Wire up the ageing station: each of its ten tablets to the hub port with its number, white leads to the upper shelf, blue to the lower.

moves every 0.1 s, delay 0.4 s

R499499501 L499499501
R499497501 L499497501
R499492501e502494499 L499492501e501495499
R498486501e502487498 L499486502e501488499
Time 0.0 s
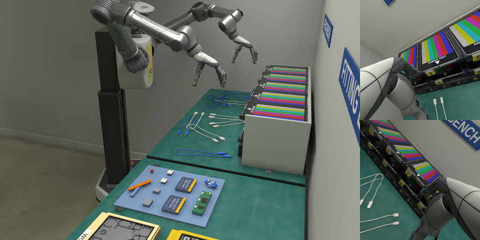C523 R526597585500600500600500497104t509490633i525612635m507613635r489613631e419519590 L586597699500600500400500502104t509510633i525388635m506387635r489387631e527534780

R498480502e503482498 L498480502e501482499
R498475502e502480499 L498476501e501480498
R499472501e502478500 L499473501e500479498
R499476501e503479499 L499476501e501480498
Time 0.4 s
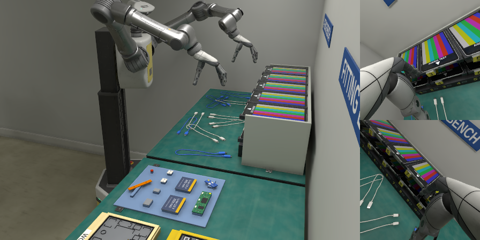C523 R526595585500600500600500497104t509490633i525612635m507613635r489613631e419518590 L586595699499600500400499502104t509510633i525388635m506387635r489387631e526533780

R499478501e503480499 L499477501e501481498
R499479501e503481498 L499480501e501482498
R499479501e503481498 L499480501e501482498
R498479501e503481498 L499479502e501482498
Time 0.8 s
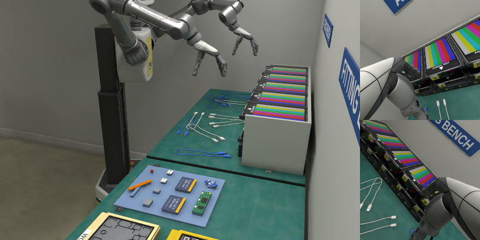C523 R526584585500600500600500497104t509490633i525612635m507613635r489613631e418508591 L586585699500600500400500502104t509510633i525388635m506387635r489387631e526524780

R498479501e503481499 L499479502e501481499
R499480501e503481498 L499480501e501482498
R499479501e503481498 L498479501e501482498
R499479501e503481498 L499479501e501482498
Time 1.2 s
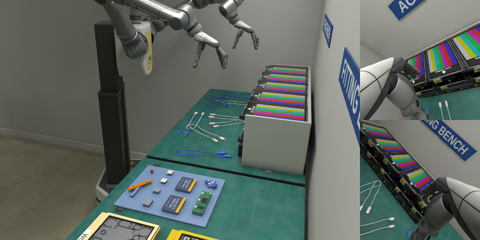C523 R526575585500600500600500497104t509490633i525612635m507613635r489613631e418499591 L586576699499600500400499502104t509510633i525388635m506387635r489387631e526515780

R498479502e503480499 L499479501e501482498
R498479502e503481498 L498480501e501482498
R499482501e504482497 L498483502e502483498
R499489501e505486496 L499489502e502487498
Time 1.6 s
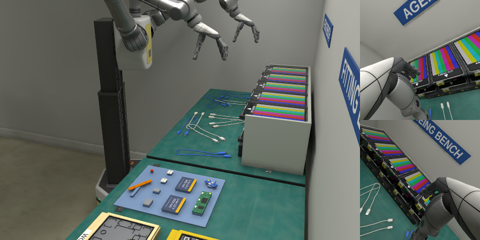C523 R526566585500600500600500497104t509490633i525612635m507613635r489613631e418491591 L586567699500600500400500502104t509510633i525388635m506387635r489387631e526506780

hold
hold
hold
hold
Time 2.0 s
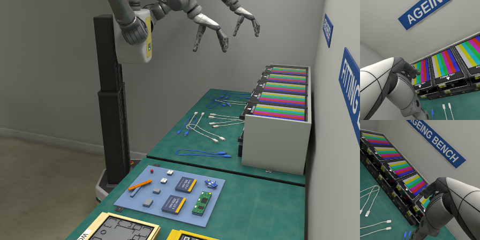C523 R526558585500600500600500497104t509490633i525612635m507613635r489613631e418482590 L586559699500600500400500502104t509510633i525388635m506387635r489387631e526497780

hold
B500501498
B501504489
B504509473
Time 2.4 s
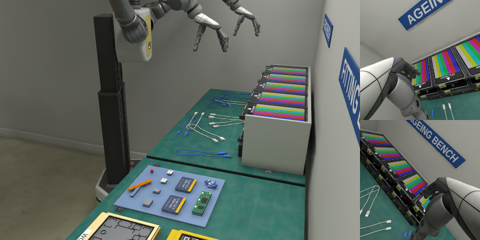C523 R526558585500600500600500497104t509490633i525612635m507613635r489613631e419480590 L586559699499600500400499502104t509510633i525388635m506387635r489387631e526495780

B507515457
R499498502 B509520445
B509523438
B510523437
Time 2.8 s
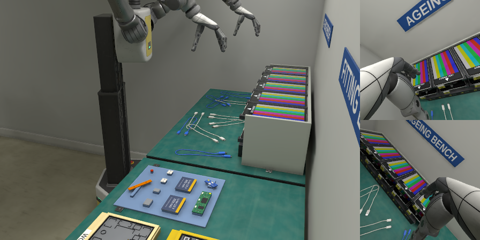C523 R523558584500600500600500495104t509490633i525612635m507613635r489613631e417480591 L586559696500600500400500505104t509510633i525388635m506387635r489387631e527495779

B509520442
B507516452
B505511467
B502506484
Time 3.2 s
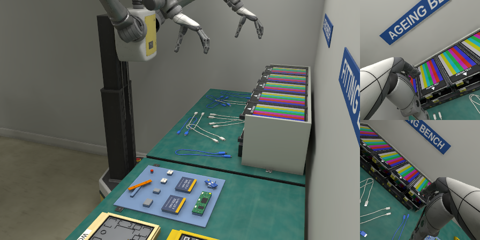C523 R503558577500600500598500478104t509490633i525612635m507613635r489613631e401480601 L585559676499600500402499522104t509510633i525388635m506387635r489387631e540495769

hold
hold
hold
hold
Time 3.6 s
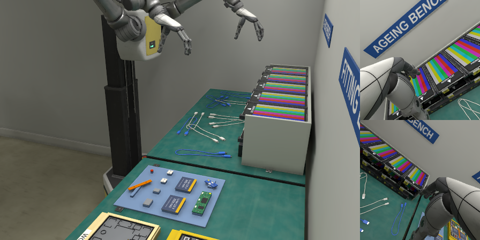C523 R488558573500600500594500466104t509490633i525612635m507613635r489613631e388480611 L581559661500600501406499534104t509510633i525388635m506387635r489387631e550495758

hold
hold
Ri498500500m499486499r500495501
Ri495500500m498458489r499471498
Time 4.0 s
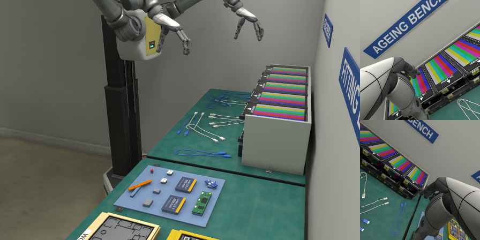C523 R487558573500600500594500465104t509490633i525612635m507613635r489613631e387480612 L581559662500600500406500534104t509510633i525388635m506387635r489387631e550495757

Ri493500500m500441463r499437474
Ri494500499m501455449r500440447
Rm502480461r505468450
Rr502493472
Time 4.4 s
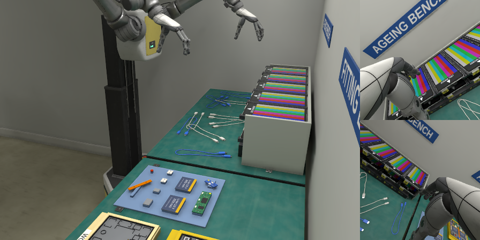C523 R488558573500600500594500465101t509490633i524612635m506602635r489609632e388480612 L581559662500600500406499534104t509510633i525388635m506387635r489387631e551495757

Rm500499495r500499492
Rr500501495
Rr500501496
R503499501500500498500r500501497
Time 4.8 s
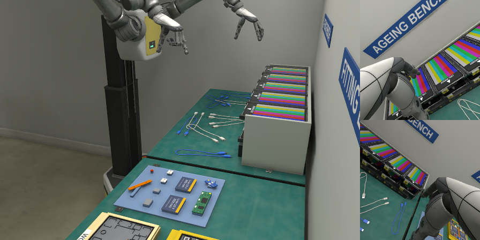C523 R488558573500600500594500465072t509490633i517608636m506547583r489543579e388480612 L581559662500600500406500534104t509510633i525388635m506387635r489387631e551495758

R510500498500499495500
R518502495500499492500
R526504492500499488500e507517478
R533504489500500485500e508522474
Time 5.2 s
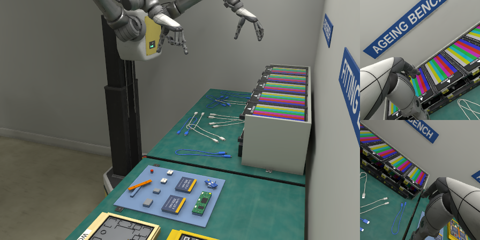C523 R488558573500600500594500465071t509490633i517608636m506547580r489543572e388480612 L581559662500600500406500534104t509510633i525388635m506387635r489387631e551495758

R537505485500502482500e509530468
R540506481500504480500e510537465
R541509476500506479500e513544463
R541514472500510479500
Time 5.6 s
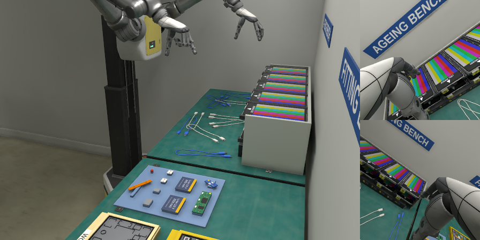C523 R498560570514599501593487467071t509490633i517608636m506547580r489543571e389485606 L581559662500600500406500534104t509510633i525388635m506387635r489387631e551495757

R537521468500514481500
R533528466501518483500
R527537465502521487500
R519549467502523492500
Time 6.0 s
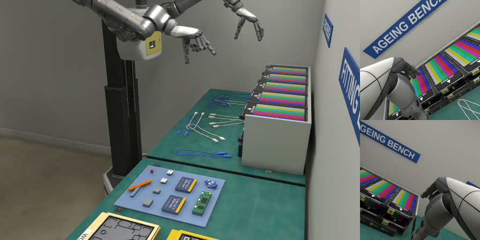C523 R518563560542591500583462460071t509490633i517608636m506547580r489543571e393500592 L581559662500600500406500534104t509510633i525388635m506387635r489387631e551495758

R513560472503525497500e528571483
R506569480505525502500e528573489
R502572489507524506500e529571495
R499568497510523508500e531564500
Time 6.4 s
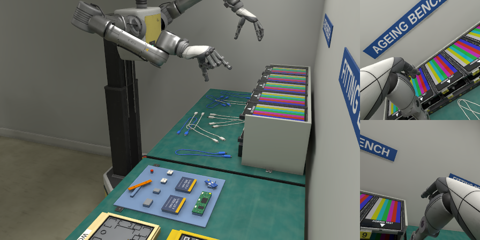C523 R532577544559580489560448439071t509490633i517608636m506547580r489543571e401525578 L581559662500600500406500534104t509510633i525388635m506387635r489387631e551495758

R498564506512521510500e530559505
R497559514514518512500e530552508
R496553520514515513500e527547511
R497544524514512512500e525541512
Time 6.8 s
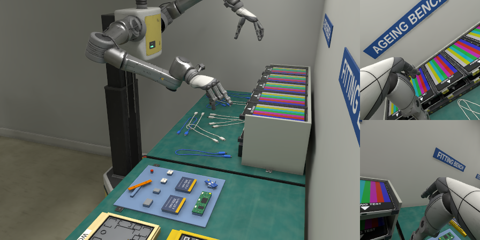C523 R535607536549584478536457417071t509490633i517608636m506547580r489543571e412554574 L581559662500600500406500534104t509510633i525388635m506387635r489387631e550495758

R498534524514509510500e523531511
R499524521512506508500e519522509
R499514516509504506500e515514506
R499507511505502504500e510509504
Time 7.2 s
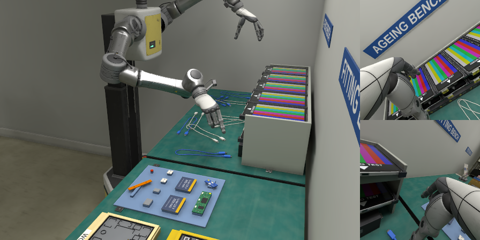C523 R533633542529595487519481404071t509490633i517608636m506547580r489543571e423576577 L581559662500600500406500534104t509510633i525388635m506387635r489387631e550495758

hold
R500499502501500500500
R500498501
hold
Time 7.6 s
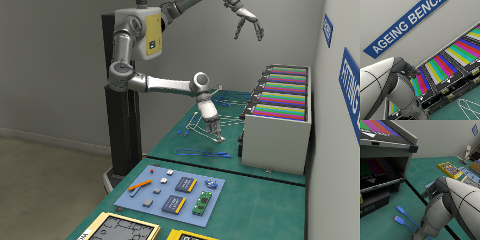C523 R532643550518598501512499401071t509490633i517608636m506547580r489543571e430586581 L581559662500600500406500534104t509510633i525388635m506387635r489387631e550495758

hold
hold
R499498502
R498497502
hold
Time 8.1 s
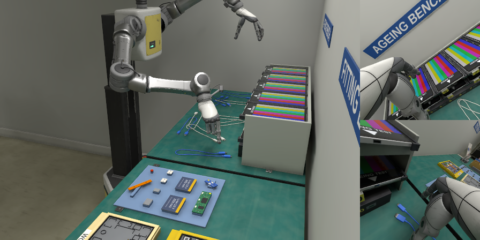C523 R532643551517598503512501401071t509490633i517608636m506547580r489543571e430587581 L581559662500600500406500534104t509510633i525388635m506387635r489387631e550495758

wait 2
R500514501499500500500t501505501i500499500
R500529501t502509501i500496500
R499534502t502511500i500494499
R499530502t502510500i500496499
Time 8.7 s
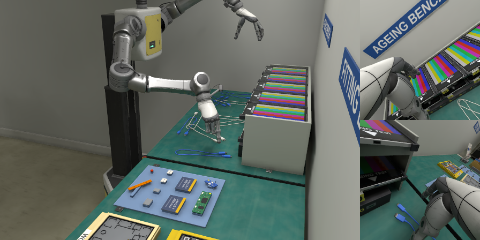C523 R532643551517598502512500401071t509490633i517608636m506547580r489543571e430587581 L581559662500600500406500534104t509510633i525388635m506387635r489387631e550495758

R499517502t502510498i500497498
R499504501t502510495i500495499
Rt502510492i499493495
Rt502509490i499491492
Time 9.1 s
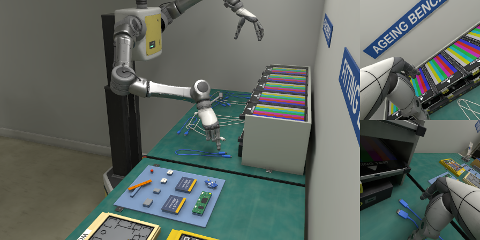C523 R532653551517599502512500401058t510499634i517601637m506547580r489543571e431592584 L581559662500600500406500534104t509510633i525388635m506387635r489387631e550495758

Rt502509493i500491490
Rt502509497i501491493
Rt501507499i501491496
Ri501490499
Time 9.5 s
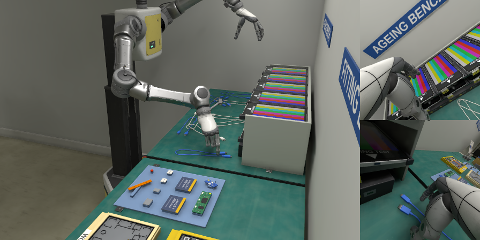C523 R532658551517598502512500401041t513513629i516593634m506547580r489543571e431595585 L581559662500600500406500534104t509510633i525388635m506387635r489387631e550495758

Ri500495500
Rt500502500i500495500
Rt501504500i501495500
hold
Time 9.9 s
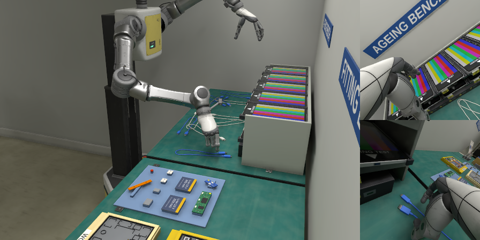C523 R532658551517598502512500401023t515524622i517580624m506547580r489543571e431595585 L581559662500600500406500534104t509510633i525388635m506387635r489387631e550495758

Rt500504500
Rt500503499i500496498r500500499
R504502502500502500500t500501500i499500500r499500500
R512507503500503500500t500501500r499500500
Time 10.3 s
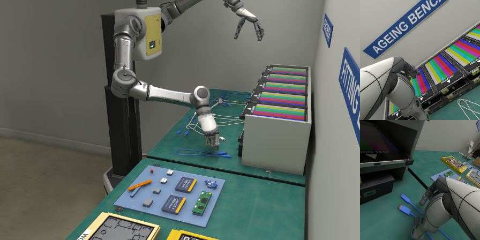C523 R532658551517598502512500401016t516527622i518573624m506547580r489543571e431595585 L581559662500600500406500534104t509510633i525388635m506387635r489387631e550495758

R515511504500503500500i500501501r500500501
R510513503500503500500r501500500
R505512502e513506505
R501511502e508504504
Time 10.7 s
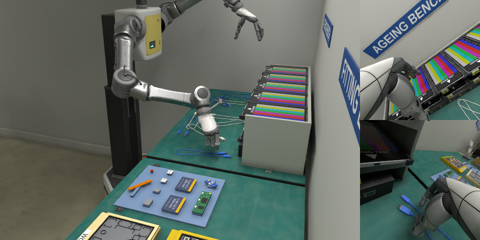C523 R533659551517598502510500401011t516531622i518569623m506546580r489543571e433595585 L581559662500600500406500534104t509510633i525388635m506387635r489387631e550495758

R499507502499500500500e505503503
Re504502502
hold
hold
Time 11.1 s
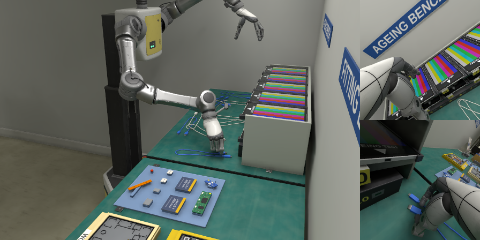C523 R538664552517599501507500400011t517531622i518571624m506547580r489543571e439599588 L581559662500600500406499534104t509510633i525388635m506387635r489387631e550495758

Rt500499500
Rt501503501i500497501
Rt501504501i500496501
Ri500496500
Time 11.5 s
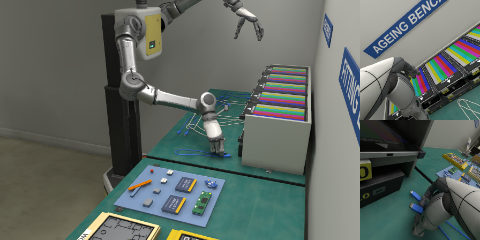C523 R538666552517598500507499400010t517531622i518569623m506547580r490543571e440600589 L581559662500600500406500534104t509510633i525388635m506387635r489387631e550495757

Rt501505500i500495500
Rt501505500i501495500
Rt501505500i501495500
Rt500502499i500498499
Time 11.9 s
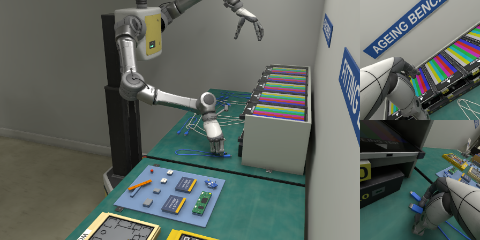C523 R538666552517598500507499400007t517534623i518568624m506546580r490543571e440600589 L581559662500600500406500534104t509510633i525388635m506387635r489387631e550495757

Rt501506498i501494497m500501498r500500498
Rt501510496i502490495m500500496r500500497
Rt501510496i502489495r500500497
Rt501510497i501490496m500500497r500500497
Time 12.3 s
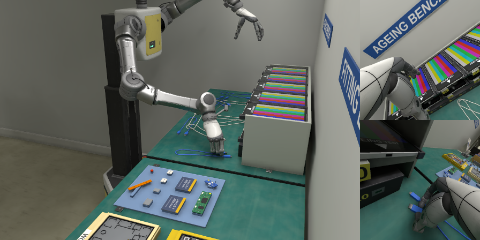C523 R538666552517598500506499400003t517537623i519565624m506546580r490543571e439600589 L581559662500600500406500534104t509510633i525388635m506387635r489387631e550495757

Rt501510497m500500497r500500497
Rt501510497m500500497r500500497
Rt501509497m500500497r500500497
Rt501509497m500500497r500501497
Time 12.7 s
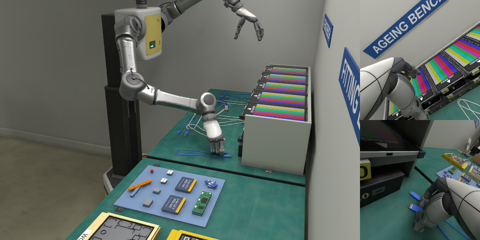C523 R538666552517599500507499400001t518538622i519564623m506547576r490544568e440600589 L581559662500600500406500534104t509510633i525388635m506387635r489387631e550495757

R499496501
R499490501t501510497m501500497r500501498
R498485497500504498500t500508497i501492497m500501497r499501498
R498483491500509496500t500505498i501495498m500501498
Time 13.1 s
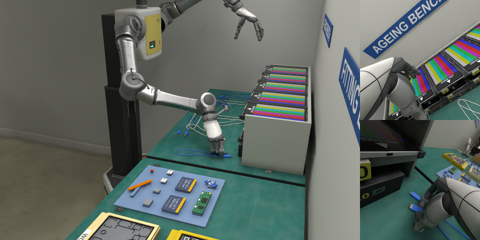C523 R538666552517598501507499400001t518538622i519564623m507547572r490544564e440600589 L581559662500600500406500534104t509510633i525388635m506387635r489387631e550495758

R498486488500513495500t500504499i500496499m500501499r500501499
R499490487500514495500t500504499i501496499m500501501r500501500
R499494491499510496500t500504499
R499497497i501496498m500500501r500500501
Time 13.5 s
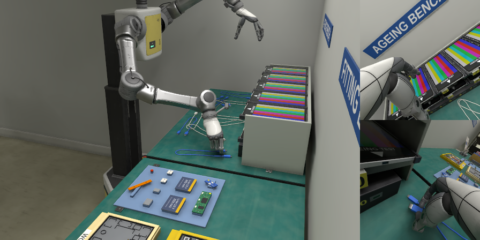C523 R537662550519598500502500400002t518538622i519564623m507547568r489545561e439599588 L581559662500600500406499534104t509510633i525388635m506387635r489387631e550495758

R499498500
hold
hold
R504501501t500503499i500497499m500500501r500500501
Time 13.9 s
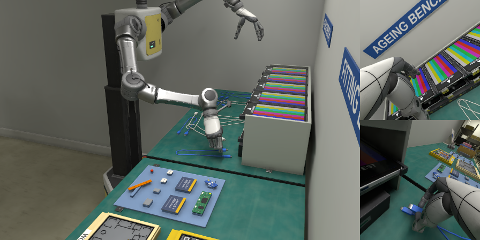C523 R537659545525597496486500401003t518538622i519565624m507549569r489546561e440599589 L581559662500600500406499534104t509510633i525388635m506387635r489387631e550495758

R511505500i500498499m500499502r500499502
R513507500500499500500m500499503r500499502
R510508500r500499502
R505507500499500498500m500500502
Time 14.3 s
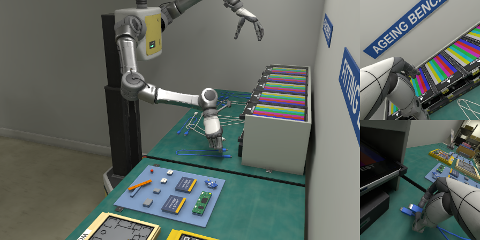C523 R537659545525597496486500401003t518538622i519565623m507548569r489546562e440599589 L581559662500600500406500534104t509510633i525388635m506387635r489387631e550495758

R501505501499500495500t500502499r500500501
R498503501499500491500i500498499m500500502r500500501
R498502502498500487500i500498500r500500502e484506501
R497503501497500485500t500501500m500500502
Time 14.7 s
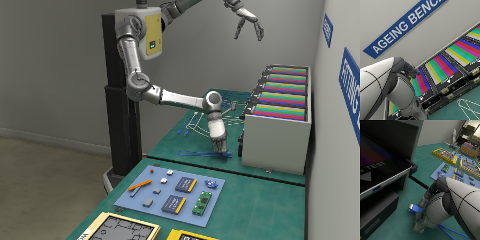C523 R543663544525597496487500401003t518538622i518565624m507547572r489545564e446601591 L581559662500600500406499534104t509510633i525388635m506387635r489387631e550495758

R497503501498500485500i500499500m500500502r500499502
R498503502499500489500
hold
Rm500500501r500500501
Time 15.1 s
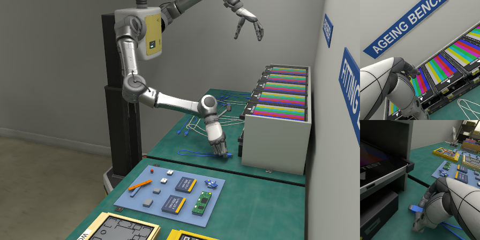C523 R543664544540592494486500401003t518538622i518566624m507547574r489545566e441603592 L581559662500600500406500534104t509510633i525388635m506387635r489387631e550495758

hold
Rm500500501
hold
hold
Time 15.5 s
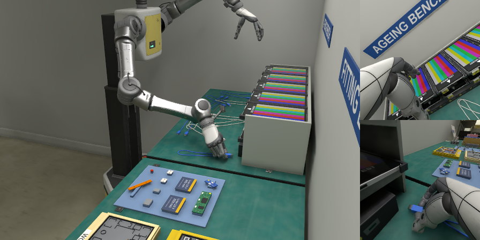C523 R543665544551586493487500401003t517537622i518566624m507547576r489544568e435607593 L581559662500600500406500534104t509510633i525388635m506387635r489387631e550495758

Rt500507498i501492497
Rt501515494i503484492m500501498r500500498
Rt502523490i505477487m500500497r500500497
Rt502520492i504480489m500500497
Rt501514495i503486493m500500497r500501497
Rt500509497i502490496m500500497r500501497
Rt500510497m500500497r500501497
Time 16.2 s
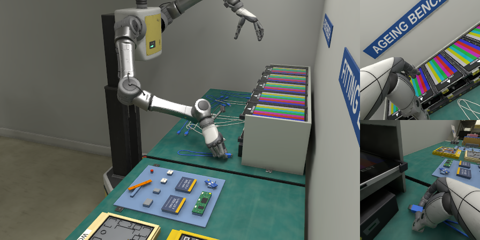C523 R543665544551586493487500401001t518539622i519564623m507547575r489544567e435607593 L581559662500600500406500534104t509510633i525388635m506387635r489387631e550495758

R500497501t500510497m500500497r500501497
R500488503t500510497m500501497
R500479508499503499500t500510497r500501498
R500479524499509499500t500510496m500501499
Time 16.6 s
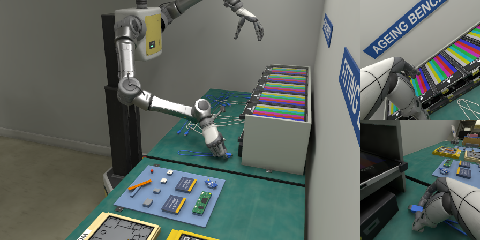C523 R543665544551586493487500401001t518539622i519564623m507547571r489545563e435607593 L581559662500600500406500534104t509510633i525388635m506387635r489387631e550495758

R502486540500515499500t501513495i502487493e514514513
R507494543499518499500t501515494i502485492e525518519
R513501538499516499500t502517493i503483490
R519504521500510499500t502520492i504481489
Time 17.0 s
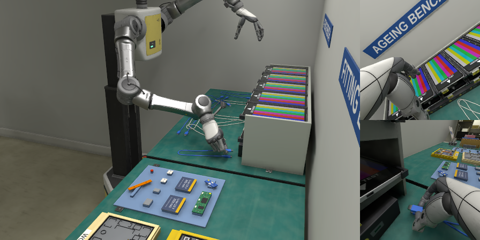C523 R543660547551585491483499402002t518538622i519564624m507548568r489546560e435606593 L581559661500600501406499534104t509510633i525388635m506387635r489387631e550495758

R521505504500505500500t502522491i504479488
R513502499t501517493i503484491r500501500
Rt501512496i502488494m500501499
R499498501t501511496i502489495
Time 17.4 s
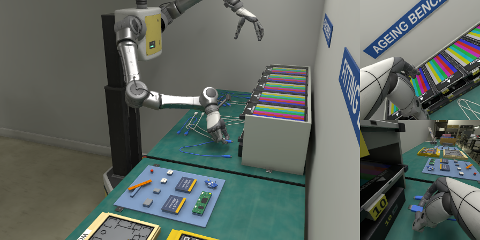C523 R547658563549584479461500408001t518539622i519564623m507548568r489546560e442613600 L581559662500600500406499534104t509510633i525388635m506387635r489387631e550495758

R499498501t501510497i502490496
R500499501t501510497
R503499500t501510497i502489495
R506499499t501510497m500499501
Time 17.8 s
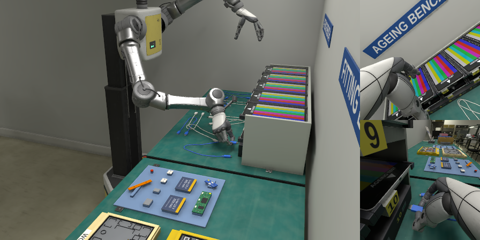C523 R552659562549584477458500409002t518539622i519564623m507549567r489547560e450614603 L581559661500600501406499534104t509510633i525388635m506387635r489387631e550495757

R507499499t501510496
R506499499t501510496
R505498500t501510496
R504498500t501510497
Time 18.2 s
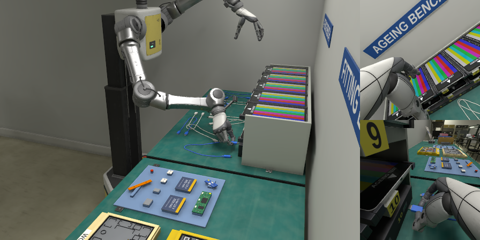C523 R553659562549584477458500409002t518539622i519565624m507549567r489547560e451614603 L581559662500600500406500534104t509510633i525388635m506387635r489387631e550495758

R503498500t501512496i503487494
Rt501515494i503485492
Rt502517493i503482490
Rt502519492i503480489
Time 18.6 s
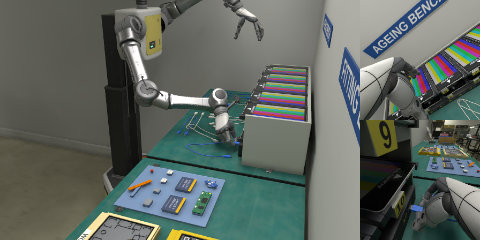C523 R555660561548584477458500409002t518539622i519565623m507548568r489547560e453614604 L581559662500600500406500534104t509510633i525388635m506387635r489387631e550495757

Rt502523490i504478487
R503498500t502523490
R505498499t502522490
R506498499t502522490
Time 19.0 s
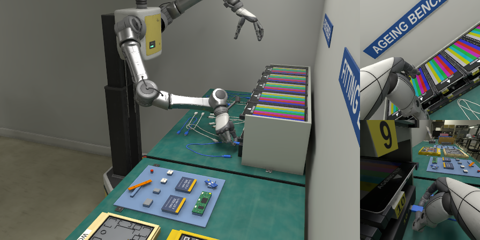C523 R555660561548584477458500409001t518539621i519564623m507548568r489547560e454614604 L581559662500600500406500534104t509510633i525388635m506387635r489387631e550495757

R507498499t502522491
R507498499t502522491
R507498498t502522491
Rt502522491
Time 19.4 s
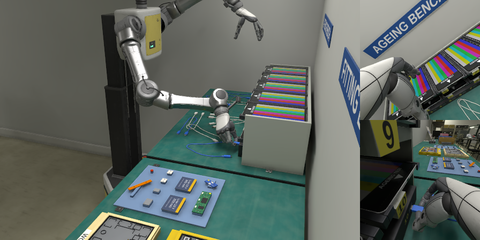C523 R556660561548584477458500409001t518539621i519564622m507548568r489547560e454613604 L581559662500600500406500534104t509510633i525388635m506387635r489387631e550495757

Rt502522491
Rt502523491
Rt502523491
Rt501517494i503483492
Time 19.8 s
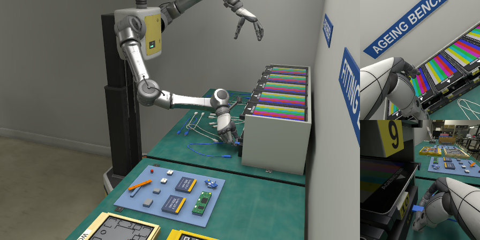C523 R557660560548585477458499409001t518539621i519564622m507548568r489547560e456613605 L581559662500600500406500534104t509510633i525388635m506387635r489387631e550495757

R502498501t500506498i501494498
R499498502t500499500i500499500e500497498
Ri500500499
Ri500500499
Rt500499500
R499497502t500497500i500502500
R496492503t499496500i499503500
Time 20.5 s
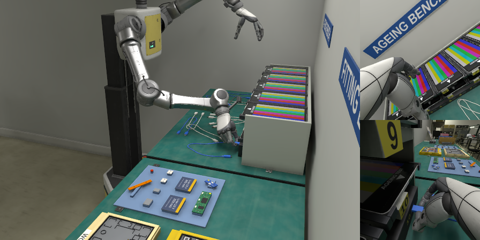C523 R557659560549584477458500409003t518538621i519565623m507548568r489547560e455613604 L581559662500600500406500534104t509510633i525388635m506387635r489387631e550495757

R492486505500499500500
R485483508500497500500i500501500m500500501r500499501
R478483512500495500500t500498500i500501500m500499506r500498505
R471484516500493500500t500498501m500498508r500499505e467498488
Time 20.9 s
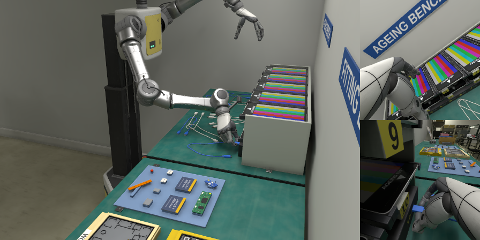C523 R557659560549584477458500409005t517536621i518567623m507548568r489547560e455612604 L581559662500600500406500534104t509510633i525388635m506387635r489387631e550495758

R468484518500491501500i500501501m500499508r500499506
R467484521501491503500t500499501m500500506r500499506
R467484524502492505500e470493491
R468483526502493506500t500499500m500500502r500499503e474492491
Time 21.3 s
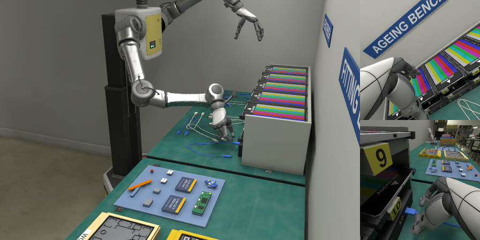C523 R551653564550584479462500407010t517533621i518569623m507548570r489546562e447613601 L581559662500600500406499534104t509510633i525388635m506387635r489387631e550495758

R469483526502494507500r500499502e479492493
R475486522502495506500e485494495
R482490516501497504500e491495496
R490494508e497498498
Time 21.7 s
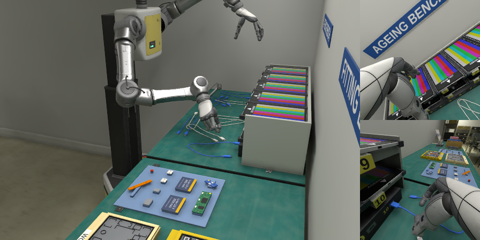C523 R536646572549586487474500403011t517531622i518571624m507547579r489544569e431610596 L581559662500600500406499534104t509510633i525388635m506387635r489387631e550495758

R497498503
R500499502501500501500
hold
hold
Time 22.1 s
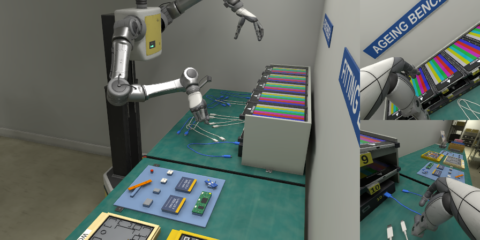C523 R525641581543590491481499402012t516531622i518571624m507547580r489543571e423608593 L581559662500600500406499534104t509510633i525388635m506387635r489387631e550495757

R506504505500507503500t500501500
R513510509501515506500
R518512512502519507500
R521511515503518507500e553505513
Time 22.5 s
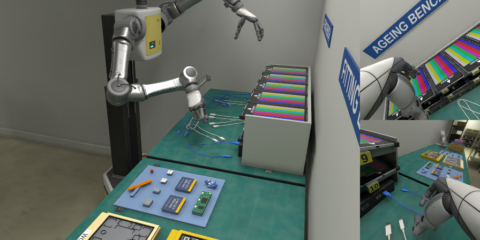C523 R524640582541591492481500402012t516531622i518571624m507547580r489543571e423608593 L581559662500600501406499534104t509510633i525388635m506387635r489387631e550495757

R521508515503514505500e549458476
R509506507502512504500e537442464
R499505501502511505500e526466483
R503505504504510504500e526480496
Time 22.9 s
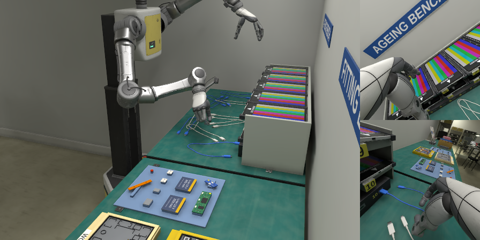C523 R529644585533593487464500407011t517531622i518571624m507547580r489543571e436613599 L581559662500600501406500534104t509510633i525388635m506387635r489387631e550495757

R511507508505513504500e535479500
R516512510505517506500e543480506
R514516510504514505500e537488510
R508517507503509503500e523498511
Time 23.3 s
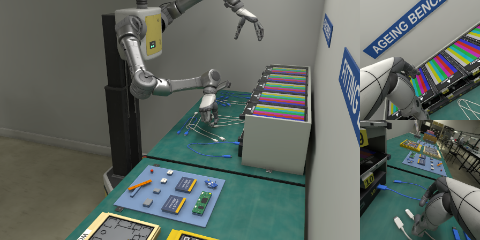C523 R534649588524596484446499416011t517531622i518571624m507547580r489543571e453598591 L581559662500600501406500534104t509510633i525388635m506387635r489387631e550495757

R502512503502505501500
hold
hold
hold
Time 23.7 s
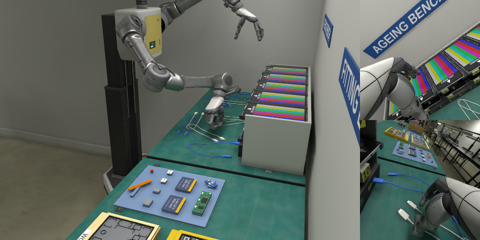C523 R539655592514598486429500429011t517531622i518571624m507547580r489543571e468591593 L581559662500600500406499534104t509510633i525388635m506387635r489387631e550495757

hold
R500499502
R500499502
R500499502
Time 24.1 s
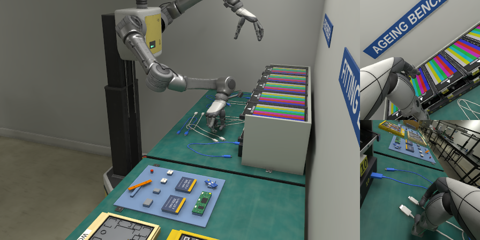C523 R539658592512598487426500433011t517531622i518571624m507547580r489543571e470592595 L581559662500600501406500534104t509510633i525388635m506387635r489387631e550495757

hold
hold
R504505496495500496500e501511508
R508511491491501493500e499521513
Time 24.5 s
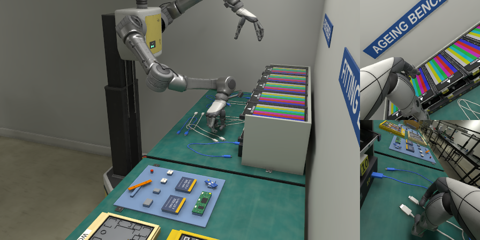C523 R540658592512598487426500433011t517531622i518571624m507547580r489543571e470592595 L581559662500600500406499534104t509510633i525388635m506387635r489387631e550495757

R506514492493501494500e499520513
R504513495495501496500e500514511
R501512498
R499510501
R499505501
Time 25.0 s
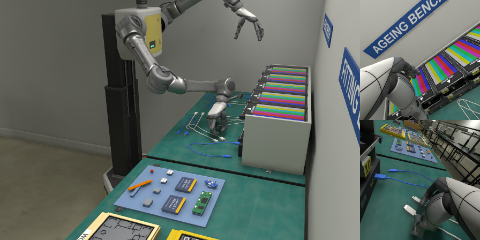C523 R542661590517597481426500433011t517531622i518571624m507547580r489543571e469596597 L581559662500600500406500534104t509510633i525388635m506387635r489387631e550495757

hold
hold
hold
Rt500503501i500497501
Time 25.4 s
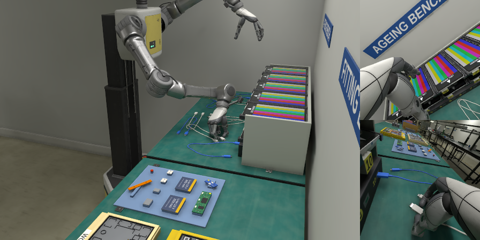C523 R543666588520595477425499434011t517531622i518570623m507547580r489543571e469600601 L581559662500600500406500534104t509510633i525388635m506387635r489387631e550495757

Rt501504501i500496501
hold
Rt501505500i501495500
Rt501505500i501494500
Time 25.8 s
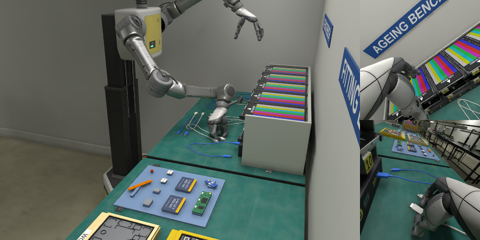C523 R543666588520595476425499434011t517531622i518570623m507547580r489543571e469601601 L581559662500600500406500534104t509510633i525388635m506387635r489387631e550495757

Rt501505500
Rt501505500i500498500
Rt500503499i500496499
Rt501506497i501492496m500500497r500500497
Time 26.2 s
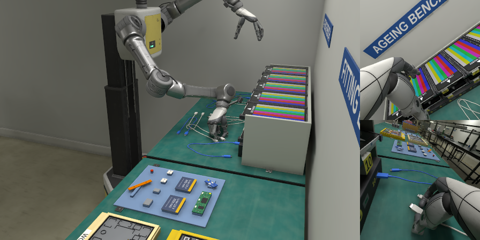C523 R543666588520595476425499434007t517535622i518569624m507547580r489543571e469600601 L581559662500600500406500534104t509510633i525388635m506387635r489387631e550495757

Rt501510496i502488495
Rt501509497m500500496r500500497
Rt500509498i501491497m500500497r500500497
Rt500509498m500500497r500500497
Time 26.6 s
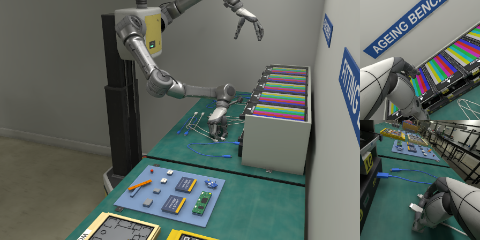C523 R543666588520595476425499434003t518538622i519567624m507547580r489543571e469601601 L581559662500600500406500534104t509510633i525388635m506387635r489387631e550495757

Rt500509498m500500497r500500497
Rt500509497m500500497r500501497
R499497501500499500500t500509497m500500497r500501497
R499489500t500509497m500500497r500501497
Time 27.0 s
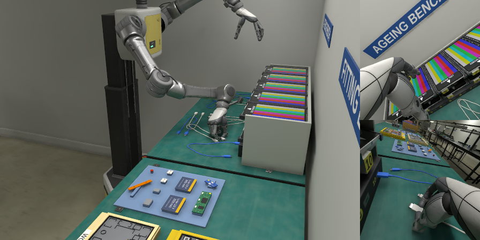C523 R543666588520595477425499434001t518538621i519565623m507547575r489544567e469601601 L581559662500600500406500534104t509510633i525388635m506387635r489387631e550495757

R497484489499494499500t500507497i501493497m500501497
R494485473499486499500t500504499i501496499r500501498
R492490461499481498500t500503499i501497499m500502499r500502499e474478473
R492493457499479498500t500504499m500501500r500501500e470476473
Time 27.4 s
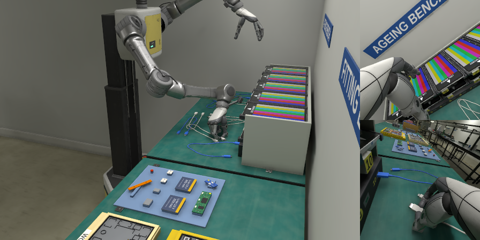C523 R543666588520595477426500433001t518538622i519565623m507547571r489544563e469600600 L581559662500600500406500534104t509510633i525388635m506387635r489387631e550495757

R492494456499478498500t500505498i501495498e469477476
R493495457499478498500t500507498i501494498e469480480
R493496459499478498500t501508497i501492497m500500499r500500499e470480483
R493496459499479497500t501510497i501491496e472479485
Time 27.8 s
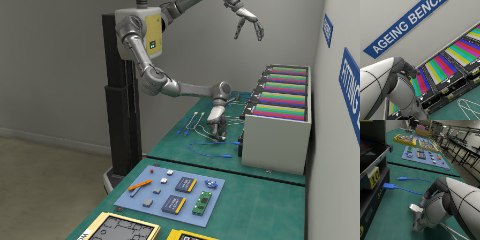C523 R542661578526595480439500421003t518538622i519565623m507548568r489546561e461594592 L581559662500600500406500534104t509510633i525388635m506387635r489387631e550495757

R493496463499481497500t501511497i501491496
R493497469499484498500t501511496i501491496
R496497479500489498500t501511496i502490496
R498498491t501511496
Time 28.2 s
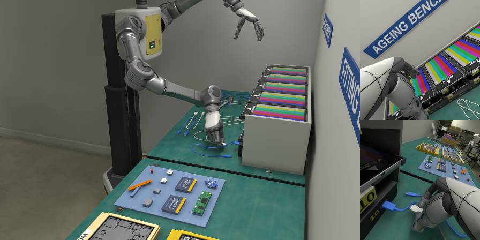C523 R540660559533594489468500405002t518538622i519564623m507549568r489546561e447584582 L581559662500600500406500534104t509510633i525388635m506387635r489387631e550495758

Rt501510497i502491497
Rt500506498i500495498r500501500
Ri500496498m500500501r500500501
Rt500505498
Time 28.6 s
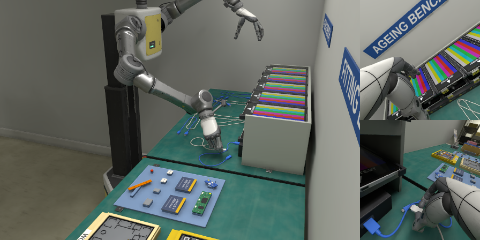C523 R538659545537593497491500400002t518538622i519564623m507549567r489546560e439578578 L581559662500600500406500534104t509510633i525388635m506387635r489387631e550495758

Rt500505498
Rt500505498m500500501r500500501
hold
R498499502
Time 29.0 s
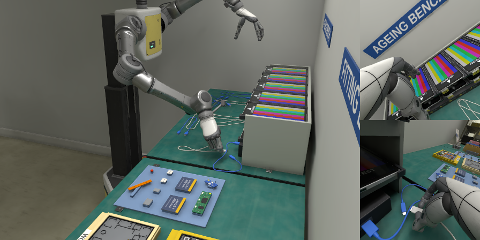C523 R538659545537593497492500400002t518539623i519564624m507549568r489547560e438578578 L581559662500600500406499534104t509510633i525388635m506387635r489387631e550495758

R490499504500499500500
R482498508500497500500
R482498515499491500500
R488499522500484500500t500505498i501495498
R495499525500479500500t500505498e486490497
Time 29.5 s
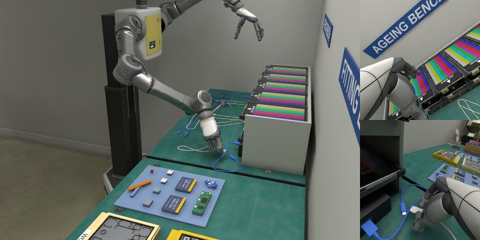C523 R538659545538593497492500400002t518539623i519564624m507549569r489546562e438578578 L581559662500600500406500534104t509510633i525388635m506387635r489387631e550495758

R501499526500476500500t500506497i501494497r500500499e490490497
R503499527501475500500t500508497i501493496m500500499e492492498
R503499526501475500500t500509497i501492496e495493498
R504498526500475499500t500510497i501491496e496495499
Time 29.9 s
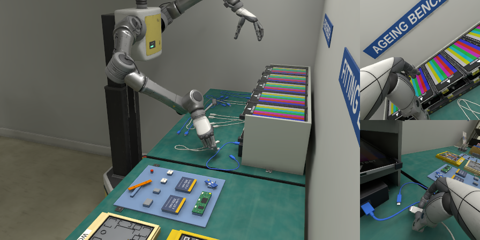C523 R531659551537593502505500400002t518539622i519564624m507549569r489546562e430575576 L581559662500600500406500534104t509510633i525388635m506387635r489387631e550495758

R504498525500476499500t500511496i501490495e499496499
R503499523501478500500t501511495e501496499
R503499520501482500500t500511495e504496499
R501498512500490499500t500511495
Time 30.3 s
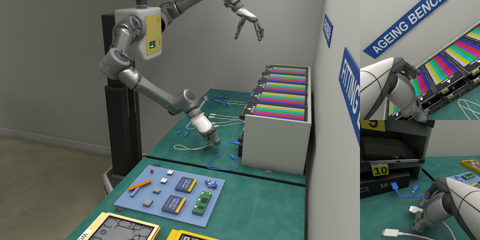C523 R532659563534593515541500409002t518539622i519564623m507549568r489546561e425571575 L581559662500600500406499534104t509510633i525388635m506387635r489387631e550495758

R500498504500496499500t500511496i502489495
Rt500509496i502491496m500500499
Rt499506498i501494498
Rt500505498i501495498m499500500
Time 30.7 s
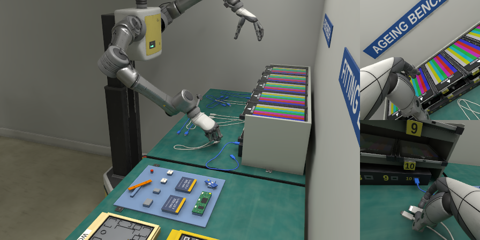C523 R533659573528593525568500426002t518539622i519564623m507549568r489546561e425569575 L581559662500600500406500534104t509510633i525388635m506387635r489387631e550495758

Rt499505498m500500501
Rt499505498r500500501
Rt499505498m500500501
Rt499505498
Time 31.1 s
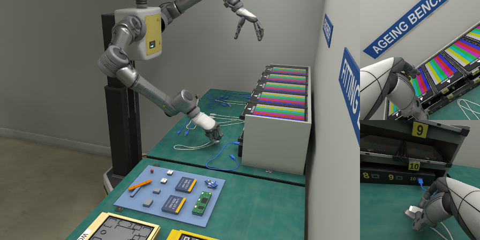C523 R533659574527593526570499429002t518539622i519564624m507549567r489546561e425569575 L581559662500600500406500534104t509510633i525388635m506387635r489387631e551495758

Rt499505498
Rt499505498m500500501
Rt499505498
R502500504500502500500t499504499i500497499r500499501
R506504509500505500500t499503499m500499502r500499502
R507506510500505500500t499503499m500499503r500499502
R504507506501502500500t499503499r500499502
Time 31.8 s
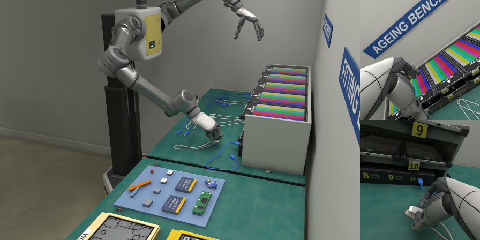C523 R533659574527593526570499429002t518539623i519564624m507549569r489546562e425569575 L581559662500600500406500534104t509510633i525388635m506387635r489387631e551495758

R500506502502501498500t499503499m500500502
R498504501502500497500t499503499i501498499r500500501
R499502501502500497500t499502499m500500502r500500501
R499502501503500497500t499502499i500498499r500500502
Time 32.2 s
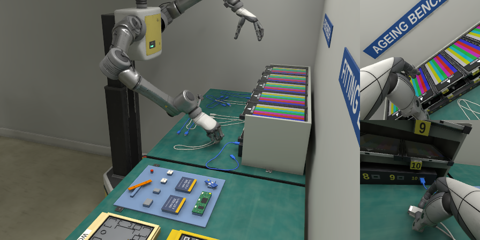C523 R535661576529592525566500425001t518538623i519564624m507548571r489545563e426572575 L581559662500600500406500534104t509510633i525388635m506387635r489387631e550495758

R499503501503500496500t499501499i500498499m500500502
R499504501503500496500t499501500r500500502
R499504501503500496500t499501500m500500502
R499505501503500497500t499501501r500499501
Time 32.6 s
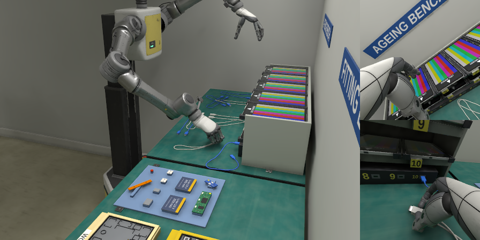C523 R536663576532591528566500425001t518539622i519565624m507547573r489545565e425575576 L581559662500600500406500534104t509510633i525388635m506387635r489387631e550495758

R499506501502500498500t499501501
Rt499500501m500500501r500500501
Ri500497499r500500501
hold
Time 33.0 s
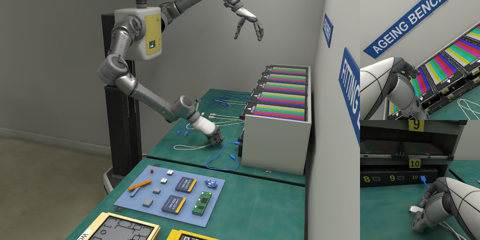C523 R536663577537587532566500425001t518539621i519565624m507547575r489545567e422579578 L581559662500600500406500534104t509510633i525388635m506387635r489387631e551495757

hold
R499499502
R499497502
R499499502
R498501502
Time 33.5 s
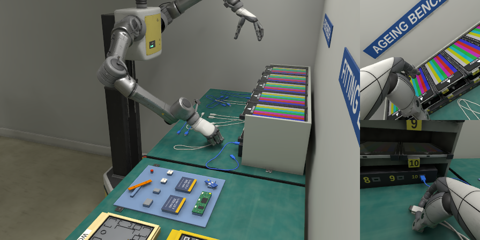C523 R536664576538586534566500425002t518539621i518566624m507547577r489544569e421581578 L581559662500600500406500534104t509510633i525388635m506387635r489387631e551495757

R498502502
R499503502
hold
hold
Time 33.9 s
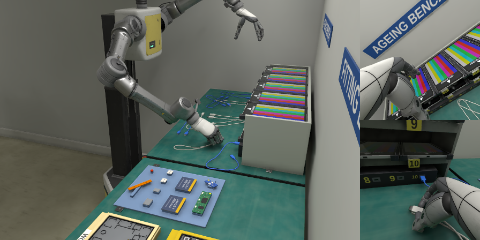C523 R536664576538586534566500425002t518538622i518566624m507547577r489544569e421580578 L581559662500600501406499534104t509510633i525388635m506387635r489387631e551495757

hold
R499499502
R499497502
R499499502
R498501502
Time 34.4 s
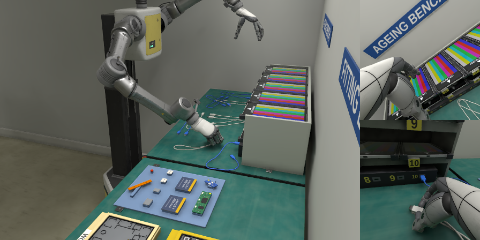C523 R536664577538586534566500425002t518539622i518566624m507547577r489544569e421581578 L581559662500600500406500534104t509510633i525388635m506387635r489387631e551495757

R498502502
R499503502
hold
hold
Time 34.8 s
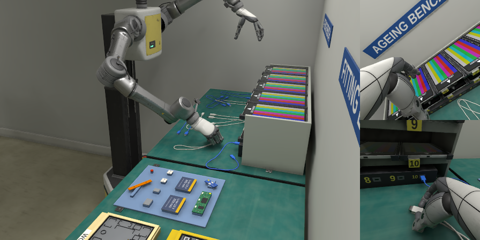C523 R536664577538586534566500425002t518538622i518566624m507547577r489544569e421580578 L581559662500600501406499534104t509510633i525388635m506387635r489387631e551495757

hold
R499501502
R499502502
hold
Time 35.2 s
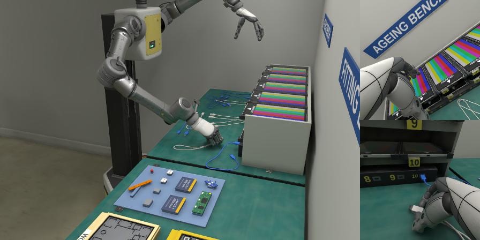C523 R535664577538586534566500425003t518538622i518566623m507547577r489544569e421581579 L581559662500600500406500534104t509510633i525388635m506387635r489387631e550495758

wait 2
Rt500507498i501492498
Rt501515494i503485493m500500498r500500498
Rt502523490i505477488m500500497r500500497
Rt502525489i505476486m500500497
Rt502524489i505477487m500500497r500501497
Rt502524489m500500497r500501497
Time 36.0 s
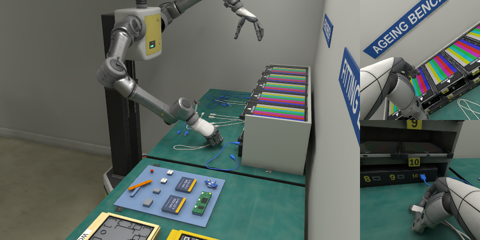C523 R535665577538586534566500425002t518538622i519565623m507547577r489544569e421581579 L581559662500600500406500534104t509510633i525388635m506387635r489387631e550495758

R500499502500501500500t502524489m500500497r500501497
R501490502500504500500t502524489m500500497r500501497e503493497
R503481503500508499500t501522491i504479489m500501497e503490496
R507482505500515499500t501519493i504483491r500501498
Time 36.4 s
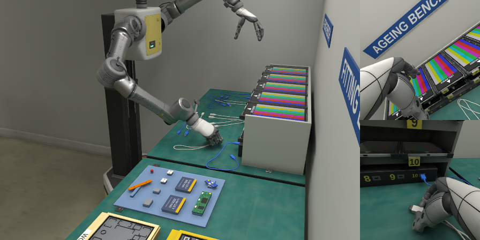C523 R535665577538586534566500425000t518539622i519564623m507547573r489545565e421582579 L581559662500600500406500534104t509510633i525388635m506387635r489387631e550495758

R510490507500522500500t501516494i503485493m500501498
R512495508500526500500t501519493i503483491r500501499
R512496508500527500500t501521491i502480489
R512496508500527499500t502523489i498479487e527526512
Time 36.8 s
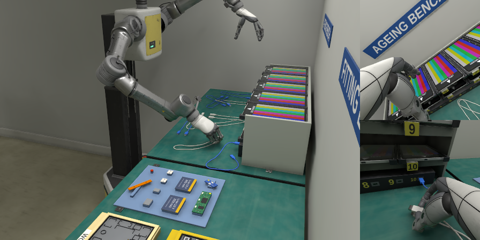C523 R537660577542586530559500419001t518539622i519564623m507548569r489546561e421579578 L581559662500600501406499534104t509510633i525388635m506387635r489387631e550495758

R512497508500527500500t502525488e532526514
R513498509499527500500t502524488i500478486e536527517
R514499509499527500500t502524489
R518500506499527500500t502524489
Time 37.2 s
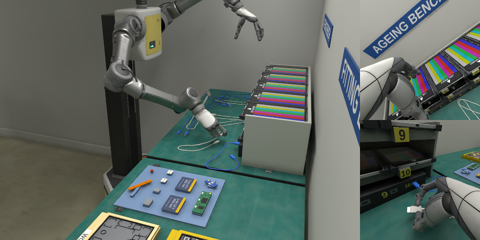C523 R542658579551585513524500403000t518539622i526563623m507548567r489547560e426587581 L581559662500600501406499534104t509510633i525388635m506387635r489387631e550495758

R522501504500525500500t503524489
R526503500500517500500t503524489i503478487e545513523
R525504496499509500500t503524489e537504517
R515502497499504500500t503524489
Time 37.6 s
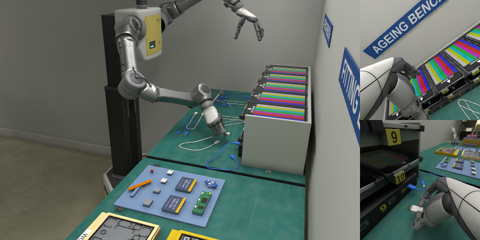C523 R548658581552585491484500401001t518539622i521564623m507548567r489547560e440598588 L581559662500600501406500534104t509510633i525388635m506387635r489387631e550495758

Rt503524489
R499498501t502522490i504480489
R499498501500500500500t501517493i503485492
Rt501511496i502490496m500501499r500500499
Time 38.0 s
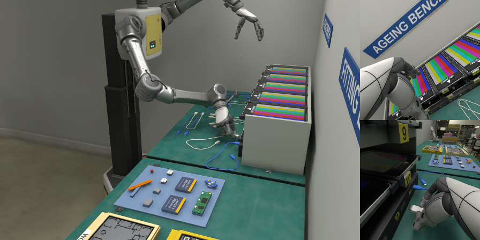C523 R558660580549585480462500407001t518539622i519563623m507548567r489547560e457604597 L581559662500600500406499534104t509510633i525388635m506387635r489387631e550495757

Rt501511496m500501500
R502499501t501511496i502489495
R505498500t501511496m500500501r500500501
R506498499t501511496
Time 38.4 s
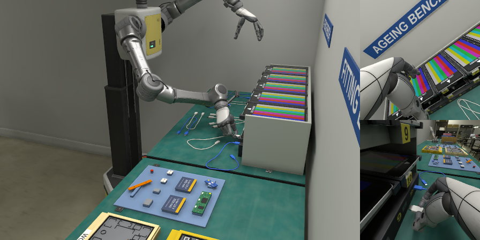C523 R559659579549585480462500408001t518539622i519564623m507549567r489547560e458604598 L581559662500600500406500534104t509510633i525388635m506387635r489387631e550495757

R506498498t501511496
R505499498t501511496
R504499499t501511496
R504499500t501514495i502486493
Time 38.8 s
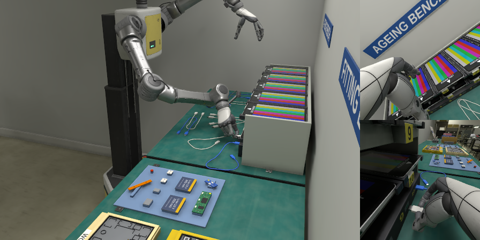C523 R560659579549585480462500408002t518539622i519564624m507549567r489547560e460604598 L581559662500600500406500534104t509510633i525388635m506387635r489387631e550495757

Rt501517494i503484492
R503499500t501519493i503482491
Rt502521491i504480489
Rt502523490i503478487
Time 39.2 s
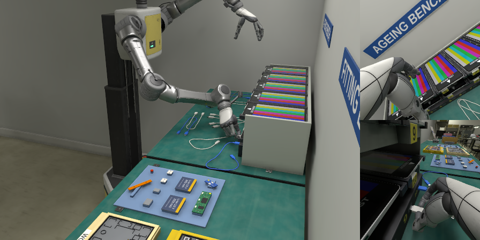C523 R562660578549585480462500408002t518538622i519564623m507549567r489547560e461604599 L581559662500600500406500534104t509510633i525388635m506387635r489387631e550495757

Rt502524489i505477486
Rt502524489
R503499499t502524489
R505498499t502524489
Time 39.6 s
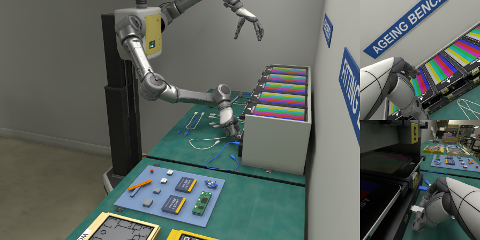C523 R562660578549585480462500408002t518539622i519564623m507549567r489547560e462604599 L581559662500600500406500534104t509510633i525388635m506387635r489387631e550495757

R506498499t502524489i505478487
R507499498t502524489
R507499498t502524490
R507498499t502524490
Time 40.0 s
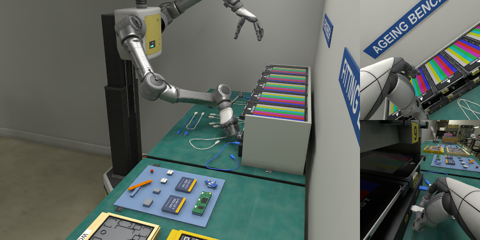C523 R562660578549585480462500408001t518539621i519563623m507549567r489547560e462604599 L581559662500600500406500534104t509510633i525388635m506387635r489387631e550495757

Rt502524490
Rt503524490
Rt503525490
Rt503525490
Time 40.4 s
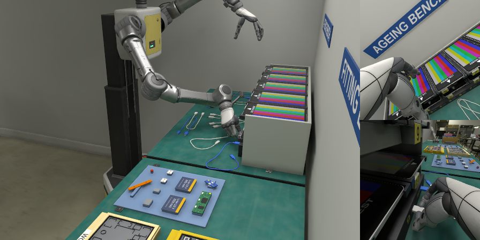C523 R564660578549585480462500408002t518539621i519563622m507549567r489547560e463604600 L581558662500600500406500534104t509510633i525388635m506387635r489387631e550495757

R504499499t502516494i503485493
R501499501t500504499i500496499
R499499502t500499500i500500501
R499500502i500500499
Rt500499500i500500499
hold
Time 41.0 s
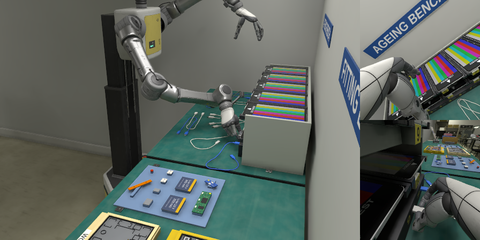C523 R564659578549585480462500408002t518538621i519564623m507549567r489547560e463604600 L581559662500600500406500534104t509510633i525388635m506387635r489387631e551495757

R498497502t500497500i500503500
R495490503t499495500i499504500e499496495
R489483506500499500500t500497500e493494491
R478480511500496500500t500498500m500499504r500498504e480494487
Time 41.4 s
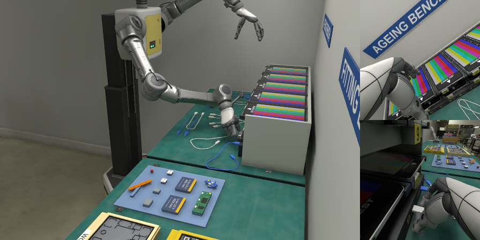C523 R564659578549585480462500408005t517537622i519566622m507549567r489547560e463604600 L581559662500600500406499534104t509510633i525388635m506387635r489387631e551495757

R469481515500491500500i500501501m500498508r500499505e468492482
R463483513500484501500t500498501m500498508r500499506
R461485507500479503500m500499507r500499506
R464486499501475503500m500500505r500499505
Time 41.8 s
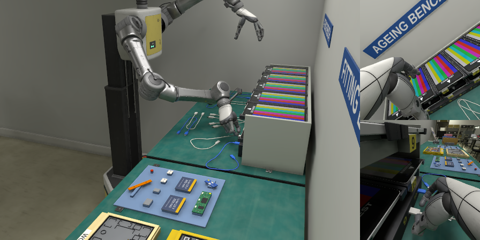C523 R560655580549585480463500407011t517533622i518570623m507549568r489547560e460603597 L581559662500600500406499534104t509510633i525388635m506387635r489387631e550495757

R469488494501474503500r500499504e453461475
R472489492500474504500r500499502e457456478
R472489491500473504500e460454483
R472489490500473504500e463453487
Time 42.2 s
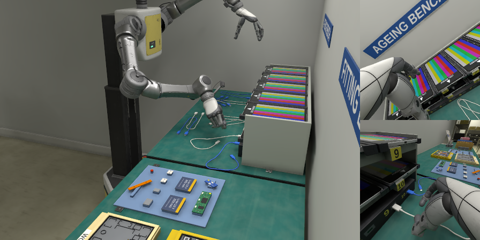C523 R544648584551586493488499401011t516531622i518570623m507547578r489545568e442597587 L581559662500600500406500534104t509510633i525388635m506387635r489387631e550495757

R473489490499474503500e469455491
R476490491499476503500e475459494
R480492493499481502500e483469497
R489495497500490501500
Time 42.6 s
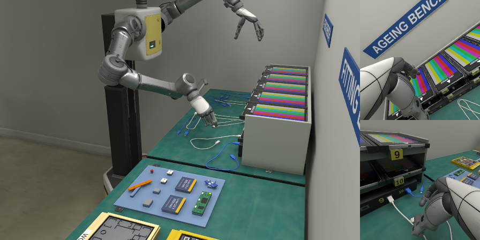C523 R532644580544589512527500404012t516531622i518571624m507547580r489543571e422579578 L581559662500600500406499534104t509510633i525388635m506387635r489387631e550495758

hold
hold
R499499500
R499501496499498500500t500502500i500498500
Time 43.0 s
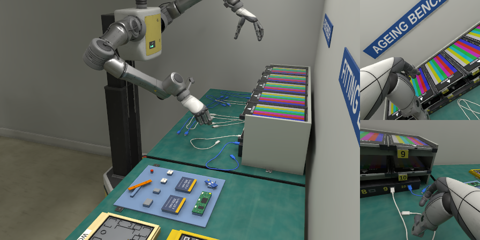C523 R522641577535591523555500417012t516531622i518571624m507547580r489543571e410561575 L581559662500600500406500534104t509510633i525388635m506387635r489387631e550495758

R499506484498494502500t500504499i500497499
R499512471497489504500t500501500i499500500
R499517462496486505500i500500501
R499518458495485505500t500499500
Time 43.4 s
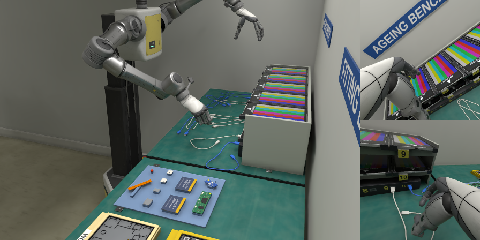C523 R522641577535591524557500418012t516531622i518570624m507547580r489543571e409559574 L581559662500600500406499534104t509510633i525388635m506387635r489387631e550495758

R499517459494485505500i500499500
R499516461494486504500
R499516464494486504500
R499515465494487504500
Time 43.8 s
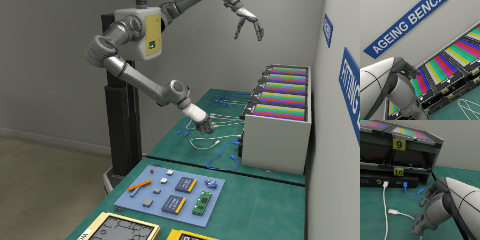C523 R522647563525594525570501429010t517533622i518570624m507547580r489543571e412558574 L581559662500600500406500534104t509510633i525388635m506387635r489387631e550495758

R499514465494488503500
R499513468494489503500e545501503
R498513475495491502500e536512504
R496515486497494502500e524516505
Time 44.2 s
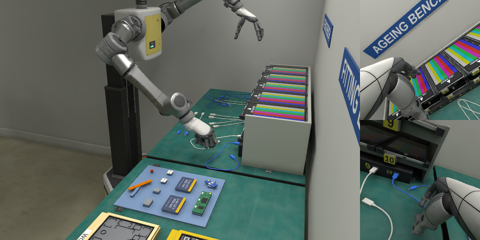C523 R522656545513597522584500446009t517532622i518569624m507547580r489543571e424555573 L581559662500600500406500534104t509510633i525388635m506387635r489387631e550495758

R495512496498497501500e512515503
R491509505
R485504512499498500500
R480500515500497500500
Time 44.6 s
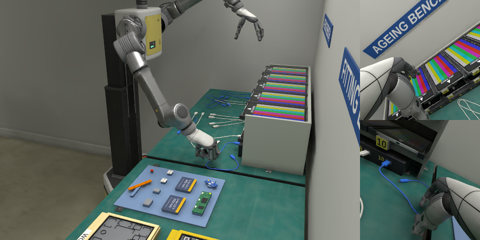C523 R522662532508598517592500460009t517532622i518569624m507547580r489543571e442554574 L581559662500600500406500534104t509510633i525388635m506387635r489387631e550495758

R478499516500498500500
R479499516500498500500
R479499516500497500500
R479499516500497500500
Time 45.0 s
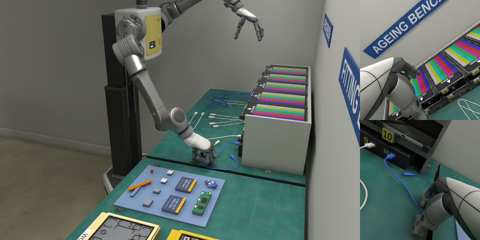C523 R517666534506599516593500464009t517532622i518569624m507547580r489543571e441557574 L581559662500600500406499534104t509510633i525388635m506387635r489387631e550495758

R479500516501498500500
R478500516501498500500
R477500516500497500500
R476501514i501492498
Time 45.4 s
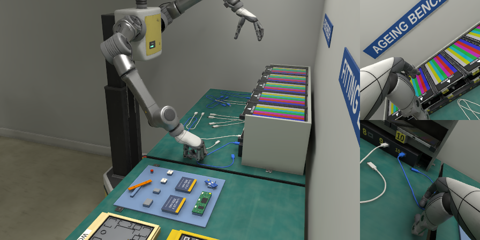C523 R508666540506599516595500468010t517532622i518570624m507547580r489543571e429555573 L581559662500600500406499534104t509510633i525388635m506387635r489387631e550495758

R476502512500498501500i501488496
R479502510i502483495
R484503505i502479493
Ri502478493
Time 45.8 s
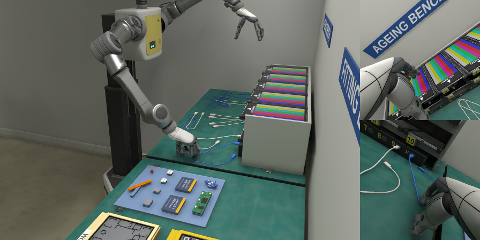C523 R501665547506599516596499472015t517532622i517579626m507547580r489543571e419554573 L581559662499600500406499534104t509510633i525388635m506387635r489387631e550495758

Ri502482493
hold
hold
Ri500497499
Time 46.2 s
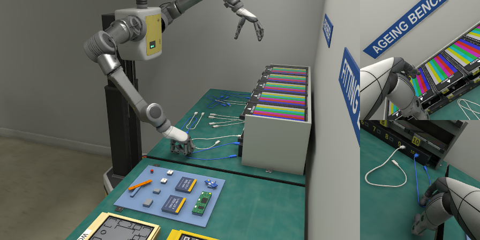C523 R495665549505599516596499473011t517532622i518572624m507547580r489543571e412554574 L581559662500600500406499534104t509510633i525388635m506387635r489387631e550495758

R499499502i500499500
R503498501i499501501
R506495500i499502501
R507486500500501500500i499503501
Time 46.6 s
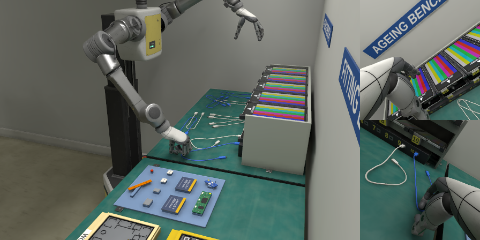C523 R494666549505599516596500473005t517532622i520561620m507547580r489543571e412554574 L581559662500600500406499534104t509510633i525388635m506387635r489387631e550495758

R507480500500504500500i499505502
R514483499500512500500i499506502
R520489496500520500500
R522493495500525500500
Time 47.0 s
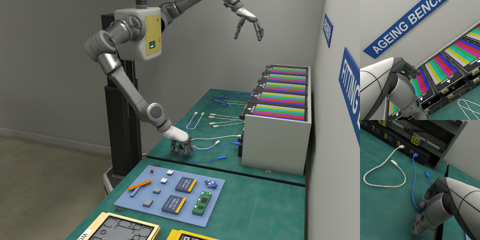C523 R496664549504599516596500473006t517532622i519562621m507547580r489543571e414553573 L581559661500600501406500534104t509510633i525388635m506387635r489387631e550495758

R524495493500526499500
R525495492499526499500
R525495493499526500500e515529503
R526495494499526500500e521526503
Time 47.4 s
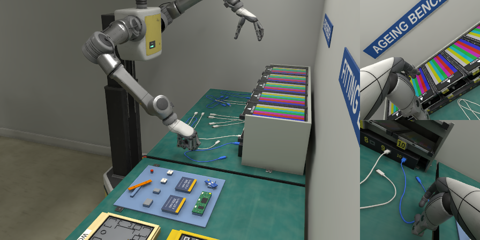C523 R504658547507599515588501453009t517532622i518568623m507547580r489543571e410555574 L581559662500600500406500534104t509510633i525388635m506387635r489387631e550495758

R527496495499526500500e529527503
R527497495499526500500
R527498495499525500500
R526503496499521500500
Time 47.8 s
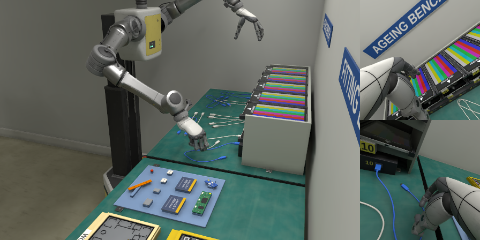C523 R515656543513598512563501422010t517532622i518569623m507547580r489543571e412568576 L581559662500600501406500534104t509510633i525388635m506387635r489387631e550495758

R523507498499515500500
R514506500499508500500
hold
hold
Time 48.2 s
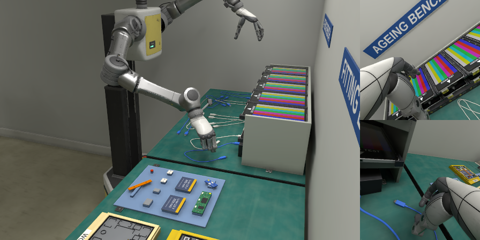C523 R527656540516598506530500405010t517532622i518569623m507547580r489543571e424579577 L581559662500600500406500534104t509510633i525388635m506387635r489387631e550495758

hold
R508504502500492500500
R515510502500484500500
R513512501500485500500
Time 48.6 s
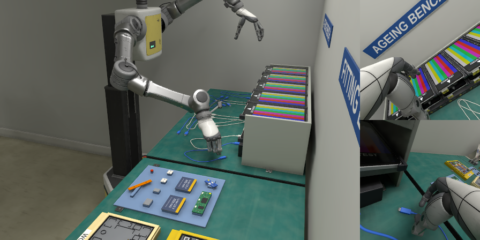C523 R532658540517599503520500402010t517532622i518569623m507547580r489543571e433585580 L581559662500600501406499534104t509510633i525388635m506387635r489387631e550495758

R508513501500491500500
R503512502500496499500
R500509502
R498505501
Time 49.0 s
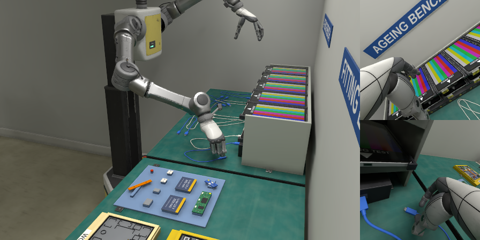C523 R536661540516599506534500406010t517532622i518569623m507547580r489543571e435585580 L581559662500600500406500534104t509510633i525388635m506387635r489387631e550495758

hold
hold
hold
Rt500503499i500497499m500500499r500500499
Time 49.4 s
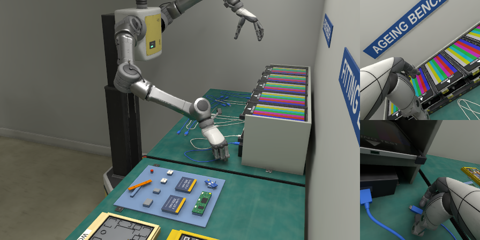C523 R538666540516598507539500408009t517532622i518569623m507547580r489543571e437588582 L581559662500600500406500534104t509510633i525388635m506387635r489387631e550495758

Rt501507498i501493498m500500497r500500497
R499501502t501510498i502491497m500500496r500500497
Rt500509498i501492497r500500497
Rt500507499i501494498m500500497r500500497
Rt500507498i501494498m500500497r500500497
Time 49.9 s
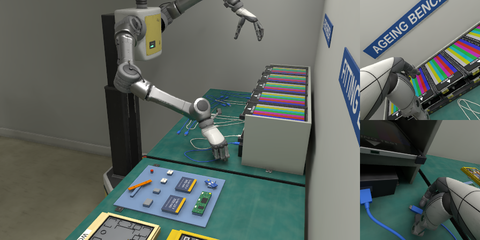C523 R538666540516598507539500408009t517533622i518568623m507547580r489543571e437588582 L581559662500600500406500534104t509510633i525388635m506387635r489387631e550495758

Rt500507498i501493498m500500497r500501497
Rt500507499m500500497r500501497
R500499501t500507499m500500497r500501497
R500498501t500508498m500500497r500501497
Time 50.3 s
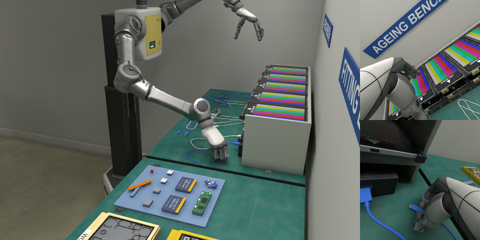C523 R537667540516598507539500408000t518539620i519563621m507547575r489544567e436589582 L581559662500600500406500534104t509510633i525388635m506387635r489387631e550495758

Rt500509497i501492497m500501497
Rt500507498i501493498r500501498
Rt500504499i501496499r500501499
Rt500503499i501498499
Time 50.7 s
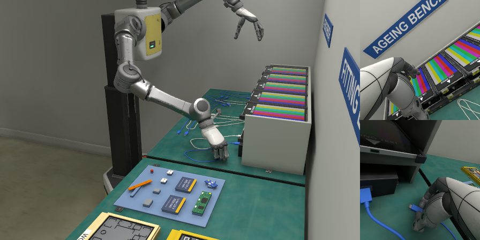C523 R537666540516598507539500408000t518539621i519563622m507547571r489545563e436588582 L581559662500600500406500534104t509510633i525388635m506387635r489387631e550495758

R499497502t500503499
R500489503500501500500t500503499i500497499m500500501r500500501e502493497
R501480506500504499500t500503499
R503479514501513496500t500503499r500500501
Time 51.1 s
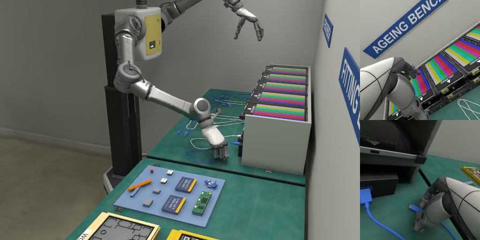C523 R538666540516598507539500408001t518538621i519563623m507548568r489546560e437588582 L581559662500600500406500534104t509510633i525388635m506387635r489387631e550495758

R506484523502520494500t500504499i501496498
R508487526501523493500t500505499i501495498
R509487526500524493500t500506498i501494497m500500499
R509489527500524493500t500507498i501493497r500500499e519518512
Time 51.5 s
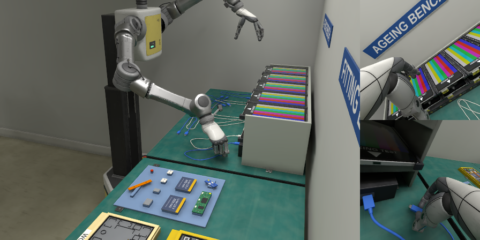C523 R538661542518598506534500406001t518538621i519563623m507548569r489546561e436586581 L581559662500600501406499534104t509510633i525388635m506387635r489387631e550495758

R509491528500524493500t500508497i501492497e522518514
R512492526499524493500t501509497i502491496e528520518
R515494523498523494500t501509497e533520521
R518501513498516496500t501510497e533514518
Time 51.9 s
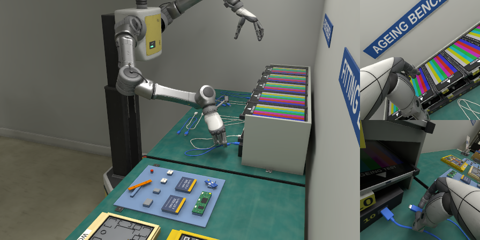C523 R542655552530595499500500400001t518539622i519563622m507548568r489546561e438592584 L581559662500600500406499534104t509510633i525388635m506387635r489387631e550495758

R520505503499507498500t500510497
R512504500t500506498i500494498
R503500500500501500500t500505498i500495498
Rt500504499i500496499
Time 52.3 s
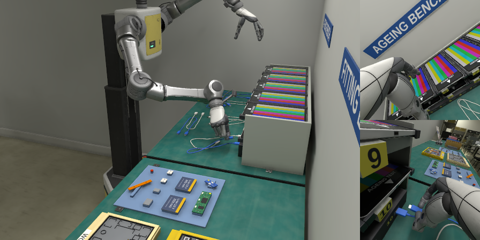C523 R548653562537592487466500406000t518539622i520562623m507548568r489546560e447600591 L581559662500600500406500534104t509510633i525388635m506387635r489387631e550495758

Rt500504499
R500499502500499500500t500503499i501497499m500500501r500500501
R500503501500496500500t500502499i501498499m500500502r500499502
R499506500499494499500t500502499i500498499m500499503r500499503
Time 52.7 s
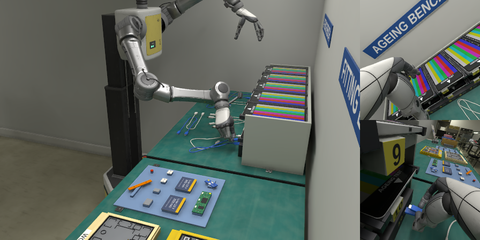C523 R552655561537592485462500407000t518539622i519563623m507548568r489546560e454602594 L581559661500600501406499534104t509510633i525388635m506387635r489387631e550495757

R498505499498496496500t500502499m500499503r500499503
R498504501497498493500m500500503
R499503502497499491500r500500502
R499503502497500491500t500502500m500500502
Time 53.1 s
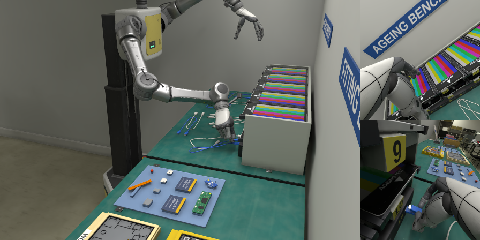C523 R553656561538591486466500406001t518538622i519563624m507548570r489546562e454602594 L581559662500600500406499534104t509510633i525388635m506387635r489387631e550495758

R499503502497500491500t500501500i500499499r500499502
R499503502497500492500m500500502
R499502501499500495500i500499500r500499502
R499502501500500498500m500500502
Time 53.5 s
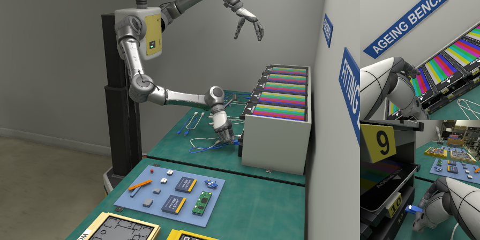C523 R553658561548586484469500405001t518538622i519563623m507548573r489545565e449604594 L581559662500600500406500534104t509510633i525388635m506387635r489387631e550495758

hold
Rr500500501
Rm499500501
hold
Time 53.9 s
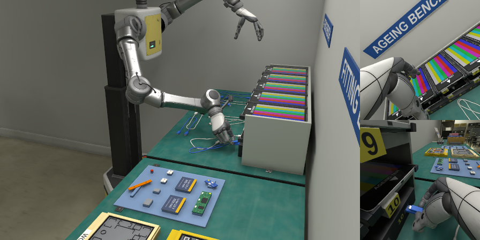C523 R553658561556581482469500405001t518538622i519564623m507547575r489544567e445606595 L581559662500600500406500534104t509510633i525388635m506387635r489387631e550495757

Rt500503500i501497499m500500501
Rt501510497i502490495m501500500r500500499
Rt501518493i503482490m500500498r500501498
Rt502523489i504478486m500500497r500500497
Rt502523489m500500497r500500497
Rt502523489m500500497r500501497
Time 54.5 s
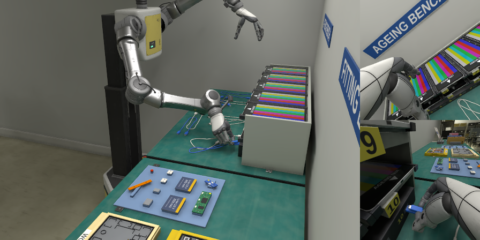C523 R553659561556581481468500405001t518538622i519563623m507547577r489544568e445607595 L581559662500600500406500534104t509510633i525388635m506387635r489387631e550495757

Rt503523489m500500497r500501497
Rt502523490m500500497r500501497
Rt503524490m500500497
R496494503t503524489m500501498r500501498
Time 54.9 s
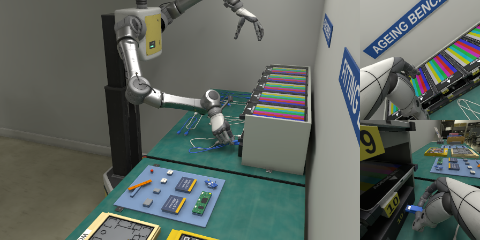C523 R552659561556581482468500405000t518539622i521562623m507547573r489544565e445607595 L581559662500600500406500534104t509510633i525388635m506387635r489387631e550495757

R489489505t503524489m500501498r500501499e493495495
R485482505500502502500t502519491i503481489m500501498e493492492
R483476503501505506500t502513495i502486493m500501498r500501499e499491493
R491472498504509510500t501514494i502485492m500501499e516488495
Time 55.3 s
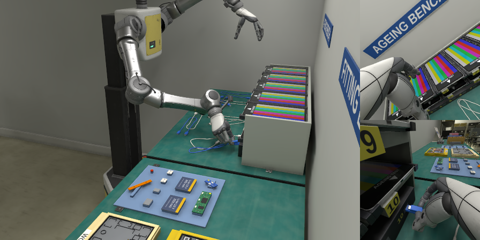C523 R552658561556581482469500405000t518539622i520562623m507547569r489545561e445607595 L581559662500600500406500534104t509510633i525388635m506387635r489387631e550495757

R502469491506512514500t502517493i503483491
R512475489505511513500t503520491i504481489m500500501
R518485491503506508500t503522490i505479488
R514493495502503504500t502520491i504481489
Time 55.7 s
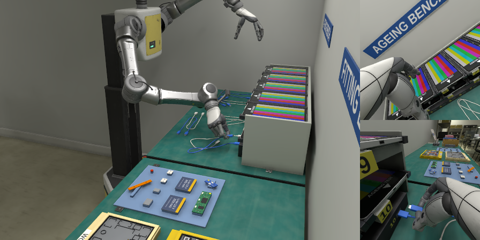C523 R546651562550584480464499407000t518540621i520562623m507549567r489547560e442604592 L581559662500600500406500534104t509510633i525388635m506387635r489387631e550495758

R505496498t503522490i505479487
Rt502519492i504481490
Rt502514495i503486493m500500499
Rt501509497i502491496
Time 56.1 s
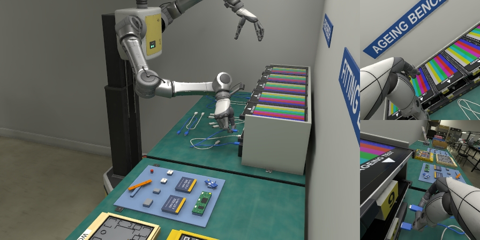C523 R551643557534592480452499412000t518540621i519562622m507549568r489547559e456598592 L582559662500600500406499534104t509510633i525388635m506387635r489387631e550495757

Rt501509497
hold
Rt501510496i501490495m500500501
hold
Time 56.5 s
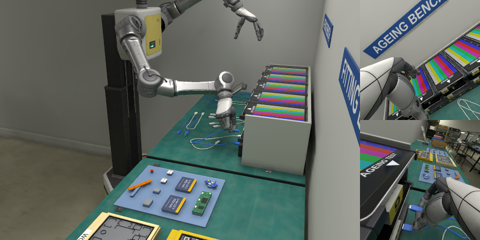C523 R552642557533592481452499412000t518540622i520562623m507549567r489547559e459598593 L581559662500600500406500534104t509510633i525388635m506387635r489387631e550495758

hold
hold
hold
R503497500500497501500
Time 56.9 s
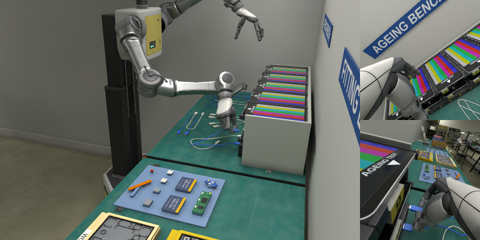C523 R552643557533592481452499412000t518539622i519562623m507549567r489547559e459598593 L581559662500600500406499534104t509510633i525388635m506387635r489387631e550495758

R506496499501495502500
R504497499501496501500
R501498501
R499498502
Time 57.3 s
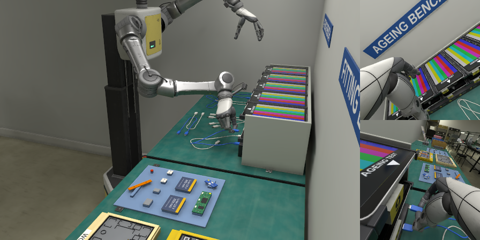C523 R552643557533592481452499412000t518539622i519562623m507549568r489547559e459598593 L581559662500600500406500534104t509510633i525388635m506387635r489387631e550495758

hold
hold
hold
hold
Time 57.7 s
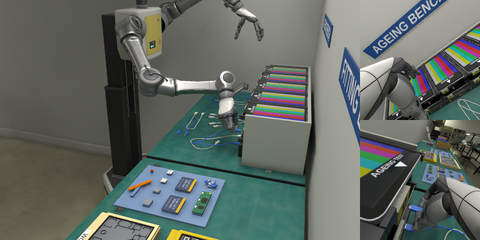C523 R554642557533593483456499410000t518539622i519562623m507549568r489547559e459596593 L581559662500600500406499534104t509510633i525388635m506387635r489387631e550495758

hold
R502499501
R504499500
R505499499
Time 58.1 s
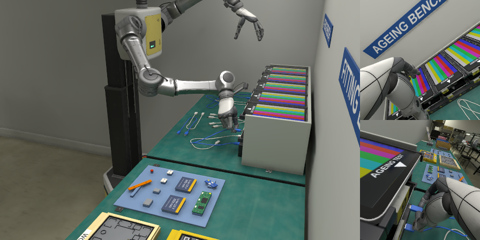C523 R554642557533593483456499410000t518539622i519562623m507549568r489547559e459596592 L581559662500600500406500534104t509510633i525388635m506387635r489387631e550495758

R504498499
Rt501513495i502488494r500500501
Rt502515495i503486493
Rt502518493i503484491
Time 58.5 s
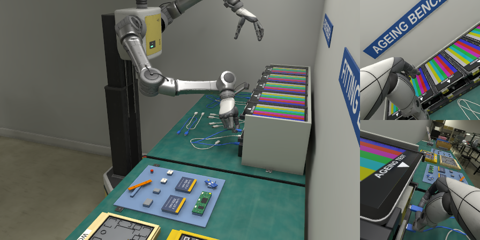C523 R555642556533593483456499410000t518539622i519562623m507549568r489547559e460596593 L581559662500600500406500534104t509510633i525388635m506387635r489387631e550495758

Rt502520492i503481489
R502499501t502521491i501479487
Rt503521490i500478486
R504498501t503522490
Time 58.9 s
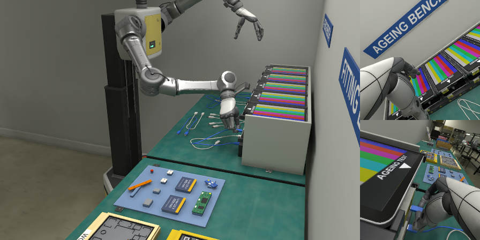C523 R555642556533593483456499410000t518540621i520562623m507549568r489547560e461596593 L581559662500600500406500534104t509510633i525388635m506387635r489387631e550495757

R505498499t503522490
R506498498t503522491
R507499498t503522491
R507499498t503522491
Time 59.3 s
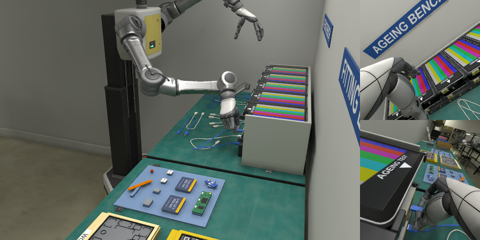C523 R556642556533593483456499410000t518540621i519562623m507549568r489547560e461596593 L581559662500600500406500534104t509510633i525388635m506387635r489387631e550495757

Rt503522490
Rt502522490i504479488
Rt502522490
Rt502522490
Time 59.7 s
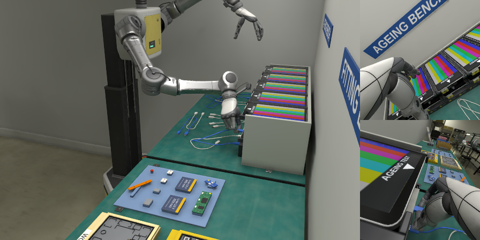C523 R557642555533593483456499410000t518540621i519562622m507549568r489547560e463596594 L581558662500600500406500534104t509510633i525388635m506387635r489387631e550495757

R503498500t501515495i502486493
R500498501t500503499i500496499
R498498502t500499500i500499500e500497498
Ri500500499
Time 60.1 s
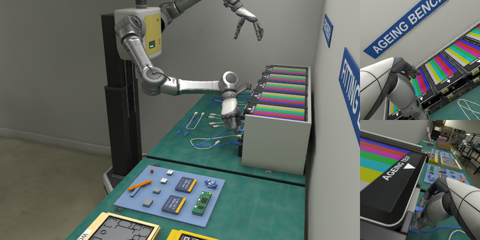C523 R557642555533593483456499410000t518540621i520562622m507549568r489547560e463596594 L581558662500600500406500534104t509510633i525388635m506387635r489387631e550495757

Rt500500499i500500499
Rt500499500i500500499
R498496502t499497500i500503500
R495490503t499494500i500506500m500499505r500498504
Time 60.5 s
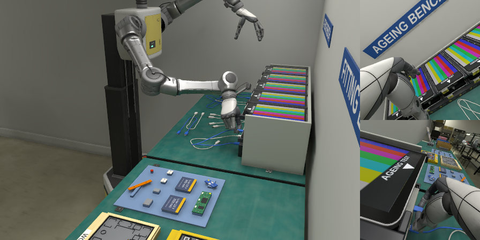C523 R557642555533593483456499410002t518538621i519563623m507549568r489547560e462596593 L581559662500600501406499534104t509510633i525388635m506387635r489387631e550495757

R490485505t499495501i499506501m500498508r500497507
R482483509500497500500t499496501m500498508r500497507
R475484513500493500500i500501501m500500506r500499506
R469487516500488500500m500500504e461495485
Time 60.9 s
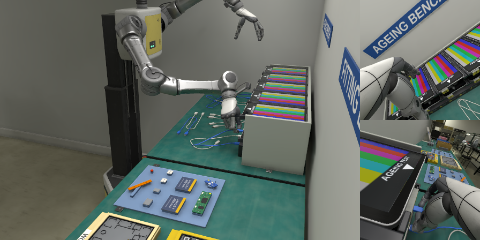C523 R556641556533593483456499410005t517536621i519566623m507549568r489547561e462595593 L581559662500600500406500534104t509510633i525388635m506387635r489387631e550495758

R467491517500483500500m500500503r500500502e454491483
R470496516500479499500r500500501e452489485
R475500513501477499500i499500500
R478503511501476499500r500500501
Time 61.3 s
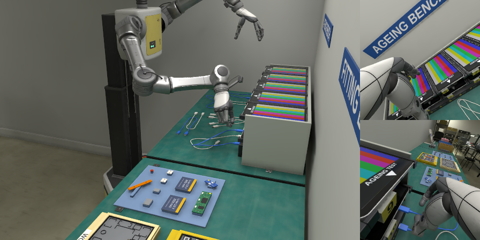C523 R548635560535593486463499407012t517531622i518571624m507547578r489544569e453595589 L581559662500600500406499534104t509510633i525388635m506387635r489387631e550495758

R480505511500476499500
R481506510500477498500
R482506510501476498500e464478495
R482506509501476498500e468476496
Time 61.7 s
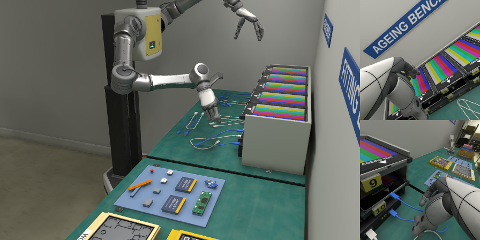C523 R536634566538592497494500400012t516531622i518571624m507547580r489544571e432590582 L581559662500600500406499534104t509510633i525388635m506387635r489387631e550495758

R482506509501477498500e472476497
R483506508501478499500
R486504507501481499500
R492501504
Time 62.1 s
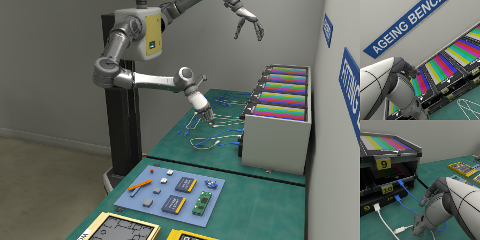C523 R528637571538592512530500404012t516531622i518571624m507547580r489544571e414582579 L581559662500600500406499534104t509510633i525388635m506387635r489387631e550495758

R497500502500497499500
hold
hold
R509492499496495506500i500499499
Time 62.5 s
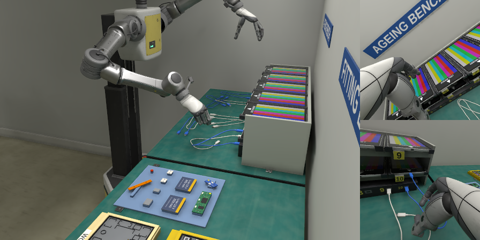C523 R521639574535591523556500417012t516531622i518571624m507547580r489544571e404572578 L581559662500600500406500534104t509510633i525388635m506387635r489387631e551495758

R517487498492489512500t500503499i501496498r500500499
R521497498489486514500t500501500i500498500r500499500
R521513498488486513500t500503499i500497499r500500499
R519530498489488511500t500508498i501493497m500500497r500500497
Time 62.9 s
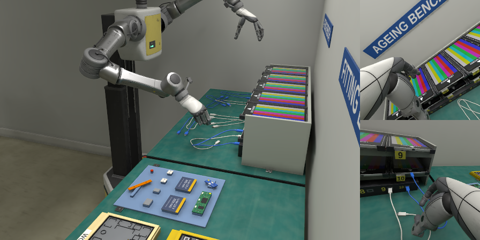C523 R521640574533591523558500418012t516531622i518571624m507547580r489544571e403571578 L581559662500600500406500534104t509510633i525388635m506387635r489387631e551495758

R515540499490490509500t500500501i500500501m500500501r500500501
R508538500493493505500r500500502
R504530501496497502500i499504502r500500502
R501516502498499501500
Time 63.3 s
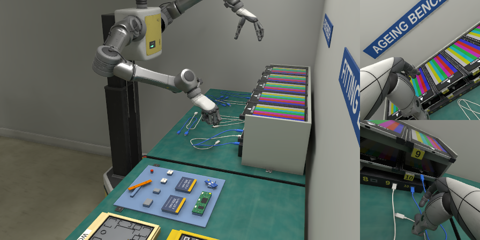C523 R530642572511599512573500432007t517534621i518568623m507547580r489543571e417569575 L581559662500600500406500534104t509510633i525388635m506387635r489387631e551495758

R499504502t500499500
hold
hold
R504505507
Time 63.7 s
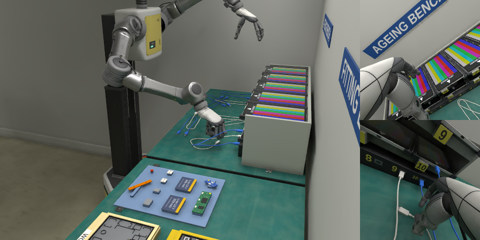C523 R534658572503600504579500438008t517533622i518569624m507547581r489543572e426580578 L581559662500600501406500534104t509510633i525388635m506387635r489387631e550495758

R508511512500499499500e511511504
R507513511
R504512507
R501512504500500500500
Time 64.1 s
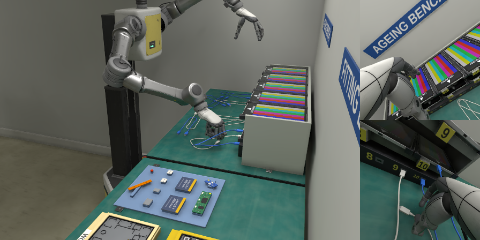C523 R534658572503600504579500439009t517532622i518569624m507547581r489543572e426581578 L581559662500600500406500534104t509510633i525388635m506387635r489387631e550495758

R499509502
R499505501
hold
hold
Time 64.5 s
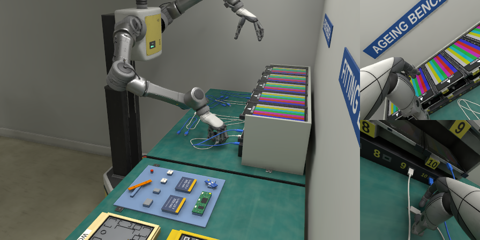C523 R536665575503600504579500439009t517532622i518569624m507547581r489543572e429585580 L581559662500600500406499534104t509510633i525388635m506387635r489387631e550495758

hold
Rt500502500i500499501
Rt501505500i501496501
hold
Rt501505500i500496500
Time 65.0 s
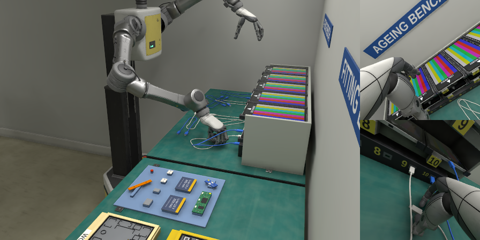C523 R537666575504600504579499439009t517532622i518568623m507547581r489543572e430587581 L581559662500600500406500534104t509510633i525388635m506387635r489387631e550495757

Rt501505500i500495500
Rt501505500
Rt500502500
Rt500503499i501496499m500500499r500500499
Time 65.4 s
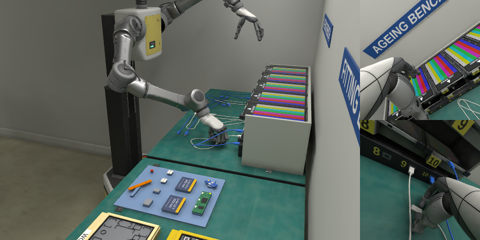C523 R537666575504600504579499439004t517536622i519566624m507547581r489543572e430587581 L581559662500600500406499534104t509510633i525388635m506387635r489387631e550495757

Rt500507497i501492496m500500497r500500497
Rt501510496i502489495m500500496r500500497
Rt501509496m500500496r500500497
Rt501509497m500500497r500500497
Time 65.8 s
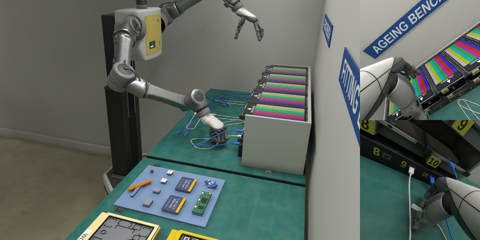C523 R537666575504600504579499439000t518540623i518566624m507547581r489543572e430587581 L581559662500600500406500534104t509510633i525388635m506387635r489387631e550495758

Rt501509497m500500497r500500497
Rt501509497m500500497r500500497
Rt501509497m500500497r500501497
Rt501509497m500500497r500501497
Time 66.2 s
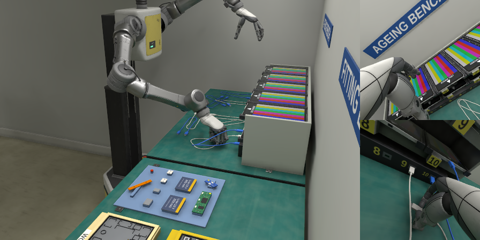C523 R537666575504600504579499439000t518541622i519565623m507547576r489543568e430587581 L581559662500600500406500534104t509510633i525388635m506387635r489387631e550495758

R495498498t501509497m500500497r500501497
R492494494t501509497m500500497
R493486494t501509496m500501498r500501498
R497479498500502500500t501509496m500501498r500502499
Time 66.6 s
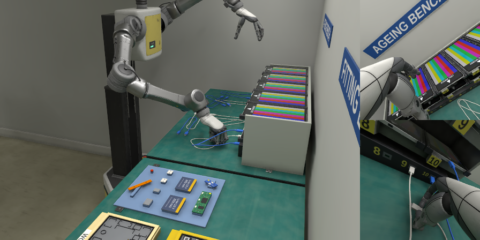C523 R537666575504600504579499439000t518541622i519565623m507547572r489544564e430587581 L581559662500600500406500534104t509510633i525388635m506387635r489387631e550495758

R502474502502509498500t501509496m500502499
R507472505503516497500t501509496
R510473506504521496500t501509496
R511474507504524495500t501509496e514506503
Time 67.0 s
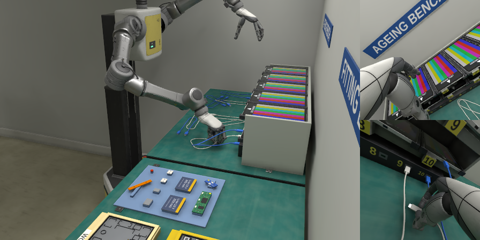C523 R534662573503600504579500439000t518541622i519564623m507547569r489545561e428585580 L581559661500600501406499534104t509510633i525388635m506387635r489387631e550495758

R511478508504524494500t501509496
R511481507503524494500t501509496
R511487508502524494500t501509496
R511492508501524494500t501509496
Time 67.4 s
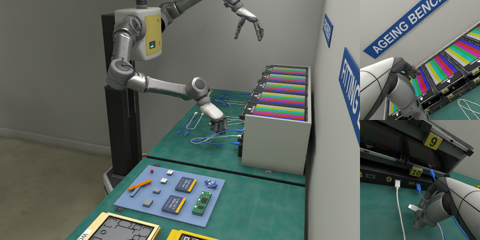C523 R538651575510599508561500420000t518541622i519564623m507549568r489547560e429584579 L581559662500600500406499534104t509510633i525388635m506387635r489387631e550495758

R511498508501525494500t501509496e526521515
R512502509501524493500t501509496e527522517
R512508509500524493500t501509496e528525521
R512513508499524494500t501509496e530526524
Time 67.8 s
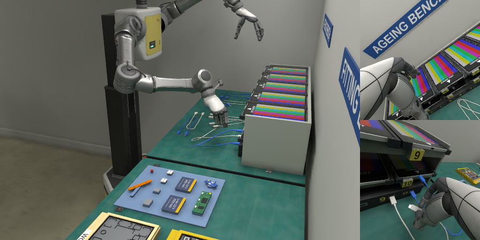C523 R543644577523597506528500404000t518541622i519564623m507549568r489547560e435589582 L581559662500600501406500534104t509510633i525388635m506387635r489387631e550495758

R515515507498524494500t501509496e534524527
R518517506498522494500t501509496e536520528
R519515501498515496500t501509496e531511522
R518510497498507498500t501509496
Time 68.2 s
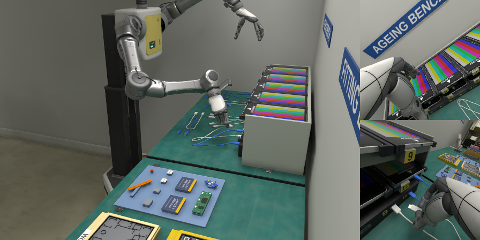C523 R549647580533594497491501400000t518541622i519564623m507549568r489547561e446599590 L581559662500600501406500534104t509510633i525388635m506387635r489387631e550495757

R511505498t501509496
Rt501509496
R499499501500500500500t501509496
Rt501509496
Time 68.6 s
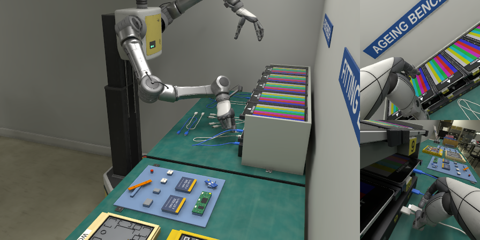C523 R557654580538591485464500407000t518541622i519564623m507549568r489547561e459607600 L581559662500600500406500534104t509510633i525388635m506387635r489387631e550495757

Rt501509496
R500499500t500506497i501493497
R503500499t500504498i501495498
R504500499500500499500t500503499i501497499
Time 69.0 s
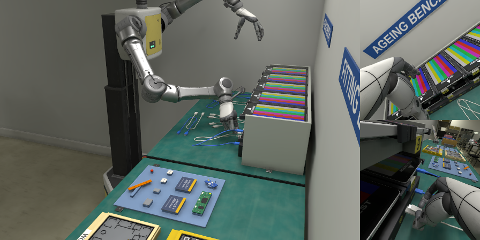C523 R559655580538591485463500407000t518541622i519564623m507549568r489547561e462607602 L581559662500600501406500534104t509510633i525388635m506387635r489387631e550495757

R502500501499500497500t500503499m500499501r500499501
R500501501498500496500t500502499i500499499m500499503r500499502
R499502501498500495500i500499500m500499504r500499503
R499502501498500495500t500501500m500499504r500499503
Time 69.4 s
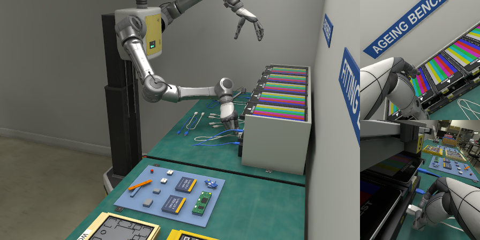C523 R560655579538591485463500407000t518541622i519564623m507549568r489547561e463607602 L581559662500600500406500534104t509510633i525388635m506387635r489387631e550495757

R499502501498500495500i500499500m500499503r500499503
R499502501498500495500m500500503r500499503
R499503501498500496500t499500500
R499504501498500496500m500500502r500500502
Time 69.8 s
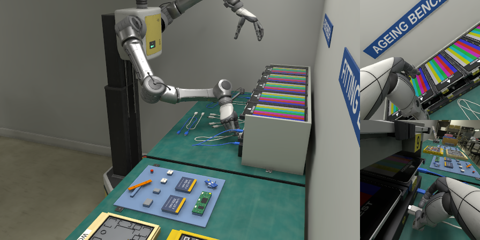C523 R561656579544588483463500407000t518541622i519565623m507548571r489545563e461608603 L581559662500600500406500534104t509510633i525388635m506387635r489387631e550495757

R500505501498500495500i500499500
R500503502498500495500m499500502
R499501502r500499501
R498500502499500498500m500500501
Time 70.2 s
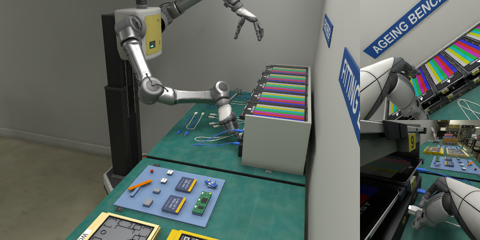C523 R561656579549585480463500407000t518541621i519565624m507547575r489544566e459610603 L581559662500600500406500534104t509510633i525388635m506387635r489387631e550495757

R497499502
R496499502
R496501502e501498499
R497503502
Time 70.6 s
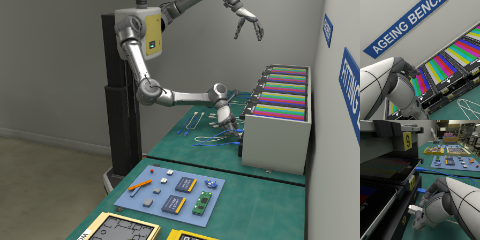C523 R561657579554581478463500407000t518540622i519566624m506547577r489544568e456612603 L581559662500600500406500534104t509510633i525388635m506387635r489387631e550495757

R499503501
R500504501
hold
hold
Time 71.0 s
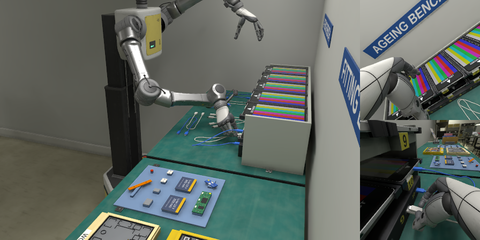C523 R560657579555581478463500407000t518540622i519565624m507547577r489543568e455612603 L581559662500600500406500534104t509510633i525388635m506387635r489387631e550495757

hold
R499501501
R499502501
hold
hold
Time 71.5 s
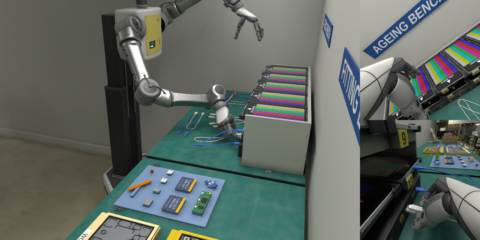C523 R560658579555581478463500407000t518540622i519565624m507547577r489543568e455612603 L581559662500600500406500534104t509510633i525388635m506387635r489387631e550495757

Rt500505499i501493497
Rt501514496i502485493m500500498r500501499
Rt502518493i504482490m500500497r500501497
Rt502518493i504482490m500500497
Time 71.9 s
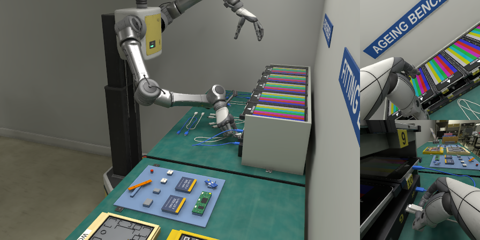C523 R559658579555580478463500407000t518540621i519565624m507547577r489543568e455612603 L581559662500600500406500534104t509510633i525388635m506387635r489387631e550495757

Rt502518493i500481489m500500497r500500497
Rt502518493i496481489m500500497r500501497
Rt502519492i503480488m500500497
R500500502t502520491i504479488m500501497r500501498
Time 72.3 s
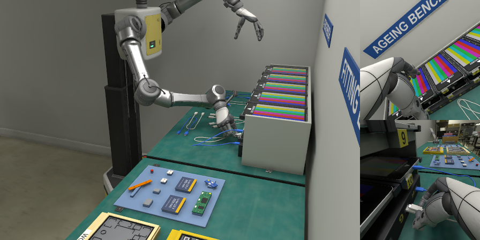C523 R559658579555581478463500407000t518542621i523564623m507547575r489544567e455612603 L581559662500600500406500534104t509510633i525388635m506387635r489387631e550495757

R495496504t502521491r500501498
R488489506t502521491i503478487m500501498
R483479503501500502500t503522490i503477486
R480470498501501503500t503522490r500500499e491490487
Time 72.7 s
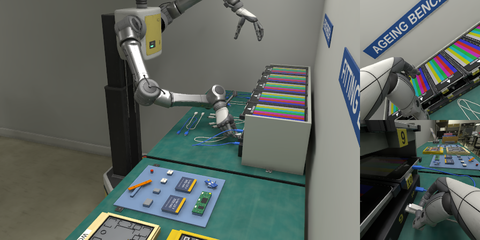C523 R559659579555581478463500407000t518542621i519564623m507547571r489545563e455612603 L581559662500600500406500534104t509510633i525388635m506387635r489387631e550495757

R484462488502502505500t503522490e497483483
R490457479503503508500t503522490e506478483
R494454474504503509500t503522490e511474484
R494453473504503509500t503522490e513472484
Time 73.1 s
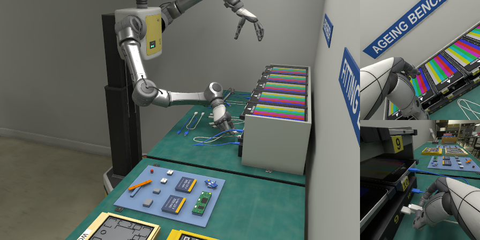C523 R555654580554581479463500407000t518542621i520564623m507548568r489546561e451612601 L581559662500600501406499534104t509510633i525388635m506387635r489387631e550495757

R495453474503503509500t503522490e514472485
R496455475503503508500t503522490e516472488
R503464478503503507500t503522490
R511477483502502504500t503522490
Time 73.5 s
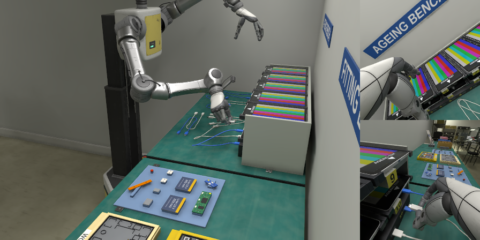C523 R549637572545587480460500409000t518542621i519564623m507548568r489546560e451603594 L581559662500600500406500534104t509510633i525388635m506387635r489387631e550495757

R512489490t503522490
Rt503522490
Rt503522490
Rt503522490
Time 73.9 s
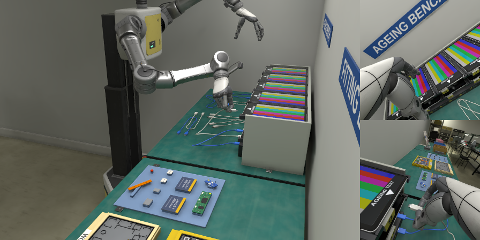C523 R548619561533593483456500410000t518542621i519564623m507548568r489546560e457591588 L581558662500600500406500534104t509510633i525388635m506387635r489387631e550495758

Rt503522490
Rt503522490
R500499501500500501500t503522490
Rt503522491
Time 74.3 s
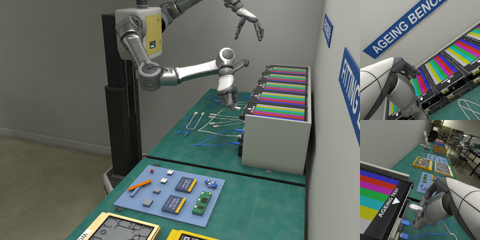C523 R552617558532593484455500411000t518542621i519564623m507548568r489546560e460589588 L581559662500600501406499534104t509510633i525388635m506387635r489387631e550495758

R499498502t503522491
Rt503522490
Rt503522490
Rt503522490
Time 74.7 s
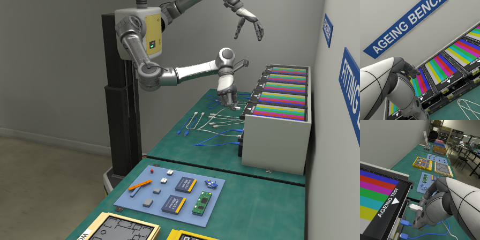C523 R552617558531594484455499411000t518542621i519564623m507548568r489546560e460589588 L581559662500600500406500534104t509510633i525388635m506387635r489387631e550495758

Rt503522490
Rt503522490
R502498500501501503500
R506498498504502509500
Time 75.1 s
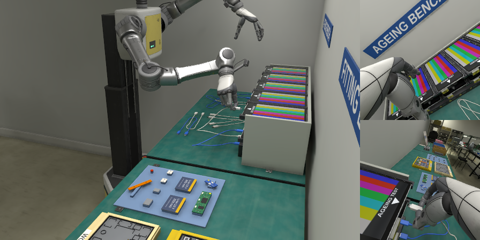C523 R551617558531594484455499411000t518542621i519564623m507548568r489546560e460589588 L581559662500600500406500534104t509510633i525388635m506387635r489387631e550495758

R506498499504501509500
hold
hold
R498498501
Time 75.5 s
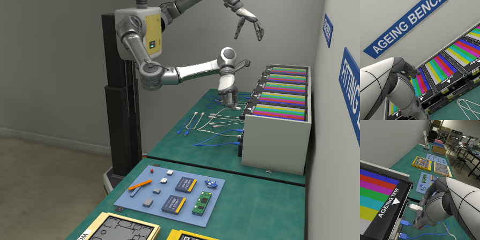C523 R552617557527595485454499411000t518542621i519564623m507548568r489546560e462588589 L581559662500600501406500534104t509510633i525388635m506387635r489387631e550495758

hold
hold
R502498502
R503497502
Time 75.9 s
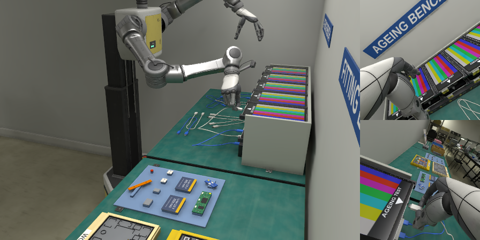C523 R553617557522597487454499411000t518542621i519564623m507548568r489546560e467586590 L581559662500600500406499534104t509510633i525388635m506387635r489387631e550495758

R503498501
R503498500
R503498500500500500500
R503498500
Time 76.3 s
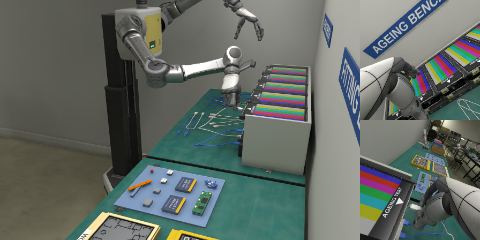C523 R554617557522597487454499411000t518542621i519564623m507548568r489546560e467586590 L581559662500600500406500534104t509510633i525388635m506387635r489387631e550495758

R503499500
R502499500
hold
hold
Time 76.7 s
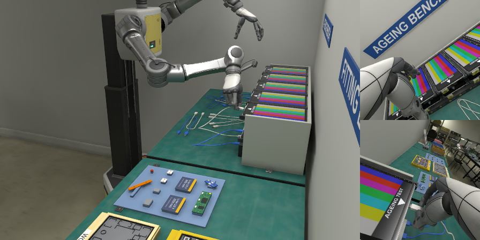C523 R555616557521597487454499411000t518542621i519564623m507548568r489546560e469585591 L581559662500600500406500534104t509510633i525388635m506387635r489387631e550495758

R502499500
R504499499
R505499499
R507500499
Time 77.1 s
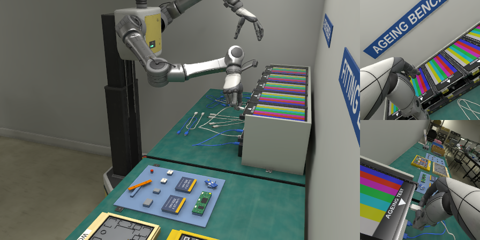C523 R555616557521597487454499411000t518542621i519564623m507548568r489546560e469585591 L581559662500600500406500534104t509510633i525388635m506387635r489387631e550495757

R507500498
Rt502523489i504478487
Rt502523489
Rt502523489
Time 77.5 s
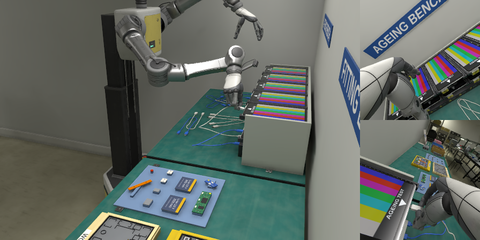C523 R556616556521597487454498411000t518542621i519564623m507548568r489546560e470585591 L580558662500600500406500534104t509510633i525388635m506387635r489387631e550495757

Rt502523489
Rt502521491i503480489
R503499501t501509497i501490496
R500499502t500499500i501500500
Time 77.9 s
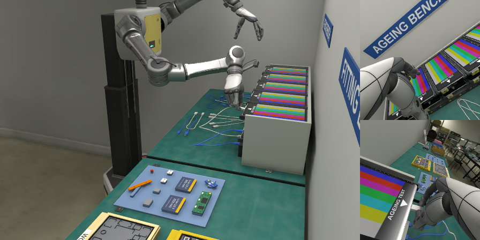C523 R556616556521597487454498411000t518542621i520564623m507548568r489546560e471585592 L581559662500600500406500534104t509510633i525388635m506387635r489387631e550495757

R498499502i501500500
R499499502i500500499
Rt500500499i500500499
R499497502t500499500i500501500
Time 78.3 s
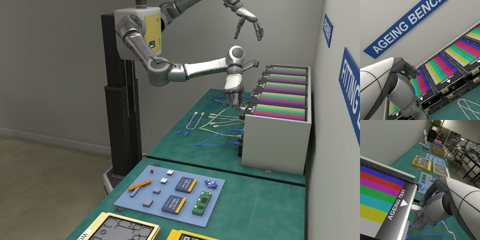C523 R556616556521597487454498411000t518541622i519564623m507548568r489546560e471585591 L581559662500600500406500534104t509510633i525388635m506387635r489387631e550495757

R496492503t499493500i500505500m500500502r500499502e501495498
R492485504t499492501i499506500m500499506r500498505e498493495
R483482509500497500500m500500506r500499506
R474482515501493500500i499500500m500500507r500499506
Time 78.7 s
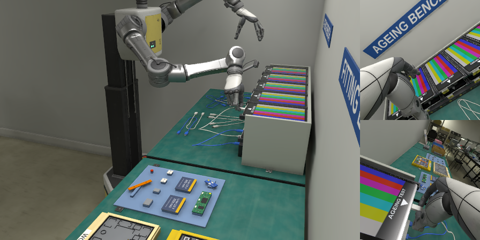C523 R556617556521597487454499411002t518540621i519567623m507548568r489546560e470585591 L581559662500600500406499534104t509510633i525388635m506387635r489387631e550495758

R465484518501490499500m500500506r500499505
R459489519500488498500t500499500r500499504e453500484
R454496519500485497500e441489480
R451503518500483496500m500500501e432487483
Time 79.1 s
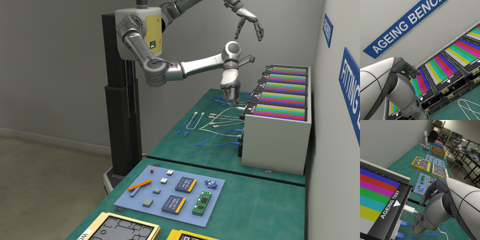C523 R551611559522597488457499410012t517532622i519572623m507548574r489544566e466584589 L581559662500600500406499534104t509510633i525388635m506387635r489387631e550495758

R449507518500482495500e424488489
R448509518500482494500e421486496
R449509518500482494500e420486503
R450509517500482494500e421484510
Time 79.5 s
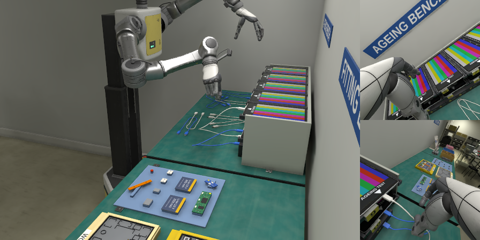C523 R533608566528596492476499403012t516531622i518571623m507548579r489543571e445583581 L581559662500600500406499534104t509510633i525388635m506387635r489387631e550495758

R459507514500485495500e436485513
R472504510500490496500e456487511
R485503506501495498500e477493507
R495501503501498500500e493500503
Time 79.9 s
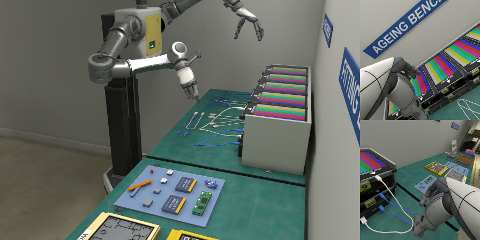C523 R511612574538593501503500400012t516531622i518571623m507547580r489543571e410577578 L581559662500600500406499534104t509510633i525388635m506387635r489387631e550495758

Re500501500
hold
hold
hold
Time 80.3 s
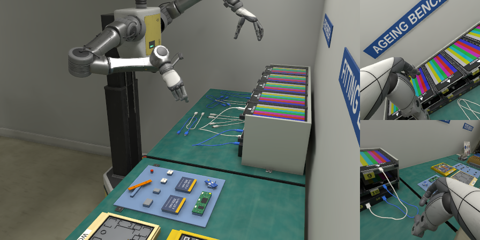C523 R501614577542591507516500401012t516531622i518571623m507547580r489543571e388571583 L581558662500600500406500534104t509510633i525388635m506387635r489387631e551495758

hold
R498499501
hold
R499499502
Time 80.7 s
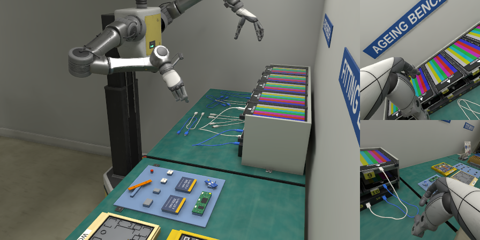C523 R501614577542591507516500401012t516531622i518571623m507547580r489543571e388571583 L581559662500600500406499534104t509510633i525388635m506387635r489387631e551495758

hold
hold
B500499500
B500494500
B500485500
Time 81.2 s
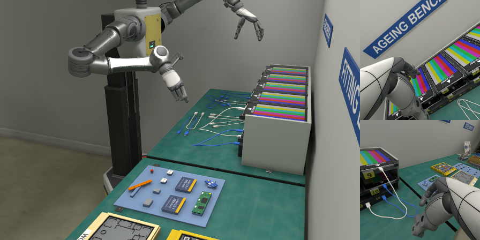C523 R501614577542591507516500401012t516531622i518571623m507547580r489543571e388571583 L581559662500600500406500534104t509510633i525388635m506387635r489387631e551495758

B500475500
B500466500
B500459499
B500453499
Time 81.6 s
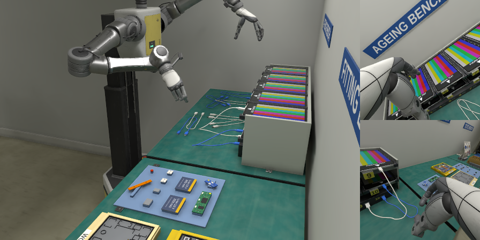C523 R500613576541591507516500401012t516531622i518571623m507547580r489543571e387571582 L581559661500600500406500534104t509510633i525388635m506387635r489387631e550495757

B500448500
B500444500
B500442500
B500442499
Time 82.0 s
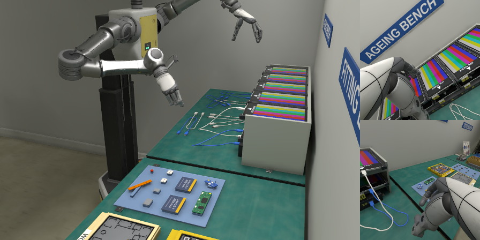C523 R494614561541591507516500401012t516531622i518571623m507547580r489543571e382571569 L575559645500600500406500534104t509510633i525388635m506387635r489387631e545495743

B500444499
B500447499
B500451500
B499457500
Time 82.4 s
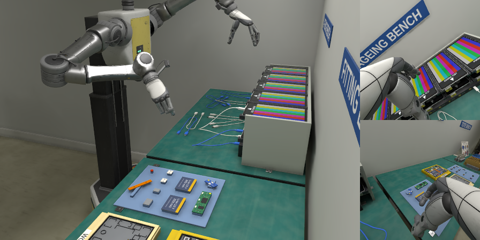C523 R486614537542591507516500401012t516531622i518571623m507547580r489543571e374571546 L566559621500600500406500534104t509510633i525388635m506387635r489387631e537495720

B499464500
B500472500
B500481500
B500490500
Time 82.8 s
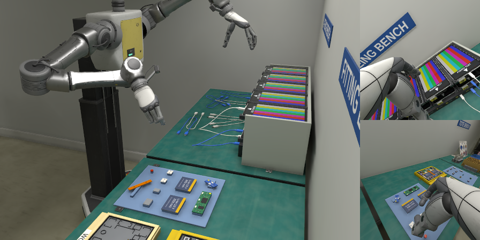C523 R478614515542591507516500401012t516531622i518571623m507547580r489543571e366571524 L558559599500600501406500534104t509510633i525388635m506387635r489387631e529495698

hold
hold
hold
hold
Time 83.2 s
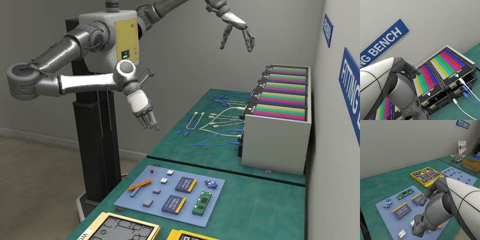C523 R473614505542591507516500401012t516531622i518571623m507547580r489543571e361571512 L554559589500600501406500535104t509510633i525388635m506387635r489387631e524495686

hold
hold
hold
hold
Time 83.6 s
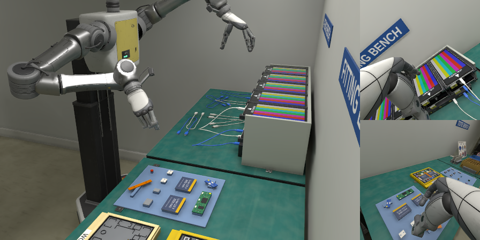C523 R474614506541591507516500401012t516531622i518571623m507547580r489543571e361571511 L554559590500600500406499535104t509510633i525388635m506387635r489387631e524495686

hold
Li498500500m500509500r500503500
Li496500500m499532493r499526500
Li493500500m499556471r499558482
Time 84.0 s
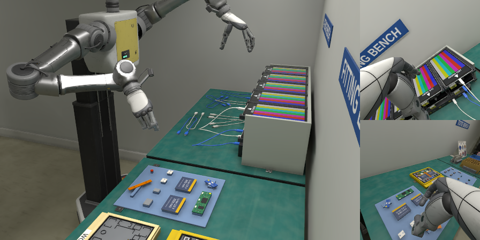C523 R474614505542591507516500401012t516531622i518571623m507547580r489543571e361571511 L554559589500600501406500535104t509510633i525388635m506387635r489387631e524495685

L499499501i494500500m500549453r500561454
Lm501528456r501536447
L499499502m501508477r502511466
Lm501502492
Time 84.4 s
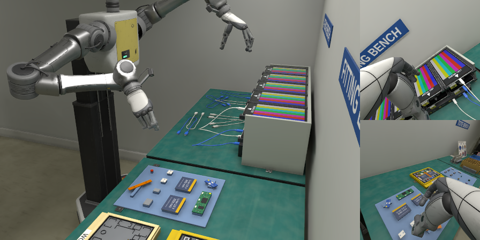C523 R474614505542591507516500401012t516531622i518571623m507547580r489543571e361571511 L554559589500600500406500535094t509510633i522388635m506413631r488406632e524495685

Lm500500497r501500494
Lm500500498r500499495
hold
L496501500498500502500
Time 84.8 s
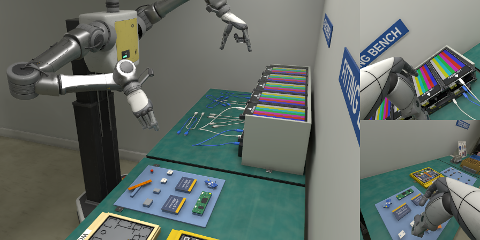C523 R474614505542591507516500401012t516531622i518571623m507547580r489543571e361571511 L554559589500600500406500535074t509510633i517388634m507453582r489457577e524495685

L490503496495499506500
L485505493492497510500e504508500
L479506489489496515500e505509501
L473505485485495519500e507512504
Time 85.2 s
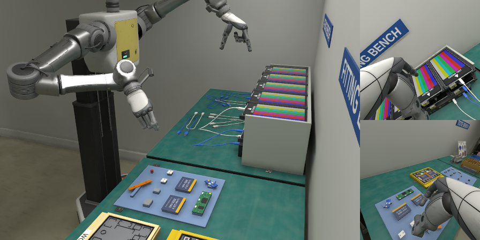C523 R474614505542591507516500401012t516531622i518571623m507547580r489543571e361571511 L554559589499600500406499535074t509510633i517388634m507453580r489456571e524495685

L468503483483493524500e509516506
L465499481481491529500e511520507
L464492479479488533500e512523508
L464485479478485538500e512525509
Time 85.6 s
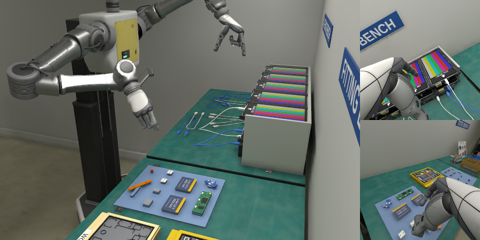C523 R474614505542591507516500401012t516531622i518571623m507547580r489543571e361571511 L546561583482597486406487531074t509510633i517388634m507453580r489456571e526498686

R499499501 L467478479478483543500e512527511
L473471481479481547500e513532511
L482468485481480551500e513536513
L494467489484478554500e511536512
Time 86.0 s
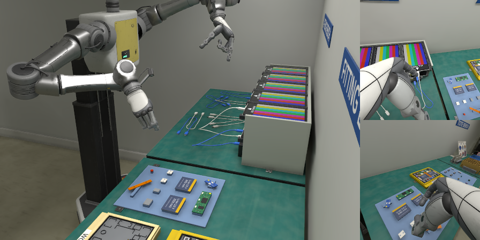C523 R474614505542591507516500401012t516531622i518571623m507547580r489543571e361571511 L529559572448572454414455525074t509510633i517388634m507453580r489456571e529505689

L507470492487476557500e510538511
L519476496489475560500e510544514
L532488501493474563500e508544514
L542503506497474564500e506545515
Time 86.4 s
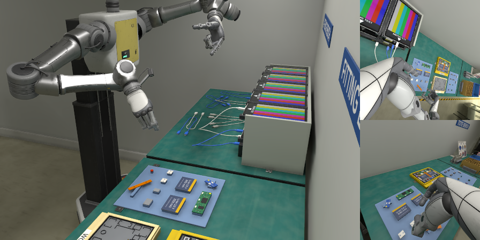C523 R473614505542591507516500401012t516531622i518571623m507547580r489543571e360571511 L519544562437510423456413524074t509510633i517388634m507453580r489456571e534516695

L547520511500474565500e504545516
L548539516504473565500e502543516
L544557521508474564500e499543518
L538570527510474563500e498541517
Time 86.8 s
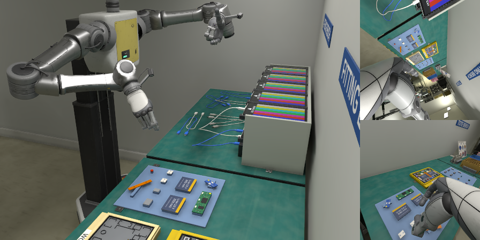C523 R474614505542591507516500401012t516531622i518571623m507547580r489543571e360571511 L531534560489462408531411534074t509510633i517388634m507453580r489456571e538531701

L529580534513475560500e496538519
L523581542515474555500e494535522
L515581551518476550500e492532525
L508576559519478545500e491527528
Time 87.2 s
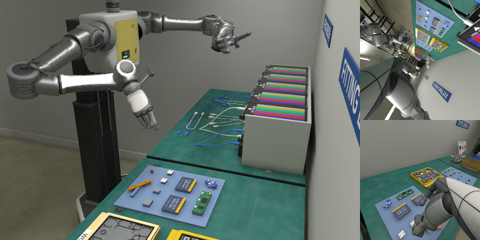C523 R474614505542591507516500401012t516531622i518571623m507547580r489543571e360571511 L554555567553491416578466552074t509510633i517388634m507453580r489456571e539548709

L502567565521480540500e490522529
L496558568521483536500e489518530
L490548569520487532500e489513530
L485537567519491528500e489510528
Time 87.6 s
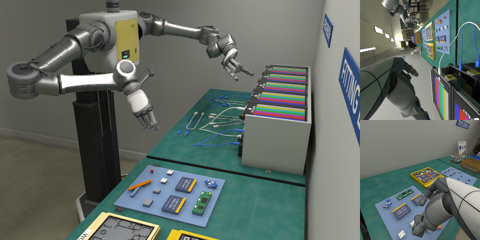C523 R474614505542591507516500401012t516531622i518571623m507547580r489543571e360571511 L564594588560558445561511578074t509510633i517388634m507453580r489456571e536564719

L482527562517495525500e489508525
L480518556515498522500e490506522
L479511549512499519500e491504519
L481506541509500516500e492503516
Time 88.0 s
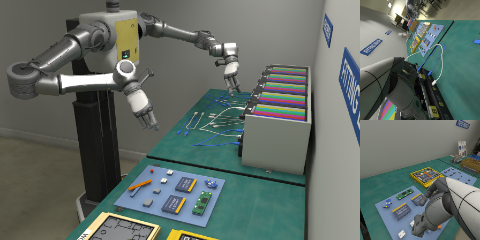C523 R474614505542591507516500401012t516531622i518571623m507547580r489543571e360571511 L560620619528594479534511593074t509510633i517388634m507453580r489456571e530573734

L484502533507501513500e494502511
L487500525506502510500e496501507
L492499516504501506500
L496499508502501503500
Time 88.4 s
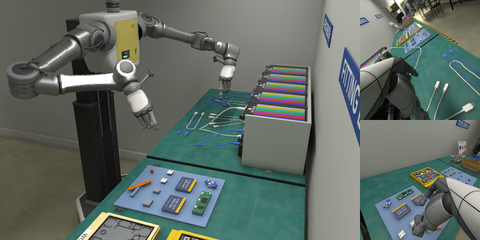C523 R474614505542591507516500401012t516531622i518571623m507547580r489543571e360571511 L549628643497600498528503596074t509510633i517388634m507453580r489456571e525576746

hold
hold
hold
hold
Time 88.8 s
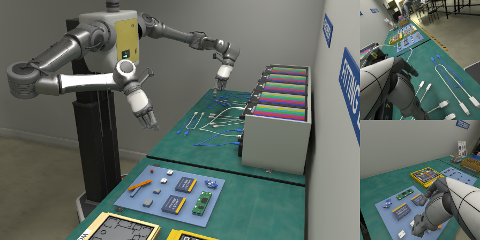C523 R474614505542591507516500401012t516531622i518571623m507547580r489543571e360571511 L543628652484599505530500596074t509510633i517388634m507453580r489456571e522576751

hold
hold
hold
L499499502
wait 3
L499511501t500496500i499507501
L499524501t501492501i499511501
L500534501t502490501i500512501
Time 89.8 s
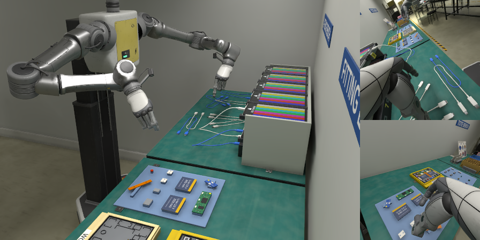C523 R474614505542591507516500401012t516531622i518571623m507547580r489543571e360571511 L543628653483598506530500595074t509510633i517388634m507453580r489456571e522576751

L500539500t502490500i500510500
L499541501t502490499i500510496
L499540501499499499500t502490496i500510493
L499533501t502490493i500509491
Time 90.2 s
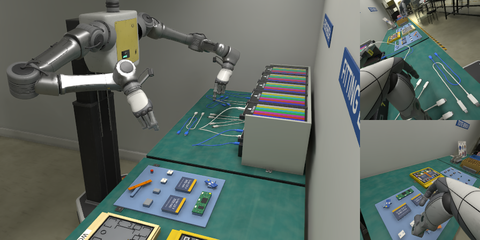C523 R473614505542591507516500401012t516531622i518571623m507547580r489543571e360571511 L543635653483598506530500595063t510504634i516397635m507453580r489456571e521579750

L499524501500500499500t502490490i500509492
L499512501t502491492i500509495
Lt502491495i501510498
Lt501492499i501510500
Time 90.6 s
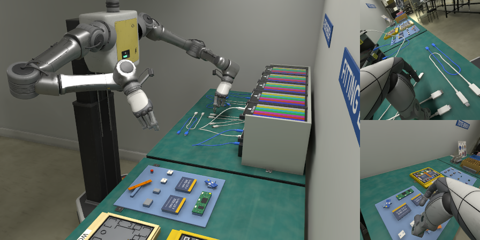C523 R474614505542591507516500401012t516531622i518571623m507547580r489543571e360571511 L543653653483598505530500596041t512490631i516412630m507453580r489456571e518588747

Li501505500
Lt501496500i501504500
Lt500497500i500502500
Lt501496500
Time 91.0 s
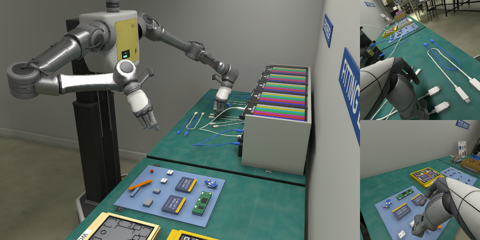C523 R474614505542591507516500401012t516531622i518571623m507547580r489543571e360571511 L543658653483598505530500595023t515478622i517424623m507453580r489456571e517591746

L499500502t500498499i500502499
L498503511500501502500t501491497i502510496m500500498r500500498
L496507521501501505500t500498500i500503500m500500501r499500500
L495511525502501506500t500497501m500500501r500500501
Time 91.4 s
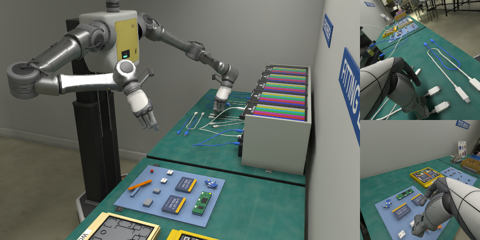C523 R474614505542591507516500401012t516531622i518571623m507547580r489543571e360571511 L543658653484599505530500595015t516473622i518429624m507453580r489456571e517591746

L495513523502502505500t500494499i501505499m500500499r500500499
L498512517501501503500t500500501i500499501m500500501r501500500
L500510510t500501501m500500501
L502506509r500500501
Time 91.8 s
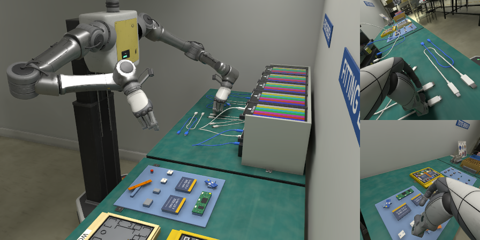C523 R474614505542591507516500401012t516531622i518571623m507547580r489543571e360571511 L542660658479598506531500595007t517467621i519434623m507453580r489456571e516591748

L503501511
L503495510
L502490504
L501488485499499497500
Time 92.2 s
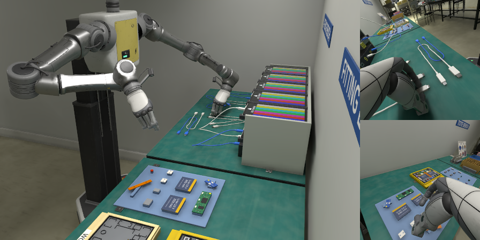C523 R474614505542591507516500401012t516531622i518571623m507547580r489543571e360571511 L541665665475597508532501595007t517466622i519433624m507453580r490456571e514593750

L501489467498498495500
L501491464498498495500e509501482
L500494472499499495500
L499497484499499497500
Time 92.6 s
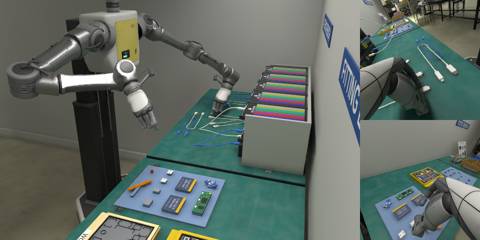C523 R474614505542591507516500401012t516531622i518571623m507547580r489543571e360571511 L543663667476597508532500595007t517466622i518432624m507453580r489456571e514591752

hold
hold
hold
L492503503t500501500
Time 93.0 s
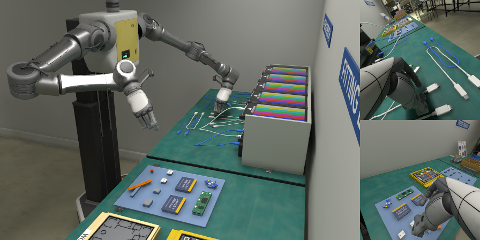C523 R474614505542591507516500401012t516531622i518571623m507547580r489543571e361571511 L544660653483598506530500596007t517466622i518432624m507453580r489456571e517592746

L485506505t499503500i499498500
L487509506500501500500
L492510504
L496511502
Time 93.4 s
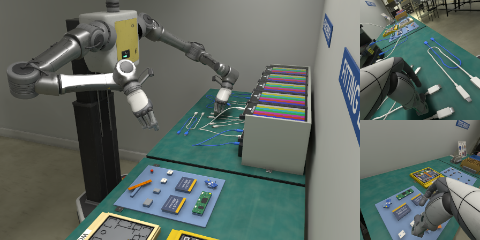C523 R474614505542591507516500401012t516531622i518571623m507547580r489543571e360571511 L543660652483598505529500596007t517466622i518432624m507453580r489456571e517592746

L499510501
L500506500
L500503501i500499500
Lt500499500
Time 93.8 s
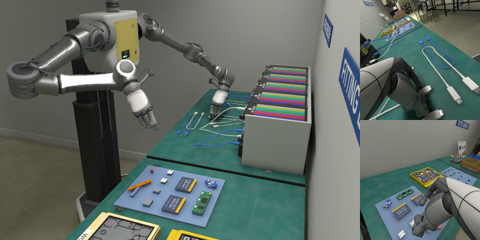C523 R473614505542591507516500401012t516531622i518571623m507547580r489543571e360571511 L539665654483598505530500595011t516469623i518430624m507453580r489456571e515594748

hold
Li500500501
Lt501496501i500504501
hold
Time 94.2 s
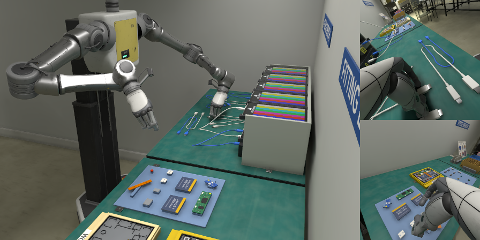C523 R473614505542591507516500401012t516531622i518571623m507547580r489543571e361571511 L539666654483598505530500595011t516469622i518431623m507453580r489456571e514595747

hold
Lt501495500i500505500
Lt501495500
Lt501495500i501505500
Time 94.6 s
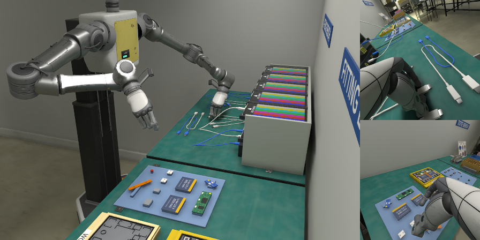C523 R473614505542591507516500401012t516531622i518571623m507547580r489543571e361571511 L539666654483598505530500595010t517468622i518431623m507453580r489456571e514595747

Lt501495500i501505500
Lt500498499i500502499
Lt500495498i500505498m500500498r500500498
Lt501491497i502509496m500500496r500500497
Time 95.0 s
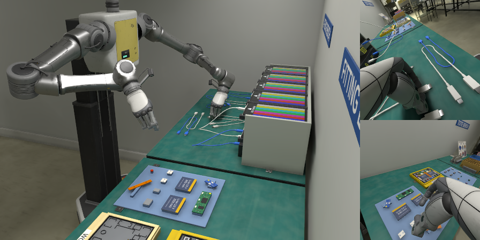C523 R473614505542591507516500401012t516531622i518571623m507547580r489543571e361571511 L539666653483598505530500595004t517464622i518434624m507453580r489456571e514595747

Lt501490497i502510496r500500497
Lt501491497m500500497r500500497
Lt501491497m500500497r500500497
Lt500491497m500500497r500500497
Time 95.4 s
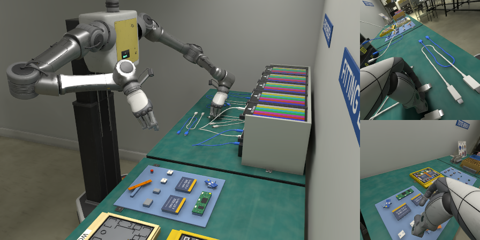C523 R473614505542591507516500401012t516531622i518571623m507547580r489543571e361571511 L539666653483598505530500595002t518462622i519435623m507453579r489456570e514595747

Lt500491497m500500497r500500497
Lt500491497m500500497r500499497
L499501502
L500493503t500491498m500500497r500499498
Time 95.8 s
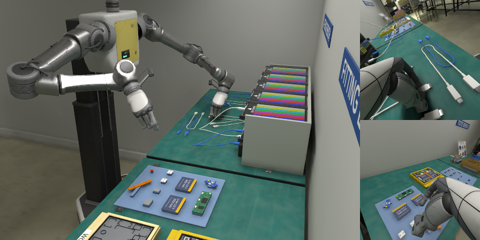C523 R473614505542591507516500401012t516531622i518571623m507547580r489543571e361571511 L539666654483598505530500595001t518462621i519435623m507453575r489456566e514595747

L502485505t500491497m500500497r500499498
L510482513500502502500t501493497i501508497m500499497
L518485522501504504500t500496499i500504499r500499499
L520490524501504504500t500495498i500505498m500499499
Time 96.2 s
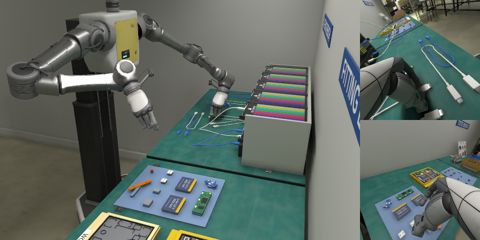C523 R474614505542591507516500401012t516531622i518571623m507547580r489543571e361571511 L539666654483598505530500595001t518462622i519436623m507453571r489455563e514595747

L517495520501503503500t500493498i501507497
L509498511501502502500t500494498i501506498
L502499504t500497499i500503499
Lm500500501
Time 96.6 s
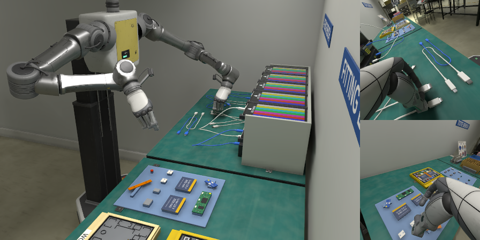C523 R473614505542591507516500401012t516531622i518571623m507547580r489543571e360571511 L544659660480598506533501594002t518462622i519435623m507452568r489454561e516591749

Lt500496499r500500501
hold
L497501501t500497499i500503499m500500502
L491505503501502500500t500498499i500502499m500501503r500501502
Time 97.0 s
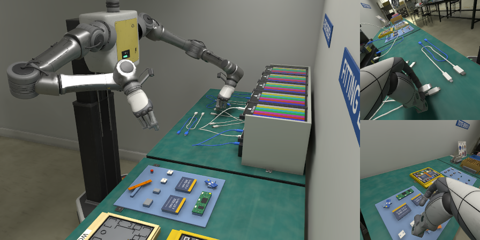C523 R474614505542591507516500401012t516531622i518571623m507547580r489543571e360571511 L547659665478597508535501594003t518462622i519435623m507452568r489454561e517589749

L487508505501503500500m500501503
L488509505500503500500m500501502r500501502
L492509504500502501500m500500502r500501502
L497507502502501504500
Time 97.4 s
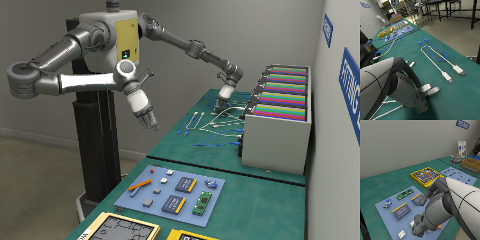C523 R474614505542591507516500401012t516531622i518571623m507547580r489543571e360571511 L547659665478597508536500593003t517463622i519435623m507452570r489454562e517589749

L500505500504500508500t500498500i500501500m500500502r500500502
L501503499505500511500t500499500m500500502
L500503500506500513500m500500502r500500502
L500504501506500514500m500500502
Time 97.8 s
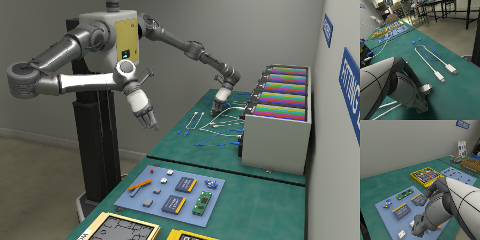C523 R473614505542591507516500401012t516531622i518571623m507547580r489543571e360571511 L542663666477597510539500592003t517463622i518435623m507453572r489456564e516591750

L500503501505500512500
L500501501503500506500i500501500r500500501
L499501501501500502500m500500501
hold
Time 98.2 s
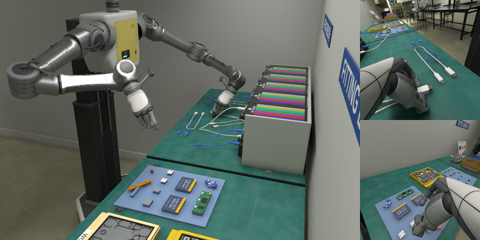C523 R474614505542591507516500401012t516531622i518571623m507547580r489543571e361571511 L542665666460590517539500592003t517463622i518435623m507453575r489456567e519592741

Lm500500501r500501501
hold
Lm500500501
L499500501t500495499i501505498
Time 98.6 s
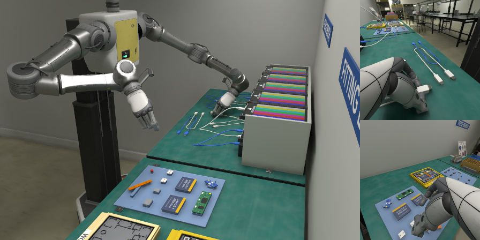C523 R474614505542591507516500401012t516531622i518571623m507547580r489543571e360571511 L542665666452586520539500592003t517463622i518435624m507453576r489456568e521593735

Lt501487496i502513494m500500499r500499499
Lt502479491i504520489m500500497r500500497
Lt502481492i504518490m500500497r500500497
Lt501487495i502512494m500500497r500500497
Lt501490497i502509496m500500497r500499497
Lt501490497m500500497r500499497
L500495501500499500500t501490497m500500497r500499497
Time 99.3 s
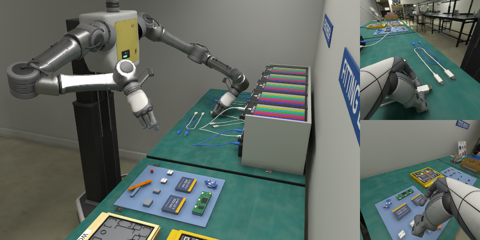C523 R474614505542591507516500401012t516531622i518571623m507547580r489543571e360571511 L542665666452586520539500592000t518462622i519436623m507453575r489456567e521593735

L501484502500496500500t500490497m500499497e503490509
L504476504500491500500t500490496r500499498
L509477507500483499500t501488495i502512494m500499499
L511480508499477500500t501485494i502514493m500499499r500499499
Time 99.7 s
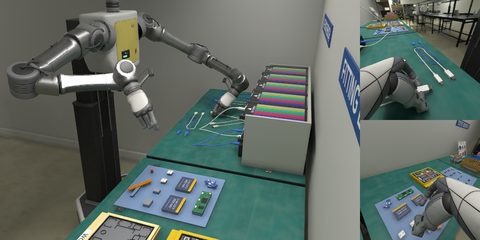C523 R474614505542591507516500401012t516531622i518571623m507547580r489543571e360571511 L542665666452586520539500592001t518462622i519436623m507453571r489455563e521593735

L512482509499474500500t502483493i503517491
L513483509500474500500t502481492i503519489
L512483509500474500500t502479491i502521488
L512483509499474499500t502478491i499521487
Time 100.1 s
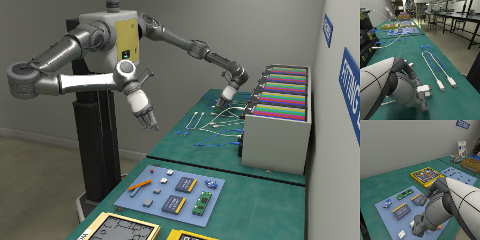C523 R474614505542591507516500401012t516531622i518571623m507547580r489543571e360571511 L545656668450586511521499598001t518462622i519436623m507452568r489454560e520588743

L512483509499474499500t502478491e487483529
L511483509500474500500t503478490
L511485509500474500500t503478490
L511486508500474499500t503478490
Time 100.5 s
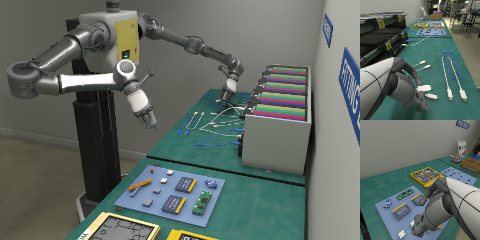C523 R474614505542591507516500401012t516531622i518571623m507547580r489543571e360571511 L551649670450586491482499598001t518461621i521436623m507451568r489454560e515584758

L511488508500474499500t503478491
L511490508500474499500t503478491
L511492507500474499500t503478491
L510494507499475499500t503478490
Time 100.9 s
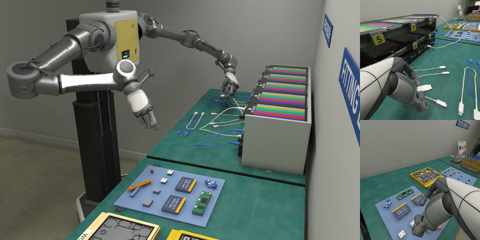C523 R474614505542591507516500401012t516531622i518571623m507547580r489543571e360571511 L557642673457586473445499583001t518461621i520436623m507451568r489454560e509576770

L510495507499475499500t503478490
L510498507500474500500t503478491
L511501507500473499500t503478491
L512503508501473499500t503478491
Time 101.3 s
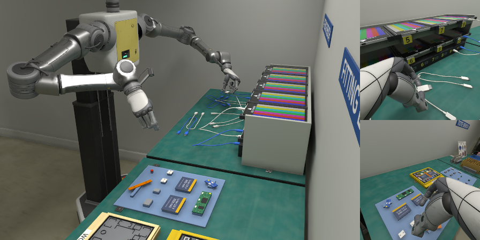C523 R474614505542591507516500401012t516531622i518571623m507547580r489543571e361571511 L562637676472587459417499556001t518461621i520436623m507451568r489454560e503571778

L512505508501473499500t503478490
L511506507501473499500t503478490
L511508507501473499500t503478491
L511511507501474500500t503478491
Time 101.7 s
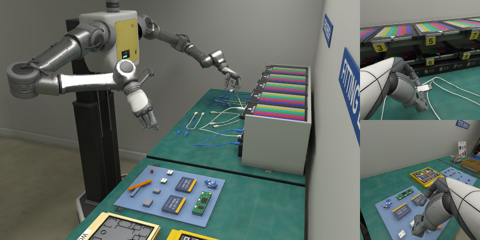C523 R474614505542591507516500401012t516531622i518571623m507547580r489543571e361571511 L568637679490586451402500520001t518461621i520436623m507451568r489454560e494583779

L511513507501474500500t503478491
L511515507501473500500t503478490
L511516506501473500500t503478491e500529466
L511517506501473500500t503478491e502524465
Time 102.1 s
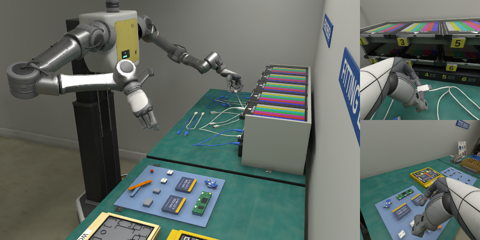C523 R474614505542591507516500401012t516531622i518571623m507547580r489543571e361571511 L574639681510587451402500481001t518461621i519436623m507451568r489454560e489600773

L511517506502474500500e504522463
L511517506502474500500e506520461
L511517506501473500500e507517459
L514517505501473501500e510513456
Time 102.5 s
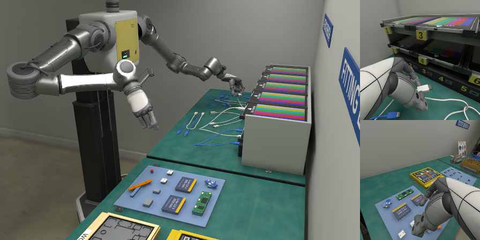C523 R474614505542591507516500401012t516531622i518571623m507547580r489543571e361571511 L580645685528586458417500444001t518461621i519436623m507451568r489454560e487614760

L518519502501474501500e515508453
L522518499501478501500
L524513496502485501500
L520508495501492500500
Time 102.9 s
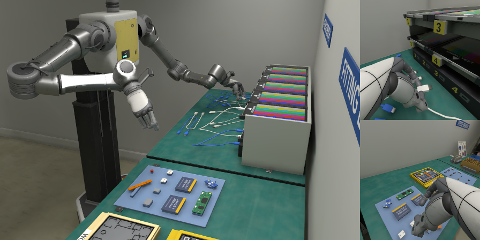C523 R474614505542591507516500401012t516531622i518571623m507547580r489543571e361571511 L586652688541587472445500417001t518461621i519436623m507451568r489454560e489622745

L509504497
L501501500t503479491
Lt503485495i503516492m500500499
Lt502490497i501510495m500499499r499499499
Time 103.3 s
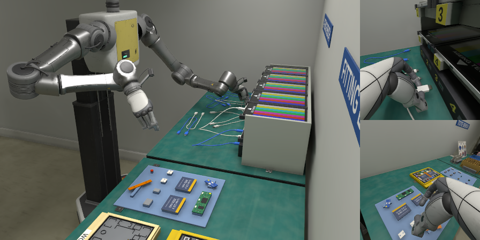C523 R474614505541591507516500401012t516531622i518571623m507547580r489543571e361571511 L597659687547587485470500405001t518461621i519436623m507451568r489454560e496623727

L501500500t502491497
L504500498500498499500
L505499497500497499500t503490497i501510495m500500501r500500501
hold
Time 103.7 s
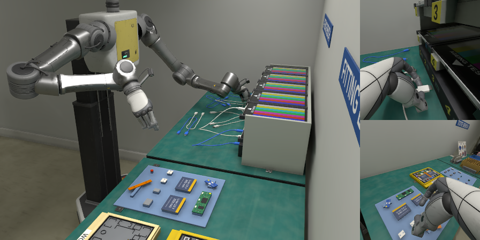C523 R473614505542591507516500401012t516531622i518571623m507547580r489543571e360571511 L598659687547587486471500404001t518461622i523437623m507451567r489454560e498623724

hold
hold
L501499500
L503498498
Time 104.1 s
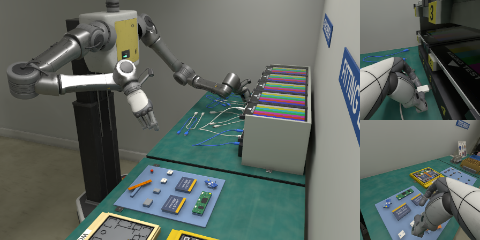C523 R474614505542591507516500401012t516531622i518571623m507547580r489543571e360571511 L600659685548587487473501404002t518462622i519436623m507451567r488453560e499622722

L503498498
L503499499
L503499500
L503499500t503489496i502511495m500501500
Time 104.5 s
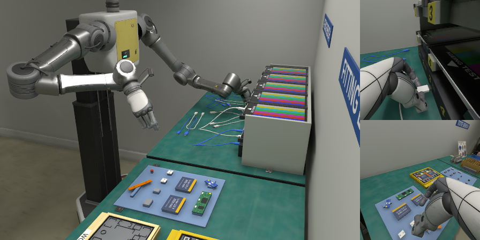C523 R473614505542591507516500401012t516531622i518571623m507547580r489543571e360571511 L600659685548587487473501404002t518462622i519436623m507451568r489453560e500622721

L503499500t503486495i502513494
Lt503484494i503515492
Lt503482493i503517491
Lt504479491i504519489
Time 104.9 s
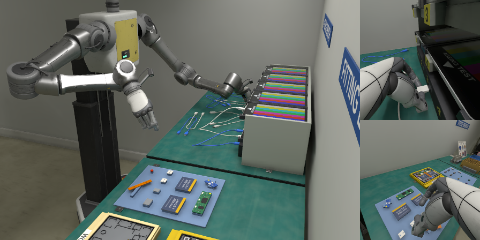C523 R473614505542591507516500401012t516531622i518571623m507547580r489543571e360571511 L601659684548587487473501404002t518462622i519436623m507451568r489453560e501622720

Lt504477490i505521487
L503500500t504478491
L506500499t504478491
L507499498t504478491i505521489
L508499498
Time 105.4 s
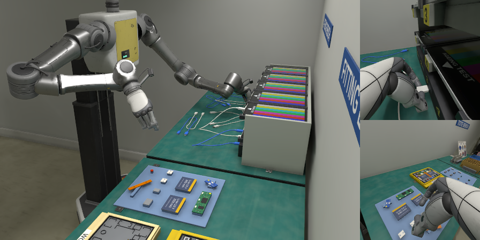C523 R473614505542591507516500401012t516531622i518571623m507547580r489543571e361571511 L602659684548587487473501404001t518461621i519436623m507452568r489453560e501621719

hold
Lt502477490i504521488
L506499498t502477490
Lt502478490
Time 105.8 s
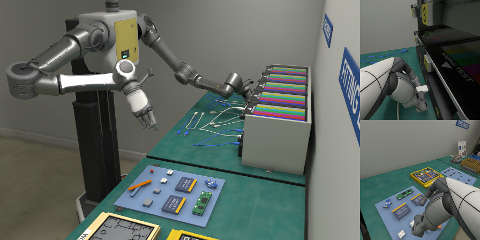C523 R473614505542591507516500401012t516531622i518571623m507547580r489543571e361571511 L602659684548587487473501404001t518461621i519437622m507452568r489453560e501621719

Lt502478491
L506498498t502478491
L507498497t502478491
L508498497t502478491i503521488
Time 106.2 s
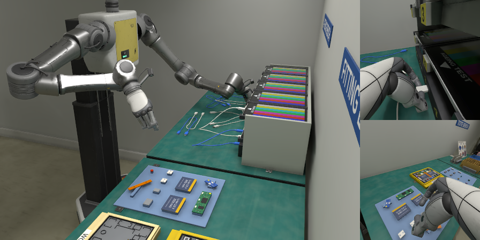C523 R473614505542591507516500401012t516531622i518571623m507547580r489543571e361571511 L603659684548587487474501404001t518461621i520436622m507452568r489453560e502621718

L509498497t502478491
Lt502478491
Lt502478491
Lt502478491
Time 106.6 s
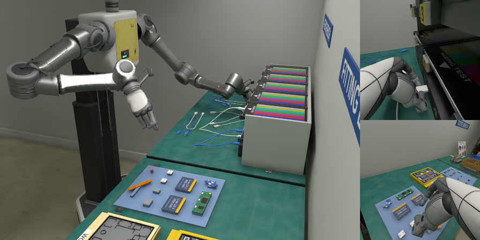C523 R473614505542591507516500401012t516531622i518571623m507547580r489543571e361571511 L603659684548587488474501404001t518461621i520436622m507452568r489453560e502621718

Lt502478491
Lt502483494i503516492
L502498499t501494498i501506498
L498497501t500501500i499500500e500499505
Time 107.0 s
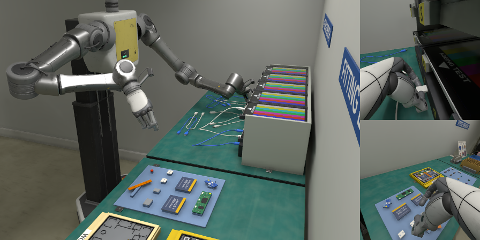C523 R473614505542591507516500401012t516531622i518571623m507547580r489543571e361571511 L604659684548587487473501404001t518461621i519436622m507452568r489453560e502620717

L498498501i499500500
Lt500501500i500500499
Lt500501500
L499497501t500503500i500498499
L496492502t500503500i500498500
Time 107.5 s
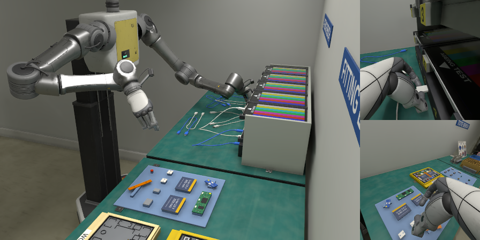C523 R474614505541591507516500401012t516531622i518571623m507547580r489543571e361571511 L603659684548587487473501404003t518463621i519434623m507452568r489453560e502621719

L492486503i500498500
L483483506500503500500t500502500m500501502r500501502
L474484508499507500500t499502501m500501506r500503506
L467485509499511500500t499502501i499499501m500502508r501503507e481507534
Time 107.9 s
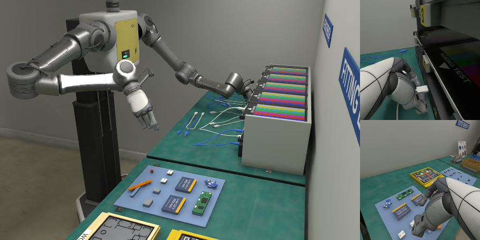C523 R474614505542591507516500401012t516531622i518571623m507547580r489543571e360571511 L603658684548587487473501404007t517465621i519432622m507452568r489453560e502620719

L464486508500515501500t500502501m500501508r501502507e480504539
L466488504501520501500m500500506r500501505e480500539
L470490500501523502500t500501500i500499500e483496538
L474491498501524502500e487492536
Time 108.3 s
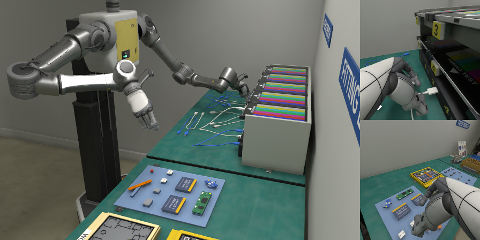C523 R474614505542591507516500401012t516531622i518571623m507547580r489543571e360571511 L594651686547586483466500406009t517467622i519431623m507453572r489455564e498623726

L477492496501524502500m500500501r500500501e490490534
L477492495501524502500e492487532
L478493495502524502500e493484531
L478492496502524502500e495481530
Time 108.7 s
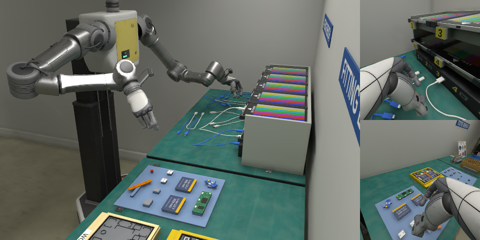C523 R473614505542591507516500401012t516531622i518571623m507547580r489543571e360571511 L580646686539588471440501420011t517469622i518429624m507453579r489457571e489623743

L478493496501524502500e497480529
L481493495501522502500e499480526
L484494496501519501500
L490496498500511500500
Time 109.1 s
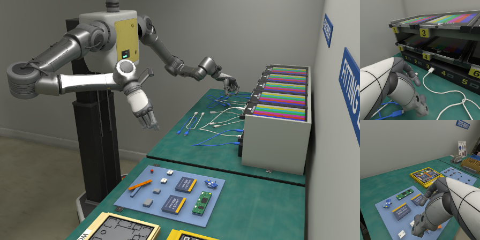C523 R474614505542591507516500401012t516531622i518571623m507547580r489543571e361571511 L570643683525589463415501447011t516469622i518429624m507454580r489457571e484618757

L496498500500504500500
L499499501
hold
L499500499500501501500
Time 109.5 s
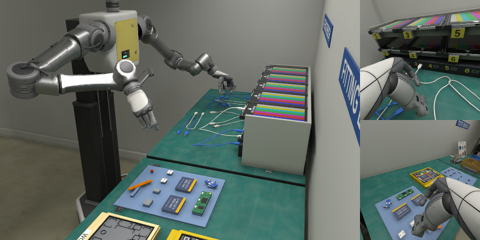C523 R474614505542591507516500401012t516531622i518571623m507547580r489543571e361571511 L562641681512591459404501474011t516469622i518429624m507454580r489457571e483610768

L497502489501508501500i500501500
L494505478503517500500
L492506471504522500500
L492507468504524500500
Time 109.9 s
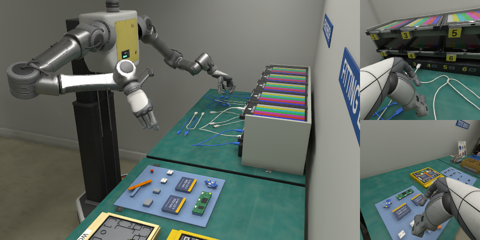C523 R474614505542591507516500401012t516531622i518571623m507547580r489543571e361571511 L561640680511591459403500476011t516469622i518429624m507454580r489457571e483609769

L491507466505525500500e525488489
L491507466505525499500e526488487
L491507467504524499500e525489485
L491506466503524499500
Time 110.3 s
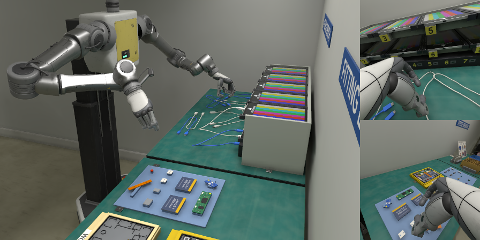C523 R474614505542591507516500401012t516531622i518571623m507547580r489543571e361571511 L558643670500593463400500501011t516469622i518430624m507454580r489457571e488606768

L491506466504525498500
L490507466504525498500
L490507466503525498500
L491507466503525497500
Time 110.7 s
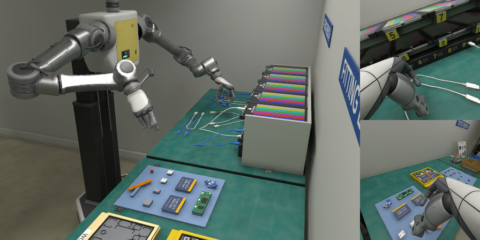C523 R474614505541591507516500401012t516531622i518571623m507547580r489543571e361571511 L554647655489595472407500538011t516469622i518430624m507454580r489457571e499602762

L490507465502525496500
L490508467502524496500
L493513475502518497500
L495517484501512498500
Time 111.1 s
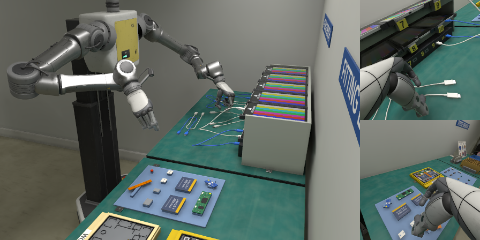C523 R474614505541591507516500401012t516531622i518571623m507547580r489543571e361571511 L550650640483597483428500569011t516469622i518430624m507454580r489457571e510598752

L497511493
L499502499499501500500
hold
L499499502500500500500
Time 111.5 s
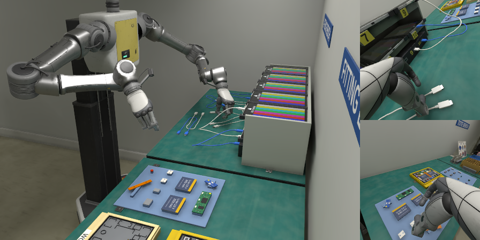C523 R474614505542591507516500401012t516531622i518571623m507547580r489543571e361571511 L547656628484598492453499588011t516469622i518430624m507454580r489457571e518595740

L498500502500501500500t500499500i500502500
L491503506499503502500t500498499i500502499
L484506511498505504500t501491498i502509497m500499498r500500498
L479509514498507505500t500498500i500501500m499499500r501500500
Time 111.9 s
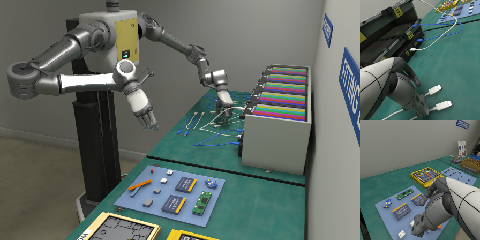C523 R473614505542591507516500401012t516531622i518571623m507547580r489543571e360571511 L547658627485598492456500590011t516469622i518430624m507454580r489457571e519595737

L480510514498507505500t500496499i500504499m499500500r500500499
L487512509498504504500t499503501i499497501m500500502r500500501
L494513505499502502500i500498501m500500501
L497508507
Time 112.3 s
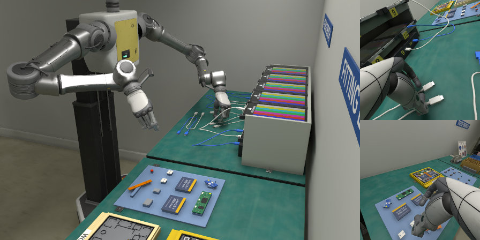C523 R474614505542591507516500401012t516531622i518571623m507547580r489543571e360571511 L542660629480598492461500592003t517464621i519435622m507453579r489457570e518595740

L497502510
L495499512
L495498512i499500500
L499492506500499500500
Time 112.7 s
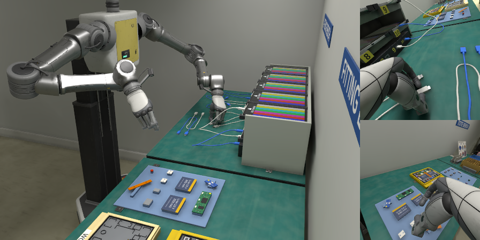C523 R474614505542591507516500401012t516531622i518571623m507547580r489543571e360571511 L537665633476597491466500594007t517466622i519433623m507453580r489457571e517595743

L505486497501498499500
L515487485502495497500
L524492476502492495500e507507476
L524495477502492495500e506507476
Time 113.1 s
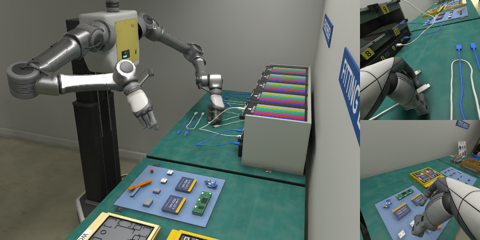C523 R473614505542591507516500401012t516531622i518571623m507547580r489543571e360571511 L535665637476597491466500594007t517466622i518433623m507453580r489457571e515594747

L517495483501493496500e504506481
L508497493501496497500e501504490
L502499499
hold
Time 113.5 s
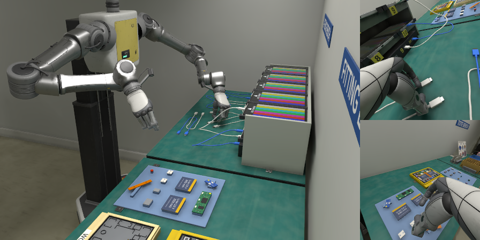C523 R474614505542591507516500401012t516531622i518571623m507547580r489543571e361571511 L544661630481598492458500591007t517466622i518433623m507453580r489457571e517595742

hold
L492502497t500502500i500497500
L486506494
L487509496t500502500
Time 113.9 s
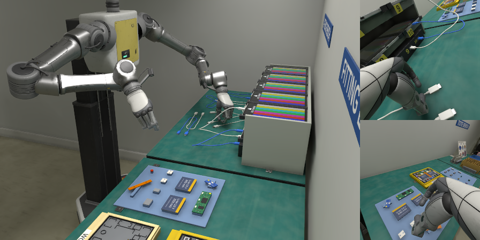C523 R473614505542591507516500401012t516531622i518571623m507547580r489543571e360571511 L547660627484598493454499589007t517466622i518433623m507453580r489457571e518596737

L492511498
L497511500
L499509501499501500500
L500505501
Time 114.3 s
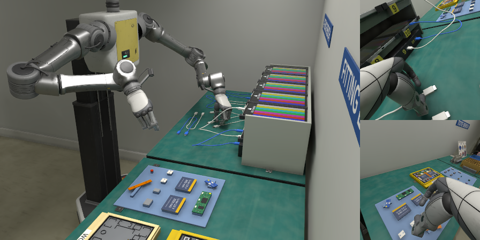C523 R474614505542591507516500401012t516531622i518571623m507547580r489543571e360571511 L544662625485599493454500589010t517468622i518430623m507453580r489457571e517599736

L499502502500500500500
Lt500500501i499499501
hold
Lt500499501i499500501
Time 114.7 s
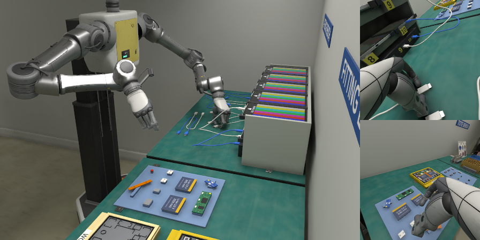C523 R474614505542591507516500401012t516531622i518571623m507547580r489543571e360571511 L542666624485598492455500589011t517469622i518430623m507453580r489457571e515602735

Lt500496501i500504501
hold
Lt501495500i501505500
Lt501494500i501506500
L499503502t501494500
Lt501495500i500505500
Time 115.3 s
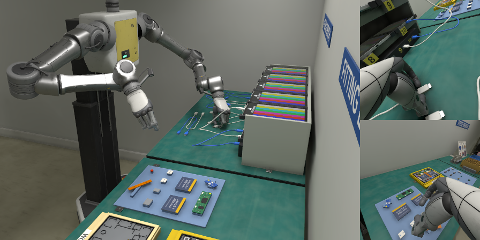C523 R473614505542591507516500401012t516531622i518571623m507547580r489543571e361571511 L542666624485599492455500589009t517467623i518431624m507453580r489457571e515602735

Lt500497499i500503499
Lt500494497i501507497m500500497r500500498
Lt501490496i502511495r500500497
Lt501490496m500500496r500500497
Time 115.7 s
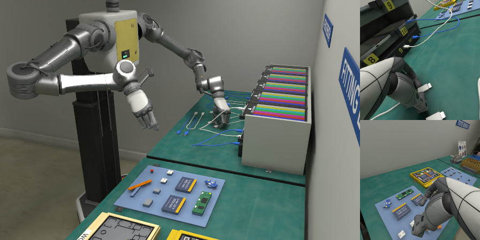C523 R473614505542591507516500401012t516531622i518571623m507547580r489543571e361571511 L543666624485599492455501589003t518462623i519434624m507453580r489457571e515602735

Lt501490497m500500497r500500497
Lt501490497m500500497r500500497
Lt500491497m500500497r500500497
Lt500491497m500500497r500499497
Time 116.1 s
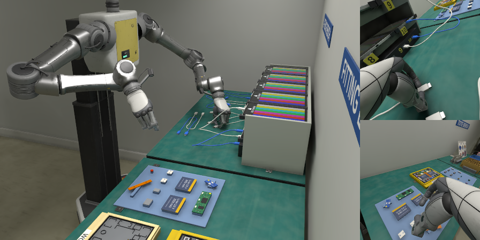C523 R474614505542591507516500401012t516531622i518571623m507547580r489543571e361571511 L543666624485599492454501589001t518461622i519435623m507453577r489457569e515602735

L499501503t500491497m500500497r500499497
L499493504t500491497m500500497r500499497
L498485507500500501500t500491497m500500497
L498482519499501503500t500492497i501509497m500499497r500499498
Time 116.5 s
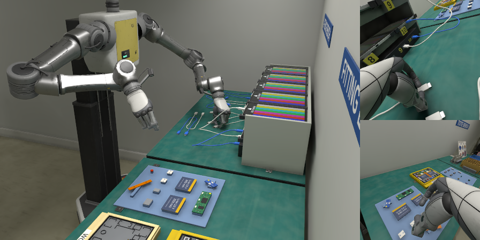C523 R473614505542591507516500401012t516531622i518571623m507547580r489543571e361571511 L543666624485599492454500589001t518461622i519434623m507453573r489457565e515602735

L497485532498502505500t500495498i501505498
L496490534497502505500t500494498i501506498m500499499r500498499
L497495529497502505500t500493497i501508497
L498498517t500491497i501509496
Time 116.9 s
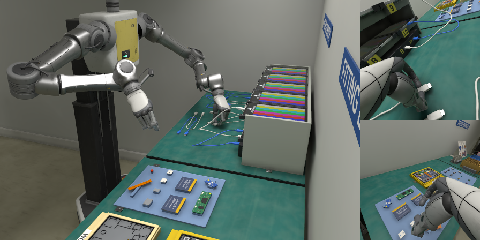C523 R474614505542591507516500401012t516531622i518571623m507547580r489543571e361571511 L542662626484598492455500589001t518461622i519435623m507453569r489455562e516600736

Lt501490496
Lt500494498i501506498
Lt500496499i501504499
L498500500500501500500t500496499i501503499m500500501r500501501
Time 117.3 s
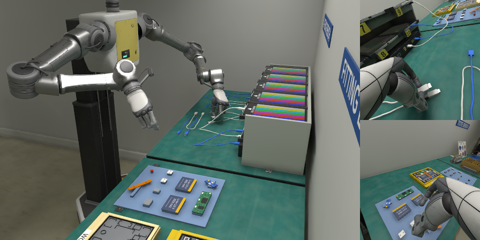C523 R473614505542591507516500401012t516531622i518571623m507547580r489543571e360571511 L541659639477597488457501590002t518461622i518435623m507452568r489453560e515592749

L492505498500504500500t500497499m500500503r500501502
L486509495500506500500t500498499i500503499m500501504r500501503
L488511495500505500500t500498499r500501503
L494510498500503502500t500497499m500501502
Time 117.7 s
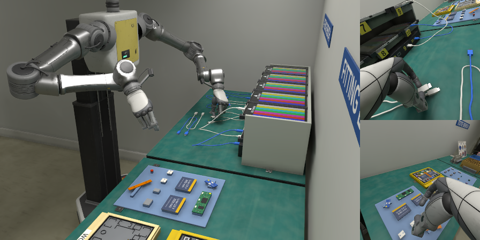C523 R474614505542591507516500401012t516531622i518571623m507547580r489543571e360571511 L540659639476597489457500590002t518461622i519435624m507452568r489453560e515591750

L498508501497501508500t500497499m500500502
L500505502495500513500t500497499i501502499r500501501
L501504502494500516500t499498499i500502499m500500502r500501502
L501505502494500516500t499498500m500500502
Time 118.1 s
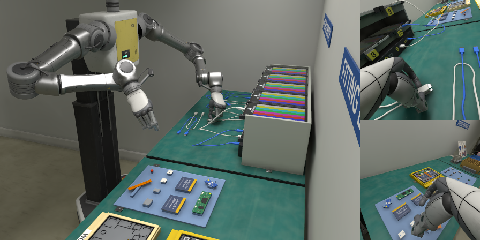C523 R474614505542591507516500401012t516531622i518571623m507547580r489543571e360571511 L536663637475596491464500593002t518462622i518434624m507453572r489455564e515593748

L500503501496500510500t499499500i500501500m500500502r500500502e505498493
Lt499499500m500500502
Lt499498500
Lt499498500r500500501
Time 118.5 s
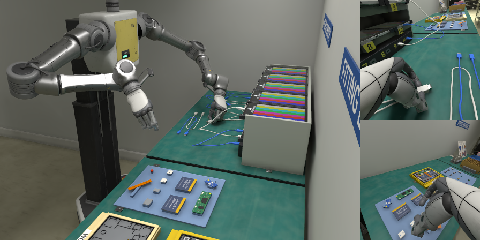C523 R473614505542591507516500401012t516531622i518571623m507547580r489543571e361571511 L536665637457589484464500593002t518462622i519434623m507453574r489456566e518590746

Lt499498500m500500501
Lt499499500
Lt499497499i500503499m500500501r500500501
Lt501489496i502511495m500500499r500500499
Lt501481492i503518490m500500497r500500498
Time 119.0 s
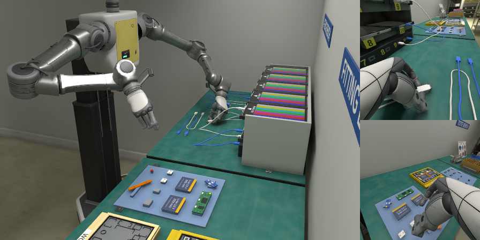C523 R474614505542591507516500401012t516531622i518571623m507547580r489543571e361571511 L536665637452586481464500593002t518462622i519434624m507453576r489456568e519589745

Lt502476489i505523487r500500497
Lt501481492i503518491m500500497r500500497
Lt500487496i502512495m500500497r500499497
Lt500490497i502509496m500500497r500499497
L499498501t500489497i502510496m500500497r500499497
L501489502500497500500t500487495i502512494m500499497
L504481503500492500500t500489496i502510495r500499498
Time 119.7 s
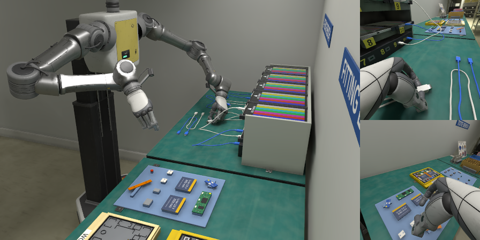C523 R474614505542591507516500401012t516531622i518571623m507547580r489543571e360571511 L536665637452586482464500593000t518461621i519436623m507453573r489456565e519589745

L508485506500484500500t500489496i502510496m500499498
L511493508500478499500t500489497m500499499
L512496508500475499500t500487495i502513494
L512497507500474500500t501484494i503515493
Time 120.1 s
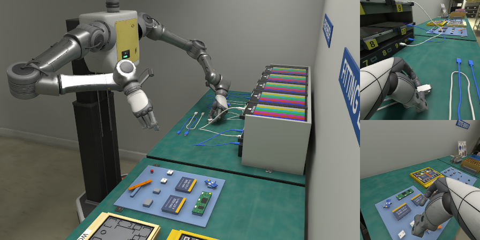C523 R474614505542591507516500401012t516531622i518571623m507547580r489543571e360571511 L536662637453586480461500592001t518461622i519435623m507452569r489454561e519588746

L513498508500474500500t501482493i503517491
L513498508500473499500t501480491i503519489
L513498508500473498500t502478490i503522487
L513499508500473499500t502477489
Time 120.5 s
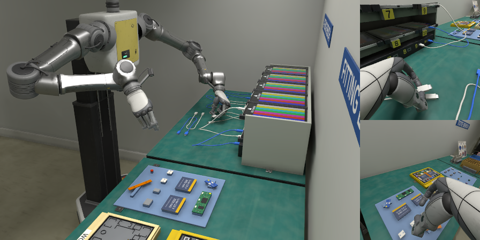C523 R473614505542591507516500401012t516531622i518571623m507547580r489543571e360571511 L542659639462586467434499575001t518461622i519435623m507451567r489454560e513591754

L513499507500474499500t502477490i505522487
L513499507501474499500t502477490
L513499508501473499500t502477490
L512500508501473499500t502477490
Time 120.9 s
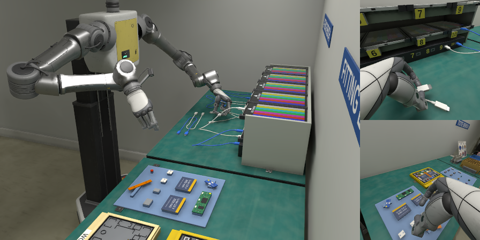C523 R473614505542591507516500401012t516531622i518571623m507547580r489543571e360571511 L548657642478586455410500543001t518460622i519436623m507451567r489454560e498608756

L512500507501473500500t502477490
L512500506501474500500t502477490e487520468
L512501506501474499500t502477490e490516467
L513501506501473499500t502477490e492514465
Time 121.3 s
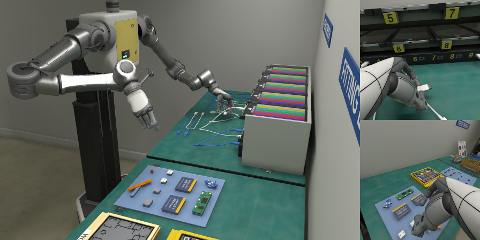C523 R474614505542591507516500401012t516531622i518571623m507547580r489543571e361571511 L555657645497587450400500505000t518460621i519435623m507451567r489454560e486622749

L513501506501473500500t502477490e496512462
L513501506501474500500t501477490
L512501506501474500500t501477490
L513501506501474501500t501477490
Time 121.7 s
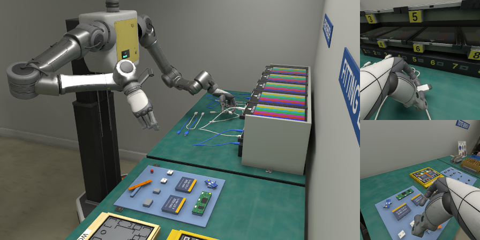C523 R474614505542591507516500401012t516531622i518571623m507547580r489543571e361571511 L561657647517587454406500466000t518460622i519435623m507451567r489454560e480631736

L513502505501474501500t501477490e508499460
L514502505502473501500t501477490e512495460
L519502503502474501500t501477490
L523503500501476500500t501477490
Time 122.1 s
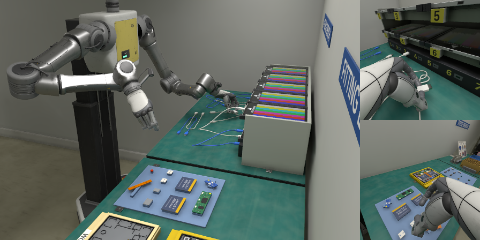C523 R474614505542591507516500401012t516531622i518571623m507547580r489543571e361571511 L568657650533587464426500433000t518460622i519435623m507451567r489454560e478635720

L525505497501483500500t501477490
L523505495501490500500t501477490i505523487
L514502497t501477490
L504500499t501477490
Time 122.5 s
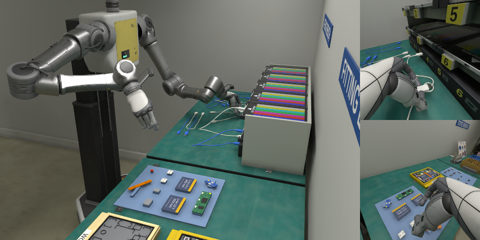C523 R474614505542591507516500401012t516531622i518571623m507547580r489543571e361571511 L577658652543588480457500410000t518460622i519435623m507451567r489454560e483633703

Lt500480491i504521488
Lt500485494i503516492m500500499r500499499
L500499501499500500500t499491497i502510495
L502499499498501497500t499490497
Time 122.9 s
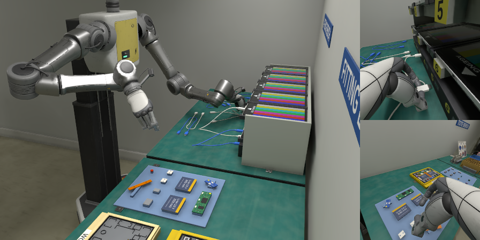C523 R474614505541591507516500401012t516531622i518571623m507547580r489543571e361571511 L585660651546588487470501405000t518460622i519436623m507451567r489454560e490628692

L504498498498502495500t499490496
L503499499499502496500t499489496m500500501r500500501
Lt499489496
Lt499489496
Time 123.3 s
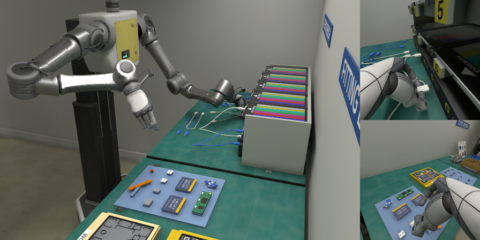C523 R473614505542591507516500401012t516531622i518571623m507547580r489543571e361571511 L585660650546587486470500405002t518461622i519435623m507451567r489453559e490628692

Lt499489496
L500499501t499489496
L502498501t499489496
L503498501t499489496
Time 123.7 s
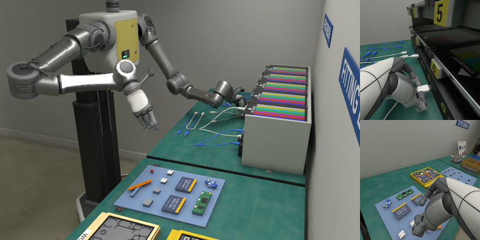C523 R474614505542591507516500401012t516531622i518571623m507547580r489543571e361571511 L586659649550585484468501405002t518461622i520435623m507451567r489453560e490629693

L503499501t499489496
L503499500t499489496
L503499499t500489496
L503499499t500488496i501511495
L503499500t500486494i502514493
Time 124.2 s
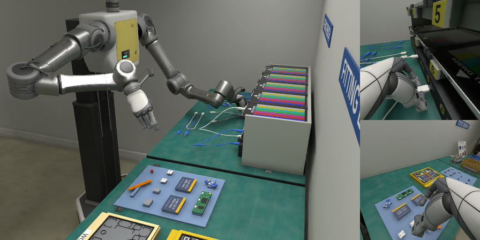C523 R474614505542591507516500401012t516531622i518571623m507547580r489543571e361571511 L587659649550585484468501405002t518461622i520435623m507451567r489453560e490628693

Lt501483493i503516492
Lt501481492i504518490
Lt501479492i503520489
Lt501477490i504522487
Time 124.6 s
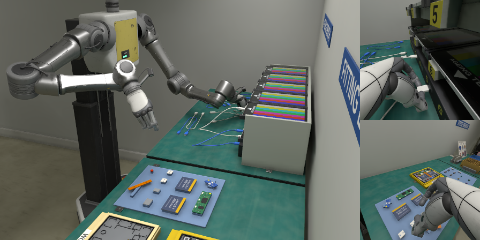C523 R473614505542591507516500401012t516531622i518571623m507547580r489543571e361571511 L588659649550585484468501405001t518461622i519435623m507451567r489453560e491628692

Lt501477490
L503499500t501477490
L504499499t501477490
L505499498t501477490
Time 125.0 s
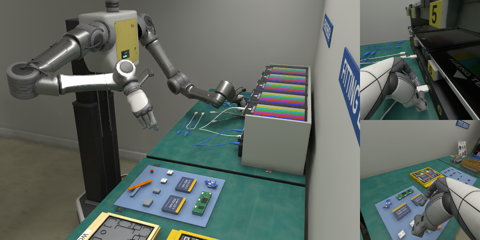C523 R473614505542591507516500401012t516531622i518571623m507547580r489543571e361571511 L589659649550585484468501405001t518461621i519436623m507451567r489453560e491627692

L507499498t501477490i503522488
L507499498t501477490
L508499498t501477490
Lt501477490
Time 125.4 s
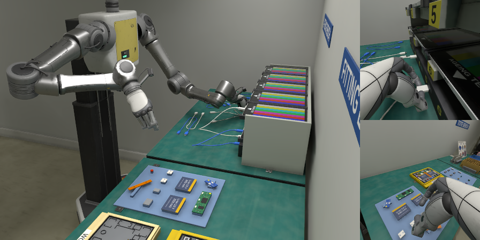C523 R473614505542591507516500401012t516531622i518571623m507547580r489543571e361571511 L589659649550585484468501405001t518460621i520436622m507451567r489453560e491627692

Lt502477490
Lt502476490
Lt502476490
Lt502478491i504520489
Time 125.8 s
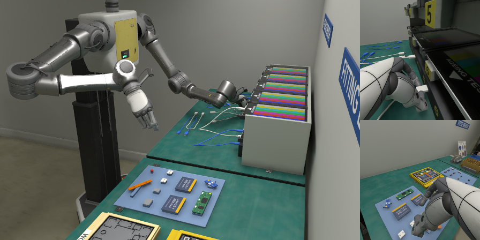C523 R473614505542591507516500401012t516531622i518571623m507547580r489543571e361571511 L590659648550585484468501405001t518461621i519436622m507451567r489453560e493626691

L503499500t501489496i502510495
L500499501t500500499i500501500e502500503
L499499502t500501500i500499500e502500504
L499499502
Lt500499500
Lt500501500i500499500
L497494502t500503500i500496500
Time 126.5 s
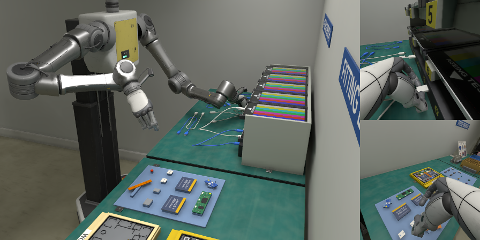C523 R474614505542591507516500401012t516531622i518571623m507547580r489543571e361571511 L590659648550585484468501405003t518463621i519435623m507451567r489453560e493627691

L494487503t499504500
L486484506499502500500m500501502r500501502
L475483508499505500500m500501506r500503506
L468483513500508501500t499502501i499499501m500501506r500503507
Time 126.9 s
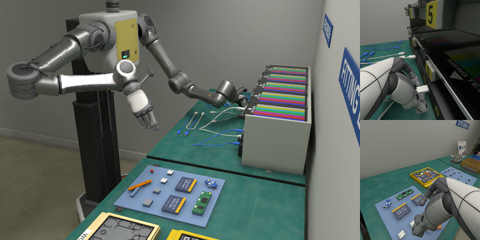C523 R474614505542591507516500401012t516531622i518571623m507547580r489543571e361571511 L590659649550585484468501405005t517464621i519433623m507451567r489453560e493627692

L465483518501509501500m500500507r500502507e481513530
L467484526501508502500m500500506r500501505e483511533
L472485535501506504500m500500505e485508533
L477486541502505505500
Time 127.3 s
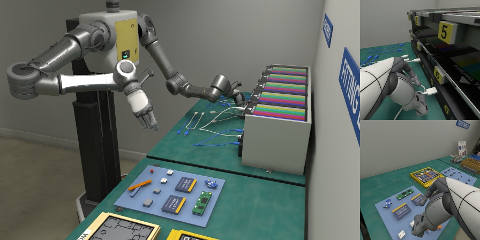C523 R474614505542591507516500401012t516531622i518571623m507547580r489543571e361571511 L582652651549585480463500407010t517468621i519430623m507452572r489455564e489630696

L479486544503504506500m500500502r500500501
L483487539503503505500
L487490529503502503500
L492495517502501502500
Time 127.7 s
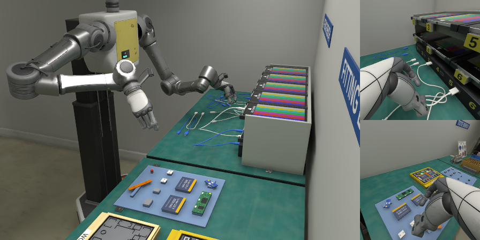C523 R473614505542591507516500401012t516531622i518571623m507547580r489543571e361571511 L568645663543587476453500412012t516469622i518429624m507453579r489457570e480635710

L497498508
hold
hold
L501500503e504498502
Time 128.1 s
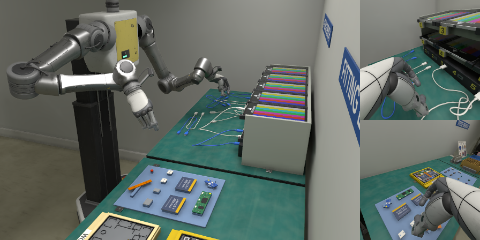C523 R473614505542591507516500401012t516531622i518571623m507547580r489543571e361571511 L561641677537590478449500414012t516469622i518429624m507453580r489457571e475636722

L508501513500498501500e506496507
L516503525500497501500e506495512
L523505536501496501500e507494516
L527507542501496502500e509493518
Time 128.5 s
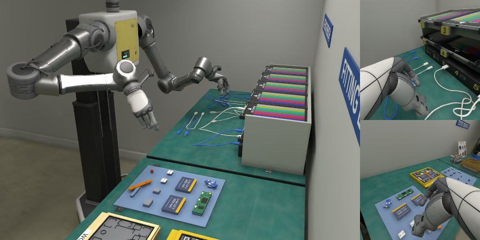C523 R474614505542591507516500401012t516531622i518571623m507547580r489543571e361571511 L560640678536591478449500414012t516469622i518429624m507453580r489457571e475636723

L529507544501495502500e510491518
L528506545501495501500e510490517
L528506544501495501500e510489516
L528506544501495501500e512489515
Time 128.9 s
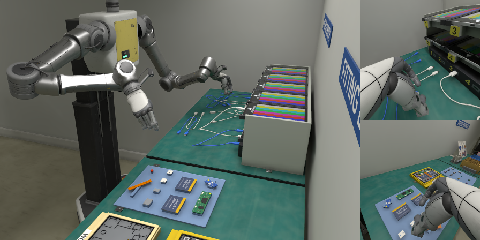C523 R474614505542591507516500401012t516531622i518571623m507547580r489543571e361571511 L569643690535592481453500412012t516469622i518429624m507453580r489457571e477634728

L529506544501495501500e514488514
L529506544501495501500e515487512
L529506544501495501500e515487510
L529506544501495501500e517486509
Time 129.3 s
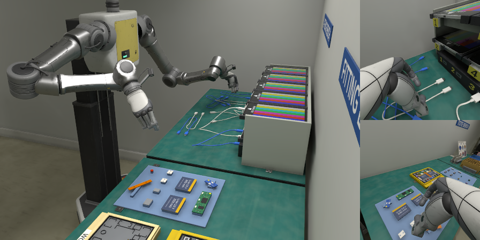C523 R473614505542591507516500401012t516531622i518571623m507547580r489543571e361571511 L581646710534593485459500409012t516469622i518429624m507453580r489457571e481630736

L528506544501495501500e518484508
L528506544501496501500
L529506544501496501500
L527507541501495501500
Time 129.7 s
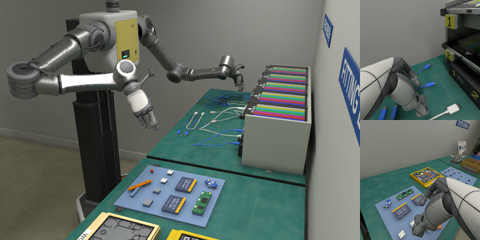C523 R474614505542591507516500401012t516531622i518571623m507547580r489543571e361571511 L594649729532594488466500406012t516469622i518429624m507453580r489457571e488624742

L520513531501496501500
L512516519501498500500
L505511509
hold
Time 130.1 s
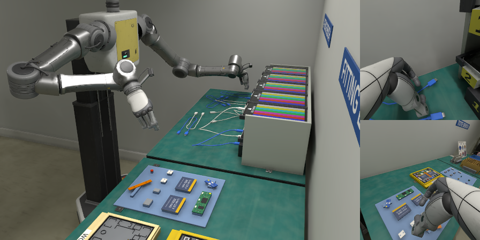C523 R474614505542591507516500401012t516531622i518571623m507547580r489543571e360571511 L607653749530595491473499404012t516469622i518429624m507453580r489457571e496617745

hold
hold
hold
hold
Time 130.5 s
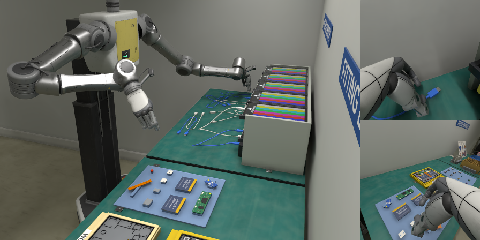C523 R474614505542591507516500401012t516531622i518571623m507547580r489543571e360571511 L611658756529595492475500403012t516469622i518429624m507453580r489457571e501613743

hold
L499499500
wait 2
L507505497500501500500
L513511495500502500500
L511513496
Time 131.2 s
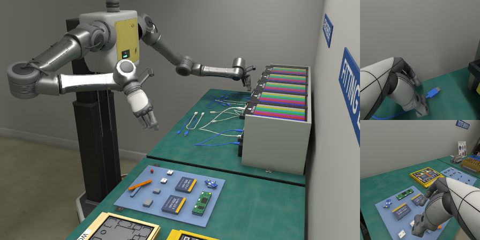C523 R474614505542591507516500401012t516531622i518571623m507547580r489543571e360571511 L611658756530595493475500403012t516469622i518429624m507453580r489457571e501613743

L507513497
L502512499
L499510500
L499506501
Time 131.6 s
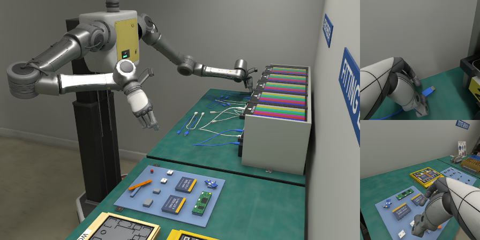C523 R474614505542591507516500401012t516531622i518571623m507547580r489543571e360571511 L615661754529595492474500404012t516469622i518429624m507453580r489457571e504612740

hold
hold
hold
L499504501499501500500t500499501i500501501
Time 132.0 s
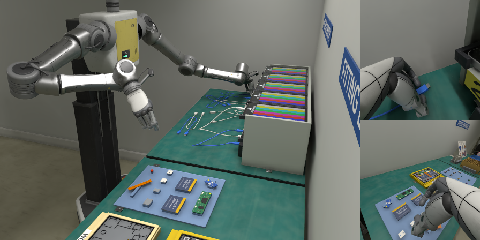C523 R473614505542591507516500401012t516531622i518571623m507547580r489543571e360571511 L617666754530595492474500404012t517469622i518429623m507453580r489457571e506612737

Lt501496501i501504501
hold
Lt501495500i501505500
Lt501495500i500505500
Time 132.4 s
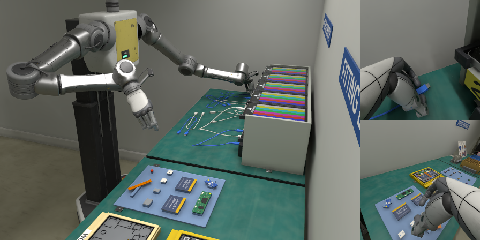C523 R473614505542591507516500401012t516531622i518571623m507547580r489543571e361571511 L617666754530595492473500404012t517469622i518429623m507453580r489457571e506612737

Lt501495500i500505500
Lt501495500i500505500
L498504500t500499500i500501500
Lt500496498i500505498m500500499r500500499
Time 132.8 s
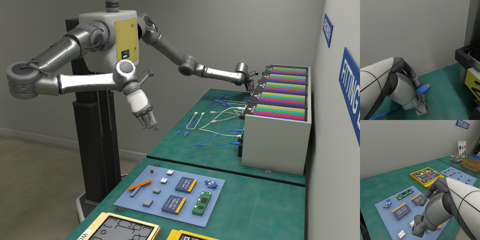C523 R473614505542591507516500401012t516531622i518571623m507547580r489543571e361571511 L617666754530595492473500404007t517466622i519432624m507453580r489457571e506612737

Lt500492497i501509496m500500496r500500497
Lt501490496i502511495
Lt501490497i502510496m500500497r500500497
Lt500491498m500500497r500500497
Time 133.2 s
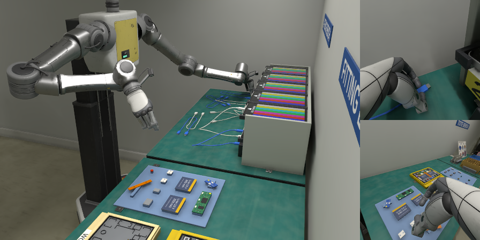C523 R473614505542591507516500401012t516531622i518571623m507547580r489543571e361571511 L617666754530595492473500404004t517463622i519434624m507453580r489457571e506612738

Lt500491498i501509497m500500497r500500497
Lt500491498m500500497r500500497
L498501501t500491497m500500497r500499497
L498494500t500491497m500500497r500499497
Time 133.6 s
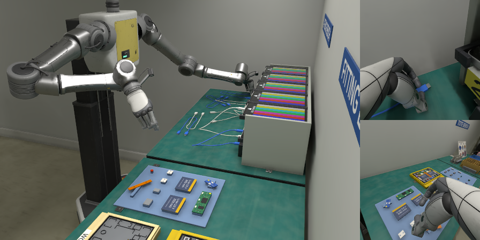C523 R473614505542591507516500401012t516531622i518571623m507547580r489543571e361571511 L617666754530595491473500404002t518462621i519435622m507453576r489457568e506612737

L496487498500501500500t500491497m500500497r500499497e497500508
L486483489500505498500t500493497i501507497m500500497r500499498e485508516
L475486480499509497500t500494498i501506498m500499498
L470490476498511496500t500493497i501507497m500499498r500498499
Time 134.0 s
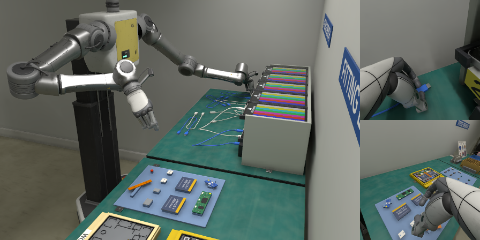C523 R474614505542591507516500401012t516531622i518571623m507547580r489543571e361571511 L616666754530595491473500404001t518462622i519435623m507453572r489456563e505612738

L470494475498511497500t500491497i501508497
L474498478498510497500t500491497
L481500482498508498500t501490497i502510496
L489500490499505499500t501490497
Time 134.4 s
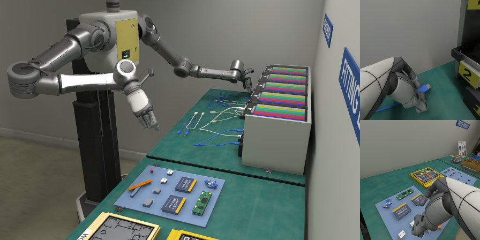C523 R474614505542591507516500401012t516531622i518571623m507547580r489543571e360571511 L609660747532594488464500407002t518462622i519436623m507452568r489455561e498616744

Lt500491497i501508497
Lt500494498i500504498
L499499501499500500500t500495498i501503499m500500501
L499499501t500495498r500501501
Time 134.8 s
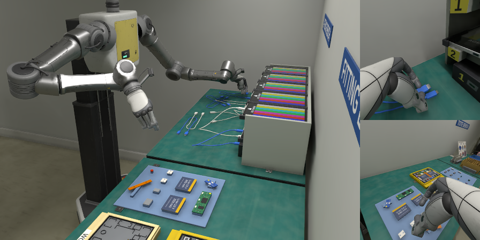C523 R474614505542591507516500401012t516531622i518571623m507547580r489543571e361571511 L600659738534592482452500412002t518462622i519436623m507452567r489453560e486622748

L501500500t500496499m500500502
L507504496t500497499i500503499m500500502r500501502e509497496
L512508492500501500500t500497499m500501503r500501503
L510510494t500497499m500501503
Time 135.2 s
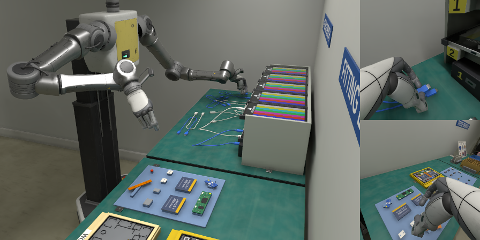C523 R474614505542591507516500401012t516531622i518571623m507547580r489543571e361571511 L600659738534592481451500413002t518462622i519435623m507452568r489453560e484623749

L505510497t500497499
L501507500498500496500t500497499i500502499m500500502r500500501
L499504501496500493500t500498499r500500502
L498504501495500492500m500500502
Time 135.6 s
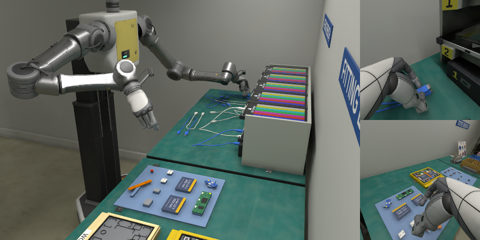C523 R474614505542591507516500401012t516531622i518571623m507547580r489543571e361571511 L603662735533592481451500413002t517463622i519435624m507452571r489455563e487622747

L498505501495500492500t499498500m500500502r500501502
L498504501t499499500i500502500m500500502
Lt499499500m500500502r500501502
Lt499499500
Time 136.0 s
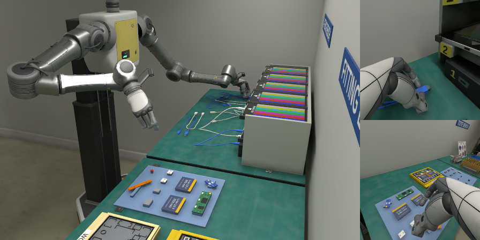C523 R473614505542591507516500401012t516531622i518571623m507547580r489543571e361571511 L604664735539589477450500413003t518463622i518435624m507453573r489455565e486623746

Lt499499500
Lt499499500m500500501
Lt499499500
Lt500497499i501504498r500500501
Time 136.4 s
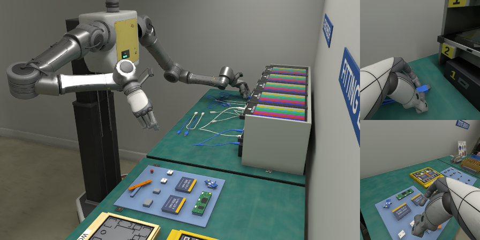C523 R474614505542591507516500401012t516531622i518571623m507547580r489543571e361571511 L604665735544586475450500413003t517463622i518434624m507453576r489456567e483625746

Lt500489496i502511495r500499500
Lt501481492i503519490m500500497r500499498
Lt502476490i505523487r500500497
Lt502476490m500500497r500500497
Lt502477490m500500497r500499497
Lt502477490m500500497r500499497
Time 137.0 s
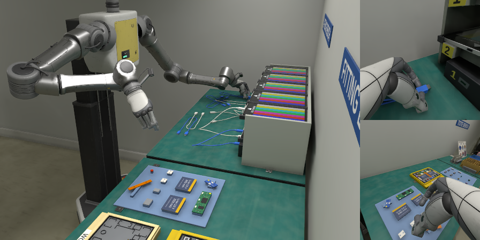C523 R474614505542591507516500401012t516531622i518571623m507547580r489543571e361571511 L604665735544586475450500413001t518462621i519436623m507453576r489456568e483625746

L499498501t502477490m500500497r500499497
L499488501t502477490m500499497r500499497
L498475501499501499500t501479492i504520489
L494459500499503499500t500485495i503515493m500499498r500499498e500491516
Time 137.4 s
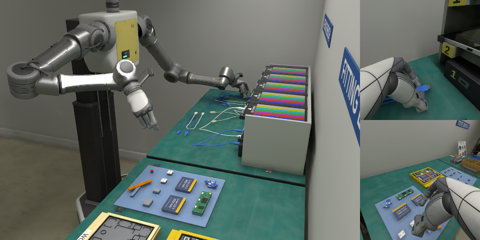C523 R474614505542591507516500401012t516531622i518571623m507547580r489543571e361571511 L604665735544586475450500413000t518461621i519436623m507453572r489455564e483625746

L490447500499504499500t500490497i502510496m500499498e499488522
L487441500499505498500t500488496i502513494e499487522
L486439500499506498500t500485494i502516492e500486522
L486438500499507499500t501482493i503518490e504483521
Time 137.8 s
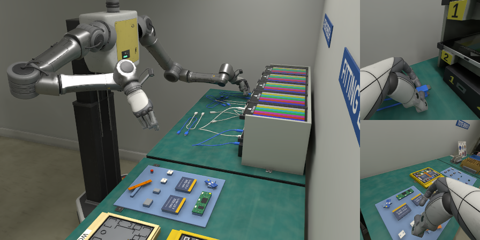C523 R474614505541591507516500401012t516531622i518571623m507547580r489543571e361571511 L604658735545585473450500414001t518461621i519436623m507452569r489454561e483625748

L486438500499507499500t501480492i504520489m500500501e506482520
L485438496498507498500t502478490i505522487e508481517
L483440491498507499500t501477489i504523486r500500501e510482513
L480446481498507499500t501477489e513485506
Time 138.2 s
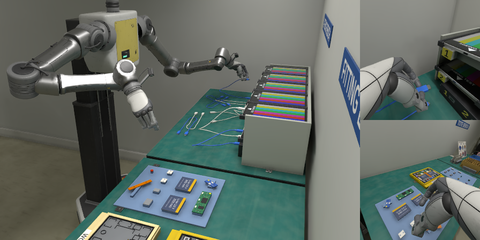C523 R473614505542591507516500401012t516531622i518571623m507547580r489543571e361571511 L598632734545584469443500418001t518461622i519436623m507451567r489453560e481619758

L477454469498507498500t502477490e514491499
L475470456498506498500t501477490e514499489
L475486447499504499500t501477490e514506480
L477500444499503500500t501477490e512511474
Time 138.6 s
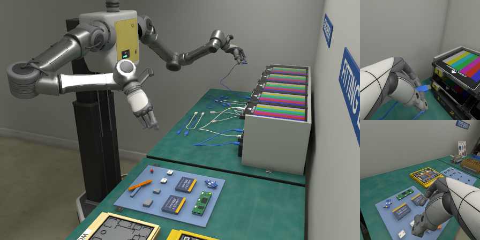C523 R474614505542591507516500401012t516531622i518571623m507547580r489543571e361571511 L591606731543582463435500424001t518461621i519436623m507451568r489453560e484612765

L479510444498502500500t501477490e509515470
L480518445499500500500t501477490e507517467
L481522448500499500500t501477490e504518465
L484527451500497500500t501477490e501519465
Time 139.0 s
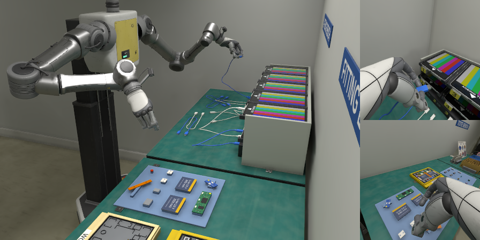C523 R474614505541591507516500401012t516531622i518571623m507547580r489543571e361571511 L581595711543580459430501429001t518461621i519436623m507451568r489453560e490611761

L487533454500496501500t501477490e497519465
L488536457500495501500t501477490e495518465
L489538459500494501500t501477490e493517465
L491539461500493501500t501477490e493515465
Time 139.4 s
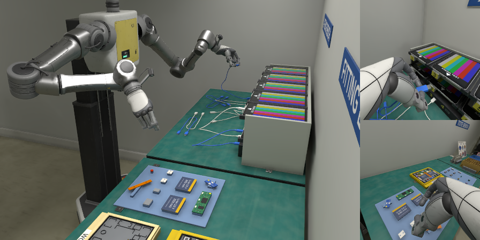C523 R474614505541591507516500401012t516531622i518571623m507547580r489543571e361571511 L573604687544580459431501428001t518461621i519436623m507451568r489453560e493618747

L494538463500493501500t501477490e494512464
L496537465501492502500t501477490e495510464
L498536467501492502500t501477490e496507464
L500535469501492502500t501477490e497504464
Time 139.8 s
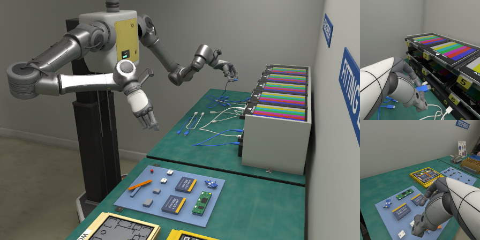C523 R474614505541591507516500401012t516531622i518571623m507547580r489543571e361571511 L569620667546581463437501422001t518461621i519436623m507451568r489453560e491626732

L502533470501492502500t501477490e498502464
L503533471501492502500t501477490e499500463
L504532472500492502500t501477490e500497463
L509528475500493502500t501477490e503494465
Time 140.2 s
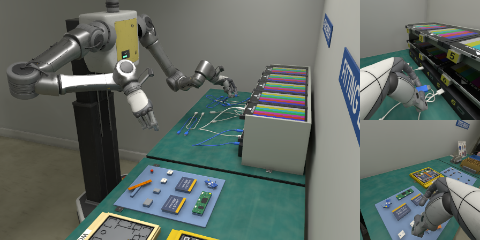C523 R474614505541591507516500401012t516531622i518571623m507547580r489543571e361571511 L568637652549582471448501415001t518461622i519436623m507451568r489453560e488631716

L515523479500494501500t501477490e508491468
L519516484t501477490e511489475
L519509490t501477490e511489483
L512504497500500500500t501477490
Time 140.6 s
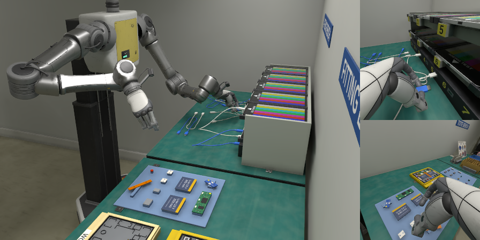C523 R474614505542591507516500401012t516531622i518571623m507547580r489543571e361571511 L570652639549584478459500409001t518461622i519436623m507451568r489453560e488631700

Lt501477490
L499498501t501477489
Lt501477489
Lt501477490
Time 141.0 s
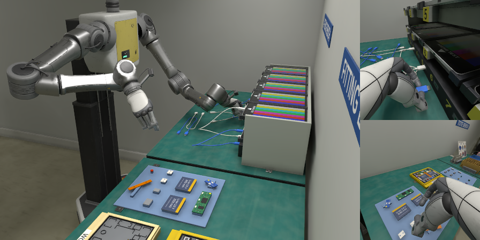C523 R474614505542591507516500401012t516531622i518571623m507547580r489543571e361571511 L578659632550585481463501407001t518461622i519436623m507451568r489453560e492626689

Lt501477490
Lt501477490
Lt501477490
Lt501477490
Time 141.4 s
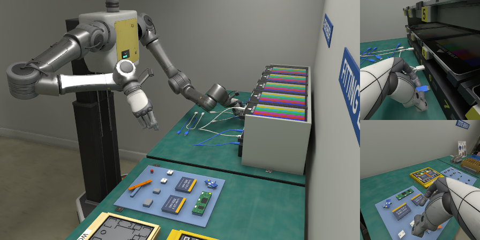C523 R473614505542591507516500401012t516531622i518571623m507547580r489543571e361571511 L579659632550585481463501407001t518461621i519436623m507451568r489453560e492626688

Lt501477490
Lt501477490
Lt501477490
Lt501477489
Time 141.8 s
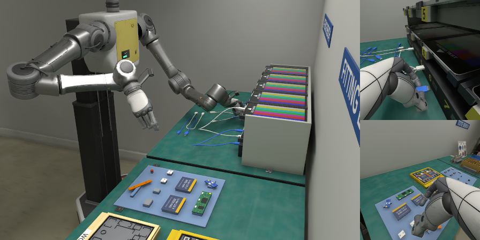C523 R474614505542591507516500401012t516531622i518571623m507547580r489543571e361571511 L579659632550585481463501407001t518461622i519436623m507451568r489453560e492626688

Lt501477489
Lt501477489
Lt501477490
Lt501477490
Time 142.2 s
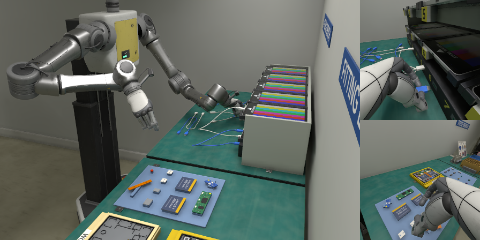C523 R474614505542591507516500401012t516531622i518571623m507547580r489543571e361571511 L579659632550585481463501407001t518461622i519436623m507451568r489453560e492626688

Lt501477490
Lt501477490
Lt501477490
Lt501477490
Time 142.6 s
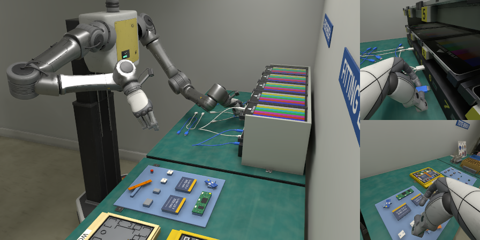C523 R474614505542591507516500401012t516531622i518571623m507547580r489543571e361571511 L579659632550585481463501407001t518461622i519436623m507451568r489453560e492626688

Lt501477490
Lt501477490
Lt501477489
Lt501477489
Lt501477490
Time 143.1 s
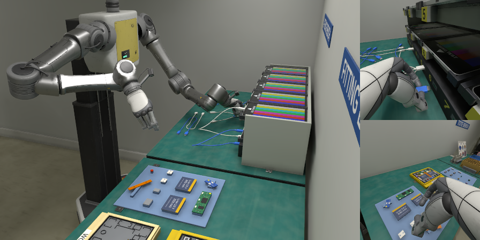C523 R474614505542591507516500401012t516531622i518571623m507547580r489543571e361571511 L579659632550585481463501407001t518461622i519436623m507451568r489453560e492626688

Lt501477490
Lt501477490
Lt501477490
Lt501477490
Lt501477490
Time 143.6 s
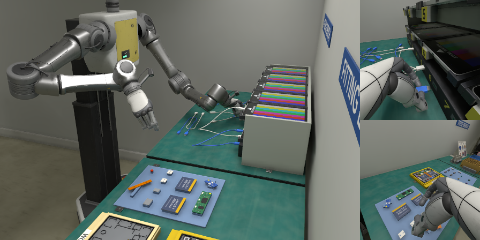C523 R474614505542591507516500401012t516531622i518571623m507547580r489543571e361571511 L579659632550585481463501407001t518461622i519436623m507451568r489453560e492626688

Lt501477490
Lt501477489
Lt501477489
Lt501477490
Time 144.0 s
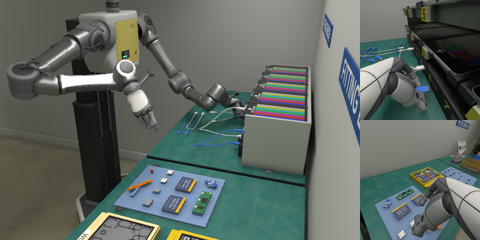C523 R474614505542591507516500401012t516531622i518571623m507547580r489543571e361571511 L579659632550585481463501407001t518461622i519436623m507451568r489453560e492626688

Lt501477490
Lt501477490
Lt501477490
Lt501477490
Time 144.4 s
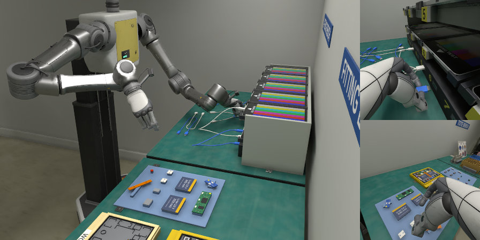C523 R474614505542591507516500401012t516531622i518571623m507547580r489543571e361571511 L579659632550585481463501407001t518461621i519436623m507451568r489453560e492626688

Lt501477490
Lt501477490
L501499501500498501500t501477490
L504499500500493502500t501477489
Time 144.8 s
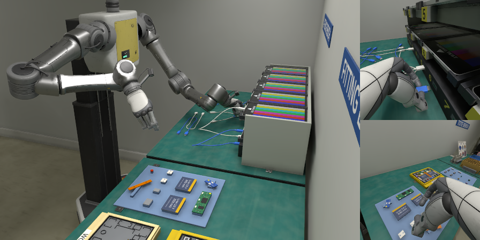C523 R474614505542591507516500401012t516531622i518571623m507547580r489543571e361571511 L579659632550585481463501407001t518461622i519436623m507451568r489453560e492626688

L506499499501490503500t501477489
L505499499501493503500t501477490
Lt501477490
Lt501477490
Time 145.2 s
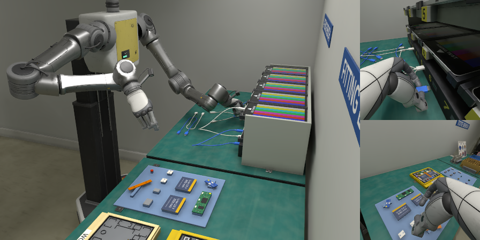C523 R473614505542591507516500401012t516531622i518571623m507547580r489543571e361571511 L579659632549585482465500406001t518461622i519436623m507451568r489453560e493625687

Lt501477490
Lt501477490
Lt501477490
Lt501477490
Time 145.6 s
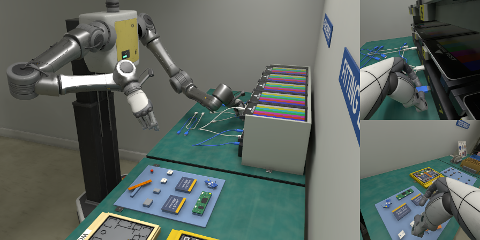C523 R474614505542591507516500401012t516531622i518571623m507547580r489543571e361571511 L581659632548587487473500404001t518461622i519436623m507451568r489453560e495622681

L499499501t501477489
Lt501477489
Lt501477490
Lt501477490
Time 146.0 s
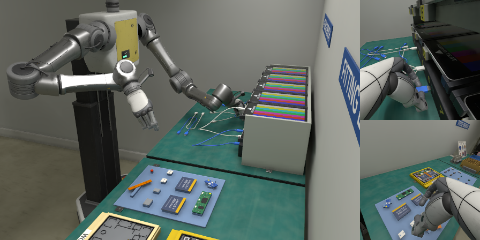C523 R474614505542591507516500401012t516531622i518571623m507547580r489543571e361571511 L581659632548587487473500404001t518461622i519436623m507451568r489453560e495622681

Lt501477490
L501500501t501477490
L503500501t501477490
L503499500t501477490
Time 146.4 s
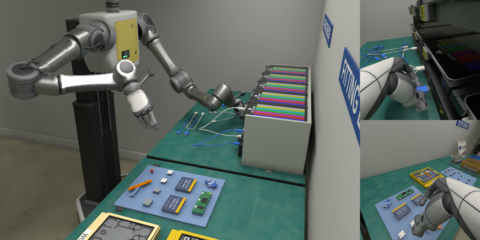C523 R474614505542591507516500401012t516531622i518571623m507547580r489543571e361571511 L581659632548587487473500404001t518461622i519436623m507451568r489453560e495622681

L503499500t501477489
L503499500t501477489
L503499500t501477489
Lt501477490
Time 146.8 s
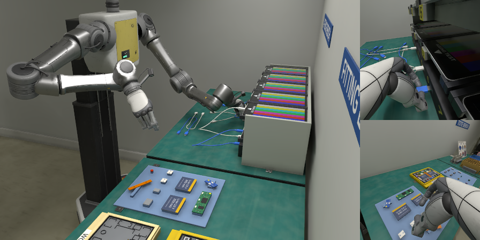C523 R474614505542591507516500401012t516531622i518571623m507547580r489543571e361571511 L582659632548587487473500404001t518461622i519436623m507451568r489453560e495622681

L501499500t501477490
L500499500t501477490
Lt501477489
Lt501477489
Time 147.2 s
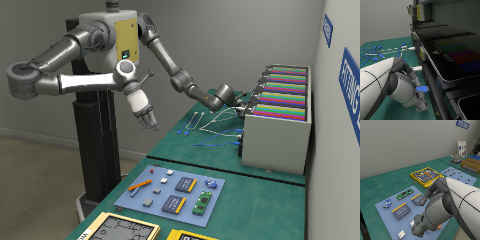C523 R473614505542591507516500401012t516531622i518571623m507547580r489543571e361571511 L583659631548587487473500404001t518461622i519436623m507451568r489453560e496621680

L501499500t501477489
L502499500t501477489
L503499499t501477490
L505499499t501477490
L506499498t501477490
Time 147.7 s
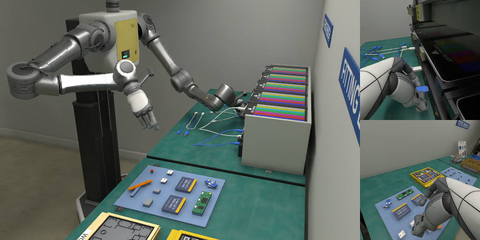C523 R474614505542591507516500401012t516531622i518571623m507547580r489543571e361571511 L583659631548587487473500404001t518461622i519436623m507451568r489453560e496621680

L507499498t501477490
Lt501477490
Lt502477489i504522487
L505499499t502477490
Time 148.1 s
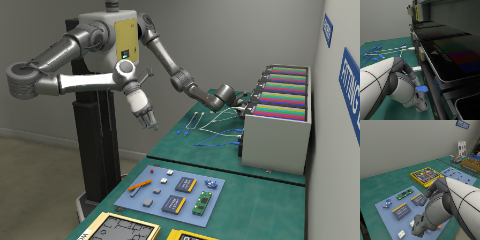C523 R473614505542591507516500401012t516531622i518571623m507547580r489543571e361571511 L584659631548587487473501404001t518461622i519436623m507451568r489453560e496620679

Lt502477490
L505500499t502480492i503519490
L503500500t501491497i501509496
L499499502t500501500i501500500
Li501500500
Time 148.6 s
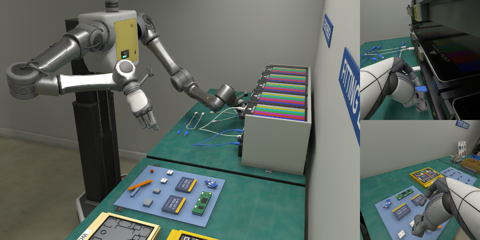C523 R473614505542591507516500401012t516531622i518571623m507547580r489543571e361571511 L584659631548587487473501404001t518461621i520437622m507451568r489453560e497620678

Li500500499
L499499502t500500499i500500499
Lt500501500i500498500
L496493503t500504500i500496500
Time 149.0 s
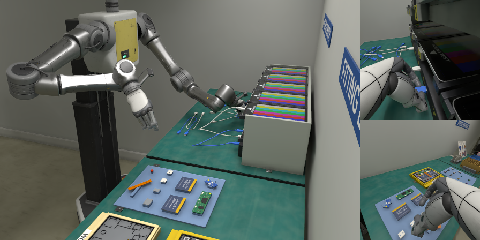C523 R474614505542591507516500401012t516531622i518571623m507547580r489543571e361571511 L584659631548587487473500404003t518462622i519436623m507451568r489453560e496620679

L492486504t499504500
L483483506500502500500m500501502r500501502e496508513
L473482509500506500500t500502501i499499501m500501506r500502505e491514522
L467483515500509500500m500500506r500503507e485518529
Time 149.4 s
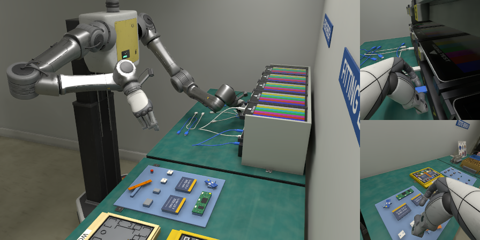C523 R474614505542591507516500401012t516531622i518571623m507547580r489543571e361571511 L584659631548587487473500404005t517464621i520434623m507451568r489453560e496620679

L465484520500510501500i499499501m499500507r500502507e483518532
L468485529501509502500t500501500m499500506r500501505e485516535
L472484537501507503500m500501505r500500503e488512538
L476485542502507504500m500500502e486511536
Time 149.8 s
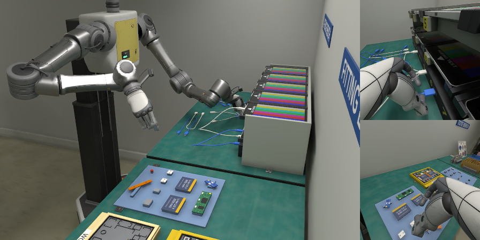C523 R474614505542591507516500401012t516531622i518571623m507547580r489543571e361571511 L577653633547587485469500405011t517468621i519430623m507452570r489455563e494625685

L479486544503506504500m500500501r500500501e480512529
L483488537502504503500m500500501e479510518
L487491527501503503500e481508509
L493495515501502502500e489505503
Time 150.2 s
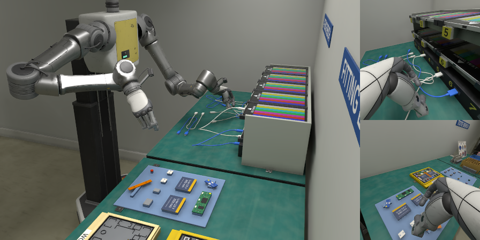C523 R473614505542591507516500401012t516531622i518571623m507547580r489543571e361571511 L563646644543588479456500410012t516469622i518429624m507453579r489457570e486632702

L497498506e497502499
hold
L500500501
L500500502i500501500
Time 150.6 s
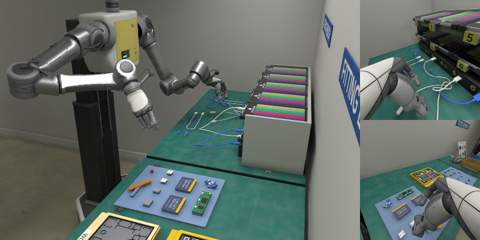C523 R473614505542591507516500401012t516531622i518571623m507547580r489543571e361571511 L555641660537590478449499414012t516469622i518429624m507453580r489457571e477636711

L506501510500498500500t500499500i500502499
L516503522500495500500t500494499i500506498m500500498r500500499e501499503
L524506532500492500500t500498500i500501500m500500501r500500501e498500501
L528508538500491499500t500496499i500504499m500500499r500500499
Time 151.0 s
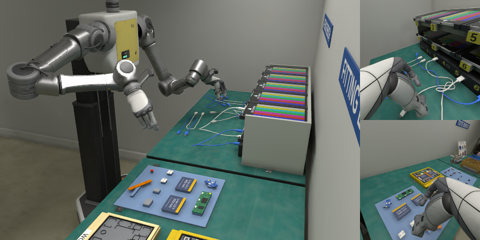C523 R474614505542591507516500401012t516531622i518571623m507547580r489543571e361571511 L554640661536591478449499414012t516469622i518429624m507453580r489457571e476637711

L530508541500490499500t500501501i500498501m500500501r500500501
L531508542500490500500
L532508541501490500500e516492511
L532507541501489499500t500501500e517491511
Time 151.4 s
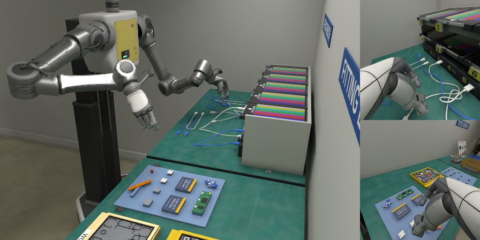C523 R473614505542591507516500401012t516531622i518571623m507547580r489543571e361571511 L560642669537591481455499411007t517466622i518433623m507453579r489457571e476637712

L532507542500489499500e517491510
L531507541500490499500e517490509
L531507541500490499500e518489508
L532507541500490499500e520487506
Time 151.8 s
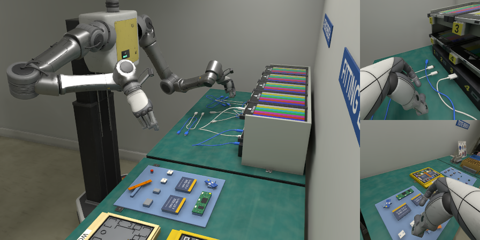C523 R474614505542591507516500401012t516531622i518571623m507547580r489543571e361571511 L574646687539591487469499405008t517467622i518431624m507453580r489457572e480635717

L532508542500490500500e522486505
L531508541500490500500e523484504
L523512532500492499500
L514517520500495499500
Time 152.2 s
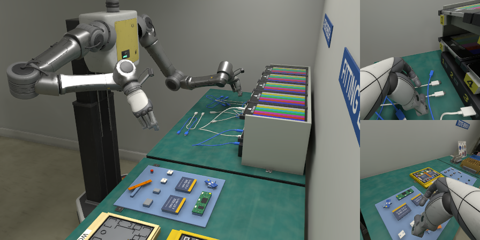C523 R474614505542591507516500401012t516531622i518571623m507547580r489543571e361571511 L588650705541591493484499401009t517467622i518431624m507453580r489457572e488630721

L507513510
L502504504
hold
hold
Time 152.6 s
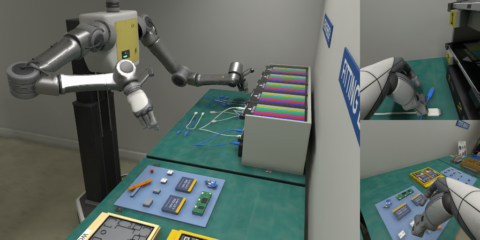C523 R474614505542591507516500401012t516531622i518571623m507547580r489543571e360571511 L601655722542591498498499400009t517467622i518431624m507453580r489457572e496624723

L505506498501494496500t500501500
L511512497501489492500t499503500i499497500
L510513497500491492500
L506513498500494495500
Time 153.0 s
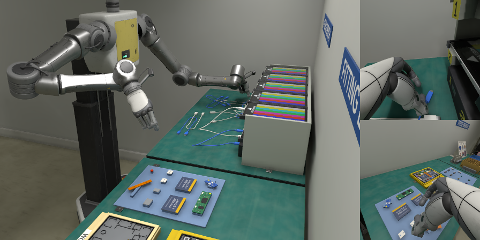C523 R473614505542591507516500401012t516531622i518571623m507547580r489543571e360571511 L603658724542591499500499400009t517467622i518431624m507453580r489457572e497624723

L502511499
L500509501500499499500
L499505502
hold
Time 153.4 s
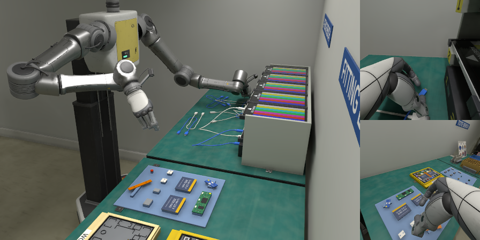C523 R474614505541591507516500401012t516531622i518571623m507547580r489543571e361571511 L607663723550587506512500401013t516470622i518428624m507453580r489457572e500623717

L499503501
Lt500501500
Lt500498500i500502500
Lt501496500i501505500
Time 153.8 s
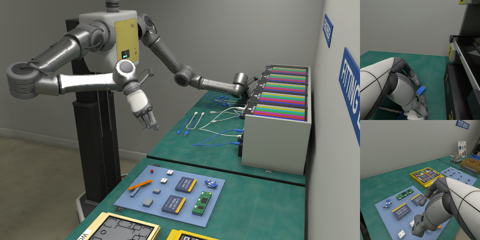C523 R473614505542591507516500401012t516531622i518571623m507547580r489543571e360571511 L608665723551586507514499401013t516470622i518428624m507453580r489457572e500622715

Lt500494499i501506498m500500499r500500499
Lt501485496i502514494m500500497r500500497
Lt502478492i504520490m500500496r500500497
Lt501486495i502512495m500500496r500500497
Lt500492498i500506499m500500497r500500497
Lt500496499i498502500m500500497r500500497
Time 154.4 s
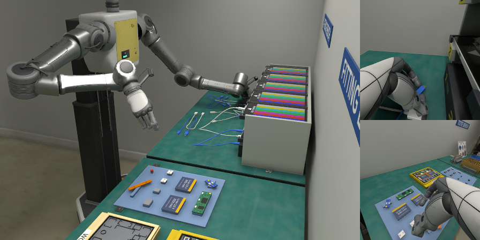C523 R473614505542591507516500401012t516531622i518571623m507547580r489543571e361571511 L608665723551586506514499401008t517467622i518432623m507453580r489457572e500622715

Lt500498499i499501500m500500497r500500497
Lt500499499i499500500
L498502501t500499500i500501500m500500501r500500501
L497502501t500500501i501500500m500500502
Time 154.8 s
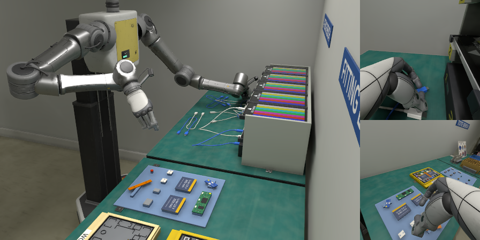C523 R473614505542591507516500401012t516531622i518571623m507547580r489543571e361571511 L608666723551586506514499401000t518462621i520438621m507453575r489457567e500622715

Lt500501501
Lt500501500i500499500
Lt500502500
Lt499503500i499497500
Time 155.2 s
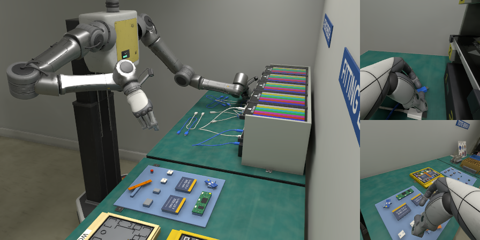C523 R473614505542591507516500401012t516531622i518571623m507547580r489543571e361571511 L608665723551586507514499401001t518462621i519437622m507453572r489457565e500622715

hold
Lt500501501i500501502m500500506r500500505
hold
Li500503501
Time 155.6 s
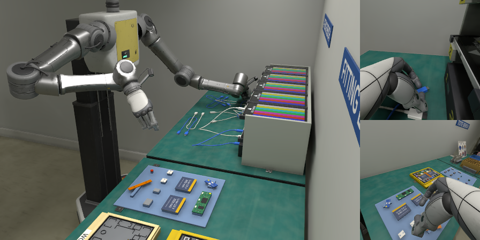C523 R473614505542591507516500401012t516531622i518571623m507547580r489543571e360571511 L607665723551586507514499401002t517463622i519436622m507453574r489457566e500622715

hold
Lt500495498i500504498
Lt501491497i501507496m500500497r500500497
Lt501488496i502510495
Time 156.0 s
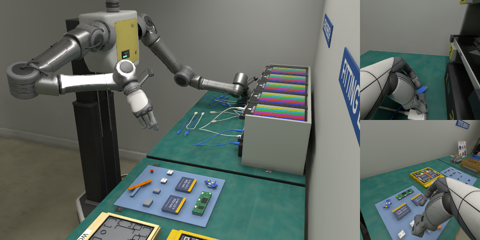C523 R473614505542591507516500401012t516531622i518571623m507547580r489543571e360571511 L607665723551586507514499401005t517465623i519435624m507453579r489457570e500623715

Lt501490497m500500496r500500497
Lt500491497m500500497r500500497
L498502501t500491497i501509496m500500497r500500497
Lt500491497m500500497r500500497
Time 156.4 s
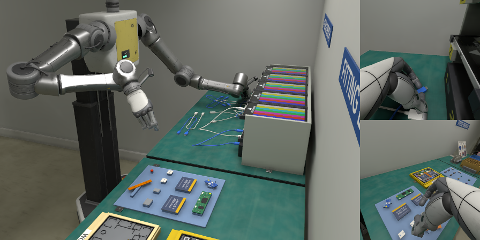C523 R473614505542591507516500401012t516531622i518571623m507547580r489543571e360571511 L607665723551586507514499401002t517463622i519437623m507453579r489456571e500623715

Lt500491497m500500497r500499497
Lt500491497m500500497r500499497
Lt500491497m500500497r500499497
Lt500491497
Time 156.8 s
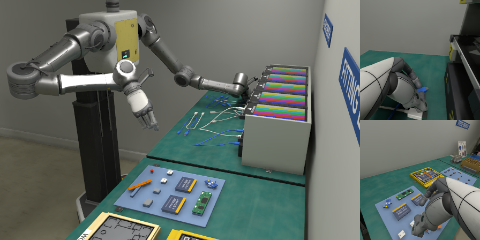C523 R474614505542591507516500401012t516531622i518571623m507547580r489543571e360571511 L607666723551586507514499401000t518462622i519438623m507453574r489456566e500622715

Lt500496499i501504499m500500499r500499500
L497502502t500501500i500500501m500500502r500500502
L496502502501501501500i500499500
L496503502t500501500r500501501
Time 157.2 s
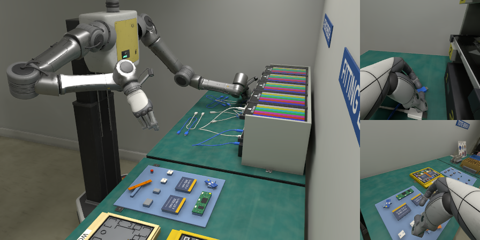C523 R473614505542591507516500401012t516531622i518571623m507547580r489543571e360571511 L607666723551586507514499401000t518462622i519438623m507453570r489455562e500622715

L496503502500500501500t500501500i500499499
L496503502500500502500t500502500i500499499
Lt500503500i500498500
hold
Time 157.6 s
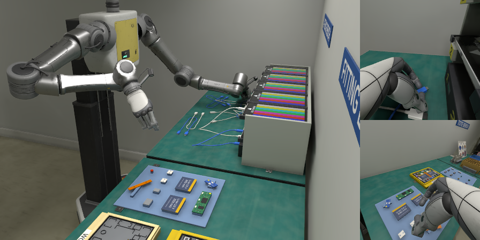C523 R473614505542591507516500401012t516531622i518571623m507547580r489543571e360571511 L607665723551586507514500401002t517463622i519436624m507453571r489455563e500623716

Lt500502500
L497503501
Lt500502500m500500503r500500502
Lt500498501i500503501m499500509r500501508
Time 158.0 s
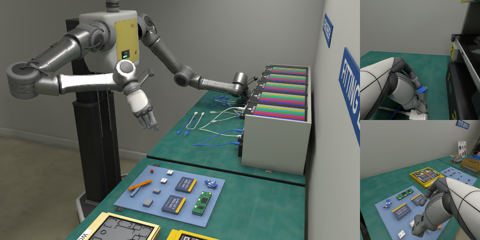C523 R473614505542591507516500401012t516531622i518571623m507547580r489543571e360571511 L606665723550587507514499401005t517465622i519435623m507453571r489456563e500623716

Lt500497501i500504501
Lt500496500i500505500
Lt500499499i500502499
Lt500496498i500505497m500500499r500500499
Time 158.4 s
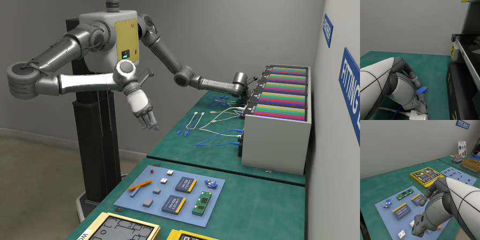C523 R474614505542591507516500401012t516531622i518571623m507547580r489543571e361571511 L606666723550587507514499401006t517466622i519434623m507453572r489456564e500623716

Lt500492497i501509495m500500496r500500497
Lt501490497i502511495r500500497
Lt500491497m500500497r500500497
Lt500491498m500500497r500500497
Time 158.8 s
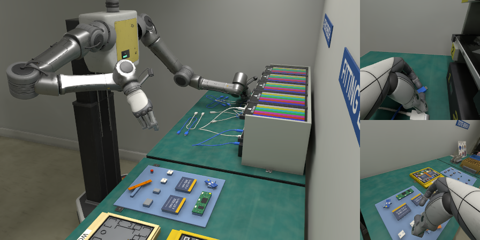C523 R473614505542591507516500401012t516531622i518571623m507547580r489543571e360571511 L606665723550587507514500401003t517464622i519436624m506453580r489457571e500623716

Lt500491497m500500497r500500497
Lt500491497m500500497r500500497
Lt500491497m500500497r500499497
Lt500491497m500500497r500499497
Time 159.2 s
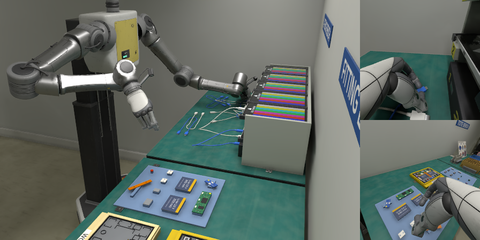C523 R474614505542591507516500401012t516531622i518571623m507547580r489543571e361571511 L606666724549587507514500401000t518462621i519438623m507453576r489457568e499623716

Lt500491497m500500497
L499499500t500491497m500499498r500499498
L499491500500501500500t500491497m500499498
L497483495500503499500t500492497m500499498r500499499
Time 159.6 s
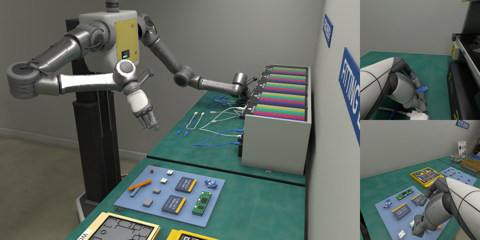C523 R473614505542591507516500401012t516531622i518571623m507547580r489543571e361571511 L606666724549587507514500401000t518462621i519438623m507453572r489456564e499623716

L492480482500509498500t500495499i501506498m500499499r500498499
L487481470500515497500t500497499i501504498e484511508
L485484464500518497500t500495499i501505498e482512509
L484486461499519497500t500494498i501506497e482511507
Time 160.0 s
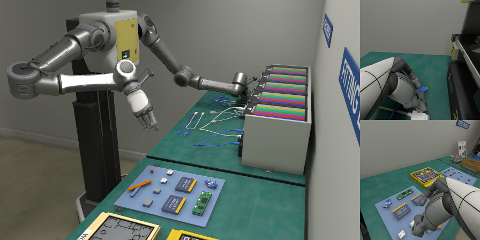C523 R474614505541591507516500401012t516531622i518571623m507547580r489543571e360571511 L606664723549587507513500401001t518462622i519438623m507452569r489455561e499623716

L484489460499519496500t500493498i501507497e482510506
L486492460499519496500t500492497i501508496e485508505
L491496462498518497500t500491497i501509496
L498500467498515498500t500491497
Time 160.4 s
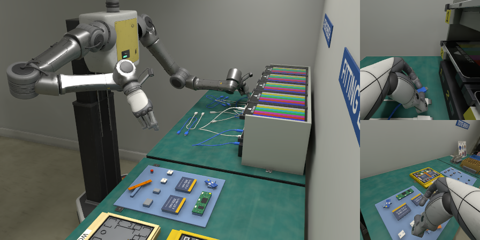C523 R473614505542591507516500401012t516531622i518571623m507547580r489543571e360571511 L601656711553585497494500400002t518463622i519437623m507451568r489453560e493628719

L507504478499509499500t500490497i502510496
L512506490t500490497
L508503497t500490497
Lt500492497i501507496
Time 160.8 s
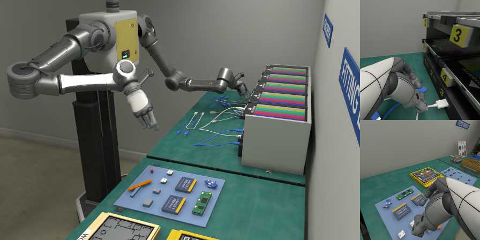C523 R473614505542591507516500401012t516531622i518571623m507547580r489543571e361571511 L596653692554582481467500406001t518462622i519438623m507451568r489453560e486631721

L499499502t499495499i500504498
Lt499496499r500501501
Lt500496499m500500501
Lt500495498
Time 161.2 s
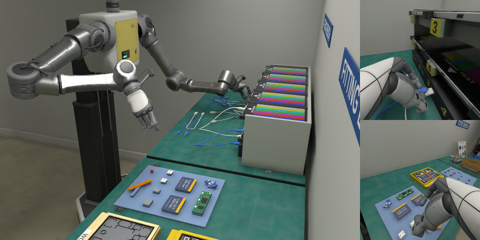C523 R474614505541591507516500401012t516531622i518571623m507547580r489543571e361571511 L600655686553581476459500409001t518462622i519438624m507451568r489453560e488631719

L500500502t500495498m500500501
Lt500496498r500500501
L499499502t500496499m500500501
Lt500496499
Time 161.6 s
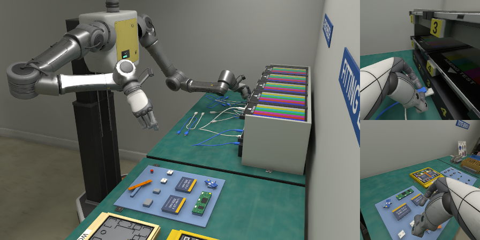C523 R473614505542591507516500401012t516531622i518571623m507547580r489543571e360571511 L600654686553581476459500409002t517463622i519438624m507451568r489454561e488631719

Lt500495499
Lt500496499i501504498
L500503501t499497499i500503499m500500501
L500507501500501500500t499497499m500501502r500501502
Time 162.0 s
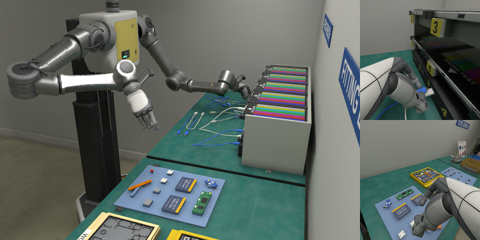C523 R474614505542591507516500401012t516531622i518571623m507547580r489543571e361571511 L600654686553581476459500409002t518463622i519438624m507452569r489454562e488631719

L500507501t499497499m500501503
L500504501t499497499r500501502
L499503501t499497500m500500502
L499504501t499498500i500502499r500500501
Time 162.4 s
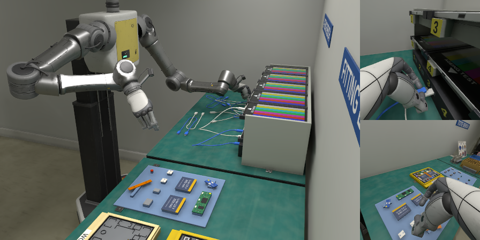C523 R474614505542591507516500401012t516531622i518571623m507547580r489543571e361571511 L600655686553581476459500409002t517463622i519438624m507452569r489454562e488631719

L500504501t499498499m500500502r500500502
L500504501t499498499m500500502
L500504501t499498500i500501500m500500502r500501502
Lt499499500m500500502
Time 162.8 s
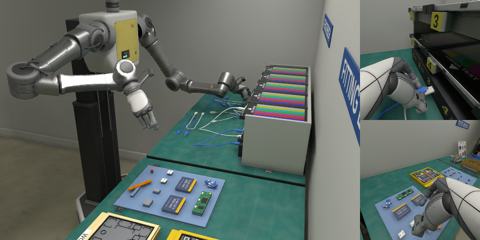C523 R473614505542591507516500401012t516531622i518571623m507547580r489543571e361571511 L600657686553581476458500409002t517463622i519437624m507453572r489455564e487631719

Lt499499500m500500502
Lt499499500r500500501
Lt499499500
Lt499499500m500500501r500500501
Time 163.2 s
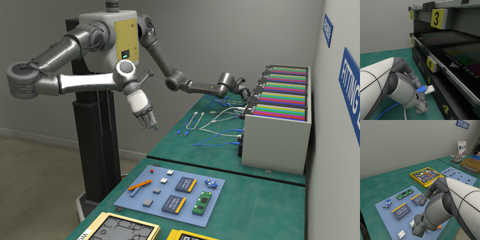C523 R473614505542591507516500401012t516531622i518571623m507547580r489543571e361571511 L600658686553581476459500409002t517463622i519437623m507453574r489455566e487631719

Lt499498500
Lt500492498i501508497
Lt501483494i503516492m500499498r500500498
Lt502476489i505523486m500500497r500500497
Lt502476489m500500497
Lt502477490m500500497r500499497
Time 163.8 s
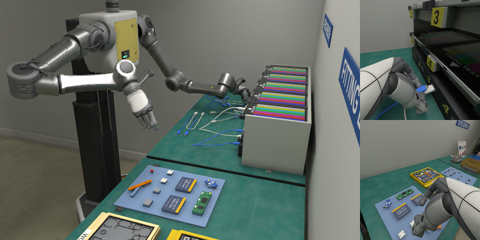C523 R473614505542591507516500401012t516531622i518571623m507547580r489543571e361571511 L600659686553581476459500409002t517463622i519437624m507454576r489456568e487631719

Lt501483494i504517491m500500497r500499497
Lt500489497i502512495m500500497r500499497
L495495503t500490497i502510495m500500497r500499497e498500506
L487488506t500488496i502512494m500499498
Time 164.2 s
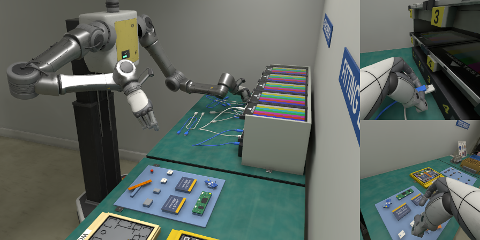C523 R474614505542591507516500401012t516531622i518571623m507547580r489543571e361571511 L600659686553581476459500409000t518461621i519439623m507453573r489456565e487631719

L478481508500502500500t500490496i502511494m500499498r500499498
L469477508499504500500t500488496i503513494m500499499
L460475506500508500500t500485495i503515492m500499499e476507525
L453473502500514500500t500483493i503517490e473505531
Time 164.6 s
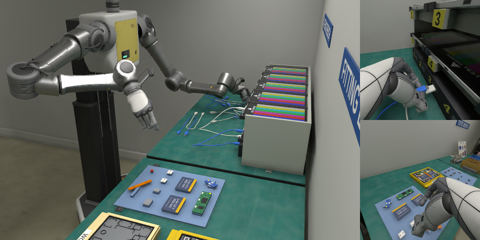C523 R474614505542591507516500401012t516531622i518571623m507547580r489543571e361571511 L598657687553581476458500409000t518461622i519438624m507453569r489454561e486631720

L450473499500516501500t501480491i503519488e471503531
L448473497500517501500t501478490i504521486e473501530
L448474494500516501500t501477490i504522486e475500525
L448476490500514501500t501477490e478501518
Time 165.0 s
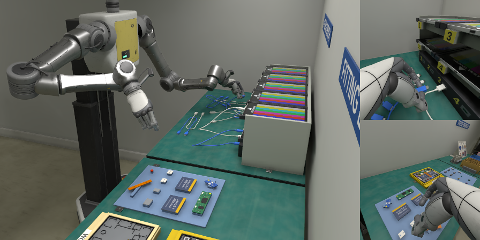C523 R473614505542591507516500401012t516531622i518571623m507547580r489543571e360571511 L583647688551581471450500413000t518461622i520439624m507452568r489454560e478634728

L448480483500512501500t501477490e481502508
L448484477500509501500t501477490e483505498
L450487472500506500500t501477490e485508487
L452491467t501477490e487511476
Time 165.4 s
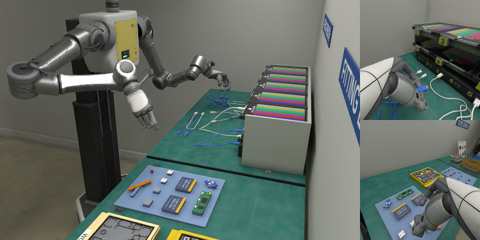C523 R473614505542591507516500401012t516531622i518571623m507547580r489543571e361571511 L560635686542581460431500427000t518461621i519439623m507451567r489454560e465635740

L459495462501500501500t501477490e490514458
L470499456501496503500t501477490e494514443
L496505458502492504500t501477490
L527510467504488504500t501477490
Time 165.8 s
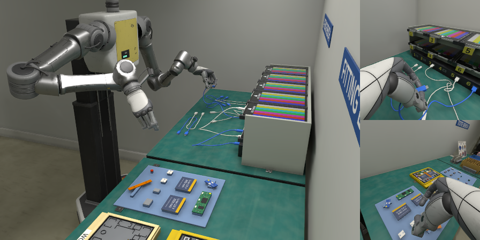C523 R473614505542591507516500401012t516531622i518571623m507547580r489543571e361571511 L538629674538582456424501436000t518461621i519439623m507451567r489454560e457637740

L546512477505486505500t501477490e537494451
L552513483504486505500t501477490e540489458
L553512486503486505500t501477490e539485462
L552512486503486505500t501477490e538482463
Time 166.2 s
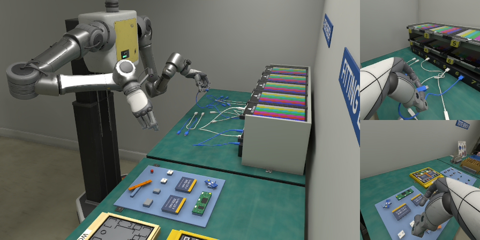C523 R473614505542591507516500401012t516531622i518571623m507547580r489543571e361571511 L531630657539584462430500429000t518461621i519439623m507451567r489454560e456642719

L551511486503487505500t501477490e537478463
L551511486503487504500t501477490e537475465
L546509487502490503500t501477490e534475470
L540506488501494502500t501477490e529477477
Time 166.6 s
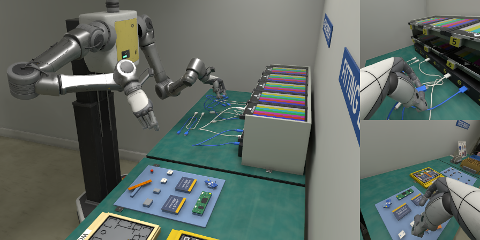C523 R474614505541591507516500401012t516531622i518571623m507547580r489543571e361571511 L554636650538589476447500415000t518461621i519439623m507451567r489454560e472638700

L532503490t501477490
L525501492t501477490
L515500495t501477490
L506499499t501477490
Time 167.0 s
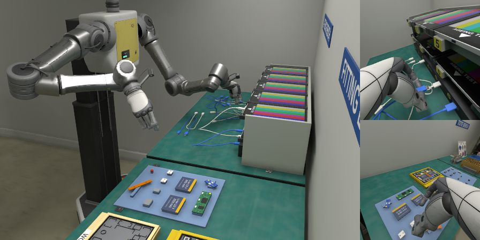C523 R474614505542591507516500401012t516531622i518571623m507547580r489543571e361571511 L576642644535593486462501408000t518461621i519439623m507451567r489454560e488628685

Lt501481492i504519488
Lt500486495i503515492m500500499r500499500
Lt499490497i502510495
L502499500t499490497
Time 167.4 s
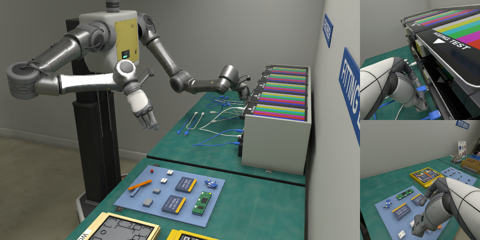C523 R474614505542591507516500401012t516531622i518571623m507547580r489543571e361571511 L585643640535593487463501407000t518461621i519439623m507451567r489454560e495621680

L506499499t499490497m500500501
L507499498t500490497
L506499499t499490496
L505499500t500490496
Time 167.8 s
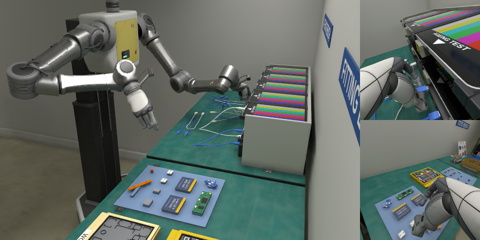C523 R473614505542591507516500401012t516531622i518571623m507547580r489543571e361571511 L585642641535593487463501407000t518461622i521439624m507451567r489453560e495621680

L505499500t500489496
L503499499t500488496i502512494r500501501
Lt500485495i502515492
Lt500483493i503517490
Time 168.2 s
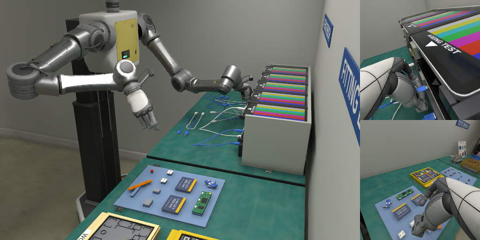C523 R474614505542591507516500401012t516531622i518571623m507547580r489543571e361571511 L588642640535593487463501407001t518462622i519439623m507451568r489453560e497619679

Lt501480492i504519489
Lt501477490i504521487
L503499500t502476490i505522486
L505499499t501477490
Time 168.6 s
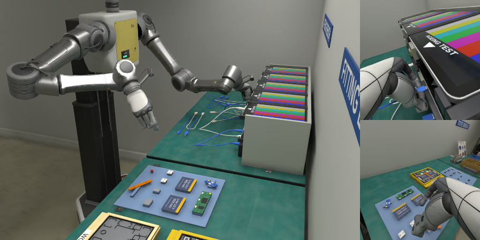C523 R473614505542591507516500401012t516531622i518571623m507547580r489543571e361571511 L589642639535593487463501407000t518462622i519439623m507451568r489454560e498619678

L506499498t501477490
L507499498t501477490
Lt501477490
Lt501477490
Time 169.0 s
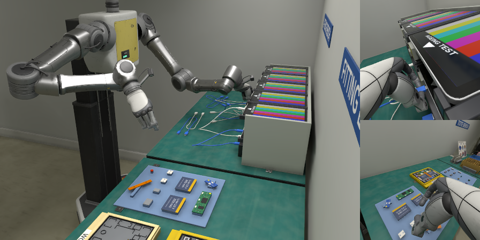C523 R473614505542591507516500401012t516531622i518571623m507547580r489543571e361571511 L589642639535593487463501407000t518461621i519439623m507451568r489454561e498619678

Lt503477490
Lt503477490
Lt502479491i504520488
L502499501t501490497i502510496
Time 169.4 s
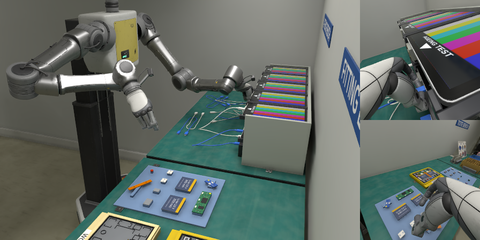C523 R473614505542591507516500401012t516531622i518571623m507547580r489543571e361571511 L590642639535593487463501407000t518461621i519439623m507451568r489454561e499618677

L499499502t500501500i500501500
L498500502i499500500
Li500499499
Lt500500499
Lt500501500i500498500
L497494503t499505500i499493500m500501502r500501502
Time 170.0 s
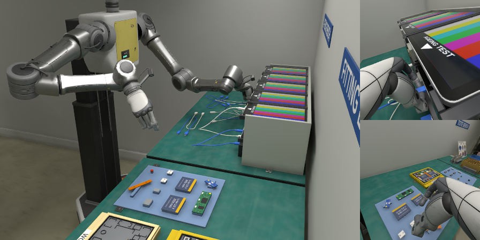C523 R474614505542591507516500401012t516531622i518571623m507547580r489543571e361571511 L590642639535593487463501407002t517463621i519438624m507451568r489454561e498618678

L493487504t499507501i499491500m500501506r500502505
L485483506500502500500t499505501i499494500m500502508r500501506
L475482508500505500500t500501501i500498501m500501508r500501506e491512513
L467485513500510500500m500500506r500501505e485519523
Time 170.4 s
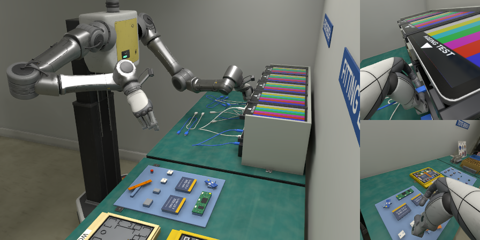C523 R474614505542591507516500401012t516531622i518571623m507547580r489543571e361571511 L590642639535593487463501407005t517465621i519436623m507451568r489454561e498618678

L463490518499515500500r500501504e479523530
L466497525499519500500e477524540
L472503531499523500500m500500501e476522550
L476507534499525500500e475519557
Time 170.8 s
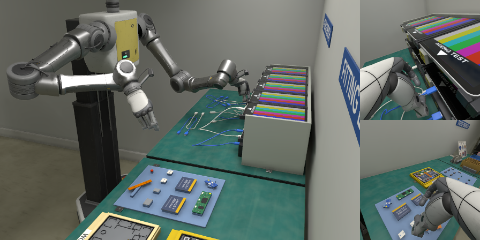C523 R474614505542591507516500401012t516531622i518571623m507547580r489543571e361571511 L582635641535592484458501409012t516470622i518429624m507454577r489456568e496622681

L478508535499525499500e475514560
L480509535498524499500e474509562
L480509535498524499500
L483508530498521500500
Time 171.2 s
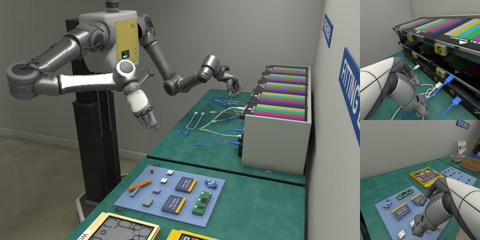C523 R473614505542591507516500401012t516531622i518571623m507547580r489543571e361571511 L567635652529592473432500427012t516469622i518429624m507453580r489457571e485632699

L487506523499517500500
L492503514499510500500
L497501506
L499500502
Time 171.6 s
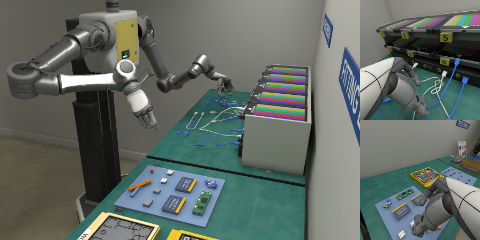C523 R473614505542591507516500401012t516531622i518571623m507547580r489543571e361571511 L558639666518591463410500456012t516469622i518429624m507453580r489457571e473636726

L499500501500500500500
Li500501500
L502502511502500500500
L507507524504500501500
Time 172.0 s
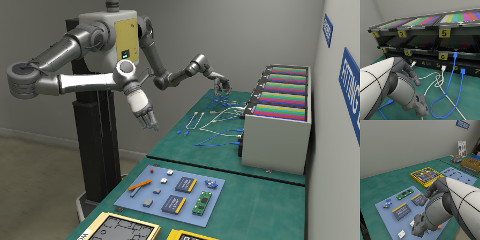C523 R473614505542591507516500401012t516531622i518571623m507547580r489543571e361571511 L555640670514591460405500468012t516469622i518429624m507453580r489457571e467635738

L510511535506500502500e502490523
L512513542507500502500e503488528
L513514545508500503500e502487527
L514514546508500503500e501487525
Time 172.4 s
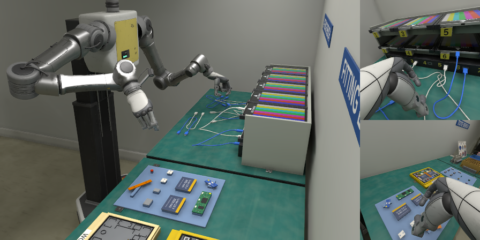C523 R473614505542591507516500401012t516531622i518571623m507547580r489543571e361571511 L556641674513592462405500468012t516469622i518430624m507453580r489457571e467635739

L514514546508500502500e501487523
L513515545508500502500e501488521
L509517536507499502500e499491515
L505521522504499501500
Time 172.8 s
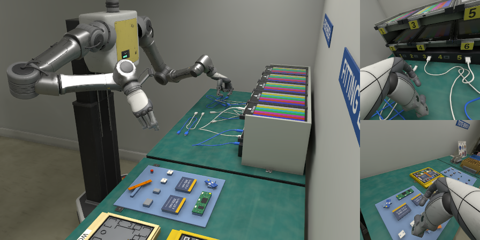C523 R474614505542591507516500401012t516531622i518571623m507547580r489543571e361571511 L561647692509596472405500468012t516469622i518430624m507453580r489457571e467630750

L503515510502500500500
L500506503
hold
hold
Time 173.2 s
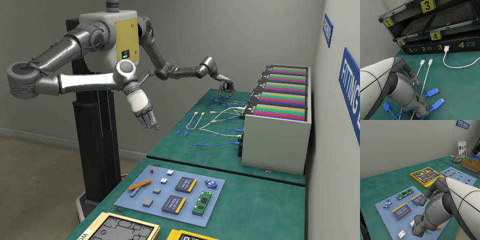C523 R474614505542591507516500401012t516531622i518571623m507547580r489543571e361571511 L566655710506598482405500468012t516469622i518430624m507453580r489457571e467625759

hold
hold
hold
L499499500
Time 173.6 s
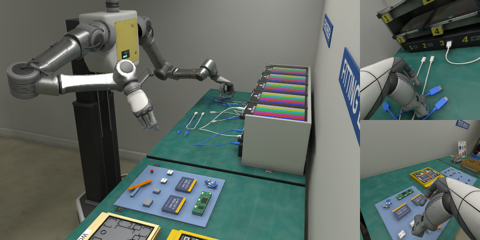C523 R474614505542591507516500401012t516531622i518571623m507547580r489543571e361571511 L566658711506598483405500468012t516469622i518430624m507453580r489457571e466625760

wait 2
L493503493498494499500t500499500i500501500
L487507485495488498500
L485510482495487498500t501494499i501506498m500500499r500500499
L486512484496488498500t500498500i500502500m499500500r500500501
L491513490497492498500t500497499i500503499r500500501
L495512496t500501501i499499501m500500501
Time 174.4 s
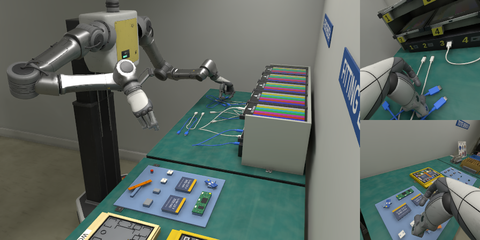C523 R474614505542591507516500401012t516531622i518571623m507547580r489543571e361571511 L565659710507598482406500465011t516469622i518430624m507453580r489457571e465627758

L493507498t500501500
L490502497
L489500495
L490498495
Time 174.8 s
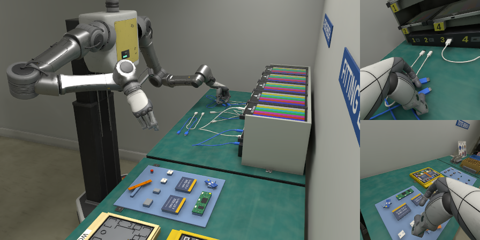C523 R473614505542591507516500401012t516531622i518571623m507547580r489543571e361571511 L560664703513597478414500449006t517466622i519433623m506453580r489457572e458634748

L495492499500501500500e502498504
L503487505501503501500
L516488516503508502500
L525491525505512502500
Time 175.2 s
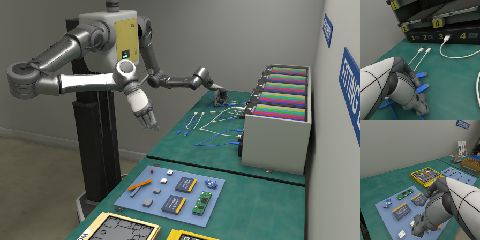C523 R474614505542591507516500401012t516531622i518571623m507547580r489543571e361571511 L557666701513597478414500449007t517466622i518432624m507453580r489457572e455635747

L524494524505512502500
L518496518503509502500
L509497510501505501500
hold
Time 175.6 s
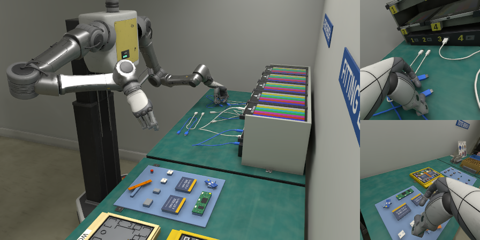C523 R473614505542591507516500401012t516531622i518571623m507547580r489543571e361571511 L558662703511597479411500454008t517466622i518432624m507453580r489457572e459632751

L499499501
hold
L500500500t500502500i500498499
L502503493
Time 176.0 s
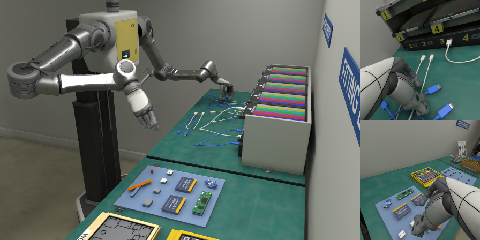C523 R474614505542591507516500401012t516531622i518571623m507547580r489543571e361571511 L566660711505598483406499467008t517466622i518432624m507453580r489456572e466626759

L504506487i500498500
L503509488
L501511493e502502494
L500511498e500501498
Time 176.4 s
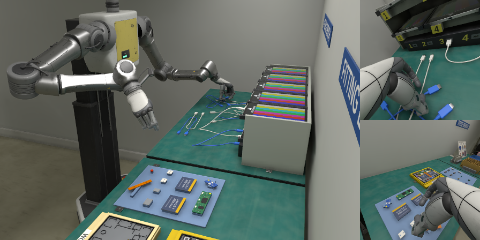C523 R474614505542591507516500401012t516531622i518571623m507547580r489543571e361571511 L566660710505598483406499467009t517467622i518431623m507453580r489456572e466626759

L499509501
L499505501
L499503501
hold
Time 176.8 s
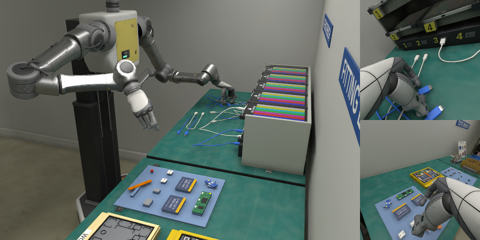C523 R474614505542591507516500401012t516531622i518571623m507547580r489543571e361571511 L568665706505598483406499467010t517468622i518430624m507453580r489456572e467628755

Lt500501501i499499501
Lt500499501i499500501
Lt500496501i500504501
hold
Lt501495500i501505500
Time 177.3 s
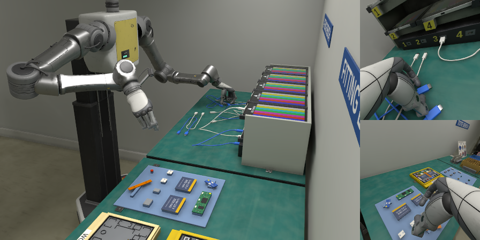C523 R473614505542591507516500401012t516531622i518571623m507547580r489543571e361571511 L568666706506598483406500467010t517468622i518430623m507453580r489457572e467628754

Lt501494500i501505500
Lt501494500i501505500
Lt501495500i500505500
Lt500498499i500503499r500500499
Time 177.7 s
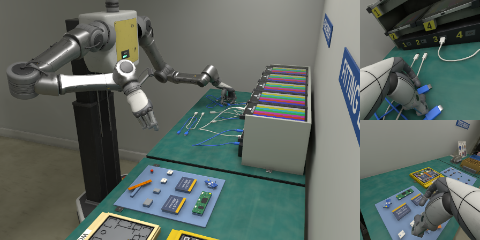C523 R473614505542591507516500401012t516531622i518571623m507547580r489543571e361571511 L568666706506598483406500467008t517466623i518431624m507453580r489457572e467628754

Lt500494497i501507496m500500497r500500497
Lt501490496i502511495
Lt501490497m500500496r500500497
Lt500490497m500500497r500500497
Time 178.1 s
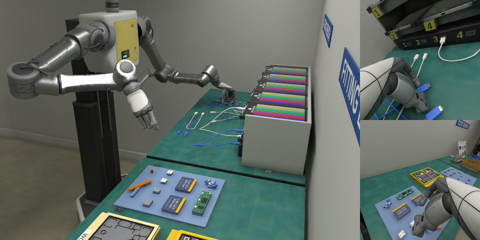C523 R473614505542591507516500401012t516531622i518571623m507547580r489543571e361571511 L568666706506598483406500467002t518462623i519433624m507453580r489456572e467628754

Lt500491497m500500497r500500497
Lt500491497m500500497r500500497
Lt500491497m500500497r500499497
L498501501t500491497m500500497r500499497
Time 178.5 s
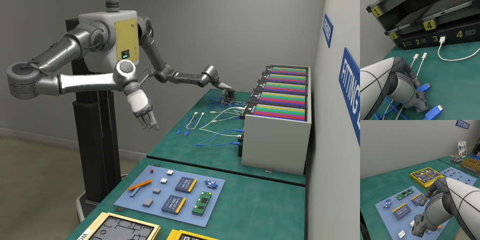C523 R473614505542591507516500401012t516531622i518571623m507547580r489543571e361571511 L568666706506598483406500467001t518461622i519435623m507453577r489456569e467628754

L498494501500499500500t500491497m500500497r500499497
L494485501499498500500t500491497m500500497
L481482500496495498500t500494498i501506498m500499497r500499498
L468486500493491497500t500497499i500504499
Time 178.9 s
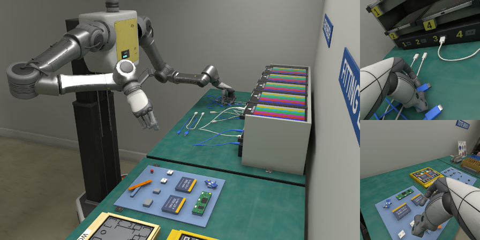C523 R473614505542591507516500401012t516531622i518571623m507547580r489543571e361571511 L568666706506598483406500467001t518461622i519435623m507453573r489456564e467628754

L467491501492490496500t500496499i501505498m500499499r500499499
L473495501493492497500t500494498i501506497e470508498
L485499500496495499500t500493498i501507497e484503499
Lt500492497i501508497
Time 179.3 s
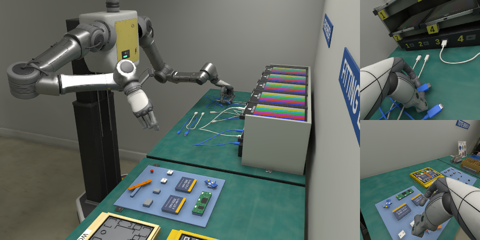C523 R474614505541591507516500401012t516531622i518571623m507547580r489543571e361571511 L564661706508598481407500463001t518461622i519435623m507453569r489455561e464629755

Lt500490496i501509496
L499500501t500494498i501506498
Lt500496499i501504499
L500500499t499498499i500502499m500500501r500500501
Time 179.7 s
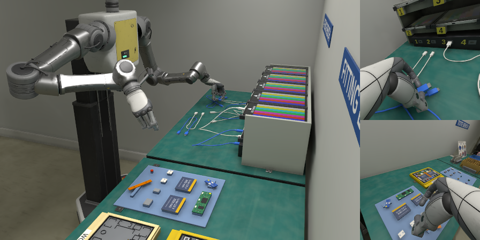C523 R473614505542591507516500401012t516531622i518571623m507547580r489543571e361571511 L553659705515595473412500452002t518462622i519435623m507452568r489454560e451632754

L504505491t499498500m500500503r500501502
L506509486t499498500m500501504r500501503
L505510489t500498499r500501503
L502510495498499498500t500497499m500500502
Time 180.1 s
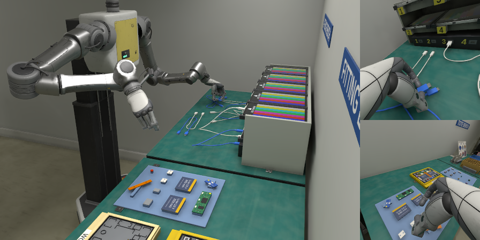C523 R474614505542591507516500401012t516531622i518571623m507547580r489543571e361571511 L553659705514595473412500452002t518461622i519435624m507452568r489454560e451632754

L499507500493499496500t499498499i500502499r500500502
L498504502489500494500t499498500m500500502
L499504502487500493500t499498500i500501500r500500502
L499504502488500493500t499499500m500500502r500501502
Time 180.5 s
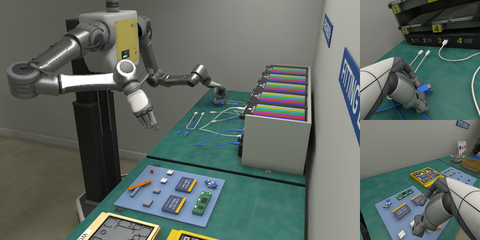C523 R474614505541591507516500401012t516531622i518571623m507547580r489543571e361571511 L556662700514595473412500452003t518462622i518434623m507453572r489455563e453634750

L499503502493500496500t499499500m500500502
Lt499499500m500500502
Lt499499500m500500502r500500501
Lt499499500
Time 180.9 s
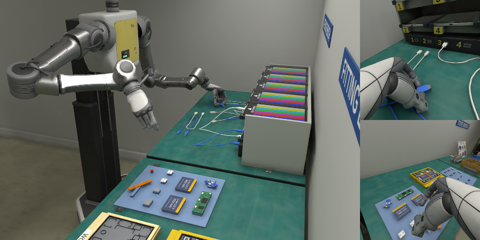C523 R473614505542591507516500401012t516531622i518571623m507547580r489543571e361571511 L556665700522589460412500452003t518462622i518434623m507453574r489455566e446635750

Lt499499500r500500501
Lt499499500
Lt500496498i501504498m500500501
Lt500488496i502512495m500500499r500500499
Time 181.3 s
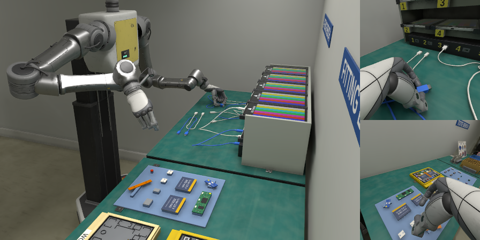C523 R474614505542591507516500401012t516531622i518571623m507547580r489543571e361571511 L556665700525586455412500452003t518462622i518434623m507453576r489456567e443635750

Lt502480491i504519490m500500497r500499497
Lt501483493i503516492r500500497
Lt500490497i499510496m500500497r500500497
Lt500490497m500500497r500499497
Lt501489497m500500497r500499497
Lt501486495i502513494m500500497r500499497
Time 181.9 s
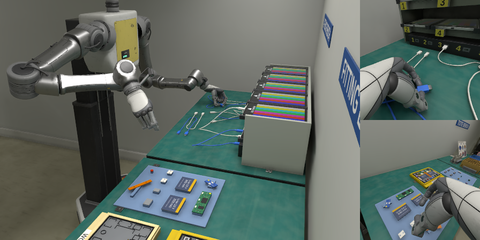C523 R474614505542591507516500401012t516531622i518571623m507547580r489543571e361571511 L556665700525586455412500452000t518460621i523436623m507453575r489455566e443635750

L501493500500499500500t501483493i503516492m500499497r500499498
L503483497500497500500t502481492i504518490e509502497
L511481487500490500500t501483493i503517491m500499498r500499499e517509477
L522486475500481500500t501489496i502511495m500499498e526517448
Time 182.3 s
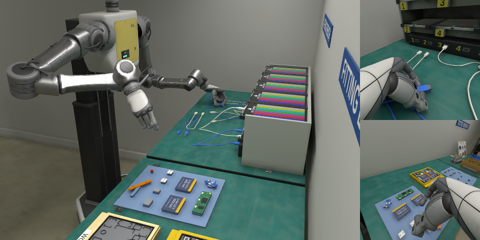C523 R473614505542591507516500401012t516531622i518571623m507547580r489543571e361571511 L556665700525586455412500452001t518461622i519435623m507453571r489455562e443635750

L529491467500476500500t501489496i502511495m500499499e533516430
L530495463500474500500t501486495i503514494e537509431
L530497462501474500500t502484494i503516492e546498446
L530498464501474500500t502482492i503518490e555489460
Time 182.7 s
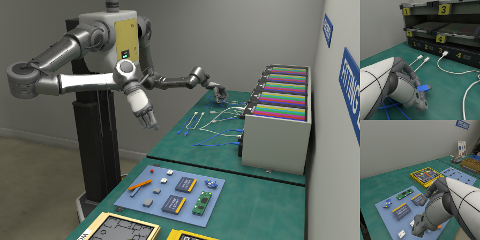C523 R473614506542591507516500401012t516531622i518571623m507547580r489543571e361571511 L560659696530586458418500442001t518460622i518435623m507452568r489453560e446637746

L531500467500477500500t502479491i502521488e558482469
L532502471500481500500t503477489i499522486e555478471
L531502477501487500500t503478490e543480472
L527503484500493500500t503478490e531483479
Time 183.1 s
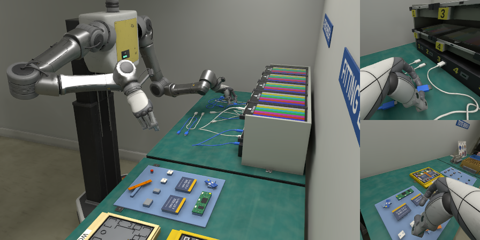C523 R474614505542591507516500401012t516531622i518571623m507547580r489543571e361571511 L574657680543586472446500416001t518460622i522435624m507451567r489453560e463641719

L517503492t503478490i503522487e519488491
L506500499t503478490
L500499501t503480492i503520489
Lt503486495i502515493
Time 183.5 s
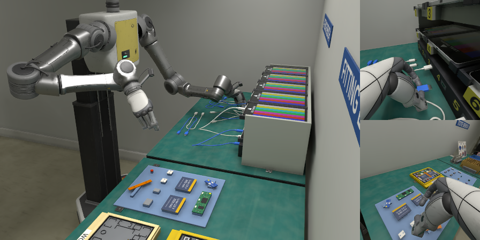C523 R474614505541591507516500401012t516531622i518571623m507547580r489543571e361571511 L589659669549586485469501405001t518460621i520435623m507451567r489453560e486632706

Lt502491497i501510495r500500499
L502500500
L506500499t502490497i501510495
L507499499r500500501
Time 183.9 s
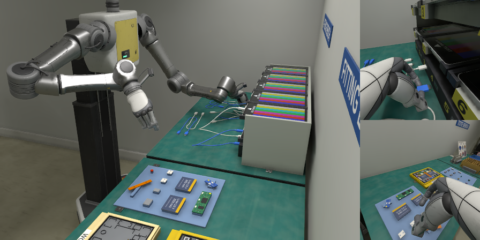C523 R473614505542591507516500401012t516531622i518571623m507547580r489543571e360571511 L592659668549586485470500405001t518460621i520435623m507451567r489453560e491629704

L506499499
L505500500
L504499500
L504499499t503488496i502511495
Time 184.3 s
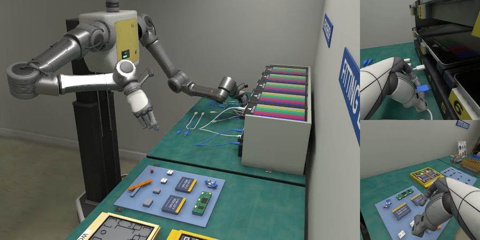C523 R474614505542591507516500401012t516531622i518571623m507547580r489543571e361571511 L594660667549586485470500405002t518461622i519435623m507451567r489453559e491629703

L503499500t503486495i503513494
Lt503483493i503516492
Lt503481492i503518490
Lt504478490i504521488
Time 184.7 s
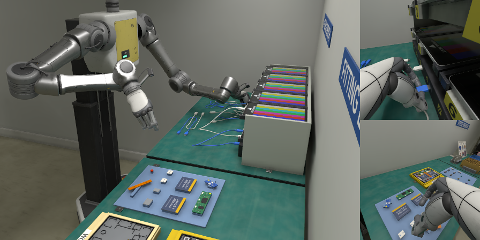C523 R473614505542591507516500401012t516531622i518571623m507547580r489543571e361571511 L595660667549586485470500405002t518461622i519435623m507451567r489453560e493628702

L503499500t504477490i505522488
L504499499t504477490
L505499499t504477490
L506499499t504477490
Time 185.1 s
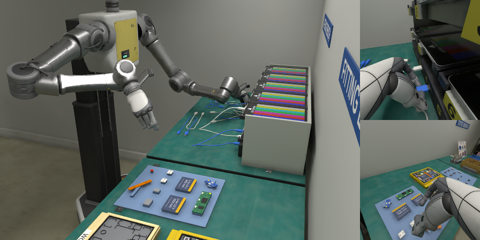C523 R473614505542591507516500401012t516531622i518571623m507547580r489543571e361571511 L595660667549586485470500405001t518461621i519436623m507451567r489453560e493627702

L507499498
L508499498
hold
Lt502477491
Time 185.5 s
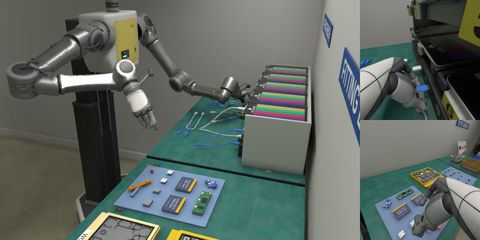C523 R473614505542591507516500401012t516531622i518571623m507547580r489543571e361571511 L596660666549586485470500405001t518460621i519436623m507451567r489453560e494627701

Lt502477491
Lt502477491
Lt502478491i504520489
L503499500t501489496i502510495
L499499502t500501500i500501500
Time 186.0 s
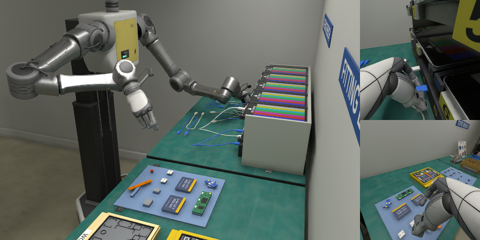C523 R473614505542591507516500401012t516531622i518571623m507547580r489543571e361571511 L597660666549586485470500405001t518461621i519436623m507451567r489453560e495626701

L498500502i499500500
L499500502i500500499
Lt500500499i500499500
Lt500501500i500499500
L497495502t499504500i499496500
L494488503
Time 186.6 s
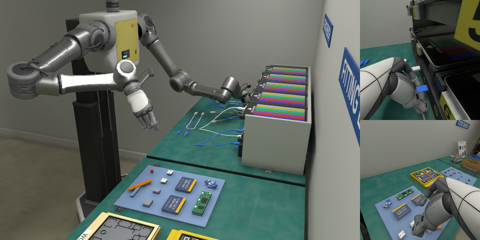C523 R474614505541591507516500401012t516531622i518571623m507547580r489543571e361571511 L597660666549586485470500405004t518463621i518434623m507451567r489453560e494627701

L485483506500502500500i500498500m500501502r500501502
L475482509500506500500t500502501m500502507r500502505e487510520
L468483513500508500500t500502501i500499501m500502508r500501506e482512528
L465483518500509501500m500501508r500501506e478512531
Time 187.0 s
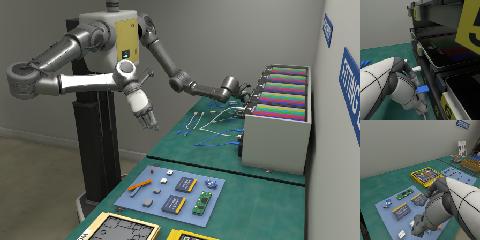C523 R474614505542591507516500401012t516531622i518571623m507547580r489543571e361571511 L596658666549586485470500405008t517465621i518431623m507451567r489453560e494627701

L467484526501509502500m500500506r500501505e479509533
L472485535501507504500t500501500r500502504e482506535
L476485541502505504500e485502535
L479485544502505505500m500500501e486499535
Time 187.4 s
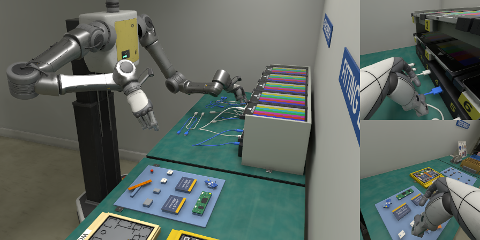C523 R473614505542591507516500401012t516531622i518571623m507547580r489543571e360571511 L584651670547586481461500408010t517468622i518430623m507453575r489455566e488631710

L483487539502504504500r500500501e489498530
L487490529502502503500e493498522
L492494517501501502500
L497497507
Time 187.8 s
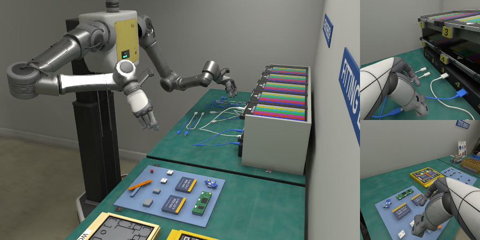C523 R474614505542591507516500401012t516531622i518571623m507547580r489543571e361571511 L572644685541589478452500412011t517469622i518429624m507453579r489457571e479634725

hold
hold
L501501502
L509504506501499501500
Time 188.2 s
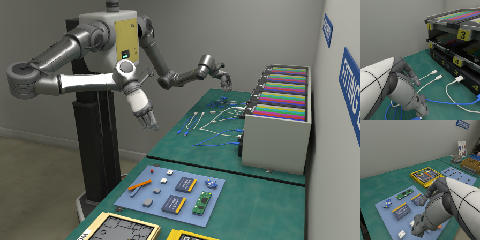C523 R473614505542591507516500401012t516531622i518571623m507547580r489543571e361571511 L567641696536590478449500414012t516469622i518429624m507453580r489457571e474634735

L518507512501497502500
L527511517502496503500
L533515519502495503500
L536514520502494503500e523489497
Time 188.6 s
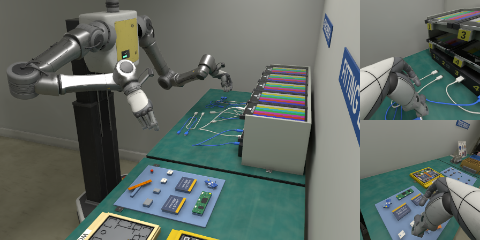C523 R473614505542591507516500401012t516531622i518571623m507547580r489543571e361571511 L568641696536591478449500414012t516469622i518429624m507453580r489457571e474633736

L535514521502494503500e525487497
L534515521502495503500e524487496
L532516519501495503500
L522517514501497502500
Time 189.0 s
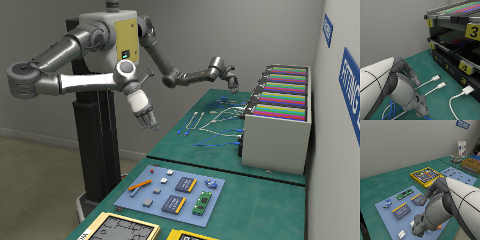C523 R474614505542591507516500401012t516531622i518571623m507547580r489543571e361571511 L581647704533593483455500411012t516469622i518429624m507453580r489457571e481631734

L511518508501498501500
L503511504
hold
hold
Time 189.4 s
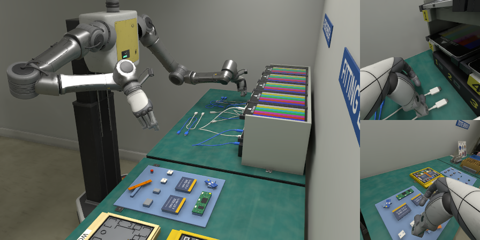C523 R474614505542591507516500401012t516531622i518571623m507547580r489543571e361571511 L595654712529595488462499407012t516469622i518429624m507453580r489457571e492625732

hold
L502504489500500501500t500499500i500502500
L504508478501500503500i500502499
L504511475502500503500t501491498i502510496m500500498r500499498
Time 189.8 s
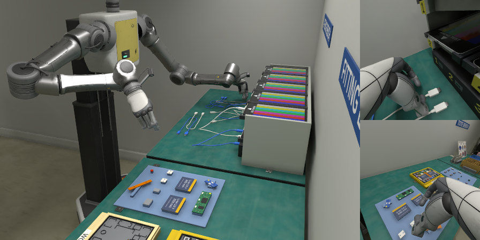C523 R473614505542591507516500401012t516531622i518571623m507547580r489543571e360571511 L597658714528595489463500407012t516469622i518429624m507453580r489457571e493625731

L504512479501501502500t500498500i500502500m500500501r500499500
L501512486t500495499i500504499m499500500r500500499
L497509493500500501500t499502501i499497502m499500501r500501501
L495505493
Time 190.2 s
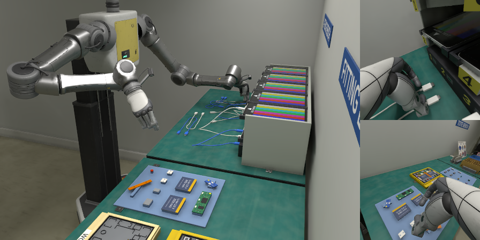C523 R474614505542591507516500401012t516531622i518571623m507547580r489543571e361571511 L598660707526596490463500407010t517468622i518431623m507453580r489457571e495624727

L495501490r500500501
L495498490i500500501e501500497
L496494496499500500500
L498490516499500498500i500502500
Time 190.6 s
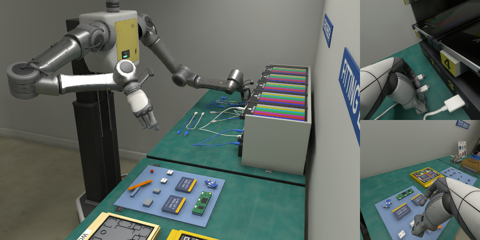C523 R474614505542591507516500401012t516531622i518571623m507547580r489543571e360571511 L598665701524597491463500407005t517464621i519434622m506453580r489457571e497624721

L499489535499501497500t500502501
L499492538498501497500
L500494531498501497500
L500497517t500500499
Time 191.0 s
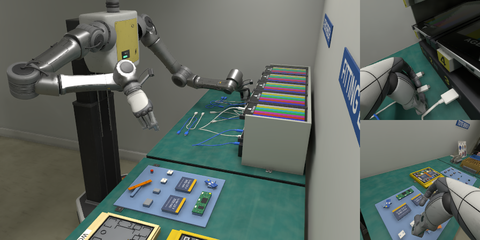C523 R474614505541591507516500401012t516531622i518571623m507547580r489543571e361571511 L597663699525596490463500407006t517465622i518431624m506453580r489457572e497625720

Lt500499500
hold
hold
L507503498t500502500i500499500
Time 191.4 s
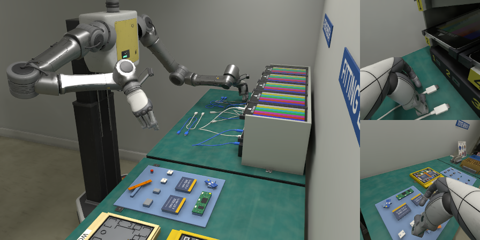C523 R473614506542591507516500401012t516531622i518571623m507547580r489543571e360571511 L597660713528595488461500408008t517467623i518432624m506453580r489457572e492625730

L514507496t499503500i499498500e513493492
L512510497e510494494
L506510499
L501510500
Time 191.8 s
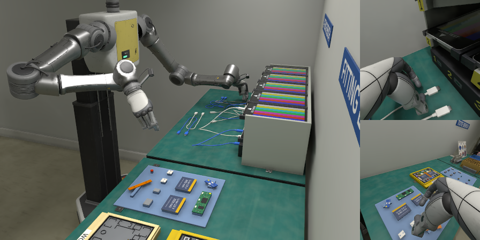C523 R474614505542591507516500401012t516531622i518571623m507547580r489543571e361571511 L597660713528595488461500408007t517466623i518432624m506453580r489457572e492625731

L499509501
L499505501
L499504501
hold
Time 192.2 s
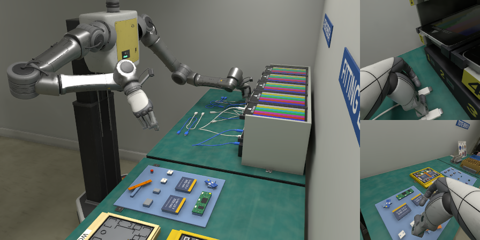C523 R474614505541591507516500401012t516531622i518571623m507547580r489543571e361571511 L602665712528595488461500408011t516469623i518430624m506453580r489457572e496623729

hold
Lt500498500i500502500
Lt501495500i501505500
hold
Lt501495500
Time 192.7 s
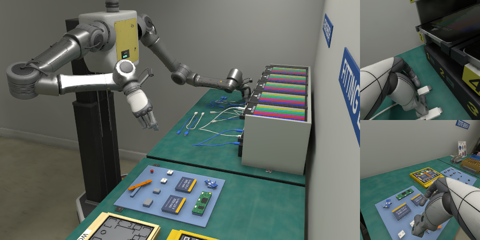C523 R473614505542591507516500401012t516531622i518571623m507547580r489543571e361571511 L602666712529595488461500408011t517469622i518430624m506453580r489457572e496624728

Lt501495500i500505500
Lt501495500
Lt501495500i500505500
Lt500498499i500503499r500500499
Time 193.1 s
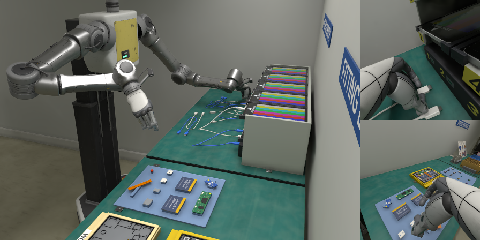C523 R473614505542591507516500401012t516531622i518571623m507547580r489543571e361571511 L602666712529595488461500408006t517465622i519433624m506453580r489457572e496624728

Lt500494498i501507497m500500498r500500497
Lt501491496i502511495m501500496r500500497
Lt501490497r500500497
Lt500490497m500500497r500500497
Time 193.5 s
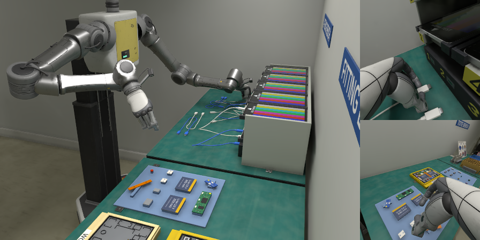C523 R473614505542591507516500401012t516531622i518571623m507547580r489543571e361571511 L602666712529595488461500408002t518462623i519434624m506453580r489457572e496624728

Lt500491497m500500497r500500497
Lt500491497m500500497r500500497
Lt500491497m500500497r500499497
L499501500t500491497m500500497r500499497
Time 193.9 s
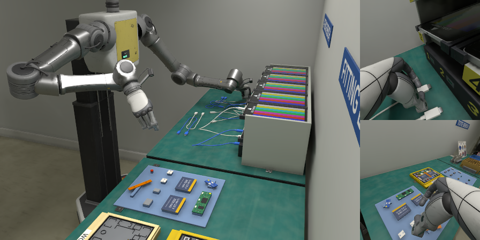C523 R473614505542591507516500401012t516531622i518571623m507547580r489543571e361571511 L602666712529595488461500408001t518461622i519435623m507453576r489457568e496624728

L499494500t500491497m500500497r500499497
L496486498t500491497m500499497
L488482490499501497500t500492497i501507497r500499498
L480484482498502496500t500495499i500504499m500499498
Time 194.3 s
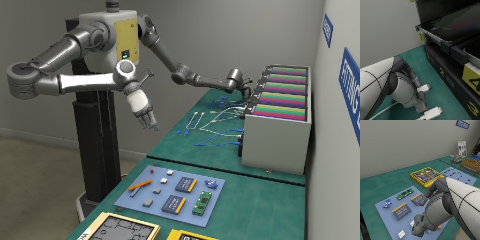C523 R473614505542591507516500401012t516531622i518571623m507547580r489543571e361571511 L602666712529595488461500408001t518461621i519435623m507453572r489456564e496624728

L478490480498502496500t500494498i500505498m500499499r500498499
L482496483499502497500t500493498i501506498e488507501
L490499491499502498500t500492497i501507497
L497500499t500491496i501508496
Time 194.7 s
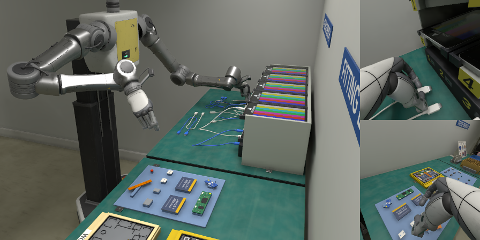C523 R474614505541591507516500401012t516531622i518571623m507547580r489543571e360571511 L599661708531594487460500408001t518462622i519436623m507452568r489455561e494625729

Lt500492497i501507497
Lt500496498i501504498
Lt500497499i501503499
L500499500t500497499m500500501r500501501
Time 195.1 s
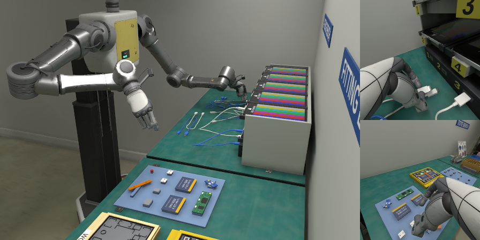C523 R473614505542591507516500401012t516531622i518571623m507547580r489543571e361571511 L593659702534593484458500409001t518461622i519436623m507452568r489453560e488628729

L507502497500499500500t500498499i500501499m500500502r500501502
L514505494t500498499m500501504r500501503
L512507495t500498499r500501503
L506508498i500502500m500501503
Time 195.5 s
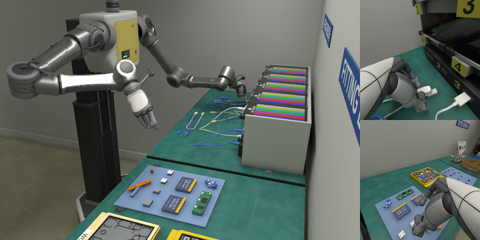C523 R474614505542591507516500401012t516531622i518571623m507547580r489543571e361571511 L593659702534593484458500409002t518462622i519436623m507452568r489453560e488628729

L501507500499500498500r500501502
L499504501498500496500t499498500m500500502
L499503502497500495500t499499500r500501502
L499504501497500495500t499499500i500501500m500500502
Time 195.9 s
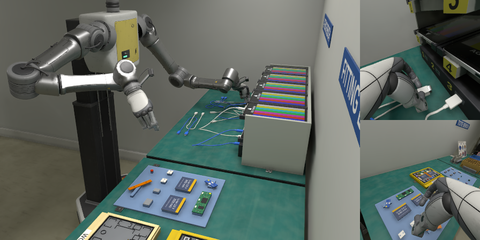C523 R474614505541591507516500401012t516531622i518571623m507547580r489543571e361571511 L598661700534593485459500409001t518461622i519435623m507453572r489455564e492627726

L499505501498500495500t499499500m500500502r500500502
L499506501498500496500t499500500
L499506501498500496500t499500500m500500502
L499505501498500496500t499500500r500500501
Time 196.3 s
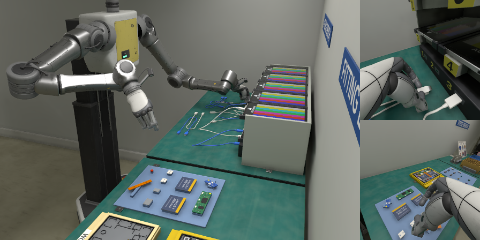C523 R473614505542591507516500401012t516531622i518571623m507547580r489543571e360571511 L598663700539590482459500409001t518461622i519435624m507453574r489456566e490628726

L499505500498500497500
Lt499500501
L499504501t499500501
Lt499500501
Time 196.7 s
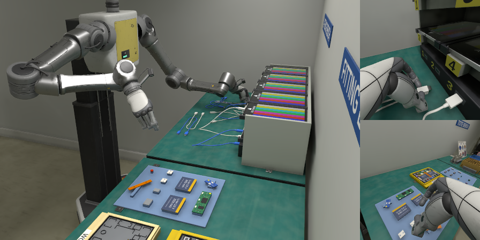C523 R473614505542591507516500401012t516531622i518571623m507547580r489543571e361571511 L598664700545587480459500409002t518462621i518434624m507453576r489456567e487630727

Lm500500501
Lr500500501
hold
L499502501
L499499501
hold
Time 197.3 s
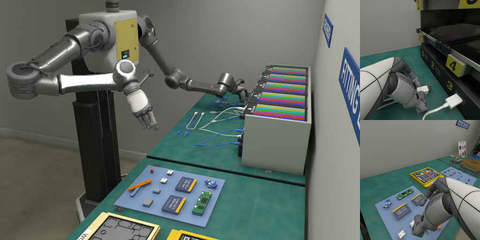C523 R473614505542591507516500401012t516531622i518571623m507547580r489543571e361571511 L598664700547585479459500409001t518461621i518434624m507453577r489456568e486630728

L500502500
L499503500
L499504501
hold
hold
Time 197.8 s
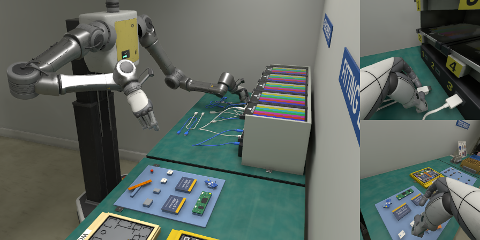C523 R474614505542591507516500401012t516531622i518571623m507547580r489543571e361571511 L598664700547586479459500409002t518462622i518434624m507453577r489456569e486630728

L499502500
hold
hold
hold
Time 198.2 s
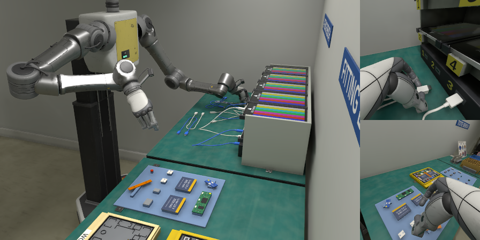C523 R473614505542591507516500401012t516531622i518571623m507547580r489543571e361571511 L598665700547586479459500409002t518462622i518434624m507453577r489456569e486630728

Lt500494499i501508497
Lt501485495i503516492m500500498r500500498
Lt502478491i505522487m500500497r500500497
Lt502478490i505522487m500500497r500500497
Lt502477490i505522487m500500497r500500497
L500499502t502477490i505523487m500500497r500499497
L500489505t502477490m500500497r500499497e504496505
L502479511500499500500t501479491i504521488m500500497r500499497e506494508
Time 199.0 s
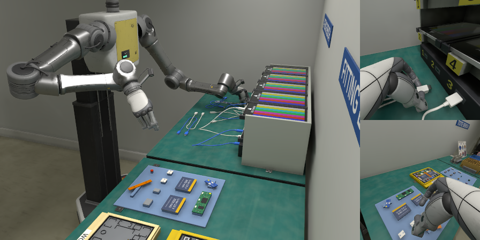C523 R473614505542591507516500401012t516531622i518571623m507547580r489543571e361571511 L598665700547586479459500409000t518461622i519436623m507453575r489456566e486630727

L506480528500496500500t501484494i503516492m500500497r500499497e507493511
L510487543500494500500t500490497i502511496m500499497e507492515
L515495547500493501500t500490497r500499499e509491514
L519501542501493501500t500489497i502511495m500498499e514489508
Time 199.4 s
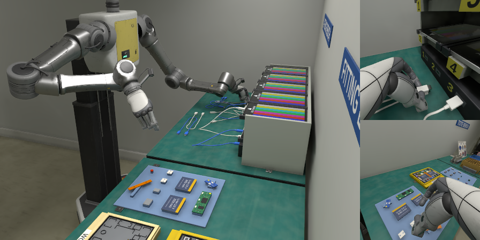C523 R474614505542591507516500401012t516531622i518571623m507547580r489543571e361571511 L598662701547586479459500409000t518461622i519436623m507453571r489455563e486630728

L523504523501496500500t500488496i502513494
L523504504t500486494i502515492
L514502497t501483493i503517491
L504500498t501481492i504519489
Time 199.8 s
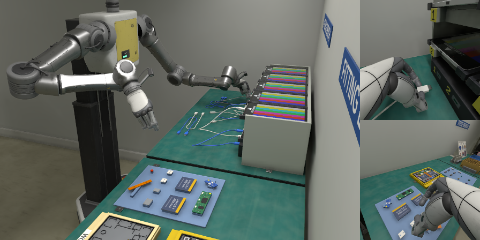C523 R473614505542591507516500401012t516531622i518571623m507547580r489543571e361571511 L604658718548586483467500405001t518461622i519435624m507452568r489453560e489626734

Lt501482492i504518490
L499499501t500488496i502513494m500500499r500500499
Lt500490496i502511495
Lt500489497
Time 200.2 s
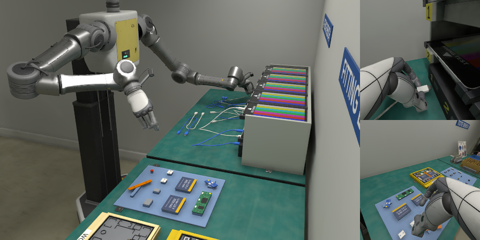C523 R474614505541591507516500401012t516531622i518571623m507547580r489543571e361571511 L612660721548586485469500405001t518461622i519436623m507451567r489453560e495623733

L501499499t500489496m500500501r500500501
L504499499t500489496
L506499498t500489496
L506499498t500489496
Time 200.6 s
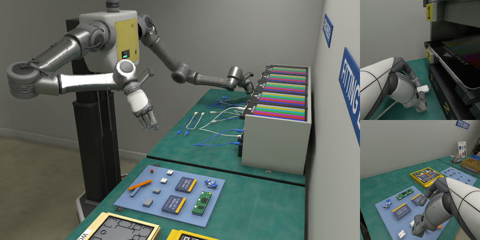C523 R474614505542591507516500401012t516531622i518571623m507547580r489543571e360571511 L612659721548586485469500405002t518461622i519436623m507451567r489453559e495623732

L506500499t500489496
L505499499t500489496
L504499499t500488495i502512494
L503499499t500485495i503515493
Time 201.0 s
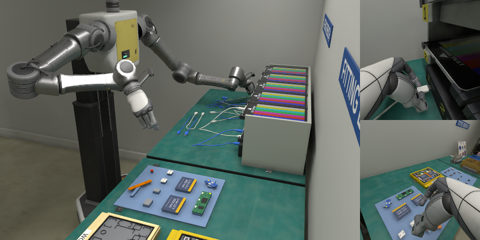C523 R474614505542591507516500401012t516531622i518571623m507547580r489543571e360571511 L614659720548586485469500405002t518462622i519436623m507451568r489453560e497622731

Lt500483493i503517491
Lt501480492i504519490
Lt501478491i504521488
Lt502476490i505522487
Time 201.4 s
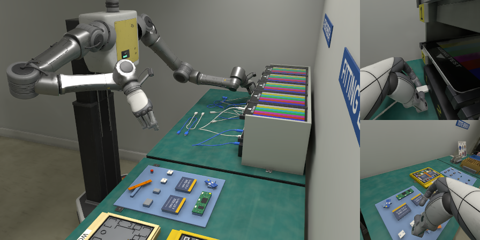C523 R473614505542591507516500401012t516531622i518571623m507547580r489543571e361571511 L615659720548586485470500405002t518462622i519436623m507451568r489453560e499621730

L504499499t502476490
L505499498t501477490
L506499498t502476490
L507499498t502476490
L507499497t502476490
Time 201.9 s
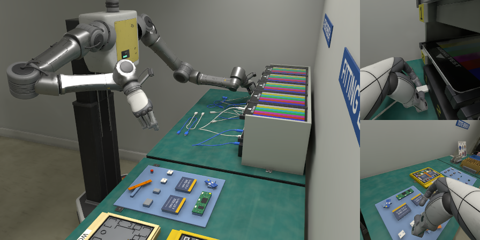C523 R473614505542591507516500401012t516531622i518571623m507547580r489543571e361571511 L615659720548586485470500405001t518461622i519436623m507451568r489453560e499621730

L506499497t501476490
L505499498t501476490
Lt501476490
Lt501476490
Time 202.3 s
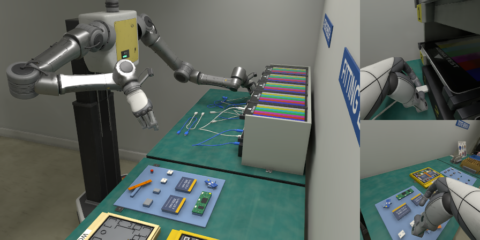C523 R473614505542591507516500401012t516531622i518571623m507547580r489543571e361571511 L617659720548586485470500405001t518461621i519436623m507451568r489453560e500620729

Lt503476490
L504499499t501486495i502513494
L500499500t500499500i500502500
L499499501t500501500i500499500
L499500501
Lt500501500
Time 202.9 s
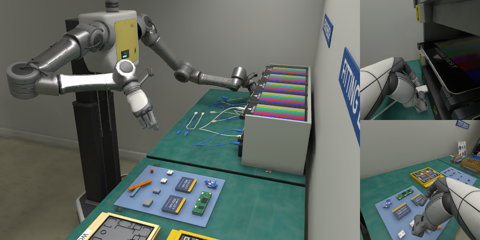C523 R473614505542591507516500401012t516531622i518571623m507547580r489543571e361571511 L617659719548586485470501405001t518461621i519436623m507451568r489453560e500620728

Li500500499
L498496501t499504500i499497500
L495490502t499506500i499495500m500501505r500502505
L488484505500501500500m500502508
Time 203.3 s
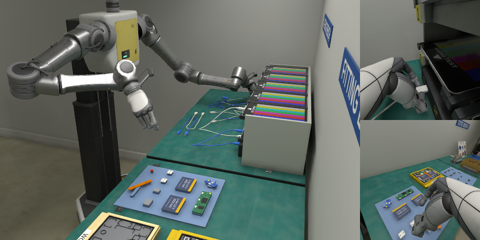C523 R474614505541591507516500401012t516531622i518571623m507547580r489543571e361571511 L617659719548586485469501405004t518463622i518434623m507451568r489453560e500620729

L478483507500504500500i500498501m500502508r500501506e484505521
L470484509500507500500m499500506r500501506e477507529
L464485512500508501500t500500501m499500504r500501505e472508531
L461486514500508501500m500500503e469507532
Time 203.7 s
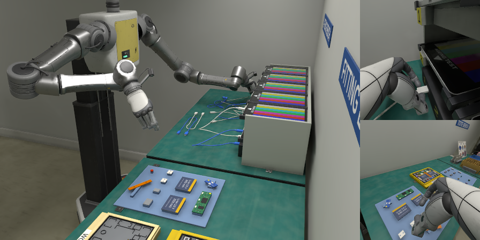C523 R474614505542591507516500401012t516531622i518571623m507547580r489543571e360571511 L616657720548586485469500405009t517467622i518431623m507451569r489454562e499621730

L459487516500507502500e468504532
L457488518501506503500r500500501e468502530
L456488520501504504500e468500529
L456489520501504504500e469498527
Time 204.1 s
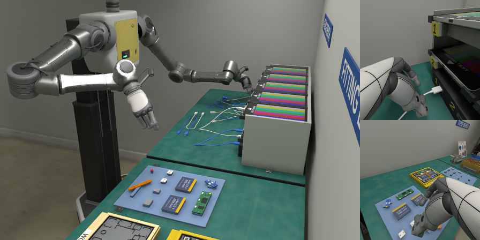C523 R473614505542591507516500401012t516531622i518571623m507547580r489543571e360571511 L604650723547586481461501408012t516469622i518429624m506453578r489456570e489624741

L457488520502504504500e469497526
L462490518502503503500e473496522
L473493514501502502500e480496516
L483496508500501502500e488496509
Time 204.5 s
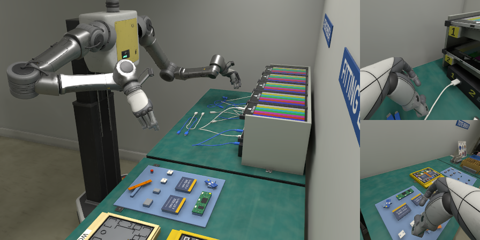C523 R474614505542591507516500401012t516531622i518571623m507547580r489543571e361571511 L585645730542588478454500411012t516469623i518429624m507453580r489456571e474625755

Le496498504
L498500502
hold
hold
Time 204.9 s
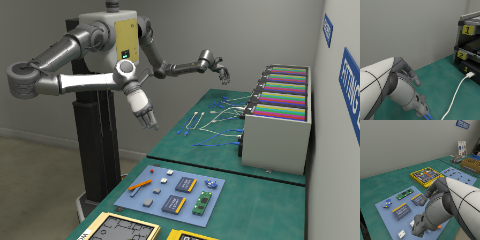C523 R473614505542591507516500401012t516531622i518571623m507547580r489543571e361571511 L569641737538590478450500414012t516469623i518429624m507453580r489456571e461624764

L500503498502509503500i500501500
L500508496504518505500
L500510495504522505500i500501500
L500510495505522505500
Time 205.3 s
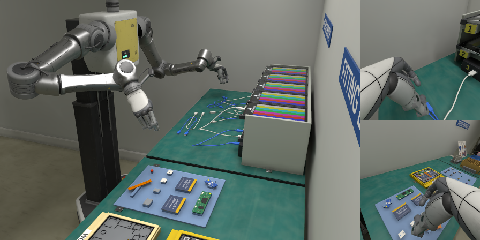C523 R474614505541591507516500401012t516531622i518571623m507547580r489543571e361571511 L567641738537591478449500414012t516469623i518429624m507453580r489456571e460623765

L500509495505522505500e504480520
L500509495505522504500e505479520
L500509495506522503500
L499509494506522503500
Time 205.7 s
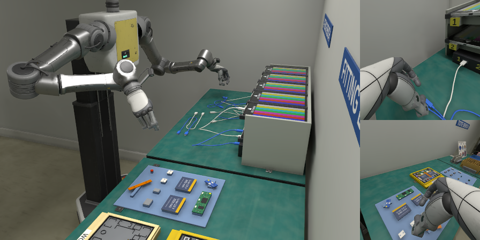C523 R474614505542591507516500401012t516531622i518571623m507547580r489543571e361571511 L567644736526593476432500427011t516469623i518429624m507453580r489456571e460619771

L499509494506521503500
L500509494506521502500
L500509494506522501500
L500509494507522501500
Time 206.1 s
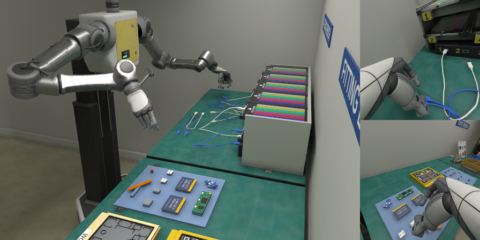C523 R474614505542591507516500401012t516531622i518571623m507547580r489543571e361571511 L567648734512597479412501453011t516469623i518430624m507453580r489456571e462611779

L500509494507521500500
L499508495506519500500
L499504498503512500500
L499500499
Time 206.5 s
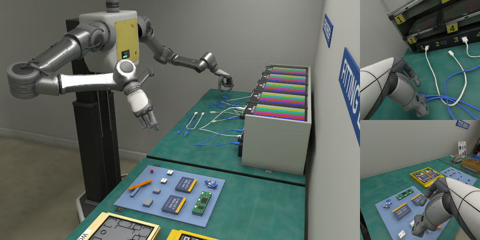C523 R474614505542591507516500401012t516531622i518571623m507547580r489543571e361571511 L566653731502599486401500485011t516469623i518430624m507453580r489456571e465603783

hold
hold
L500508501
L500516501
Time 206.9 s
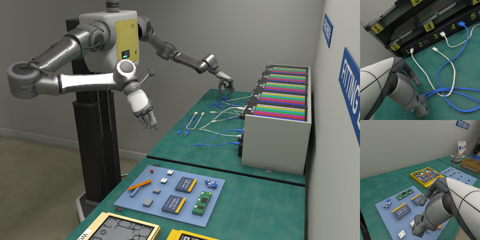C523 R474614505542591507516500401012t516531622i518571623m507547580r489543571e361571511 L567657729499600495401500511011t516469623i518430624m507453580r489456571e469598786

L500517500
L499514500
L499511501
L499508500
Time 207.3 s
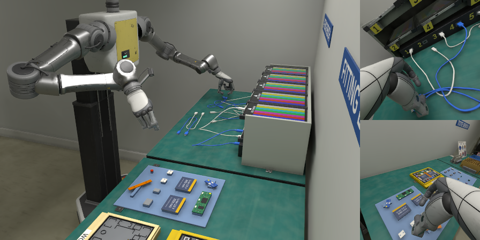C523 R474614505542591507516500401012t516531622i518571623m507547580r489543571e361571511 L566658729499600495401500512011t516469623i518430624m507453580r489456571e469598785

L499505500
hold
hold
Lt501498500i500502500
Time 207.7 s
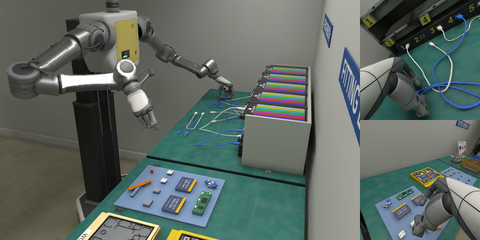C523 R474614505542591507516500401012t516531622i518571623m507547580r489543571e361571511 L567665729499600495401500512011t516469623i518430624m507453580r489456571e468602783

Lt501495500i500505500
Lt501495500
Lt501494500i501505500
Lt501495500i501505500
Lt501494500
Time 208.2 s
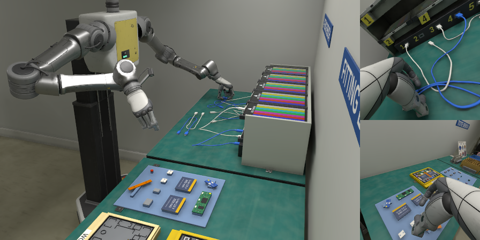C523 R474614505542591507516500401012t516531622i518571623m507547580r489543571e361571511 L567666729500600494401500512011t517469623i518430623m507453580r489456571e468603783

Lt501494500i500505500
Lt501494500i500505500
Lt501494500
Lt501494500i501506500
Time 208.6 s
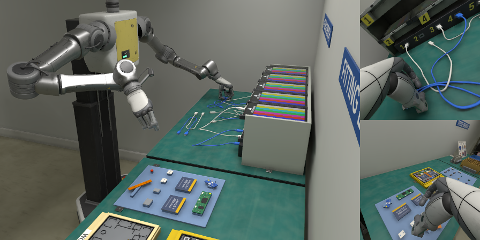C523 R474614505542591507516500401012t516531622i518571623m507547580r489543571e361571511 L567666729500600494401500512001t518462623i519435624m507453580r489456571e468603783

Lt501494499
Lt501498499i501507499
Lt501494497i501506497
Lt501491496i501509495m500500497r500500497
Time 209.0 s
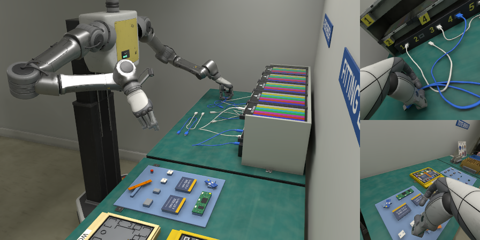C523 R474614505542591507516500401012t516531622i518571623m507547580r489543571e361571511 L567666729500600494401500512000t518456623i519437624m507453580r489456571e468603783

Lt502488495i502511494
Lt501488495m500500496r500500497
Lt501489496m500500497r500500497
Lt501489496m500500497r500500497
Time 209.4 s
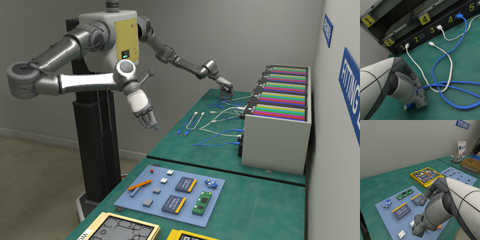C523 R474614505542591507516500401012t516531622i518571623m507547580r489543571e361571511 L567665729500600494401501512000t519454623i519438625m507453580r489456571e468603783

Lt501489496m500500497r500500497
L498501502t501489496m500500497r500499497
L500501508500503500500t501489496m500500497r500499497
L503501516500506500500t501489495m500500497r500499497
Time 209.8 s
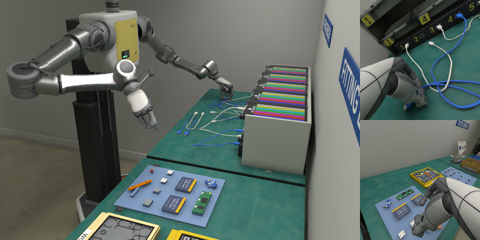C523 R474614505542591507516500401012t516531622i518571623m507547580r489543571e361571511 L567666729500600494401501512000t519453623i519438624m507453575r489456567e468603783

L504501520500507501500t501489495m500500497
L504501520500507501500t501489495m500499498r500499498
L505501520501508500500t501489496e507477510
L505501520501508500500t501490496m500499499r500499499
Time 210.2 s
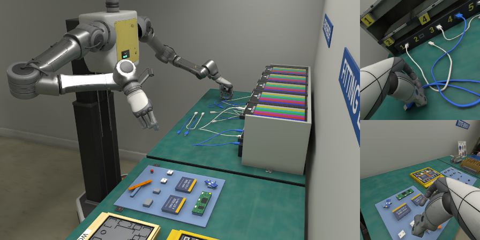C523 R474614505542591507516500401012t516531622i518571623m507547580r489543571e361571511 L567666730500600494401501513000t519453623i519438625m507453571r489455563e468602784

L504501520500507500500t501490496
L504501521500507500500t501490496
L504501520500507500500t501490496
L504501518500506500500t501490496
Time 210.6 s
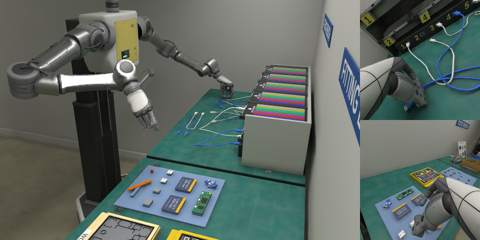C523 R473614505542591507516500401012t516531622i518571623m507547580r489543571e361571511 L569666738499600495403500525000t519452623i519438624m507452568r489454561e470593788

L502500511t501490496
L500500505500501501500t501490496
Lt501489496
Lt501489496
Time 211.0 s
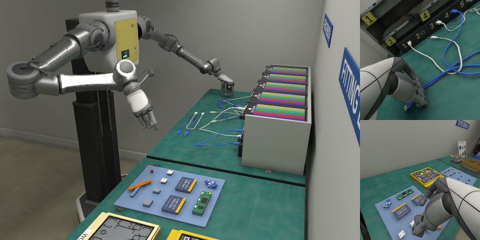C523 R473614505542591507516500401012t516531622i518571623m507547580r489543571e361571511 L571666746499600495406501535000t519452623i519438624m507452568r489454560e473584791

L499501502501501500500t501489496
L502501508501505500500t501490495
L506501516501508499500t501490495
L508501520502510499500t501489495
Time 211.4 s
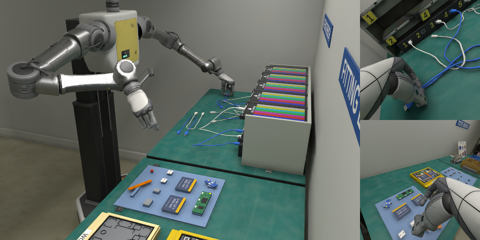C523 R474614505542591507516500401012t516531622i518571623m507547580r489543571e361571511 L572666748498600495408500538000t519452623i519438625m507452568r489454560e475580792

L508501521503511499500t501489496
L509501520503512499500t501489496
L510501518503514499500t501489496
L514501515504518497500t501489496
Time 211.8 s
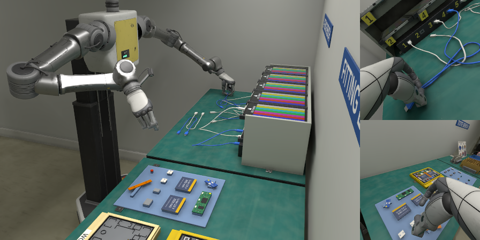C523 R473614505542591507516500401012t516531622i518571623m507547580r489543571e361571511 L573666751499600496410501545000t519453623i519438624m507452568r489454560e478576792

L516501509505522496500t501489496
L517501503505524495500t501489496
L517501499505525494500t501489496
L517501496504526493500t501489496
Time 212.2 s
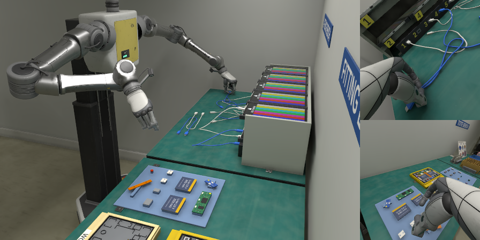C523 R473614505542591507516500401012t516531622i518571623m507547580r489543571e361571511 L577665759500600500420500560000t519453623i519438624m507452568r489454560e484571790

L518501494504525493500t501489496
L517501491503524493500t501489496
L516502489502523494500t501489496
L516502487501522494500t501489496
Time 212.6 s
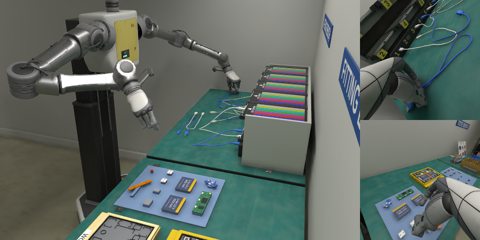C523 R473614506542591507516500401012t516531622i518571623m507547580r489543571e361571511 L585665762509599506446500584000t519453623i519438624m507452568r489454560e490578784

L516502487501522494500t501489496
L515502488501520495500t501489496
L514502488500518496500t501489496
L508502490500512497500t501489496
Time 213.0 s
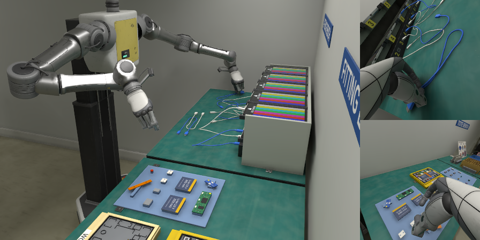C523 R474614506542591507516500401012t516531622i518571623m507547580r489543571e361571511 L593665759522598504480500598000t519453623i519438624m507452568r489454560e500584774

Lt501489496
L498502499501501500500t501489496
Lt501489496
L499499500500500500500t501489496
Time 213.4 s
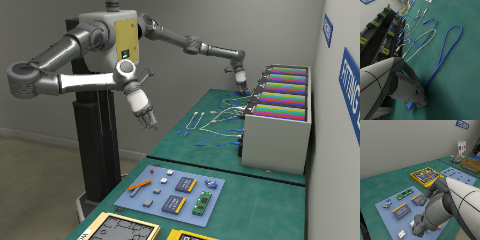C523 R473614506542591507516500401012t516531622i518571623m507547580r489543571e361571511 L600665754530595496511501599000t519453622i519438624m507452568r489454560e516584755

Lt501489496
Lt501489496
Lt501489496
L498499500t501489496
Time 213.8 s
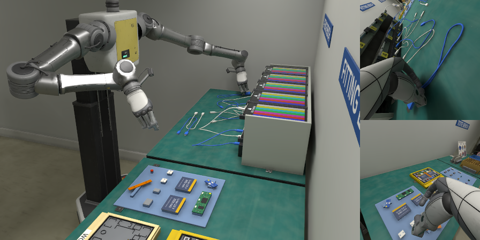C523 R473614506542591507516500401012t516531622i518571623m507547580r489543571e360571511 L601665752531595495515500599000t519453622i519438624m507452568r489454560e519583752

Lt501489495
Lt501489495
Lt501489495
Lt501489495
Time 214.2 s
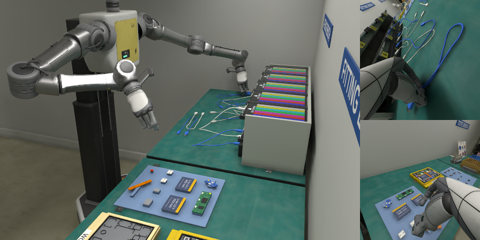C523 R474614505542591507516500401012t516531622i518571623m507547580r489543571e360571511 L601665753531595495515500599000t519453623i519438625m507452568r489454560e518583752

Lt501491496i502510495m500500501r500500501
Lt499501498i500503497m500501505r500501504
Lt498512499i499495498m500502508r500501506
Lt497517500i498491500m500500507r500503508
Lt498516500i499490500m500500504r500502507
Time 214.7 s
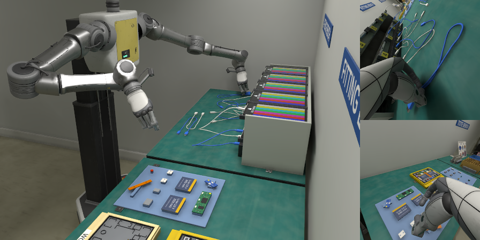C523 R474614505542591507516500401012t516531622i518571623m507547580r489543571e360571511 L601665753531595495515500599000t519453623i519437625m507452568r489454560e518583753

Lt499508500i500495500m500500502
Lt500502500i500499500m499500504r500500502
hold
Lm500500502
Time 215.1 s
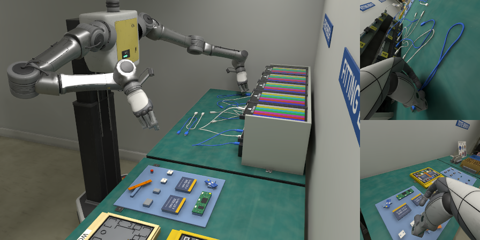C523 R474614506541591507516500401012t516531622i518571623m507547580r489543571e360571511 L601665753531595495515500599004t517463622i518433623m507453575r489456567e518583753

hold
hold
hold
hold
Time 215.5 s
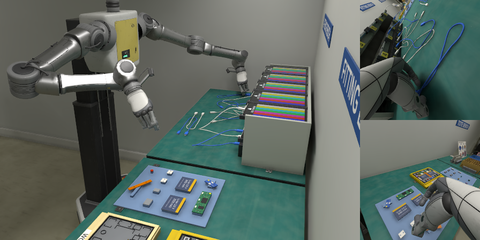C523 R474614506541591507516500401012t516531622i518571623m507547580r489543571e360571511 L601665753531595495515500599014t516471622i518428624m506453580r489457571e518583753

hold
L498497500
L496494499500500501500
L494489498501500503500
L495482499501499505500
L496480500501494506500
L497483499501486507500
L497488498500479508500
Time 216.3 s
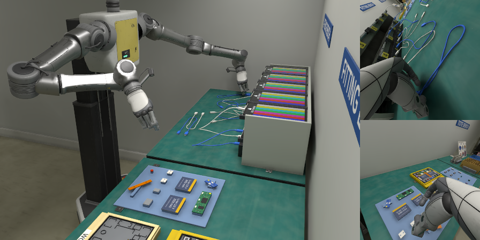C523 R474614505541591507516500401012t516531622i518571623m507547580r489543571e360571511 L600664752529595495515500599014t516471622i518428624m507453580r489457571e517583755

L498491498498476508500
L498493498498475508500e488496516
L498493499498475508500e489494515
L497494499497475507500e489494515
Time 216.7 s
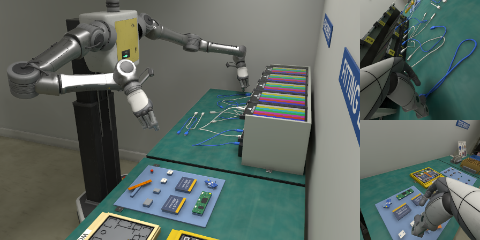C523 R474614505541591507516500401012t516531622i518571623m507547580r489543571e360571511 L599657752520598501500499600014t516471622i518428624m507453580r489457571e512581763

L497494498496476506500e490494514
L497495499496482505500
L498497499498491502500
L499498500
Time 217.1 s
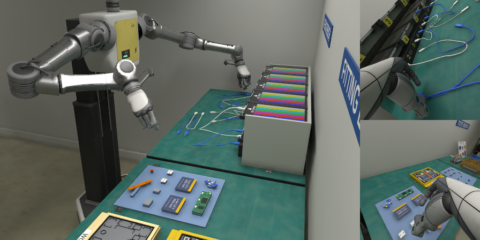C523 R474614506541591507516500401012t516531622i518571623m507547580r489543571e360571511 L598654752506600503463499593014t516471622i518428624m507453580r489457571e506579771

hold
hold
L500500501500489501500t500497500i500503500
L500500501499478502500t500498500i500502500
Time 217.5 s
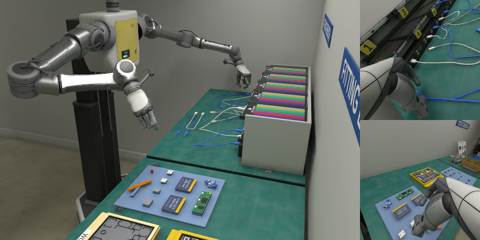C523 R474614506542591507516500401012t516531622i518571623m507547580r489543571e360571511 L597653751500600500443500582014t516471622i518428624m507453580r489457571e502577776

L499500501498475501500t501495499i501505498m500500498r500500498
L499500501498474501500t500498500i500501500m500500501r500500501
L499501501498474501500t500498500i500503500m500499500r500499500
L500501500498474500500t500501501i500499501m500500501r500500501
L499501500498474500500
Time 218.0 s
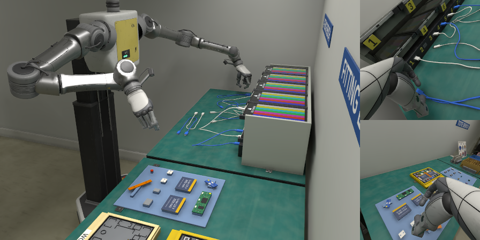C523 R474614506541591507516500401012t516531622i518571623m507547580r489543571e361571511 L598653751498600499431499572011t516469622i518430624m507453580r489457571e500576778

L499500500497474500500i500499500
L499501500497474500500
L500500500497474500500
L500500501498474499500
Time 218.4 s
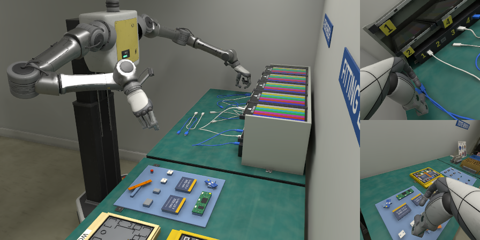C523 R474614506541591507516500401012t516531622i518571623m507547580r489543571e361571511 L598653752497600495408499540008t517467622i518432623m507453580r489456571e495574783

L500500501498473499500
L499501501498473499500
L499501500498474499500
L499501500498474499500
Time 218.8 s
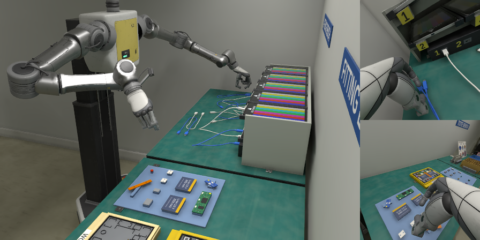C523 R474614506542591507516500401012t516531622i518571623m507547580r489543571e361571511 L598654751499600490400499501009t517467623i518431623m507453580r489457571e491580783

L499501500498474499500e505517485
L499501500498474499500
L499501500499474499500
L500501500499474498500
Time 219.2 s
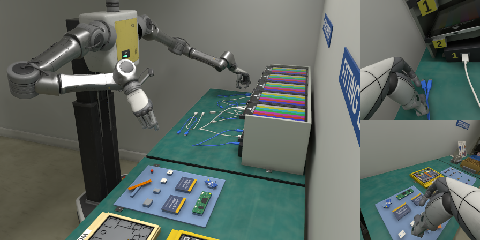C523 R474614506541591507516500401012t516531622i518571623m507547580r489543571e361571511 L598654752505599488408500462009t517467623i518431623m507453580r489457571e489590779

L500501499499474498500
L499501499499475498500
L499501499499477499500e513509478
L499501499500486500500
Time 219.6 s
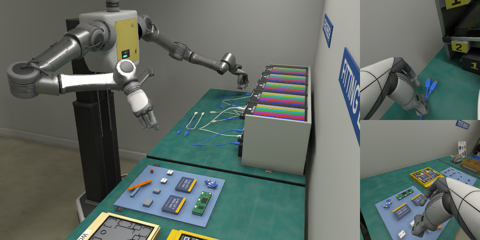C523 R474614506542591507516500401012t516531622i518571623m507547580r489543571e361571511 L598655752512599488430500429009t517467623i518431623m507453580r489457571e491598773

L500500500500495500500
hold
L499499500
L501500499
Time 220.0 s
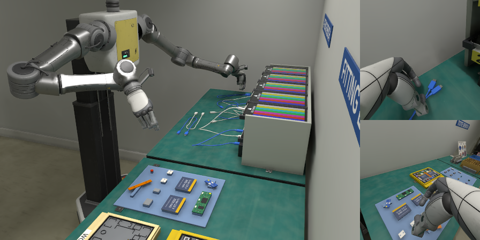C523 R474614505541591507516500401012t516531622i518571623m507547580r489543571e361571511 L599655752519598492461500408009t517467623i518431623m507453580r489457571e495604764

L510504496500498499500
L519509492499496498500
L524513490499495497500
L524514489499495497500
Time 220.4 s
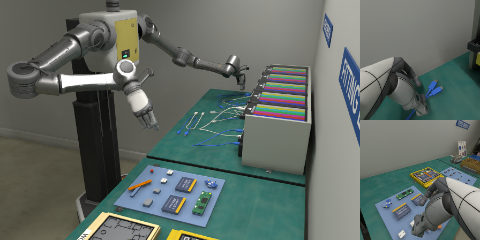C523 R474614506542591507516500401012t516531622i518571623m507547580r489543571e360571511 L599655752520598493465500406009t517467623i518431623m507453580r489457571e496604762

L517514492500497498500
L508513497500499498500
L499509499500503498500
L492505499500508499500
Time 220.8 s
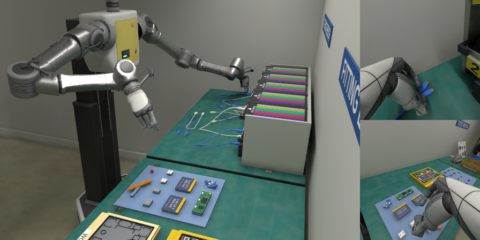C523 R474614505541591507516500401012t516531622i518571623m507547580r489543571e361571511 L607659749522597492470500405009t517467623i518431623m507453580r489457571e502605754

L488502499500512500500e487501520
L487500498500514500500e486499523
L488500497500514500500
L488500496499514500500
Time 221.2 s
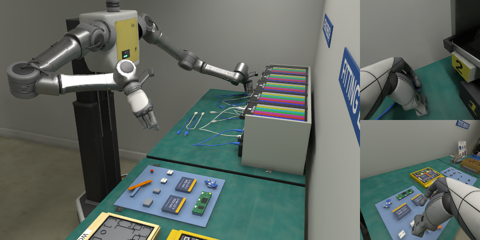C523 R474614505541591507516500401012t516531622i518571623m507547580r489543571e360571511 L612665746525597492471500404009t517467623i518431623m507453580r489457571e505607748

L489500495499514500500
L489499495499513500500
L490496496499512500500i499501501
L492491496499509500500
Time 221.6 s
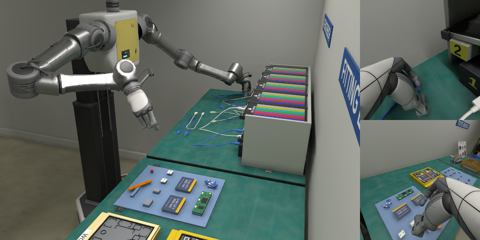C523 R473614505542591507516500401012t516531622i518571623m507547580r489543571e360571511 L607666745523597489453501412009t517467622i518431623m507453580r489457571e498607757

L494481493498501498500
L494474488497493497500e500498502
L493473478496487495500i500500499e503504493
L492477469496484494500
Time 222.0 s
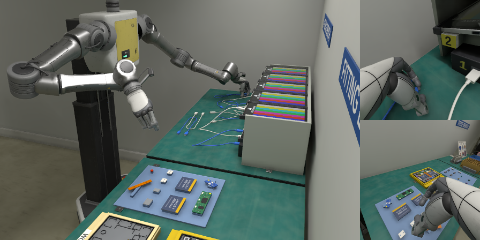C523 R474614505542591507516500401012t516531622i518571623m507547580r489543571e361571511 L602665742520597484436500423009t517467622i518431624m507453580r489457571e493605764

L491486462497485495500
L491494457498486497500
L491498455499487497500e512517462
L492500455499487497500e512515461
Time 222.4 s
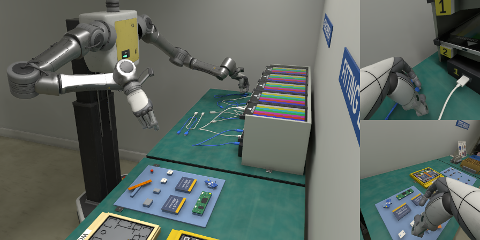C523 R474614506542591507516500401012t516531622i518571623m507547580r489543571e361571511 L600656736526595481442500419009t517467623i518431624m507453580r489457571e492605765

L494505459499488498500e511514459
L497511464499489498500e510512459
L498513471499490498500
L499512477500491499500
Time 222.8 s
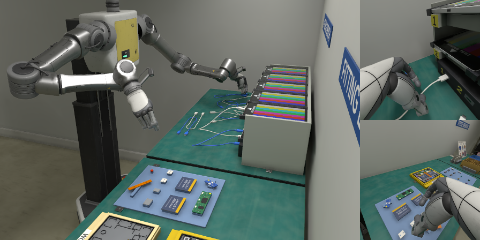C523 R474614505541591507516500401012t516531622i518571623m507547580r489543571e361571511 L596652719536592485461500408009t517467623i518431624m507453580r489457571e495613752

L499507487500495500500
hold
hold
hold
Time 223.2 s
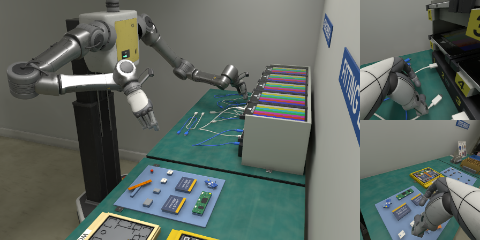C523 R474614505541591507516500401012t516531622i518571623m507547580r489543571e361571511 L595656703541591490477500403009t517467623i518431624m507453580r489457571e499619736

L500500501
hold
L503503500500498500500
L509508498500495500500
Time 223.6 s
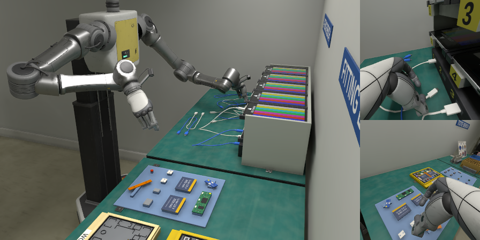C523 R474614505542591507516500401012t516531622i518571623m507547580r489543571e360571511 L595658699541591492482500402009t517467623i518431624m507453580r489457571e500620731

L512512497500493500500
L511513497500494500500
L508512498500496499500
L504510500
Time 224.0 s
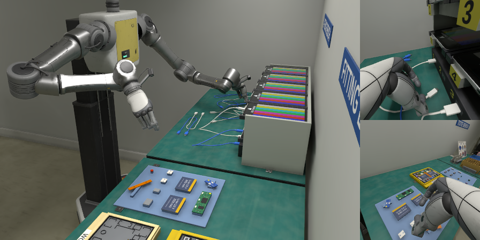C523 R473614505542591507516500401012t516531622i518571623m507547580r489543571e360571511 L596658699541591493483500401009t517467623i518431624m507453580r489457571e500620730

L501507501500500500500
L500503501
Lt500501500
hold
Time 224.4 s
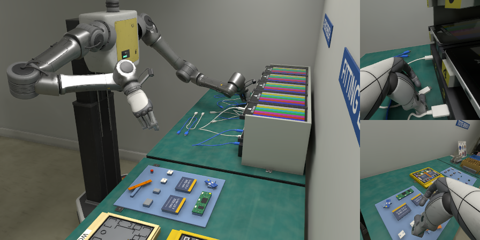C523 R474614505542591507516500401012t516531622i518571623m507547580r489543571e361571511 L601664698542591496491500400009t517467622i518431624m507453580r489457571e503619722

hold
Lt500497500i500503500
Lt501496500i501505500
Lt501495500
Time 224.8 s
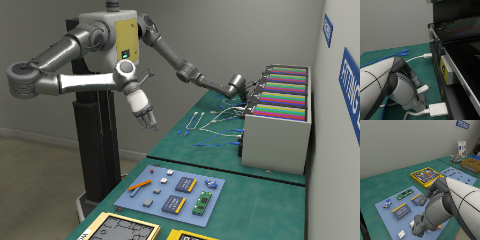C523 R473614505542591507516500401012t516531622i518571623m507547580r489543571e360571511 L601666698542591496491500400009t517467622i518431623m507453580r489457571e504619721

Lt501496500i501505500
Lt501496500i500504500
Lt500499500i500501500
Lt500496499i500504498m500500499r500500498
Lt500493497i501507496m500500496r500500497
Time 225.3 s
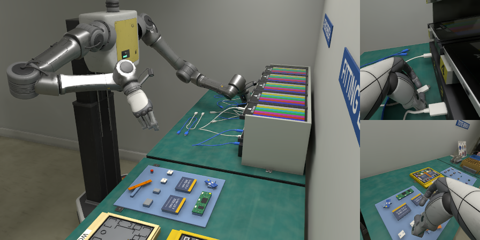C523 R474614505542591507516500401012t516531622i518571623m507547580r489543571e360571511 L601666698542591496491500400003t517463622i519435624m507453580r489457571e504619721

Lt500492497i501508496r500500497
Lt500493498i501506498m500500496r500500497
Lt500496499i500503499m500500497r500500497
Lt500497499m500500497r500500497
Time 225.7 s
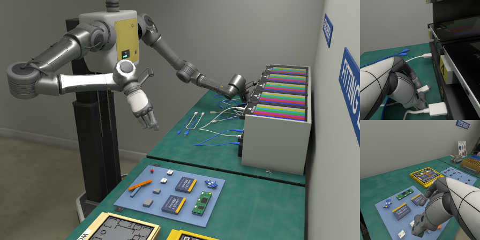C523 R473614505542591507516500401012t516531622i518571623m507547580r489543571e360571511 L602666698542591496491500400001t518462622i519436623m507453579r489457570e504619721

Lt500497499m500500497r500500497
L496500502500503500500r500499498
L489500504500508500500t500496499m500499498
L484500505500512500500t500495499i501504499r500499499e486505528
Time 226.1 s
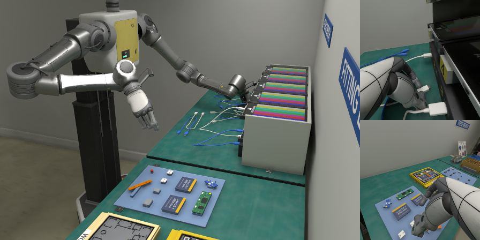C523 R473614505542591507516500401012t516531622i518571623m507547580r489543571e360571511 L601666698542591496491500400000t518461622i519437623m507453574r489457566e504619721

L482499505499514500500t500494498i501505498m500499498r500499498e485504532
L482499504499515500500t500494498i501506497m500499498e484503530
L483500504500515500500t500493498i501507497m500499498r500499498e484502528
L483499504500514500500t500494498e486500527
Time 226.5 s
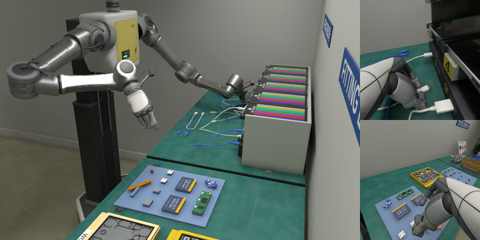C523 R474614505542591507516500401012t516531622i518571623m507547580r489543571e360571511 L599666698542591493483500401001t518462622i519437623m507453571r489456564e501620725

L484499503500513500500t500495498i501505498m500500499r500499499e487499525
L488499503499509500500t500496499e490498518
L494499502499504500500t500497499i500503499m500500501
Lm500501502r500501501
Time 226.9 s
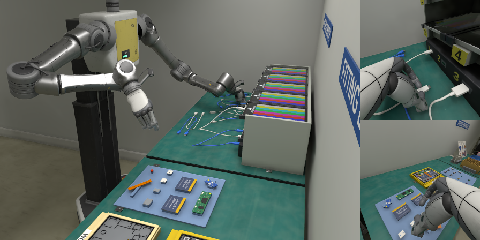C523 R473614505542591507516500401012t516531622i518571623m507547580r489543571e360571511 L591666699539591485462501407001t518461622i519437623m507451569r489454561e494621738

Lr500501502
Lm500501502
hold
hold
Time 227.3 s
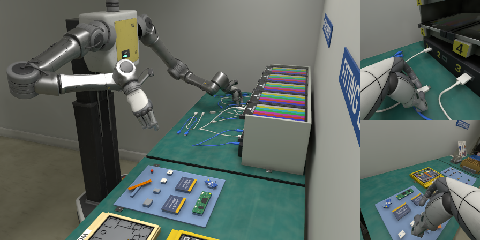C523 R473614505542591507516500401012t516531622i518571623m507547580r489543571e361571511 L587666700537591480452500412001t518462622i519437623m507451569r489454561e489621746

L500499502
hold
hold
hold
Lt500497499i500503499m500500501r500500501
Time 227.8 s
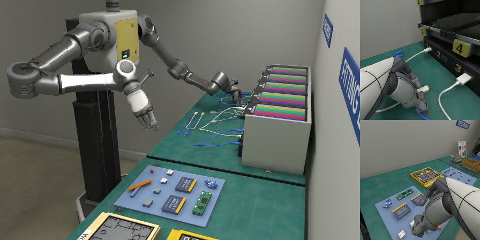C523 R474614505542591507516500401012t516531622i518571623m507547580r489543571e361571511 L587666700537591480452500412001t518462622i519437623m507453571r489455563e489621746

Lt500501500i500499500m500501503r500501504
Lt499505500i499495500m500500508r500501506
Lt499506500i499494500r500501506
Lt499505500r500501505
Lm499500502
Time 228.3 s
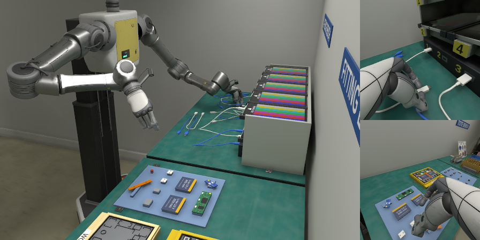C523 R474614505542591507516500401012t516531622i518571623m507547580r489543571e361571511 L587666700537591480452500412001t518462622i519437624m507453572r489455563e490621746

hold
hold
hold
hold
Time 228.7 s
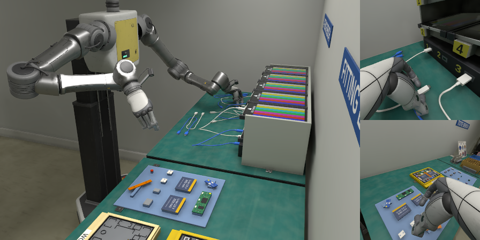C523 R474614505542591507516500401012t516531622i518571623m507547580r489543571e361571511 L587666700537591480452500412010t517468622i518431624m507453579r489456571e490621746

L500495501
L499487502
L499481502
L499479502
L499483502
L499492501
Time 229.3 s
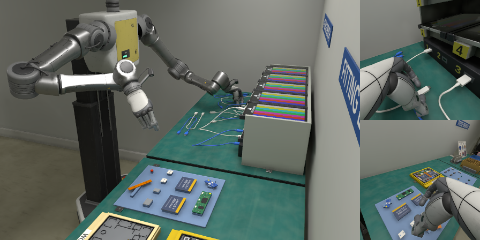C523 R474614505542591507516500401012t516531622i518571623m507547580r489543571e361571511 L587664700537591480452500412010t517468622i518430624m506453580r489457571e490621746

hold
hold
hold
hold
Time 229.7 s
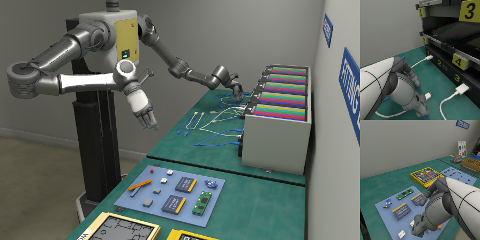C523 R474614505542591507516500401012t516531622i518571623m507547580r489543571e361571511 L587657701537591480452500412010t517468622i518430624m506453580r489457571e490619748

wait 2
L502496514501497502500e504495504
L505492529502493503500e507491508
L508489540502490505500e508489509
L510489546502489506500e509488508
L511490549503489506500e509487508
L510492549503488507500e510487507
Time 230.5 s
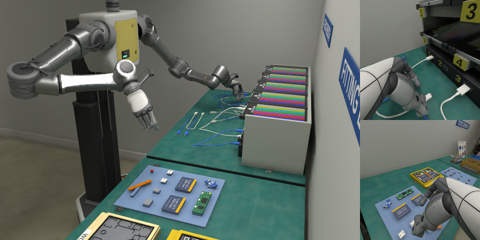C523 R474614505542591507516500401012t516531622i518571623m507547580r489543571e361571511 L587656703536591481454500411010t517468622i518430624m506453580r489457571e491618749

L510495549502488507500e511487505
L510499550502488507500e511487503
L510503550502488506500e512488501
L510506546501488506500e513489498
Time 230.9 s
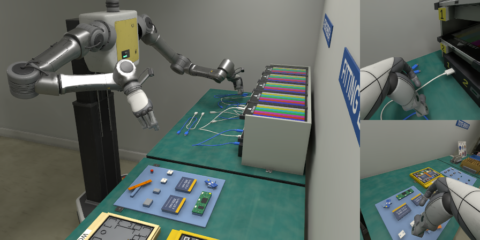C523 R474614505542591507516500401012t516531622i518571623m507547580r489543571e361571511 L591652722531594490468500405010t517468622i518430624m506453580r489457571e494613753

L507512534501491505500
L504516520501495502500
L501512509
L499503503501499500500
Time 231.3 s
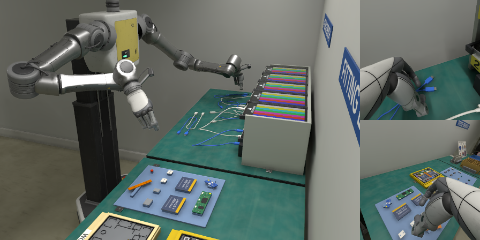C523 R474614505542591507516500401012t516531622i518571623m507547580r489543571e360571511 L595652744522597497486500401010t517468622i518430624m506453580r489457571e499608755

hold
hold
hold
hold
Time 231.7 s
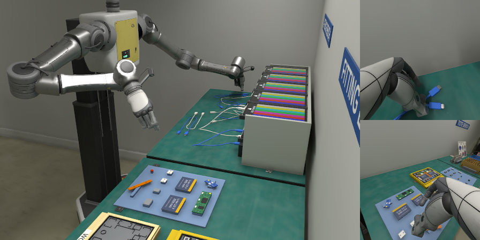C523 R474614505541591507516500401012t516531622i518571623m507547580r489543571e360571511 L597658755517598499496500400010t517468622i518430624m506453580r489457571e501606754

hold
L500499500
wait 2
L499499500
hold
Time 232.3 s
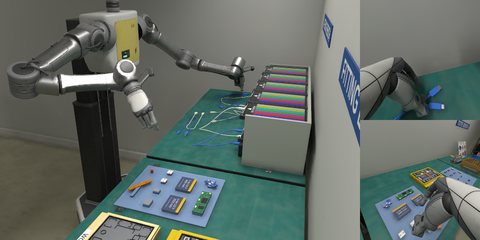C523 R474614505542591507516500401012t516531622i518571623m507547580r489543571e361571511 L597658755517599500496500400010t517468622i518430624m506453580r489457571e501606754

L501502495499503498500t500498500i500502500
L506507485499506495500t500495499i501505498m500500498r500500498
L507511481500507494500t500499500i500501500m500500501r499500500
L506514483500507495500r500500501
L502514487499505496500r500500501
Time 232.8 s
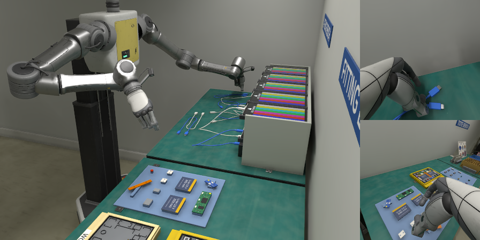C523 R474614505542591507516500401012t516531622i518571623m507547580r489543571e360571511 L598658755518598499495500400010t517468622i518430624m506453580r489457571e502606753

L498510491m500499500
L495505492
L493501491
L492498490
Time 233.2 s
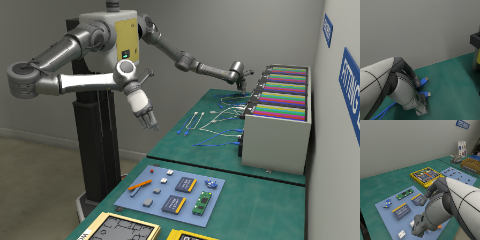C523 R474614505541591507516500401012t516531622i518571623m507547580r489543571e361571511 L601663747525597497485500401008t517466622i518431624m506454580r489457572e500609751

L494495492
L496491503500498502500e504495502
L498488520501494504500e508489504
L499488530501491505500
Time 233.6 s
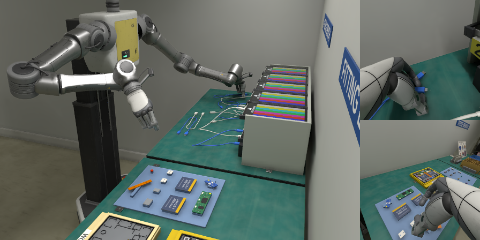C523 R474614505542591507516500401012t516531622i518571623m507547580r489543571e360571511 L599665743526597496485500401009t517467622i518431624m507453580r489457572e499611750

L499491530500491506500
L499495522500494505500
L499498510
L499498502500499500500
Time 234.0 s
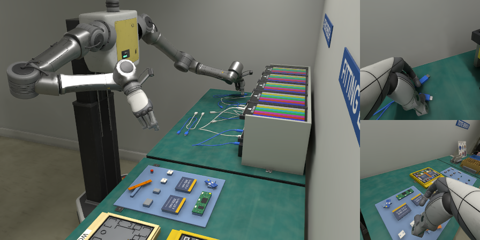C523 R474614505542591507516500401012t516531622i518571623m507547580r489543571e360571511 L598661747522597498490500400009t517467622i518431624m507453580r489457572e499610751

hold
L499499500
L503502500500499500500t500502500i500499500
L509506499500497500500
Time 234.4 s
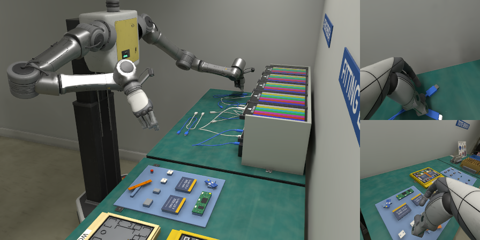C523 R474614505542591507516500401012t516531622i518571623m507547580r489543571e360571511 L597660755517599499498500400009t517467622i518431624m507453580r489457572e502607752

L510508498500497500500
L507509499
L502510500501499499500
L499509501
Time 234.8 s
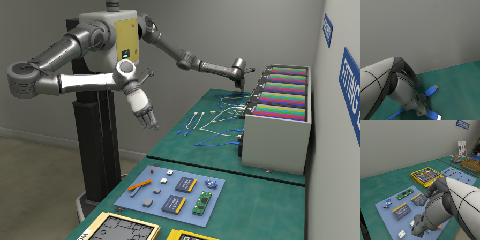C523 R473614506542591507516500401012t516531622i518571623m507547580r489543571e360571511 L599661754517599499499499400010t517468622i518430624m507453580r489457572e503607751

L499506501500500500500
L499503500
hold
hold
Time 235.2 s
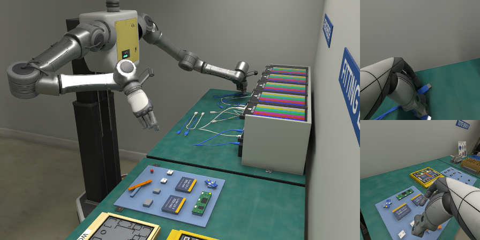C523 R474614505541591507516500401012t516531622i518571623m507547580r489543571e360571511 L601665754517598501502500400011t517469622i518430624m507453580r489457572e506607746

Lt500497500i500503500
Lt501496500i500505500
hold
Lt501495500i501505500
Li501505500
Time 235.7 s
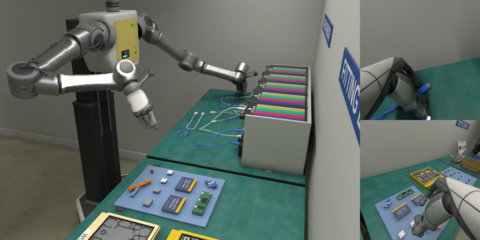C523 R473614505542591507516500401012t516531622i518571623m507547580r489543571e361571511 L601666754517598501502500400011t517469622i518430623m507453580r489457572e506607745

Lt501495500
Lt500499500i500501500
Lt500496498i500504498m500500499r500500499
Lt501492497i501508496m500500496r500500497
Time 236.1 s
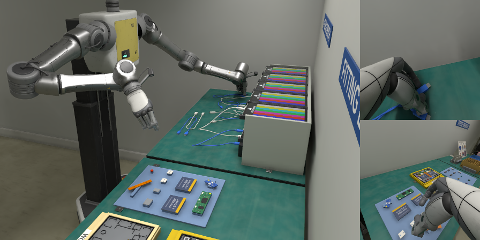C523 R474614505542591507516500401012t516531622i518571623m507547580r489543571e361571511 L601666754517598501502500400006t517466622i518433623m507453580r489457572e506607745

Lt501490496i502510495r500500497
Lt501491497m500500497r500500497
Lt500491497i501509496m500500497r500500497
Lt501491498m500500497r500500497
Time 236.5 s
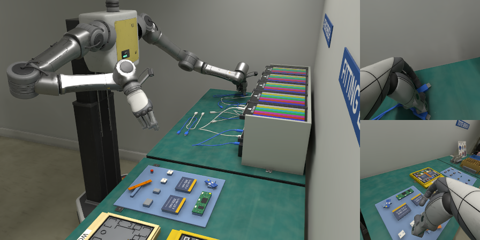C523 R473614505542591507516500401012t516531622i518571623m507547580r489543571e361571511 L601666754517598501502500400004t517464622i519435623m507453580r489457571e506607745

Lt500491498m500500497r500500497
Lt501491497m500500497r500499497
L498500501t501491497m500500497r500499497
L498493500500502500500t500491497m500500497r500499497
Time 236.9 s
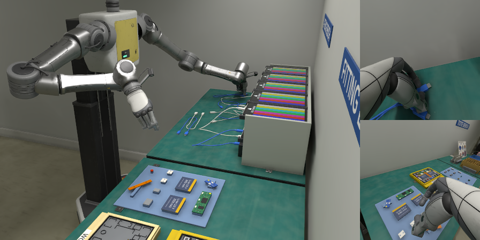C523 R474614505542591507516500401012t516531622i518571623m507547580r489543571e361571511 L602666754517598500502500400002t518462621i519436622m507453575r489457567e506607745

L497485500500504499500t500491497m500499497r500499498
L495484498500511498500t500494498i501506498r500499498
L491488496500519497500t500497499i501503499r500498499e480500531
L490492495499523496500t500496499i501505499e476499535
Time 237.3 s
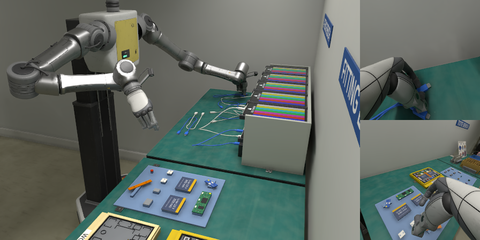C523 R474614505542591507516500401012t516531622i518571623m507547580r489543571e360571511 L601666754517598500502500400002t518462622i519436623m507453571r489456563e506607745

L490495494498523496500t500494499i501506498e475497532
L490497494498523496500t500493498i501507497e476495529
L490498494498523496500t500492497i501508496e477494528
L490498494497523496500t500491497i501509496
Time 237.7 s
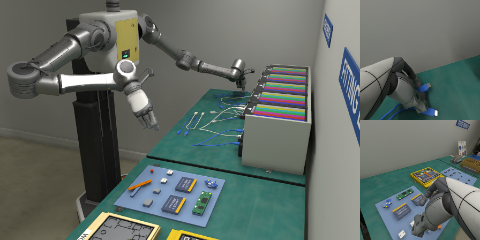C523 R474614505542591507516500401012t516531622i518571623m507547580r489543571e360571511 L600660753520598498485500401003t518463622i519435623m507452568r489454560e500607754

L491498495497522497500t500490497
L494498497498514498500t501490497i502510496
Lt500490497
Lt500494498i501507497
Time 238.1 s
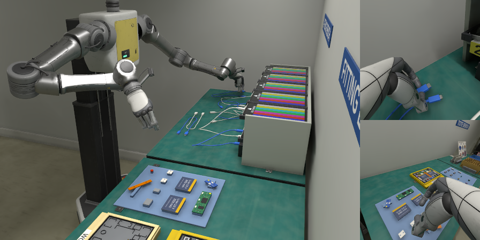C523 R474614505542591507516500401012t516531622i518571623m507547580r489543571e361571511 L596659749523597488452501412003t518463622i519436623m507452568r489453560e489605768

Lt500496499i501504499
Lt500496499
Lt500496498i501504498m500500501r500501501
L499499501t500496499
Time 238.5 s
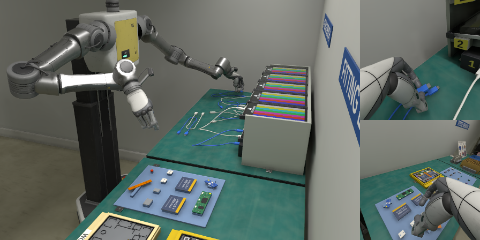C523 R473614506542591507516500401012t516531622i518571623m507547580r489543571e361571511 L593659747522596481435500424002t518462622i519436623m507452568r489453560e484603774

L499499501
L499499501500501500500
hold
hold
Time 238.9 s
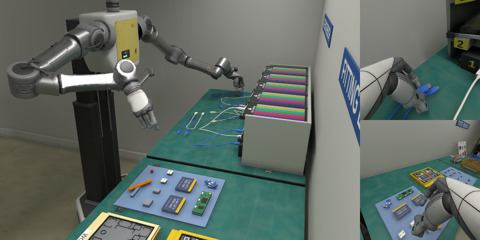C523 R474614505542591507516500401012t516531622i518571623m507547580r489543571e361571511 L593659747522596481435500424003t517463622i519435624m507452568r489453561e484603774

L505503496500496500500
L510507492500493500500t500496499i500503499m500500501r500500501
L510509491500494500500t500497499m500501503r500501502
L508508493500495499500t500497499i500502499m500501503r500501502
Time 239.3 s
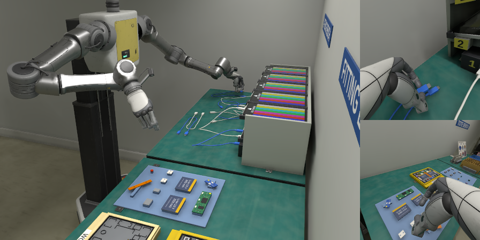C523 R474614505542591507516500401012t516531622i518571623m507547580r489543571e361571511 L593659748522596481434500424003t517463622i519436623m507452569r489454561e483603774

L504506496499497498500t500497499m500500503r500501502
L499505500497499496500t500497499m500500502
L498504501495500493500t499498499r500500502
L498504501493500490500t499498499m500500501
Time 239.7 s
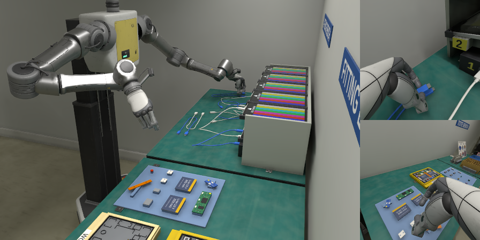C523 R474614505541591507516500401012t516531622i518571623m507547580r489543571e361571511 L597662745523596482440500420003t517463622i519435624m507452570r489454562e487606769

L498503501492500489500t499498499m500500502r500500502e483508504
L498502501493500490500t499498500i500502500
L498502501496500494500t499499500m500500502
L499502501t499499500m500500502r500501501
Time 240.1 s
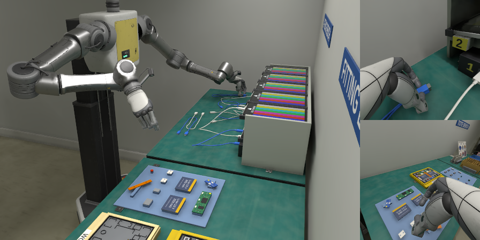C523 R474614505542591507516500401012t516531622i518571623m507547580r489543571e361571511 L598664744529593479442500418003t517463622i519435624m507453573r489455565e485609767

L500501500499500499500t499499500
L499501500t499499500r500500501
Lt499499500m500500501r500500501
Lt499499500
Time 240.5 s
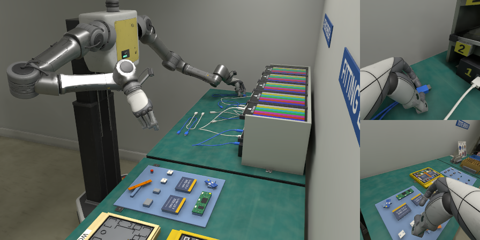C523 R473614505542591507516500401012t516531622i518571623m507547580r489543571e361571511 L598665744541586471442500418003t517463622i518435624m507453575r489455567e479612768

Lt500497499i501503499r500500501
Lt500489496i502511495m500500499r500500499
Lt501481492i503518490m500500497r500499497
Lt502476490i505523487
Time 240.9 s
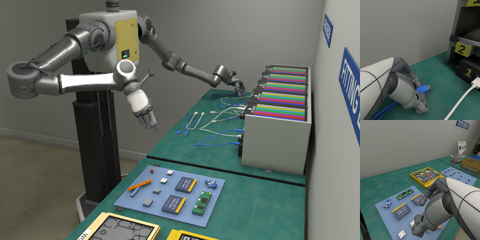C523 R474614505542591507516500401012t516531622i518571623m507547580r489543571e361571511 L598665744542585470442500418003t517464622i518435624m507453576r489456568e479612768

Lt502477490i505522487m500500497r500500497
Lt501482493i504517491m500500497r500499497
Lt500488496i502512494m500500497
L500498501t500490498i502510496m500500497r500499497
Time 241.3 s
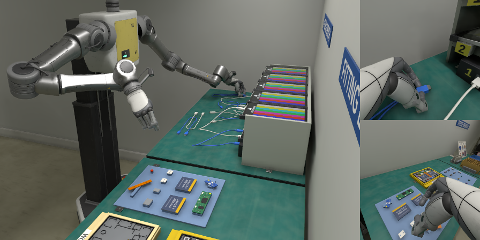C523 R474614505542591507516500401012t516531622i518571623m507547580r489543571e361571511 L598665744542586470442500418001t518462621i519437623m507453575r489455566e479612768

L500489499t500490497m500500497r500499497
L499480495500499500500t500490497m500499498
L498478482500496500500t500489496e508499496
L498482467500494499500t500489496m500499499e512507484
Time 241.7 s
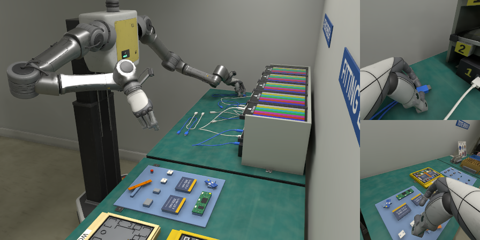C523 R474614505542591507516500401012t516531622i518571623m507547580r489543571e361571511 L598665744542586470442500418001t518462621i519437623m507453571r489454563e479612768

L498489456500492499500t500487495i502513493e514515472
L498495452500491499500t501485494i503515492e515518464
L497499452500491499500t501482493i504517490e515518461
L498501454500491499500t501480492i503519489e515515459
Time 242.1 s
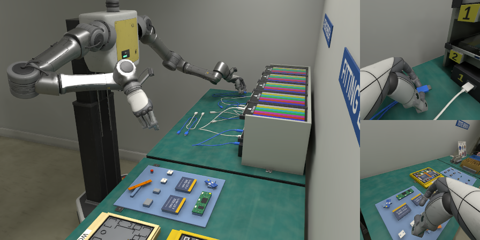C523 R473614506542591507516500401012t516531622i518571623m507547580r489543571e361571511 L598657738544585472446500416002t518462622i519436623m507452568r489454560e480611768

L503505458500493500500t501482493i498518490
L510507465500495500500t501487495i494511494m500499499r500499499
L516507476500497500500t500490497i496509496
L518505488t501490497
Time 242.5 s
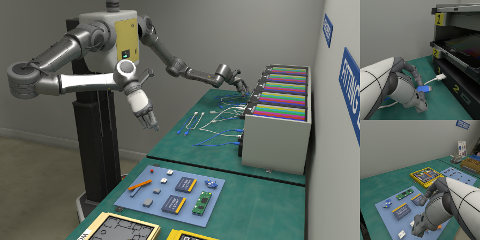C523 R474614505541591507516500401012t516531622i518571623m507547580r489543571e361571511 L597656718548585478457501410001t518462622i527438623m507452568r489454560e486619754

L511503496t501489496i501511495r500500501
L503500500t502486494i503514493m500500501
Lt501487495i502513494
Lt501490496i502510495
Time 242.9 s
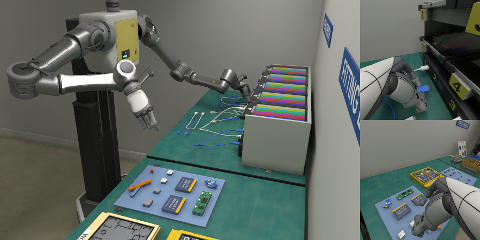C523 R474614505541591507516500401012t516531622i518571623m507547580r489543571e361571511 L603659704550585482464501407002t518462622i519436623m507451567r489453559e493622738

Lt501490497
Lt501490497
hold
hold
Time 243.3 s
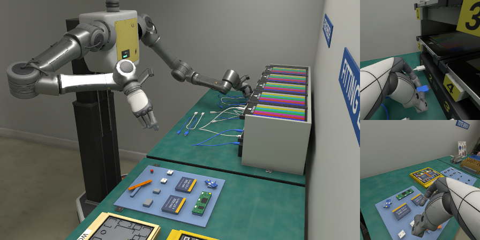C523 R473614505542591507516500401012t516531622i518571623m507547580r489543571e360571511 L605659704550585481464501407002t518462622i519436623m507451568r489453560e496621736

hold
hold
hold
hold
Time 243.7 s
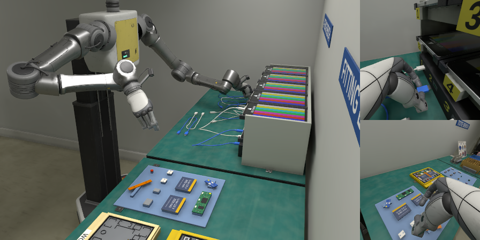C523 R474614505542591507516500401012t516531622i518571623m507547580r489543571e360571511 L605659704550585481463501407002t518462622i520436623m507451568r489453560e496621736

hold
hold
L503500500
L506500499
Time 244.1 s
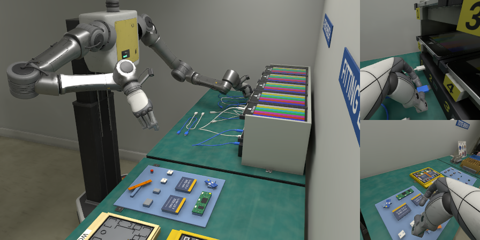C523 R474614505542591507516500401012t516531622i518571623m507547580r489543571e360571511 L605659704550585481463501407002t518462622i520436623m507451568r489453560e496621736

L507500499
L506500499
L504500499
L504499499
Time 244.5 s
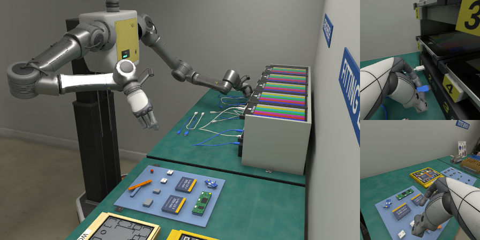C523 R473614505542591507516500401012t516531622i518571623m507547580r489543571e360571511 L606659703550585481464501407002t518462622i520436623m507451568r489453560e496621735

Lt501487495i501513494r500501500
Lt502485494i502515492
Lt502482493i503517491
Lt503480492i504519490
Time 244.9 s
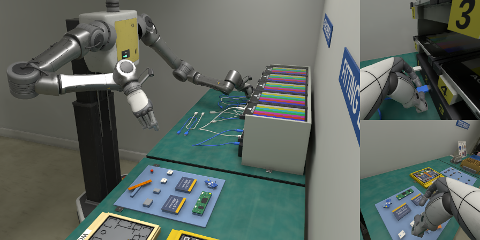C523 R474614505542591507516500401012t516531622i518571623m507547580r489543571e360571511 L609660703550585481464501407002t518462622i520436623m507451568r489453560e498620733

Lt503478491i502521487
Lt503477490i502522486
L502499500t503477490i505522487
L504499499t503477490
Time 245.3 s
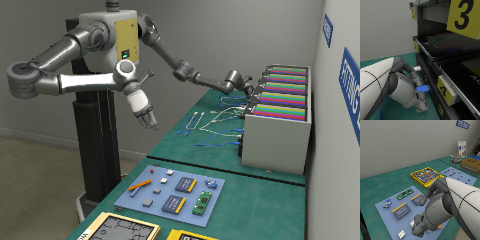C523 R473614505542591507516500401012t516531622i518571623m507547580r489543571e361571511 L609660703550585482464501407001t518461621i522436623m507451568r489454560e498620733

L505499498t503477491
L506499498t503477491e507496497
L507499498t503477491e507495497
L507499498t503477491
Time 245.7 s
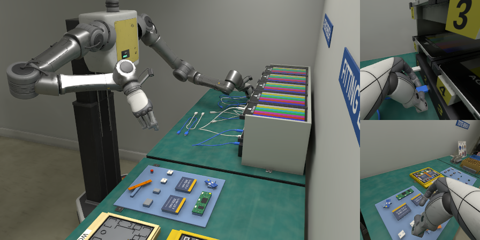C523 R473614505542591507516500401012t516531622i518571623m507547580r489543571e361571511 L609660703550585482464501407001t518462621i519437623m507451568r489454560e498620733

Lt503477490
L505499499t503477490
Lt503477490
Lt503477491
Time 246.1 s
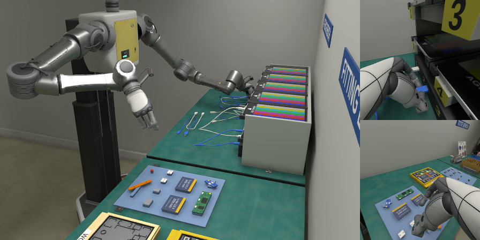C523 R473614505542591507516500401012t516531622i518571623m507547580r489543571e361571511 L610660702550585482464501407002t518462621i519437622m507451568r489454560e500619732

Lt502480493i503518491
L502499500t501492498i502508497
L499499501t500501500i499500500
L499499501
Li499500499
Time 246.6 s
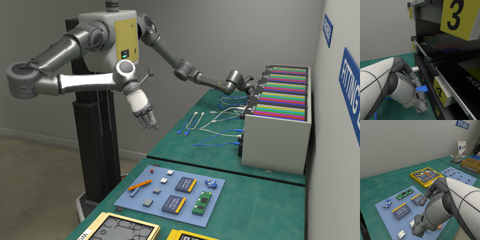C523 R473614505542591507516500401012t516531622i518571623m507547580r489543571e361571511 L611660702550585482464501407002t518462621i519437622m507451568r489454560e500619732

Lt500501500
Lt500502500i500498500
L497494502t499504500i499496500
L493487504
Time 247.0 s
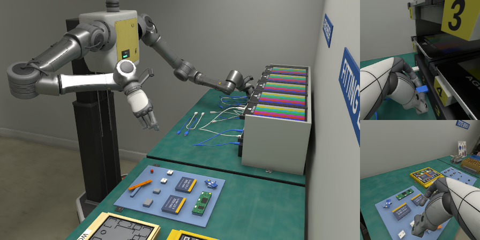C523 R474614505541591507516500401012t516531622i518571623m507547580r489543571e361571511 L610660702550585481464501407005t517464621i519436623m507451568r489454560e500619733

L484483506499502500500t500502500m500501503r500501503
L475483508499506500500i500498500m500501506r500502506
L468484512500508500500t500501501i500499501m500500506r500503507e479501535
L465484517500510501500i500499501m500500506r500501506
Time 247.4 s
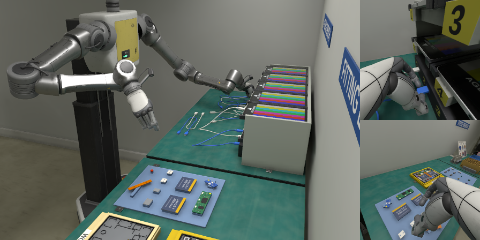C523 R474614505542591507516500401012t516531622i518571623m507547580r489543571e360571511 L609658702550585481463501407009t517467621i518432623m507451568r489454560e499619733

L467484524501511503500m500501506r500500505
L470484531502511505500m500501505r500500503
L473484536503511505500m500500502e479480547
L476484538503511505500m500500501e481474547
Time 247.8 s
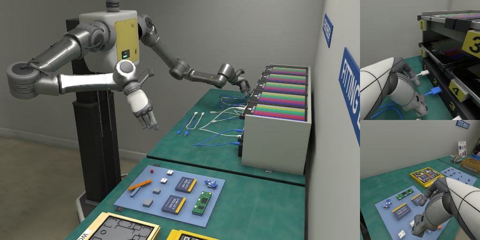C523 R473614505542591507516500401012t516531622i518571623m507547580r489543571e360571511 L598651706548585477455501411011t517468622i518430623m507452574r489457567e492620744

L480487533503509505500
L485490524502506504500
L492494513502503502500m500500501
hold
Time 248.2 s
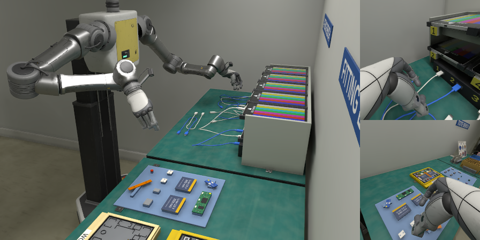C523 R474614505542591507516500401012t516531622i518571623m507547580r489543571e361571511 L585644719538588473441501419011t517469622i518430624m507453579r489457571e481615763

hold
hold
L508506507502491503500t500499500i500501500
L517512513504482506500t500498499i500502499
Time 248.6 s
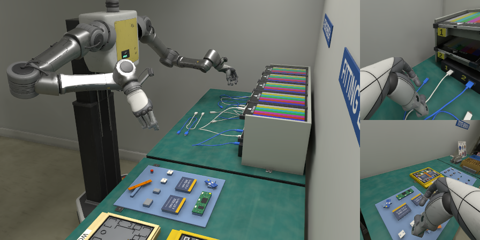C523 R473614505542591507516500401012t516531622i518571623m507547580r489543571e361571511 L579640728532591473435500424011t517469622i518430624m507453580r489457571e475608775

L521516515505477508500t501494499i501506498m500500498r500500499
L522517515505476509500t500499500i500501500m499500500r500500501e537504465
L523517515504476510500t500496499i500504499m500500499r500500499e539500463
L521517515504477510500t499502501i499498501m500500501r500500501e537498461
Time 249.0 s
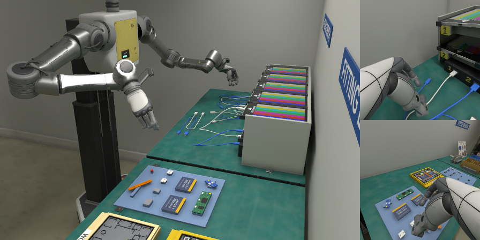C523 R473614506542591507516500401012t516531622i518571623m507547580r489543571e361571511 L582642730532592477442500419011t517468622i518430624m507453580r489457571e477608773

L516520512503481508500e529499466
L510522508502487505500e519500474
L504514505501494502500
L501504502
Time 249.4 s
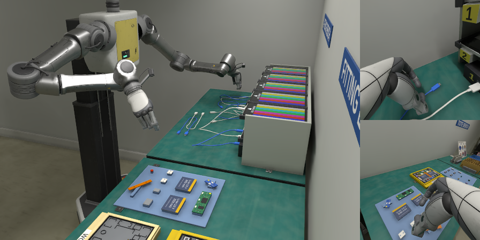C523 R474614505541591507516500401012t516531622i518571623m507547580r489543571e361571511 L591651737523597492474499404005t517464621i518434623m507453579r489457570e492611759

hold
hold
hold
hold
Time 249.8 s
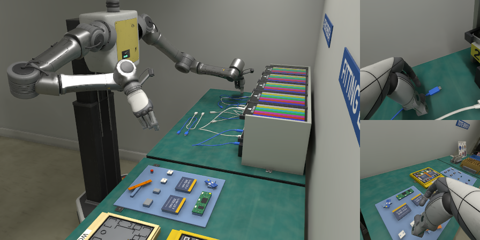C523 R474614505541591507516500401012t516531622i518571623m507547580r489543571e360571511 L595658741517599498489500401008t517467622i518432624m507453580r489457571e501610749

hold
hold
L500499501
hold
hold
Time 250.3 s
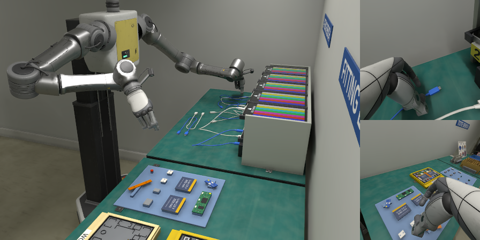C523 R474614505542591507516500401012t516531622i518571623m507547580r489543571e360571511 L595658740517598498489500401008t517467622i518432624m507453580r489457571e501610748

hold
L506505499
L513511498500501500500
L512514498
L507514500
L502512501
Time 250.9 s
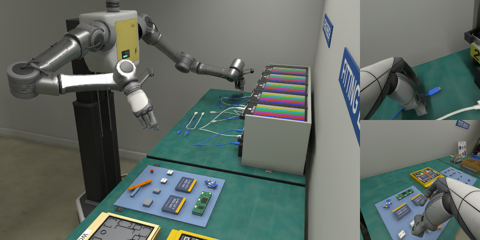C523 R474614505542591507516500401012t516531622i518571623m507547580r489543571e360571511 L596658741517598498489500401008t517467622i518432624m507453580r489457571e501610748

L499510501
hold
hold
L499503500
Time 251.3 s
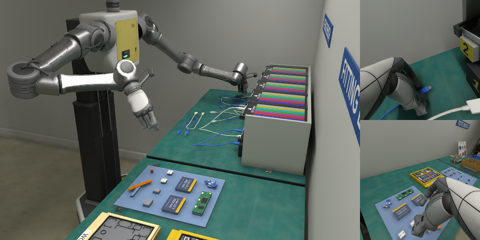C523 R474614505541591507516500401012t516531622i518571623m507547580r489543571e361571511 L601665740517599498488500401008t517467622i518432624m507453580r489457571e504610743

Lt500501500
Lt500499500i500501500
Lt501496501i501504501
Li500504501
L499503501t501495500
Lt501494500i500505500
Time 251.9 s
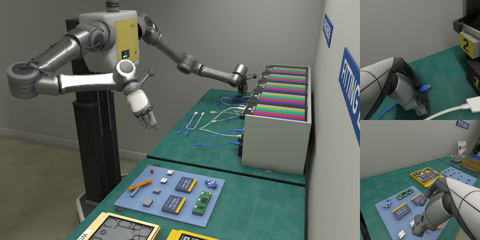C523 R473614505542591507516500401012t516531622i518571623m507547580r489543571e361571511 L601666740517598498488500401008t517467622i518432623m507453580r489457571e504611743

Li501505500
Lt500498500
Lt500497498i500504498r500500499
Lt501493497i501508496m500500497r500500497
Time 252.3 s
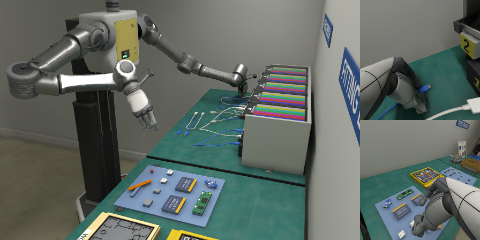C523 R473614505542591507516500401012t516531622i518571623m507547580r489543571e361571511 L601666740518598498488500401003t517463622i518434624m507453580r489457571e504611743

Lt501489496i502511495
Lt501490496i502510496m500500496r500500497
Lt501490497m500500497r500500497
Lt500491497m500500497r500500497
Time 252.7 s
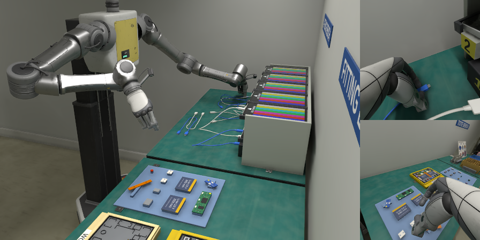C523 R473614505542591507516500401012t516531622i518571623m507547580r489543571e361571511 L601666740518598498488500401000t518460622i519435623m507453580r489457571e504611743

Lt500491497m500500497r500500497
hold
L499500499500501500500t501491497m500500497r500499497
L499492498
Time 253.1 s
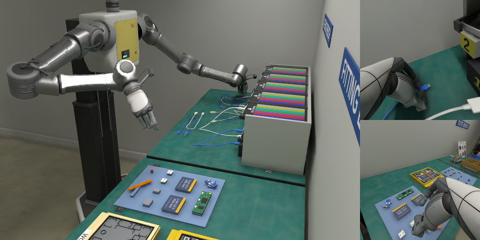C523 R473614505542591507516500401012t516531622i518571623m507547580r489543571e361571511 L601666740517598498488500401000t518459622i519436623m507453575r489456567e504611743

L501482495499502498500t501491497m500500497r500499497
L504476483498507492500t501494498i501506498m500499497r500499498
L508476471497512487500t500496499i500503499r500499499e493501509
L512478466497513486500i500504499r500499500e496500505
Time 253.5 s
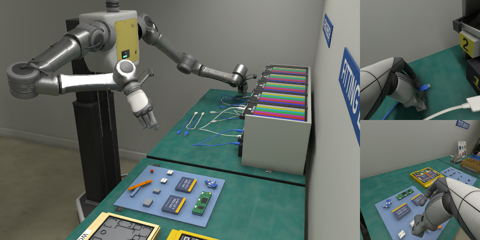C523 R474614505542591507516500401012t516531622i518571623m507547580r489543571e361571511 L601666740517598498488500401000t518460622i519436623m507453571r489456563e504611743

L515484468496512487500t501495498i501505498r500499500e500501499
L518495476497508492500t500493497i501507497e505500491
L518503487t501492497i502508496e510498486
L511504495t501491497i502509496
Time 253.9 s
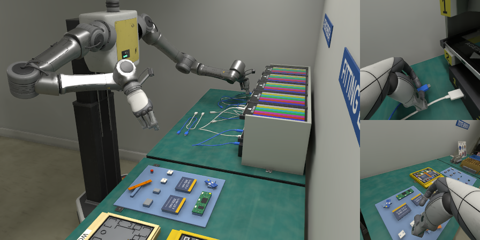C523 R473614505542591507516500401012t516531622i518571623m507547580r489543571e360571511 L604656730530595492475500403000t518460622i519435623m507452568r489455561e502611746

L503501499499500499500t501490497i502510496r500500499
Lt501492497i501508497
Lt501496498i500505498m500499499
Li500504498m500499500r500500501
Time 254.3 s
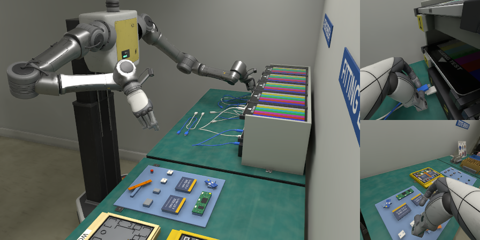C523 R474614505541591507516500401012t516531622i518571623m507547580r489543571e361571511 L612654721538592487466500406000t518460622i519436623m507452568r489454561e504610743

Lm500500501
Lt500497499i500503499
L499503500i500502499m500501502r500501502
L499507501500500499500m500501503r500501503
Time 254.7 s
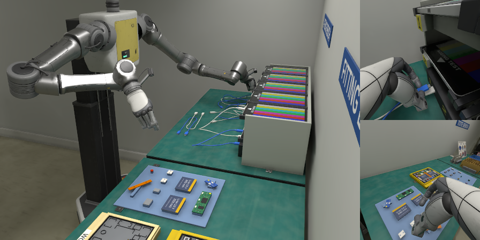C523 R473614505542591507516500401012t516531622i518571623m507547580r489543571e360571511 L612654721538591486466500406000t518460622i519436623m507451568r489454560e504611742

L499507501499500496500t500498500m500501503
L499504501498500494500m500500503r500501502
L498503501497500492500
L498503501497500491500i500502500r500500501
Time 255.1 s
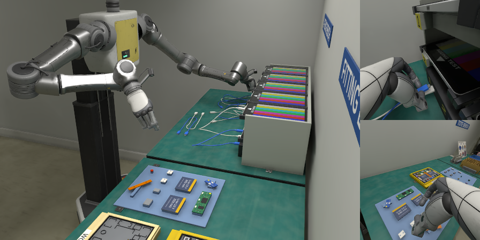C523 R474614505542591507516500401012t516531622i518571623m507547580r489543571e360571511 L613656721538591486466500406000t518460622i519435624m507452570r489454562e504611742

L499504501497501491500i500501500m500500502r500500502
L499504501496501492500t500499500
L499504501497500495500m500500502
Lr500500501
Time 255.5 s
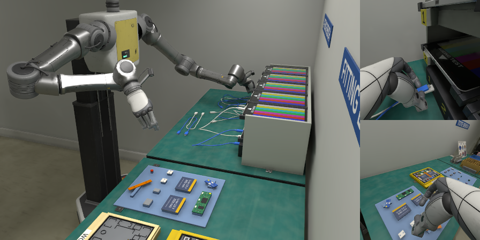C523 R474614505542591507516500401012t516531622i518571623m507547580r489543571e360571511 L613658721547587483466500406000t518460622i519435623m507452573r489456565e501613743

Lm500500502r500501501
Lr500501502
hold
hold
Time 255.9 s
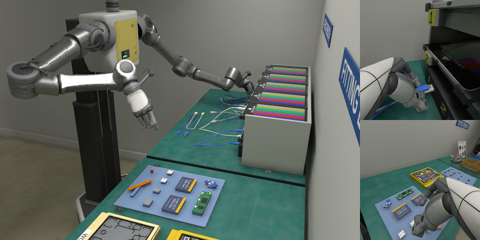C523 R473614505542591507516500401012t516531622i518571623m507547580r489543571e361571511 L613658721555581480466500406001t518460622i518435624m507453575r489455566e497616745

Lt500497499i500503499m500500501
Lt501490496i502510495m500500499r500499499
Lt502482492i503518491m500500497r500499497
Lt503477489i505522487
Lt503477490m500500497r500500497
Lt503477490m500500497r500499497
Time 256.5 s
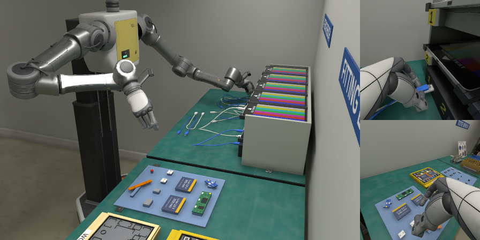C523 R474614505542591507516500401012t516531622i518571623m507547580r489543571e361571511 L613658721555581480466500406000t518460622i519435623m507453577r489456568e497616745

L498499501t503477489m500500497
L493494503t503477489m500500497r500499497
L487488506t503478489m500499497e495498513
L486480509502500503500t502483493i504518491r500499498e498493515
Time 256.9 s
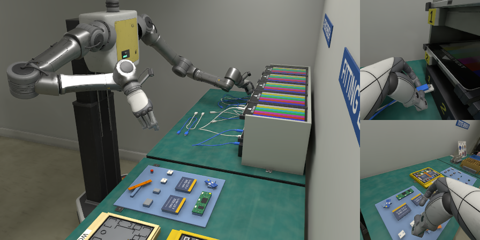C523 R474614505542591507516500401012t516531622i518571623m507547580r489543571e361571511 L613658721555581480466500406000t518459622i519436623m507453573r489455565e497616745

L489475510504500508500t501488496i503513494m500499498r500499498e507488510
L501470509506500515500t501485494i503516492
L513470506507500519500t502483492i504518490
L520477500506500515500t502480491i504520489
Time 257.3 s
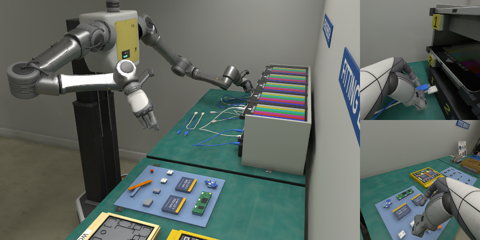C523 R474614505542591507516500401012t516531622i518571623m507547580r489543571e360571511 L609655722554582480466500406000t518458621i519436623m507452569r489454561e495616748

L520487495503500508500t502478490i505522487
L512493496t502481491i504520488
Lt502483492i504518490
Lt501485494i503516492
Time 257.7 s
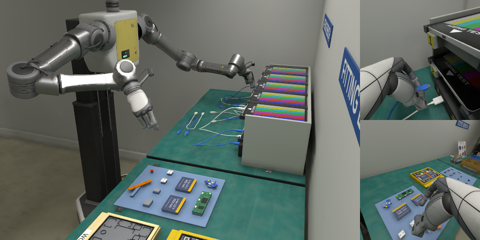C523 R474614505541591507516500401012t516531622i518571623m507547580r489543571e361571511 L611644726536593488466501406000t518458621i519436623m507451567r489453560e503608749

Lt500491497i502511495
L500500501t501492497i502510495
L502500500t501491497
L505500499t501490496
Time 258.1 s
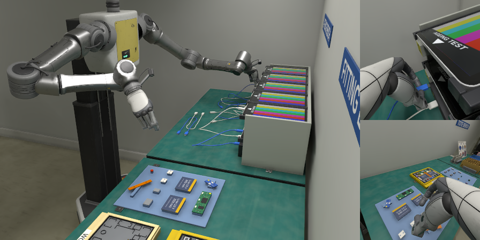C523 R474614505542591507516500401012t516531622i518571623m507547580r489543571e360571511 L615642724532594489466501406000t518458621i519436623m507451567r489453560e510604744

L506500499t501490497i502510496
L505500499t501490497
L505500498t501490496
L505499498
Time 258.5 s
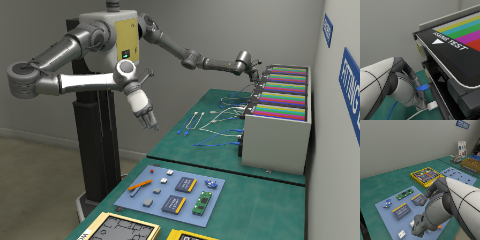C523 R474614505542591507516500401012t516531622i518571623m507547580r489543571e360571511 L616642724532594489466501406000t518459622i519436623m507451567r489453560e510604743

L504499498t501489495i502511494
Lt501487495i502514493r500500501
L502500499500500500500t502484494i503516492
Lt502482493i504517491
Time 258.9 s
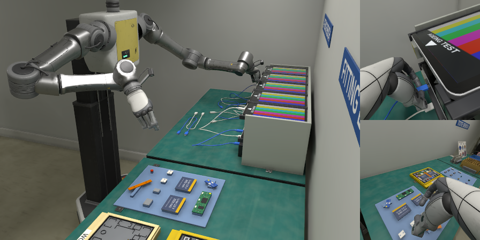C523 R474614505542591507516500401012t516531622i518571623m507547580r489543571e360571511 L618642724532594489466501406000t518459622i519436623m507451567r489453560e512603741

Lt502479491i504519489
Lt502478490i498521487
L501500499t503478490
L497500501t503478490
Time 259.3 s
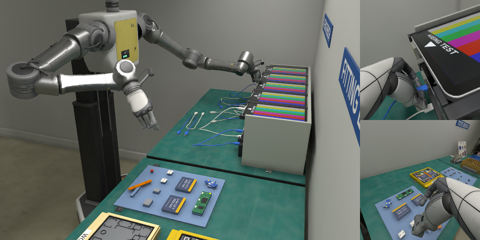C523 R473614505542591507516500401012t516531622i518571623m507547580r489543571e361571511 L619642724532594490466501406000t518459621i521437623m507451567r489453560e512603740

L493500502t503478490
L491499503t503478490i503521488
L491499504t502484494i501516492r500500499e497500507
Lt502489497i501511495m500499499
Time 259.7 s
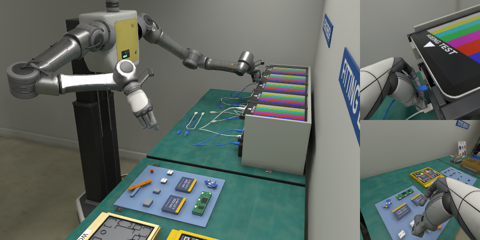C523 R474614505542591507516500401012t516531622i518571623m507547580r489543571e361571511 L619642723532594490466501406000t518459621i520437623m507451567r489453561e513602740

Lt502491497i502509495
Li502510495
Lm500501501
hold
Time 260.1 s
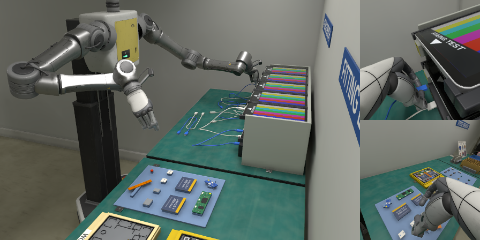C523 R473614505542591507516500401012t516531622i518571623m507547580r489543571e360571511 L616642724532594490466501406000t518459621i519436623m507451567r489453560e511603743

hold
L498498501
hold
L499499501
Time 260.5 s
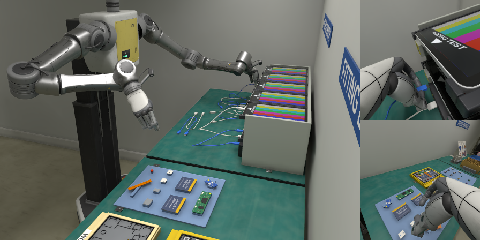C523 R474614505541591507516500401012t516531622i518571623m507547580r489543571e360571511 L616642724532594489466501406000t518459622i519436623m507451567r489453560e510603743

hold
hold
L499499501
hold
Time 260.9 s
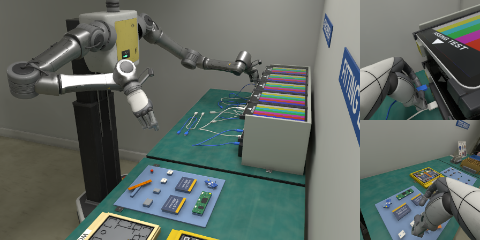C523 R474614505542591507516500401012t516531622i518571623m507547580r489543571e360571511 L616642724532594489466501406000t518459622i519436623m507451567r489453560e510603744

hold
hold
hold
hold
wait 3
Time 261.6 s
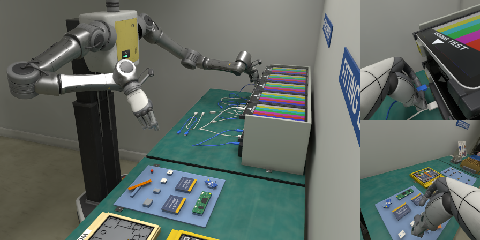C523 R474614505542591507516500401012t516531622i518571623m507547580r489543571e360571511 L616642724532594489466501406000t518459622i519436623m507451567r489453560e510603744

L503500500498506494500
L506500499496512489500
L503499500497509492500t502489496i502511494
Lt502486495i502514493r500500501
Lt502487495i502513493
Lt502490496i502510495
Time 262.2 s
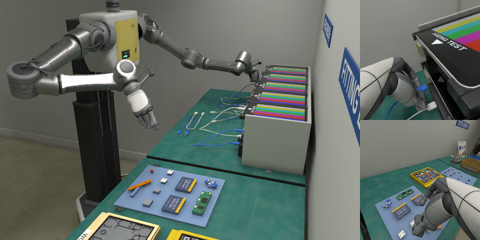C523 R474614505542591507516500401012t516531622i518571623m507547580r489543571e360571511 L617642724534593487463501407000t518459622i519436623m507451567r489453560e509604745

hold
hold
Lt502490497
hold
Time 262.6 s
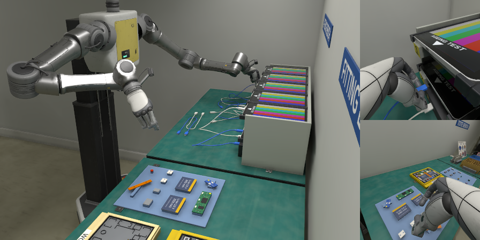C523 R474614505542591507516500401012t516531622i518571623m507547580r489543571e360571511 L618642724540590482456502410000t518459622i519436623m507451567r489453560e506605748

hold
hold
hold
hold
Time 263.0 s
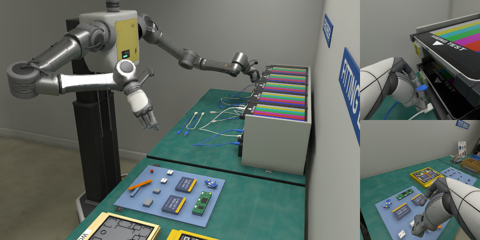C523 R474614505542591507516500401012t516531622i518571623m507547580r489543571e360571511 L618642724540590482456502410000t518459622i519436623m507451567r489453560e506605749

hold
hold
hold
L501500499
L503500498
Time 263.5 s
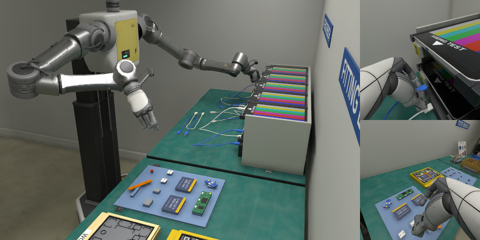C523 R474614505542591507516500401012t516531622i518571623m507547580r489543571e360571511 L618642724540590482456502410000t518459622i519436623m507451567r489453560e506605749

L503499498
L503499499
L503499500
L503499500t502489496i502511495
Lt502486494i502514493
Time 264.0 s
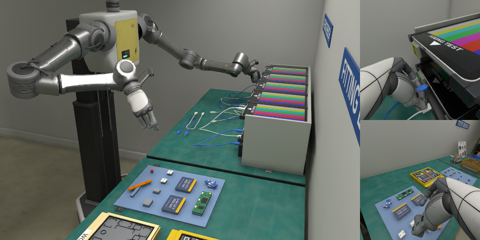C523 R474614505542591507516500401012t516531622i518571623m507547580r489543571e360571511 L619642723540590482456502410000t518459622i519436623m507451567r489453560e507605748

Lt503484493i503516491
Lt503481492i504518490
Lt503479491i504519489
L502499499t504477490i505521488
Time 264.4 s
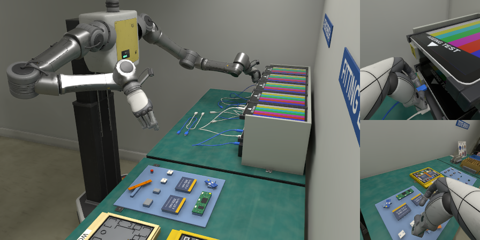C523 R473614505542591507516500401012t516531622i518571623m507547580r489543571e360571511 L620642723540590482456502410000t518460622i519436623m507451567r489453560e508604747

L503499499t503477490
L505499498t503477490
L507499497t503477490
L507499497
L506500497
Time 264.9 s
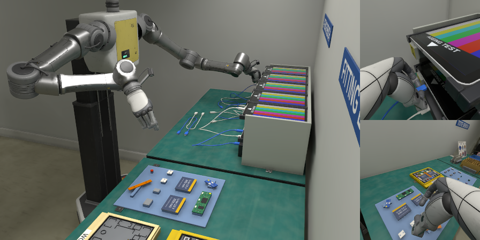C523 R473614505542591507516500401012t516531622i518571623m507547580r489543571e361571511 L620642723540590482456502410000t518459621i519437623m507451567r489453560e508604746

hold
hold
hold
L500499499t502486495i503513493
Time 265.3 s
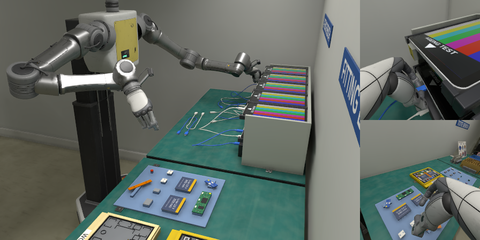C523 R473614505542591507516500401012t516531622i518571623m507547580r489543571e361571511 L621642722540590483456502410000t518460621i519437622m507451567r489453560e509604745

L498499500t500498499i500503499
Lt500501500i500501500
Li499500500
Lt500501500
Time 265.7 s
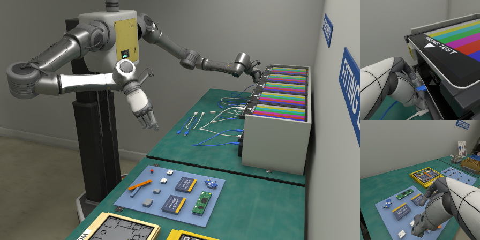C523 R473614505542591507516500401012t516531622i518571623m507547580r489543571e361571511 L621642722540590482456502410000t518459621i519437623m507451567r489453560e509604745

L498498500i500500499
L495493501t500504500i500497499
L491486503500501500500t499506500i499495499m500501505r500502504
L482482506499504500500t499506501i499494500m500502508r500503507e491496521
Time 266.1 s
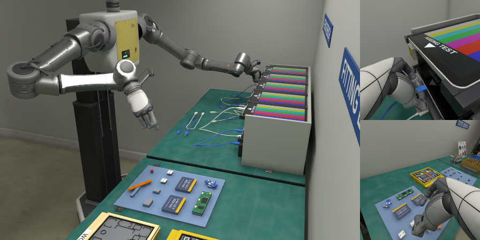C523 R474614505542591507516500401012t516531622i518571623m507547580r489543571e361571511 L621642722540590482456502410002t518461621i519435623m507451567r489453560e509604745

L472483508499506500500i499497501m500502508r500503507e483497530
L464487509499508501500m499500507r500501506e477499533
L460491508499508501500t500501500e473500532
L456499505i500501500m500499503r500500502e471504527
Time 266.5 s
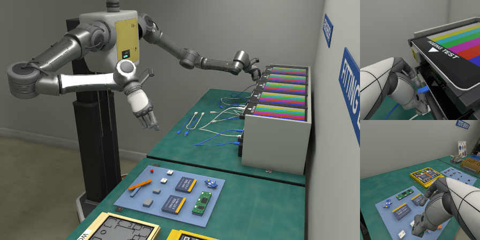C523 R474614505541591507516500401012t516531622i518571623m507547580r489543571e360571511 L618638723540590481454502411008t517466621i518431622m507452571r489455563e507604748

L453506501500501501500r500500501e471509520
L453511498500498501500e472512513
L455512498500497501500e474512509
L463511498500497502500e479510506
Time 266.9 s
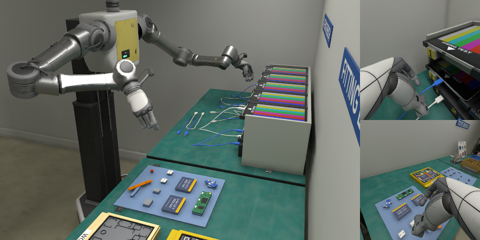C523 R473614506542591507516500401012t516531622i518571623m507547580r489543571e360571511 L602633726537590477446501416012t516469622i518428624m506453579r489457570e497604762

L474509499
L487505499500499501500
L495502500
hold
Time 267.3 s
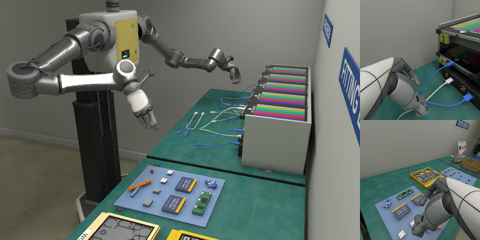C523 R474614505542591507516500401012t516531622i518571623m507547580r489543571e361571511 L583638725537590478448500415012t516469622i518429624m507453580r489457571e484608769

hold
L502505491502496503500t500499500i500502500
L504512479503492506500t500498500
L506517468504489509500t500493498i501507497m500500498r500500498
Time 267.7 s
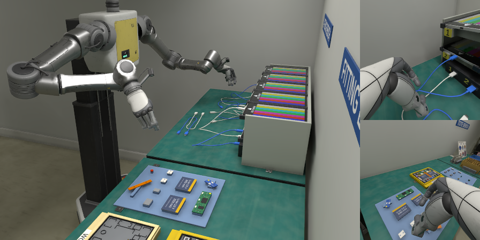C523 R474614505542591507516500401012t516531622i518571623m507547580r489543571e361571511 L578640724536591478449500414012t516469622i518429624m507453580r489457571e480610770

L507520462505487510500t500499500i500502500m500500501r500500501
L506521461505486511500i500499501m500500501r500500501e534509442
L505521465504487511500e529505446
L503521476503491507500e517503460
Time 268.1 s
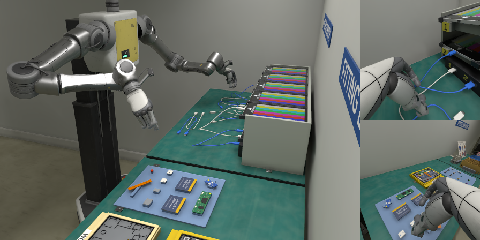C523 R473614506542591507516500401012t516531622i518571623m507547580r489543571e361571511 L579644718532593484456499410010t517468622i518431623m507453580r489457571e484613763

L501519488501496504500e507503478
L500512497
L499504501
L499500501500500500500
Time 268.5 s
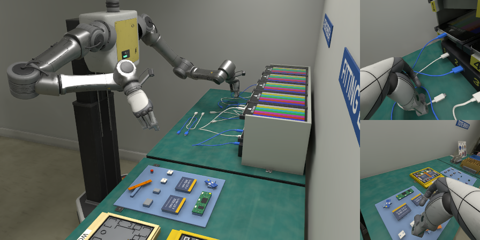C523 R474614505541591507516500401012t516531622i518571623m507547580r489543571e361571511 L582653703519598495475500403009t517467622i518431624m507453580r489457571e498617740

hold
L501500500
L507505499500501500500
L513510498500502500500
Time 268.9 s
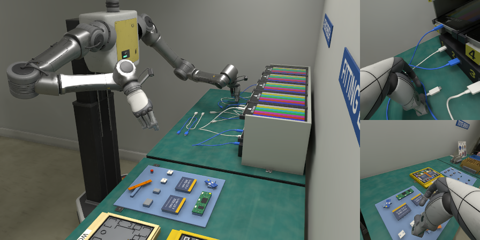C523 R473614505542591507516500401012t516531622i518571623m507547580r489543571e360571511 L582658701517598496477500403009t517467622i518431624m507453580r489457571e500618734

L512513498
L507514499499501499500
L502512500
L500509501
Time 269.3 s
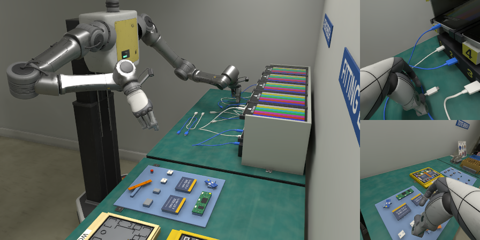C523 R473614505542591507516500401012t516531622i518571623m507547580r489543571e360571511 L584660700516599496476500403009t517467622i518431624m507453580r489457571e501618733

L499505501
L499502501
hold
hold
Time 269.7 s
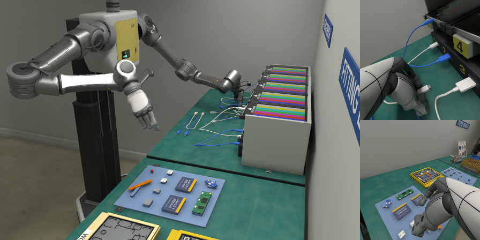C523 R474614505542591507516500401012t516531622i518571623m507547580r489543571e360571511 L587666699517598495475500403009t517467622i518431624m507453580r489457571e501618731

Lt500497501i500503501
Lt501496501i500504501
Lt501495500
Lt501494500i501505500
Lt501494500i501505500
Lt501495500i501505500
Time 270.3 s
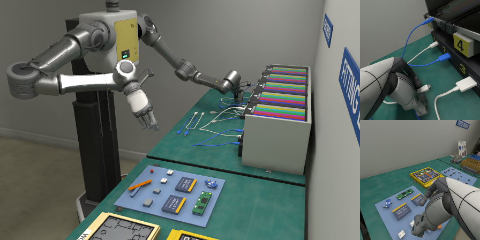C523 R473614505542591507516500401012t516531622i518571623m507547580r489543571e361571511 L587666700517598496475500403008t517466622i518432624m507453580r489457571e501619730

L499503499t500498499i500502499
Lt501495497i501507497m500500498r500500498
Lt501491496i502511495m500500496r500500497
Lt501490496r500500497
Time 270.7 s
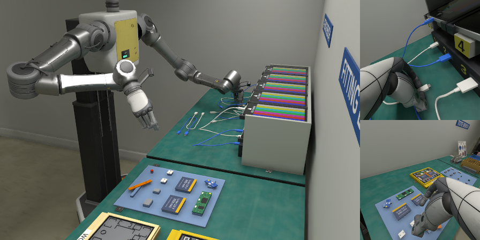C523 R473614505542591507516500401012t516531622i518571623m507547580r489543571e361571511 L587666700517598496475500403001t518460623i519434624m507453580r489457571e501618731

Lt501490497i501510496m500500497r500500497
Lt501491497m500500497r500500497
Lt501491497m500500497r500500497
Lt501491497m500500497r500499497
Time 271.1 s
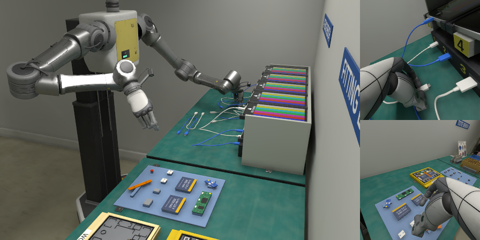C523 R474614505542591507516500401012t516531622i518571623m507547580r489543571e361571511 L587666700517598496475500403000t518459622i519436623m507453577r489457569e501619730

Lt501491497m500500497r500499497
L499496501t501491497m500500497r500499497
L499487501t501491497m500500497r500499497
L503474503500501498500t500492497i501508497m500499497e506492507
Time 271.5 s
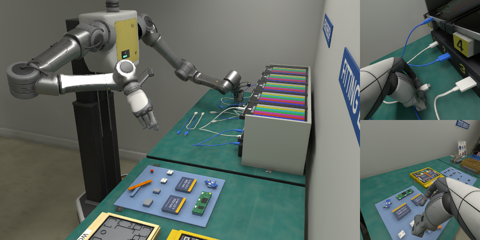C523 R473614505542591507516500401012t516531622i518571623m507547580r489543571e361571511 L587666700517598496475500403000t518459622i519436623m507453573r489456565e501619730

L507463505499502495500t500495498i501505498r500499499e508489511
L513461508497503493500t500496499i501504499e506489514
L519465511496504489500t500496498e504489517
L523483511496505488500t500496499
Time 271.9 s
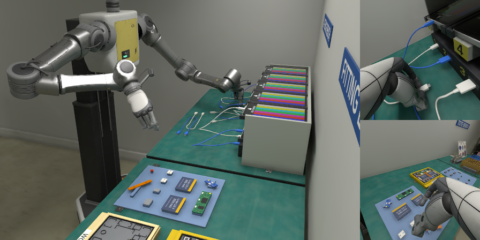C523 R474614505541591507516500401012t516531622i518571623m507547580r489543571e360571511 L587662699517598495474500403000t518459622i519436623m507453569r489455561e501618731

L524509509497504489500t500495498m500500501
L523521505498503492500t500494498i501506497
L520518498498502496500t500493498i501507497m500499500
L514510497t500492497i501508496m500500499r500499500
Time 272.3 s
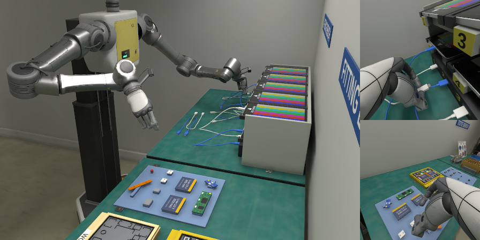C523 R473614505542591507516500401012t516531622i518571623m507547580r489543571e360571511 L595647703530595490469500405000t518460622i519435624m507452568r489454561e504614738

L506504498t500491496i501509496m500500499
Lt500492497i501508497
Lt500496499i501504499
Lt500496499m500500501
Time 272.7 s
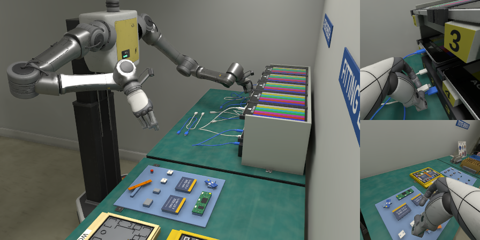C523 R474614505541591507516500401012t516531622i518571623m507547580r489543571e360571511 L605654704538592486466500406000t518459622i519436623m507451568r489454561e504613738

L499500501t500496498r500501501
Lt500496498
L500500501t500496498m500500501
hold
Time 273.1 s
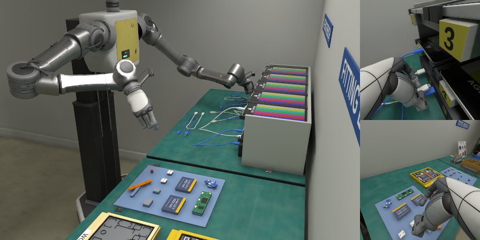C523 R473614505542591507516500401012t516531622i518571623m507547580r489543571e360571511 L606654703538591486466500406000t518460622i519435624m507451568r489453561e504613736

L499500500
hold
hold
L500503502500502500500t500497499i500504498
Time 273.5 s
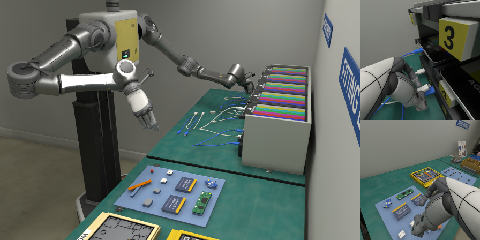C523 R474614505542591507516500401012t516531622i518571623m507547580r489543571e360571511 L606655703538591486466500406000t518460622i519435624m507452569r489454562e504613736

L500507503500504499500t500498500i500503499m500501501r500500501
L499507502498503496500m500501502r500501502
L499504501497501493500t500497499m500501503r500501503
L499503502497500492500t500497499
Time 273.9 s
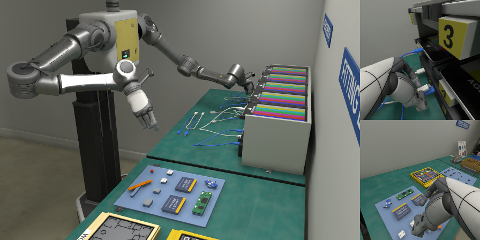C523 R474614505542591507516500401012t516531622i518571623m507547580r489543571e360571511 L606655703538591486465500406000t518460622i519435624m507451569r489454562e504613736

L499503501496500491500t500497499m500500502e492505507
L499504501496500491500t499498500i500502499r500500501
L499504501496500492500t499498500m500500502r500500501
L499503501t499499500i500501500r500501502
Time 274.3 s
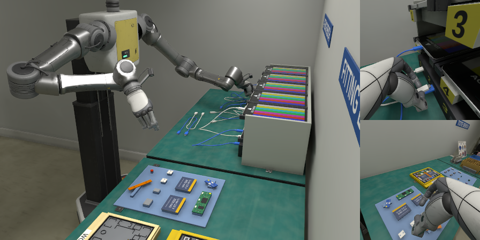C523 R473614505542591507516500401012t516531622i518571623m507547580r489543571e360571511 L606657703544588482462500407000t518460622i519435624m507453572r489455564e502615738

Lt499499500m500500502
L500502501500500499500t499499500r500500502
Lt499499500m500500502r500500501
Lt499499500r500500501
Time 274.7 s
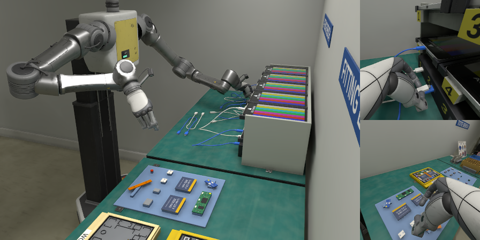C523 R473614505542591507516500401012t516531622i518571623m507547580r489543571e361571511 L606658703554581478462500407000t518460622i519435623m507453574r489455565e498617741

hold
Lt500497499i501503499r500500501
Lt500489496i502510495r500500499
Lt501481492i503518490m500500498r500500498
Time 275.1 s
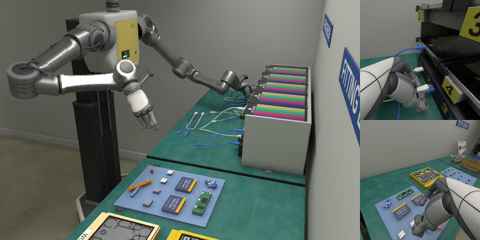C523 R474614505542591507516500401012t516531622i518571623m507547580r489543571e361571511 L606658703555581478462500407000t518461622i518435624m507453576r489456568e497618742

Lt502476489i504522487m500500497r500500497
Lt502476489m500500497r500500497
Lt502476489m500500497r500499497
Lt502477489m500500497r500499497
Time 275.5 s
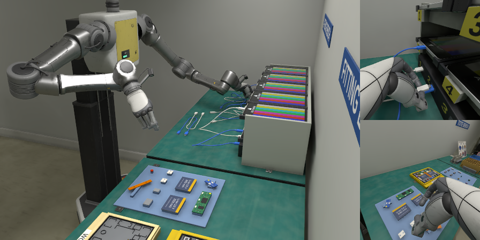C523 R473614505542591507516500401012t516531622i518571623m507547580r489543571e361571511 L606658703555581478462500407000t518460622i519436623m507453576r489456567e497618742

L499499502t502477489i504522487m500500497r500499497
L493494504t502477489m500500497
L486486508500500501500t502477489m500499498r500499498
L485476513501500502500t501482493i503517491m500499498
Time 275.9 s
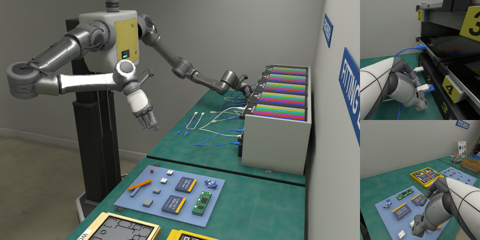C523 R473614505542591507516500401012t516531622i518571623m507547580r489543571e361571511 L606658703555581478462500407000t518459622i519436623m507453572r489455563e497618742

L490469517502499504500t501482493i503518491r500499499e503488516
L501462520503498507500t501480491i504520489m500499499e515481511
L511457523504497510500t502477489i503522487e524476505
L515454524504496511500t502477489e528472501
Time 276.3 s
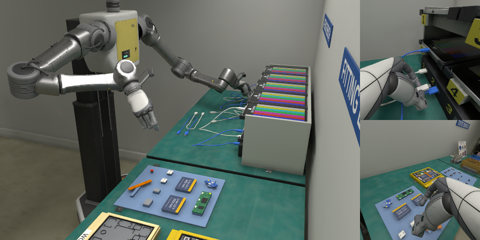C523 R474614505541591507516500401012t516531622i518571623m507547580r489543571e361571511 L602655706554581478462500407000t518458621i519436623m507452569r489454560e495618744

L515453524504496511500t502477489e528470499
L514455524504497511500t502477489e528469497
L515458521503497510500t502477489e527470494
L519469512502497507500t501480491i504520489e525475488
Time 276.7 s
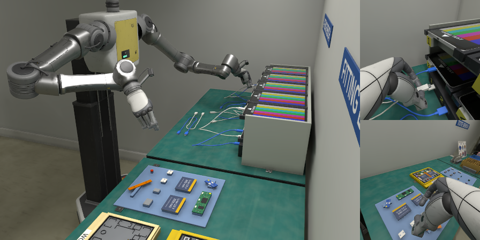C523 R474614505542591507516500401012t516531622i518571623m507547580r489543571e361571511 L603638715545588484466500406000t518459622i519437623m507451567r489453560e499611750

L521482503502499503500t501481492i504519490e521482484
L513492500t501484493i503515492e512491489
L503497500501500500500t501482492i504518491e505496495
Lt501483492i503517491
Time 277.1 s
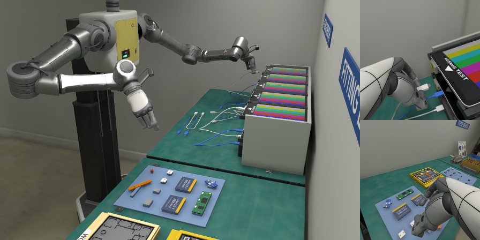C523 R474614505542591507516500401012t516531622i518571623m507547580r489543571e360571511 L610620724532594490470500405000t518459622i519437623m507451567r489453560e511598750

Lt500488495i502512494m500500499
Lt500490496i502510495
Lt500490496
L501499500t500490496m500500501
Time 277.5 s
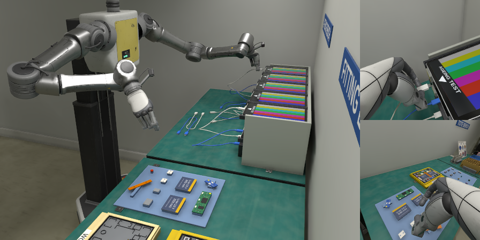C523 R474614505541591507516500401012t516531622i518571623m507547580r489543571e360571511 L615617724529595492471501404000t518459622i519436623m507451567r489453560e517593746

L503499499t500489496
L504500499t500489496
L505500498t500489496
L505499498t500489496
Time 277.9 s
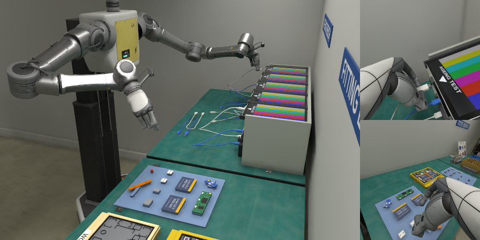C523 R474614505542591507516500401012t516531622i518571623m507547580r489543571e360571511 L615617724530595492471501404000t518459622i519436623m507451567r489453560e516593746

L504499499t500489496
L503499499t500489496
L503499499t500488496
L503500499t500486494i502513493
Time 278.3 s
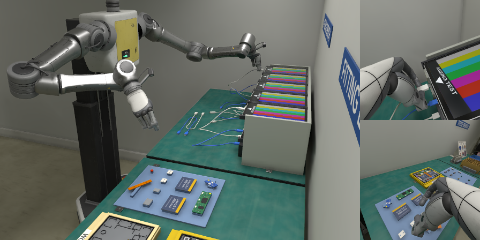C523 R474614505542591507516500401012t516531622i518571623m507547580r489543571e360571511 L617617724530595492471501404000t518460622i519436623m507451568r489453560e518592744

Lt501483493i503516492
L502499500t501481492i504518491
Lt501479490i504519489
Lt502476489i505521487
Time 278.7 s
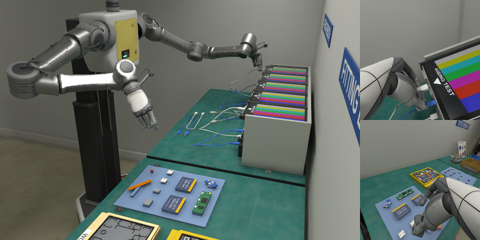C523 R473614505542591507516500401012t516531622i518571623m507547580r489543571e360571511 L618617723530595492471501404000t518460622i519436623m507451568r489453560e519591742

L502499500t502477489
L504499499t501477490
L505499498t501477490
L506499497t501477490
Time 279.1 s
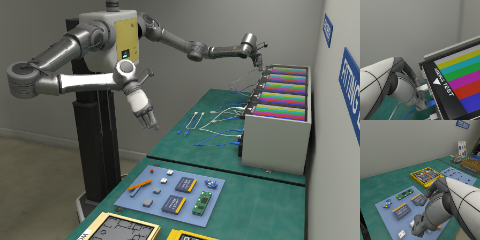C523 R473614505542591507516500401012t516531622i518571623m507547580r489543571e361571511 L619617723530595492471501404000t518459621i519437623m507451568r489453560e519591742

L507499497t501477489i504521488
Lt501477489
Lt501477490
Lt503477490
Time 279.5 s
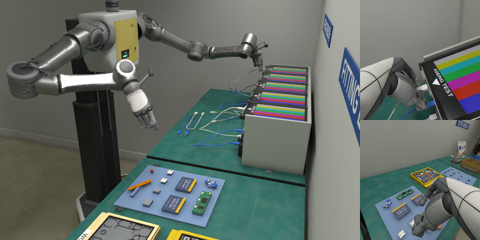C523 R473614505542591507516500401012t516531622i518571623m507547580r489543571e361571511 L619617723530595492471501404000t518459621i519437622m507451568r489453560e519591741

Lt502477490
L503500499t502486494i502514493
L499500500t500498499i500503499
L497499501t500501500i500499500
hold
Lt500501500
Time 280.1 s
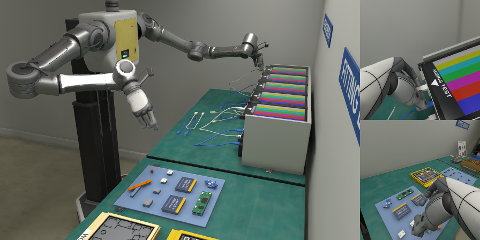C523 R473614505542591507516500401012t516531622i518571623m507547580r489543571e361571511 L620617723530595492471501404000t518459621i520437623m507451568r489453560e520591741

Lt500501500i500500499
L497497501t500504500i500497500
L495491502t499507500i499494500m500501505r500502504
L489484504500501500500i498494500m500501506r500503507
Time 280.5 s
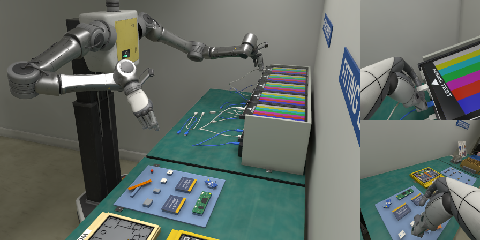C523 R474614505541591507516500401012t516531622i518571623m507547580r489543571e361571511 L620617723530595492471501404001t518460621i520435623m507451568r489453560e519591741

L479482507499504500500t499504501i498498501m500500506r500503507
L469484509499508500500m499500506r500501506e484502530
L463487509500512500500t500502500m499501506r500500504e477503537
L460492508499516500500t500501500i500501500r500500503e471505539
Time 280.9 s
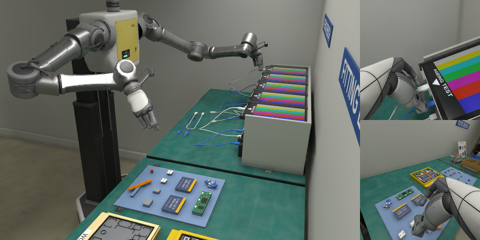C523 R474614505542591507516500401012t516531622i518571623m507547580r489543571e360571511 L619616723530595492470501404007t517464621i519431623m507452569r489454561e519591742

L461499505498520499500m500500502e465506541
L462503502498523499500m500500501r500500501
L464506500498524498500
L466507499497525498500
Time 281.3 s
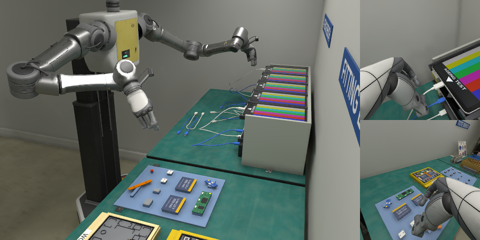C523 R474614505542591507516500401012t516531622i518571623m507547580r489543571e360571511 L606609726529595488460501408012t517469622i518429624m506453578r489457570e512592755

L467507498497525499500
L467507499497524499500
L467508499497524499500e460492528
L469507498496523499500e463490525
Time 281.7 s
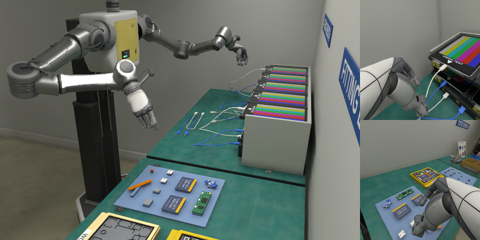C523 R474614505542591507516500401012t516531622i518571623m507547580r489543571e360571511 L590610726526594477433501426012t516469622i518429624m506453579r489457571e495594772

L474505499496519499500e470491519
L482504500497513499500e480493512
L491502500499507500500e491496506
L497500500e498499501
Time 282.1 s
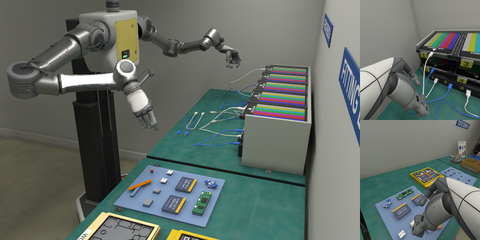C523 R474614505542591507516500401012t516531622i518571623m507547580r489543571e361571511 L575613724517592465410500456012t516469622i518429624m506453580r489457571e477593785

L499499500500500500500
hold
hold
L496513492502506501500
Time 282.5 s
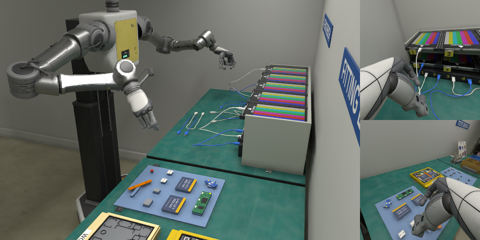C523 R473614506542591507516500401012t516531622i518571623m507547580r489543571e361571511 L567615723511591459403500475012t516469622i518429624m506453580r489457571e467590791

L494527482505512501500t500496499i501505498r500500499
L492536476507516500500t500499500i500502500r500499500
L490541472508519500500t500497500i500504499r500499500
L489543471508520500500t500493498i501508497m500500497r500500498
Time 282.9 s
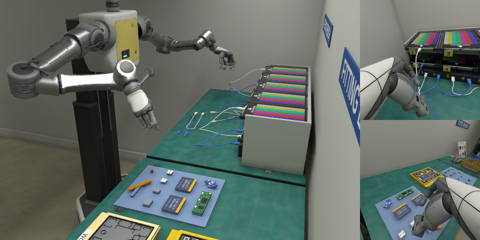C523 R474614505542591507516500401012t516531622i518571623m507547580r489543571e361571511 L567615723511591459403500475012t516469622i518429624m506453580r489457571e467590791

L489543471508520499500t500500501i500500501m500500501r500501500
L489543471508520499500i499497501
L489542472508519498500t499504501
L492537481505514498500i500499500
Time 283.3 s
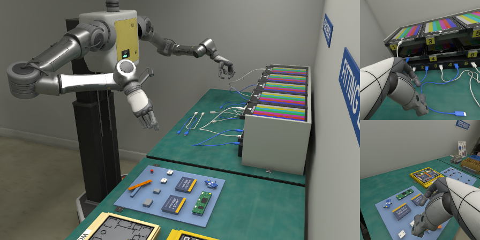C523 R474614505541591507516500401012t516531622i518571623m507547580r489543571e361571511 L564630714501595467400500498008t517467622i518431623m506453580r489456571e470593788

L495530489502508499500
L497517496
hold
L499500501500500500500
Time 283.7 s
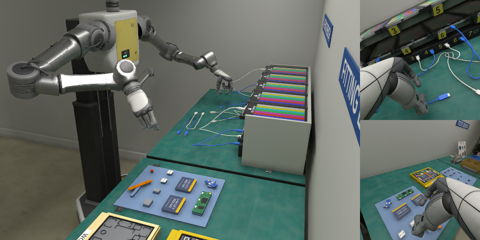C523 R474614505541591507516500401012t516531622i518571623m507547580r489543571e361571511 L559650701494598481404500528008t517467622i518431624m507454580r489457571e475600781

hold
L499500499
L497505494500499500500
L494510488500498500500
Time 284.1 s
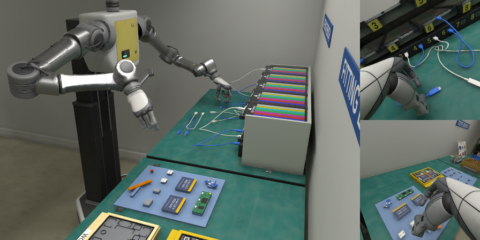C523 R474614505542591507516500401012t516531622i518571623m507547580r489543571e361571511 L558658698494598483406500535009t517467622i518431624m507453580r489457571e475603779

L495513489
L497513494
L498512498
L498511500
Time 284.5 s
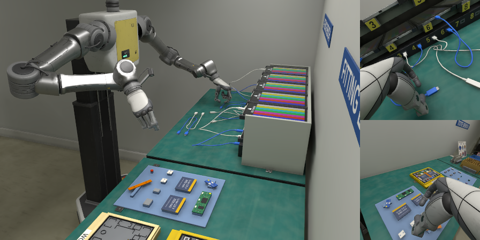C523 R474614505542591507516500401012t516531622i518571623m507547580r489543571e361571511 L557660696494598484406500534009t517467622i518431624m507453580r489457571e475605778

hold
hold
L499503501
hold
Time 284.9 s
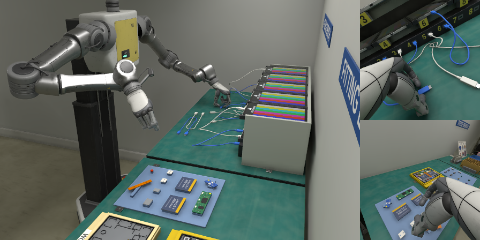C523 R474614505542591507516500401012t516531622i518571623m507547580r489543571e361571511 L556666694494598484406500533009t517467622i518431623m507453580r489457571e473610774

Lt500499501i500501501
Lt501496501i500504501
hold
Lt501495500i500505500
Lt501494500i501505500
Li501505500
Lt501495500
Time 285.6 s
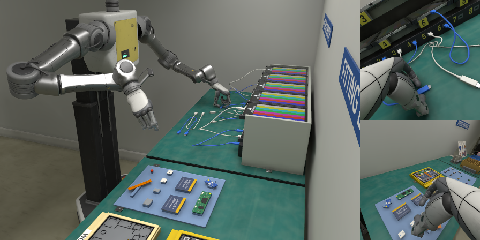C523 R473614505542591507516500401012t516531622i518571623m507547580r489543571e361571511 L556666693494598484406500533008t517467622i518432624m507454580r489457571e473610773

Lt500499500i500501500
Lt500496498i500505498m500499499r500499499
Lt501492497i501509496m500500497r500500497
Lt501490496i502511495m500500496r500500497
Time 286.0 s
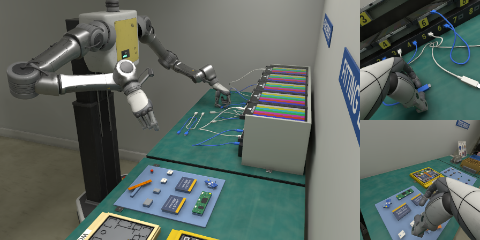C523 R474614505542591507516500401012t516531622i518571623m507547580r489543571e361571511 L557666693495598484406501533001t518461623i519434624m507454580r489457571e473610773

Lt501490497r500500497
L498502501t500491497m500500497r500500497
Lt500491497i501509497m500500497r500500497
Lt500491497m500500497r500499497
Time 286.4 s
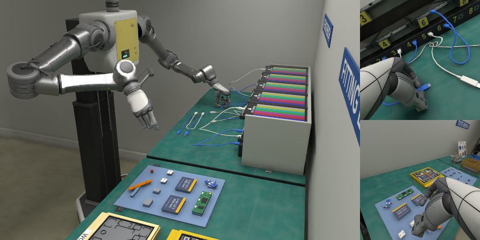C523 R474614505542591507516500401012t516531622i518571623m507547580r489543571e361571511 L557666693495598484406500534000t518460622i519435623m507453578r489457569e473611773

L499500501500499500500t500491497m500500497r500499497
L500492501500498500500t500491497m500500497r500499497
L503484500499495500500t500491497m500500497
L510483499498487501500t500494498i501507498m500500497r500499498
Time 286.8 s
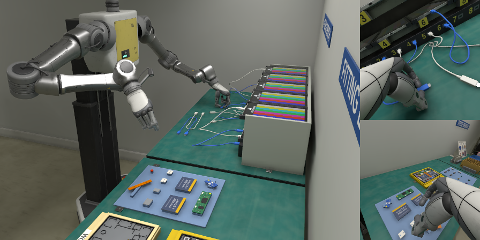C523 R474614505542591507516500401012t516531622i518571623m507547580r489543571e361571511 L556666693494598484406500533000t518459622i519436622m507453574r489457565e473611773

L516487499496479501500t500497499i501504499m500499498e503516482
L518489498496476500500t500496498r500499499
L519490497496475500500t500495498i501506497m500499499r500499500
L519492497496475500500t500493498i501507497
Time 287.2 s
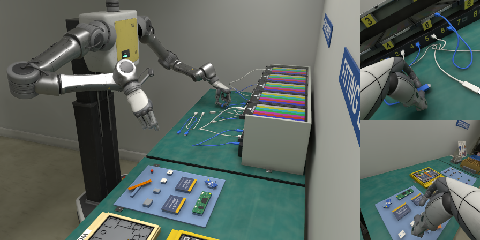C523 R474614505542591507516500401012t516531622i518571623m507547580r489543571e361571511 L558662693495598482404500527000t518459622i519436623m507453570r489455562e473611773

L519492497496475499500t500492497i501508496
L518493497497475498500t500491497i501509496m500499500
L518493497497476498500t501490496
L518494497497476498500t501490496i502509496e511512465
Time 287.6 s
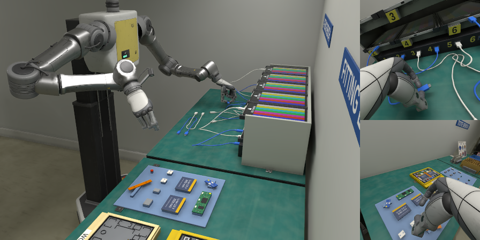C523 R474614505542591507516500401012t516531622i518571623m507547580r489543571e361571511 L566658692502597475400499491000t518460622i519436623m507452568r489454561e474619764

L519495497497475498500t501490496i502510495r500500499e513509464
L519496497497475497500t500490497i502510496e513508463
L519496497497475497500t500490497e514506462
L518496497498475497500t500490496e515503461
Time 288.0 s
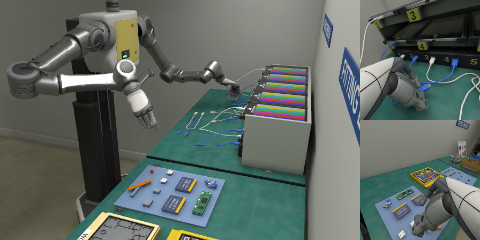C523 R474614505542591507516500401012t516531622i518571623m507547580r489543571e361571511 L575655690513595472410500456000t518460622i519436623m507451568r489454561e477627749

L519496496498475496500t500490496e517500461
L523498495498476496500t500490496e520496461
L525501493499478496500t500490496e523492462
L524504493500485497500t500490496
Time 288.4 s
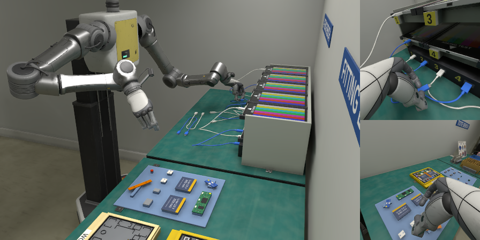C523 R474614505542591507516500401012t516531622i518571623m507547580r489543571e361571511 L584653689527593475433499426000t518460622i519436623m507451568r489454560e482630734

L520506494500493499500t500490496
L511504497t500490496
Lt500490496
Lt500491497i501508496
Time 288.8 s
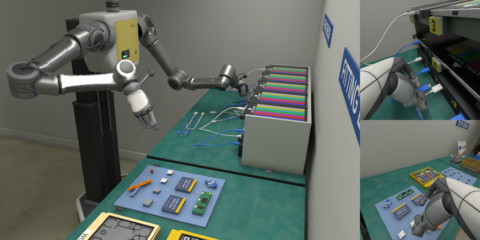C523 R474614505542591507516500401012t516531622i518571623m507547580r489543571e361571511 L595653687538591484461500408000t518459622i519436623m507451568r489454560e491629717

Lt500495498i501505498m500500499
Lt500496498i501504498m500501500r500500501
Lt500496498m500501501
L500499501t500495498i500504498
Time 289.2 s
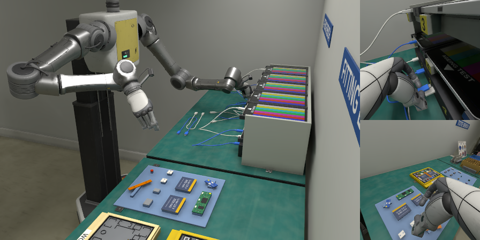C523 R474614505542591507516500401012t516531622i518571623m507547580r489543571e360571511 L599655685539591485465500407000t518459622i519436623m507451568r489454560e495626712

Lt500495499m500500501r500500501
L500499501
hold
hold
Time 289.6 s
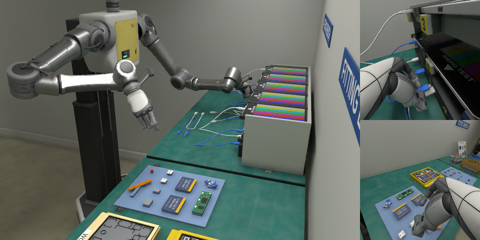C523 R474614505542591507516500401012t516531622i518571623m507547580r489543571e360571511 L599655685539591485464500407000t518460622i519436623m507452568r489454561e495627712

hold
L499503500500497500500t500497499i501503499m500500501r500501501
L498507498499494499500t499497499m500500502r500501502
L498506499499495496500t499497499m500501503r500501502
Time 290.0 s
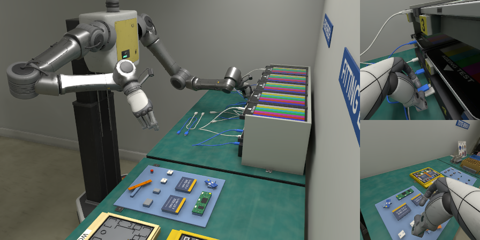C523 R474614505542591507516500401012t516531622i518571623m507547580r489543571e360571511 L599654685539591485464500407000t518460622i519436623m507452569r489454561e495626712

L499504500498498494500t499497499i500503499r500501502
L499504501497499493500t500497499m500500502
L499503501497500492500t499497499r500500501
L499504502497500491500t499498499i500502499m500500502r500500502
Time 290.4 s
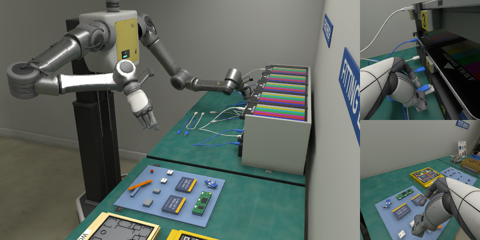C523 R474614505542591507516500401012t516531622i518571623m507547580r489543571e360571511 L599656685541590487469500405000t518460622i519435624m507452570r489455563e495626710

L499505501497500492500t499498499
Lt499498500m500500502r500500502
L499503501500500498500t499499500m500500502
L500501501500500499500t499499500i500502500m500500502
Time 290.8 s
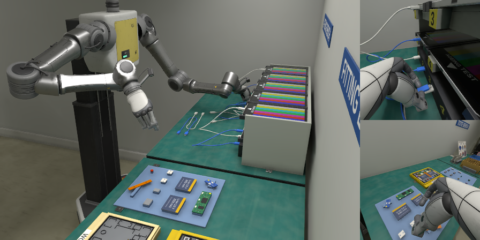C523 R473614505542591507516500401012t516531622i518571623m507547580r489543571e360571511 L599657685551584484471500404000t518460622i519435623m507452573r489455565e491629711

Lt499499500r500501501
Lt499499500i500501500m500500501
Lt499499500m500500501
Lr500500501
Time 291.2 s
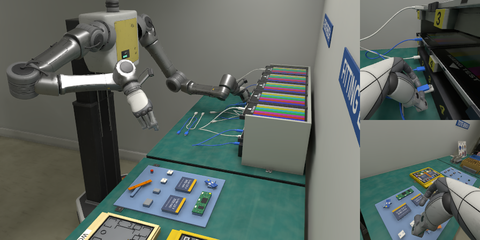C523 R473614505542591507516500401012t516531622i518571623m507547580r489543571e361571511 L599658685557581483471500404000t518460622i519435623m507453575r489455567e489630713

L500501501m500500501
L500502501
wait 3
Lt500493498i501507498
Lt501485494i503515493m500499498r500500498
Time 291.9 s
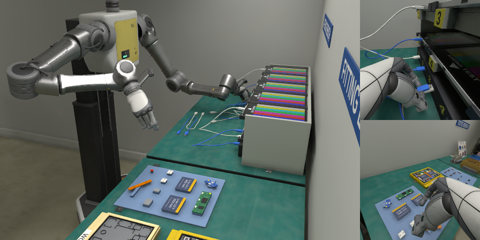C523 R473614505542591507516500401012t516531622i518571623m507547580r489543571e361571511 L600658685557581483471500404000t518461622i519435623m507453577r489456568e488631713

Lt502477490i505522488m500500497r500500497
Lt502476489i505523487m500500497
L499500501t502476489m500500497r500499497
Lt502477489m500500497r500499497
L499499502t502477489i505523486m500500497r500499497
L493494504t502477489m500500497r500499497
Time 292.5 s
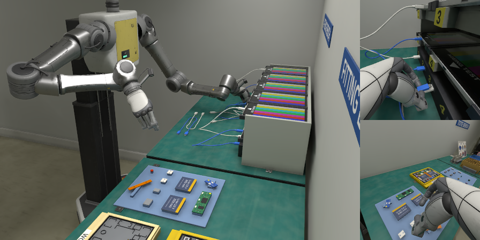C523 R473614505542591507516500401012t516531622i518571623m507547580r489543571e361571511 L600659685557581483471500404000t518459622i519436623m507453575r489456567e488631713

L487488506500500501500t502477488
L485481506501501504500t501482492i504518490m500499498r500499498e499500507
L486475504503501508500t501482492r500499499e507495502
L496471498505501514500t501480491i504520488m500499499e524486489
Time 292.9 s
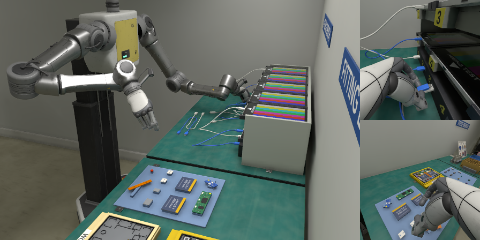C523 R474614505542591507516500401012t516531622i518571623m507547580r489543571e361571511 L599659685556581483471500404000t518459622i519436623m507453571r489455563e488631713

L507470493507501518500t502477489i505522486
L516477490505501514500t502477489
L519487491502501508500t501477490i504522487
L511494496t501482492i504518490
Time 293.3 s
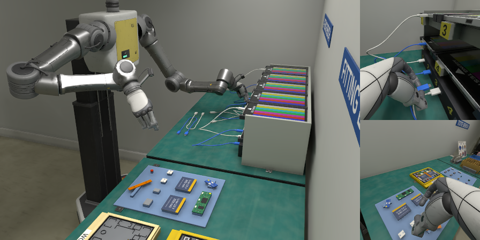C523 R473614505542591507516500401012t516531622i518571623m507547580r489543571e360571511 L593651687551584484470500405000t518459621i519437623m507452568r489454560e487631715

Lt501482492
Lt500483493i503517491
Lt500488496i503512494m500499499r500499499
Lt499490496i502510495
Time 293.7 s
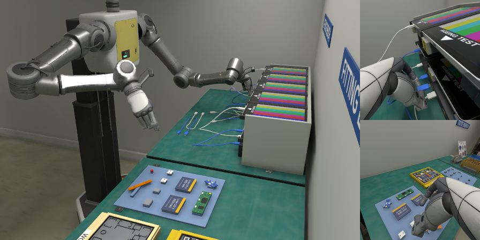C523 R474614505541591507516500401012t516531622i518571623m507547580r489543571e361571511 L598642683533594489468501405000t518459621i519437623m507452568r489454560e501622707

L502500500t500490496
L505500499t499490496r500501500
L506500499t500489496r500501501
L506500499t500489496m500501501
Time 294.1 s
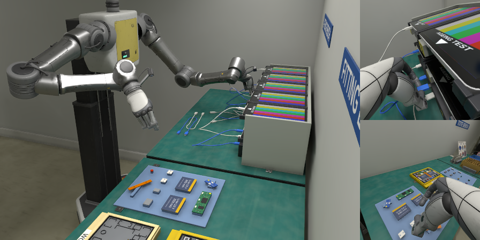C523 R473614505542591507516500401012t516531622i518571623m507547580r489543571e360571511 L599642683533594489468500405000t518459622i519436623m507451568r489453560e502621707

L506499498500500500500t500489496
L505499498t500489496
L504499499t500487495i503513494
Lt500484494i503515493
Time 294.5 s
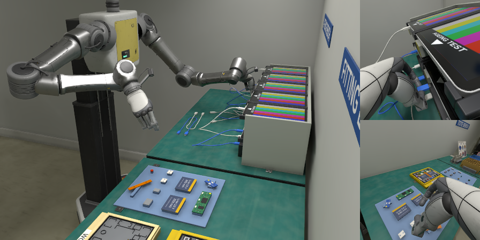C523 R474614505542591507516500401012t516531622i518571623m507547580r489543571e360571511 L601642682533594490468501405000t518459622i519436623m507451567r489453560e503620706

Lt500482493i503517491
Lt501480491i503519489
Lt501478490i504521488
Lt501477489i504522487
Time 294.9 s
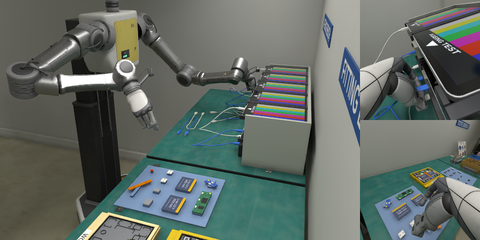C523 R473614505542591507516500401012t516531622i518571623m507547580r489543571e361571511 L602642681533594490468501405000t518459622i519436623m507452568r489454560e504619704

Lt501477489
L504500499500500500500t501477490
L506500498t501477490
L506500498t502477490i503522487
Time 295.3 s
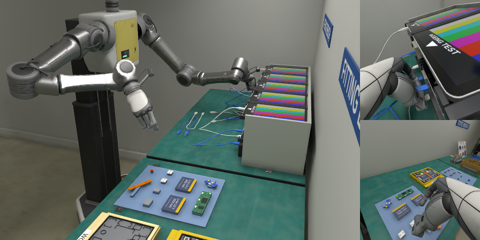C523 R473614505542591507516500401012t516531622i518571623m507547580r489543571e361571511 L603642681533594490468501405000t518459621i519437623m507452568r489454560e504619704

L506500498t502477490
Lt502477490
Lt502477490
Lt502477490
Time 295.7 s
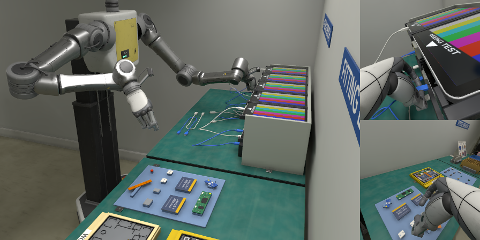C523 R473614505542591507516500401012t516531622i518571623m507547580r489543571e361571511 L603642681533594490469501405000t518459621i520437623m507452568r489454560e505619704

Lt502477490
L503500500t502477490
L498500501t502477490
L495501503t502477490
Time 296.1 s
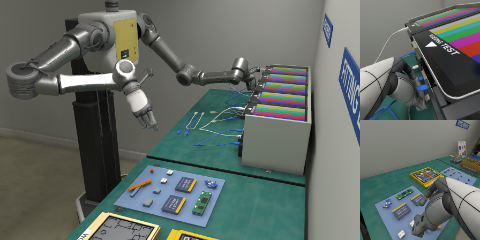C523 R473614505542591507516500401012t516531622i518571623m507547580r489543571e361571511 L603642681533594490469501405000t518459621i519437622m507452568r489454560e505619704

L492500504t502477489
L491499504t502479491i503520489
Lt502483493i503517491m500499499
Lt501488496i501512495r500499499
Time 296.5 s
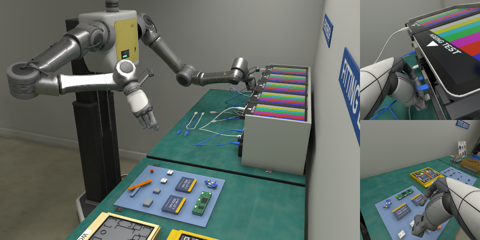C523 R474614505541591507516500401012t516531622i518571623m507547580r489543571e361571511 L602642681533594490468501405000t518458621i519437623m507452568r489454560e504619704

Lt501490497i501510496
Lt501490496
L502500501t501490496i502511495
L505500500
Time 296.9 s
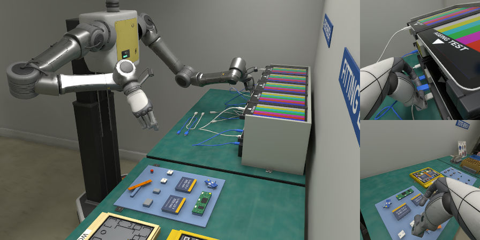C523 R473614505542591507516500401012t516531622i518571623m507547580r489543571e360571511 L600642682533594490468501405000t518459621i519436623m507451567r489453560e502621706

L506499500
L505499499
L504499499
L504499499t501489495i502511494m500501501r500501501
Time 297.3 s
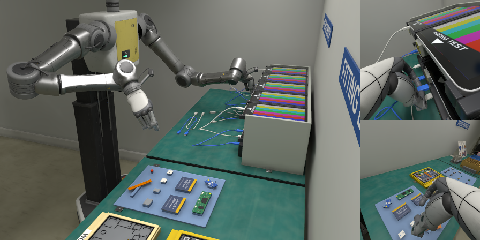C523 R474614505542591507516500401012t516531622i518571623m507547580r489543571e360571511 L601643682533594490468501405000t518459622i519436624m507451567r489453559e502621705

L504499500t501486495i502514493
L504500500t502484493i503516491
Lt502481492i504518490e504497501
Lt502479491i504520489
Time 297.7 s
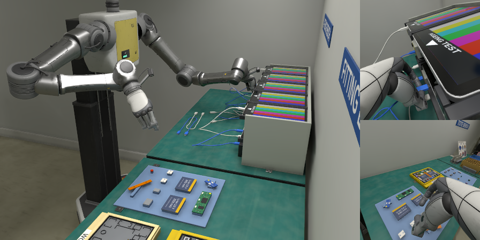C523 R473614505542591507516500401012t516531622i518571623m507547580r489543571e360571511 L603642682533594490469501405000t518459622i519436624m507451567r489453559e504619704

Lt503477489i505522487
Lt503476489
L501499501t503477489
L497499502t502477490
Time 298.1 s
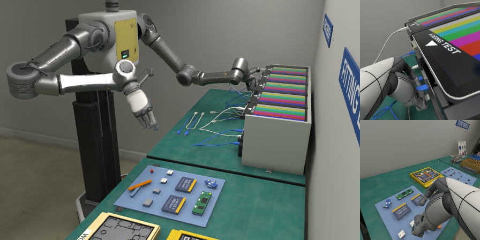C523 R473614505542591507516500401012t516531622i518571623m507547580r489543571e361571511 L603643682533594490469501405000t518459621i519437623m507452568r489454560e504619705

L495500503t502477490
L493500504t502478490
L493499504t501483493i503517491m500499499r500499499
L496498502t501488496i502511495
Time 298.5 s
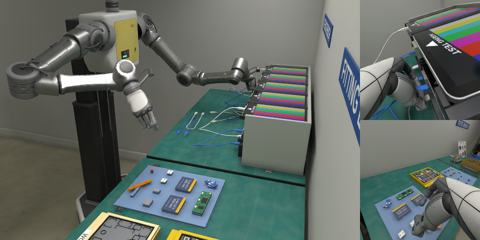C523 R473614505542591507516500401012t516531622i518571623m507547580r489543571e361571511 L603642682533594490469501405000t518459621i519437623m507452568r489454560e504619705

Lt501490497i501510496
Lt501490497i500510495
Lt501490496
hold
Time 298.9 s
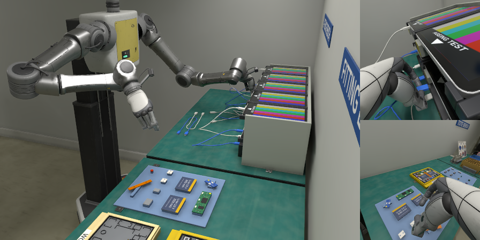C523 R474614505542591507516500401012t516531622i518571623m507547580r489543571e360571511 L601642682533594490468501405000t518459621i521437623m507451567r489453560e503621706

L501500501500498499500
L503501500500496498500
L502501500499497498500
hold
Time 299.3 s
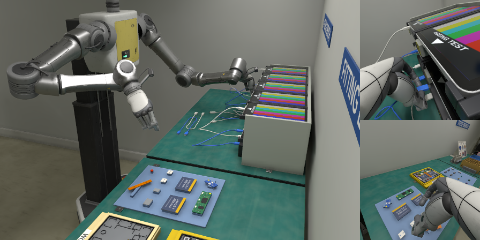C523 R474614505542591507516500401012t516531622i518571623m507547580r489543571e360571511 L601643682533594490468501405000t518459622i520436623m507451567r489453559e503621706

L499499501500500500500
hold
L500499501
L502499500
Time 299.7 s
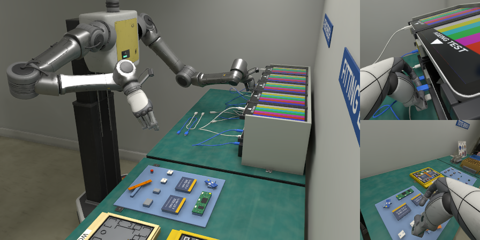C523 R474614505542591507516500401012t516531622i518571623m507547580r489543571e360571511 L602643682535593491472501404000t518459622i520436623m507451567r489453559e503620705

L504499500
L505499499
L504499499
L504499500t502487495i502513494m500501501r500501501
Lt502484494i502515492
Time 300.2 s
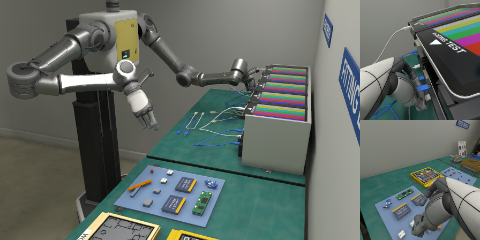C523 R473614505542591507516500401012t516531622i518571623m507547580r489543571e360571511 L602643682535593491472501404000t518459622i520436623m507451567r489453559e503620704

Lt502482493i502517491
Lt503480491i504519489
Lt503477490i505521488
Lt503477489i505522487
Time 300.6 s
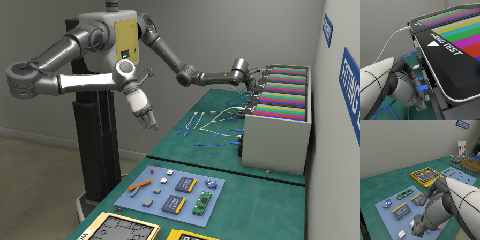C523 R473614505542591507516500401012t516531622i518571623m507547580r489543571e361571511 L603643682535593491472501404000t518459622i520436623m507451567r489453560e504619704

L500499501t503477489
L497500502t503477490
L494500503t503477490
L492499504t502478491i504521488
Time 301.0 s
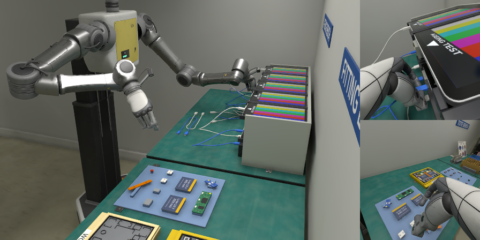C523 R473614505542591507516500401012t516531622i518571623m507547580r489543571e361571511 L603643682535593491472501404000t518459621i519437623m507452568r489454560e504619704

L493499504t501484493i503517491m500499499r500499499
Lt501489496i502511495
Lt501490496
L500499501t501490496
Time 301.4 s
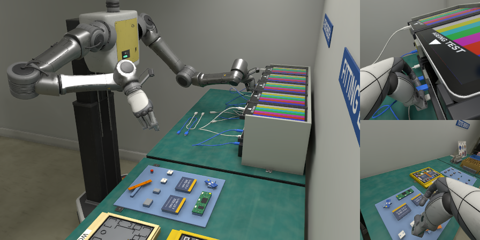C523 R474614505541591507516500401012t516531622i518571623m507547580r489543571e361571511 L602643682535593491472501404000t518458621i519437623m507452568r489454560e503620704

Lt501489496i502511495r500501501
L501497499
L502495497500502501500
L502496498
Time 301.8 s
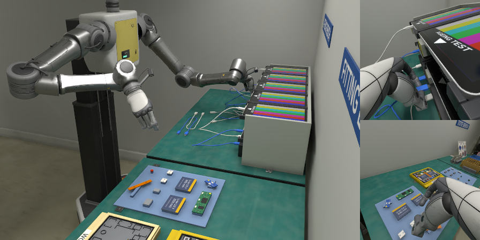C523 R473614505542591507516500401012t516531622i518571623m507547580r489543571e360571511 L601643683535593491472501404000t518459622i519436623m507451567r489453559e502621705

L501498500
hold
hold
L502499501
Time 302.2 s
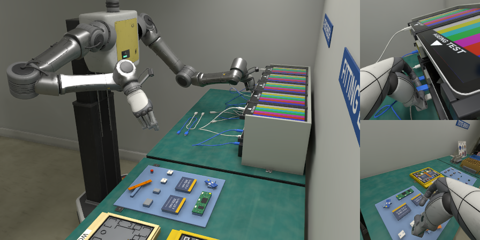C523 R474614505542591507516500401012t516531622i518571623m507547580r489543571e360571511 L601642682534594491471501404000t518459622i519436623m507451567r489454560e503620704

L504499500
L505500499
L504500499
Lt501487495i502513494m500501501
L502499500t502484494i503515492
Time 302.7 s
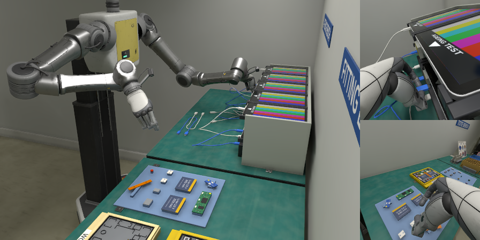C523 R473614505542591507516500401012t516531622i518571623m507547580r489543571e360571511 L602642681534594490470501404000t518459622i519436623m507451567r489454560e504620704

Lt502482492i503517490
L502499500t502480491i503520489
Lt503477489i504523486
L503499499t503477490
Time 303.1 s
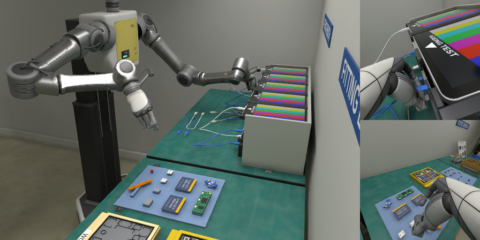C523 R473614505542591507516500401012t516531622i518571623m507547580r489543571e361571511 L603642681534594491471501404000t518459622i519436623m507451567r489454560e505619703

L505499499t503477490
L507499498t503477490i505522487
L508499498t503477490
Lt503477489
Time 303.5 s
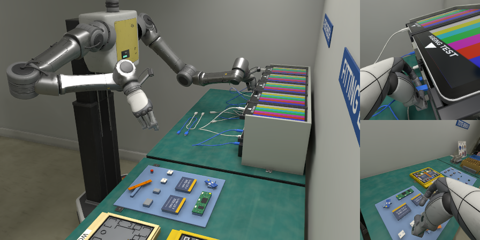C523 R473614505542591507516500401012t516531622i518571623m507547580r489543571e361571511 L603642681534594491471501404000t518459621i519437623m507452568r489454560e505619703

Lt503477489
Lt503477489
Lt503477489
L504499499t502482493i504517491
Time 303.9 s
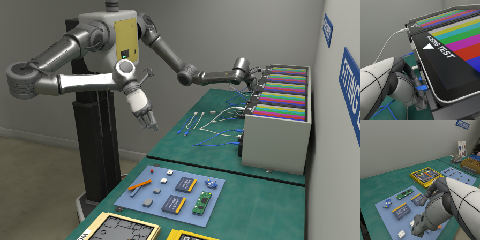C523 R473614505542591507516500401012t516531622i518571623m507547580r489543571e361571511 L604642681534594491471501404000t518459621i519437623m507452568r489454560e506618702

L501499500t500494498i501506498
L498499501t500501500i500501500e501499504
L498499501i500500499
Lt500500499i500500499
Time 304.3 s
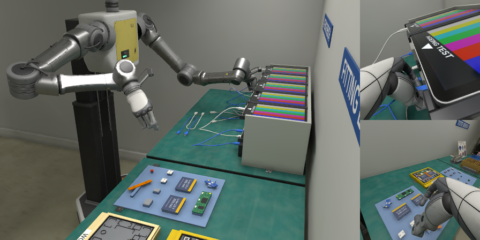C523 R473614505542591507516500401012t516531622i518571623m507547580r489543571e361571511 L604642681534594491471501404000t518459621i519437623m507452568r489454560e506618702

Lt500500499i500499500
L499497501t500502500i500498500
L496492503t499507500i499494500m500501504r500501503
L491486504t499507501i499494500m500501507r500501506
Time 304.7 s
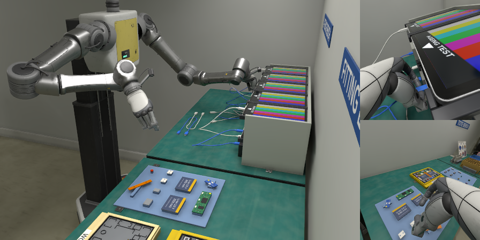C523 R474614505541591507516500401012t516531622i518571623m507547580r489543571e361571511 L604642680534594491470501404001t518461622i519435623m507452568r489454560e505618704

L482483507500503500500i499497501m500502508r500501506
L473483509500507500500m500500507r500501506
L465487511499511500500t500501500i500501500m500500505r500502505
L460491511499515500500t500501500e475518530
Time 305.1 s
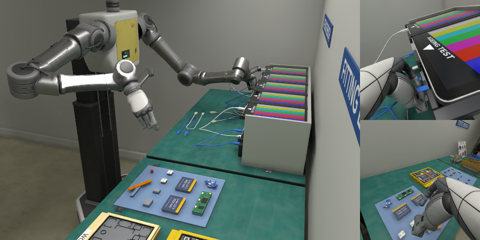C523 R474614505542591507516500401012t516531622i518571623m507547580r489543571e360571511 L604640681534594490470501404005t517464621i518432623m507452569r489454561e505618704

L459497511499519500500e470518536
L460502510499523500500r500500501e466517540
L461505509499524499500e463513542
L463507508498524499500e462509542
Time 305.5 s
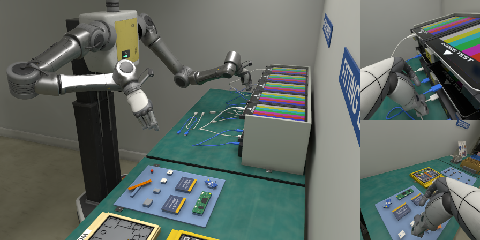C523 R474614505542591507516500401012t516531622i518571623m507547580r489543571e360571511 L592634683533593486461501408011t517468622i518429624m507453579r489456569e499624711

L463508507498525499500e462505543
L464508507498525499500e463502544
L464508507498525500500e463497544
L465508507498524500500e465492543
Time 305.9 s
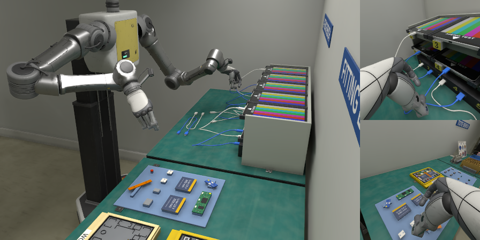C523 R473614505542591507516500401012t516531622i518571623m507547580r489543571e360571511 L575634687529593476434501425012t516469622i518429624m507453579r489457571e483631728

L471506506497520500500
L478504505498514500500
L488502503499508500500
L496501501499503500500
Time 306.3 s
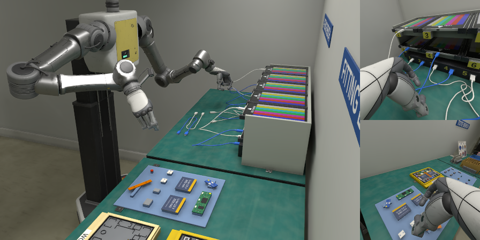C523 R473614505542591507516500401012t516531622i518571623m507547580r489543571e361571511 L559637688519592465411500454012t516469622i518429624m507453579r489457571e467632747

hold
hold
L500502498501510500500t500499500i500502500
L500505494503520500500t500498500i500503499
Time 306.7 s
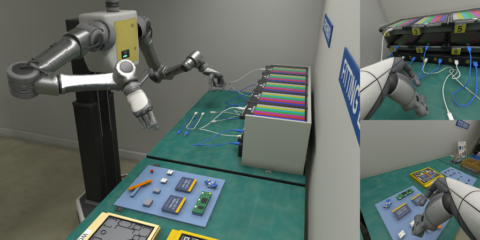C523 R473614505542591507516500401012t516531622i518571623m507547580r489543571e361571511 L549639690511591460403500475012t516469622i518429624m507453579r489457571e457629758

L501506493503523500500t500492498i501508497m500500498r500500498
L501506493503524500500t500499500i500501500m500500501r500500501
L500506493503524500500r500500501
L500505492503524500500r500500501
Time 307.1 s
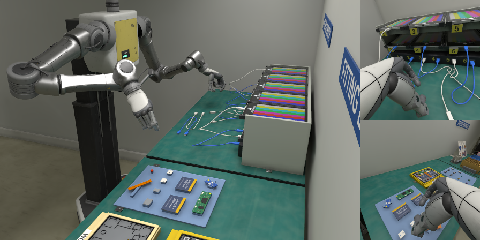C523 R474614505542591507516500401012t516531622i518571623m507547580r489543571e361571511 L549640689508591459402500481011t516469622i518429624m507453579r489457571e458627760

L500505492503524499500
L500506493503524498500
L499506493503524498500
L500505492503523498500
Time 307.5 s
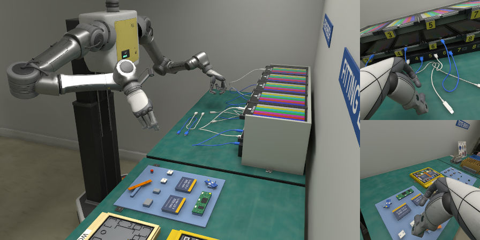C523 R474614505542591507516500401012t516531622i518571623m507547580r489543571e361571511 L549643686494593464401500517007t517466622i518432623m507454580r489457572e465618769

L500505492503523498500
L500506492502524498500
L499506492502524498500
L499505492502524498500
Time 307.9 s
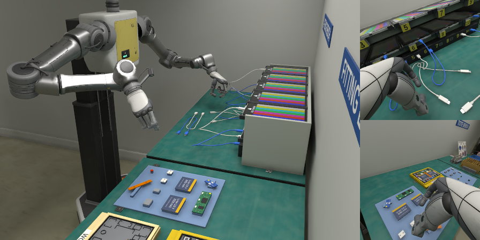C523 R474614505542591507516500401012t516531622i518571623m507547580r489543571e361571511 L548646682485595473414500551008t517467622i518431623m507453580r489457572e475608775

L499505492501524497500
L499506492501523497500
L499507492501523497500
L499508492501523497500
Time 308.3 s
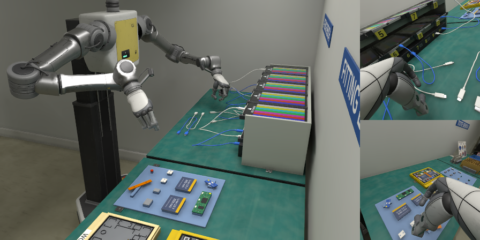C523 R474614505542591507516500401012t516531622i518571623m507547580r489543571e361571511 L548649679480597484437500578008t517467622i518431623m507453580r489457572e486600775

L499513493501519497500
L499516495500513498500
L499511498500507499500
hold
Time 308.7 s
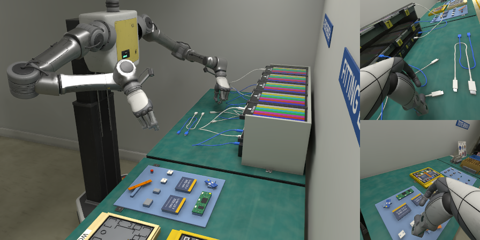C523 R474614505542591507516500401012t516531622i518571623m507547580r489543571e361571511 L548652675480598493469500595008t517467622i518431623m507453580r489457572e496595770

hold
hold
L492505500500499500500
L485511498500498500500
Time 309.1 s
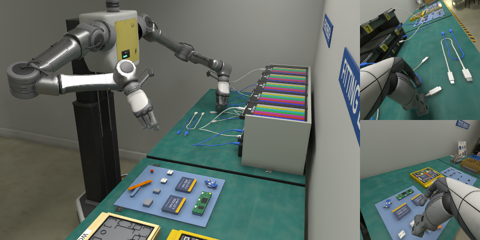C523 R474614505541591507516500401012t516531622i518571623m507547580r489543571e361571511 L548658673483598498490500599008t517467622i518431623m507453580r489457572e500597765

L486514498
L491513500
L496512501
L499510501
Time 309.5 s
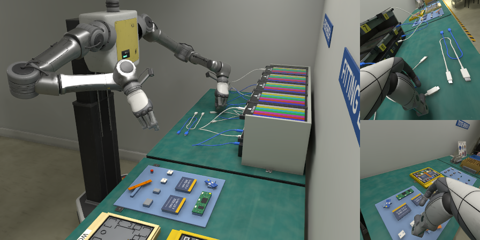C523 R474614505542591507516500401012t516531622i518571623m507547580r489543571e361571511 L546660673482598498489500599008t517467622i518431623m507453580r489457572e500597765

L500506500
hold
hold
Lt500499500i500501500
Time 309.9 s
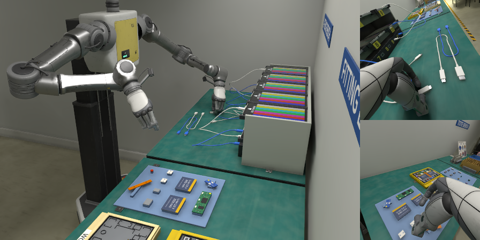C523 R474614505542591507516500401012t516531622i518571623m507547580r489543571e361571511 L543666672483598498488500599008t517467622i518431623m507453580r489457572e497600765

Lt500496499i500504499m500500498r500500498
Lt500492498i501507497m500500496r500500497
L499502501t500491498i501508497r500500497
Lt500492498i501507498m500500496r500500497
Lt500493499m500500497r500500497
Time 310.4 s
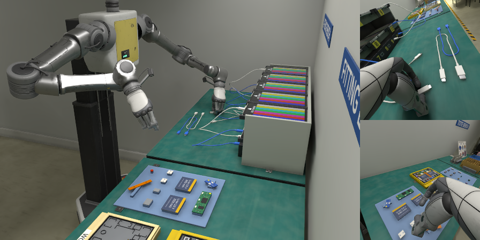C523 R473614505542591507516500401012t516531622i518571623m507547580r489543571e361571511 L543666672483598498488500599008t517467621i518432622m507453580r489457571e497601765

Lt500493499m500500497r500500497
Lt500493499i501506498m500500497r500499497
Lt500492498m500500497r500499497
L498500500t500492498m500500497r500499497
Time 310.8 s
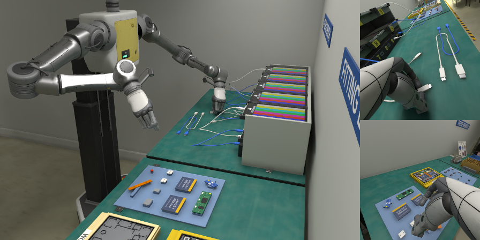C523 R474614505542591507516500401012t516531622i518571623m507547580r489543571e361571511 L543667672483598498488500599001t518463620i519438621m507453575r489457567e497601765

L499499500t500492498i501506498m500499497r500499497
L499499500t500492498
Lt500492498i501507497m500499498r500499499
Lt500493499i501506498m500499499r500498499
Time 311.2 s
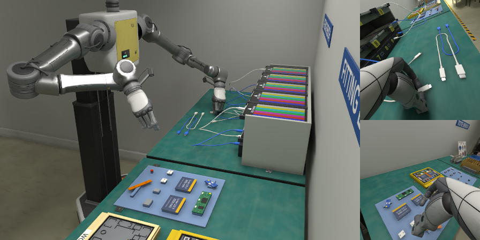C523 R474614505542591507516500401012t516531622i518571623m507547580r489543571e361571511 L543666672483598498488500599000t518462621i519438621m507453571r489456563e497601765

Lt500496499i501503499
L498498501500499500500t500497499
L495491501500498500500t500495499
L492484502500496500500t500498499i500502499r500501500
L488486505500487501500m500500501r500501501
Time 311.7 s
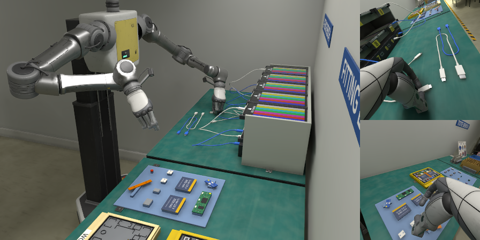C523 R474614505542591507516500401012t516531622i518571623m507547580r489543571e361571511 L543666672483598498488500599001t518462621i519438622m507452568r489453560e497601765

L484491508499479501500t500497499i500503499
L481494509499476501500t500496499i500504499
L482495508499475502500t500495499i500505498
L483497508499474502500t500494499i501506498e459524506
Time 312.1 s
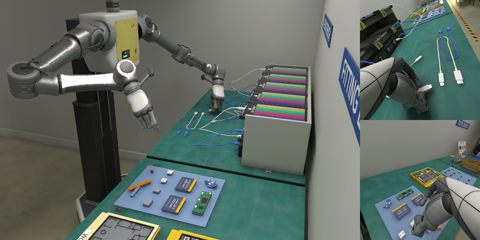C523 R474614505542591507516500401012t516531622i518571623m507547580r489543571e361571511 L541662672483598497482499598002t518462621i519437622m507452568r489453560e495600767

L483497508499475501500t500493498i501507497m500500499r500500499
L484497508499475501500t500492497i501508496
L486497508498475501500t501491497i502509496
L490496507498474501500t501491497
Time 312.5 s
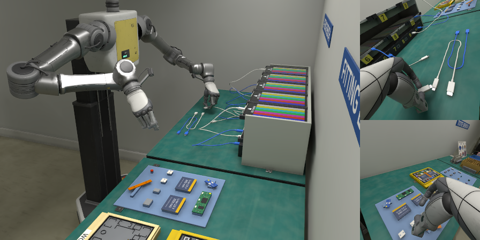C523 R473614505542591507516500401012t516531622i518571623m507547580r489543571e360571511 L533659675482598489448500585001t518462622i519438623m507452569r489454561e482604774

L494496506498474502500t501490497
L500497506497475502500t500490497
L505498505497476501500
L508498504497475501500
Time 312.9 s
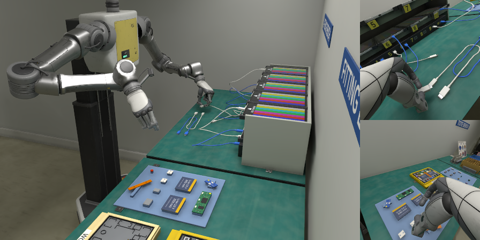C523 R473614505542591507516500401012t516531622i518571623m507547580r489543571e361571511 L527658678486597480419500559001t518462622i519438623m507452568r489454560e462615774

L510497504496475501500
L511497504496475500500
L511497503496475500500
L512497502496475500500
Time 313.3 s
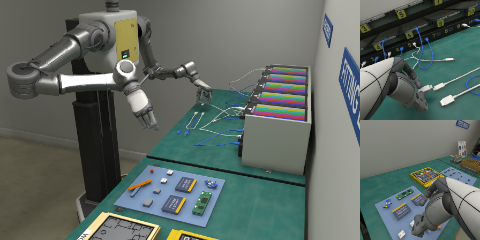C523 R474614505542591507516500401012t516531622i518571623m507547580r489543571e361571511 L528656680493595471403500525000t518461622i520438623m507452568r489454560e448626765

L514497501496475499500
L518498499497475499500
L522498497498475499500e509512454
L528498494499475499500e525507464
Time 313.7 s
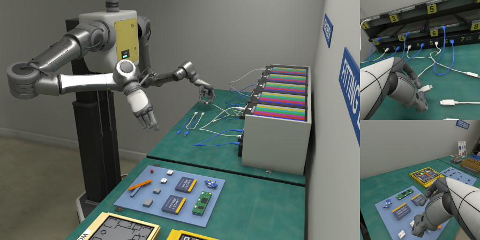C523 R473614505542591507516500401012t516531622i518571623m507547580r489543571e361571511 L534654681505593463401500486000t518461622i520438623m507452568r489454560e440635750

L532498492500475499500e538502474
L534498492500475499500e545499478
L534497492499475499500e547496477
L536497490499475499500e550492475
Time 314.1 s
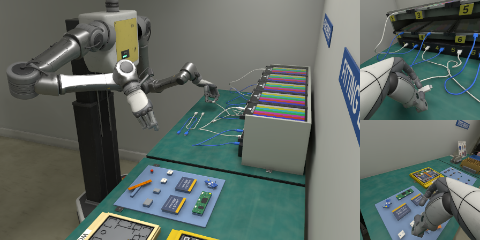C523 R473614505542591507516500401012t516531622i518571623m507547580r489543571e361571511 L543653681520591463413499450000t518461622i520438623m507452568r489454560e440642731

L539497490500476500500e552488471
L544498489501481501500e550485466
L547499487501486501500e546482465
L546500487501490501500e542480468
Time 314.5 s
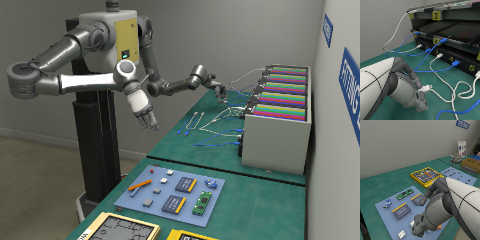C523 R474614505542591507516500401012t516531622i518571623m507547580r489543571e361571511 L559652677534590473438499421000t518461622i520438623m507452568r489454560e458641721

L542502488501493501500e537479472
L532505490500496501500e527483479
L522507493e518488487
L511505497
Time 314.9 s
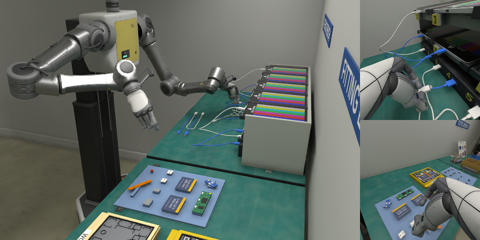C523 R474614505542591507516500401012t516531622i518571623m507547580r489543571e361571511 L579652672539591484462500408000t518461622i520438623m507452568r489454560e480635707

hold
Lt501493498i501508496
Lt501496499i500505498r500499500
Lt501498499i500503498m500500501r500500501
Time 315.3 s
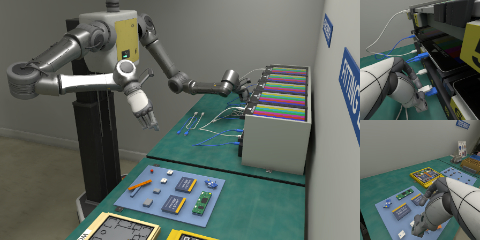C523 R474614505542591507516500401012t516531622i518571623m507547580r489543571e361571511 L592654668538592487467500405000t518461622i520438623m507452568r489454560e492628698

L500504500t501498499i500502499m500500502r500501502
L500507500500501499500m500501503r500501503
L500506501499501496500m500501503r500501503e497503507
L499504502497501493500t501498500m500500503e496504513
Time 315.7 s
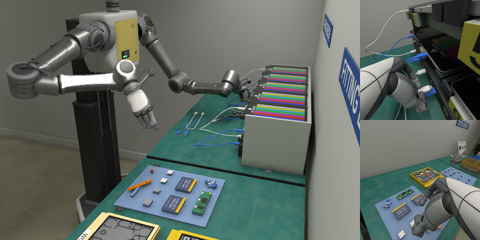C523 R473614505542591507516500401012t516531622i518571623m507547580r489543571e360571511 L593655668538591487467500406001t518462622i519438623m507452568r489453560e492628698

L499503502496501492500i500502499r500501502e496504516
L499504502496500492500m500500502
L499504501496500491500t500499500i500501500m500500502r500500502
L499505501497500492500m500500502r500500502
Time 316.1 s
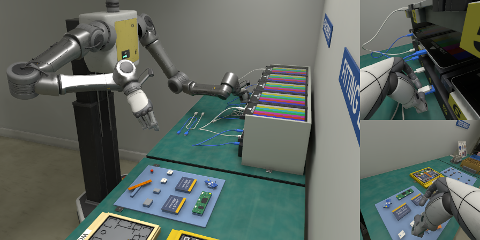C523 R474614505542591507516500401012t516531622i518571623m507547580r489543571e361571511 L593657668542590485466501406001t518463622i519438623m507453571r489455564e492628699

L500504502498500495500i500501500m500500502
L500502502
Li500500501m499500502r500501501
hold
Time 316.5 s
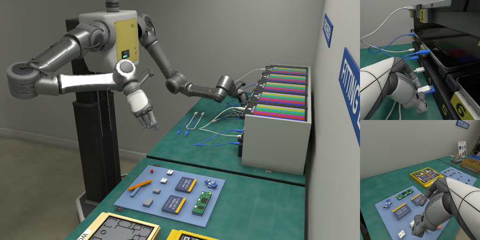C523 R473614505542591507516500401012t516531622i518571623m507547580r489543571e361571511 L593658668553583480465500406002t517463622i519437623m507453574r489455566e488631705

Lr500500501
Lm500500501r500500501
Lt500497499i500503498
Lt501489497i502511495m500500499r500500499
Lt502481493i504518491m500500497r500499497
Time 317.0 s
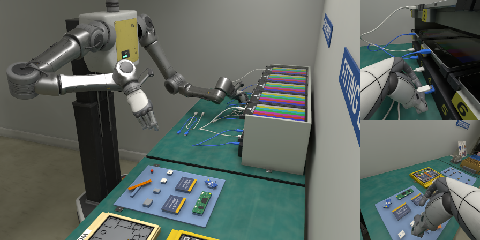C523 R473614505542591507516500401012t516531622i518571623m507547580r489543571e361571511 L593659668555581480465500406002t517463622i519437624m507453576r489456567e487632706

Lt502481493i503517491m500500497
Lt502479491i504519489m500500497r500500497
Lt502476489i504521487m500500497r500499497
Lt502478490m500500497
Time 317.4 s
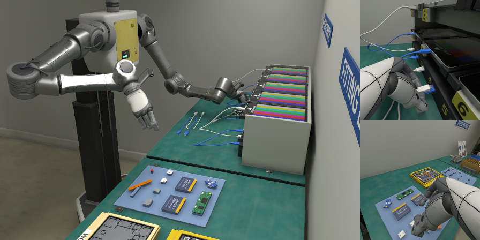C523 R473614505542591507516500401012t516531622i518571623m507547580r489543571e361571511 L593659668555581480465500406001t518462622i519438623m507453576r489456568e486632706

Lt502484494i502516492m500500497r500499497
Lt501489497i501510495m500500497r500499497
L496495502t501489497m500499497
L489490505t501489496
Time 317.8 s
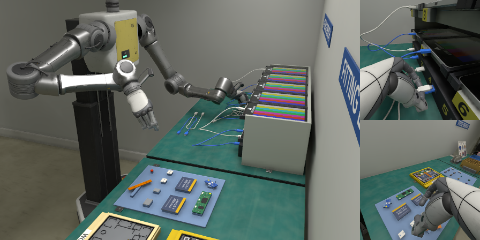C523 R474614505542591507516500401012t516531622i518571623m507547580r489543571e361571511 L593659668555581480466500406000t518461621i520439623m507453572r489455564e486632706

L485482509501499501500t501488496i502511495m500499499e496502508
L485474513501499503500t501487495i502512494
L493466516502497506500t502485494i503515492
L504458517504496509500t502482493i504517491
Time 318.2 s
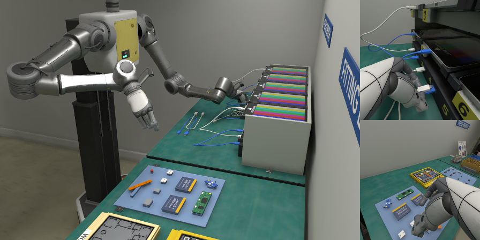C523 R474614505542591507516500401012t516531622i518571623m507547580r489543571e361571511 L593658668555581480465500406000t518461622i519438623m507453568r489454560e486632706

L510454517504495511500t502480492i504519489e535479490
L512453517504495512500t502478490i504521487e539474490
L513453518504495512500t503476489i505523486e538472487
L513453517504495511500t503476489e532472475
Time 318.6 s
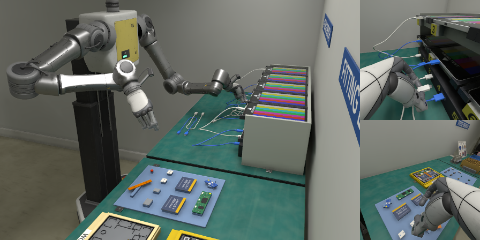C523 R473614505542591507516500401012t516531622i518571623m507547580r489543571e361571511 L587647673552584482468500405000t518461622i519438623m507452567r489454560e486632709

L515463511503496509500t502477489i504523485e526474472
L519478502502497506500t503477489e521477476
L516489500t502479491i504521487e513484484
Lt501483493i503518490
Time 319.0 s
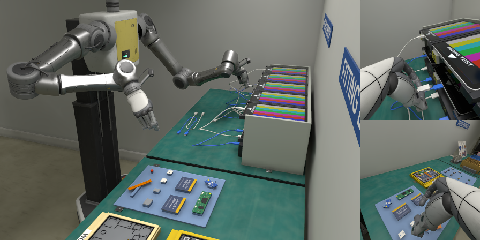C523 R474614505542591507516500401012t516531622i518571623m507547580r489543571e361571511 L592628681538592490474501403000t518460622i520438623m507452567r489454560e501622705

Lt502484494i503517491
Lt501490497i501511495m500499500r500499499
Lt501490497r500499500
Lt501489496
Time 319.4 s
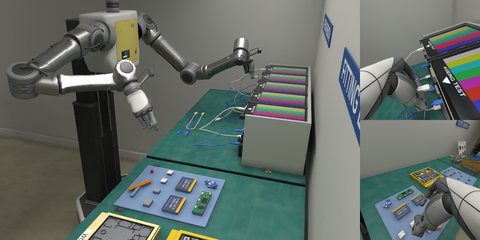C523 R474614505542591507516500401012t516531622i518571623m507547580r489543571e360571511 L599617683529596495479501402000t518460621i519438623m507452567r489454560e510613695

Lt501489496i502512494
hold
hold
hold
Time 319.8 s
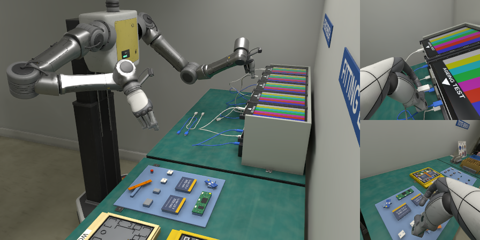C523 R473614505542591507516500401012t516531622i518571623m507547580r489543571e360571511 L599617684530595495479501402000t518461622i519438624m507451567r489453560e510613695

hold
hold
hold
hold
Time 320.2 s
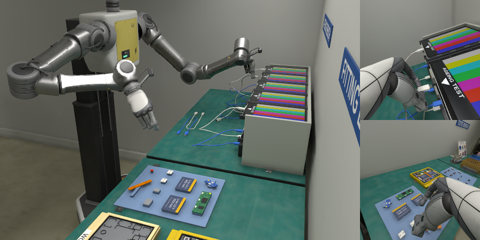C523 R474614505542591507516500401012t516531622i518571623m507547580r489543571e360571511 L599617683530595495479501402000t518461622i519438624m507451567r489453560e510613695

hold
hold
L503499499498504496500
L505498498497508492500
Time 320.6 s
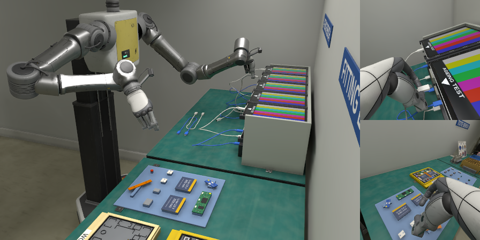C523 R474614505542591507516500401012t516531622i518571623m507547580r489543571e360571511 L599617683530595495479501402000t518461622i519438624m507451567r489453560e510613695

L503498500498506493500
L500499501
hold
hold
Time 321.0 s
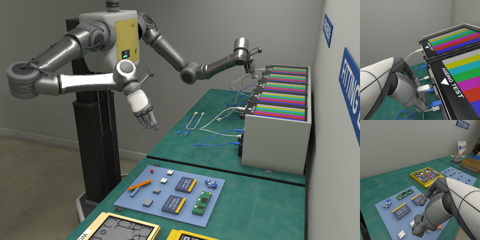C523 R474614505542591507516500401012t516531622i518571623m507547580r489543571e360571511 L599617683532595493476501403000t518461622i519438624m507451567r489453560e509614695

hold
hold
L501500501
L504500500
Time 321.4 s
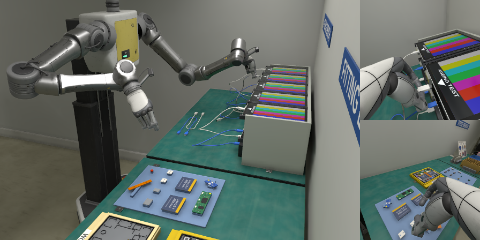C523 R473614505542591507516500401012t516531622i518571623m507547580r489543571e360571511 L601617682537592490471501404000t518461622i519438624m507451567r489453560e507616697

L505499499
L505499499
Lt501488496i503513493m500501501r500501500
Lt501485494i503515491
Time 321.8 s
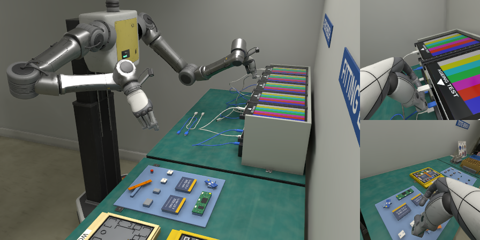C523 R473614505542591507516500401012t516531622i518571623m507547580r489543571e360571511 L601617682537592490471501404000t518461622i519438624m507451567r489453560e507616697

Lt502483493i504518489
Lt502481492i504520488
L501500500t503477490i505522486
L503500499t502476489i505523485
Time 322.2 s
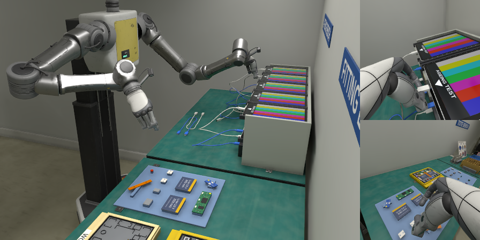C523 R473614505542591507516500401012t516531622i518571623m507547580r489543571e360571511 L602617682537592490471501404000t518461622i519438624m507451568r489453560e508614696

L505500499t502476489
L506499499500501500500t502477490
L507499498t502477490
Lt502477490
Lt503476489i505523486
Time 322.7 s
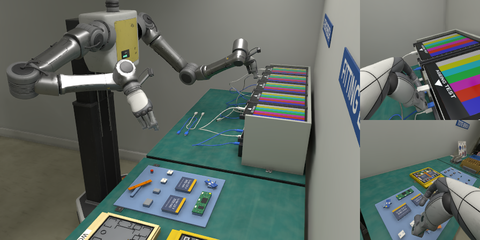C523 R473614505542591507516500401012t516531622i518571623m507547580r489543571e361571511 L603617682537592490471501404000t518460621i519438623m507452568r489454560e508614696

Lt503476489
Lt503476490
Lt503476490
L505499498t503476490
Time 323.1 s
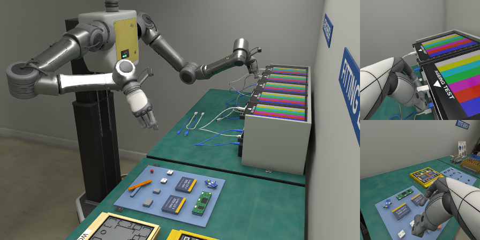C523 R473614505542591507516500401012t516531622i518571623m507547580r489543571e361571511 L603617681537592490471501404000t518460621i519439623m507452568r489454560e509614696

L506499498t503476489
L507499498t503476489
L507499497t503476489
L507499497t503476489
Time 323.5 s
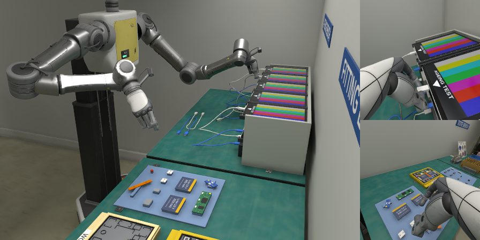C523 R473614505542591507516500401012t516531622i518571623m507547580r489543571e361571511 L604617681537592490471501404000t518460621i519439623m507452568r489454560e509614696

Lt503476490
L507499498t503476490
Lt503476490
Lt503476489
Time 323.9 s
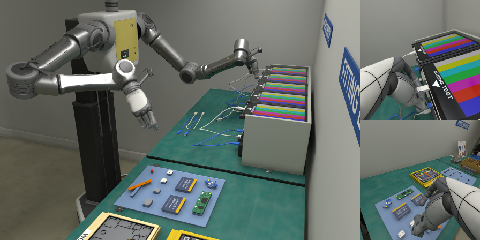C523 R473614505542591507516500401012t516531622i518571623m507547580r489543571e361571511 L604617681537592490471501404000t518460621i519439623m507452568r489454560e509613696

L505499499t501486495i502513493
L500498500t500499500i500502500
L498498501t500501500i500499500
L499499501
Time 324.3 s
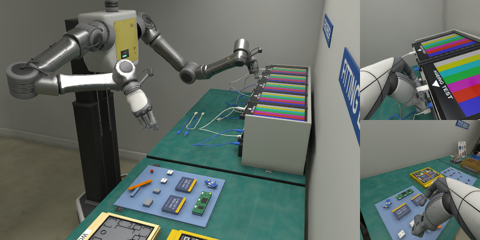C523 R473614505542591507516500401012t516531622i518571623m507547580r489543571e361571511 L604617681537592490471501404000t518460621i519439623m507452568r489454560e509613696

Lt500501499
Lt500501500i500500499
L497496502t500504500i500497499
L494490503t499506500i499493499m500501505r500502505
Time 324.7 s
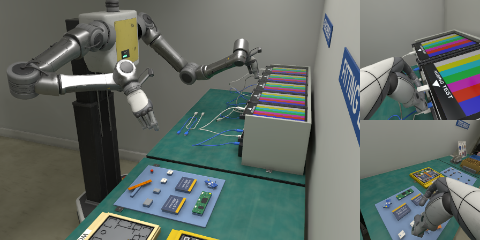C523 R474614505541591507516500401012t516531622i518571623m507547580r489543571e361571511 L604617681537592490471501404002t518462622i519437624m507452568r489454560e509614696

L488484505500501500500t499505501i499493500m500502508
L479483508499504500500i499496501m500502508r500501506
L470485509499508501500i500500501m500500506r500501506e487514504
L464487509500512501500t500501500m500499504r500501505e481519505
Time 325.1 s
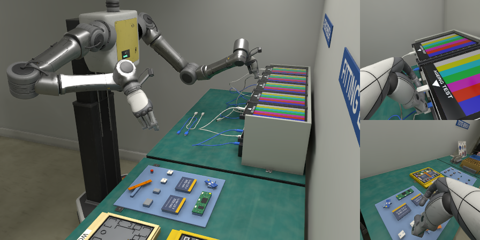C523 R474614505542591507516500401012t516531622i518571623m507547580r489543571e360571511 L604616681537592490471501404004t517464621i519435623m507452568r489454560e509614696

L461492507500517500500r500501504
L462498505499521499500
L464503503499523500500m500500501
L467506501499524500500
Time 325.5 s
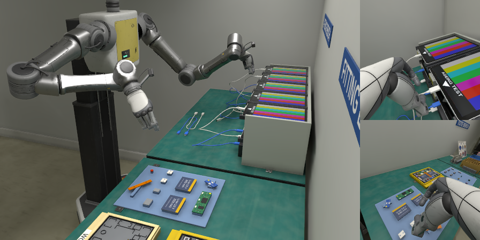C523 R474614505542591507516500401012t516531622i518571623m507547580r489543571e360571511 L595610683536592486464500407011t517469622i518428624m507454577r489456568e506617698

L469507499499524500500e474516523
L470507498499524499500
L470507498499524500500
L470507499499524500500e477511524
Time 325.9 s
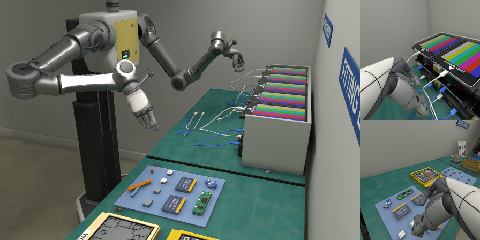C523 R473614505542591507516500401012t516531622i518571623m507547580r489543571e360571511 L578608684531592476438500421012t516469622i518429624m507453580r489457571e494627704

L472507499498522500500e479507529
L476506499498519500500e483505525
L483503500499513500500e488503515
L492501500499506500500
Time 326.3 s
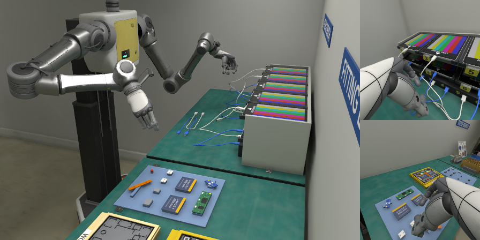C523 R473614505542591507516500401012t516531622i518571623m507547580r489543571e361571511 L564612682521591465414500449012t516469622i518429624m507453580r489457571e482633714

hold
L500500501
hold
hold
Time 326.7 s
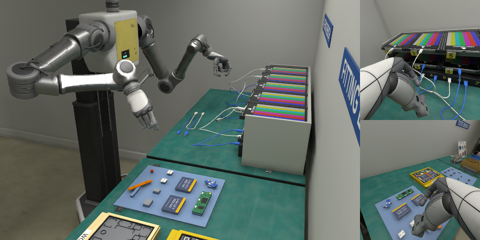C523 R473614505542591507516500401012t516531622i518571623m507547580r489543571e361571511 L554614681512591460404501474012t516469622i518429624m507453580r489457571e475636724

hold
L499500502
hold
hold
L499509493501508501500t500499500i500502500
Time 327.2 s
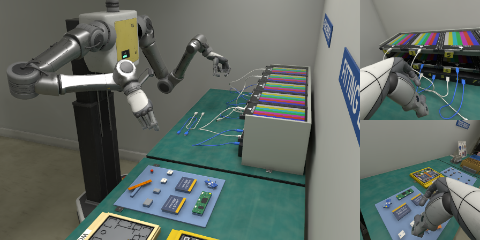C523 R474614505542591507516500401012t516531622i518571623m507547580r489543571e361571511 L553614681511591459403500475012t516469622i518429624m507453580r489457571e474636724

L497519483502516501500t500498499i500502499
L496525478502521500500t500492498i501508497m500500498r500499498
L496527475502523500500t500498500i500502500m500500501r500499500
L496529474502524500500t500495499i501505498m500500499r500500499
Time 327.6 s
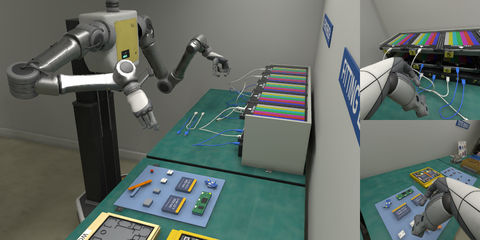C523 R473614505542591507516500401012t516531622i518571623m507547580r489543571e361571511 L553615681510591459403500477012t516469622i518429624m507453580r489457571e474636724

L496529473502525499500t500502501i500498501m500500501r500501501
L496529473501525499500
L495529473501524499500r500500501
L495529473502524499500
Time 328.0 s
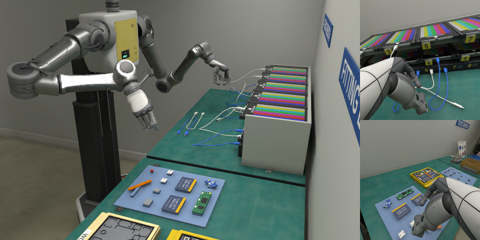C523 R473614505542591507516500401012t516531622i518571623m507547580r489543571e361571511 L552626670496592462400500509005t517465621i518434623m507453579r489456571e471637728

L495529473502524499500
L496529473501524498500
L496529475501523498500
L496528482501517499500
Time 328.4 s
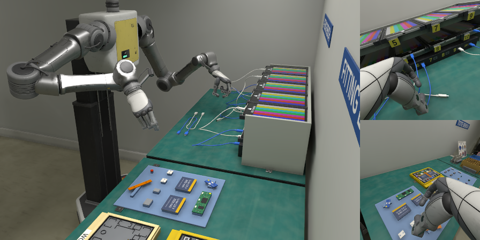C523 R474614505542591507516500401012t516531622i518571623m507547580r489543571e361571511 L549639658484594469410500544007t517466622i519433623m507453580r489457571e472635731

L497525490500510499500
L498515496
hold
hold
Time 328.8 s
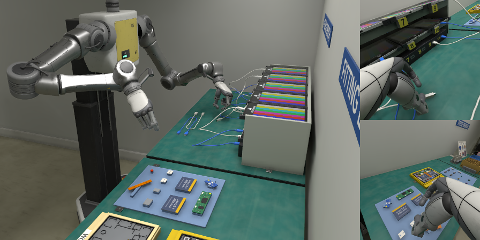C523 R474614505542591507516500401012t516531622i518571623m507547580r489543571e361571511 L548652647477595479431499572007t517466622i519432623m507453580r489457572e479633731

L500499501
hold
hold
L500499500
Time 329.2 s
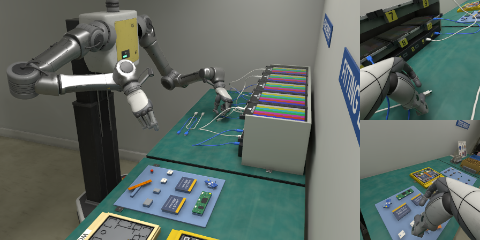C523 R473614505542591507516500401012t516531622i518571623m507547580r489543571e361571511 L547658645476595480435500576007t517466622i519432623m507453580r489457572e479633730

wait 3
L500509501499500501500
L500518502498501503500
L500519502498500502500
L500514502
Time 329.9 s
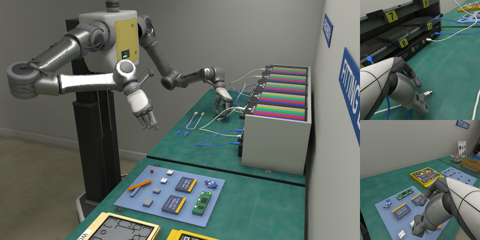C523 R474614505542591507516500401012t516531622i518571623m507547580r489543571e361571511 L547658644476595480435500576007t517466622i519432623m507453580r489457572e480632730

L499507501
L499502501
hold
Li499499501
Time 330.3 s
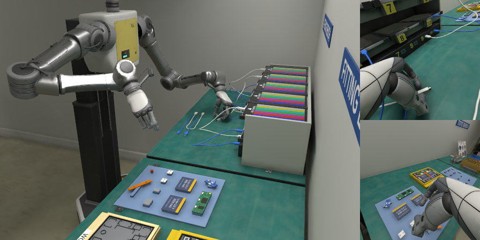C523 R474614505542591507516500401012t516531622i518571623m507547580r489543571e361571511 L548664644474594478435500576007t517466622i519432623m507453580r489457572e479633730

Lt500499501i499501501
Lt501496501i500504501
hold
Lt501495500i501505500
Lt501494500i501506500
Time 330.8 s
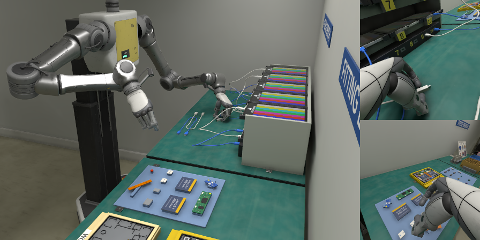C523 R473614505542591507516500401012t516531622i518571623m507547580r489543571e361571511 L548666644474594478435500576007t517466622i518433623m507453580r489457572e478633730

hold
Lt501495500i500505500
Lt500497498i500503498
Lt500493497i501508496m500500498r500500497
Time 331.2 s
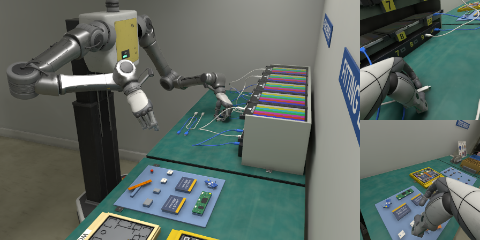C523 R474614505542591507516500401012t516531622i518571623m507547580r489543571e361571511 L548666644474594478435500576001t518462622i519436624m507453580r489457572e478633730

Lt501488494i502513493m500500496
Lt501487495r500500497
Lt501487495m500500497r500500497
Lt501488495m500500497r500500497
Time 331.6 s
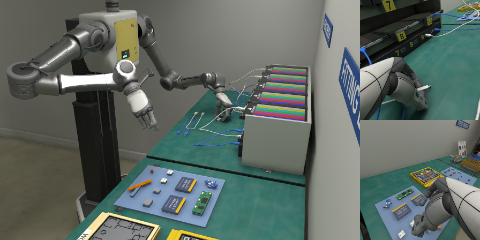C523 R473614505542591507516500401012t516531622i518571623m507547580r489543571e361571511 L548666644474594478435500576000t518459622i519438624m507453580r489457571e478633730

Lt501488495m500500497r500500497
Lt501488495m500500497r500499497
Lt501485494i503515493m500500497r500499497
Lt502478490i504521488m500500497r500499497
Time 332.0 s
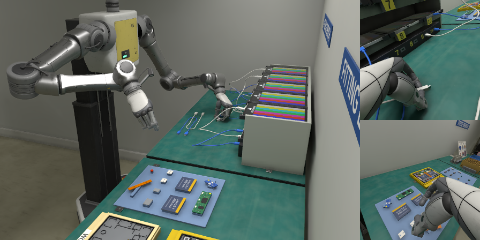C523 R473614505542591507516500401012t516531622i518571623m507547580r489543571e361571511 L548666644474594478435500576000t518458622i519439623m507453575r489456567e478633730

Lt502477489i504522487m500499497
Lt502477489i503522486r500499498
Lt502477489m500499498
Lt502477489m500499499r500498499
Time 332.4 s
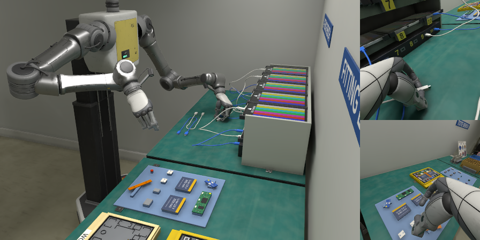C523 R473614505542591507516500401012t516531622i518571623m507547580r489543571e361571511 L548666644474594478435500576000t518458622i520440623m507453571r489456563e478633730

Lt503477489i504522486
L498500502t503477489
L493496507500498500500t502477488
L487493513501495499500t503477488
L483492519501490498500t502481492i504518490m500500499r500500499
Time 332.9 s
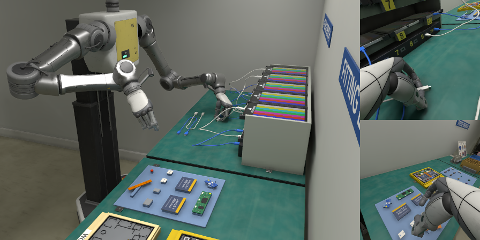C523 R473614505542591507516500401012t516531622i518571623m507547580r489543571e361571511 L548666644474594478435500576000t518458622i520440623m507452568r489454561e478633730

L481494523502487498500t501486494i503513493
L481496525502486499500t501483493i503516491e463510505
L483495526502484499500t502481491i503518489
L487493527503481498500t503479490i502520488
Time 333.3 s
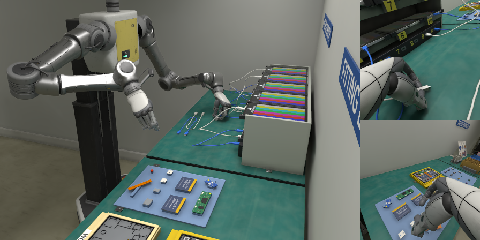C523 R474614505541591507516500401012t516531622i518571623m507547580r489543571e361571511 L545665647476594478432500574000t518458622i519440623m507452568r489453560e474634732

L492490528504478498500t503477488i503522485r500500501
L498488528504476499500t502476488m500500501
L502487525504476500500t503476488i505522486
L506486520505477502500t503476488
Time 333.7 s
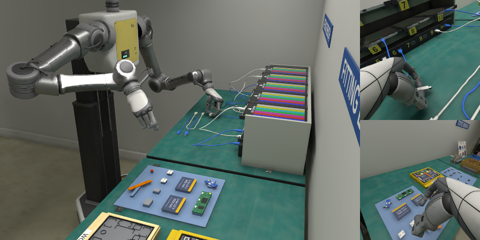C523 R473614505542591507516500401012t516531622i518571623m507547580r489543571e361571511 L537662657483595475418500557000t518458622i521440623m507452567r489453559e458639735

L509485515506479506500t502476488e517502483
L511485507505482512500t502476488e537497487
L512487501504484516500t502476488e546495480
L513487496503487519500t502476488e550493475
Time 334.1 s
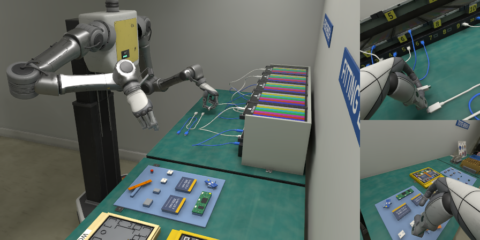C523 R473614505542591507516500401012t516531622i518571623m507547580r489543571e361571511 L536657669493597476403500525000t518458622i519440623m507452568r489453560e446641730

L513487492502489521500t502476488e552488479
L513487491500490521500t502476488e554482493
L513487492499490520500t502476488e562470526
L513487493498489520500t502476488e563462541
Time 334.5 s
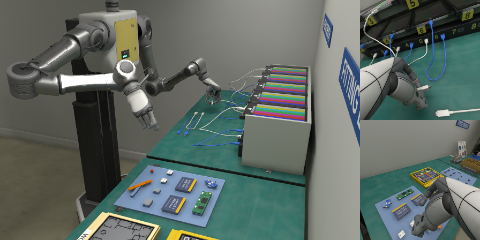C523 R474614505542591507516500401012t516531622i518571623m507547580r489543571e361571511 L540652673484597480402483497000t518458622i519440623m507452568r489453560e458641723

L513488495496488521500t502477488e553462531
L513487494494487520500t502477488e540469515
L512486493494487519500t502476488e530475505
L512486492493486519500t501476489e524479501
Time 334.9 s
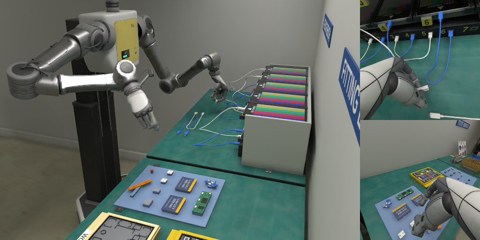C523 R474614505542591507516500401012t516531622i518571623m507547580r489543571e361571511 L544646668459588475413454481000t518458622i519440623m507452568r489453560e481633723

L513487492492485518500t501477488e521481502
L514486492491484516500t501477488e518482504
L514486493491483515500t501477488e515483507
L513486492491482515500t501477488e513484509
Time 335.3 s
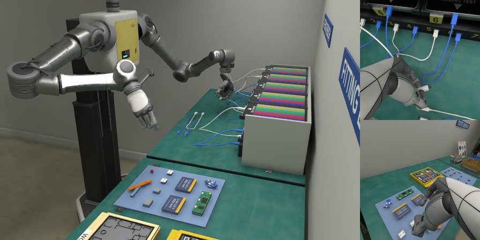C523 R474614505542591507516500401012t516531622i518571623m507547580r489543571e360571511 L549641665440570460436429471000t518458622i519440623m507452568r489453560e499619732

L514485490491481513500t501477488e510485510
L514484490491480512500t501477488e507486512
L514483489491479511500t501477488e505488513
L515482489492477509500t501477488e500496507
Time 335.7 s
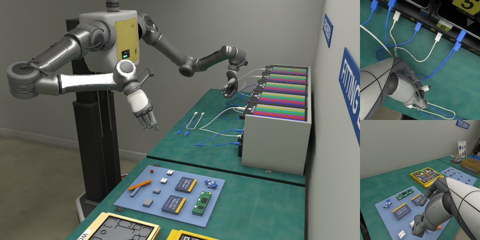C523 R474614505542591507516500401012t516531622i518571623m507547580r489543571e360571511 L555634660437547438465412469000t518458622i519440623m507452568r489453560e507612734

L516481488493476508500t501477488e496505500
L516481487492476507500t501477488
L517482486492476506500t500479490i504521487
L520485484493478506500t500477488i505523485e494513483
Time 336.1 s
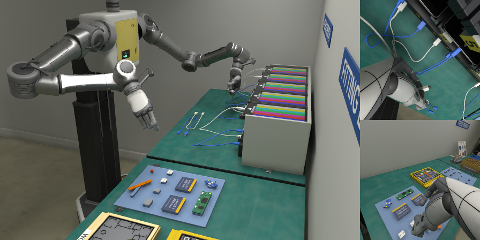C523 R474614505542591507516500401012t516531622i518571623m507547580r489543571e360571511 L562626654452526416492404475000t518458622i519440623m507452568r489453560e511605739

L523488483494481505500t500477488e498511477
L523495484496487503500t500477488
L520500487498494501500t503476488i505522486
L512501493t503476488
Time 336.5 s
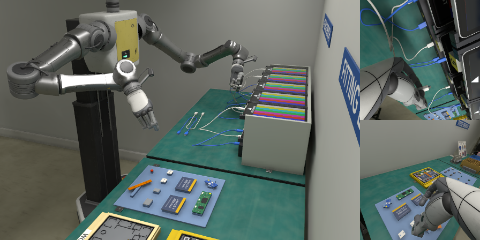C523 R474614505542591507516500401012t516531622i518571623m507547580r489543571e360571511 L571618647483512402510402486000t518458622i519440623m507452568r489453560e508609739

Lt503476488i505522486
Lt502479490i504520488
Lt501484493i503515491m500499499r500500499
Lt501489496i502510495
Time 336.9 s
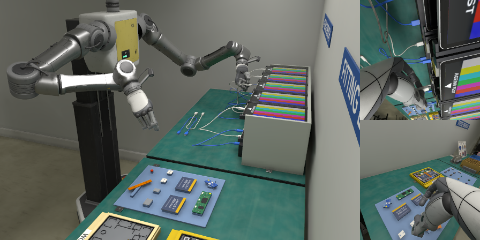C523 R474614505542591507516500401012t516531622i518571623m507547580r489543571e361571511 L582615640502506400517402495000t518458622i519440623m507452568r489453560e510611730

Lt501490496m500500499
Lt501489496
Lt501489496
L502499499
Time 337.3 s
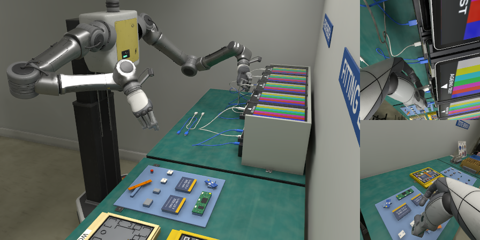C523 R473614505542591507516500401012t516531622i518571623m507547580r489543571e360571511 L583615639503506400517402495000t518458622i520440623m507451568r489453560e510610729

L505498498
L506498498
L505499498
L504500499
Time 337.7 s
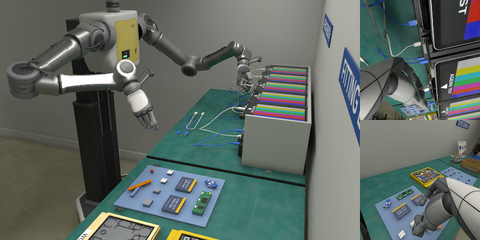C523 R474614505542591507516500401012t516531622i518571623m507547580r489543571e360571511 L583615639503506400517402495000t518458622i520439623m507451567r489453559e510610729

L504499499
Lt501486494i502513493m500500501r500500501
Lt502484493i503516492
Lt502482492i503518490
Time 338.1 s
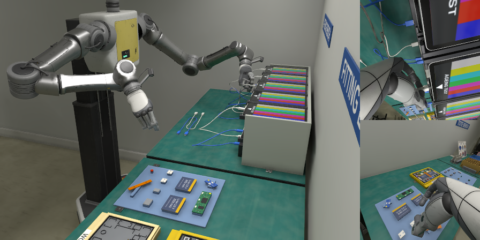C523 R474614505542591507516500401012t516531622i518571623m507547580r489543571e360571511 L586615638502506400517402495000t518458622i520439623m507451567r489453559e512609727

Lt502479490i504520488
Lt503476488i505523486
L504499499t503476488
L505499498t503476488
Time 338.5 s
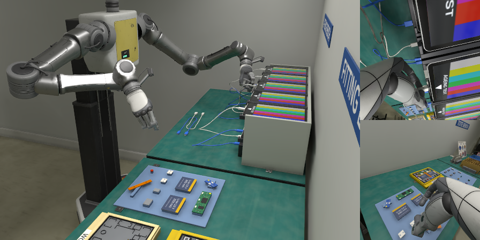C523 R473614505542591507516500401012t516531622i518571623m507547580r489543571e361571511 L586615638503506400517402495000t518458622i519439623m507451567r489453560e512608727

L505499498t503476489
Lt503476489
Lt503476489
Lt503476488
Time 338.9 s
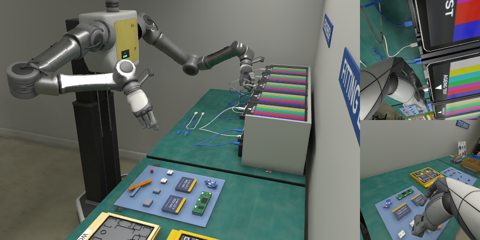C523 R473614505542591507516500401012t516531622i518571623m507547580r489543571e361571511 L587615638503506400517402495000t518457622i519440623m507451568r489453560e513608727

Lt503476488
Lt503476488
Lt503476489
Lt503476489
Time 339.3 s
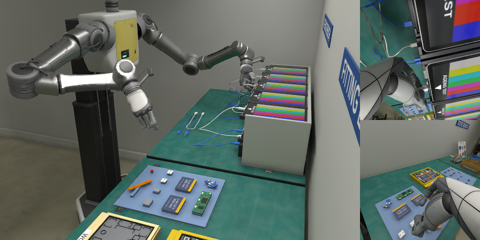C523 R473614505542591507516500401012t516531622i518571623m507547580r489543571e361571511 L587615638503506400517402495000t518457622i519440623m507451568r489453560e513608726

Lt503476489
Lt503476488
L502499498t503476488
L499499499t503476488
L497499501499499499500t503476489
L496499504499497499500t503476489
L496498504500497500500t503476488
Lt502478489i504521487
L498498502t502484493i503516491m500500499r500500499
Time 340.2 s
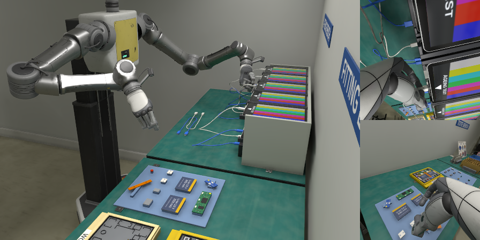C523 R474614505542591507516500401012t516531622i518571623m507547580r489543571e361571511 L587615638503506400517402495000t518457622i519440623m507451568r489453560e512608727

Lt501489496i502511495
Lt501489496
Lt501489495
Lt501488495i501512494m500500501
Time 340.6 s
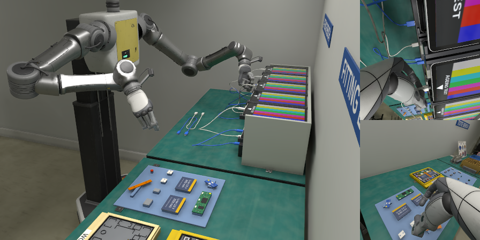C523 R474614505542591507516500401012t516531622i518571623m507547580r489543571e360571511 L586615639506506400517402495000t518457622i519440623m507451568r489453560e510610728

L500499501
L503499500
L504499499
L504499499
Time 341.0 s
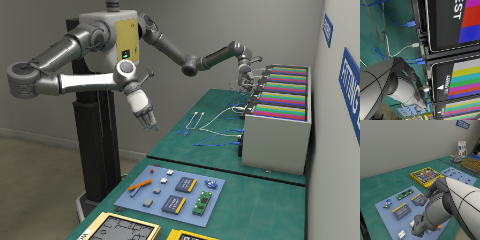C523 R474614505542591507516500401012t516531622i518571623m507547580r489543571e360571511 L586615639506506400517402495000t518458622i520439624m507451567r489453559e510610728

L504499499t501487494i502513493r500500501
Lt502484493i503516491
Lt502482492i504518490
Lt502480490i504520488
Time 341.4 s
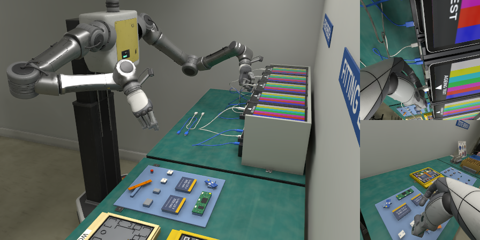C523 R473614505542591507516500401012t516531622i518571623m507547580r489543571e360571511 L587615639506506400517402495000t518458622i519439624m507451568r489453559e511610728

Lt502478489i503522486
Lt503475488i505524485
Lt503475488
L503500499t503476488
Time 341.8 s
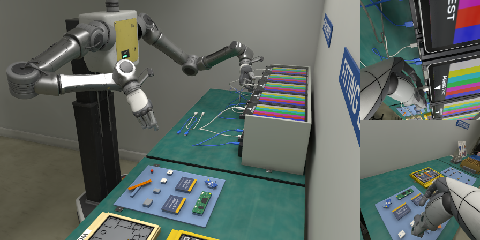C523 R473614505542591507516500401012t516531622i518571623m507547580r489543571e361571511 L587615639506506400517402495000t518457622i521439624m507451568r489453560e512609727

L505500499t503476488
Lt503476488
Lt503476488
Lt503476488
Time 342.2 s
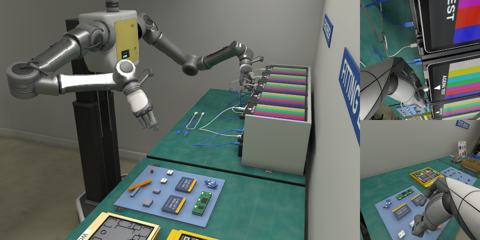C523 R473614505542591507516500401012t516531622i518571623m507547580r489543571e361571511 L587615638506506400517402495000t518457622i519440624m507451568r489453560e512609727

Lt503476488
Lt503476488
Lt503476488
L504499499t503476488
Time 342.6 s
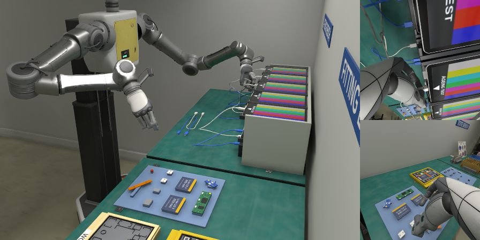C523 R473614505542591507516500401012t516531622i518571623m507547580r489543571e361571511 L588615638506506400517402495000t518457622i519440623m507451568r489453560e512609727

L505499498t503476488
L506499498t503476488
L508499498t503476488
Lt503476488
Lt503476488
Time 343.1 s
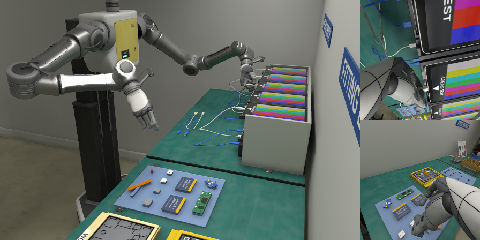C523 R473614505542591507516500401012t516531622i518571623m507547580r489543571e361571511 L588615638506506400517402495000t518457622i519440623m507451568r489453560e512609726

Lt503476488
L507499498t503476488
Lt503476488
L508499498t503476488
L509499497t503476488
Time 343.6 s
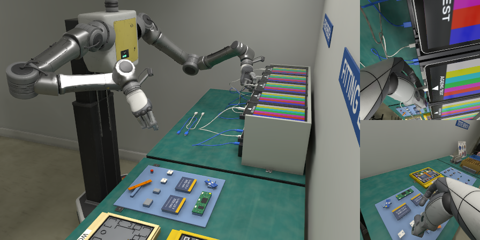C523 R473614505542591507516500401012t516531622i518571623m507547580r489543571e361571511 L588615638506506400517402495000t518457622i519439623m507451568r489453560e513608726

L510499497t503476488
L511499497t503476488
Lt503476488
Lt503476488
Lt503476488
Lt503476488
L510499497t503476488
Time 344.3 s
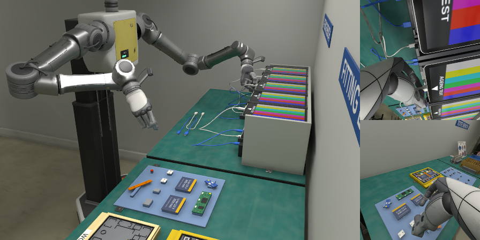C523 R473613506542591507516500401012t516531622i518571623m507547580r489543571e361571511 L589615638506506400517402495000t518457622i519439623m507451568r489453560e513608725

L509499497t503476488
L507499498t503476488
L506499499t503476488
L504499499t503476488
L502499500t503476488
L501499500t503476488
L500498500t503476488
L499498501t503476488
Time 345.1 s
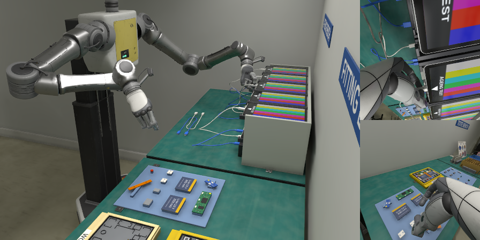C523 R473614505542591507516500401012t516531622i518571623m507547580r489543571e361571511 L589615638506506400517402495000t518457622i519439623m507451568r489453560e513608726

L499499501t503476488
Lt503476488
Lt503476488
Lt503476488
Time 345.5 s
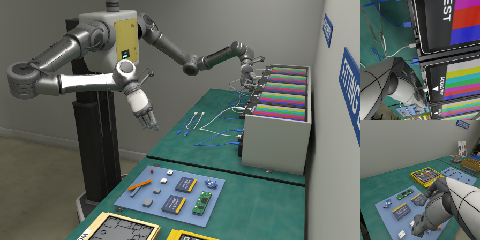C523 R474614505542591507516500401012t516531622i518571623m507547580r489543571e361571511 L588615638506506400517402495000t518457622i519440623m507451568r489453560e512609726

Lt503476488
L499498501t503476488
L498498501t503477489i505522486
Lt502481492i503519490r500500499
L497499502t502479490i504521488
Lt503477488i505523485
Lt502479490i503521487
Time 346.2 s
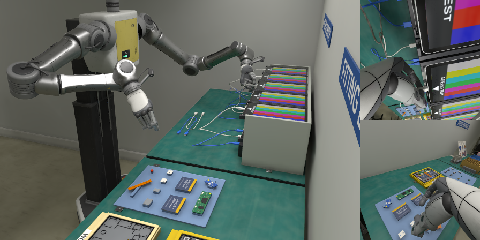C523 R474614505542591507516500401012t516531622i518571623m507547580r489543571e360571511 L588615638506506400517402495000t518457622i519440624m507451568r489453560e512609727

Lt503477488i505523485r500500501
Lt502481491i503519489
Lt502480490i504520488
Lt502484493i503516491m500500499r500500499
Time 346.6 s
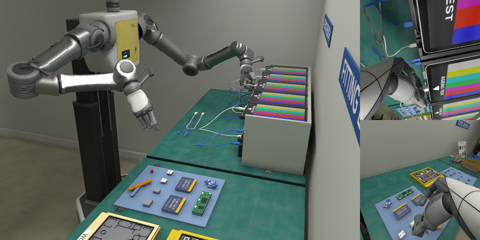C523 R474614505542591507516500401012t516531622i518571623m507547580r489543571e360571511 L588615638506506400517402495000t518457622i519439624m507451568r489453559e512609727

L498499502t501487495i502513493
L497498502t501488495
Lt502486494i503514493
L497499502t502483492i503517490m500500501r500500501
Lt502481491i503519489
Lt502479490i502521487
Lt503477488i504523485
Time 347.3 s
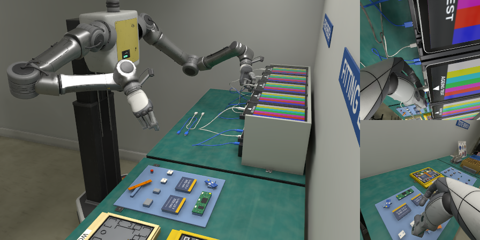C523 R474614505541591507516500401012t516531622i518571623m507547580r489543571e360571511 L588615638506506400517402495000t518458623i519439624m507451567r489453559e512609727

L499499501t503475487i505524484
Lt503475487
Lt503475487
Lt503475487
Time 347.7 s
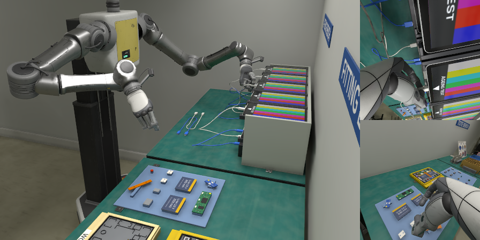C523 R474614505542591507516500401012t516531622i518571623m507547580r489543571e360571511 L587615638506506400517402495000t518457622i520439624m507451568r489453560e511609727

L499499501t503475487
Lt503475487
Lt503475487
Lt503475487
Lt503475487
Lt502478489i504521487m500500501r500501501
Lt500491495i502509494m500501505r500502504
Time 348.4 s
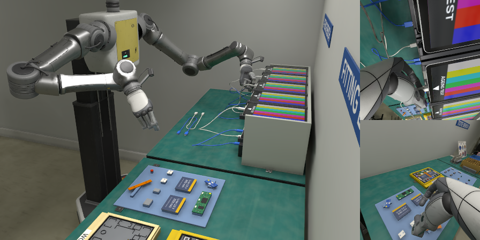C523 R474614505542591507516500401012t516531622i518571623m507547580r489543571e360571511 L588615638506506400517402495000t518457622i519440624m507451568r489453560e512609727

Lt498506499i499495499m500501506r500501506
Lt498512500i498490500m500502509r500503508
Lt498513501i498489501m499501508r500502507
Lt499508501i499493501
Lt500502500i500499500
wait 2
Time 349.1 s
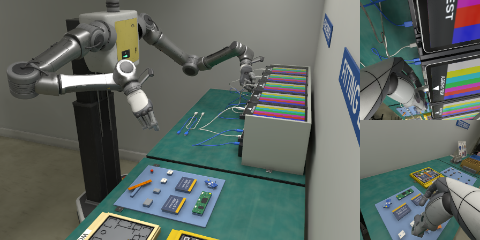C523 R474614505542591507516500401012t516531622i518571623m507547580r489543571e360571511 L588615638506506400517402495003t518463621i519435623m507453575r489456567e512609727

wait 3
L499499506
L499499514
L498496519502502499500
L498491520508505498500
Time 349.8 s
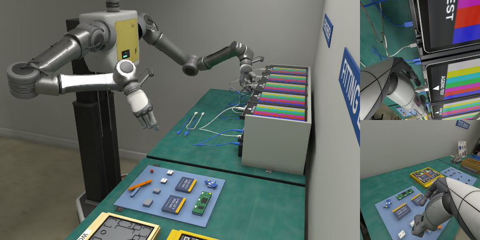C523 R474614505542591507516500401012t516531622i518571623m507547580r489543571e360571511 L588615638506506400517402495013t516470622i518429624m506453580r489457571e512609727

L498485517514509497500
L498481513518512496500
L496481510520513494500
L492483508520514492500
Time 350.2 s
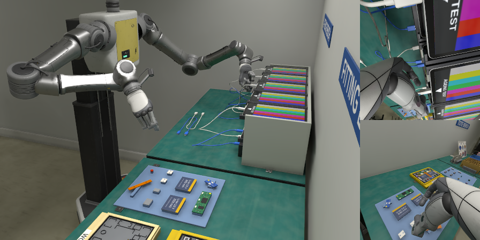C523 R474614505542591507516500401012t516531622i518571623m507547580r489543571e360571511 L587614643505507400516402494013t516470622i518429624m506453580r489457571e511609730

L489487506519516491500e518465506
L486491505517516490500e516462512
L484495505516516489500e511468511
L483498503514516488500e508472510
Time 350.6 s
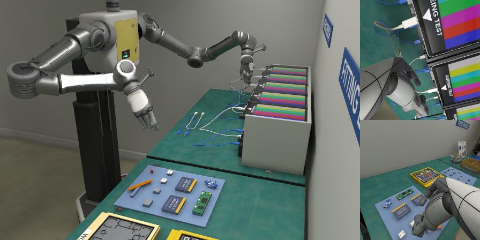C523 R474614505541591507516500401012t516531622i518571623m507547580r489543571e360571511 L585609649491532406507406467013t516470622i518429624m506453580r489457571e520596733

L482501502512516488500e506477509
L480502502511517487500
L479502502510516486500
L479502502509515486500
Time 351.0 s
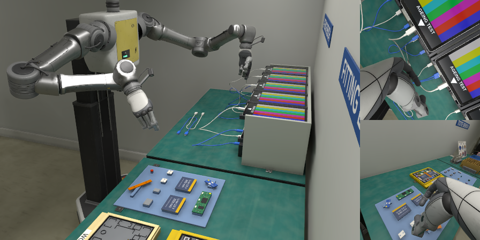C523 R474614505542591507516500401012t516531622i518571623m507547580r489543571e360571511 L579606652477558422483419444013t516470622i518429624m506453580r489457571e526582737

L479503502508515485500
L479504501507515485500
L479504502506514484500
L479503502505514484500
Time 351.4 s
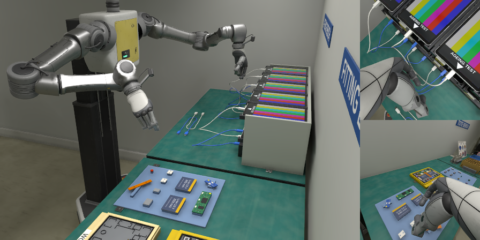C523 R474614505542591507516500401012t516531622i518571623m507547580r489543571e360571511 L571608653474576441453436439013t516470622i518429624m506453580r489457571e527576742

L479503502503513484500
L479504502502512484500
L479505503501512484500
L479505503500512484500
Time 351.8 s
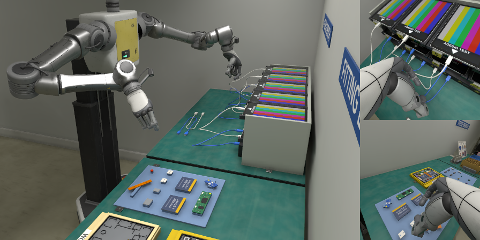C523 R474614505542591507516500401012t516531622i518571623m507547580r489543571e360571511 L562610654482588456427458446013t516470622i518429624m506453580r489457571e525576745

L479504503498511485500
L481504503497510486500e484516514
L487503502498507490500e487514510
L494502501499503496500
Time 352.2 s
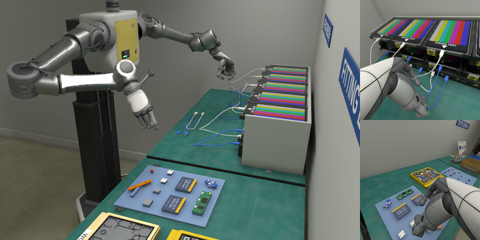C523 R474614505542591507516500401012t516531622i518571623m507547580r489543571e360571511 L554612654497592462410481461013t516470622i518429624m506453580r489457571e521579751

hold
hold
hold
B500497500
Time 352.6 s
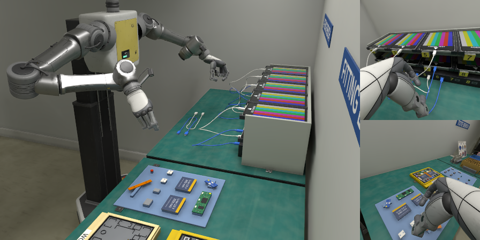C523 R473614505542591507516500401012t516531622i518571623m507547580r489543571e360571511 L547614655510591460403500475013t516470622i518429624m506453580r489457571e515584756

B500486500
B500472500
L497498496 B500460500
B500451500
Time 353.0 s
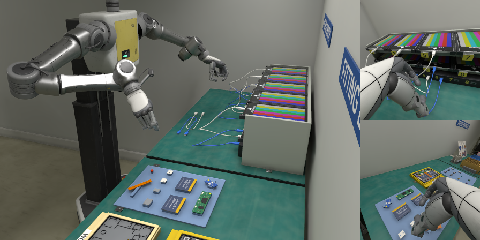C523 R474614505542591507516500401012t516531622i518571623m507547580r489543571e361571511 L546614655510591459403500475013t516470622i518429624m506453580r489457571e515585757

B500445500
B500444500
B499448500
B499457500
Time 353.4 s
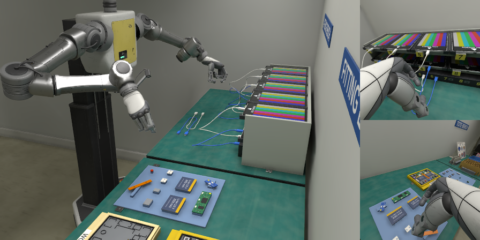C523 R470613496541591506516500401012t516531622i518571623m507547580r489543571e357571501 L543614646510590459403499475013t516470622i518429624m506453580r489457571e511585746

B500468500
B500481499
hold
hold
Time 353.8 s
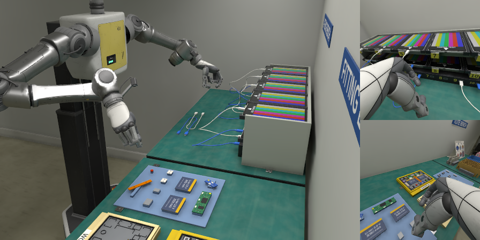C523 R461614472542591507516500401012t516531622i518571623m507547580r489543571e348571479 L534614622510591459403500475013t516470622i518429624m506453580r489457571e502585724

hold
hold
hold
hold
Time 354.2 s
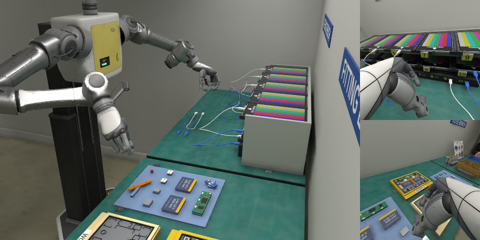C523 R458614463542591507516501401012t516531622i518571623m507547580r489543571e345571470 L530614613510591459403500475013t516470622i518429624m506453580r489457571e499584716

hold
hold
L499504507500511503500t500499500i500501500
L498508511501523505500t500498500i500503499
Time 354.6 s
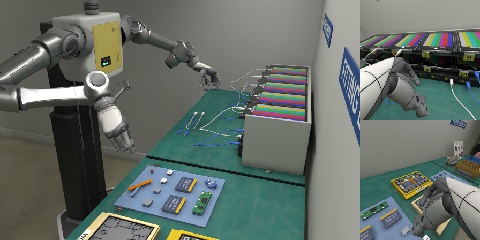C523 R458614464541591507516500401012t516531622i518571623m507547580r489543571e345571470 L531614614510591459403500475013t516470622i518429624m506453580r489457571e499585715

L498508514501527505500t500499500i500501500
L498508514501527505500
L498508513502527506500
L498509513503527505500e497465516
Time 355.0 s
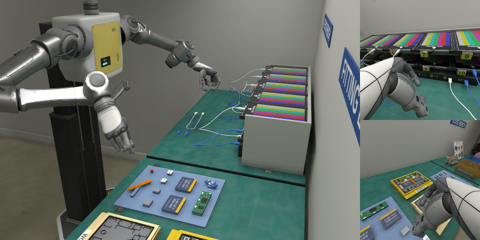C523 R458614464542591507516500401012t516531622i518571623m507547580r489543571e345571470 L530615614506591459402498482012t516470622i518429624m506453580r489457571e498583718

L497509513503527504500
L497508513503527504500
L498508513503526504500
L498508512504526503500
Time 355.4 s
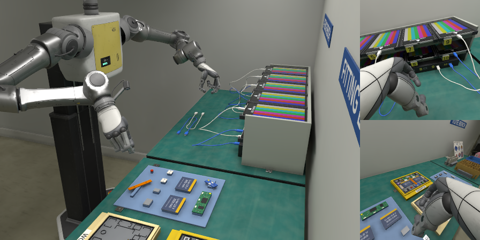C523 R458614464542591507516500401012t516531622i518571623m507547580r489543571e345571470 L529619619482592464403490522011t517469622i518429624m506453580r489457571e493570731

L497508512504526502500
L496508511504526502500
L496508511504526501500
L496508511504526500500
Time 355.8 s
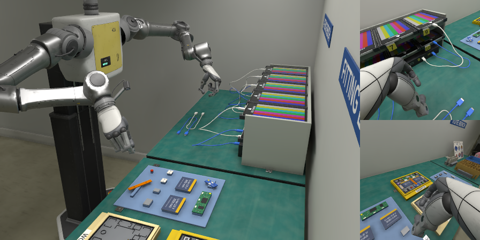C523 R458614464542591507516500401012t516531622i518571623m507547580r489543571e345571470 L527623625465591480420482558011t517469622i518429624m506453580r489457571e494558733

L496509512503526500500
L495509511503526499500
L495509511503526499500
L496509512503526499500
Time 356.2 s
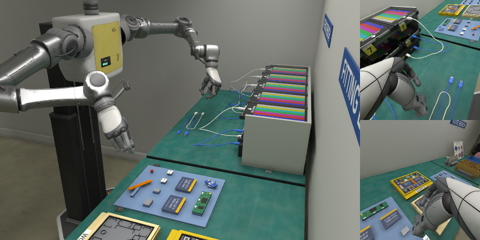C523 R458614464542591507516500401012t516531622i518571623m507547580r489543571e345571470 L525627631459591500449477583011t517469622i518429624m506453580r489457571e498553730

L495509512502526498500
L495509512501525498500
L495509512500525498500e506502491
L495509512500525498500
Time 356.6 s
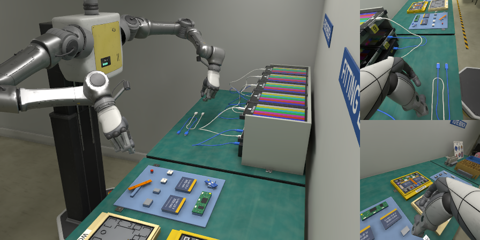C523 R458614464542591507516500401012t516531622i518571623m507547580r489543571e345571470 L524632636464591520484473595011t517469622i518429624m506453580r489457571e501555725

L495509512499525498500
L495509512498524499500
L495509512497524500500
L495509512496523500500
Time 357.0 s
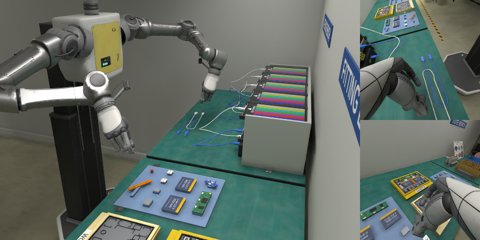C523 R458614464542591507516500401012t516531622i518571623m507547580r489543571e345571470 L522636642477591533521471593011t517469622i518429624m506453580r489457571e504556722

L495508513496523501500
L495508513495523502500
L495509512495523503500
L496509513496523504500
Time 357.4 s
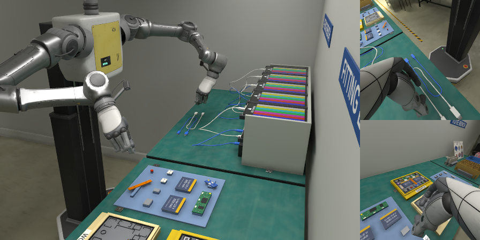C523 R458614464542591507516500401012t516531622i518571623m507547580r489543571e345571470 L521640647492593536554474580011t517469622i518429624m506453580r489457571e504558721

L496509513496522504500
L495509512496522504500
L495508512496523505500
L496508513497523506500e504504493
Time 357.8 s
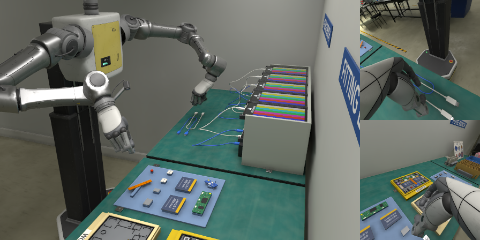C523 R458614464542591507516500401012t516531622i518571623m507547580r489543571e345571470 L519645652502595530579481558011t517469622i518429624m506453580r489457571e504561721

L496510513498523506500e504505492
L496511512498522505500e504507491
L496516510499518504500
L497518507499513503500
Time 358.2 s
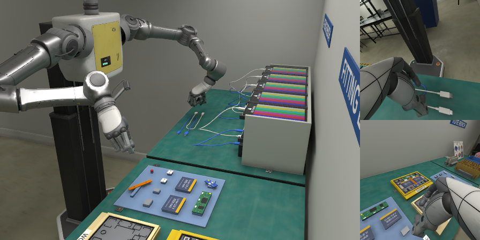C523 R458614464542591507516500401012t516531622i518571623m507547580r489543571e345571470 L518649657504597522595490528011t517469622i518429624m506453580r489457571e504564720

L498512504500507502500
L499504502
hold
hold
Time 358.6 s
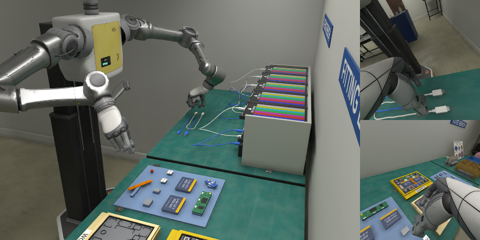C523 R458614464542591507516500401012t516531622i518571623m507547580r489543571e345571470 L516655662503598518600498496011t517469622i518429624m506453580r489457571e505566717

hold
L510503503502505500500t500499500i500502500
L520508506505510499500t500498500i500503499
L522511506506511499500t500491498i501509497m500500498r500499498
L520512505505510498500t500498500i500502500m500500501r500500501
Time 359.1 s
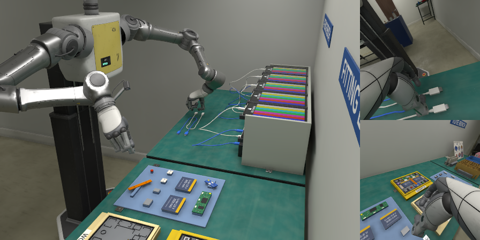C523 R458614464542591507516500401012t516531622i518571623m507547580r489543571e345571470 L516658663502598517600500490011t517469622i518429624m506453580r489457571e506569715

L513512503503506498500t500495499i501505499m500499500r500500499
L508510500t499503501i499498501m500499502r500500501
L507505498
L510500498m500500501
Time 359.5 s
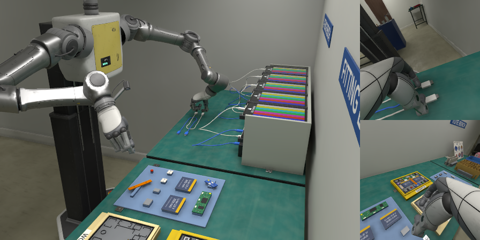C523 R458614464542591507516500401012t516531622i518571623m507547580r489543571e345571470 L523661665504597523598501479006t517465622i518433623m506454579r489457570e508571710

L510497498i500499501
L504493498499499500500i500502501
L486489498497494501500
L468488498494488501500i500501500
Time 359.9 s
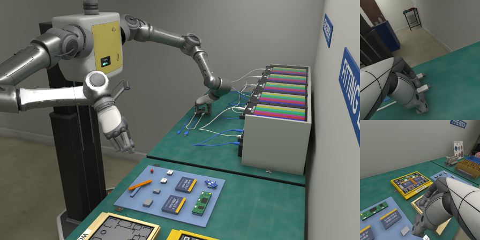C523 R458614464542591507516500401012t516531622i518571623m507547580r489543571e345571470 L528665665507597525596500474006t517465622i518433623m507453580r489456571e509574705

L465491499494487500500
L472495500495490501500
L485498500497494501500
hold
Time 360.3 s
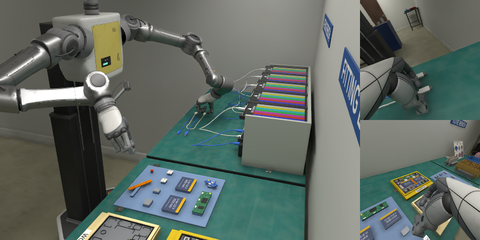C523 R458614464541591507516500401012t516531622i518571623m507547580r489543571e345571470 L528662664505597524597501477007t517466622i518432624m507453580r489456571e509573706

L499499500
hold
L499500502t500502500i500499500
L500503509t500503500i500498499
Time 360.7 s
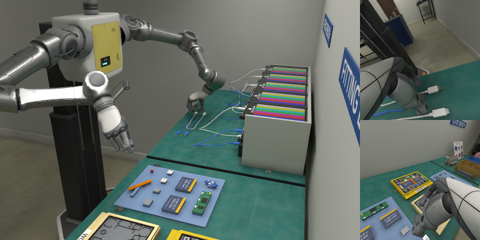C523 R458614464542591507516500401012t516531622i518571623m507547580r489543571e345571470 L516660663502598517600499492007t517466622i518432624m507453580r489456571e505571715

L501506515
L501509513
L500511508
L500511504e501503497
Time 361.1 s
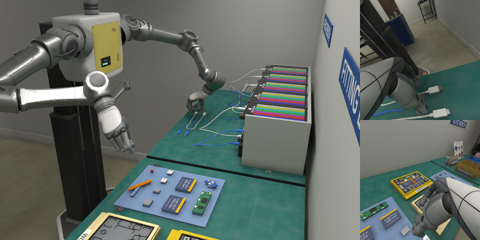C523 R458614464542591507516500401012t516531622i518571623m507547580r489543571e345571470 L516660663502599517600500492008t517467622i518432624m507453580r489456571e505571716

L499509501
L499505500
hold
Li499500501
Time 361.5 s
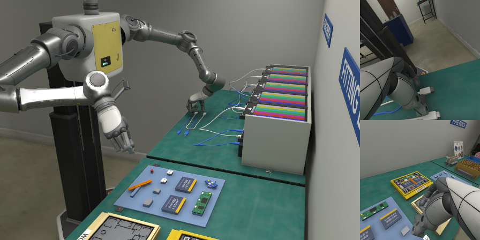C523 R458614464542591507516500401012t516531622i518571623m507547580r489543571e345571470 L516664668501599517600500492011t516469622i518430623m507453580r489456571e503572717

Li499499501
Lt500499501i499500501
Lt501496501i500504501
hold
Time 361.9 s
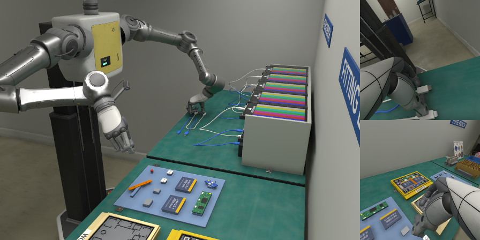C523 R458614464542591507516500401012t516531622i518571623m507547580r489543571e345571470 L517666668502598517600499492011t516469622i518430623m507453580r489456571e504572717

Lt501495500
Lt501494500i501505500
hold
Lt501495500i500505500
Lt500499500i500505500
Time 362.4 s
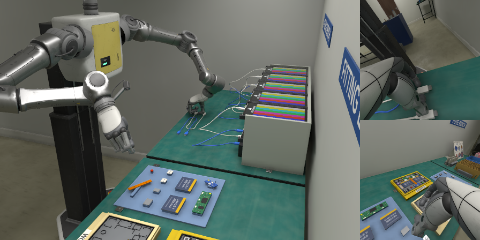C523 R458614464542591507516500401012t516531622i518571623m507547580r489543571e345571470 L517666668502598517600500492009t517468623i518431624m507453580r489456571e504572717

Lt500497499i500503499
Lt501493497i501506497m500500497r500500498
Lt501489496i502510496r500500497
Lt501490496m500500496r500500497
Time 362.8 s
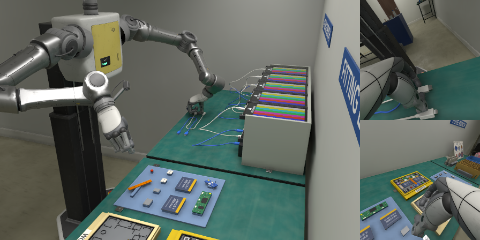C523 R458614464542591507516500401012t516531622i518571623m507547580r489543571e345571470 L516666668501598517600500492004t517463623i519433624m507453580r489456571e504572717

Lt500491497m500500497r500500497
Lt500491498m500500497r500500497
Lt501491498m500500497r500500497
Lt501491497m500500497r500499497
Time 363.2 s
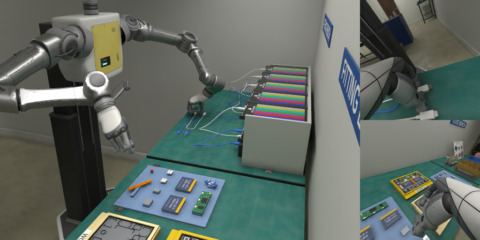C523 R458614464542591507516500401012t516531622i518571623m507547580r489543571e345571470 L516666668501599517600500492001t518461621i519434622m507453578r489456569e504572716

Lt500491497m500500497r500499497
L500500501t500491497m500500497r500499497
L500493501500501500500t500491497m500500497r500499497
L502486499500502500500t500491497m500499497
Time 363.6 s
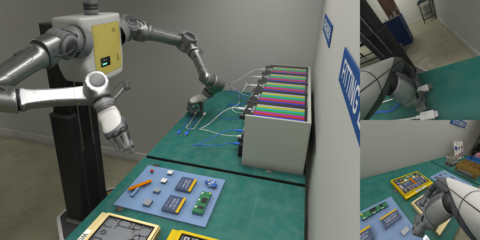C523 R458614464542591507516500401012t516531622i518571623m507547580r489543571e345571470 L516666668501599517600500492001t518461622i519434623m507453574r489456565e504572716

L512483491503506499500t500495498i500507497r500499499
L521484483505509499500t500497499i500504498m500499499
L522490480506510499500t500497499
L518496484505509499500t500495499i501505498
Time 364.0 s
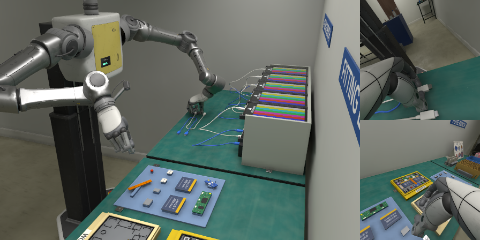C523 R458614464542591507516500401012t516531622i518571623m507547580r489543571e345571470 L517665668501598517600500492001t518461622i519434623m507453570r489455561e504572717

L510498492503505499500t500493498i501507497
Lt500496499i501504499
Lt500496499m500500501
Lt500496499r500500501
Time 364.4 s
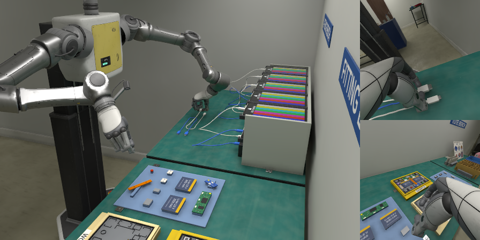C523 R458614464542591507516500401012t516531622i518571623m507547580r489543571e345571470 L524659662505597523598500480002t518462622i518434623m507452568r489454560e509571708

Lt500496499
hold
L499501500
hold
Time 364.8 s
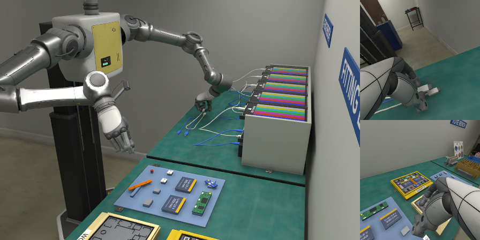C523 R458614464542591507516500401012t516531622i518571623m507547580r489543571e345571470 L527659660506597525597500476002t518461622i519434624m507452568r489454560e511571704

hold
hold
L502504509t500498499i500503499m500500501r500500501
L505509516t500498499i500502499m500501503r500501502
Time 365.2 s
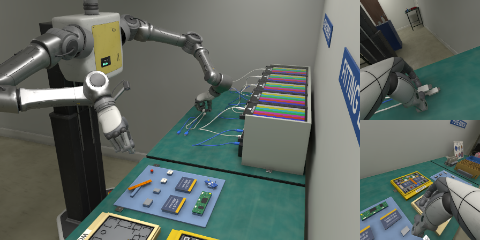C523 R458614464542591507516500401012t516531622i518571623m507547580r489543571e345571470 L527659660506597525597500476002t518462622i519434624m507452569r489454561e511572704

L504511514t500498499m500501503r500501503
L502510508501500500500t499498499m500500503
L500507502508500498500t499498500m500500502
L499505499514500496500t499498500
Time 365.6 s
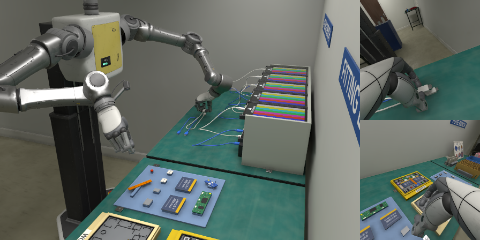C523 R458614464542591507516500401012t516531622i518571623m507547580r489543571e345571470 L528660662506597525597500476003t518462622i519434624m507452569r489454562e510572705

L499504498517500495500t499499499i500502499m500500501r500501501e508507473
L499504499517500495500t499499500i500501500m500500502r500501502e509504471
L499503499510500497500t499499500e506502480
L499501500503500499500t499499500m500500502r500500502
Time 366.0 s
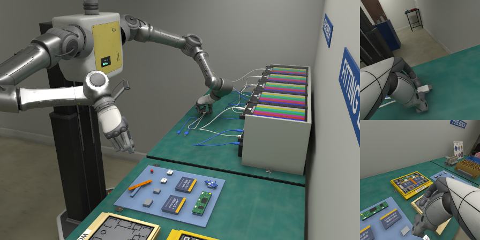C523 R458614464542591507516500401012t516531622i518571623m507547580r489543571e345571470 L529664665508594533597501476003t518462622i519434623m507453573r489455564e510575703

Lt499499500
Lt499499500m500500502
L500500501t499499500r500500501
Lt499499500
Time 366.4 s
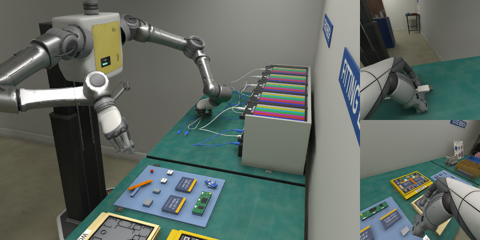C523 R458614464542591507516500401012t516531622i518571623m507547580r489543571e345571470 L529665665512586550597500476003t518462622i519434623m507453575r489456566e513576694

Lt499497499i500503499
Lt500490496i501510495m500500499
Lt501481492i503518490m500500497r500500498
Lt501480491i504520489m500500497r500500497
Lt501486495i503514494m500500497
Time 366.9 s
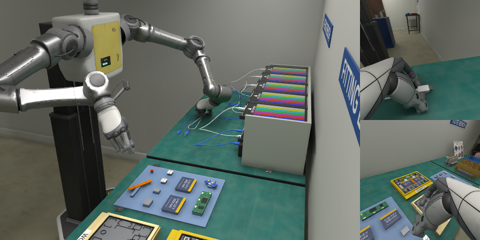C523 R458614464542591507516500401012t516531622i518571623m507547580r489543571e345571470 L529665665512586550597500476003t517462622i519434623m507453577r489456568e513576694

Lt500491497i502509496m500500497r500499497
Lt500491497m500500497r500499497
Lt500491497m500500497r500499497
Lt500490497m500499497r500499497
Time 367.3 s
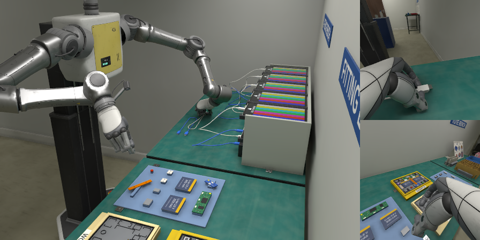C523 R458614464542591507516500401012t516531622i518571623m507547580r489543571e345571470 L529665665512586550597500476000t518460621i519435622m507453574r489456566e513576694

L499499502t500490497
Lt500490496
Lt500490496m500499499r500499499
Lt500490496
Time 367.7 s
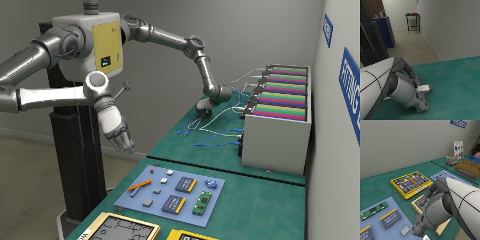C523 R458614464542591507516500401012t516531622i518571623m507547580r489543571e345571470 L529665665512586550597500476001t518461622i519435623m507453570r489455562e513576694

Lt500490497
Lt500490497
L499494500500499500500t500490496e502494499
L498483499499495500500t500490496e506482500
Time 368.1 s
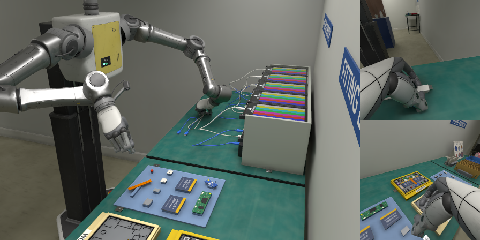C523 R458614464542591507516500401012t516531622i518571623m507547580r489543571e345571470 L529665665512586550597500476002t518461622i519435623m507451568r489453560e513576694

L497480498497488500500t500490496e505480504
L495486496496481501500t500489496i501511496e500488509
L494492495495476501500t500486495i502513494e497495512
L493494495494474500500t501484494i503515493e496497515
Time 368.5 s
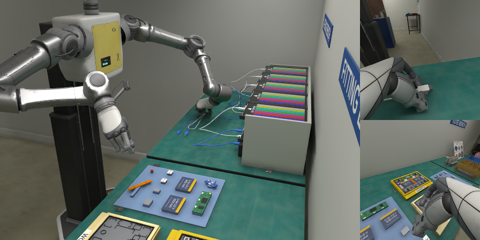C523 R458614464542591507516500401012t516531622i518571623m507547580r489543571e345571470 L529663665511586550597500478002t518461622i519435623m507451568r489453560e514575694

L493494495494474500500t501482493i504518491
L493494495494474499500t501480491i503520489
L492494495494474498500t502478490i499521488
L492495495494474498500t502478490
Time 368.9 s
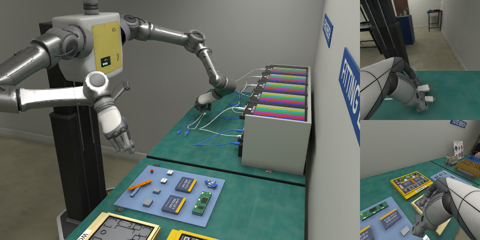C523 R458614464542591507516500401012t516531622i518571623m507547580r489543571e345571470 L526658662497589546600500507001t518461622i519435623m507451568r489453560e514569698

L492494495494474498500t502478490i502521488
L492494495495473497500t502478490
L492494495495473496500t502478490
L492494495495474496500t502478490
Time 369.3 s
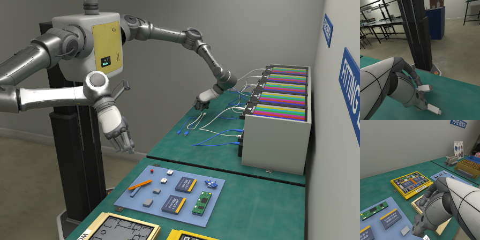C523 R458614464542591507516500401012t516531622i518571623m507547580r489543571e345571470 L523656659483593534589499545001t518460621i519436623m507451568r489453560e510566708

L492495495496474496500t502478490
L492495494497474496500t502478490
L494495494497474497500t502478490
L497496493498473498500t502478490
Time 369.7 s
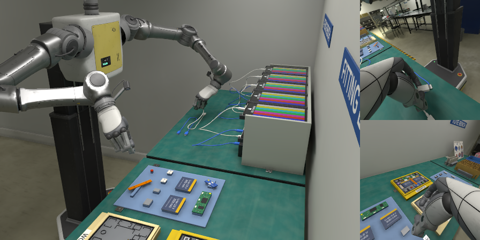C523 R458614464542591507516500401012t516531622i518571623m507547580r489543571e345571470 L519653656478595520565499576001t518460621i519436623m507451568r489453560e504563720

L499498492499473499500t502478490
L501498491500474500500t502478490
L502499491500474502500t502478490e496492505
L504500491499473503500t502478490
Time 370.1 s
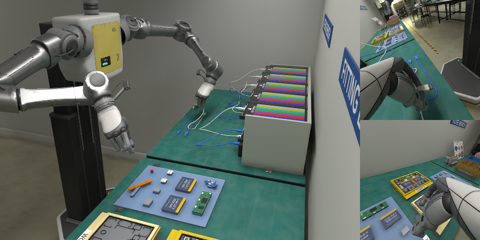C523 R458614464542591507516500401012t516531622i518571623m507547580r489543571e345571470 L517651652477597507530500595001t518460621i519436623m507451568r489453560e496559731

L505500491499473502500t502478490
L505499491499474502500t502478490
L502499492498480502500t502478490
L500499496t502478490
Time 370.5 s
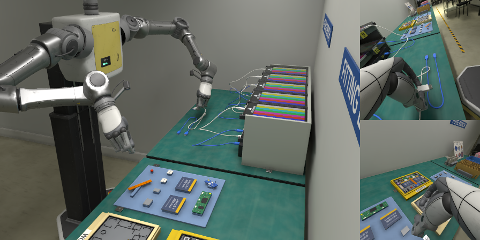C523 R458614464542591507516500401012t516531622i518571623m507547580r489543571e345571470 L518651648474596498490499600001t518460621i519436623m507451568r489453560e492555735

Lt502478490
Lt501483493i504517491
Lt500488496i502512494m500500499r500500499
Lt499491497i498509495
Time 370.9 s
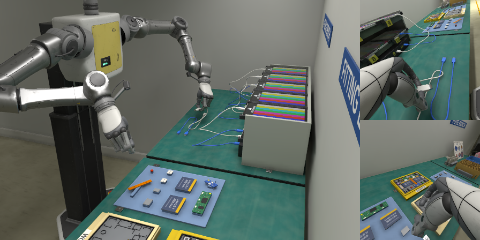C523 R458614464542591507516500401012t516531622i518571623m507547580r489543571e345571470 L520651644472595488459500591001t518460621i519436623m507451568r489453560e490554737

L498499500500499500500t500491497
Lt500490497r500500501
Lt501490497m500500501
Lt501490497
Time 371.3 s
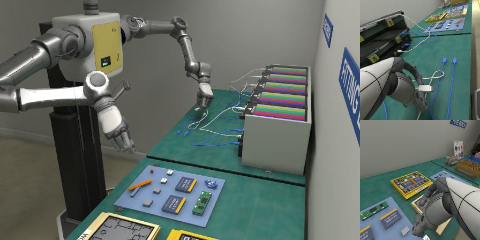C523 R458614464542591507516500401012t516531622i518571623m507547580r489543571e345571470 L520651644473595487458500591001t518461622i522435623m507451567r489453559e490554738

Lt501490496
Lt501490496
L499500500500499500500t501490496
L502500496499489501500t500490497
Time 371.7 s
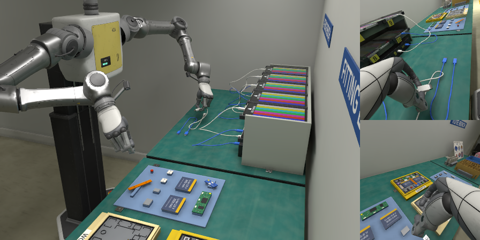C523 R458614464542591507516500401012t516531622i518571623m507547580r489543571e345571470 L520651643473595487458500591002t518461622i519435623m507451567r489453560e490554738

L503499492498479502500t500490497
L503499490498475502500t500489496i502511495
L504500490498474502500t501486495i503513494
L504500491497473502500t501484493i503515492
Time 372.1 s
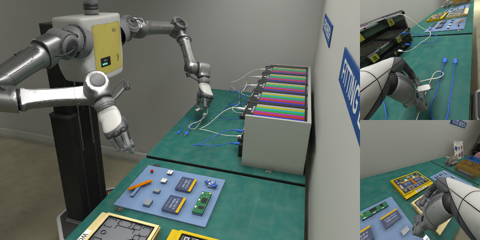C523 R458614464542591507516500401012t516531622i518571623m507547580r489543571e345571470 L520651643473595486455500589002t518461622i519435623m507451568r489453560e490555738

L505500491496473502500t501482492i503517491
L506500491497473501500t501480491i503520489
L507500491497473500500t502478490i504522488
L509501491497473500500t502478490
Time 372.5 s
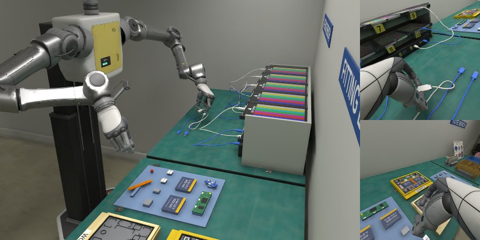C523 R458614464542591507516500401012t516531622i518571623m507547580r489543571e345571470 L522651638476594474426499567001t518461622i520435623m507451568r489453560e481569742

L512502491497472500500t502478490
L515503492498472500500t502478490i504521488
L517504492499473500500t501478490e493541468
L519504492499473499500t501478490e497537464
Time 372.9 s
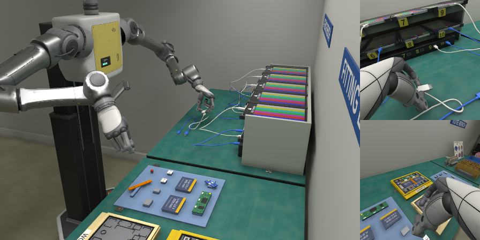C523 R458614464542591507516500401012t516531622i518571623m507547580r489543571e345571470 L526650633487592462405500533001t518460621i519436623m507451568r489453560e470589741

L520504491499473499500t502478490
L519504491499473499500t502478491
L519504491499473499500t502478491
L519504491499473499500t502478491e505524452
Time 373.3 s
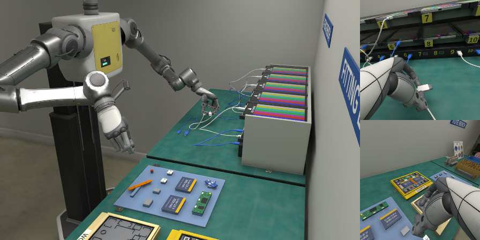C523 R458614464542591507516500401012t516531622i518571623m507547580r489543571e345571470 L534652629503590457400499492001t518460621i519436623m507451568r489453560e465609730

L519504491499473499500t502478490e508519451
L520504491499473498500t502478490e509516449
L520504491500473498500t502478490e510512447
L520504490500473499500t502478490e511507446
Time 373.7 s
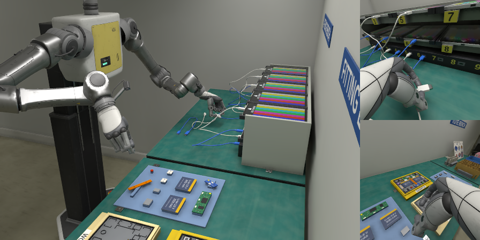C523 R458614464542591507516500401012t516531622i518571623m507547580r489543571e345571470 L544654625521589460411500454001t518460621i519436623m507451568r489453560e464623711

L521504490500473499500t502478490e513503445
L525505489500474499500t502478490e518497445
L528506486500476499500t502478491e521491446
L528506487500484499500t502478491e520487456
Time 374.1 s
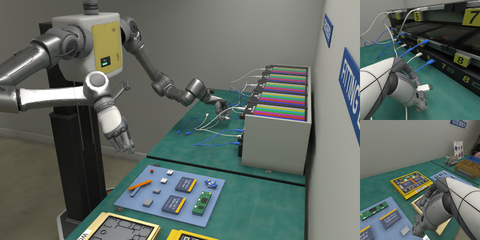C523 R458614464542591507516500401012t516531622i518571623m507547580r489543571e345571470 L553655622537588470437500422001t518460621i519436623m507451568r489453560e468630690

L525505490500492499500t502478490e517487471
L514502496t502478490
L504500500t502478490
Lt501480491i503519489
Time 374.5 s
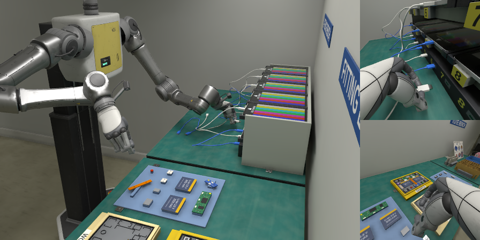C523 R458614464542591507516500401012t516531622i518571623m507547580r489543571e345571470 L566658617546587485469500405001t518460621i519436623m507451568r489453560e475629667

Lt500486495i502514493m500500499r500500499
Lt500491497i500509496
Lt500491497
Lt500490497
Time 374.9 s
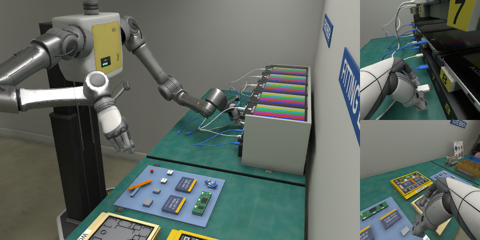C523 R458614464542591507516500401012t516531622i518571623m507547580r489543571e345571470 L571659615547587487473500404001t518460621i519436623m507451568r489453560e480626660

Lt500490497m500500501r500500501
L500499501t500490496
L503498499t500490496
L506498497t500490496
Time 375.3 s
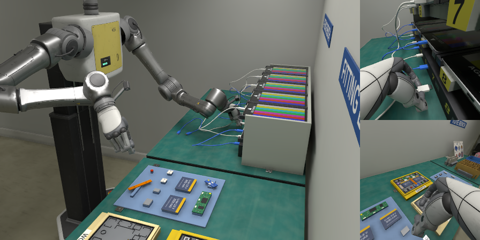C523 R458614464542591507516500401012t516531622i518571623m507547580r489543571e345571470 L571659615548587487473500404002t518461622i519435623m507451567r489453559e480626660

L507498497t500490497
L506498498t500490497
L504498499t500490496
L503499500t500489495i502510495
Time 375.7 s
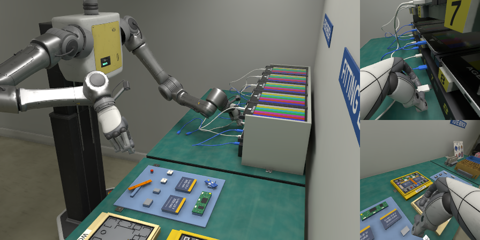C523 R458614464542591507516500401012t516531622i518571623m507547580r489543571e345571470 L572659614548587487473500404002t518461622i519435623m507451568r489453560e480625659

Lt500486495i502513494
L502500500t500484494i503515492
Lt501482493i504517491
Lt501479491i504519489
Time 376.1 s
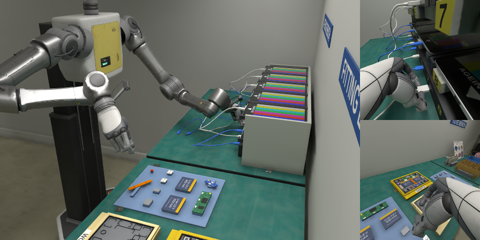C523 R458614464542591507516500401012t516531622i518571623m507547580r489543571e345571470 L574659613547587487473500404002t518461622i519435623m507451568r489453560e482624657

L502499500t501478490i502522488
L504499499t502478490
L504499499t502477490
L505499499t502477490
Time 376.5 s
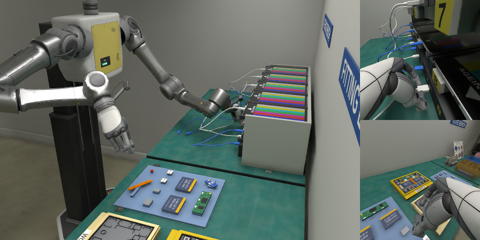C523 R458614464542591507516500401012t516531622i518571623m507547580r489543571e345571470 L575659613547587487473500404001t518460621i524435623m507451568r489453560e482624657

L507499498t502477490
L508499498t502477490
L508499498t502477490
Lt502477490
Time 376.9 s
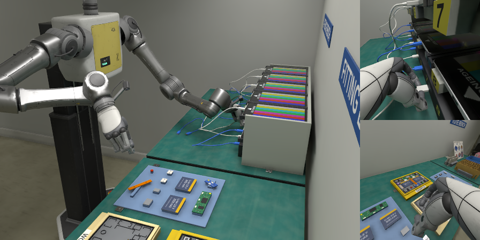C523 R457614464542591507516500401012t516531622i518571623m507547580r489543571e345571470 L575659613547587487473500404001t518460621i519435622m507451568r489453560e483623656

Lt502477490
Lt502477490
Lt502477490
L503498500t501486495i502514494
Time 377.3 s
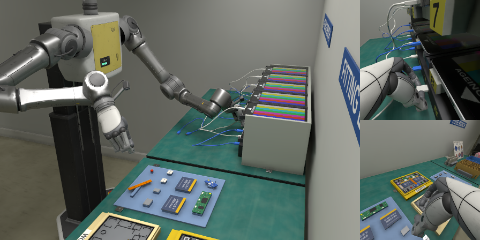C523 R457614464542591507516500401012t516531622i518571623m507547580r489543571e345571470 L576659613547587487473500404001t518460621i519435622m507451568r489453560e483623655

L500498501t500498499i500503499
L499498501t500501500i500499500
L499498501
hold
Lt500501500i500500499
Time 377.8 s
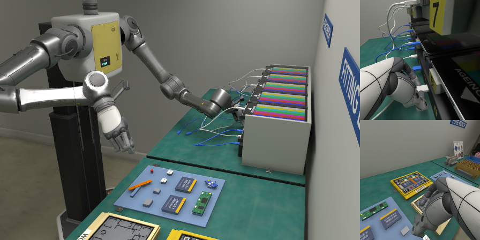C523 R458614464542591507516500401012t516531622i518571623m507547580r489543571e345571470 L576659613548587487473500404001t518461621i519435623m507451568r489453560e483623656

L498496502t500504500i500497500
L495490503i500497500
L488485505500501500500m500500501
L478483507500504500500t500503500m500501505r500502505e492507517
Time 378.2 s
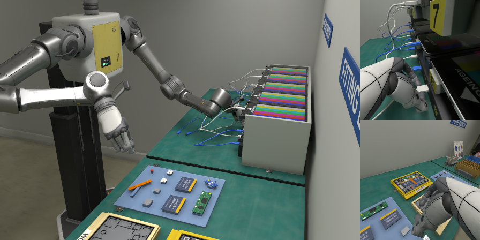C523 R458614464542591507516500401012t516531622i518571623m507547580r489543571e345571470 L576659613548587487473500404004t518462621i518433623m507451568r489453560e483623656

L470484509500508500500i500500501m500501506e487511526
L464485510500512501500t500502501m500500506r500501506e482513532
L461487510500517501500t500502501i500500501m500500506r500501506e480513536
L460489508501521501500m500501505r500501505e481509540
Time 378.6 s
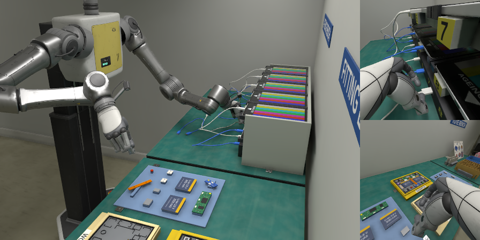C523 R458614464542591507516500401012t516531622i518571623m507547580r489543571e345571470 L572654614547587486471500404009t517466621i518430623m507451568r489453560e482624658

L461490506501524502500m500501504e483505541
L464491504501525502500m500500502r500501502e485501540
L465492504501525502500i499500500e488498539
L465493503502525502500m500500501e490495539
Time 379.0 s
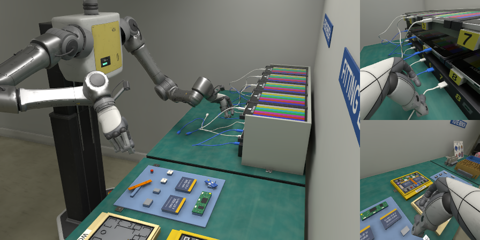C523 R458614464542591507516500401012t516531622i518571623m507547580r489543571e345571470 L556648617543587476452500412011t517469622i518430624m507452577r489456569e474630672

L466493503502525502500e491492538
L467492503501525502500e492489538
L469492503501523501500e494487536
L474494503501520501500
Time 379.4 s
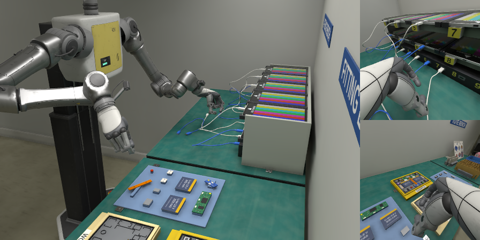C523 R458614464542591507516500401012t516531622i518571623m507547580r489543571e345571470 L540644617530589465423500436012t516469622i518430624m507453580r489457571e467631690

L481496502501514501500
L491498501500507501500
hold
hold
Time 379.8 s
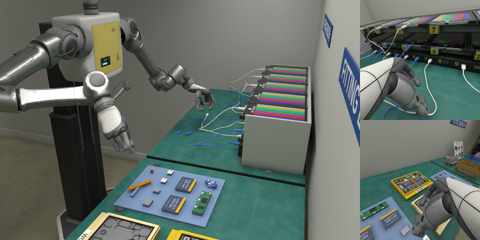C523 R458614464542591507516500401012t516531622i518571623m507547580r489543571e345571470 L525641618515590460406501466012t516469622i518429624m507453580r489457571e463626706

hold
hold
hold
L500499502
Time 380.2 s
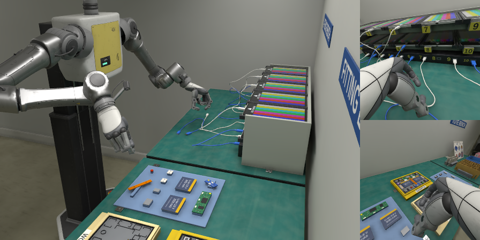C523 R458614464542591507516500401012t516531622i518571623m507547580r489543571e345571470 L522640618510591459403500475012t516469622i518429624m507453580r489457571e462624711

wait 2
L497504498502509500500
L493507494504519500500
L492508493505522500500
L492508493505522500500e517481514
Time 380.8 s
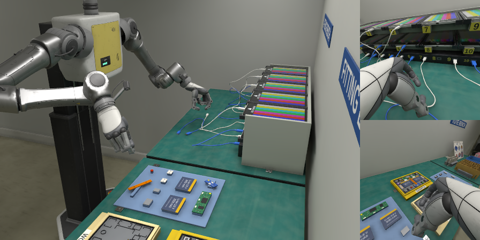C523 R458614464542591507516500401012t516531622i518571623m507547580r489543571e345571470 L522640618510591459403500475012t516469622i518429624m507453580r489457571e462624712

L492508492505523500500
L492508492505523500500
L492508492505523499500
L492508492505523498500
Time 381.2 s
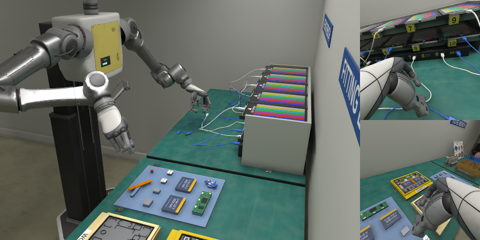C523 R458614464542591507516500401012t516531622i518571623m507547580r489543571e345571470 L519644615500593463400501501012t516469622i518429624m507453580r489457571e465620716

L491508493504522498500
L491508492504522498500
L492509492504523497500
L492511492504522497500
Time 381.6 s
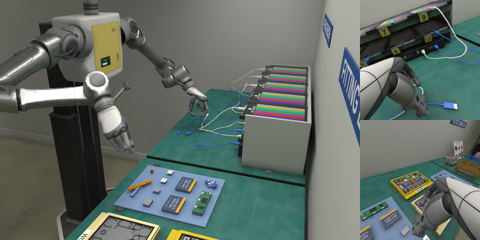C523 R458614464542591507516500401012t516531622i518571623m507547580r489543571e345571470 L515648612490596473406500535012t516469622i518429624m507453580r489457571e473612720

L493515494503518498500
L494517496501512498500e508494497
L497511499500506499500e504497498
Le501500499
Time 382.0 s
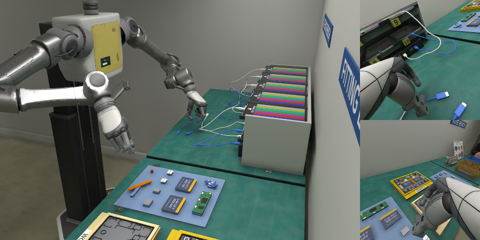C523 R458614464542591507516500401012t516531622i518571623m507547580r489543571e345571470 L512652608487598484423500564012t516469622i518429624m507453580r489457571e480605720

hold
L499499501
hold
hold
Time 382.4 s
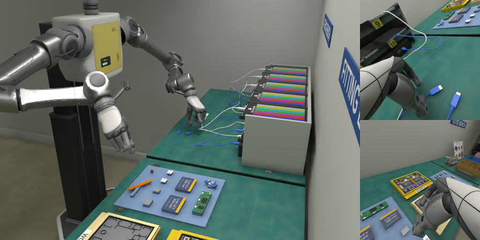C523 R458614464542591507516500401012t516531622i518571623m507547580r489543571e345571470 L510658607487599488434500575012t516469622i518429624m507453580r489457571e483603719

L493505496500499500500
L488511491500498500500
L489514492
L493514496
L497513499
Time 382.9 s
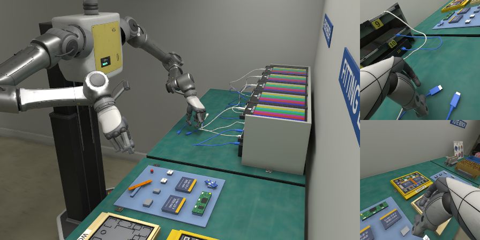C523 R458614464542591507516500401012t516531622i518571623m507547580r489543571e345571470 L510658607487598488434500575012t516469622i518429624m507453580r489457571e483603719

L499511501
hold
L499503502
hold
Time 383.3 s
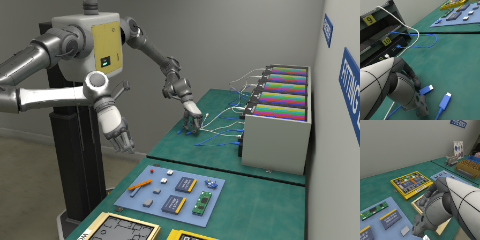C523 R458614464542591507516500401012t516531622i518571623m507547580r489543571e345571470 L506664603487598488433500574012t516469622i518429624m507453580r489457571e480609716

Lt500499500
Li500501500
Lt501496500i501504500
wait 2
Lt501496501i500504501
hold
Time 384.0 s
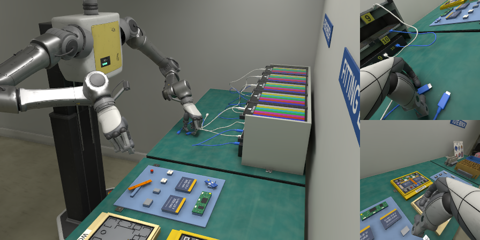C523 R458614464542591507516500401012t516531622i518571623m507547580r489543571e345571470 L506666603488598488433501574012t516469622i518430623m507453580r489457571e479611715

Lt501496500i500504500
Lt501495500i500505500
Lt501495500
Lt500499500i500501500
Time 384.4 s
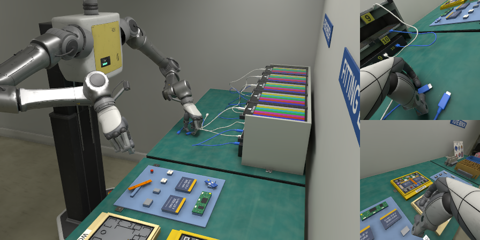C523 R458614464542591507516500401012t516531622i518571623m507547580r489543571e345571470 L506666603488598488433501574007t517466622i519432623m507453580r489457571e479611715

Lt500496498i501505498m500500499r500500499
Lt501492497i502509496m500500496r500500497
Lt501490496i502512495
Lt501491497m500500497r500500497
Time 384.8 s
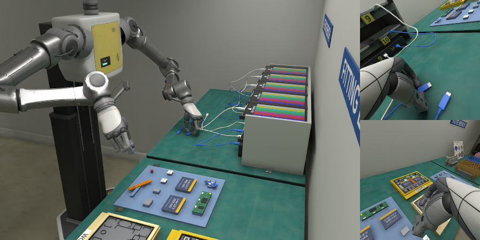C523 R458614464542591507516500401012t516531622i518571623m507547580r489543571e345571470 L506666603488598488433501574002t518461623i518433624m507453580r489457571e479611715

Lt500491497i501510497m500500497r500500497
Lt500491497m500500497r500500497
Lt501491497m500500497r500500497
L499500502t501491497m500500497r500499497
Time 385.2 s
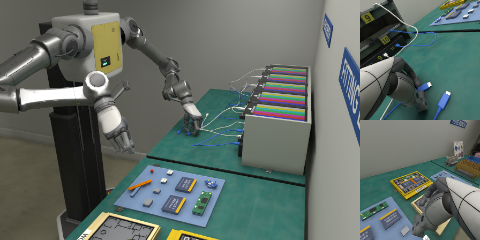C523 R458614464542591507516500401012t516531622i518571623m507547580r489543571e345571470 L506666603488598488433501574001t518460622i519434623m507453576r489457569e479611715

L498493503500498500500t501491497m500500497r500499497
L496485504500496501500t501491497i502510496m500500497r500499497
L490484507499489501500t500494498i501506498m500499497r500499498
L485487511498482502500t500497499i501503499
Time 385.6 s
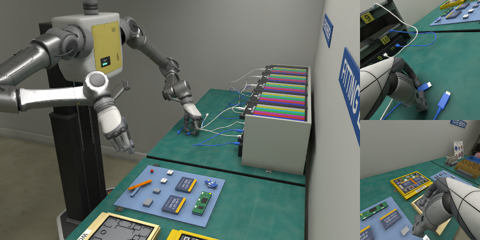C523 R458614464542591507516500401012t516531622i518571623m507547580r489543571e345571470 L506666603487598488433501574001t518460622i518434623m507453573r489457565e479611715

L482491514497478502500t500495498i501504498m500499499r500498499
L481495514497477502500t500494497i501506497e464522502
L481498513497478501500t501493497i501507497
L484499511498481501500t500492497i501508497
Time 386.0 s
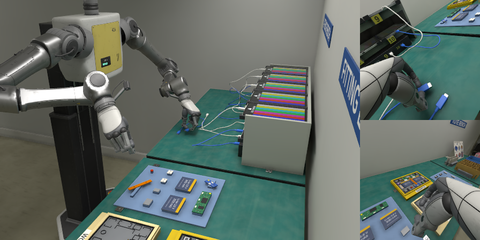C523 R458614464542591507516500401012t516531622i518571623m507547580r489543571e345571470 L503661605488598485424500565001t518461622i519434623m507452569r489455561e476612717

L490499507499488501500t500491497i501509496
Lt500490497
Lt500492497i501507497m500500499
Lt500495499i501504499
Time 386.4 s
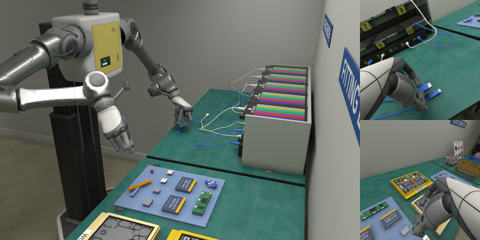C523 R458614464542591507516500401012t516531622i518571623m507547580r489543571e345571470 L495659610491597477407500537002t518461622i519434623m507452568r489453560e460621718

L499500500t500497499i500502499m500500501
L496503494t500498499i500501499m500500502r500501502
L494507489t500498499i500502499m500501504r500501503
L495509489t500498499r500501503
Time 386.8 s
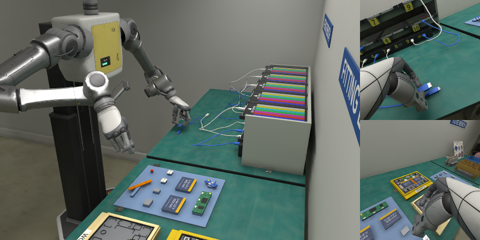C523 R458614464542591507516500401012t516531622i518571623m507547580r489543571e345571470 L494659611492597476405500530001t518461622i519435623m507452568r489453560e455624717

L497509492499500500500t500498499m500501503r500501502
L498508497497500500500t500498499r500501502
L499506501494500501500i500502500m500500502
L500504502490500503500i500501500m500500502r500500502
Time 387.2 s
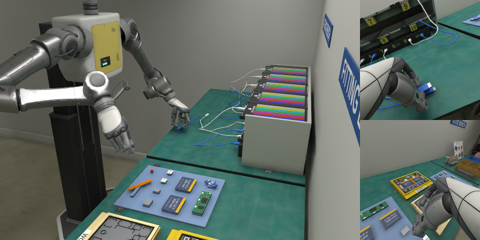C523 R458614464542591507516500401012t516531622i518571623m507547580r489543571e345571470 L493661608492597476405500530002t518461622i518433623m507452571r489454563e454626714

L500504503486500505500t500499500m500500502e490492518
L500504503485500505500m500500502r500500502
L500504503486500504500
L500503502491500503500m500500502r500501501
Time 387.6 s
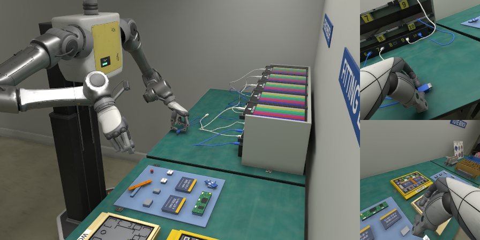C523 R458614464542591507516500401012t516531622i518571623m507547580r489543571e345571470 L492664606491595470405500531002t518461622i518433624m507453573r489455565e451627714

L499501502497500501500i500501500r500501501
hold
hold
hold
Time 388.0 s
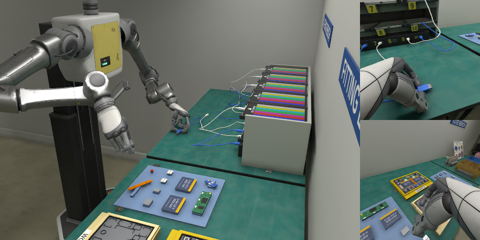C523 R458614464542591507516500401012t516531622i518571623m507547580r489543571e345571470 L492665606485586452405500531002t518462622i518433623m507453575r489455567e446625721

Lt500494498i501507497
Lt501486495i503515494m500500499r500499499
Lt502478490i504522488m500500497r500500497
Lt501483493i503517492m500500497r500500497
Lt501489496i501511495m500500497r500500497
Lt501491497i500509496m500500497r500499497
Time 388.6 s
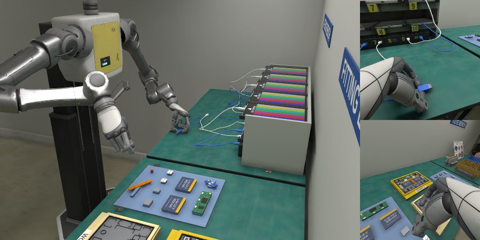C523 R458614464542591507516500401012t516531622i518571623m507547580r489543571e345571470 L492665606484586451405500531002t518461622i518433623m507453577r489456568e445624722

L500498500t501490497m500500497r500499497
L499490497500499500500t501490497m500500497r500499497
L497482491501498500500
L495484479504494499500t501490496m500499498r500499499
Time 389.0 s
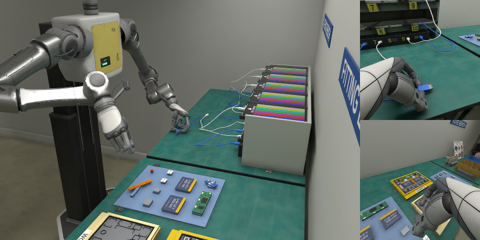C523 R458614464542591507516500401012t516531622i518571623m507547580r489543571e345571470 L492665606484586451405500531000t518460621i519435623m507453573r489456565e445624722

L495490470506489498500t501489496i501511495r500499499e499527452
L505493475506484499500t501486495i502514493m500498499
L519493487504480499500t502484494i503516492m500499499
L532494503501477499500t502482492i504518490
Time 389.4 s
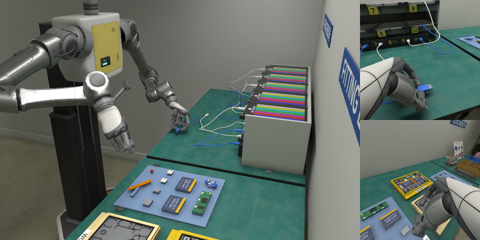C523 R458614464542591507516500401012t516531622i518571623m507547580r489543571e345571470 L492661604485586451404500529000t518460622i519434623m507453569r489455561e446626720

L543495515498475499500t502480491i503520489e497507479
L546495520497475499500t502478490i499522487e501505481
L547495520497474499500t503478490e504505478
L547495518498474499500t503478490e507505475
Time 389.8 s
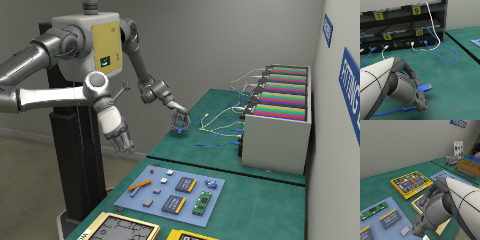C523 R458614464542591507516500401012t516531622i518571623m507547580r489543571e345571470 L495658594497590456400500507001t518460622i520435623m507451568r489454560e445636700

L545496516498474498500t503478490e509503471
L542498510499474498500t503478491e511503465
L537500504500474499500t503478491e516501459
L534501497500474499500t503478490e526496460
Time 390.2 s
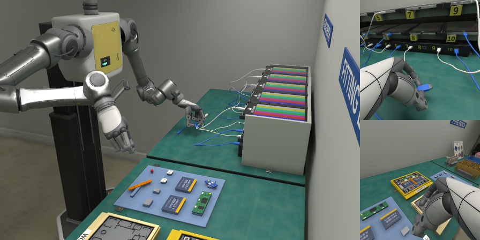C523 R458614464542591507516500401012t516531622i518571623m507547580r489543571e345571470 L516656601514588455405500469000t518459621i519435623m507451568r489454560e445639691

L532503492500474499500t503478490e530492459
L531503491501474499500t503478490e526490453
L531503491501475500500t503478490e523487449
L533504488500477500500t503478490e526482450
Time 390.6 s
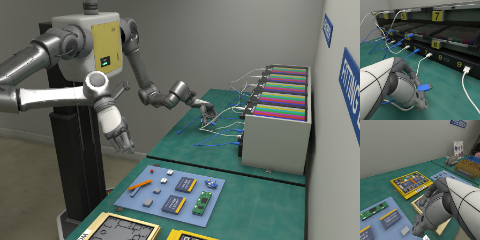C523 R458614464542591507516500401012t516531622i518571623m507547580r489543571e345571470 L535655605532587462424499435000t518460621i519435623m507451568r489454560e450640676

L535505487500481500500t503478490
L532505490501488500500t503478491
L525504492500494500500t503478491
L513502496t503478490
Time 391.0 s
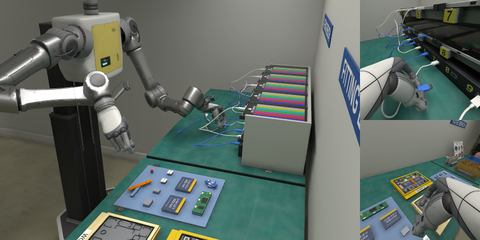C523 R458614464542591507516500401012t516531622i518571623m507547580r489543571e345571470 L550657602544587477454500411000t518460621i519435623m507451568r489454560e462635657

Lt503478490
L500498502t503480491i504520489
L500499502t502485495i502515493m500500499r500499499
Lt502491497i502509496
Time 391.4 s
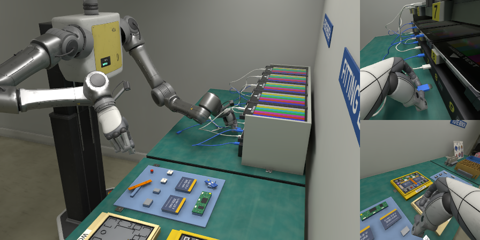C523 R458614464542591507516500401012t516531622i518571623m507547580r489543571e345571470 L564659597547587487473500404000t518460621i519435623m507451568r489454560e472627641

hold
hold
L501499500500502499500m500500501r500500501
L504499498500506498500
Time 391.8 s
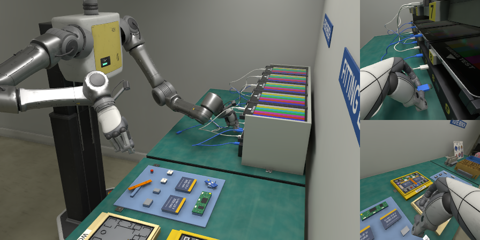C523 R458614464542591507516500401012t516531622i518571623m507547580r489543571e345571470 L565659597547587487473500404000t518460621i518435623m507451567r489453560e473626641

L504499498500506499500
hold
hold
hold
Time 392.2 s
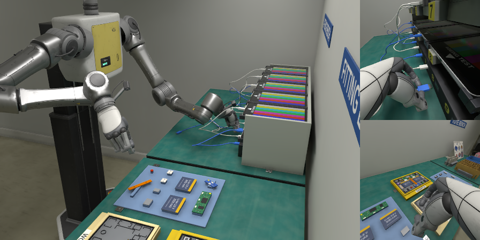C523 R458614464542591507516500401012t516531622i518571623m507547580r489543571e345571470 L565660597548587486472500404001t518460622i519434623m507451567r489453559e473626641

hold
L501498501
L503498501
L504499500
L504499500
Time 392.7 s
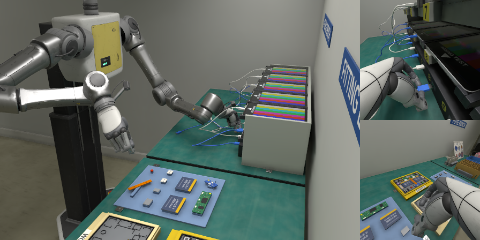C523 R458614464542591507516500401012t516531622i518571623m507547580r489543571e345571470 L566660596548586484467501406001t518460622i519434623m507451568r489453560e473627642

L503499500
L503499500t502488496i502513494
L503499500t502486495i502515493
Lt503483493i503517491
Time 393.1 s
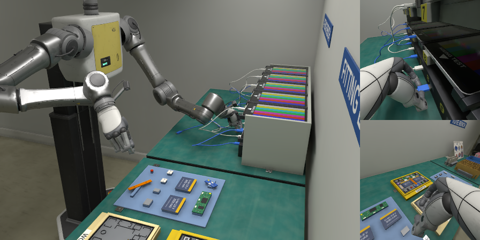C523 R458614464542591507516500401012t516531622i518571623m507547580r489543571e345571470 L568659596548586484467501406001t518460622i519434623m507451568r489453560e474626642

Lt503481492i504519490
Lt503479491i504521488
Lt503478490i504522487
L503499500t503478491
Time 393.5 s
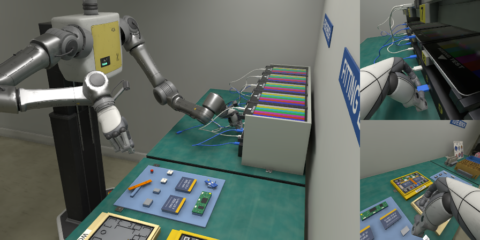C523 R458614464542591507516500401012t516531622i518571623m507547580r489543571e345571470 L568659596548586484467501406001t518460621i519435623m507451568r489453560e475625641

L505499499t503478491
L505499498
L506499497
L507499497
L507499497
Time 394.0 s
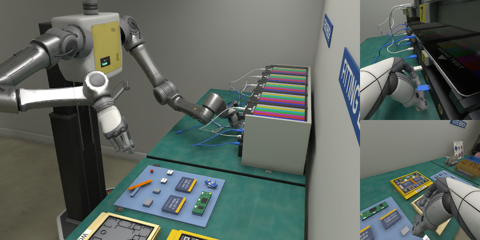C523 R458614464542591507516500401012t516531622i518571623m507547580r489543571e345571470 L568659596548586484467501405000t518459621i521435623m507451568r489453560e475625641

Lt502478490i502522488
L506499498t502478490
Lt502478490
L505498500t502478490
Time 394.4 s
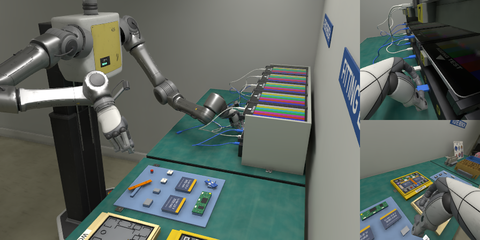C523 R458614464542591507516500401012t516531622i518571623m507547580r489543571e345571470 L569659595548587484468501405000t518459621i521435623m507451568r489453560e476624640

L505498500t502478490
L504498500t501483494i503517492
L501498501t500494498i501506498
L499498502t500501500i500501500
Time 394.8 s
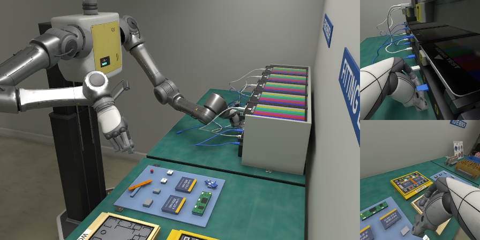C523 R457614464542591507516500401012t516531622i518571623m507547580r489543571e345571470 L570659595548586484468501405000t518459621i519435622m507451568r489453560e476624640

L499499502i500500499
L499499502i500500499
Lt500500499i500499500
L499498502t500502500i500498500
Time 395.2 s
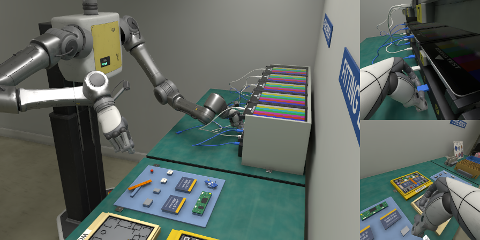C523 R458614464542591507516500401012t516531622i518571623m507547580r489543571e345571470 L569659595548586484467501406002t518461621i518434623m507451568r489453560e476624640

L496492503t500503500i500497500
L492486504
L483483506499503500500t500503500i500499500m500501503r500501502e494507513
L474484509500507500500t499503501m500502507r500502505
L467485511500510500500t499503501i499500501m500502508r500501506
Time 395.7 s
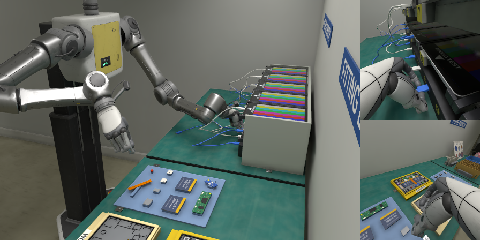C523 R458614464542591507516500401012t516531622i518571623m507547580r489543571e345571470 L569659595548586484467501406005t518463621i518432623m507451568r489453560e475625641

L463486511500513501500i499499501m500500507r500501506
L462488511501518502500t500502500m500500505r500501505e480516535
L463489512501522502500r500502504e482513540
L464490511501524502500t500501500m500500502r500501503e483510541
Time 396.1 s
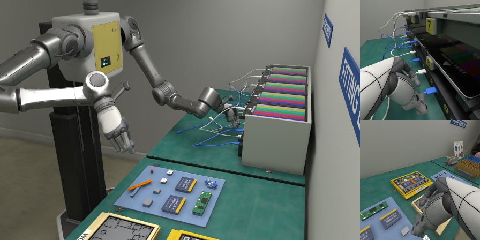C523 R458614464542591507516500401012t516531622i518571623m507547580r489543571e345571470 L562653597547586481462500407009t517466621i518430623m507453571r489454562e472628647

L466491511502524502500e486506540
L467492510502524502500r500500501e489503540
L468492509502524502500e491500540
L468492510502524502500e493498539
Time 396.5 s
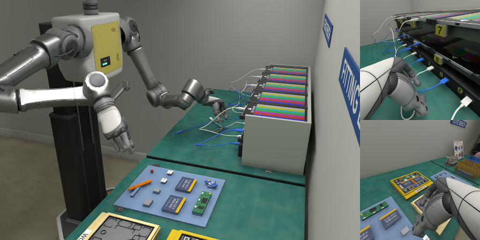C523 R458614464542591507516500401012t516531622i518571623m507547580r489543571e345571470 L546647601539587471440500420011t517469622i518429624m507454579r489456570e462636661

L468492510502523502500e494496538
L474493508502520501500
L480495506501515501500
L489497504500508501500
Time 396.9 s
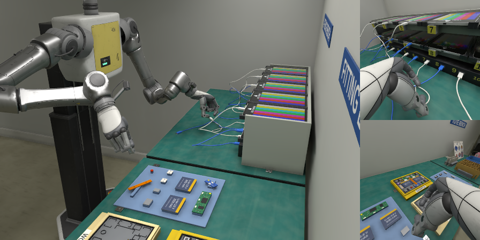C523 R458614464542591507516500401012t516531622i518571623m507547580r489543571e345571470 L531643604525589462416501446012t516469622i518429624m507453580r489456571e456637679

hold
L499500501500501500500
hold
L499500501500502500500t500499500i500502500
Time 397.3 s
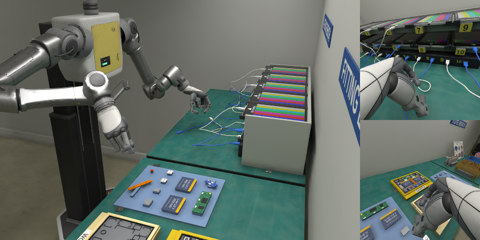C523 R458614464542591507516500401012t516531622i518571623m507547580r489543571e345571470 L519641607512591459404501473012t516469622i518429624m507453580r489456571e454635693

L493503502502510500500t500498500i500503499
L487507503505519501500t500493498i501508497m500500498r500500498
L485510503506524501500t500499500i500501500m500500501r500501500e512484531
L484510503506525500500r500500501e514481532
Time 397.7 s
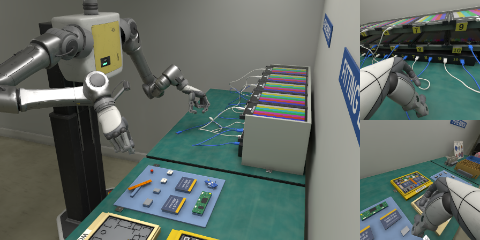C523 R458614464542591507516500401012t516531622i518571623m507547580r489543571e345571470 L518641608511591459403500476012t516469622i518429624m507453580r489456571e454635694

L484510503506525499500r500500501
L484509502506526499500
L483509502505526499500
L483510502505525498500
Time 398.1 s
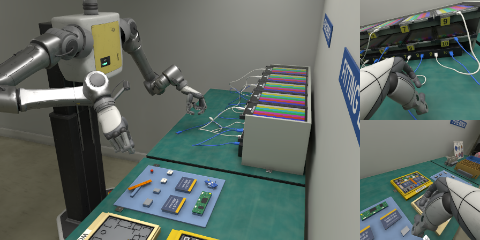C523 R458614464542591507516500401012t516531622i518571623m507547580r489543571e345571470 L513644608500593464400500500005t517465621i519434622m507453579r489457570e456631703

L484511503505525497500
L484512503505524497500
L486516502504520498500
L490519501502515499500
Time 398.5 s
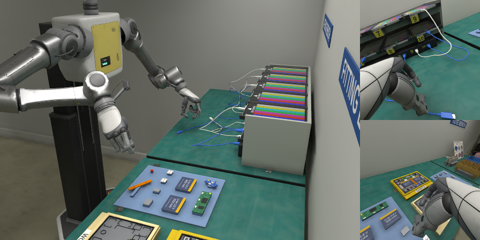C523 R458614464542591507516500401012t516531622i518571623m507547580r489543571e345571470 L505648609490596475407501538008t517467622i518432624m507453580r489457572e462623714

L495513501500508499500
hold
L499500502500500500500
hold
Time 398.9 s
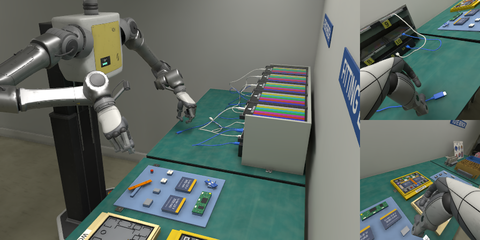C523 R458614464542591507516500401012t516531622i518571623m507547580r489543571e345571470 L499655610488598486426500567008t517467622i518432624m507453580r489457572e467616720

L499500500
L495505494500501500500
L490511490
L491513491e496509491
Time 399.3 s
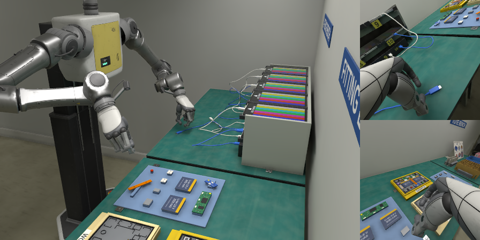C523 R458614464542591507516500401012t516531622i518571623m507547580r489543571e345571470 L497658610488599488431500572008t517467622i518432624m507453580r489457572e466615721

L494513495
L497512499
L498511501
L499506501
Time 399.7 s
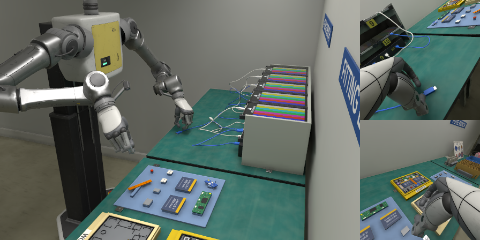C523 R458614464542591507516500401012t516531622i518571623m507547580r489543571e345571470 L495661607488599488431500573008t517467622i518432624m507453580r489457572e465617719

hold
Lt500500501i500499501
hold
Li500500501
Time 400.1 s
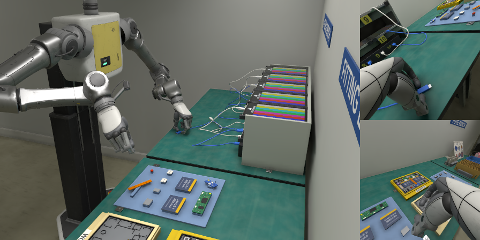C523 R458614464542591507516500401012t516531622i518571623m507547580r489543571e345571470 L494666606488599488431500573008t517467622i518432623m507453580r489457572e463620717

Lt500496501i500504501
hold
L499503501t501495500i501504500
Lt501495500i501505500
Lt501495500
Lt501495500i500505500
Lt500499500i500501500
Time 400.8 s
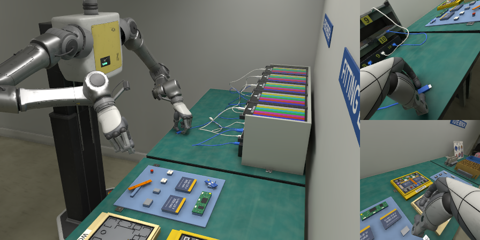C523 R458614464542591507516500401012t516531622i518571623m507547580r489543571e345571470 L494666606488599488431501573006t517465623i518433624m507453580r489457572e463620717

Lt500496498i500505498m500500498r500500499
Lt501492497i502509496m500500496r500500497
Lt501490496i502511495r500500497
Lt501490497m500500496r500500497
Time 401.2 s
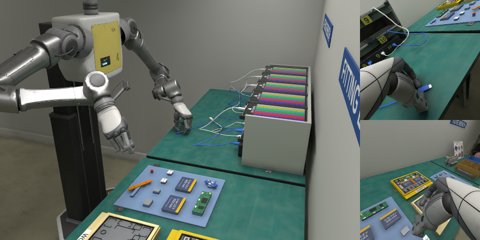C523 R458614464542591507516500401012t516531622i518571623m507547580r489543571e345571470 L494666606488599488431501573001t518461623i519435624m507453580r489457572e463620717

Lt500491497i501509496m500500497r500500497
Lt500491497m500500497r500500497
Lt500491497m500500497r500500497
L499500502t500491497m500500497r500499497
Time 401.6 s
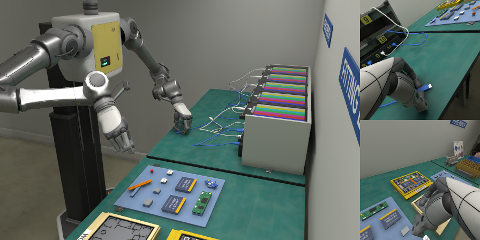C523 R458614464542591507516500401012t516531622i518571623m507547580r489543571e345571470 L494666606488599488431501573000t518460621i519437623m507453577r489457569e463620717

L501492502500499501500t500491497m500500497r500499497
L504482502500496501500t500491497m500500497r500499497
L512477502499488501500t500494498i501506498m500499497
L521478503498479501500t500497499i501503499r500499498
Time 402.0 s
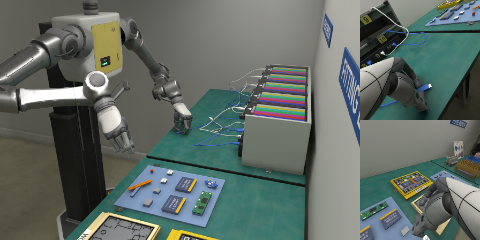C523 R458614464542591507516500401012t516531622i518571623m507547580r489543571e345571470 L494666606488599488431501573000t518460621i519437622m507453573r489456565e463620717

L524479503497476501500t500496499i501504499m500499499r500498499
L525480503497475501500t500495498i501505498
L525481503498475501500t500494498i501506497e500512479
L525481504498475501500t500492498i501508497m500499500
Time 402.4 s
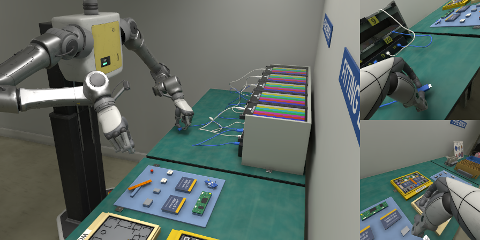C523 R458614464542591507516500401012t516531622i518571623m507547580r489543571e345571470 L497660606488598486425500566000t518460622i519437623m507453569r489455561e464620716

L526480503497475500500t500491497i501508496
L526481503497474500500t500490497i501509496
L526483504498474500500t500491497
L526486504498475499500t500490496i502510496e507507470
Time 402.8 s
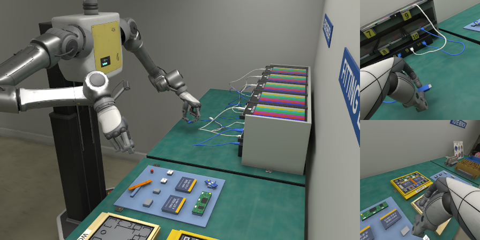C523 R458614464542591507516500401012t516531622i518571623m507547580r489543571e345571470 L508651607492597478406500534000t518461622i519437623m507452568r489453560e462625709

L528491504497475499500t500490496e507505471
L529497506497475499500t500490497e506505471
L531502507498475498500t500490497e505504472
L532506507498475498500t500490497e505503472
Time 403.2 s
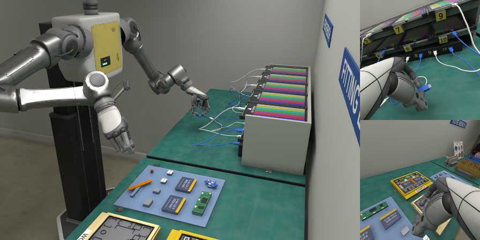C523 R458614464542591507516500401012t516531622i518571623m507547580r489543571e345571470 L520643608500596472400499497000t518460622i519437623m507451568r489453560e463630697

L532508507498474498500t500490496e506501472
L532509507498474498500t500490496e507500471
L532509507498475497500t500490496e509498471
L532509508499475497500t500490496e511496471
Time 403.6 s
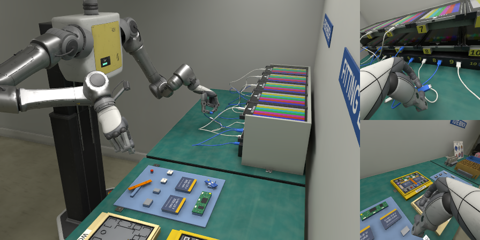C523 R458614464542591507516500401012t516531622i518571623m507547580r489543571e345571470 L533642610512595470408499460000t518460622i519437623m507451568r489453560e465633685

L533509508499475497500t500490496e514494469
L533509506499475497500t500490496e516491469
L533510503499479497500t500490496
L532511500499484497500t500490496
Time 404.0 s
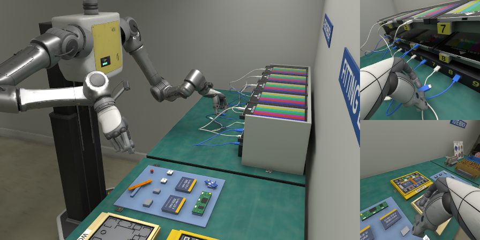C523 R458614464542591507516500401012t516531622i518571623m507547580r489543571e345571470 L548646613525593474430499429000t518460622i519437623m507451568r489453560e468633673

L527511498500490498500t500490496
L520509496t500490496
L511505497t500490496
L503501500t500490496
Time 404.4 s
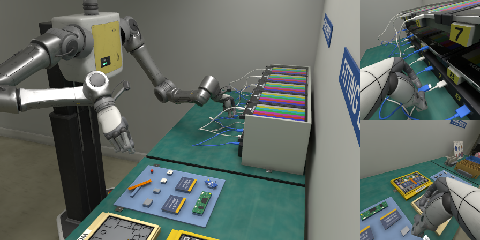C523 R458614464542591507516500401012t516531622i518571623m507547580r489543571e345571470 L563650616536592483459500409000t518460622i519437623m507451568r489453560e475629661

Lt500492497i501508496
Lt500495498i501505498
L500500501t499497499i500503499
L500503500500499500500t499498499i500502499m500501502r500501502
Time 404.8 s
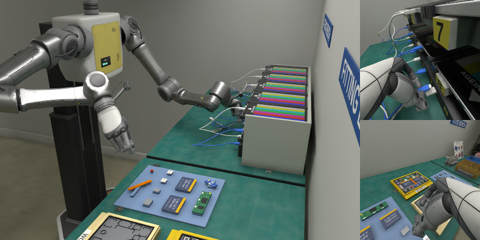C523 R458614464542591507516500401012t516531622i518571623m507547580r489543571e345571470 L572655615538592487467500405000t518460622i519437623m507451568r489453560e480625654

L499506499499497499500t499497499m500501503r500501503
L499506499498498496500t499497499m500501504r500501503
L499505500498499493500t499497499r500501502
L498504501497500492500t499497499m500500502r500501502
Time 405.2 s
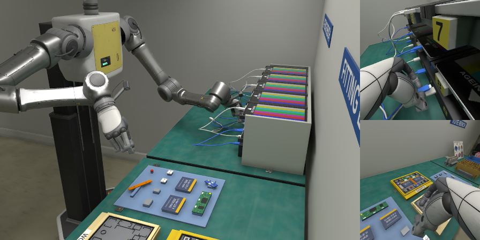C523 R458614464542591507516500401012t516531622i518571623m507547580r489543571e345571470 L572655615539591487467500406001t518461622i519437623m507451568r489453560e480625654

L499503502497500491500t499498499i500502499m500500502
L499503502497500491500t499498500i500502500r500500502
L499504501497500492500t499499500m500500502
L499503501498500495500t499499500i500501500r500501502
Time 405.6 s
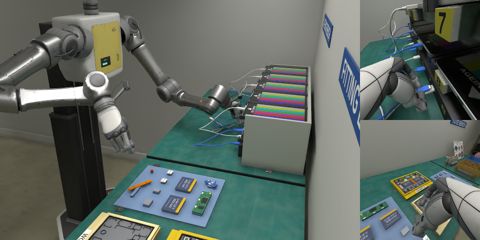C523 R458614464542591507516500401012t516531622i518571623m507547580r489543571e345571470 L573657614544589486470500405001t518461622i519436623m507452572r489455564e478626654

Lt499499500m499500502e501500503
Lt499499500
L500501501t499499500m500500502r500500501
Lt499499500
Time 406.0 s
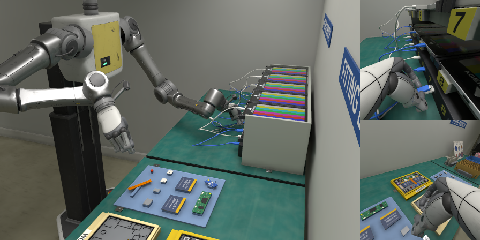C523 R458614464542591507516500401012t516531622i518571623m507547580r489543571e345571470 L573658614555582483470500405001t518461622i519436624m507453574r489455566e474629657

Lt499499500
Lt500497499i501504499r500500501
Lt500490496i502511495m500500499r500500499
Lt501481492i503518490m500500497r500499497
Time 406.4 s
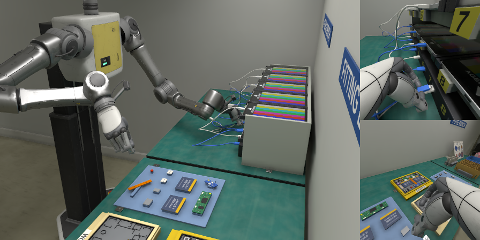C523 R458614464542591507516500401012t516531622i518571623m507547580r489543571e345571470 L573658614556581482470500405001t518461622i519436624m507453576r489456568e474629658

Lt502476489i505523486r500500497
Lt502477490i501522486m500500497r500500497
Lt502479490m500500497r500499497
Lt501483494i502518490m500500497r500499497
Lt501487496i503515493m500500497r500499497
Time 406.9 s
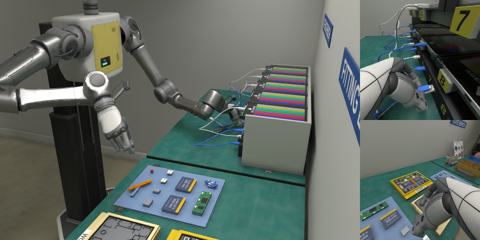C523 R458614464542591507516500401012t516531622i518571623m507547580r489543571e345571470 L573659614556581482470500405000t518460621i523437623m507453575r489456567e474629658

Lt500490497i501511495m500500497r500499497
L494495503t501487495i501514493m500499497
L487488505t501484494i502517491r500499499
L483480500501500503500t501488496i503513494m500499499
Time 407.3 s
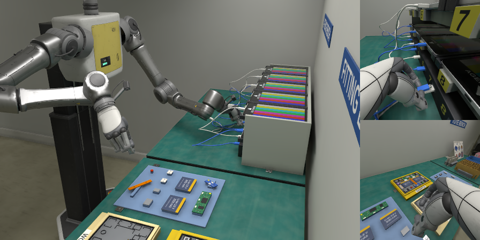C523 R458614464542591507516500401012t516531622i518571623m507547580r489543571e345571470 L573659614556581482470500405000t518459621i519437623m507453571r489455563e474629658

L481475490503499507500t501488496
L485473476505498512500t501486494i502515492
L492472464506498516500t502483493i502518490e525475453
L503477466505498514500t502481491i502520488
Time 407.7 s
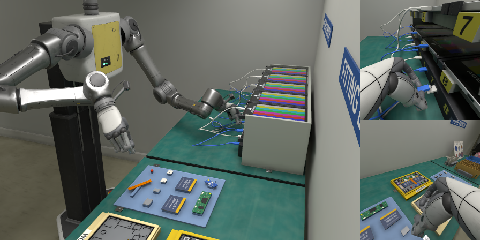C523 R458614464542591507516500401012t516531622i518571623m507547580r489543571e345571470 L570656615556581482470500405000t518460622i519437623m507452568r489454560e472630659

L513486477503499508500t502478490i504522487
L512493489501500504500t502477489i505522486
Lt502477490
Lt502479491i505521487
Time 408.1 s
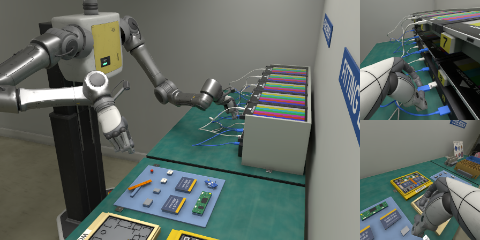C523 R458614464542591507516500401012t516531622i518571623m507547580r489543571e345571470 L563645605542590488472501404000t518460622i520437623m507451567r489453560e477625647

Lt501484494i503516491
Lt500490496i502511494m500499499r500499499
Lt500491497i502510495m500500499
L501499501500500499500t500490497
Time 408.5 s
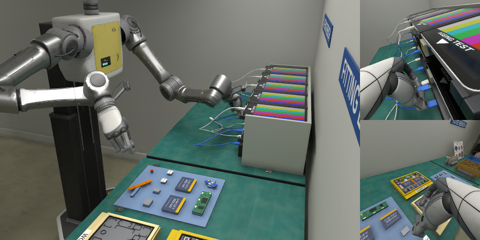C523 R458614464542591507516500401012t516531622i518571623m507547580r489543571e345571470 L568642599535593492472502404000t518459621i519437623m507451567r489453560e483618639

L504498500499502497500t501490497m500500501r500501501
L505497499498503496500t501489496m500500501
Lt501489496
Lt501489496
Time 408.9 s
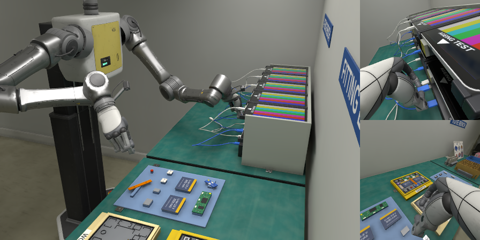C523 R458614464542591507516500401012t516531622i518571623m507547580r489543571e345571470 L567642599535593491472501404000t518460622i519437623m507451567r489453559e483618639

Lt501490496
Lt501490496
L500500501t501490496
L503500500t501490496
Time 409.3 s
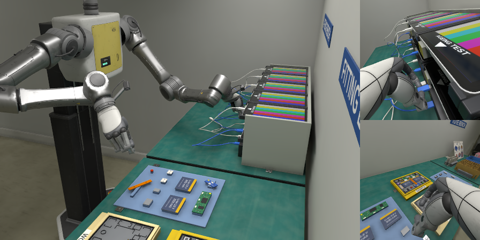C523 R458614464542591507516500401012t516531622i518571623m507547580r489543571e345571470 L569641598538592489470501405000t518460622i519437623m507451567r489454560e483619640

L505499499t500490496
L505499499t500490496
L504499499t500489496i502511494
Lt501486495i503514493
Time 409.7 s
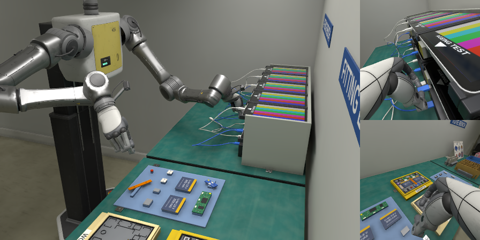C523 R458614464542591507516500401012t516531622i518571623m507547580r489543571e345571470 L569642598538592489470501405000t518460622i519437623m507451567r489454560e483619640

Lt501483494i503516492
Lt501481493i503518490
Lt502479491i504520488
Lt502477489i504522486
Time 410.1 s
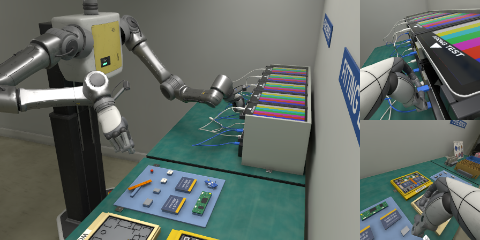C523 R458614464542591507516500401012t516531622i518571623m507547580r489543571e345571470 L571641597538592489470501405000t518460622i519437623m507451567r489454560e484617639

Lt502478490i503523486
L503500499t502478490
L504499499t502478490
L506499499t502478490
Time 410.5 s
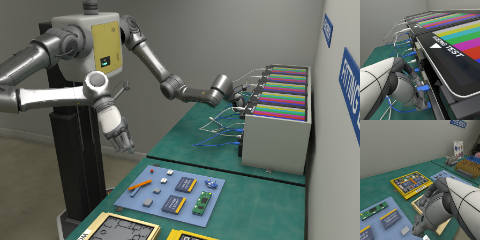C523 R458614464542591507516500401012t516531622i518571623m507547580r489543571e345571470 L571641597539592489470501405000t518459622i521437623m507451567r489454560e484617639

L507500499t502478490
L507500498t502478491
L507499498t502478491
L506499498t502477490i504522487
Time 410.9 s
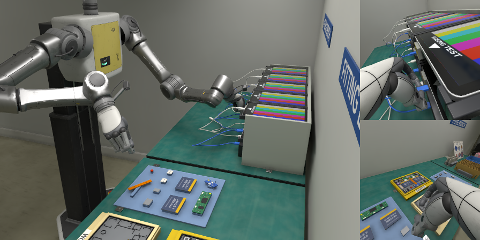C523 R457614464542591507516500401012t516531622i518571623m507547580r489543571e345571470 L572641597539592489470501405000t518459621i519437623m507451567r489454560e485617638

L506499498t502477490
Lt502477490
L501500501t502478490i504522487
Lt502478490
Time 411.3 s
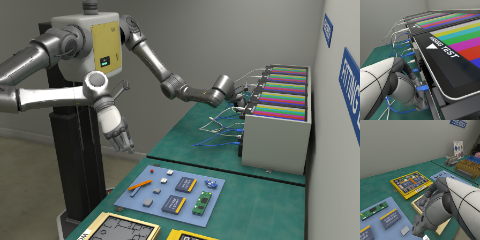C523 R457614464542591507516500401012t516531622i518571623m507547580r489543571e345571470 L573642597538592489470501405000t518459621i519437623m507451567r489454560e485616637

L502499500t502478490
Lt502478490
Lt502478490
Lt502478490
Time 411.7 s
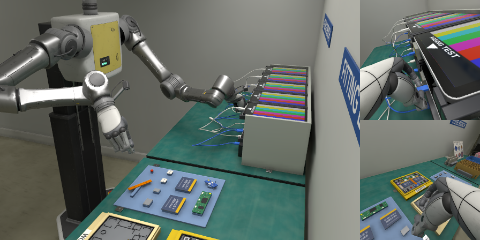C523 R457614464542591507516500401012t516531622i518571623m507547580r489543571e345571470 L572642597539592489470501405000t518459621i520437623m507451567r489454560e485617638

L502498499t502478490
L504497499t502478490
L505497498t502478490
L507497498t502478490
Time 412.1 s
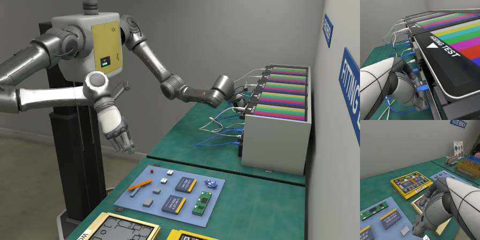C523 R458614464542591507516500401012t516531622i518571623m507547580r489543571e345571470 L572642597538592489470501405000t518459621i519437623m507451567r489454560e485617638

L508497497t502478490
L509497497t502478490
L511497496t502478490
Lt502478490
Lt502478490
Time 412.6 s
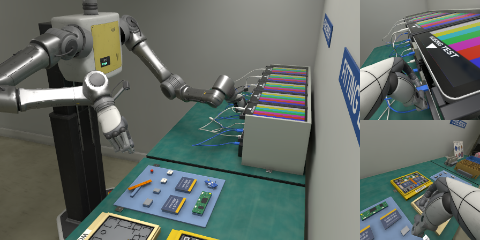C523 R457614464542591507516500401012t516531622i518571623m507547580r489543571e345571470 L573642597538592489470501405000t518459621i519437623m507451567r489454560e485616637

Lt502478490
Lt502478490
L505498498t501484494i503516492
L501498500t500495498i501505498
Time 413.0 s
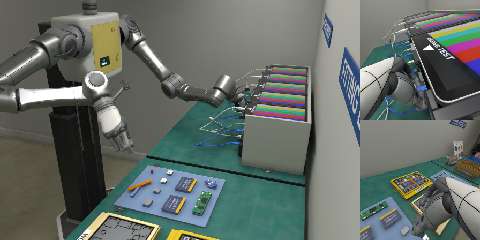C523 R457614464542591507516500401012t516531622i518571623m507547580r489543571e345571470 L574641596538592489470501405000t518459621i519437623m507451567r489454560e486615636

L497497501t500501500i500501500
L497497502i500500499
L498498501501500500500
Lt500501499i500500499
L498496502t500503499i500498499
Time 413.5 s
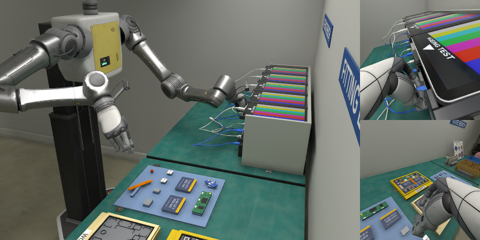C523 R458614464542591507516500401012t516531622i518571623m507547580r489543571e345571470 L574642596539592489470501405000t518459621i519436623m507451567r489454560e486616637

L496491503t499507500i500495499m500501504r500501504
L491486504500501500500t499506501i499495500m500501506r500503507
L481483507500504500500t499505501m500500506r500503507
L473483510499507500500i500499501m500500507r500501506
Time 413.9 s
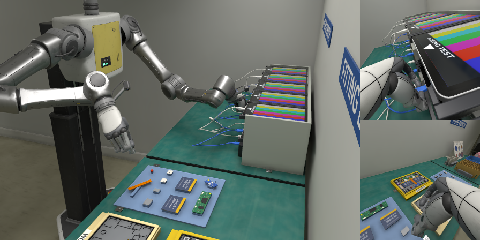C523 R458614464542591507516500401012t516531622i518571623m507547580r489543571e345571470 L573641596539592490470502405002t518461621i518434623m507451567r489454560e485616637

L466487514499511501500t500501501m500500506r500500504e486519526
L463491518499515501500t500501501m500501505
L465497523500519500500
L468503526500523500500r500500501
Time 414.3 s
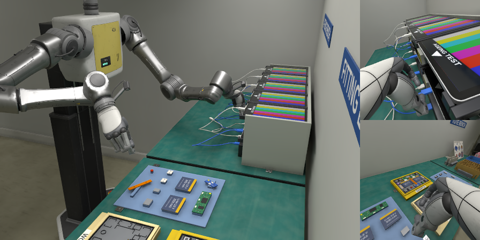C523 R458614464542591507516500401012t516531622i518571623m507547580r489543571e345571470 L569636597539592488467502406011t517468621i518429623m507452573r489456567e484618639

L471506528500524500500e478517556
L474507529499524500500e479512559
L475508529499524501500e477507559
L475507529499524500500e476503559
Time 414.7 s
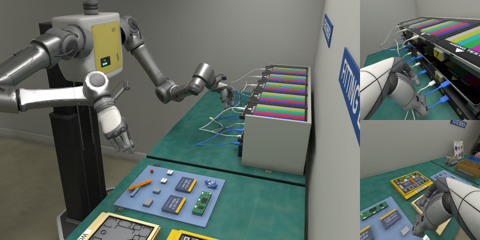C523 R458614464542591507516500401012t516531622i518571623m507547580r489543571e345571470 L554632604535591479447501415012t516469622i518429624m507453580r489456570e475628654

L475507528499524500500e475498561
L476507527499523500500
L480505522499519500500
L486503515500513500500
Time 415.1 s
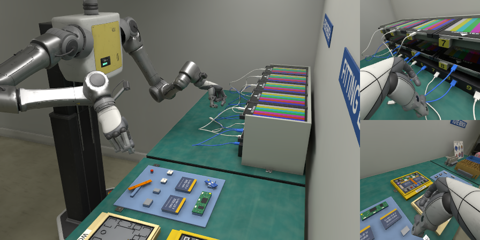C523 R458614464542591507516500401012t516531622i518571623m507547580r489543571e345571470 L541635615525591467420501440012t516469622i518429624m507453580r489457571e465634679

L493501508500507500500
hold
hold
hold
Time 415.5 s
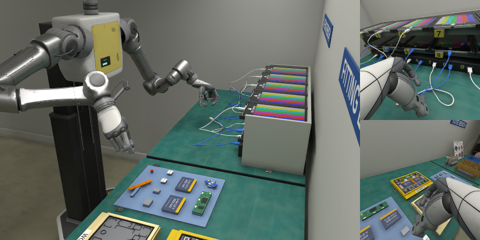C523 R458614464542591507516500401012t516531622i518571623m507547580r489543571e345571470 L530638626513591460405501470012t516469622i518429624m507453580r489457571e454632704

L499498505500510500500t500498500i500502500
L498496507501521501500t500497499i500503499
L497495508501526501500t501492498i501507498m500500498r500500498e513469541
L498495508500527500500t500499500i500501500m499500500r500501500e514465540
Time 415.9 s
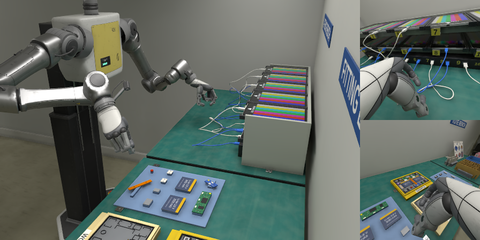C523 R458614464542591507516500401012t516531622i518571623m507547580r489543571e345571470 L529638627511591459403501476012t516469622i518429624m507453580r489457571e452630708

L498495508500526500500r500500501e515464536
L498496507500526500500m500500501r500500501
L498496506501527500500
L499496506501527500500t500501500
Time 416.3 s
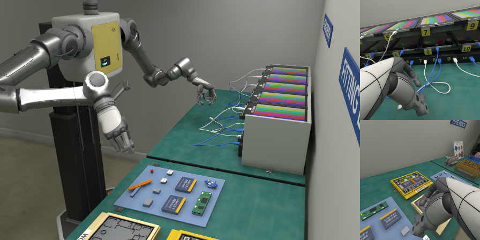C523 R458614464542591507516500401012t516531622i518571623m507547580r489543571e345571470 L527637629499591460400500501007t517466622i518432623m507453580r489456571e455622719

L499497506500526500500
L499497506500526500500
L500497506500526500500
L500497506500526499500
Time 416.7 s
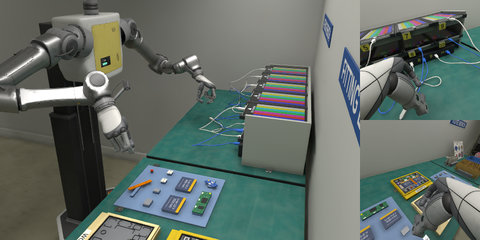C523 R458614464542591507516500401012t516531622i518571623m507547580r489543571e345571470 L526636632484592464409500540008t517467622i518432623m507453580r489457571e462606734

L500498505500526499500
L500499505500526500500
L501499505501526500500
L501500504501527499500
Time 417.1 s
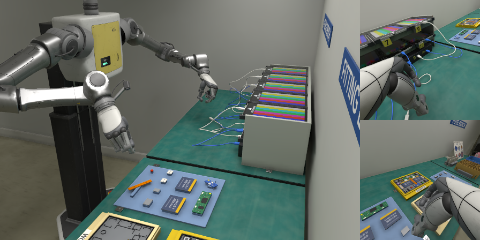C523 R458614464542591507516500401012t516531622i518571623m507547580r489543571e345571470 L525636634472592474431499573009t517467622i518431623m507453580r489457571e472589739

L501500503500527499500
L502501503500526500500
L502502503500526500500
L503503503500527499500
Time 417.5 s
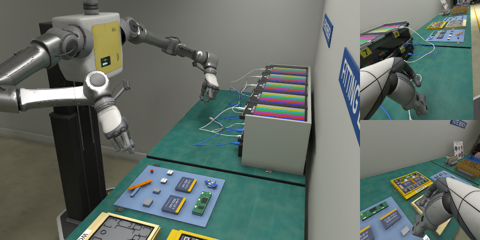C523 R458614464542591507516500401012t516531622i518571623m507547580r489543571e345571470 L525636637465593487464500593009t517467622i518431623m507453580r489457571e481581737

L504505503500526499500
L504506502501526499500
L504507502501526499500
L505508502500526499500
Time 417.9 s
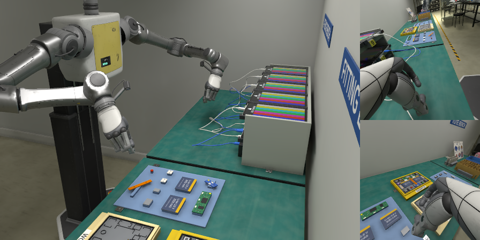C523 R458614464542591507516500401012t516531622i518571623m507547580r489543571e345571470 L526637639464593501504500600009t517467622i518431623m507453580r489457571e490583728

L506509501500526499500
L507510501500526499500
L508511501500526499500
L508511501500526499500e516497469
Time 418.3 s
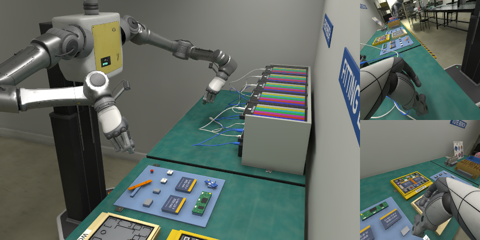C523 R458614464542591507516500401012t516531622i518571623m507547580r489543571e345571470 L528640640469594515542500591009t517467622i518431623m507453580r489457571e498584717

L507511501500526499500e518488472
L507511501500526499500e518484473
L507512501500526499500e516484473
L507513502499525499500e514485475
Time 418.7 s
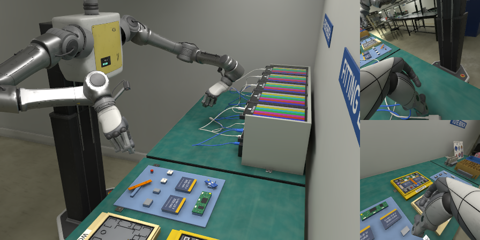C523 R458614464542591507516500401012t516531622i518571623m507547580r489543571e345571470 L532645641478594524574500567009t517467622i518431623m507453580r489457571e504586705

L506517502499521500500e510492476
L504520502500515500500e504502480
L501513501500508499500
hold
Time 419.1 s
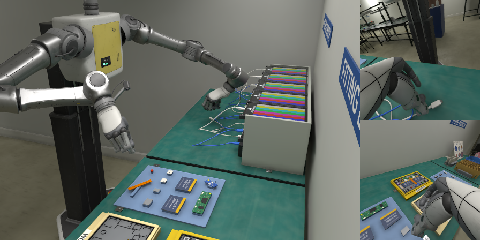C523 R458614464542591507516500401012t516531622i518571623m507547580r489543571e345571470 L536650642490595530595500533009t517467622i518431623m507453580r489457571e512580694

hold
hold
L500503506494493499500
L499506510488485498500
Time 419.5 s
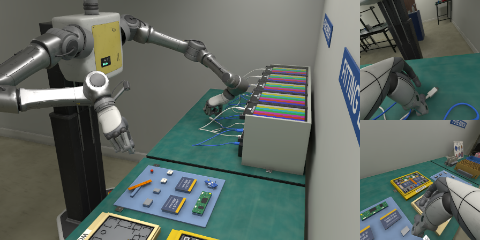C523 R458614464542591507516500401012t516531622i518571623m507547580r489543571e345571470 L538657642497595531600500509009t517467622i518431623m507453580r489457571e514579687

L499507513486482497500
L499508513486483497500
L499510511489486497500
L499512507492489497500
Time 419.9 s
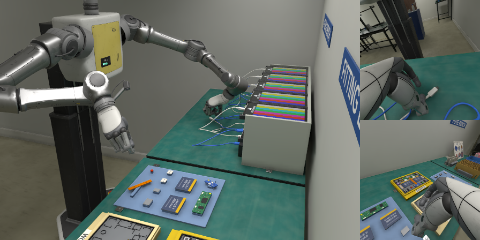C523 R458614464542591507516500401012t516531622i518571623m507547580r489543571e345571470 L538658642497596528599499513009t517467622i518431623m507453580r489457571e513579689

L499512503495494498500
L499510502
L499506501
hold
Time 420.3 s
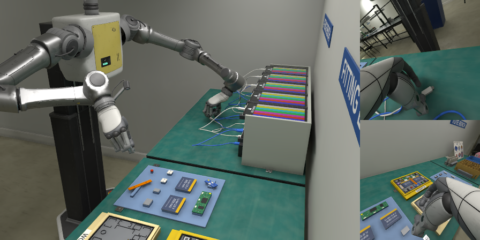C523 R458614464542591507516500401012t516531622i518571623m507547580r489543571e345571470 L538662647497600509593500537009t517467622i518431623m507453580r489457571e507581704

hold
Lt500498500i500501501
Lt500494499i500504499m500500498r500499498
Lt501490497i501508497m500500496r500500497
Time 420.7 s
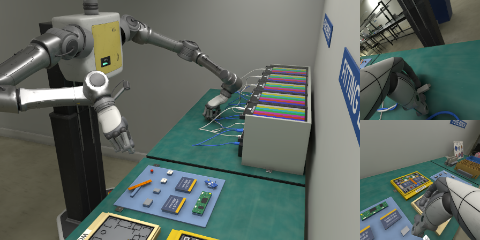C523 R458614464542591507516500401012t516531622i518571623m507547580r489543571e345571470 L538666647498600504591500542009t517468622i518432623m507453580r489457571e505583706

Lt501491497i502509497r500500497
Lt500493498i501507498m500500497r500500497
Lt500494499m500500497r500500497
Lt500494499i501506499m500500497r500500497
Lt500493499i501507499m500500497r500499497
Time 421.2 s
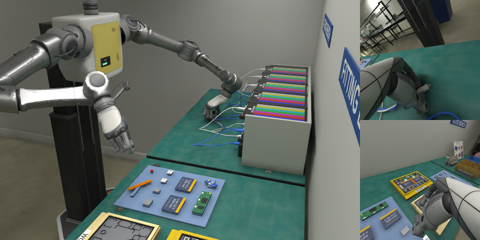C523 R458614464542591507516500401012t516531622i518571623m507547580r489543571e345571470 L538666647498600504591500542002t518462621i519435621m507453578r489456569e505583706

Lt500493498i501507498m500500497r500499497
Lt500492498i501508498m500500497r500499497
L499501502
L499500502t500492498m500499498r500499498
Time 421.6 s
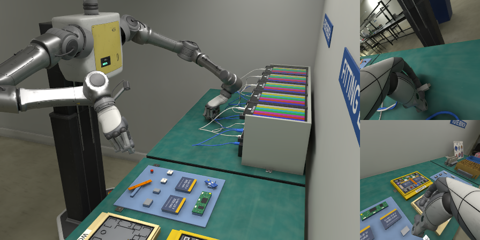C523 R458614464542591507516500401012t516531622i518571623m507547580r489543571e345571470 L538666647498600504591500542000t518461621i519437621m507453573r489456566e505583706

L500500502t500491497i501508497m500499498
hold
hold
L496491505501497500500
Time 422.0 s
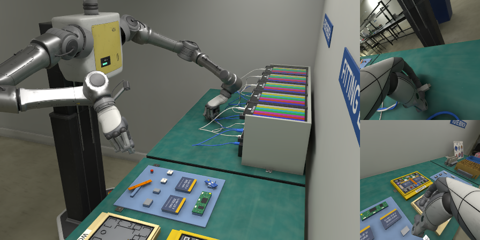C523 R458614464542591507516500401012t516531622i518571623m507547580r489543571e345571470 L538666647498600504591500542000t518461621i519437622m507453570r489455562e505583706

L492484510501492501500
L488486513502485501500e492487524
L484492514503478502500
L482495515503475503500
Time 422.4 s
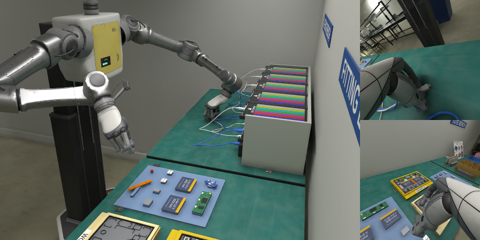C523 R458614464542591507516500401012t516531622i518571623m507547580r489543571e345571470 L538666647498600504591500542000t518461621i519437622m507452568r489454561e505583706

L483496515502474503500
L484497514502474503500
L484497512502474503500
L486496509501475504500
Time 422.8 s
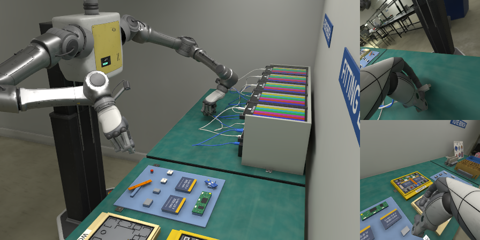C523 R458614464542591507516500401012t516531622i518571623m507547580r489543571e345571470 L533661652495600507579499561000t518461621i519437622m507452568r489454561e501578717

L489496506501475504500e486488519
L493496501501474504500e488488516
L495496497500474504500e490489513
L497496495500475504500e490493511
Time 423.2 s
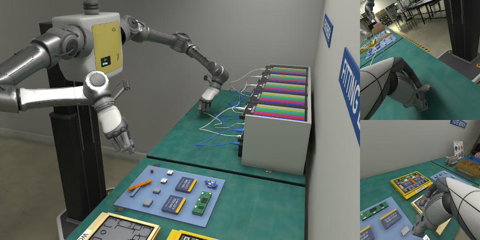C523 R458614464542591507516500401012t516531622i518571623m507547580r489543571e345571470 L525660657487599508550499587000t518461621i519437623m507452568r489454561e492574730

L498496493500475504500e492493509
L499496492499474504500
L499496493499474503500
L499496492499474503500
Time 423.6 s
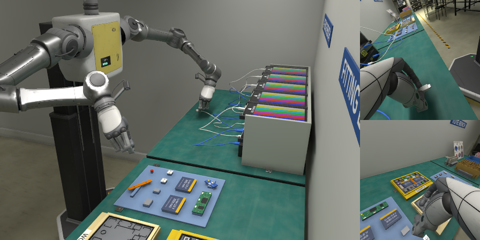C523 R458614464542591507516500401012t516531622i518571623m507547580r489543571e345571470 L522658658479598503513500599000t518461621i519437622m507452568r489454561e487568738

L499496492498475503500t501491497i502509496m500499500r500499499
L499496492497475503500t501491497
L498497492497474503500t501491497
L497496491497474503500t500491497
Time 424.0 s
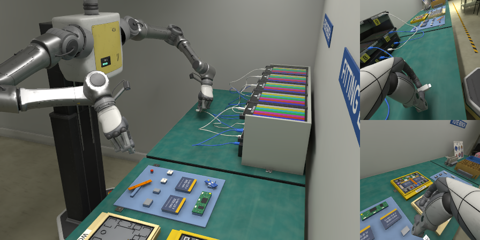C523 R458614464542591507516500401012t516531622i518571623m507547580r489543571e345571470 L521656654473596493474499596000t518461621i519437622m507452568r489454561e483565742

L497496491497475502500t500491497
L500497492497474501500
L503497492497473501500
L507497492498473500500
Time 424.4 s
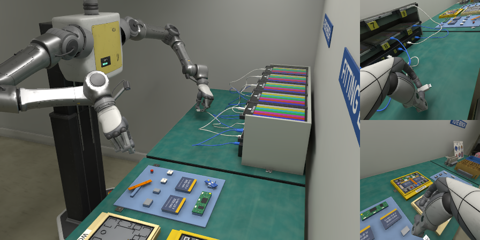C523 R458614464542591507516500401012t516531622i518571623m507547580r489543571e345571470 L521655650473594480439499579000t518461621i520437623m507451568r489453560e477567745

L511498491499474500500
L514498490499474500500
L517497490500473499500
L518497490501473499500
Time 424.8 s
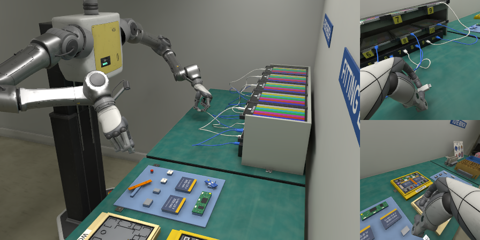C523 R458614464542591507516500401012t516531622i518571623m507547580r489543571e345571470 L521653645480592466414500550000t518461621i520437623m507451568r489453560e463585747

L518497490501473499500
L519497489501473499500
L519498488501473500500
L519498488501474500500
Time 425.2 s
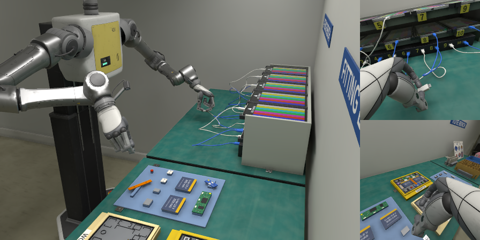C523 R458614464542591507516500401012t516531622i518571623m507547580r489543571e345571470 L528651640494591459401500513000t518461621i520437623m507451568r489453560e454606737

L519498489501474500500e514522450
L519498488501473500500e517518448
L520498487501473500500e518514444
L523499484501473500500e520510442
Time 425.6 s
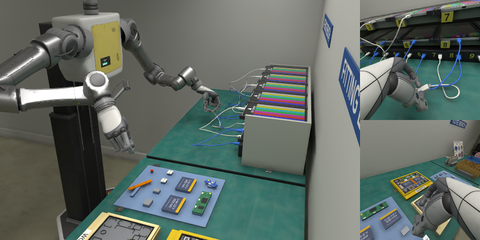C523 R458614464542591507516500401012t516531622i518571623m507547580r489543571e345571470 L537650636511591460404499473000t518461621i520437623m507451568r489453560e454623719

L525500482501474500500e523504440
L527502480502474500500e526499438
L529503477502474500500e528492437
L531505476501477500500e528487441
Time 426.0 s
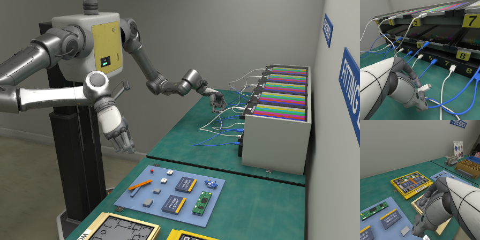C523 R458614464542591507516500401012t516531622i518571623m507547580r489543571e345571470 L547649631525591467422499438000t518461621i520437623m507451568r489453560e461631697

L530506478501481500500e526483448
L525507484501488500500e520484463
L519507489
L510505495500499500500
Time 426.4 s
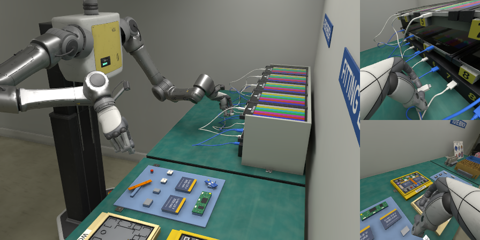C523 R458614464542591507516500401012t516531622i518571623m507547580r489543571e345571470 L560651622535591480452499412000t518461621i520437623m507451568r489453560e472631671

hold
hold
L499499501
Lt501493498i501508496
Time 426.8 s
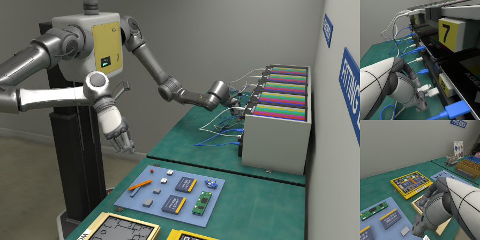C523 R458614464541591507516500401012t516531622i518571623m507547580r489543571e345571470 L572654615538592488469500405000t518461621i520437623m507451568r489453560e481625655

L500503499500498500500t501496499i500506497
L500507498499496499500t501497499i500504498
L499506499499496496500t501498500i500503499r500500501
L498504501498498493500t501498500i500502500m500501502r500501502
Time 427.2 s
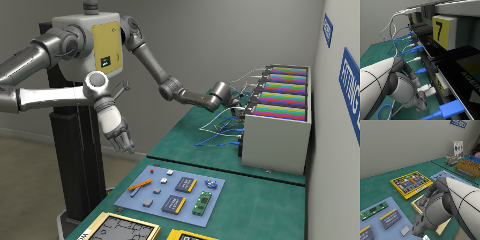C523 R458614464542591507516500401012t516531622i518571623m507547580r489543571e345571470 L572655615538592488469500405000t518461621i520437623m507451568r489453560e481624655

L498503501497500491500t501499500i500501500m500501503r500501503
L499503502497500491500m500501504r500501504
L499504502497500491500m500501504r500501504
L499503501497500491500t500499500i500501500m500500504r500501503
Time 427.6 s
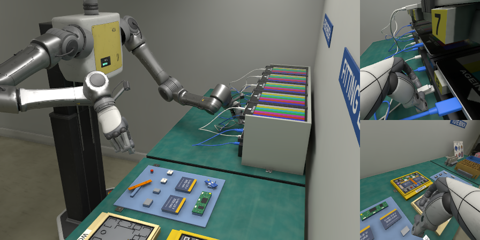C523 R458614464542591507516500401012t516531622i518571623m507547580r489543571e345571470 L573657614541590489474500404001t518462622i519437623m507451568r489453560e480625653

L499503501m500500503r500501502
Lm500500502r500501502
Lm500500502
Li500501500
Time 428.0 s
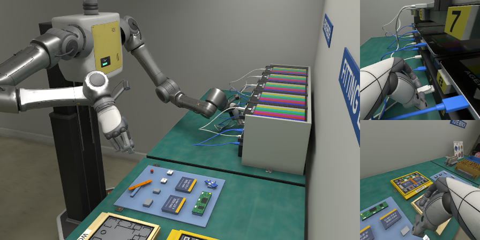C523 R458614464542591507516500401012t516531622i518571623m507547580r489543571e345571470 L573658614553583486474500403001t518462622i519437623m507453572r489455565e476628656

Lr500500501
L500500501
Lt500497499i500503499m500500501r500500501
Lt501490496i502510495m499500500r500500499
Lt502481492i504518490m500500497r500499497
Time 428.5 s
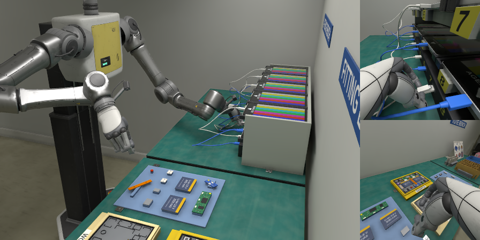C523 R458614464542591507516500401012t516531622i518571623m507547580r489543571e345571470 L573658614557581484474500403001t518462622i519436623m507453576r489456568e475629657

Lt503476489i505522487r500500497
Lt502477490m500500497r500500497
Lt502477490m500500497r500499497
Lt502477490m500500497r500499497
L499498502t502477490m500500497r500499497
L493493504500500501500t502477490m500499497r500499498
L486487507501500502500t502477490
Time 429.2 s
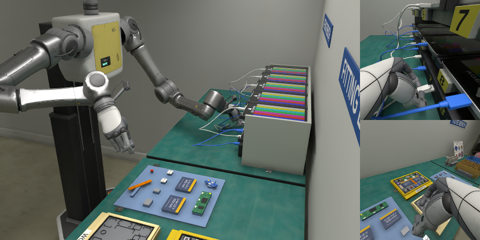C523 R458614464542591507516500401012t516531622i518571623m507547580r489543571e345571470 L573659614557581484474500403000t518460621i519438622m507453573r489456564e475629657

L482486508501500504500t502477489m500499498r500499499e497502507
L482488508501500505500t502477489
L489492505501500503500t502477489
Lt502477490
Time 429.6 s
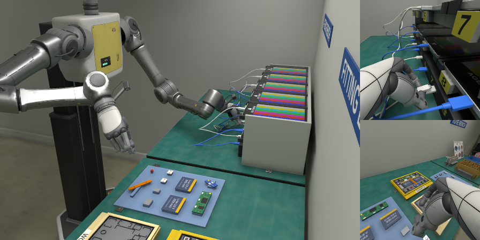C523 R458614464542591507516500401012t516531622i518571623m507547580r489543571e345571470 L571657614556582485474500403000t518460621i519438622m507452569r489454561e474629657

Lt502477490
Lt502477490
L499499502t502477489
R499495502e501497500 L499495502t502477489e501496499
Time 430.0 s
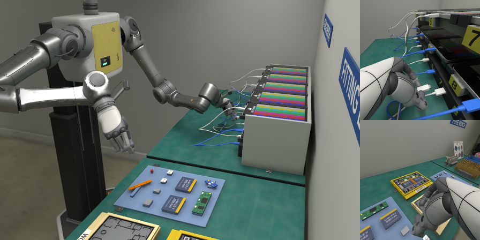C523 R458614464542591507516500401012t516531622i518571623m507547580r489543571e345571470 L565653617552584486474500404000t518460621i519438622m507452567r489453560e473630660

R499489501e501491500 L499489501t502477489e501489499
R499482501e501484500 L500483501t502477490e501482498
R499477502e502479499 L500478501t502478490e501479498
R499473502e502476498 L499473501t502477490e502478498
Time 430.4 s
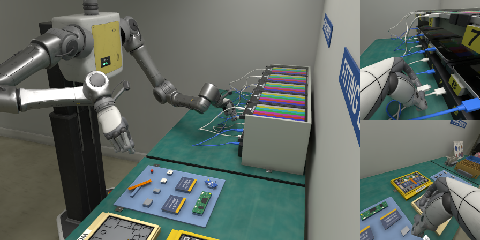C523 R458614464542591507516500401012t516531622i518571623m507547580r489543571e345571470 L565652617552585486474500403000t518460621i519438622m507452567r489453560e473630660

R499473501e502477499 L499474501t502477490e502478498
R499477501e502480499 L500478501t502477489e502478499
R500479501e502481500 L500480501t502477489e501479499
R500480501e502481500 L499480501t502477489e501479499
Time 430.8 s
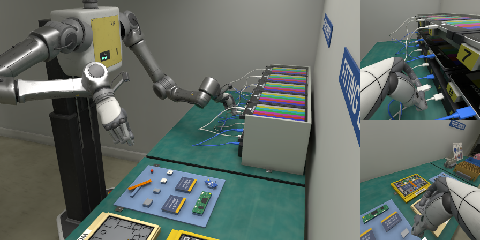C523 R458605464542591507516500401012t516531622i518571623m507547580r489543571e345564470 L565644617552585486474500403000t518460621i519438622m507452567r489453560e473624660

R499478502e501480500 L499478501t502477490e501479499
R499479502e501481500 L499479502t502478490e501479499
R499478502e502480500 L499479502t502477490e501479498
R499478501e501480499 L500479501t502477489e501479498
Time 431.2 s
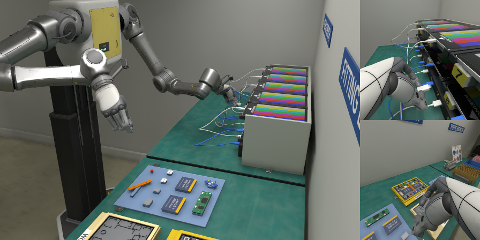C523 R458595464542591507516500401012t516531622i518571623m507547580r489543571e345554470 L565634617552585486474500403000t518460621i519438622m507452567r489453560e473614660

R499480501e501481500 L500480501t502477489e501479498
R499483501e501483500 L499483501t502477489e500479499
R499488502e502487501 L499488501t502478490e500483499
R499494502 Lt502478490e501491499
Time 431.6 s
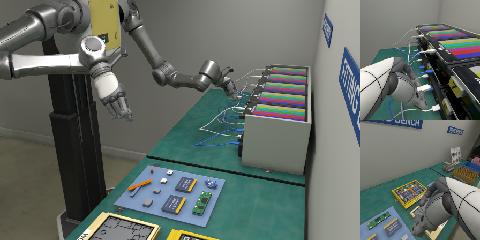C523 R458586464542591507516500401012t516531622i518571623m507547580r489543571e345545470 L565625617552585486474500403000t518460621i519438622m507452567r489453560e473605660

Lt502477490
Lt502477490
Lt502477490
Lt502477489
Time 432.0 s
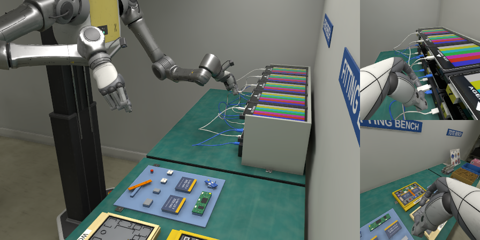C523 R458580464541591507516500401012t516531622i518571623m507547580r489543571e345537470 L565619616552584486474500403000t518460621i519438622m507452567r489453560e473597660

L499498500500500501500t502477489
L498497491502501505500t502477489
L497496479503502509500t502477490
L499494469504502512500t502478490
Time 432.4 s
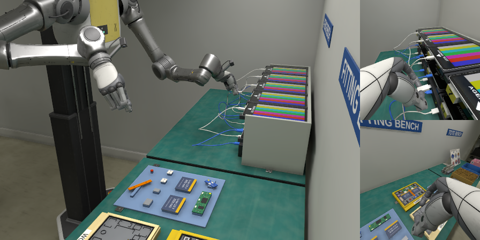C523 R458580464542591507516500401012t516531622i518571623m507547580r489543571e345537470 L565619616552585486474500403000t518460621i519438623m507452567r489453560e473597660

L501493464504502514500t502477490
L507494471503501510500t502477489
L512496483502501505500t502477489
L509497494t502477489
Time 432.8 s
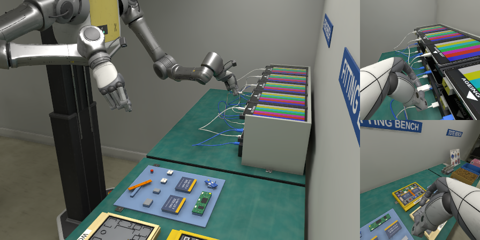C523 R458580464542591507516500401012t516531622i518571623m507547580r489543571e345537470 L564618610543589488472500404000t518460621i519438623m507452567r489453560e475595655

Lt502478490
L499499502499500500500t502478490
Lt502477490
L500499500t502477490
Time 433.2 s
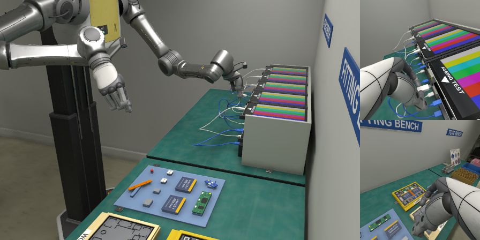C523 R458580464542591507516500401012t516531622i518571623m507547580r489543571e345537470 L567617599531595492470501404000t518460621i519438622m507452567r489453560e482586641

L503499499t502477490
L506499498t502477489
L507499499t502477489
L505499499t502477489
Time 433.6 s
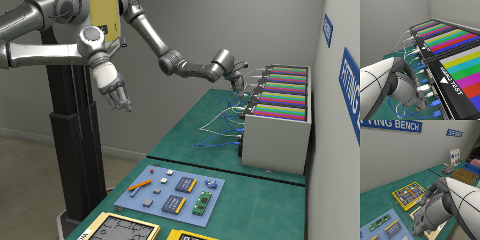C523 R458580464542591507516500401012t516531622i518571623m507547580r489543571e345537470 L567617599531595491470500404000t518460621i519438623m507452567r489453560e483585640

L504500500t502477490
L504499499t502478490
L503499500t502478490
Lt502478490
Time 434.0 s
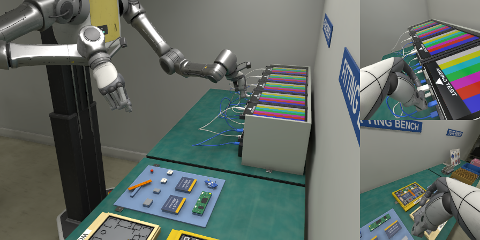C523 R458580464542591507516500401012t516531622i518571623m507547580r489543571e345537470 L570617598531595491470500404000t518460621i519438622m507452567r489453560e484584638

Lt502478490
Lt502478490
L502499501t502478490
L504499500t502478490
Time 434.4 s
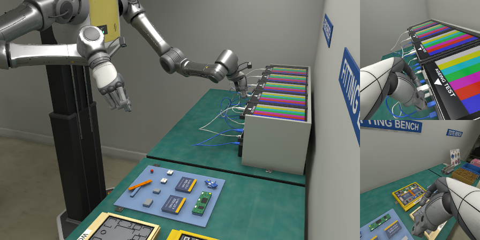C523 R457580464542591507516500401012t516531622i518571623m507547580r489543571e345537470 L571617597531595491471500404000t518460621i519438622m507452567r489453560e485583637

L506499499t502478490
L506499499t502478490
L507499499t502478490
L509500498t502478490
L509500498t502478490
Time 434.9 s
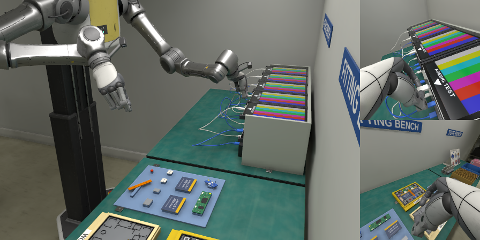C523 R457580464542591507516500401012t516531622i518571623m507547580r489543571e345537470 L571617597531595491470500404000t518460621i519438622m507452567r489453560e485582637

Lt502478490
Lt502478490
Lt502478490
Lt502478490
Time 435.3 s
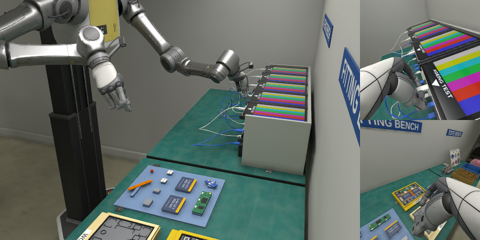C523 R457580464542591507516500401012t516531622i518571623m507547580r489543571e345537470 L573617597530595491471500404000t518460621i519438622m507452567r489453560e486581636

Lt501483493i503517491
L503498500t500494498i501506497e504497502
L499498502t500501500i499500500
L499498502
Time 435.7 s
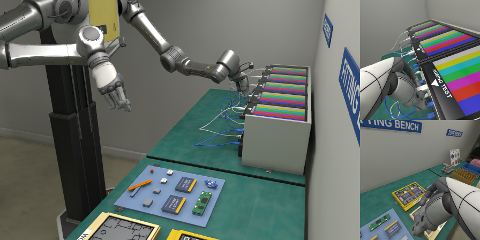C523 R457580464542591507516500401012t516531622i518571623m507547580r489543571e345537470 L573617597531595491471500404000t518460621i519438622m507452567r489453560e486581636

Li499500500
Lt500500499i500499500
L497497502t500502500i500497500
L495492503t499506500i499494499m500501504r500501503
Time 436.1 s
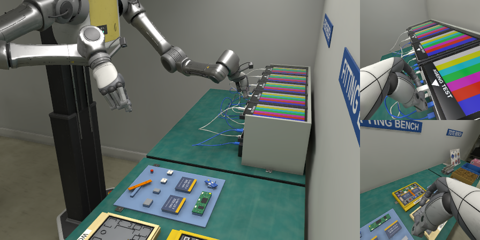C523 R458580464541591507516500401012t516531622i518571623m507547580r489543571e345537470 L573617597531595491470500404001t518462621i519436623m507452567r489453560e487581637

L491486504500501500500t499506501i499494500m500501506r500501506
L483484507500503500500i499497500m500500506r500501506
L473484509500506500500i500499501m500500507r500501506
L465486512500511500500t500501501m500500506r500502505
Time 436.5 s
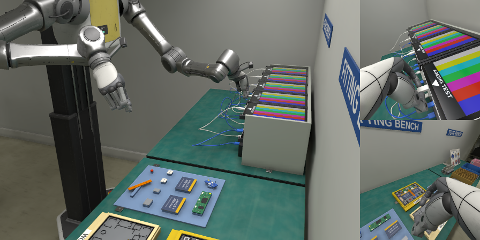C523 R458580464542591507516500401012t516531622i518571623m507547580r489543571e345537470 L572616597531595491470500404004t518463621i519434623m507452568r489453560e486582638

L461490514499515500500m500501505
L461496516499519499500r500501502e479523541
L463502518499522498500e478521549
L465506518498524498500e476518551
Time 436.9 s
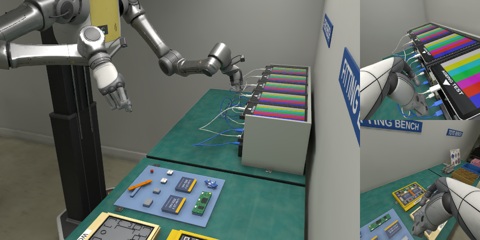C523 R458580464542591507516500401012t516531622i518571623m507547580r489543571e345537470 L563610599530595488463500407011t517468622i518429623m507453577r489455568e483586642

L467508517498524499500e475513552
L467508517498524499500e475509553
L468507517497525498500e475505555
L468507517497524498500e476500557
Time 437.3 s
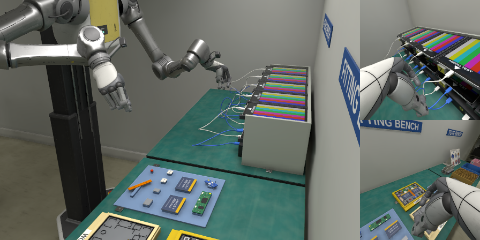C523 R458580464542591507516500401012t516531622i518571623m507547580r489543571e345537470 L546608605528593478437500422011t516469622i518429624m507454580r489457571e473597660

L469507517497523499500
L474506514497520500500
L481505510498515500500
L490503506499508500500
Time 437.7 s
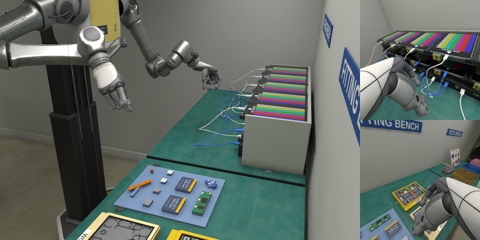C523 R458580464542591507516500401012t516531622i518571623m507547580r489543571e345537470 L532612612520592466413500450011t516469622i518429624m507454580r489457571e461601684

hold
hold
hold
L499499502
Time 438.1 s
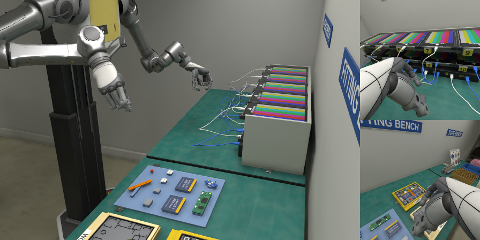C523 R458580464542591507516500401012t516531622i518571623m507547580r489543571e345537470 L521614616511591460403500474011t516469622i518429624m507454580r489457571e452598703

hold
hold
hold
hold
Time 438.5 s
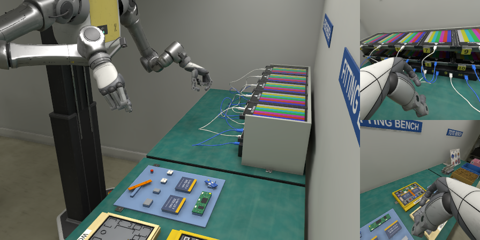C523 R458580464542591507516500401012t516531622i518571623m507547580r489543571e345537470 L521614616511591459403500475011t516469622i518429624m507454580r489457571e452598705

hold
hold
hold
hold
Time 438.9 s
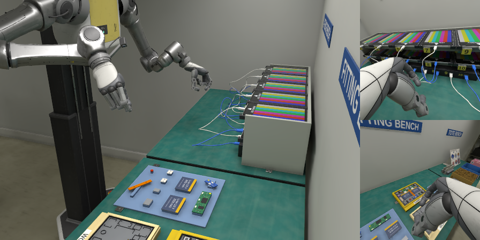C523 R458580464542591507516500401012t516531622i518571623m507547580r489543571e345537470 L521614616511591459403500475011t516469622i518429624m507454580r489457571e451598705

hold
hold
hold
hold
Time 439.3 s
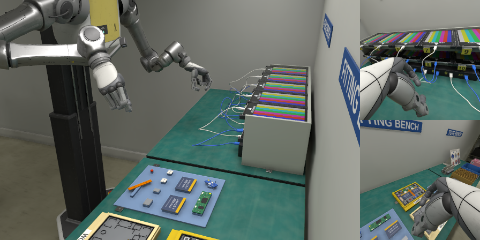C523 R458580464542591507516500401012t516531622i518571623m507547580r489543571e345537470 L521614616511591459403500475011t516469622i518429624m507454580r489457571e452598705

done
